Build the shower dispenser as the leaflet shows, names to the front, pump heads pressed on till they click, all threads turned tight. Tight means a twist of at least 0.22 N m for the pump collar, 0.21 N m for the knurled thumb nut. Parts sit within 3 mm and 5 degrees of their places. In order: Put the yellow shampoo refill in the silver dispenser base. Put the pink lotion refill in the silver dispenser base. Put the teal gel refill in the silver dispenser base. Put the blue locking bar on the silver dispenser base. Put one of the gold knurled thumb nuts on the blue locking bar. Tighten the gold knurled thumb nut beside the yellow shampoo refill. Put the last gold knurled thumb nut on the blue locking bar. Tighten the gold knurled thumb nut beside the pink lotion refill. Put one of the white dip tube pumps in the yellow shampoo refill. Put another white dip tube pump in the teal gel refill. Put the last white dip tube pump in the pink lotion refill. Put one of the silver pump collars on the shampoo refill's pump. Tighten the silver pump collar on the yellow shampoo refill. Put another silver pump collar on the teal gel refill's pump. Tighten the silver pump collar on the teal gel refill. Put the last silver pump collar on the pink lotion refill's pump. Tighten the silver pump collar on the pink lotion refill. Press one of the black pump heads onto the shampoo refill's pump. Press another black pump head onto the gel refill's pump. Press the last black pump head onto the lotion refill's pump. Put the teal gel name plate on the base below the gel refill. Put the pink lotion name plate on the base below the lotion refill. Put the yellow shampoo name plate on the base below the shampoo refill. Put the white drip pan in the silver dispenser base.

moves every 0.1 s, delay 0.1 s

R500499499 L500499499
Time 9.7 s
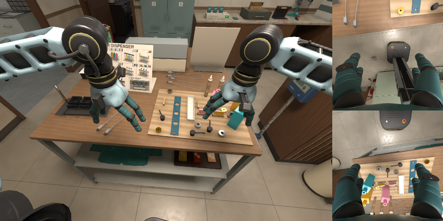C547 R554584325500600500402500522112t519434631i519566631m481566631r481434631e608541272 L469578317500600500597500478112t519566631i519434631m481434631r481566631e398536293 E513546

R500490499 L494498500
R500475499 L484495501
R500461499 L469492503
R500454498 L455488505
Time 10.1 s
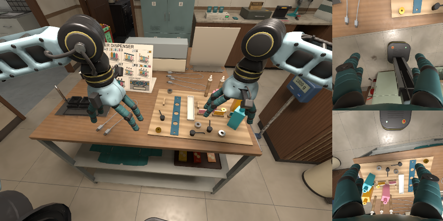C547 R554578325500600500403500522112t519434631i519566631m481566631r481434631e607539272 L465577317500600500597500478112t519566631i519434631m481434631r481566631e395537290 E513546

R499461498 L445485507
R499476498 L439484508
L438484508
R501497499 L439484508
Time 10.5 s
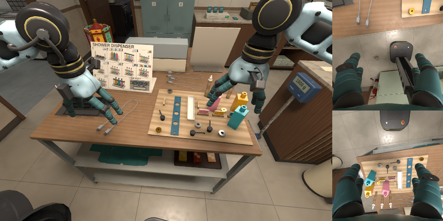C547 R554568325500600500403500522112t519434631i519566631m481566631r481434631e606535273 L448573320501600500597499478112t519566631i519434631m481434631r481566631e388544280 E513546

L445486507
L454488506
L469492503
L483495501
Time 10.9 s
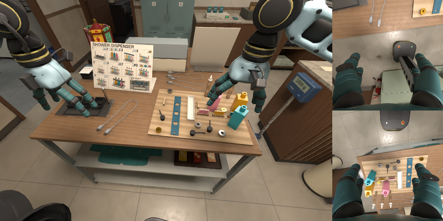C547 R554568325500600500402500522112t519434631i519566631m481566631r481434631e606535273 L432569323501600500597499478112t519566631i519434631m481434631r481566631e384548274 E513546

hold
hold
hold
hold
hold
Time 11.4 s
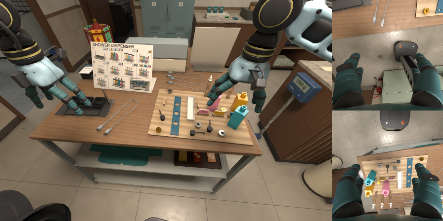C547 R554568325500600500402500522112t519434631i519566631m481566631r481434631e606535273 L430568323500600500597500478112t519566631i519434631m481434631r481566631e384548273 E513546

hold
R501499498 L501499498
R502499497e500501500 L502498497e500496499
Re501498499 Le501497499
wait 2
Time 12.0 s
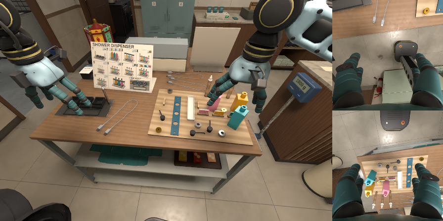C547 R554568325500600500402500522112t519434631i519566631m481566631r481434631e606535272 L430568323500600500597500478112t519566631i519434631m481434631r481566631e384548273 E513546

hold
hold
hold
B503505501
B507514503
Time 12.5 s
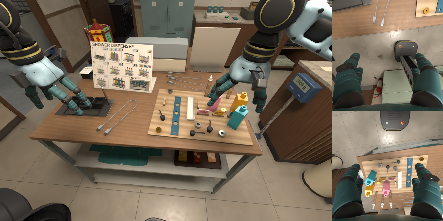C547 R554568325500600500402500522112t519434631i519566631m481566631r481434631e606534273 L430568323500600500597500478112t519566631i519434631m481434631r481566631e383547273 E513546

B511525506
B515534508
B519542510
B522549512
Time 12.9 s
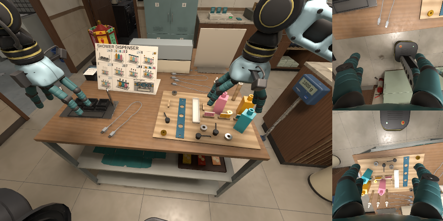C547 R554568325500600500402500522112t519434631i519566631m481566631r481434631e603535275 L430568323500600500597500478112t519566631i519434631m481434631r481566631e380548275 E513546

L499500499 B525555513
B527560514
B528563515
B528564515
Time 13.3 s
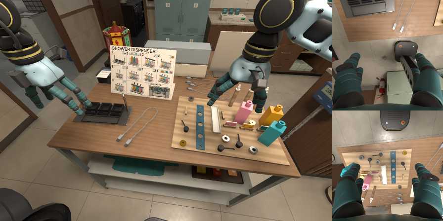C547 R554568325500600500402500522112t519434631i519566631m481566631r481434631e602534276 L430568323500600500597500478112t519566631i519434631m481434631r481566631e380547275 E513546

B528563515
B528561515
B526558514
B524553512
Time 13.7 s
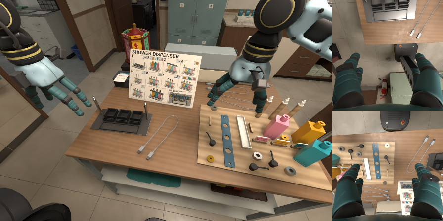C547 R554568325500600500403500522112t519434631i519566631m481566631r481434631e604534274 L430568322500600500597500478112t519566631i519434631m481434631r481566631e381547274 E513546

B521547511
B518539509
B514530507
B509520505
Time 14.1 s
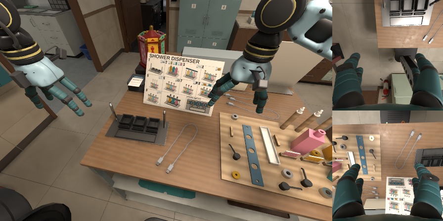C547 R555568324500600500403500522112t519434631i519566631m481566631r481434631e607534272 L431568322500600500597500478112t519566631i519434631m481434631r481566631e384547273 E513546

B505511503
hold
hold
hold
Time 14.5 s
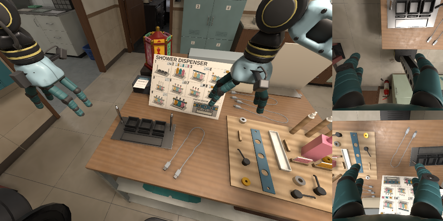C547 R555568324500600500403500522112t519434631i519566631m481566631r481434631e607534272 L431568322500600500597500478112t519566631i519434631m481434631r481566631e384547273 E513546

hold
hold
hold
hold
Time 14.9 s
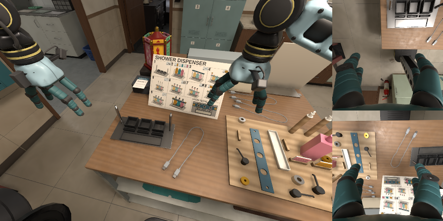C547 R554568325500600500402500522112t519434631i519566631m481566631r481434631e606534272 L430568323500600500597500478112t519566631i519434631m481434631r481566631e384547273 E513546

hold
hold
hold
hold
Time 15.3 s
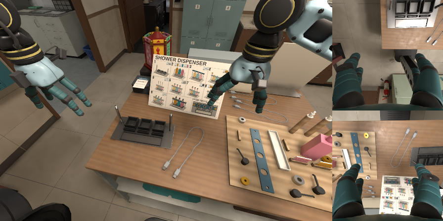C547 R554568325500600500402500522112t519434631i519566631m481566631r481434631e606534272 L430568323500600500597500478112t519566631i519434631m481434631r481566631e384548273 E513546

hold
R501504498e500505501 L501504498e500504501
R501509498e500509501 L501508498e500508501
R501511498e499512500 L501511498e500511501
R501508499
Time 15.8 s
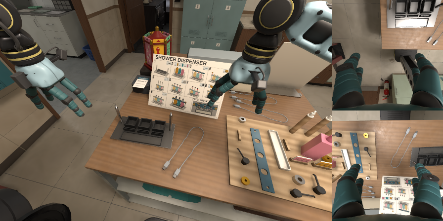C547 R554569325500600500402500522112t519434631i519566631m481566631r481434631e606535273 L430569323500600500597500478112t519566631i519434631m481434631r481566631e384548273 E513546

hold
hold
hold
hold
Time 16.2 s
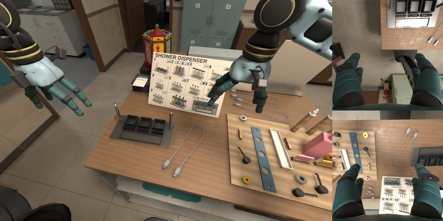C547 R554568325500600500402500522112t519434631i519566631m481566631r481434631e606534272 L430568322500600500597500478112t519566631i519434631m481434631r481566631e384547273 E513546

E498500
E482501
E452503
E417505
E389507
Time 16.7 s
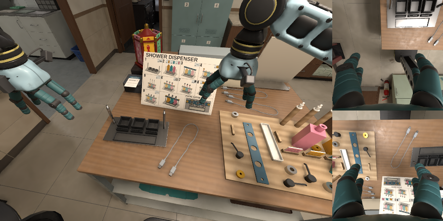C547 R540568331500600500400500507112t519434631i519566631m481566631r481434631e599534288 L417568310500600500600500493112t519566631i519434631m481434631r481566631e379547254 E504547

E377508
E385508
E410506
hold
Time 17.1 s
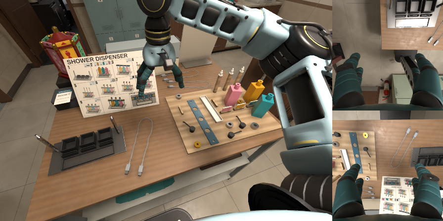C549 R490567337500600500408500460112t519434631i519566631m481566631r481434631e562534325 L391567262500600500592500540112t519566631i519434631m481434631r481566631e383547194 E476549

hold
hold
hold
hold
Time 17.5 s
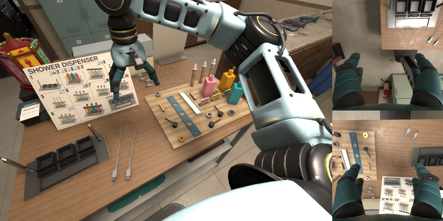C549 R480567335500600500412500452112t519434631i519566631m481566631r481434631e554534330 L389567252500600500588500548112t519566631i519434631m481434631r481566631e387547183 E471549

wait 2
R502500500500501500500
R505498506501506500500
R512495518502517500500
R524490536503533500500
R540486554505551501500e525493497
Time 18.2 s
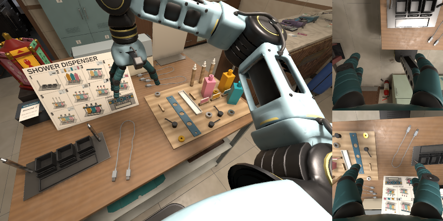C549 R482567338500600501408501461112t519434631i519566631m481566631r481434631e556533330 L389567252500600500588500548112t519566631i519434631m481434631r481566631e387547183 E471549

R559481570506569501500e535491494
R579476580507585502500e541490491 L502499500
R600474583507598504500e547492488
R619475579507607505500e551495485
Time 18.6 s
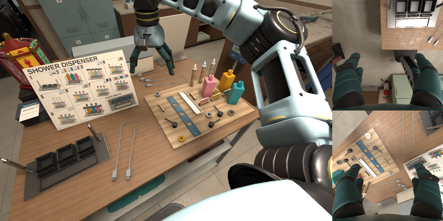C549 R500561360502600506406500535112t519434631i519566631m481566631r481434631e568531328 L389567252500600500588500548112t519566631i519434631m481434631r481566631e387547183 E471549

R634478568506612506500e553498482
R643485553504613507500e553502479
R643492536502610507500e549506479
R636501520500602506500e544509479
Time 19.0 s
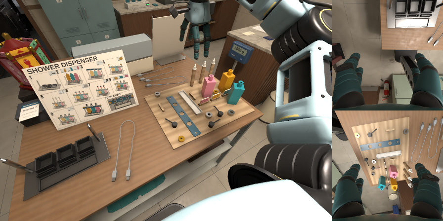C549 R541554382503600507500493600112t519434631i519566631m481566631r481434631e585531322 L389567252500600500588500548112t519566631i519434631m481434631r481566631e386547183 E471549

R622507507498591505500e538511480
R602511498497577504500e530511484
R578512493496560503500e522510487
R552510492497541502500
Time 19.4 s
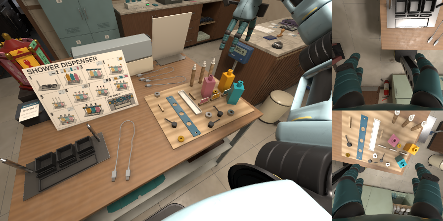C549 R575556385501600503578497563112t519434631i519566631m481566631r481434631e593533317 L389567252500600500588500548112t519566631i519434631m481434631r481566631e386547183 E471549

R529506494498523500500
hold
hold
hold
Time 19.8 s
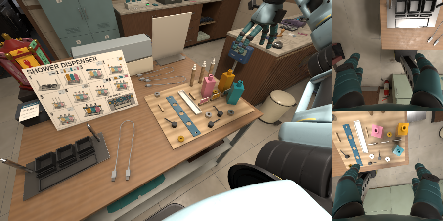C549 R588558383500600500595501531112t519434631i519566631m481566631r481434631e597536315 L389567252500600500588500548112t519566631i519434631m481434631r481566631e386547183 E471549

hold
hold
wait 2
R499499498
hold
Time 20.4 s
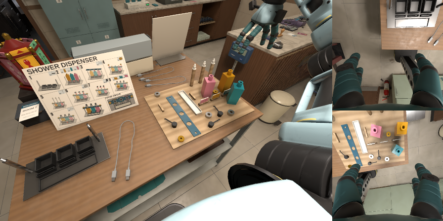C549 R588558383500600500595500531112t519434631i519566631m481566631r481434631e597536314 L389567252500600500588500548112t519566631i519434631m481434631r481566631e386547183 E471549

hold
hold
R501507504503500501500t500503500i500497500m500497500r500503500
R503516512507500503500t500512500i500488500m500488500r500512500
R506529522512500504500t500512500
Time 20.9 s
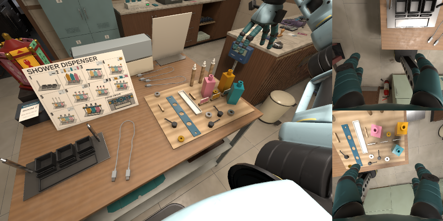C549 R588559384500600501595500531111t519436631i519564631m481564631r481436631e598537314 L389567252500600500588500548112t519566631i519434631m481434631r481566631e386547183 E471549

R508539531516500506500t500511500i500489500m500489500r500511500
R510548537519500506500t500511500i500490500m500489500r500510500
R511553541522500507500t500511500i500489500m500489500r500511500
R512555543523500508500t500504500i500490500m500490500r500510500
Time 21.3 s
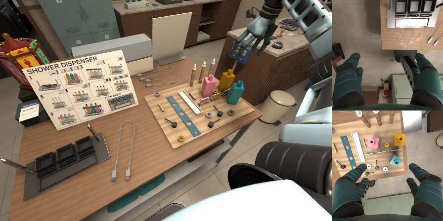C549 R590572394494598517595500531081t519452632i519550632m481549632r481450632e602543312 L389567252500600500588500548112t519566631i519434631m481434631r481566631e386547183 E471549

R512556543524500508500t500507500i500489500m500489500r500511500
R512554542523500508500t500503500i500497500m500497500r500503500
R511550539522500507500t500510499i500487499m500487499r500513499
R509541533519500506500t500500499i500501500m500501500r500499500
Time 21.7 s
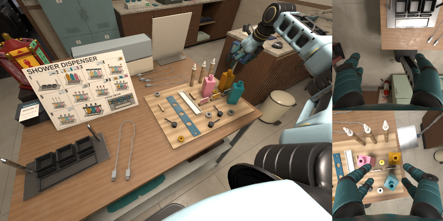C549 R594590409486591539595501531064t519459631i519540632m481540632r481460632e604549311 L389567252500600500588500548112t519566631i519434631m481434631r481566631e386547183 E471549

R507531525515500504500t500498500
R505519515i500505500r500495500
R502509507506500501500
hold
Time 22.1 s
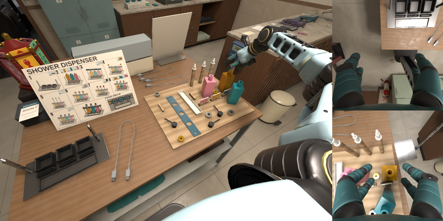C549 R596599417482584552595501531065t519459631i519540632m481540632r481460632e603551312 L389567252500600500588500548112t519566631i519434631m481434631r481566631e386547183 E471549

R500500499
hold
hold
R501512499
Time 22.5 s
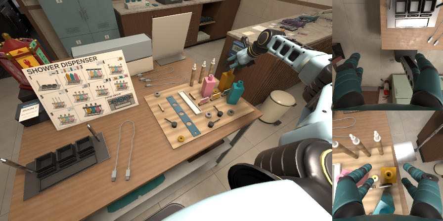C549 R596600418482583553595500531065t519459631i519541631m481541632r481459631e604551311 L389567252500600500588500548112t519566631i519434631m481434631r481566631e386547183 E471549

R501525499
R501536499
R501539499e495504506 Le500500501
R501537498
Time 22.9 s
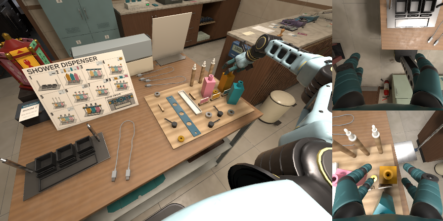C549 R596608418482583553595500531065t519459631i519541631m481541632r481459631e603553312 L389567252500600500588500548112t519566631i519434631m481434631r481566631e386547183 E471549

R501531498500501500500
R501520498
hold
hold
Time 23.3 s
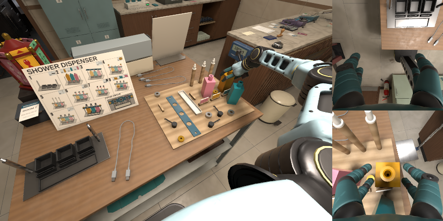C549 R596617418482583553595500531065t519459631i519541631m481541632r481459631e602554314 L389567252500600500588500548112t519566631i519434631m481434631r481566631e386547183 E471549

hold
hold
Rt500512500i500489500m500489500r500511500
hold
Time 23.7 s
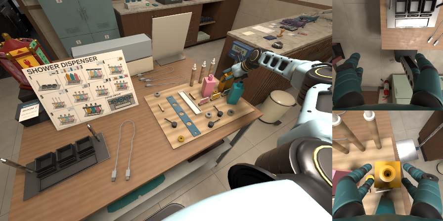C549 R596618418483583553595500531061t519462631i519539632m481539632r481461632e602554314 L389567252500600500588500548112t519566631i519434631m481434631r481566631e386547183 E471549

Rt500510500i500489500m500489500r500511500
Rt500507499i500488498m500488498r500512498
Rt500518494i500472491m500473491r500527491
Rt500527490i500459482m500459482r500540482
Rt500525491i500462484m500462484r500537484
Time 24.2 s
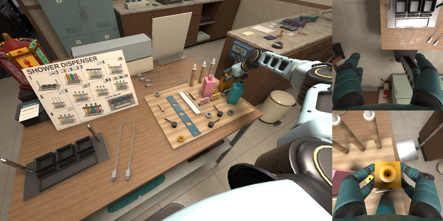C549 R596618417483583553595500531043t519471630i519530631m481530631r481470631e601554314 L389567252500600500588500548112t519566631i519434631m481434631r481566631e386547183 E471549

Rt500522493i500465486m500465486r500534487
Rt500520494i500467487m500467487r500531488
Rt500519495i500469489m500469489r500530490
Rt500518495i500470489m500470489r500529490
Ri500470490m500471490r500528491
Ri500471490
hold
hold
R499498498
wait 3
R500489498
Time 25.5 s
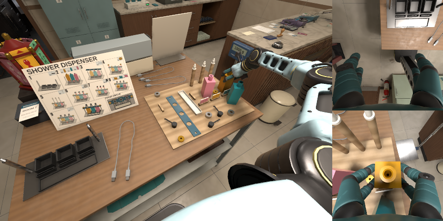C549 R596618417483583553595500531044t519471630i519531631m481530631r481470631e602554313 L389567252500600500588500548112t519566631i519434631m481434631r481566631e386547183 E471549

R499479499
R496468502500499500500
R491461505500498500500
R482449508499496499500
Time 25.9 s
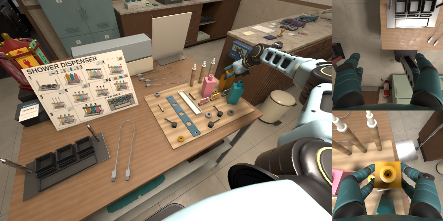C549 R595610418482583553595500531044t519471630i519531631m481530631r481470631e602552313 L389567252500600500588500548112t519566631i519434631m481434631r481566631e386547183 E471549

R472440509498493498500
R460434507496488497500
R449434503495484495500e471474521
R439439496494479494500e469474519
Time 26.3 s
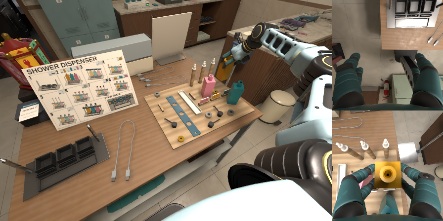C549 R587595421480585549592499539044t519471630i519531631m481530631r481470631e598549316 L389567252500600500588500548112t519566631i519434631m481434631r481566631e386547183 E471549

R432445489494475493500e469474517
R428455481494472494500e472478514
R425465474493469494500e473481512
R423476468493467495500e477486509
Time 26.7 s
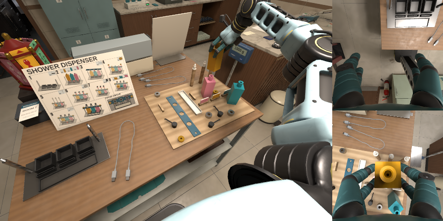C549 R563577417474590535576497565043t519471630i519531631m481530631r481470631e588539322 L389567252500600500588500548112t519566631i519434631m481434631r481566631e386547183 E471549

R423485463494465496500e480489509
R424494459494465498500e485495505
R426502455495464500500e487499507
R428510452495464501500e489501505
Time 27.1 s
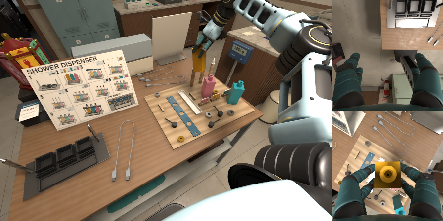C549 R542574407468592520551499586043t519471630i519531631m481530631r481470631e584537324 L389567252500600500588500548112t519566631i519434631m481434631r481566631e386547183 E471549

R431516450496465503500e491505506
R434521448496466504500e492506505
R436525446496466505500e491510506
R439530445497467507500e491509506
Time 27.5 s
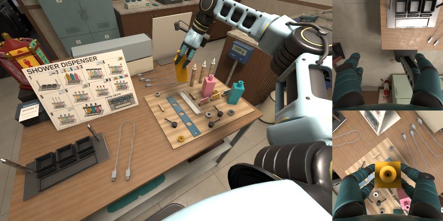C549 R517581390461592501511503599043t519471630i519531631m481530631r481470631e581539325 L389567252500600500588500548112t519566631i519434631m481434631r481566631e386547183 E471549

R442533445498468508500
R444537444498469509500
R447538444498470510500
R450539445499472510500
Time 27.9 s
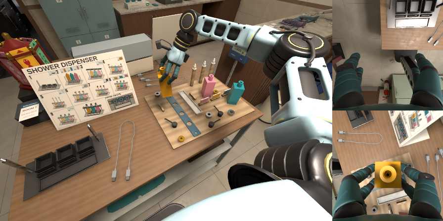C549 R499592372456589485476505597043t519471630i519531631m481530631r481470631e579542327 L389567252500600500588500548112t519566631i519434631m481434631r481566631e386547183 E471549

R455538448499475510500
R463533456499479509500t500517496r500527491
R472526465499484508500e488513505
R483516478e492507503
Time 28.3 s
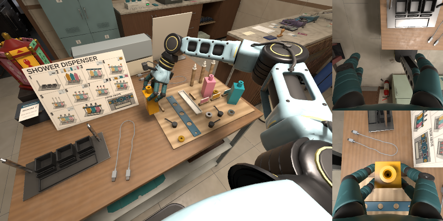C549 R486603358453584473453502588044t519471630i519530631m481530631r481470631e575548330 L389567252500600500588500548112t519566631i519434631m481434631r481566631e387547183 E471549

R492508488500495504500
hold
hold
hold
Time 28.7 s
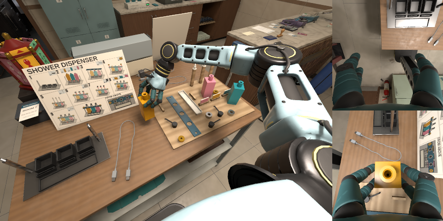C549 R483605355452583471449500586044t519470630i519530631m481530631r481470631e574549330 L389567252500600500588500548112t519566631i519434631m481434631r481566631e386547183 E471549

hold
hold
hold
R502499499
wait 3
R501499499 B500501500
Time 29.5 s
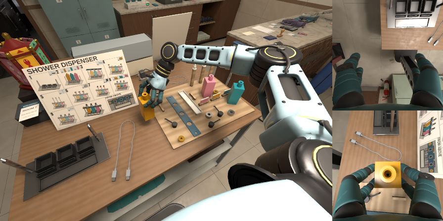C549 R484605355451582471449500586044t519470630i519530631m481530631r481470631e574549330 L389567252500600500588500548112t519566631i519434631m481434631r481566631e386547183 E471549

B500508500
B500522501
B501537501
B501547502
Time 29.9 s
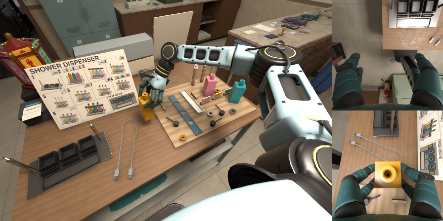C550 R483605355451582471449500586044t519470630i519530631m481530631r481470631e572549329 L388566251499600499588501548112t519566631i519434631m481434631r481566631e384547182 E471549

B501550502
B501547502
R504499501500500500500 B501537501
B500522501
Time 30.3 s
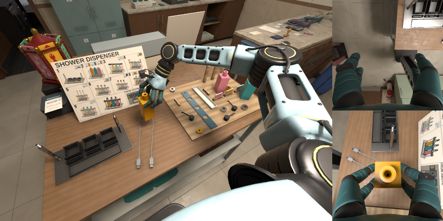C549 R484605356452583471449500586044t519470630i519530631m481530631r481470631e577549331 L389568252501600500588499548112t519566631i519434631m481434631r481566631e389547184 E471549

hold
hold
hold
hold
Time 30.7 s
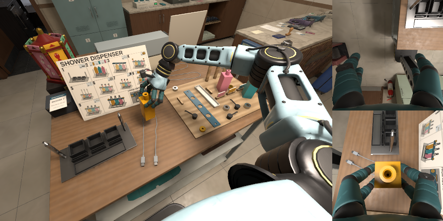C549 R484605356451582471449500586044t519470630i519530631m481530631r481470631e573549329 L389567252500600500588500548112t519566631i519434631m481434631r481566631e386546183 E471549

hold
hold
hold
hold
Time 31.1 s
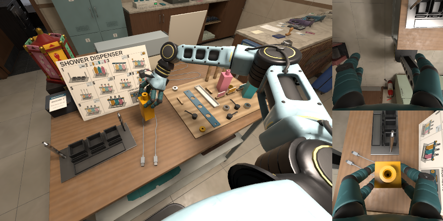C549 R484605356452583471449500586044t519470630i519530631m481530631r481470631e575549330 L389567252500600500588500548112t519566631i519434631m481434631r481566631e387547183 E471549

hold
hold
hold
hold
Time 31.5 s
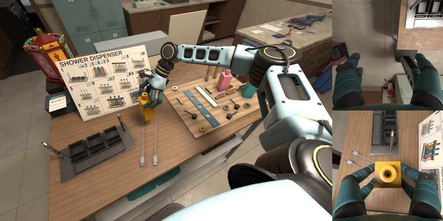C549 R484605356452583471449500586044t519470630i519530631m481530631r481470631e574549330 L389567252500600500588500548112t519566631i519434631m481434631r481566631e386547183 E471549

R495496489
R489492478
R477489463
R466487452
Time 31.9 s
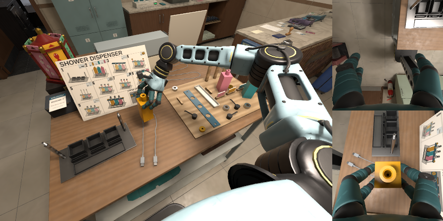C549 R480604350452583471449500586044t519470630i519530631m481530631r481470631e574548330 L389567251500600500588500548112t519566631i519434631m481434631r481566631e386547183 E471549

R455488445e476488505
R446490443500500500500e465486506
R439495446e452487506
R433499451500500500500
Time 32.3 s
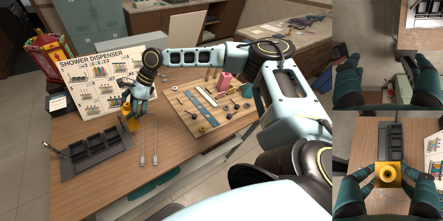C549 R464601334452583471449500586044t519470630i519530631m481530631r481470631e565544332 L389567252500600500588500548112t519566631i519434631m481434631r481566631e386547183 E471549

R429503458
R425505464
R423508470e423506490
R421509475e421508482
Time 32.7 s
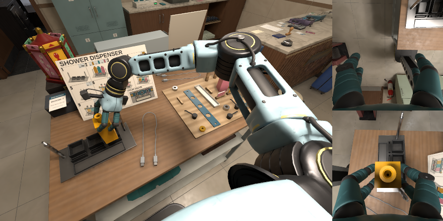C549 R441602322453583471449501586044t519470630i519530631m481530631r481470631e543544331 L389567252500600500588500548112t519566631i519434631m481434631r481566631e387546184 E471549

R423508480
R427507484
R439505489501501502500
R453503493
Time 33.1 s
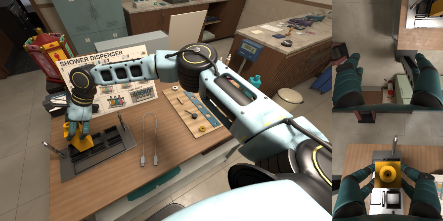C549 R417605317453583471449501586044t519470630i519530631m481530631r481470631e519549323 L389567252500600500588500548112t519566631i519434631m481434631r481566631e387547184 E471549

R472501496
hold
hold
hold
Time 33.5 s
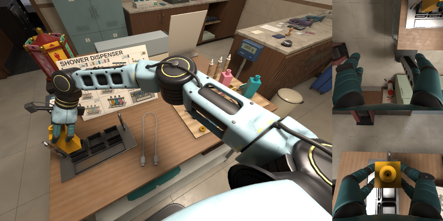C549 R410606316452583471449500586044t519470630i519530631m481530631r481470631e512551318 L389567252500600500588500548112t519566631i519434631m481434631r481566631e387546184 E471549

hold
hold
R501505500
R501511501
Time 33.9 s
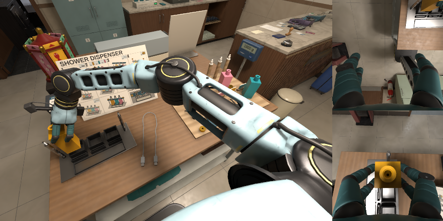C549 R410606316452583472449500586044t519470630i519530631m481530631r481470631e512551318 L389567252500600500588500548112t519566631i519434631m481434631r481566631e387547184 E471549

R501516501
R501517501
R501520500
R502522500
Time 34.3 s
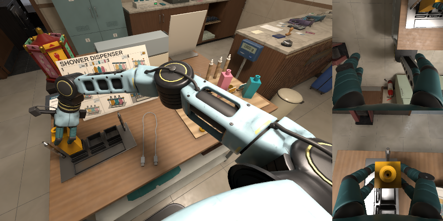C549 R409612317452583472449500586044t519470631i519530631m481530631r481470631e511555317 L389567252500600500588500548112t519566631i519434631m481434631r481566631e387546184 E471549

R502520499500501501500
R502514499
R502508499
hold
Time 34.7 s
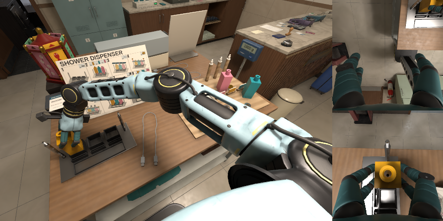C549 R410618317451583472450500587044t519470631i519530631m481530631r481470631e511558317 L389567252500600500588500548112t519566631i519434631m481434631r481566631e387547184 E471549

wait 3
R501500499500500500500t500509498i500484496m500485496r500514496
Rt500501500i500501500m500500501r500499500
Rt500498500i500502500m500502500r500498500
Rt500496500i500504500m500504500r500496500
R501500499t500492500i500507500m500508499r500492500
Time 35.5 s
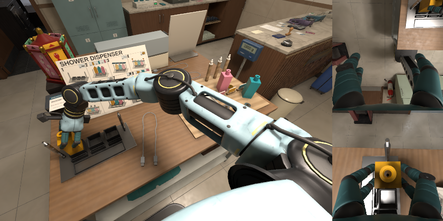C549 R409618317451583472450500587048t519468631i519533631m481533632r481468631e510558317 L389567252500600500588500548112t519566631i519434631m481434631r481566631e387547184 E471549

Rt500492500i500507500
Rt500495500i500504500m500504500
Rt500499500r500498500
hold
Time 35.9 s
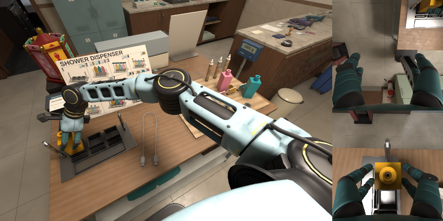C549 R409618317451583472450500587062t519461631i519539631m481539631r481461631e510558317 L389567252500600500588500548112t519566631i519434631m481434631r481566631e387546184 E471549

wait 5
R503499500
hold
hold
R502499499
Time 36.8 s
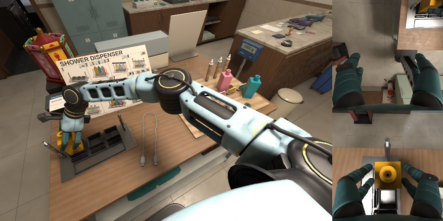C549 R410618317451583472450500587061t519461631i519539631m481539631r481461631e511558317 L389567252500600500588500548112t519566631i519434631m481434631r481566631e387546184 E471549

hold
R501497499
R502488499e499491500
R502476499
R502464500
R503459500
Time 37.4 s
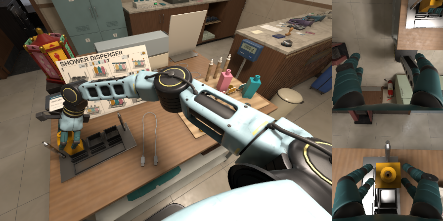C549 R410614317451583472450500587061t519461631i519539631m481539631r481461631e511555318 L389567252500600500588500548112t519566631i519434631m481434631r481566631e387547184 E471549

R511466504502498499500
R523478510505497498500t500498500i500502500m500502500r500498500
R541489519508495497500e531481520
R557494528511493496500e545480525
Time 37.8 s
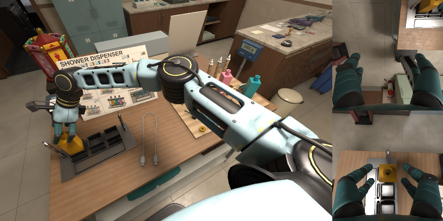C549 R413605319453584474449497586063t519460631i519540631m481540631r481460631e517549322 L389567252500600500588500548112t519566631i519434631m481434631r481566631e387547184 E471549

R570495535513491496500e555478526
R578495538514489495500e560480523
R582495540514488494500e563481518
R583495541514488493500e562484513
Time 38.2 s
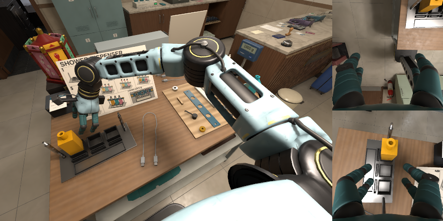C549 R434603329458589482441487580065t519459631i519540631m481541631r481460631e535541329 L389567252500600500588500548112t519566631i519434631m481434631r481566631e387547183 E471549

R582495543514488493500e561490509
R582496543513488493500e561491504
R582496544513488493500
R582496545512487493500
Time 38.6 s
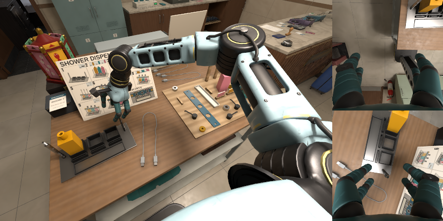C549 R460602343465593492430480569065t519459631i519541631m481541631r481459631e556538331 L389567252500600500588500548112t519566631i519434631m481434631r481566631e387547183 E471549

R581495545512487493500
R581495545512487493500e553501490
R581495546512488493500e549502488
R581496546511488492500e545503486
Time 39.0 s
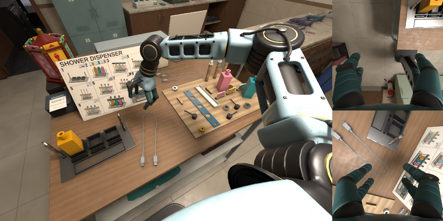C549 R485600357471596500420476555065t519459631i519541631m481541631r481459631e574539329 L389567252500600500588500548112t519566631i519434631m481434631r481566631e387547183 E471549

R581496546511488492500e542507485
R581496546511487492500e538506484
R581495546511487492500
R580495546511487492500
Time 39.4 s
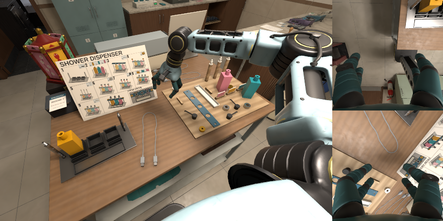C549 R510599372478597508412476541065t519459631i519541631m481541631r481459631e587541324 L389567252500600500588500548112t519566631i519434631m481434631r481566631e386547183 E471549

R580496546511488492500
R581496546511488492500
R581497546511488491500
R582497545511488491500e514504490
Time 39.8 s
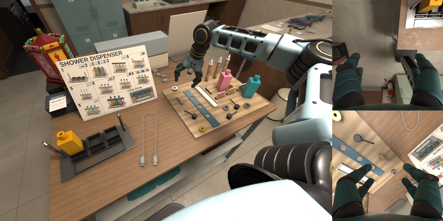C549 R535597387483597517406479526065t519459631i519541631m481541631r481459631e595544319 L389567252500600500588500548112t519566631i519434631m481434631r481566631e386547183 E471549

R582497544511488490500
R582497544512488490500
R582498543512488490500
R582500542512488490500
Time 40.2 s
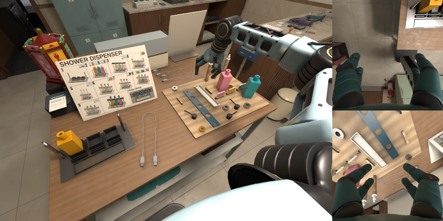C549 R560596402489596526402486510065t519459631i519541631m481541631r481459631e597545317 L389567252500600500588500548112t519566631i519434631m481434631r481566631e386547183 E471549

R580502539512489490500
R576505535511490490500
R564508526509492491500
R549509517507494493500e494502505
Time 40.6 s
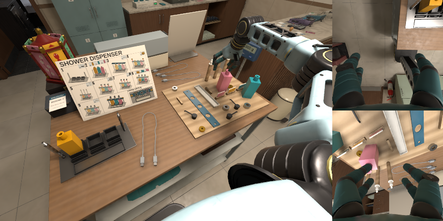C549 R584597414494593536400494497065t519459631i519541631m481541631r481459631e596547318 L389567252500600500588500548112t519566631i519434631m481434631r481566631e386547183 E471549

R530507509505497495500
R516503504
hold
R502499499501500499500
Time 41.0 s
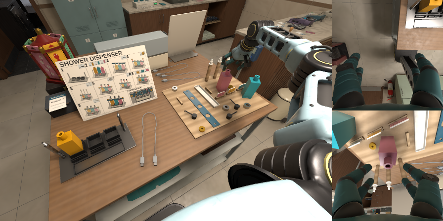C549 R594600418496592540400499493065t519459631i519541631m481541631r481459631e595547319 L389567252500600500588500548112t519566631i519434631m481434631r481566631e386547183 E471549

R501499499
hold
hold
R498513500500499500500
R497526500
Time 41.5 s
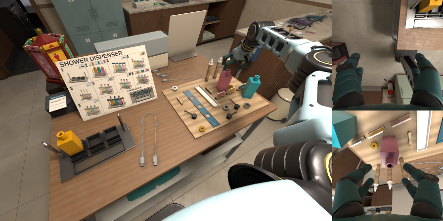C549 R595600418497591540400500492065t519459631i519541631m481541631r481459631e595547319 L389567252500600500588500548112t519566631i519434631m481434631r481566631e386547183 E471549

R496536500500498500500
R497538500
R499536499
R499532499
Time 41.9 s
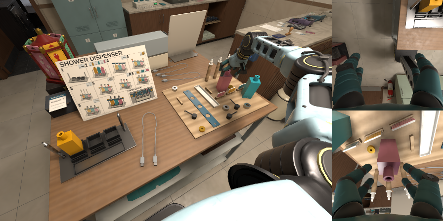C549 R594612418496591540400500491065t519459631i519541631m481541631r481459631e594551320 L389567252500600500588500548112t519566631i519434631m481434631r481566631e386547183 E471549

R500521498
R500511498
hold
hold
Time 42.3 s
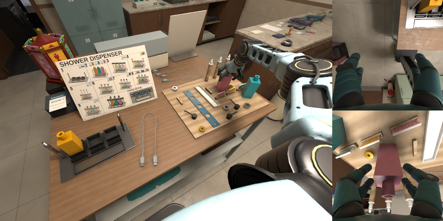C549 R593618418496591540400500491065t519459631i519541631m481541631r481459631e593553321 L389567252500600500588500548112t519566631i519434631m481434631r481566631e386547183 E471549

hold
Rt500507500i500494500m500494500r500506500
Rt500513500i500488500m500488500r500512500
hold
Rt500505500i500495500m500495500r500505500
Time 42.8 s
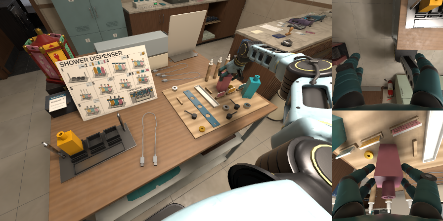C549 R594618418496591540400500491047t519469631i519533631m481533631r481468631e593553321 L389567252500600500588500548112t519566631i519434631m481434631r481566631e386547183 E471549

hold
Rt500512497i500481495m500482495r500517496
Rt500523493i500465487m500465487r500534488
Rt500530489i500455479m500456479r500543480
Rt500527490i500459482m500460482r500540482
Rt500525491i500461484m500462484r500537484
Rt500523493i500463486m500464486r500535486
Rt500522493i500465487m500465487r500533487
Rt500521493m500466487
Rt500521494i500466488m500467488r500532488
Rr500531488
hold
hold
R498498498t500520494i500467488m500468489r500531489
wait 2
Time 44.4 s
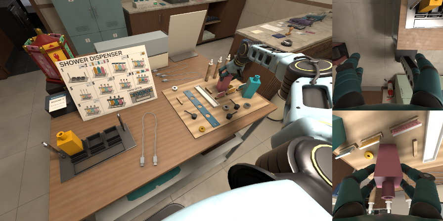C549 R593618418496591540400500491043t519471630i519531631m481530631r481471631e593553320 L389567252500600500588500548112t519566631i519434631m481434631r481566631e386547183 E471549

hold
R499488498
R497480498
R486477496499496499500
R471480493498491498500
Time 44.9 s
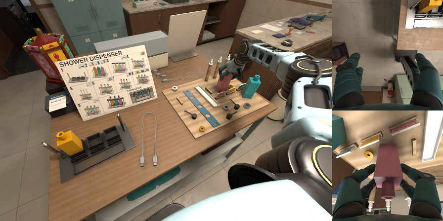C549 R593615418496591540400500491043t519471630i519531631m481530631r481471631e594552319 L389567252500600500588500548112t519566631i519434631m481434631r481566631e386547183 E471549

R451483490496485496500e494489504
R436484487495480495500e491489506
R424483484494476495500e485486510
R419483481493474496500
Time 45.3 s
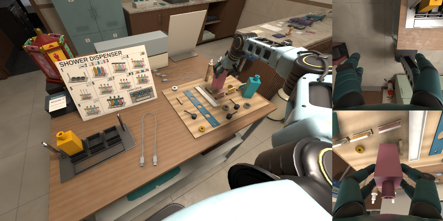C549 R578610416494593536403503475043t519471630i519531631m481530631r481471631e592548321 L389567252500600500588500548112t519566631i519434631m481434631r481566631e386547183 E471549

R416483479493472496500
R416483478493472497500
R416484476494471497500
R416485475494471498500e467491514
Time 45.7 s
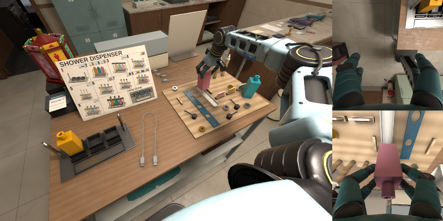C549 R552605410489596526415505447043t519471630i519531631m481530631r481471631e585545325 L389567252500600500588500548112t519566631i519434631m481434631r481566631e386547183 E471549

R417485473495471499500e465490514
R417485472495471499500e461491513
R418485470496470500500e460493512
R419486468496470501500e457495512
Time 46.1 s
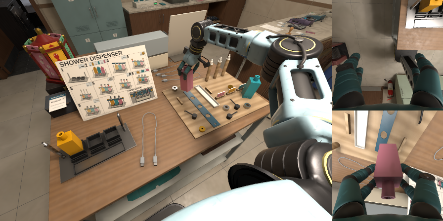C549 R525601402485597516436503423043t519471630i519531631m481530631r481471631e574542329 L389567252500600500588500548112t519566631i519434631m481434631r481566631e386547183 E471549

R420487466496470502500e457496509
R421488465496470502500e453496507
R421489463497470503500
R422490461498471503500
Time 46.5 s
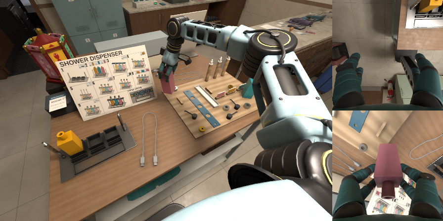C549 R499597391480598506465498406043t519471630i519531631m481530631r481471631e561541331 L389567251500600500588500548112t519566631i519434631m481434631r481566631e386547183 E471549

R423492459498471504500
R425493457498471505500e450502497
R426495455499470506500
R427497452499471507500
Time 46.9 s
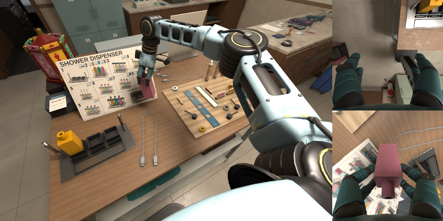C549 R474595379476597496497495400043t519471630i519531631m481530631r481471631e545542331 L389567251500600500588500548112t519566631i519434631m481434631r481566631e387547183 E471549

R430499449500471508500
R433504446500472508500e455510489
R439510443500473508500e462511488
R446516440500474508500e469513489
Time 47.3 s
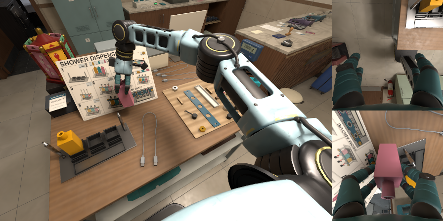C549 R452595363471595487529496404043t519471630i519531631m481530631r481471631e531544328 L389567251500600500588500548112t519566631i519434631m481434631r481566631e387547183 E471549

R462523439500479508500e487512496
R479527441500484507500
R497523449499491506500
R509515460499495504500
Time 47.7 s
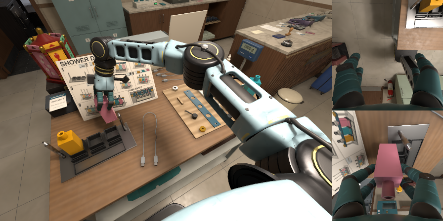C549 R439603344468593481550499413043t519471630i519531631m481530631r481471631e530548328 L389567252500600500588500548112t519566631i519434631m481434631r481566631e387547183 E471549

R511507474
R509502486
hold
hold
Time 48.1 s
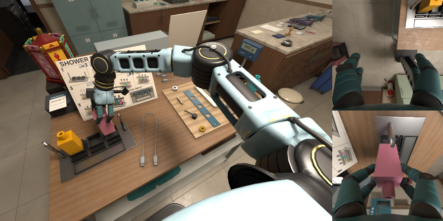C549 R440606336466592479552500415043t519471630i519531631m481530631r481471631e534548330 L389567252500600500588500548112t519566631i519434631m481434631r481566631e387547183 E471549

hold
hold
hold
hold
R503500500
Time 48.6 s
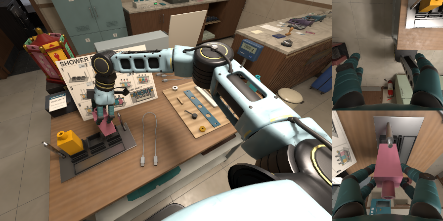C549 R441606336466592479552500415043t519471630i519531631m481530631r481471631e534548330 L389567252500600500588500548112t519566631i519434631m481434631r481566631e387547183 E471549

R504500500
hold
hold
hold
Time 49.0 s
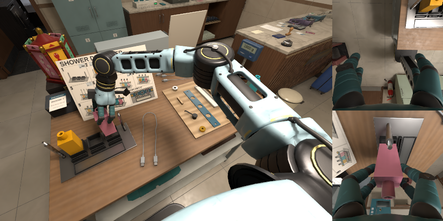C549 R441606336466592479552500415043t519471630i519531631m481530631r481471631e535548330 L389567252500600500588500548112t519566631i519434631m481434631r481566631e387547183 E471549

hold
R502505499500501501500
R503511499
R503516499
R503517499
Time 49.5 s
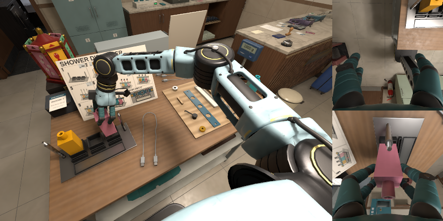C549 R442608336465591479552500414043t519471630i519531631m481530631r481471631e536550330 L389567252500600500588500548112t519566631i519434631m481434631r481566631e387547183 E471549

R502520499e496509500
R502522499e497509500
R501519499e496508499
R502515499e497506500
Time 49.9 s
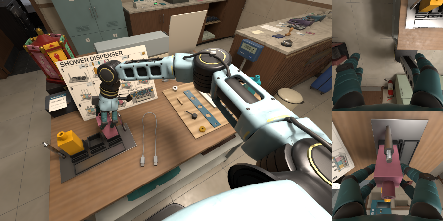C549 R442616336465591479552500414043t519471630i519531631m481530631r481471631e535553330 L389568252500600500588500548112t519566631i519434631m481434631r481566631e387547183 E471549

hold
R502502500
hold
hold
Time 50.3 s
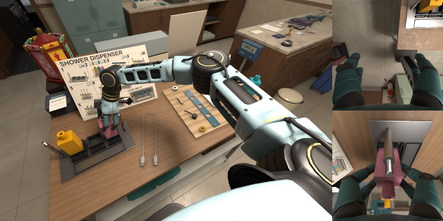C549 R442618336465591479552500414043t519471630i519531631m481530631r481471631e535553330 L389567252500600500588500548112t519566631i519434631m481434631r481566631e387547184 E471549

hold
R502501499t500510498i500483496m500483496r500516496
Rt500500501i500500501m500499500r500499500
Rt500498500i500502500m500502500r500498500
Rt500496500i500504500m500504500r500496500
Rt500492500i500508500m500508500r500493500
Rt500492500r500492500
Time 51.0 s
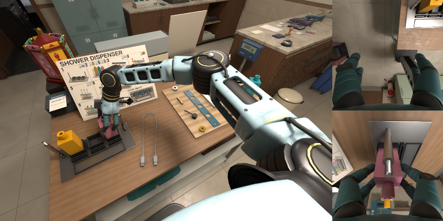C549 R442618336465591479552500414051t519467631i519534631m481534631r481467631e535553330 L389567252500600500588500548112t519566631i519434631m481434631r481566631e387547184 E471549

Rt500495500i500503500m500504500r500495500
hold
hold
R501499500
hold
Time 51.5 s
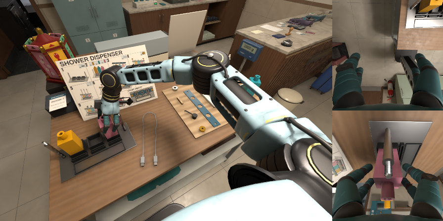C549 R442618336465591479552500414062t519461631i519539631m481539631r481461631e535553330 L389567252500600500588500548112t519566631i519434631m481434631r481566631e387547184 E471549

hold
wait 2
R502488499
R502477499
R502465500
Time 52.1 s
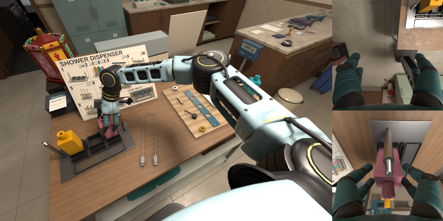C549 R442616336465591479552500414062t519461631i519539631m481539631r481461631e535552330 L389567252500600500588500548112t519566631i519434631m481434631r481566631e387547183 E471549

R502460500
R506466503500502499500
R514476506500504496500t500498500i500502500m500502500r500498500e507483500
R529485514501510493500
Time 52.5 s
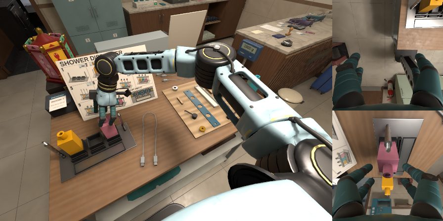C549 R443605336466592480550500413062t519461631i519539631m481539631r481461631e537547331 L389567252500600500588500548112t519566631i519434631m481434631r481566631e387547184 E471549

R544490521501515489500m500502500
R560491529502521487500
R570490533502525486500e543482503
R577491535502528486500e549484501
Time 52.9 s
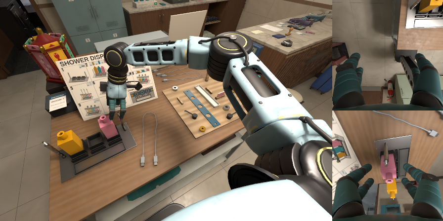C549 R459602345474596488532497405065t519459631i519541631m481541631r481460631e548542332 L389567252500600500588500548112t519566631i519434631m481434631r481566631e387547183 E471549

R580491535501529487500e550485498
R581492535501529489500e552489495
R582492534501529490500e552492492
R583492534501530491500e552496489
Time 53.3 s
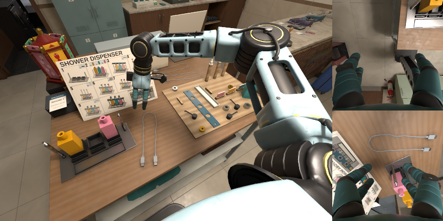C549 R484600356483598496500496400065t519459631i519541631m481541631r481459631e565538331 L389567252500600500588500548112t519566631i519434631m481434631r481566631e387547183 E471549

R583492533501530492500e551498486
R584493532501530493500e549502484
R584493531501530494500e547504482
R584494531501530495500e544507481
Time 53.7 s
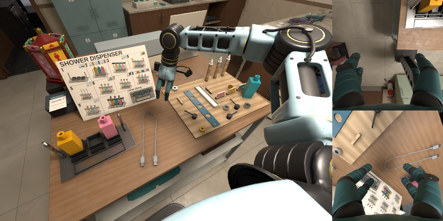C549 R510597366489599502468498405065t519459631i519541631m481541631r481459631e581538326 L389567252500600500588500548112t519566631i519434631m481434631r481566631e386547183 E471549

R584494530501530496500e541509480
R584495529502530497500e538511479
R585495529502530497500e534512479
R585496528503530498500e530513480
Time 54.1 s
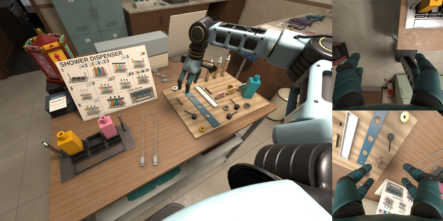C549 R536596376493600506439500421065t519459631i519541631m481541631r481459631e594541319 L389567252500600500588500548112t519566631i519434631m481434631r481566631e386547183 E471549

R585497528503530498500e525513482
R585498527504531499500e523511481
R586498526505531499500e519511484
R586499526505531500500
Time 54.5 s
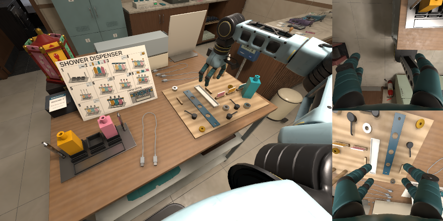C549 R562595385496599511416503445065t519459631i519541631m481541631r481459631e602545312 L389567252500600500588500548112t519566631i519434631m481434631r481566631e386547183 E471549

R586500525506530500500
R586500525507530500500
R586502524509530500500
R586503523510530501500
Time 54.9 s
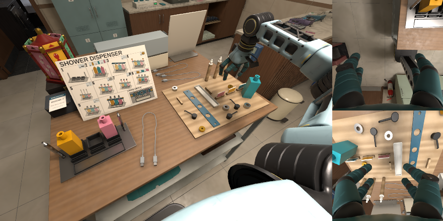C549 R589595394499598518403504475065t519459631i519541631m481541631r481459631e606548309 L389567252500600500588500548112t519566631i519434631m481434631r481566631e386547184 E471549

R586505522512530501500
R584507521513529502500
R579509519515527501500
R566510515514522501500
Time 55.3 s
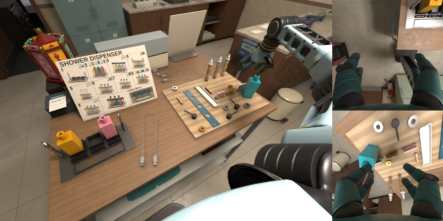C549 R615597401504596529400502507065t519459631i519541631m481541631r481459631e606549308 L389567252500600500588500548112t519566631i519434631m481434631r481566631e386547184 E471549

R550510510513517500500
R531506506
R516503502506505499500
R506500500503502499500
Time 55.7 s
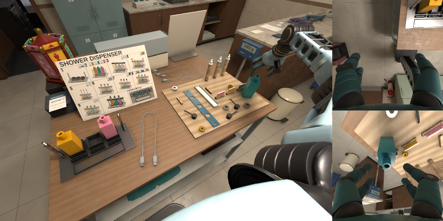C549 R628599404508592538402500521065t519459631i519541631m481541631r481459631e607551308 L388567252500600500588500548112t519566631i519434631m481434631r481566631e386547184 E471549

R502499500
hold
hold
hold
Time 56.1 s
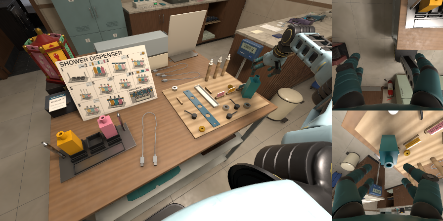C549 R629600404509591540402500522065t519459631i519541631m481541631r481459631e607551307 L389567252500600500588500548112t519566631i519434631m481434631r481566631e386547184 E471549

R499512498
R498525498
R498536498
R499540499
R499537499
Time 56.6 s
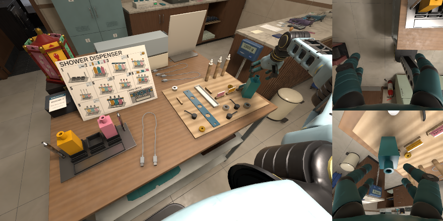C549 R628607404509591540402500522065t519459631i519541631m481541631r481459631e607552308 L389567252500600500588500548112t519566631i519434631m481434631r481566631e386547184 E471549

R500531498
R500520498
hold
hold
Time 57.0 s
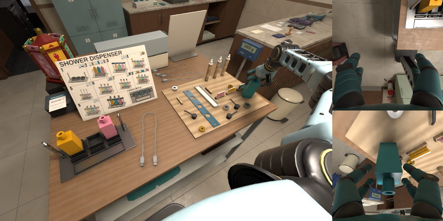C549 R628617404509591540402500522065t519459631i519541631m481541631r481459631e606554309 L389567252500600500588500548112t519566631i519434631m481434631r481566631e386547184 E471549

hold
hold
Rt500507500i500494500m500494500r500506500
Rt500513500i500488500m500488500r500512500
Ri500488500m500488500
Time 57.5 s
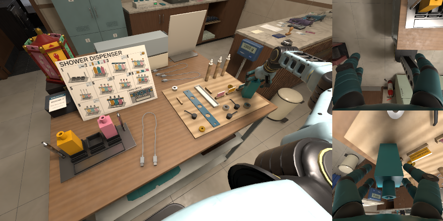C549 R628618404509591540402500522059t519463631i519538631m481538631r481462631e606554309 L389567252500600500588500548112t519566631i519434631m481434631r481566631e386547184 E471549

Rt500507499i500488498m500488498r500512498
Rt500515496i500474493m500475493r500525493
Rt500526491i500460483m500461484r500539484
Rt500527490i500459481m500459482r500540482
Rt500525492i500461483m500461484r500538484
Rt500522493i500463485m500464485r500535486
Rt500521493i500465486m500465486r500534487
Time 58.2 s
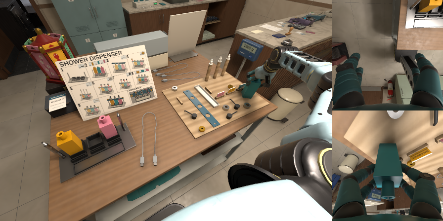C549 R628618404509591540402500522043t519471630i519531631m481530631r481471631e606554309 L389567252500600500588500548112t519566631i519434631m481434631r481566631e386547183 E471549

Rt500520494i500466487m500467487r500532488
Ri500467488m500467488
Rm500468488r500531488
hold
R499498498t500519494i500468488r500531489
R498498498
R497498498
R497498498
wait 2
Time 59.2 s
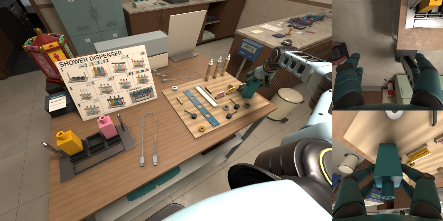C549 R627618404509591540402500522043t519471630i519531631m481530631r481471631e606554308 L389567252500600500588500548112t519566631i519434631m481434631r481566631e386547183 E471549

hold
R499487498
R499474498499500500500
R496456498496499500500
R490440497491498500500
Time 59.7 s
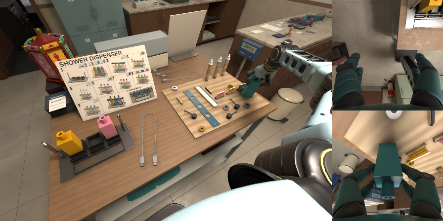C549 R627614404509592539402500522043t519471630i519531631m481530631r481471631e607553308 L389567252500600500588500548112t519566631i519434631m481434631r481566631e386547183 E471549

R478430494488495500500e484477517
R465426490485491499500
R452428484486488498500
R442434479486485498500
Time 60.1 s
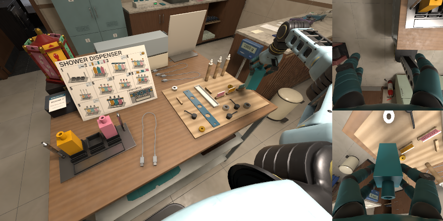C549 R620593402507596528401503516043t519471630i519531631m481530631r481471631e603546312 L388567252500600500588500548112t519566631i519434631m481434631r481566631e386547183 E471549

R434442475488482497500
R429449473489480498500
R425456472490479497500
R422462470491478498500
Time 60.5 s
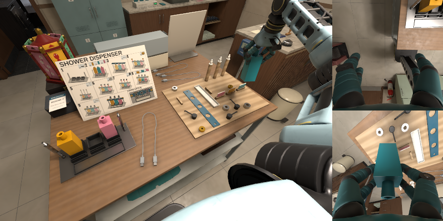C549 R600576395506598517400506496043t519471630i519531631m481530631r481471631e601542312 L389567252500600500588500548112t519566631i519434631m481434631r481566631e386547183 E471549

R420467469492478498500e490485504
R419471468493477499500e488484506
R419474467494477499500e485482508
R418477466495476499500e481483511
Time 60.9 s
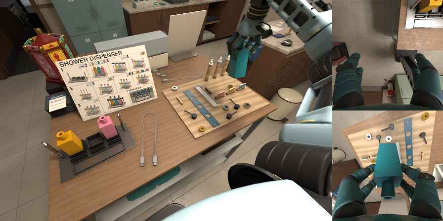C549 R575566386505599511404508472043t519471630i519531631m481530631r481471631e598537314 L389567252500600500588500548112t519566631i519434631m481434631r481566631e386547183 E471549

R417481466495476499500e477482512
R417484466495475499500e473481513
R416486465496475499500e469481514
R416488465496475500500e465482515
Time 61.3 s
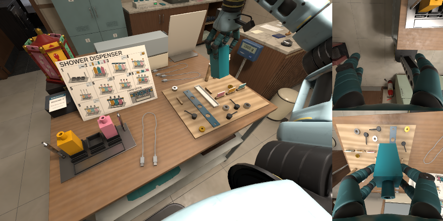C549 R549560377505600507415508448043t519471630i519531631m481530631r481471631e591532318 L389567252500600500588500548112t519566631i519434631m481434631r481566631e386547183 E471549

R416491464497475500500e462481514
R416493464497475500500e457481514
R416496464497474500500e452482513
R416497464497474501500e448485512
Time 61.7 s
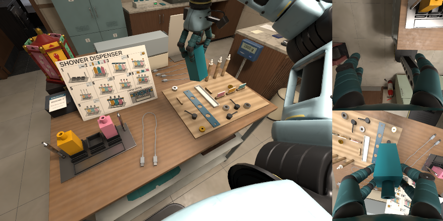C549 R523557366504600506432507427043t519471630i519531631m481530631r481471631e579526322 L389567252500600500588500548112t519566631i519434631m481434631r481566631e386547183 E471549

R417500464497474501500e445488510
R417502464497474502500e442490508
R417505464497474502500e439493505
R417506464497474503500e436496502
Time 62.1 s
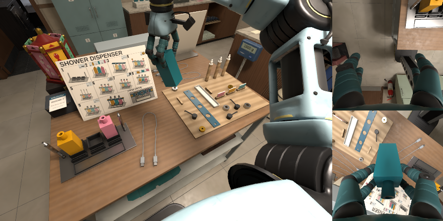C549 R497557356503600504455505411043t519471630i519531631m481530631r481471631e561522325 L389567252500600500588500548112t519566631i519434631m481434631r481566631e387547183 E471549

R417509464498473504500e434500498
R418512464498473504500e433504494
R419516464497473505500e433509491
R420519465497473506500e433513487
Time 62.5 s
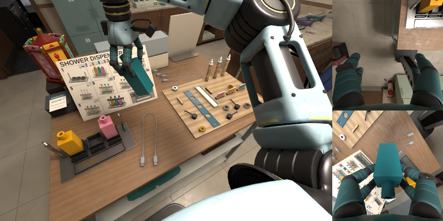C549 R470560345499600501483501402043t519471630i519531631m481530631r481471631e540522324 L389567252500600500588500548112t519566631i519434631m481434631r481566631e387547183 E471549

R421524465497472507500e435517483
R423528466497472509500e437522480
R426535467497472511500e443527479
R430542469497473513500e449532479
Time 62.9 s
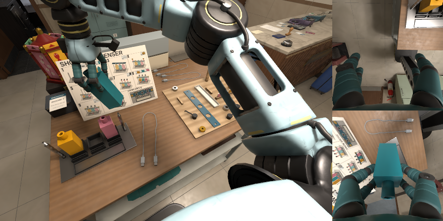C549 R445568335493600496513497401043t519471630i519531631m481530631r481471631e520528319 L389567252500600500588500548112t519566631i519434631m481434631r481566631e387547183 E471549

R439552472496474515500e462538486
R449561476495475517500e475541493
R468568484494480519500e497544510
R486570491494485519500e514545521
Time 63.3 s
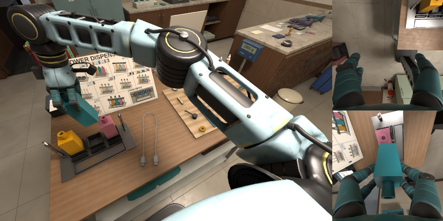C549 R425585327481597488541497409043t519471630i519531631m481530631r481471631e511540316 L389567252500600500588500548112t519566631i519434631m481434631r481566631e387547184 E471549

R502562498495491516500e524537525
R510549502496495512500t500520495i500467488m500467488r500532488
R511530501
hold
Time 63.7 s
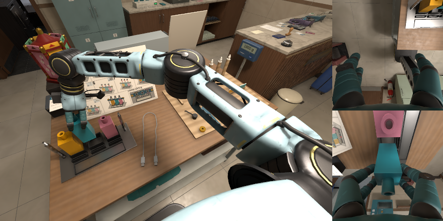C549 R424604325467592480551499414043t519471630i519531631m481530631r481471631e518550323 L389567252500600500588500548112t519566631i519434631m481434631r481566631e387547183 E471549

hold
hold
hold
R502499500
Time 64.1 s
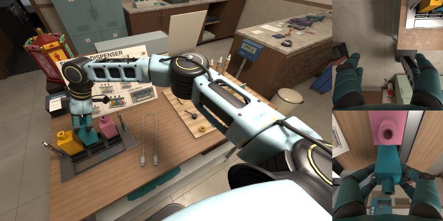C549 R425606326465591479551500414043t519471630i519531631m481530631r481471631e520551324 L389567252500600500588500548112t519566631i519434631m481434631r481566631e387547184 E471549

R503501501
R504506501500500499500
R505511501
R504515501
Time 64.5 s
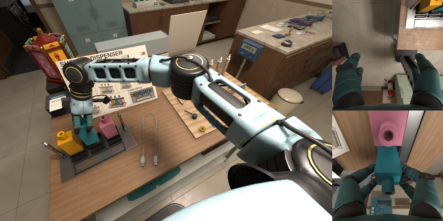C549 R425607326466592479551499414043t519471630i519531631m481530631r481471631e519552324 L389567252500600500588500548112t519566631i519434631m481434631r481566631e387547183 E471549

R503517500
R502519500t500519495i500468489m500468489r500531489
R502519499
R502515499
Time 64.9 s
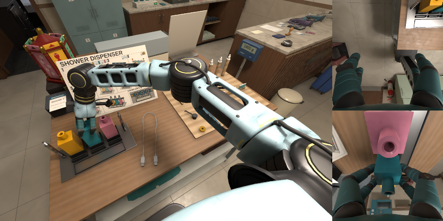C549 R425613326466592479551499414043t519471630i519531631m481530631r481471631e519555323 L389567252500600500588500548112t519566631i519434631m481434631r481566631e387547183 E471549

R502509499
hold
hold
hold
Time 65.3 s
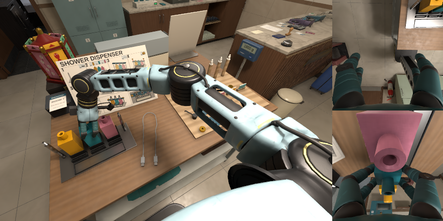C549 R425617326466592479551499414043t519471630i519531631m481530631r481471631e519557323 L389567252500600500588500548112t519566631i519434631m481434631r481566631e387547183 E471549

hold
R501500500t500515496i500475492m500475492r500524492
Rt500505499i500491498m500491498r500508498
Rt500499500i500501500m500501500r500499500
Rt500497500i500503500m500503500r500497500
Rt500495500i500504500m500504500r500495500
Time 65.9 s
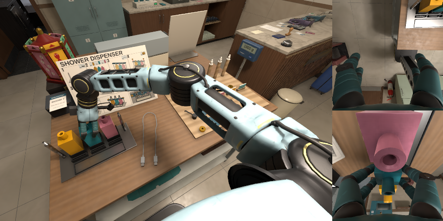C549 R425617326466592479551499414047t519469630i519533631m481532631r481469631e519557323 L389567252500600500588500548112t519566631i519434631m481434631r481566631e387547184 E471549

Rt500492500i500507500m500507500r500492500
R502500499t500493501
Rt500496501i500503500m500504500
Rm500501500
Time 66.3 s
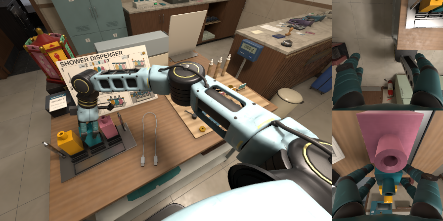C549 R425617326466592479551499414061t519461631i519539631m481539631r481462631e519557323 L389567252500600500588500548112t519566631i519434631m481434631r481566631e387547183 E471549

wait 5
R503500500
hold
hold
hold
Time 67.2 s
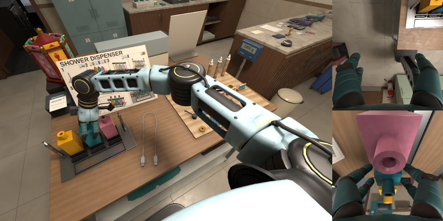C549 R426617326466592479551499414062t519461631i519539631m481539631r481461631e519557323 L389567252500600500588500548112t519566631i519434631m481434631r481566631e387547184 E471549

R502499500
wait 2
R502488499
R502477499
R502465499e500482500 Le500499501
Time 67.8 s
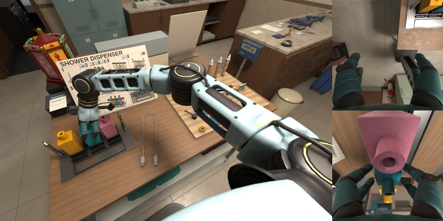C549 R426615326466592479551499414062t519461631i519539631m481539631r481461631e520556324 L389567252500600500588500548112t519566631i519434631m481434631r481566631e387547183 E471549

R503461500e500478500
R506465503501502498500e500480500
R513474508501504495500t500505500i500495500m500495500r500506500e501485501
R526480517502510490500e507485504
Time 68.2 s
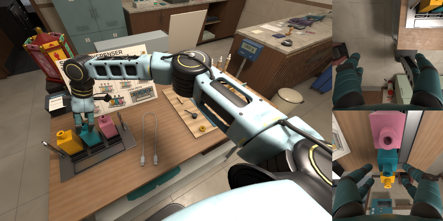C549 R427603327468593480549499413060t519462631i519538631m481538631r481462631e521549324 L389567252500600500588500548112t519566631i519434631m481434631r481566631e387546184 E471549

R540484527502515486500t500505500i500495500m500495500e515481506
R555486535503521483500t500507499i500489499m500489499r500511499
R566489539504525482500t500501500i500499500m500499500r500501500
R574494540504527482500i500501500m500501500
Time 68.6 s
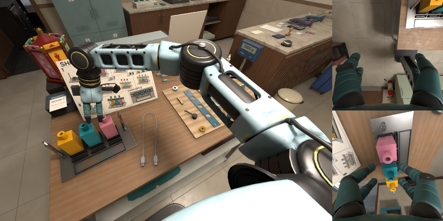C549 R442599337480597488531495405045t519469631i519530631m481530631r481470630e528543327 L389567252500600500588500548112t519566631i519434631m481434631r481566631e387547184 E471549

R578499539503529484500e546485512
R580505537502529487500e551489511
R581510535502530489500e554494509
R582514532501529492500e559498506
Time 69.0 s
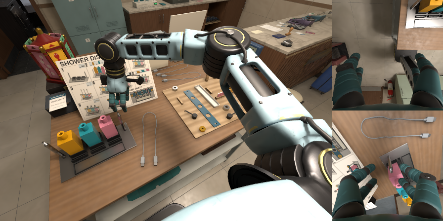C549 R466600349492600496499496400050t519467631i519533631m481533631r481467631e545539331 L389567252500600500588500548112t519566631i519434631m481434631r481566631e387547183 E471549

R583517530501529494500e560502503
R583521528500529495500e560505499
R583523527499529496500e560509495
R582524527499529498500e558511491
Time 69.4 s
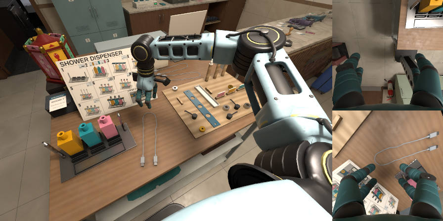C549 R492606359496600498467497406050t519467631i519533631m481533631r481467631e564541331 L389567252500600500588500548112t519566631i519434631m481434631r481566631e387547183 E471549

R582525526499529499500e555512488
R582526526499529499500
R582525526499529499500
R581524526499528498500
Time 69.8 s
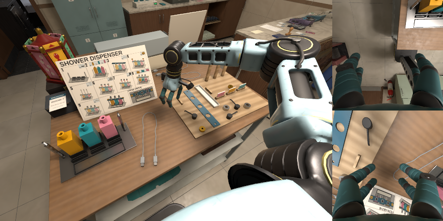C549 R517614367496600498439496421050t519467631i519533631m481533631r481467631e582545326 L389567252500600500588500548112t519566631i519434631m481434631r481566631e386547183 E471549

R581523527499528498500
R578520527500528497500
R574518527501527497500e522506486
R562513523502522497500e515505491
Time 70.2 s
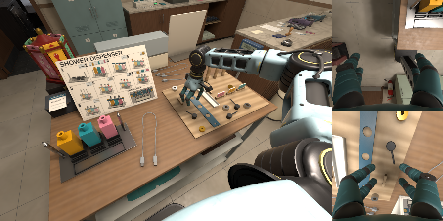C549 R542621376497600498418497443050t519467631i519533631m481533631r481467631e593549321 L389567252500600500588500548112t519566631i519434631m481434631r481566631e386547183 E471549

R547509518502517497500e509503494
R529504511501511498500e505502496
hold
hold
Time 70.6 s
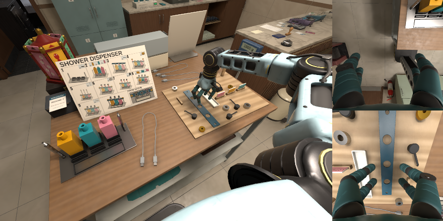C549 R554623381499600500410499456050t519467631i519533631m481533631r481467631e595550319 L389567252500600500588500548112t519566631i519434631m481434631r481566631e386547183 E471549

R502499500
hold
hold
R499510500
R498521500
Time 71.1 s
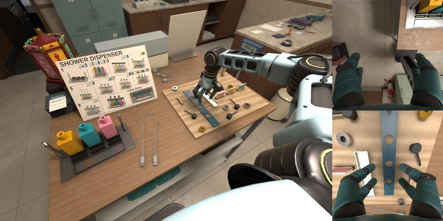C549 R554624381500600500410499457050t519467631i519533631m481533631r481467631e595550319 L389567252500600500588500548112t519566631i519434631m481434631r481566631e386547183 E471549

R497532499
R497535499501499500500
R498532499
R499525499
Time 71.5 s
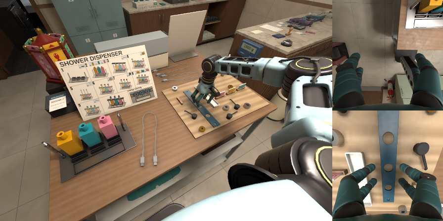C549 R553634381500600500410500456050t519467631i519533631m481533631r481467631e593553321 L389567252500600500588500548112t519566631i519434631m481434631r481566631e386547183 E471549

R500515499
R500507499
hold
hold
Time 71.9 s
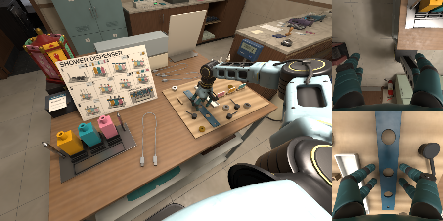C549 R553638381500600500410500456050t519467631i519533631m481533631r481467631e592554322 L389567252500600500588500548112t519566631i519434631m481434631r481566631e386547183 E471549

hold
hold
hold
hold
R499499499
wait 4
R501501499
R501502499
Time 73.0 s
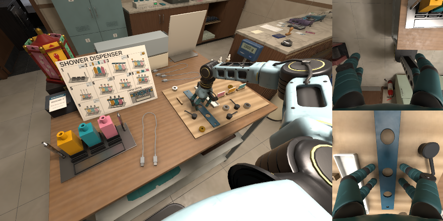C549 R553638381500600500410500456050t519467631i519533631m481533631r481467631e592554322 L389567252500600500588500548112t519566631i519434631m481434631r481566631e386547183 E471549

R501503499
R500503499500500499500
R500504499
R500504499
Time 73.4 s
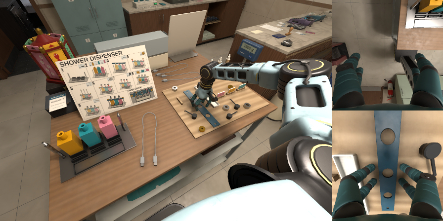C549 R553639381500600500410500456050t519467631i519533631m481533631r481467631e591554322 L389567252500600500588500548112t519566631i519434631m481434631r481566631e386547183 E471549

R500499499500500500500
R501499499t500501500
Ri500501501
hold
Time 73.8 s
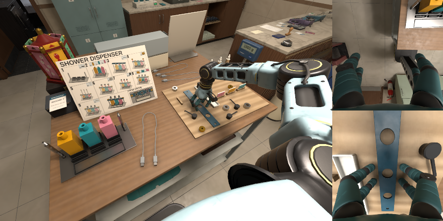C549 R553639381500600500410500456050t519467631i519533631m481533631r481467631e591554322 L389567252500600500588500548112t519566631i519434631m481434631r481566631e386547183 E471549

hold
hold
Rt500505500i500495500m500495500r500505500
hold
Rt500505500
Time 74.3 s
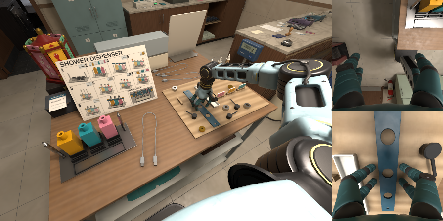C549 R553639381500600500410500456046t519470631i519532631m481531631r481469631e592554322 L389567252500600500588500548112t519566631i519434631m481434631r481566631e386547183 E471549

Rt500505500i500495499m500495500r500504500
Rt500505500i500494499r500504500
Rt500505500i500495500m500496500r500504500
Rt500499500i500501500m500501500r500504500
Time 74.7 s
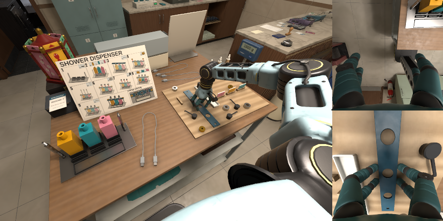C549 R553639381500600500410500456036t519475631i519527631m481527631r481474631e591554322 L389567252500600500588500548112t519566631i519434631m481434631r481566631e386547183 E471549

Rt500499500i500501500m500501500r500501501
Rt500506499i500493499m500493499r500505499
Rt500508498i500490498m500490498r500508498
hold
hold
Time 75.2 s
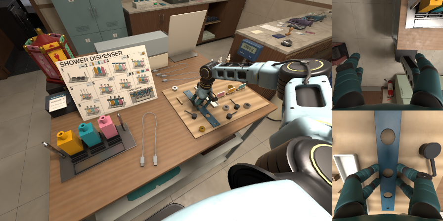C549 R553639382500600500410500456026t519479630i519522630m481522630r481479630e592554322 L389567252500600500588500548112t519566631i519434631m481434631r481566631e386547184 E471549

Rt500505500i500493499m500493499r500506499
Rt500505500i500493499m500493499r500507499
Rt500506499i500492498m500492498r500508498
Rt500507498i500490497m500491497r500509497
Ri500489496m500489496r500511496
R501497499t500508497i500488496m500488496r500512496
R501487499t500509497i500486496m500487496r500513496
R495475498500503500500t500510497i500485495m500486495r500514495
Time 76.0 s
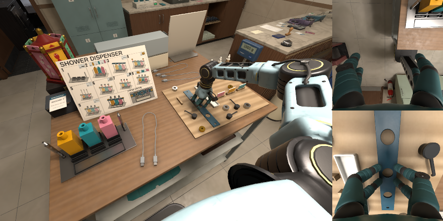C549 R553638381501600500410501456023t519481630i519520630m481520630r481480630e592554322 L389567252500600500588500548112t519566631i519434631m481434631r481566631e386547184 E471549

R485463495500509500500
R470455489500519500500
R453451484500529500500
R438450479500537500500e482483510
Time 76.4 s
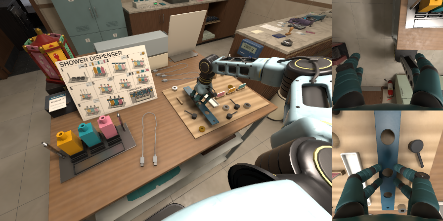C549 R547627380500600500406500467023t519481630i519520630m481520630r481481630e592551321 L389567252500600500588500548112t519566631i519434631m481434631r481566631e386547183 E471549

R429453475500542500500e473479514
R425456472500546500500
R423460470500548500500
R421462469500549501500
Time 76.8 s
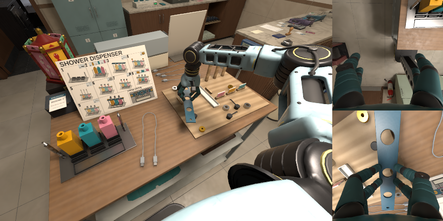C549 R526613372501600501401501512023t519481630i519520630m481520630r481481630e583544326 L389567252500600500588500548112t519566631i519434631m481434631r481566631e386547183 E471549

R420465468500549501500e448480515
R421467468500549501500e443478512
R424468468500547501500e442478508
R434470471500541501500e447481504
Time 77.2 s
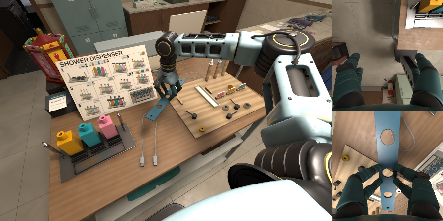C549 R501602363501600501421501562023t519481630i519520630m481520630r481481630e567538330 L389567252500600500588500548112t519566631i519434631m481434631r481566631e386547183 E471549

R448472476500532501500
R466478483500522501500
R482486490
R493493495500505501500
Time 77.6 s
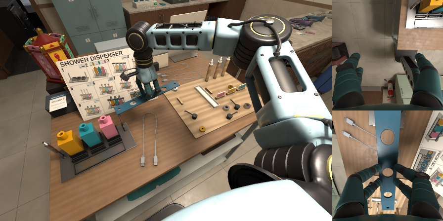C549 R485594356502600500447501585023t519481630i519520630m481520630r481481630e556534330 L389567252500600500588500548112t519566631i519434631m481434631r481566631e387547183 E471549

hold
R501499499
hold
hold
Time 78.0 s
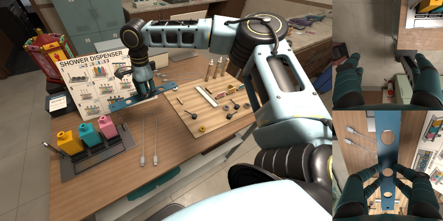C549 R483593356501600500449500586023t519481630i519520630m481520630r481481630e555534330 L389567252500600500588500548112t519566631i519434631m481434631r481566631e387547183 E471549

hold
R502499500
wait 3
R502500499
hold
hold
B500501500
B500507500
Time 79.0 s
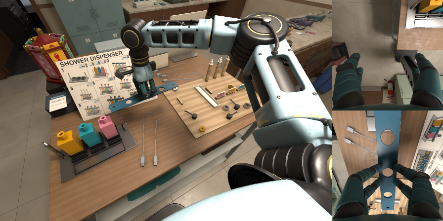C549 R484593356501600500449500586023t519481630i519520630m481520630r481481630e556534330 L389567252500600500588500548112t519566631i519434631m481434631r481566631e387547183 E471549

B500518500
R499498498 B499531500
B499543500
B499552500
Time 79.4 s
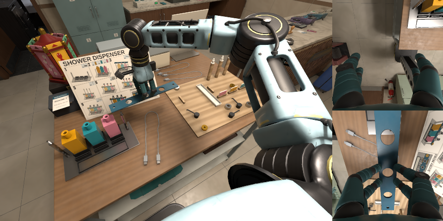C550 R483594355500600500449500586023t519481630i519520630m481520630r481481630e551534328 L388567251500600499588501548112t519566631i519434631m481434631r481566631e383547181 E471549

B499556500
B499557500
B499555500
B499549499
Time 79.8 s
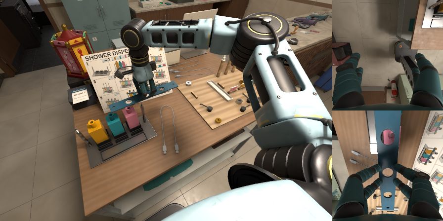C549 R484593356501600500449500586023t519481630i519520630m481520630r481481630e556534331 L389568252500600500588500548112t519566631i519434631m481434631r481566631e387547184 E471549

B499540499
B499528500
B499515501
hold
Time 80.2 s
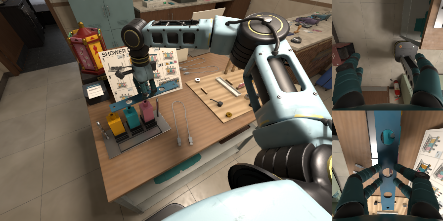C549 R485593356501600500449500586023t519481630i519520630m481520630r481481630e558534331 L390568252501600500588499548112t519566631i519434631m481434631r481566631e388546184 E471549

hold
hold
hold
hold
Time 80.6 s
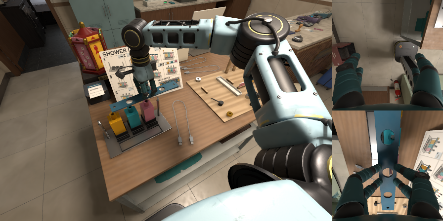C549 R484593356501600500449500586023t519481630i519520630m481520630r481481630e555534330 L389567252500600500588500548112t519566631i519434631m481434631r481566631e386547183 E471549

hold
hold
hold
hold
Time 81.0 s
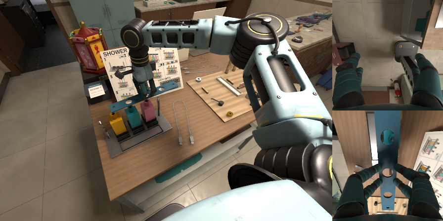C549 R484593356501600500449500586023t519481630i519520630m481520630r481481630e556534330 L389567252500600500588500548112t519566631i519434631m481434631r481566631e387547183 E471549

hold
hold
R494503489
R488507479
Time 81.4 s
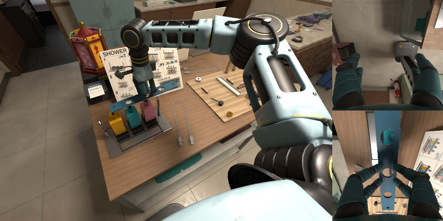C549 R484593356501600500449500586023t519481630i519520630m481520630r481481630e556534330 L389567252500600500588500548112t519566631i519434631m481434631r481566631e387547183 E471549

R480512467
R475514460
R475514460
R478512464e480501499
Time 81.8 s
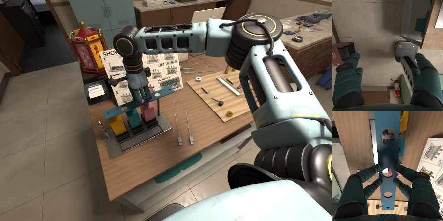C549 R477597346501600500449500586023t519481630i519520630m481520630r481481630e551534330 L389567252500600500588500548112t519566631i519434631m481434631r481566631e387547183 E471549

R486507476e486500499
R494503487e492499499
Re497498499
hold
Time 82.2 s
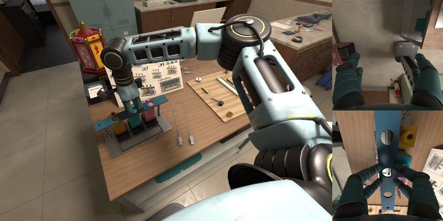C549 R472600339501600500449500586023t519481630i519520630m481520630r481481630e548534330 L389567252500600500588500548112t519566631i519434631m481434631r481566631e387547183 E471549

hold
hold
R496500508
R491501517
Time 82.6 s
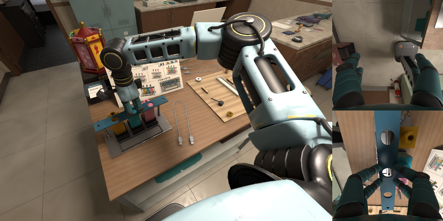C549 R472600339501600500449500586023t519481630i519520630m481520630r481481630e547534330 L389567252500600500588500548112t519566631i519434631m481434631r481566631e387547183 E471549

R486502525499501501500
R485503527
R488506522
R492508515
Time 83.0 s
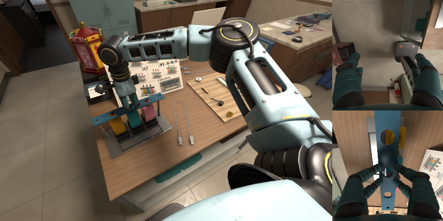C549 R467601347501600499450501587023t519481630i519520630m481520630r481481630e541537330 L389567252500600500588500548112t519566631i519434631m481434631r481566631e387547183 E471549

R497507508
hold
hold
hold
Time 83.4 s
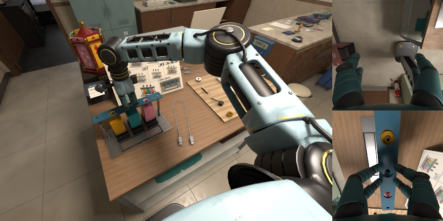C549 R466603349500600499450501587023t519481630i519520630m481520630r481481630e540538330 L389567252500600500588500548112t519566631i519434631m481434631r481566631e387547183 E471549

hold
R501500499
R502501499501499500500
R502503499
R502503499
R502503499
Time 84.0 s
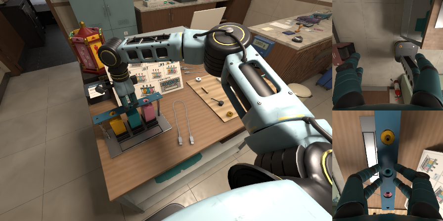C549 R466604349500600500449500586023t519481630i519520630m481520630r481481630e540538330 L389567252500600500588500548112t519566631i519434631m481434631r481566631e387547183 E471549

R502503499
R502503499
R502503499
R502503499
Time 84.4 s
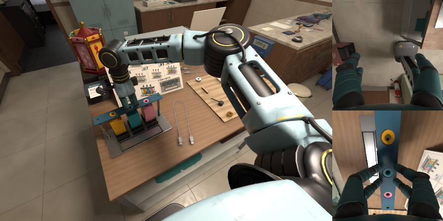C549 R466605349500600500449500586023t519481630i519520630m481520630r481481630e540539330 L389567252500600500588500548112t519566631i519434631m481434631r481566631e387547183 E471549

hold
R502502499
hold
hold
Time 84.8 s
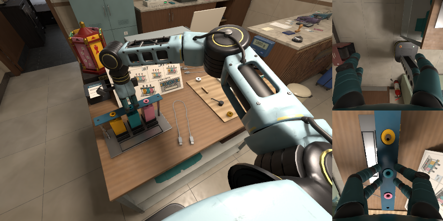C549 R466606349500600500449500586023t519481630i519520630m481520630r481481630e540539330 L389567252500600500588500548112t519566631i519434631m481434631r481566631e387547183 E471549

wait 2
R501500500
R501501500
R501503499
R502505499
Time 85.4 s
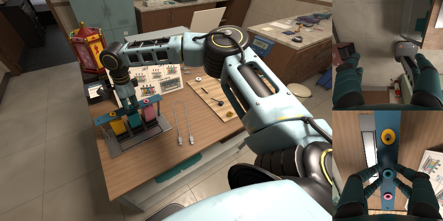C549 R466607349500600500449500586023t519481630i519520630m481520630r481481630e540540330 L389567252500600500588500548112t519566631i519434631m481434631r481566631e387547183 E471549

R502506499
R502507500
R501507499
R501507499
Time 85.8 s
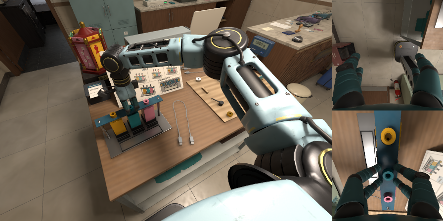C549 R466609349500600500449500586023t519481630i519520630m481520630r481481630e540541330 L389567252500600500588500548112t519566631i519434631m481434631r481566631e387547183 E471549

R501505499
hold
hold
R502499499
hold
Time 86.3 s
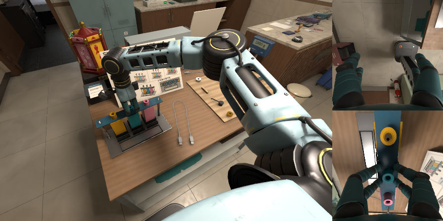C549 R466610349500600500449500586023t519481630i519520630m481520630r481481630e540542331 L389567252500600500588500548112t519566631i519434631m481434631r481566631e387547183 E471549

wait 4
Rt500508497i500488496m500488496r500512496
Rt500500499i500497499m500497499r500502499
Rt500490501i500508501m500508501r500491501
Rt500487501i500512501m500512501r500487501
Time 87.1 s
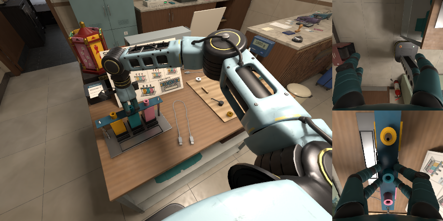C549 R466610349500600500449500586024t519480630i519520630m481520630r481480630e540541330 L389567252500600500588500548112t519566631i519434631m481434631r481566631e387547183 E471549

Ri500513501m500512501
R501500500i500508500m500507500
Ri500503500
Rr500499500
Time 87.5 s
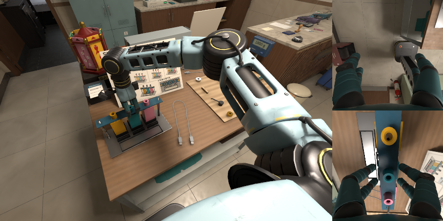C549 R466610349500600500449500586048t519468631i519532631m481532631r481469631e539542331 L389567252500600500588500548112t519566631i519434631m481434631r481566631e387547183 E471549

hold
hold
R502488499
R503478500
R506472500
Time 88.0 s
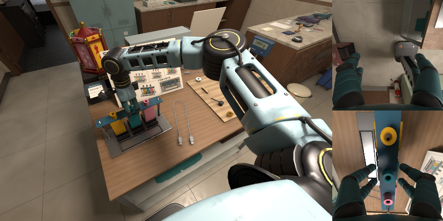C549 R466609349500600500449500586048t519468631i519533631m481532631r481468631e540540330 L389567252500600500588500548112t519566631i519434631m481434631r481566631e387547183 E471549

R512473500t500506500i500494500m500494500r500506500
R529477501500499500500t500503500i500496500m500496500r500504500
R547482503500498500500t500512497i500481496m500481496r500519496
R566490504500497500500t500505500i500495500m500495500r500505500e562492501
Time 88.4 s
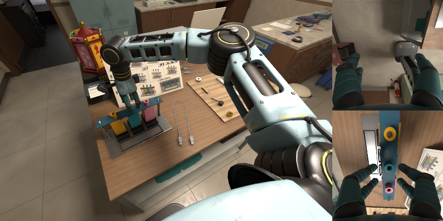C549 R471601349500600500449500586040t519472631i519529631m481528631r481472631e548537331 L389567252500600500588500548112t519566631i519434631m481434631r481566631e387547183 E471549

R579498505500496500500t500504501i500496501m500496501r500504501
R586507505t500503500i500494499m500495499r500505499
R588514505499496500500t500515495i500476491m500477491r500524491
R588519506499496499500t500506498i500492498m500493498r500508498
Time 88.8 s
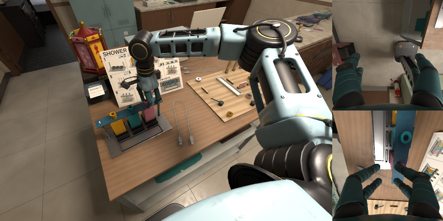C549 R494600351499600501446498584022t519480630i519518630m481518630r481482630e572538329 L389567252500600500588500548112t519566631i519434631m481434631r481566631e387547183 E471549

R587522506499496499500t500496502i500507503m500507503r500493503e571519474
R587524507499496499500t500492503i500514505m500513505r500486505
R586525507500497499500
R586526508500497499500
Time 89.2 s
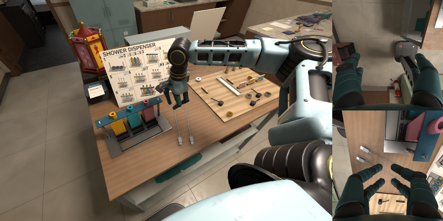C549 R521607353499600501442499581022t519480631i519518631m481519631r481482631e594545320 L389567252500600500588500548112t519566631i519434631m481434631r481566631e386547183 E471549

R586526509500497499500r500498500
R586526511500496499500
R586525512500496499500
R586523514500496498500
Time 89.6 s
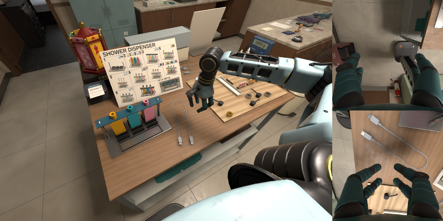C549 R545614356498600501439498580026t519479631i519521631m481521631r481479631e606551309 L389567252500600500588500548112t519566631i519434631m481434631r481566631e386547183 E471549

R586521515500496498500
R584519516e515512472
R580516517500497499500e511511479
R567513515500497499500
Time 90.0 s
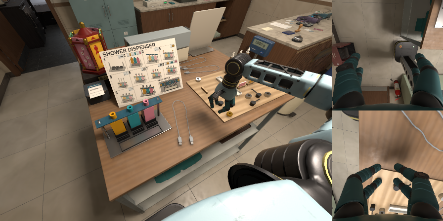C549 R574621362499600500436499577026t519479631i519521631m481521631r481479631e615557296 L389567252500600500588500548112t519566631i519434631m481434631r481566631e386547184 E471549

R552509512
R532505507
R517502503
hold
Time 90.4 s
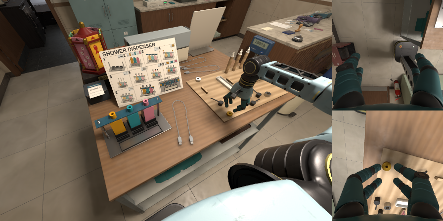C549 R590624366499600500434499575026t519479631i519521631m481521631r481479631e615558294 L388567252500600500588500548112t519566631i519434631m481434631r481566631e386546184 E471549

hold
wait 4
R499499499
hold
hold
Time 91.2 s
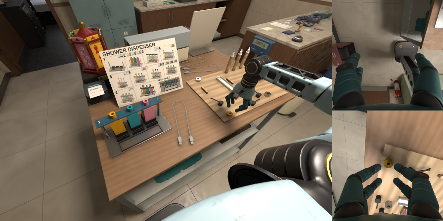C549 R591624366500600500434500575026t519479631i519521631m481521631r481479631e616558294 L389567252500600500588500548112t519566631i519434631m481434631r481566631e386546184 E471549

hold
R499510499500491500500
R498520499500483500500
R498528499500478500500
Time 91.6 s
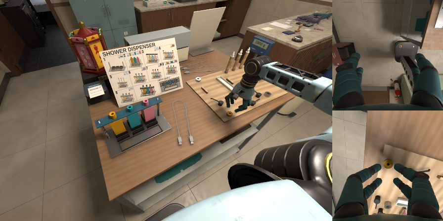C549 R590626366500600500429500570026t519479631i519521631m481521631r481479631e615558295 L389567252500600500588500548112t519566631i519434631m481434631r481566631e386546184 E471549

R498531499500480500500
R499529499501486500500
R499526498
R500517498
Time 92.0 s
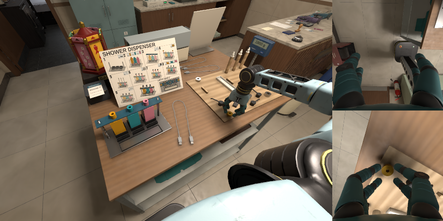C549 R590636366500600500417500556026t519479631i519521631m481521631r481479631e614557297 L389567252500600500588500548112t519566631i519434631m481434631r481566631e386546184 E471549

Rt500504500i500494500m500495500r500505500
hold
R500500499500500500500t500505500i500494500m500495500r500505500
R500500499t500505500i500494500m500495500r500505500
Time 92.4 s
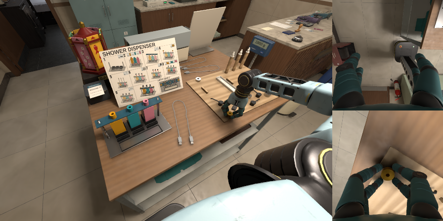C549 R590638366500600501417499556016t519483631i519516631m481516631r481483631e614557297 L389567252500600500588500548112t519566631i519434631m481434631r481566631e386547184 E471549

Rt500504500i500494500m500495500r500505500
Rt500505500i500494500m500495500r500505500
Rt500505500i500494500m500495500r500505500
Rt500501500i500499499m500495500r500503500
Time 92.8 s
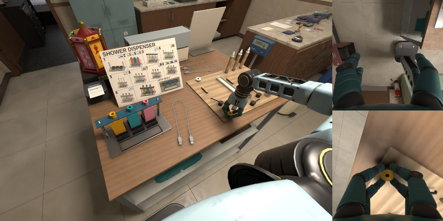C549 R590639366500600500417500556006t519488631i519511632m481512631r481488631e614557298 L389567252500600500588500548112t519566631i519434631m481434631r481566631e386546184 E471549

Rt500502499i500495498m500496498r500504498
Rt500503498i500492496m500494497r500507497
Rt500502499i500494498m500496498r500505498
hold
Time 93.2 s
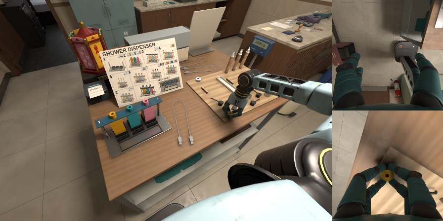C549 R590639366500600500417500556002t519489630i519508631m481509630r481490631e614557298 L389567252500600500588500548112t519566631i519434631m481434631r481566631e386546184 E471549

hold
R500490499
R498482499500499500500
R489479497500493500500
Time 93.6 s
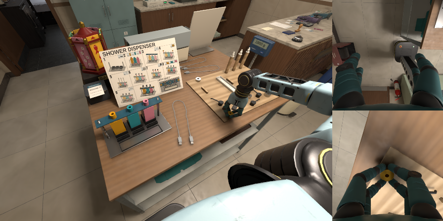C549 R590637366500600500417500556003t519489631i519508631m481509631r481490631e614557297 L389567252500600500588500548112t519566631i519434631m481434631r481566631e386546184 E471549

R477481494500486500500
R459482490500474500500
R442481487500464500500
R429479484500456500500
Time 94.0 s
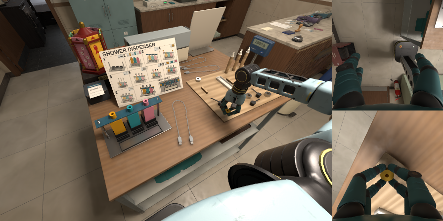C549 R579631364500600500406500535003t519489631i519508631m481509631r481490631e614557298 L388567252500600500588500548112t519566631i519434631m481434631r481566631e386546184 E471549

R422478482500451500500
R418477481499449500500t500502499i500495498m500496498
R417477480499447501500t500503499r500505498
R416477480499447501500e466484539
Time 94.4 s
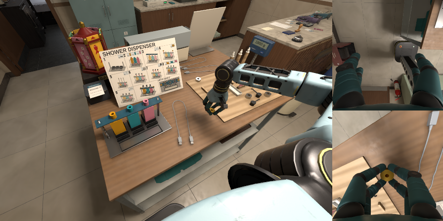C549 R554624359500600500402500482002t519489630i519508631m481509630r481490631e608554306 L389567252500600500588500548112t519566631i519434631m481434631r481566631e386546184 E471549

R416477480500447501500e462481539
R416477480500447501500e454479541
R416477480500447501500e446478540
R416476480500447501500e441480537
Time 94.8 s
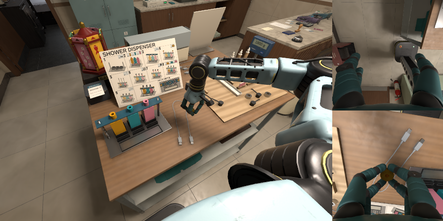C549 R528617353500600500428500431002t519490630i519508631m481509630r481490631e595548319 L389567252500600500588500548112t519566631i519434631m481434631r481566631e386547183 E471549

R416476480500447501500e436481533
R416476480500447501500
R416477480500447501500
R416477480499448501500
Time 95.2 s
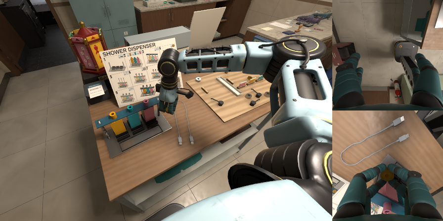C549 R501609347501600500478500402002t519490630i519508631m481509630r481490631e574542329 L389567252500600500588500548112t519566631i519434631m481434631r481566631e386547183 E471549

R416477480499448501500e423489510
R416476480500448501500
R416476479500447501500
R416476479500447501500
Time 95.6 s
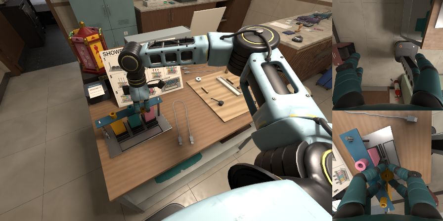C549 R475602341501600499535499406002t519490630i519508631m481509630r481490631e550539331 L389567252500600500588500548112t519566631i519434631m481434631r481566631e387547183 E471549

R417477479500447501500e418500481
R420477480500449502500e420500473
R426478482500453502500e424500466
R439481484501462502500
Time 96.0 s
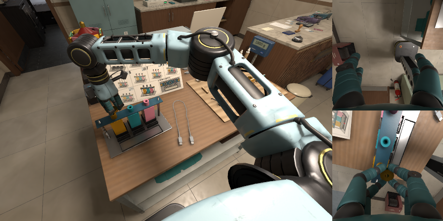C549 R449595336502600499579498439002t519490630i519508631m481509630r481490631e524539325 L389567252500600500588500548112t519566631i519434631m481434631r481566631e387547183 E471549

R455484488501471502500
R474490492501482502500
R488494496
hold
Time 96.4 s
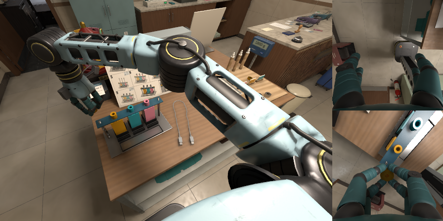C549 R438592333501600499592498461002t519490630i519508631m481509630r481490631e513540318 L389568252500600500588500548112t519566631i519434631m481434631r481566631e387547184 E471549

hold
R501499500
hold
R502505500
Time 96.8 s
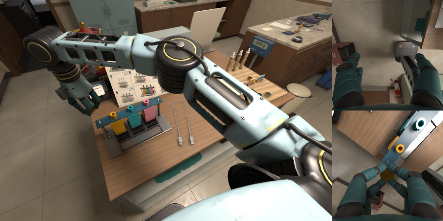C549 R437591333501600500593499462002t519490630i519508631m481509630r481490631e512540317 L389567252500600500588500548112t519566631i519434631m481434631r481566631e387547183 E471549

R503516500
R503527500
R503535500
R502535500t500501499i500496498m500498499r500503498
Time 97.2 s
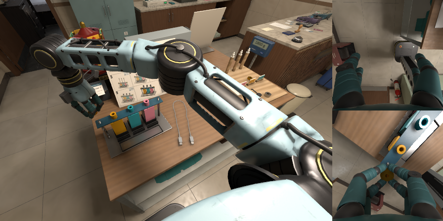C549 R437598333500600500593499462002t519490630i519508631m481509630r481490631e512543318 L389567252500600500588500548112t519566631i519434631m481434631r481566631e387547183 E471549

R502529499
R502521499m500497499r500504498
R502515499
R502510500i500496498
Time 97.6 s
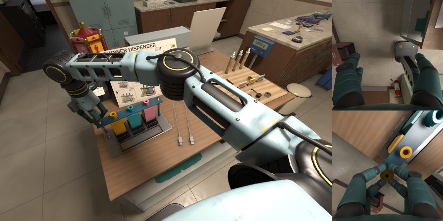C549 R437607333501600500593499462002t519490630i519508630m481509630r481490630e512547319 L389567252500600500588500548112t519566631i519434631m481434631r481566631e387547183 E471549

hold
R501503500i500495498r500505499
Ri500496499r500504499
hold
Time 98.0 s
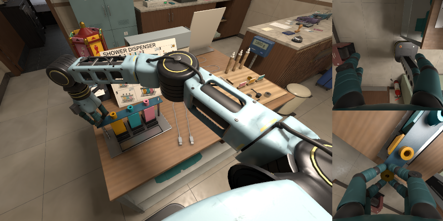C549 R437608333501600500593499462002t519490630i519508631m481509630r481491630e512548319 L389567252500600500588500548112t519566631i519434631m481434631r481566631e387547184 E471549

Rt500502500i500494498m500495498r500504499
R501499500500504501500e498496499
R501499500500523501500r500504498
R501499499500545500500
R500499499500563500500
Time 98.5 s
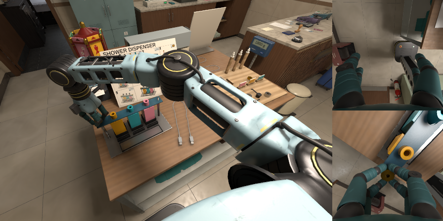C549 R437608333500600500588500452001t519491630i519508631m481510631r481491630e512547319 L389567252500600500588500548112t519566631i519434631m481434631r481566631e387547184 E471549

R500499499500572500500e496496497
R500499499500575500500r500504499
R500499499500576500500t499502499
R500499499500576500500
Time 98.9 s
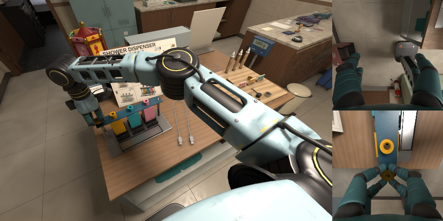C549 R437608333500600500530500405001t519491630i519508631m481509630r481491630e512546318 L389567252500600500588500548112t519566631i519434631m481434631r481566631e387547184 E471549

R500499499500576500500i500494497e497498498
R499499499500575500500
R499499500500575501500e497496498
R499499500500576501500
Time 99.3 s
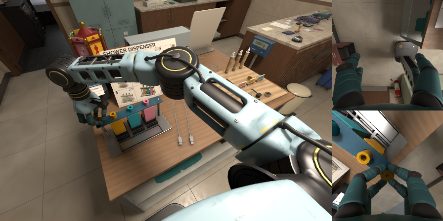C549 R437608333500600500451500413001t519490630i519507630m481509630r481491630e511546318 L389567252500600500588500548112t519566631i519434631m481434631r481566631e387547184 E471549

R499499500500576501500e497494497
R499499500500576500500t500503499i500496499m500497499r500505498
R500499501500576500500
R500499501500576500500
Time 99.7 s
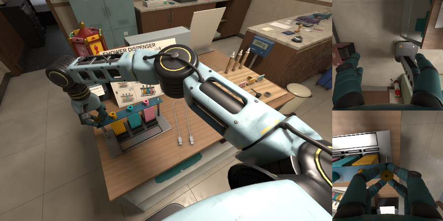C549 R436608333500600500403500477001t519490630i519507630m481508630r481490631e511544317 L389567252500600500588500548112t519566631i519434631m481434631r481566631e386547184 E471549

R500499501500576501500e498497498
R500499500500576501500
R500499500500576501500e498494497
R500499500500576501500
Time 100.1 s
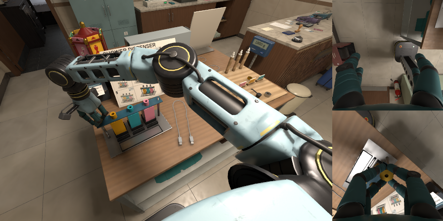C549 R436608333500600500417500556000t519490630i519506630m481508630r481490631e511543317 L389567252500600500588500548112t519566631i519434631m481434631r481566631e386547184 E471549

R500499500500576501500
R501499500500576500500e497494496
R500499500500576500500
R500499500500576500500
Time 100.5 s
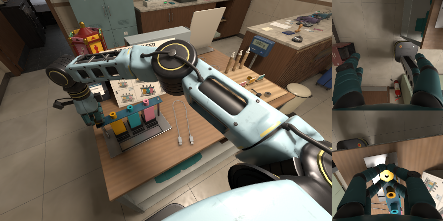C549 R437608333500600500485500599000t519490630i519506630m481508630r481490631e510541316 L389567252500600500588500548112t519566631i519434631m481434631r481566631e386547184 E471549

R500499500500576501500e497494497
R500499500501576501500
R500499500501576500500
R500499500500576500500t500503499r500506497e497494495
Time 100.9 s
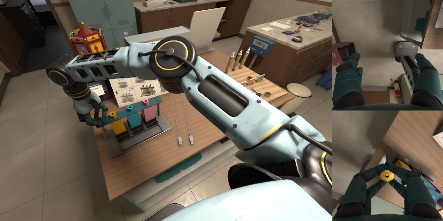C549 R437608333500600500562500578000t519491630i519507631m481509631r481491630e510539316 L389567252500600500588500548112t519566631i519434631m481434631r481566631e386547184 E471549

R500500500500568500500t500502499i500497499r500504498
R500500500500530500500t500501500i500499500m500499500r500501500
R500499500500485500500t500498501i500501500m500501500r500498501
R501499500500450500500t500496501i500502500m500503500r500496501e501505502
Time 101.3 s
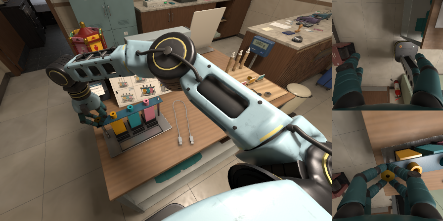C549 R437608333501600500596499530001t519491630i519508631m481510631r481491630e509538315 L389567252500600500588500548112t519566631i519434631m481434631r481566631e387546184 E471549

R501500500500432501500t500494500i500504499m500505500r500494500
R501500501500426501500t500490500i500511499m500511500r500489500e502505503
R501500500500424501500i500513499m500512500r500489500
R501499500500424500500i500509500r500494500
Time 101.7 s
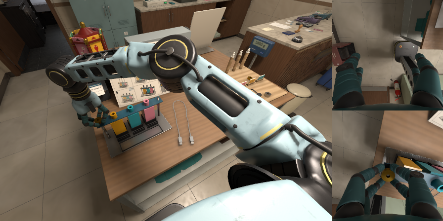C549 R437609333500600500554500584017t519483630i519516631m481517631r481483631e511540316 L389567252500600500588500548112t519566631i519434631m481434631r481566631e387547184 E471549

R501499499500424500500i500503500m500502500e500505500
R501499499500424500500i500499500m500499500
R502499499500424500500m500498500
R502499499500424500500
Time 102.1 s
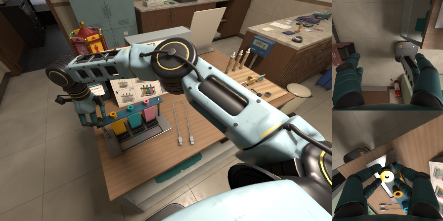C549 R437609333500600500484500599026t519480631i519522631m481522631r481479631e511541316 L389567252500600500588500548112t519566631i519434631m481434631r481566631e387547183 E471549

R502499500500425500500e500506501
R502500500500425500500
R502500500500425500500
R502500499500424500500e499504500
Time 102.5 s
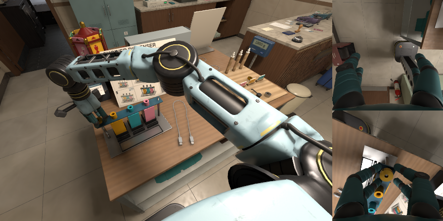C549 R437609333500600500411500546025t519480631i519521631m481521631r481479631e512544317 L389567252500600500588500548112t519566631i519434631m481434631r481566631e387547183 E471549

R502499499500424500500
R501499499500424500500
R501499500500424500500
R502500500500424500500e498506500
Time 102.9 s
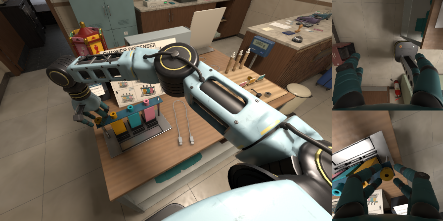C549 R437608333500600500406500465025t519480631i519521631m481521631r481479631e512545318 L389567252500600500588500548112t519566631i519434631m481434631r481566631e387547184 E471549

R502500500500424500500
R502499499500424500500
R502499499500424500500e499503499
R501499499500425500500
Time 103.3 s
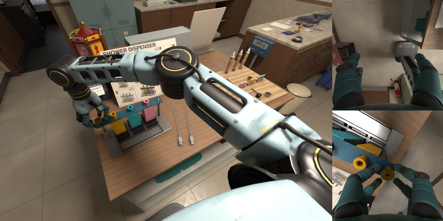C549 R437608333500600500464500407025t519480631i519521631m481521631r481479631e512546318 L389567252500600500588500548112t519566631i519434631m481434631r481566631e387547184 E471549

R502500499500425500500
R502500499500425500500e499504499
R502499499500424500500t500504500i500496500m500496500r500504500
R502499500500424501500
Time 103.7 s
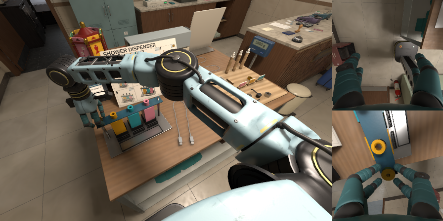C549 R437609333500600499544499410024t519480631i519521631m481521631r481479631e512547318 L389567252500600500588500548112t519566631i519434631m481434631r481566631e387547184 E471549

R501499500500428501500i500496500m500496500r500504500e498503499
R501500499500447501500t500504500i500496500m500496500r500504500
Ri500496500m500496500r500504500
Rt500504500i500496500m500496500r500504500
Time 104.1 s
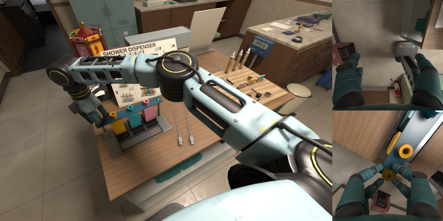C549 R437608333500600499592500461014t519485631i519516631m481516631r481484631e512548318 L389567252500600500588500548112t519566631i519434631m481434631r481566631e387547184 E471549

Rt500504500i500496500m500496500r500504500
R502499500500499500500i500501500m500495500r500504500
Rt500504500m500495500r500504500
Rt500504500m500495500r500504500
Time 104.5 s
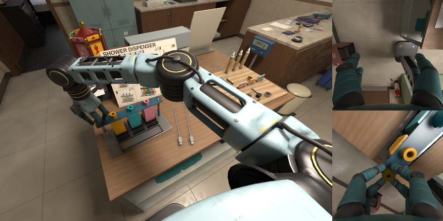C549 R437608333500600500594500467009t519489631i519514631m481512631r481489631e512548318 L389567252500600500588500548112t519566631i519434631m481434631r481566631e387547184 E471549

Rm500494499r500504500
R502500500501513500500t499504500m500493499r500505500
R502500500501535500500t499501500i500499500m500496499r500501500
R502500500500556500500t500503498i500494498m500492496r500505497e498496498
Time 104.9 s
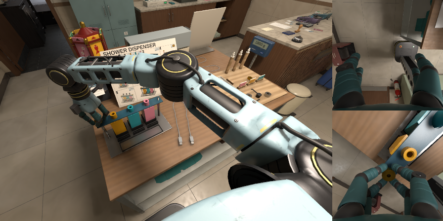C549 R437608333500600500592500462007t519492631i519515631m481511632r481492631e512548318 L389567252500600500588500548112t519566631i519434631m481434631r481566631e387547184 E471549

R502500500500569500500t500503498
R502500500500573500500t500504498i500493498m500490496r500506497
R502499500500575500500
R502499499500576500500
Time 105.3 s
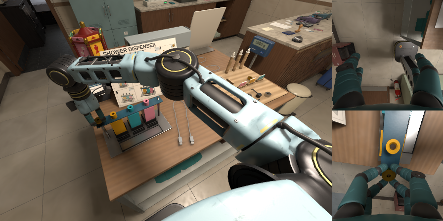C549 R437608333500600500544500410004t519493630i519513630m481509631r481494630e512547318 L389567252500600500588500548112t519566631i519434631m481434631r481566631e387546184 E471549

R502499499500576500500e500498499
R502499499500576500500
R501499499500576500500e498494497
R501499499500576500500
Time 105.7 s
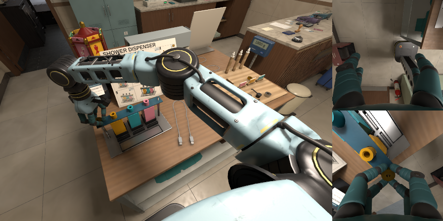C549 R437609333500600500463500407004t519492631i519512630m481508631r481494630e512546318 L389567252500600500588500548112t519566631i519434631m481434631r481566631e387547183 E471549

R501499499500576500500
R501499499500576501500e499496499
R501499499500576501500
R501499499500576501500
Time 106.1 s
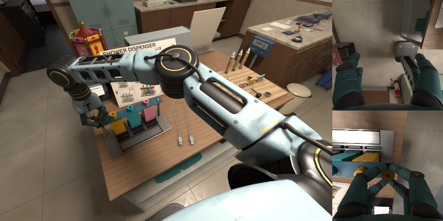C549 R437609333500600500406500465003t519492631i519511630m481508631r481493630e512545318 L389567252500600500588500548112t519566631i519434631m481434631r481566631e387547183 E471549

R501500499500576500500e497496497
R500499499500576500500
R500499499500576500500
R500499499500576501500e497494497
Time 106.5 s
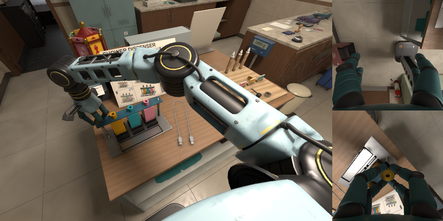C549 R437609333500600500411500546003t519492631i519511630m481508631r481493630e511543317 L389567252500600500588500548112t519566631i519434631m481434631r481566631e387547184 E471549

R500499499500576501500
R500499499500576501500
R500499499500576500500e495496496
R499499499500576500500
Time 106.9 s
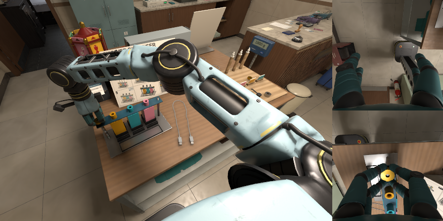C549 R437609333500600500474500597003t519492631i519511630m481508631r481493630e511541317 L389567252500600500588500548112t519566631i519434631m481434631r481566631e386547184 E471549

R499499500500576500500
R499499500501576500500e496494494
R499499500501576500500
R499499501501576500500
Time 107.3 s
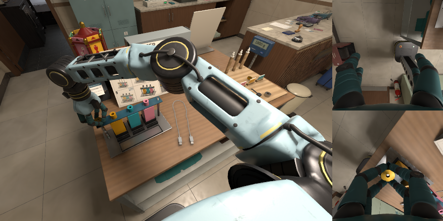C549 R437609333501600500554500584002t519492631i519511630m481508631r481493630e510540316 L389567252500600500588500548112t519566631i519434631m481434631r481566631e386547184 E471549

R500499501500576501500e496494496
R500500501500551501500t499503499i500497499m500494497r500504498
R501499501500507500500t499496500i500502500m500501499r500497500
R501499501500465500500t500489501i500507501m500509500r500489501
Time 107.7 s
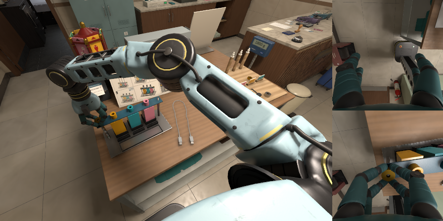C549 R437609333500600500596500528003t519493630i519512630m481509631r481494630e510538315 L389567252500600500588500548112t519566631i519434631m481434631r481566631e387547184 E471549

R501499501500439500500t500488501i500508501m500511500r500486501
R502500501500428501500t500490501i500507501m500511500r500488501e501505503
R502500500500424501500t500496500i500504500m500509499r500494500
R503500499500424501500m500503500
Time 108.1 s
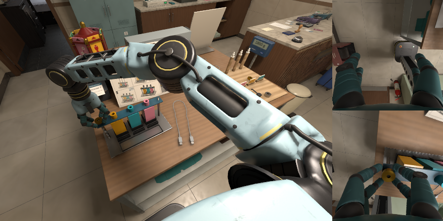C549 R437609333500600500563500578024t519480632i519520631m481520631r481480631e511540316 L389567252500600500588500548112t519566631i519434631m481434631r481566631e387547184 E471549

R503499499500424500500m500499500
R502499499500424500500m500498500e501506501
R502499499500424500500
R501499500500424500500
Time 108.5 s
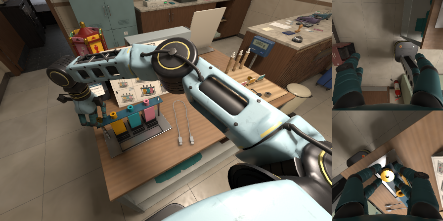C549 R437609333500600500485500599025t519480631i519521631m481521631r481479631e511541317 L389567252500600500588500548112t519566631i519434631m481434631r481566631e387547184 E471549

R502499500500424500500
R502500500500424500500e501507501
R502500499500425500500
R502500499500425500500e499505500
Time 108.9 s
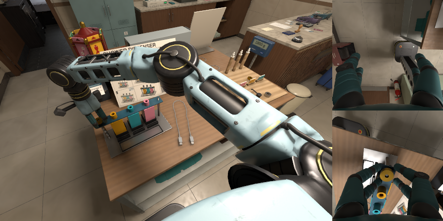C549 R437609333500600500416500555025t519480631i519521631m481521631r481479631e512544318 L389567252500600500588500548112t519566631i519434631m481434631r481566631e387547183 E471549

R502499499500425500500
R501499500500424500500e500504499
R501499500500424500500
R502500500500424500500
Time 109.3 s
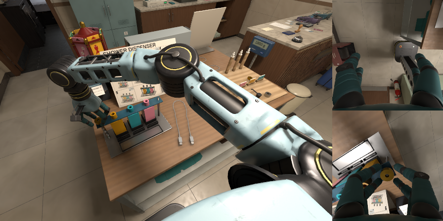C549 R437609333500600500403500475025t519480631i519521631m481521631r481479631e512545318 L389567252500600500588500548112t519566631i519434631m481434631r481566631e387547184 E471549

R502500499500424500500e498503499
R502500499500424500500
R501499499500424500500
R501499499500424500500
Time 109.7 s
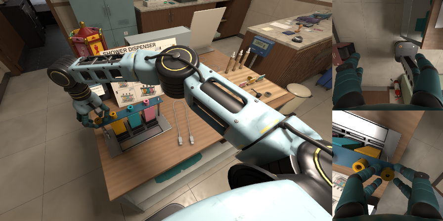C549 R437609333500600500453500412025t519480631i519521631m481521631r481479631e512546318 L389567252500600500588500548112t519566631i519434631m481434631r481566631e387547184 E471549

R502499499500425500500e497503499
R502500499500425500500
R502499500500425500500
R502499500500424500500t500506500i500495500m500495500r500505500
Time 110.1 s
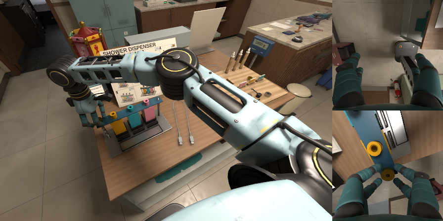C549 R437609333500600500534499406025t519480631i519521631m481521631r481479631e512547318 L389567252500600500588500548112t519566631i519434631m481434631r481566631e387546184 E471549

R502499500500424501500e498502500
R502500499500436501500t500506500i500495500m500495500r500505500
R502500499500459501500t500506500i500495500m500495500r500505500
Rt500506500i500495500m500495500r500505500
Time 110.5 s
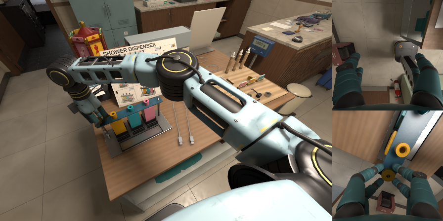C549 R437609333500600499590499457014t519486631i519516631m481516631r481484631e512547318 L389567252500600500588500548112t519566631i519434631m481434631r481566631e387546184 E471549

Rt500506500i500495500m500495500r500505500
R501499500500498500500t500506500i500495500m500495500r500505500
Rt500501500i500495500m500501500r500505500
Ri500494500m500501500r500505500
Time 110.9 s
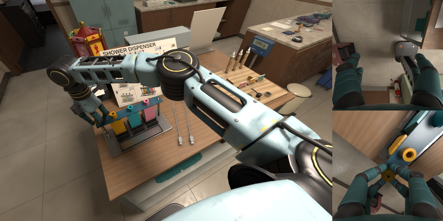C549 R437608333500600500594500466003t519492632i519511632m481512632r481489631e512547318 L389567252500600500588500548112t519566631i519434631m481434631r481566631e387546184 E471549

Ri500493499r500506499
R502500499500504500500t500504498i500496498m500496498r500503498
R502500499500523500500t500507498i500492496m500491497r500507497
R502500499500546500500t500506498
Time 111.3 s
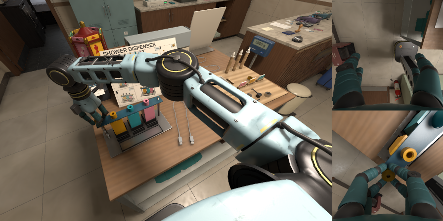C549 R437608333500600500593499464001t519492631i519510632m481513631r481491631e512548318 L389567252500600500588500548112t519566631i519434631m481434631r481566631e387546184 E471549

R502499499500563500500r500507497e499498499
R501499499500572500500
R501499499500575500500
R501499499500576500500e498496498
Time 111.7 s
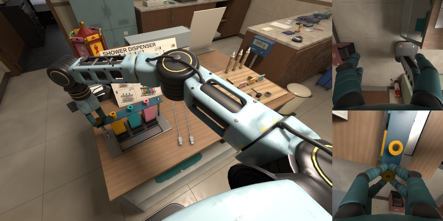C549 R437609333500600499552499415000t519494631i519509631m481512631r481492631e512547318 L389567252500600500588500548112t519566631i519434631m481434631r481566631e387547183 E471549

R501499499500576500500
R501499499500576500500
R501499499500576500500
R501499499500576500500e498496498
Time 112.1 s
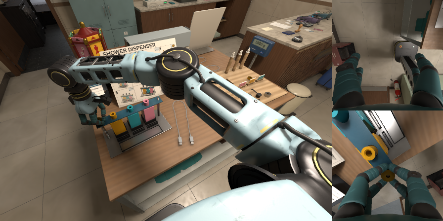C549 R437609333500600500472500404000t519494631i519508631m481511631r481492631e512546318 L389567252500600500588500548112t519566631i519434631m481434631r481566631e387547183 E471549

R500499499500576500500
R500499499500576500500
R500499500500575500500e497497497
R501499500500576500500
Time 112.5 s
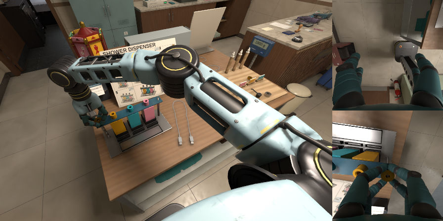C549 R437609333500600500415500447000t519494631i519508631m481511631r481491631e512545318 L389567252500600500588500548112t519566631i519434631m481434631r481566631e387547184 E471549

R501499500500576500500e498494497
R501499500500576500500
R501499500500576501500
R501499500500576501500e498495498
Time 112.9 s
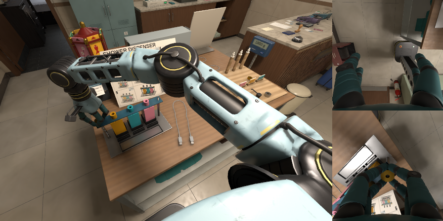C549 R437609333500600500407500537000t519494631i519508631m481510631r481491631e512544318 L389567252500600500588500548112t519566631i519434631m481434631r481566631e387547184 E471549

R501499500500576501500
R501499500500576500500
R501499500500576500500e496495496
R501499500500576500500
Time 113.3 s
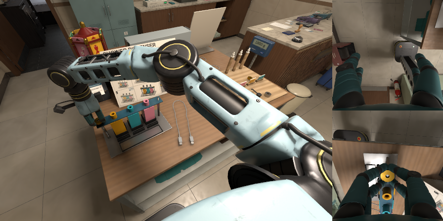C549 R437609333500600500465500594000t519494631i519508631m481510631r481491631e511542317 L389567252500600500588500548112t519566631i519434631m481434631r481566631e387547184 E471549

R501499500500576500500
R501499500501576500500e496495495
R501499500501576500500
R501499500501576500500
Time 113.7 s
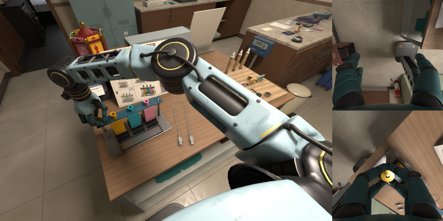C549 R437609333500600500536500593000t519494631i519508631m481510631r481491631e511541316 L389567252500600500588500548112t519566631i519434631m481434631r481566631e387547184 E471549

R501499500500576500500e496495495
R501499500500568500500r500507497
R501499500500529500500t499499499i500499498m500498498r500502498
R501499500500485500500t499491500i500507500m500505500r500494500
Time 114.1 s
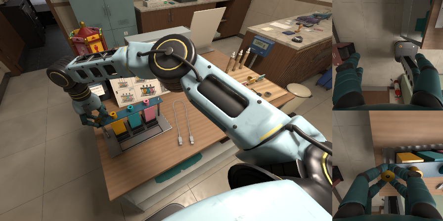C549 R437609333501600500595499530000t519494631i519508631m481511631r481491631e510539315 L389567252500600500588500548112t519566631i519434631m481434631r481566631e387547184 E471549

R501499500500449501500t499486500i500512500m500509500r500489500e500503501
R502499500500432501500t500486500i500511500m500509500r500489500
R502499499500426500500t500493500m500508500r500491500
R502499499500425500500i500503500m500503500r500496500
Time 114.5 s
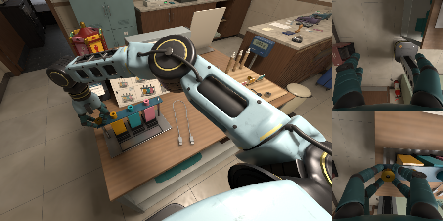C549 R437609333500600500570500571022t519480631i519519631m481519631r481481631e511540316 L389567252500600500588500548112t519566631i519434631m481434631r481566631e387547184 E471549

R502500499500424500500r500499500e501508502
R502500500500424501500m500499500
R502500499500424500500
R502499499500424500500e500505501
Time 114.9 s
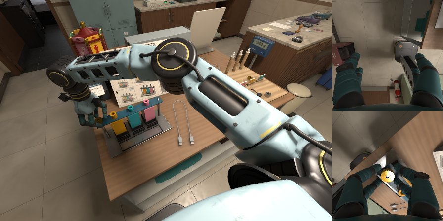C549 R437609333500600500495500600025t519479631i519520631m481521631r481479631e511542317 L389567252500600500588500548112t519566631i519434631m481434631r481566631e387547184 E471549

R502499499500424500500
R502499500500424500500
R502500500500425500500e500504500
R502500500500425500500
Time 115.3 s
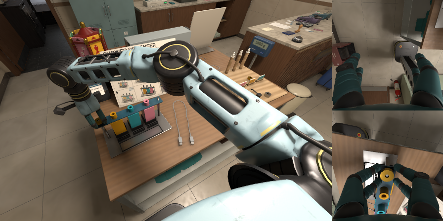C549 R437609333500600500422500563025t519479631i519520631m481521631r481479631e512544318 L389567252500600500588500548112t519566631i519434631m481434631r481566631e387547184 E471549

R502499499500425500500
R502499499500424500500
R502499499500424500500e498505500
R501500499500424500500
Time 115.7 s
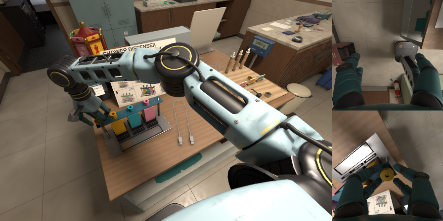C549 R437609333500600500401500486025t519479631i519520631m481521631r481479631e512545318 L389567252500600500588500548112t519566631i519434631m481434631r481566631e387547184 E471549

R501500500500424500500
R501500499500424500500e498505499
R502499500500424500500
R502499499500425500500
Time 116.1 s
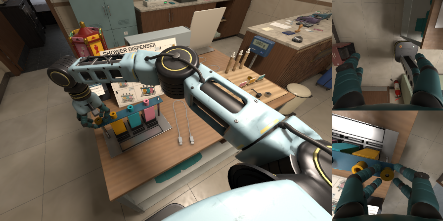C549 R437609333500600500444500417025t519479631i519520631m481521631r481479631e512546318 L389567252500600500588500548112t519566631i519434631m481434631r481566631e387547184 E471549

R502499499500425500500e498504499
R502500500500424500500
R502499499500424500500
R502499499500424500500t500504500i500496500m500496500r500504500e500503499
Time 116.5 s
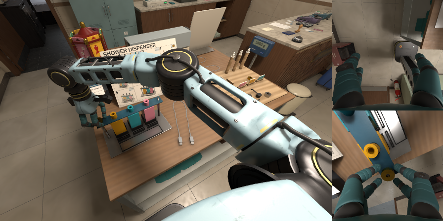C549 R437609333500600499524499403025t519479631i519520631m481521631r481479631e512548318 L389567252500600500588500548112t519566631i519434631m481434631r481566631e387547183 E471549

R502500499500424501500
R501500500500428501500t500504500i500496500m500495500r500504500
R501500500500448501500t500504500i500496500m500495500r500504500
R501499500501470500500t500504500i500496500m500496500r500504500
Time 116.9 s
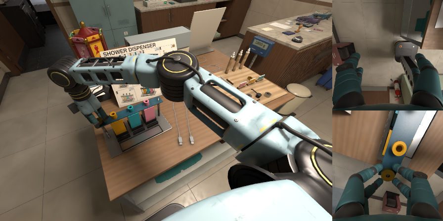C549 R437609333500600499587499451017t519484631i519517631m481516631r481483631e512549319 L389567252500600500588500548112t519566631i519434631m481434631r481566631e387547183 E471549

Rt500504500i500496500m500496500r500504500
R502499499t500504500i500496500m500501500r500504500
Rt500504500i500495500m500501500r500504500
Rt500504500i500501500r500504500
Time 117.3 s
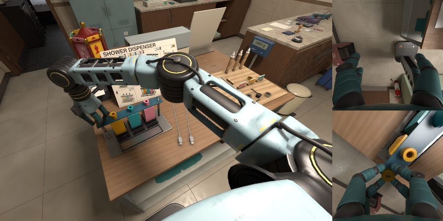C549 R437609333501600500594499467008t519489631i519513631m481514631r481487631e512549319 L389567252500600500588500548112t519566631i519434631m481434631r481566631e387547184 E471549

R502499500500513500500t500499500r500504500e498497498
R502499499500535500500t500501500i500496499m500496499r500503499
R502499499500556501500t500503499i500492498m500494498r500505498
R502499500500568501500m500493498e499496499
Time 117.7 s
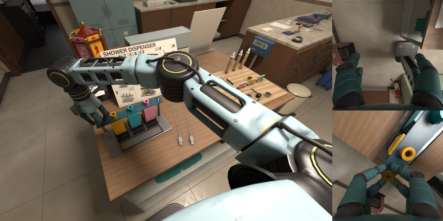C549 R437609333501600500586499449006t519490631i519512631m481514631r481491631e512548319 L389567252500600500588500548112t519566631i519434631m481434631r481566631e387547183 E471549

R502499500500573501500t500504498i500493498m500494498r500505498
R501499500500575500500
R501499499500576500500t500503499
R501499499500576500500e497496497
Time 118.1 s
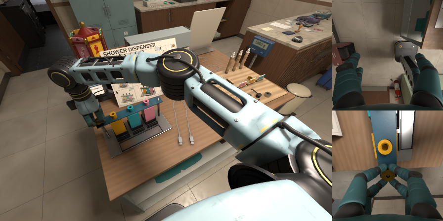C549 R437609333500600500524500403001t519492630i519509631m481511630r481492630e512547319 L389567252500600500588500548112t519566631i519434631m481434631r481566631e387547184 E471549

R501499499500576500500
R501499499500576500500
R501499500500576501500
R501499500500575501500e500497499
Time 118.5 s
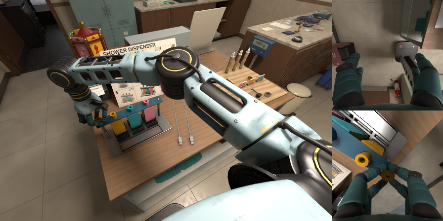C549 R437609333500600500444500417001t519491631i519509631m481511630r481492630e512546318 L389567252500600500588500548112t519566631i519434631m481434631r481566631e387547184 E471549

R501499500500575501500
R501499500500576500500e498493496
R501499500500576500500
R501499500500576501500
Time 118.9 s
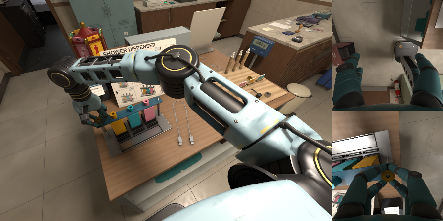C549 R437609333500600500401500485001t519491631i519509631m481510630r481492630e512544318 L389567252500600500588500548112t519566631i519434631m481434631r481566631e387547184 E471549

R501499500500576501500
R501499500500576501500e498494497
R501499500500576500500
R501499500500576500500
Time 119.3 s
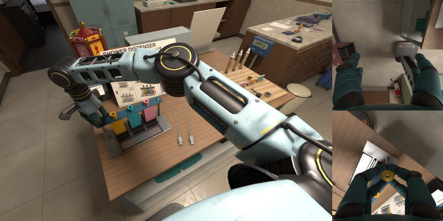C549 R437609333500600500423500563001t519491631i519508631m481510630r481491630e511543317 L389567252500600500588500548112t519566631i519434631m481434631r481566631e387547184 E471549

R501499500500576500500
R501499500500576501500e498494497
R501499500500575501500
R501498499501575500500
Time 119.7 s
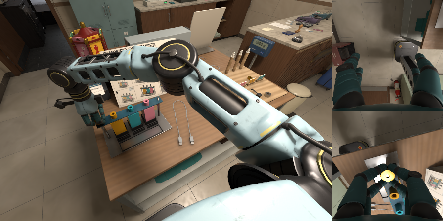C549 R437609333500600500495500600000t519491631i519508631m481510630r481491630e511541317 L389567252500600500588500548112t519566631i519434631m481434631r481566631e387547184 E471549

R501499499500575500500
R501499500500576500500e496495495
R501498500500576500500
R501498500500576500500
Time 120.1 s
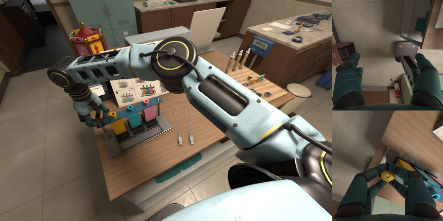C549 R437609333500600500570500571000t519492631i519508631m481510630r481492630e511540316 L389567252500600500588500548112t519566631i519434631m481434631r481566631e387547184 E471549

R501498500500551500500t500502499i500498499m500499500r500502499
R501498500500507500500t500499500i500499500m500499500r500499500
R501499500501465500500t500498500i500502500m500502500r500498500e500503500
R502499500501439500500t500495500i500504500m500504500r500496500
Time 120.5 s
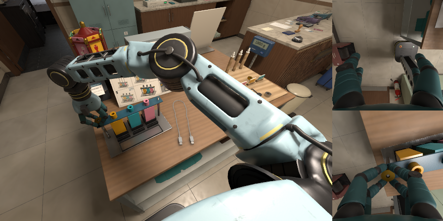C549 R437609333500600500594500534002t519491631i519510631m481511631r481491631e510539315 L389567252500600500588500548112t519566631i519434631m481434631r481566631e387546184 E471549

R502499500500428500500t500489500i500510499m500511500r500490500e500504501
R502499500500424500500i500511499m500513500r500489500
R502499500500424500500i500507500m500508500
R502499499500424500500m500501500r500497500e501506502
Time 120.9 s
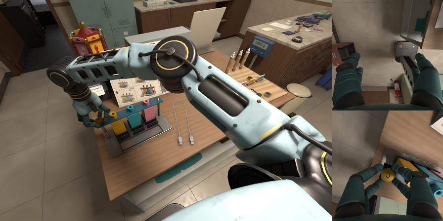C549 R437609333500600500545500590022t519481631i519519631m481521631r481481631e511541316 L389567252500600500588500548112t519566631i519434631m481434631r481566631e387547184 E471549

R502500499500424500500
R502500499500424500500
R502500499500424500500e500505501
R502499500500424500500
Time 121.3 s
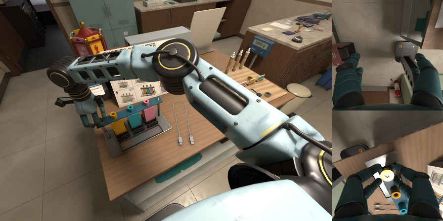C549 R437609333500600501464499593025t519480631i519521631m481521631r481479631e512543317 L389567252500600500588500548112t519566631i519434631m481434631r481566631e387547184 E471549

R502499500500424500500
R502499500500424500500
R502500500500425500500e499507501
R502500499500425500500
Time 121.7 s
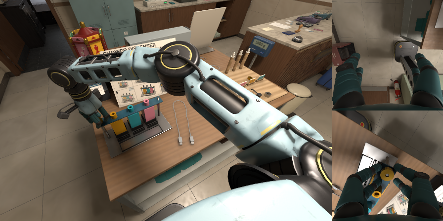C549 R437609333500600500406500535025t519480631i519521631m481521631r481479631e513544318 L389567252500600500588500548112t519566631i519434631m481434631r481566631e387547184 E471549

R501500499500425500500
R501500499500424500500e497505499
R501499499500424500500
R502499500500424500500
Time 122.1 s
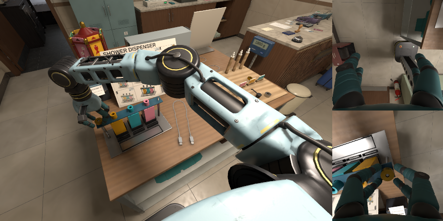C549 R437609333499600500411499455025t519480631i519521631m481521631r481479631e513546318 L389567252500600500588500548112t519566631i519434631m481434631r481566631e387547183 E471549

R502499499500424500500e498505499
R502499499500424500500
R502500499501424500500e497503499
R501499499501424500500
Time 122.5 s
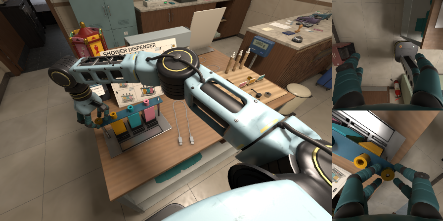C549 R437609333500600499473499404025t519480631i519521631m481521631r481479631e513547319 L389567252500600500588500548112t519566631i519434631m481434631r481566631e387547183 E471549

R501499499500424500500
R502499500500424500500e498504499
R502500500500425500500t500504500i500495500m500496500r500504500
R502500500500425501500e499502500
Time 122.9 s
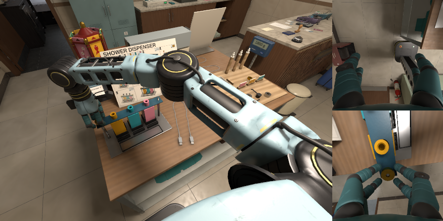C549 R437609333501600499554499416025t519480631i519521631m481521631r481479631e512548319 L389568252500600500588500548112t519566631i519434631m481434631r481566631e387547183 E471549

R502500499500437501500i500495500r500504500
R502499499500459500500t500504500i500495500m500496500r500504500
Ri500495500r500504500
R501499500500493500500t500504500i500495500m500496500r500504500
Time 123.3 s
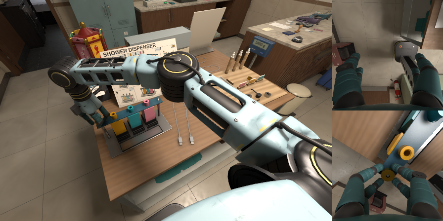C549 R437610333500600499592499461015t519484631i519515631m481517631r481484631e513549319 L389568252500600500588500548112t519566631i519434631m481434631r481566631e387547183 E471549

Rt500504500i500495500m500496500r500504500
Rt500504501i500495500r500504501
Rt500504500i500500499m500501500r500504500
Rt499505500i500501499r500499500
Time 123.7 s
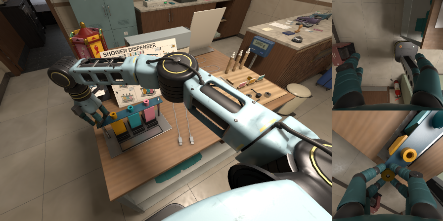C549 R437609333501600499595499467005t519490631i519511632m481513631r481488631e512549319 L389568252500600500588500548112t519566631i519434631m481434631r481566631e387547183 E471549

R502500499501504500500t499505500m500501500r500499499
R502500499501523500500t500501500i500497499m500498500r500503499
R502499499500545500500t500503498i500492497m500493498r500509497e499497498
R502499499500563501500t500502498i500493498r500508498
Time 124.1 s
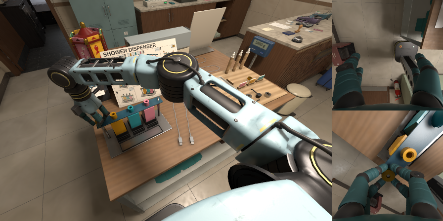C549 R437610333501600500590500456002t519493631i519511631m481514631r481489631e512549319 L389568252500600500588500548112t519566631i519434631m481434631r481566631e387547183 E471549

R502499499500572500500t500503498i500494498m500493498r500507498
R502498499500575500500t500504498i500493497m500493497r500507497
R502499499500576500500i500492497m500492497r500508497e497497498
R501499499500576500500t500505497i500491496m500491496r500509495
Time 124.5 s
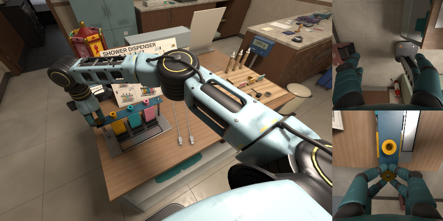C549 R437609333500600500534500406000t519493630i519508630m481512630r481492630e512548318 L389567252500600500588500548112t519566631i519434631m481434631r481566631e387547183 E471549

R501498499500576500500t500506497i500490496m500491496r500510495
R501498499500576500500i500490495m500490496r500510495e498495497
R501498499500576500500
R501498500500576500500
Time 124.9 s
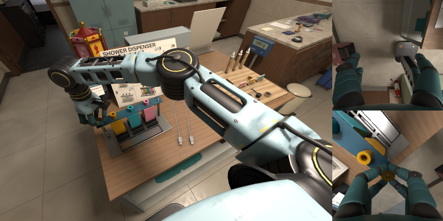C549 R437609333500600500454500411000t519494630i519508630m481510630r481493630e512546318 L389567252500600500588500548112t519566631i519434631m481434631r481566631e387547183 E471549

R501498500500576501500r500511495
R501498500500576501500e499495499
R501498500500576500500
R501498500500576500500
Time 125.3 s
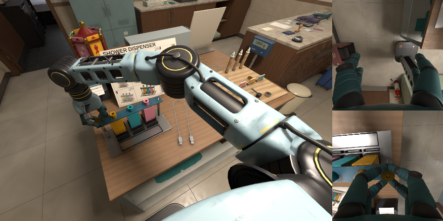C549 R437609333500600500403500475000t520494630i519507630m481510630r481493630e512545318 L389567252500600500588500548112t519566631i519434631m481434631r481566631e387546184 E471549

R500498500500574500500e496495496
R501498501501563500500
R501498501500550501500
R501498501500539501500
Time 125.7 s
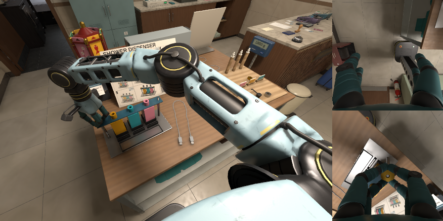C549 R437610333500600500413500549000t520494630i519507629m481510630r481492630e512544318 L389567252500600500588500548112t519566631i519434631m481434631r481566631e387547184 E471549

R501498501500534501500
R501498501500532500500
R501498501501532500500
R501498501501532500500e498497497
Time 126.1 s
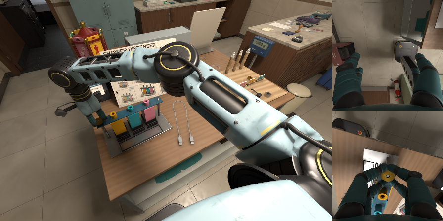C549 R437610333500600500438500578000t520494630i519507629m481510630r481492630e512544318 L389567252500600500588500548112t519566631i519434631m481434631r481566631e387547184 E471549

R501498501501532500500
R501498501500532501500
R501498501500532501500
R502498501500531501500
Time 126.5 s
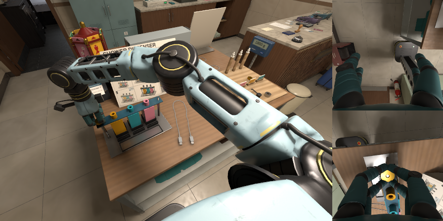C549 R437610333500600500469500595000t520494630i519507629m481510630r481492630e512543317 L389567252500600500588500548112t519566631i519434631m481434631r481566631e387547184 E471549

R502498501500531500500e498496497
R502498500500531500500
R501497500500532500500
R502497500501532500500
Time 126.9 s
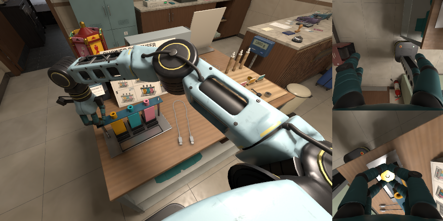C549 R437610333500600500503500600000t520494630i519507629m481510630r481493630e511541317 L389567252500600500588500548112t519566631i519434631m481434631r481566631e387547184 E471549

R502498500501532500500i500491496m500491496
R502498500501532500500
R501498500500532500500t499506498
R501498500500532501500e497497497
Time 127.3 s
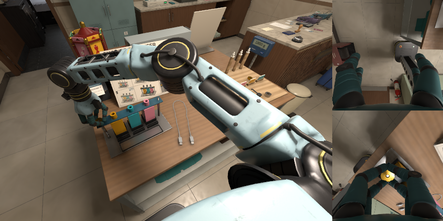C549 R437610333501600500537500593000t520494630i519506629m481510630r481493630e511541317 L389567252500600500588500548112t519566631i519434631m481434631r481566631e387547184 E471549

R501498500500532501500
R501498501500532500500t499507497i500491496m500490496
R502497501500531500500
R502497501500525500500r500509496
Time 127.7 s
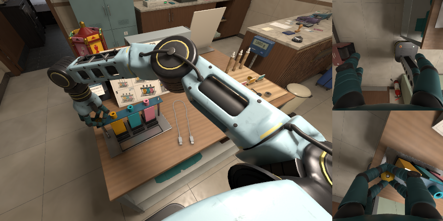C549 R437609333500600500566500575000t519495630i519504628m481510630r481495629e511540316 L389567252500600500588500548112t519566631i519434631m481434631r481566631e387547184 E471549

R502497500501519500500
R502497500501514500500
R502497501500512500500
R502499500500497500500
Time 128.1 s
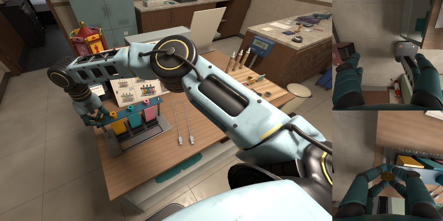C549 R437609333501600500580499560000t519495630i519503628m481509630r481497629e511540316 L389567252500600500588500548112t519566631i519434631m481434631r481566631e387546184 E471549

hold
hold
hold
hold
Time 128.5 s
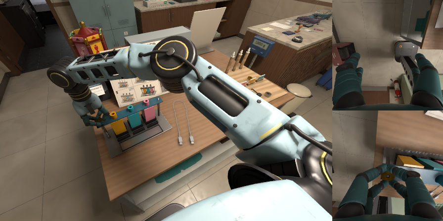C549 R437610333501600500578499563000t519495630i519503628m481508630r481497629e511540316 L389567252500600500588500548112t519566631i519434631m481434631r481566631e387547184 E471549

Rt499505498i500495498m500492497r500506497
Rt499497500i500503500m500500499r500498499
Rt499488501i500513502m500509501r500487501
Rt499485501i500517502m500512501r500483501
Rt500486501i500519503m500513502r500482502
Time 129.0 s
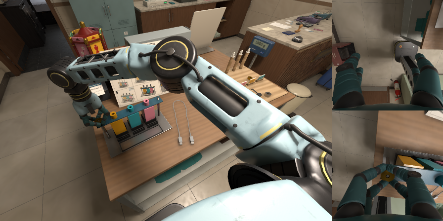C549 R437610333501600500577499563007t518485630i519508629m481515630r481489629e511540316 L389567252500600500588500548112t519566631i519434631m481434631r481566631e387547184 E471549

R502499499i500519503m500508501r500484502
Rt500498500i500507501m500503500r500494501
Ri500501500r500500501
Ri500498500m500499500
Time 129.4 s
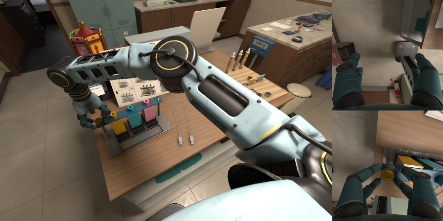C549 R437609333501600500578499563028t518478631i519522631m481521631r481478631e511540316 L389567252500600500588500548112t519566631i519434631m481434631r481566631e387547184 E471549

Ri500498500r500502500
hold
Ri500499500
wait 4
R503499499
hold
hold
hold
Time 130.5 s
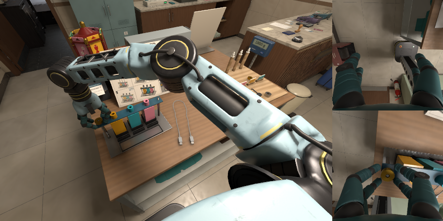C549 R437609333501600500578499563027t518478631i519521631m481521631r481478631e511540316 L389567252500600500588500548112t519566631i519434631m481434631r481566631e387547184 E471549

R502489500
R503480500500499500500
R509475502500495501500
R519477504500488500500
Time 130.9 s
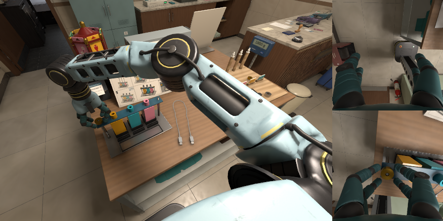C549 R438606333501600500577499563027t518478631i519521631m481521631r481478631e512538316 L389567252500600500588500548112t519566631i519434631m481434631r481566631e387547184 E471549

R536478510499475500500e534480517
R553478516499462500500
R568480524499449500500
R578482528499441500500
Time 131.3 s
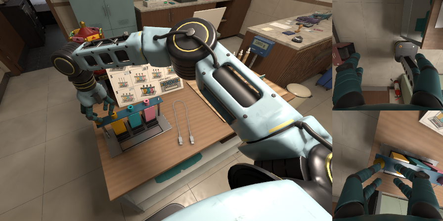C549 R449599336500600500557500582027t518478631i519521631m481521631r481478631e527531323 L389567252500600500588500548112t519566631i519434631m481434631r481566631e387547184 E471549

R582488532499437499500e575495521
R584493534499435499500e575500515
R583499537499434499500
R583504539499433499500
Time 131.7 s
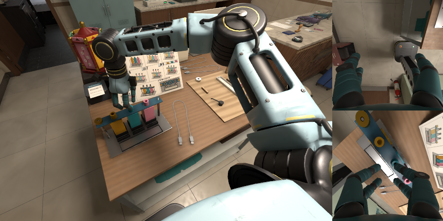C549 R473595346499600500492500600027t518478631i519521631m481521631r481478631e551530329 L389567252500600500588500548112t519566631i519434631m481434631r481566631e387547183 E471549

R582510540500434499500
R581515542500434499500e559519497
R580520543500435499500e552519494
R578523544500436498500e545519492
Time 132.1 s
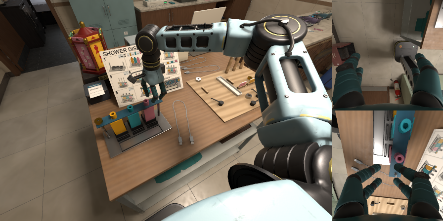C549 R495597357499600500435500576027t518478631i519521631m481521631r481478631e567535329 L389567252500600500588500548112t519566631i519434631m481434631r481566631e387547183 E471549

R576527544500436498500e539520491
R574531544500438499500e531520492
R570533543500441499500
R564533541501446499500
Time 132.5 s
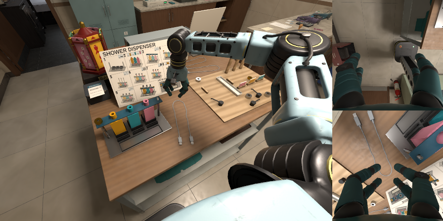C549 R522606373500600499400500507027t518478631i519521631m481521631r481478631e583543326 L389567252500600500588500548112t519566631i519434631m481434631r481566631e386547183 E471549

R552528534501455499500
R539522527501466499500
R524514516501480499500
R512507508501490499500
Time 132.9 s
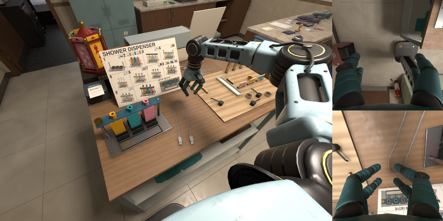C549 R537615384500600499408500461027t518478631i519521631m481521631r481478631e585547325 L389567252500600500588500548112t519566631i519434631m481434631r481566631e386547183 E471549

hold
hold
hold
hold
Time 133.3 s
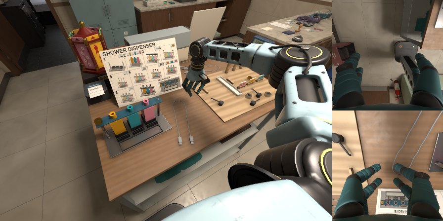C549 R539616385501600500410501456027t518478631i519521631m481521631r481478631e585547325 L389567252500600500588500548112t519566631i519434631m481434631r481566631e386547183 E471549

hold
hold
R499499499
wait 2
R500500499
hold
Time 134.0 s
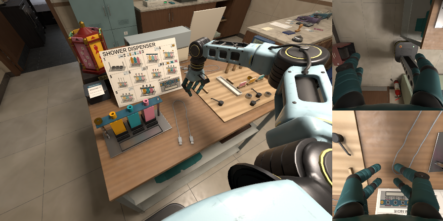C549 R539616385501600500410501456027t518478631i519521631m481521631r481478631e585547325 L389567252500600500588500548112t519566631i519434631m481434631r481566631e386547183 E471549

hold
B500498500
B500492500
B500482500
B500472500
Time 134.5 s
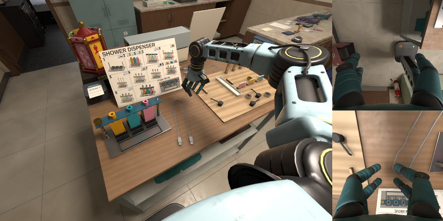C549 R539616386501600500410501456027t518478631i519521631m481521631r481478631e586547326 L389567252501600500588499548112t519566631i519434631m481434631r481566631e388547184 E471549

B501463500
B501455500
B501448500
B501442501
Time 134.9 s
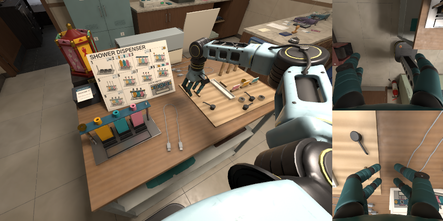C549 R539616385501600500410501456027t518478631i519521631m481521631r481478631e585547326 L389567252500600500588500548112t519566631i519434631m481434631r481566631e387546184 E471549

B501437501
B501434500
B501432500
B501431500
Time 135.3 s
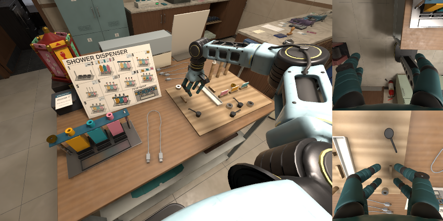C549 R539616385501600500410501456027t518478631i519521631m481521631r481478631e585547326 L389567252500600500588500548112t519566631i519434631m481434631r481566631e386547184 E471549

B501432500
B501434500
B501438501
B501442501
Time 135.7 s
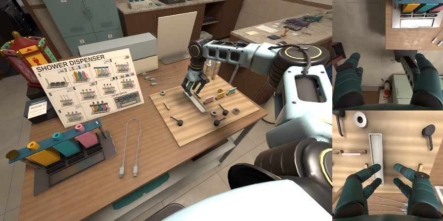C549 R539617385501600500410501456027t518478631i519521631m481521631r481478631e584547325 L389567252500600500588500548112t519566631i519434631m481434631r481566631e386547183 E471549

B501449500
B500456500
B500464500
B500473500
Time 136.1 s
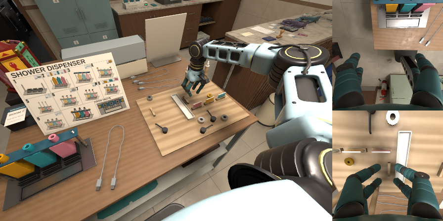C549 R538617385501600500410500456027t518478631i519521631m481521631r481478631e584547325 L388567251500600500588500548112t519566631i519434631m481434631r481566631e385547183 E471549

B501483500
B500492500
hold
hold
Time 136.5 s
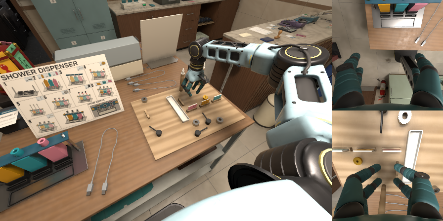C549 R538617385501600500410501456027t518478631i519521631m481521631r481478631e584547325 L388567251500600500588500548112t519566631i519434631m481434631r481566631e386547183 E471549

hold
hold
hold
R510502504
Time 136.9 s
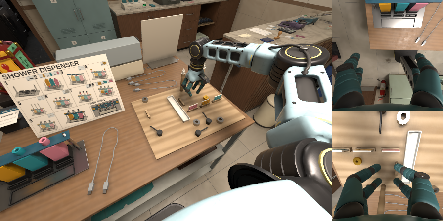C549 R539616385501600500410501456027t518478631i519521631m481521631r481478631e585547325 L389567252500600500588500548112t519566631i519434631m481434631r481566631e386547183 E471549

R519505508
R533509514
R544513520
R551514524
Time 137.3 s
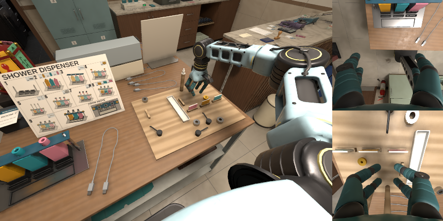C549 R547619389501600500410500456027t518478631i519521631m481521631r481478631e586549325 L389567252500600500588500548112t519566631i519434631m481434631r481566631e386547184 E471549

R553515524
R546513521501501501500
R536510516
R522506509
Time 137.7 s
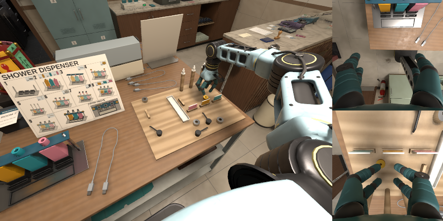C549 R560623396500600499410499456027t518478631i519521631m481521631r481478631e586551325 L389567252500600500588500548112t519566631i519434631m481434631r481566631e386547183 E471549

hold
R504500501
hold
hold
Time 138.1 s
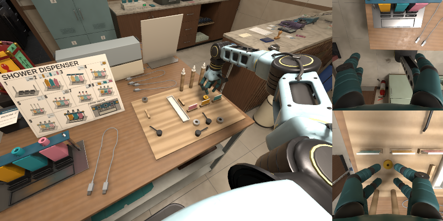C549 R565624398500600500410500456027t518478631i519521631m481521631r481478631e586553325 L389567252500600500588500548112t519566631i519434631m481434631r481566631e386547183 E471549

hold
R500509499
R500519499e493504504
R500529499
R500533499
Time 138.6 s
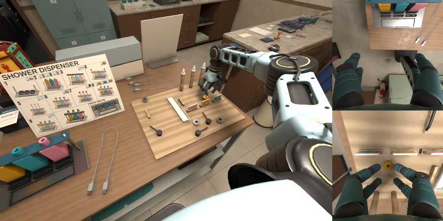C549 R564629398500600500410500456027t518478631i519521631m481521631r481478631e584554326 L389567252500600500588500548112t519566631i519434631m481434631r481566631e386547183 E471549

R500531499
R500525499
R500516498
hold
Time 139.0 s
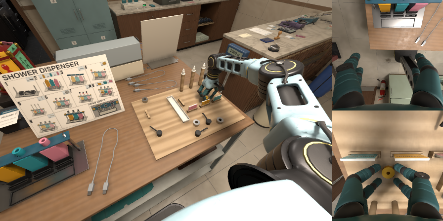C549 R564638398500600500410500456027t518478631i519521631m481521631r481478631e582558327 L389567252500600500588500548112t519566631i519434631m481434631r481566631e386547183 E471549

R500502498500499499500
hold
hold
R501499499500500500500t500504500i500495500m500495500r500505500
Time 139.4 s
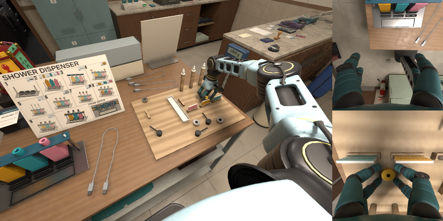C549 R564639397500600500410500456027t518478631i519521631m481521631r481478631e581558327 L389567252500600500588500548112t519566631i519434631m481434631r481566631e386547183 E471549

hold
Rt500504500i500495500m500495500r500505500
R500500499t500504500i500495500m500495500r500505500
Rt500504500i500495500m500495500r500505500
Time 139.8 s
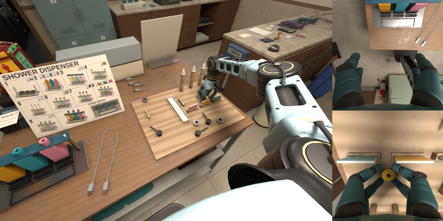C549 R565639398500600500410500456016t518483631i519516631m481515631r481484631e581558327 L389567252500600500588500548112t519566631i519434631m481434631r481566631e386547183 E471549

Rt500504500i500495500m500495500r500505500
R500499499t500504500i500495500m500495500r500505500
Rt500504500i500495500m500495500r500505500
Rt500504500i500500499m500499500r500501500
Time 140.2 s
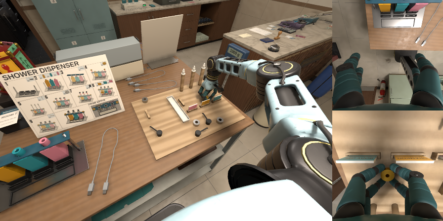C549 R564639398500600500410500456007t518488631i519511632m481511631r481489632e581559327 L389567252500600500588500548112t519566631i519434631m481434631r481566631e386547183 E471549

Rt500502499i500495498m500496498r500505498
Rt500503498i500492496m500493496r500507496
Ri500492497m500493497r500507497
Rt500504499i500493498m500493498r500507498
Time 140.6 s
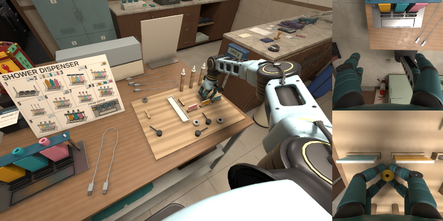C549 R564639398500600500410500456004t519489630i519509630m481509630r481491630e581559327 L389567252500600500588500548112t519566631i519434631m481434631r481566631e386547183 E471549

Rm500494498r500506498
hold
Rm500495498
hold
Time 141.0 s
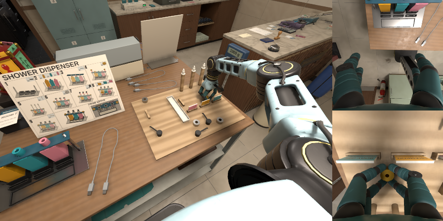C549 R564639398500600500410500456003t519490631i519509631m481508631r481491631e581559327 L389567252500600500588500548112t519566631i519434631m481434631r481566631e386547183 E471549

R500494499
R500486499
R497480498500499500500
R490478497500497500500
R477476494500493500500
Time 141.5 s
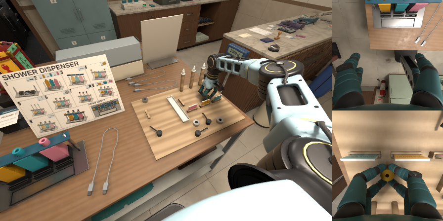C549 R564635397500600500410500455003t519490631i519509631m481508631r481491631e583557327 L389567252500600500588500548112t519566631i519434631m481434631r481566631e386547183 E471549

R461473489500488500500
R447469484500484500500e496483502 Le501499501
R437466479500480500500e491482504
R431465473500478500500e489482504
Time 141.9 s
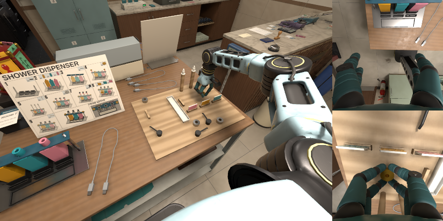C549 R552627394500600500417501444003t519490631i519509631m481508631r481491631e582552327 L389567252500600500588500548112t519566631i519434631m481434631r481566631e386547183 E471549

R428467468500477500500e486485505
R428469464499476501500e483484505
R428473460499475501500
R429475458499475501500
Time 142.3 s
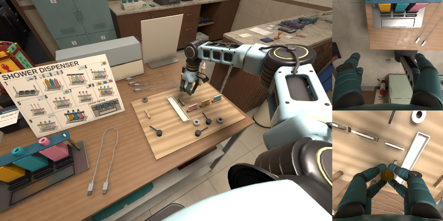C549 R529616385500600501433501425003t519490631i519509631m481508631r481491631e578546328 L389567252500600500588500548112t519566631i519434631m481434631r481566631e386546183 E471549

R429478456499475500500
R429480454499475500500e467489507
R429482453499474500500e462490507
R430483452500474501500e458489506
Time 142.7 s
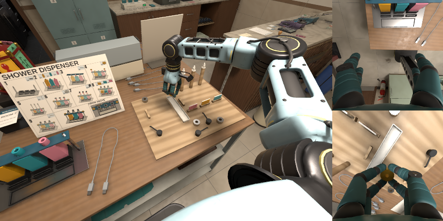C549 R506609372501600500456501410003t519490631i519509631m481508631r481491631e569543331 L389567252500600500588500548112t519566631i519434631m481434631r481566631e386546183 E471549

R430483453500474501500e454489504
R431484455500475501500
R432483459499476501500
R440484464499479501500
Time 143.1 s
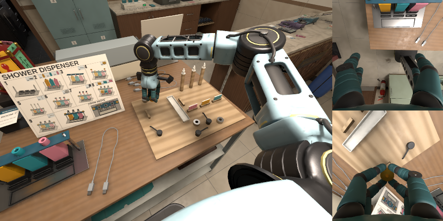C549 R484604358500600501483501401003t519490631i519509631m481508631r481491631e554540332 L389567252500600500588500548112t519566631i519434631m481434631r481566631e387546183 E471549

R451486472499483501500
R467490481500488501500
R482494490
hold
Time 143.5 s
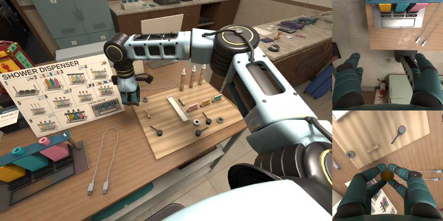C549 R470600350500600500500500400003t519490631i519509631m481508631r481491631e544539331 L389567252500600500588500548112t519566631i519434631m481434631r481566631e387546183 E471549

hold
hold
hold
hold
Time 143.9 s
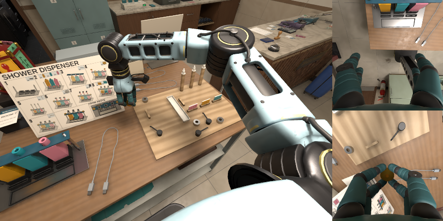C549 R467600349500600500503500400003t519490631i519509631m481508631r481491631e542539331 L389567252500600500588500548112t519566631i519434631m481434631r481566631e387546183 E471549

hold
R503499500
hold
hold
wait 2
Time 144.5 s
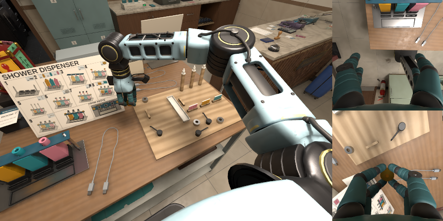C549 R468600349500600500503500400003t519490631i519509631m481508631r481491631e542539331 L389567252500600500588500548112t519566631i519434631m481434631r481566631e387546183 E471549

B500501500
B500507500
B500519500
Rt499504498i501494497m501496498r501505498 B499533499
B499544499
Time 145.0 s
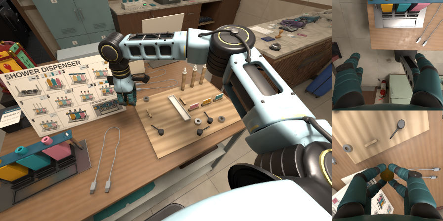C550 R467600349499600500503500400003t519490631i519509631m481508631r481491631e540539329 L388566251499600499588501548112t519566631i519434631m481434631r481566631e385546182 E471549

B499551499
B499554500
Ri501494498m501495499r501506498 B499553500
R503499501500500500500 B499546499
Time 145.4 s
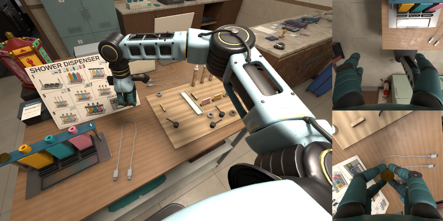C549 R468600349500600500503500400002t518490630i519509630m481509630r481491631e546539332 L389567252500600500588500548112t519566631i519434631m481434631r481566631e390546185 E471549

R504499501 B499536499
B499523500
Ri501494498m501494498r501505498
hold
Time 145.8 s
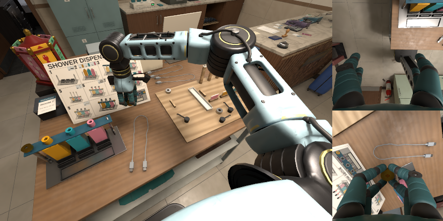C549 R469600350500600500503500400002t518490630i519509631m481509631r481491631e545539332 L390567252500600500588500548112t519566631i519434631m481434631r481566631e388546185 E471549

hold
hold
hold
R498499497
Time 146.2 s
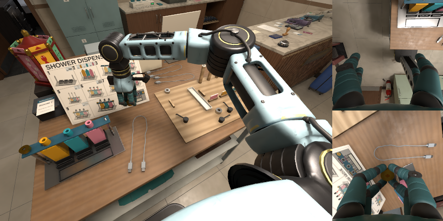C549 R467600349500600500503500400002t518490630i519509631m481509631r481491631e542539330 L389567251500600500588500548112t519566631i519434631m481434631r481566631e386546183 E471549

hold
hold
hold
Rt500503499i501494497m501494497r501505498
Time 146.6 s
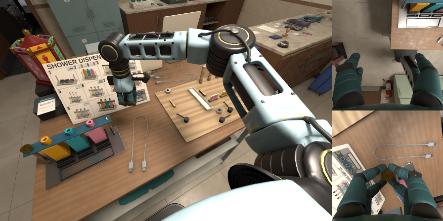C549 R468600349500600500503500400002t518490630i519509631m481509631r481491631e542539331 L389567252500600500588500548112t519566631i519434631m481434631r481566631e387546183 E471549

hold
hold
hold
R501499499500499500500
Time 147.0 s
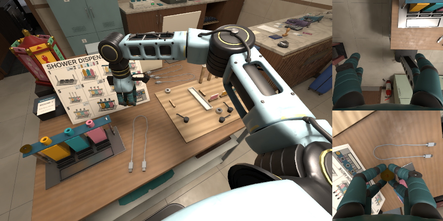C549 R468600349500600500503500400002t519490630i519509631m481508631r481491631e542539331 L389567252500600500588500548112t519566631i519434631m481434631r481566631e387546183 E471549

R496497496500492500500
R489495493500483500500
R479492487500470500500
R471489483500459500500i501495498m501495498r501505498
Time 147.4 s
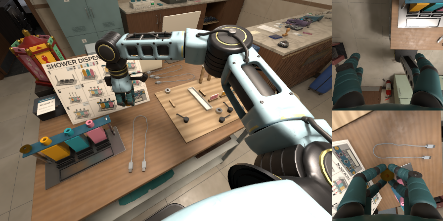C549 R465599348500600500513500401002t519490630i519509630m481508631r481491631e541539330 L389567252500600500588500548112t519566631i519434631m481434631r481566631e387546183 E471549

R464487479500450500500e463500489
R460486477500445500500e460499485
R460485477500445501500e459498483
R463486478500448501500e462500482
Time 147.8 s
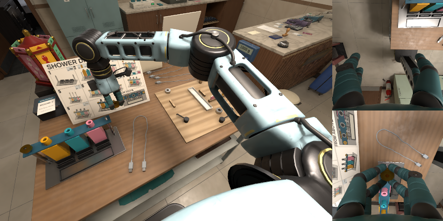C549 R452595341501600500568499427002t519490630i519509631m481508631r481491631e527539326 L389567252500600500588500548112t519566631i519434631m481434631r481566631e387546183 E471549

R470488481500457501500i501495498m501495498r501505498e468500483
R477491485500466501500i501495498m501495498r501505498
R487494491500479501500i501495498m501494498r501505498
Ri501495499m501494498r501505498
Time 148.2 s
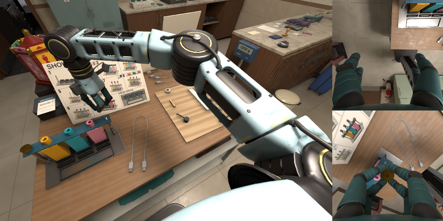C549 R443591336500600499592499460002t519490630i519509631m481508631r481491631e519539322 L389567252500600500588500548112t519566631i519434631m481434631r481566631e387546184 E471549

Ri501495498m501494497r501505498
Ri501494498m501494497r501505498
Ri501494498m501494498r501505498
Ri501494498m501495498r501505498
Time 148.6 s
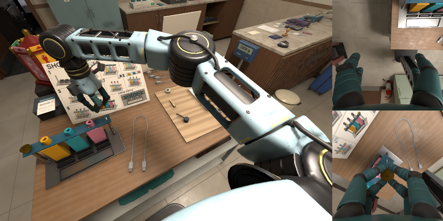C549 R443591336500600499593500463002t519490630i519509631m481508631r481491631e518539321 L389567252500600500588500548112t519566631i519434631m481434631r481566631e387546183 E471549

R501505500i501495498m501495498r501505498
R502516503501500500500i501495498m501494498r501505498
R502527504i501495498m501494498r501505498
R502535503i501495498m501494497r501505498
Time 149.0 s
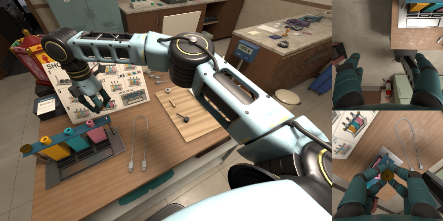C549 R443595337500600500593500463002t519490630i519509631m481508631r481491631e518541322 L389567252500600500588500548112t519566631i519434631m481434631r481566631e387546184 E471549

R502535501i501494498m501494497r501505498
R502529500i501494498m501495497r501505498
R502521499i501494498m501495498r501505498
R502515499i501495498m501495498r501505498
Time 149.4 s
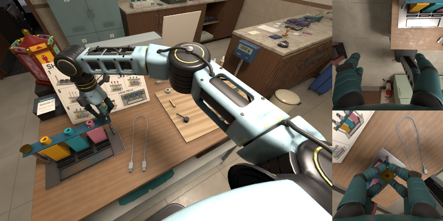C549 R443605337500600500593500463002t519490630i519509631m481508631r481491631e518546322 L389567252500600500588500548112t519566631i519434631m481434631r481566631e387546183 E471549

R502511499i501495498m501494498r501505498
R502506500i501495498m501494498r501505498
Ri501495498m501494498r501505498
Ri501494497m501494497r501505498
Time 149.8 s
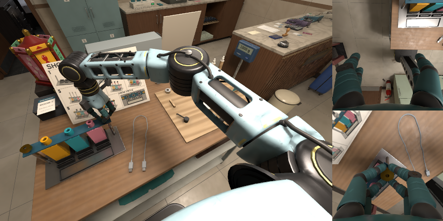C549 R443608337500600500593500463002t519490630i519509631m481508631r481491631e518547323 L389567252500600500588500548112t519566631i519434631m481434631r481566631e387546184 E471549

Ri502494497m501495497r502505498
Ri502495498m501495498r502505498
R501500500500504500500i501495498m501495498r502505498e498497498
R501500499500523500500i502495498m501494498r502505498e498497498
R501500499500545500500i502495498m502494498r502505498
R501500499500563500500i502495498m502494497r502505498
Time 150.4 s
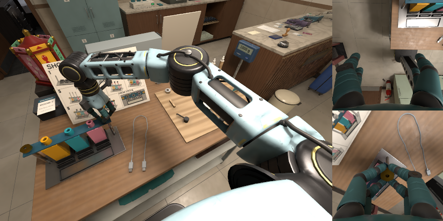C549 R443608337500600500588500453002t519490630i519509631m481508631r481491631e518547323 L389567252500600500588500548112t519566631i519434631m481434631r481566631e387546184 E471549

R501500499500571500500i502495498m502494497r502505498e498498498
R501500499500574500500i502495498m502494497r502505498
R501500500500575500500i502495498m502494498r502505498e497494497
R501500500500575500500i502495498m502494498r502505498
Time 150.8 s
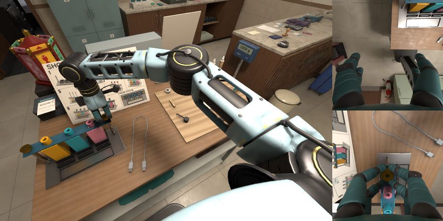C549 R443608337500600500531500405002t519490630i519509631m481508630r481491631e518546322 L389567252500600500588500548112t519566631i519434631m481434631r481566631e387546183 E471549

R501500500500575500500i502495498m502494498r502505498
R501500500500575500500i502495498m502494498r502505499
R501500500500576501500i502495498m502494498r502505499e498497499
R501500500500576501500i502495498m502494497r502505498
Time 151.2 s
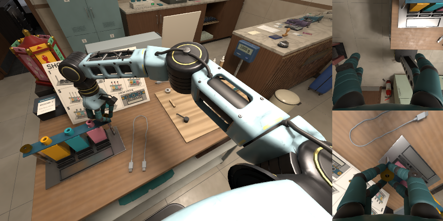C549 R443608337500600500452500413002t519490630i519509631m481508631r481491631e518545322 L389567252500600500588500548112t519566631i519434631m481434631r481566631e387546184 E471549

R501500500500576500500i502495498m502494498r502505498e497495497
R501500500500575500500i502495498m502494498r502505498
R501500500500575500500i502495498m502495498r502505498
R501500500500575500500i502495498m502494497r502505498e498496497
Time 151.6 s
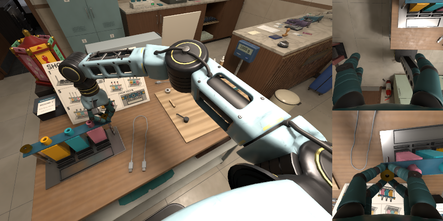C549 R442608337500600500406500467002t519490630i519508631m481508631r481491631e517544322 L389567252500600500588500548112t519566631i519434631m481434631r481566631e387546184 E471549

R502500500500575501500i502495498m502495497r502505498
R502500500500575501500i502495498m502495498r502505498e498493498
R502500500500576501500i502495498m502495498r502505498
R501500500500576500500i502495498m502494498r502505498
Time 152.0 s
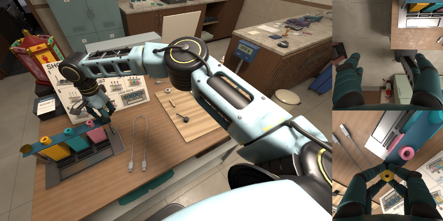C549 R443608337500600500417500556002t519490630i519508631m481508631r481491631e517541321 L389567252500600500588500548112t519566631i519434631m481434631r481566631e387546184 E471549

R501500500500576500500i502495498m502494498r502505498e496495496
R501500499500575500500i502495498m502494498r502505498
R501500499500575501500i502495499m502494498r502505498
R501500499500575501500i502495499m502495498r502505498e498493497
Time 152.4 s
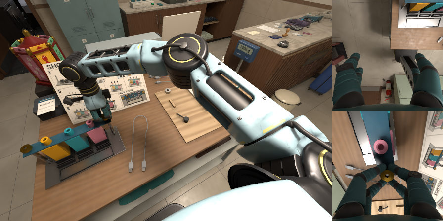C549 R443608337500600500485500599002t519490630i519508631m481508631r481491631e516540320 L389567252500600500588500548112t519566631i519434631m481434631r481566631e387546184 E471549

R501500499500575501500i502495498m502494497r502505498
R501500499500575500500i502495498m502494497r502505498
R501500499500575500500i502495498m502494497r502505498e496493495
R501500499500575500500i502495498m502494498r502505498
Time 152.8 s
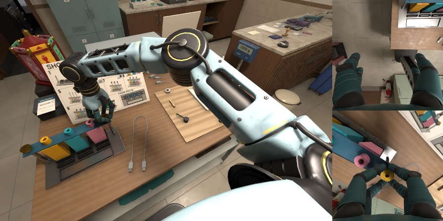C549 R443608337500600500562500578002t519490630i519508631m481508631r481492631e516537319 L389567252500600500588500548112t519566631i519434631m481434631r481566631e387546184 E471549

R501500499500568500500t500502499i501496498m501495498r501504498
R501500499500530500500t500501500i500499500m500498500r500501500
R501500500500485500500t500499500i500501500m500501500r500499500e498503500
R501500500500449500500t500497500i500503500m500503500r500496500
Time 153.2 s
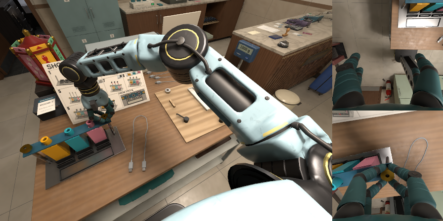C549 R443608337500600500596500529003t519490630i519509631m481509631r481491631e516536319 L389567252500600500588500548112t519566631i519434631m481434631r481566631e387546184 E471549

R501500500500432500500t500494500i500504500m500505500r500495500
R501500500500426500500t500488500i500511499m500512500r500488500e502509503
R501500500500424500500t500492501i500511499m500513500r500490500
R501500500500424500500t500496501i500507500m500509500r500494500e501506501
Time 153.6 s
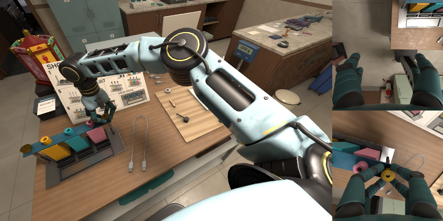C549 R443608337500600500554500584020t519481631i519517631m481517631r481483631e516539320 L389567252500600500588500548112t519566631i519434631m481434631r481566631e387546184 E471549

R502500499500424500500i500502500m500502500
R502499499500424500500i500499500
R502499499500424500500e500507502
R501499500500424500500
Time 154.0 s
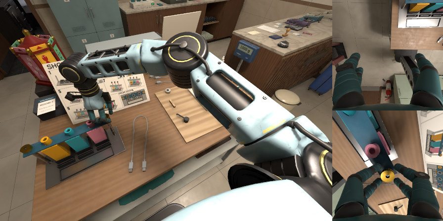C549 R443608337500600500473500596026t519479631i519521631m481521631r481479631e517541321 L389567252500600500588500548112t519566631i519434631m481434631r481566631e387546183 E471549

R502500500500425500500
R501500500499425500500e500507500
R502500499499425500500
R502499499500424500500
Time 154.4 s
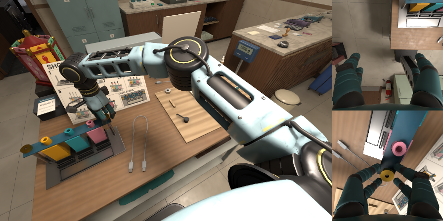C549 R443609337500600500411500545025t519479631i519521631m481521631r481479631e517543321 L389567252500600500588500548112t519566631i519434631m481434631r481566631e387546183 E471549

R502499499500424500500e500504500
R501499499500424500500
R501500500500424500500
R501500500500424500500e499504499
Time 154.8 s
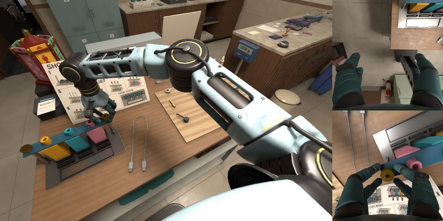C549 R443608337500600500407500464025t519479631i519521631m481521631r481479631e517544322 L389567252500600500588500548112t519566631i519434631m481434631r481566631e387546183 E471549

R502500500500424500500
R502499500500425500500
R502499499500425500500
R502499499500424500500e499505500
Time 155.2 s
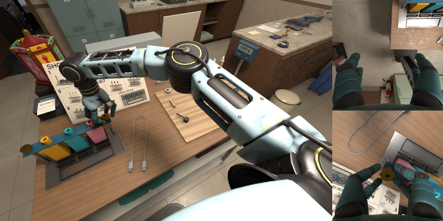C549 R443608337500600500464500407025t519479631i519521631m481521631r481479631e518545322 L389567252500600500588500548112t519566631i519434631m481434631r481566631e387546183 E471549

R502500499500424500500
R502500499500424500500
R501499499500424501500t500506500i500495500m500495500r500505500e499503500
R501499500500424501500
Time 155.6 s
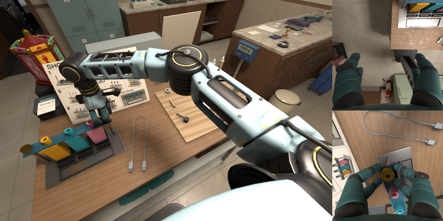C549 R443609337501600500544499410025t519479631i519521631m481521631r481479631e518547322 L389567252500600500588500548112t519566631i519434631m481434631r481566631e387546183 E471549

R501499499500428501500t500506500i500495500m500495500r500505500
R502499499500448500500t500506500i500495500m500495500r500505500
R502500500501470500500t500506500i500495500m500495500r500505500
Rt500506500i500495500m500495500r500505500
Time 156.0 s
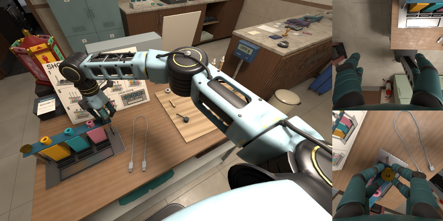C549 R443608337500600500592500462010t519488632i519514631m481514631r481486631e518548322 L389567252500600500588500548112t519566631i519434631m481434631r481566631e387546183 E471549

Rt500506500i500495500m500495500r500505500
Rt500500499i500500499m500500499r500505500
Rt500503499i500497499m500497499r500503499
R501500499500513500500t499506498i500492497m500492497r500507497e498498498
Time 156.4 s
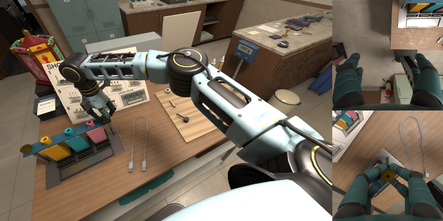C549 R443608337500600500595500468004t519491632i519512632m481512632r481489632e518548323 L389567252500600500588500548112t519566631i519434631m481434631r481566631e387546183 E471549

R502499499500535500500t499505498i500493498m500493498r500506497
R502499499500556501500i500495498m500494498r500504498
R502499499500568501500e498495499
R501499499500573500500i500495498m500494498r500504498
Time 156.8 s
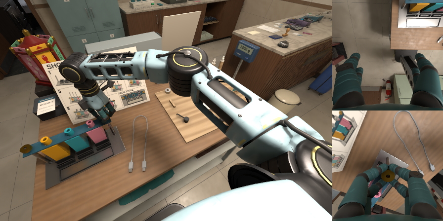C549 R443608337500600500576500435001t519493631i519510631m481511631r481491631e518547322 L389567252500600500588500548112t519566631i519434631m481434631r481566631e387546183 E471549

R501499499500575500500r500505498
R501499499500576500500e497496497
R501499499500576500500
R501499499500576500500
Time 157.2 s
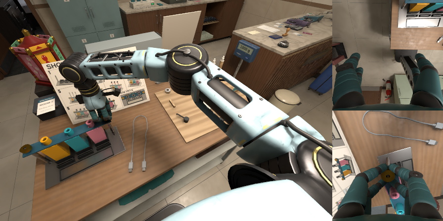C549 R443608337500600500504500400001t519493631i519510631m481510631r481491631e518545322 L389567252500600500588500548112t519566631i519434631m481434631r481566631e387546183 E471549

R501499499500576500500e498498498
R501499499500576501500
R501499499500576501500e498496499
R501499500500576501500
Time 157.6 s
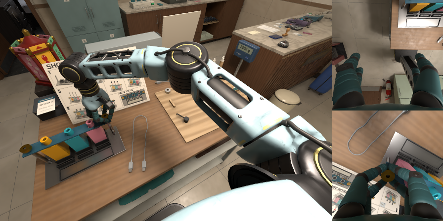C549 R443609337500600500429500430001t519492631i519509631m481510631r481491631e518545322 L389567252500600500588500548112t519566631i519434631m481434631r481566631e387546183 E471549

R501499500500576500500e497494497
R501499500500576500500
R501499500500576500500
R501499500500576501500e498495498
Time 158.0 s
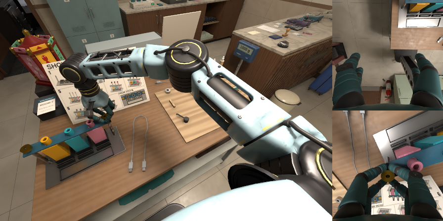C549 R443609337501600500400501506001t519492631i519509630m481510631r481491631e517543322 L389567252500600500588500548112t519566631i519434631m481434631r481566631e387546183 E471549

R501499500500576501500
R501499500500576501500
R501499500500576500500e497493496
R501499500500576500500
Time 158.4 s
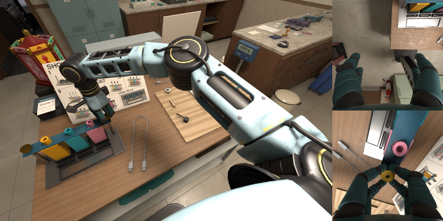C549 R443609337500600500437500578001t519492631i519509630m481510631r481491631e517541321 L389567252500600500588500548112t519566631i519434631m481434631r481566631e387546184 E471549

R501499500500576500500
R501499500500576500500
R501499500500576500500e498494496
R501499500501576500500
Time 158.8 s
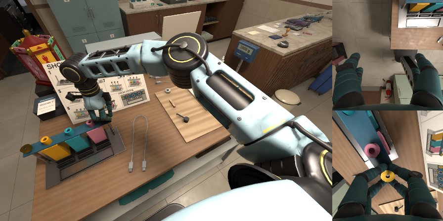C549 R443609337500600499515501599001t519492631i519509630m481510631r481491631e516540320 L389567252500600500588500548112t519566631i519434631m481434631r481566631e387546184 E471549

R501499499501576500500
R501499499500576500500e496492495
R501499500500576500500
R502499500500551500500t500503499i500497498m500496498r500503498
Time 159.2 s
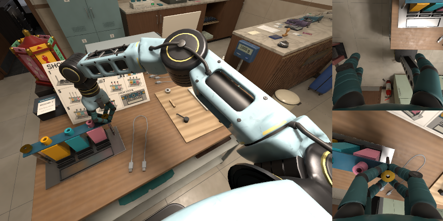C549 R443609337500600500583500555000t519493631i519509630m481510631r481491631e516537319 L389567252500600500588500548112t519566631i519434631m481434631r481566631e387546183 E471549

R502499499500507500500t500496499i500502499m500502499r500497499
R502499499500465500500t500489500i500509500m500508500r500491500
R502499499500438500500t500488501i500510501m500510501r500489501e500507502
R502499500500428500500t500490501i500509501m500510501r500490501
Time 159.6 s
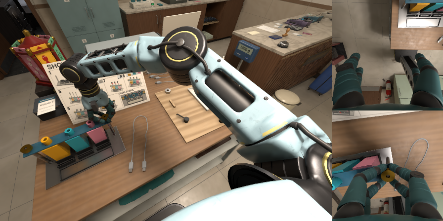C549 R443609337500600500588500548013t519486631i519515630m481514631r481486630e516538319 L389567252500600500588500548112t519566631i519434631m481434631r481566631e387546183 E471549

R502499500500425501500t500496500m500505500r500495500
R501499500500425501500i500502500r500498500e501506502
R502500499500424500500
R502500499500424500500
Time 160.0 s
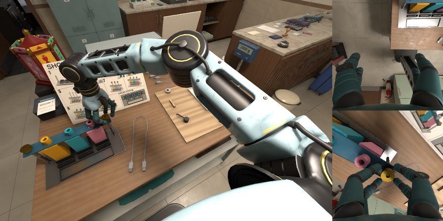C549 R443609337500600500525500597025t519480631i519521631m481521631r481479631e517539320 L389567252500600500588500548112t519566631i519434631m481434631r481566631e387546183 E471549

R502500499500424500500
R501500500500424500500e500508501
R502500500500424500500
R502499500500425500500e499504500
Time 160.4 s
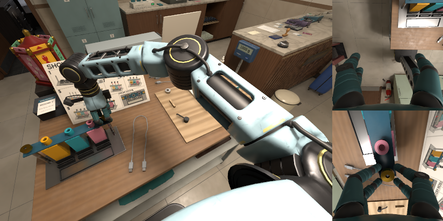C549 R443609337500600500445500584025t519480631i519521631m481521631r481479631e517542321 L389567252500600500588500548112t519566631i519434631m481434631r481566631e387546183 E471549

R502499499500425500500
R501499499500425500500
R501500499500424500500e499506500
R502500500500424500500
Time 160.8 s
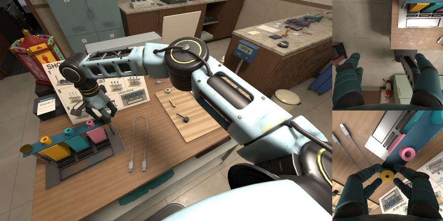C549 R443609337500600500401500516025t519480631i519521631m481521631r481479631e517543322 L389567252500600500588500548112t519566631i519434631m481434631r481566631e387546183 E471549

R502499500500424500500
R502499500500424500500e499504500
R501499499500424500500
R501500499500424500500
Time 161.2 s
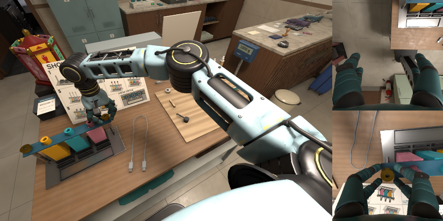C549 R443609337500600500422500438025t519480631i519521631m481521631r481479631e518545322 L389567252500600500588500548112t519566631i519434631m481434631r481566631e387546183 E471549

R501500499500424500500e498504499
R502499499500425500500
R502499500500425500500
R502499499500425500500
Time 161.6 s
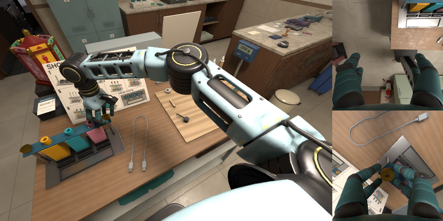C549 R443609337500600500493500400025t519480631i519521631m481521631r481479631e518546322 L389567252500600500588500548112t519566631i519434631m481434631r481566631e387546183 E471549

R502500499500424500500e499505500
R502500500500424500500t500505500i500495500m500495500r500505500
R501500500500424501500e499500499
R501500500500437501500t500505500
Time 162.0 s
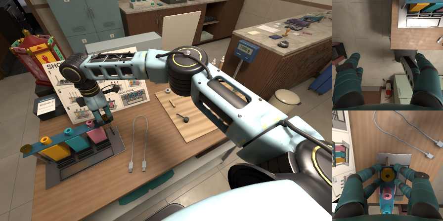C549 R443609337501600500569499428020t519482631i519519631m481519631r481482631e518548322 L389567252500600500588500548112t519566631i519434631m481434631r481566631e387546183 E471549

R501499499501459501500t500505500i500495500m500495500r500505500
Rt500505500i500495500m500495500r500505500
Rt500505500i500495500m500495500
R502499500500498500500t500505500i500495500m500495500r500505500
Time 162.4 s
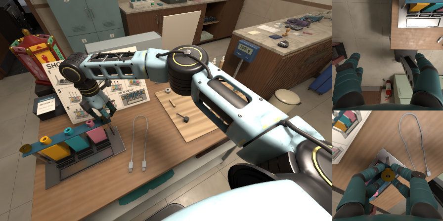C549 R443608337500600500594500465010t519488631i519514631m481514631r481486631e518547322 L389567252500600500588500548112t519566631i519434631m481434631r481566631e387546184 E471549

Rt500505500i500495500m500495500r500505500
Rt500499500i500494500m500500499r500505500
Ri500494500m500501500r500505500
R502500499500504500500t500502499i500497499m500497499r500502499
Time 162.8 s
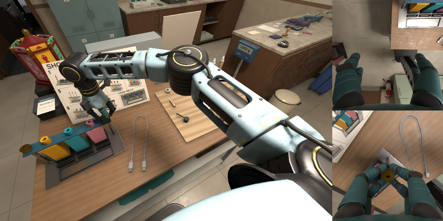C549 R443608337500600500594500467004t519491632i519511632m481511631r481490632e518547322 L389567252500600500588500548112t519566631i519434631m481434631r481566631e387546184 E471549

R502500499500523500500t500507498i500492496m500491497r500507497
R502500499500546500500r500507496
R501500499500563500500
R501499499500572500500e498498498
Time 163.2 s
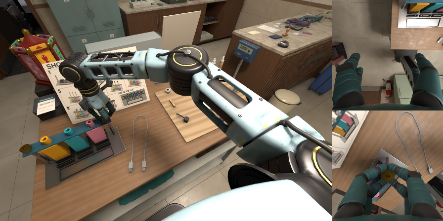C549 R443608337500600500581500442000t519492631i519509631m481510631r481492631e518547322 L389567252500600500588500548112t519566631i519434631m481434631r481566631e387546183 E471549

R501499499500574500500
R501499499500576500500
R501499499500576500500e498497498
R501499499500576500500
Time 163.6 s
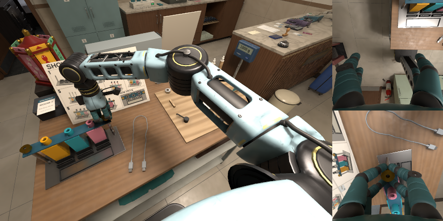C549 R443609337500600500514500401000t519492631i519509631m481510631r481492631e518547322 L389567252500600500588500548112t519566631i519434631m481434631r481566631e387546183 E471549

R501499500500576500500e498493497
R501499500500576500500
R501499500500576500500
R501499500500576500500
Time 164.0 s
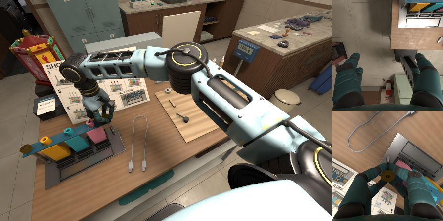C549 R443609337501600500436500423000t519492631i519509631m481510631r481492631e517545322 L389567252500600500588500548112t519566631i519434631m481434631r481566631e387546183 E471549

R501499500500576500500e499496498
R501499500501576500500
R501499500501576500500
R501499500501576501500e499493498
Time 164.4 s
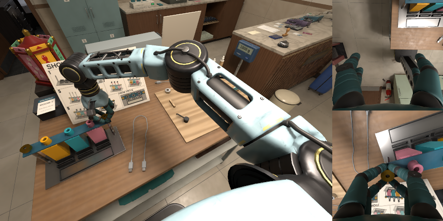C549 R443609337501600500400501496000t519492631i519508631m481509631r481491631e517544321 L389567252500600500588500548112t519566631i519434631m481434631r481566631e387546183 E471549

R501499500500576501500
R501499500500576501500
R502499500500576500500e498494497
R502499500500576500500
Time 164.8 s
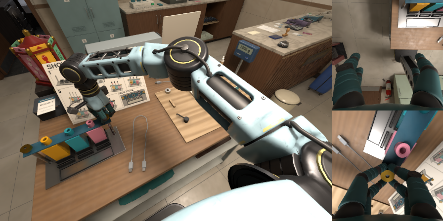C549 R443609337500600500430500571000t519492631i519508631m481509631r481491631e517542321 L389567252500600500588500548112t519566631i519434631m481434631r481566631e387546184 E471549

R502499500500576500500
R501499499500576500500e497494496
R501499499500576500500
R501499499501576500500
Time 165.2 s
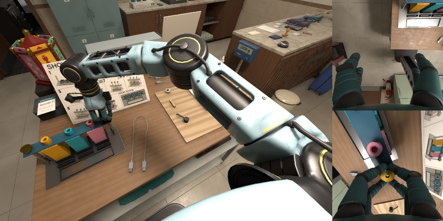C549 R443609337500600499505501600000t519492631i519508631m481509631r481491631e516540320 L389567252500600500588500548112t519566631i519434631m481434631r481566631e387546184 E471549

R501499499501576500500
R501499500501576500500e496493495
R501499500500576500500
R501498500500568500500r500506498
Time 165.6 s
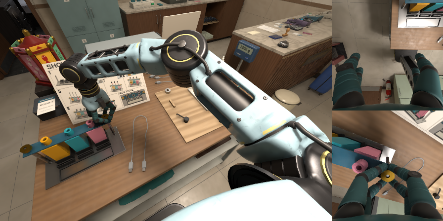C549 R443609337500600500578500563000t519493631i519508631m481510631r481491631e516538319 L389567252500600500588500548112t519566631i519434631m481434631r481566631e387546183 E471549

R501498499500529500500t499500499i500498499m500498499r500502499
R502499499500485500500t499492500i500506500m500505500r500494500e498502500
R502499499500449500500t499488500i500511500m500510500r500489500
R502499500500432501500t500488500i500511499m500510500r500488500
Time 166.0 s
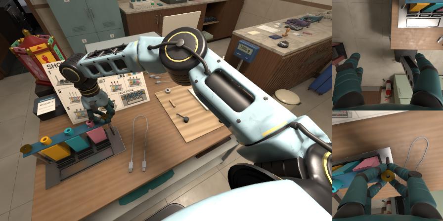C549 R443609337500600500592500540007t519488631i519512631m481512631r481489631e516537319 L389567252500600500588500548112t519566631i519434631m481434631r481566631e387546183 E471549

R502499500500426501500t500493500i500508500m500508500r500492500e502506503
R502499500500425501500i500504500m500503500
R502500499500424500500i500501500r500499500
R502500499500424500500
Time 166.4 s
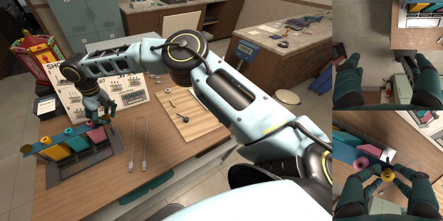C549 R443609337500600500536500593025t519479631i519521631m481521631r481479631e517539320 L389567252500600500588500548112t519566631i519434631m481434631r481566631e387546183 E471549

R501500499500424500500e499508501
R501499500500425500500t500501500
R502499500500425500500
R502499499500424500500e499506501
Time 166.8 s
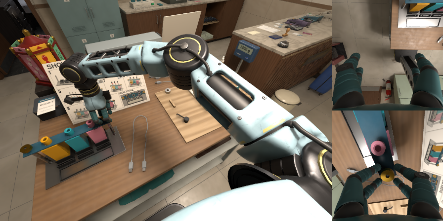C549 R443609337500600500455500589025t519479631i519521631m481521631r481479631e517542321 L389567252500600500588500548112t519566631i519434631m481434631r481566631e387546183 E471549

R502500500500424500500
R502500499500424500500
R502500500500424500500e499504500
R501499499500424500500
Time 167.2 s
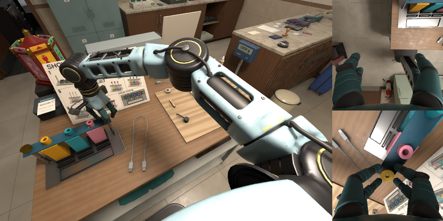C549 R443609337500600500404500526025t519480631i519521631m481521631r481479631e518544322 L389567252500600500588500548112t519566631i519434631m481434631r481566631e387546183 E471549

R501499500500424500500
R501499499500425500500
R502500499500425500500e499504500
R502500499500425500500
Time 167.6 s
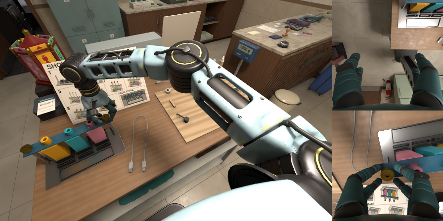C549 R443609337500600500416500446025t519480631i519521631m481521631r481479631e518545322 L389567252500600500588500548112t519566631i519434631m481434631r481566631e387546183 E471549

R502499499500424500500
R502499499500424500500
R501499500500424500500e499503499
R501500500500424500500
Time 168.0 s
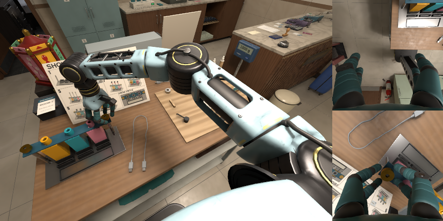C549 R443609337500600500483500401025t519480631i519521631m481521631r481479631e518546322 L389567252500600500588500548112t519566631i519434631m481434631r481566631e387546184 E471549

R501499500500424500500
R502499499500424500500t500504500i500495500m500495500r500504500
R502499499500424500500e500502499
R502500499500428501500t500504500m500495500r500504500
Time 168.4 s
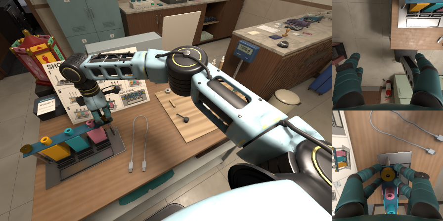C549 R443609337501600500562499421020t519482631i519519631m481519631r481481631e518548322 L389567252500600500588500548112t519566631i519434631m481434631r481566631e387546183 E471549

R502500500500448501500t500504500i500495500m500495500r500504500
R501499500500470501500t500504500m500495500r500504500
Rt500504500i500496500m500495500r500504500
Rt500504500i500495500m500495500r500504500
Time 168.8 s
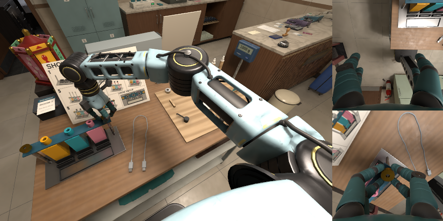C549 R443608337500600500594500465010t519487631i519514631m481513631r481485631e518547323 L389567252500600500588500548112t519566631i519434631m481434631r481566631e387546184 E471549

Rt500504500i500495500m500501500r500504500
Rt500504500i500501500m500501500r500504500
R502500499500513500500t500501500i500499499m500498499r500501500
R502500499500535500500t500502498i500493497m500491497r500504498
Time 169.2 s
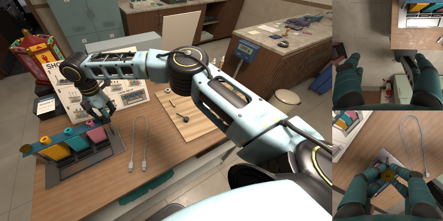C549 R443608337500600500594500467006t519490631i519512632m481513631r481489631e518547322 L389567252500600500588500548112t519566631i519434631m481434631r481566631e387546184 E471549

R502500499500556500500t500503498i500491496m500490496r500505497e498498499
R502499499500569500500i500493498m500491497r500505498
R501499499500574500500m500493498
R501499499500575500500e497496498
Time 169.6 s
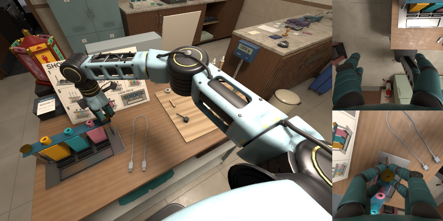C549 R443609337500600500561500421003t519490630i519510630m481510631r481490630e518547323 L389567252500600500588500548112t519566631i519434631m481434631r481566631e387546183 E471549

R501499500500575500500
R501499500500576500500
R501499500500576500500e497495497
R501499500500576500500
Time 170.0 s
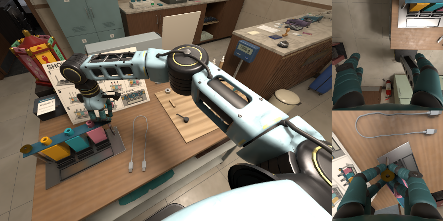C549 R443609337500600500483500402003t519490630i519509631m481510631r481490630e518546322 L389567252500600500588500548112t519566631i519434631m481434631r481566631e387546184 E471549

R501499500500576500500
R501499500500576500500
R501499500500576500500e498494497
R502499500500576500500
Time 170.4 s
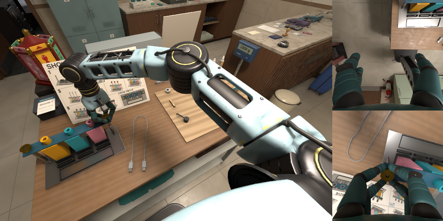C549 R443609337500600500415500447003t519490630i519509631m481509631r481490630e517545322 L389567252500600500588500548112t519566631i519434631m481434631r481566631e387546184 E471549

R502499500500576500500
R502499500500576501500
R502499500500576501500e498496499
R502499499500576501500
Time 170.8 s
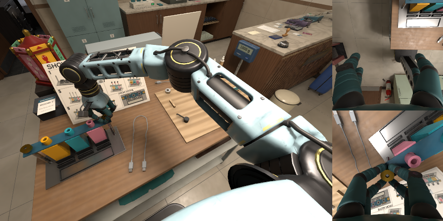C549 R443609337500600500404500527003t519490630i519509631m481509631r481490630e518543322 L389567252500600500588500548112t519566631i519434631m481434631r481566631e387546183 E471549

R502499499500576500500e497492496
R501499499500576500500
R501499499500576500500
R501498499500576500500
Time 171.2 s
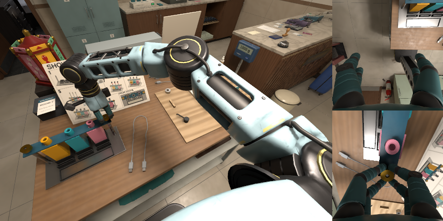C549 R443609337500600500446500584003t519490630i519509631m481509631r481490630e517541321 L389567252500600500588500548112t519566631i519434631m481434631r481566631e387546183 E471549

R501499499500576500500e497495496
R501499499500576500500
R501499499500576500500
R501498499501576500500e497492495
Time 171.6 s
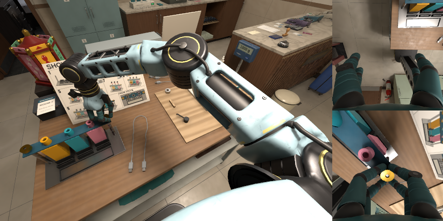C549 R443609337501600500536500593002t519490630i519509631m481509631r481490630e516539320 L389567252500600500588500548112t519566631i519434631m481434631r481566631e387546183 E471549

R501498499501576500500
R501499499501576500500
R501499500500551501500t500502499i500496498m500496497r500503498
R501498500500506501500t500497500i500502499m500502499r500497500e499499499
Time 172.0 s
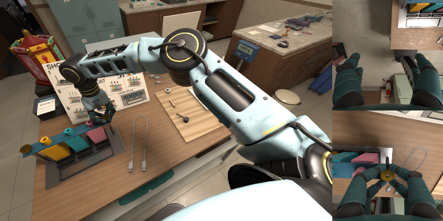C549 R443609337501600500593500536003t519490630i519509631m481510631r481490630e516537319 L389567252500600500588500548112t519566631i519434631m481434631r481566631e387546183 E471549

R501498500500464500500t500491501i500509500m500508500r500491501
R501498500500438500500t500490501i500510501m500510501r500490501
R502500499500428500500i500509500m500510500r500491500e501508503
R502500500500425500500i500505500m500505500r500495500
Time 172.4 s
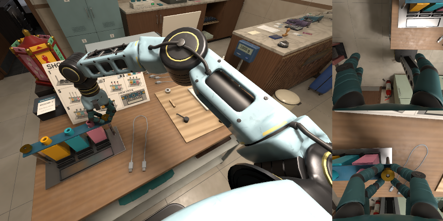C549 R443609337500600500577500564020t519481631i519517631m481518631r481482631e516538320 L389567252500600500588500548112t519566631i519434631m481434631r481566631e387546184 E471549

R502500500500425500500r500498500
R502500499500425500500e500506501
R502499499500425500500
R502499499500424500500
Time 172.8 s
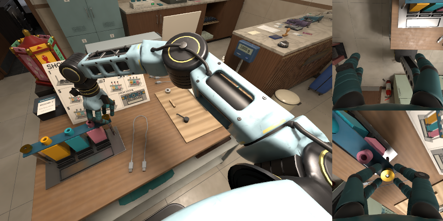C549 R443609337500600500505500600025t519480631i519521631m481521631r481479631e517540320 L389567252500600500588500548112t519566631i519434631m481434631r481566631e387546183 E471549

R502499499500424500500
R502500500500424500500e500506501
R501500500500424500500
R501500500499424500500
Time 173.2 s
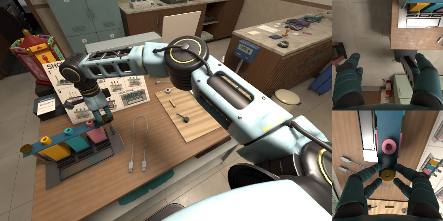C549 R443609337500600500430500571025t519480631i519521631m481521631r481479631e517542321 L389567252500600500588500548112t519566631i519434631m481434631r481566631e387546183 E471549

R501499499499424500500e499506500
R502499499500424500500
R502499499500425500500
R502500500500425500500e499506500
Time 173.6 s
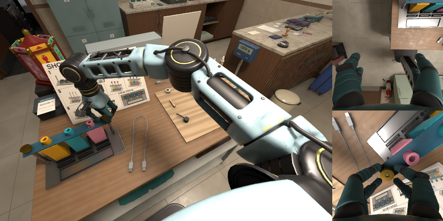C549 R443609337500600500400500495025t519480631i519521631m481521631r481479631e518544322 L389567252500600500588500548112t519566631i519434631m481434631r481566631e387546183 E471549

R502500499500425500500
R501500500500424500500
R501499499500424500500e499503499
R501499499500424500500
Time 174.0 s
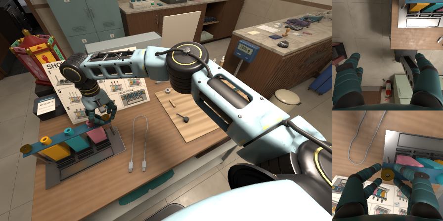C549 R443609337500600500428500430025t519480631i519521631m481521631r481479631e518545322 L389567252500600500588500548112t519566631i519434631m481434631r481566631e387546183 E471549

R502499499500424500500
R502500499500424500500
R502500500500424500500e500502499
R502499500500424501500
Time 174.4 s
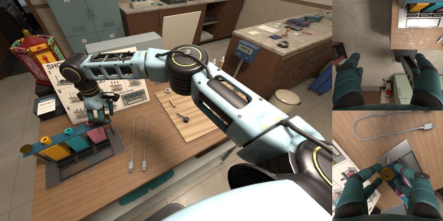C549 R443609337501600500514500401025t519480631i519521631m481521631r481479631e518547322 L389567252500600500588500548112t519566631i519434631m481434631r481566631e387546183 E471549

R502499500500425501500t500506500i500495500m500495500r500505500
R502499499500425501500
R502499499501437500500t500506500m500495500r500505500
R501500500501459500500t500506500i500495500m500495500r500505500e499502499
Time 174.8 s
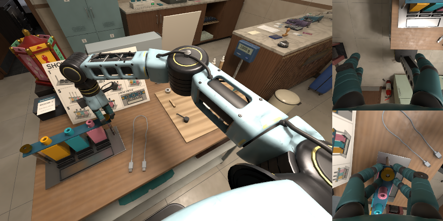C549 R443609337500600500582500443016t519485631i519517631m481517631r481483631e518548323 L389567252500600500588500548112t519566631i519434631m481434631r481566631e387546184 E471549

Rt500506500i500495500m500495500r500505500
R501499500500493500500t500506500i500495500m500495500r500505500
Rt500506500i500495500m500495500r500505500
R502499499t499505500i500495500m500500499r500505500
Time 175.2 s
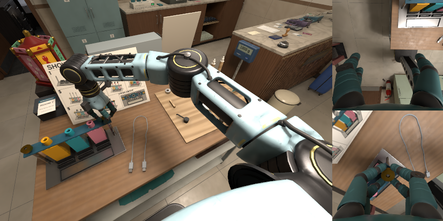C549 R443610337500600500594500466005t519491632i519512631m481513631r481488631e518549323 L389568252500600500588500548112t519566631i519434631m481434631r481566631e387547183 E471549

R502499499500504500500t499503499i500498499m500497499r500502499
R502500499500523500500t499505497i500493497m500492497r500507497
R502500499500545500500t500507496i500489495m500487495r500511495e499497498
R502499499500563501500t500506497i500492496m500490496r500508496
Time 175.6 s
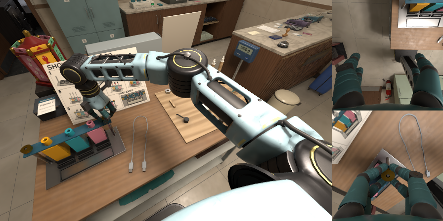C549 R443610337501600500590500456000t519494631i519510631m481511631r481490631e518549322 L389568252500600500588500548112t519566631i519434631m481434631r481566631e387547183 E471549

R502499499500572501500t500506497i500492496m500490496r500508496
R501498499500575500500t499507497i500491496m500490496r500509496
R501498499500576500500t499507496i500490495m500488495r500510495e497495497
R501498499500576500500m500489495
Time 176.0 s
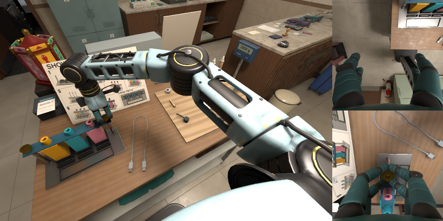C549 R443609337500600500534500406000t519495631i519509630m481510630r481492630e518547322 L389567252500600500588500548112t519566631i519434631m481434631r481566631e387546183 E471549

R501498499500576500500
R501498499500576500500
R501498499500576500500e498497498
R501498499500576500500
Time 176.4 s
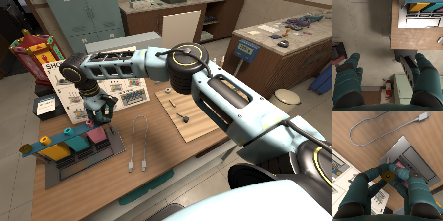C549 R443609337500600500453500412000t519495630i519509630m481509630r481492630e518546322 L389567252500600500588500548112t519566631i519434631m481434631r481566631e387546183 E471549

R501498499500576500500e497494497
R501498499500576501500
R501498500500576501500
R501498500500576501500e497494498
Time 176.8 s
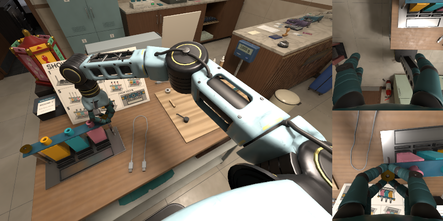C549 R443609337500600500406500466000t519494630i519508630m481509630r481492630e517544322 L389567252500600500588500548112t519566631i519434631m481434631r481566631e387546183 E471549

R501498500500574500500
R501498500500563500500
R501498500500550500500
R501498500500539501500
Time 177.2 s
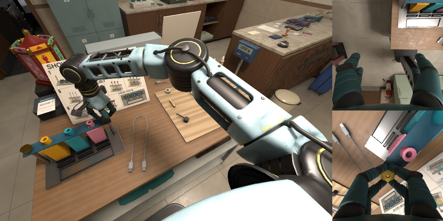C549 R443609337501600500413500550000t519494630i519508630m481509630r481491630e517543321 L389567252500600500588500548112t519566631i519434631m481434631r481566631e387546183 E471549

R501498500500534501500
R501498500500532500500e498496497
R501498500500532500500
R501498500500532500500
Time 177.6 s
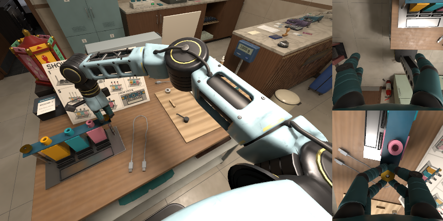C549 R443609337500600500439500579000t519494630i519508629m481509630r481492630e517542321 L389567252500600500588500548112t519566631i519434631m481434631r481566631e387546183 E471549

R501498500500532500500
R501497500500532500500
R501497500501532500500
R501498500501532501500
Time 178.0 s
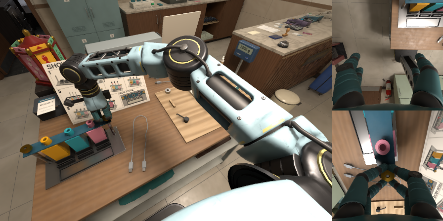C549 R443609337501600499469501595000t519494630i519507629m481509630r481492629e517542321 L389567252500600500588500548112t519566631i519434631m481434631r481566631e387546183 E471549

R502498499501532501500e499495499
R501497499500532501500
R501497499500531500500
R501497499500525500500
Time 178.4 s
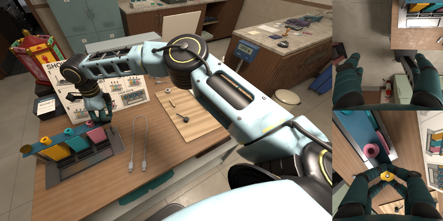C549 R443609337500600500504500600000t519494630i519504628m481509630r481495629e517540320 L389567252500600500588500548112t519566631i519434631m481434631r481566631e387546183 E471549

R501497499500519500500
R501497500500514500500
R502499499500500500500
hold
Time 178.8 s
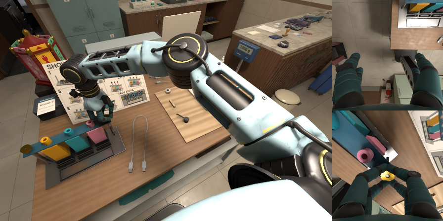C549 R443610337500600500524500597000t519494630i519503628m481509630r481496628e516540320 L389567252500600500588500548112t519566631i519434631m481434631r481566631e387546183 E471549

hold
hold
hold
Ri500495498r500506497
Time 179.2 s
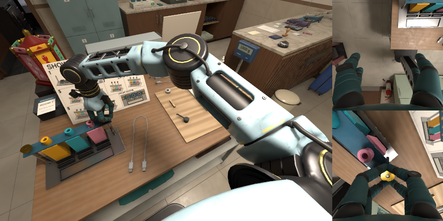C549 R443610337500600500519500598000t519495630i519504628m481509630r481495628e517541320 L389567252500600500588500548112t519566631i519434631m481434631r481566631e387546183 E471549

Rt499504498i500497499m500492497r500503498
Rt499495500i500506501m500501499r500495500
Rt499487501i500514503m500510501r500486502
Rt499485501i500516503m500512501r500484503
Rt500486501i500519503m500513501r500482503
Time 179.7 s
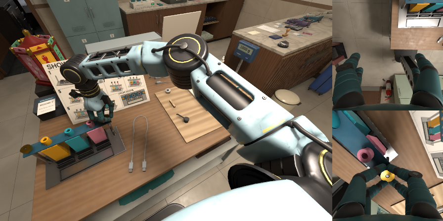C549 R443609337500600500519500598011t518484630i519512630m481515630r481486630e517541321 L389567252500600500588500548112t519566631i519434631m481434631r481566631e387546183 E471549

Rt500494501i500515502
Rt500499500i500505500m500502500r500497500
Rt500501500i500499500r500501500
hold
hold
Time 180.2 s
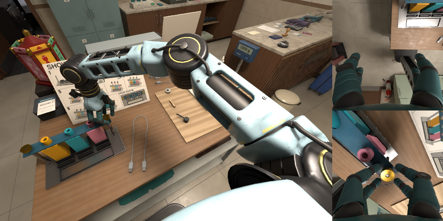C549 R443609337501600500520500598027t519479631i519522631m481521631r481478631e517541321 L389567252500600500588500548112t519566631i519434631m481434631r481566631e387546183 E471549

hold
R501489499
R502478500
R507471504501497501500
R515470511503493501500
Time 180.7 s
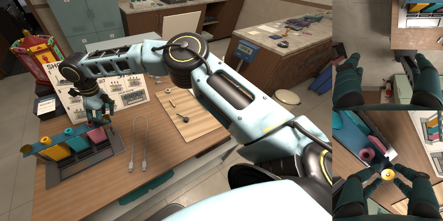C549 R443606337500600500519500598026t519479631i519521631m481521631r481479631e518538321 L389567252500600500588500548112t519566631i519434631m481434631r481566631e387546183 E471549

R530474523505486501500e529481511
R544477535508480501500e542481516
R556482545510474501500e554482518
R563485550512471500500e561486517
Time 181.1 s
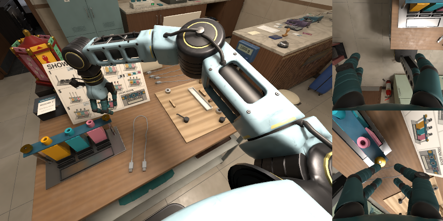C549 R452598345498600506504494600026t519479631i519521631m481521631r481479631e530532325 L389567252500600500588500548112t519566631i519434631m481434631r481566631e387546184 E471549

R566489553513469499500e563491514
R567491553513468498500e563495510
R567493554513468497500e561499506
R568495554514468496500e560503503
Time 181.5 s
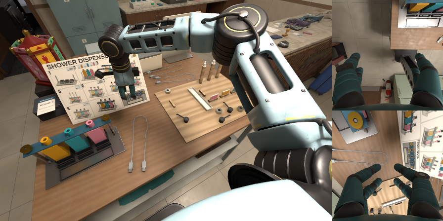C549 R472594362494598519471480593026t519479631i519521631m481521631r481479631e550530329 L389567252500600500588500548112t519566631i519434631m481434631r481566631e387546183 E471549

R568495555515468495500e558505499
R568497554515469493500
R568497554515469492500
R567498554516470491500
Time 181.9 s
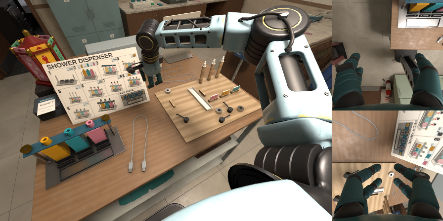C549 R493593379490594531439469573026t519479631i519521631m481521631r481479631e569532328 L389567252500600500588500548112t519566631i519434631m481434631r481566631e387546183 E471549

R567498554516470491500e543514491
R567499554517471490500e538513490
R567499555517471489500e533514490
R568499555518472488500e529514490
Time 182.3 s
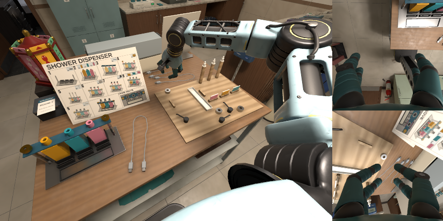C549 R513592397486589543417466543026t519479631i519521631m481521631r481479631e582536325 L389567252500600500588500548112t519566631i519434631m481434631r481566631e386546183 E471549

R568499555518473486500e523515492
R568499555519473486500e519515493
R567499554519474485500e512512496
R567498554519475484500
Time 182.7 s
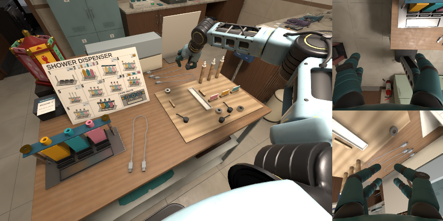C549 R534592415483582555404474509026t519479631i519521631m481521631r481479631e589541322 L389567252500600500588500548112t519566631i519434631m481434631r481566631e386546183 E471549

R564497551518477484500
R559496548518479485500
R548495539515483487500
R536494529512488490500
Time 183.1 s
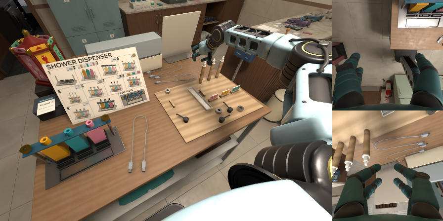C549 R552591430481575563402489483026t519479631i519521631m481521631r481479631e589544323 L389567252500600500588500548112t519566631i519434631m481434631r481566631e386546183 E471549

R521495517
R510496507504497497500
hold
hold
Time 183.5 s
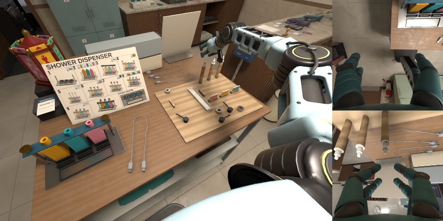C549 R561590437480570568404500472026t519479631i519521631m481521631r481479631e587547324 L389567252500600500588500548112t519566631i519434631m481434631r481566631e386546183 E471549

hold
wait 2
R499499499
R498499498
R498499498
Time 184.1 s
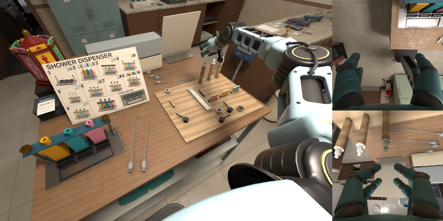C549 R561590437480570569404500472026t519479631i519521631m481521631r481479631e587547324 L389567252500600500588500548112t519566631i519434631m481434631r481566631e386546183 E471549

hold
hold
hold
R502508500
R505518501
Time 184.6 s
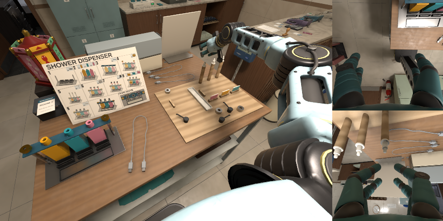C549 R561590437480570569404500472026t519479631i519521631m481521631r481479631e587547324 L389567252500600500588500548112t519566631i519434631m481434631r481566631e386546183 E471549

R505527501500501500500
R504531500
R502528499
R501524498
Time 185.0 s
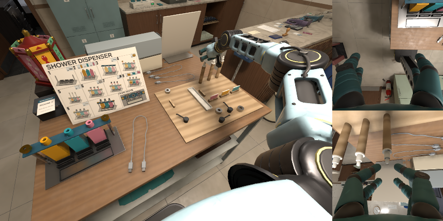C549 R562599438480570569404500473026t519479631i519521631m481521631r481479631e586550325 L389567252500600500588500548112t519566631i519434631m481434631r481566631e386546183 E471549

R500515498
hold
hold
hold
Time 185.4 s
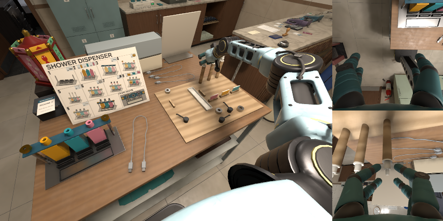C549 R562603438480570569404500473026t519479631i519521631m481521631r481479631e586552325 L389567252500600500588500548112t519566631i519434631m481434631r481566631e386546183 E471549

Rt500505500i500495500m500496500r500505500
hold
Rt500505500i500495500m500496500r500505500
Rt500505500i500495500m500496500r500505500
Rt500505500i500495500m500496500r500505500
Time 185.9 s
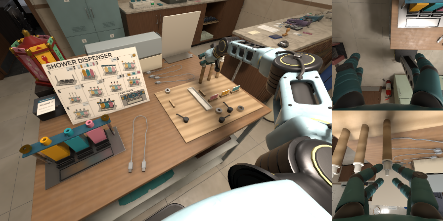C549 R562603438480570569404500473016t519484631i519516631m481517631r481484631e586552325 L389567252500600500588500548112t519566631i519434631m481434631r481566631e386546183 E471549

Rt500505500i500495500m500496500r500505500
Rt500499500i500501500m500496500r500505500
Rt500499500m500496500r500505500
Ri500500499m500496500r500505500
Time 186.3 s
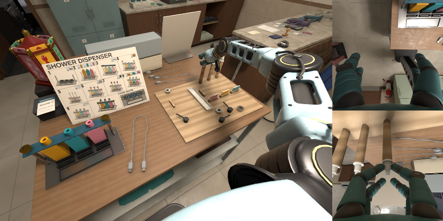C549 R562603438480570569404500473012t519486631i519515631m481513631r481490631e586552325 L389567252500600500588500548112t519566631i519434631m481434631r481566631e386546183 E471549

Rm500496500r500505500
Rm500496500r500504500
Rm500496500
Rm500496500
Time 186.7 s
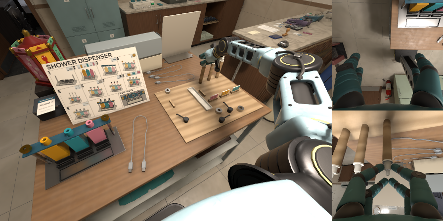C549 R562603438480570569404500473013t519486631i519515631m481509631r481494631e586552325 L389567252500600500588500548112t519566631i519434631m481434631r481566631e386546183 E471549

Rt500503499i500497499m500497499r500504498
Rt500509497i500488496m500489495r500513494
Rt500514494i500480492m500481490r500521489
Rt500514493i500479490m500479488r500522487
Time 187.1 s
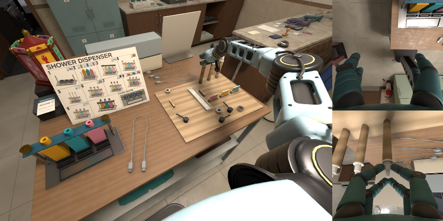C549 R562604438480570569404500473009t519488631i519513630m481507631r481496631e586552325 L389567252500600500588500548112t519566631i519434631m481434631r481566631e386546183 E471549

Rt500514493i500479489r500522487
Rt500514494m500479488r500521487
hold
hold
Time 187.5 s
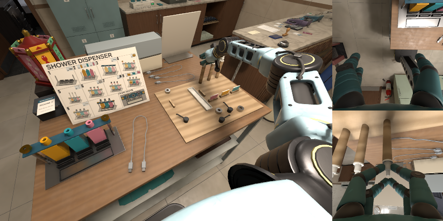C549 R562604438480570569404500473007t519489630i519513630m481507631r481497631e586552325 L389567252500600500588500548112t519566631i519434631m481434631r481566631e386546183 E471549

R500489499
R500476499e499488500
R500459498
R500445498
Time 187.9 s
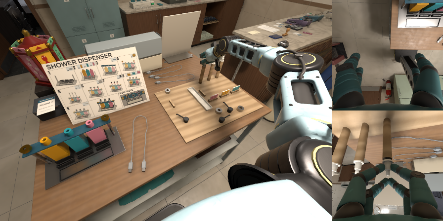C549 R562600438480570569404500473007t519489630i519512630m481507631r481497631e586549325 L389567252500600500588500548112t519566631i519434631m481434631r481566631e386546183 E471549

R500436498
R500433498
R500438499
R499448497
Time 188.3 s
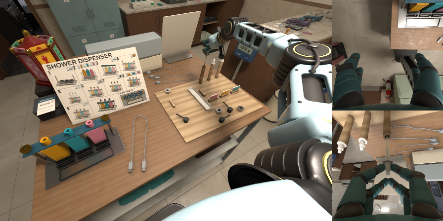C549 R562581438480570569404500473007t519489630i519512630m481507631r481497631e586543324 L389567252500600500588500548112t519566631i519434631m481434631r481566631e386546183 E471549

R491463491499498499500
R481477482498496499500e505487495
R466484469496492498500
R454486458495490497500
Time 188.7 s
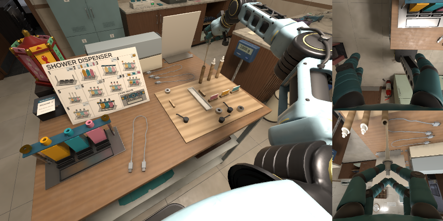C549 R559569435479571567404500470007t519489630i519512630m481507631r481497631e587539323 L389567252500600500588500548112t519566631i519434631m481434631r481566631e386546183 E471549

R444486448494487497500
R439485443494486497500
R436485440493485497500e506489492
R435486439494485497500
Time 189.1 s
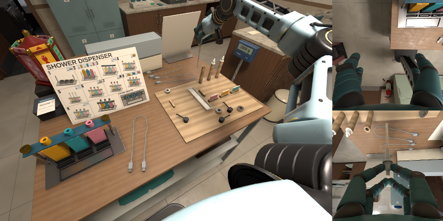C549 R541565420473575560409501458007t519489630i519512630m481507631r481497631e591537319 L389567252500600500588500548112t519566631i519434631m481434631r481566631e386546183 E471549

R435488439494485498500
R435489438494484498500
R435490438495484499500
R435491437495484499500e487486503
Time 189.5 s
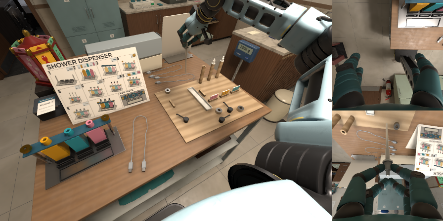C549 R520561401467579551417501444007t519489630i519512630m481507631r481497631e591533319 L389567252500600500588500548112t519566631i519434631m481434631r481566631e386546183 E471549

R435493437496484499500e484485504
R435493436496484499500e480483505
R435494436497484500500e478484506
R436495436497483501500e475484506
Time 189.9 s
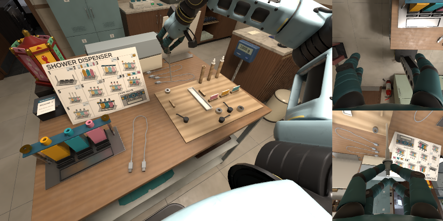C549 R500558381460581542427500431007t519489630i519512630m481507631r481497631e585528320 L389567252500600500588500548112t519566631i519434631m481434631r481566631e386546183 E471549

R436496436498483501500e472484506
R436497436498484502500e468484506
R436498436499484502500e465485506
R436499436499484503500e461486506
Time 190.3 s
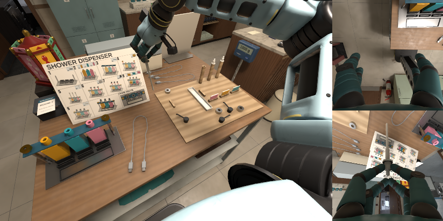C549 R479557362453582534440499420007t519489630i519512630m481507631r481497631e576523322 L389567252500600500588500548112t519566631i519434631m481434631r481566631e386546183 E471549

R436499436500484503500e458486504
R436500435500484504500e455487503
R436501435501484505500e453489501
R436502435501484506500e450491499
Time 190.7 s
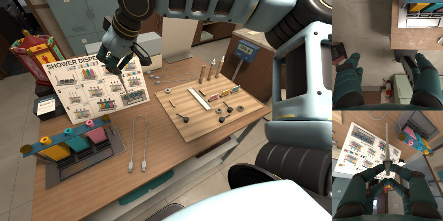C549 R459557342447580526454498411007t519489630i519512630m481507631r481497631e563518323 L389567252500600500588500548112t519566631i519434631m481434631r481566631e387546183 E471549

R436503436501484506500e448493497
R436504437501484507500e446495494
R438505439502485508500e447497492
R441505442502486509500e449499490
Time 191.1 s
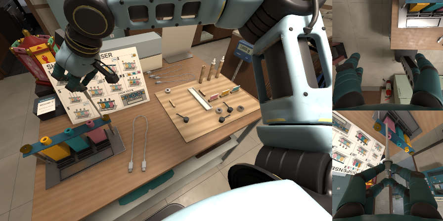C549 R438557323439577518470498405007t519489630i519512630m481507631r481497631e546515321 L389567252500600500588500548112t519566631i519434631m481434631r481566631e387546184 E471549

R451505451502488509500
R462504462502491508500
R478503476501494506500
hold
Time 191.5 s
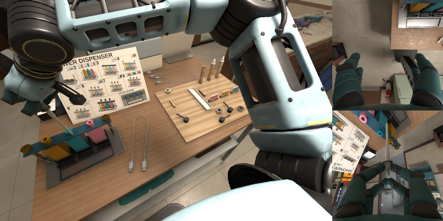C549 R422559308431571512481499402007t519489630i519512630m481507631r481497631e535516319 L389567252500600500588500548112t519566631i519434631m481434631r481566631e387546184 E471549

R497501494
R500500497500499501500
hold
hold
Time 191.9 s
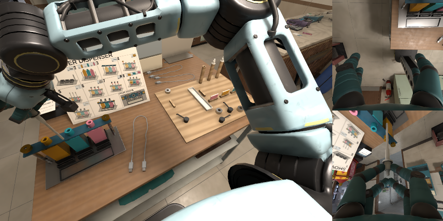C549 R420560306429570511483498401007t519489630i519512630m481507631r481497631e533516318 L389567252500600500588500548112t519566631i519434631m481434631r481566631e387546184 E471549

hold
hold
R503500501
hold
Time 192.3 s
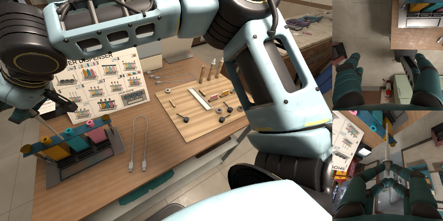C549 R420560306429570511483499401007t519489630i519512630m481507631r481497631e534516319 L389567252500600500588500548112t519566631i519434631m481434631r481566631e387546184 E471549

hold
R503499500
hold
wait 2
R489503502500500501500t500513495i500478489
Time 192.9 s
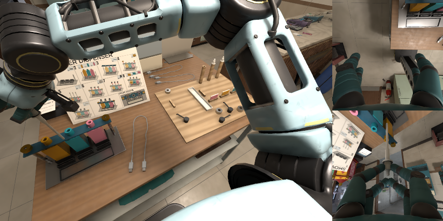C549 R421560306429570511483498401007t519489630i519512630m481507631r481497631e534516319 L389567252500600500588500548112t519566631i519434631m481434631r481566631e387546184 E471549

R474507505500500502500
R454513509501500503500
R442516511501500504500e450523486
R442516511501500505500e451524484
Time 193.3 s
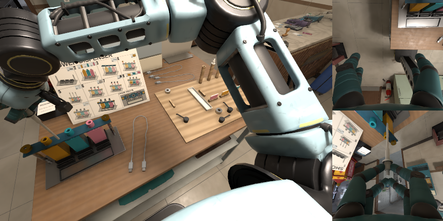C549 R411562308428569511484499401008t519488631i519512630m481507631r481497631e524521317 L389567252500600500588500548112t519566631i519434631m481434631r481566631e387546184 E471549

R452513509
R471507505
R487503503
hold
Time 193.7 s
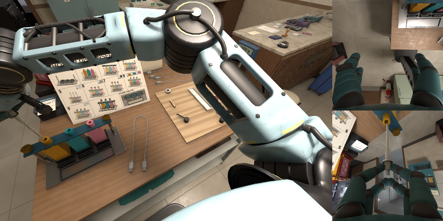C549 R398566311426567511484498401008t519488631i519512630m481507631r481497631e515526314 L389567252500600500588500548112t519566631i519434631m481434631r481566631e387546184 E471549

R500499500
hold
R501499499500501501500
hold
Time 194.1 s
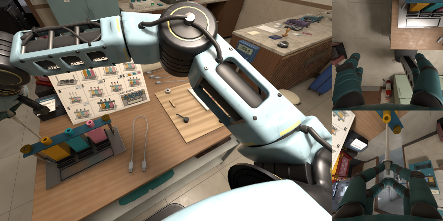C549 R396567311426566511484498401008t519488631i519512630m481507631r481497631e513527313 L389567252500600500588500548112t519566631i519434631m481434631r481566631e387546184 E471549

hold
R502499500
R509497499
R522494496500500499500
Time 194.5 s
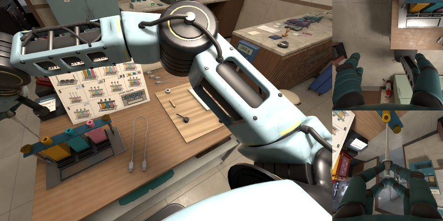C549 R396567311425566512483498401008t519488631i519512630m481507631r481497631e514526313 L389567252500600500588500548112t519566631i519434631m481434631r481566631e387546184 E471549

R541489493
R560484489501500498500e548473515
R567482488501500498500e554472513
R562484488e550477509
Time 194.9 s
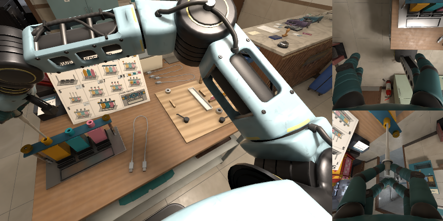C549 R408563309426566512483499402008t519488631i519512630m481507631r481497631e527519317 L389567252500600500588500548112t519566631i519434631m481434631r481566631e387546183 E471549

R546489491e536486506
R527494495
R512498498499499498500
R505499499
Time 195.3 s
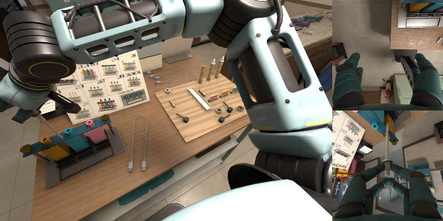C549 R421560307426566513483500402008t519488631i519512630m481507631r481497631e535515319 L389567252500600500588500548112t519566631i519434631m481434631r481566631e386546184 E471549

hold
R503499499500500499500
hold
hold
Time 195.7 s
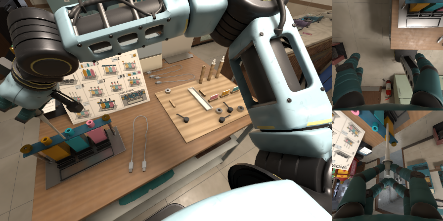C549 R422560307427568512483499401008t519488631i519512630m481507631r481497631e537515319 L389567252500600500588500548112t519566631i519434631m481434631r481566631e387546183 E471549

R489499501
R475499504
R462500506
R454500507
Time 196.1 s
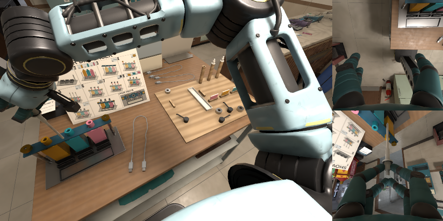C549 R418559307428568512483499401008t519488631i519512630m481507631r481497631e530517318 L389567252500600500588500548112t519566631i519434631m481434631r481566631e387546184 E471549

R452500508
R454500508
R464505506e466516485
R475512504
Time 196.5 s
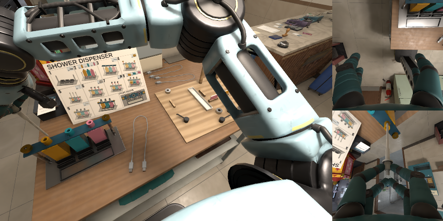C549 R403560310428569511483499401008t519488631i519512630m481507631r481497631e517523314 L389567252500600500588500548112t519566631i519434631m481434631r481566631e387546184 E471549

R484519503
R489523502
R494518502
hold
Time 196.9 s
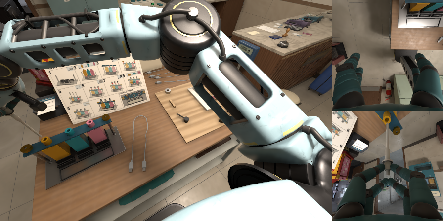C549 R397565311428568512483499401008t519488631i519512630m481507631r481497631e513526312 L389567252500600500588500548112t519566631i519434631m481434631r481566631e387546184 E471549

hold
hold
hold
hold
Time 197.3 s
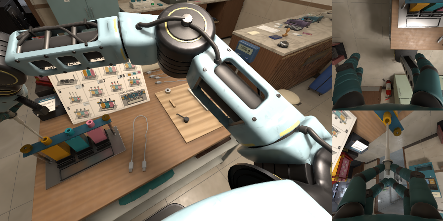C549 R396567311428568512483499401008t519488631i519512630m481507631r481497631e512527312 L389567252500600500588500548112t519566631i519434631m481434631r481566631e387546184 E471549

R502500499
R502502499
R502504499
R502504500
R502504500
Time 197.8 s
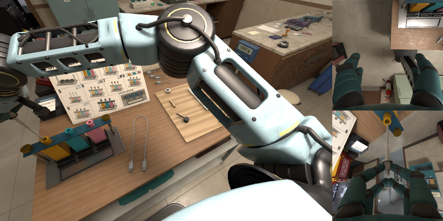C549 R396568311428568512483499401008t519488631i519512630m481507631r481497631e512527312 L389567252500600500588500548112t519566631i519434631m481434631r481566631e387546184 E471549

R502504500
R502504499
R502504499
hold
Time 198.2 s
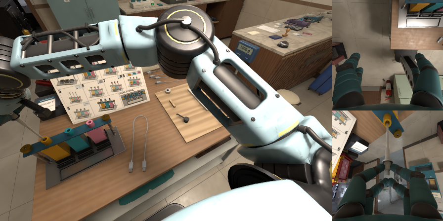C549 R396570311428568512483499401008t519488631i519512630m481507631r481497631e512528313 L389567252500600500588500548112t519566631i519434631m481434631r481566631e387546184 E471549

hold
hold
hold
R501512499
R501525499e496507500
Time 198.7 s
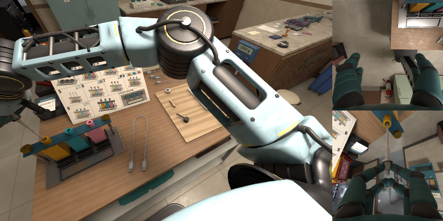C549 R396571311428568512483499401008t519488631i519512630m481507631r481497631e512528313 L389567252500600500588500548112t519566631i519434631m481434631r481566631e387546184 E471549

R501542499e494513501
R502552500e493516501
R502554500
R503549499
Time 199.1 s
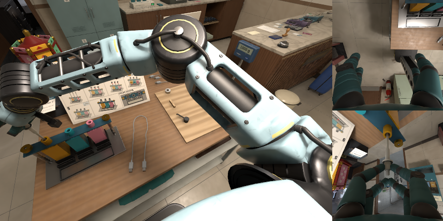C549 R396586312428568512483499401008t519488631i519512630m481507631r481497631e511532313 L389567252500600500588500548112t519566631i519434631m481434631r481566631e387546184 E471549

R502540499
R502532498
R502524499
R502517499
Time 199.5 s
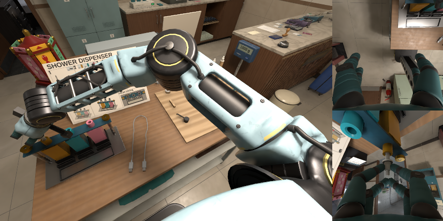C549 R396597311428568512483499401008t519488631i519512630m481507631r481497631e509537313 L389567252500600500588500548112t519566631i519434631m481434631r481566631e387546184 E471549

R502510500
R502505499
hold
hold
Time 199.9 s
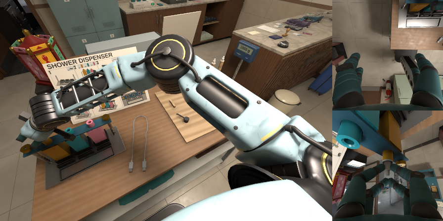C549 R396600311428568512483499401008t518488631i519512630m481507631r481497631e509539314 L389567252500600500588500548112t519566631i519434631m481434631r481566631e387546184 E471549

hold
Rt500510496i500483492m500484492r500516491
Rt500503499i500494498m500494498r500506498
Rt500499500i500501500m500501500r500499500
Rt500497500i500503500m500503500r500497500
Rt500495500i500505500m500505500r500495500
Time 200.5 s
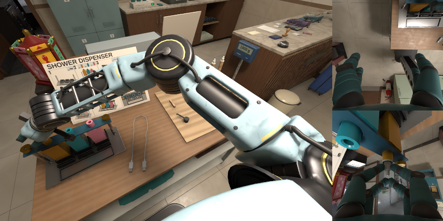C549 R396600311428568512483499401011t518487631i519514631m481509631r481495631e508539314 L389567252500600500588500548112t519566631i519434631m481434631r481566631e387546184 E471549

R502499500t500491500i500510500m500511500r500486500
Rt500495500i500507500
Ri500502500
hold
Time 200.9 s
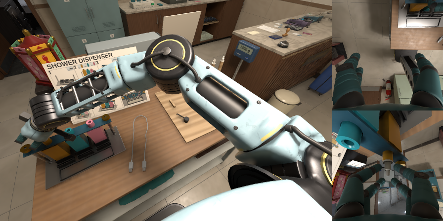C549 R396600311428568512483499401026t518479631i519522631m481518631r481483631e509539314 L389567252500600500588500548112t519566631i519434631m481434631r481566631e387546184 E471549

hold
R502487499e499493498
R502476499
R504470500
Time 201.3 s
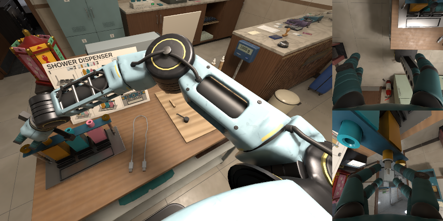C549 R396597311428568512483499401025t518479631i519520631m481520631r481480631e509537313 L389567252500600500588500548112t519566631i519434631m481434631r481566631e387546184 E471549

R508472503500501500500t500499500i500501501m500501500r500498500
R519477511500503499500
R532482520500505498500r500499500
R548484532500508497500e537476517
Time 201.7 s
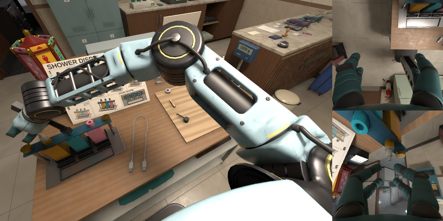C549 R400590314429569514481500402026t518479631i519521631m481521631r481479631e514532316 L389567252500600500588500548112t519566631i519434631m481434631r481566631e387546184 E471549

R561485540499511496500e548474520
R569486546499513496500e555475519
R574488548499514496500e559480518
R575491550499514496500e561484515
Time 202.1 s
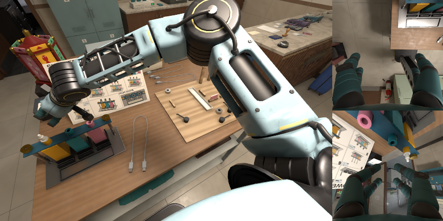C549 R420585328433571522468500405027t518479631i519521632m481521631r481479631e530524322 L389567252500600500588500548112t519566631i519434631m481434631r481566631e387546184 E471549

R575492550499514496500e562489512
R575493551500514496500e561492508
R575495551500514497500e562497505
R576496551500515497500e561500502
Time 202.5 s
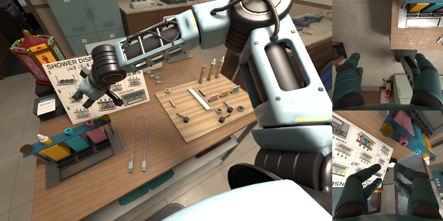C549 R443583344439573532455501411027t518479631i519521632m481521631r481479631e550520325 L389567252500600500588500548112t519566631i519434631m481434631r481566631e387546183 E471549

R576496551500515498500e560504499
R575497551501515498500e560516500
R575498552501515498500
R575499552501514499500e558530496
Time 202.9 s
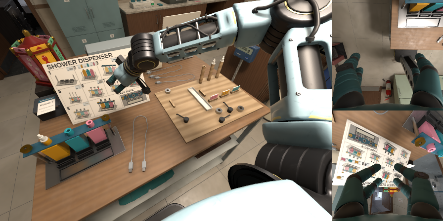C549 R463582358445573540443502418027t518478631i519521632m481521631r481479631e565522325 L389567252500600500588500548112t519566631i519434631m481434631r481566631e387546183 E471549

R575499553502515499500e554530493
R575500553502515499500e550528489
R575500553502515500500
R575501553502515500500
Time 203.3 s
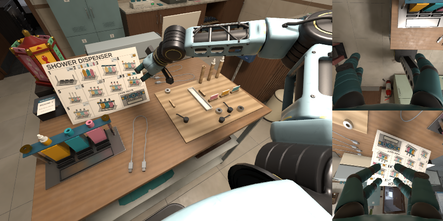C549 R489581377453573550430503429027t518478631i519521632m481521631r481479631e586533321 L389567252500600500588500548112t519566631i519434631m481434631r481566631e386546183 E471549

R575501553503515501500
R575502554503515501500
R575502554504514501500
R574502555504514502500
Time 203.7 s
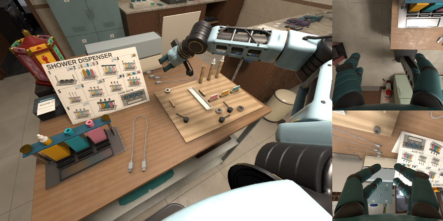C549 R513581394460571558420504441027t518478631i519521632m481521631r481479631e597540317 L389567252500600500588500548112t519566631i519434631m481434631r481566631e386546183 E471549

R574502554504514502500
R573503554504514503500
R573503555505514503500
R573503556505514503500
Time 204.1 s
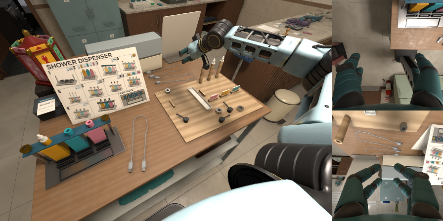C549 R535582412467567566412503453027t518478631i519521632m481521631r481479631e600545314 L389567252500600500588500548112t519566631i519434631m481434631r481566631e386546183 E471549

R572503556506514503500e494500505
R569503554506514503500
R564502552506513503500
R553502543505510503500
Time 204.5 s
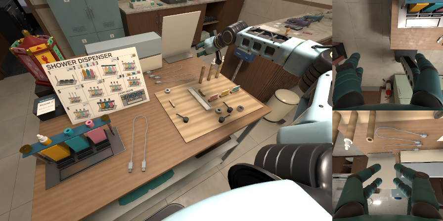C549 R557583429474562574406501465027t518478631i519521632m481521631r481479631e598545317 L389567252500600500588500548112t519566631i519434631m481434631r481566631e386546183 E471549

R540501534504508503500
R524500521
hold
R505499503
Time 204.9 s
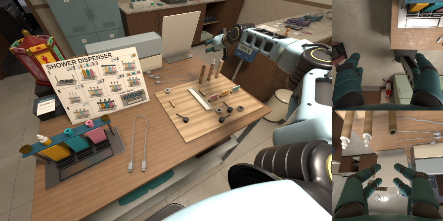C549 R567584438477559577404500471027t518478631i519521632m481521631r481479631e593546320 L389567252500600500588500548112t519566631i519434631m481434631r481566631e386546183 E471549

hold
hold
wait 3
R499499498
hold
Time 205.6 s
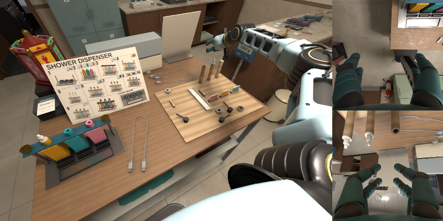C549 R567584438478559577404500472027t518478631i519521632m481521631r481479631e593546320 L389567252500600500588500548112t519566631i519434631m481434631r481566631e386546183 E471549

hold
hold
B500499500
B500491500
R500499499 B500478500
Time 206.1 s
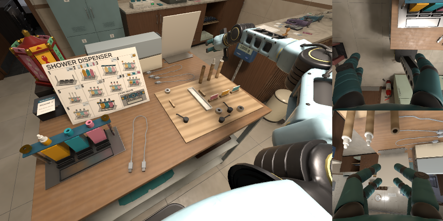C549 R567584438478559578404500472027t518478631i519521632m481521631r481479631e594546321 L389567252500600500588500548112t519566631i519434631m481434631r481566631e387546184 E471549

B501463499
B501453499
B501449499
B501452499
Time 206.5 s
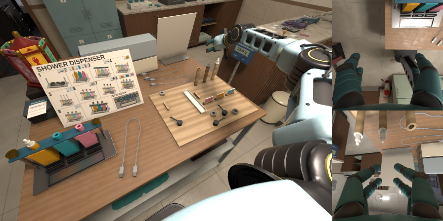C549 R568584439478559577404500472027t518478631i519521632m481521631r481479631e596546322 L389567252500600500588500548112t519566631i519434631m481434631r481566631e389546185 E471549

B501462499
B500476500
hold
hold
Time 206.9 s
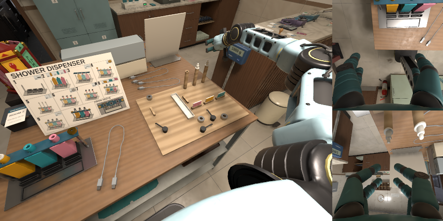C550 R566584438477559577404500472027t518478631i519521632m481521631r481479631e591546319 L388567251500600499588501548112t519566631i519434631m481434631r481566631e385547182 E471549

hold
hold
hold
hold
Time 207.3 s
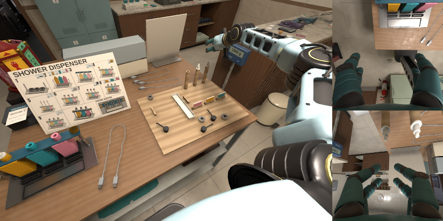C549 R567583438478559578404500472027t518478631i519521632m481521631r481479631e594546321 L389567252500600500588500548112t519566631i519434631m481434631r481566631e387546184 E471549

hold
hold
hold
hold
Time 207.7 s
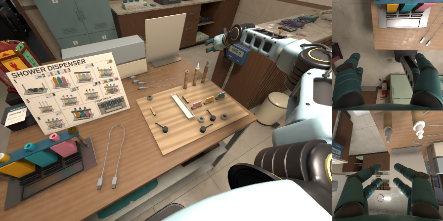C549 R567584438477559577404500472027t518478631i519521632m481521631r481479631e593546320 L389567252500600500588500548112t519566631i519434631m481434631r481566631e386546183 E471549

hold
hold
R501511498
R501521498
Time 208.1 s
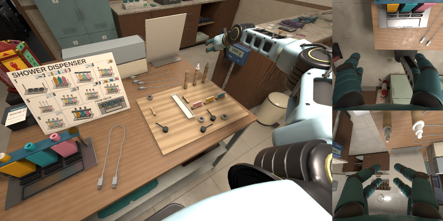C549 R567584438477559577404500472027t518478631i519521632m481521631r481479631e593546320 L389567252500600500588500548112t519566631i519434631m481434631r481566631e386546183 E471549

R501521498
R501513498500501500500
hold
hold
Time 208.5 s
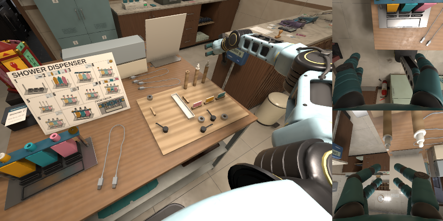C549 R567590438478559578404500473027t518478631i519521632m481521631r481479631e593548320 L389567252500600500588500548112t519566631i519434631m481434631r481566631e386546183 E471549

hold
hold
R500509499
R500519499
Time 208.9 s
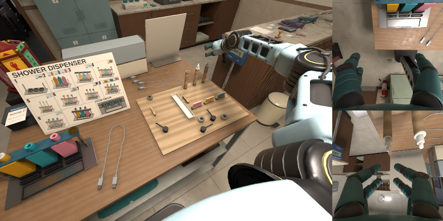C549 R567590438478559578404500473027t518478631i519521632m481521631r481479631e593548320 L389567252500600500588500548112t519566631i519434631m481434631r481566631e386546183 E471549

R500528499
R500531499
R500529498
R500524498
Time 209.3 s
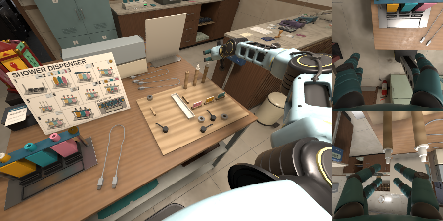C549 R567600438478559578404500473027t518478631i519521632m481521631r481479631e592551321 L389567252500600500588500548112t519566631i519434631m481434631r481566631e386546183 E471549

R500515498
hold
hold
hold
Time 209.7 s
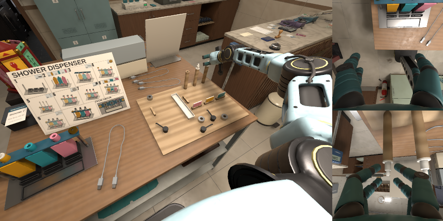C549 R567604438478559578404500473027t518478631i519521632m481521631r481479631e592553322 L389567252500600500588500548112t519566631i519434631m481434631r481566631e386546183 E471549

Rt500505500i500494500m500494500r500506500
hold
Rt500505500i500494500m500494500r500506500
Rt500505500i500494500m500494500r500506500
Rt500505500i500494500m500494500r500506500
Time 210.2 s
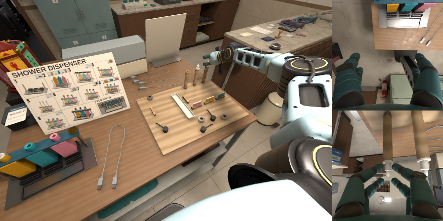C549 R567604438478559578404500473015t518484631i519515632m481515631r481485631e592553322 L389567252500600500588500548112t519566631i519434631m481434631r481566631e386546183 E471549

Rt500505500i500494500m500494500r500506500
Rt500500499i500499500m500494500r500506500
Ri500499499m500494500r500506500
Rt500505499i500492497m500495498r500504498
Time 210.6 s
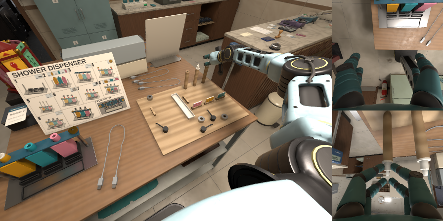C549 R567604438478559578404500473011t518486631i519514632m481508632r481492631e592553322 L389567252500600500588500548112t519566631i519434631m481434631r481566631e386546183 E471549

Rt500511497i500483493m500489494r500511494
Rt500516494i500476489m500481489r500519489
Rt500516492i500475487m500481488r500520488
hold
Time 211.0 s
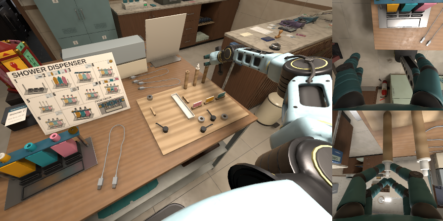C549 R567604438478559578404500473008t518488631i519512632m481505630r481494630e592553322 L389567252500600500588500548112t519566631i519434631m481434631r481566631e386546183 E471549

Rt500515493i500475487
hold
hold
R500488499
R500476499
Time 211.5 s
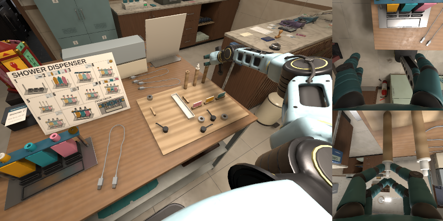C549 R567603438478559578404500473007t518488631i519512632m481505630r481495630e592553322 L389567252500600500588500548112t519566631i519434631m481434631r481566631e386546183 E471549

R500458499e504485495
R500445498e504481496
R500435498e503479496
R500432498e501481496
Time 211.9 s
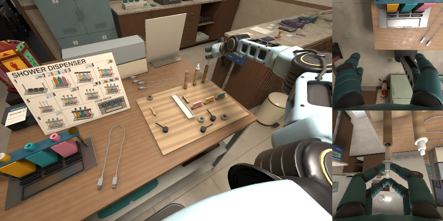C549 R567588438478559578404500473007t518488631i519512632m481505630r481495630e593547320 L389567252500600500588500548112t519566631i519434631m481434631r481566631e386546183 E471549

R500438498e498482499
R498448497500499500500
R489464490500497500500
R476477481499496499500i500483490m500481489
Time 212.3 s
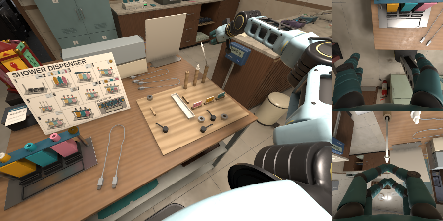C549 R567571437477559577404500472000t518493629i519504629m481505630r481495630e593542319 L389567252500600500588500548112t519566631i519434631m481434631r481566631e386546183 E471549

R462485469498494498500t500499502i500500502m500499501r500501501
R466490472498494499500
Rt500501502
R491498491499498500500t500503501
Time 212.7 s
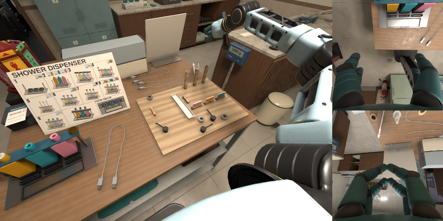C549 R557567430474561575406501467000t518492631i519506631m481507632r481493632e597542317 L389567252500600500588500548112t519566631i519434631m481434631r481566631e386546183 E471549

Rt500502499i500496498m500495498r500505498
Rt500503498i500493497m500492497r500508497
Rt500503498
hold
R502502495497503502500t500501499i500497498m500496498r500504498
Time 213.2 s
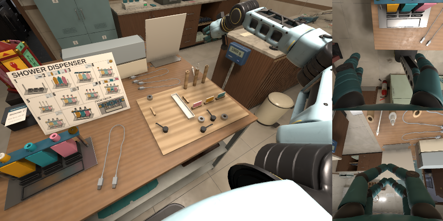C549 R556567429474561574406501466000t518493631i519505631m481506632r481494632e597542316 L389567252500600500588500548112t519566631i519434631m481434631r481566631e386546183 E471549

R504506490492507506500t500494500i500506500m500505499r500495499
R508514483484514510500t500488500i500514500m500514499r500486499
R512520476478520515500t500488501i500515501m500514500r500486500
R515525470473526517500i500511500
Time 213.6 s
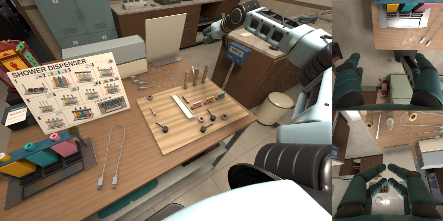C549 R557570426476567570404491475012t518484631i519513631m481514631r481486631e598542316 L389567252500600500588500548112t519566631i519434631m481434631r481566631e386546183 E471549

R516528466470531518500m500505500
R517530464468534517500
R517531463468537515500
R517532463468539513500
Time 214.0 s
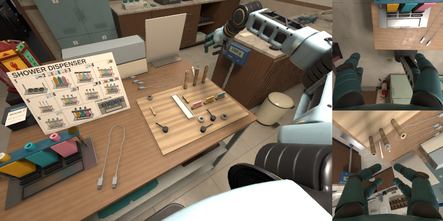C549 R562579416482582554406470514025t518479631i519521631m481521631r481479631e599543315 L389567252500600500588500548112t519566631i519434631m481434631r481566631e386546183 E471549

R517532463469541510500e497497501
R517532463470542507500
R517532463471543505500
R517531464473542502500
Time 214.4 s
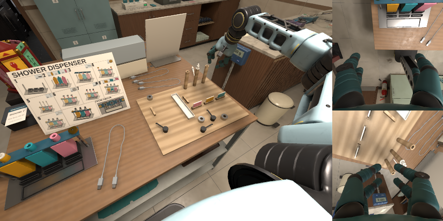C549 R568590404490595530426472562026t518479631i519521631m481521631r481479631e599543315 L389567252500600500588500548112t519566631i519434631m481434631r481566631e386546183 E471549

R516530466475541500500
R514526470479536498500
R511521476483529497500
R507514484489519497500
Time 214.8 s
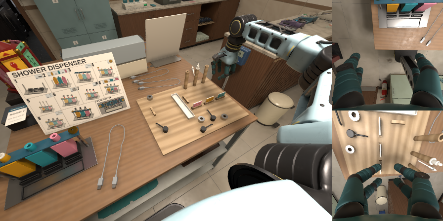C549 R573599393498600507461492592026t518479631i519521631m481521631r481479631e598544316 L389567252500600500588500548112t519566631i519434631m481434631r481566631e386546183 E471549

R504507491
R502502495
hold
hold
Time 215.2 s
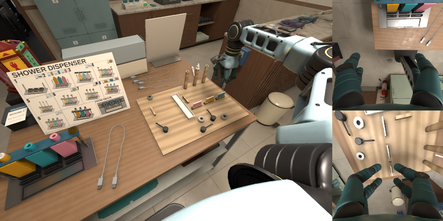C549 R574602390500600500472500596026t518479631i519521631m481521631r481479631e597544317 L389567252500600500588500548112t519566631i519434631m481434631r481566631e386546183 E471549

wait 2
B499497501
B498492503
B496487504
B494482506
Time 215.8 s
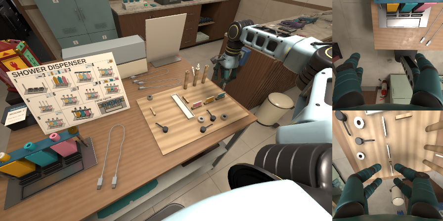C549 R574602390501600500472500596026t518479631i519521631m481521631r481479631e599544317 L389567252500600500588500548112t519566631i519434631m481434631r481566631e388546183 E471549

B493477508
B491472510
B490468511
B489463512
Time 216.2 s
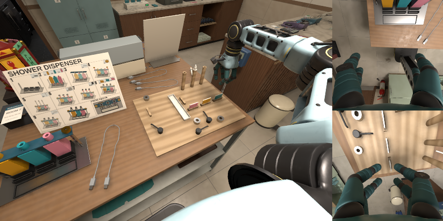C549 R574602390500600500472500596026t518479631i519521631m481521631r481479631e599544318 L389567252500600500588500548112t519566631i519434631m481434631r481566631e389546183 E471549

B488458513
B486454515
B485451517
B484447518
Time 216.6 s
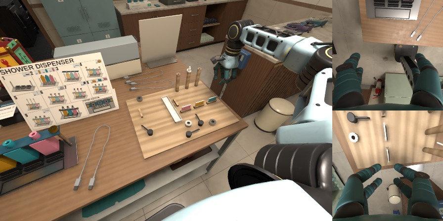C549 R574602390500600500472500596026t518479631i519521631m481521631r481479631e600544318 L389567252500600500588500548112t519566631i519434631m481434631r481566631e390546183 E471549

B483443519
B482440520
B482438521
B481435521
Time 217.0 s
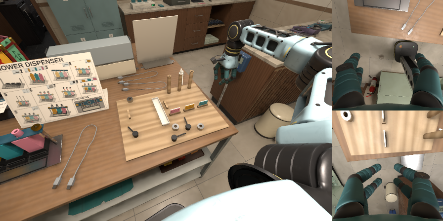C549 R574602390500600500472500596026t518479631i519521631m481521631r481479631e600544318 L389567252500600500588500548112t519566631i519434631m481434631r481566631e390546183 E471549

B480432522
B480430523
B480429524
B479428524
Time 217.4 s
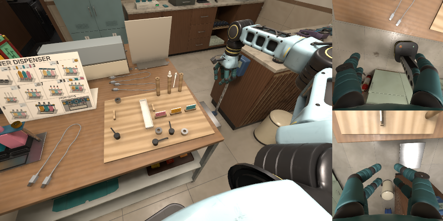C549 R574602390500600500472500596026t518479631i519521631m481521631r481479631e600544319 L389567252500600500588500548112t519566631i519434631m481434631r481566631e390546183 E471549

B478427525
B478427525
B479426525
B479426524
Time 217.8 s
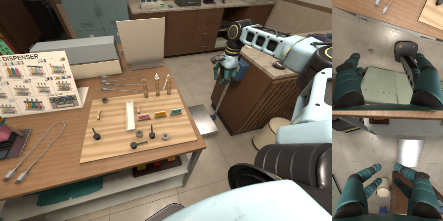C549 R574602390500600500472500596026t518479631i519521631m481521631r481479631e600544319 L389567252500600500588500548112t519566631i519434631m481434631r481566631e390546183 E471549

B479427524
B479428524
B479429524
B479431523
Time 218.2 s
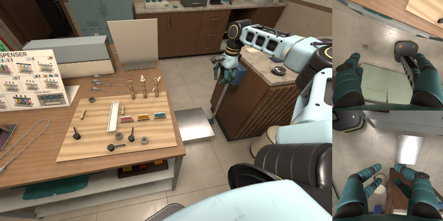C549 R574602390500600500472500596026t518479631i519521631m481521631r481479631e600544318 L389567252500600500588500548112t519566631i519434631m481434631r481566631e390546183 E471549

B480433522
B481435522
B482437521
B483441520
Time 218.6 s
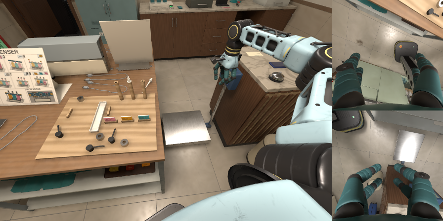C549 R574602390500600500472500596026t518479631i519521631m481521631r481479631e597544317 L388567252500600500588500548112t519566631i519434631m481434631r481566631e386546184 E471549

B483444519
B484447518
B485451516
B487455515
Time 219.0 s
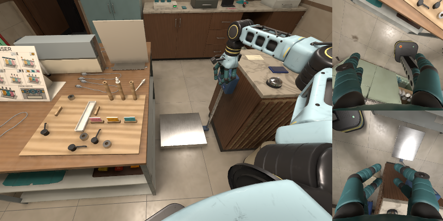C549 R574602390500600500472500596026t518479631i519521631m481521631r481479631e599544318 L388567252500600500588500548112t519566631i519434631m481434631r481566631e389546183 E471549

B488459514
B489463512
B490468511
B491473509
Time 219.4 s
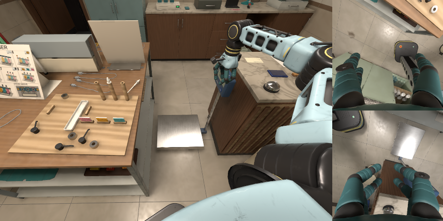C549 R574602390500600500472500596026t518479631i519521631m481521631r481479631e598544317 L388567252500600500588500548112t519566631i519434631m481434631r481566631e387546183 E471549

B493478508
B495482506
B496487504
B498493502
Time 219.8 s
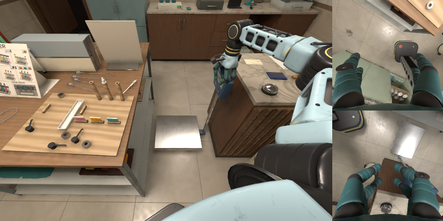C549 R574602390500600500472500596026t518479631i519521631m481521631r481479631e597544317 L388567252500600500588500548112t519566631i519434631m481434631r481566631e386546183 E471549

B499497502
B501495508
B503490518
B506484531
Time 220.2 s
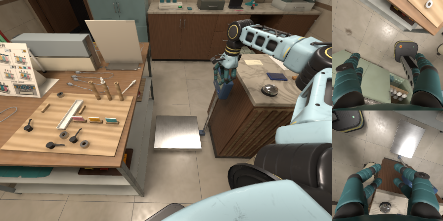C549 R574602390500600500472500596026t518479631i519521631m481521631r481479631e597544319 L389567252500600500588500548112t519566631i519434631m481434631r481566631e388546183 E471549

B508478542
B510471552
B512466561
B514463569
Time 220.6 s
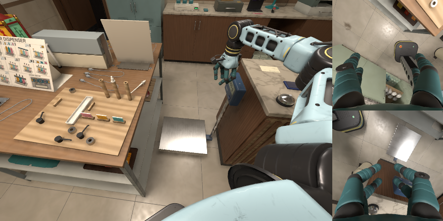C549 R574602390500600500472500596026t518479631i519521631m481521631r481479631e596544321 L389567252500600500588500548112t519566631i519434631m481434631r481566631e389546182 E471549

B515461575
B516458579
B516456581
B517456581
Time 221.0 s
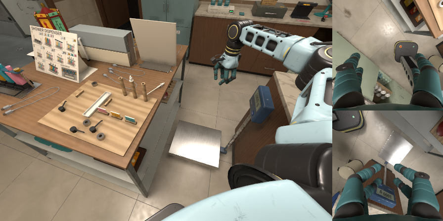C549 R574602390500600500472500596026t518479631i519521631m481521631r481479631e596544322 L389567252500600500588500548112t519566631i519434631m481434631r481566631e389546182 E471549

B517457580
B516459577
B514462572
B513465565
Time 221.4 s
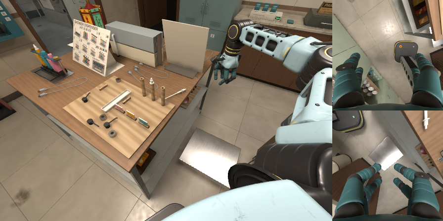C549 R574602390500600500472500596026t518479631i519521631m481521631r481479631e595544320 L388567252500600500588500548112t519566631i519434631m481434631r481566631e388546181 E471549

B511469557
B509475548
B507481537
B505486525
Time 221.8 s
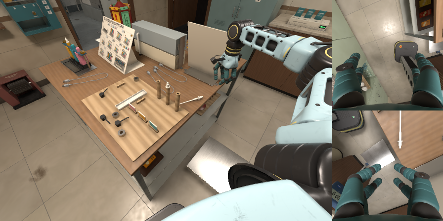C549 R574602390500600500472500596026t518479631i519521631m481521631r481479631e596544318 L388567252500600500588500548112t519566631i519434631m481434631r481566631e387546182 E471549

B502492513
hold
hold
hold
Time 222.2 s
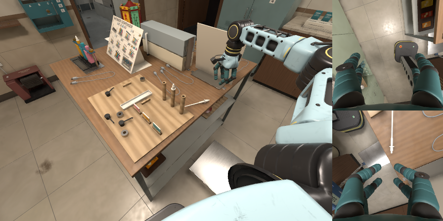C549 R574602390500600500472500596026t518479631i519521631m481521631r481479631e597544316 L389567251500600500588500548112t519566631i519434631m481434631r481566631e386546183 E471549

hold
hold
hold
hold
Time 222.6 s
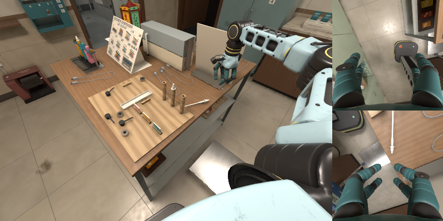C549 R574602390500600500472500596026t518479631i519521631m481521631r481479631e597544317 L389567252500600500588500548112t519566631i519434631m481434631r481566631e386546183 E471549

hold
R497513500
R494530502
R490552505
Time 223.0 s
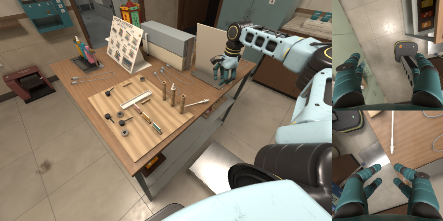C549 R573605391500600500472500596026t518479631i519521631m481521631r481479631e596545318 L389567252500600500588500548112t519566631i519434631m481434631r481566631e386546184 E471549

R487566507
R487566507
R489556505
R493536502
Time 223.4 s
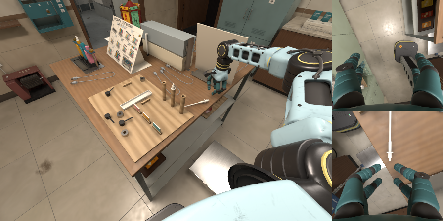C549 R570625393501600499472501596026t518479631i519521631m481521631r481479631e591550322 L389567252500600500588500548112t519566631i519434631m481434631r481566631e386546183 E471549

hold
hold
hold
hold
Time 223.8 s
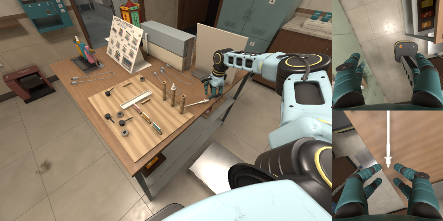C549 R569630393500600500472500596026t518479631i519521631m481521631r481479631e589551323 L389567252500600500588500548112t519566631i519434631m481434631r481566631e386546183 E471549

hold
R500512500
R500523500
R501530500
R501528500
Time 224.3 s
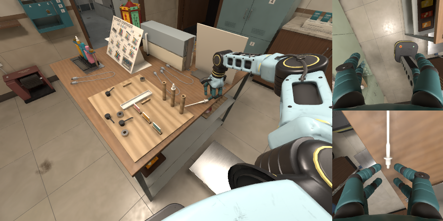C549 R569634394500600500472500596026t518479631i519521631m481521631r481479631e588554324 L389567252500600500588500548112t519566631i519434631m481434631r481566631e386546183 E471549

R500519499
R500510499
hold
hold
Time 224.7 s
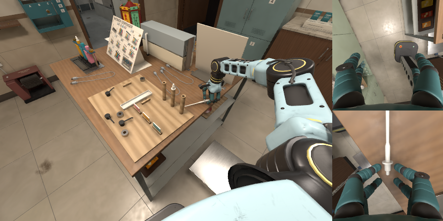C549 R569641394500600500472500596026t518479631i519521631m481521631r481479631e586556325 L389567252500600500588500548112t519566631i519434631m481434631r481566631e386546183 E471549

hold
Rt500506500i500495500m500495500r500506500
hold
Rt500506500i500495500m500495500r500506500
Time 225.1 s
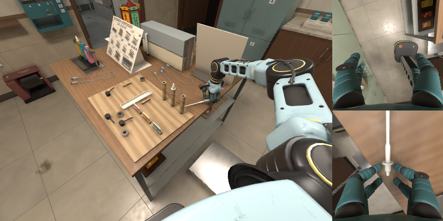C549 R569641394500600500472500596018t518484632i519518631m481518631r481483631e586556325 L389567252500600500588500548112t519566631i519434631m481434631r481566631e386546183 E471549

Rt500506500i500495500m500495500r500506500
Rt500506500i500495500m500495500r500506500
Rt500506500i500495500m500495500r500506500
Rt500501499i500500499m500495500r500506500
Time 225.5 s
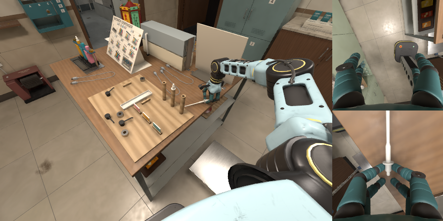C549 R569641394500600500472500596011t518489632i519515632m481512631r481489631e586556325 L389567252500600500588500548112t519566631i519434631m481434631r481566631e386546183 E471549

Rt500500499i500500499m500495500r500506500
Rm500495500r500505500
Rm500495500
Rt500504498i500495498m500496498r500505497
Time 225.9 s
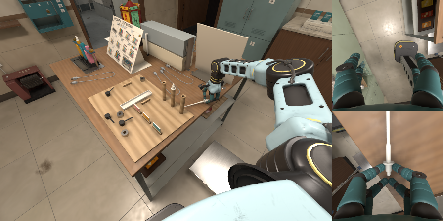C549 R569641394500600500472500596012t518488631i519517631m481508632r481494632e586556325 L389567252500600500588500548112t519566631i519434631m481434631r481566631e386546183 E471549

Rt500510496i500486495m500488494r500513493
Rt500514494i500478491m500481489r500521488
Rt500514493i500477489m500479488r500522487
hold
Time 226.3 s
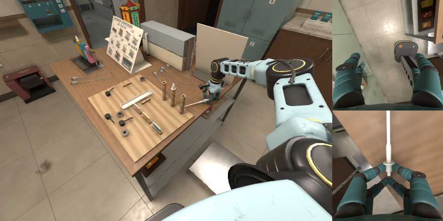C549 R569641394500600500472500596008t518491630i519515631m481507631r481496631e586556325 L389567252500600500588500548112t519566631i519434631m481434631r481566631e386546183 E471549

hold
R500494499t500513494
R500487499
R500479499
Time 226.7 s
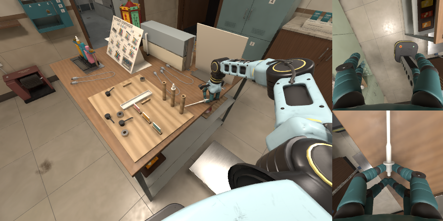C549 R569639394500600500472500596008t518491630i519515631m481507631r481496631e587555325 L389567252500600500588500548112t519566631i519434631m481434631r481566631e386546183 E471549

R500472499
R500462499
R500453498
R501447498
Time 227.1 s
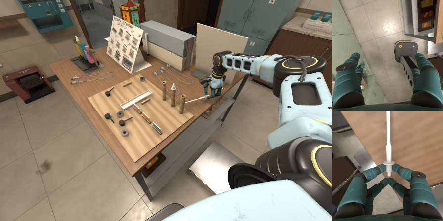C549 R569629394500600501472499596007t518491630i519515631m481507631r481496631e590552323 L389567252500600500588500548112t519566631i519434631m481434631r481566631e386546183 E471549

R501443499e506482495
R500442499e503480496
R500442499
R500442498
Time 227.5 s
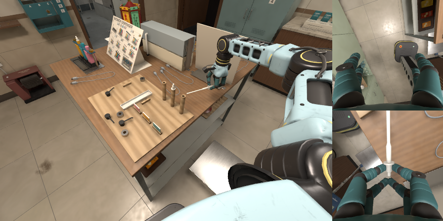C549 R569611394500600501472499596007t518491630i519515631m481507631r481496631e592546321 L389567252500600500588500548112t519566631i519434631m481434631r481566631e386546183 E471549

R500443498
R501449499
R500456499
R500471499
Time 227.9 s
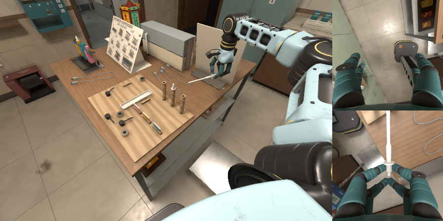C549 R569594394500600501472499596007t518491630i519515631m481507631r481496631e592542320 L389567252500600500588500548112t519566631i519434631m481434631r481566631e386546183 E471549

hold
hold
hold
hold
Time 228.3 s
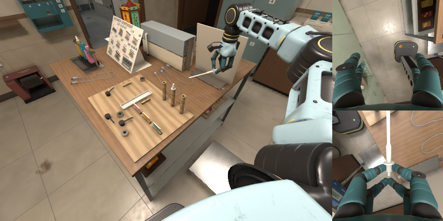C549 R569591394500600500472500596007t518491630i519515631m481507631r481496631e592541320 L389567252500600500588500548112t519566631i519434631m481434631r481566631e386546183 E471549

hold
B499503494
Rt500512495i500477489 B498509484
B496517472
B495524461
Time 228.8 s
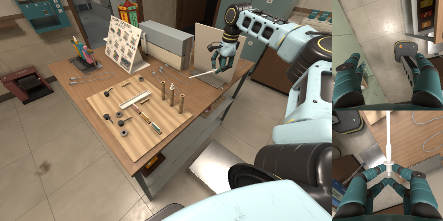C549 R568591394500600500472500596008t518491630i519515631m481507631r481496631e591541318 L389567251500600500588500548112t519566631i519434631m481434631r481566631e384546183 E471549

B494530450
B494535441
B493539433
B492543427
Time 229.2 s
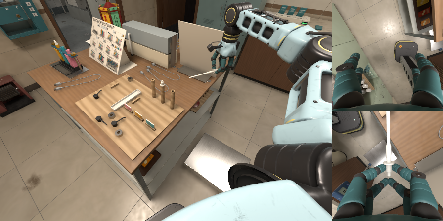C549 R568591394500600500472500596008t518491630i519515631m481507631r481496631e592541317 L388567252500600500588500548112t519566631i519434631m481434631r481566631e383546185 E471549

R500499499 B492546422
B492548419
B492548418
B492547420
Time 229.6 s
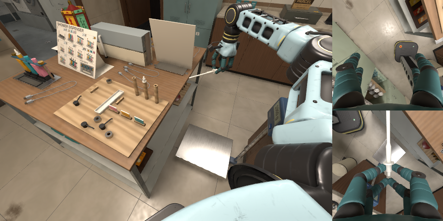C549 R569591394500600500472500596008t518491630i519515631m481507631r481496631e591541321 L389567252500600500588500548112t519566631i519434631m481434631r481566631e386546183 E471549

B492546422
B492544427
B493540433
B494535441
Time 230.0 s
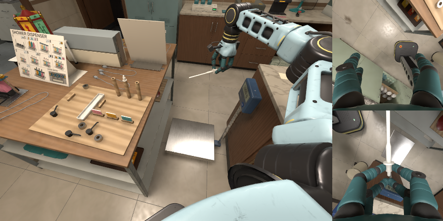C549 R569591394500600500472500596008t518491630i519515631m481507631r481496631e592541318 L389567252500600500588500548112t519566631i519434631m481434631r481566631e384546185 E471549

B495529449
B495523460
B496516472
Ri500476488 B498510484
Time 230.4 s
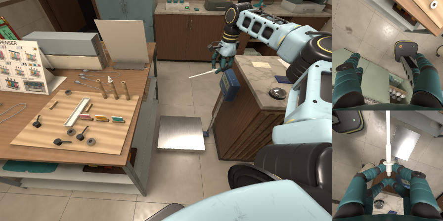C549 R569590394500600500472500596008t518491630i519515631m481507631r481496631e592541320 L389567252500600500588500548112t519566631i519434631m481434631r481566631e386546184 E471549

hold
B500503498
B501506498
B503511497
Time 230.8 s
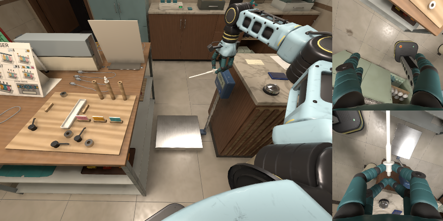C549 R569591394500600500472500596008t518491630i519515631m481507631r481496631e591541320 L389567252500600500588500548112t519566631i519434631m481434631r481566631e385546183 E471549

B505515497
B505519495
B506523494
B507527493
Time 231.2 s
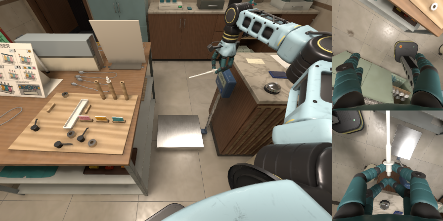C549 R568591394500600500472500596008t518491630i519515631m481507631r481496631e590541320 L388567252500600500588500548112t519566631i519434631m481434631r481566631e385546183 E471549

B509531492
B510535490
B511538489
B511542489
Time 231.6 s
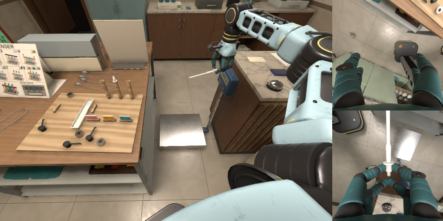C549 R568591394500600500472500596008t518491630i519515631m481507631r481496631e589541320 L388567252500600500588500548112t519566631i519434631m481434631r481566631e383546183 E471549

B512545488
B513549487
B515552486
B516555486
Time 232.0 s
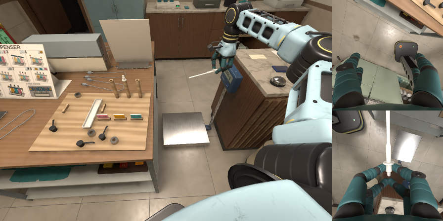C549 R569591394500600500472500596008t518491630i519515631m481507631r481496631e589541319 L389567252500600500588500548112t519566631i519434631m481434631r481566631e383546183 E471549

B516557485
B517560484
B518562483
B518564482
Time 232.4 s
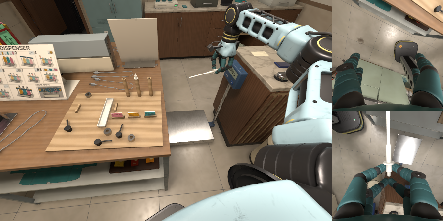C549 R569591394500600500472500596008t518491630i519515631m481507631r481496631e588541319 L389567252500600500588500548112t519566631i519434631m481434631r481566631e382546183 E471549

B518567482
B519569482
B520570481
B521572480
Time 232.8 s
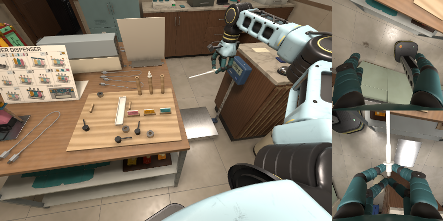C549 R569591394500600500472500596008t518491630i519515631m481507631r481496631e588541319 L389567252500600500588500548112t519566631i519434631m481434631r481566631e382546184 E471549

B521573480
B521574480
B521575480
B522576480
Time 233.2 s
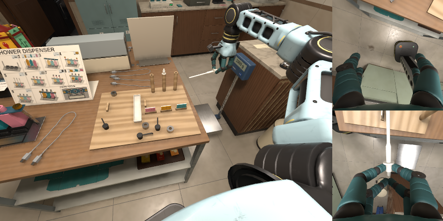C549 R569591394500600500472500596008t518491630i519515631m481507631r481496631e588541319 L389567252500600500588500548112t519566631i519434631m481434631r481566631e382546183 E471549

B522576480
B522576479
B522576479
B522576480
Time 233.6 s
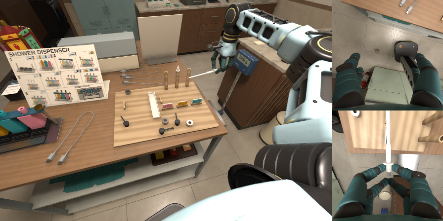C549 R569591394500600500472500596008t518491630i519515631m481507631r481496631e588541319 L389567252500600500588500548112t519566631i519434631m481434631r481566631e382546183 E471549

B521576480
B521575480
B521574480
B521573480
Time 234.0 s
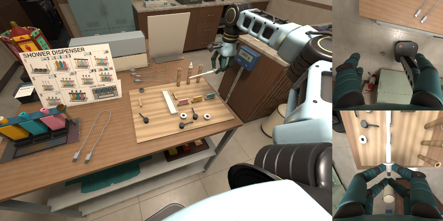C549 R569590394500600500472500596008t518491630i519515631m481507631r481496631e588541319 L389567252500600500588500548112t519566631i519434631m481434631r481566631e382546184 E471549

B520571481
Rt500511495i500476487 B520570481
B520568482
B519566482
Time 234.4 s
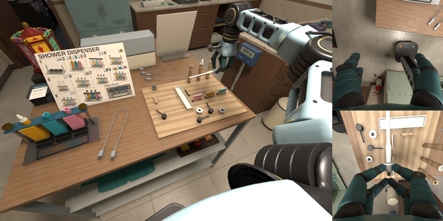C549 R569590394500600500472500596008t518491630i519515631m481507631r481496631e592541321 L389567252500600500588500548112t519566631i519434631m481434631r481566631e386546183 E471549

B518564483
B517562483
B517559484
B516556485
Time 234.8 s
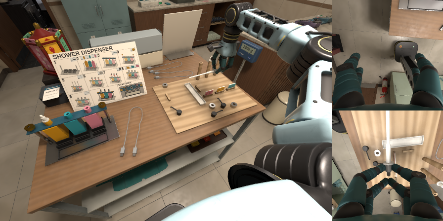C549 R569590394500600500472500596008t518490630i519514630m481507631r481496631e589541319 L389567252500600500588500548112t519566631i519434631m481434631r481566631e383546183 E471549

B515553486
B514550487
B513547487
B512544488
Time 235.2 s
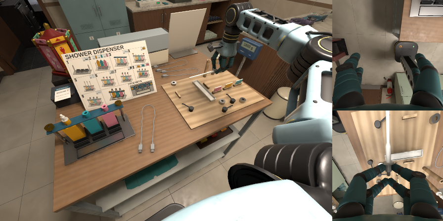C549 R569590394500600500472500596008t518490630i519514630m481507631r481496631e590541320 L389567252500600500588500548112t519566631i519434631m481434631r481566631e384546183 E471549

B511540489
B510537490
B509533491
B508530492
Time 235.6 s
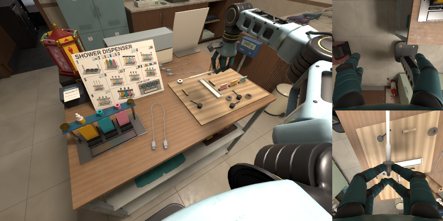C549 R569590394500600500472500596008t518490630i519514630m481507631r481496631e591541320 L389567252500600500588500548112t519566631i519434631m481434631r481566631e385546183 E471549

B507525493
B506522494
B505517496
B504514497
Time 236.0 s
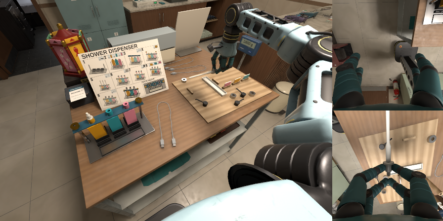C549 R569590394500600500472500596008t518490630i519514630m481507631r481496631e591541320 L389567252500600500588500548112t519566631i519434631m481434631r481566631e386546183 E471549

B502509497
B501505498
hold
hold
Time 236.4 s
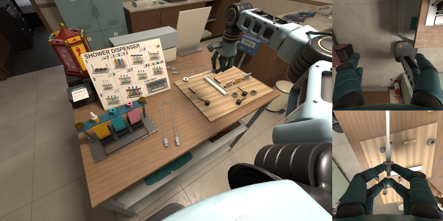C549 R569590394500600500472500596008t518490630i519514630m481507631r481496631e592541321 L389567252500600500588500548112t519566631i519434631m481434631r481566631e387546183 E471549

hold
hold
hold
hold
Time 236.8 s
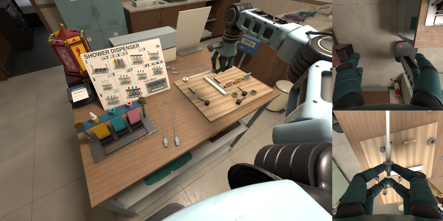C549 R569591394500600500472500596008t518490630i519514630m481507631r481496631e591541320 L389567252500600500588500548112t519566631i519434631m481434631r481566631e386546183 E471549

hold
hold
R489496497502495503500
R476493495505488506500
R459488491509480510500
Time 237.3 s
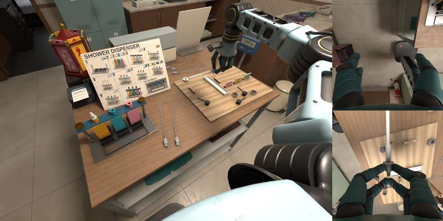C549 R567590394499600501470499595008t518490630i519514630m481507631r481496631e592541320 L389567252500600500588500548112t519566631i519434631m481434631r481566631e386546183 E471549

R448485488513474513500
R441484484516470514500
R437483481518468515500
R436482478520468514500
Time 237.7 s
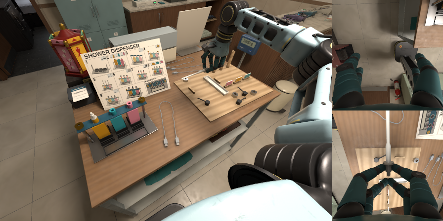C549 R551586391485598513446481582008t518490630i519514630m481507631r481496631e597542317 L389567252500600500588500548112t519566631i519434631m481434631r481566631e386546183 E471549

R436482476521468513500
R437482474523469512500e512504490
R438482472525469511500e510502491
R439482471526470510500
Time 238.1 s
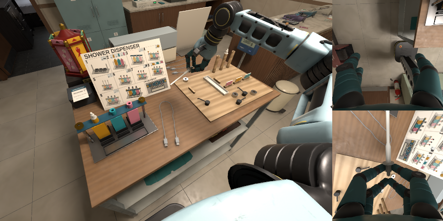C549 R530581384466590527427457552008t518490630i519514630m481507631r481496631e601544314 L389567252500600500588500548112t519566631i519434631m481434631r481566631e386546183 E471549

R439483469528471509500
R439483468529473508500
R439483467531474507500
R440483466532475505500
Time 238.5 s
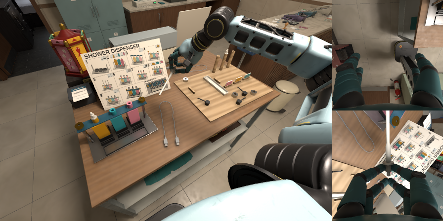C549 R510575376449577539421441513008t518490630i519514630m481507631r481496631e602545313 L389567252500600500588500548112t519566631i519434631m481434631r481566631e386546184 E471549

R440484466533476504500
R440484465534478503500
R440485465536479503500e481490514
R440486464537481502500e475490518
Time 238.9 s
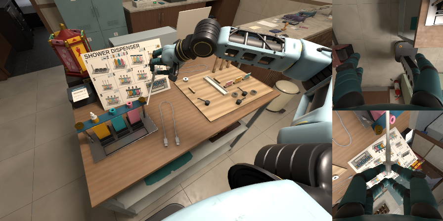C549 R491570366436559549424441471008t518490630i519514630m481507631r481496631e598543316 L389567252500600500588500548112t519566631i519434631m481434631r481566631e386546184 E471549

R439488463538483502500e468490522
R439490463538485501500
R439491464539487501500
R439493466539489500500
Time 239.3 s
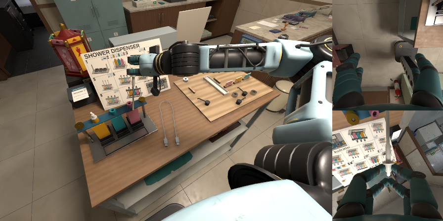C549 R472566356426537557432461438008t518490630i519514630m481507631r481496631e587540324 L389567252500600500588500548112t519566631i519434631m481434631r481566631e386546184 E471549

R441496468538491500500
R449500474533493500500
R460503480526496500500e451507514
R476504487516497500500
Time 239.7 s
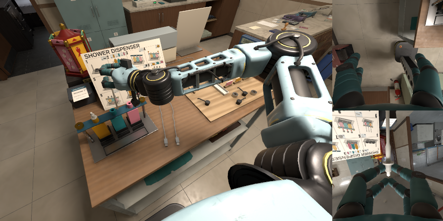C549 R454565347421515560439490422008t518490630i519514630m481507631r481496631e569542331 L389567252500600500588500548112t519566631i519434631m481434631r481566631e387546183 E471549

R489503493509499501500
hold
hold
R501499499
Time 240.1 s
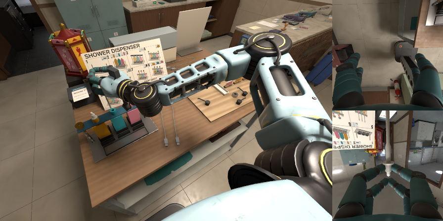C549 R449566345420508560440498420008t518490630i519514630m481507631r481496631e565543332 L389567252500600500588500548112t519566631i519434631m481434631r481566631e387546183 E471549

hold
R501500500
R502503500
R503505501
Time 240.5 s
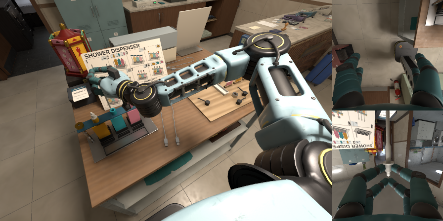C549 R449566345420508560440498420008t518490630i519514630m481507631r481496631e565543332 L389567252500600500588500548112t519566631i519434631m481434631r481566631e387546184 E471549

R503507501
R503507501
R502506500
R502505500
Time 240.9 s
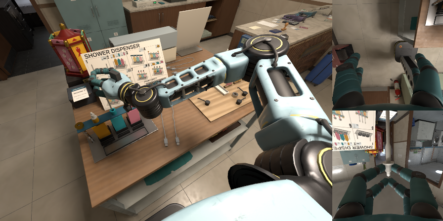C549 R449568345420508560440498420008t518490630i519514630m481507631r481496631e565545332 L389567252500600500588500548112t519566631i519434631m481434631r481566631e387546183 E471549

R502505500
R501504500
R501504499
R501503499
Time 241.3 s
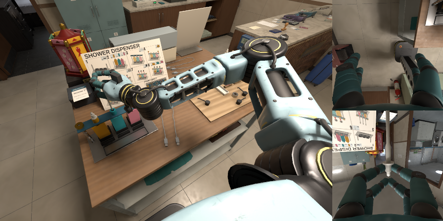C549 R449570345420508560440498420008t518490630i519514630m481507631r481496631e565546332 L389567252500600500588500548112t519566631i519434631m481434631r481566631e387546183 E471549

R502503499
hold
hold
hold
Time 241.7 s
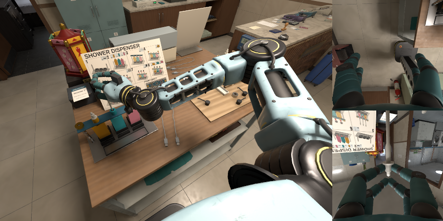C549 R449571345420508560440498420008t518490630i519514630m481507631r481496631e565546332 L389567252500600500588500548112t519566631i519434631m481434631r481566631e387546183 E471549

hold
hold
hold
R502499500
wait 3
R502511499
R502522499
R501535499e493518502
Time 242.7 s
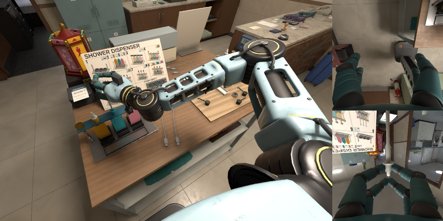C549 R450573346420508560440498420008t518490630i519514630m481507631r481496631e565548332 L389567252500600500588500548112t519566631i519434631m481434631r481566631e387546184 E471549

R501540500e492519502 Le499502502
R501540500
R502536500
R502525498
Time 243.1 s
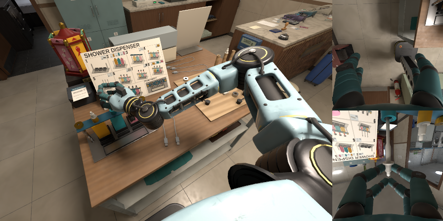C549 R450583346420508560440498420008t518490630i519514630m481507631r481496631e563552333 L389566252500600500588500548112t519566631i519434631m481434631r481566631e387546184 E471549

hold
hold
hold
hold
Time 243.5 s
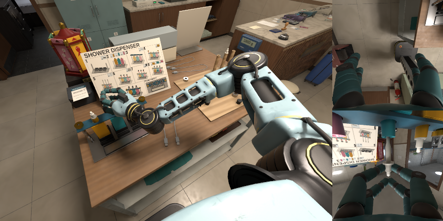C549 R450588345420508560440498420008t518490630i519514630m481507631r481496631e562555333 L389566252500600500588500548112t519566631i519434631m481434631r481566631e387546184 E471549

R501506500
R501513499
R501519499
R501521499
R501520499
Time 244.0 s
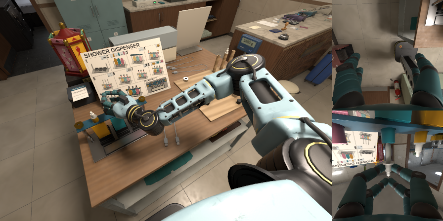C549 R450592345420508560440498420008t518490630i519514630m481507631r481496631e561558333 L389566252500600500588500548112t519566631i519434631m481434631r481566631e387546184 E471549

R502519499e495509499
R502516499e496504500
R502512499e495505499
R502508499
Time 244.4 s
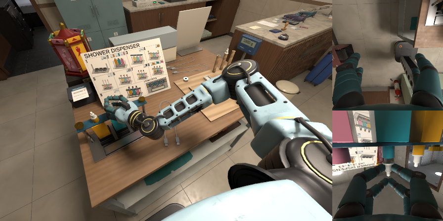C549 R450599345420508560440498420008t518490630i519514630m481507631r481496631e560562332 L389567252500600500588500548112t519566631i519434631m481434631r481566631e387546184 E471549

hold
hold
hold
R501500500t500510496i500482492m500485492r500516491
Rt500503499i500494498m500495498r500506498
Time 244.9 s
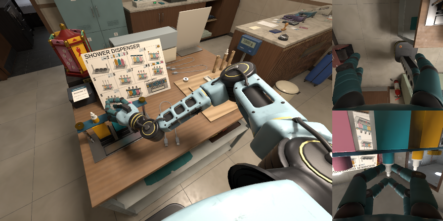C549 R450601345420508560440498420008t518489631i519514630m481507631r481496631e559563333 L389567252500600500588500548112t519566631i519434631m481434631r481566631e387546184 E471549

Rt500499500i500501500m500501500r500499500
Rt500497500i500503500m500503500r500497500
Rt500495500i500505500m500505500r500495500
Rt500490500i500509500m500511500r500486500
Rt500494500i500507500
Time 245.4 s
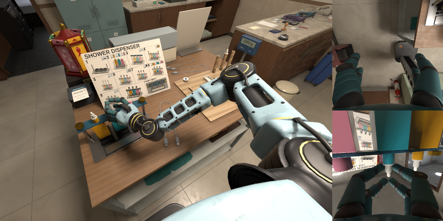C549 R450601345420508560440498420020t518483631i519520631m481513631r481489631e559563332 L389567252500600500588500548112t519566631i519434631m481434631r481566631e387546183 E471549

Ri500501500
Ri500497500
hold
hold
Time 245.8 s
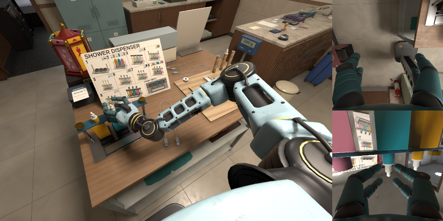C549 R450601345420508560440498420024t518480631i519521631m481520631r481480631e559563332 L389567252500600500588500548112t519566631i519434631m481434631r481566631e387547184 E471549

R508492495
R515484490
R520478487
R522479489499500499500
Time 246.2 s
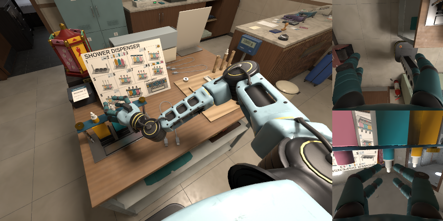C549 R453597343420508560440498420023t518480631i519520631m481520631r481480631e563561332 L389567252500600500588500548112t519566631i519434631m481434631r481566631e387546183 E471549

R525485501496501498500
R530491514493503497500t500499500i500501500m500501500r500499500e531485494
R540496530488505495500e543482489
R551498542485508493500m500501500e553479484
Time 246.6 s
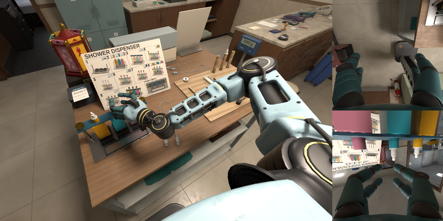C549 R461594346422515561438495422024t518480631i519520631m481520631r481480631e573557331 L389567252500600500588500548112t519566631i519434631m481434631r481566631e387547183 E471549

R559499550482510492500e557479477 Le501499500
R563498553481511492500e555480473
R564497555481512492500
R564496556482513492500
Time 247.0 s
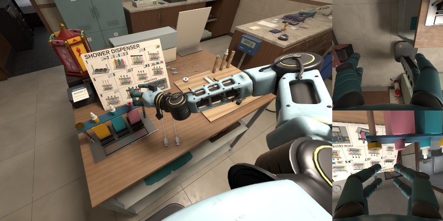C549 R480595362431534564429486431025t518479631i519521631m481521631r481479631e590550323 L389567252500600500588500548112t519566631i519434631m481434631r481566631e386546183 E471549

R563495557482515491500
R563495557483516491500
R562494557484517491500
R562494557485517492500
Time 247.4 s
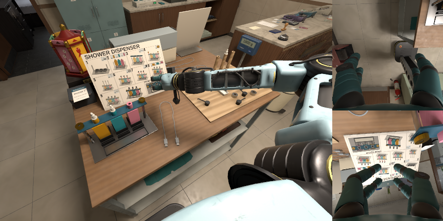C549 R501594381446552566417482447025t518479631i519521631m481521631r481479631e599548316 L389568252500600500588500548112t519566631i519434631m481434631r481566631e386546183 E471549

R562494558486518492500
R561493558486518491500
R561492558487519491500
R560491558489520490500
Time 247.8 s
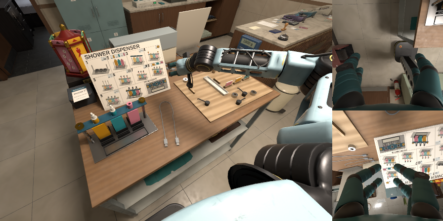C549 R521592400464566566407483466025t518479631i519521631m481521631r481479631e599546315 L389568252500600500588500548112t519566631i519434631m481434631r481566631e386546183 E471549

R560490559490521490500
R559490559492521490500
R557489556493521491500e465486521
R553488552494520491500
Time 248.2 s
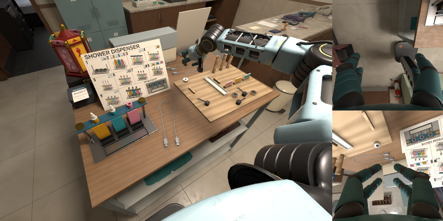C549 R540590418485576563401490489025t518479631i519521631m481521631r481479631e592542320 L389568252500600500588500548112t519566631i519434631m481434631r481566631e386546183 E471549

R543488542496516493500
R532489531498512494500
R519493518499508496500
hold
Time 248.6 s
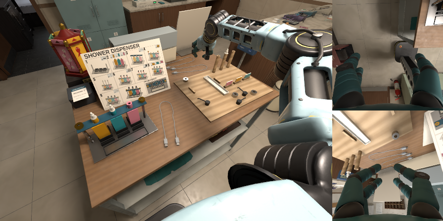C549 R553586430499579561400496504025t518479631i519521631m481521631r481479631e583539325 L389567252500600500588500548112t519566631i519434631m481434631r481566631e386546183 E471549

R503498502
hold
hold
hold
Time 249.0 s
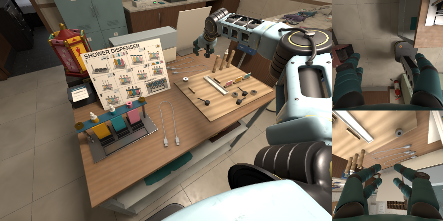C549 R553586431501579561400497506025t518479631i519521631m481521631r481479631e581539326 L389567252500600500588500548112t519566631i519434631m481434631r481566631e386546183 E471549

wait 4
R500500499 B500498500
B501490501
R500500499 B502479502
B504468503
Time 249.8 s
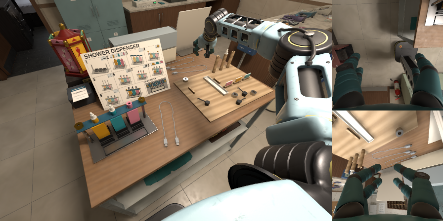C549 R553585431502579562400498505025t518479631i519521631m481521631r481479631e584539328 L389567252501600500588499548112t519566631i519434631m481434631r481566631e389546185 E471549

B505459503
B506450504
B506443504
B507438505
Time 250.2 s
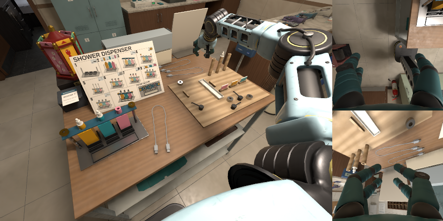C549 R553586431501579561400497506025t518479631i519521631m481521631r481479631e584539328 L389567252500600500588500548112t519566631i519434631m481434631r481566631e390546185 E471549

B507436505
B507435506
B507436505
B507439505
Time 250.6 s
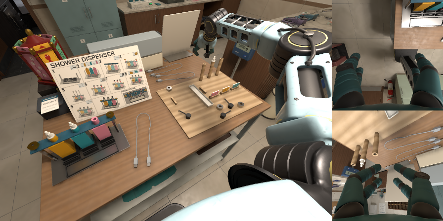C549 R553586431501579561400497506025t518479631i519521631m481521631r481479631e583539328 L389567252500600500588500548112t519566631i519434631m481434631r481566631e389546185 E471549

B506445504
B505452504
B505460503
B504470503
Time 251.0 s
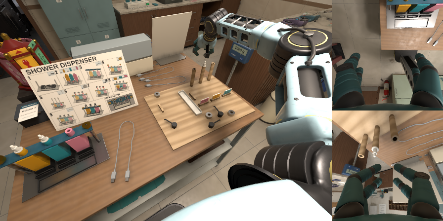C549 R553586431501579561400497505025t518479631i519521631m481521631r481479631e582539326 L388567251500600500588500548112t519566631i519434631m481434631r481566631e387546183 E471549

B502481502
B501492501
hold
hold
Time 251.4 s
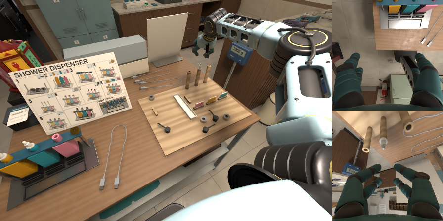C549 R552586431501579561400497505025t518479631i519521631m481521631r481479631e580539325 L388567251500600500588500548112t519566631i519434631m481434631r481566631e385546182 E471549

hold
hold
hold
hold
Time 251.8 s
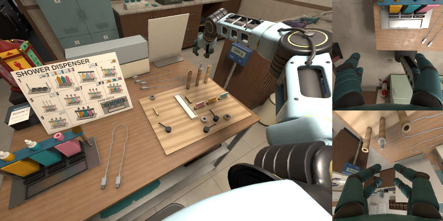C549 R553586431501579561400497506025t518479631i519521631m481521631r481479631e581539326 L389567252500600500588500548112t519566631i519434631m481434631r481566631e387546183 E471549

hold
hold
hold
hold
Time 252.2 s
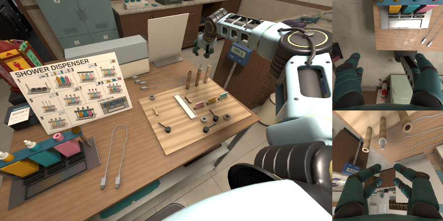C549 R553586431501579561400497506025t518479631i519521631m481521631r481479631e581539326 L389567252500600500588500548112t519566631i519434631m481434631r481566631e387546183 E471549

hold
R502502499500495500500
R503504499500490499500
R505508499500483499500
R507510499500478498500
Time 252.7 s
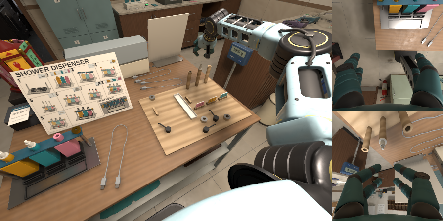C549 R553586431499579561400498501025t518479631i519521631m481521631r481479631e582540326 L389567252500600500588500548112t519566631i519434631m481434631r481566631e386546183 E471549

R507510499501478498500
R506508499501481498500
R504504499501488499500
R502502499501494500500
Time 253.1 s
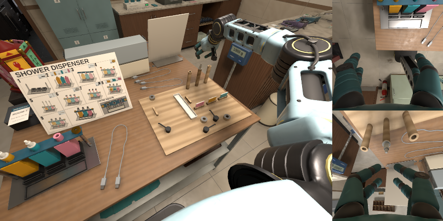C549 R555590431486579560403500477025t518479631i519521631m481521631r481479631e585544325 L389567252500600500588500548112t519566631i519434631m481434631r481566631e386546183 E471549

hold
hold
hold
hold
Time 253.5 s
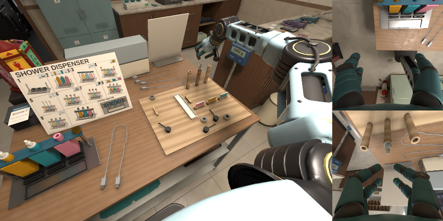C549 R555590431484579560404500474025t518479631i519521631m481521631r481479631e586544325 L389567252500600500588500548112t519566631i519434631m481434631r481566631e386546183 E471549

R500509499
R500518499
R500528499
R500531499
R501529499
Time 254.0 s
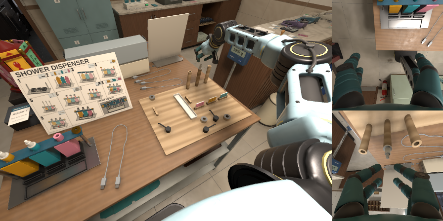C549 R555596431484579560403500474025t518479631i519521631m481521631r481479631e585547325 L389567252500600500588500548112t519566631i519434631m481434631r481566631e386546183 E471549

R501524498
R500515498
R500507498
hold
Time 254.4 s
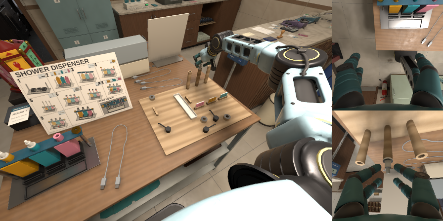C549 R555604431484579560403500474025t518479631i519521631m481521631r481479631e585549325 L389567252500600500588500548112t519566631i519434631m481434631r481566631e386546183 E471549

hold
Rt500504500i500496500m500495500r500506500
hold
Rt500504500i500496500m500495500r500506500
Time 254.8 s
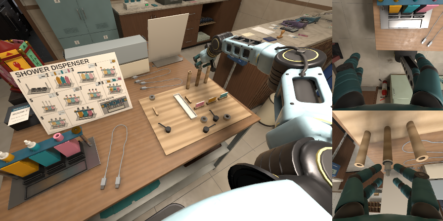C549 R555604431484579560403500474020t518482631i519518631m481518631r481483631e585549325 L389567252500600500588500548112t519566631i519434631m481434631r481566631e386546183 E471549

Rt500504500i500496500m500495500r500506500
Rt500504500i500496500m500495500r500506500
Rt500504500i500496500m500495500r500506500
Rt500504500i500496500m500495500r500506500
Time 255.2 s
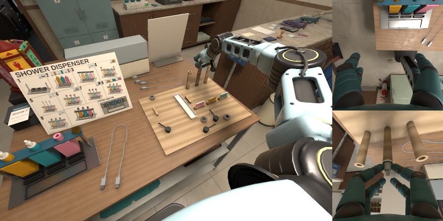C549 R555604431484579560403500474012t518486631i519514631m481512631r481490631e585549325 L389567252500600500588500548112t519566631i519434631m481434631r481566631e386546183 E471549

Rt500499500i500501500m500495500r500506500
Rm500495500
Rm500495500
Rt500506498i500491497m500493496r500508496
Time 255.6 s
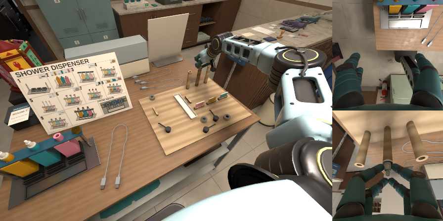C549 R555604431484579560403500474013t518486631i519515631m481508632r481494632e585549325 L389567252500600500588500548112t519566631i519434631m481434631r481566631e386546183 E471549

Rt500512496i500483493m500485492r500516491
Rt500516493i500477489m500479487r500522486
Rm500480488r500521487
hold
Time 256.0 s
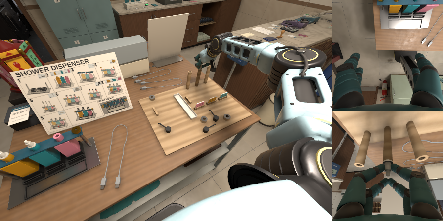C549 R555604431484579560403500474008t518489630i519513630m481506630r481496630e585549325 L389567252500600500588500548112t519566631i519434631m481434631r481566631e386546183 E471549

hold
R500488499e497493502
R500476499
R500458499
R500445498
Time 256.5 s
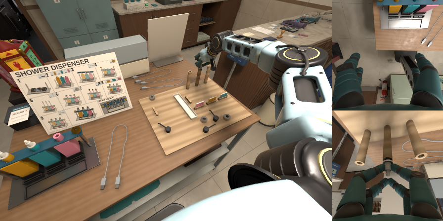C549 R555600431484579560404500474008t518489630i519513630m481506630r481496630e585546325 L389567252500600500588500548112t519566631i519434631m481434631r481566631e386546183 E471549

R501435498
R501431498
R500434498
R499442498e487479503
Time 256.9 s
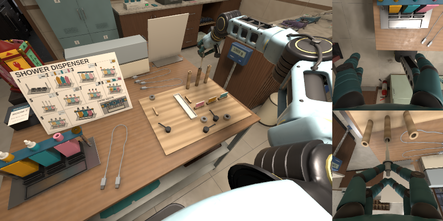C549 R555580431484579560404500474008t518489630i519513630m481506630r481496630e584540325 L389567252500600500588500548112t519566631i519434631m481434631r481566631e386546183 E471549

R493459493499498499500
R484475487499496499500
R470489474498493499500
R456496463497490498500t501513495
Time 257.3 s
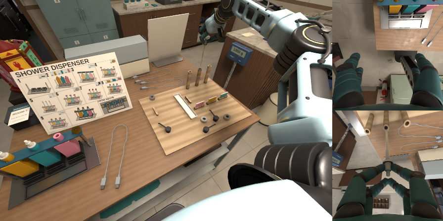C549 R552568429483579559404500471008t518489630i519513630m481506630r481496630e584536324 L389567252500600500588500548112t519566631i519434631m481434631r481566631e386546183 E471549

R444499452497487498500e513495492
R436500446496485498500e509494493
R433500442496484498500e505494495
R431500440496484499500e499492498
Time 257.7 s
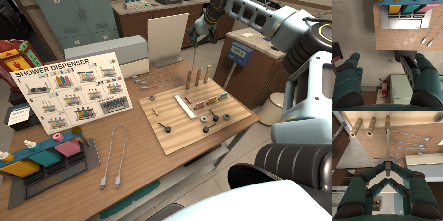C549 R534567415477581554409502459008t519489630i519513630m481506630r481496630e587535321 L389567252500600500588500548112t519566631i519434631m481434631r481566631e386546183 E471549

R431501439496483499500
R431500439496483499500
R431500439497482500500
R432499439497483500500e481489506
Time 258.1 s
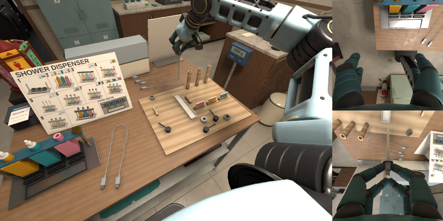C549 R512567397470584546417502444008t519489630i519513630m481506630r481496630e586532322 L389567252500600500588500548112t519566631i519434631m481434631r481566631e386546183 E471549

R432499439497483501500e478487506
R432498439498483501500e475486506
R432498438498482501500e470487507
R432497438499482501500e466487507
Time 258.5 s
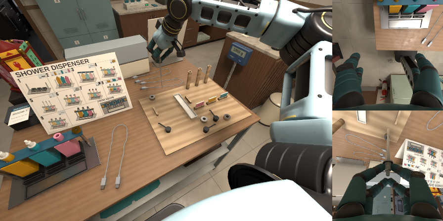C549 R491567378463584538429501430008t519489630i519513630m481506630r481496630e579528323 L389567252500600500588500548112t519566631i519434631m481434631r481566631e387546183 E471549

R432497438499482502500e463488507
R433496438499483502500e460487505
R433496437499483503500e456488504
R433495437499483503500e453489502
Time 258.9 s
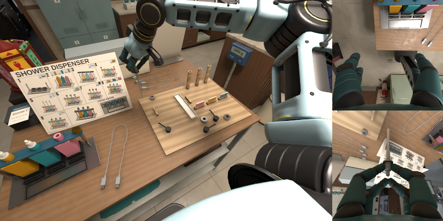C549 R469566359456584530443500418008t519489630i519513630m481506630r481496630e566523325 L389567252500600500588500548112t519566631i519434631m481434631r481566631e387546183 E471549

R433495437500483504500e451491500
R433494437501483504500e448492497
R434493437501483504500e446494494
R435492437501483505500e445495491
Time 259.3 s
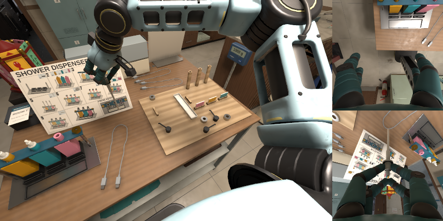C549 R447564340449583522459499409008t519489630i519513630m481506630r481496630e550520324 L389567252500600500588500548112t519566631i519434631m481434631r481566631e387546183 E471549

R437492439501483505500t499513494i501478489e446498489
R441492443501485505500i501478489e448500486
R451492452501487505500i501478489e456501486
R463493463501490504500i501478489
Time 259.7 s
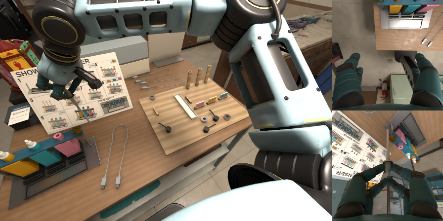C549 R427562321443581514475499403008t518489630i519513630m481506630r481496630e534519321 L389567252500600500588500548112t519566631i519434631m481434631r481566631e387546184 E471549

R478495477i501478489
R490497488i501478489
Ri501478489
Ri501478489
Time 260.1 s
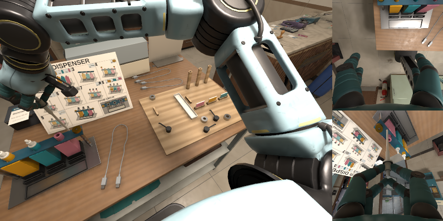C549 R420560314440579511482499402008t518489630i519513630m481506630r481496630e529519319 L389567252500600500588500548112t519566631i519434631m481434631r481566631e387546184 E471549

Ri501478489
R501499499500500501500i501478489
Ri501478489
Ri501478489
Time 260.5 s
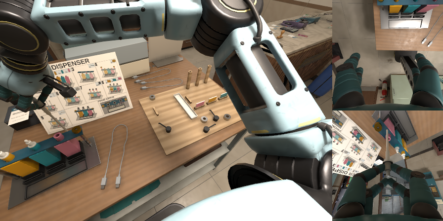C549 R419560314439579511482499402008t518489630i519513630m481506630r481496630e529519319 L389567252500600500588500548112t519566631i519434631m481434631r481566631e387546184 E471549

R496499501i501478489
R484499502i501478489
R472500503i501478489
R464500503
R466504503
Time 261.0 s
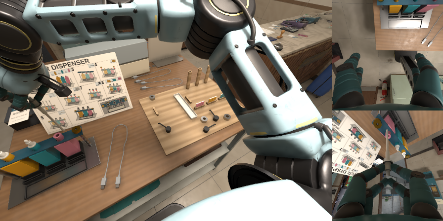C549 R413560314439579510482499402008t518489630i519513630m481506630r481496630e522522316 L389567252500600500588500548112t519566631i519434631m481434631r481566631e387546184 E471549

R475509502
R485516501
R492521501500500502500e491509499
R496521501
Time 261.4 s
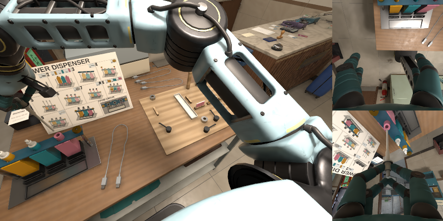C549 R405563315439579510482499402008t518489630i519513630m481506630r481496630e515525314 L389567252500600500588500548112t519566631i519434631m481434631r481566631e387546184 E471549

R498514500500500502500
R500507499
hold
hold
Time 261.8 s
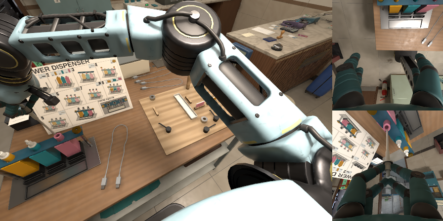C549 R404568315438578510482499402008t518489630i519513630m481506630r481496630e515527314 L389567252500600500588500548112t519566631i519434631m481434631r481566631e387546183 E471549

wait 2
R502499500
R503499500
R503498501
hold
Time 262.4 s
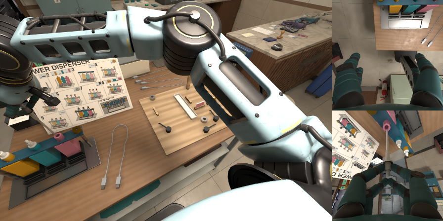C549 R404569315438578510482499402008t518489630i519513630m481506630r481496630e515527314 L389567252500600500588500548112t519566631i519434631m481434631r481566631e387546184 E471549

hold
hold
hold
R502501499
R502503499
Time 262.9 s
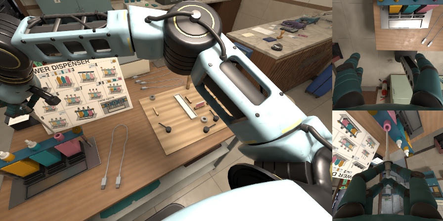C549 R404568316438578510482499402008t518489630i519513630m481506630r481496630e515527315 L389567252500600500588500548112t519566631i519434631m481434631r481566631e387546183 E471549

R502504499
R502504500
R502504500
R502504500
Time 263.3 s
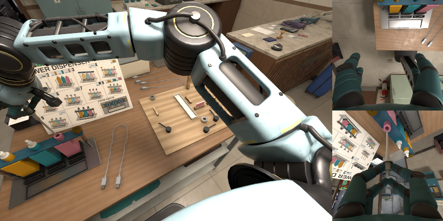C549 R404570316438578510482499402008t518489630i519513630m481506630r481496630e515527315 L389567252500600500588500548112t519566631i519434631m481434631r481566631e387546184 E471549

R502503499
R502503499
R502502499
hold
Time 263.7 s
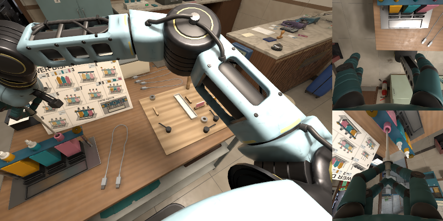C549 R404571316438578510482499402008t518489630i519513630m481506630r481496630e515528315 L389567252500600500588500548112t519566631i519434631m481434631r481566631e387546184 E471549

hold
hold
R502512499
R502525499
R502542500
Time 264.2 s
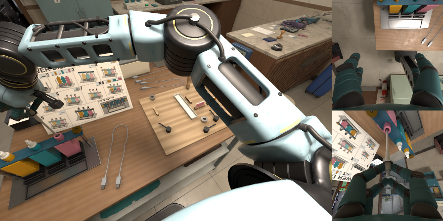C549 R404573316438578510482498402008t518489630i519513630m481506630r481496630e515529316 L389567252500600500588500548112t519566631i519434631m481434631r481566631e387546184 E471549

R501553500e494518503
R502554499
R502549499
R502539499
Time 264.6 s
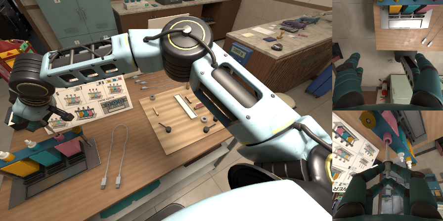C549 R404589316438578510482499402008t518489630i519513630m481506630r481496630e514534317 L389567252500600500588500548112t519566631i519434631m481434631r481566631e387546183 E471549

R502532499
R502524499
R502518499
hold
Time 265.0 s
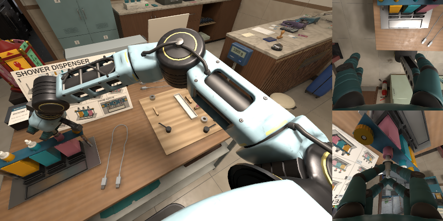C549 R404599316438578510482499402008t518489630i519513630m481506630r481496630e513538317 L389567252500600500588500548112t519566631i519434631m481434631r481566631e387546184 E471549

R502505499
hold
hold
hold
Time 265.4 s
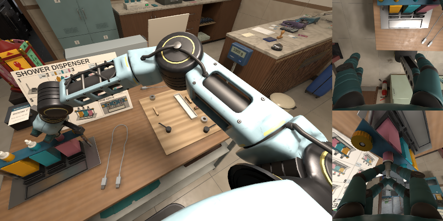C549 R404601316438578510482499402008t518489630i519513630m481506630r481496630e513539317 L389567252500600500588500548112t519566631i519434631m481434631r481566631e387546184 E471549

hold
hold
R501500499
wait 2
Rt500507497i500488495m500490495r500511494
Rt501500500i500500501m500499500r500499500
Rt500498500i500502500m500502500r500498500
Rt500496500i500504500m500504500r500496500
Rt500492500i500508500m500511500r500488500
Rt500492500i500509500m500511500r500488500
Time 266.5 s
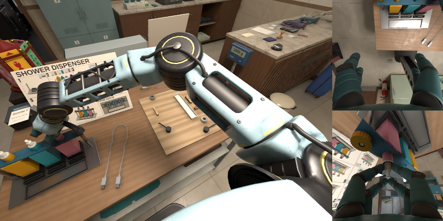C549 R404601316438578510482499402015t518485631i519516631m481509631r481492631e513539317 L389567252500600500588500548112t519566631i519434631m481434631r481566631e387546184 E471549

Rt500496500i500503500r500490500
hold
Ri500498500
hold
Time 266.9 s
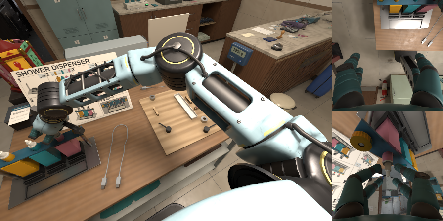C549 R404601316438578510482499402024t518480631i519520631m481519631r481480631e513539317 L389567252500600500588500548112t519566631i519434631m481434631r481566631e387546184 E471549

hold
R502488500
R502477500e501489498
R503470500
R506471502500501499500t501494500i500507500m500507500r500493500
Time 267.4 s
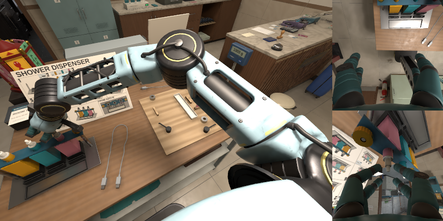C549 R404596316438578510482499402024t518480631i519520631m481519631r481480631e513536317 L389567252500600500588500548112t519566631i519434631m481434631r481566631e387546183 E471549

R515474511499503496500t501488500i500512500m500513500r500488500
R525477522498505494500
R539484536496509492500t500494500m500507500
R549492547496511490500e532494517
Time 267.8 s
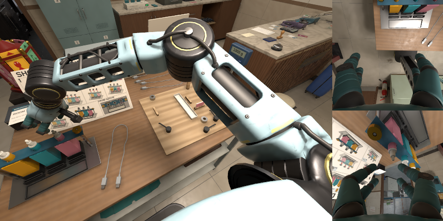C549 R411589321442581512477498403046t519468631i519531631m481531631r481469631e519533320 L389567252500600500588500548112t519566631i519434631m481434631r481566631e387546184 E471549

R556503555495512490500e534496518
R558513559495513490500
R557522560496513491500
R556528561496514491500
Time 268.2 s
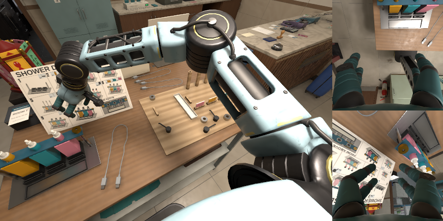C549 R428591339452587515464496407048t519468631i519532631m481532631r481468631e530532325 L389567252500600500588500548112t519566631i519434631m481434631r481566631e387546183 E471549

R555532560497514492500e527512513
R554533560497514493500
R553534559497514494500
R553535559498513495500
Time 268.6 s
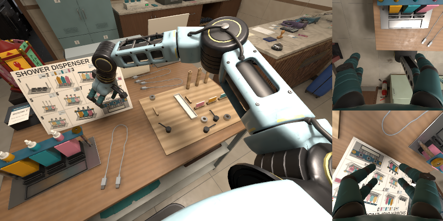C549 R445602358462591518450496413048t519468631i519532631m481532631r481468631e539537329 L389567252500600500588500548112t519566631i519434631m481434631r481566631e387546183 E471549

R553534560498513495500e517520508
R553534560499513495500e514519506
R553532560499514496500e511519505
R553530560500514496500e508522504
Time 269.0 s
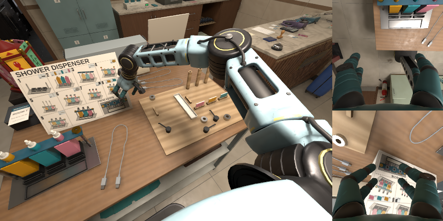C549 R461613377469593520438496422048t519468631i519532631m481532631r481468631e544543332 L389567252500600500588500548112t519566631i519434631m481434631r481566631e387546183 E471549

R553526558500514497500e507522503
R551523555501513497500e502520502
R544517546501511497500
R534511535502509498500
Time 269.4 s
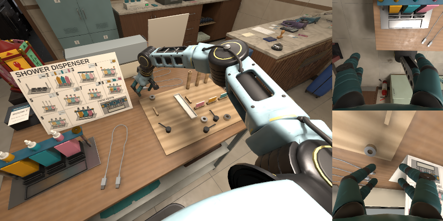C549 R477621395475594524428498431048t519468631i519532631m481532631r481468631e546550332 L389567251500600500588500548112t519566631i519434631m481434631r481566631e387546183 E471549

R521505521
hold
hold
hold
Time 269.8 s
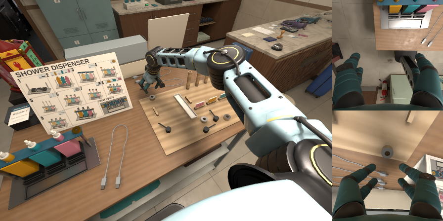C549 R482623401477594526424500435048t519468631i519532631m481532631r481468631e546551333 L389567251500600500588500548112t519566631i519434631m481434631r481566631e387546183 E471549

R501499500
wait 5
R501499498
hold
hold
R501499499
hold
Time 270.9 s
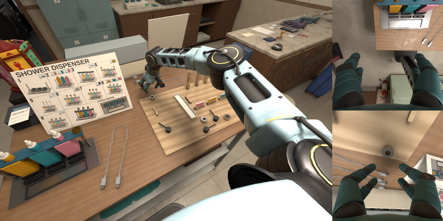C549 R482622401478594526424500435048t519468631i519532631m481532631r481468631e546551333 L389567252500600500588500548112t519566631i519434631m481434631r481566631e387546183 E471549

hold
R501509499
R502520499
R502530498
R502534498
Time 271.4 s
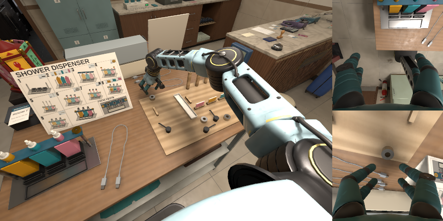C549 R482627401478594526424500435048t519468631i519532631m481532631r481468631e545554332 L389567252500600500588500548112t519566631i519434631m481434631r481566631e387546183 E471549

R502531499500501500500
R502526499
R501516499
hold
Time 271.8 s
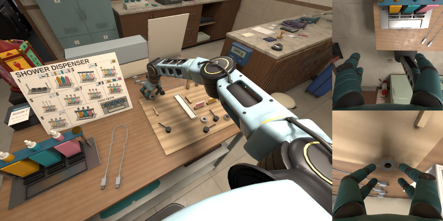C549 R482636401478594526424500435048t519468631i519532631m481532631r481468631e543560332 L389567251500600500588500548112t519566631i519434631m481434631r481566631e387546183 E471549

hold
hold
Rt500505500i500495500m500495500r500505500
hold
Rt500505500i500495500r500505500
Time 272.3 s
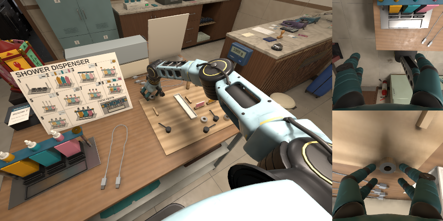C549 R482637401478594526424500435043t519470631i519530631m481530631r481470631e542560332 L389567251500600500588500548112t519566631i519434631m481434631r481566631e387546183 E471549

Rt500505500i500495500m500495500r500505500
Rt500504500i500495500m500495500r500505500
Rt500504500i500495500m500495500r500505500
Rt500504500i500495500m500495500r500505500
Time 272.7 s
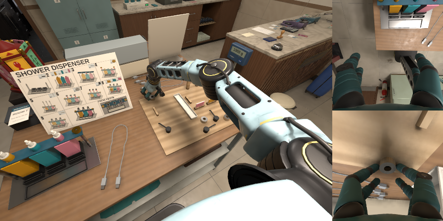C549 R482637401478594526424500435032t519476631i519524631m481524631r481476631e543560332 L389567252500600500588500548112t519566631i519434631m481434631r481566631e387546183 E471549

Rt500499500i500499500m500496500r500505500
Rt500499500m500496500r500505500
Rm500496500r500505500
Rm500496500r500505500
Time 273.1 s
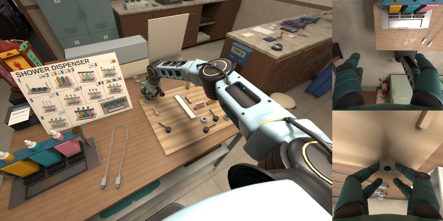C549 R482637401478594526424500435032t519476631i519524631m481519631r481482631e543560332 L389567252500600500588500548112t519566631i519434631m481434631r481566631e387546183 E471549

Rm500496500r500505500
Rm500496500r500505500
Rm500496500r500505500
Rm500496500r500505500
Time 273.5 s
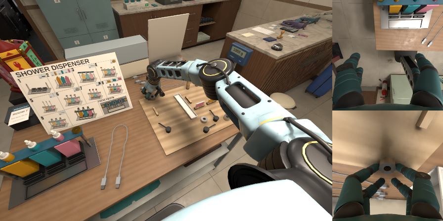C549 R482637401478594526424500435032t519476631i519524631m481515631r481487631e543560332 L389567252500600500588500548112t519566631i519434631m481434631r481566631e387546183 E471549

Rm500496500r500505500
Rm500496500r500505500
Rm500496500r500505500
Rm500496500
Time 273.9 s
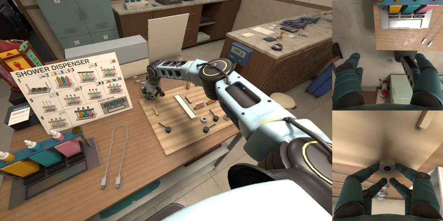C549 R482637401478594526424500435032t519476631i519524631m481511631r481492631e543560332 L389567252500600500588500548112t519566631i519434631m481434631r481566631e387546183 E471549

Rm500496500
Rm500495500
Rt500504499i500494498m500495498r500506497
Rt500507498i500488497m500491495r500511495
Rt500509497i500485495m500487493r500515492
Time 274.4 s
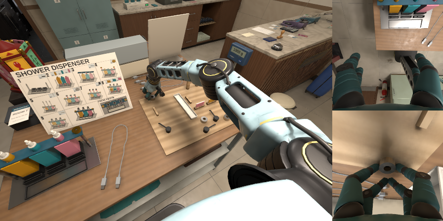C549 R482637401478594526424500435030t519477631i519523631m481507631r481495631e543560332 L389567252500600500588500548112t519566631i519434631m481434631r481566631e387546183 E471549

hold
Rt500509498i500486496
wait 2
R502490499
R501480498500499500500
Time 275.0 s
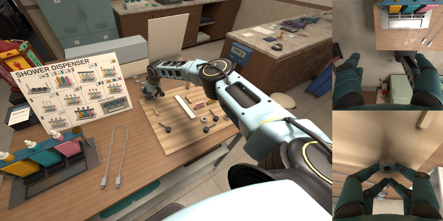C549 R482637401478594526424500435028t519478631i519522631m481507631r481496631e543560332 L389567251500600500588500548112t519566631i519434631m481434631r481566631e387546183 E471549

R496474492499496499500
R490471483499491498500e503481502
R480466469498482497500e502477501
R473459457498475496500e503472500
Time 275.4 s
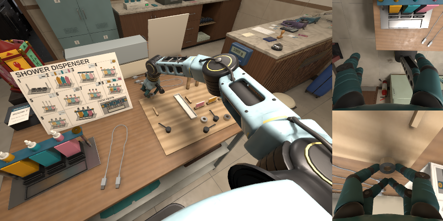C549 R481630399478594525426500433028t519478631i519522631m481507631r481496631e544556332 L389567251500600500588500548112t519566631i519434631m481434631r481566631e387546183 E471549

R467453447497469496500e501473499
R463450440497465496500e497472497
R461449436497463497500
R461449433497461498500
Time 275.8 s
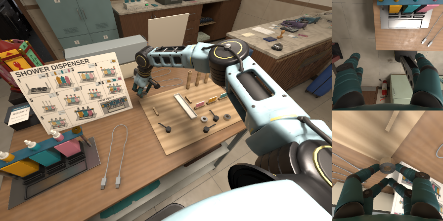C549 R469615382475596515454502411028t519478631i519522631m481507631r481496631e545544332 L389567251500600500588500548112t519566631i519434631m481434631r481566631e387546183 E471549

R461451431497460499500
R462453430497460501500e485483494
R462456428497459502500e481485493
R462458428497459504500e479487492
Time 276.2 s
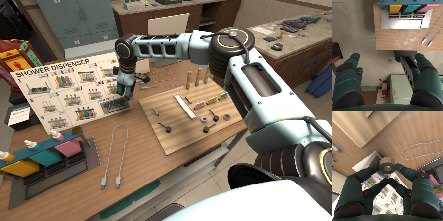C549 R457600360473596501494500400028t519478631i519522631m481507631r481496631e542538330 L389567252500600500588500548112t519566631i519434631m481434631r481566631e387546183 E471549

R463461428497460505500
R466464432498462506500
R472470444498469505500
R480476458499476505500
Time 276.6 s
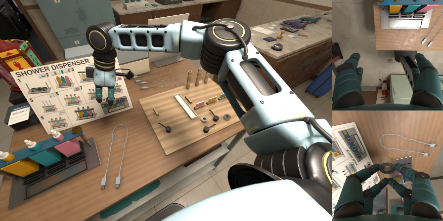C549 R445587338471595487536499407028t519478631i519522631m481507631r481496631e535535328 L389567252500600500588500548112t519566631i519434631m481434631r481566631e387546183 E471549

R489484474499486503500
hold
hold
hold
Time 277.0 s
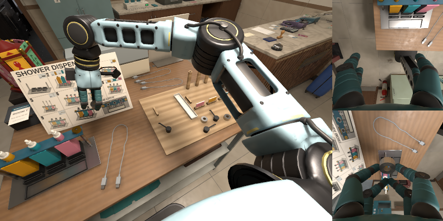C549 R441582330471594482551499414028t519478631i519522631m481507631r481496631e533535327 L389567252500600500588500548112t519566631i519434631m481434631r481566631e387546183 E471549

hold
hold
B500502500
B500508500
B500518500
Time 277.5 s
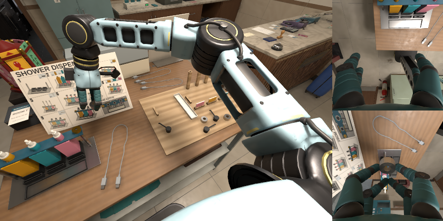C549 R440582330470594482551499414028t519478631i519522631m481507631r481496631e531535326 L389567252500600500588500548112t519566631i519434631m481434631r481566631e386546183 E471549

B500528499
B500537499
B501544499
B501551499
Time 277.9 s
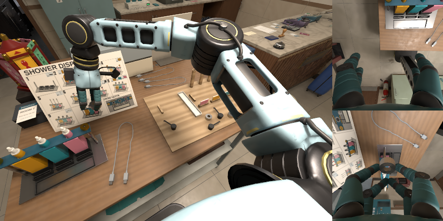C549 R440582330470594482551499414028t519478631i519522631m481507631r481496631e529535326 L389567251500600500588500548112t519566631i519434631m481434631r481566631e384546182 E471549

B501556499
B500560499
B500561499
B500562499
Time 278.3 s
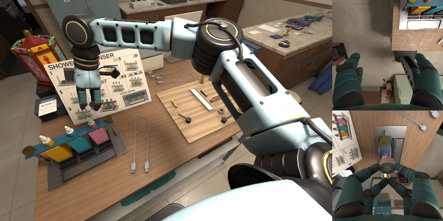C549 R440582330471594482551499414028t519478631i519522631m481507631r481496631e529535325 L389567251500600500588500548112t519566631i519434631m481434631r481566631e384546182 E471549

B501561499
B501558499
B500553499
B500547499
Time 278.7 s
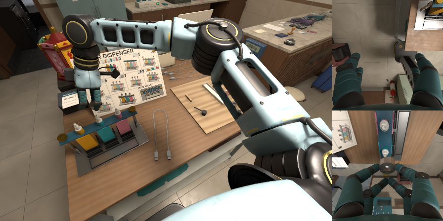C549 R441582330471594482551499414028t519478631i519522631m481507631r481496631e531535326 L389567252500600500588500548112t519566631i519434631m481434631r481566631e385546183 E471549

B500541499
B501533500
B500523500
B500513500
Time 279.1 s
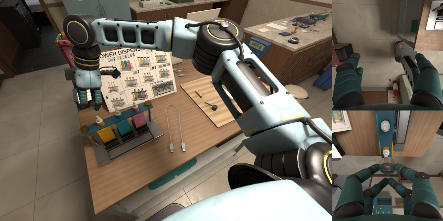C549 R441582330471594482551499414028t519478631i519522631m481507631r481496631e533535327 L389567252500600500588500548112t519566631i519434631m481434631r481566631e387546184 E471549

hold
R504499500
hold
hold
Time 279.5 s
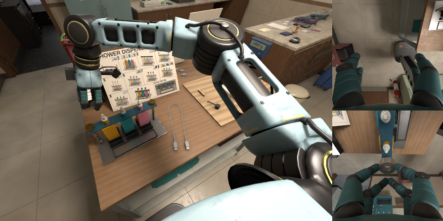C549 R441582330471594482551499414028t519478631i519522631m481507631r481496631e533535327 L389567252500600500588500548112t519566631i519434631m481434631r481566631e387546184 E471549

hold
hold
hold
hold
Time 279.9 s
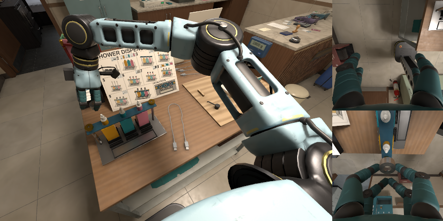C549 R440582330471594482551499414028t519478631i519522631m481507631r481496631e533535327 L389567252500600500588500548112t519566631i519434631m481434631r481566631e387546183 E471549

R502494501
R501490501
R500490501
hold
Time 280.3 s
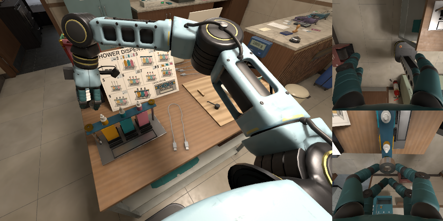C549 R440581330470594482551499414028t519478631i519522631m481507631r481496631e532535327 L389567252500600500588500548112t519566631i519434631m481434631r481566631e387546183 E471549

hold
hold
hold
hold
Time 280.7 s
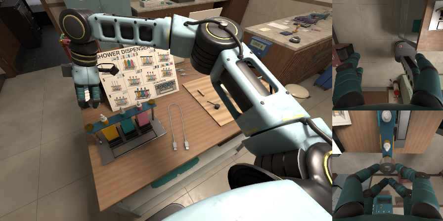C549 R440580330471594482551499414028t519478631i519522631m481507631r481496631e532534327 L389567252500600500588500548112t519566631i519434631m481434631r481566631e387546183 E471549

hold
hold
R502500500
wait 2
R502511500
R502523499
R502535500
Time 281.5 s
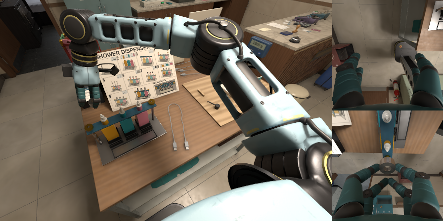C549 R440581331471594482551499414028t519478631i519522631m481507631r481496631e532536327 L389567252500600500588500548112t519566631i519434631m481434631r481566631e387546183 E471549

R502540500500500501500e501518505
R502539500e500516504
R502534499e500513503
R502527499
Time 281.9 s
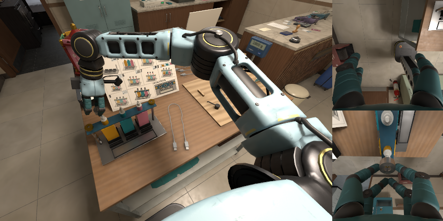C549 R440594331470594482551499414028t519478631i519522631m481507631r481496631e533541328 L389567252500600500588500548112t519566631i519434631m481434631r481566631e387546183 E471549

R502522499
R502517500
R501513500
R501508499
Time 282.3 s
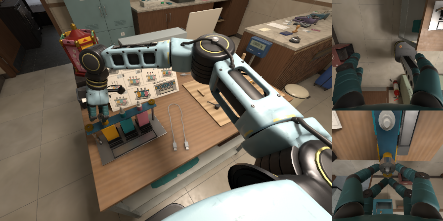C549 R440601331470594482551499414028t519478631i519522631m481507631r481496631e533544329 L389567252500600500588500548112t519566631i519434631m481434631r481566631e387546183 E471549

hold
R502504500
hold
hold
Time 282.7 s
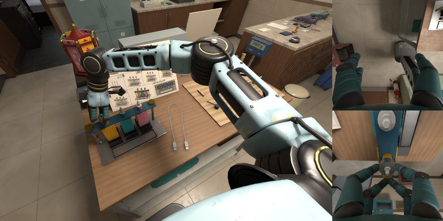C549 R440602331470594482551500414027t519478630i519522631m481507631r481496631e532544329 L389567252500600500588500548112t519566631i519434631m481434631r481566631e387546184 E471549

hold
R502499500
R501493500
R501484500
R501476500
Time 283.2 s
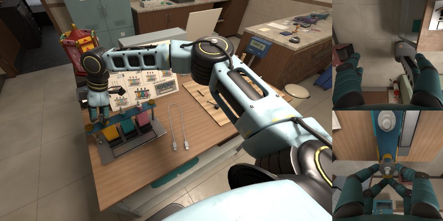C549 R440601331470594482551500414028t519478631i519522631m481507631r481496631e532544329 L389567252500600500588500548112t519566631i519434631m481434631r481566631e387546184 E471549

R502470499e500485497
R502468498
R502467499
R501468499
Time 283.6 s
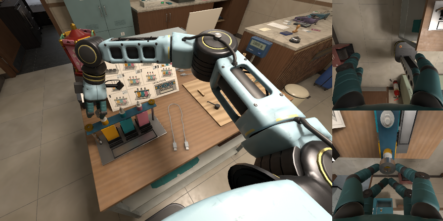C549 R440592331470594482551500414028t519478631i519522631m481507631r481496631e533539328 L389567252500600500588500548112t519566631i519434631m481434631r481566631e387546183 E471549

R501469500500500499500
R501470499501500498500
R502478499
hold
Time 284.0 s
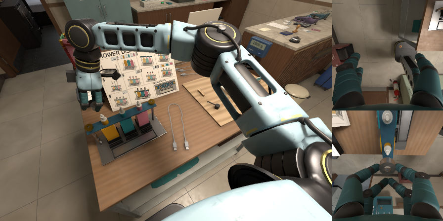C549 R440582331471594482551499414028t519478631i519522631m481507631r481496631e532535327 L389567252500600500588500548112t519566631i519434631m481434631r481566631e387546183 E471549

R502495499
hold
hold
R501511500501500499500
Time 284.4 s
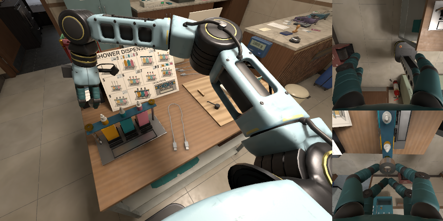C549 R440580331472594483551499414028t519478631i519522631m481507631r481496631e531535327 L389567252500600500588500548112t519566631i519434631m481434631r481566631e387546183 E471549

R501523499502500498500e496506500
R501535499e496509501
R501540499502500498500e496513502
R501539500502500499500e497514502
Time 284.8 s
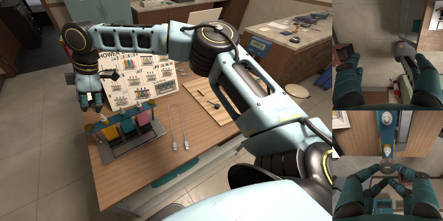C549 R440589331474595484551500414028t519478631i519522631m481507631r481496631e531537327 L389567252500600500588500548112t519566631i519434631m481434631r481566631e387546183 E471549

R502535499
R502528499
R502522499
R502517500
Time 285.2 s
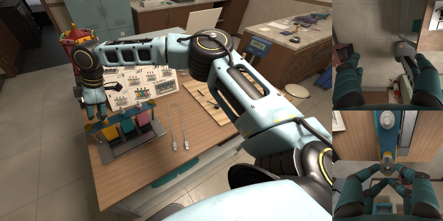C549 R440599330474595485551500414028t519478631i519522631m481507631r481496631e530541328 L389567252500600500588500548112t519566631i519434631m481434631r481566631e387546183 E471549

R501513500
hold
R501504499
hold
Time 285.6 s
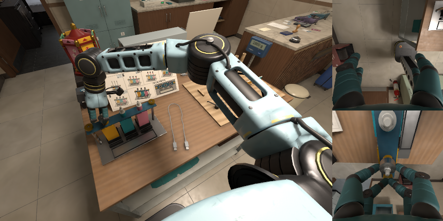C549 R440603331474595485551500414028t519478631i519522631m481507631r481496631e530543328 L389567252500600500588500548112t519566631i519434631m481434631r481566631e387546183 E471549

hold
Rt500506498i500488496m500490495r500510495
Rt500502500i500496499m500497499r500504499
Rt500499500i500501500m500501500r500499500
Rt500497500i500503500m500503500r500497500
Rt500495500i500505500m500505500r500495500
Rt500485500i500515500m500523500r500475500
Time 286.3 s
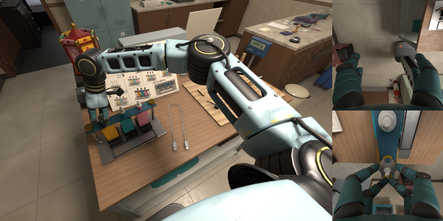C549 R440603331474596485551501414034t519475631i519525631m481510631r481493631e530543328 L389567252500600500588500548112t519566631i519434631m481434631r481566631e387546183 E471549

Rt500490500i500511500r500475500
Rt500497500i500504500
Rt500503500
R502499500
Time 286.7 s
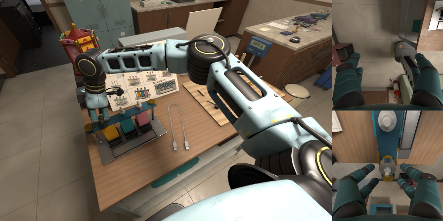C549 R440603330474595485551501414051t519467631i519534631m481531631r481469631e530543328 L389567252500600500588500548112t519566631i519434631m481434631r481566631e387546183 E471549

Ri500498500
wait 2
R501490499
R502480499501499500500
R503469500504491498500
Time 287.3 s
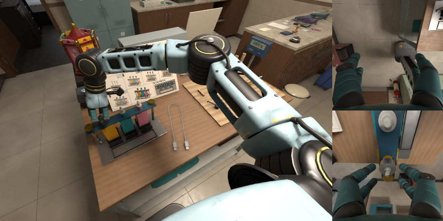C549 R440602331474595485551501414048t519468631i519532631m481532631r481468631e530542328 L389567252500600500588500548112t519566631i519434631m481434631r481566631e387546183 E471549

R505465501508482495500t500506500i500495500m500495500r500505500e489482492
R506469502511472492500t500510500e482482488
R506478503514464490500t500505500i500495500m500495500r500505500e479485486
R507496504514460489500t500505500i500495500m500495500r500505500e477493487
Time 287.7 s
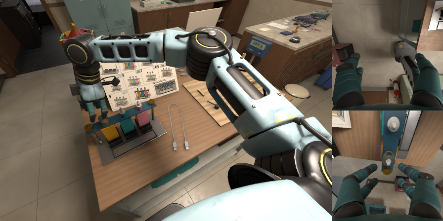C549 R441592331482598489567504426037t519475631i519529631m481528631r481471631e526537325 L389567252500600500588500548112t519566631i519434631m481434631r481566631e387546183 E471549

R507513504513460488500i500494500m500495500r500505500
R507525503510467490500t500502500i500497499m500497499r500503499
R506531502507476492500t500505499i500492498m500492498r500508498
R504530500504486495500t500502499i500497499m500497499r500503499
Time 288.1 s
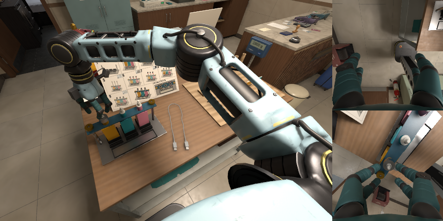C549 R443596333497600498592502460029t519478631i519523631m481523631r481476631e521538323 L389567252500600500588500548112t519566631i519434631m481434631r481566631e387546184 E471549

R503526500t500504499i500493499m500493499r500507499
R502517499t500498501i500502501m500502501r500499501
R502509499t500502501i500498501m500498501r500503501
Rt500503501i500497501m500497501r500503501
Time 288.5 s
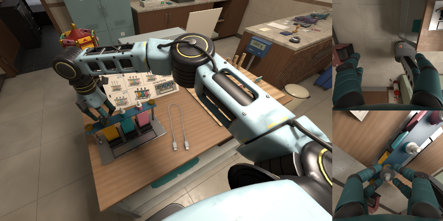C549 R444604333500600500595500468023t519480631i519519630m481519630r481481630e520541322 L389567252500600500588500548112t519566631i519434631m481434631r481566631e387546183 E471549

Rt500504500
Rt500505500i500495500m500496500r500505500
Rt500505500i500495500m500495500r500499500
Rt500505500i500495500m500495500r500499500
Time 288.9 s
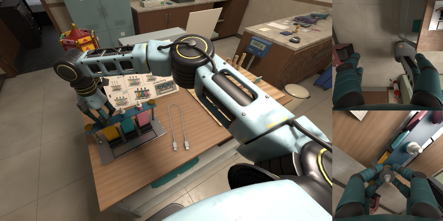C549 R444604333500600500595500468013t519485631i519515631m481516631r481484631e520542323 L389567252500600500588500548112t519566631i519434631m481434631r481566631e387546183 E471549

Rt500505500i500495500m500501500
Rt500506500i500495500m500501500
Rt500506500i500499500
Rt500507500i500501500
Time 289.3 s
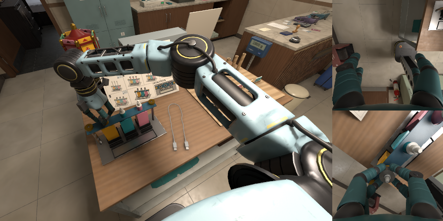C549 R444604333500600500595500468005t519490632i519511632m481516632r481482631e520542323 L389567252500600500588500548112t519566631i519434631m481434631r481566631e387546183 E471549

Rt500504498i500494498m500494498r500505498
Rt499505496i500489496m500489496r500510497
Rt499504497i500491497m500491497r500508498
Rt499503498i500494497m500493497r500506498
Rm500494498
Ri500495498
hold
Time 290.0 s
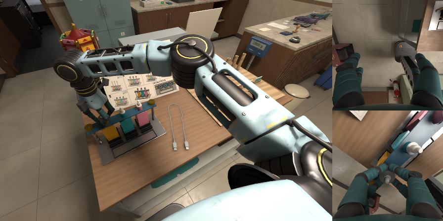C549 R444604333500600500595500468001t519492631i519509631m481515631r481483631e520542323 L389567252500600500588500548112t519566631i519434631m481434631r481566631e387546183 E471549

hold
R501499500500523500500
R501499500500546500500e498495497
R501499499500565500500
R501499499500572500500i500494497m500492497
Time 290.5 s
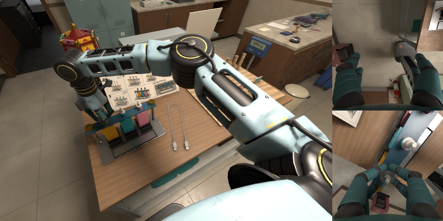C549 R444605333500600500577500436001t519492631i519509631m481515631r481484631e519541322 L389567252500600500588500548112t519566631i519434631m481434631r481566631e387546183 E471549

R502499500500574500500t500504498i500493497r500507498e498494497
R501499500500575500500t500505498i500492497m500491497r500508498
R501499500500575500500e497492496
R501499501500575500500
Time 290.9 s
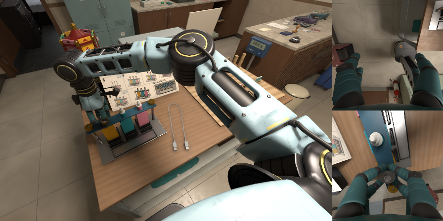C549 R443604333500600500506500400000t519493630i519509631m481515631r481484631e519539322 L389567252500600500588500548112t519566631i519434631m481434631r481566631e387546184 E471549

R501499501500576500500
R501500501500576500500e497493496
R502500502501576500500
R502499502501575500500e497491495
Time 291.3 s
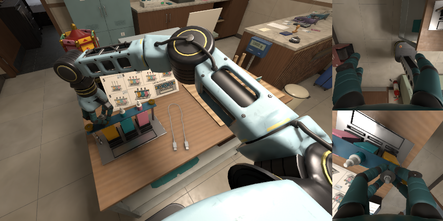C549 R443605333500600500430500428000t519493630i519509631m481516631r481485631e518537321 L389567252500600500588500548112t519566631i519434631m481434631r481566631e387546184 E471549

R502499502500575500500
R502499502500575500500e496492494
R502500502500576500500
R502500502500576500500e495491493
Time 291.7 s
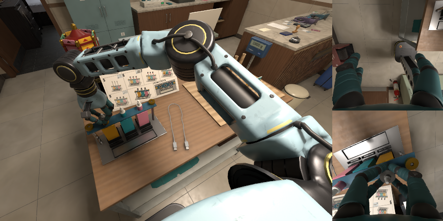C549 R444605333500600500400500502000t519493630i519509631m481515631r481485631e518534320 L389567252500600500588500548112t519566631i519434631m481434631r481566631e387546184 E471549

R502499502500576500500
R503499502500575500500
R503499502500575500500e495491493
R504500502501575500500e497495496
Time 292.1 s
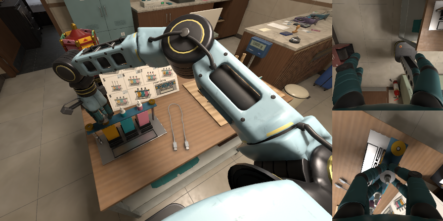C549 R443605333500600500434501575000t519493630i519509631m481515631r481485631e517531318 L389567252500600500588500548112t519566631i519434631m481434631r481566631e387546184 E471549

R504500501501576500500
R504500501500576500500
R504499501500576500500e499502500
R504499500500575500500e500503501
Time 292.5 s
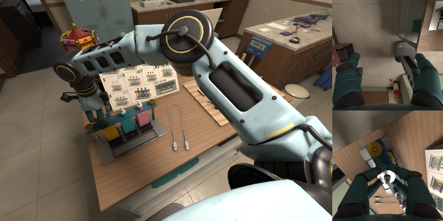C549 R444605333500600500511500599000t519492631i519509631m481515631r481484631e517530317 L389567252500600500588500548112t519566631i519434631m481434631r481566631e387546184 E471549

R504499500500575500500e501502501
R503499500500575500500
R503500500500575500500
R502500499500568500500i500493497r500508497
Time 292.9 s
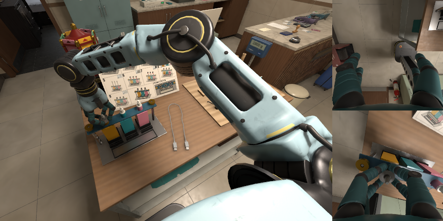C549 R444605333500600499580500560000t519492631i519508631m481514631r481484631e516530317 L389567252500600500588500548112t519566631i519434631m481434631r481566631e387546183 E471549

R502500499501530500500t499500499i500498498m500495498r500505498e497497496
R502499499501485500500t499493500i500506499m500501499r500500499
R502499499500449500500t499488500i500511500m500506500r500496500
R502499500500432500500t499488501i500512501m500506500e501509505
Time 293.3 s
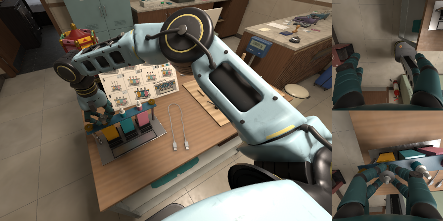C549 R444605333500600500585500553011t519486630i519513630m481516631r481482631e516530317 L389567252500600500588500548112t519566631i519434631m481434631r481566631e387546184 E471549

R502500500500426500500t500491501m500505501r500497500
R502499500500425500500t500497500i500504500m500502500
R502500499500424500500i500501500r500499500e501511505
R501499500500424500500t500501500
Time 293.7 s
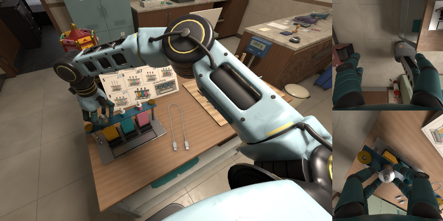C549 R444605333501600500520500598026t519478631i519521631m481520631r481479631e517533319 L389567252500600500588500548112t519566631i519434631m481434631r481566631e387546183 E471549

R501500500500424500500
R501499500500424500500e502510504
R502500500500425500500
R502500499500425500500e501507503
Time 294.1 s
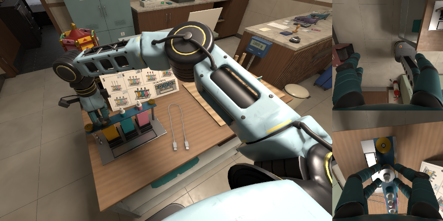C549 R444605333501600500441500580026t519479631i519521631m481521631r481479631e518536320 L389567252500600500588500548112t519566631i519434631m481434631r481566631e387546183 E471549

R502500499500424500500
R502499499500424500500e499506502
R502499499500424500500
R501499500500424500500
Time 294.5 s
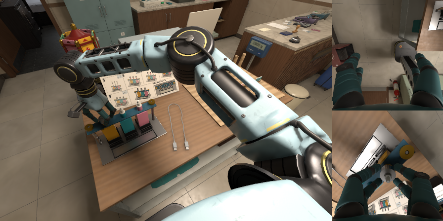C549 R444605333500600501401500510025t519479631i519521631m481521631r481479631e519538321 L389567252500600500588500548112t519566631i519434631m481434631r481566631e387546183 E471549

R501500500500424500500e500508502
R501500500500425500500
R502499500500425500500
R502499499500425500500e499506501
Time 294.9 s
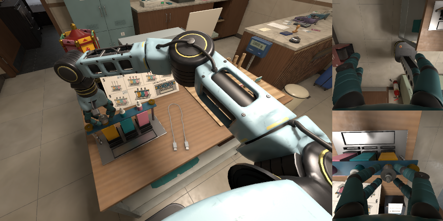C549 R443605333500600500419500441025t519479631i519521631m481521631r481479631e519540322 L389567252500600500588500548112t519566631i519434631m481434631r481566631e387546183 E471549

R502500499500424500500
R502500499500424500500
R502500499500424500500e498504500
R502499499500424500500
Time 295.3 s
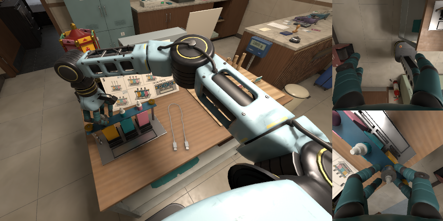C549 R444605333500600500499500400025t519479631i519521631m481521631r481479631e520542323 L389567252500600500588500548112t519566631i519434631m481434631r481566631e387546183 E471549

R501499500501424500500
R501499499501424500500t500505500i500495500m500495500r500505500
R501500500500424500500e500506500
R502500500500428500500t500505500i500495500m500495500r500505500
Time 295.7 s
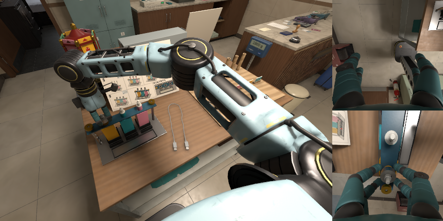C549 R444605333500600500574500432019t519483631i519518631m481518631r481482631e520544323 L389567252500600500588500548112t519566631i519434631m481434631r481566631e387546183 E471549

R502500500500448500500t500505500i500495500m500501500r500505500
R502499500500470501500t500505500i500495500r500505500
Rt500505500i500495500r500501500
Rt500505500i500495500r500500499
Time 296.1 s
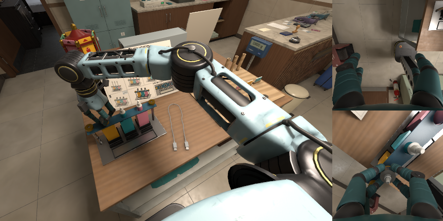C549 R444605333500600500596500471009t519488631i519513631m481518631r481484632e520545323 L389567252500600500588500548112t519566631i519434631m481434631r481566631e387546183 E471549

Rt500506500i500495500
Rt500500499i500494500
R502500499500513500500i500494500
R502500499500535500500t500504499i500497499m500497499r500503499e496496498
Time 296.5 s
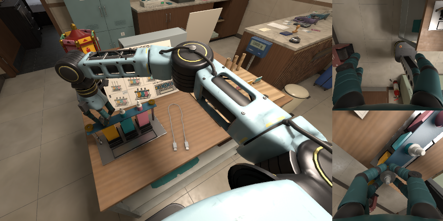C549 R444605333500600500595500470003t519490631i519509632m481519631r481482631e520545323 L389567252500600500588500548112t519566631i519434631m481434631r481566631e387546183 E471549

R502500499500556500500t500509498i500494497m500492498r500509498
R501499499500568500500i500493496m500491497r500510497
R501499499500573500500e499497498
R502499499500575500500
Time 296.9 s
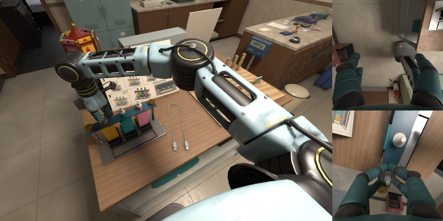C549 R444605333500600500558500418000t519494631i519507631m481517631r481485631e520543323 L389567252500600500588500548112t519566631i519434631m481434631r481566631e387546183 E471549

R502499499500576500500e498495498
R502499500500576500500
R501499500500576500500e497492496
R501499500500576500500
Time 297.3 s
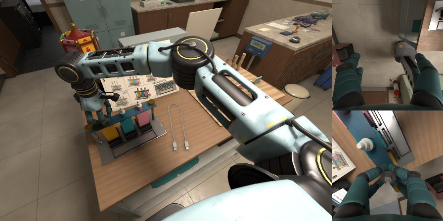C549 R444605333500600500478500402000t519495631i519507631m481518631r481486631e520542323 L389567252500600500588500548112t519566631i519434631m481434631r481566631e387546183 E471549

R501499500500576500500
R501499500500576500500e497495497
R501499501500576500500
R501499501500576501500e497493497
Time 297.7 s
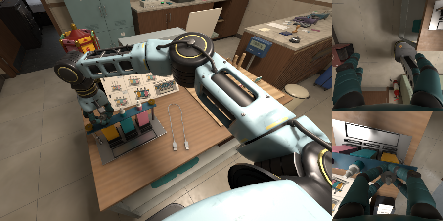C549 R444605333501600500413501450000t519495631i519508631m481518631r481486631e519540322 L389567252500600500588500548112t519566631i519434631m481434631r481566631e387546184 E471549

R501499502500576501500
R502499502500576500500
R502499502500576500500e497493496
R502499502500576500500
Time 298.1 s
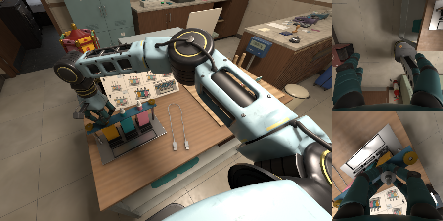C549 R444605332501600500405501531000t519495631i519507631m481517631r481486631e519538322 L389567252500600500588500548112t519566631i519434631m481434631r481566631e387546184 E471549

R502499502501576500500e496491495
R502499502501576500500
R503499502501576500500e496491495
R504499502500576500500
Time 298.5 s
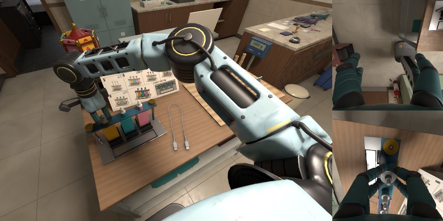C549 R443606332501600500458500591000t519495631i519507631m481517631r481486631e518536320 L389567252500600500588500548112t519566631i519434631m481434631r481566631e387546184 E471549

R504499502500576500500e496491494
R504499501500576500500e495492494
R504499501501576500500e495491493
R504499501501576500500e495492493
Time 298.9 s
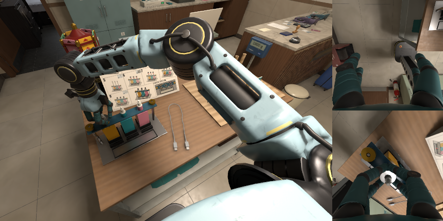C549 R444606333500600499539501592000t519495631i519506630m481516630r481485631e518533318 L389567252500600500588500548112t519566631i519434631m481434631r481566631e388546184 E471549

R504499500500576500500e495492493
R504499500500576500500e495492493
R504499499500551500500t499502499i500497498m500495499r500507498 L502499499
R503499499500507500500t499495500i500504500m500499500r500502499
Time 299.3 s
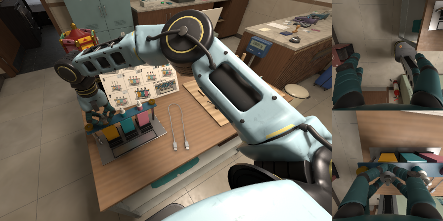C549 R444606333500600499593500537000t519495631i519506630m481516630r481484631e516530316 L389567252500600500588500548112t519566631i519434631m481434631r481566631e387546183 E471549

R503499499500465500500t499487501i500512501m500503501r500497500
R503499499500438500500t500486501i500514501m500504501r500495500e501509505
R503499499501428500500t500487501i500514501m500504501
R502500499501425500500t500491499i500508500m500503500
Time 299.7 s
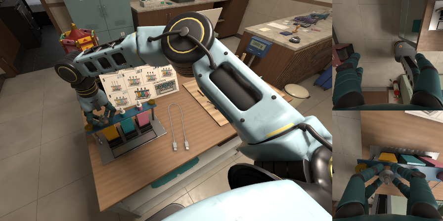C549 R444606333500600500566500576022t519481632i519519631m481519631r481480631e517531318 L389567252500600500588500548112t519566631i519434631m481434631r481566631e387546183 E471549

R501500500500424500500t500498500i500502500e501511504
R501500500500424500500t500501500
R501500500500424500500
R502499499500424500500e501509504
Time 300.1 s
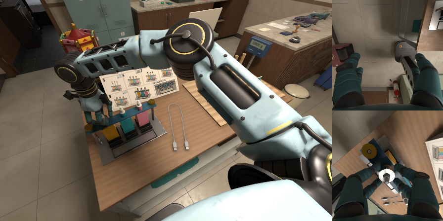C549 R444606333500600500488500599026t519479631i519521631m481521631r481479631e518535319 L389567252500600500588500548112t519566631i519434631m481434631r481566631e387546183 E471549

R502499499500424500500t500501500
R502499500500424500500
R502499500500425500500e500508503
R502500500500425500500
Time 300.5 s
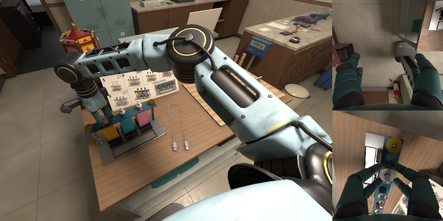C549 R444606333500600500418500558025t519479631i519521631m481521631r481479631e519537321 L389567252500600500588500548112t519566631i519434631m481434631r481566631e387546183 E471549

R502500499500425500500
R502500499500424500500e501507502
R502500499500424500500
R501499500500424500500
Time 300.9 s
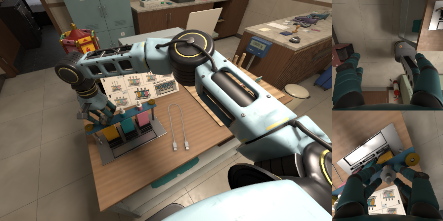C549 R444606333500600500402500479025t519480631i519521631m481521631r481479631e519539322 L389567252500600500588500548112t519566631i519434631m481434631r481566631e387546183 E471549

R501499500500424500500e500507501
R501499500500424500500
R502499500500424500500e498504500
R502499499500425500500
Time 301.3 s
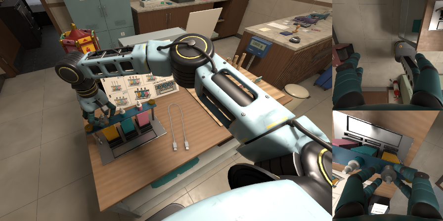C549 R444606333500600500450500413025t519480631i519521631m481521631r481479631e520542323 L389567252500600500588500548112t519566631i519434631m481434631r481566631e387546183 E471549

R502500499500425500500
R502500499500424500500e500507501
R501500499500424500500
R501499500501424500500e500505500
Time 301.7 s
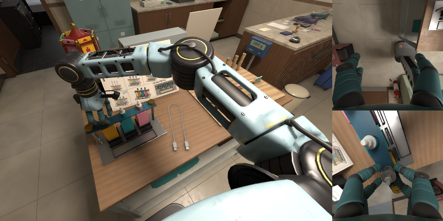C549 R444606333500600500530499405025t519480631i519521631m481521631r481479631e520543323 L389567252500600500588500548112t519566631i519434631m481434631r481566631e387546183 E471549

R501500499501424501500t500506500i500495500m500495500r500505500
R502500499500424501500e500502500
R502500499500437500500t500506500i500495500m500495500r500505500
R502499500500459500500t500506500i500495500m500495500r500505500
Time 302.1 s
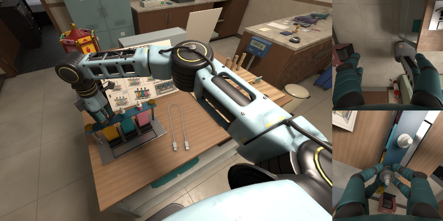C549 R444606333500600500590500457015t519485631i519516631m481517631r481483631e520544323 L389567252500600500588500548112t519566631i519434631m481434631r481566631e387546183 E471549

Rt500506500i500495500m500495500r500501500
Rt500501500i500495500m500501500
Ri500497500
Rt500505498i500495498m500494498r500507498
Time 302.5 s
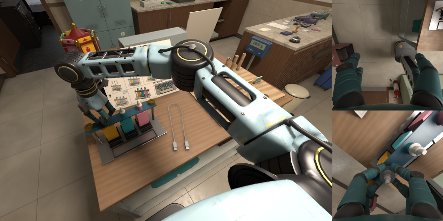C549 R444605333500600500596500473008t519488632i519512631m481516632r481483632e520544323 L389566252500600500588500548112t519566631i519434631m481434631r481566631e387546184 E471549

R501499500500504500500t500508497i500492496m500489496r500511496
R501499500500523500500
R502499499500546500500t500504499i500497499m500493498r500507498
R502499499500563500500i500497499r500507498e499497499
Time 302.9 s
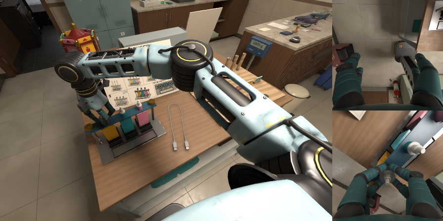C549 R444605333500600500589500455003t519491631i519510630m481515631r481485631e520544323 L389567252500600500588500548112t519566631i519434631m481434631r481566631e387546183 E471549

R502499499500572500500m500492498
R502499500500574500500t499504498i500495498m500491497r500508497
R502499500500576500500r500509497e498495498
R502499500500576500500t499504498i500494498m500490497
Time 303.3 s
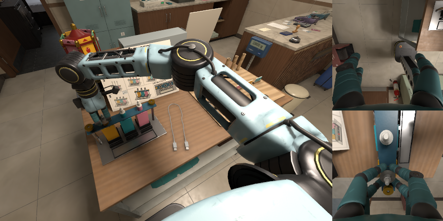C549 R444606333500600500530500405003t519491631i519511631m481515632r481485631e520544323 L389567252500600500588500548112t519566631i519434631m481434631r481566631e387546183 E471549

R502499500500576500500i500494497m500490496
R502499500500576500500e496493497
R502499500500576500500
R502499500500576500500
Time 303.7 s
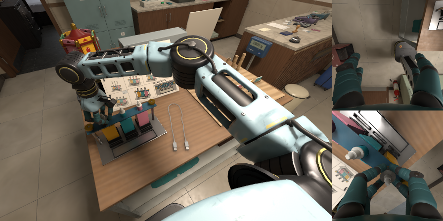C549 R444606333500600500450500414003t519491630i519511630m481515631r481486631e520541323 L389567252500600500588500548112t519566631i519434631m481434631r481566631e387546184 E471549

R502499500500576500500e497494497
R502499500500576500500
R502499500500576500500
R502499500500576500500e495493496
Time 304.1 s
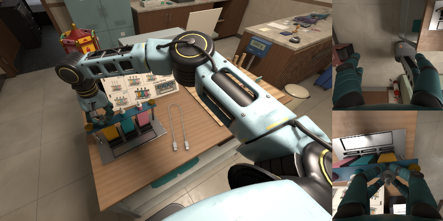C549 R444606333500600500402500479003t519491630i519511630m481515631r481486631e519540322 L389567252500600500588500548112t519566631i519434631m481434631r481566631e387546184 E471549

R502499501500576500500
R502499501500576500500
R502499501500576500500e496492495
R503499501500576500500
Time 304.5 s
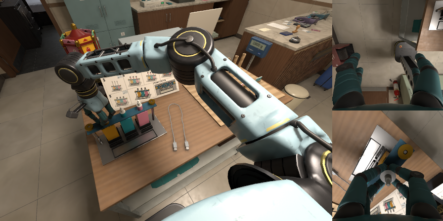C549 R444606333500600500419500558003t519491630i519511630m481515631r481487631e519537321 L389567252500600500588500548112t519566631i519434631m481434631r481566631e387546184 E471549

R503499501500576500500
R503499501500576500500
R503499501500576500500e496493495
R503499501500576500500
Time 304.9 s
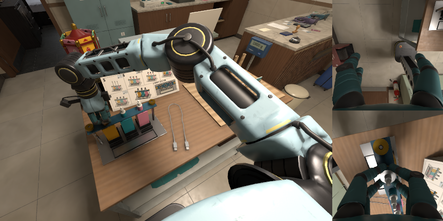C549 R444606333500600499488501599003t519491631i519511630m481515631r481487631e518535320 L389567252500600500588500548112t519566631i519434631m481434631r481566631e387546184 E471549

R504499500501576500500
R504499500501576500500e494490493
R503499500500576500500e495490492
R503499500500576500500
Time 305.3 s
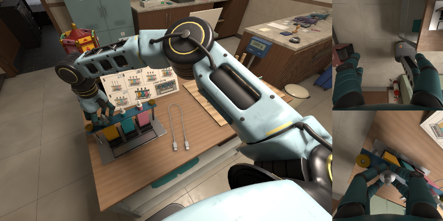C549 R444606333500600500566500575003t519491631i519510630m481514631r481486631e517532318 L389567252500600500588500548112t519566631i519434631m481434631r481566631e387546183 E471549

R503499500500568500500i500495498m500491497
R503499500500530500500t500501499i500499499m500495498r500505498
R503499500500486500500t500494500i500505501m500501500r500498499e499502500
R503499500500451500500t500490500i500510501m500506500r500494499
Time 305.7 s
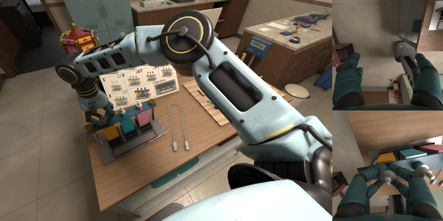C549 R444606333500600499592500539006t519489630i519511630m481514631r481484631e517530317 L389567252500600500588500548112t519566631i519434631m481434631r481566631e387546184 E471549

R502499499501434500500t499490501i500510501m500507500r500495500
R502499499501428500500t499492501r500496500e501509505
R502500499500427500500t499497500r500498500
R502499500500427500500i500501500m500501500r500499500
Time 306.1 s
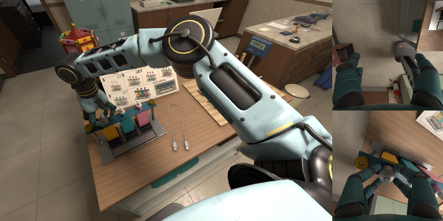C549 R444606333500600500541500591026t518478631i519521631m481521631r481479631e517533319 L389567252500600500588500548112t519566631i519434631m481434631r481566631e387546183 E471549

R502500499500427500500t500501500e500509504
R501500499500427500500
R502500499500427500500
R501499500500426500500e501509503
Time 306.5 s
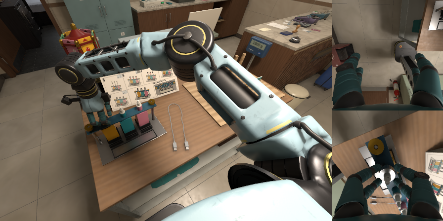C549 R444606333500600500463500593025t518479631i519521631m481521631r481479631e518536320 L389567252500600500588500548112t519566631i519434631m481434631r481566631e387546183 E471549

R502499500500426500500
R502499500500426500500
R502500499500427500500e500509503
R501500500500427500500
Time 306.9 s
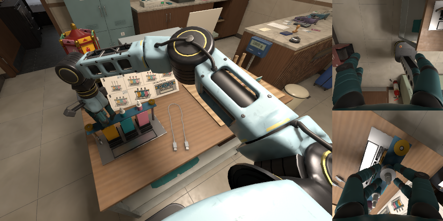C549 R444606333500600500407500537025t518479631i519521631m481521631r481479631e519538322 L389567252500600500588500548112t519566631i519434631m481434631r481566631e387546183 E471549

R501500499500427500500e499506501
R501499500500427500500
R502499499500427500500
R502500500500426500500e499506501
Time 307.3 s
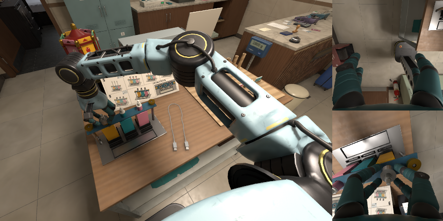C549 R444606333500600500409500459025t518479631i519521631m481521631r481479631e519540322 L389567252500600500588500548112t519566631i519434631m481434631r481566631e387546183 E471549

R502500499500426500500
R502499500500426500500
R501499499500427500500e499505500
R501499499500427500500
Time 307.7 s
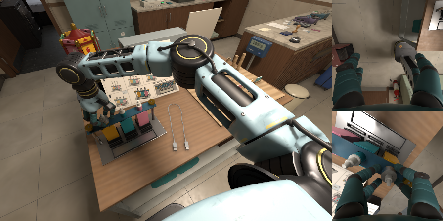C549 R444606333500600500467500406025t518479631i519521631m481521631r481479631e520542323 L389567252500600500588500548112t519566631i519434631m481434631r481566631e387546183 E471549

R501500499501427500500t500506500i500495500m500495500r500505500
R502500499501426500500e498504500
R502500499500430500500t500506500i500495500m500495500r500505500
R502499500500449500500t500506500i500495500m500495500r500505500
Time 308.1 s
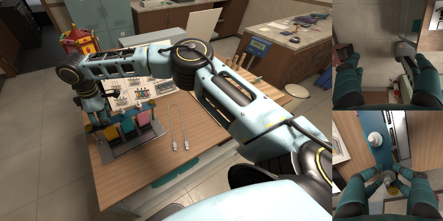C549 R444606333500600500536500407016t518484631i519517631m481517631r481483631e520543323 L389567252500600500588500548112t519566631i519434631m481434631r481566631e387546183 E471549

R502499500500471500500t500506500i500495500m500501500r500501500
Rt500500499i500495500r500499500
Rt500501500i500499500m500499500r500501500
Rt500504498i500496498m500491497r500508497
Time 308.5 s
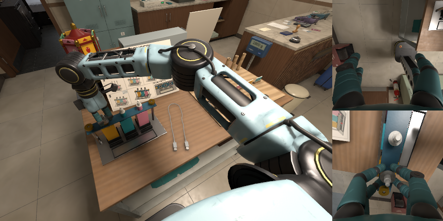C549 R444606333500600500566500425008t518488631i519512631m481517631r481483631e520544323 L389567252500600500588500548112t519566631i519434631m481434631r481566631e387546183 E471549

Rt500507497i500494497m500488496r500511496
R501499499500512501500t500508497i500491496m500487495r500514495
R501499499500535501500t500506498i500494497m500488496r500511496
R502499499500556500500i500493497m500489496e498495498
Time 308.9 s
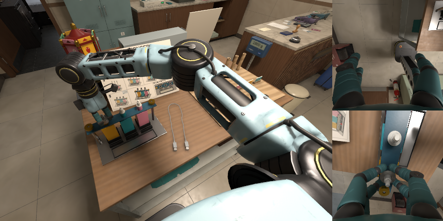C549 R444606333500600500557500418001t519492630i519509629m481515631r481486631e520544323 L389567252500600500588500548112t519566631i519434631m481434631r481566631e387546183 E471549

R502499499500569500500t500505498m500488496r500511496
R502499499500574500500i500492497m500487495r500512495
R502499499500575500500t500506497i500491496m500485494r500514494
R502499500500576500500r500515494e496494497
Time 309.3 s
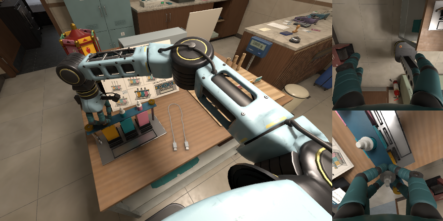C549 R444607333500600500483500401000t519494629i519508629m481515631r481486631e520543323 L389567252500600500588500548112t519566631i519434631m481434631r481566631e387546183 E471549

R502499500500576500500i500491496
R502499500500576500500t499505498
R501499500500576500500e497494496
R502499500500569500500
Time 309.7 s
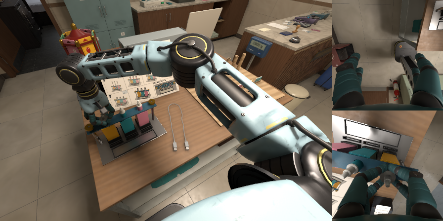C549 R444607332500600500416500446000t519495629i519508629m481515631r481486631e520541323 L389567252500600500588500548112t519566631i519434631m481434631r481566631e387546184 E471549

R502498501500556500500
R502499501500544500500
R502498501500536500500
R502498501500533500500
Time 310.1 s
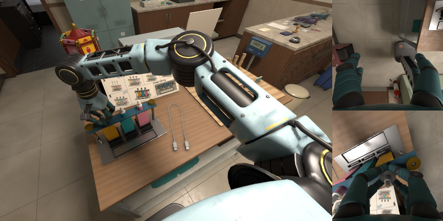C549 R444607332501600500400501499000t519495629i519508629m481515631r481486631e519540322 L389567252500600500588500548112t519566631i519434631m481434631r481566631e387546184 E471549

R503498501500532501500e498497499
R503498501500532501500
R503498501500532500500
R503498501500532500500
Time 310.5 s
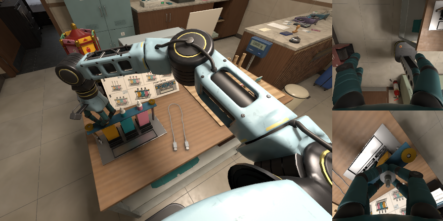C549 R444607332500600500406500534000t519494629i519508629m481515631r481486631e519539322 L389567252500600500588500548112t519566631i519434631m481434631r481566631e387546184 E471549

R503498501500531500500e497495497
R503498501500531500500
R503498501500532500500
R503498501500532500500
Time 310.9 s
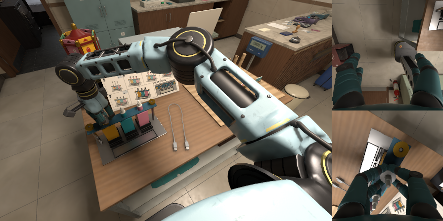C549 R444607332500600500423501563000t519494629i519508629m481516631r481487630e519538321 L389567252500600500588500548112t519566631i519434631m481434631r481566631e387546184 E471549

R503498501501532500500
R502499500500499500500
hold
R503499500
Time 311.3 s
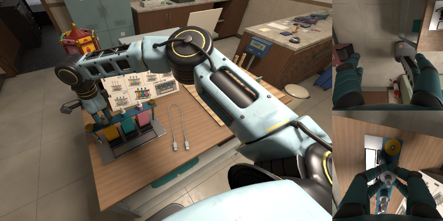C549 R444607332501600500431501572000t519494629i519507629m481516631r481487630e518538321 L389567252500600500588500548112t519566631i519434631m481434631r481566631e387546184 E471549

hold
hold
R503498500500503500500
R503498500500507500500
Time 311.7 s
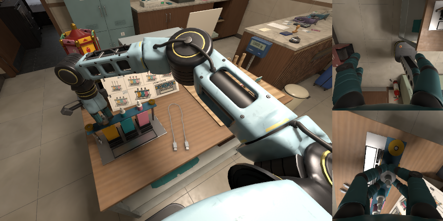C549 R444607332501600500428501570000t519494629i519507629m481516631r481487630e518538321 L389567252500600500588500548112t519566631i519434631m481434631r481566631e387546183 E471549

R502497500500511500500e499496497
R502498500500512500500
R503498500500513501500
R502499499500498500500
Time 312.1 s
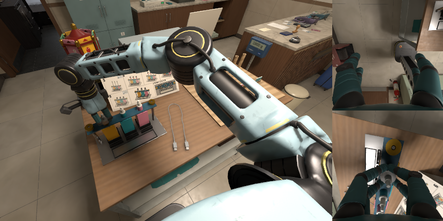C549 R443607332501600500437501577000t519494629i519506629m481516631r481488630e518537320 L389567252500600500588500548112t519566631i519434631m481434631r481566631e387546183 E471549

R502499499500495500500
hold
hold
hold
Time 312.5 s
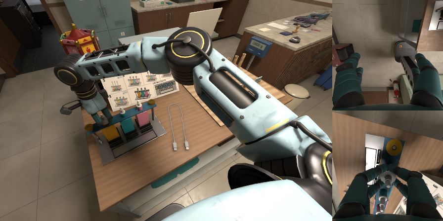C549 R443607332501600500433501574000t519494629i519507629m481516631r481488630e518538320 L389567252500600500588500548112t519566631i519434631m481434631r481566631e387546183 E471549

Rr500512495
Rt500500499i500497498m500489496r500508497
Rt500492501i500507501m500498499r500499499
Rt500486502i500513502m500504500r500492500
Rt499486502i500515502m500505500r500492500
R502499500t499492501i500514502m500504500r500492501
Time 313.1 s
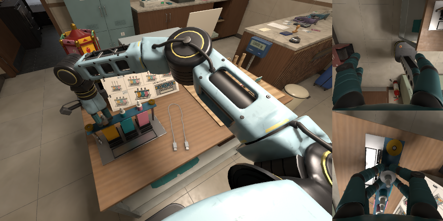C549 R443607332501600500433501574014t519484631i519514630m481519631r481483630e518538320 L389567252500600500588500548112t519566631i519434631m481434631r481566631e387546183 E471549

Rt500497500i500506501r500496501
Ri500501500m500501500r500499500
hold
Rm500499500r500501500
Ri500499500
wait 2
R502488499
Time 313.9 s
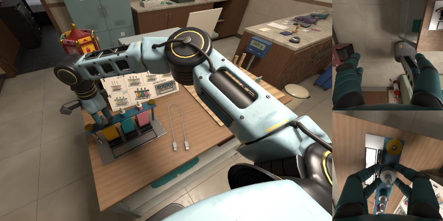C549 R443607332501600500433501575026t519479631i519521631m481521631r481479631e518538320 L389567252500600500588500548112t519566631i519434631m481434631r481566631e387546183 E471549

R502477499
R502468499
R505466499500499500500t500499500i500501500m500501500r500499500
R514466500500495500500
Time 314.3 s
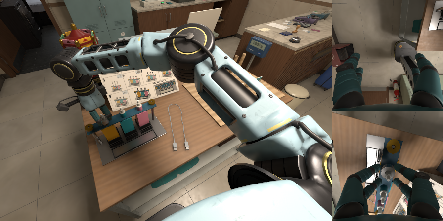C549 R443600332501600500433501575026t519479631i519521631m481521631r481479631e519534320 L389567252500600500588500548112t519566631i519434631m481434631r481566631e387546183 E471549

R527468501500490500500
R547476504500482500500e545480515
R563485506499475500500e561484519
R575499510499470500500e571492520
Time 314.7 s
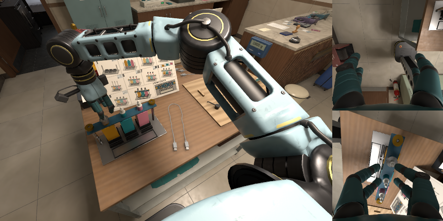C549 R452591333500600500425500566028t519478631i519522631m481522631r481478631e531528324 L389567252500600500588500548112t519566631i519434631m481434631r481566631e387546183 E471549

R581511513499468500500e575502518
R581521516499467499500e574511514
R580527518499467499500e571517509
R578531521499467499500e570520503
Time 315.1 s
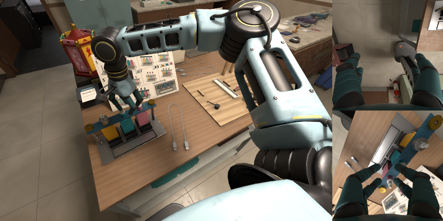C549 R476594337499600500407499537028t519478631i519522631m481522631r481478631e555530329 L389567252500600500588500548112t519566631i519434631m481434631r481566631e387546183 E471549

R576532524500467499500e566522498
R573530527500468499500e562522493
R569527528500470499500e554522490
R558522526500475499500e543517489
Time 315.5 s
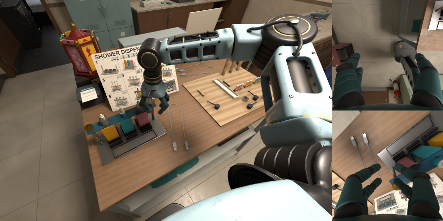C549 R499604345499600500400499502028t519478631i519522631m481522631r481478631e576537328 L389567252500600500588500548112t519566631i519434631m481434631r481566631e387546183 E471549

R545516521500481499500e530514491
R528509513500488499500
hold
hold
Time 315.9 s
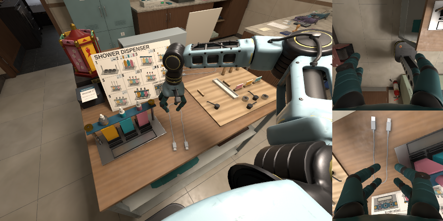C549 R513608351499600500402499481028t519478631i519522631m481522631r481478631e584540325 L389567252500600500588500548112t519566631i519434631m481434631r481566631e386546183 E471549

hold
hold
hold
B500496500
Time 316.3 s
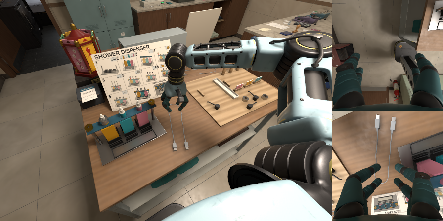C549 R513609352500600500402500481028t519478631i519522631m481522631r481478631e584540325 L389567252500600500588500548112t519566631i519434631m481434631r481566631e387546183 E471549

B500485499
B500470499
R505501502 B500456498
B501447497
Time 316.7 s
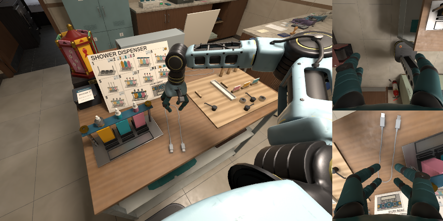C549 R515608352500600500402500481028t519478631i519522631m481522631r481478631e587541326 L390567252501600500588499548112t519566631i519434631m481434631r481566631e389546185 E471549

B501444497
B500447498
B500456498
B500469498
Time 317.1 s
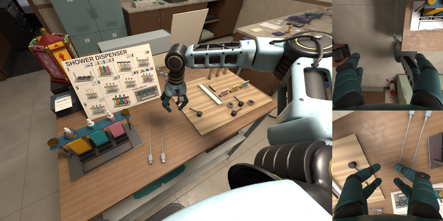C549 R513609351500600499402499480028t519478631i519522631m481522631r481478631e582540324 L388567251500600499588501548112t519566631i519434631m481434631r481566631e385546182 E471549

B500485499
hold
hold
hold
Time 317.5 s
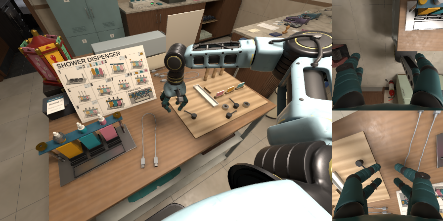C549 R513609352500600500402500480028t519478631i519522631m481522631r481478631e584540325 L388567251500600500588500548112t519566631i519434631m481434631r481566631e387546183 E471549

hold
hold
hold
hold
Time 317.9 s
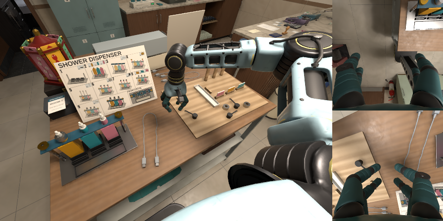C549 R513609352500600500402500481028t519478631i519522631m481522631r481478631e584540325 L389567252500600500588500548112t519566631i519434631m481434631r481566631e386546183 E471549

hold
hold
hold
hold
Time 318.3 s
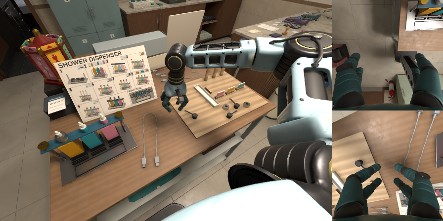C549 R513609352500600500402500481028t519478631i519522631m481522631r481478631e584540325 L389567252500600500588500548112t519566631i519434631m481434631r481566631e387546183 E471549

R514501503
R528503507
R548506514
R565509519
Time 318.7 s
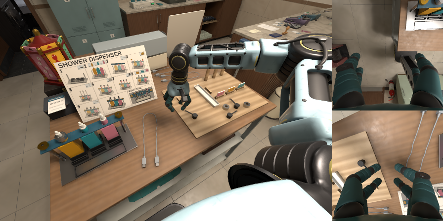C549 R520609354500600500402500480028t519478631i519522631m481522631r481478631e589542322 L389567252500600500588500548112t519566631i519434631m481434631r481566631e387546183 E471549

R577511522
R584512524500499500500
R586512525
R587512525
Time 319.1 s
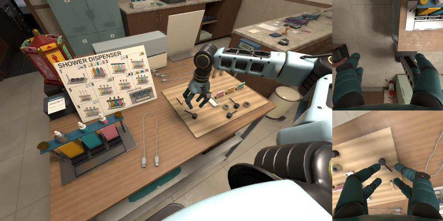C549 R544613361499600499402498480028t519478631i519522631m481522631r481478631e603549312 L389567252500600500588500548112t519566631i519434631m481434631r481566631e386546183 E471549

R588513525
R588513524
R589512525501499498500
R589512525
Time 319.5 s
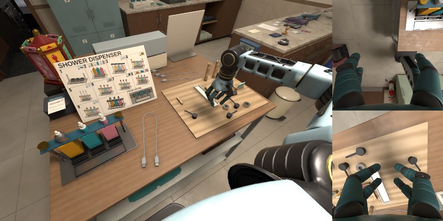C549 R572617369498600499402498479028t519478631i519522631m481522631r481478631e610554304 L389567252500600500588500548112t519566631i519434631m481434631r481566631e386546183 E471549

R588512525
R587512525
R585511524
R581510523
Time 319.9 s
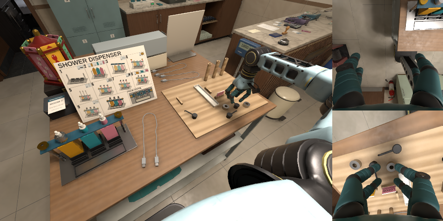C549 R599621377499600499402498478028t519478631i519522631m481522631r481478631e610554303 L388567252500600500588500548112t519566631i519434631m481434631r481566631e386546183 E471549

R568508519
R553506515
R532503510
hold
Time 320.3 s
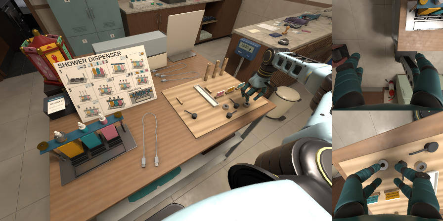C549 R618624383499600499402499479028t519478631i519522631m481522631r481478631e606554309 L388567252500600500588500548112t519566631i519434631m481434631r481566631e386546183 E471549

R506499502501499499500
hold
hold
hold
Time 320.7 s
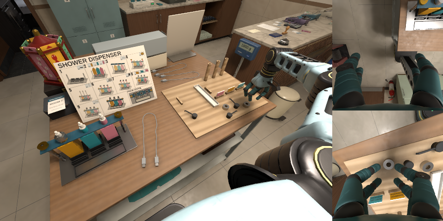C549 R620624383500600500403500478028t519478631i519522631m481522631r481478631e605554310 L388567252500600500588500548112t519566631i519434631m481434631r481566631e386546183 E471549

hold
R499499499
R499501499
R499509498
R499520497
R499528496
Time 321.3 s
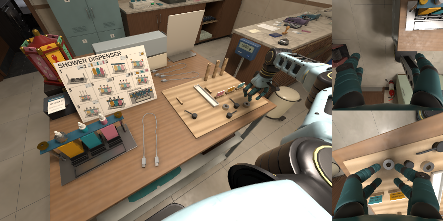C549 R620625384500600500403500478028t519478631i519522631m481522631r481478631e605554310 L388567252500600500588500548112t519566631i519434631m481434631r481566631e386546183 E471549

R499532497
R500530497
R500525498
R500516498
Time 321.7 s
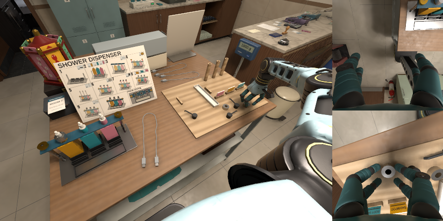C549 R619636383500600500403500478028t519478631i519522631m481522631r481478631e603557312 L388567252500600500588500548112t519566631i519434631m481434631r481566631e386546183 E471549

hold
hold
hold
hold
Rt500505500i500495500m500495500r500505500
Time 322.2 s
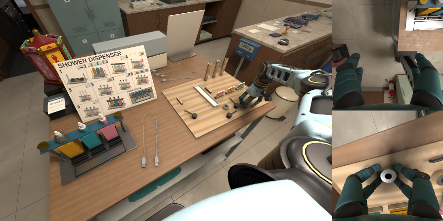C549 R619639383500600500403500478028t519478631i519522631m481522631r481478631e602558313 L389567252500600500588500548112t519566631i519434631m481434631r481566631e386546183 E471549

hold
Rt500505500i500495500m500495500r500505500
Rt500505500i500495500m500495500r500505500
Rt500505500i500495500m500495500r500505500
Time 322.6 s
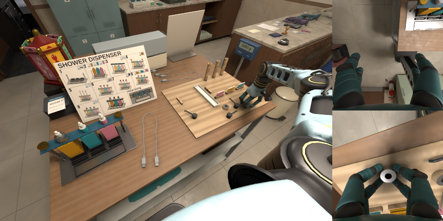C549 R619639383500600500403500478017t519484631i519517631m481516631r481484631e603558313 L388567252500600500588500548112t519566631i519434631m481434631r481566631e386546183 E471549

Rt500505500i500495500m500495500r500505500
Rt500501500i500499500m500499500r500501500
Rt500503499i500495498m500494498r500506498
Rt500505497i500492496m500491496r500509496
hold
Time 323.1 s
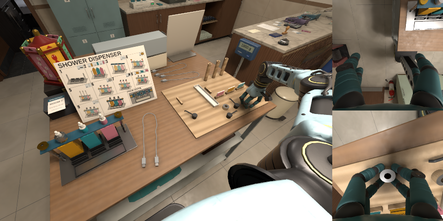C549 R619639383500600500403500478011t519487631i519514631m481514631r481486631e603558313 L388567252500600500588500548112t519566631i519434631m481434631r481566631e386546183 E471549

Rt500504498i500493497
Rr500507497
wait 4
R498498499
hold
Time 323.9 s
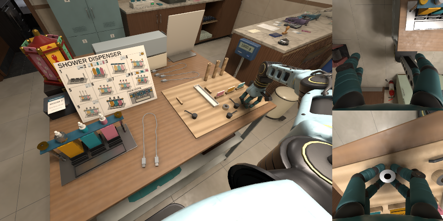C549 R619639383500600500403500478010t519487630i519513630m481513631r481487631e602558312 L388567252500600500588500548112t519566631i519434631m481434631r481566631e386546183 E471549

hold
hold
hold
R500489498
R498480498
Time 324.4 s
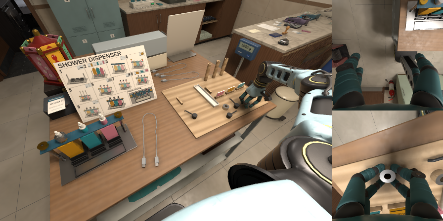C549 R619638383500600500403500478010t519487630i519513630m481513631r481487631e603557312 L388567252500600500588500548112t519566631i519434631m481434631r481566631e386546183 E471549

R492473498500499500500
R482471497500496500500
R463469494500491500500
R445468490500486500500
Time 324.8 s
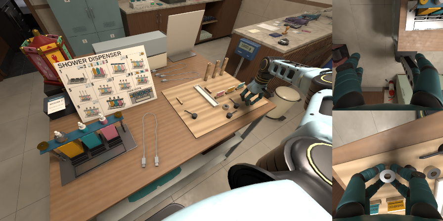C549 R616631382500600500403500476010t519487630i519513630m481513631r481487631e606555308 L388567252500600500588500548112t519566631i519434631m481434631r481566631e386546183 E471549

R430468484500483500500
R422469480500481500500
R418471476500479500500
R416473474500478501500
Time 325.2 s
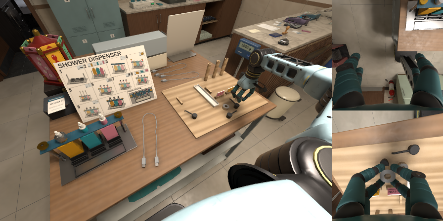C549 R594621378501600501409501459010t519487630i519513630m481513631r481487631e610554303 L388567252500600500588500548112t519566631i519434631m481434631r481566631e386546183 E471549

R415475472499478501500
R415477471499478501500
R415479469499478501500
R415480469499478501500e481489523 Le501500500
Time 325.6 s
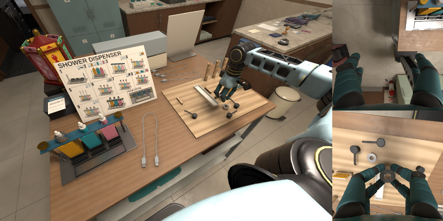C549 R568613370501600501421501438010t519487630i519513630m481513631r481487631e608553306 L389567252500600500588500548112t519566631i519434631m481434631r481566631e386546183 E471549

R414481469499478501500
R415481469499478501500
R415481468499478500500
R415481469499478501500e454481535
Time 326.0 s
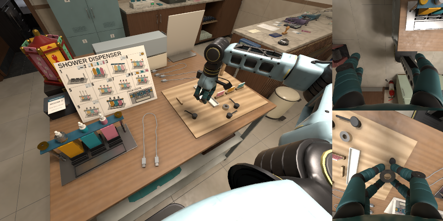C549 R541607361500600501438501421010t519487630i519513630m481513631r481487631e600549315 L389567252500600500588500548112t519566631i519434631m481434631r481566631e386546183 E471549

R414481470499477501500
R414481471499477501500
R414481472499478501500
R414481473499478501500
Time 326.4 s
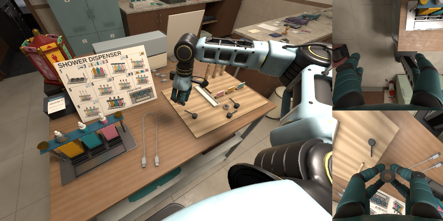C549 R514601353501600501459501409010t519487630i519513630m481513631r481487631e583543326 L389567252500600500588500548112t519566631i519434631m481434631r481566631e386546183 E471549

R415481475499479501500e426484519
R419481477499480501500e427484512
R432482482499483501500
R448485487500486501500
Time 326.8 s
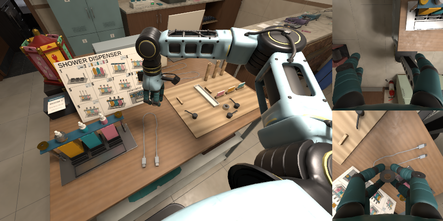C549 R488594346501600500481500402010t519487630i519513630m481513631r481487631e560538331 L389567252500600500588500548112t519566631i519434631m481434631r481566631e387546183 E471549

R468490491
hold
R495498498
hold
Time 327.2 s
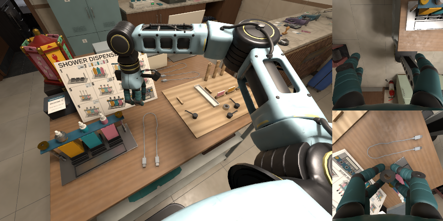C549 R477591343501600500490500400010t519487630i519513630m481513631r481487631e553537331 L389567252500600500588500548112t519566631i519434631m481434631r481566631e387546183 E471549

hold
hold
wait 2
R503500500
hold
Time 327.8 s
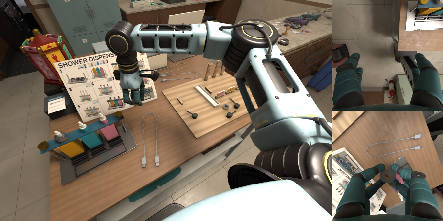C549 R477591343500600500490500400010t519487630i519513630m481513631r481487631e553537331 L389567252500600500588500548112t519566631i519434631m481434631r481566631e387546183 E471549

hold
hold
hold
B499504501
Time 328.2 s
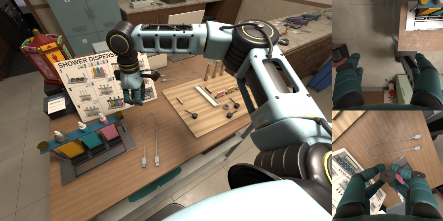C549 R477591343500600500490500400010t519487630i519513630m481513631r481487631e553537331 L389567252500600500588500548112t519566631i519434631m481434631r481566631e387546183 E471549

B497515503
B495528505
B494536507
B494535507
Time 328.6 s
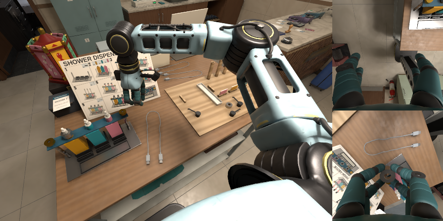C549 R477592343500600500490500400010t519487630i519513630m481513631r481487631e552537330 L388566251500600500588500548112t519566631i519434631m481434631r481566631e386546182 E471549

B496524505
hold
R509502505499500501500
hold
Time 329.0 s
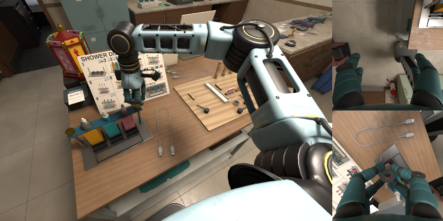C549 R478591344500600500490500400010t519487630i519513630m481513631r481487631e555537332 L390567252500600500588500548112t519566631i519434631m481434631r481566631e388546185 E471549

hold
hold
hold
hold
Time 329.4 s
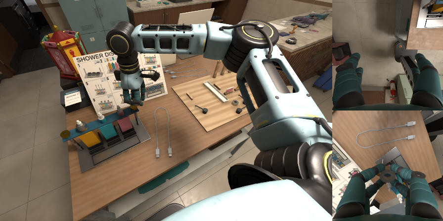C549 R477592343500600500490500400010t519487630i519513630m481513631r481487631e553537331 L389567252500600500588500548112t519566631i519434631m481434631r481566631e387546184 E471549

Rt499503499i501494498m501493497r501508497
hold
hold
hold
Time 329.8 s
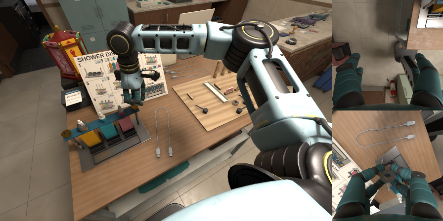C549 R477592343500600500490500400010t519487630i519513630m481513631r481487631e553537331 L389567252500600500588500548112t519566631i519434631m481434631r481566631e386546183 E471549

hold
R492497497500491500500
R483494495500481500500
R469491492500466500500
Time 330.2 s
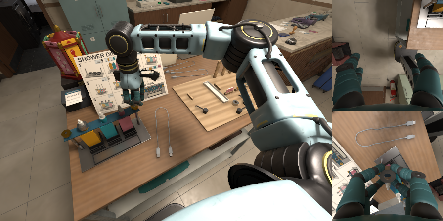C549 R475591343500600500498500400010t518487630i519513630m481513631r481487631e551537331 L389567252500600500588500548112t519566631i519434631m481434631r481566631e387546183 E471549

R457487489500454500500
R447485486500445501500e446498489
R443483484501440501500e441498484
R442484484501439501500e440498478
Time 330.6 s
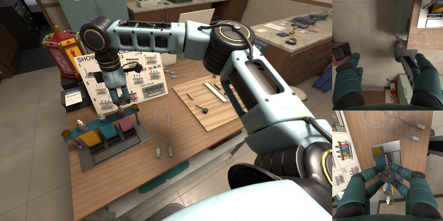C549 R460587340501600499550499413010t518487630i519513630m481513631r481487631e536537328 L389567252500600500588500548112t519566631i519434631m481434631r481566631e387546183 E471549

R446484484501442501500e441498474
R454487487500451501500
R466489490500462501500
R479493493501476501500
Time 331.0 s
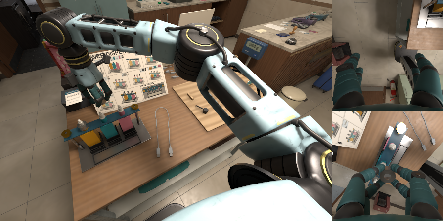C549 R444582336501600499589499454010t518487630i519513630m481513631r481487631e519536321 L389567252500600500588500548112t519566631i519434631m481434631r481566631e387546184 E471549

hold
hold
hold
R502500500500500501500
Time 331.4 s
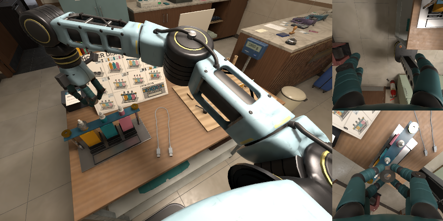C549 R441582335500600500593500464010t518487630i519513630m481513631r481487631e516536319 L389567252500600500588500548112t519566631i519434631m481434631r481566631e387546184 E471549

hold
hold
R501511500
R501523500
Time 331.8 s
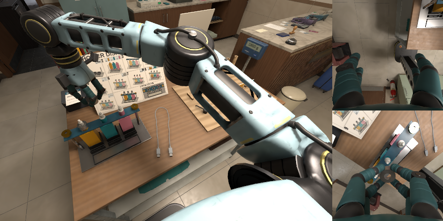C549 R441582335500600500593500464010t518487630i519513630m481513631r481487631e516537319 L389567252500600500588500548112t519566631i519434631m481434631r481566631e387546183 E471549

R501535500
R501540500
R501539500
R502534499
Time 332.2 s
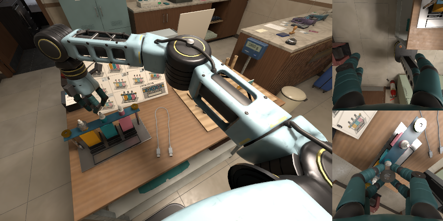C549 R441594335500600500593500464010t518487630i519513630m481513631r481487631e516542321 L389567252500600500588500548112t519566631i519434631m481434631r481566631e387546183 E471549

R502527499e500511502
R502522499e499509501
R502517499e497505500
R502514500
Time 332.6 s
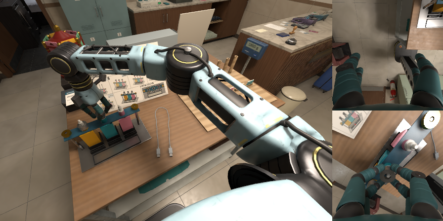C549 R441602335500600500593500464010t518487630i519513630m481513631r481487631e517546322 L389567252500600500588500548112t519566631i519434631m481434631r481566631e387546183 E471549

hold
R502504500
hold
hold
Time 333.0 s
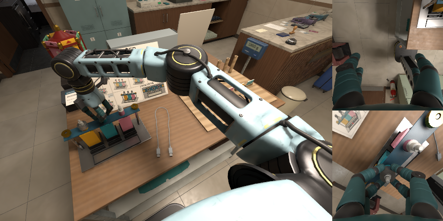C549 R441604335500600500593500464010t518487630i519514630m481513631r481487631e517546322 L389567252500600500588500548112t519566631i519434631m481434631r481566631e387546184 E471549

R501500499500523500500
R501500499500546500500
R501500499500565500500
R501500500500572500500e498498498
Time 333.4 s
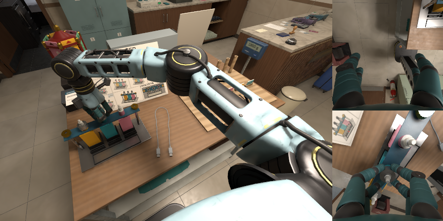C549 R441604335500600500574500432010t518487630i519513630m481513631r481487630e517546322 L389567252500600500588500548112t519566631i519434631m481434631r481566631e387546183 E471549

R501500499500574500500
R501500499500575500500
R501500499500575500500e499497498
R501500500500575500500
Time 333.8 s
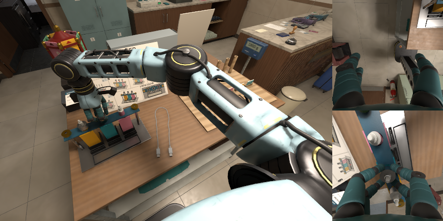C549 R441605335500600500501500400010t518487630i519513630m481513630r481487630e516546321 L389567252500600500588500548112t519566631i519434631m481434631r481566631e387546183 E471549

R501500500500575500500
R502500500500575500500e498497498
R502500500500575500500
R502500500500575501500e497495499
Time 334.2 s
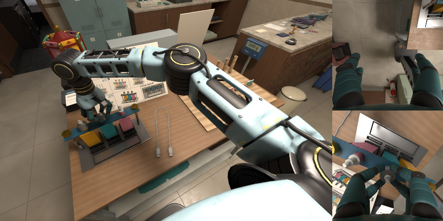C549 R441605335500600500435500424010t518487630i519513630m481513630r481487630e516545321 L389567252500600500588500548112t519566631i519434631m481434631r481566631e387546183 E471549

R501500499500575501500
R501500499500576501500
R501500499500576500500e497496497
R501500500500576500500
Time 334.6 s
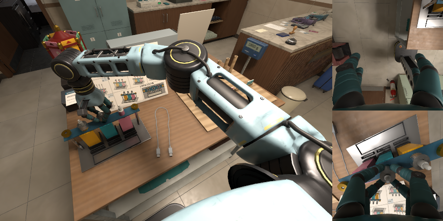C549 R441605335500600500400500507010t518487630i519513630m481513630r481487630e516543321 L389567252500600500588500548112t519566631i519434631m481434631r481566631e387546184 E471549

R502500500500575500500
R501500500500575501500e498495498
R502500500500575501500
R501500500500575501500
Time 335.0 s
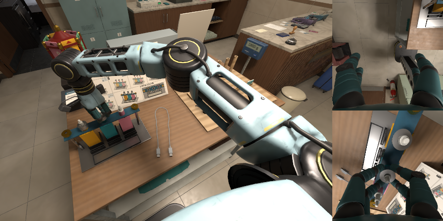C549 R441605335500600500437500578010t518486630i519513630m481513630r481487630e516542320 L389567252500600500588500548112t519566631i519434631m481434631r481566631e387546184 E471549

R502500500500575500500e498495497
R501500500500575500500
R501500499500575500500
R501500499500575500500e498495497
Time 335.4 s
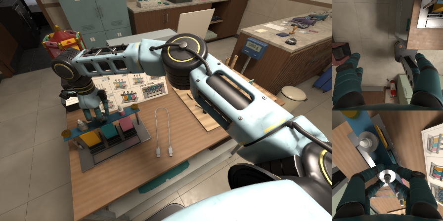C549 R441605335500600500515500599010t518486630i519513630m481513630r481487630e515540320 L389567252500600500588500548112t519566631i519434631m481434631r481566631e387546184 E471549

R501500499500575500500
R502500500500575500500
R502500500500576500500e499493496
R502500500500568500500t500503499i500496499m500494498r500505498
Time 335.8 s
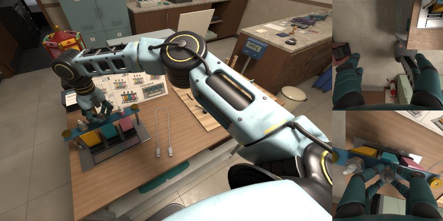C549 R441605335500600500583500556010t518486630i519513630m481513630r481487630e515539319 L389567252500600500588500548112t519566631i519434631m481434631r481566631e387546183 E471549

R501500499500530500500t500501500i500499500m500498500r500502500
R501500499500485500500t500499500i500501500m500501500r500499500
R501500499500449500500t500497500i500503500m500503500r500497500e498505500
R502500500500431500500t500495500i500504500m500505500r500495500
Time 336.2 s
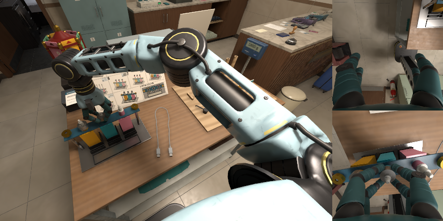C549 R441605335500600499587500549014t519485631i519516631m481515631r481485631e515538319 L389567252500600500588500548112t519566631i519434631m481434631r481566631e387546184 E471549

R502500500500426500500
R502499500500424501500
R502500499500424501500t500499500i500502500m500502500r500498500e500508503
R502499499500424501500t500499500m500502500r500498500
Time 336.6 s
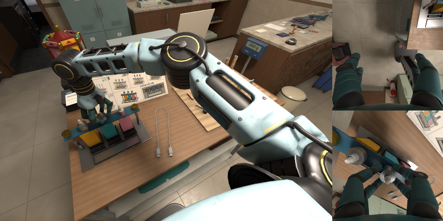C549 R441605335500600500524500597021t519481631i519518631m481519631r481481631e516540320 L389567252500600500588500548112t519566631i519434631m481434631r481566631e387546183 E471549

R501500499500424500500t500499500i500502500e499504499
R501500500500425500500t500499500
R501499500500425500500r500499500
R502499500500425500500
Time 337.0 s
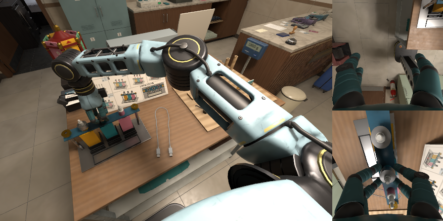C549 R441605335500600500444500583024t519480631i519520631m481520631r481480631e516542320 L389567252500600500588500548112t519566631i519434631m481434631r481566631e387546183 E471549

R502499500500424500500e500504500
R502500499500424500500
R502500499500424500500
R501500499500424500500
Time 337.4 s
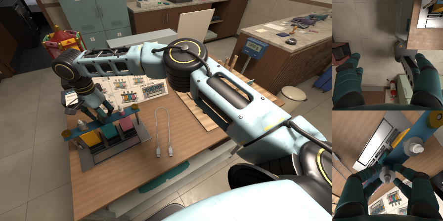C549 R441605335500600500401500514024t519480631i519520631m481520631r481479631e516543321 L389567252500600500588500548112t519566631i519434631m481434631r481566631e387546183 E471549

R501499499500424500500e500506500
R502499500500424500500
R502499500500424500500e499501499
R502499500500425500500
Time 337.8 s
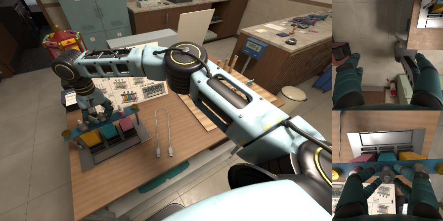C549 R441605335500600500423500436024t519480631i519520631m481520631r481479631e517545321 L389567252500600500588500548112t519566631i519434631m481434631r481566631e387546183 E471549

R502500499500425500500
R501499499500425500500
R502500499500424500500e499505500
R502500500500424500500
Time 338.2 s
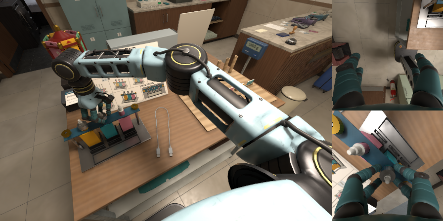C549 R441605335500600500495500400024t519480631i519520631m481520631r481479631e517546321 L389567252500600500588500548112t519566631i519434631m481434631r481566631e387546183 E471549

R502500500500424500500
R501499500500424501500t500504500i500496500m500495500r500505500e499501499
R501499499500424501500
R502499499500428501500t500504500i500496500m500495500r500505500
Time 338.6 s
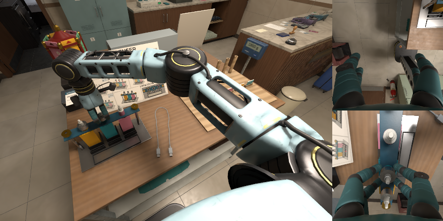C549 R441605335500600499571500429019t519483631i519518631m481517631r481482631e517546321 L389567252500600500588500548112t519566631i519434631m481434631r481566631e387546183 E471549

R502499499501448500500t500504500i500496500m500495500r500505500
R502499500501470500500t500504500i500496500m500495500r500505500
Rt500499500i500495500m500501500r500502500
Rt500501500i500498499m500498499r500502499
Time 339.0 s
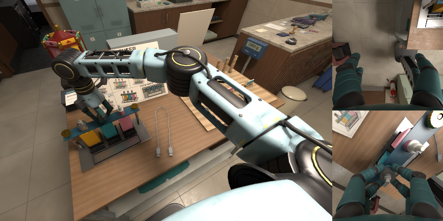C549 R441605335500600500595500468013t519486631i519515631m481514631r481486631e517547322 L389566252500600500588500548112t519566631i519434631m481434631r481566631e387546184 E471549

Rt500504498i500494497m500493497r500507497
Ri500492497m500491497r500508497
R502500499500512500500t500505498r500508497
R502499499500535500500t500504499e499499499
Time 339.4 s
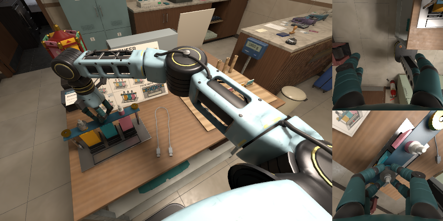C549 R441605335500600500594500466010t519487630i519513630m481513631r481488631e517547322 L389566252500600500588500548112t519566631i519434631m481434631r481566631e387546184 E471549

R502500499500556500500
R501500499500569501500e498496499
R501500499500573501500
R501499499500575500500
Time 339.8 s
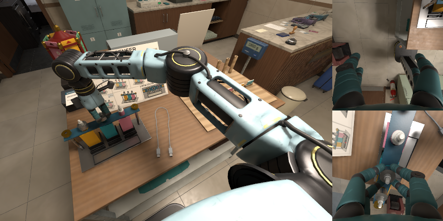C549 R441605335500600500554500416009t519487630i519513630m481512631r481488630e517547322 L389567252500600500588500548112t519566631i519434631m481434631r481566631e387546183 E471549

R502499499500576500500e497497498
R501500499500576500500
R501500500500576500500
R502500499500576500500e499497498
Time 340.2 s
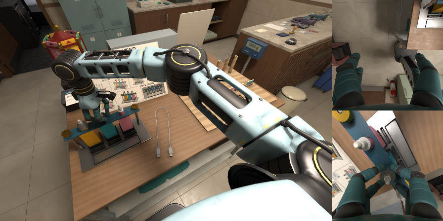C549 R441605335500600501484501401009t519487630i519513630m481512631r481488631e517546321 L389567252500600500588500548112t519566631i519434631m481434631r481566631e387546183 E471549

R502500500500576500500
R502500499500576501500e498495499
R501500499500576501500
R501499499500576501500
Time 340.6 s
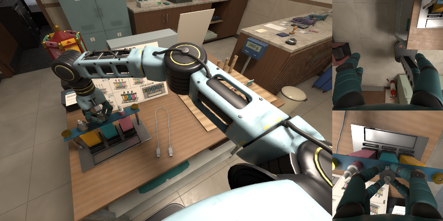C549 R441606335500600500411501454009t519487630i519512630m481512631r481488631e516544321 L389567252500600500588500548112t519566631i519434631m481434631r481566631e387546183 E471549

R501499499500576500500e497497497
R501500499500576500500
R501500499500576500500e497493496
R502500499500575501500
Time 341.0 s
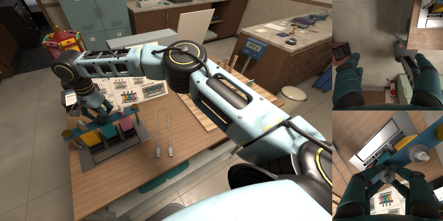C549 R441606335501600500403501525009t519487630i519512630m481512631r481488631e516544321 L389567252500600500588500548112t519566631i519434631m481434631r481566631e387546183 E471549

R502500500500575501500
R502500500500576501500
R501500500500576500500e498497497
R501500499500576500500
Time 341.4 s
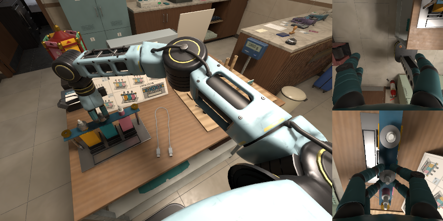C549 R441606335500600500463500593009t519487630i519512630m481512631r481488631e516542320 L389567252500600500588500548112t519566631i519434631m481434631r481566631e387546183 E471549

R501500499500576500500
R501500499500576500500e498493496
R501500500500576500500
R501499500500576500500
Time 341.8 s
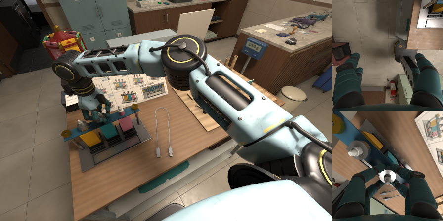C549 R441606335500600499544500590009t519488630i519512630m481512631r481488630e515540319 L389567252500600500588500548112t519566631i519434631m481434631r481566631e387546183 E471549

R501500500500576500500
R501500500501576500500e499494496
R502500500501551500500t500502499i500497499m500496499r500503499
R502499499501507500500t500499500i500501500m500499500r500501500
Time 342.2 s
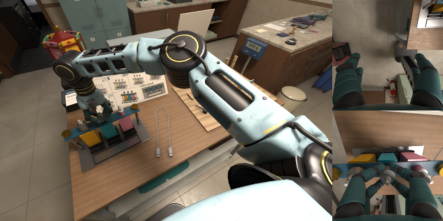C549 R441606335500600500595500532009t519488630i519513630m481512631r481488631e515538319 L389567252500600500588500548112t519566631i519434631m481434631r481566631e387546184 E471549

R501499499500464500500t500498500i500502500m500502500r500498500
R501500499500438500500t500496500i500504500m500504500r500496500e499506501
R502500500500428500500t500493501i500505500m500507500r500493500
R502500500500425500500t499493501i500506500m500508500r500493500
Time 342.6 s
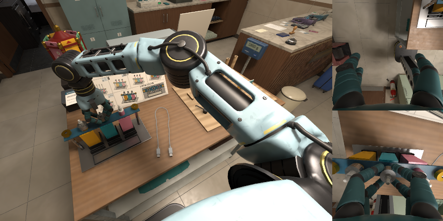C549 R441606335500600500569500573018t519483630i519517631m481516631r481484631e515539319 L389567252500600500588500548112t519566631i519434631m481434631r481566631e387546184 E471549

R502499500500425500500t499496501i500504500r500496500e500507502
R501499500500424500500i500502500m500502500
R502499499499424500500
R502500499499424500500e501507501
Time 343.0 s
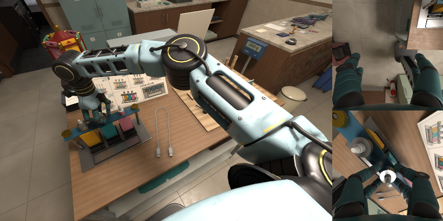C549 R441606335501600500492500600025t518479631i519521631m481521631r481480631e516541320 L389567252500600500588500548112t519566631i519434631m481434631r481566631e387546183 E471549

R502500499500425500500
R502500500500424500500
R502500499500424500500e499504500
R501499500500424500500
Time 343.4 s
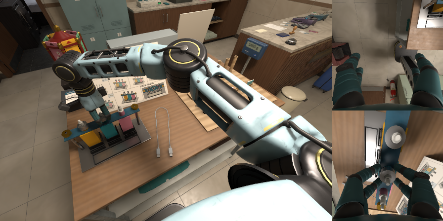C549 R441606335500600500421500561025t518479631i519521631m481521631r481480631e516543321 L389567252500600500588500548112t519566631i519434631m481434631r481566631e387546183 E471549

R501499499500425500500
R501499500500425500500e499503499
R502499500500424500500
R502500500500424500500
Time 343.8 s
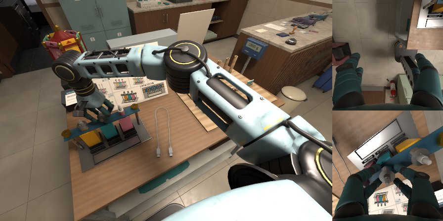C549 R441606335500600500401500483025t518479631i519521631m481521631r481480631e516544321 L389567252500600500588500548112t519566631i519434631m481434631r481566631e387546183 E471549

R502500499500424500500
R502500499500424500500e498504500
R502499499500424500500
R502499499500425500500
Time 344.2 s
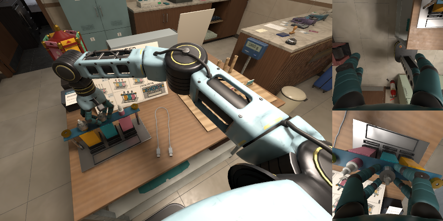C549 R441606335500600500446500416025t518479631i519521631m481521631r481480631e517545321 L389567252500600500588500548112t519566631i519434631m481434631r481566631e387546183 E471549

R502499499500425500500
R501500500500425500500e499504499
R501500500500424500500
R501499500501424500500
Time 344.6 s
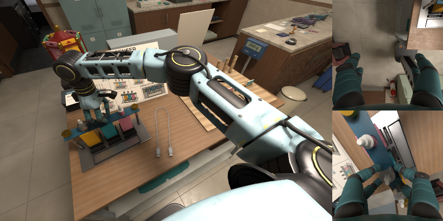C549 R441606335500600500526500403025t518479631i519521631m481521631r481480631e517547322 L389567252500600500588500548112t519566631i519434631m481434631r481566631e387546183 E471549

R502499499501424500500t500506500i500496500m500495500r500504500e499501499
R502499499500424500500
R502499500500437500500t500506500i500496500m500495500r500504500
R502499499500459500500t500506500i500496500m500495500r500504500
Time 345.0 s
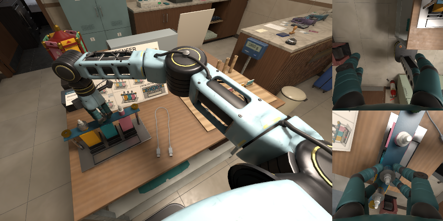C549 R441605335500600500588500452016t518485631i519517631m481516631r481483631e517547322 L389566252500600500588500548112t519566631i519434631m481434631r481566631e387546184 E471549

R502500499500480501500t500500499i500496500m500495500r500504500
Ri500496500m500501500r500504500
Rt500498500i500496500r500499500
Rt500502500i500499500m500497499r500502499
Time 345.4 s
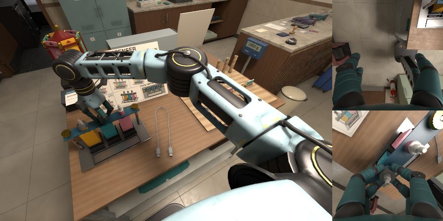C549 R441606335500600500595500468013t519485631i519514631m481516631r481485631e517547322 L389566252500600500588500548112t519566631i519434631m481434631r481566631e387546183 E471549

R501500499500504500500t500506499i500495498m500491498r500507498
R501500499500523500500t500505498i500496498m500492498r500506498
R501500499500545500500m500494498e497497498
R502499499500563500500t500503499i500496498
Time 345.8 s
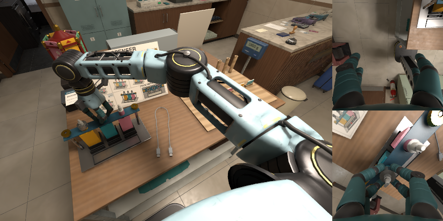C549 R441606335500600500587500451010t519487630i519513631m481513631r481487631e517547322 L389566252500600500588500548112t519566631i519434631m481434631r481566631e387546183 E471549

R502499499500572500500m500494498r500504498
R502499499500575500500t500503499i500495498m500493497r500505498e498496498
R501499499500576500500t500504499i500494498r500506498
R501499499500576500500m500492497r500507498
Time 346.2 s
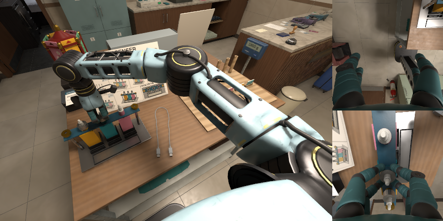C549 R441606335500600500526500403009t519487631i519512630m481513631r481487630e517546322 L389566252500600500588500548112t519566631i519434631m481434631r481566631e387546183 E471549

R502499500500576500500
R502499500500576500500e498496498
R502500500500576500500t499504498
R502499499500576500500
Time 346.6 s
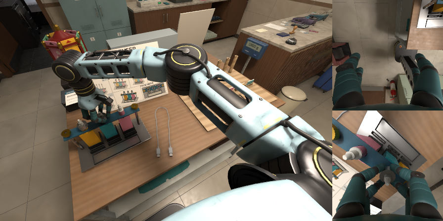C549 R441606335500600500446500416008t519488631i519512630m481512631r481488631e517545321 L389567252500600500588500548112t519566631i519434631m481434631r481566631e387546183 E471549

R501499499500575501500e497496498
R501499499500575501500
R501499499500576501500
R502499499500576500500
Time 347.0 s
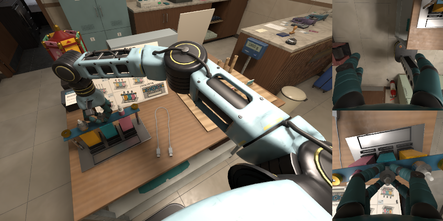C549 R441606335500600500401500483008t519487630i519512630m481512631r481488631e516544321 L389567252500600500588500548112t519566631i519434631m481434631r481566631e387546183 E471549

R502499499499576500500e497497498
R502499499500576500500
R501499499500576500500
R501499499500576501500e498495498
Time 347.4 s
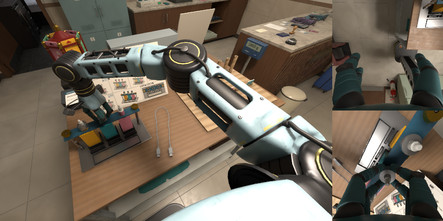C549 R441606335501600500421501562008t519488630i519512630m481512631r481488631e516543320 L389567252500600500588500548112t519566631i519434631m481434631r481566631e387546183 E471549

R501499499500576501500
R502499499500575501500
R502499499500576500500e498494497
R501499499500576500500
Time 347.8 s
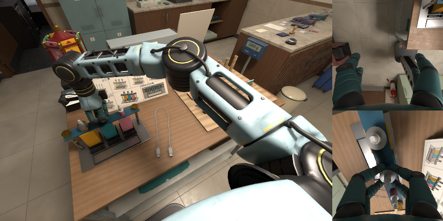C549 R441607335500600500493500600008t519488630i519512630m481512631r481488631e516542320 L389567252500600500588500548112t519566631i519434631m481434631r481566631e387546183 E471549

R501498499500576500500
R501498499500576500500e497494496
R502498500500576500500
R502498500501576500500
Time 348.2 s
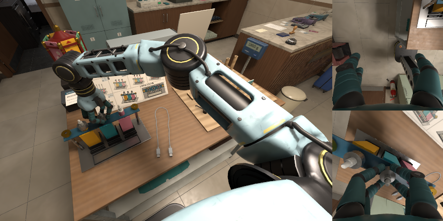C549 R441607335500600499569500572008t519488630i519512630m481512631r481488631e515540319 L389567251500600500588500548112t519566631i519434631m481434631r481566631e387546183 E471549

R502498499501568500500m500493497
R502498499501530500500t500501499i500498498m500496498r500503498e498497498
R501498499500486501500t500496501i500504500m500503500r500496500
R501498499500451501500t500493501i500508501m500507501r500492501
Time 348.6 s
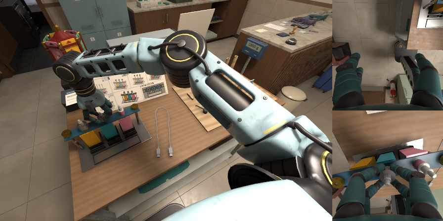C549 R441607335500600500594500535011t519486630i519514630m481513631r481487631e515539319 L389567252500600500588500548112t519566631i519434631m481434631r481566631e387546183 E471549

R502498499500434500500t499492501i500508501m500508501r500492501e500506501
R502499500500428500500i500506501m500507500
R502500500500427500500t500498500i500503500m500503500
R501500500500427500500i500501500r500499500e499505500
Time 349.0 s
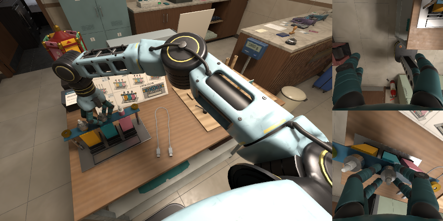C549 R441606335500600500545500589026t518479631i519521631m481521631r481479631e516540320 L389567252500600500588500548112t519566631i519434631m481434631r481566631e387546183 E471549

R502500499500427500500i500499500
R502499499500426500500i500499500
R502499499500426500500
R502500500500426500500e500507501
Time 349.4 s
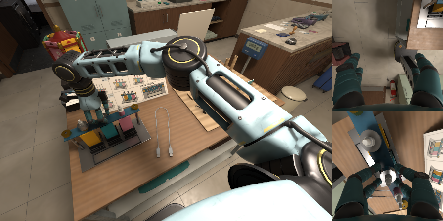C549 R441606335500600500467500594025t519479631i519521631m481521631r481479631e516542320 L389567252500600500588500548112t519566631i519434631m481434631r481566631e387546183 E471549

R502500500500427500500
R502500500500427500500e499504500
R501499499500427500500
R501499499500427500500
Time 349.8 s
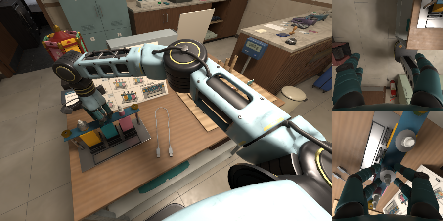C549 R441606335500600500409500541025t519479631i519521631m481521631r481479631e516544321 L389567252500600500588500548112t519566631i519434631m481434631r481566631e387546183 E471549

R501499499500426500500e498503499
R502500500500426500500
R502500500500426500500
R502500500500427500500
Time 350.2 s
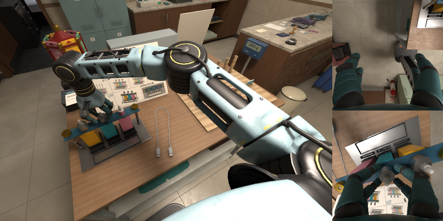C549 R441606335500600500407500462025t519479631i519521631m481521631r481479631e517545321 L389567252500600500588500548112t519566631i519434631m481434631r481566631e387546183 E471549

R502499499500427500500e498504500
R502499499500427500500
R502499499500427500500
R502500499500427500500e497502499
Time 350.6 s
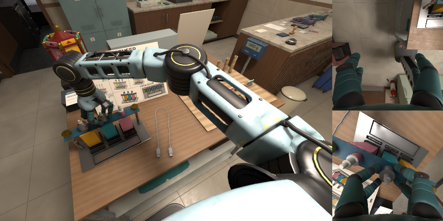C549 R441606335500600500463500407025t519479631i519521631m481521631r481479631e517546322 L389567252500600500588500548112t519566631i519434631m481434631r481566631e387546183 E471549

R502500500500426500500t500505500i500495500m500495500r500506500
R501499500501426500500
R501499500500430500500t500505500i500495500m500495500r500506500
R502499499500449500500t500505500i500495500m500495500r500506500
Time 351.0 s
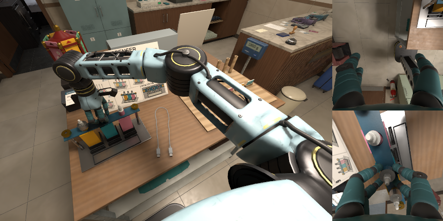C549 R441606335500600500541500409016t519484631i519516631m481517631r481484631e517547322 L389567252500600500588500548112t519566631i519434631m481434631r481566631e387546183 E471549

R502499499500471501500t499500500i500495500m500495500r500506500
Rt500499500i500499500m500495500r500501500
R501500499t500502499i500498499m500498499r500504498
R501500499500499500500t500507498i500493497m500494497r500509496
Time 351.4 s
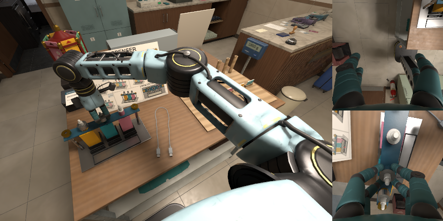C549 R441606335500600500562500422014t519485631i519515631m481513632r481486632e517548322 L389567252500600500588500548112t519566631i519434631m481434631r481566631e387546183 E471549

Ri500494498m500495498r500508497
Rt500505499i500494498
Rt500504499i500493498m500495498
R502499499500513500500t500506498i500489496m500491496r500511496e499498499
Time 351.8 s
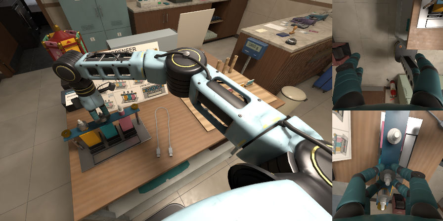C549 R441606335500600500563500422011t519487631i519514631m481513631r481487631e517548322 L389567252500600500588500548112t519566631i519434631m481434631r481566631e387546183 E471549

R502499499500535500500t500507497i500488495m500490495r500512495
R502499499500556500500i500488495m500490496e497494498
R502499499500568500500t500508497i500487495m500489496r500512495
R502499499500573500500t499509496i500486494m500488495r500513494
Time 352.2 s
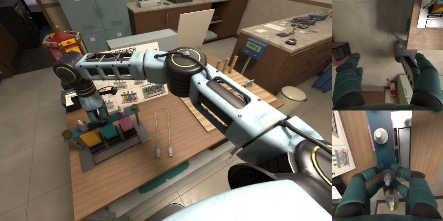C549 R441606335500600500520500402010t519487631i519513631m481512630r481488631e517546321 L389567252500600500588500548112t519566631i519434631m481434631r481566631e387546183 E471549

R502499499500575500500i500485494m500487495r500514494
R501499500500576500500e499498498
R501499500500576500500
R501499499500576500500
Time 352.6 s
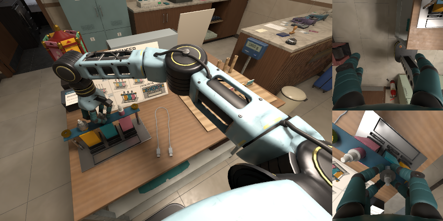C549 R441607335500600500450500413009t519487630i519513631m481512630r481489631e517546321 L389567252500600500588500548112t519566631i519434631m481434631r481566631e387546183 E471549

R502499499500576500500e498496498
R502498499500569500500
R502498499500556500500
R502498499500544500500
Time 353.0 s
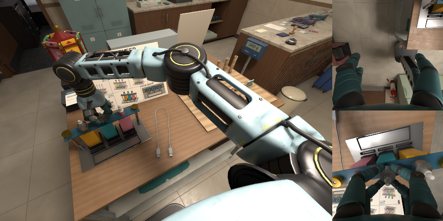C549 R441607335500600500402500482009t519487630i519513631m481512631r481489631e516545321 L389567251500600500588500548112t519566631i519434631m481434631r481566631e387546183 E471549

R501498499500536500500
R501498499500533500500
R501498499500532500500t500506498i500490496m500492497r500509497e499496497
R502498499500532501500
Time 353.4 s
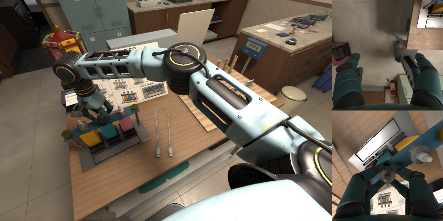C549 R441607335501600500401501517009t519487630i519513631m481512631r481488631e516545321 L389567251500600500588500548112t519566631i519434631m481434631r481566631e387546183 E471549

R502498499500531501500
R502498499500531500500r500510496
R502498499500531500500
R501498499500532500500
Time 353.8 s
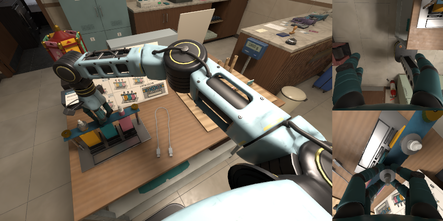C549 R441607335500600500415501553010t519487631i519513631m481512631r481488631e516543321 L389567251500600500588500548112t519566631i519434631m481434631r481566631e387546183 E471549

R501498499500532500500
R501498499500532500500e497497497
R501498499500532500500t499508497i500490495m500490495r500510495
R502498499500532500500i500489495m500488495r500512495
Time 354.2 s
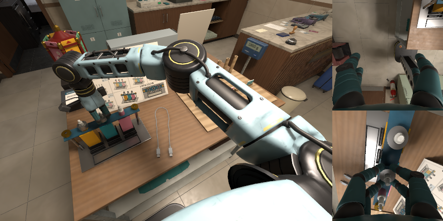C549 R441607335501600500438501579007t519488630i519511630m481512630r481490631e516543320 L389567251500600500588500548112t519566631i519434631m481434631r481566631e387546183 E471549

R502498499500532501500t499509497i500488495m500487495r500513494
R502498499500528501500i500488495m500487495
R501498499501522500500
R502499499500495500500m500487494
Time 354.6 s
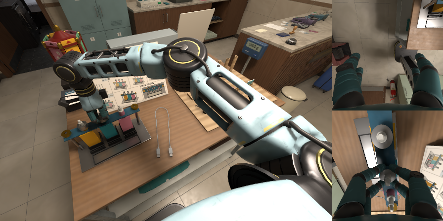C549 R441607335500600500465500594006t519488630i519510630m481512631r481491630e516542320 L389567251500600500588500548112t519566631i519434631m481434631r481566631e387546183 E471549

hold
hold
hold
hold
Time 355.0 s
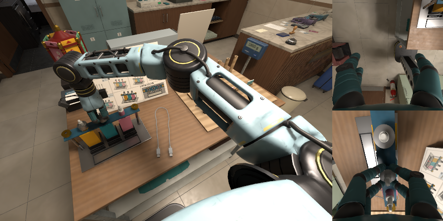C549 R441607335500600499456501590005t519489630i519511630m481511630r481491630e516543321 L389567252500600500588500548112t519566631i519434631m481434631r481566631e387546183 E471549

R501498499500504500500
R501497499500508500500
R501497499500511500500
R501497499500513500500
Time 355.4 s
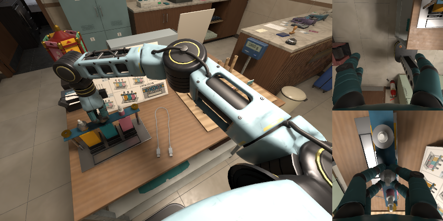C549 R441607335500600499461501592005t519489630i519511630m481511630r481491630e516543320 L389567251500600500588500548112t519566631i519434631m481434631r481566631e387546183 E471549

R502497499500513500500
R502499499500497500500
hold
hold
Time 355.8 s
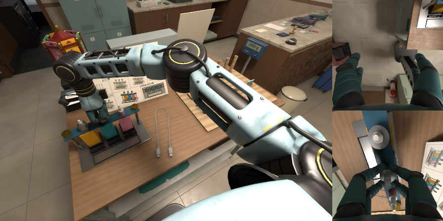C549 R441607335501600499463501593005t519489631i519511630m481511630r481491630e516543320 L389567251500600500588500548112t519566631i519434631m481434631r481566631e387546183 E471549

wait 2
Rt500504498i500493497m500492497r500507497
Rt500501500i500499500m500499500r500501500
Rt500498500i500502500m500502500r500498500
Rt500496500i500504500m500504500r500496500
Rt499492500i500508500m500508500r500490500
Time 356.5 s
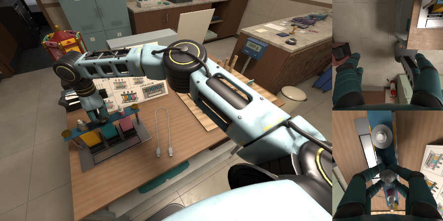C549 R441607335501600499461501592009t519487631i519513630m481514631r481489631e516543321 L389567252500600500588500548112t519566631i519434631m481434631r481566631e387546183 E471549

Rt499491500i500510500m500509500r500489500
Rt499494500i500509500m500509500r500489500
Rt500498500i500504500m500504500r500495500
Ri500500501m500500501r500499500
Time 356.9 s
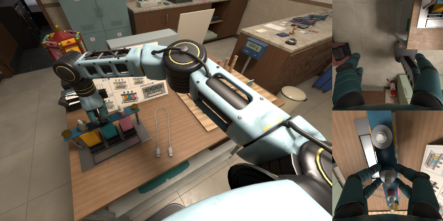C549 R441607335501600499461501592027t519479631i519522631m481522631r481478631e516543321 L389567252500600500588500548112t519566631i519434631m481434631r481566631e387546183 E471549

Rm500498500
Ri500499500
Rm500499500
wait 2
R501487499
R502475499
R503465500
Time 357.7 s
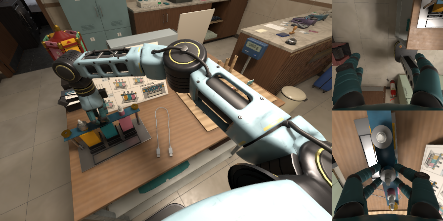C549 R441604335501600499461501592026t519479631i519521631m481521631r481478631e516542320 L389567252500600500588500548112t519566631i519434631m481434631r481566631e387546183 E471549

R508463502500501500500t500499500i500501500m500501500
R522467507500503500500e519481507
R539473513500504500500e536480515
R559483519500506500500e556484523
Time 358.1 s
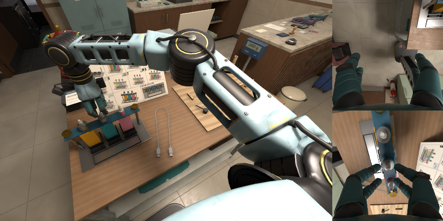C549 R446593337500600500463500593027t519478631i519522631m481522631r481478631e522536323 L389567252500600500588500548112t519566631i519434631m481434631r481566631e387546184 E471549

R575493523500508500500e570489525
R584504525500509500500e578495522
R588511526499509499500e580502516
R588517525499509499500e579507509
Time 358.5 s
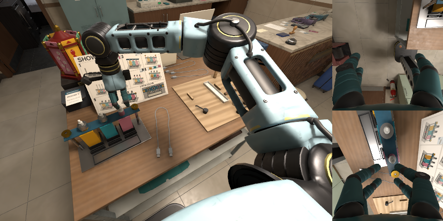C549 R469593344499600500471499596028t519478631i519522631m481522631r481478631e545534330 L389567252500600500588500548112t519566631i519434631m481434631r481566631e387546183 E471549

R588521524499510499500e577509502
R587523524499510499500
R587525523499509499500
R587525524499509499500
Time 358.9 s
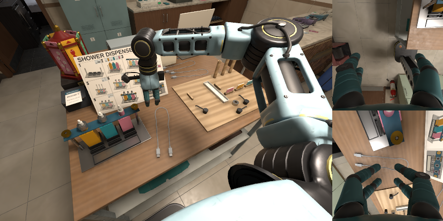C549 R496599352499600500481500598028t519478631i519522631m481522631r481478631e570537329 L389567252500600500588500548112t519566631i519434631m481434631r481566631e387546183 E471549

R587526524500509499500
R587526524500509499500
R587526523500509499500e554520473
R587525524500509499500e548518471
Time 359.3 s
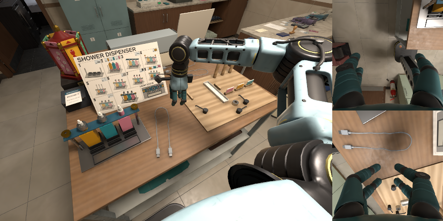C549 R523607360499600500491500600028t519478631i519522631m481522631r481478631e590544322 L389567252500600500588500548112t519566631i519434631m481434631r481566631e386546183 E471549

R587524524500509499500e542516470
R587523524500509499500
R587522525500510499500
R588521525500510499500
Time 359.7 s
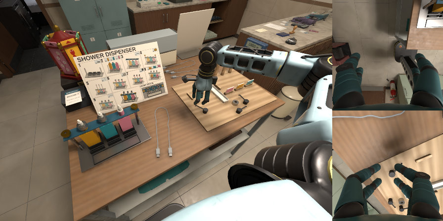C549 R550614368499600500501500600028t519478631i519522631m481522631r481478631e603549313 L389566252500600500588500548112t519566631i519434631m481434631r481566631e386546183 E471549

R588520525500510499500
R589517526501509499500
R588516526501509498500
R586513526501509498500
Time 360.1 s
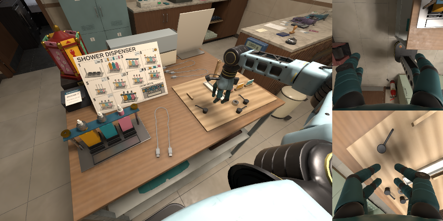C549 R577620376498600499511501599028t519478631i519522631m481522631r481478631e608553307 L389566252500600500588500548112t519566631i519434631m481434631r481566631e386546183 E471549

R582511525501509498500
R569507521501507499500
R554505517501506499500
R534502510
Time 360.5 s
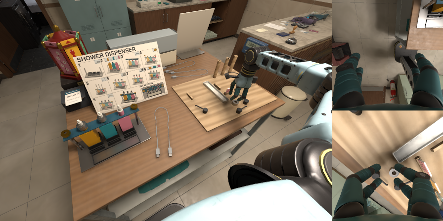C549 R600623384498600499520501598028t519478631i519522631m481522631r481478631e606553309 L388566252500600500588500548112t519566631i519434631m481434631r481566631e386546183 E471549

hold
hold
hold
hold
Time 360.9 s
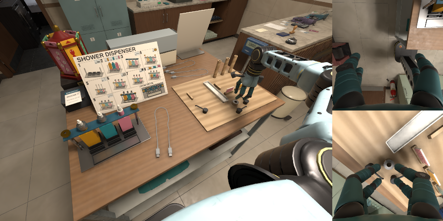C549 R604623385499600500521500598028t519478631i519522631m481522631r481478631e605553310 L389566252500600500588500548112t519566631i519434631m481434631r481566631e386546183 E471549

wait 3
R499499499
hold
hold
R500510499500504500500
R500520501500509500500e494500507
R500529501500511500500e491502510
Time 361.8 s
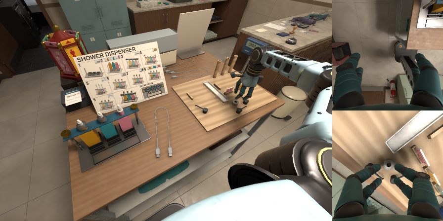C549 R604625385500600500523500597028t519478631i519522631m481522631r481478631e605554311 L389566252500600500588500548112t519566631i519434631m481434631r481566631e386546184 E471549

R500531502500510500500e489502511
R500530501500507499500e489505509
R500525500e492507506
R500516499
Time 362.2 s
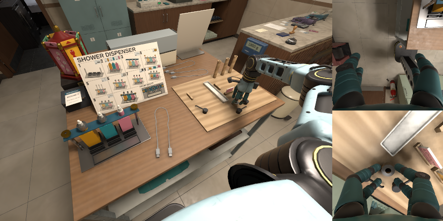C549 R604635386500600499533501594028t519478631i519522631m481522631r481478631e601555314 L389567252500600500588500548112t519566631i519434631m481434631r481566631e386546183 E471549

R500508498501500500500
R500502499
hold
hold
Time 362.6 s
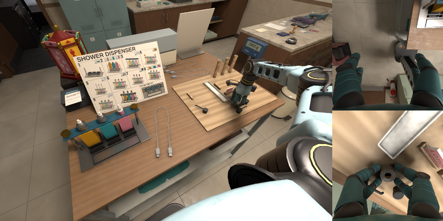C549 R604638386500600500533500594028t519478631i519522631m481522631r481478631e601556314 L389566252500600500588500548112t519566631i519434631m481434631r481566631e386546183 E471549

Rt500504500i500495500m500495500r500504500
hold
Rt500504500m500495500r500504500
Rt500504500i500495500m500495500r500504500
Rt500504500i500495500m500495500r500504500
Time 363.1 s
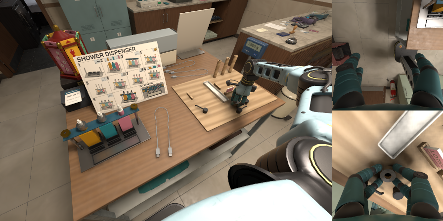C549 R604638386500600500533500594020t519482631i519518631m481518631r481482631e601556314 L389566252500600500588500548112t519566631i519434631m481434631r481566631e386546183 E471549

Rt500504500m500495500r500504500
Rt500499500i500495500m500499500r500504500
Rt500501500i500498499m500498499r500501500
Rt500504498i500494497m500493497r500505498
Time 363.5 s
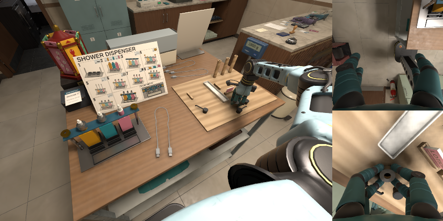C549 R604638386500600500533500594013t519484631i519514631m481515632r481485631e601556314 L389566252500600500588500548112t519566631i519434631m481434631r481566631e386546184 E471549

Rt500506498i500493497m500491496r500507497
Ri500493497m500491497
hold
hold
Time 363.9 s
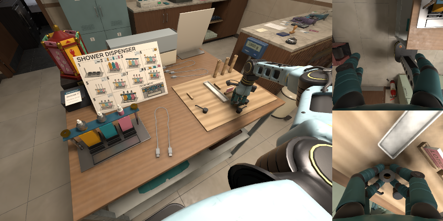C549 R604638386500600500533500594009t519487630i519512630m481511630r481486630e601556314 L389566252500600500588500548112t519566631i519434631m481434631r481566631e386546183 E471549

R500489499
R499480498500499500500
R492474497500493500500
R481474494500484500500
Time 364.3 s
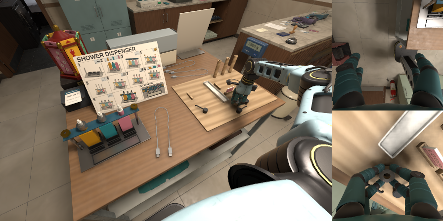C549 R604634386500600500533500594008t519487630i519512630m481511630r481486630e603555312 L389566252500600500588500548112t519566631i519434631m481434631r481566631e386546183 E471549

R464471490500469500500
R450466486500456500500
R438462482500445500500
R431461480499438500500
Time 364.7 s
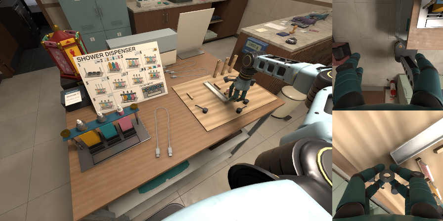C549 R593625383500600500500500600008t519487630i519512630m481511630r481486630e606553309 L389566252500600500588500548112t519566631i519434631m481434631r481566631e386546184 E471549

R428462477499435500500
R427465476499433500500
R427468475499433500500e490489509
R427471474499433500500
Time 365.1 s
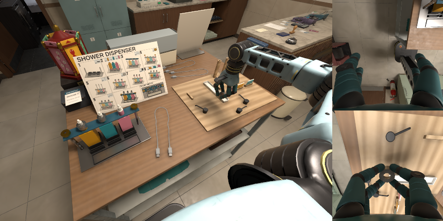C549 R570614377501600501435500576008t519487630i519512630m481511630r481486630e606552309 L389566252500600500588500548112t519566631i519434631m481434631r481566631e386546184 E471549

R427474473499433501500
R427477472499433501500
R427479472499433501500
R427481472499433500500e468484525
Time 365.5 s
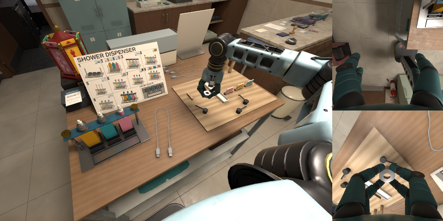C549 R547606369500600501401500513008t519487630i519511630m481510630r481487630e600548315 L389567252500600500588500548112t519566631i519434631m481434631r481566631e386546183 E471549

R427482472499432500500
R427484472499433500500
R427484472499433500500
R427485473499433501500
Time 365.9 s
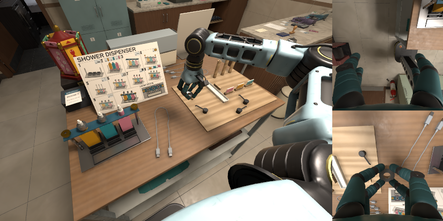C549 R524600361501600501418501443008t519487630i519511630m481510630r481487630e588543323 L389567252500600500588500548112t519566631i519434631m481434631r481566631e386546183 E471549

R427485474499433501500e447485521
R427486475499433501500
R427485476500433501500
R426484477500434501500
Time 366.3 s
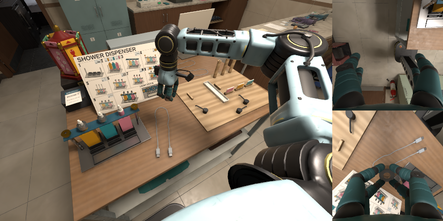C549 R501596353501600500477500403008t519487630i519511630m481510630r481487630e571539329 L389567252500600500588500548112t519566631i519434631m481434631r481566631e387546183 E471549

R426482479500434501500e432492507
R426480481500434501500e430491501
R427477484500435501500
R430475486500439501500
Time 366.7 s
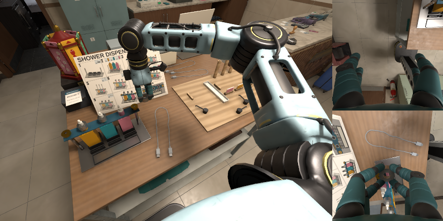C549 R478590347501600500548499412008t519487630i519511630m481510630r481487630e549536331 L389567252500600500588500548112t519566631i519434631m481434631r481566631e387546183 E471549

R441475489500448501500
R455478493500460501500
R473485496500475501500
R487492498
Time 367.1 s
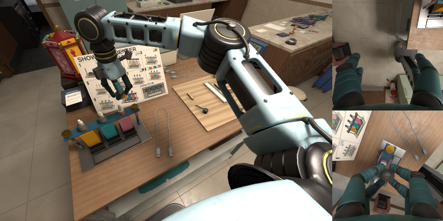C549 R460582344501600500587499451008t519487630i519511630m481510630r481487630e533535327 L389567252500600500588500548112t519566631i519434631m481434631r481566631e387546183 E471549

hold
hold
hold
hold
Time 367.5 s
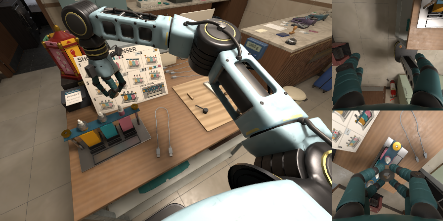C549 R457581344501600500590499457008t519487630i519511630m481510630r481487630e531535327 L389567252500600500588500548112t519566631i519434631m481434631r481566631e387546183 E471549

hold
R502499500
R503499500500500501500
hold
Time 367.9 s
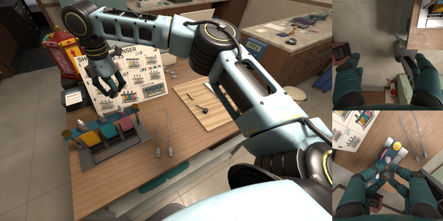C549 R457581344501600500590499457008t519487630i519511630m481510630r481487630e531535327 L389567252500600500588500548112t519566631i519434631m481434631r481566631e387546183 E471549

R503499500
hold
hold
hold
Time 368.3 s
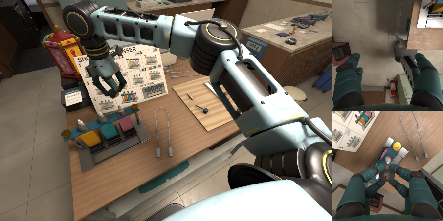C549 R457581344500600500590500457008t519487630i519511630m481510630r481487630e532535327 L389567252500600500588500548112t519566631i519434631m481434631r481566631e387546183 E471549

R502511499
R502523499e502506502
R502535498e502512504
R503541498
R503539498
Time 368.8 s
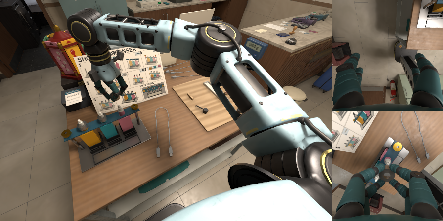C549 R457588344500600500590500457008t519487630i519511630m481510630r481487630e532538328 L389567252500600500588500548112t519566631i519434631m481434631r481566631e387546183 E471549

R502534499
R502527499
R502522499
R501517499
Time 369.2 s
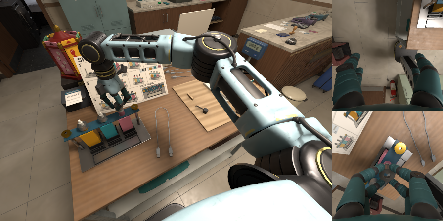C549 R458599344500600500590500457008t519487630i519511630m481510630r481487630e533543329 L389567252500600500588500548112t519566631i519434631m481434631r481566631e387546183 E471549

R501514500
R501509500
hold
hold
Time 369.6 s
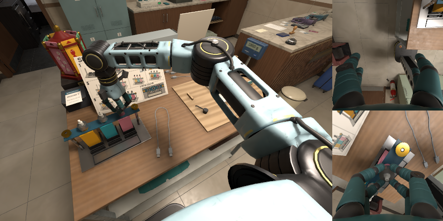C549 R457604344500600500590500457008t519487630i519511630m481510630r481487630e533545329 L389567252500600500588500548112t519566631i519434631m481434631r481566631e387546183 E471549

hold
R501500499500523500500e498498499
R501501499500545500500
R500501499500564500500e497495498
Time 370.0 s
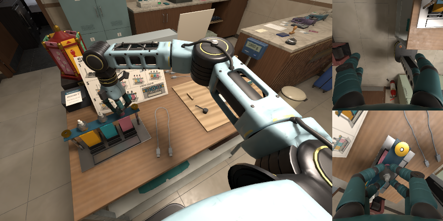C549 R457604344500600500581500441008t519487630i519511630m481510630r481487630e533544329 L389567252500600500588500548112t519566631i519434631m481434631r481566631e387546183 E471549

R500501499500571500500
R500501500500574500500
R500501500500575500500e496495498
R500501500500575500500
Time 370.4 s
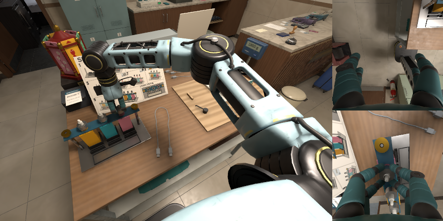C549 R457604344500600500516500401008t519487630i519511630m481510630r481487630e532543329 L389567252500600500588500548112t519566631i519434631m481434631r481566631e387546184 E471549

R500501501500575500500
R501501501500575500500
R501501501499575500500e497495498
R501501501499575500500
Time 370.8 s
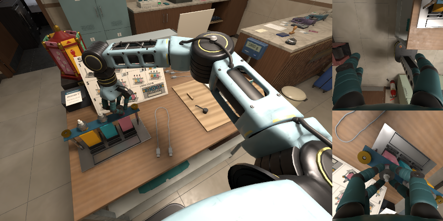C549 R457604344500600500439500421008t519487630i519511630m481510630r481487630e532542329 L389567252500600500588500548112t519566631i519434631m481434631r481566631e387546184 E471549

R501501501500575500500
R502500501500575500500
R502500501500575500500e499494498
R502501501500575501500
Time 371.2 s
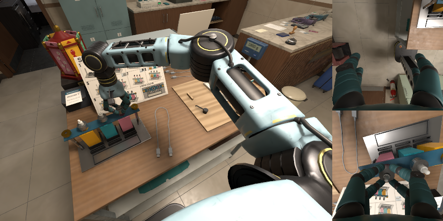C549 R457604345500600500400500491008t519487630i519511630m481510630r481487630e531540328 L389567252500600500588500548112t519566631i519434631m481434631r481566631e387546184 E471549

R502501501500575500500
R503500501500575500500e499494498
R503500501500575500500
R503501500500575500500
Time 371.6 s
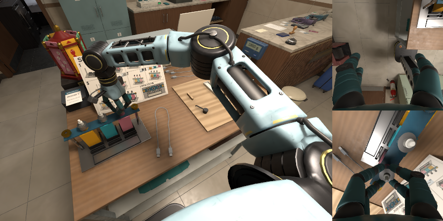C549 R457604345500600500425500567008t519487630i519511630m481510630r481487630e531538327 L389567252500600500588500548112t519566631i519434631m481434631r481566631e387546184 E471549

R503501500500575500500e499492497
R503501500500574501500
R503500499500574501500
R503500499500574500500e498492497
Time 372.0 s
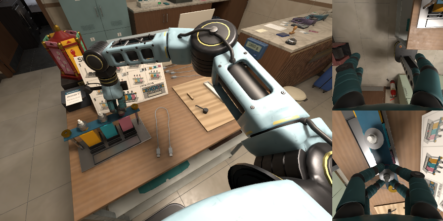C549 R457604345500600500487500599008t519487630i519511630m481510630r481487630e531536327 L389567252500600500588500548112t519566631i519434631m481434631r481566631e387546184 E471549

R503501499500575500500
R502501498500575500500
R502501498500575500500e495491495
R502500498500574500500
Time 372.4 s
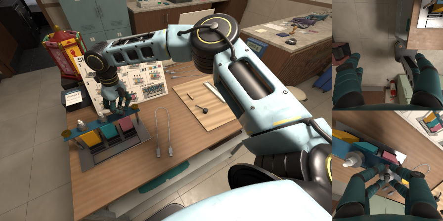C549 R458604345500600500572500570008t519487630i519511630m481510630r481487630e531533326 L389567252500600500588500548112t519566631i519434631m481434631r481566631e387546183 E471549

R501501498500567500500i500496499m500496499r500504499
R501500498500529500500t500501500i500499500m500499500r500501500
R501500499500484500500t500499500i500501500m500501500r500499500e498502500
R501501499500448500500t500497500i500503500m500503500r500497500
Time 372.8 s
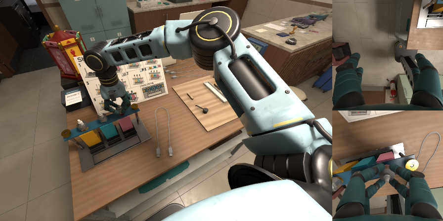C549 R458604344500600500595500533009t520487630i519512630m481511630r481486630e530531325 L389567252500600500588500548112t519566631i519434631m481434631r481566631e387546183 E471549

R501501500500431500500t500495500i500505500m500505500r500495500
R501501500500426500500i500504500r500496500e501510504
R501500500500424500500t500497500r500498500
R501499500500424500500t500499500
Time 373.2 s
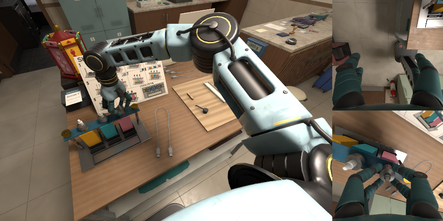C549 R458605344500600500545500589019t520482630i519517630m481515630r481482630e531534326 L389567252500600500588500548112t519566631i519434631m481434631r481566631e387546183 E471549

R500499499500424501500i500501500m500502500e500509503
R501499500500424501500t499499500i500502500m500504500r500499500
R501500500500424501500t499499501i500502501
R501499500500424500500i500502501r500498501e500509502
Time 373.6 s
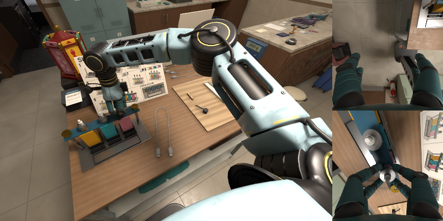C549 R457604344500600500464500593021t519481630i519518630m481518630r481482630e531537327 L389567252500600500588500548112t519566631i519434631m481434631r481566631e387546183 E471549

R502500500500424500500i500502501m500502501
R502499500500424500500t500499500e499506501
R502500499500425500500r500499500
R502500499500425500500i500501500
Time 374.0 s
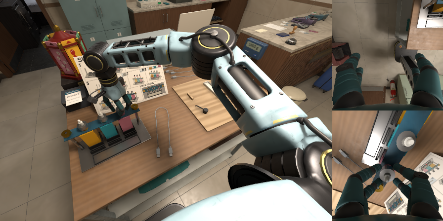C549 R457604344500600500407500536024t519480631i519520631m481520631r481480631e532539328 L389567252500600500588500548112t519566631i519434631m481434631r481566631e387546183 E471549

R501500499500424500500e498507501
R501499500500424500500
R501500500500424500500
R502500499500424500500e498506501
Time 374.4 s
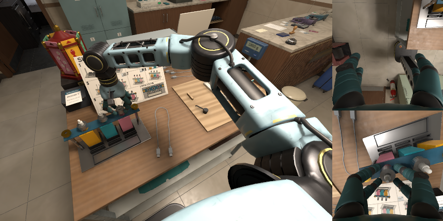C549 R457605344500600500410500455025t519479631i519520631m481520631r481480631e532541328 L389567252500600500588500548112t519566631i519434631m481434631r481566631e387546183 E471549

R502500499500424500500
R502499499500425501500
R501499500500425501500e500503500
R501499500500425500500
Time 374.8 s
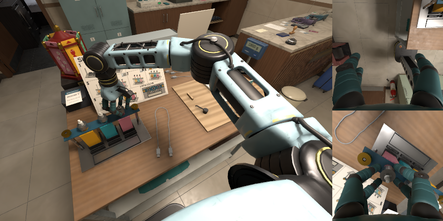C549 R457605344500600499472499404025t519479631i519520631m481520631r481479631e532543329 L389567252500600500588500548112t519566631i519434631m481434631r481566631e387546183 E471549

R501500500501424500500
R501499499501424500500
R502500499500424500500t500505500i500495500m500494500r500505500e500503500
R502500499500424500500
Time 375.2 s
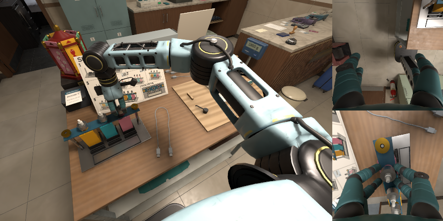C549 R457604344500600500553500415023t519480631i519520631m481519631r481480631e532544329 L389567252500600500588500548112t519566631i519434631m481434631r481566631e387546183 E471549

R502500500500428500500t500505500i500495500m500494500
R502499500500447501500t500505500i500495500m500494500r500505500
R502499500t500505500i500495500m500499500
Rt500499500i500500499r500505500
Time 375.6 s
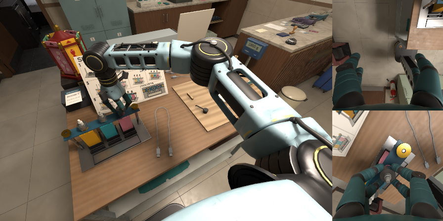C549 R457604345500600500593500464012t519486631i519515632m481514632r481486631e533545329 L389567252500600500588500548112t519566631i519434631m481434631r481566631e387546183 E471549

Rt500502499i500496498m500495498r500502499
R501500499500499500500t500505498i500491497m500490496r500507497
Rt500506498i500490497m500489496r500507497
hold
R501499500500512500500
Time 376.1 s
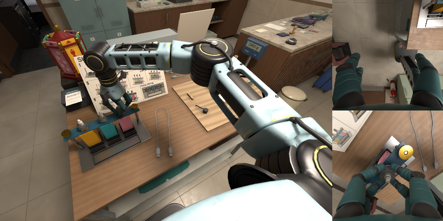C549 R457605344500600500594500467009t519487631i519513631m481512631r481487631e532545329 L389567252500600500588500548112t519566631i519434631m481434631r481566631e387546183 E471549

R501499500500535500500e498497499
R501499500500556500500i500493497
R501499500500569500500e498493498
R502499500500574500500
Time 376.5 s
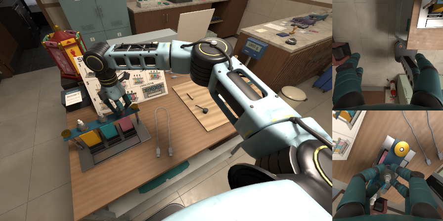C549 R457605344500600500576500434008t519488631i519512631m481512631r481488631e532545329 L389567252500600500588500548112t519566631i519434631m481434631r481566631e387546183 E471549

R502499500500575500500
R502499500500576500500
R502499500500576500500e498495499
R502499500500576500500
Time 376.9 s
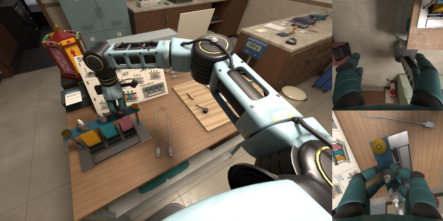C549 R457604344500600500503500400008t519488631i519512630m481512631r481488631e533543329 L389566252500600500588500548112t519566631i519434631m481434631r481566631e387546183 E471549

R502499500500576500500
R502499500500576500500e498494498
R502499500500576500500
R502499500500576500500
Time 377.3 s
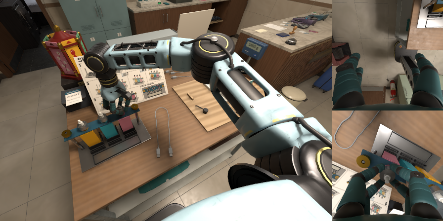C549 R457605344500600500428500430008t519488631i519512630m481511631r481488631e532542328 L389567252500600500588500548112t519566631i519434631m481434631r481566631e387546183 E471549

R502499499500576500500e498495498
R502499499500576500500
R502499499500576500500e497494498
R502499499500576501500
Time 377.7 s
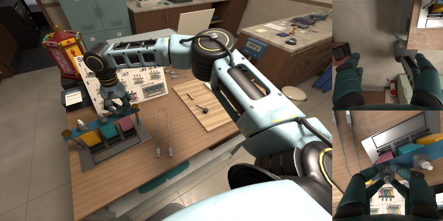C549 R457605344500600500400500507008t519488631i519512630m481511631r481487631e532540328 L389567252500600500588500548112t519566631i519434631m481434631r481566631e387546183 E471549

R502499499500576501500e498493498
R502499499500576501500
R502499499500576500500e496493497
R501499499500576500500
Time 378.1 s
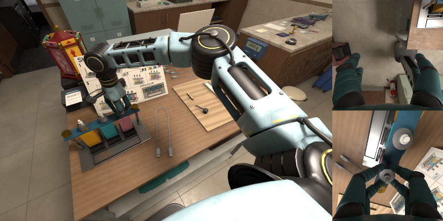C549 R457605344500600500438500578008t519488631i519512630m481511631r481487631e532538327 L389567251500600500588500548112t519566631i519434631m481434631r481566631e387546183 E471549

R501499499500576500500e496491496
R501499499500576500500
R502500499500576500500
R501499499500576500500e496491495
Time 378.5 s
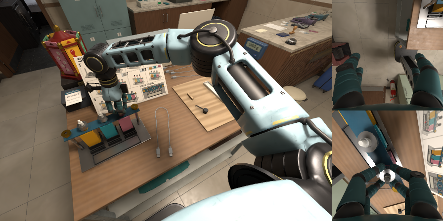C549 R457605344500600500516500599008t519488631i519512630m481511631r481487631e531535326 L389567251500600500588500548112t519566631i519434631m481434631r481566631e387546183 E471549

R501499499501576500500
R501499499501576500500
R501499500501575500500e495492495
Rt499503499i500495498m500493497r500505498
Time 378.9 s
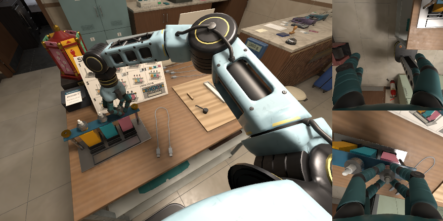C549 R457605344500600500584500554008t519488631i519512630m481511631r481487631e530532325 L389567251500600500588500548112t519566631i519434631m481434631r481566631e387546183 E471549

R502499500500507500500t499499500i500500499m500500499r500500499
R502499500500465500500t499494500i500506500m500507500r500494500e501505502
R502499500500438500500t500492500i500508500m500509500r500492500
R502499500500428501500t500493501i500508501m500509501r500492501e502508504
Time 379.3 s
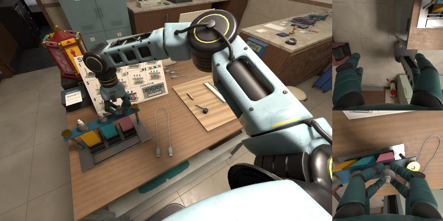C549 R457605344500600500588500547015t519484631i519516630m481515631r481484630e530533325 L389567252500600500588500548112t519566631i519434631m481434631r481566631e387546183 E471549

R502500499500425500500i500505501r500496501
R502500499500425500500t500499500i500502500m500502500
R501500499500424500500e501509503
R502500500500424500500m500499500
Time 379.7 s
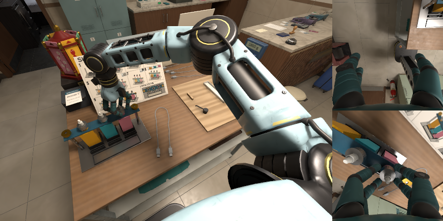C549 R457605344500600500526500597026t519479631i519521631m481521631r481479631e531536327 L389567252500600500588500548112t519566631i519434631m481434631r481566631e387546183 E471549

R502499500500424500500
R502499500500424500500e501507502
R502500500500424500500
R501500499500424500500
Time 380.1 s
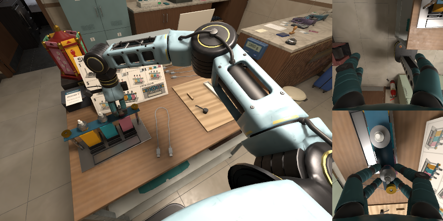C549 R457605344500600500446500584026t519479631i519521631m481521631r481479631e532538327 L389567252500600500588500548112t519566631i519434631m481434631r481566631e387546183 E471549

R501500499500425500500e499509502
R501500499500425500500
R502499500500425500500i500499500e499505501
R502499500500424500500
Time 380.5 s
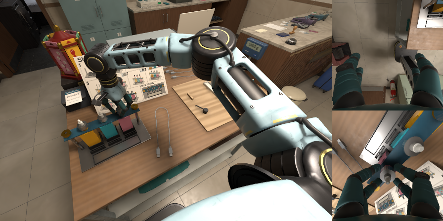C549 R457605344500600500401500517026t519479631i519521631m481520631r481479631e532540328 L389567252500600500588500548112t519566631i519434631m481434631r481566631e387546183 E471549

R502499500500424500500
R501500500500424500500e499505500
R501500499500424500500
R501500499500424500500
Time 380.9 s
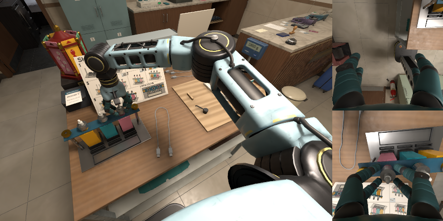C549 R457605345500600500421500438025t519479631i519520631m481520631r481479631e532542329 L389567252500600500588500548112t519566631i519434631m481434631r481566631e387546183 E471549

R502499499500424500500
R502499499501425500500e498505501
R502499499501425500500
R502500499501424500500e498501500
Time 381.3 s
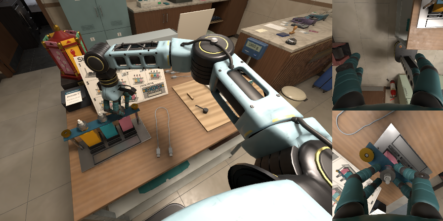C549 R457605344500600500493500400025t519479631i519520631m481520631r481479631e533544329 L389567252500600500588500548112t519566631i519434631m481434631r481566631e387546183 E471549

R501500499500424500500
R501500500500424500500t500505500i500496501m500494500r500506500
R501499500500424500500
R502499500500437500500t500505500i500496500m500494500r500506500e499503500
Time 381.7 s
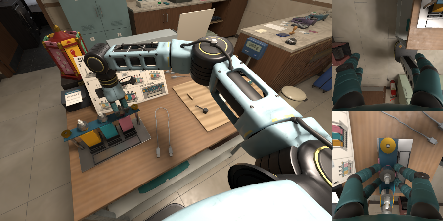C549 R457605344500600500569500428021t519482631i519519631m481518631r481481631e532545329 L389567252500600500588500548112t519566631i519434631m481434631r481566631e387546183 E471549

R502500499500459500500t500505500i500494500m500494500r500506500
Rt500505500i500494500m500500499r500506500
Rt500499500i500495500r500501500
Rt500502499i500496498m500494498r500506498
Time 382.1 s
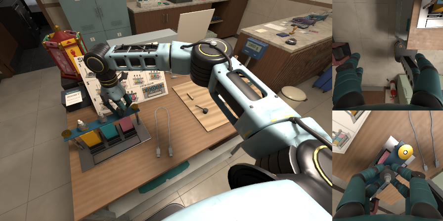C549 R457605344500600500594500465012t519486631i519514632m481514631r481486632e532546329 L389567252500600500588500548112t519566631i519434631m481434631r481566631e387546183 E471549

Rt500504498i500493496m500490497r500509496
R502499500500504500500i500495497m500492498r500507497
R501499500500523500500r500507497
R501499500500545500500
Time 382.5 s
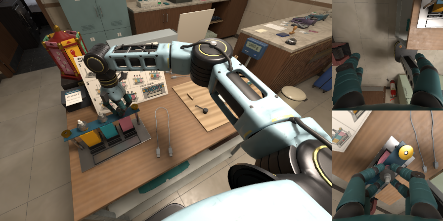C549 R457606344501600500593499464011t519487631i519514631m481513631r481486631e532546329 L389567252500600500588500548112t519566631i519434631m481434631r481566631e387546183 E471549

R501499499500563501500m500494498e500496499
R502499499500572500500i500494498m500493498
R502499500500575500500m500492498r500507498
R502499500500576500500t500504499i500493498r500508497e498496499
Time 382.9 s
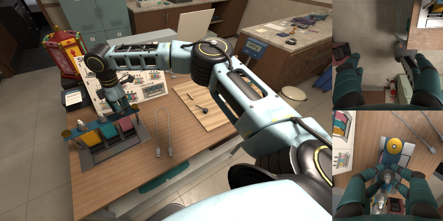C549 R457605344500600500552500415010t519487631i519513631m481513631r481487631e532544329 L389567251500600500588500548112t519566631i519434631m481434631r481566631e387546183 E471549

R502499500500576500500m500491497r500509497
R502500499500576500500i500493497
R502500499500576500500t499505498e497496499
R502500499500576500500
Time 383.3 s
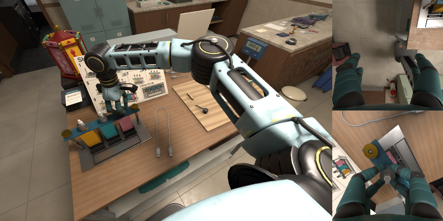C549 R457606344500600500472500404010t519487631i519513631m481512631r481487631e533543329 L389567252500600500588500548112t519566631i519434631m481434631r481566631e387546183 E471549

R502499500500576500500e497493498
R502499500500576500500
R502499499500576500500
R502499499500576500500e497494498
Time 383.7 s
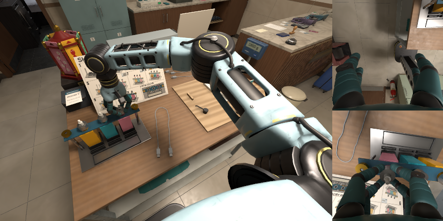C549 R457606344500600500410500456010t519487631i519513631m481512631r481487631e532541328 L389567251500600500588500548112t519566631i519434631m481434631r481566631e387546183 E471549

R502499499500576500500
R501499499500576500500
R501500499500575501500e497494498
R501500499500575501500
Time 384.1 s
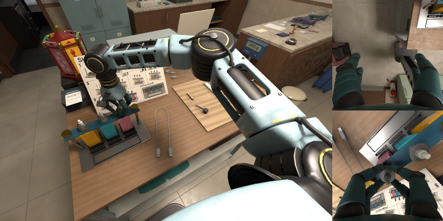C549 R457606344500600500407500537010t519487630i519513631m481512631r481487631e532540328 L389567251500600500588500548112t519566631i519434631m481434631r481566631e387546183 E471549

R502499499500576501500
R502499499500576500500e497493497
R502499499500576500500
R502499500500576500500e496491496
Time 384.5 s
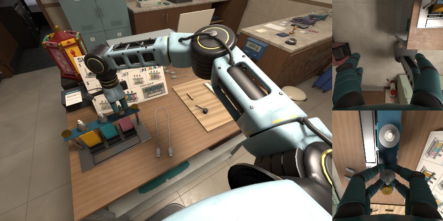C549 R457606344500600500465500594010t519487630i519513631m481512631r481487631e531538327 L389567251500600500588500548112t519566631i519434631m481434631r481566631e387546183 E471549

R501499500500576501500
R501499500500576501500
R502499499500576501500e496493497
R502499499500576500500
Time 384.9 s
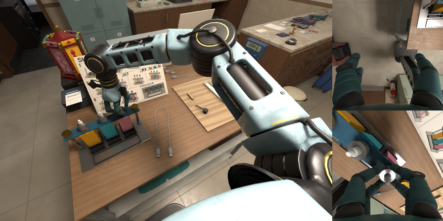C549 R457606344500600500546500589010t519487630i519513631m481512631r481487631e531535326 L389567252500600500588500548112t519566631i519434631m481434631r481566631e387546183 E471549

R501500499500576500500e494490494
R501499499500568500500t500503499i500495498m500493497r500506497
R501499500501530500500t500501499i500498499m500498499r500502499
R502499500501486500500t500499500i500501500m500501500r500499500
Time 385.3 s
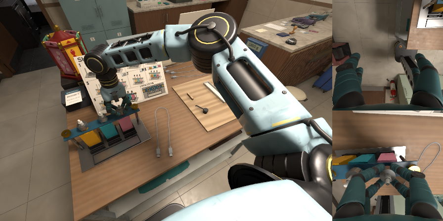C549 R457606344500600500595500530010t519487631i519513631m481513631r481487631e529532325 L389567251500600500588500548112t519566631i519434631m481434631r481566631e387546183 E471549

R502499499500450500500t500497500i500503500m500503500r500497500e501507503
R502499500500433500500t500495500i500505500m500505500r500495500
R502500500500428500500t500493501i500506500m500508500r500493500e501508503
R502500500500426500500t500494500m500508499r500495499
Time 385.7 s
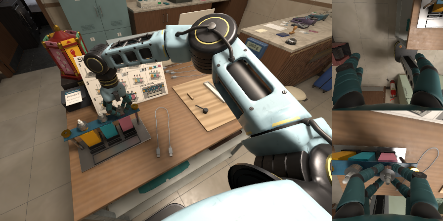C549 R457606344500600500571500570019t519483631i519518631m481517631r481483631e530534326 L389567252500600500588500548112t519566631i519434631m481434631r481566631e387546183 E471549

R501500499500426500500t500498500i500502500m500504499
R501500499500426500500m500501500e501509503
R501499500500426500500m500499500
R502499500499426500500r500501500
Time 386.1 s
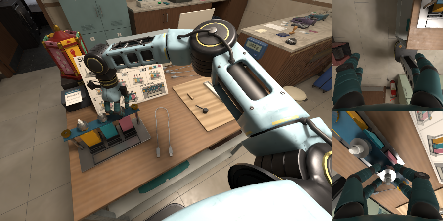C549 R457606344500600500498500600025t519479631i519521631m481522631r481479631e531537327 L389567252500600500588500548112t519566631i519434631m481434631r481566631e387546183 E471549

R502500500500426500500e501507502
R502500499500426500500
R501500499500426500500
R501499499500426500500e499506501
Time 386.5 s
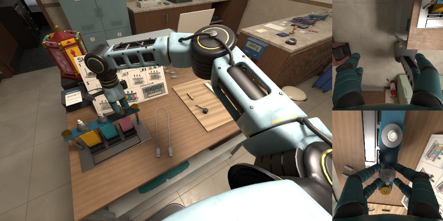C549 R457606344500600500433500574025t519479631i519521631m481521631r481480631e532539328 L389567252500600500588500548112t519566631i519434631m481434631r481566631e387546183 E471549

R501499500500426500500
R502500499500426500500
R502500499500426500500e499505501
R502500500500426500500
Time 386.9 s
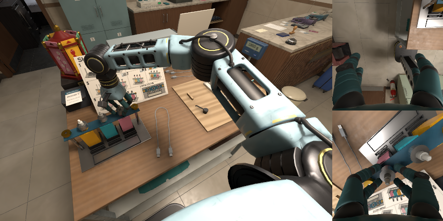C549 R457606344500600500400500492025t519479631i519521631m481521631r481480631e532541329 L389567252500600500588500548112t519566631i519434631m481434631r481566631e387546183 E471549

R501499500500426500500
R501499500500426500500
R502500499500426500500e498506501
R502499499500426500500
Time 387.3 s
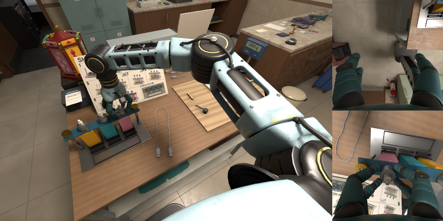C549 R457606344500600500437500422025t519479631i519521631m481521631r481480631e532543329 L389567252500600500588500548112t519566631i519434631m481434631r481566631e387546183 E471549

R502500499500426500500
R502499499500425500500t500504500i500496500m500496500r500504500e498504500
R501500500500426500500
R501499500501429500500t500504500i500496500m500496500r500504500
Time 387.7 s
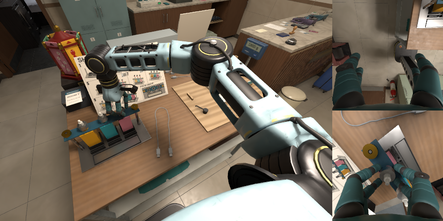C549 R457606344500600499514499401021t519481631i519519631m481520631r481481631e532545329 L389567252500600500588500548112t519566631i519434631m481434631r481566631e387546183 E471549

R501499500501448500500t500504500i500496500m500496500r500504500
Rt500504500i500496500m500496500r500504500e499498499
R502500499500488500500t500504500i500495500m500496500r500504500
Rt500499500i500495500m500501500r500499500
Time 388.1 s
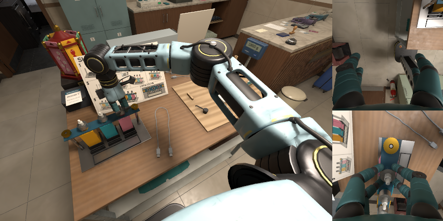C549 R457606344501600500562500421014t519486631i519515631m481516631r481485631e532545329 L389567252500600500588500548112t519566631i519434631m481434631r481566631e387546183 E471549

Rt500502499i500497499m500497499r500503499
Rt500504498i500494497m500494497r500507497
Rt500504499i500496498m500495498r500506498
R501499500500513501500t500505498i500493497m500492497r500509497
R502499499500535501500i500492497m500491497r500509497
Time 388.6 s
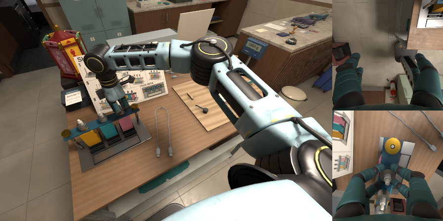C549 R457606344501600500564500423009t519487630i519513631m481514630r481486630e532544329 L389566252500600500588500548112t519566631i519434631m481434631r481566631e387546183 E471549

R502499499500556500500t499505498
R502499499500569500500i500492497m500491497r500508497e498496499
R501499500500574500500t500506498i500491496m500490496r500510496
R501499500500575500500i500489495m500489495r500511495
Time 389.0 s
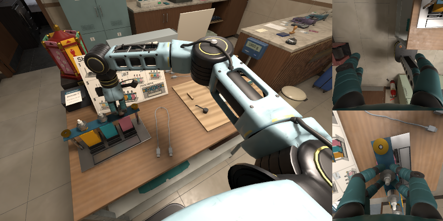C549 R457606344500600500512500401007t519488630i519512630m481513630r481488630e532544329 L389567251500600500588500548112t519566631i519434631m481434631r481566631e387546183 E471549

R502499499500576500500t500507498m500488495r500512495e497497499
R502499499500576500500
R502499500500576500500i500489495e498494498
R502499500500576500500
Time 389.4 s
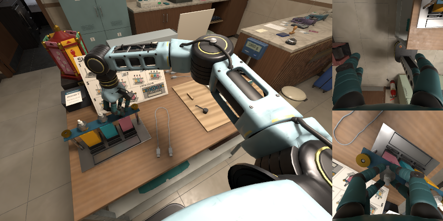C549 R457606344500600500435500424006t519489630i519511630m481512630r481488630e532543329 L389567252500600500588500548112t519566631i519434631m481434631r481566631e387546183 E471549

R502499499500569501500
R502499499500556501500
R502499499500543500500e497497499
R501499500500536500500
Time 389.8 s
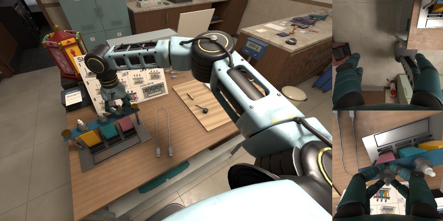C549 R457606344500600500401500487006t519489630i519511630m481512630r481488630e532541328 L389567252500600500588500548112t519566631i519434631m481434631r481566631e387546183 E471549

R501499500500533500500
R501499499500532501500
R502499499500531501500e499496499
R502499499500531500500
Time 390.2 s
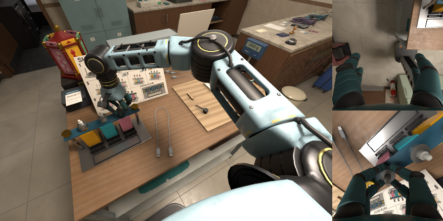C549 R457607344500600500403500524006t519489630i519511630m481512630r481488630e532541328 L389567252500600500588500548112t519566631i519434631m481434631r481566631e387546183 E471549

R502498500500531500500
R501498499500532500500
R501499499500532500500
R502499499500532500500
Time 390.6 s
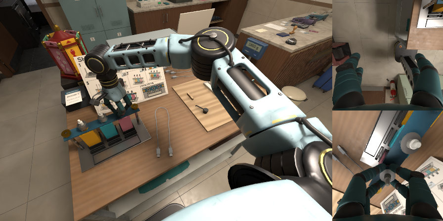C549 R457606344500600500417500555006t519489630i519511630m481512630r481488630e532540328 L389567251500600500588500548112t519566631i519434631m481434631r481566631e387546183 E471549

R502498499500531500500e498495498
R502498499500531500500
R502498499501532500500
R502498500501532501500
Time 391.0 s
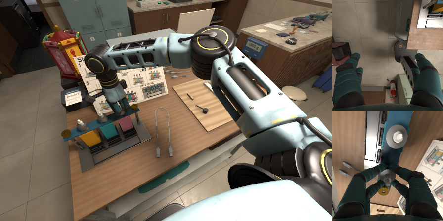C549 R457606344500600499440501580005t519489630i519511630m481512630r481489630e531538327 L389567251500600500588500548112t519566631i519434631m481434631r481566631e387546183 E471549

R502498500500529501500
R502499499500496500500
hold
Rt499507497i500491496r500509496
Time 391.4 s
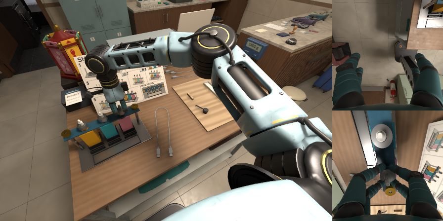C549 R457606344500600500455500589005t519489630i519510630m481512630r481490630e532539328 L389567251500600500588500548112t519566631i519434631m481434631r481566631e387546183 E471549

hold
hold
R501498499500504500500
R501498499500508500500
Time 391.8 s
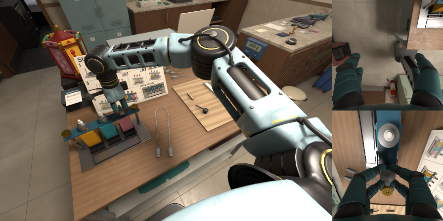C549 R458606344500600500448500585004t519490630i519511630m481511630r481489630e532539328 L389567251500600500588500548112t519566631i519434631m481434631r481566631e387546183 E471549

R501498499500511500500e498497498
R502498499500513500500
R502498499500513500500
R502499499500500500500
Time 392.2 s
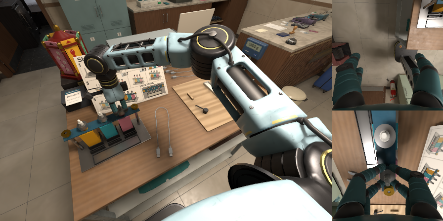C549 R457606344501600500457500590005t519489630i519510630m481512630r481490630e531538327 L389567251500600500588500548112t519566631i519434631m481434631r481566631e387546183 E471549

hold
hold
hold
hold
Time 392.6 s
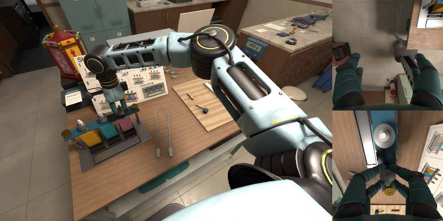C549 R457606344501600500455500589005t519489630i519510630m481512630r481490630e531538327 L389567251500600500588500548112t519566631i519434631m481434631r481566631e387546183 E471549

Rt500506497i500491496m500489495r500508496
Rt500502499i500496498m500495498r500504498
Rt500499500i500501500m500501500r500499500
Rt500497500i500503500m500503500r500498500
Rt500496500i500505500m500504500r500496500
Rt499492501i500508501m500507501r500491501
Ri500510501m500508501r500489501
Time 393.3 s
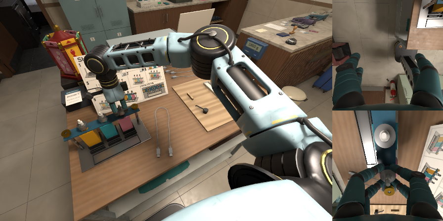C549 R457606344501600500455501589012t519485630i519513630m481516630r481487630e531539327 L389567251500600500588500548112t519566631i519434631m481434631r481566631e387546183 E471549

Ri500510501m500508501r500491501
Ri500505501m500502501r500497501
Ri500501500m500499500
Rt500499500i500499500r500501500
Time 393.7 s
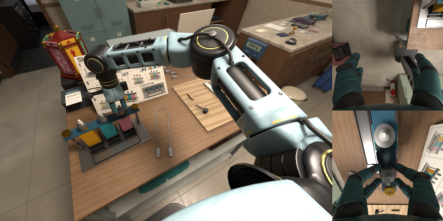C549 R457606344501600500456500590027t519479631i519522631m481521631r481478631e531539327 L389567252500600500588500548112t519566631i519434631m481434631r481566631e387546183 E471549

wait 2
R501488499i500499500
R501476499
R503466500
R507463500500501500500t500493500i500506500m500506500r500494500
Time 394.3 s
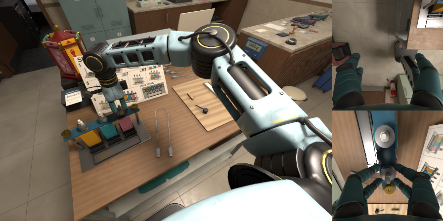C549 R457602344501600500456500590026t519479631i519521631m481521631r481479631e532536327 L389567252500600500588500548112t519566631i519434631m481434631r481566631e387546183 E471549

R520466503500506500500i500507500m500507500r500493500
R537472507499511499500t500494500e531483504
R557484512498518498500e548486507
R573497516498522497500e559491507
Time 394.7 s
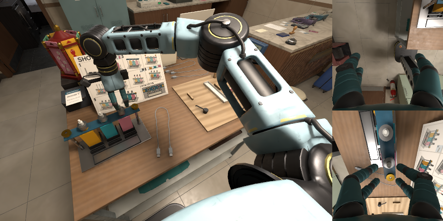C549 R464592346501600500462500592039t518472631i519527631m481527631r481473631e541531328 L389567252500600500588500548112t519566631i519434631m481434631r481566631e387546183 E471549

R581510518498525496500m500501500
R584519519498526496500
R583526519498526495500
R583530519498526495500e559514496
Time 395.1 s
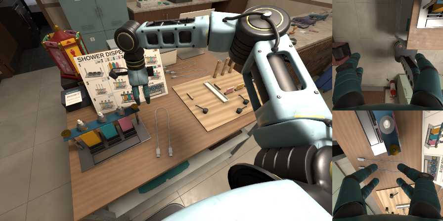C549 R488595351503600498488503599040t518471631i519528631m481528631r481472631e562532329 L389567252500600500588500548112t519566631i519434631m481434631r481566631e387546183 E471549

R582532518498526495500e556515492
R582533518499526495500e553516489
R582534518499526495500e550517486
R582534518499526495500e548523484
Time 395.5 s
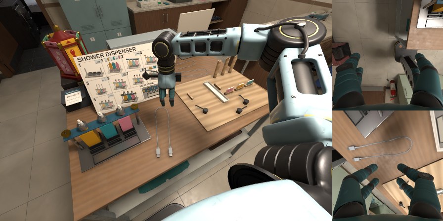C549 R513605357507600494516504599040t519471631i519528631m481528631r481472631e580537326 L389567252500600500588500548112t519566631i519434631m481434631r481566631e387546183 E471549

R582533517500526494500e544527483
R582532517500526494500
R581529515500525494500
R578525513500524494500
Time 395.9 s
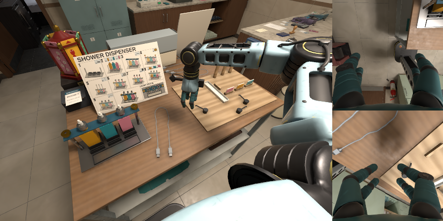C549 R539615363510599491543504590041t518471631i519528631m481528631r481472631e594545320 L389567252500600500588500548112t519566631i519434631m481434631r481566631e386546183 E471549

R566519510501520495500
R552514507501516495500
R533508504
hold
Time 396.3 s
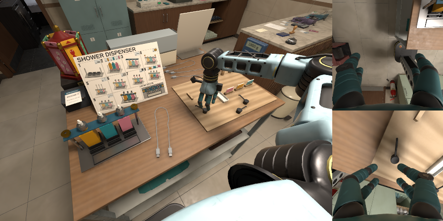C549 R559621366512599489561501579041t518471631i519528631m481528631r481472631e600549315 L389567252500600500588500548112t519566631i519434631m481434631r481566631e386546183 E471549

R507501500
hold
hold
hold
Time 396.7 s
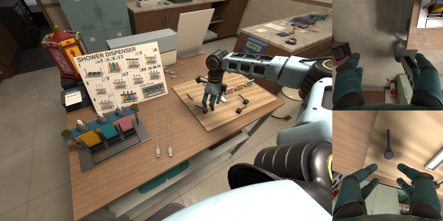C549 R561622367513599489563500577041t519471631i519528631m481528631r481472631e601549314 L389567252500600500588500548112t519566631i519434631m481434631r481566631e386546183 E471549

hold
hold
R499500499
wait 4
R501509500
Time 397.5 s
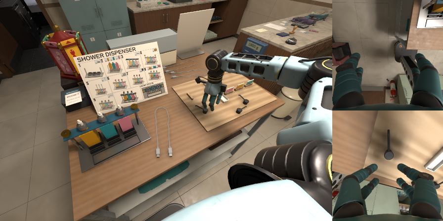C549 R561622367513598489563500577041t519471631i519528631m481528631r481472631e601549315 L389567252500600500588500548112t519566631i519434631m481434631r481566631e386546183 E471549

R501519502500499500500
R501528502
R500530503500498500500
R500528501
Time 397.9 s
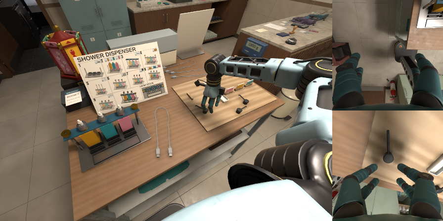C549 R561629368514598489563500578041t518471631i519528631m481528631r481472631e599550316 L389567252500600500588500548112t519566631i519434631m481434631r481566631e386546183 E471549

R500524500
R500516499
hold
hold
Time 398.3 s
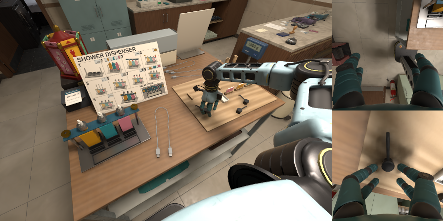C549 R561635368514598489562500579041t518471631i519528631m481528631r481472631e597552318 L389567252500600500588500548112t519566631i519434631m481434631r481566631e386546183 E471549

hold
hold
Rt500505500i500495500m500495500r500505500
hold
Rt500505500m500495500r500505500
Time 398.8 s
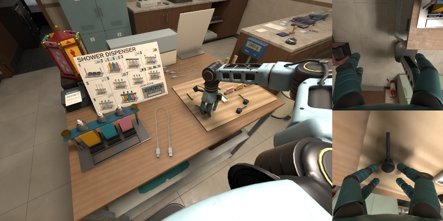C549 R561635368514598489562500579034t518475631i519525631m481525631r481475631e597552318 L389567252500600500588500548112t519566631i519434631m481434631r481566631e386546183 E471549

Rt500504500i500496500m500495500r500505500
Rt500504500i500496500m500495500r500505500
Rt500504500i500496500m500495500r500505500
Rt500504500i500496500m500495500r500505500
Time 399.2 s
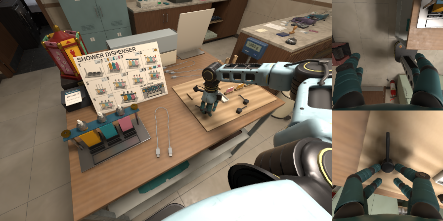C549 R561635368514598489562500579026t518479631i519521631m481520631r481480631e597552318 L389567252500600500588500548112t519566631i519434631m481434631r481566631e386546183 E471549

Rt500499500i500501500m500495500r500505500
Rm500495500r500505500
Rm500495500r500505500
Rm500495500r500505500
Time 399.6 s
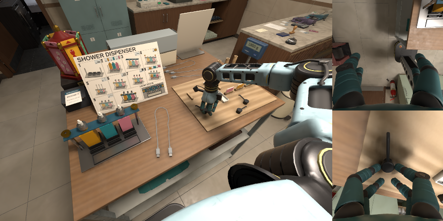C549 R561635368514598489562500579028t518478631i519522631m481514631r481486631e597552318 L389567252500600500588500548112t519566631i519434631m481434631r481566631e386546183 E471549

Rm500495500r500505500
Rm500495500r500505500
Rm500495500r500505500
Rm500495500r500505500
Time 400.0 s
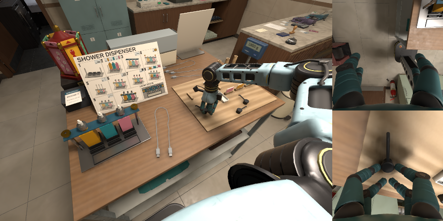C549 R561635368514598489562500579028t518478631i519522631m481508631r481492631e597552318 L389567252500600500588500548112t519566631i519434631m481434631r481566631e386546183 E471549

Rt500502500i500497500m500498499r500503499
Rt500507498i500489497m500492496r500509496
Rt500505500i500495500m500497500r500503500
Rt500502499i500496499m500495498r500505498
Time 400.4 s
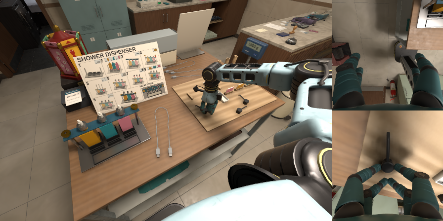C549 R561635368514598489562500579024t518480631i519521631m481507631r481494631e597552318 L389567252500600500588500548112t519566631i519434631m481434631r481566631e386546183 E471549

Rt500506498i500489497m500489495r500511495
Rt500511496i500482493m500483491r500518490
Ri500482493m500483491
Rt500511496i500482493m500482491r500518490
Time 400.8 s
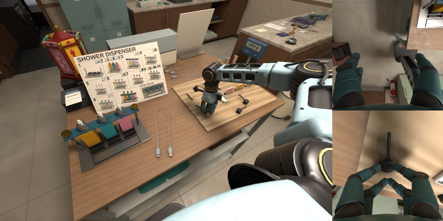C549 R561635368514598489562500579022t519481630i519520631m481506631r481495631e597552318 L389567252500600500588500548112t519566631i519434631m481434631r481566631e386546183 E471549

hold
hold
R501489499
R499480499
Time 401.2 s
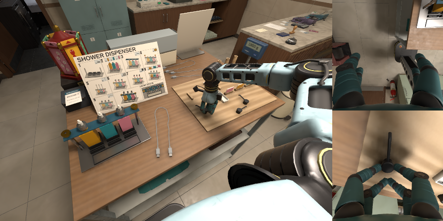C549 R561635368514598489562500579022t519481630i519520631m481506631r481495631e597552318 L389567252500600500588500548112t519566631i519434631m481434631r481566631e386546183 E471549

R492475496500495501500
R482476493500489502500
R465475487499479504500
R449473482499470505500
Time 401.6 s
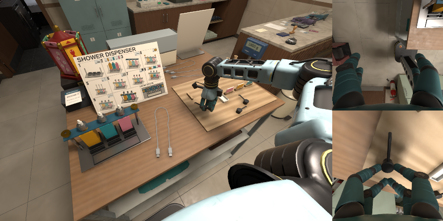C549 R556627366513599491554501584022t519481630i519520631m481506631r481495631e598550317 L389567252500600500588500548112t519566631i519434631m481434631r481566631e386546183 E471549

R434469478499462506500
R426467475499457507500e475486517
R422466474499454507500e469482519
R420466473499453507500e464482520
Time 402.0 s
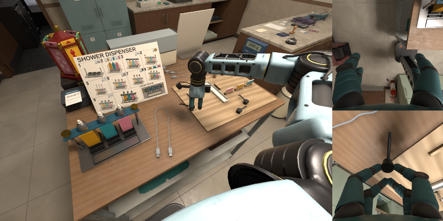C549 R535618360510599495513504599022t519481630i519520631m481506631r481495631e592547321 L389567252500600500588500548112t519566631i519434631m481434631r481566631e386546183 E471549

R420466473500452506500e456482521
R419467473500452506500e450481520
R419468474501452505500e445481518
R418469474502452505500e442483515
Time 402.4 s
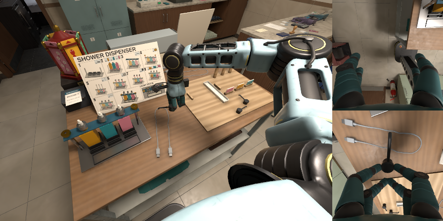C549 R509607352506600499461503592022t519481630i519520631m481506631r481495631e578540328 L389567252500600500588500548112t519566631i519434631m481434631r481566631e386546183 E471549

R417470474502451504500e437486512
R417472474503451504500e435486507
R416473474503451503500
R416474474504451503500
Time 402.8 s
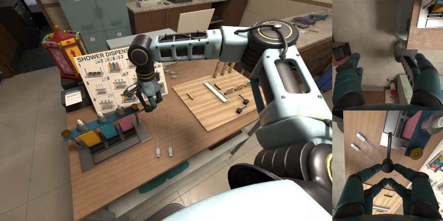C549 R483598345502600504419499559022t519481630i519519631m481506631r481495631e557536331 L389567252500600500588500548112t519566631i519434631m481434631r481566631e387546183 E471549

R415475475505450503500
R415476475505450502500e425494484
R415478475506450501500
R415480475507450501500
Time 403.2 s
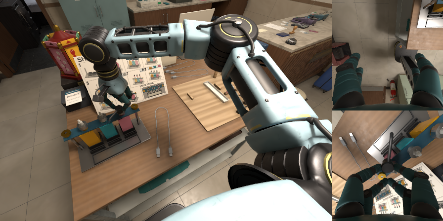C549 R456590337497600508400497509022t519481630i519519631m481506631r481495631e534534327 L389567252500600500588500548112t519566631i519434631m481434631r481566631e387546183 E471549

R417483476507451500500
R422485478507454500500
R435489482507462500500
R451493486506471501500
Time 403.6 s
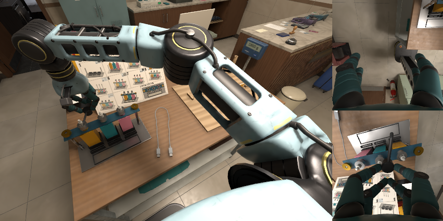C549 R430585331494599512409499459022t519481630i519519631m481506631r481495631e510536314 L389567252500600500588500548112t519566631i519434631m481434631r481566631e387546184 E471549

R470496492504482501500
R486498496
R496499499
R500499500501499501500
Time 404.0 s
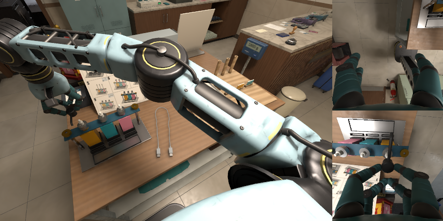C549 R423584329491599514416500445022t519481630i519519631m481506631r481495631e503538307 L389567252500600500588500548112t519566631i519434631m481434631r481566631e387546184 E471549

hold
hold
R502510499500498501500t500516494i500473488m500475484r500526484
R502519500500496501500t500521491i500467482m500469478r500531478
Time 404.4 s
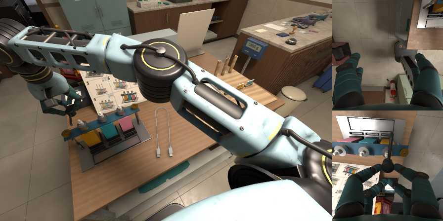C549 R422585329491599514417500445021t519481630i519519631m481505631r481495631e503538307 L389567252500600500588500548112t519566631i519434631m481434631r481566631e387546184 E471549

R503524501500495501500i500467482e503507507
R503523501500496500500m500469478r500531477e501508504
R502518500500497500500
R502514499
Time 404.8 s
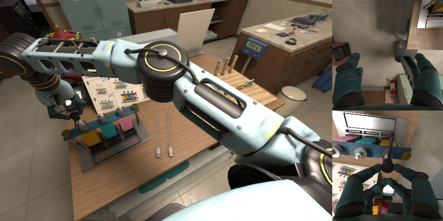C549 R422592329490598514419500441021t519482630i519519631m481505631r481495631e504540309 L389567252500600500588500548112t519566631i519434631m481434631r481566631e387546183 E471549

R502511499
R502511499
R502511499
R501512500
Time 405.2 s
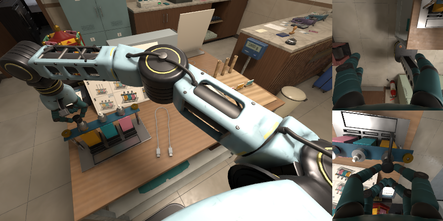C549 R422595330490598514420500441020t518482630i519519630m481505631r481496631e504542310 L389567252500600500588500548112t519566631i519434631m481434631r481566631e387546184 E471549

R501511500
R501509500
R501502500
R501498499
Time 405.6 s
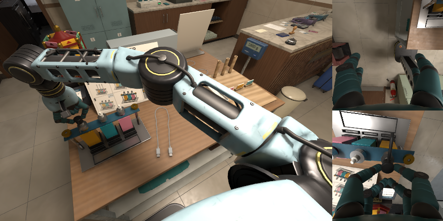C549 R422597330490599513420500441020t518482630i519519630m481505631r481496631e504543310 L389567252500600500588500548112t519566631i519434631m481434631r481566631e387546184 E471549

hold
R501498499
hold
hold
hold
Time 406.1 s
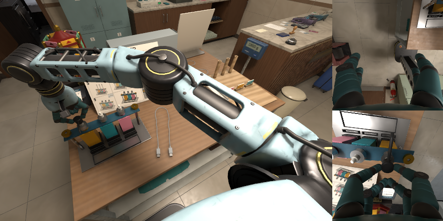C549 R422596329490599514420500440021t518482630i519519630m481505631r481496631e504542310 L389567252500600500588500548112t519566631i519434631m481434631r481566631e387546184 E471549

hold
R503498500
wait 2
R503498499
hold
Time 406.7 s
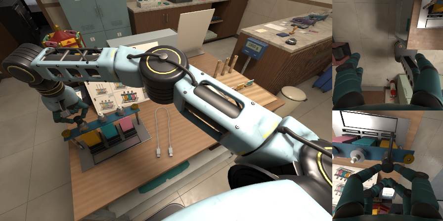C549 R423596329489598514420500441021t519482630i519519630m481505631r481496631e505542310 L389567252500600500588500548112t519566631i519434631m481434631r481566631e387546183 E471549

hold
hold
Rt500511497i500482493m500483491r500517491
Rt500499500i500499500m500499500r500499500
Rt500498500i500502500m500502500r500498500
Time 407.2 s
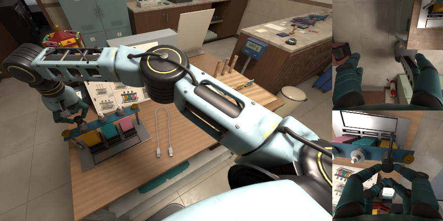C549 R423596329489598514420500441023t519481630i519520631m481506631r481494631e505542311 L389567252500600500588500548112t519566631i519434631m481434631r481566631e387546183 E471549

Rt500496500i500504500m500504500r500496500
Rt500490500i500510500m500516500r500485500
Rt500489501i500513500m500520500r500480500
Rt500495500i500507500
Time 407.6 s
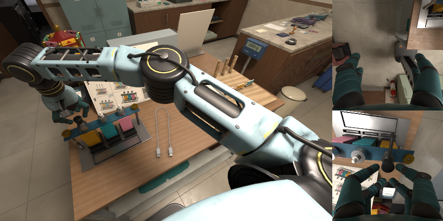C549 R423596329490598514420500441041t519471631i519528631m481519631r481482632e505542311 L389567252500600500588500548112t519566631i519434631m481434631r481566631e387546184 E471549

Rt500501500i500499500
Ri500497500
hold
Rm500501500
hold
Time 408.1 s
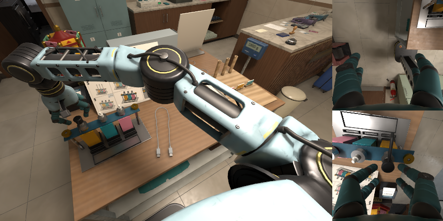C549 R423596329490599514420500441040t519472631i519529631m481528631r481472631e505542311 L389567252500600500588500548112t519566631i519434631m481434631r481566631e387546184 E471549

hold
R502490499
R503480499
R508475499
R517477499500499500500t500499500r500499500
R535483502500497499500e533484525
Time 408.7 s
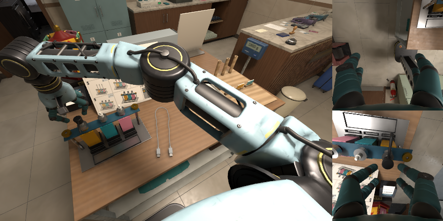C549 R424590329489598514420500440040t519472631i519529631m481528631r481472631e507539312 L389567252500600500588500548112t519566631i519434631m481434631r481566631e387546184 E471549

R553488505499495498500e550484535
R570495509499494498500e565485540
R581502512498493497500e574490538
R586509515498492497500
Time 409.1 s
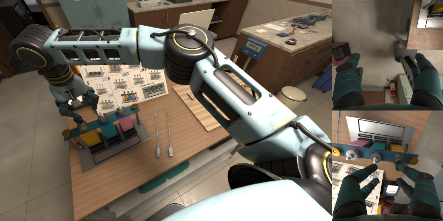C549 R439587331489599514423500436041t519471631i519529631m481528631r481472631e525534324 L389567252500600500588500548112t519566631i519434631m481434631r481566631e387546184 E471549

R587515517498492496500
R586518519498492496500
R585521520497492496500e577513512
R585522521498492497500e577513504
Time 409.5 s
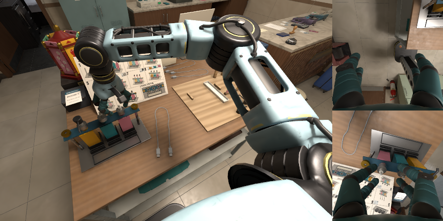C549 R466591336491599511429502430041t519471631i519529631m481528631r481472631e551536331 L389567252500600500588500548112t519566631i519434631m481434631r481566631e387546183 E471549

R584523521498492497500e575514497
R584524522498492497500e573518491
R584524522498492496500e570519485
R584525523498492496500e568520479
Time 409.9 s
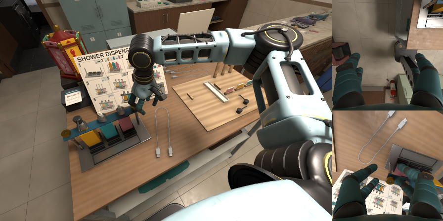C549 R491598343492599509435502424041t519471631i519529631m481528631r481472631e575541329 L389567252500600500588500548112t519566631i519434631m481434631r481566631e387546183 E471549

R583525523498492496500e563518474
R583524523498493497500
R583524523498493497500
R584523523498492497500
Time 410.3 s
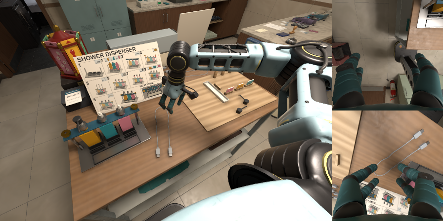C549 R514605350494600507441502419041t519471631i519529631m481528631r481472631e590545322 L389567252500600500588500548112t519566631i519434631m481434631r481566631e386546183 E471549

R585523522498492497500
R585521522499492497500
R585520521499492497500
R585518521499492497500
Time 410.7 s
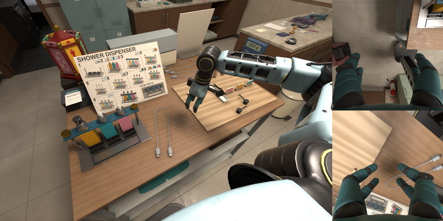C549 R543613358495600504450501414041t519471631i519529631m481528631r481472631e607553308 L389566252500600500588500548112t519566631i519434631m481434631r481566631e386546183 E471549

R586518521499492497500
R587516520499492497500
R587515518499492497500
R585512517499492497500
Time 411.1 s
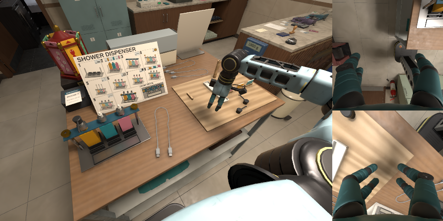C549 R566618364497600502457501410041t519471631i519529631m481528631r481472631e612555301 L389566252500600500588500548112t519566631i519434631m481434631r481566631e386546184 E471549

R580510515499493497500
R567507512499494497500
R553505508499495498500
R533503504
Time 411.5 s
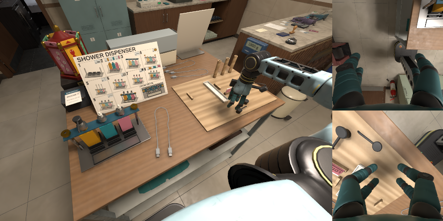C549 R593622369499600500465499406041t519471631i519529631m481528631r481472631e614555296 L388566252500600500588500548112t519566631i519434631m481434631r481566631e386546184 E471549

hold
R507500500
hold
hold
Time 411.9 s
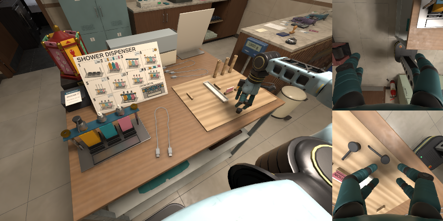C549 R599622370499600500467499406041t519471631i519529631m481528631r481472631e615555296 L388566252500600500588500548112t519566631i519434631m481434631r481566631e386546184 E471549

hold
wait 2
R498500499
hold
hold
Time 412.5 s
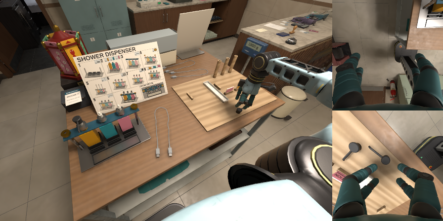C549 R599622370500600500467500406041t519471631i519529631m481528631r481472631e614555296 L388566252500600500588500548112t519566631i519434631m481434631r481566631e386546184 E471549

hold
hold
R500508501
R500518504
R500528504
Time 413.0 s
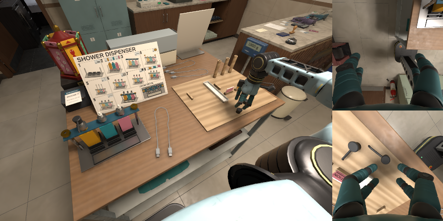C549 R599624371499600499467499406041t519471631i519529631m481528631r481472631e614555298 L388566252500600500588500548112t519566631i519434631m481434631r481566631e386546184 E471549

R500532504
R500530501
R500524500501500499500
R500515499
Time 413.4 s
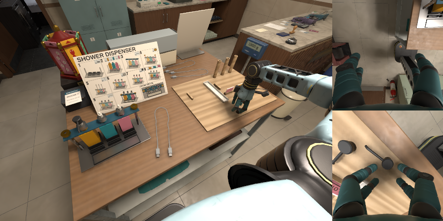C549 R599634372500600499467499406041t519471631i519529631m481528631r481472631e612555300 L388566252500600500588500548112t519566631i519434631m481434631r481566631e386546183 E471549

hold
hold
hold
hold
Rt500504500i500495500m500495500r500505500
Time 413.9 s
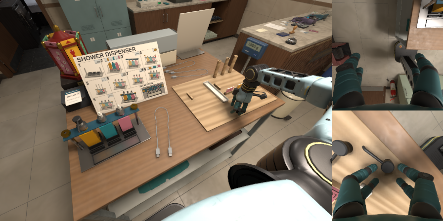C549 R599636372500600500467500406041t519471631i519528631m481528631r481472631e612556301 L388566252500600500588500548112t519566631i519434631m481434631r481566631e386546184 E471549

hold
Rt500505500i500495500m500495500r500505500
Rt500504500i500495500m500495500r500505500
Rt500504500i500495500m500495500r500505500
Rt500504500i500495500m500495500r500505500
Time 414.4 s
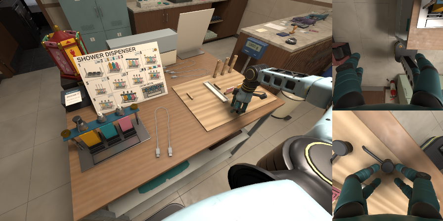C549 R599636372500600500467500406029t519477631i519522631m481521631r481478631e612556301 L388566252500600500588500548112t519566631i519434631m481434631r481566631e386546184 E471549

Rt500504500i500495500m500495500r500505500
Rt500499500i500499500m500495500r500505500
Rt500499500i500501500m500495500r500505500
Rm500495500r500505500
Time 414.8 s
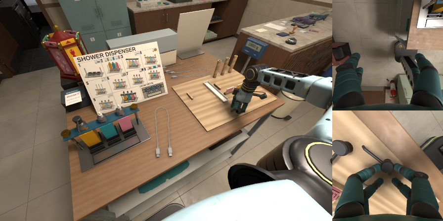C549 R599636372500600500467500406025t519478631i519520631m481516631r481484631e612556301 L388566252500600500588500548112t519566631i519434631m481434631r481566631e386546184 E471549

Rm500495500r500505500
Rm500495500r500505500
Ri500499500m500495500r500505500
Rm500495500r500505500
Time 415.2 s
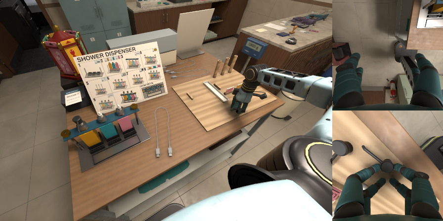C549 R599636372500600500467500406027t519478631i519521631m481510631r481490631e612556301 L388566252500600500588500548112t519566631i519434631m481434631r481566631e386546184 E471549

Rm500495500r500505500
Rt500503499i500494498m500496498r500504498
Rt500508498i500487496m500490495r500510495
Rt500513496i500481493m500484491r500516491
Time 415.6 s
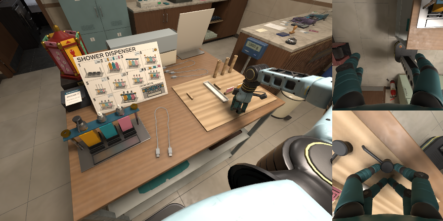C549 R599636372500600500467500406024t519479631i519519631m481506631r481493631e612556301 L388566252500600500588500548112t519566631i519434631m481434631r481566631e386546184 E471549

Ri500482493m500484491r500516491
hold
Ri500482493
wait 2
R500489499
R499480499
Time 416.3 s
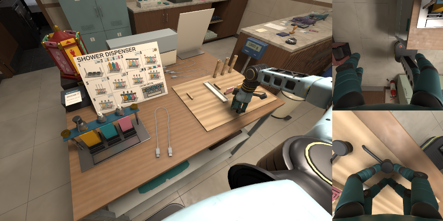C549 R599636372500600500467500406022t519480631i519518631m481505630r481494630e612556301 L388566252500600500588500548112t519566631i519434631m481434631r481566631e386546184 E471549

R491476497500503500500
R480478494500506500500
R460479490500511500500
R443478487500516500500
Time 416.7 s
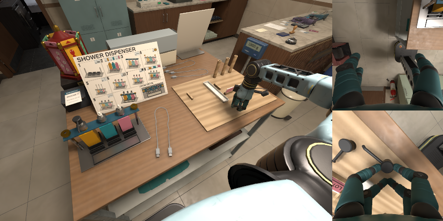C549 R595629371500600500463500407022t519480631i519518631m481505630r481494630e613555299 L388566252500600500588500548112t519566631i519434631m481434631r481566631e386546184 E471549

R429475484500520501500
R421473482500522501500
R417472481499523501500
R415472480499524501500
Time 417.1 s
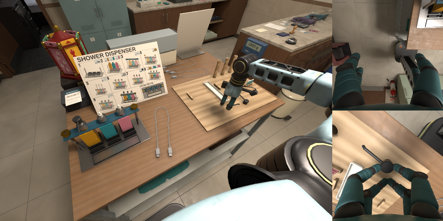C549 R574622367500600501445501417022t519480631i519518631m481505630r481494630e611554302 L388566252500600500588500548112t519566631i519434631m481434631r481566631e386546184 E471549

R414473480499524501500
R414473480499524501500e469491536 Le500501500
R414474480499524501500e463487538
R414473480499524500500
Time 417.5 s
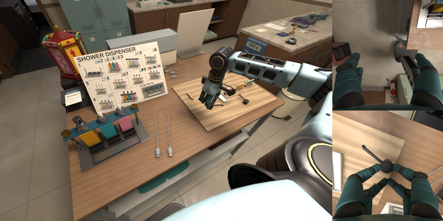C549 R547613361500600500425500434021t519480631i519518631m481505630r481494630e603552313 L389566252500600500588500548112t519566631i519434631m481434631r481566631e386546184 E471549

R414474479500524500500
R414474479500524501500
R414474479500524501500
R414474479500524501500
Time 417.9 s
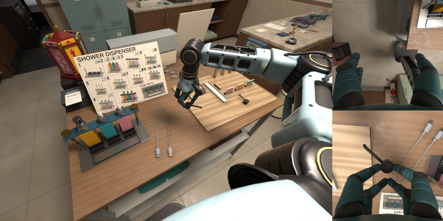C549 R520605356501600500410501456021t519480631i519518631m481505630r481494630e586548325 L389566252500600500588500548112t519566631i519434631m481434631r481566631e386546184 E471549

R413475479499525501500e429483524
R413476479499525501500e424483518
R413476480500525501500e421484511
R413477480500524501500e418484503
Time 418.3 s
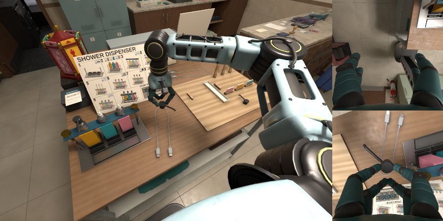C549 R493597350501600499402501482021t519480631i519518631m481505630r481494630e563542332 L389567252500600500588500548112t519566631i519434631m481434631r481566631e387546183 E471549

R413477480500524502500
R413477480501524502500
R416479480501524502500
R421481481501523501500
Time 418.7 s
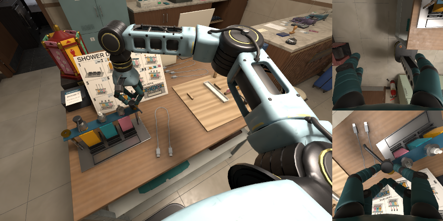C549 R465590344501600499400501508021t519480631i519518631m481505630r481494630e537538329 L389566252500600500588500548112t519566631i519434631m481434631r481566631e387546183 E471549

R434485484500519501500
R450489488500514501500
R470494493
R486497497501504502500
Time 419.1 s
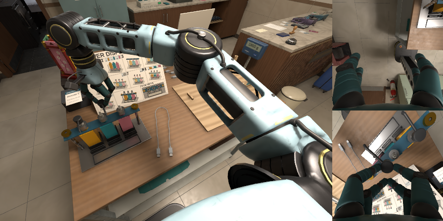C549 R445585340501600499404502528021t519480631i519518631m481505630r481494630e517538320 L389567252500600500588500548112t519566631i519434631m481434631r481566631e387546184 E471549

hold
hold
hold
R501500499
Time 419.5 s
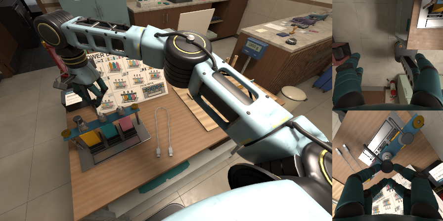C549 R442585340500600499405500530021t519480631i519518631m481505630r481494630e516538319 L389566252500600500588500548112t519566631i519434631m481434631r481566631e387546184 E471549

hold
hold
R503500499
hold
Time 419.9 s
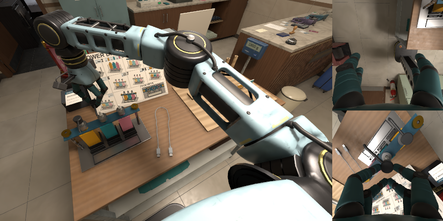C549 R442585340500600500405500530021t519480631i519518631m481505630r481494630e516538320 L389566252500600500588500548112t519566631i519434631m481434631r481566631e387546184 E471549

R503500499
hold
hold
R502509499500499500500t500514495i500479491m500481489r500519489
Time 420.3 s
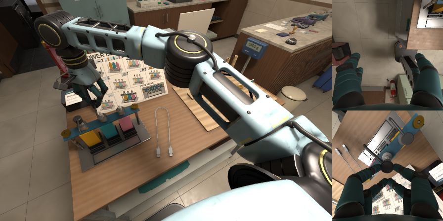C549 R442585340500600500405500530021t519480631i519518631m481505630r481494630e516538320 L389566252500600500588500548112t519566631i519434631m481434631r481566631e387546184 E471549

R502519499500497500500t500521491i500469484m500472481r500528481e499507502
R502524499500496500500t500522490i500467482m500470479r500530479e500508502
R502523500
R502518499500498500500
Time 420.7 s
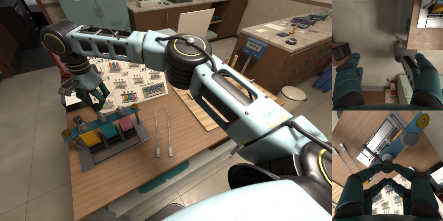C549 R442591339500600499404500527020t519481630i519518631m481505630r481495630e517540321 L389566252500600500588500548112t519566631i519434631m481434631r481566631e387546184 E471549

R502514499
R502511499
R502510499
R502511500
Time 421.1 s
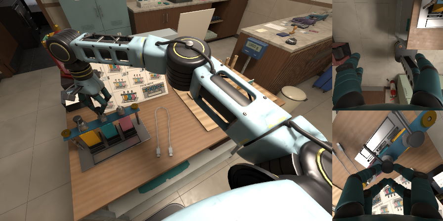C549 R442595340500600499403500526020t519482630i519518631m481505630r481495630e517542321 L389566252500600500588500548112t519566631i519434631m481434631r481566631e387546184 E471549

R502512500
R502511500
hold
R502503500
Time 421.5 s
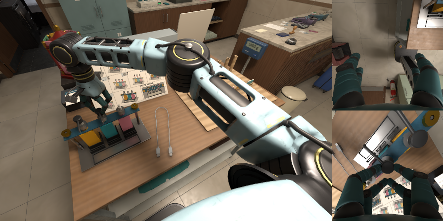C549 R442597340500600499403500526020t518482629i519518631m481505630r481495630e517543322 L389566252500600500588500548112t519566631i519434631m481434631r481566631e387546184 E471549

R502499499
hold
R501499499
hold
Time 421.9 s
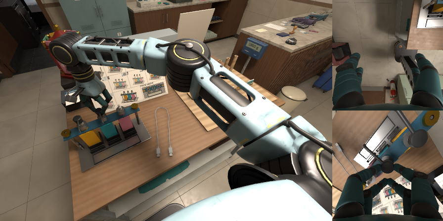C549 R442596340500600499403500526020t518482629i519518631m481505630r481495630e517543321 L389566252500600500588500548112t519566631i519434631m481434631r481566631e387546184 E471549

hold
R502499499500500500500
hold
Rt500510497i500481493m500484491r500516491
Rt500501500i500501500m500501500r500501500
Rt500498500i500502500m500502500r500498500
Rt500496500i500504500m500504500r500496500
Rt500489500i500509500m500515500r500484500
Rt500488501i500511500m500519501r500481501
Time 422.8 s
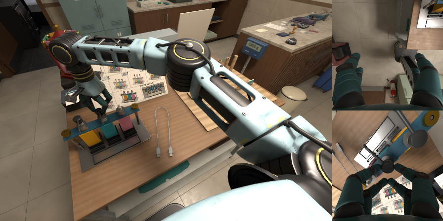C549 R442596339500600499403500526028t518478630i519522631m481509630r481491630e517543321 L389566252500600500588500548112t519566631i519434631m481434631r481566631e387546184 E471549

Rt500494501i500505500m500516501r500484501
Rt500501501m500510500r500491500
Ri500498500
Rr500498500
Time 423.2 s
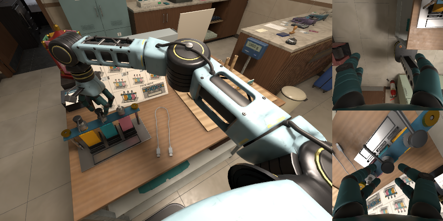C549 R442596339500600499403500526042t518471631i519529631m481526631r481474631e517543321 L389566252500600500588500548112t519566631i519434631m481434631r481566631e387546184 E471549

Ri500499500
Rr500499500
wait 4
R502499500
hold
hold
R502489500
R503481500
R508477501500502500500
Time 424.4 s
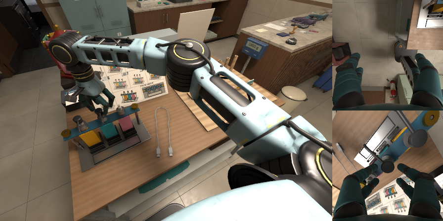C549 R442595340500600499403500526040t518472631i519528631m481528631r481472631e517542321 L389566252500600500588500548112t519566631i519434631m481434631r481566631e387546184 E471549

R516480504500506500500t500499500
R533486510500513500500
R550491515500520500500e548490522
R567497520500527500500e565491525
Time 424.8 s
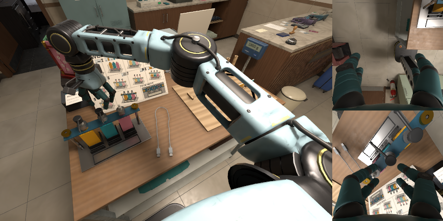C549 R448589342500600499406500534041t518471631i519528631m481528631r481472631e526539325 L389566252500600500588500548112t519566631i519434631m481434631r481566631e387546184 E471549

R578501523500531499500
R585506524499534499500
R587508524499535499500
R587511523499535499500e578505503
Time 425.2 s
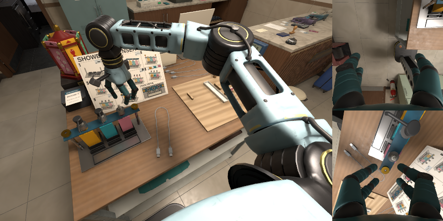C549 R471590349499600500422499563041t518471631i519528631m481528631r481472631e550538331 L389566252500600500588500548112t519566631i519434631m481434631r481566631e387546183 E471549

R587514523499535499500e574507497
R586515523499535499500e570508491
R586516523499535499500e567511486
R586517522499535499500
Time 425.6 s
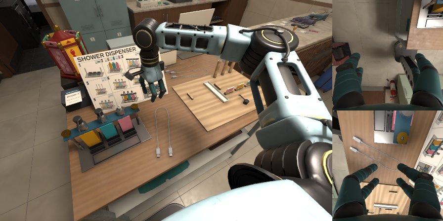C549 R498594356499600500451500587041t518471631i519528631m481528631r481472631e573541329 L389567252500600500588500548112t519566631i519434631m481434631r481566631e387546183 E471549

R587519521499535499500
R586519521500535499500
R586520520500535499500
R586520520500535499500
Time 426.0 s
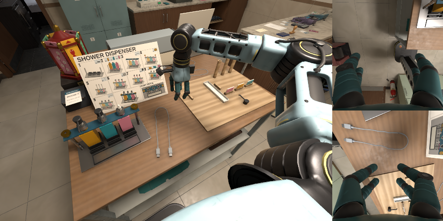C549 R524600363499600500487500599041t518471631i519528631m481528631r481472631e592546321 L389566252500600500588500548112t519566631i519434631m481434631r481566631e386546183 E471549

R586520520500535499500
R587520519500535499500
R587521519500535498500
R587521518500535498500
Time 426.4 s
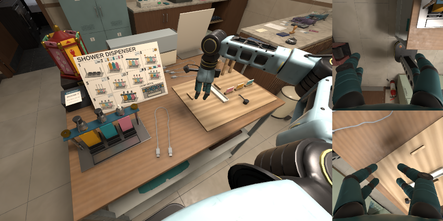C549 R551606370499600500525501597041t518471631i519528631m481528631r481472631e604551311 L389566252500600500588500548112t519566631i519434631m481434631r481566631e386546184 E471549

R587521518500535498500
R586520518500534499500
R587520517500534499500
R587519516501535499500
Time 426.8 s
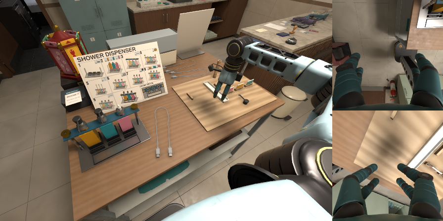C549 R578612376499600499559501581041t518471631i519528631m481528631r481472631e609553306 L389566252500600500588500548112t519566631i519434631m481434631r481566631e386546184 E471549

R587519515501535499500
R585518514501534499500
R580517513501532499500
R567514510501526498500
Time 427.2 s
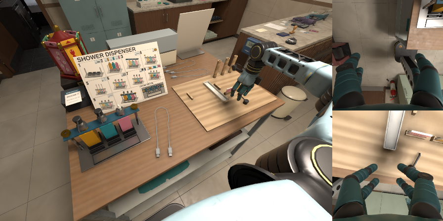C549 R605619381498600499585502553041t518471631i519528631m481528631r481472631e608554306 L388566252500600500588500548112t519566631i519434631m481434631r481566631e386546184 E471549

R552511507501520498500
R533506503501513498500
hold
hold
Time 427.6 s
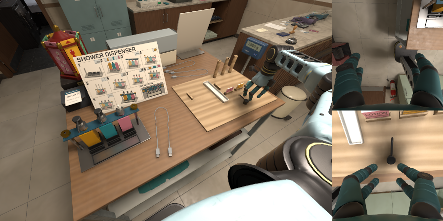C549 R620622383499600499594501534041t518471631i519528631m481528631r481472631e606555309 L388566252500600500588500548112t519566631i519434631m481434631r481566631e386546183 E471549

hold
hold
hold
hold
hold
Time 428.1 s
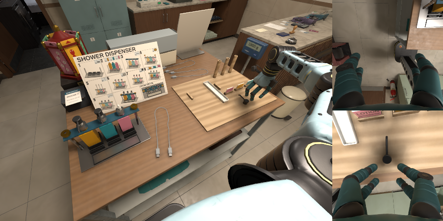C549 R621622383500600500595500532041t518471631i519528631m481528631r481472631e606555309 L388566252500600500588500548112t519566631i519434631m481434631r481566631e386546184 E471549

R499499499
R498500499
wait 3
R500508498
R500517498
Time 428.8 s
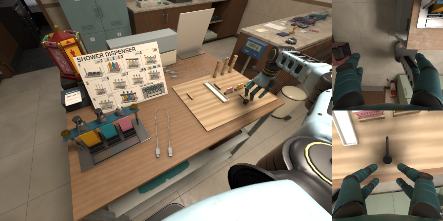C549 R621623383500600500595500532041t518471631i519528631m481528631r481472631e606555309 L388566252500600500588500548112t519566631i519434631m481434631r481566631e386546184 E471549

R500527498
R500531498
R500530498
R500524498
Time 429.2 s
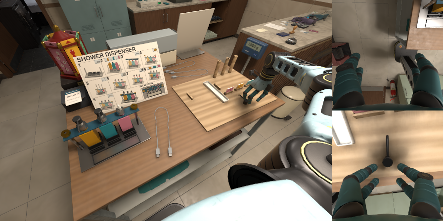C549 R621631383500600500595500532041t518471631i519528631m481528631r481472631e604557311 L388566252500600500588500548112t519566631i519434631m481434631r481566631e386546184 E471549

R500515498
hold
hold
hold
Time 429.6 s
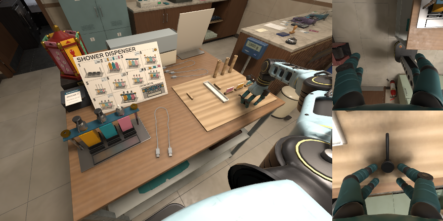C549 R621636383500600500595500532041t518471631i519528631m481528631r481472631e603558312 L389566252500600500588500548112t519566631i519434631m481434631r481566631e386546184 E471549

hold
Rt500505500i500495500m500495500r500505500
hold
Rt500505500i500494500m500495500r500505500
Rt500505500i500494500m500495500r500505500
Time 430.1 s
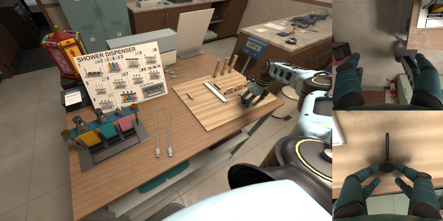C549 R621636383500600500595500532031t518476631i519524631m481524631r481476631e603558312 L388566252500600500588500548112t519566631i519434631m481434631r481566631e386546184 E471549

Rt500505500i500495500m500495500r500505500
Rt500505500i500494500m500495500r500505500
Rt500501500i500499500m500495500r500505500
Rm500495500r500505500
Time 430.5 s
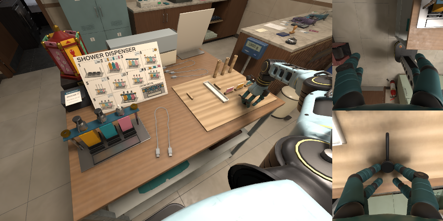C549 R621636383500600500595500532025t518479632i519521632m481518631r481482631e603558312 L389566252500600500588500548112t519566631i519434631m481434631r481566631e386546184 E471549

Rt500500499m500495500r500505500
Rm500495500r500505500
Rm500495500r500505500
Rm500495500r500505500
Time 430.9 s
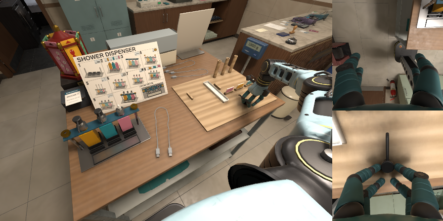C549 R621636383500600500595500532026t518479631i519521632m481512631r481488631e603558312 L388566252500600500588500548112t519566631i519434631m481434631r481566631e386546184 E471549

Rm500495500r500505500
Rm500495500r500505500
Rm500495500r500505500
Rt500502499i500494498m500497498r500503498
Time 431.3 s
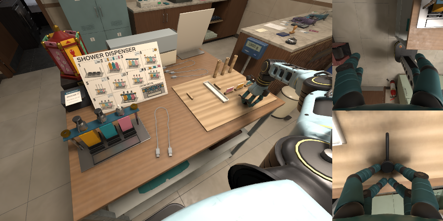C549 R621636383500600500595500532026t518479631i519521632m481507631r481493631e603558312 L388566252500600500588500548112t519566631i519434631m481434631r481566631e386546184 E471549

Rt500506498i500488496m500492495r500509495
Rt500507498i500488496
Rm500492496
Rr500508496
Rt500507498
Ri500489496m500491496
hold
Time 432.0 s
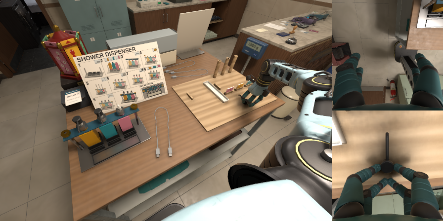C549 R621636383500600500595500532023t518480630i519519631m481506630r481494630e603558312 L388566252500600500588500548112t519566631i519434631m481434631r481566631e386546184 E471549

hold
R500489499
R498480499500499500500
R491477497500495500500
R481479495500489500500
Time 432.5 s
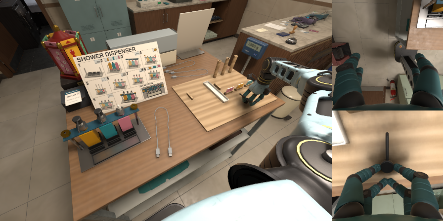C549 R620632383500600500594500534023t518480630i519519631m481506630r481494630e605557310 L388566252500600500588500548112t519566631i519434631m481434631r481566631e386546183 E471549

R464482491500479500500t500508498i500487496m500490495r500510495
R446482488500469500500t500509497i500485495m500488494r500512494
R431480485500460500500t500511497i500484494m500486493r500514493
R421478483500455500500t500512496i500482493m500485492r500515492
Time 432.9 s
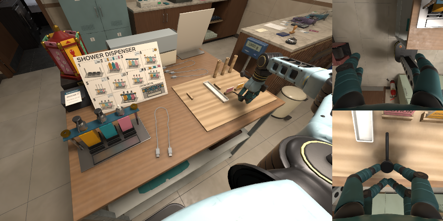C549 R606626380501600500581499559022t518480630i519519631m481506630r481495630e609555305 L388566252500600500588500548112t519566631i519434631m481434631r481566631e386546184 E471549

R417477482500452501500
R415477481499451501500
R414478481499451501500
R414478480499451501500
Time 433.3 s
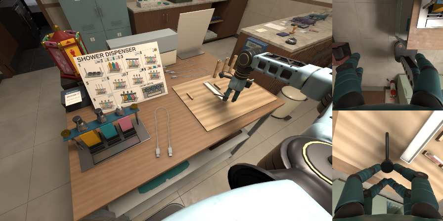C549 R580619375501600501540499591022t518480630i519519631m481506630r481495630e609554305 L388566252500600500588500548112t519566631i519434631m481434631r481566631e386546184 E471549

R414477480499451501500
R414477480499450501500e477494526 Le500501500
R414477481499450500500
R414477481499450500500
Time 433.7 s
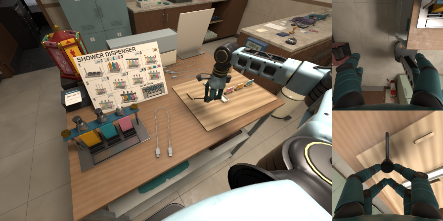C549 R553612369500600501487500599022t518480630i519519631m481506630r481495630e603553312 L389566252500600500588500548112t519566631i519434631m481434631r481566631e386546184 E471549

R415478481499451500500
R415478480499451501500
R415478480499451501500e450489532
R415477480500451501500
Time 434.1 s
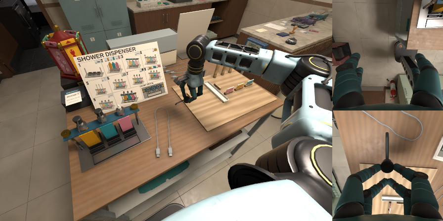C549 R526605364501600500438501578022t518480630i519519631m481506630r481495630e590551323 L389567252500600500588500548112t519566631i519434631m481434631r481566631e386546184 E471549

R416477480500451501500
R416477480500451501500
R416477480500451501500
R416477480500451501500e427487512
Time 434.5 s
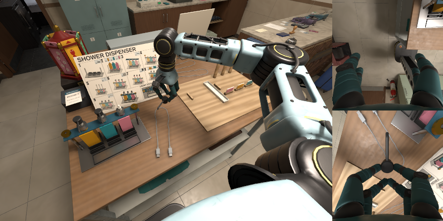C549 R499598358501600500406501535022t518480630i519519631m481506630r481495630e570547331 L389567252500600500588500548112t519566631i519434631m481434631r481566631e386546183 E471549

R416477480500452501500
R417476480500452501500
R420476481500454501500
R426477482500457501500
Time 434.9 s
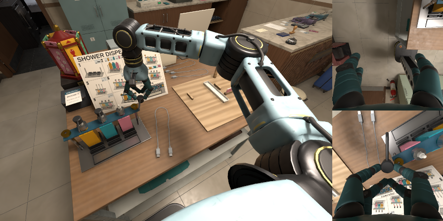C549 R472591352501600499401501483022t518480630i519519631m481506630r481495630e545543332 L389567252500600500588500548112t519566631i519434631m481434631r481566631e387546184 E471549

R440481485501464501500
R456484488501473501500
R475490493501484501500
hold
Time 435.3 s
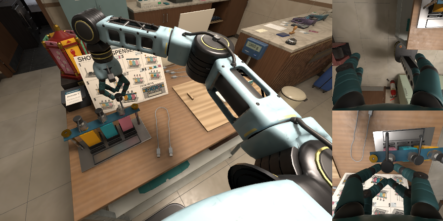C549 R457586349501600499412501452022t518480630i519519631m481506630r481495630e531542328 L389567252500600500588500548112t519566631i519434631m481434631r481566631e387546184 E471549

R498498499t500509497i500485495m500488494r500512494
Rt500505499i500491497m500493497r500507497
Rt500504499i500493498m500495498r500505498
R501499499500500501500
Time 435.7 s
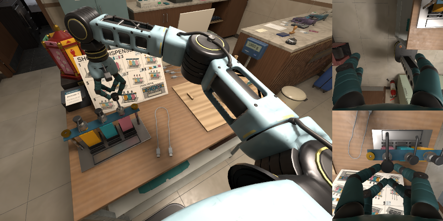C549 R454585348501600500414500449023t518480631i519519631m481506630r481494630e527541326 L389566252500600500588500548112t519566631i519434631m481434631r481566631e387546184 E471549

R501504500t500508497i500488496m500490495r500510495
R502514500t500510496i500484494m500487493r500513493e503503501
R502522501t500510497e501508502
R503524500r500513493e501509503
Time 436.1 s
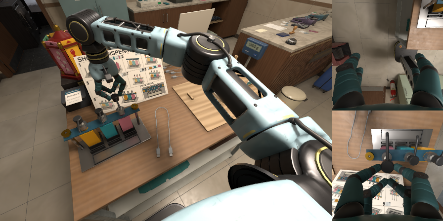C549 R454588348500600500414500449022t518481630i519519631m481506630r481495630e528542327 L389566252500600500588500548112t519566631i519434631m481434631r481566631e387546184 E471549

R502521500i500483494
R502516500
R502513499
R502511499
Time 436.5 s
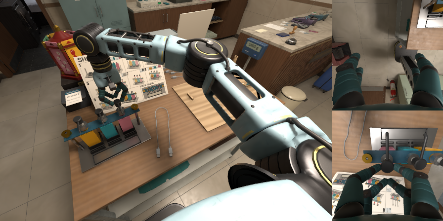C549 R454595348500600500414500449022t518480630i519519631m481506630r481495630e528545328 L389567252500600500588500548112t519566631i519434631m481434631r481566631e387547183 E471549

R502511499
R501512499t500512496i500481492m500484491r500516491
R501511500t500514495i500477491m500481490r500519489
R501510500t500517494i500475489m500478487r500522487
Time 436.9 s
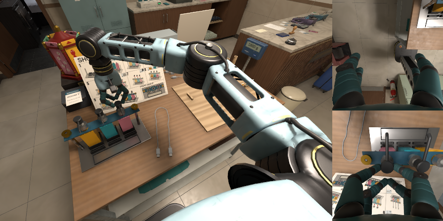C549 R454597349500600500414500449021t518480630i519518630m481506629r481495630e528546328 L389567252500600500588500548112t519566631i519434631m481434631r481566631e386547184 E471549

R501506500t500519493i500472487m500475485r500525484
R501500500t500521491i500469484m500473482r500528481
R501497499t500522491i500468483m500472481r500529480
hold
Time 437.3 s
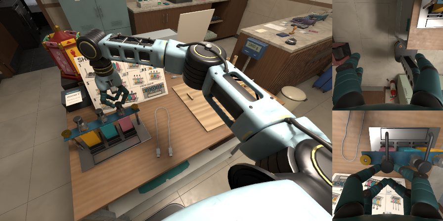C549 R454597349500600499414500449021t518481630i519518631m481505629r481495630e528547328 L389567252500600500588500548112t519566631i519434631m481434631r481566631e387547184 E471549

hold
Rt500516494i500475489m500478487r500522487
Rt500510497i500484494m500487493r500513493
Rt500509498i500485495m500488494
Rt500507498i500488496m500490495r500510495
Rt500503499i500496499m500496499r500504499
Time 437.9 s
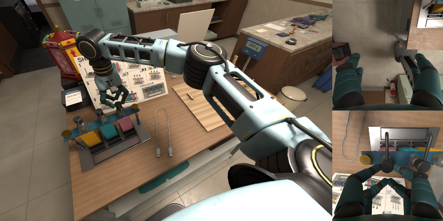C549 R454597348500600500414500449024t518479630i519520631m481507630r481493631e529546328 L389567251500600500588500548112t519566631i519434631m481434631r481566631e387547183 E471549

Rt500500499i500501500m500501500r500499500
Rt500498500i500503500m500503500r500497500
Rt500496500i500505500m500504500r500496500
Rt500488500i500511499m500519500r500481500
Rt500487501i500507500r500481501
Rt500494501i500503500m500515501
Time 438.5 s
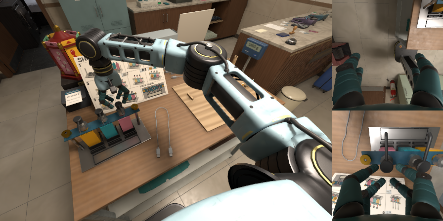C549 R454597348500600500414500449043t518469631i519528631m481520631r481479631e528546328 L389567252500600500588500548112t519566631i519434631m481434631r481566631e387547183 E471549

Rt500503500
Rr500497500
Rt500504500m500502500
hold
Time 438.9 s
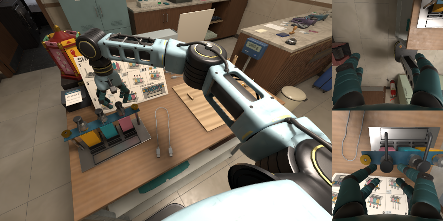C549 R454597348500600500414500449040t518472631i519528631m481528631r481473631e528546328 L389567252500600500588500548112t519566631i519434631m481434631r481566631e387547183 E471549

Rr500499500
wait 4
R503499500
R504499500
hold
hold
hold
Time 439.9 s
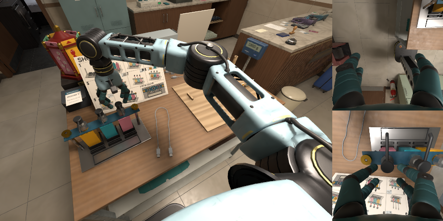C549 R455597349500600500414500449040t518472631i519528631m481528631r481472631e529546328 L389567252500600500588500548112t519566631i519434631m481434631r481566631e387547183 E471549

hold
R501490499
R502480500
R508475501
R517477503t500494500i500506500m500506500r500494500
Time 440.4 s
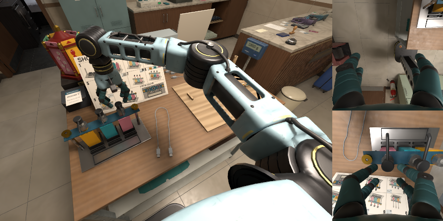C549 R455594349500600500414500449040t518472631i519528631m481528631r481472631e529545328 L389567252500600500588500548112t519566631i519434631m481434631r481566631e387547183 E471549

R535484508t500489500i500511500m500511500r500489500e530492509
R552490515e547495512
R568497522e560500513
R578504527e567504510
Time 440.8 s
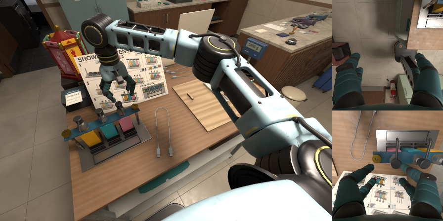C549 R466588352499600500414500449059t518462631i519537631m481537631r481463631e542542331 L389567252500600500588500548112t519566631i519434631m481434631r481566631e387546184 E471549

R582510530e569508505
R583515531e566510500
R582519531e563512495
R582521532e559512491
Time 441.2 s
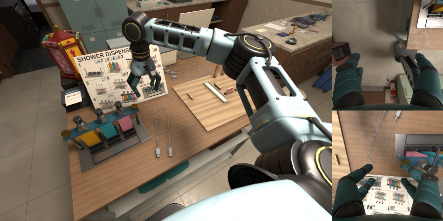C549 R490591361499600500414499449061t518461631i519538631m481539631r481461631e564545332 L389566251500600500588500548112t519566631i519434631m481434631r481566631e386546183 E471549

R582523532e554512488
R581524532e548511486
R580525532e545511483
R580525532
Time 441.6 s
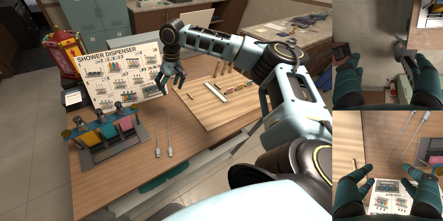C549 R516599371499600500414499449061t518461631i519539631m481539631r481461631e581549327 L389567252500600500588500548112t519566631i519434631m481434631r481566631e386546183 E471549

R580524532
R580524532
R581523531
R580523530
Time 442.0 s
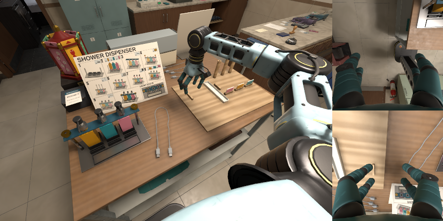C549 R541607382499600499414499449061t518461631i519539631m481539631r481461631e591552322 L389567252500600500588500548112t519566631i519434631m481434631r481566631e386547183 E471549

R579521528
R575519526
R564514521
R549510515
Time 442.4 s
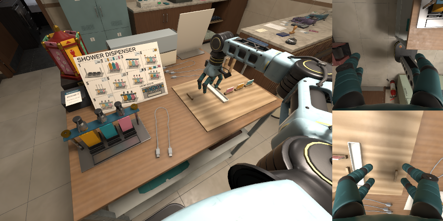C549 R565614391499600499414498449061t518461631i519539631m481539631r481461631e594555320 L389567252500600500588500548112t519566631i519434631m481434631r481566631e386547183 E471549

R530505509
R515502504
hold
hold
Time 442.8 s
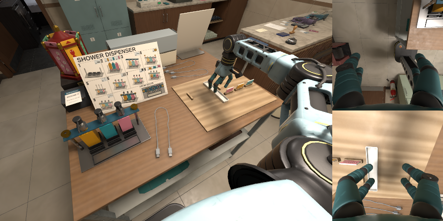C549 R575616394499600499414499449061t518461631i519539631m481539631r481461631e594555320 L389567252500600500588500548112t519566631i519434631m481434631r481566631e386546183 E471549

hold
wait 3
R498499499
hold
hold
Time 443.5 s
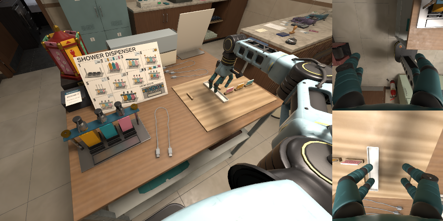C549 R575616394500600500414500449061t518461631i519539631m481539631r481461631e594555320 L389567252500600500588500548112t519566631i519434631m481434631r481566631e386546183 E471549

hold
hold
B500496500
B501486499
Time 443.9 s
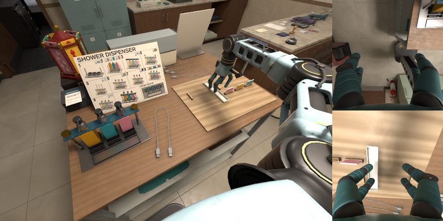C549 R575615394500600500414500449061t518461631i519539631m481539631r481461631e594555320 L389567252500600500588500548112t519566631i519434631m481434631r481566631e387546184 E471549

R501500499 B501472497
B502459496
B502449495
B502445495
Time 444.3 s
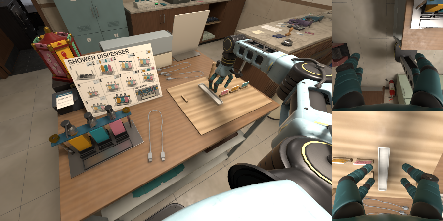C549 R575615394500600500414500449061t518461631i519539631m481539631r481461631e595555321 L389567252500600500588500548112t519566631i519434631m481434631r481566631e387546184 E471549

B502446495
B502453496
B501464497
B501478498
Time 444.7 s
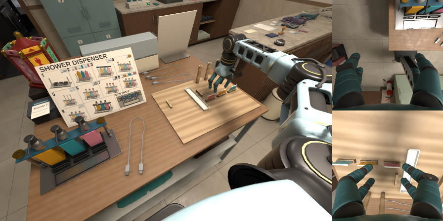C549 R574616394499600499414499449061t518461631i519539631m481539631r481461631e593555319 L388566251500600499588501548112t519566631i519434631m481434631r481566631e385547182 E471549

hold
hold
hold
hold
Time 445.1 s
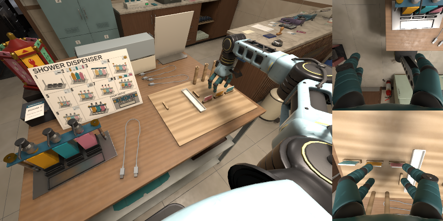C549 R575615394500600500414500449061t518461631i519539631m481539631r481461631e595555320 L388567251500600500588500548112t519566631i519434631m481434631r481566631e387547183 E471549

hold
hold
hold
hold
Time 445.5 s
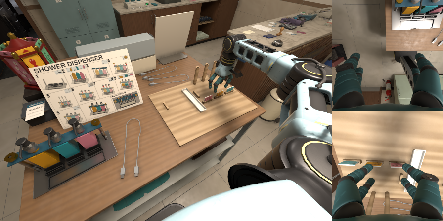C549 R575616394500600500414499449061t518461631i519539631m481539631r481461631e594555320 L389567252500600500588500548112t519566631i519434631m481434631r481566631e386546183 E471549

hold
R507501501503500502500
R517503505507501504500
R530507510512502506500
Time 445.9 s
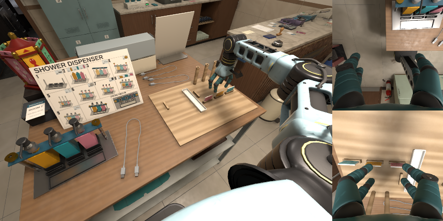C549 R576616394499600501414500449061t518461631i519539631m481539631r481461631e595555320 L389567252500600500588500548112t519566631i519434631m481434631r481566631e386546183 E471549

R540509513517502509500
R547511515520503511500
R551511517522503512500
R551510518522503512500
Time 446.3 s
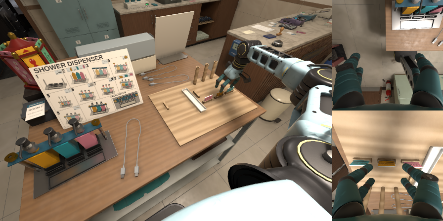C549 R589620400488597521413499451061t518461631i519539631m481539631r481461631e602556313 L389567252500600500588500548112t519566631i519434631m481434631r481566631e386547183 E471549

R550510517522503511500
R543508515519503509500
R534506511515503507500
R521503506
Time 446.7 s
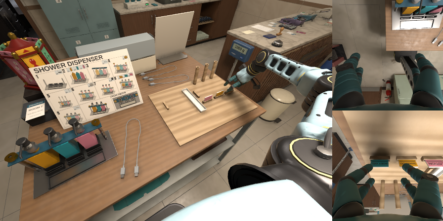C549 R602623406478589540412499453061t518461631i519539631m481539631r481461631e606557309 L388567252500600500588500548112t519566631i519434631m481434631r481566631e386546184 E471549

R512501503
hold
R501499499501500500500
hold
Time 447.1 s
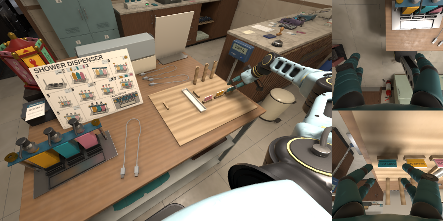C549 R605623407477587544411500454061t518461631i519539631m481539631r481461631e606558309 L388567252500600500588500548112t519566631i519434631m481434631r481566631e386546184 E471549

hold
hold
R500512499
R499525500
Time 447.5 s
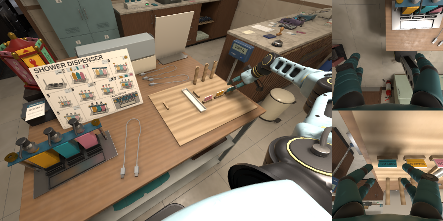C549 R605624407477587544411500454061t518461631i519539631m481539631r481461631e606558309 L388567252500600500588500548112t519566631i519434631m481434631r481566631e386546184 E471549

R499533500
R500532500
R501522499
hold
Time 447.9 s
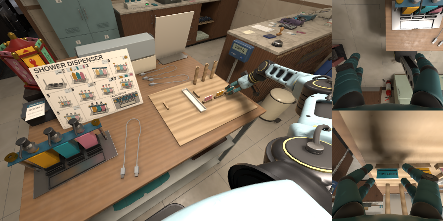C549 R605634407477587544411500454061t518461631i519539631m481539631r481461631e603561311 L388567252500600500588500548112t519566631i519434631m481434631r481566631e386546183 E471549

hold
hold
hold
Rt500505500i500495500m500495500r500505500
hold
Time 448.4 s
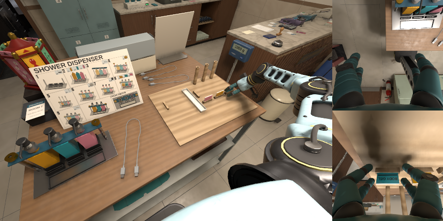C549 R605635407477587544411500454061t518461631i519538631m481539631r481461631e603562312 L389567252500600500588500548112t519566631i519434631m481434631r481566631e386546184 E471549

Rt500505500i500495500m500495500r500505500
Ri500496500m500496500r500504500
Rt500512497i500482496m500482496r500518496
Rt500520495i500469491m500469491r500531491
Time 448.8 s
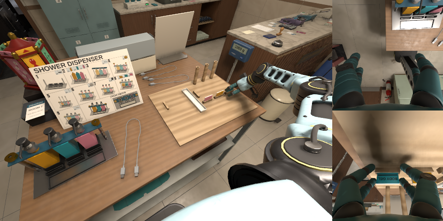C549 R605635407477587544411500454049t518467631i519532631m481534631r481466631e603562312 L389567252500600500588500548112t519566631i519434631m481434631r481566631e386546184 E471549

Rt500499501i500502501m500499500r500501500
Ri500513503
Rm500499500r500501500
hold
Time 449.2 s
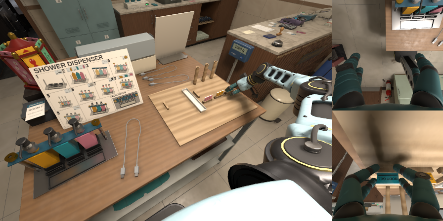C549 R605635407477587544411500454040t518471631i519527631m481534631r481466631e603562312 L389567252500600500588500548112t519566631i519434631m481434631r481566631e386546184 E471549

Rm500497500r500503500
hold
R500497499m500496500r500504500
R500488499
R499478499r500504499
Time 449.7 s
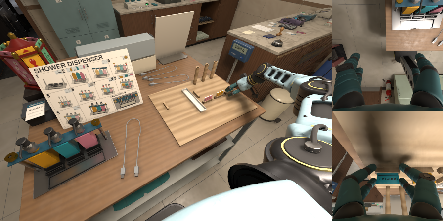C549 R605634407477587544411500454046t518469631i519532631m481534631r481466632e603562311 L389567252500600500588500548112t519566631i519434631m481434631r481566631e386546184 E471549

R495468499m500495500r500505499
R487461498
R469459492499499500500m500494499
R452461485r500505499
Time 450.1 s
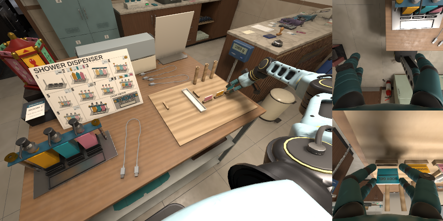C549 R604627407477587544411500454046t518469631i519532631m481534632r481467631e605559309 L389567252500600500588500548112t519566631i519434631m481434631r481566631e386546184 E471549

R436468476498498500500
R426475469m500494499r500506499
R421484463
R419490459500498501500
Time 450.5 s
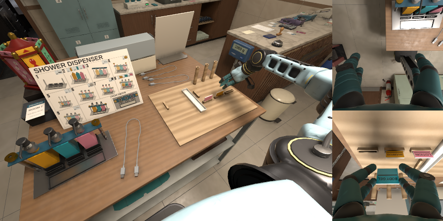C549 R584615400477588543412500453046t518469631i519532631m481533631r481467631e611554302 L389567252500600500588500548112t519566631i519434631m481434631r481566631e386546184 E471549

R420496456m500493499r500507499
R421500454
R421504452499498501500
R422506451499498501500
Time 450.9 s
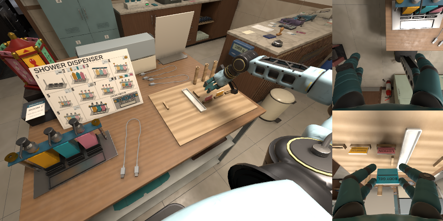C549 R559614387477587543412500452046t518469631i519532631m481533631r481467631e612553300 L389567252500600500588500548112t519566631i519434631m481434631r481566631e386546184 E471549

R422508450499497502500r500508500
R424510449
R425512449500498502500m500492498r500508499e480511527
R427513449500498501500r500509499e473512532
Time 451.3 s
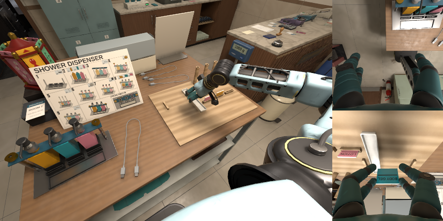C549 R534617372475587542413499451047t518469631i519532631m481533631r481467632e608556306 L389567252500600500588500548112t519566631i519434631m481434631r481566631e386546184 E471549

R430514451501498501500e468513534
R435515454e462515535
R448514462r500509498
R462513471m500491499
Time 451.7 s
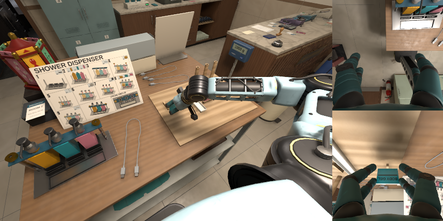C549 R512621357474587542414499449047t518469631i519532631m481533631r481467632e598560317 L389567252500600500588500548112t519566631i519434631m481434631r481566631e386546184 E471549

R478508482r500510498
R489505490500499501500
R497501496
Rm500490499
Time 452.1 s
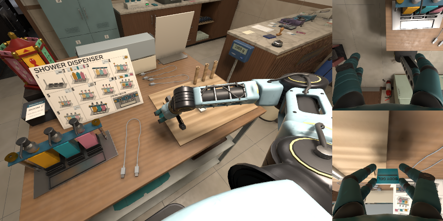C549 R504624351474587542414499449047t518469631i519532631m481533631r481467631e594562320 L389567252500600500588500548112t519566631i519434631m481434631r481566631e386546184 E471549

hold
Rm500489499
hold
Rr500510498
R502500500m500489499
hold
Rm500488499
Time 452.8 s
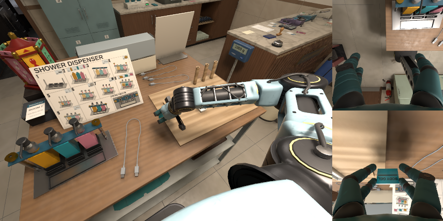C549 R504624351473587542414499448047t518469631i519532631m481533631r481467631e594562320 L389567252500600500588500548112t519566631i519434631m481434631r481566631e386546184 E471549

hold
Rm500488498r500511498
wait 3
Rr500512499 B500501500
Rm500488497r500512498 B500503500
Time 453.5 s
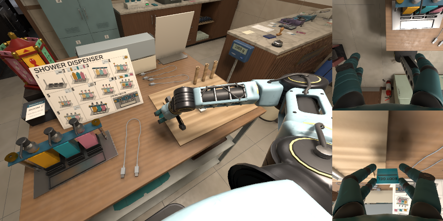C549 R504624351473587542414499448047t518469631i519532631m481533632r481467631e594562320 L389567252500600500588500548112t519566631i519434631m481434631r481566631e386546184 E471549

B499505501
Rm500488497r500513498 B499507501
B499508502
B499509502
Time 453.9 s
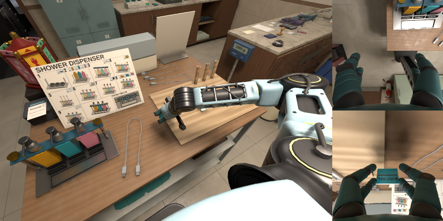C549 R504624351473587542414499448047t518469631i519532631m481532631r481467631e593562319 L389567252500600500588500548112t519566631i519434631m481434631r481566631e386546183 E471549

B499510502
Rr500514498 B499510501
Rm500487498 B499510501
B498510502
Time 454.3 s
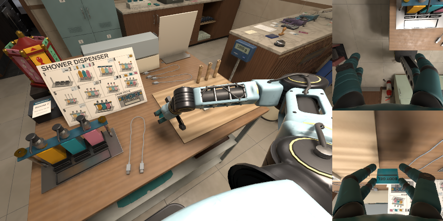C549 R504624351473587542414499448047t518469631i519532631m481532631r481467631e594562319 L389567252500600500588500548112t519566631i519434631m481434631r481566631e386546183 E471549

B498511502
B499510502
Rr500514498 B499509501
B499507501
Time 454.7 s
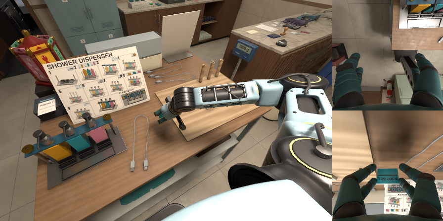C549 R504624352473587542414499448047t518469631i519532631m481533631r481467631e594562320 L389567252500600500588500548112t519566631i519434631m481434631r481566631e386546184 E471549

Rr500515498 B499506501
Rr500515497 B500505501
B500504501
hold
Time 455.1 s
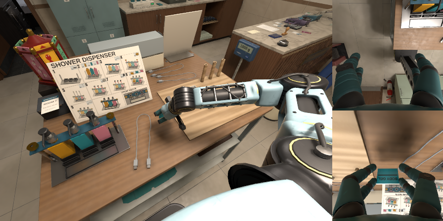C549 R504624351473587542414499448047t518469631i519532631m481533631r481468631e594562320 L389567252500600500588500548112t519566631i519434631m481434631r481566631e386546184 E471549

Rm500486498 B499501500
Rm500485497 B499502500
B499504500
B500507501
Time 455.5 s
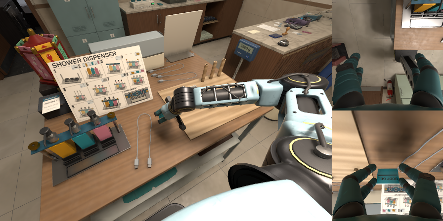C549 R504624351473587542414499448047t518469631i519532631m481533631r481468631e593562319 L389567252500600500588500548112t519566631i519434631m481434631r481566631e386546183 E471549

B499508502
B499509502
Rm500484497 B499510501
B499510501
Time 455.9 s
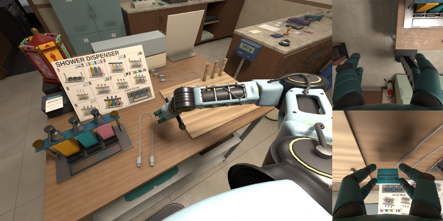C549 R504624351473587542414499448047t518469631i519532631m481533631r481468631e594562319 L389567252500600500588500548112t519566631i519434631m481434631r481566631e386546183 E471549

Rr500515496 B499510502
B499509502
B499508501
Rm500483497 B499505501
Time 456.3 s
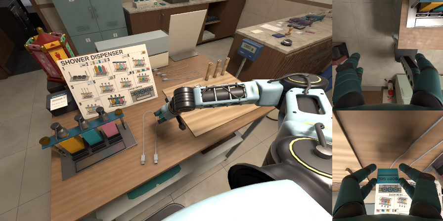C549 R504624351473587542414499448047t518469631i519532631m481533631r481468631e594562320 L389567252500600500588500548112t519566631i519434631m481434631r481566631e386546184 E471549

B499503501
hold
hold
Rr500516497
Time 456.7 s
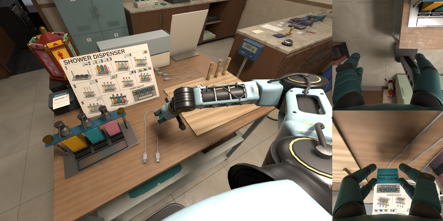C549 R504624351473587542414499448047t518469631i519532631m481533631r481468631e594562320 L389567252500600500588500548112t519566631i519434631m481434631r481566631e386546184 E471549

Rm500483496
hold
hold
R490500494m500483496
R477501488
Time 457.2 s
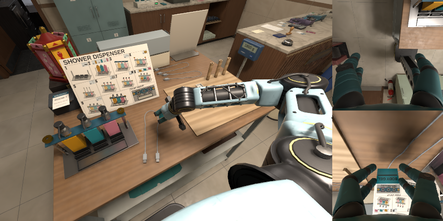C549 R504624351473587542414499448047t518469631i519532631m481532631r481467631e594562320 L389567252500600500588500548112t519566631i519434631m481434631r481566631e386546184 E471549

R459501478499500500500m500483496
R446501469r500517497
R436500460498500500500
R432499454e424515521
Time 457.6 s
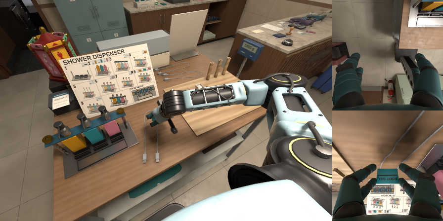C549 R492625345474587542414499449047t518469631i519532631m481532631r481467631e579567327 L389567252500600500588500548112t519566631i519434631m481434631r481566631e386546184 E471549

R430498451499500500500
R430498450m500483497r500518497
R429500450500500499500
R429502452
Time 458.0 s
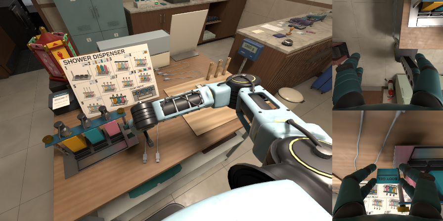C549 R469625330475588541414499449047t518469631i519532631m481532631r481467631e553572331 L389567252500600500588500548112t519566631i519434631m481434631r481566631e387546184 E471549

R429505456501500500500
R433507461502500501500e425507476
R443507469
R456506478502500502500m500482497
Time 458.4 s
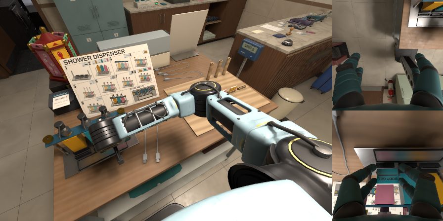C549 R447627317476588542414500450047t518469631i519532631m481532631r481468631e528575324 L389567252500600500588500548112t519566631i519434631m481434631r481566631e387546184 E471549

R474503488m500482496r500518496
R488502495
hold
Rm500481496r500519496
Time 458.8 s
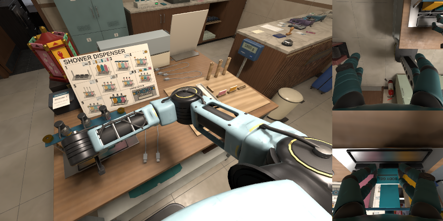C549 R438628313475587543414500450047t518469631i519532631m481532631r481468631e521575321 L389567252500600500588500548112t519566631i519434631m481434631r481566631e387546184 E471549

hold
hold
R501499499e497492501
Re495478504
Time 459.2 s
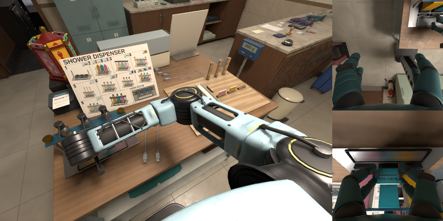C549 R437628313475587543414500449047t518469631i519532631m481532631r481468631e521575321 L389567252500600500588500548112t519566631i519434631m481434631r481566631e387546184 E471549

Re491465505
Re489457504
Re487454501
Re491464500
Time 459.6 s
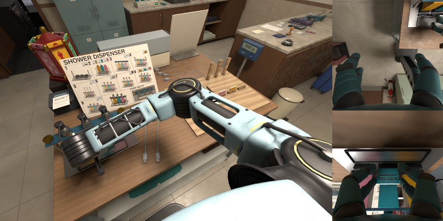C549 R437628312474586543414500449047t518469631i519532631m481532631r481468631e518563322 L389567252500600500588500548112t519566631i519434631m481434631r481566631e387546184 E471549

R502499501
Rr500520496
hold
Rm500481495r500520495
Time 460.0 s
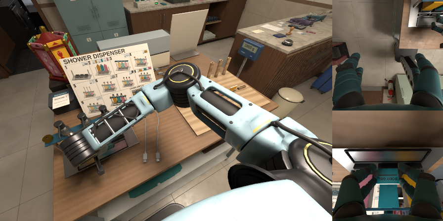C549 R437627313474587543414500449047t518469631i519532631m481532631r481468631e517557322 L389566252500600500588500548112t519566631i519434631m481434631r481566631e387546184 E471549

Rm500480495
hold
R501500500
R500501502
R498502504
R497503505
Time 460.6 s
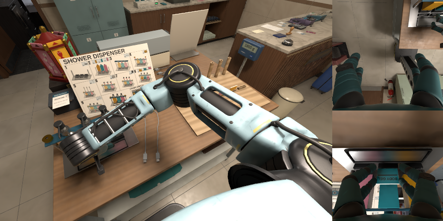C549 R437628314475587543414500449047t518469631i519532631m481532631r481468631e517557322 L389566252500600500588500548112t519566631i519434631m481434631r481566631e387546184 E471549

R497503505
R498503505
R498503505
R498504504
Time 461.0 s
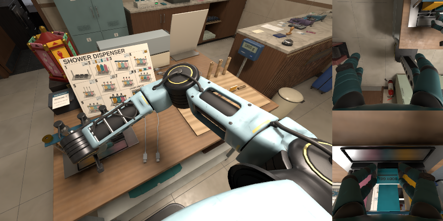C549 R436629315475587543414500449047t518469631i519532631m481532631r481468631e517558322 L389566252500600500588500548112t519566631i519434631m481434631r481566631e387546184 E471549

R499504502r500521495
R500504501500501500500
R501503500
R501504500
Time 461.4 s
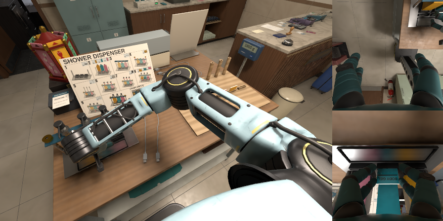C549 R435631316475587543413500450047t518469631i519532631m481532631r481468631e516559321 L389566252500600500588500548112t519566631i519434631m481434631r481566631e387546184 E471549

R501505499
R501507499m500479495
R501507499
R501507500
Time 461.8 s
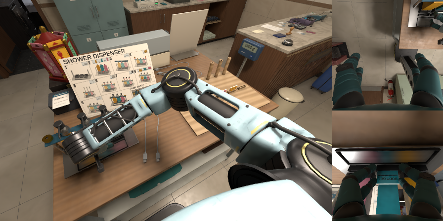C549 R435633316475587543413500450047t518469631i519532631m481532631r481468631e516560321 L389566252500600500588500548112t519566631i519434631m481434631r481566631e387546184 E471549

R502507500
R502505500r500521495
Rr500521494
Rm500479494
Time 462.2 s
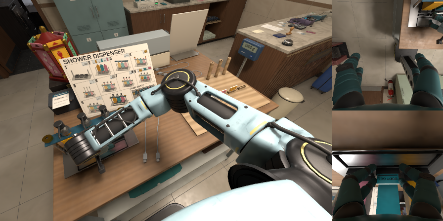C549 R435635316475587543413500450047t518469631i519532631m481532631r481468631e516561321 L389566252500600500588500548112t519566631i519434631m481434631r481566631e387546184 E471549

hold
hold
Rt500493500i500507500m500485496r500515496
Rt500492500m500487497r500513497
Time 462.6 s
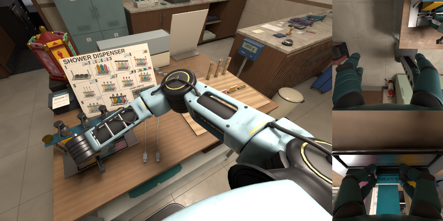C549 R435635316475587543413500450049t518467632i519533631m481532631r481468631e516561321 L389566252500600500588500548112t519566631i519434631m481434631r481566631e387546184 E471549

Rm500488497r500512497
Rm500489498r500511498
Rm500490498r500510498
Rm500491499r500509499
Rm500492499r500508499
Rm500493499r500507499
Rm500494499r500506499
Rm500496500r500505500
Rm500497500r500504500
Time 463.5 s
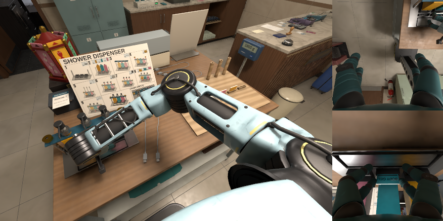C549 R435635316475587543413500450061t518461631i519538631m481533631r481467631e516561321 L389566252500600500588500548112t519566631i519434631m481434631r481566631e387546184 E471549

Rm500497500r500503500
Rm500498500r500502500
Rm500499500r500501500
Rm500499500r500500499
Rm500501500r500499500
Rr500498500
Rm500502500r500498500
Rm500503500r500497500
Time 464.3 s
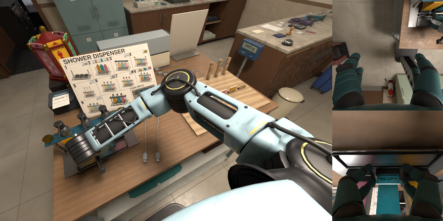C549 R435635316475587543413500450061t518461631i519538631m481535631r481465631e516561321 L389566252500600500588500548112t519566631i519434631m481434631r481566631e387546184 E471549

Rm500503500r500497500
Rm500503500
R502498498
R505489493r500499500
R509480489e502486503
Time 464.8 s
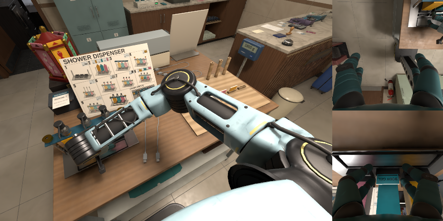C549 R435634316475587543413500450061t518461631i519538631m481538631r481462631e516561321 L389566252500600500588500548112t519566631i519434631m481434631r481566631e387546184 E471549

R514477490e505484505
R521480495
R534484506499500499500
R549487517498501498500
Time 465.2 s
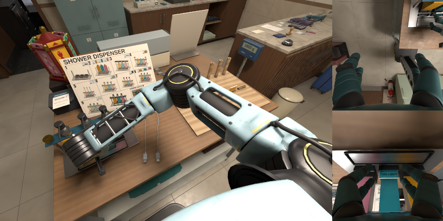C549 R440629313475587543413500450061t518461631i519538631m481539631r481462631e520557324 L389567252500600500588500548112t519566631i519434631m481434631r481566631e387546184 E471549

R565488527497501498500
R576489533497501498500e574484526 Le500500501
R582489537496502497500
R584490539496502497500
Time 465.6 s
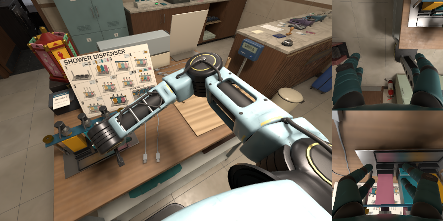C549 R459625321476588541413499450061t518461631i519538631m481539631r481462631e541552332 L389567252500600500588500548112t519566631i519434631m481434631r481566631e387546184 E471549

R584491541496502497500
R583492543497502497500e594491492
R582493545497502497500e593492482
R582494546
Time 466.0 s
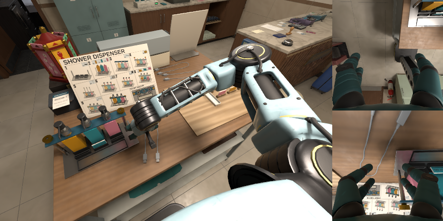C549 R485622334479590537412500452061t518461631i519538631m481539631r481462631e571549331 L389567252500600500588500548112t519566631i519434631m481434631r481566631e387546183 E471549

R581496547498501498500
R581497548498502498500
R580498549498502498500
R580499549
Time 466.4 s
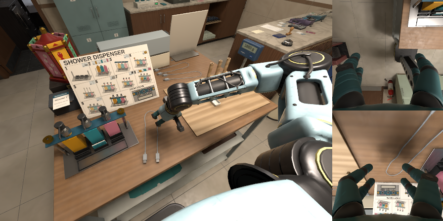C549 R510621349481592535412500453061t518461631i519538631m481539631r481462631e596551319 L389567252500600500588500548112t519566631i519434631m481434631r481566631e386547183 E471549

R580500550
R579501551499502499500
R579501551
R578502552500502499500
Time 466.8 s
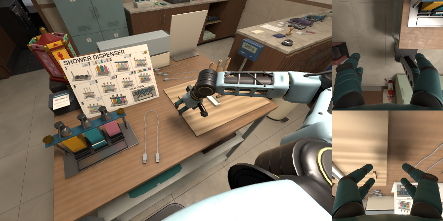C549 R535621365482592534411499454061t518461631i519538631m481539631r481462631e609554306 L389567252500600500588500548112t519566631i519434631m481434631r481566631e386547184 E471549

R578503551
R578504551503502500500
R579504550e504504494
R579504549505502501500
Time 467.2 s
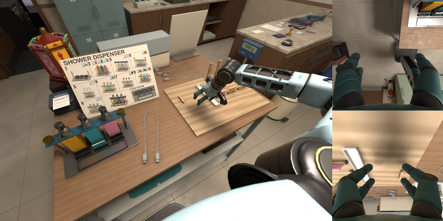C549 R559623381482592534411499455061t518461631i519538631m481539631r481462631e612555301 L389567252500600500588500548112t519566631i519434631m481434631r481566631e386547183 E471549

R576504546506502502500
R570503540508502502500
R557502530509501503500
R541499520509501502500
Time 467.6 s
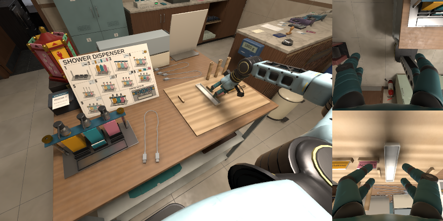C549 R582623396480590539410499456061t518461631i519538631m481539631r481462631e611555302 L389566252500600500588500548112t519566631i519434631m481434631r481566631e386546184 E471549

R524499510
hold
R504499501
hold
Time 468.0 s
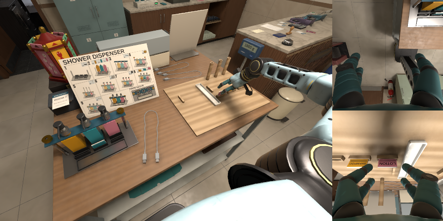C549 R590623400479587545410500456061t518461631i519538631m481539631r481462631e611555302 L388566252500600500588500548112t519566631i519434631m481434631r481566631e386546184 E471549

hold
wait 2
R499499498
R498499498500500501500
hold
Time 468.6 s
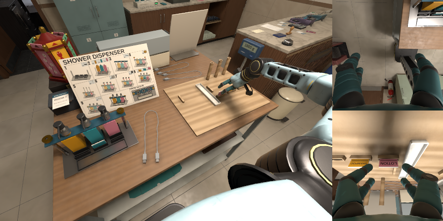C549 R590623400479587545410501457061t518461631i519538631m481539631r481462631e612555301 L388566252500600500588500548112t519566631i519434631m481434631r481566631e386546184 E471549

R499499498
hold
hold
R500500499
R500507498
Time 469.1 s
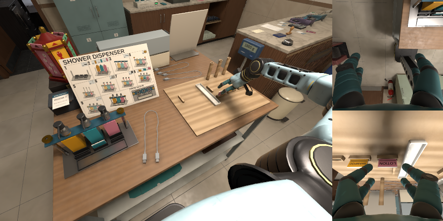C549 R590623399478587545410500457061t518461631i519538631m481539631r481462631e612555301 L388566252500600500588500548112t519566631i519434631m481434631r481566631e386546184 E471549

R501515497
R501522496
R501524496
R501522497
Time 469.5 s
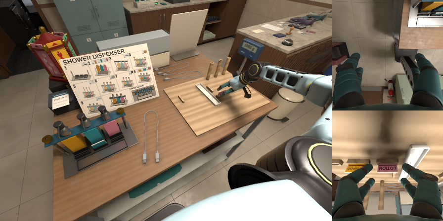C549 R590629399478587545410500457061t518461631i519538631m481539631r481462631e611556302 L388566252500600500588500548112t519566631i519434631m481434631r481566631e386546184 E471549

R501519498
R501513499
hold
hold
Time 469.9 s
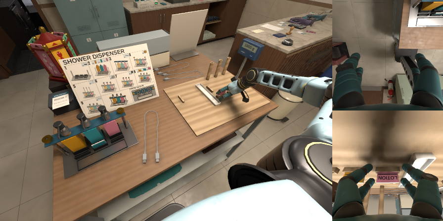C549 R590634399478587545410500457061t518461631i519538631m481539631r481462631e610556304 L388566252500600500588500548112t519566631i519434631m481434631r481566631e386546184 E471549

R500500498
hold
Rt500505500i500495500m500495500r500505500
hold
Rt500505500i500495500m500495500r500505500
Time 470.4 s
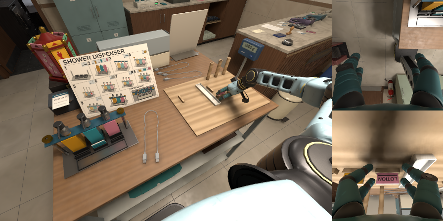C549 R590634399478587545410500457057t518463631i519536631m481537631r481464631e610556304 L388566252500600500588500548112t519566631i519434631m481434631r481566631e386546184 E471549

Ri500495500m500495500r500505500
Rt500512497i500481496m500481496r500519496
Rt500520495i500470491m500469491r500531491
Rt500499500i500503500m500499500r500501500
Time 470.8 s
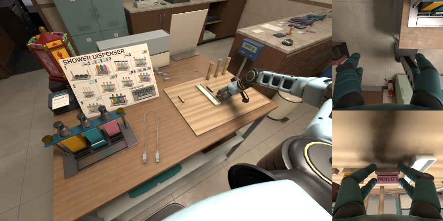C549 R590634399478587545410500457025t518477629i519518628m481532631r481468631e610556304 L388566252500600500588500548112t519566631i519434631m481434631r481566631e386546184 E471549

hold
Rm500499500
Rm500497500
Rr500503500
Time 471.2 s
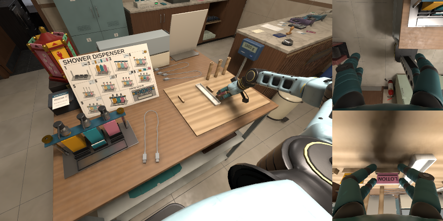C549 R590634399478587545410500457045t518469631i519530631m481534631r481466631e610556304 L388566252500600500588500548112t519566631i519434631m481434631r481566631e386546184 E471549

hold
R500497499m500496500
R500489499r500504500
R499480499m500495500
R494475498r500505500
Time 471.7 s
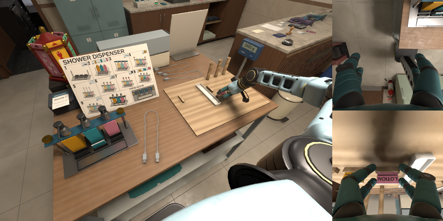C549 R590632398478587545410500457046t518469631i519531631m481533631r481466631e611556303 L388566252500600500588500548112t519566631i519434631m481434631r481566631e386546184 E471549

R486474495
R470474489499499499500m500495499
R454472483498499499500r500506499
R439470477498499499500m500494499
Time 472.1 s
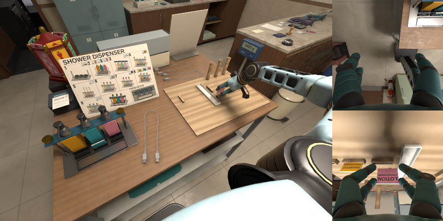C549 R583624396479587544410500456046t518469631i519531631m481533631r481466631e612555300 L388566252500600500588500548112t519566631i519434631m481434631r481566631e386546184 E471549

R430470471498499499500
R424473466498499499500r500506499
R422477462497498500500
R421482459m500493499r500507499
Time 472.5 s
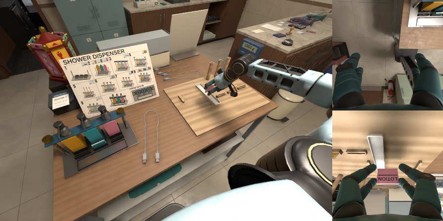C549 R560615387480588542410501456046t518469631i519531631m481533631r481467631e613554300 L389566252500600500588500548112t519566631i519434631m481434631r481566631e386546184 E471549

R421486457498498500500
R422491455498498500500
R422494453
R423499451r500508499e473495533 Le500501500
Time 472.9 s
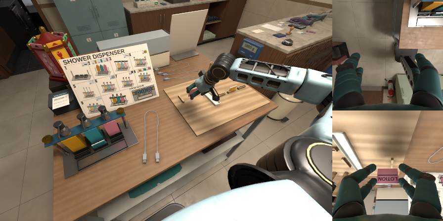C549 R535612373480589540411500454046t518469631i519531631m481533631r481467631e608554306 L389566252500600500588500548112t519566631i519434631m481434631r481566631e386546184 E471549

R424502450499498500500m500492499e466494537
R425505449e458494540
R426508449499498500500e450495541
R427512448499498501500r500509499e442498540
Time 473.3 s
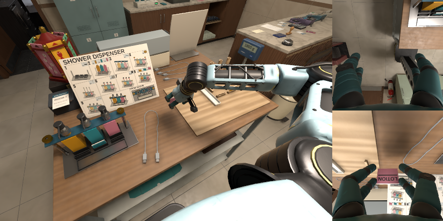C549 R511613358480590539412501453046t518469631i519531631m481533631r481467631e596552319 L389566252500600500588500548112t519566631i519434631m481434631r481566631e386546184 E471549

R427514449m500491498e434501538
R428517449500498501500e427504534
R428518450e421509527
R427520451500498501500e417510520
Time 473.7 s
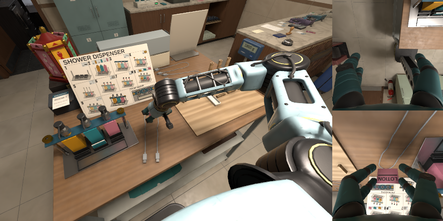C549 R488618342479590539412501452046t518469631i519531631m481533631r481467631e574553330 L389567252500600500588500548112t519566631i519434631m481434631r481566631e386547184 E471549

R427520452r500510498
R428520455500498501500
R431519459m500490499
R441514468
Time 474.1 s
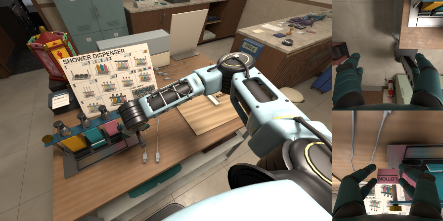C549 R465624328479590539413501451046t518469631i519531631m481533631r481467631e547557333 L389566252500600500588500548112t519566631i519434631m481434631r481566631e387546184 E471549

R454510477501499501500
R472505487r500510498
hold
Rm500489498
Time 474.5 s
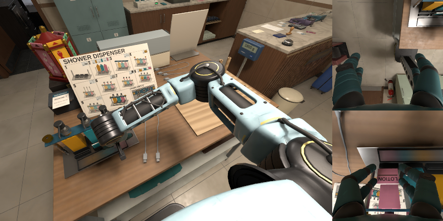C549 R453627323478589539413501450046t518469631i519531631m481533631r481468631e534560330 L389566252500600500588500548112t519566631i519434631m481434631r481566631e387546184 E471549

hold
Rm500488498
Rr500511498
hold
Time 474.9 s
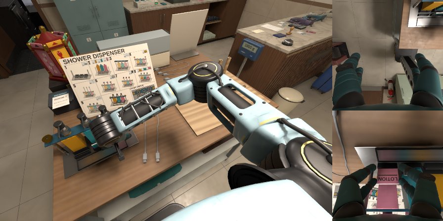C549 R452627323478589539413501450046t518469631i519531631m481533631r481467631e534561330 L389566252500600500588500548112t519566631i519434631m481434631r481566631e387546184 E471549

hold
R503500501m500488498
Rm500487498
hold
hold
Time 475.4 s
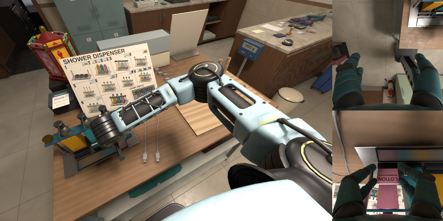C549 R453627323478589539413500450046t518469631i519531631m481533631r481467631e534561330 L389566252500600500588500548112t519566631i519434631m481434631r481566631e387546184 E471549

Rr500512498
Rr500512498
Rm500487498r500512499
R501500501500500501500
R500501502501500501500m500486498
R499503503502500502500r500513498
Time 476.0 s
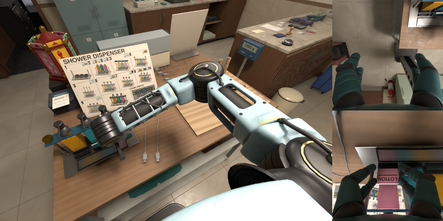C549 R453627323477589539413500450046t518469631i519531631m481532631r481467631e534561330 L389566252500600500588500548112t519566631i519434631m481434631r481566631e387546184 E471549

R499504504503500502500
R499505504503500502500r500514498
R499505503
R499505503502500502500
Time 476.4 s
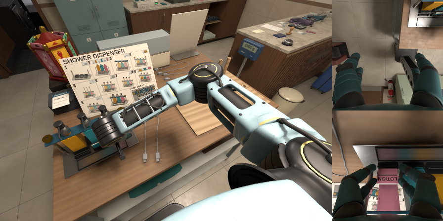C549 R452629325476588542413500450046t518469631i519531631m481532631r481467632e534562330 L389566252500600500588500548112t519566631i519434631m481434631r481566631e387546184 E471549

R500504502r500515497
R501504501
R501504500
R501506500
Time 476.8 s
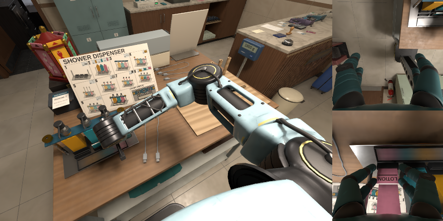C549 R451630325475587543413500450046t518469631i519531631m481533631r481467631e534562330 L389566252500600500588500548112t519566631i519434631m481434631r481566631e387546184 E471549

R501507500
R501507500
R501507499m500485497r500515497e498500499
R502507499
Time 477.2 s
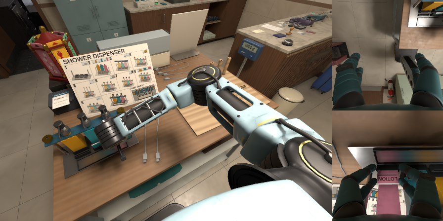C549 R451632325475587543413500450046t518469631i519531631m481533631r481468631e534563329 L389566252500600500588500548112t519566631i519434631m481434631r481566631e387546184 E471549

R502506499
hold
R501502500
hold
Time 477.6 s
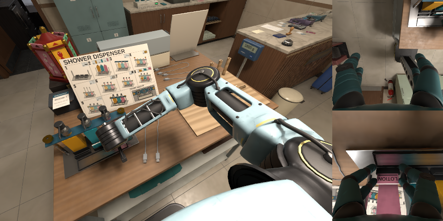C549 R451635325475587543413500450046t518469631i519531631m481533631r481468631e533564329 L389567252500600500588500548112t519566631i519434631m481434631r481566631e387547184 E471549

hold
Rt500496500i500504500m500488497r500512497
Rt500493500i500508500m500492498r500507498
Rm500493498r500506498
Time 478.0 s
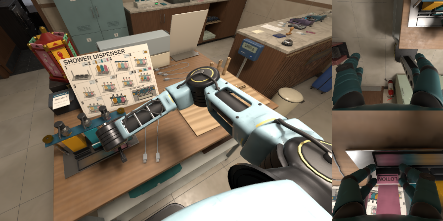C549 R451635325475587543413500450050t518467631i519533631m481533631r481468631e533564329 L389567252500600500588500548112t519566631i519434631m481434631r481566631e387547184 E471549

Rm500494498r500505498
Rm500495499r500504499
Rm500496499r500503499
Rm500497500r500502500
Rm500498500r500501500
Rm500499500r500501501
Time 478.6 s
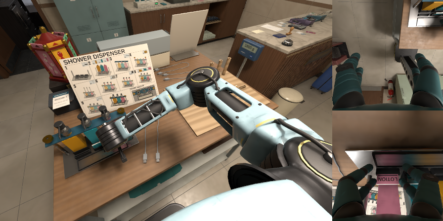C549 R451635325475587543413500450061t518462631i519539631m481534630r481466631e533564329 L389567252500600500588500548112t519566631i519434631m481434631r481566631e387547184 E471549

Rm500500501r500500501
Rm500501500r500499501
Rm500501500r500498500
Rm500502500r500497500
Rm500503500r500497500
Rm500503500r500497500
hold
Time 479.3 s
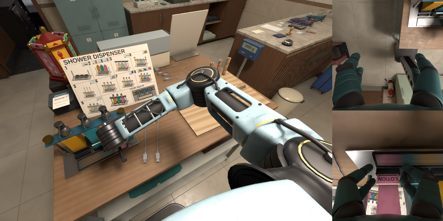C549 R451635325475587543413500450061t518462631i519539631m481537631r481463631e533564329 L389567252500600500588500548112t519566631i519434631m481434631r481566631e387547184 E471549

Rm500502500
hold
hold
R505490494
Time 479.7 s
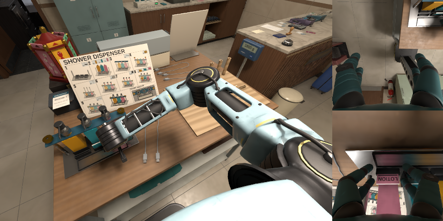C549 R451635325475587543413500450061t518462631i519539631m481538631r481462631e533564329 L389567252500600500588500548112t519566631i519434631m481434631r481566631e387547184 E471549

R509481489
R513477489499500499500
R517480494498500498500
R529485506495500496500
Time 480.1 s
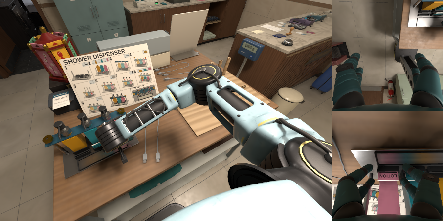C549 R454630323475587543413500450061t518462631i519539631m481539631r481461631e535562330 L389567252500600500588500548112t519566631i519434631m481434631r481566631e387547184 E471549

R542489517491500495500
R559491529488501493500
R571491537486501492500e573486506
R579492541486502491500e578484500
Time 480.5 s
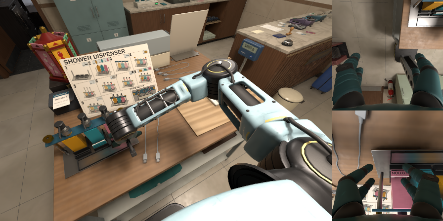C549 R467627328480592534413500450061t518462631i519539631m481539631r481461631e552558333 L389567252500600500588500548112t519566631i519434631m481434631r481566631e387547184 E471549

R582492543487502492500
R582493544488502493500
R582494544489501494500
R582496545491501494500
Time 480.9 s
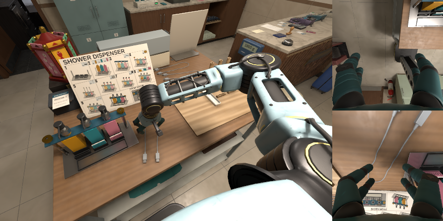C549 R492624341488597521413500451061t518462631i519539631m481539631r481461631e577555329 L389566252500600500588500548112t519566631i519434631m481434631r481566631e386547184 E471549

R583497545493501495500
R583497546495502496500
R583498546496502497500
R583498546
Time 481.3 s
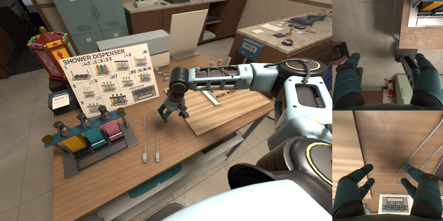C549 R518623355492599514412500452061t518462631i519539631m481539631r481461631e594554320 L389566252500600500588500548112t519566631i519434631m481434631r481566631e386547184 E471549

R583499546
R583499546501501500500
R583499546503502501500
R583500545506502501500
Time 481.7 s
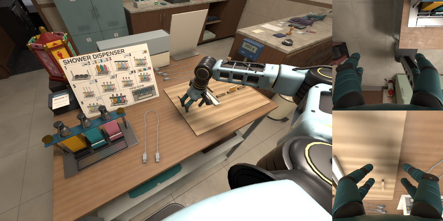C549 R543623370492599512412499453061t518462631i519539631m481539631r481461631e604555311 L389566252500600500588500548112t519566631i519434631m481434631r481566631e386546184 E471549

R582500545507502502500
R582500545509502503500
R582500545511502504500
R583500545513502505500
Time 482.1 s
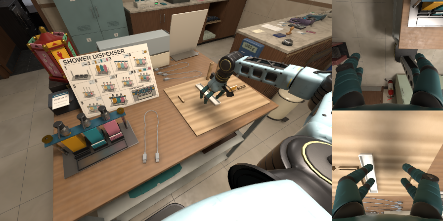C549 R569623384489598518411499455061t518462631i519539631m481539631r481461631e608555306 L389566252500600500588500548112t519566631i519434631m481434631r481566631e386546184 E471549

R583500544514501506500
R582499543516501506500
R577499541517502507500
R566499535516502506500e489504513
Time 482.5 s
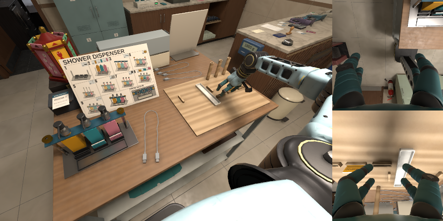C549 R594623399482593532411498455061t518462631i519539631m481539631r481461631e608556307 L388566252500600500588500548112t519566631i519434631m481434631r481566631e386546184 E471549

R551499527513502504500e487504515
R533498517509501502500e489501511
R517498508506501500500e495502506
hold
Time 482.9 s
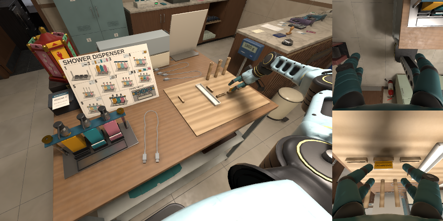C549 R609623407478587543410499456061t518462631i519539631m481539631r481461631e604557311 L388566252500600500588500548112t519566631i519434631m481434631r481566631e386547184 E471549

R502498500
hold
hold
R500512500
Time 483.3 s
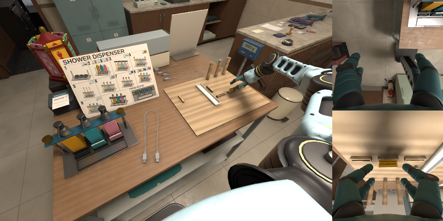C549 R610623408478586545410500456061t518462631i519539631m481539631r481461631e604557311 L389566252500600500588500548112t519566631i519434631m481434631r481566631e386546184 E471549

R500524500
R500532500
R500531500
R500521499500500500500
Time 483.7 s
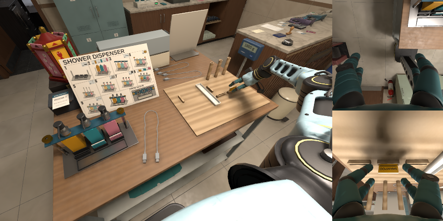C549 R610630408478586545410500456061t518462631i519539631m481539631r481461631e601560313 L388566252500600500588500548112t519566631i519434631m481434631r481566631e386546184 E471549

R500511499
hold
R500500499
hold
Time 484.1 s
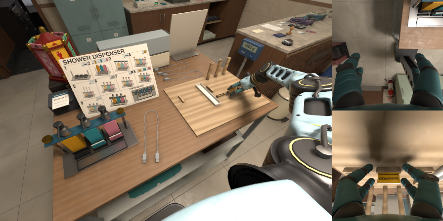C549 R610634408478587545410500456061t518462631i519539631m481539631r481461631e600562314 L389566252500600500588500548112t519566631i519434631m481434631r481566631e386546184 E471549

Rt500505500i500495500m500495500r500505500
hold
Rt500505500i500495500m500495500r500505500
Ri500496500m500496500r500504500
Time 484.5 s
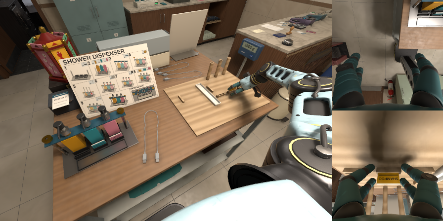C549 R610634408478587545410500456052t518467631i519535631m481535631r481466631e600562314 L389566252500600500588500548112t519566631i519434631m481434631r481566631e386546184 E471549

Rt500510498i500483497m500483497r500517497
Rt500518495i500471492m500470492r500529492
Rt500498501i500502501m500498500r500501500
hold
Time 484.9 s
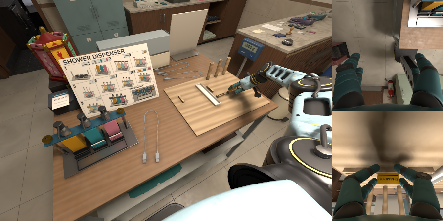C549 R610634408478587545410500456020t518479628i519516627m481533631r481469631e600562314 L389566252500600500588500548112t519566631i519434631m481434631r481566631e386546184 E471549

Rm500498500
Rm500496500r500501500
hold
Rm500495500
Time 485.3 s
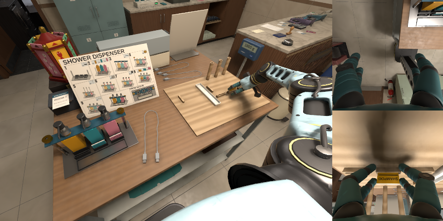C549 R610634408478587545410500456047t518468631i519532631m481534631r481467631e600562314 L389566252500600500588500548112t519566631i519434631m481434631r481566631e386546184 E471549

Rr500502500
Rm500494500
hold
R499499498m500494500r500503500
Rm500493500
hold
Rm500493499r500504500
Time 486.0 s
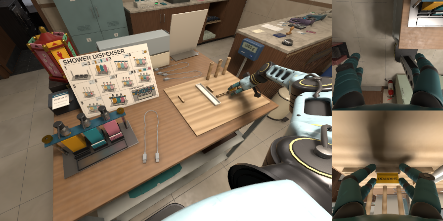C549 R610634408478587545410500456047t518468631i519532631m481533632r481466631e601561314 L389566252500600500588500548112t519566631i519434631m481434631r481566631e386546184 E471549

Rr500505500
Rr500505499
Rr500506499
R500494499
R500484499m500493498r500507499
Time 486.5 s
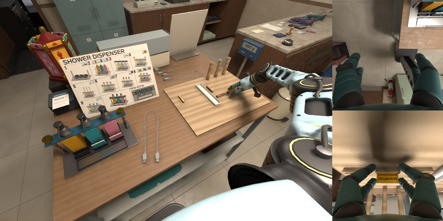C549 R610634408478587545410500456047t518468631i519532631m481533632r481466631e601561314 L389566252500600500588500548112t519566631i519434631m481434631r481566631e386546184 E471549

R499477498499500500500
R496477495497500499500
R486480487493500497500r500508499
R471483476488499495500
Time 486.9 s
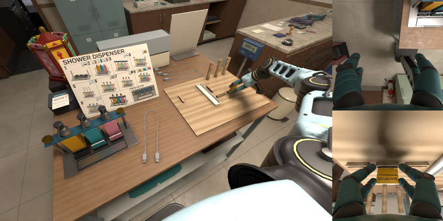C549 R608628407479588543410500456047t518468631i519532631m481532631r481466631e603558312 L389566252500600500588500548112t519566631i519434631m481434631r481566631e386546184 E471549

R456484464485499493500
R443485454485499493500m500492499r500509498
R434486448486499493500
R430488445488499494500r500509498
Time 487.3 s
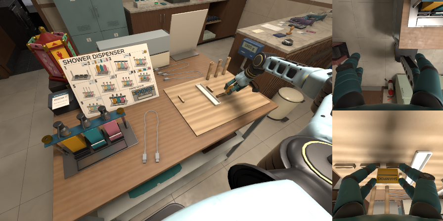C549 R593623394486595528410500456047t518468631i519532631m481533631r481467631e609555304 L389566252500600500588500548112t519566631i519434631m481434631r481566631e386546184 E471549

R428490443489499495500
R427492443491498497500
R426494443492498498500r500510499
R426496443493498498500m500491499
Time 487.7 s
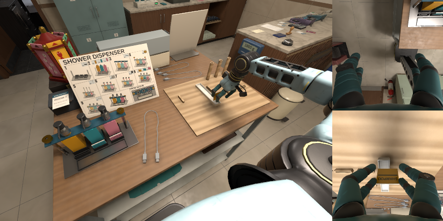C549 R570621377490598519411500455047t518468631i519532631m481533631r481467631e612554301 L388566252500600500588500548112t519566631i519434631m481434631r481566631e386546184 E471549

R426497443
R426498444495499499500
R425499445
R424500445497498500500m500490499e478498528 Le500501500
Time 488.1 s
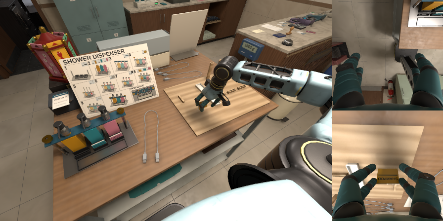C549 R550620362492599515411500454047t518468631i519532631m481533631r481467631e611554303 L389566252500600500588500548112t519566631i519434631m481434631r481566631e386546184 E471549

R423501445498498501500r500510499e471497535
R423501446e463495539
R423502447500499501500r500511499e454496542
R423502448500499502500m500489498r500511498e444497544
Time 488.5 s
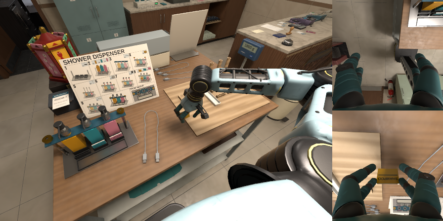C549 R522620344492599514412500453047t518468631i519532631m481533631r481467631e599554316 L389567252500600500588500548112t519566631i519434631m481434631r481566631e386547184 E471549

R422503450501498502500e434498543
R421503451502498503500e425500539
R420504453503498503500r500511498e417502533
R419504454504499503500m500488498e411504526
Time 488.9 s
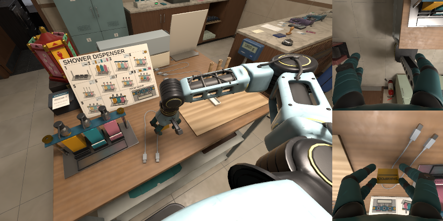C549 R497621330491598517412500452047t518468631i519532631m481533631r481468631e577553329 L389566252500600500588500548112t519566631i519434631m481434631r481566631e386547184 E471549

R418504455504499504500e407506516
R417505457505499504500e406508506
R416506459506499505500r500512498e406508495
R415506462507498505500
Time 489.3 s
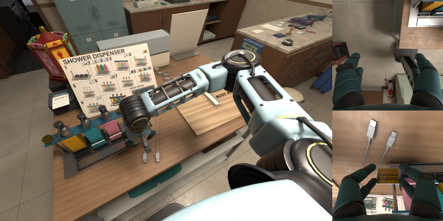C549 R471622317488597523413500451047t518468631i519532631m481533631r481468631e548554333 L389566252500600500588500548112t519566631i519434631m481434631r481566631e386547184 E471549

R414506464507498506500m500487498
R414507467508498506500
R415508471510499507500
R417508476511499508500e428510453
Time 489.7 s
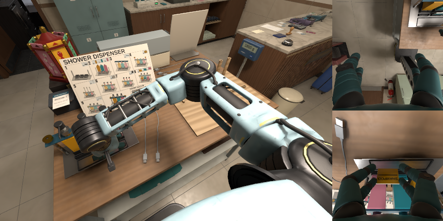C549 R444625308483594531413501450047t518468631i519532631m481533631r481468631e521558324 L389567252500600500588500548112t519566631i519434631m481434631r481566631e387547184 E471549

R426508481511499508500e440508453
R440507487511499508500m500486497r500512497
R459504493509499506500
R478502496r500513497
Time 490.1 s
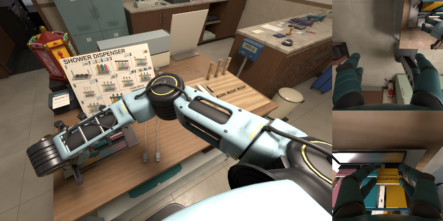C549 R423627304477588542413501450047t518468631i519532631m481532631r481467631e504560311 L389566252500600500588500548112t519566631i519434631m481434631r481566631e387546185 E471549

hold
R498501499501499502500
R501500499
hold
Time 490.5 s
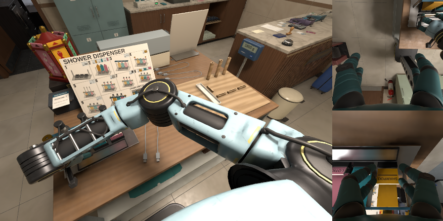C549 R420627304475587543414500450047t518468631i519532631m481532631r481467631e502560309 L389566252500600500588500548112t519566631i519434631m481434631r481566631e387546184 E471549

Rr500514498
hold
R501500500m500486498
R500501502
R499502503m500486498r500515498
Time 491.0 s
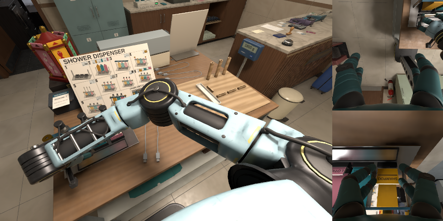C549 R420627304475586543414500450047t518468631i519532631m481532631r481467631e503561309 L389566252500600500588500548112t519566631i519434631m481434631r481566631e387546184 E471549

R499503504m500485497
R499504505
R499505505500500499500
R499505505r500515497
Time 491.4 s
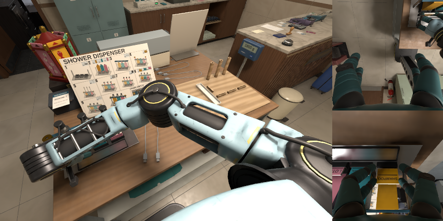C549 R419629306475587543414500450047t518468631i519532631m481532631r481467631e502561309 L389566252500600500588500548112t519566631i519434631m481434631r481566631e387546184 E471549

R499504503
R500503501
R500504500r500516497
R501504499
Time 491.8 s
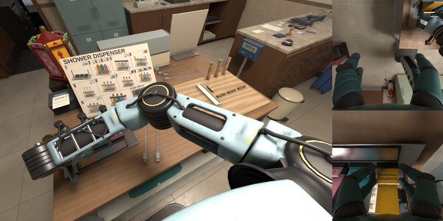C549 R419630307476587543414501450047t518468631i519532631m481532631r481467631e502562308 L389566252500600500588500548112t519566631i519434631m481434631r481566631e387546184 E471549

R501505499
R501506499m500485497
R501499500
hold
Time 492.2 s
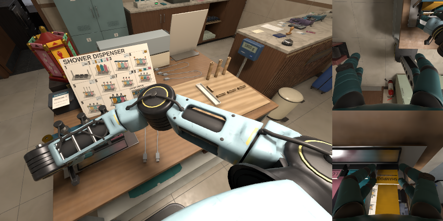C549 R418632306476587543414501450047t518468631i519532631m481532631r481467631e501563307 L389566252500600500588500548112t519566631i519434631m481434631r481566631e387547184 E471549

Rr500517497
Rr500518496
hold
R501499499
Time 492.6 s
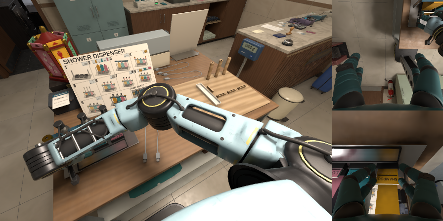C549 R419631307476587543414501450047t518468631i519532631m481532631r481467631e502563308 L389566252500600500588500548112t519566631i519434631m481434631r481566631e387547184 E471549

R501499499r500518496
hold
hold
R501497500499500501500r500519496
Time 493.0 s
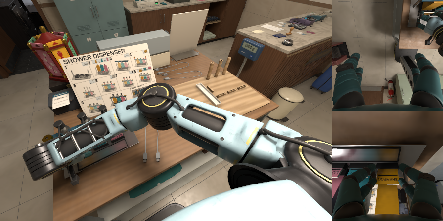C549 R419630307476587543414501450047t518468631i519532631m481532631r481467631e502563308 L389566252500600500588500548112t519566631i519434631m481434631r481566631e387547184 E471549

R502495500
R502495500
R502496500
hold
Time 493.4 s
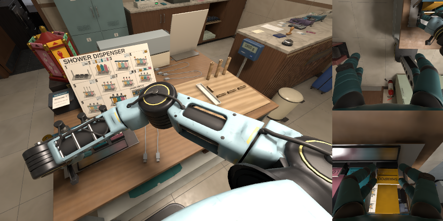C549 R419629307475587543414500450047t518468631i519532631m481532631r481468631e502562309 L389566252500600500588500548112t519566631i519434631m481434631r481566631e387547184 E471549

Rm500484497
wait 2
Rr500519496
Rr500519495
R503500501
Rm500483497
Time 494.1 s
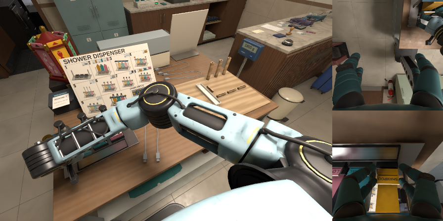C549 R419629307475587543414500450047t518468631i519532631m481533631r481468631e502562309 L389566252500600500588500548112t519566631i519434631m481434631r481566631e387546184 E471549

hold
Rr500519496
hold
Rm500482496
Rm500481496r500518496
hold
R502501499
R502502499
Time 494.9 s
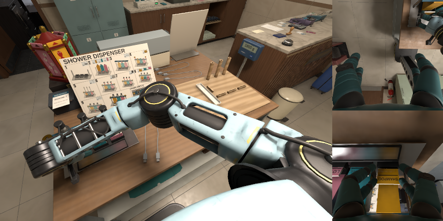C549 R419629307475587543414500450047t518468631i519532631m481533631r481469631e503562309 L389566252500600500588500548112t519566631i519434631m481434631r481566631e387546184 E471549

R501503499m500480496
R501503500m500480495
R501504500
R502504500
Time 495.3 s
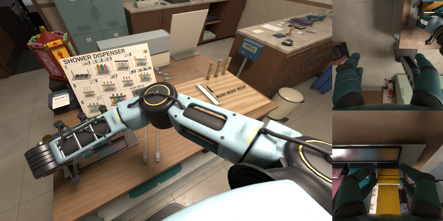C549 R419631307475587543414500450047t518468631i519532631m481533631r481468631e503563309 L389566252500600500588500548112t519566631i519434631m481434631r481566631e387546184 E471549

R502505499m500480495
R501506499m500480495
R501506500r500518497
R501506500
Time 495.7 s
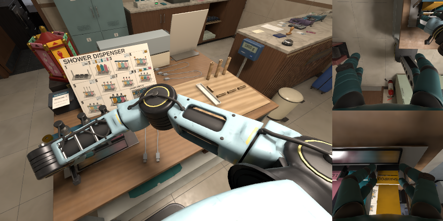C549 R419633307475587543414500450047t518468631i519532631m481532631r481468631e502564308 L389566252500600500588500548112t519566631i519434631m481434631r481566631e387547184 E471549

R502506500m500480495
R502506499r500519496
Rr500520496
hold
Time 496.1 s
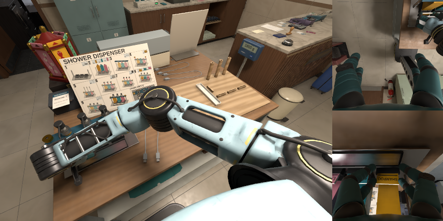C549 R419635307475587543414500450047t518468631i519532631m481532631r481467631e502565308 L389566252500600500588500548112t519566631i519434631m481434631r481566631e387546184 E471549

hold
R501500500t500494500i500506500m500486497r500514497
Rt500493500i500507500m500488498r500512498
Rm500489498r500511498
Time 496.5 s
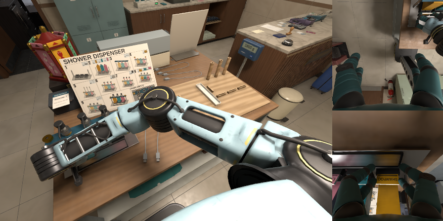C549 R419635307475587543414500450056t518463632i519536631m481532631r481467631e502565308 L389566252500600500588500548112t519566631i519434631m481434631r481566631e387547184 E471549

Rm500490499r500510498
Rm500492499r500509498
Rm500493499r500508498
Rm500494499r500507499
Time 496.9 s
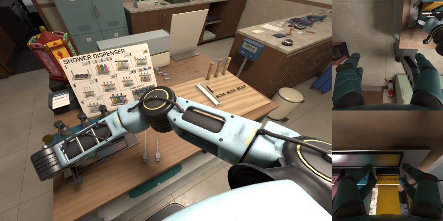C549 R419635307475587543414500450061t518461631i519538631m481533631r481467631e502565308 L389566252500600500588500548112t519566631i519434631m481434631r481566631e387546184 E471549

Rm500495499r500505499
Rm500495499r500504499
Rm500496499r500503499
Rm500497500r500502500
Rm500498500r500502500
Rm500499500r500501501
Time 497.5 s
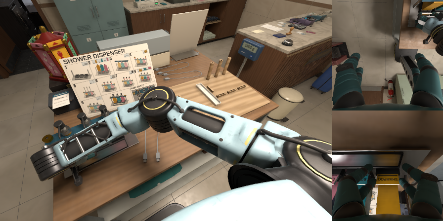C549 R419635307475587543414500450061t518461631i519538631m481534631r481466630e502565308 L389566252500600500588500548112t519566631i519434631m481434631r481566631e387546184 E471549

Rm500500499r500500501
Rm500501500r500499501
Rm500502500r500499500
Rm500503501r500498500
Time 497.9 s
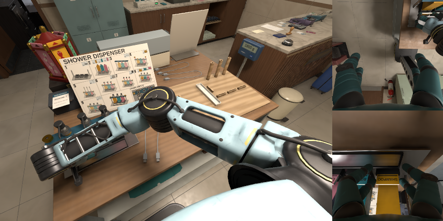C549 R419635307475587543414500450061t518461631i519538631m481535631r481465631e502565308 L389566252500600500588500548112t519566631i519434631m481434631r481566631e387546184 E471549

Rm500504501r500497500
Rm500503500r500497500
hold
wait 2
R505489494
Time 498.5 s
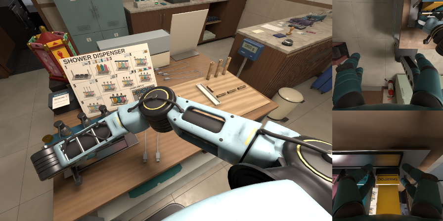C549 R419635307475587543414500450061t518461631i519538631m481538631r481462631e502565308 L389566252500600500588500548112t519566631i519434631m481434631r481566631e387546184 E471549

R509480489
R512476488499500500500
R517477491497501498500t500506500i500494500m500494500r500506500
R529481499492501496500t500512500i500488500m500488500r500512500
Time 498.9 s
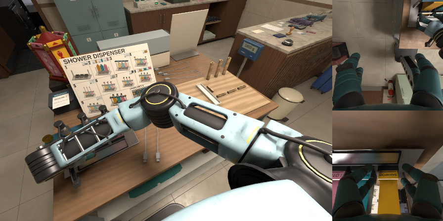C549 R422629304475587542414500450059t518462631i519537631m481538631r481463631e504562311 L389566252500600500588500548112t519566631i519434631m481434631r481566631e387547184 E471549

R544482508488501493500t500512500i500488500m500488500r500512500e532488532
R562483518485501492500t500512500i500488500m500488500r500512500e549488542
R574483525483501491500t500512500i500488500m500488500r500512500e562488545
R582485530484501491500t500505498i500493498m500493498r500507498
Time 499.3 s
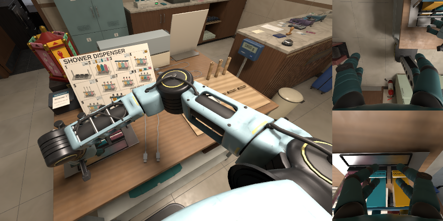C549 R438623307482594529413498450028t518478632i519523632m481523631r481477632e518558322 L389566252500600500588500548112t519566631i519434631m481434631r481566631e387546184 E471549

R585488533485501491500t500514495i500479492m500479493r500521492
R585491536487501492500t500505499i500493498m500494499r500507498
R584493538489501493500t500512496i500482493m500483494r500517493
R583495540491501495500t500499501i500500501m500500501r500500501e584494510
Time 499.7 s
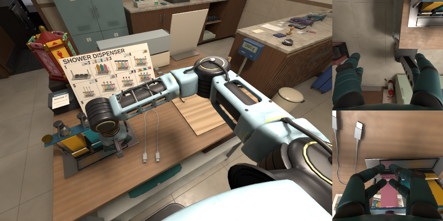C549 R464620318489598515413498451003t518489629i519509627m481509628r481492627e543557332 L389566252500600500588500548112t519566631i519434631m481434631r481566631e387546184 E471549

R582497542493501495500t500494503i500509504m500508504r500491504
R582499545494501496500m500510504
R581500546495502496500i500508503
R580501549r500497501
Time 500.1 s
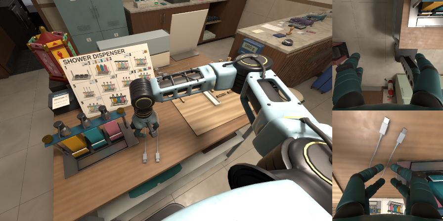C549 R489620331493599508412497452016t518483631i519516631m481516631r481484631e569556331 L389566252500600500588500548112t519566631i519434631m481434631r481566631e386547184 E471549

R578502550497502498500
R577504552498501498500
R577505553498501498500
R576505554499501498500
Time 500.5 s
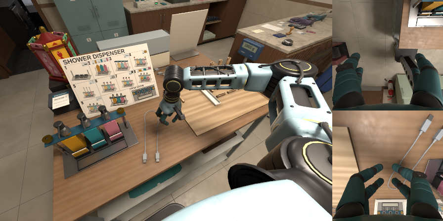C549 R513621347494600505412497453017t518483631i519517631m481517631r481483631e589556323 L389566252500600500588500548112t519566631i519434631m481434631r481566631e386547184 E471549

R575505555e533496478
R574505557500502498500
R573505558
R572504559499502498500
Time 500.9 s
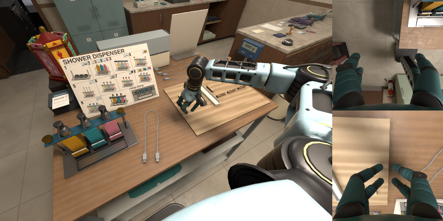C549 R536622365495600504411498455017t518483631i519517631m481517631r481483631e598555317 L389566252500600500588500548112t519566631i519434631m481434631r481566631e386547184 E471549

R571504559
R568502559499501498500
R563501557499501497500
R552499548498501497500
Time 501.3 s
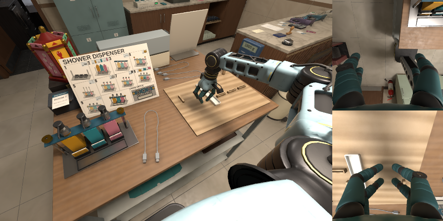C549 R558624384497600501410497456017t518483631i519517631m481517631r481483631e597556318 L389566252500600500588500548112t519566631i519434631m481434631r481566631e386547184 E471549

R540497538499501497500
R525497524
hold
hold
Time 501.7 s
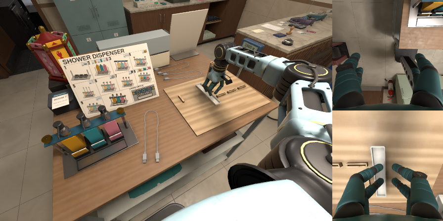C549 R568623393499600499410498457017t518483631i519517631m481517631r481483631e592557321 L389566252500600500588500548112t519566631i519434631m481434631r481566631e386547184 E471549

hold
hold
R500499499500500499500
hold
R500499499
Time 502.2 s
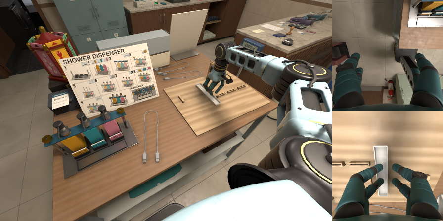C549 R568623394500600500410499456017t518483631i519517631m481517631r481483631e592557322 L389566252500600500588500548112t519566631i519434631m481434631r481566631e386547184 E471549

hold
R501505500e497499502
R500515501e494501503
R500524502
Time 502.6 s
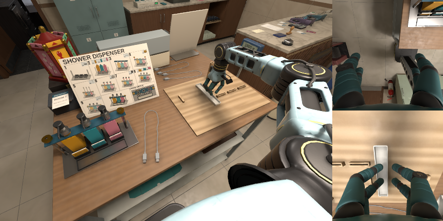C549 R568624394500600500410500456017t518483631i519517631m481517631r481483631e591556322 L389566252500600500588500548112t519566631i519434631m481434631r481566631e386546184 E471549

R500529503
R500530502
R500527501
R500520499
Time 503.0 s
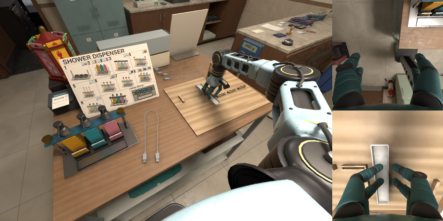C549 R568634395500600499410500457017t518483631i519517631m481517631r481483631e588559324 L389566252500600500588500548112t519566631i519434631m481434631r481566631e386547184 E471549

hold
hold
hold
R500500499
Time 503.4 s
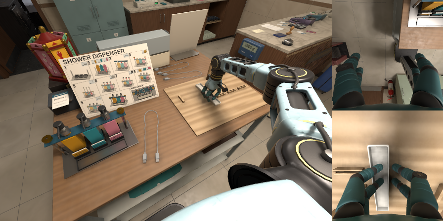C549 R568637395500600500410500457017t518483631i519517631m481517631r481483631e587561324 L389566252500600500588500548112t519566631i519434631m481434631r481566631e386547184 E471549

Rt500506499i500495500m500495500r500505500
hold
Rt500506500m500495500r500505500
Rt500504500i500495500m500495500r500505500
Rt500504500i500495500m500495500r500505500
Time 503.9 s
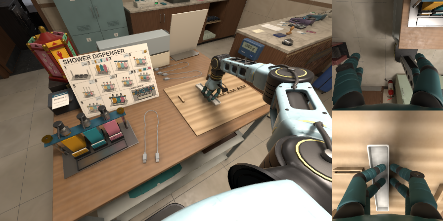C549 R568637395500600500410500457005t518490631i519512631m481511631r481489631e587561324 L389566252500600500588500548112t519566631i519434631m481434631r481566631e386547184 E471549

Rt500505500i500495500m500495500r500505500
Rt500505500i500495500m500495500r500505500
Rt500502499i500497499m500496499r500503499
Rt500506497i500489495m500489495r500510495
Rt500511494i500483490m500482490r500516491
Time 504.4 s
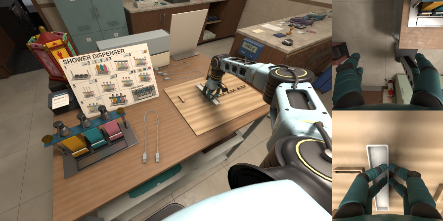C549 R568637395500600500410500456000t518493631i519508631m481508631r481493631e587561324 L389566252500600500588500548112t519566631i519434631m481434631r481566631e386547184 E471549

Rt500512493i500481489m500481489r500518490
Ri500482490
hold
Rt500511495i500483491
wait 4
R499499498
hold
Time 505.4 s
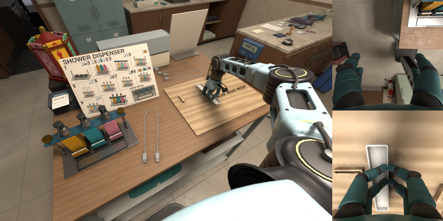C549 R568637395500600500410500457000t518493630i519507630m481507631r481494631e587561324 L389566252500600500588500548112t519566631i519434631m481434631r481566631e386547184 E471549

hold
hold
hold
R500490499
R499482497500499500500
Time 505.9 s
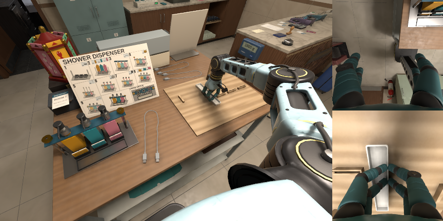C549 R568637395500600500410500457000t518493630i519507630m481507631r481494631e587560324 L389566252500600500588500548112t519566631i519434631m481434631r481566631e386547184 E471549

R493479490500496500500
R486483479500492500500
R474486465500487500500
R465487454500483500500
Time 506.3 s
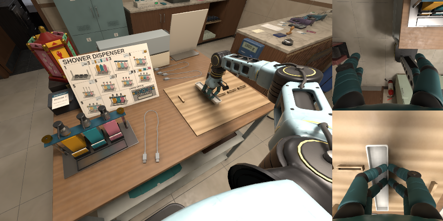C549 R565632391500600500412500452000t518493630i519507630m481507631r481494631e592558321 L389566252500600500588500548112t519566631i519434631m481434631r481566631e386547184 E471549

R458488447500480500500
R455488443499478501500
R453489442499477501500
R452490442499476501500e506495496
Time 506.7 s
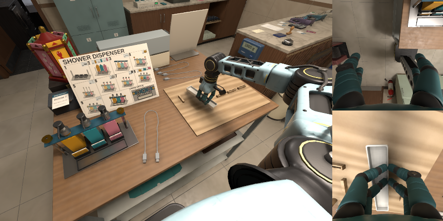C549 R552628376500600501425501434000t518493630i519507630m481507631r481494631e599557316 L389566252500600500588500548112t519566631i519434631m481434631r481566631e386547184 E471549

R451491442499476500500
R449492443499476500500
R448493444498476500500
R447494445499476501500
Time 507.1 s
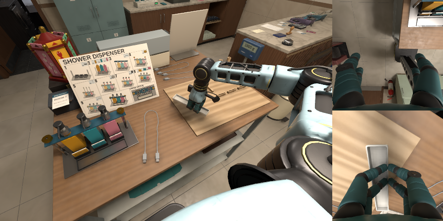C549 R537625358501600501444501417000t518493630i519507630m481507631r481494631e598556317 L389566252500600500588500548112t519566631i519434631m481434631r481566631e386547184 E471549

R446495446498476501500
R446496447499476501500e469500521
R444497449499476500500e463499524
R443498450499476500500e457500525
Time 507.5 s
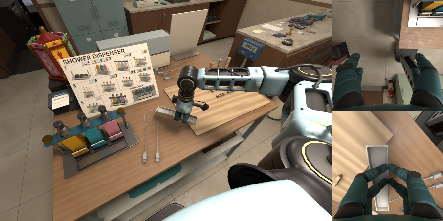C549 R519624342501600500467500406000t518493630i519507630m481507631r481494631e590556323 L389566252500600500588500548112t519566631i519434631m481434631r481566631e386546184 E471549

R442500452499476500500e449502525
R441501453499476501500e443503523
R439502456499476501500
R438503457499476501500
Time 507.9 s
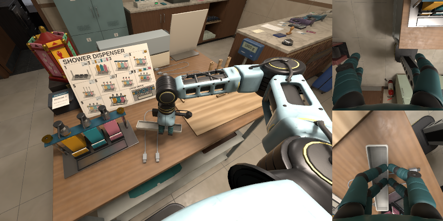C549 R501623327501600500493500400000t518493630i519507630m481507631r481494631e573556330 L389566252500600500588500548112t519566631i519434631m481434631r481566631e386546184 E471549

R436505460499476501500
R435507463500476501500
R433508467500476501500
R432510470500477501500e426507491
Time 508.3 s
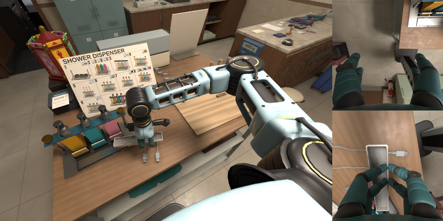C549 R481625315502600499519499402000t518493630i519507630m481507631r481494631e550559333 L389566252500600500588500548112t519566631i519434631m481434631r481566631e386546184 E471549

R431511477499478502500
R433513484499480502500
R442512495500484502500
R454509503500488502500
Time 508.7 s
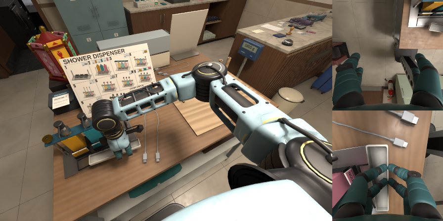C549 R459629308502600498542498409000t518493630i519507630m481507631r481494631e529562328 L389566252500600500588500548112t519566631i519434631m481434631r481566631e387546184 E471549

R472505506
hold
R496501502
hold
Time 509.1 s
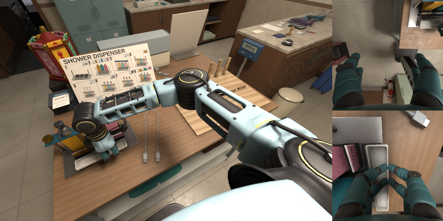C549 R450631310502600498549498413000t518493630i519507630m481507631r481494631e523563325 L389566252500600500588500548112t519566631i519434631m481434631r481566631e387546184 E471549

hold
hold
hold
hold
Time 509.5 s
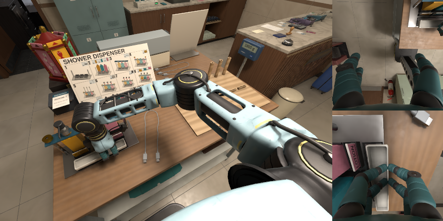C549 R449631310501600499549498413000t518493630i519507630m481507631r481494631e523563325 L389566252500600500588500548112t519566631i519434631m481434631r481566631e387546184 E471549

R502500501
hold
hold
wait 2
R501500502
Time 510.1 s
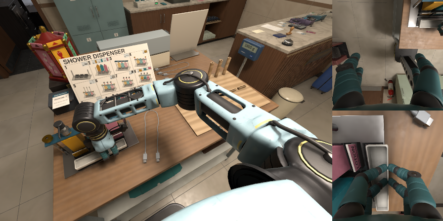C549 R449632310501600499549499413000t518493630i519507630m481507631r481494631e523563325 L389566252500600500588500548112t519566631i519434631m481434631r481566631e387546184 E471549

R500501504
R499501505501500501500
R498502505
R498503505
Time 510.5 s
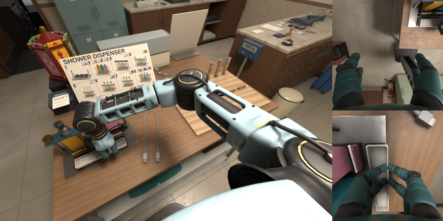C549 R449632312500600499549499413000t518493630i519507630m481507631r481494631e523563325 L389566252500600500588500548112t519566631i519434631m481434631r481566631e387546184 E471549

R498504505501499500500
R499504504
R500505503
R501506501500500501500
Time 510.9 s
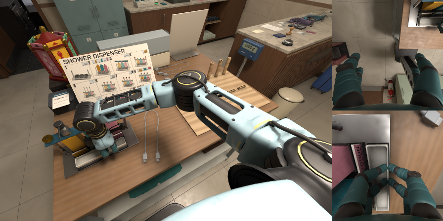C549 R448634313501600500550500413000t518493630i519507630m481507631r481494631e522564324 L389566252500600500588500548112t519566631i519434631m481434631r481566631e387546184 E471549

R501506500
R501506500
R501506500
R501506499
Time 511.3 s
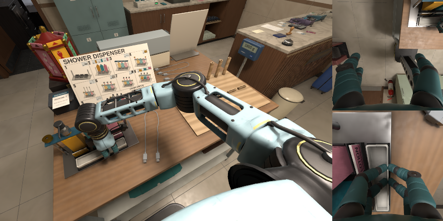C549 R448636313500600500550500413000t518493630i519507630m481507631r481494631e522565324 L389566252500600500588500548112t519566631i519434631m481434631r481566631e387546184 E471549

R502506499
R502504500
hold
R502501500t501510495r500518490
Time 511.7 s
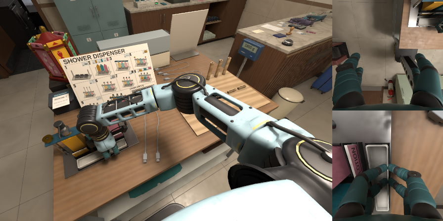C549 R448638313500600500550500413000t518493630i519507630m481507631r481494631e522566324 L389566252500600500588500548112t519566631i519434631m481434631r481566631e387546184 E471549

R501500499
R501500499
R502500500
hold
hold
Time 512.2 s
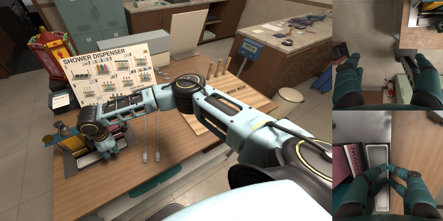C549 R448638313500600500550500413000t519493630i519507630m481507631r481494631e522566324 L389566252500600500588500548112t519566631i519434631m481434631r481566631e387546184 E471549

Rt500508497i500487494m500486493r500514493
Rt500503499i500496498m500495498r500505498
Rt500499500i500501500m500501500r500499500
Rt500497500i500503500m500503500r500497500
Rt500495500i500505500m500505500r500495500
Rt500492500i500508500m500507500r500491500
Rt500491500i500506500r500491500
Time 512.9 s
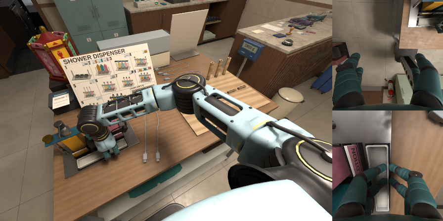C549 R448638313500600500550500413006t519489630i519511631m481511631r481490631e522566324 L389566252500600500588500548112t519566631i519434631m481434631r481566631e387546184 E471549

Rt500492500r500491500
hold
R501499499t500499501r500498501
R501498499t500506498i500490496m500490496r500510497
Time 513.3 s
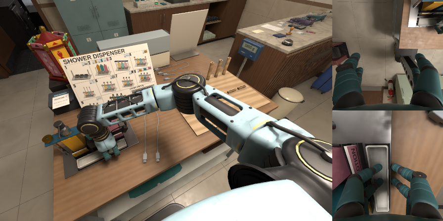C549 R448638313500600500550500413019t519481630i519516631m481516631r481481630e522566324 L389566252500600500588500548112t519566631i519434631m481434631r481566631e387546184 E471549

Rt500516494i500477489m500476489r500525490
R501498500t500523489i500467480m500466479r500535480
R501498500t500515493i500478487m500477486r500524487
R501498500t500506498i500487494m500486493r500515493
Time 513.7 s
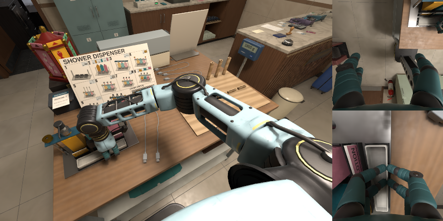C549 R448637313500600500550500413000t519491627i519505626m481505627r481492628e522566324 L389566252500600500588500548112t519566631i519434631m481434631r481566631e387546184 E471549

Rt500502500i500494498m500492497r500509496
Rt500499501i500498500m500496499r500505498
Rt500497501i500500501m500499499r500502499
Rt500496501i500502501m500501500r500499500
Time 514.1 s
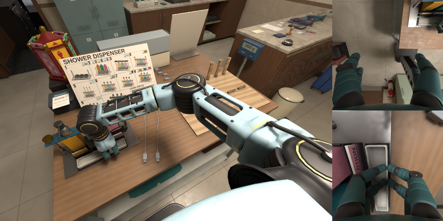C549 R448637313500600500549500413000t519490628i519506628m481506628r481491628e522566324 L389566252500600500588500548112t519566631i519434631m481434631r481566631e387546184 E471549

Rt500496502i500504501m500502501r500498501
Rt500496503i500510503m500510503r500493503
Rt500497502m500511503
Ri500506502m500508502
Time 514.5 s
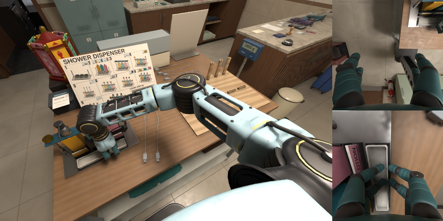C549 R448637313500600500550500413011t519485631i519512630m481512630r481487630e522566324 L389566252500600500588500548112t519566631i519434631m481434631r481566631e387546184 E471549

Rm500503501r500498501
hold
Rm500499500
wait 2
R505490494
R509479487e505488505
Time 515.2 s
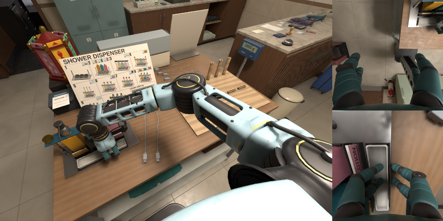C549 R448637313500600500550500413016t519484631i519516631m481516631r481483632e522566324 L389566252500600500588500548112t519566631i519434631m481434631r481566631e387546184 E471549

R516467478e509481508
R524460470t500495500i500505500m500505500r500495500
R534456461t500483500i500517500m500517500r500483500
R542454454t500472500i500528500m500528500r500472500
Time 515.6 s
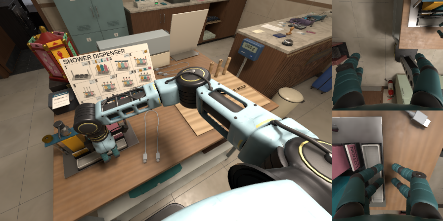C549 R453627306499600500549501413022t519481631i519519631m481519631r481481632e527560327 L389566252500600500588500548112t519566631i519434631m481434631r481566631e387546184 E471549

R545454451i500525499m500524499r500476499
R544456451i500516499
R536462459t500495499m500507499
R527469468499500498500e503484501
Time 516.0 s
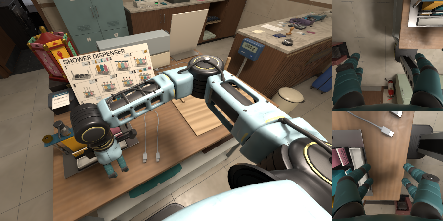C549 R465613291498600501549501413073t519455631i519544631m481544631r481456631e533554330 L389566252500600500588500548112t519566631i519434631m481434631r481566631e387546184 E471549

R516480481t500499500
hold
R504496496
hold
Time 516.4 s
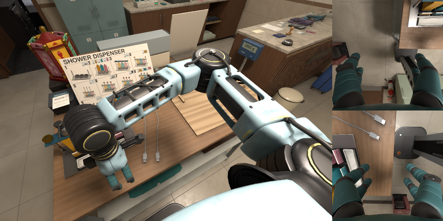C549 R470607285500600500549500413076t519454631i519546631m481546631r481454631e533551330 L389566252500600500588500548112t519566631i519434631m481434631r481566631e387546184 E471549

hold
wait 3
R502500498
hold
hold
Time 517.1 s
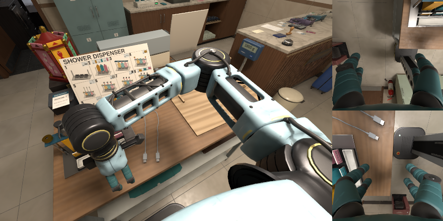C549 R470606285500600500549500413076t519454631i519546631m481546631r481454631e532551330 L389566252500600500588500548112t519566631i519434631m481434631r481566631e387546184 E471549

R501499499
hold
hold
R510498508
R521496517
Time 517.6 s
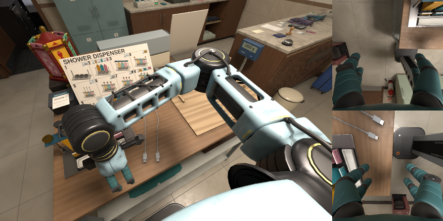C549 R471606285500600500549500413076t519454631i519546631m481546631r481454631e533551330 L389566252500600500588500548112t519566631i519434631m481434631r481566631e387546184 E471549

R537493531
R549491541
R557490547
R558490548
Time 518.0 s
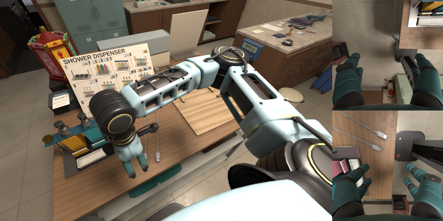C549 R484604296499600499550500413076t519454631i519546631m481546631r481454631e551551333 L389566252500600500588500548112t519566631i519434631m481434631r481566631e387546184 E471549

R550491541e568495495
R540493532e551495492
R525496520e532498494
Re516501497
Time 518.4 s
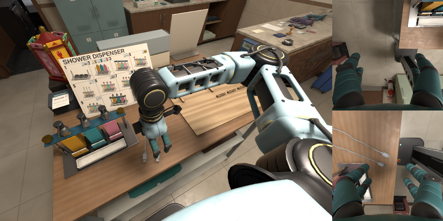C549 R497602308499600499550500413076t519454631i519546631m481546631r481454631e570550331 L389566252500600500588500548112t519566631i519434631m481434631r481566631e386546184 E471549

hold
hold
hold
hold
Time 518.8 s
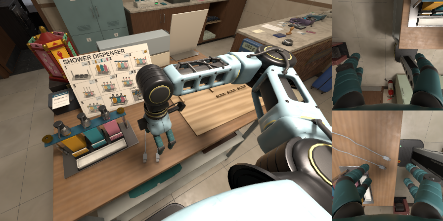C549 R498602309500600500549500413076t519454631i519546631m481546631r481454631e571550331 L389566252500600500588500548112t519566631i519434631m481434631r481566631e386546184 E471549

hold
hold
hold
hold
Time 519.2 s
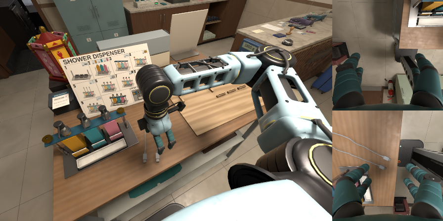C549 R498602309500600500549500413076t519454631i519546631m481546631r481454631e571550331 L389566252500600500588500548112t519566631i519434631m481434631r481566631e386547184 E471549

hold
hold
hold
hold
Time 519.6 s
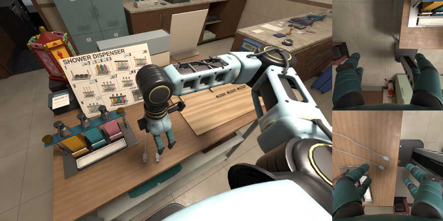C549 R498602309500600500549500413076t519454631i519546631m481546631r481454631e571550331 L389566252500600500588500548112t519566631i519434631m481434631r481566631e386546184 E471549

done
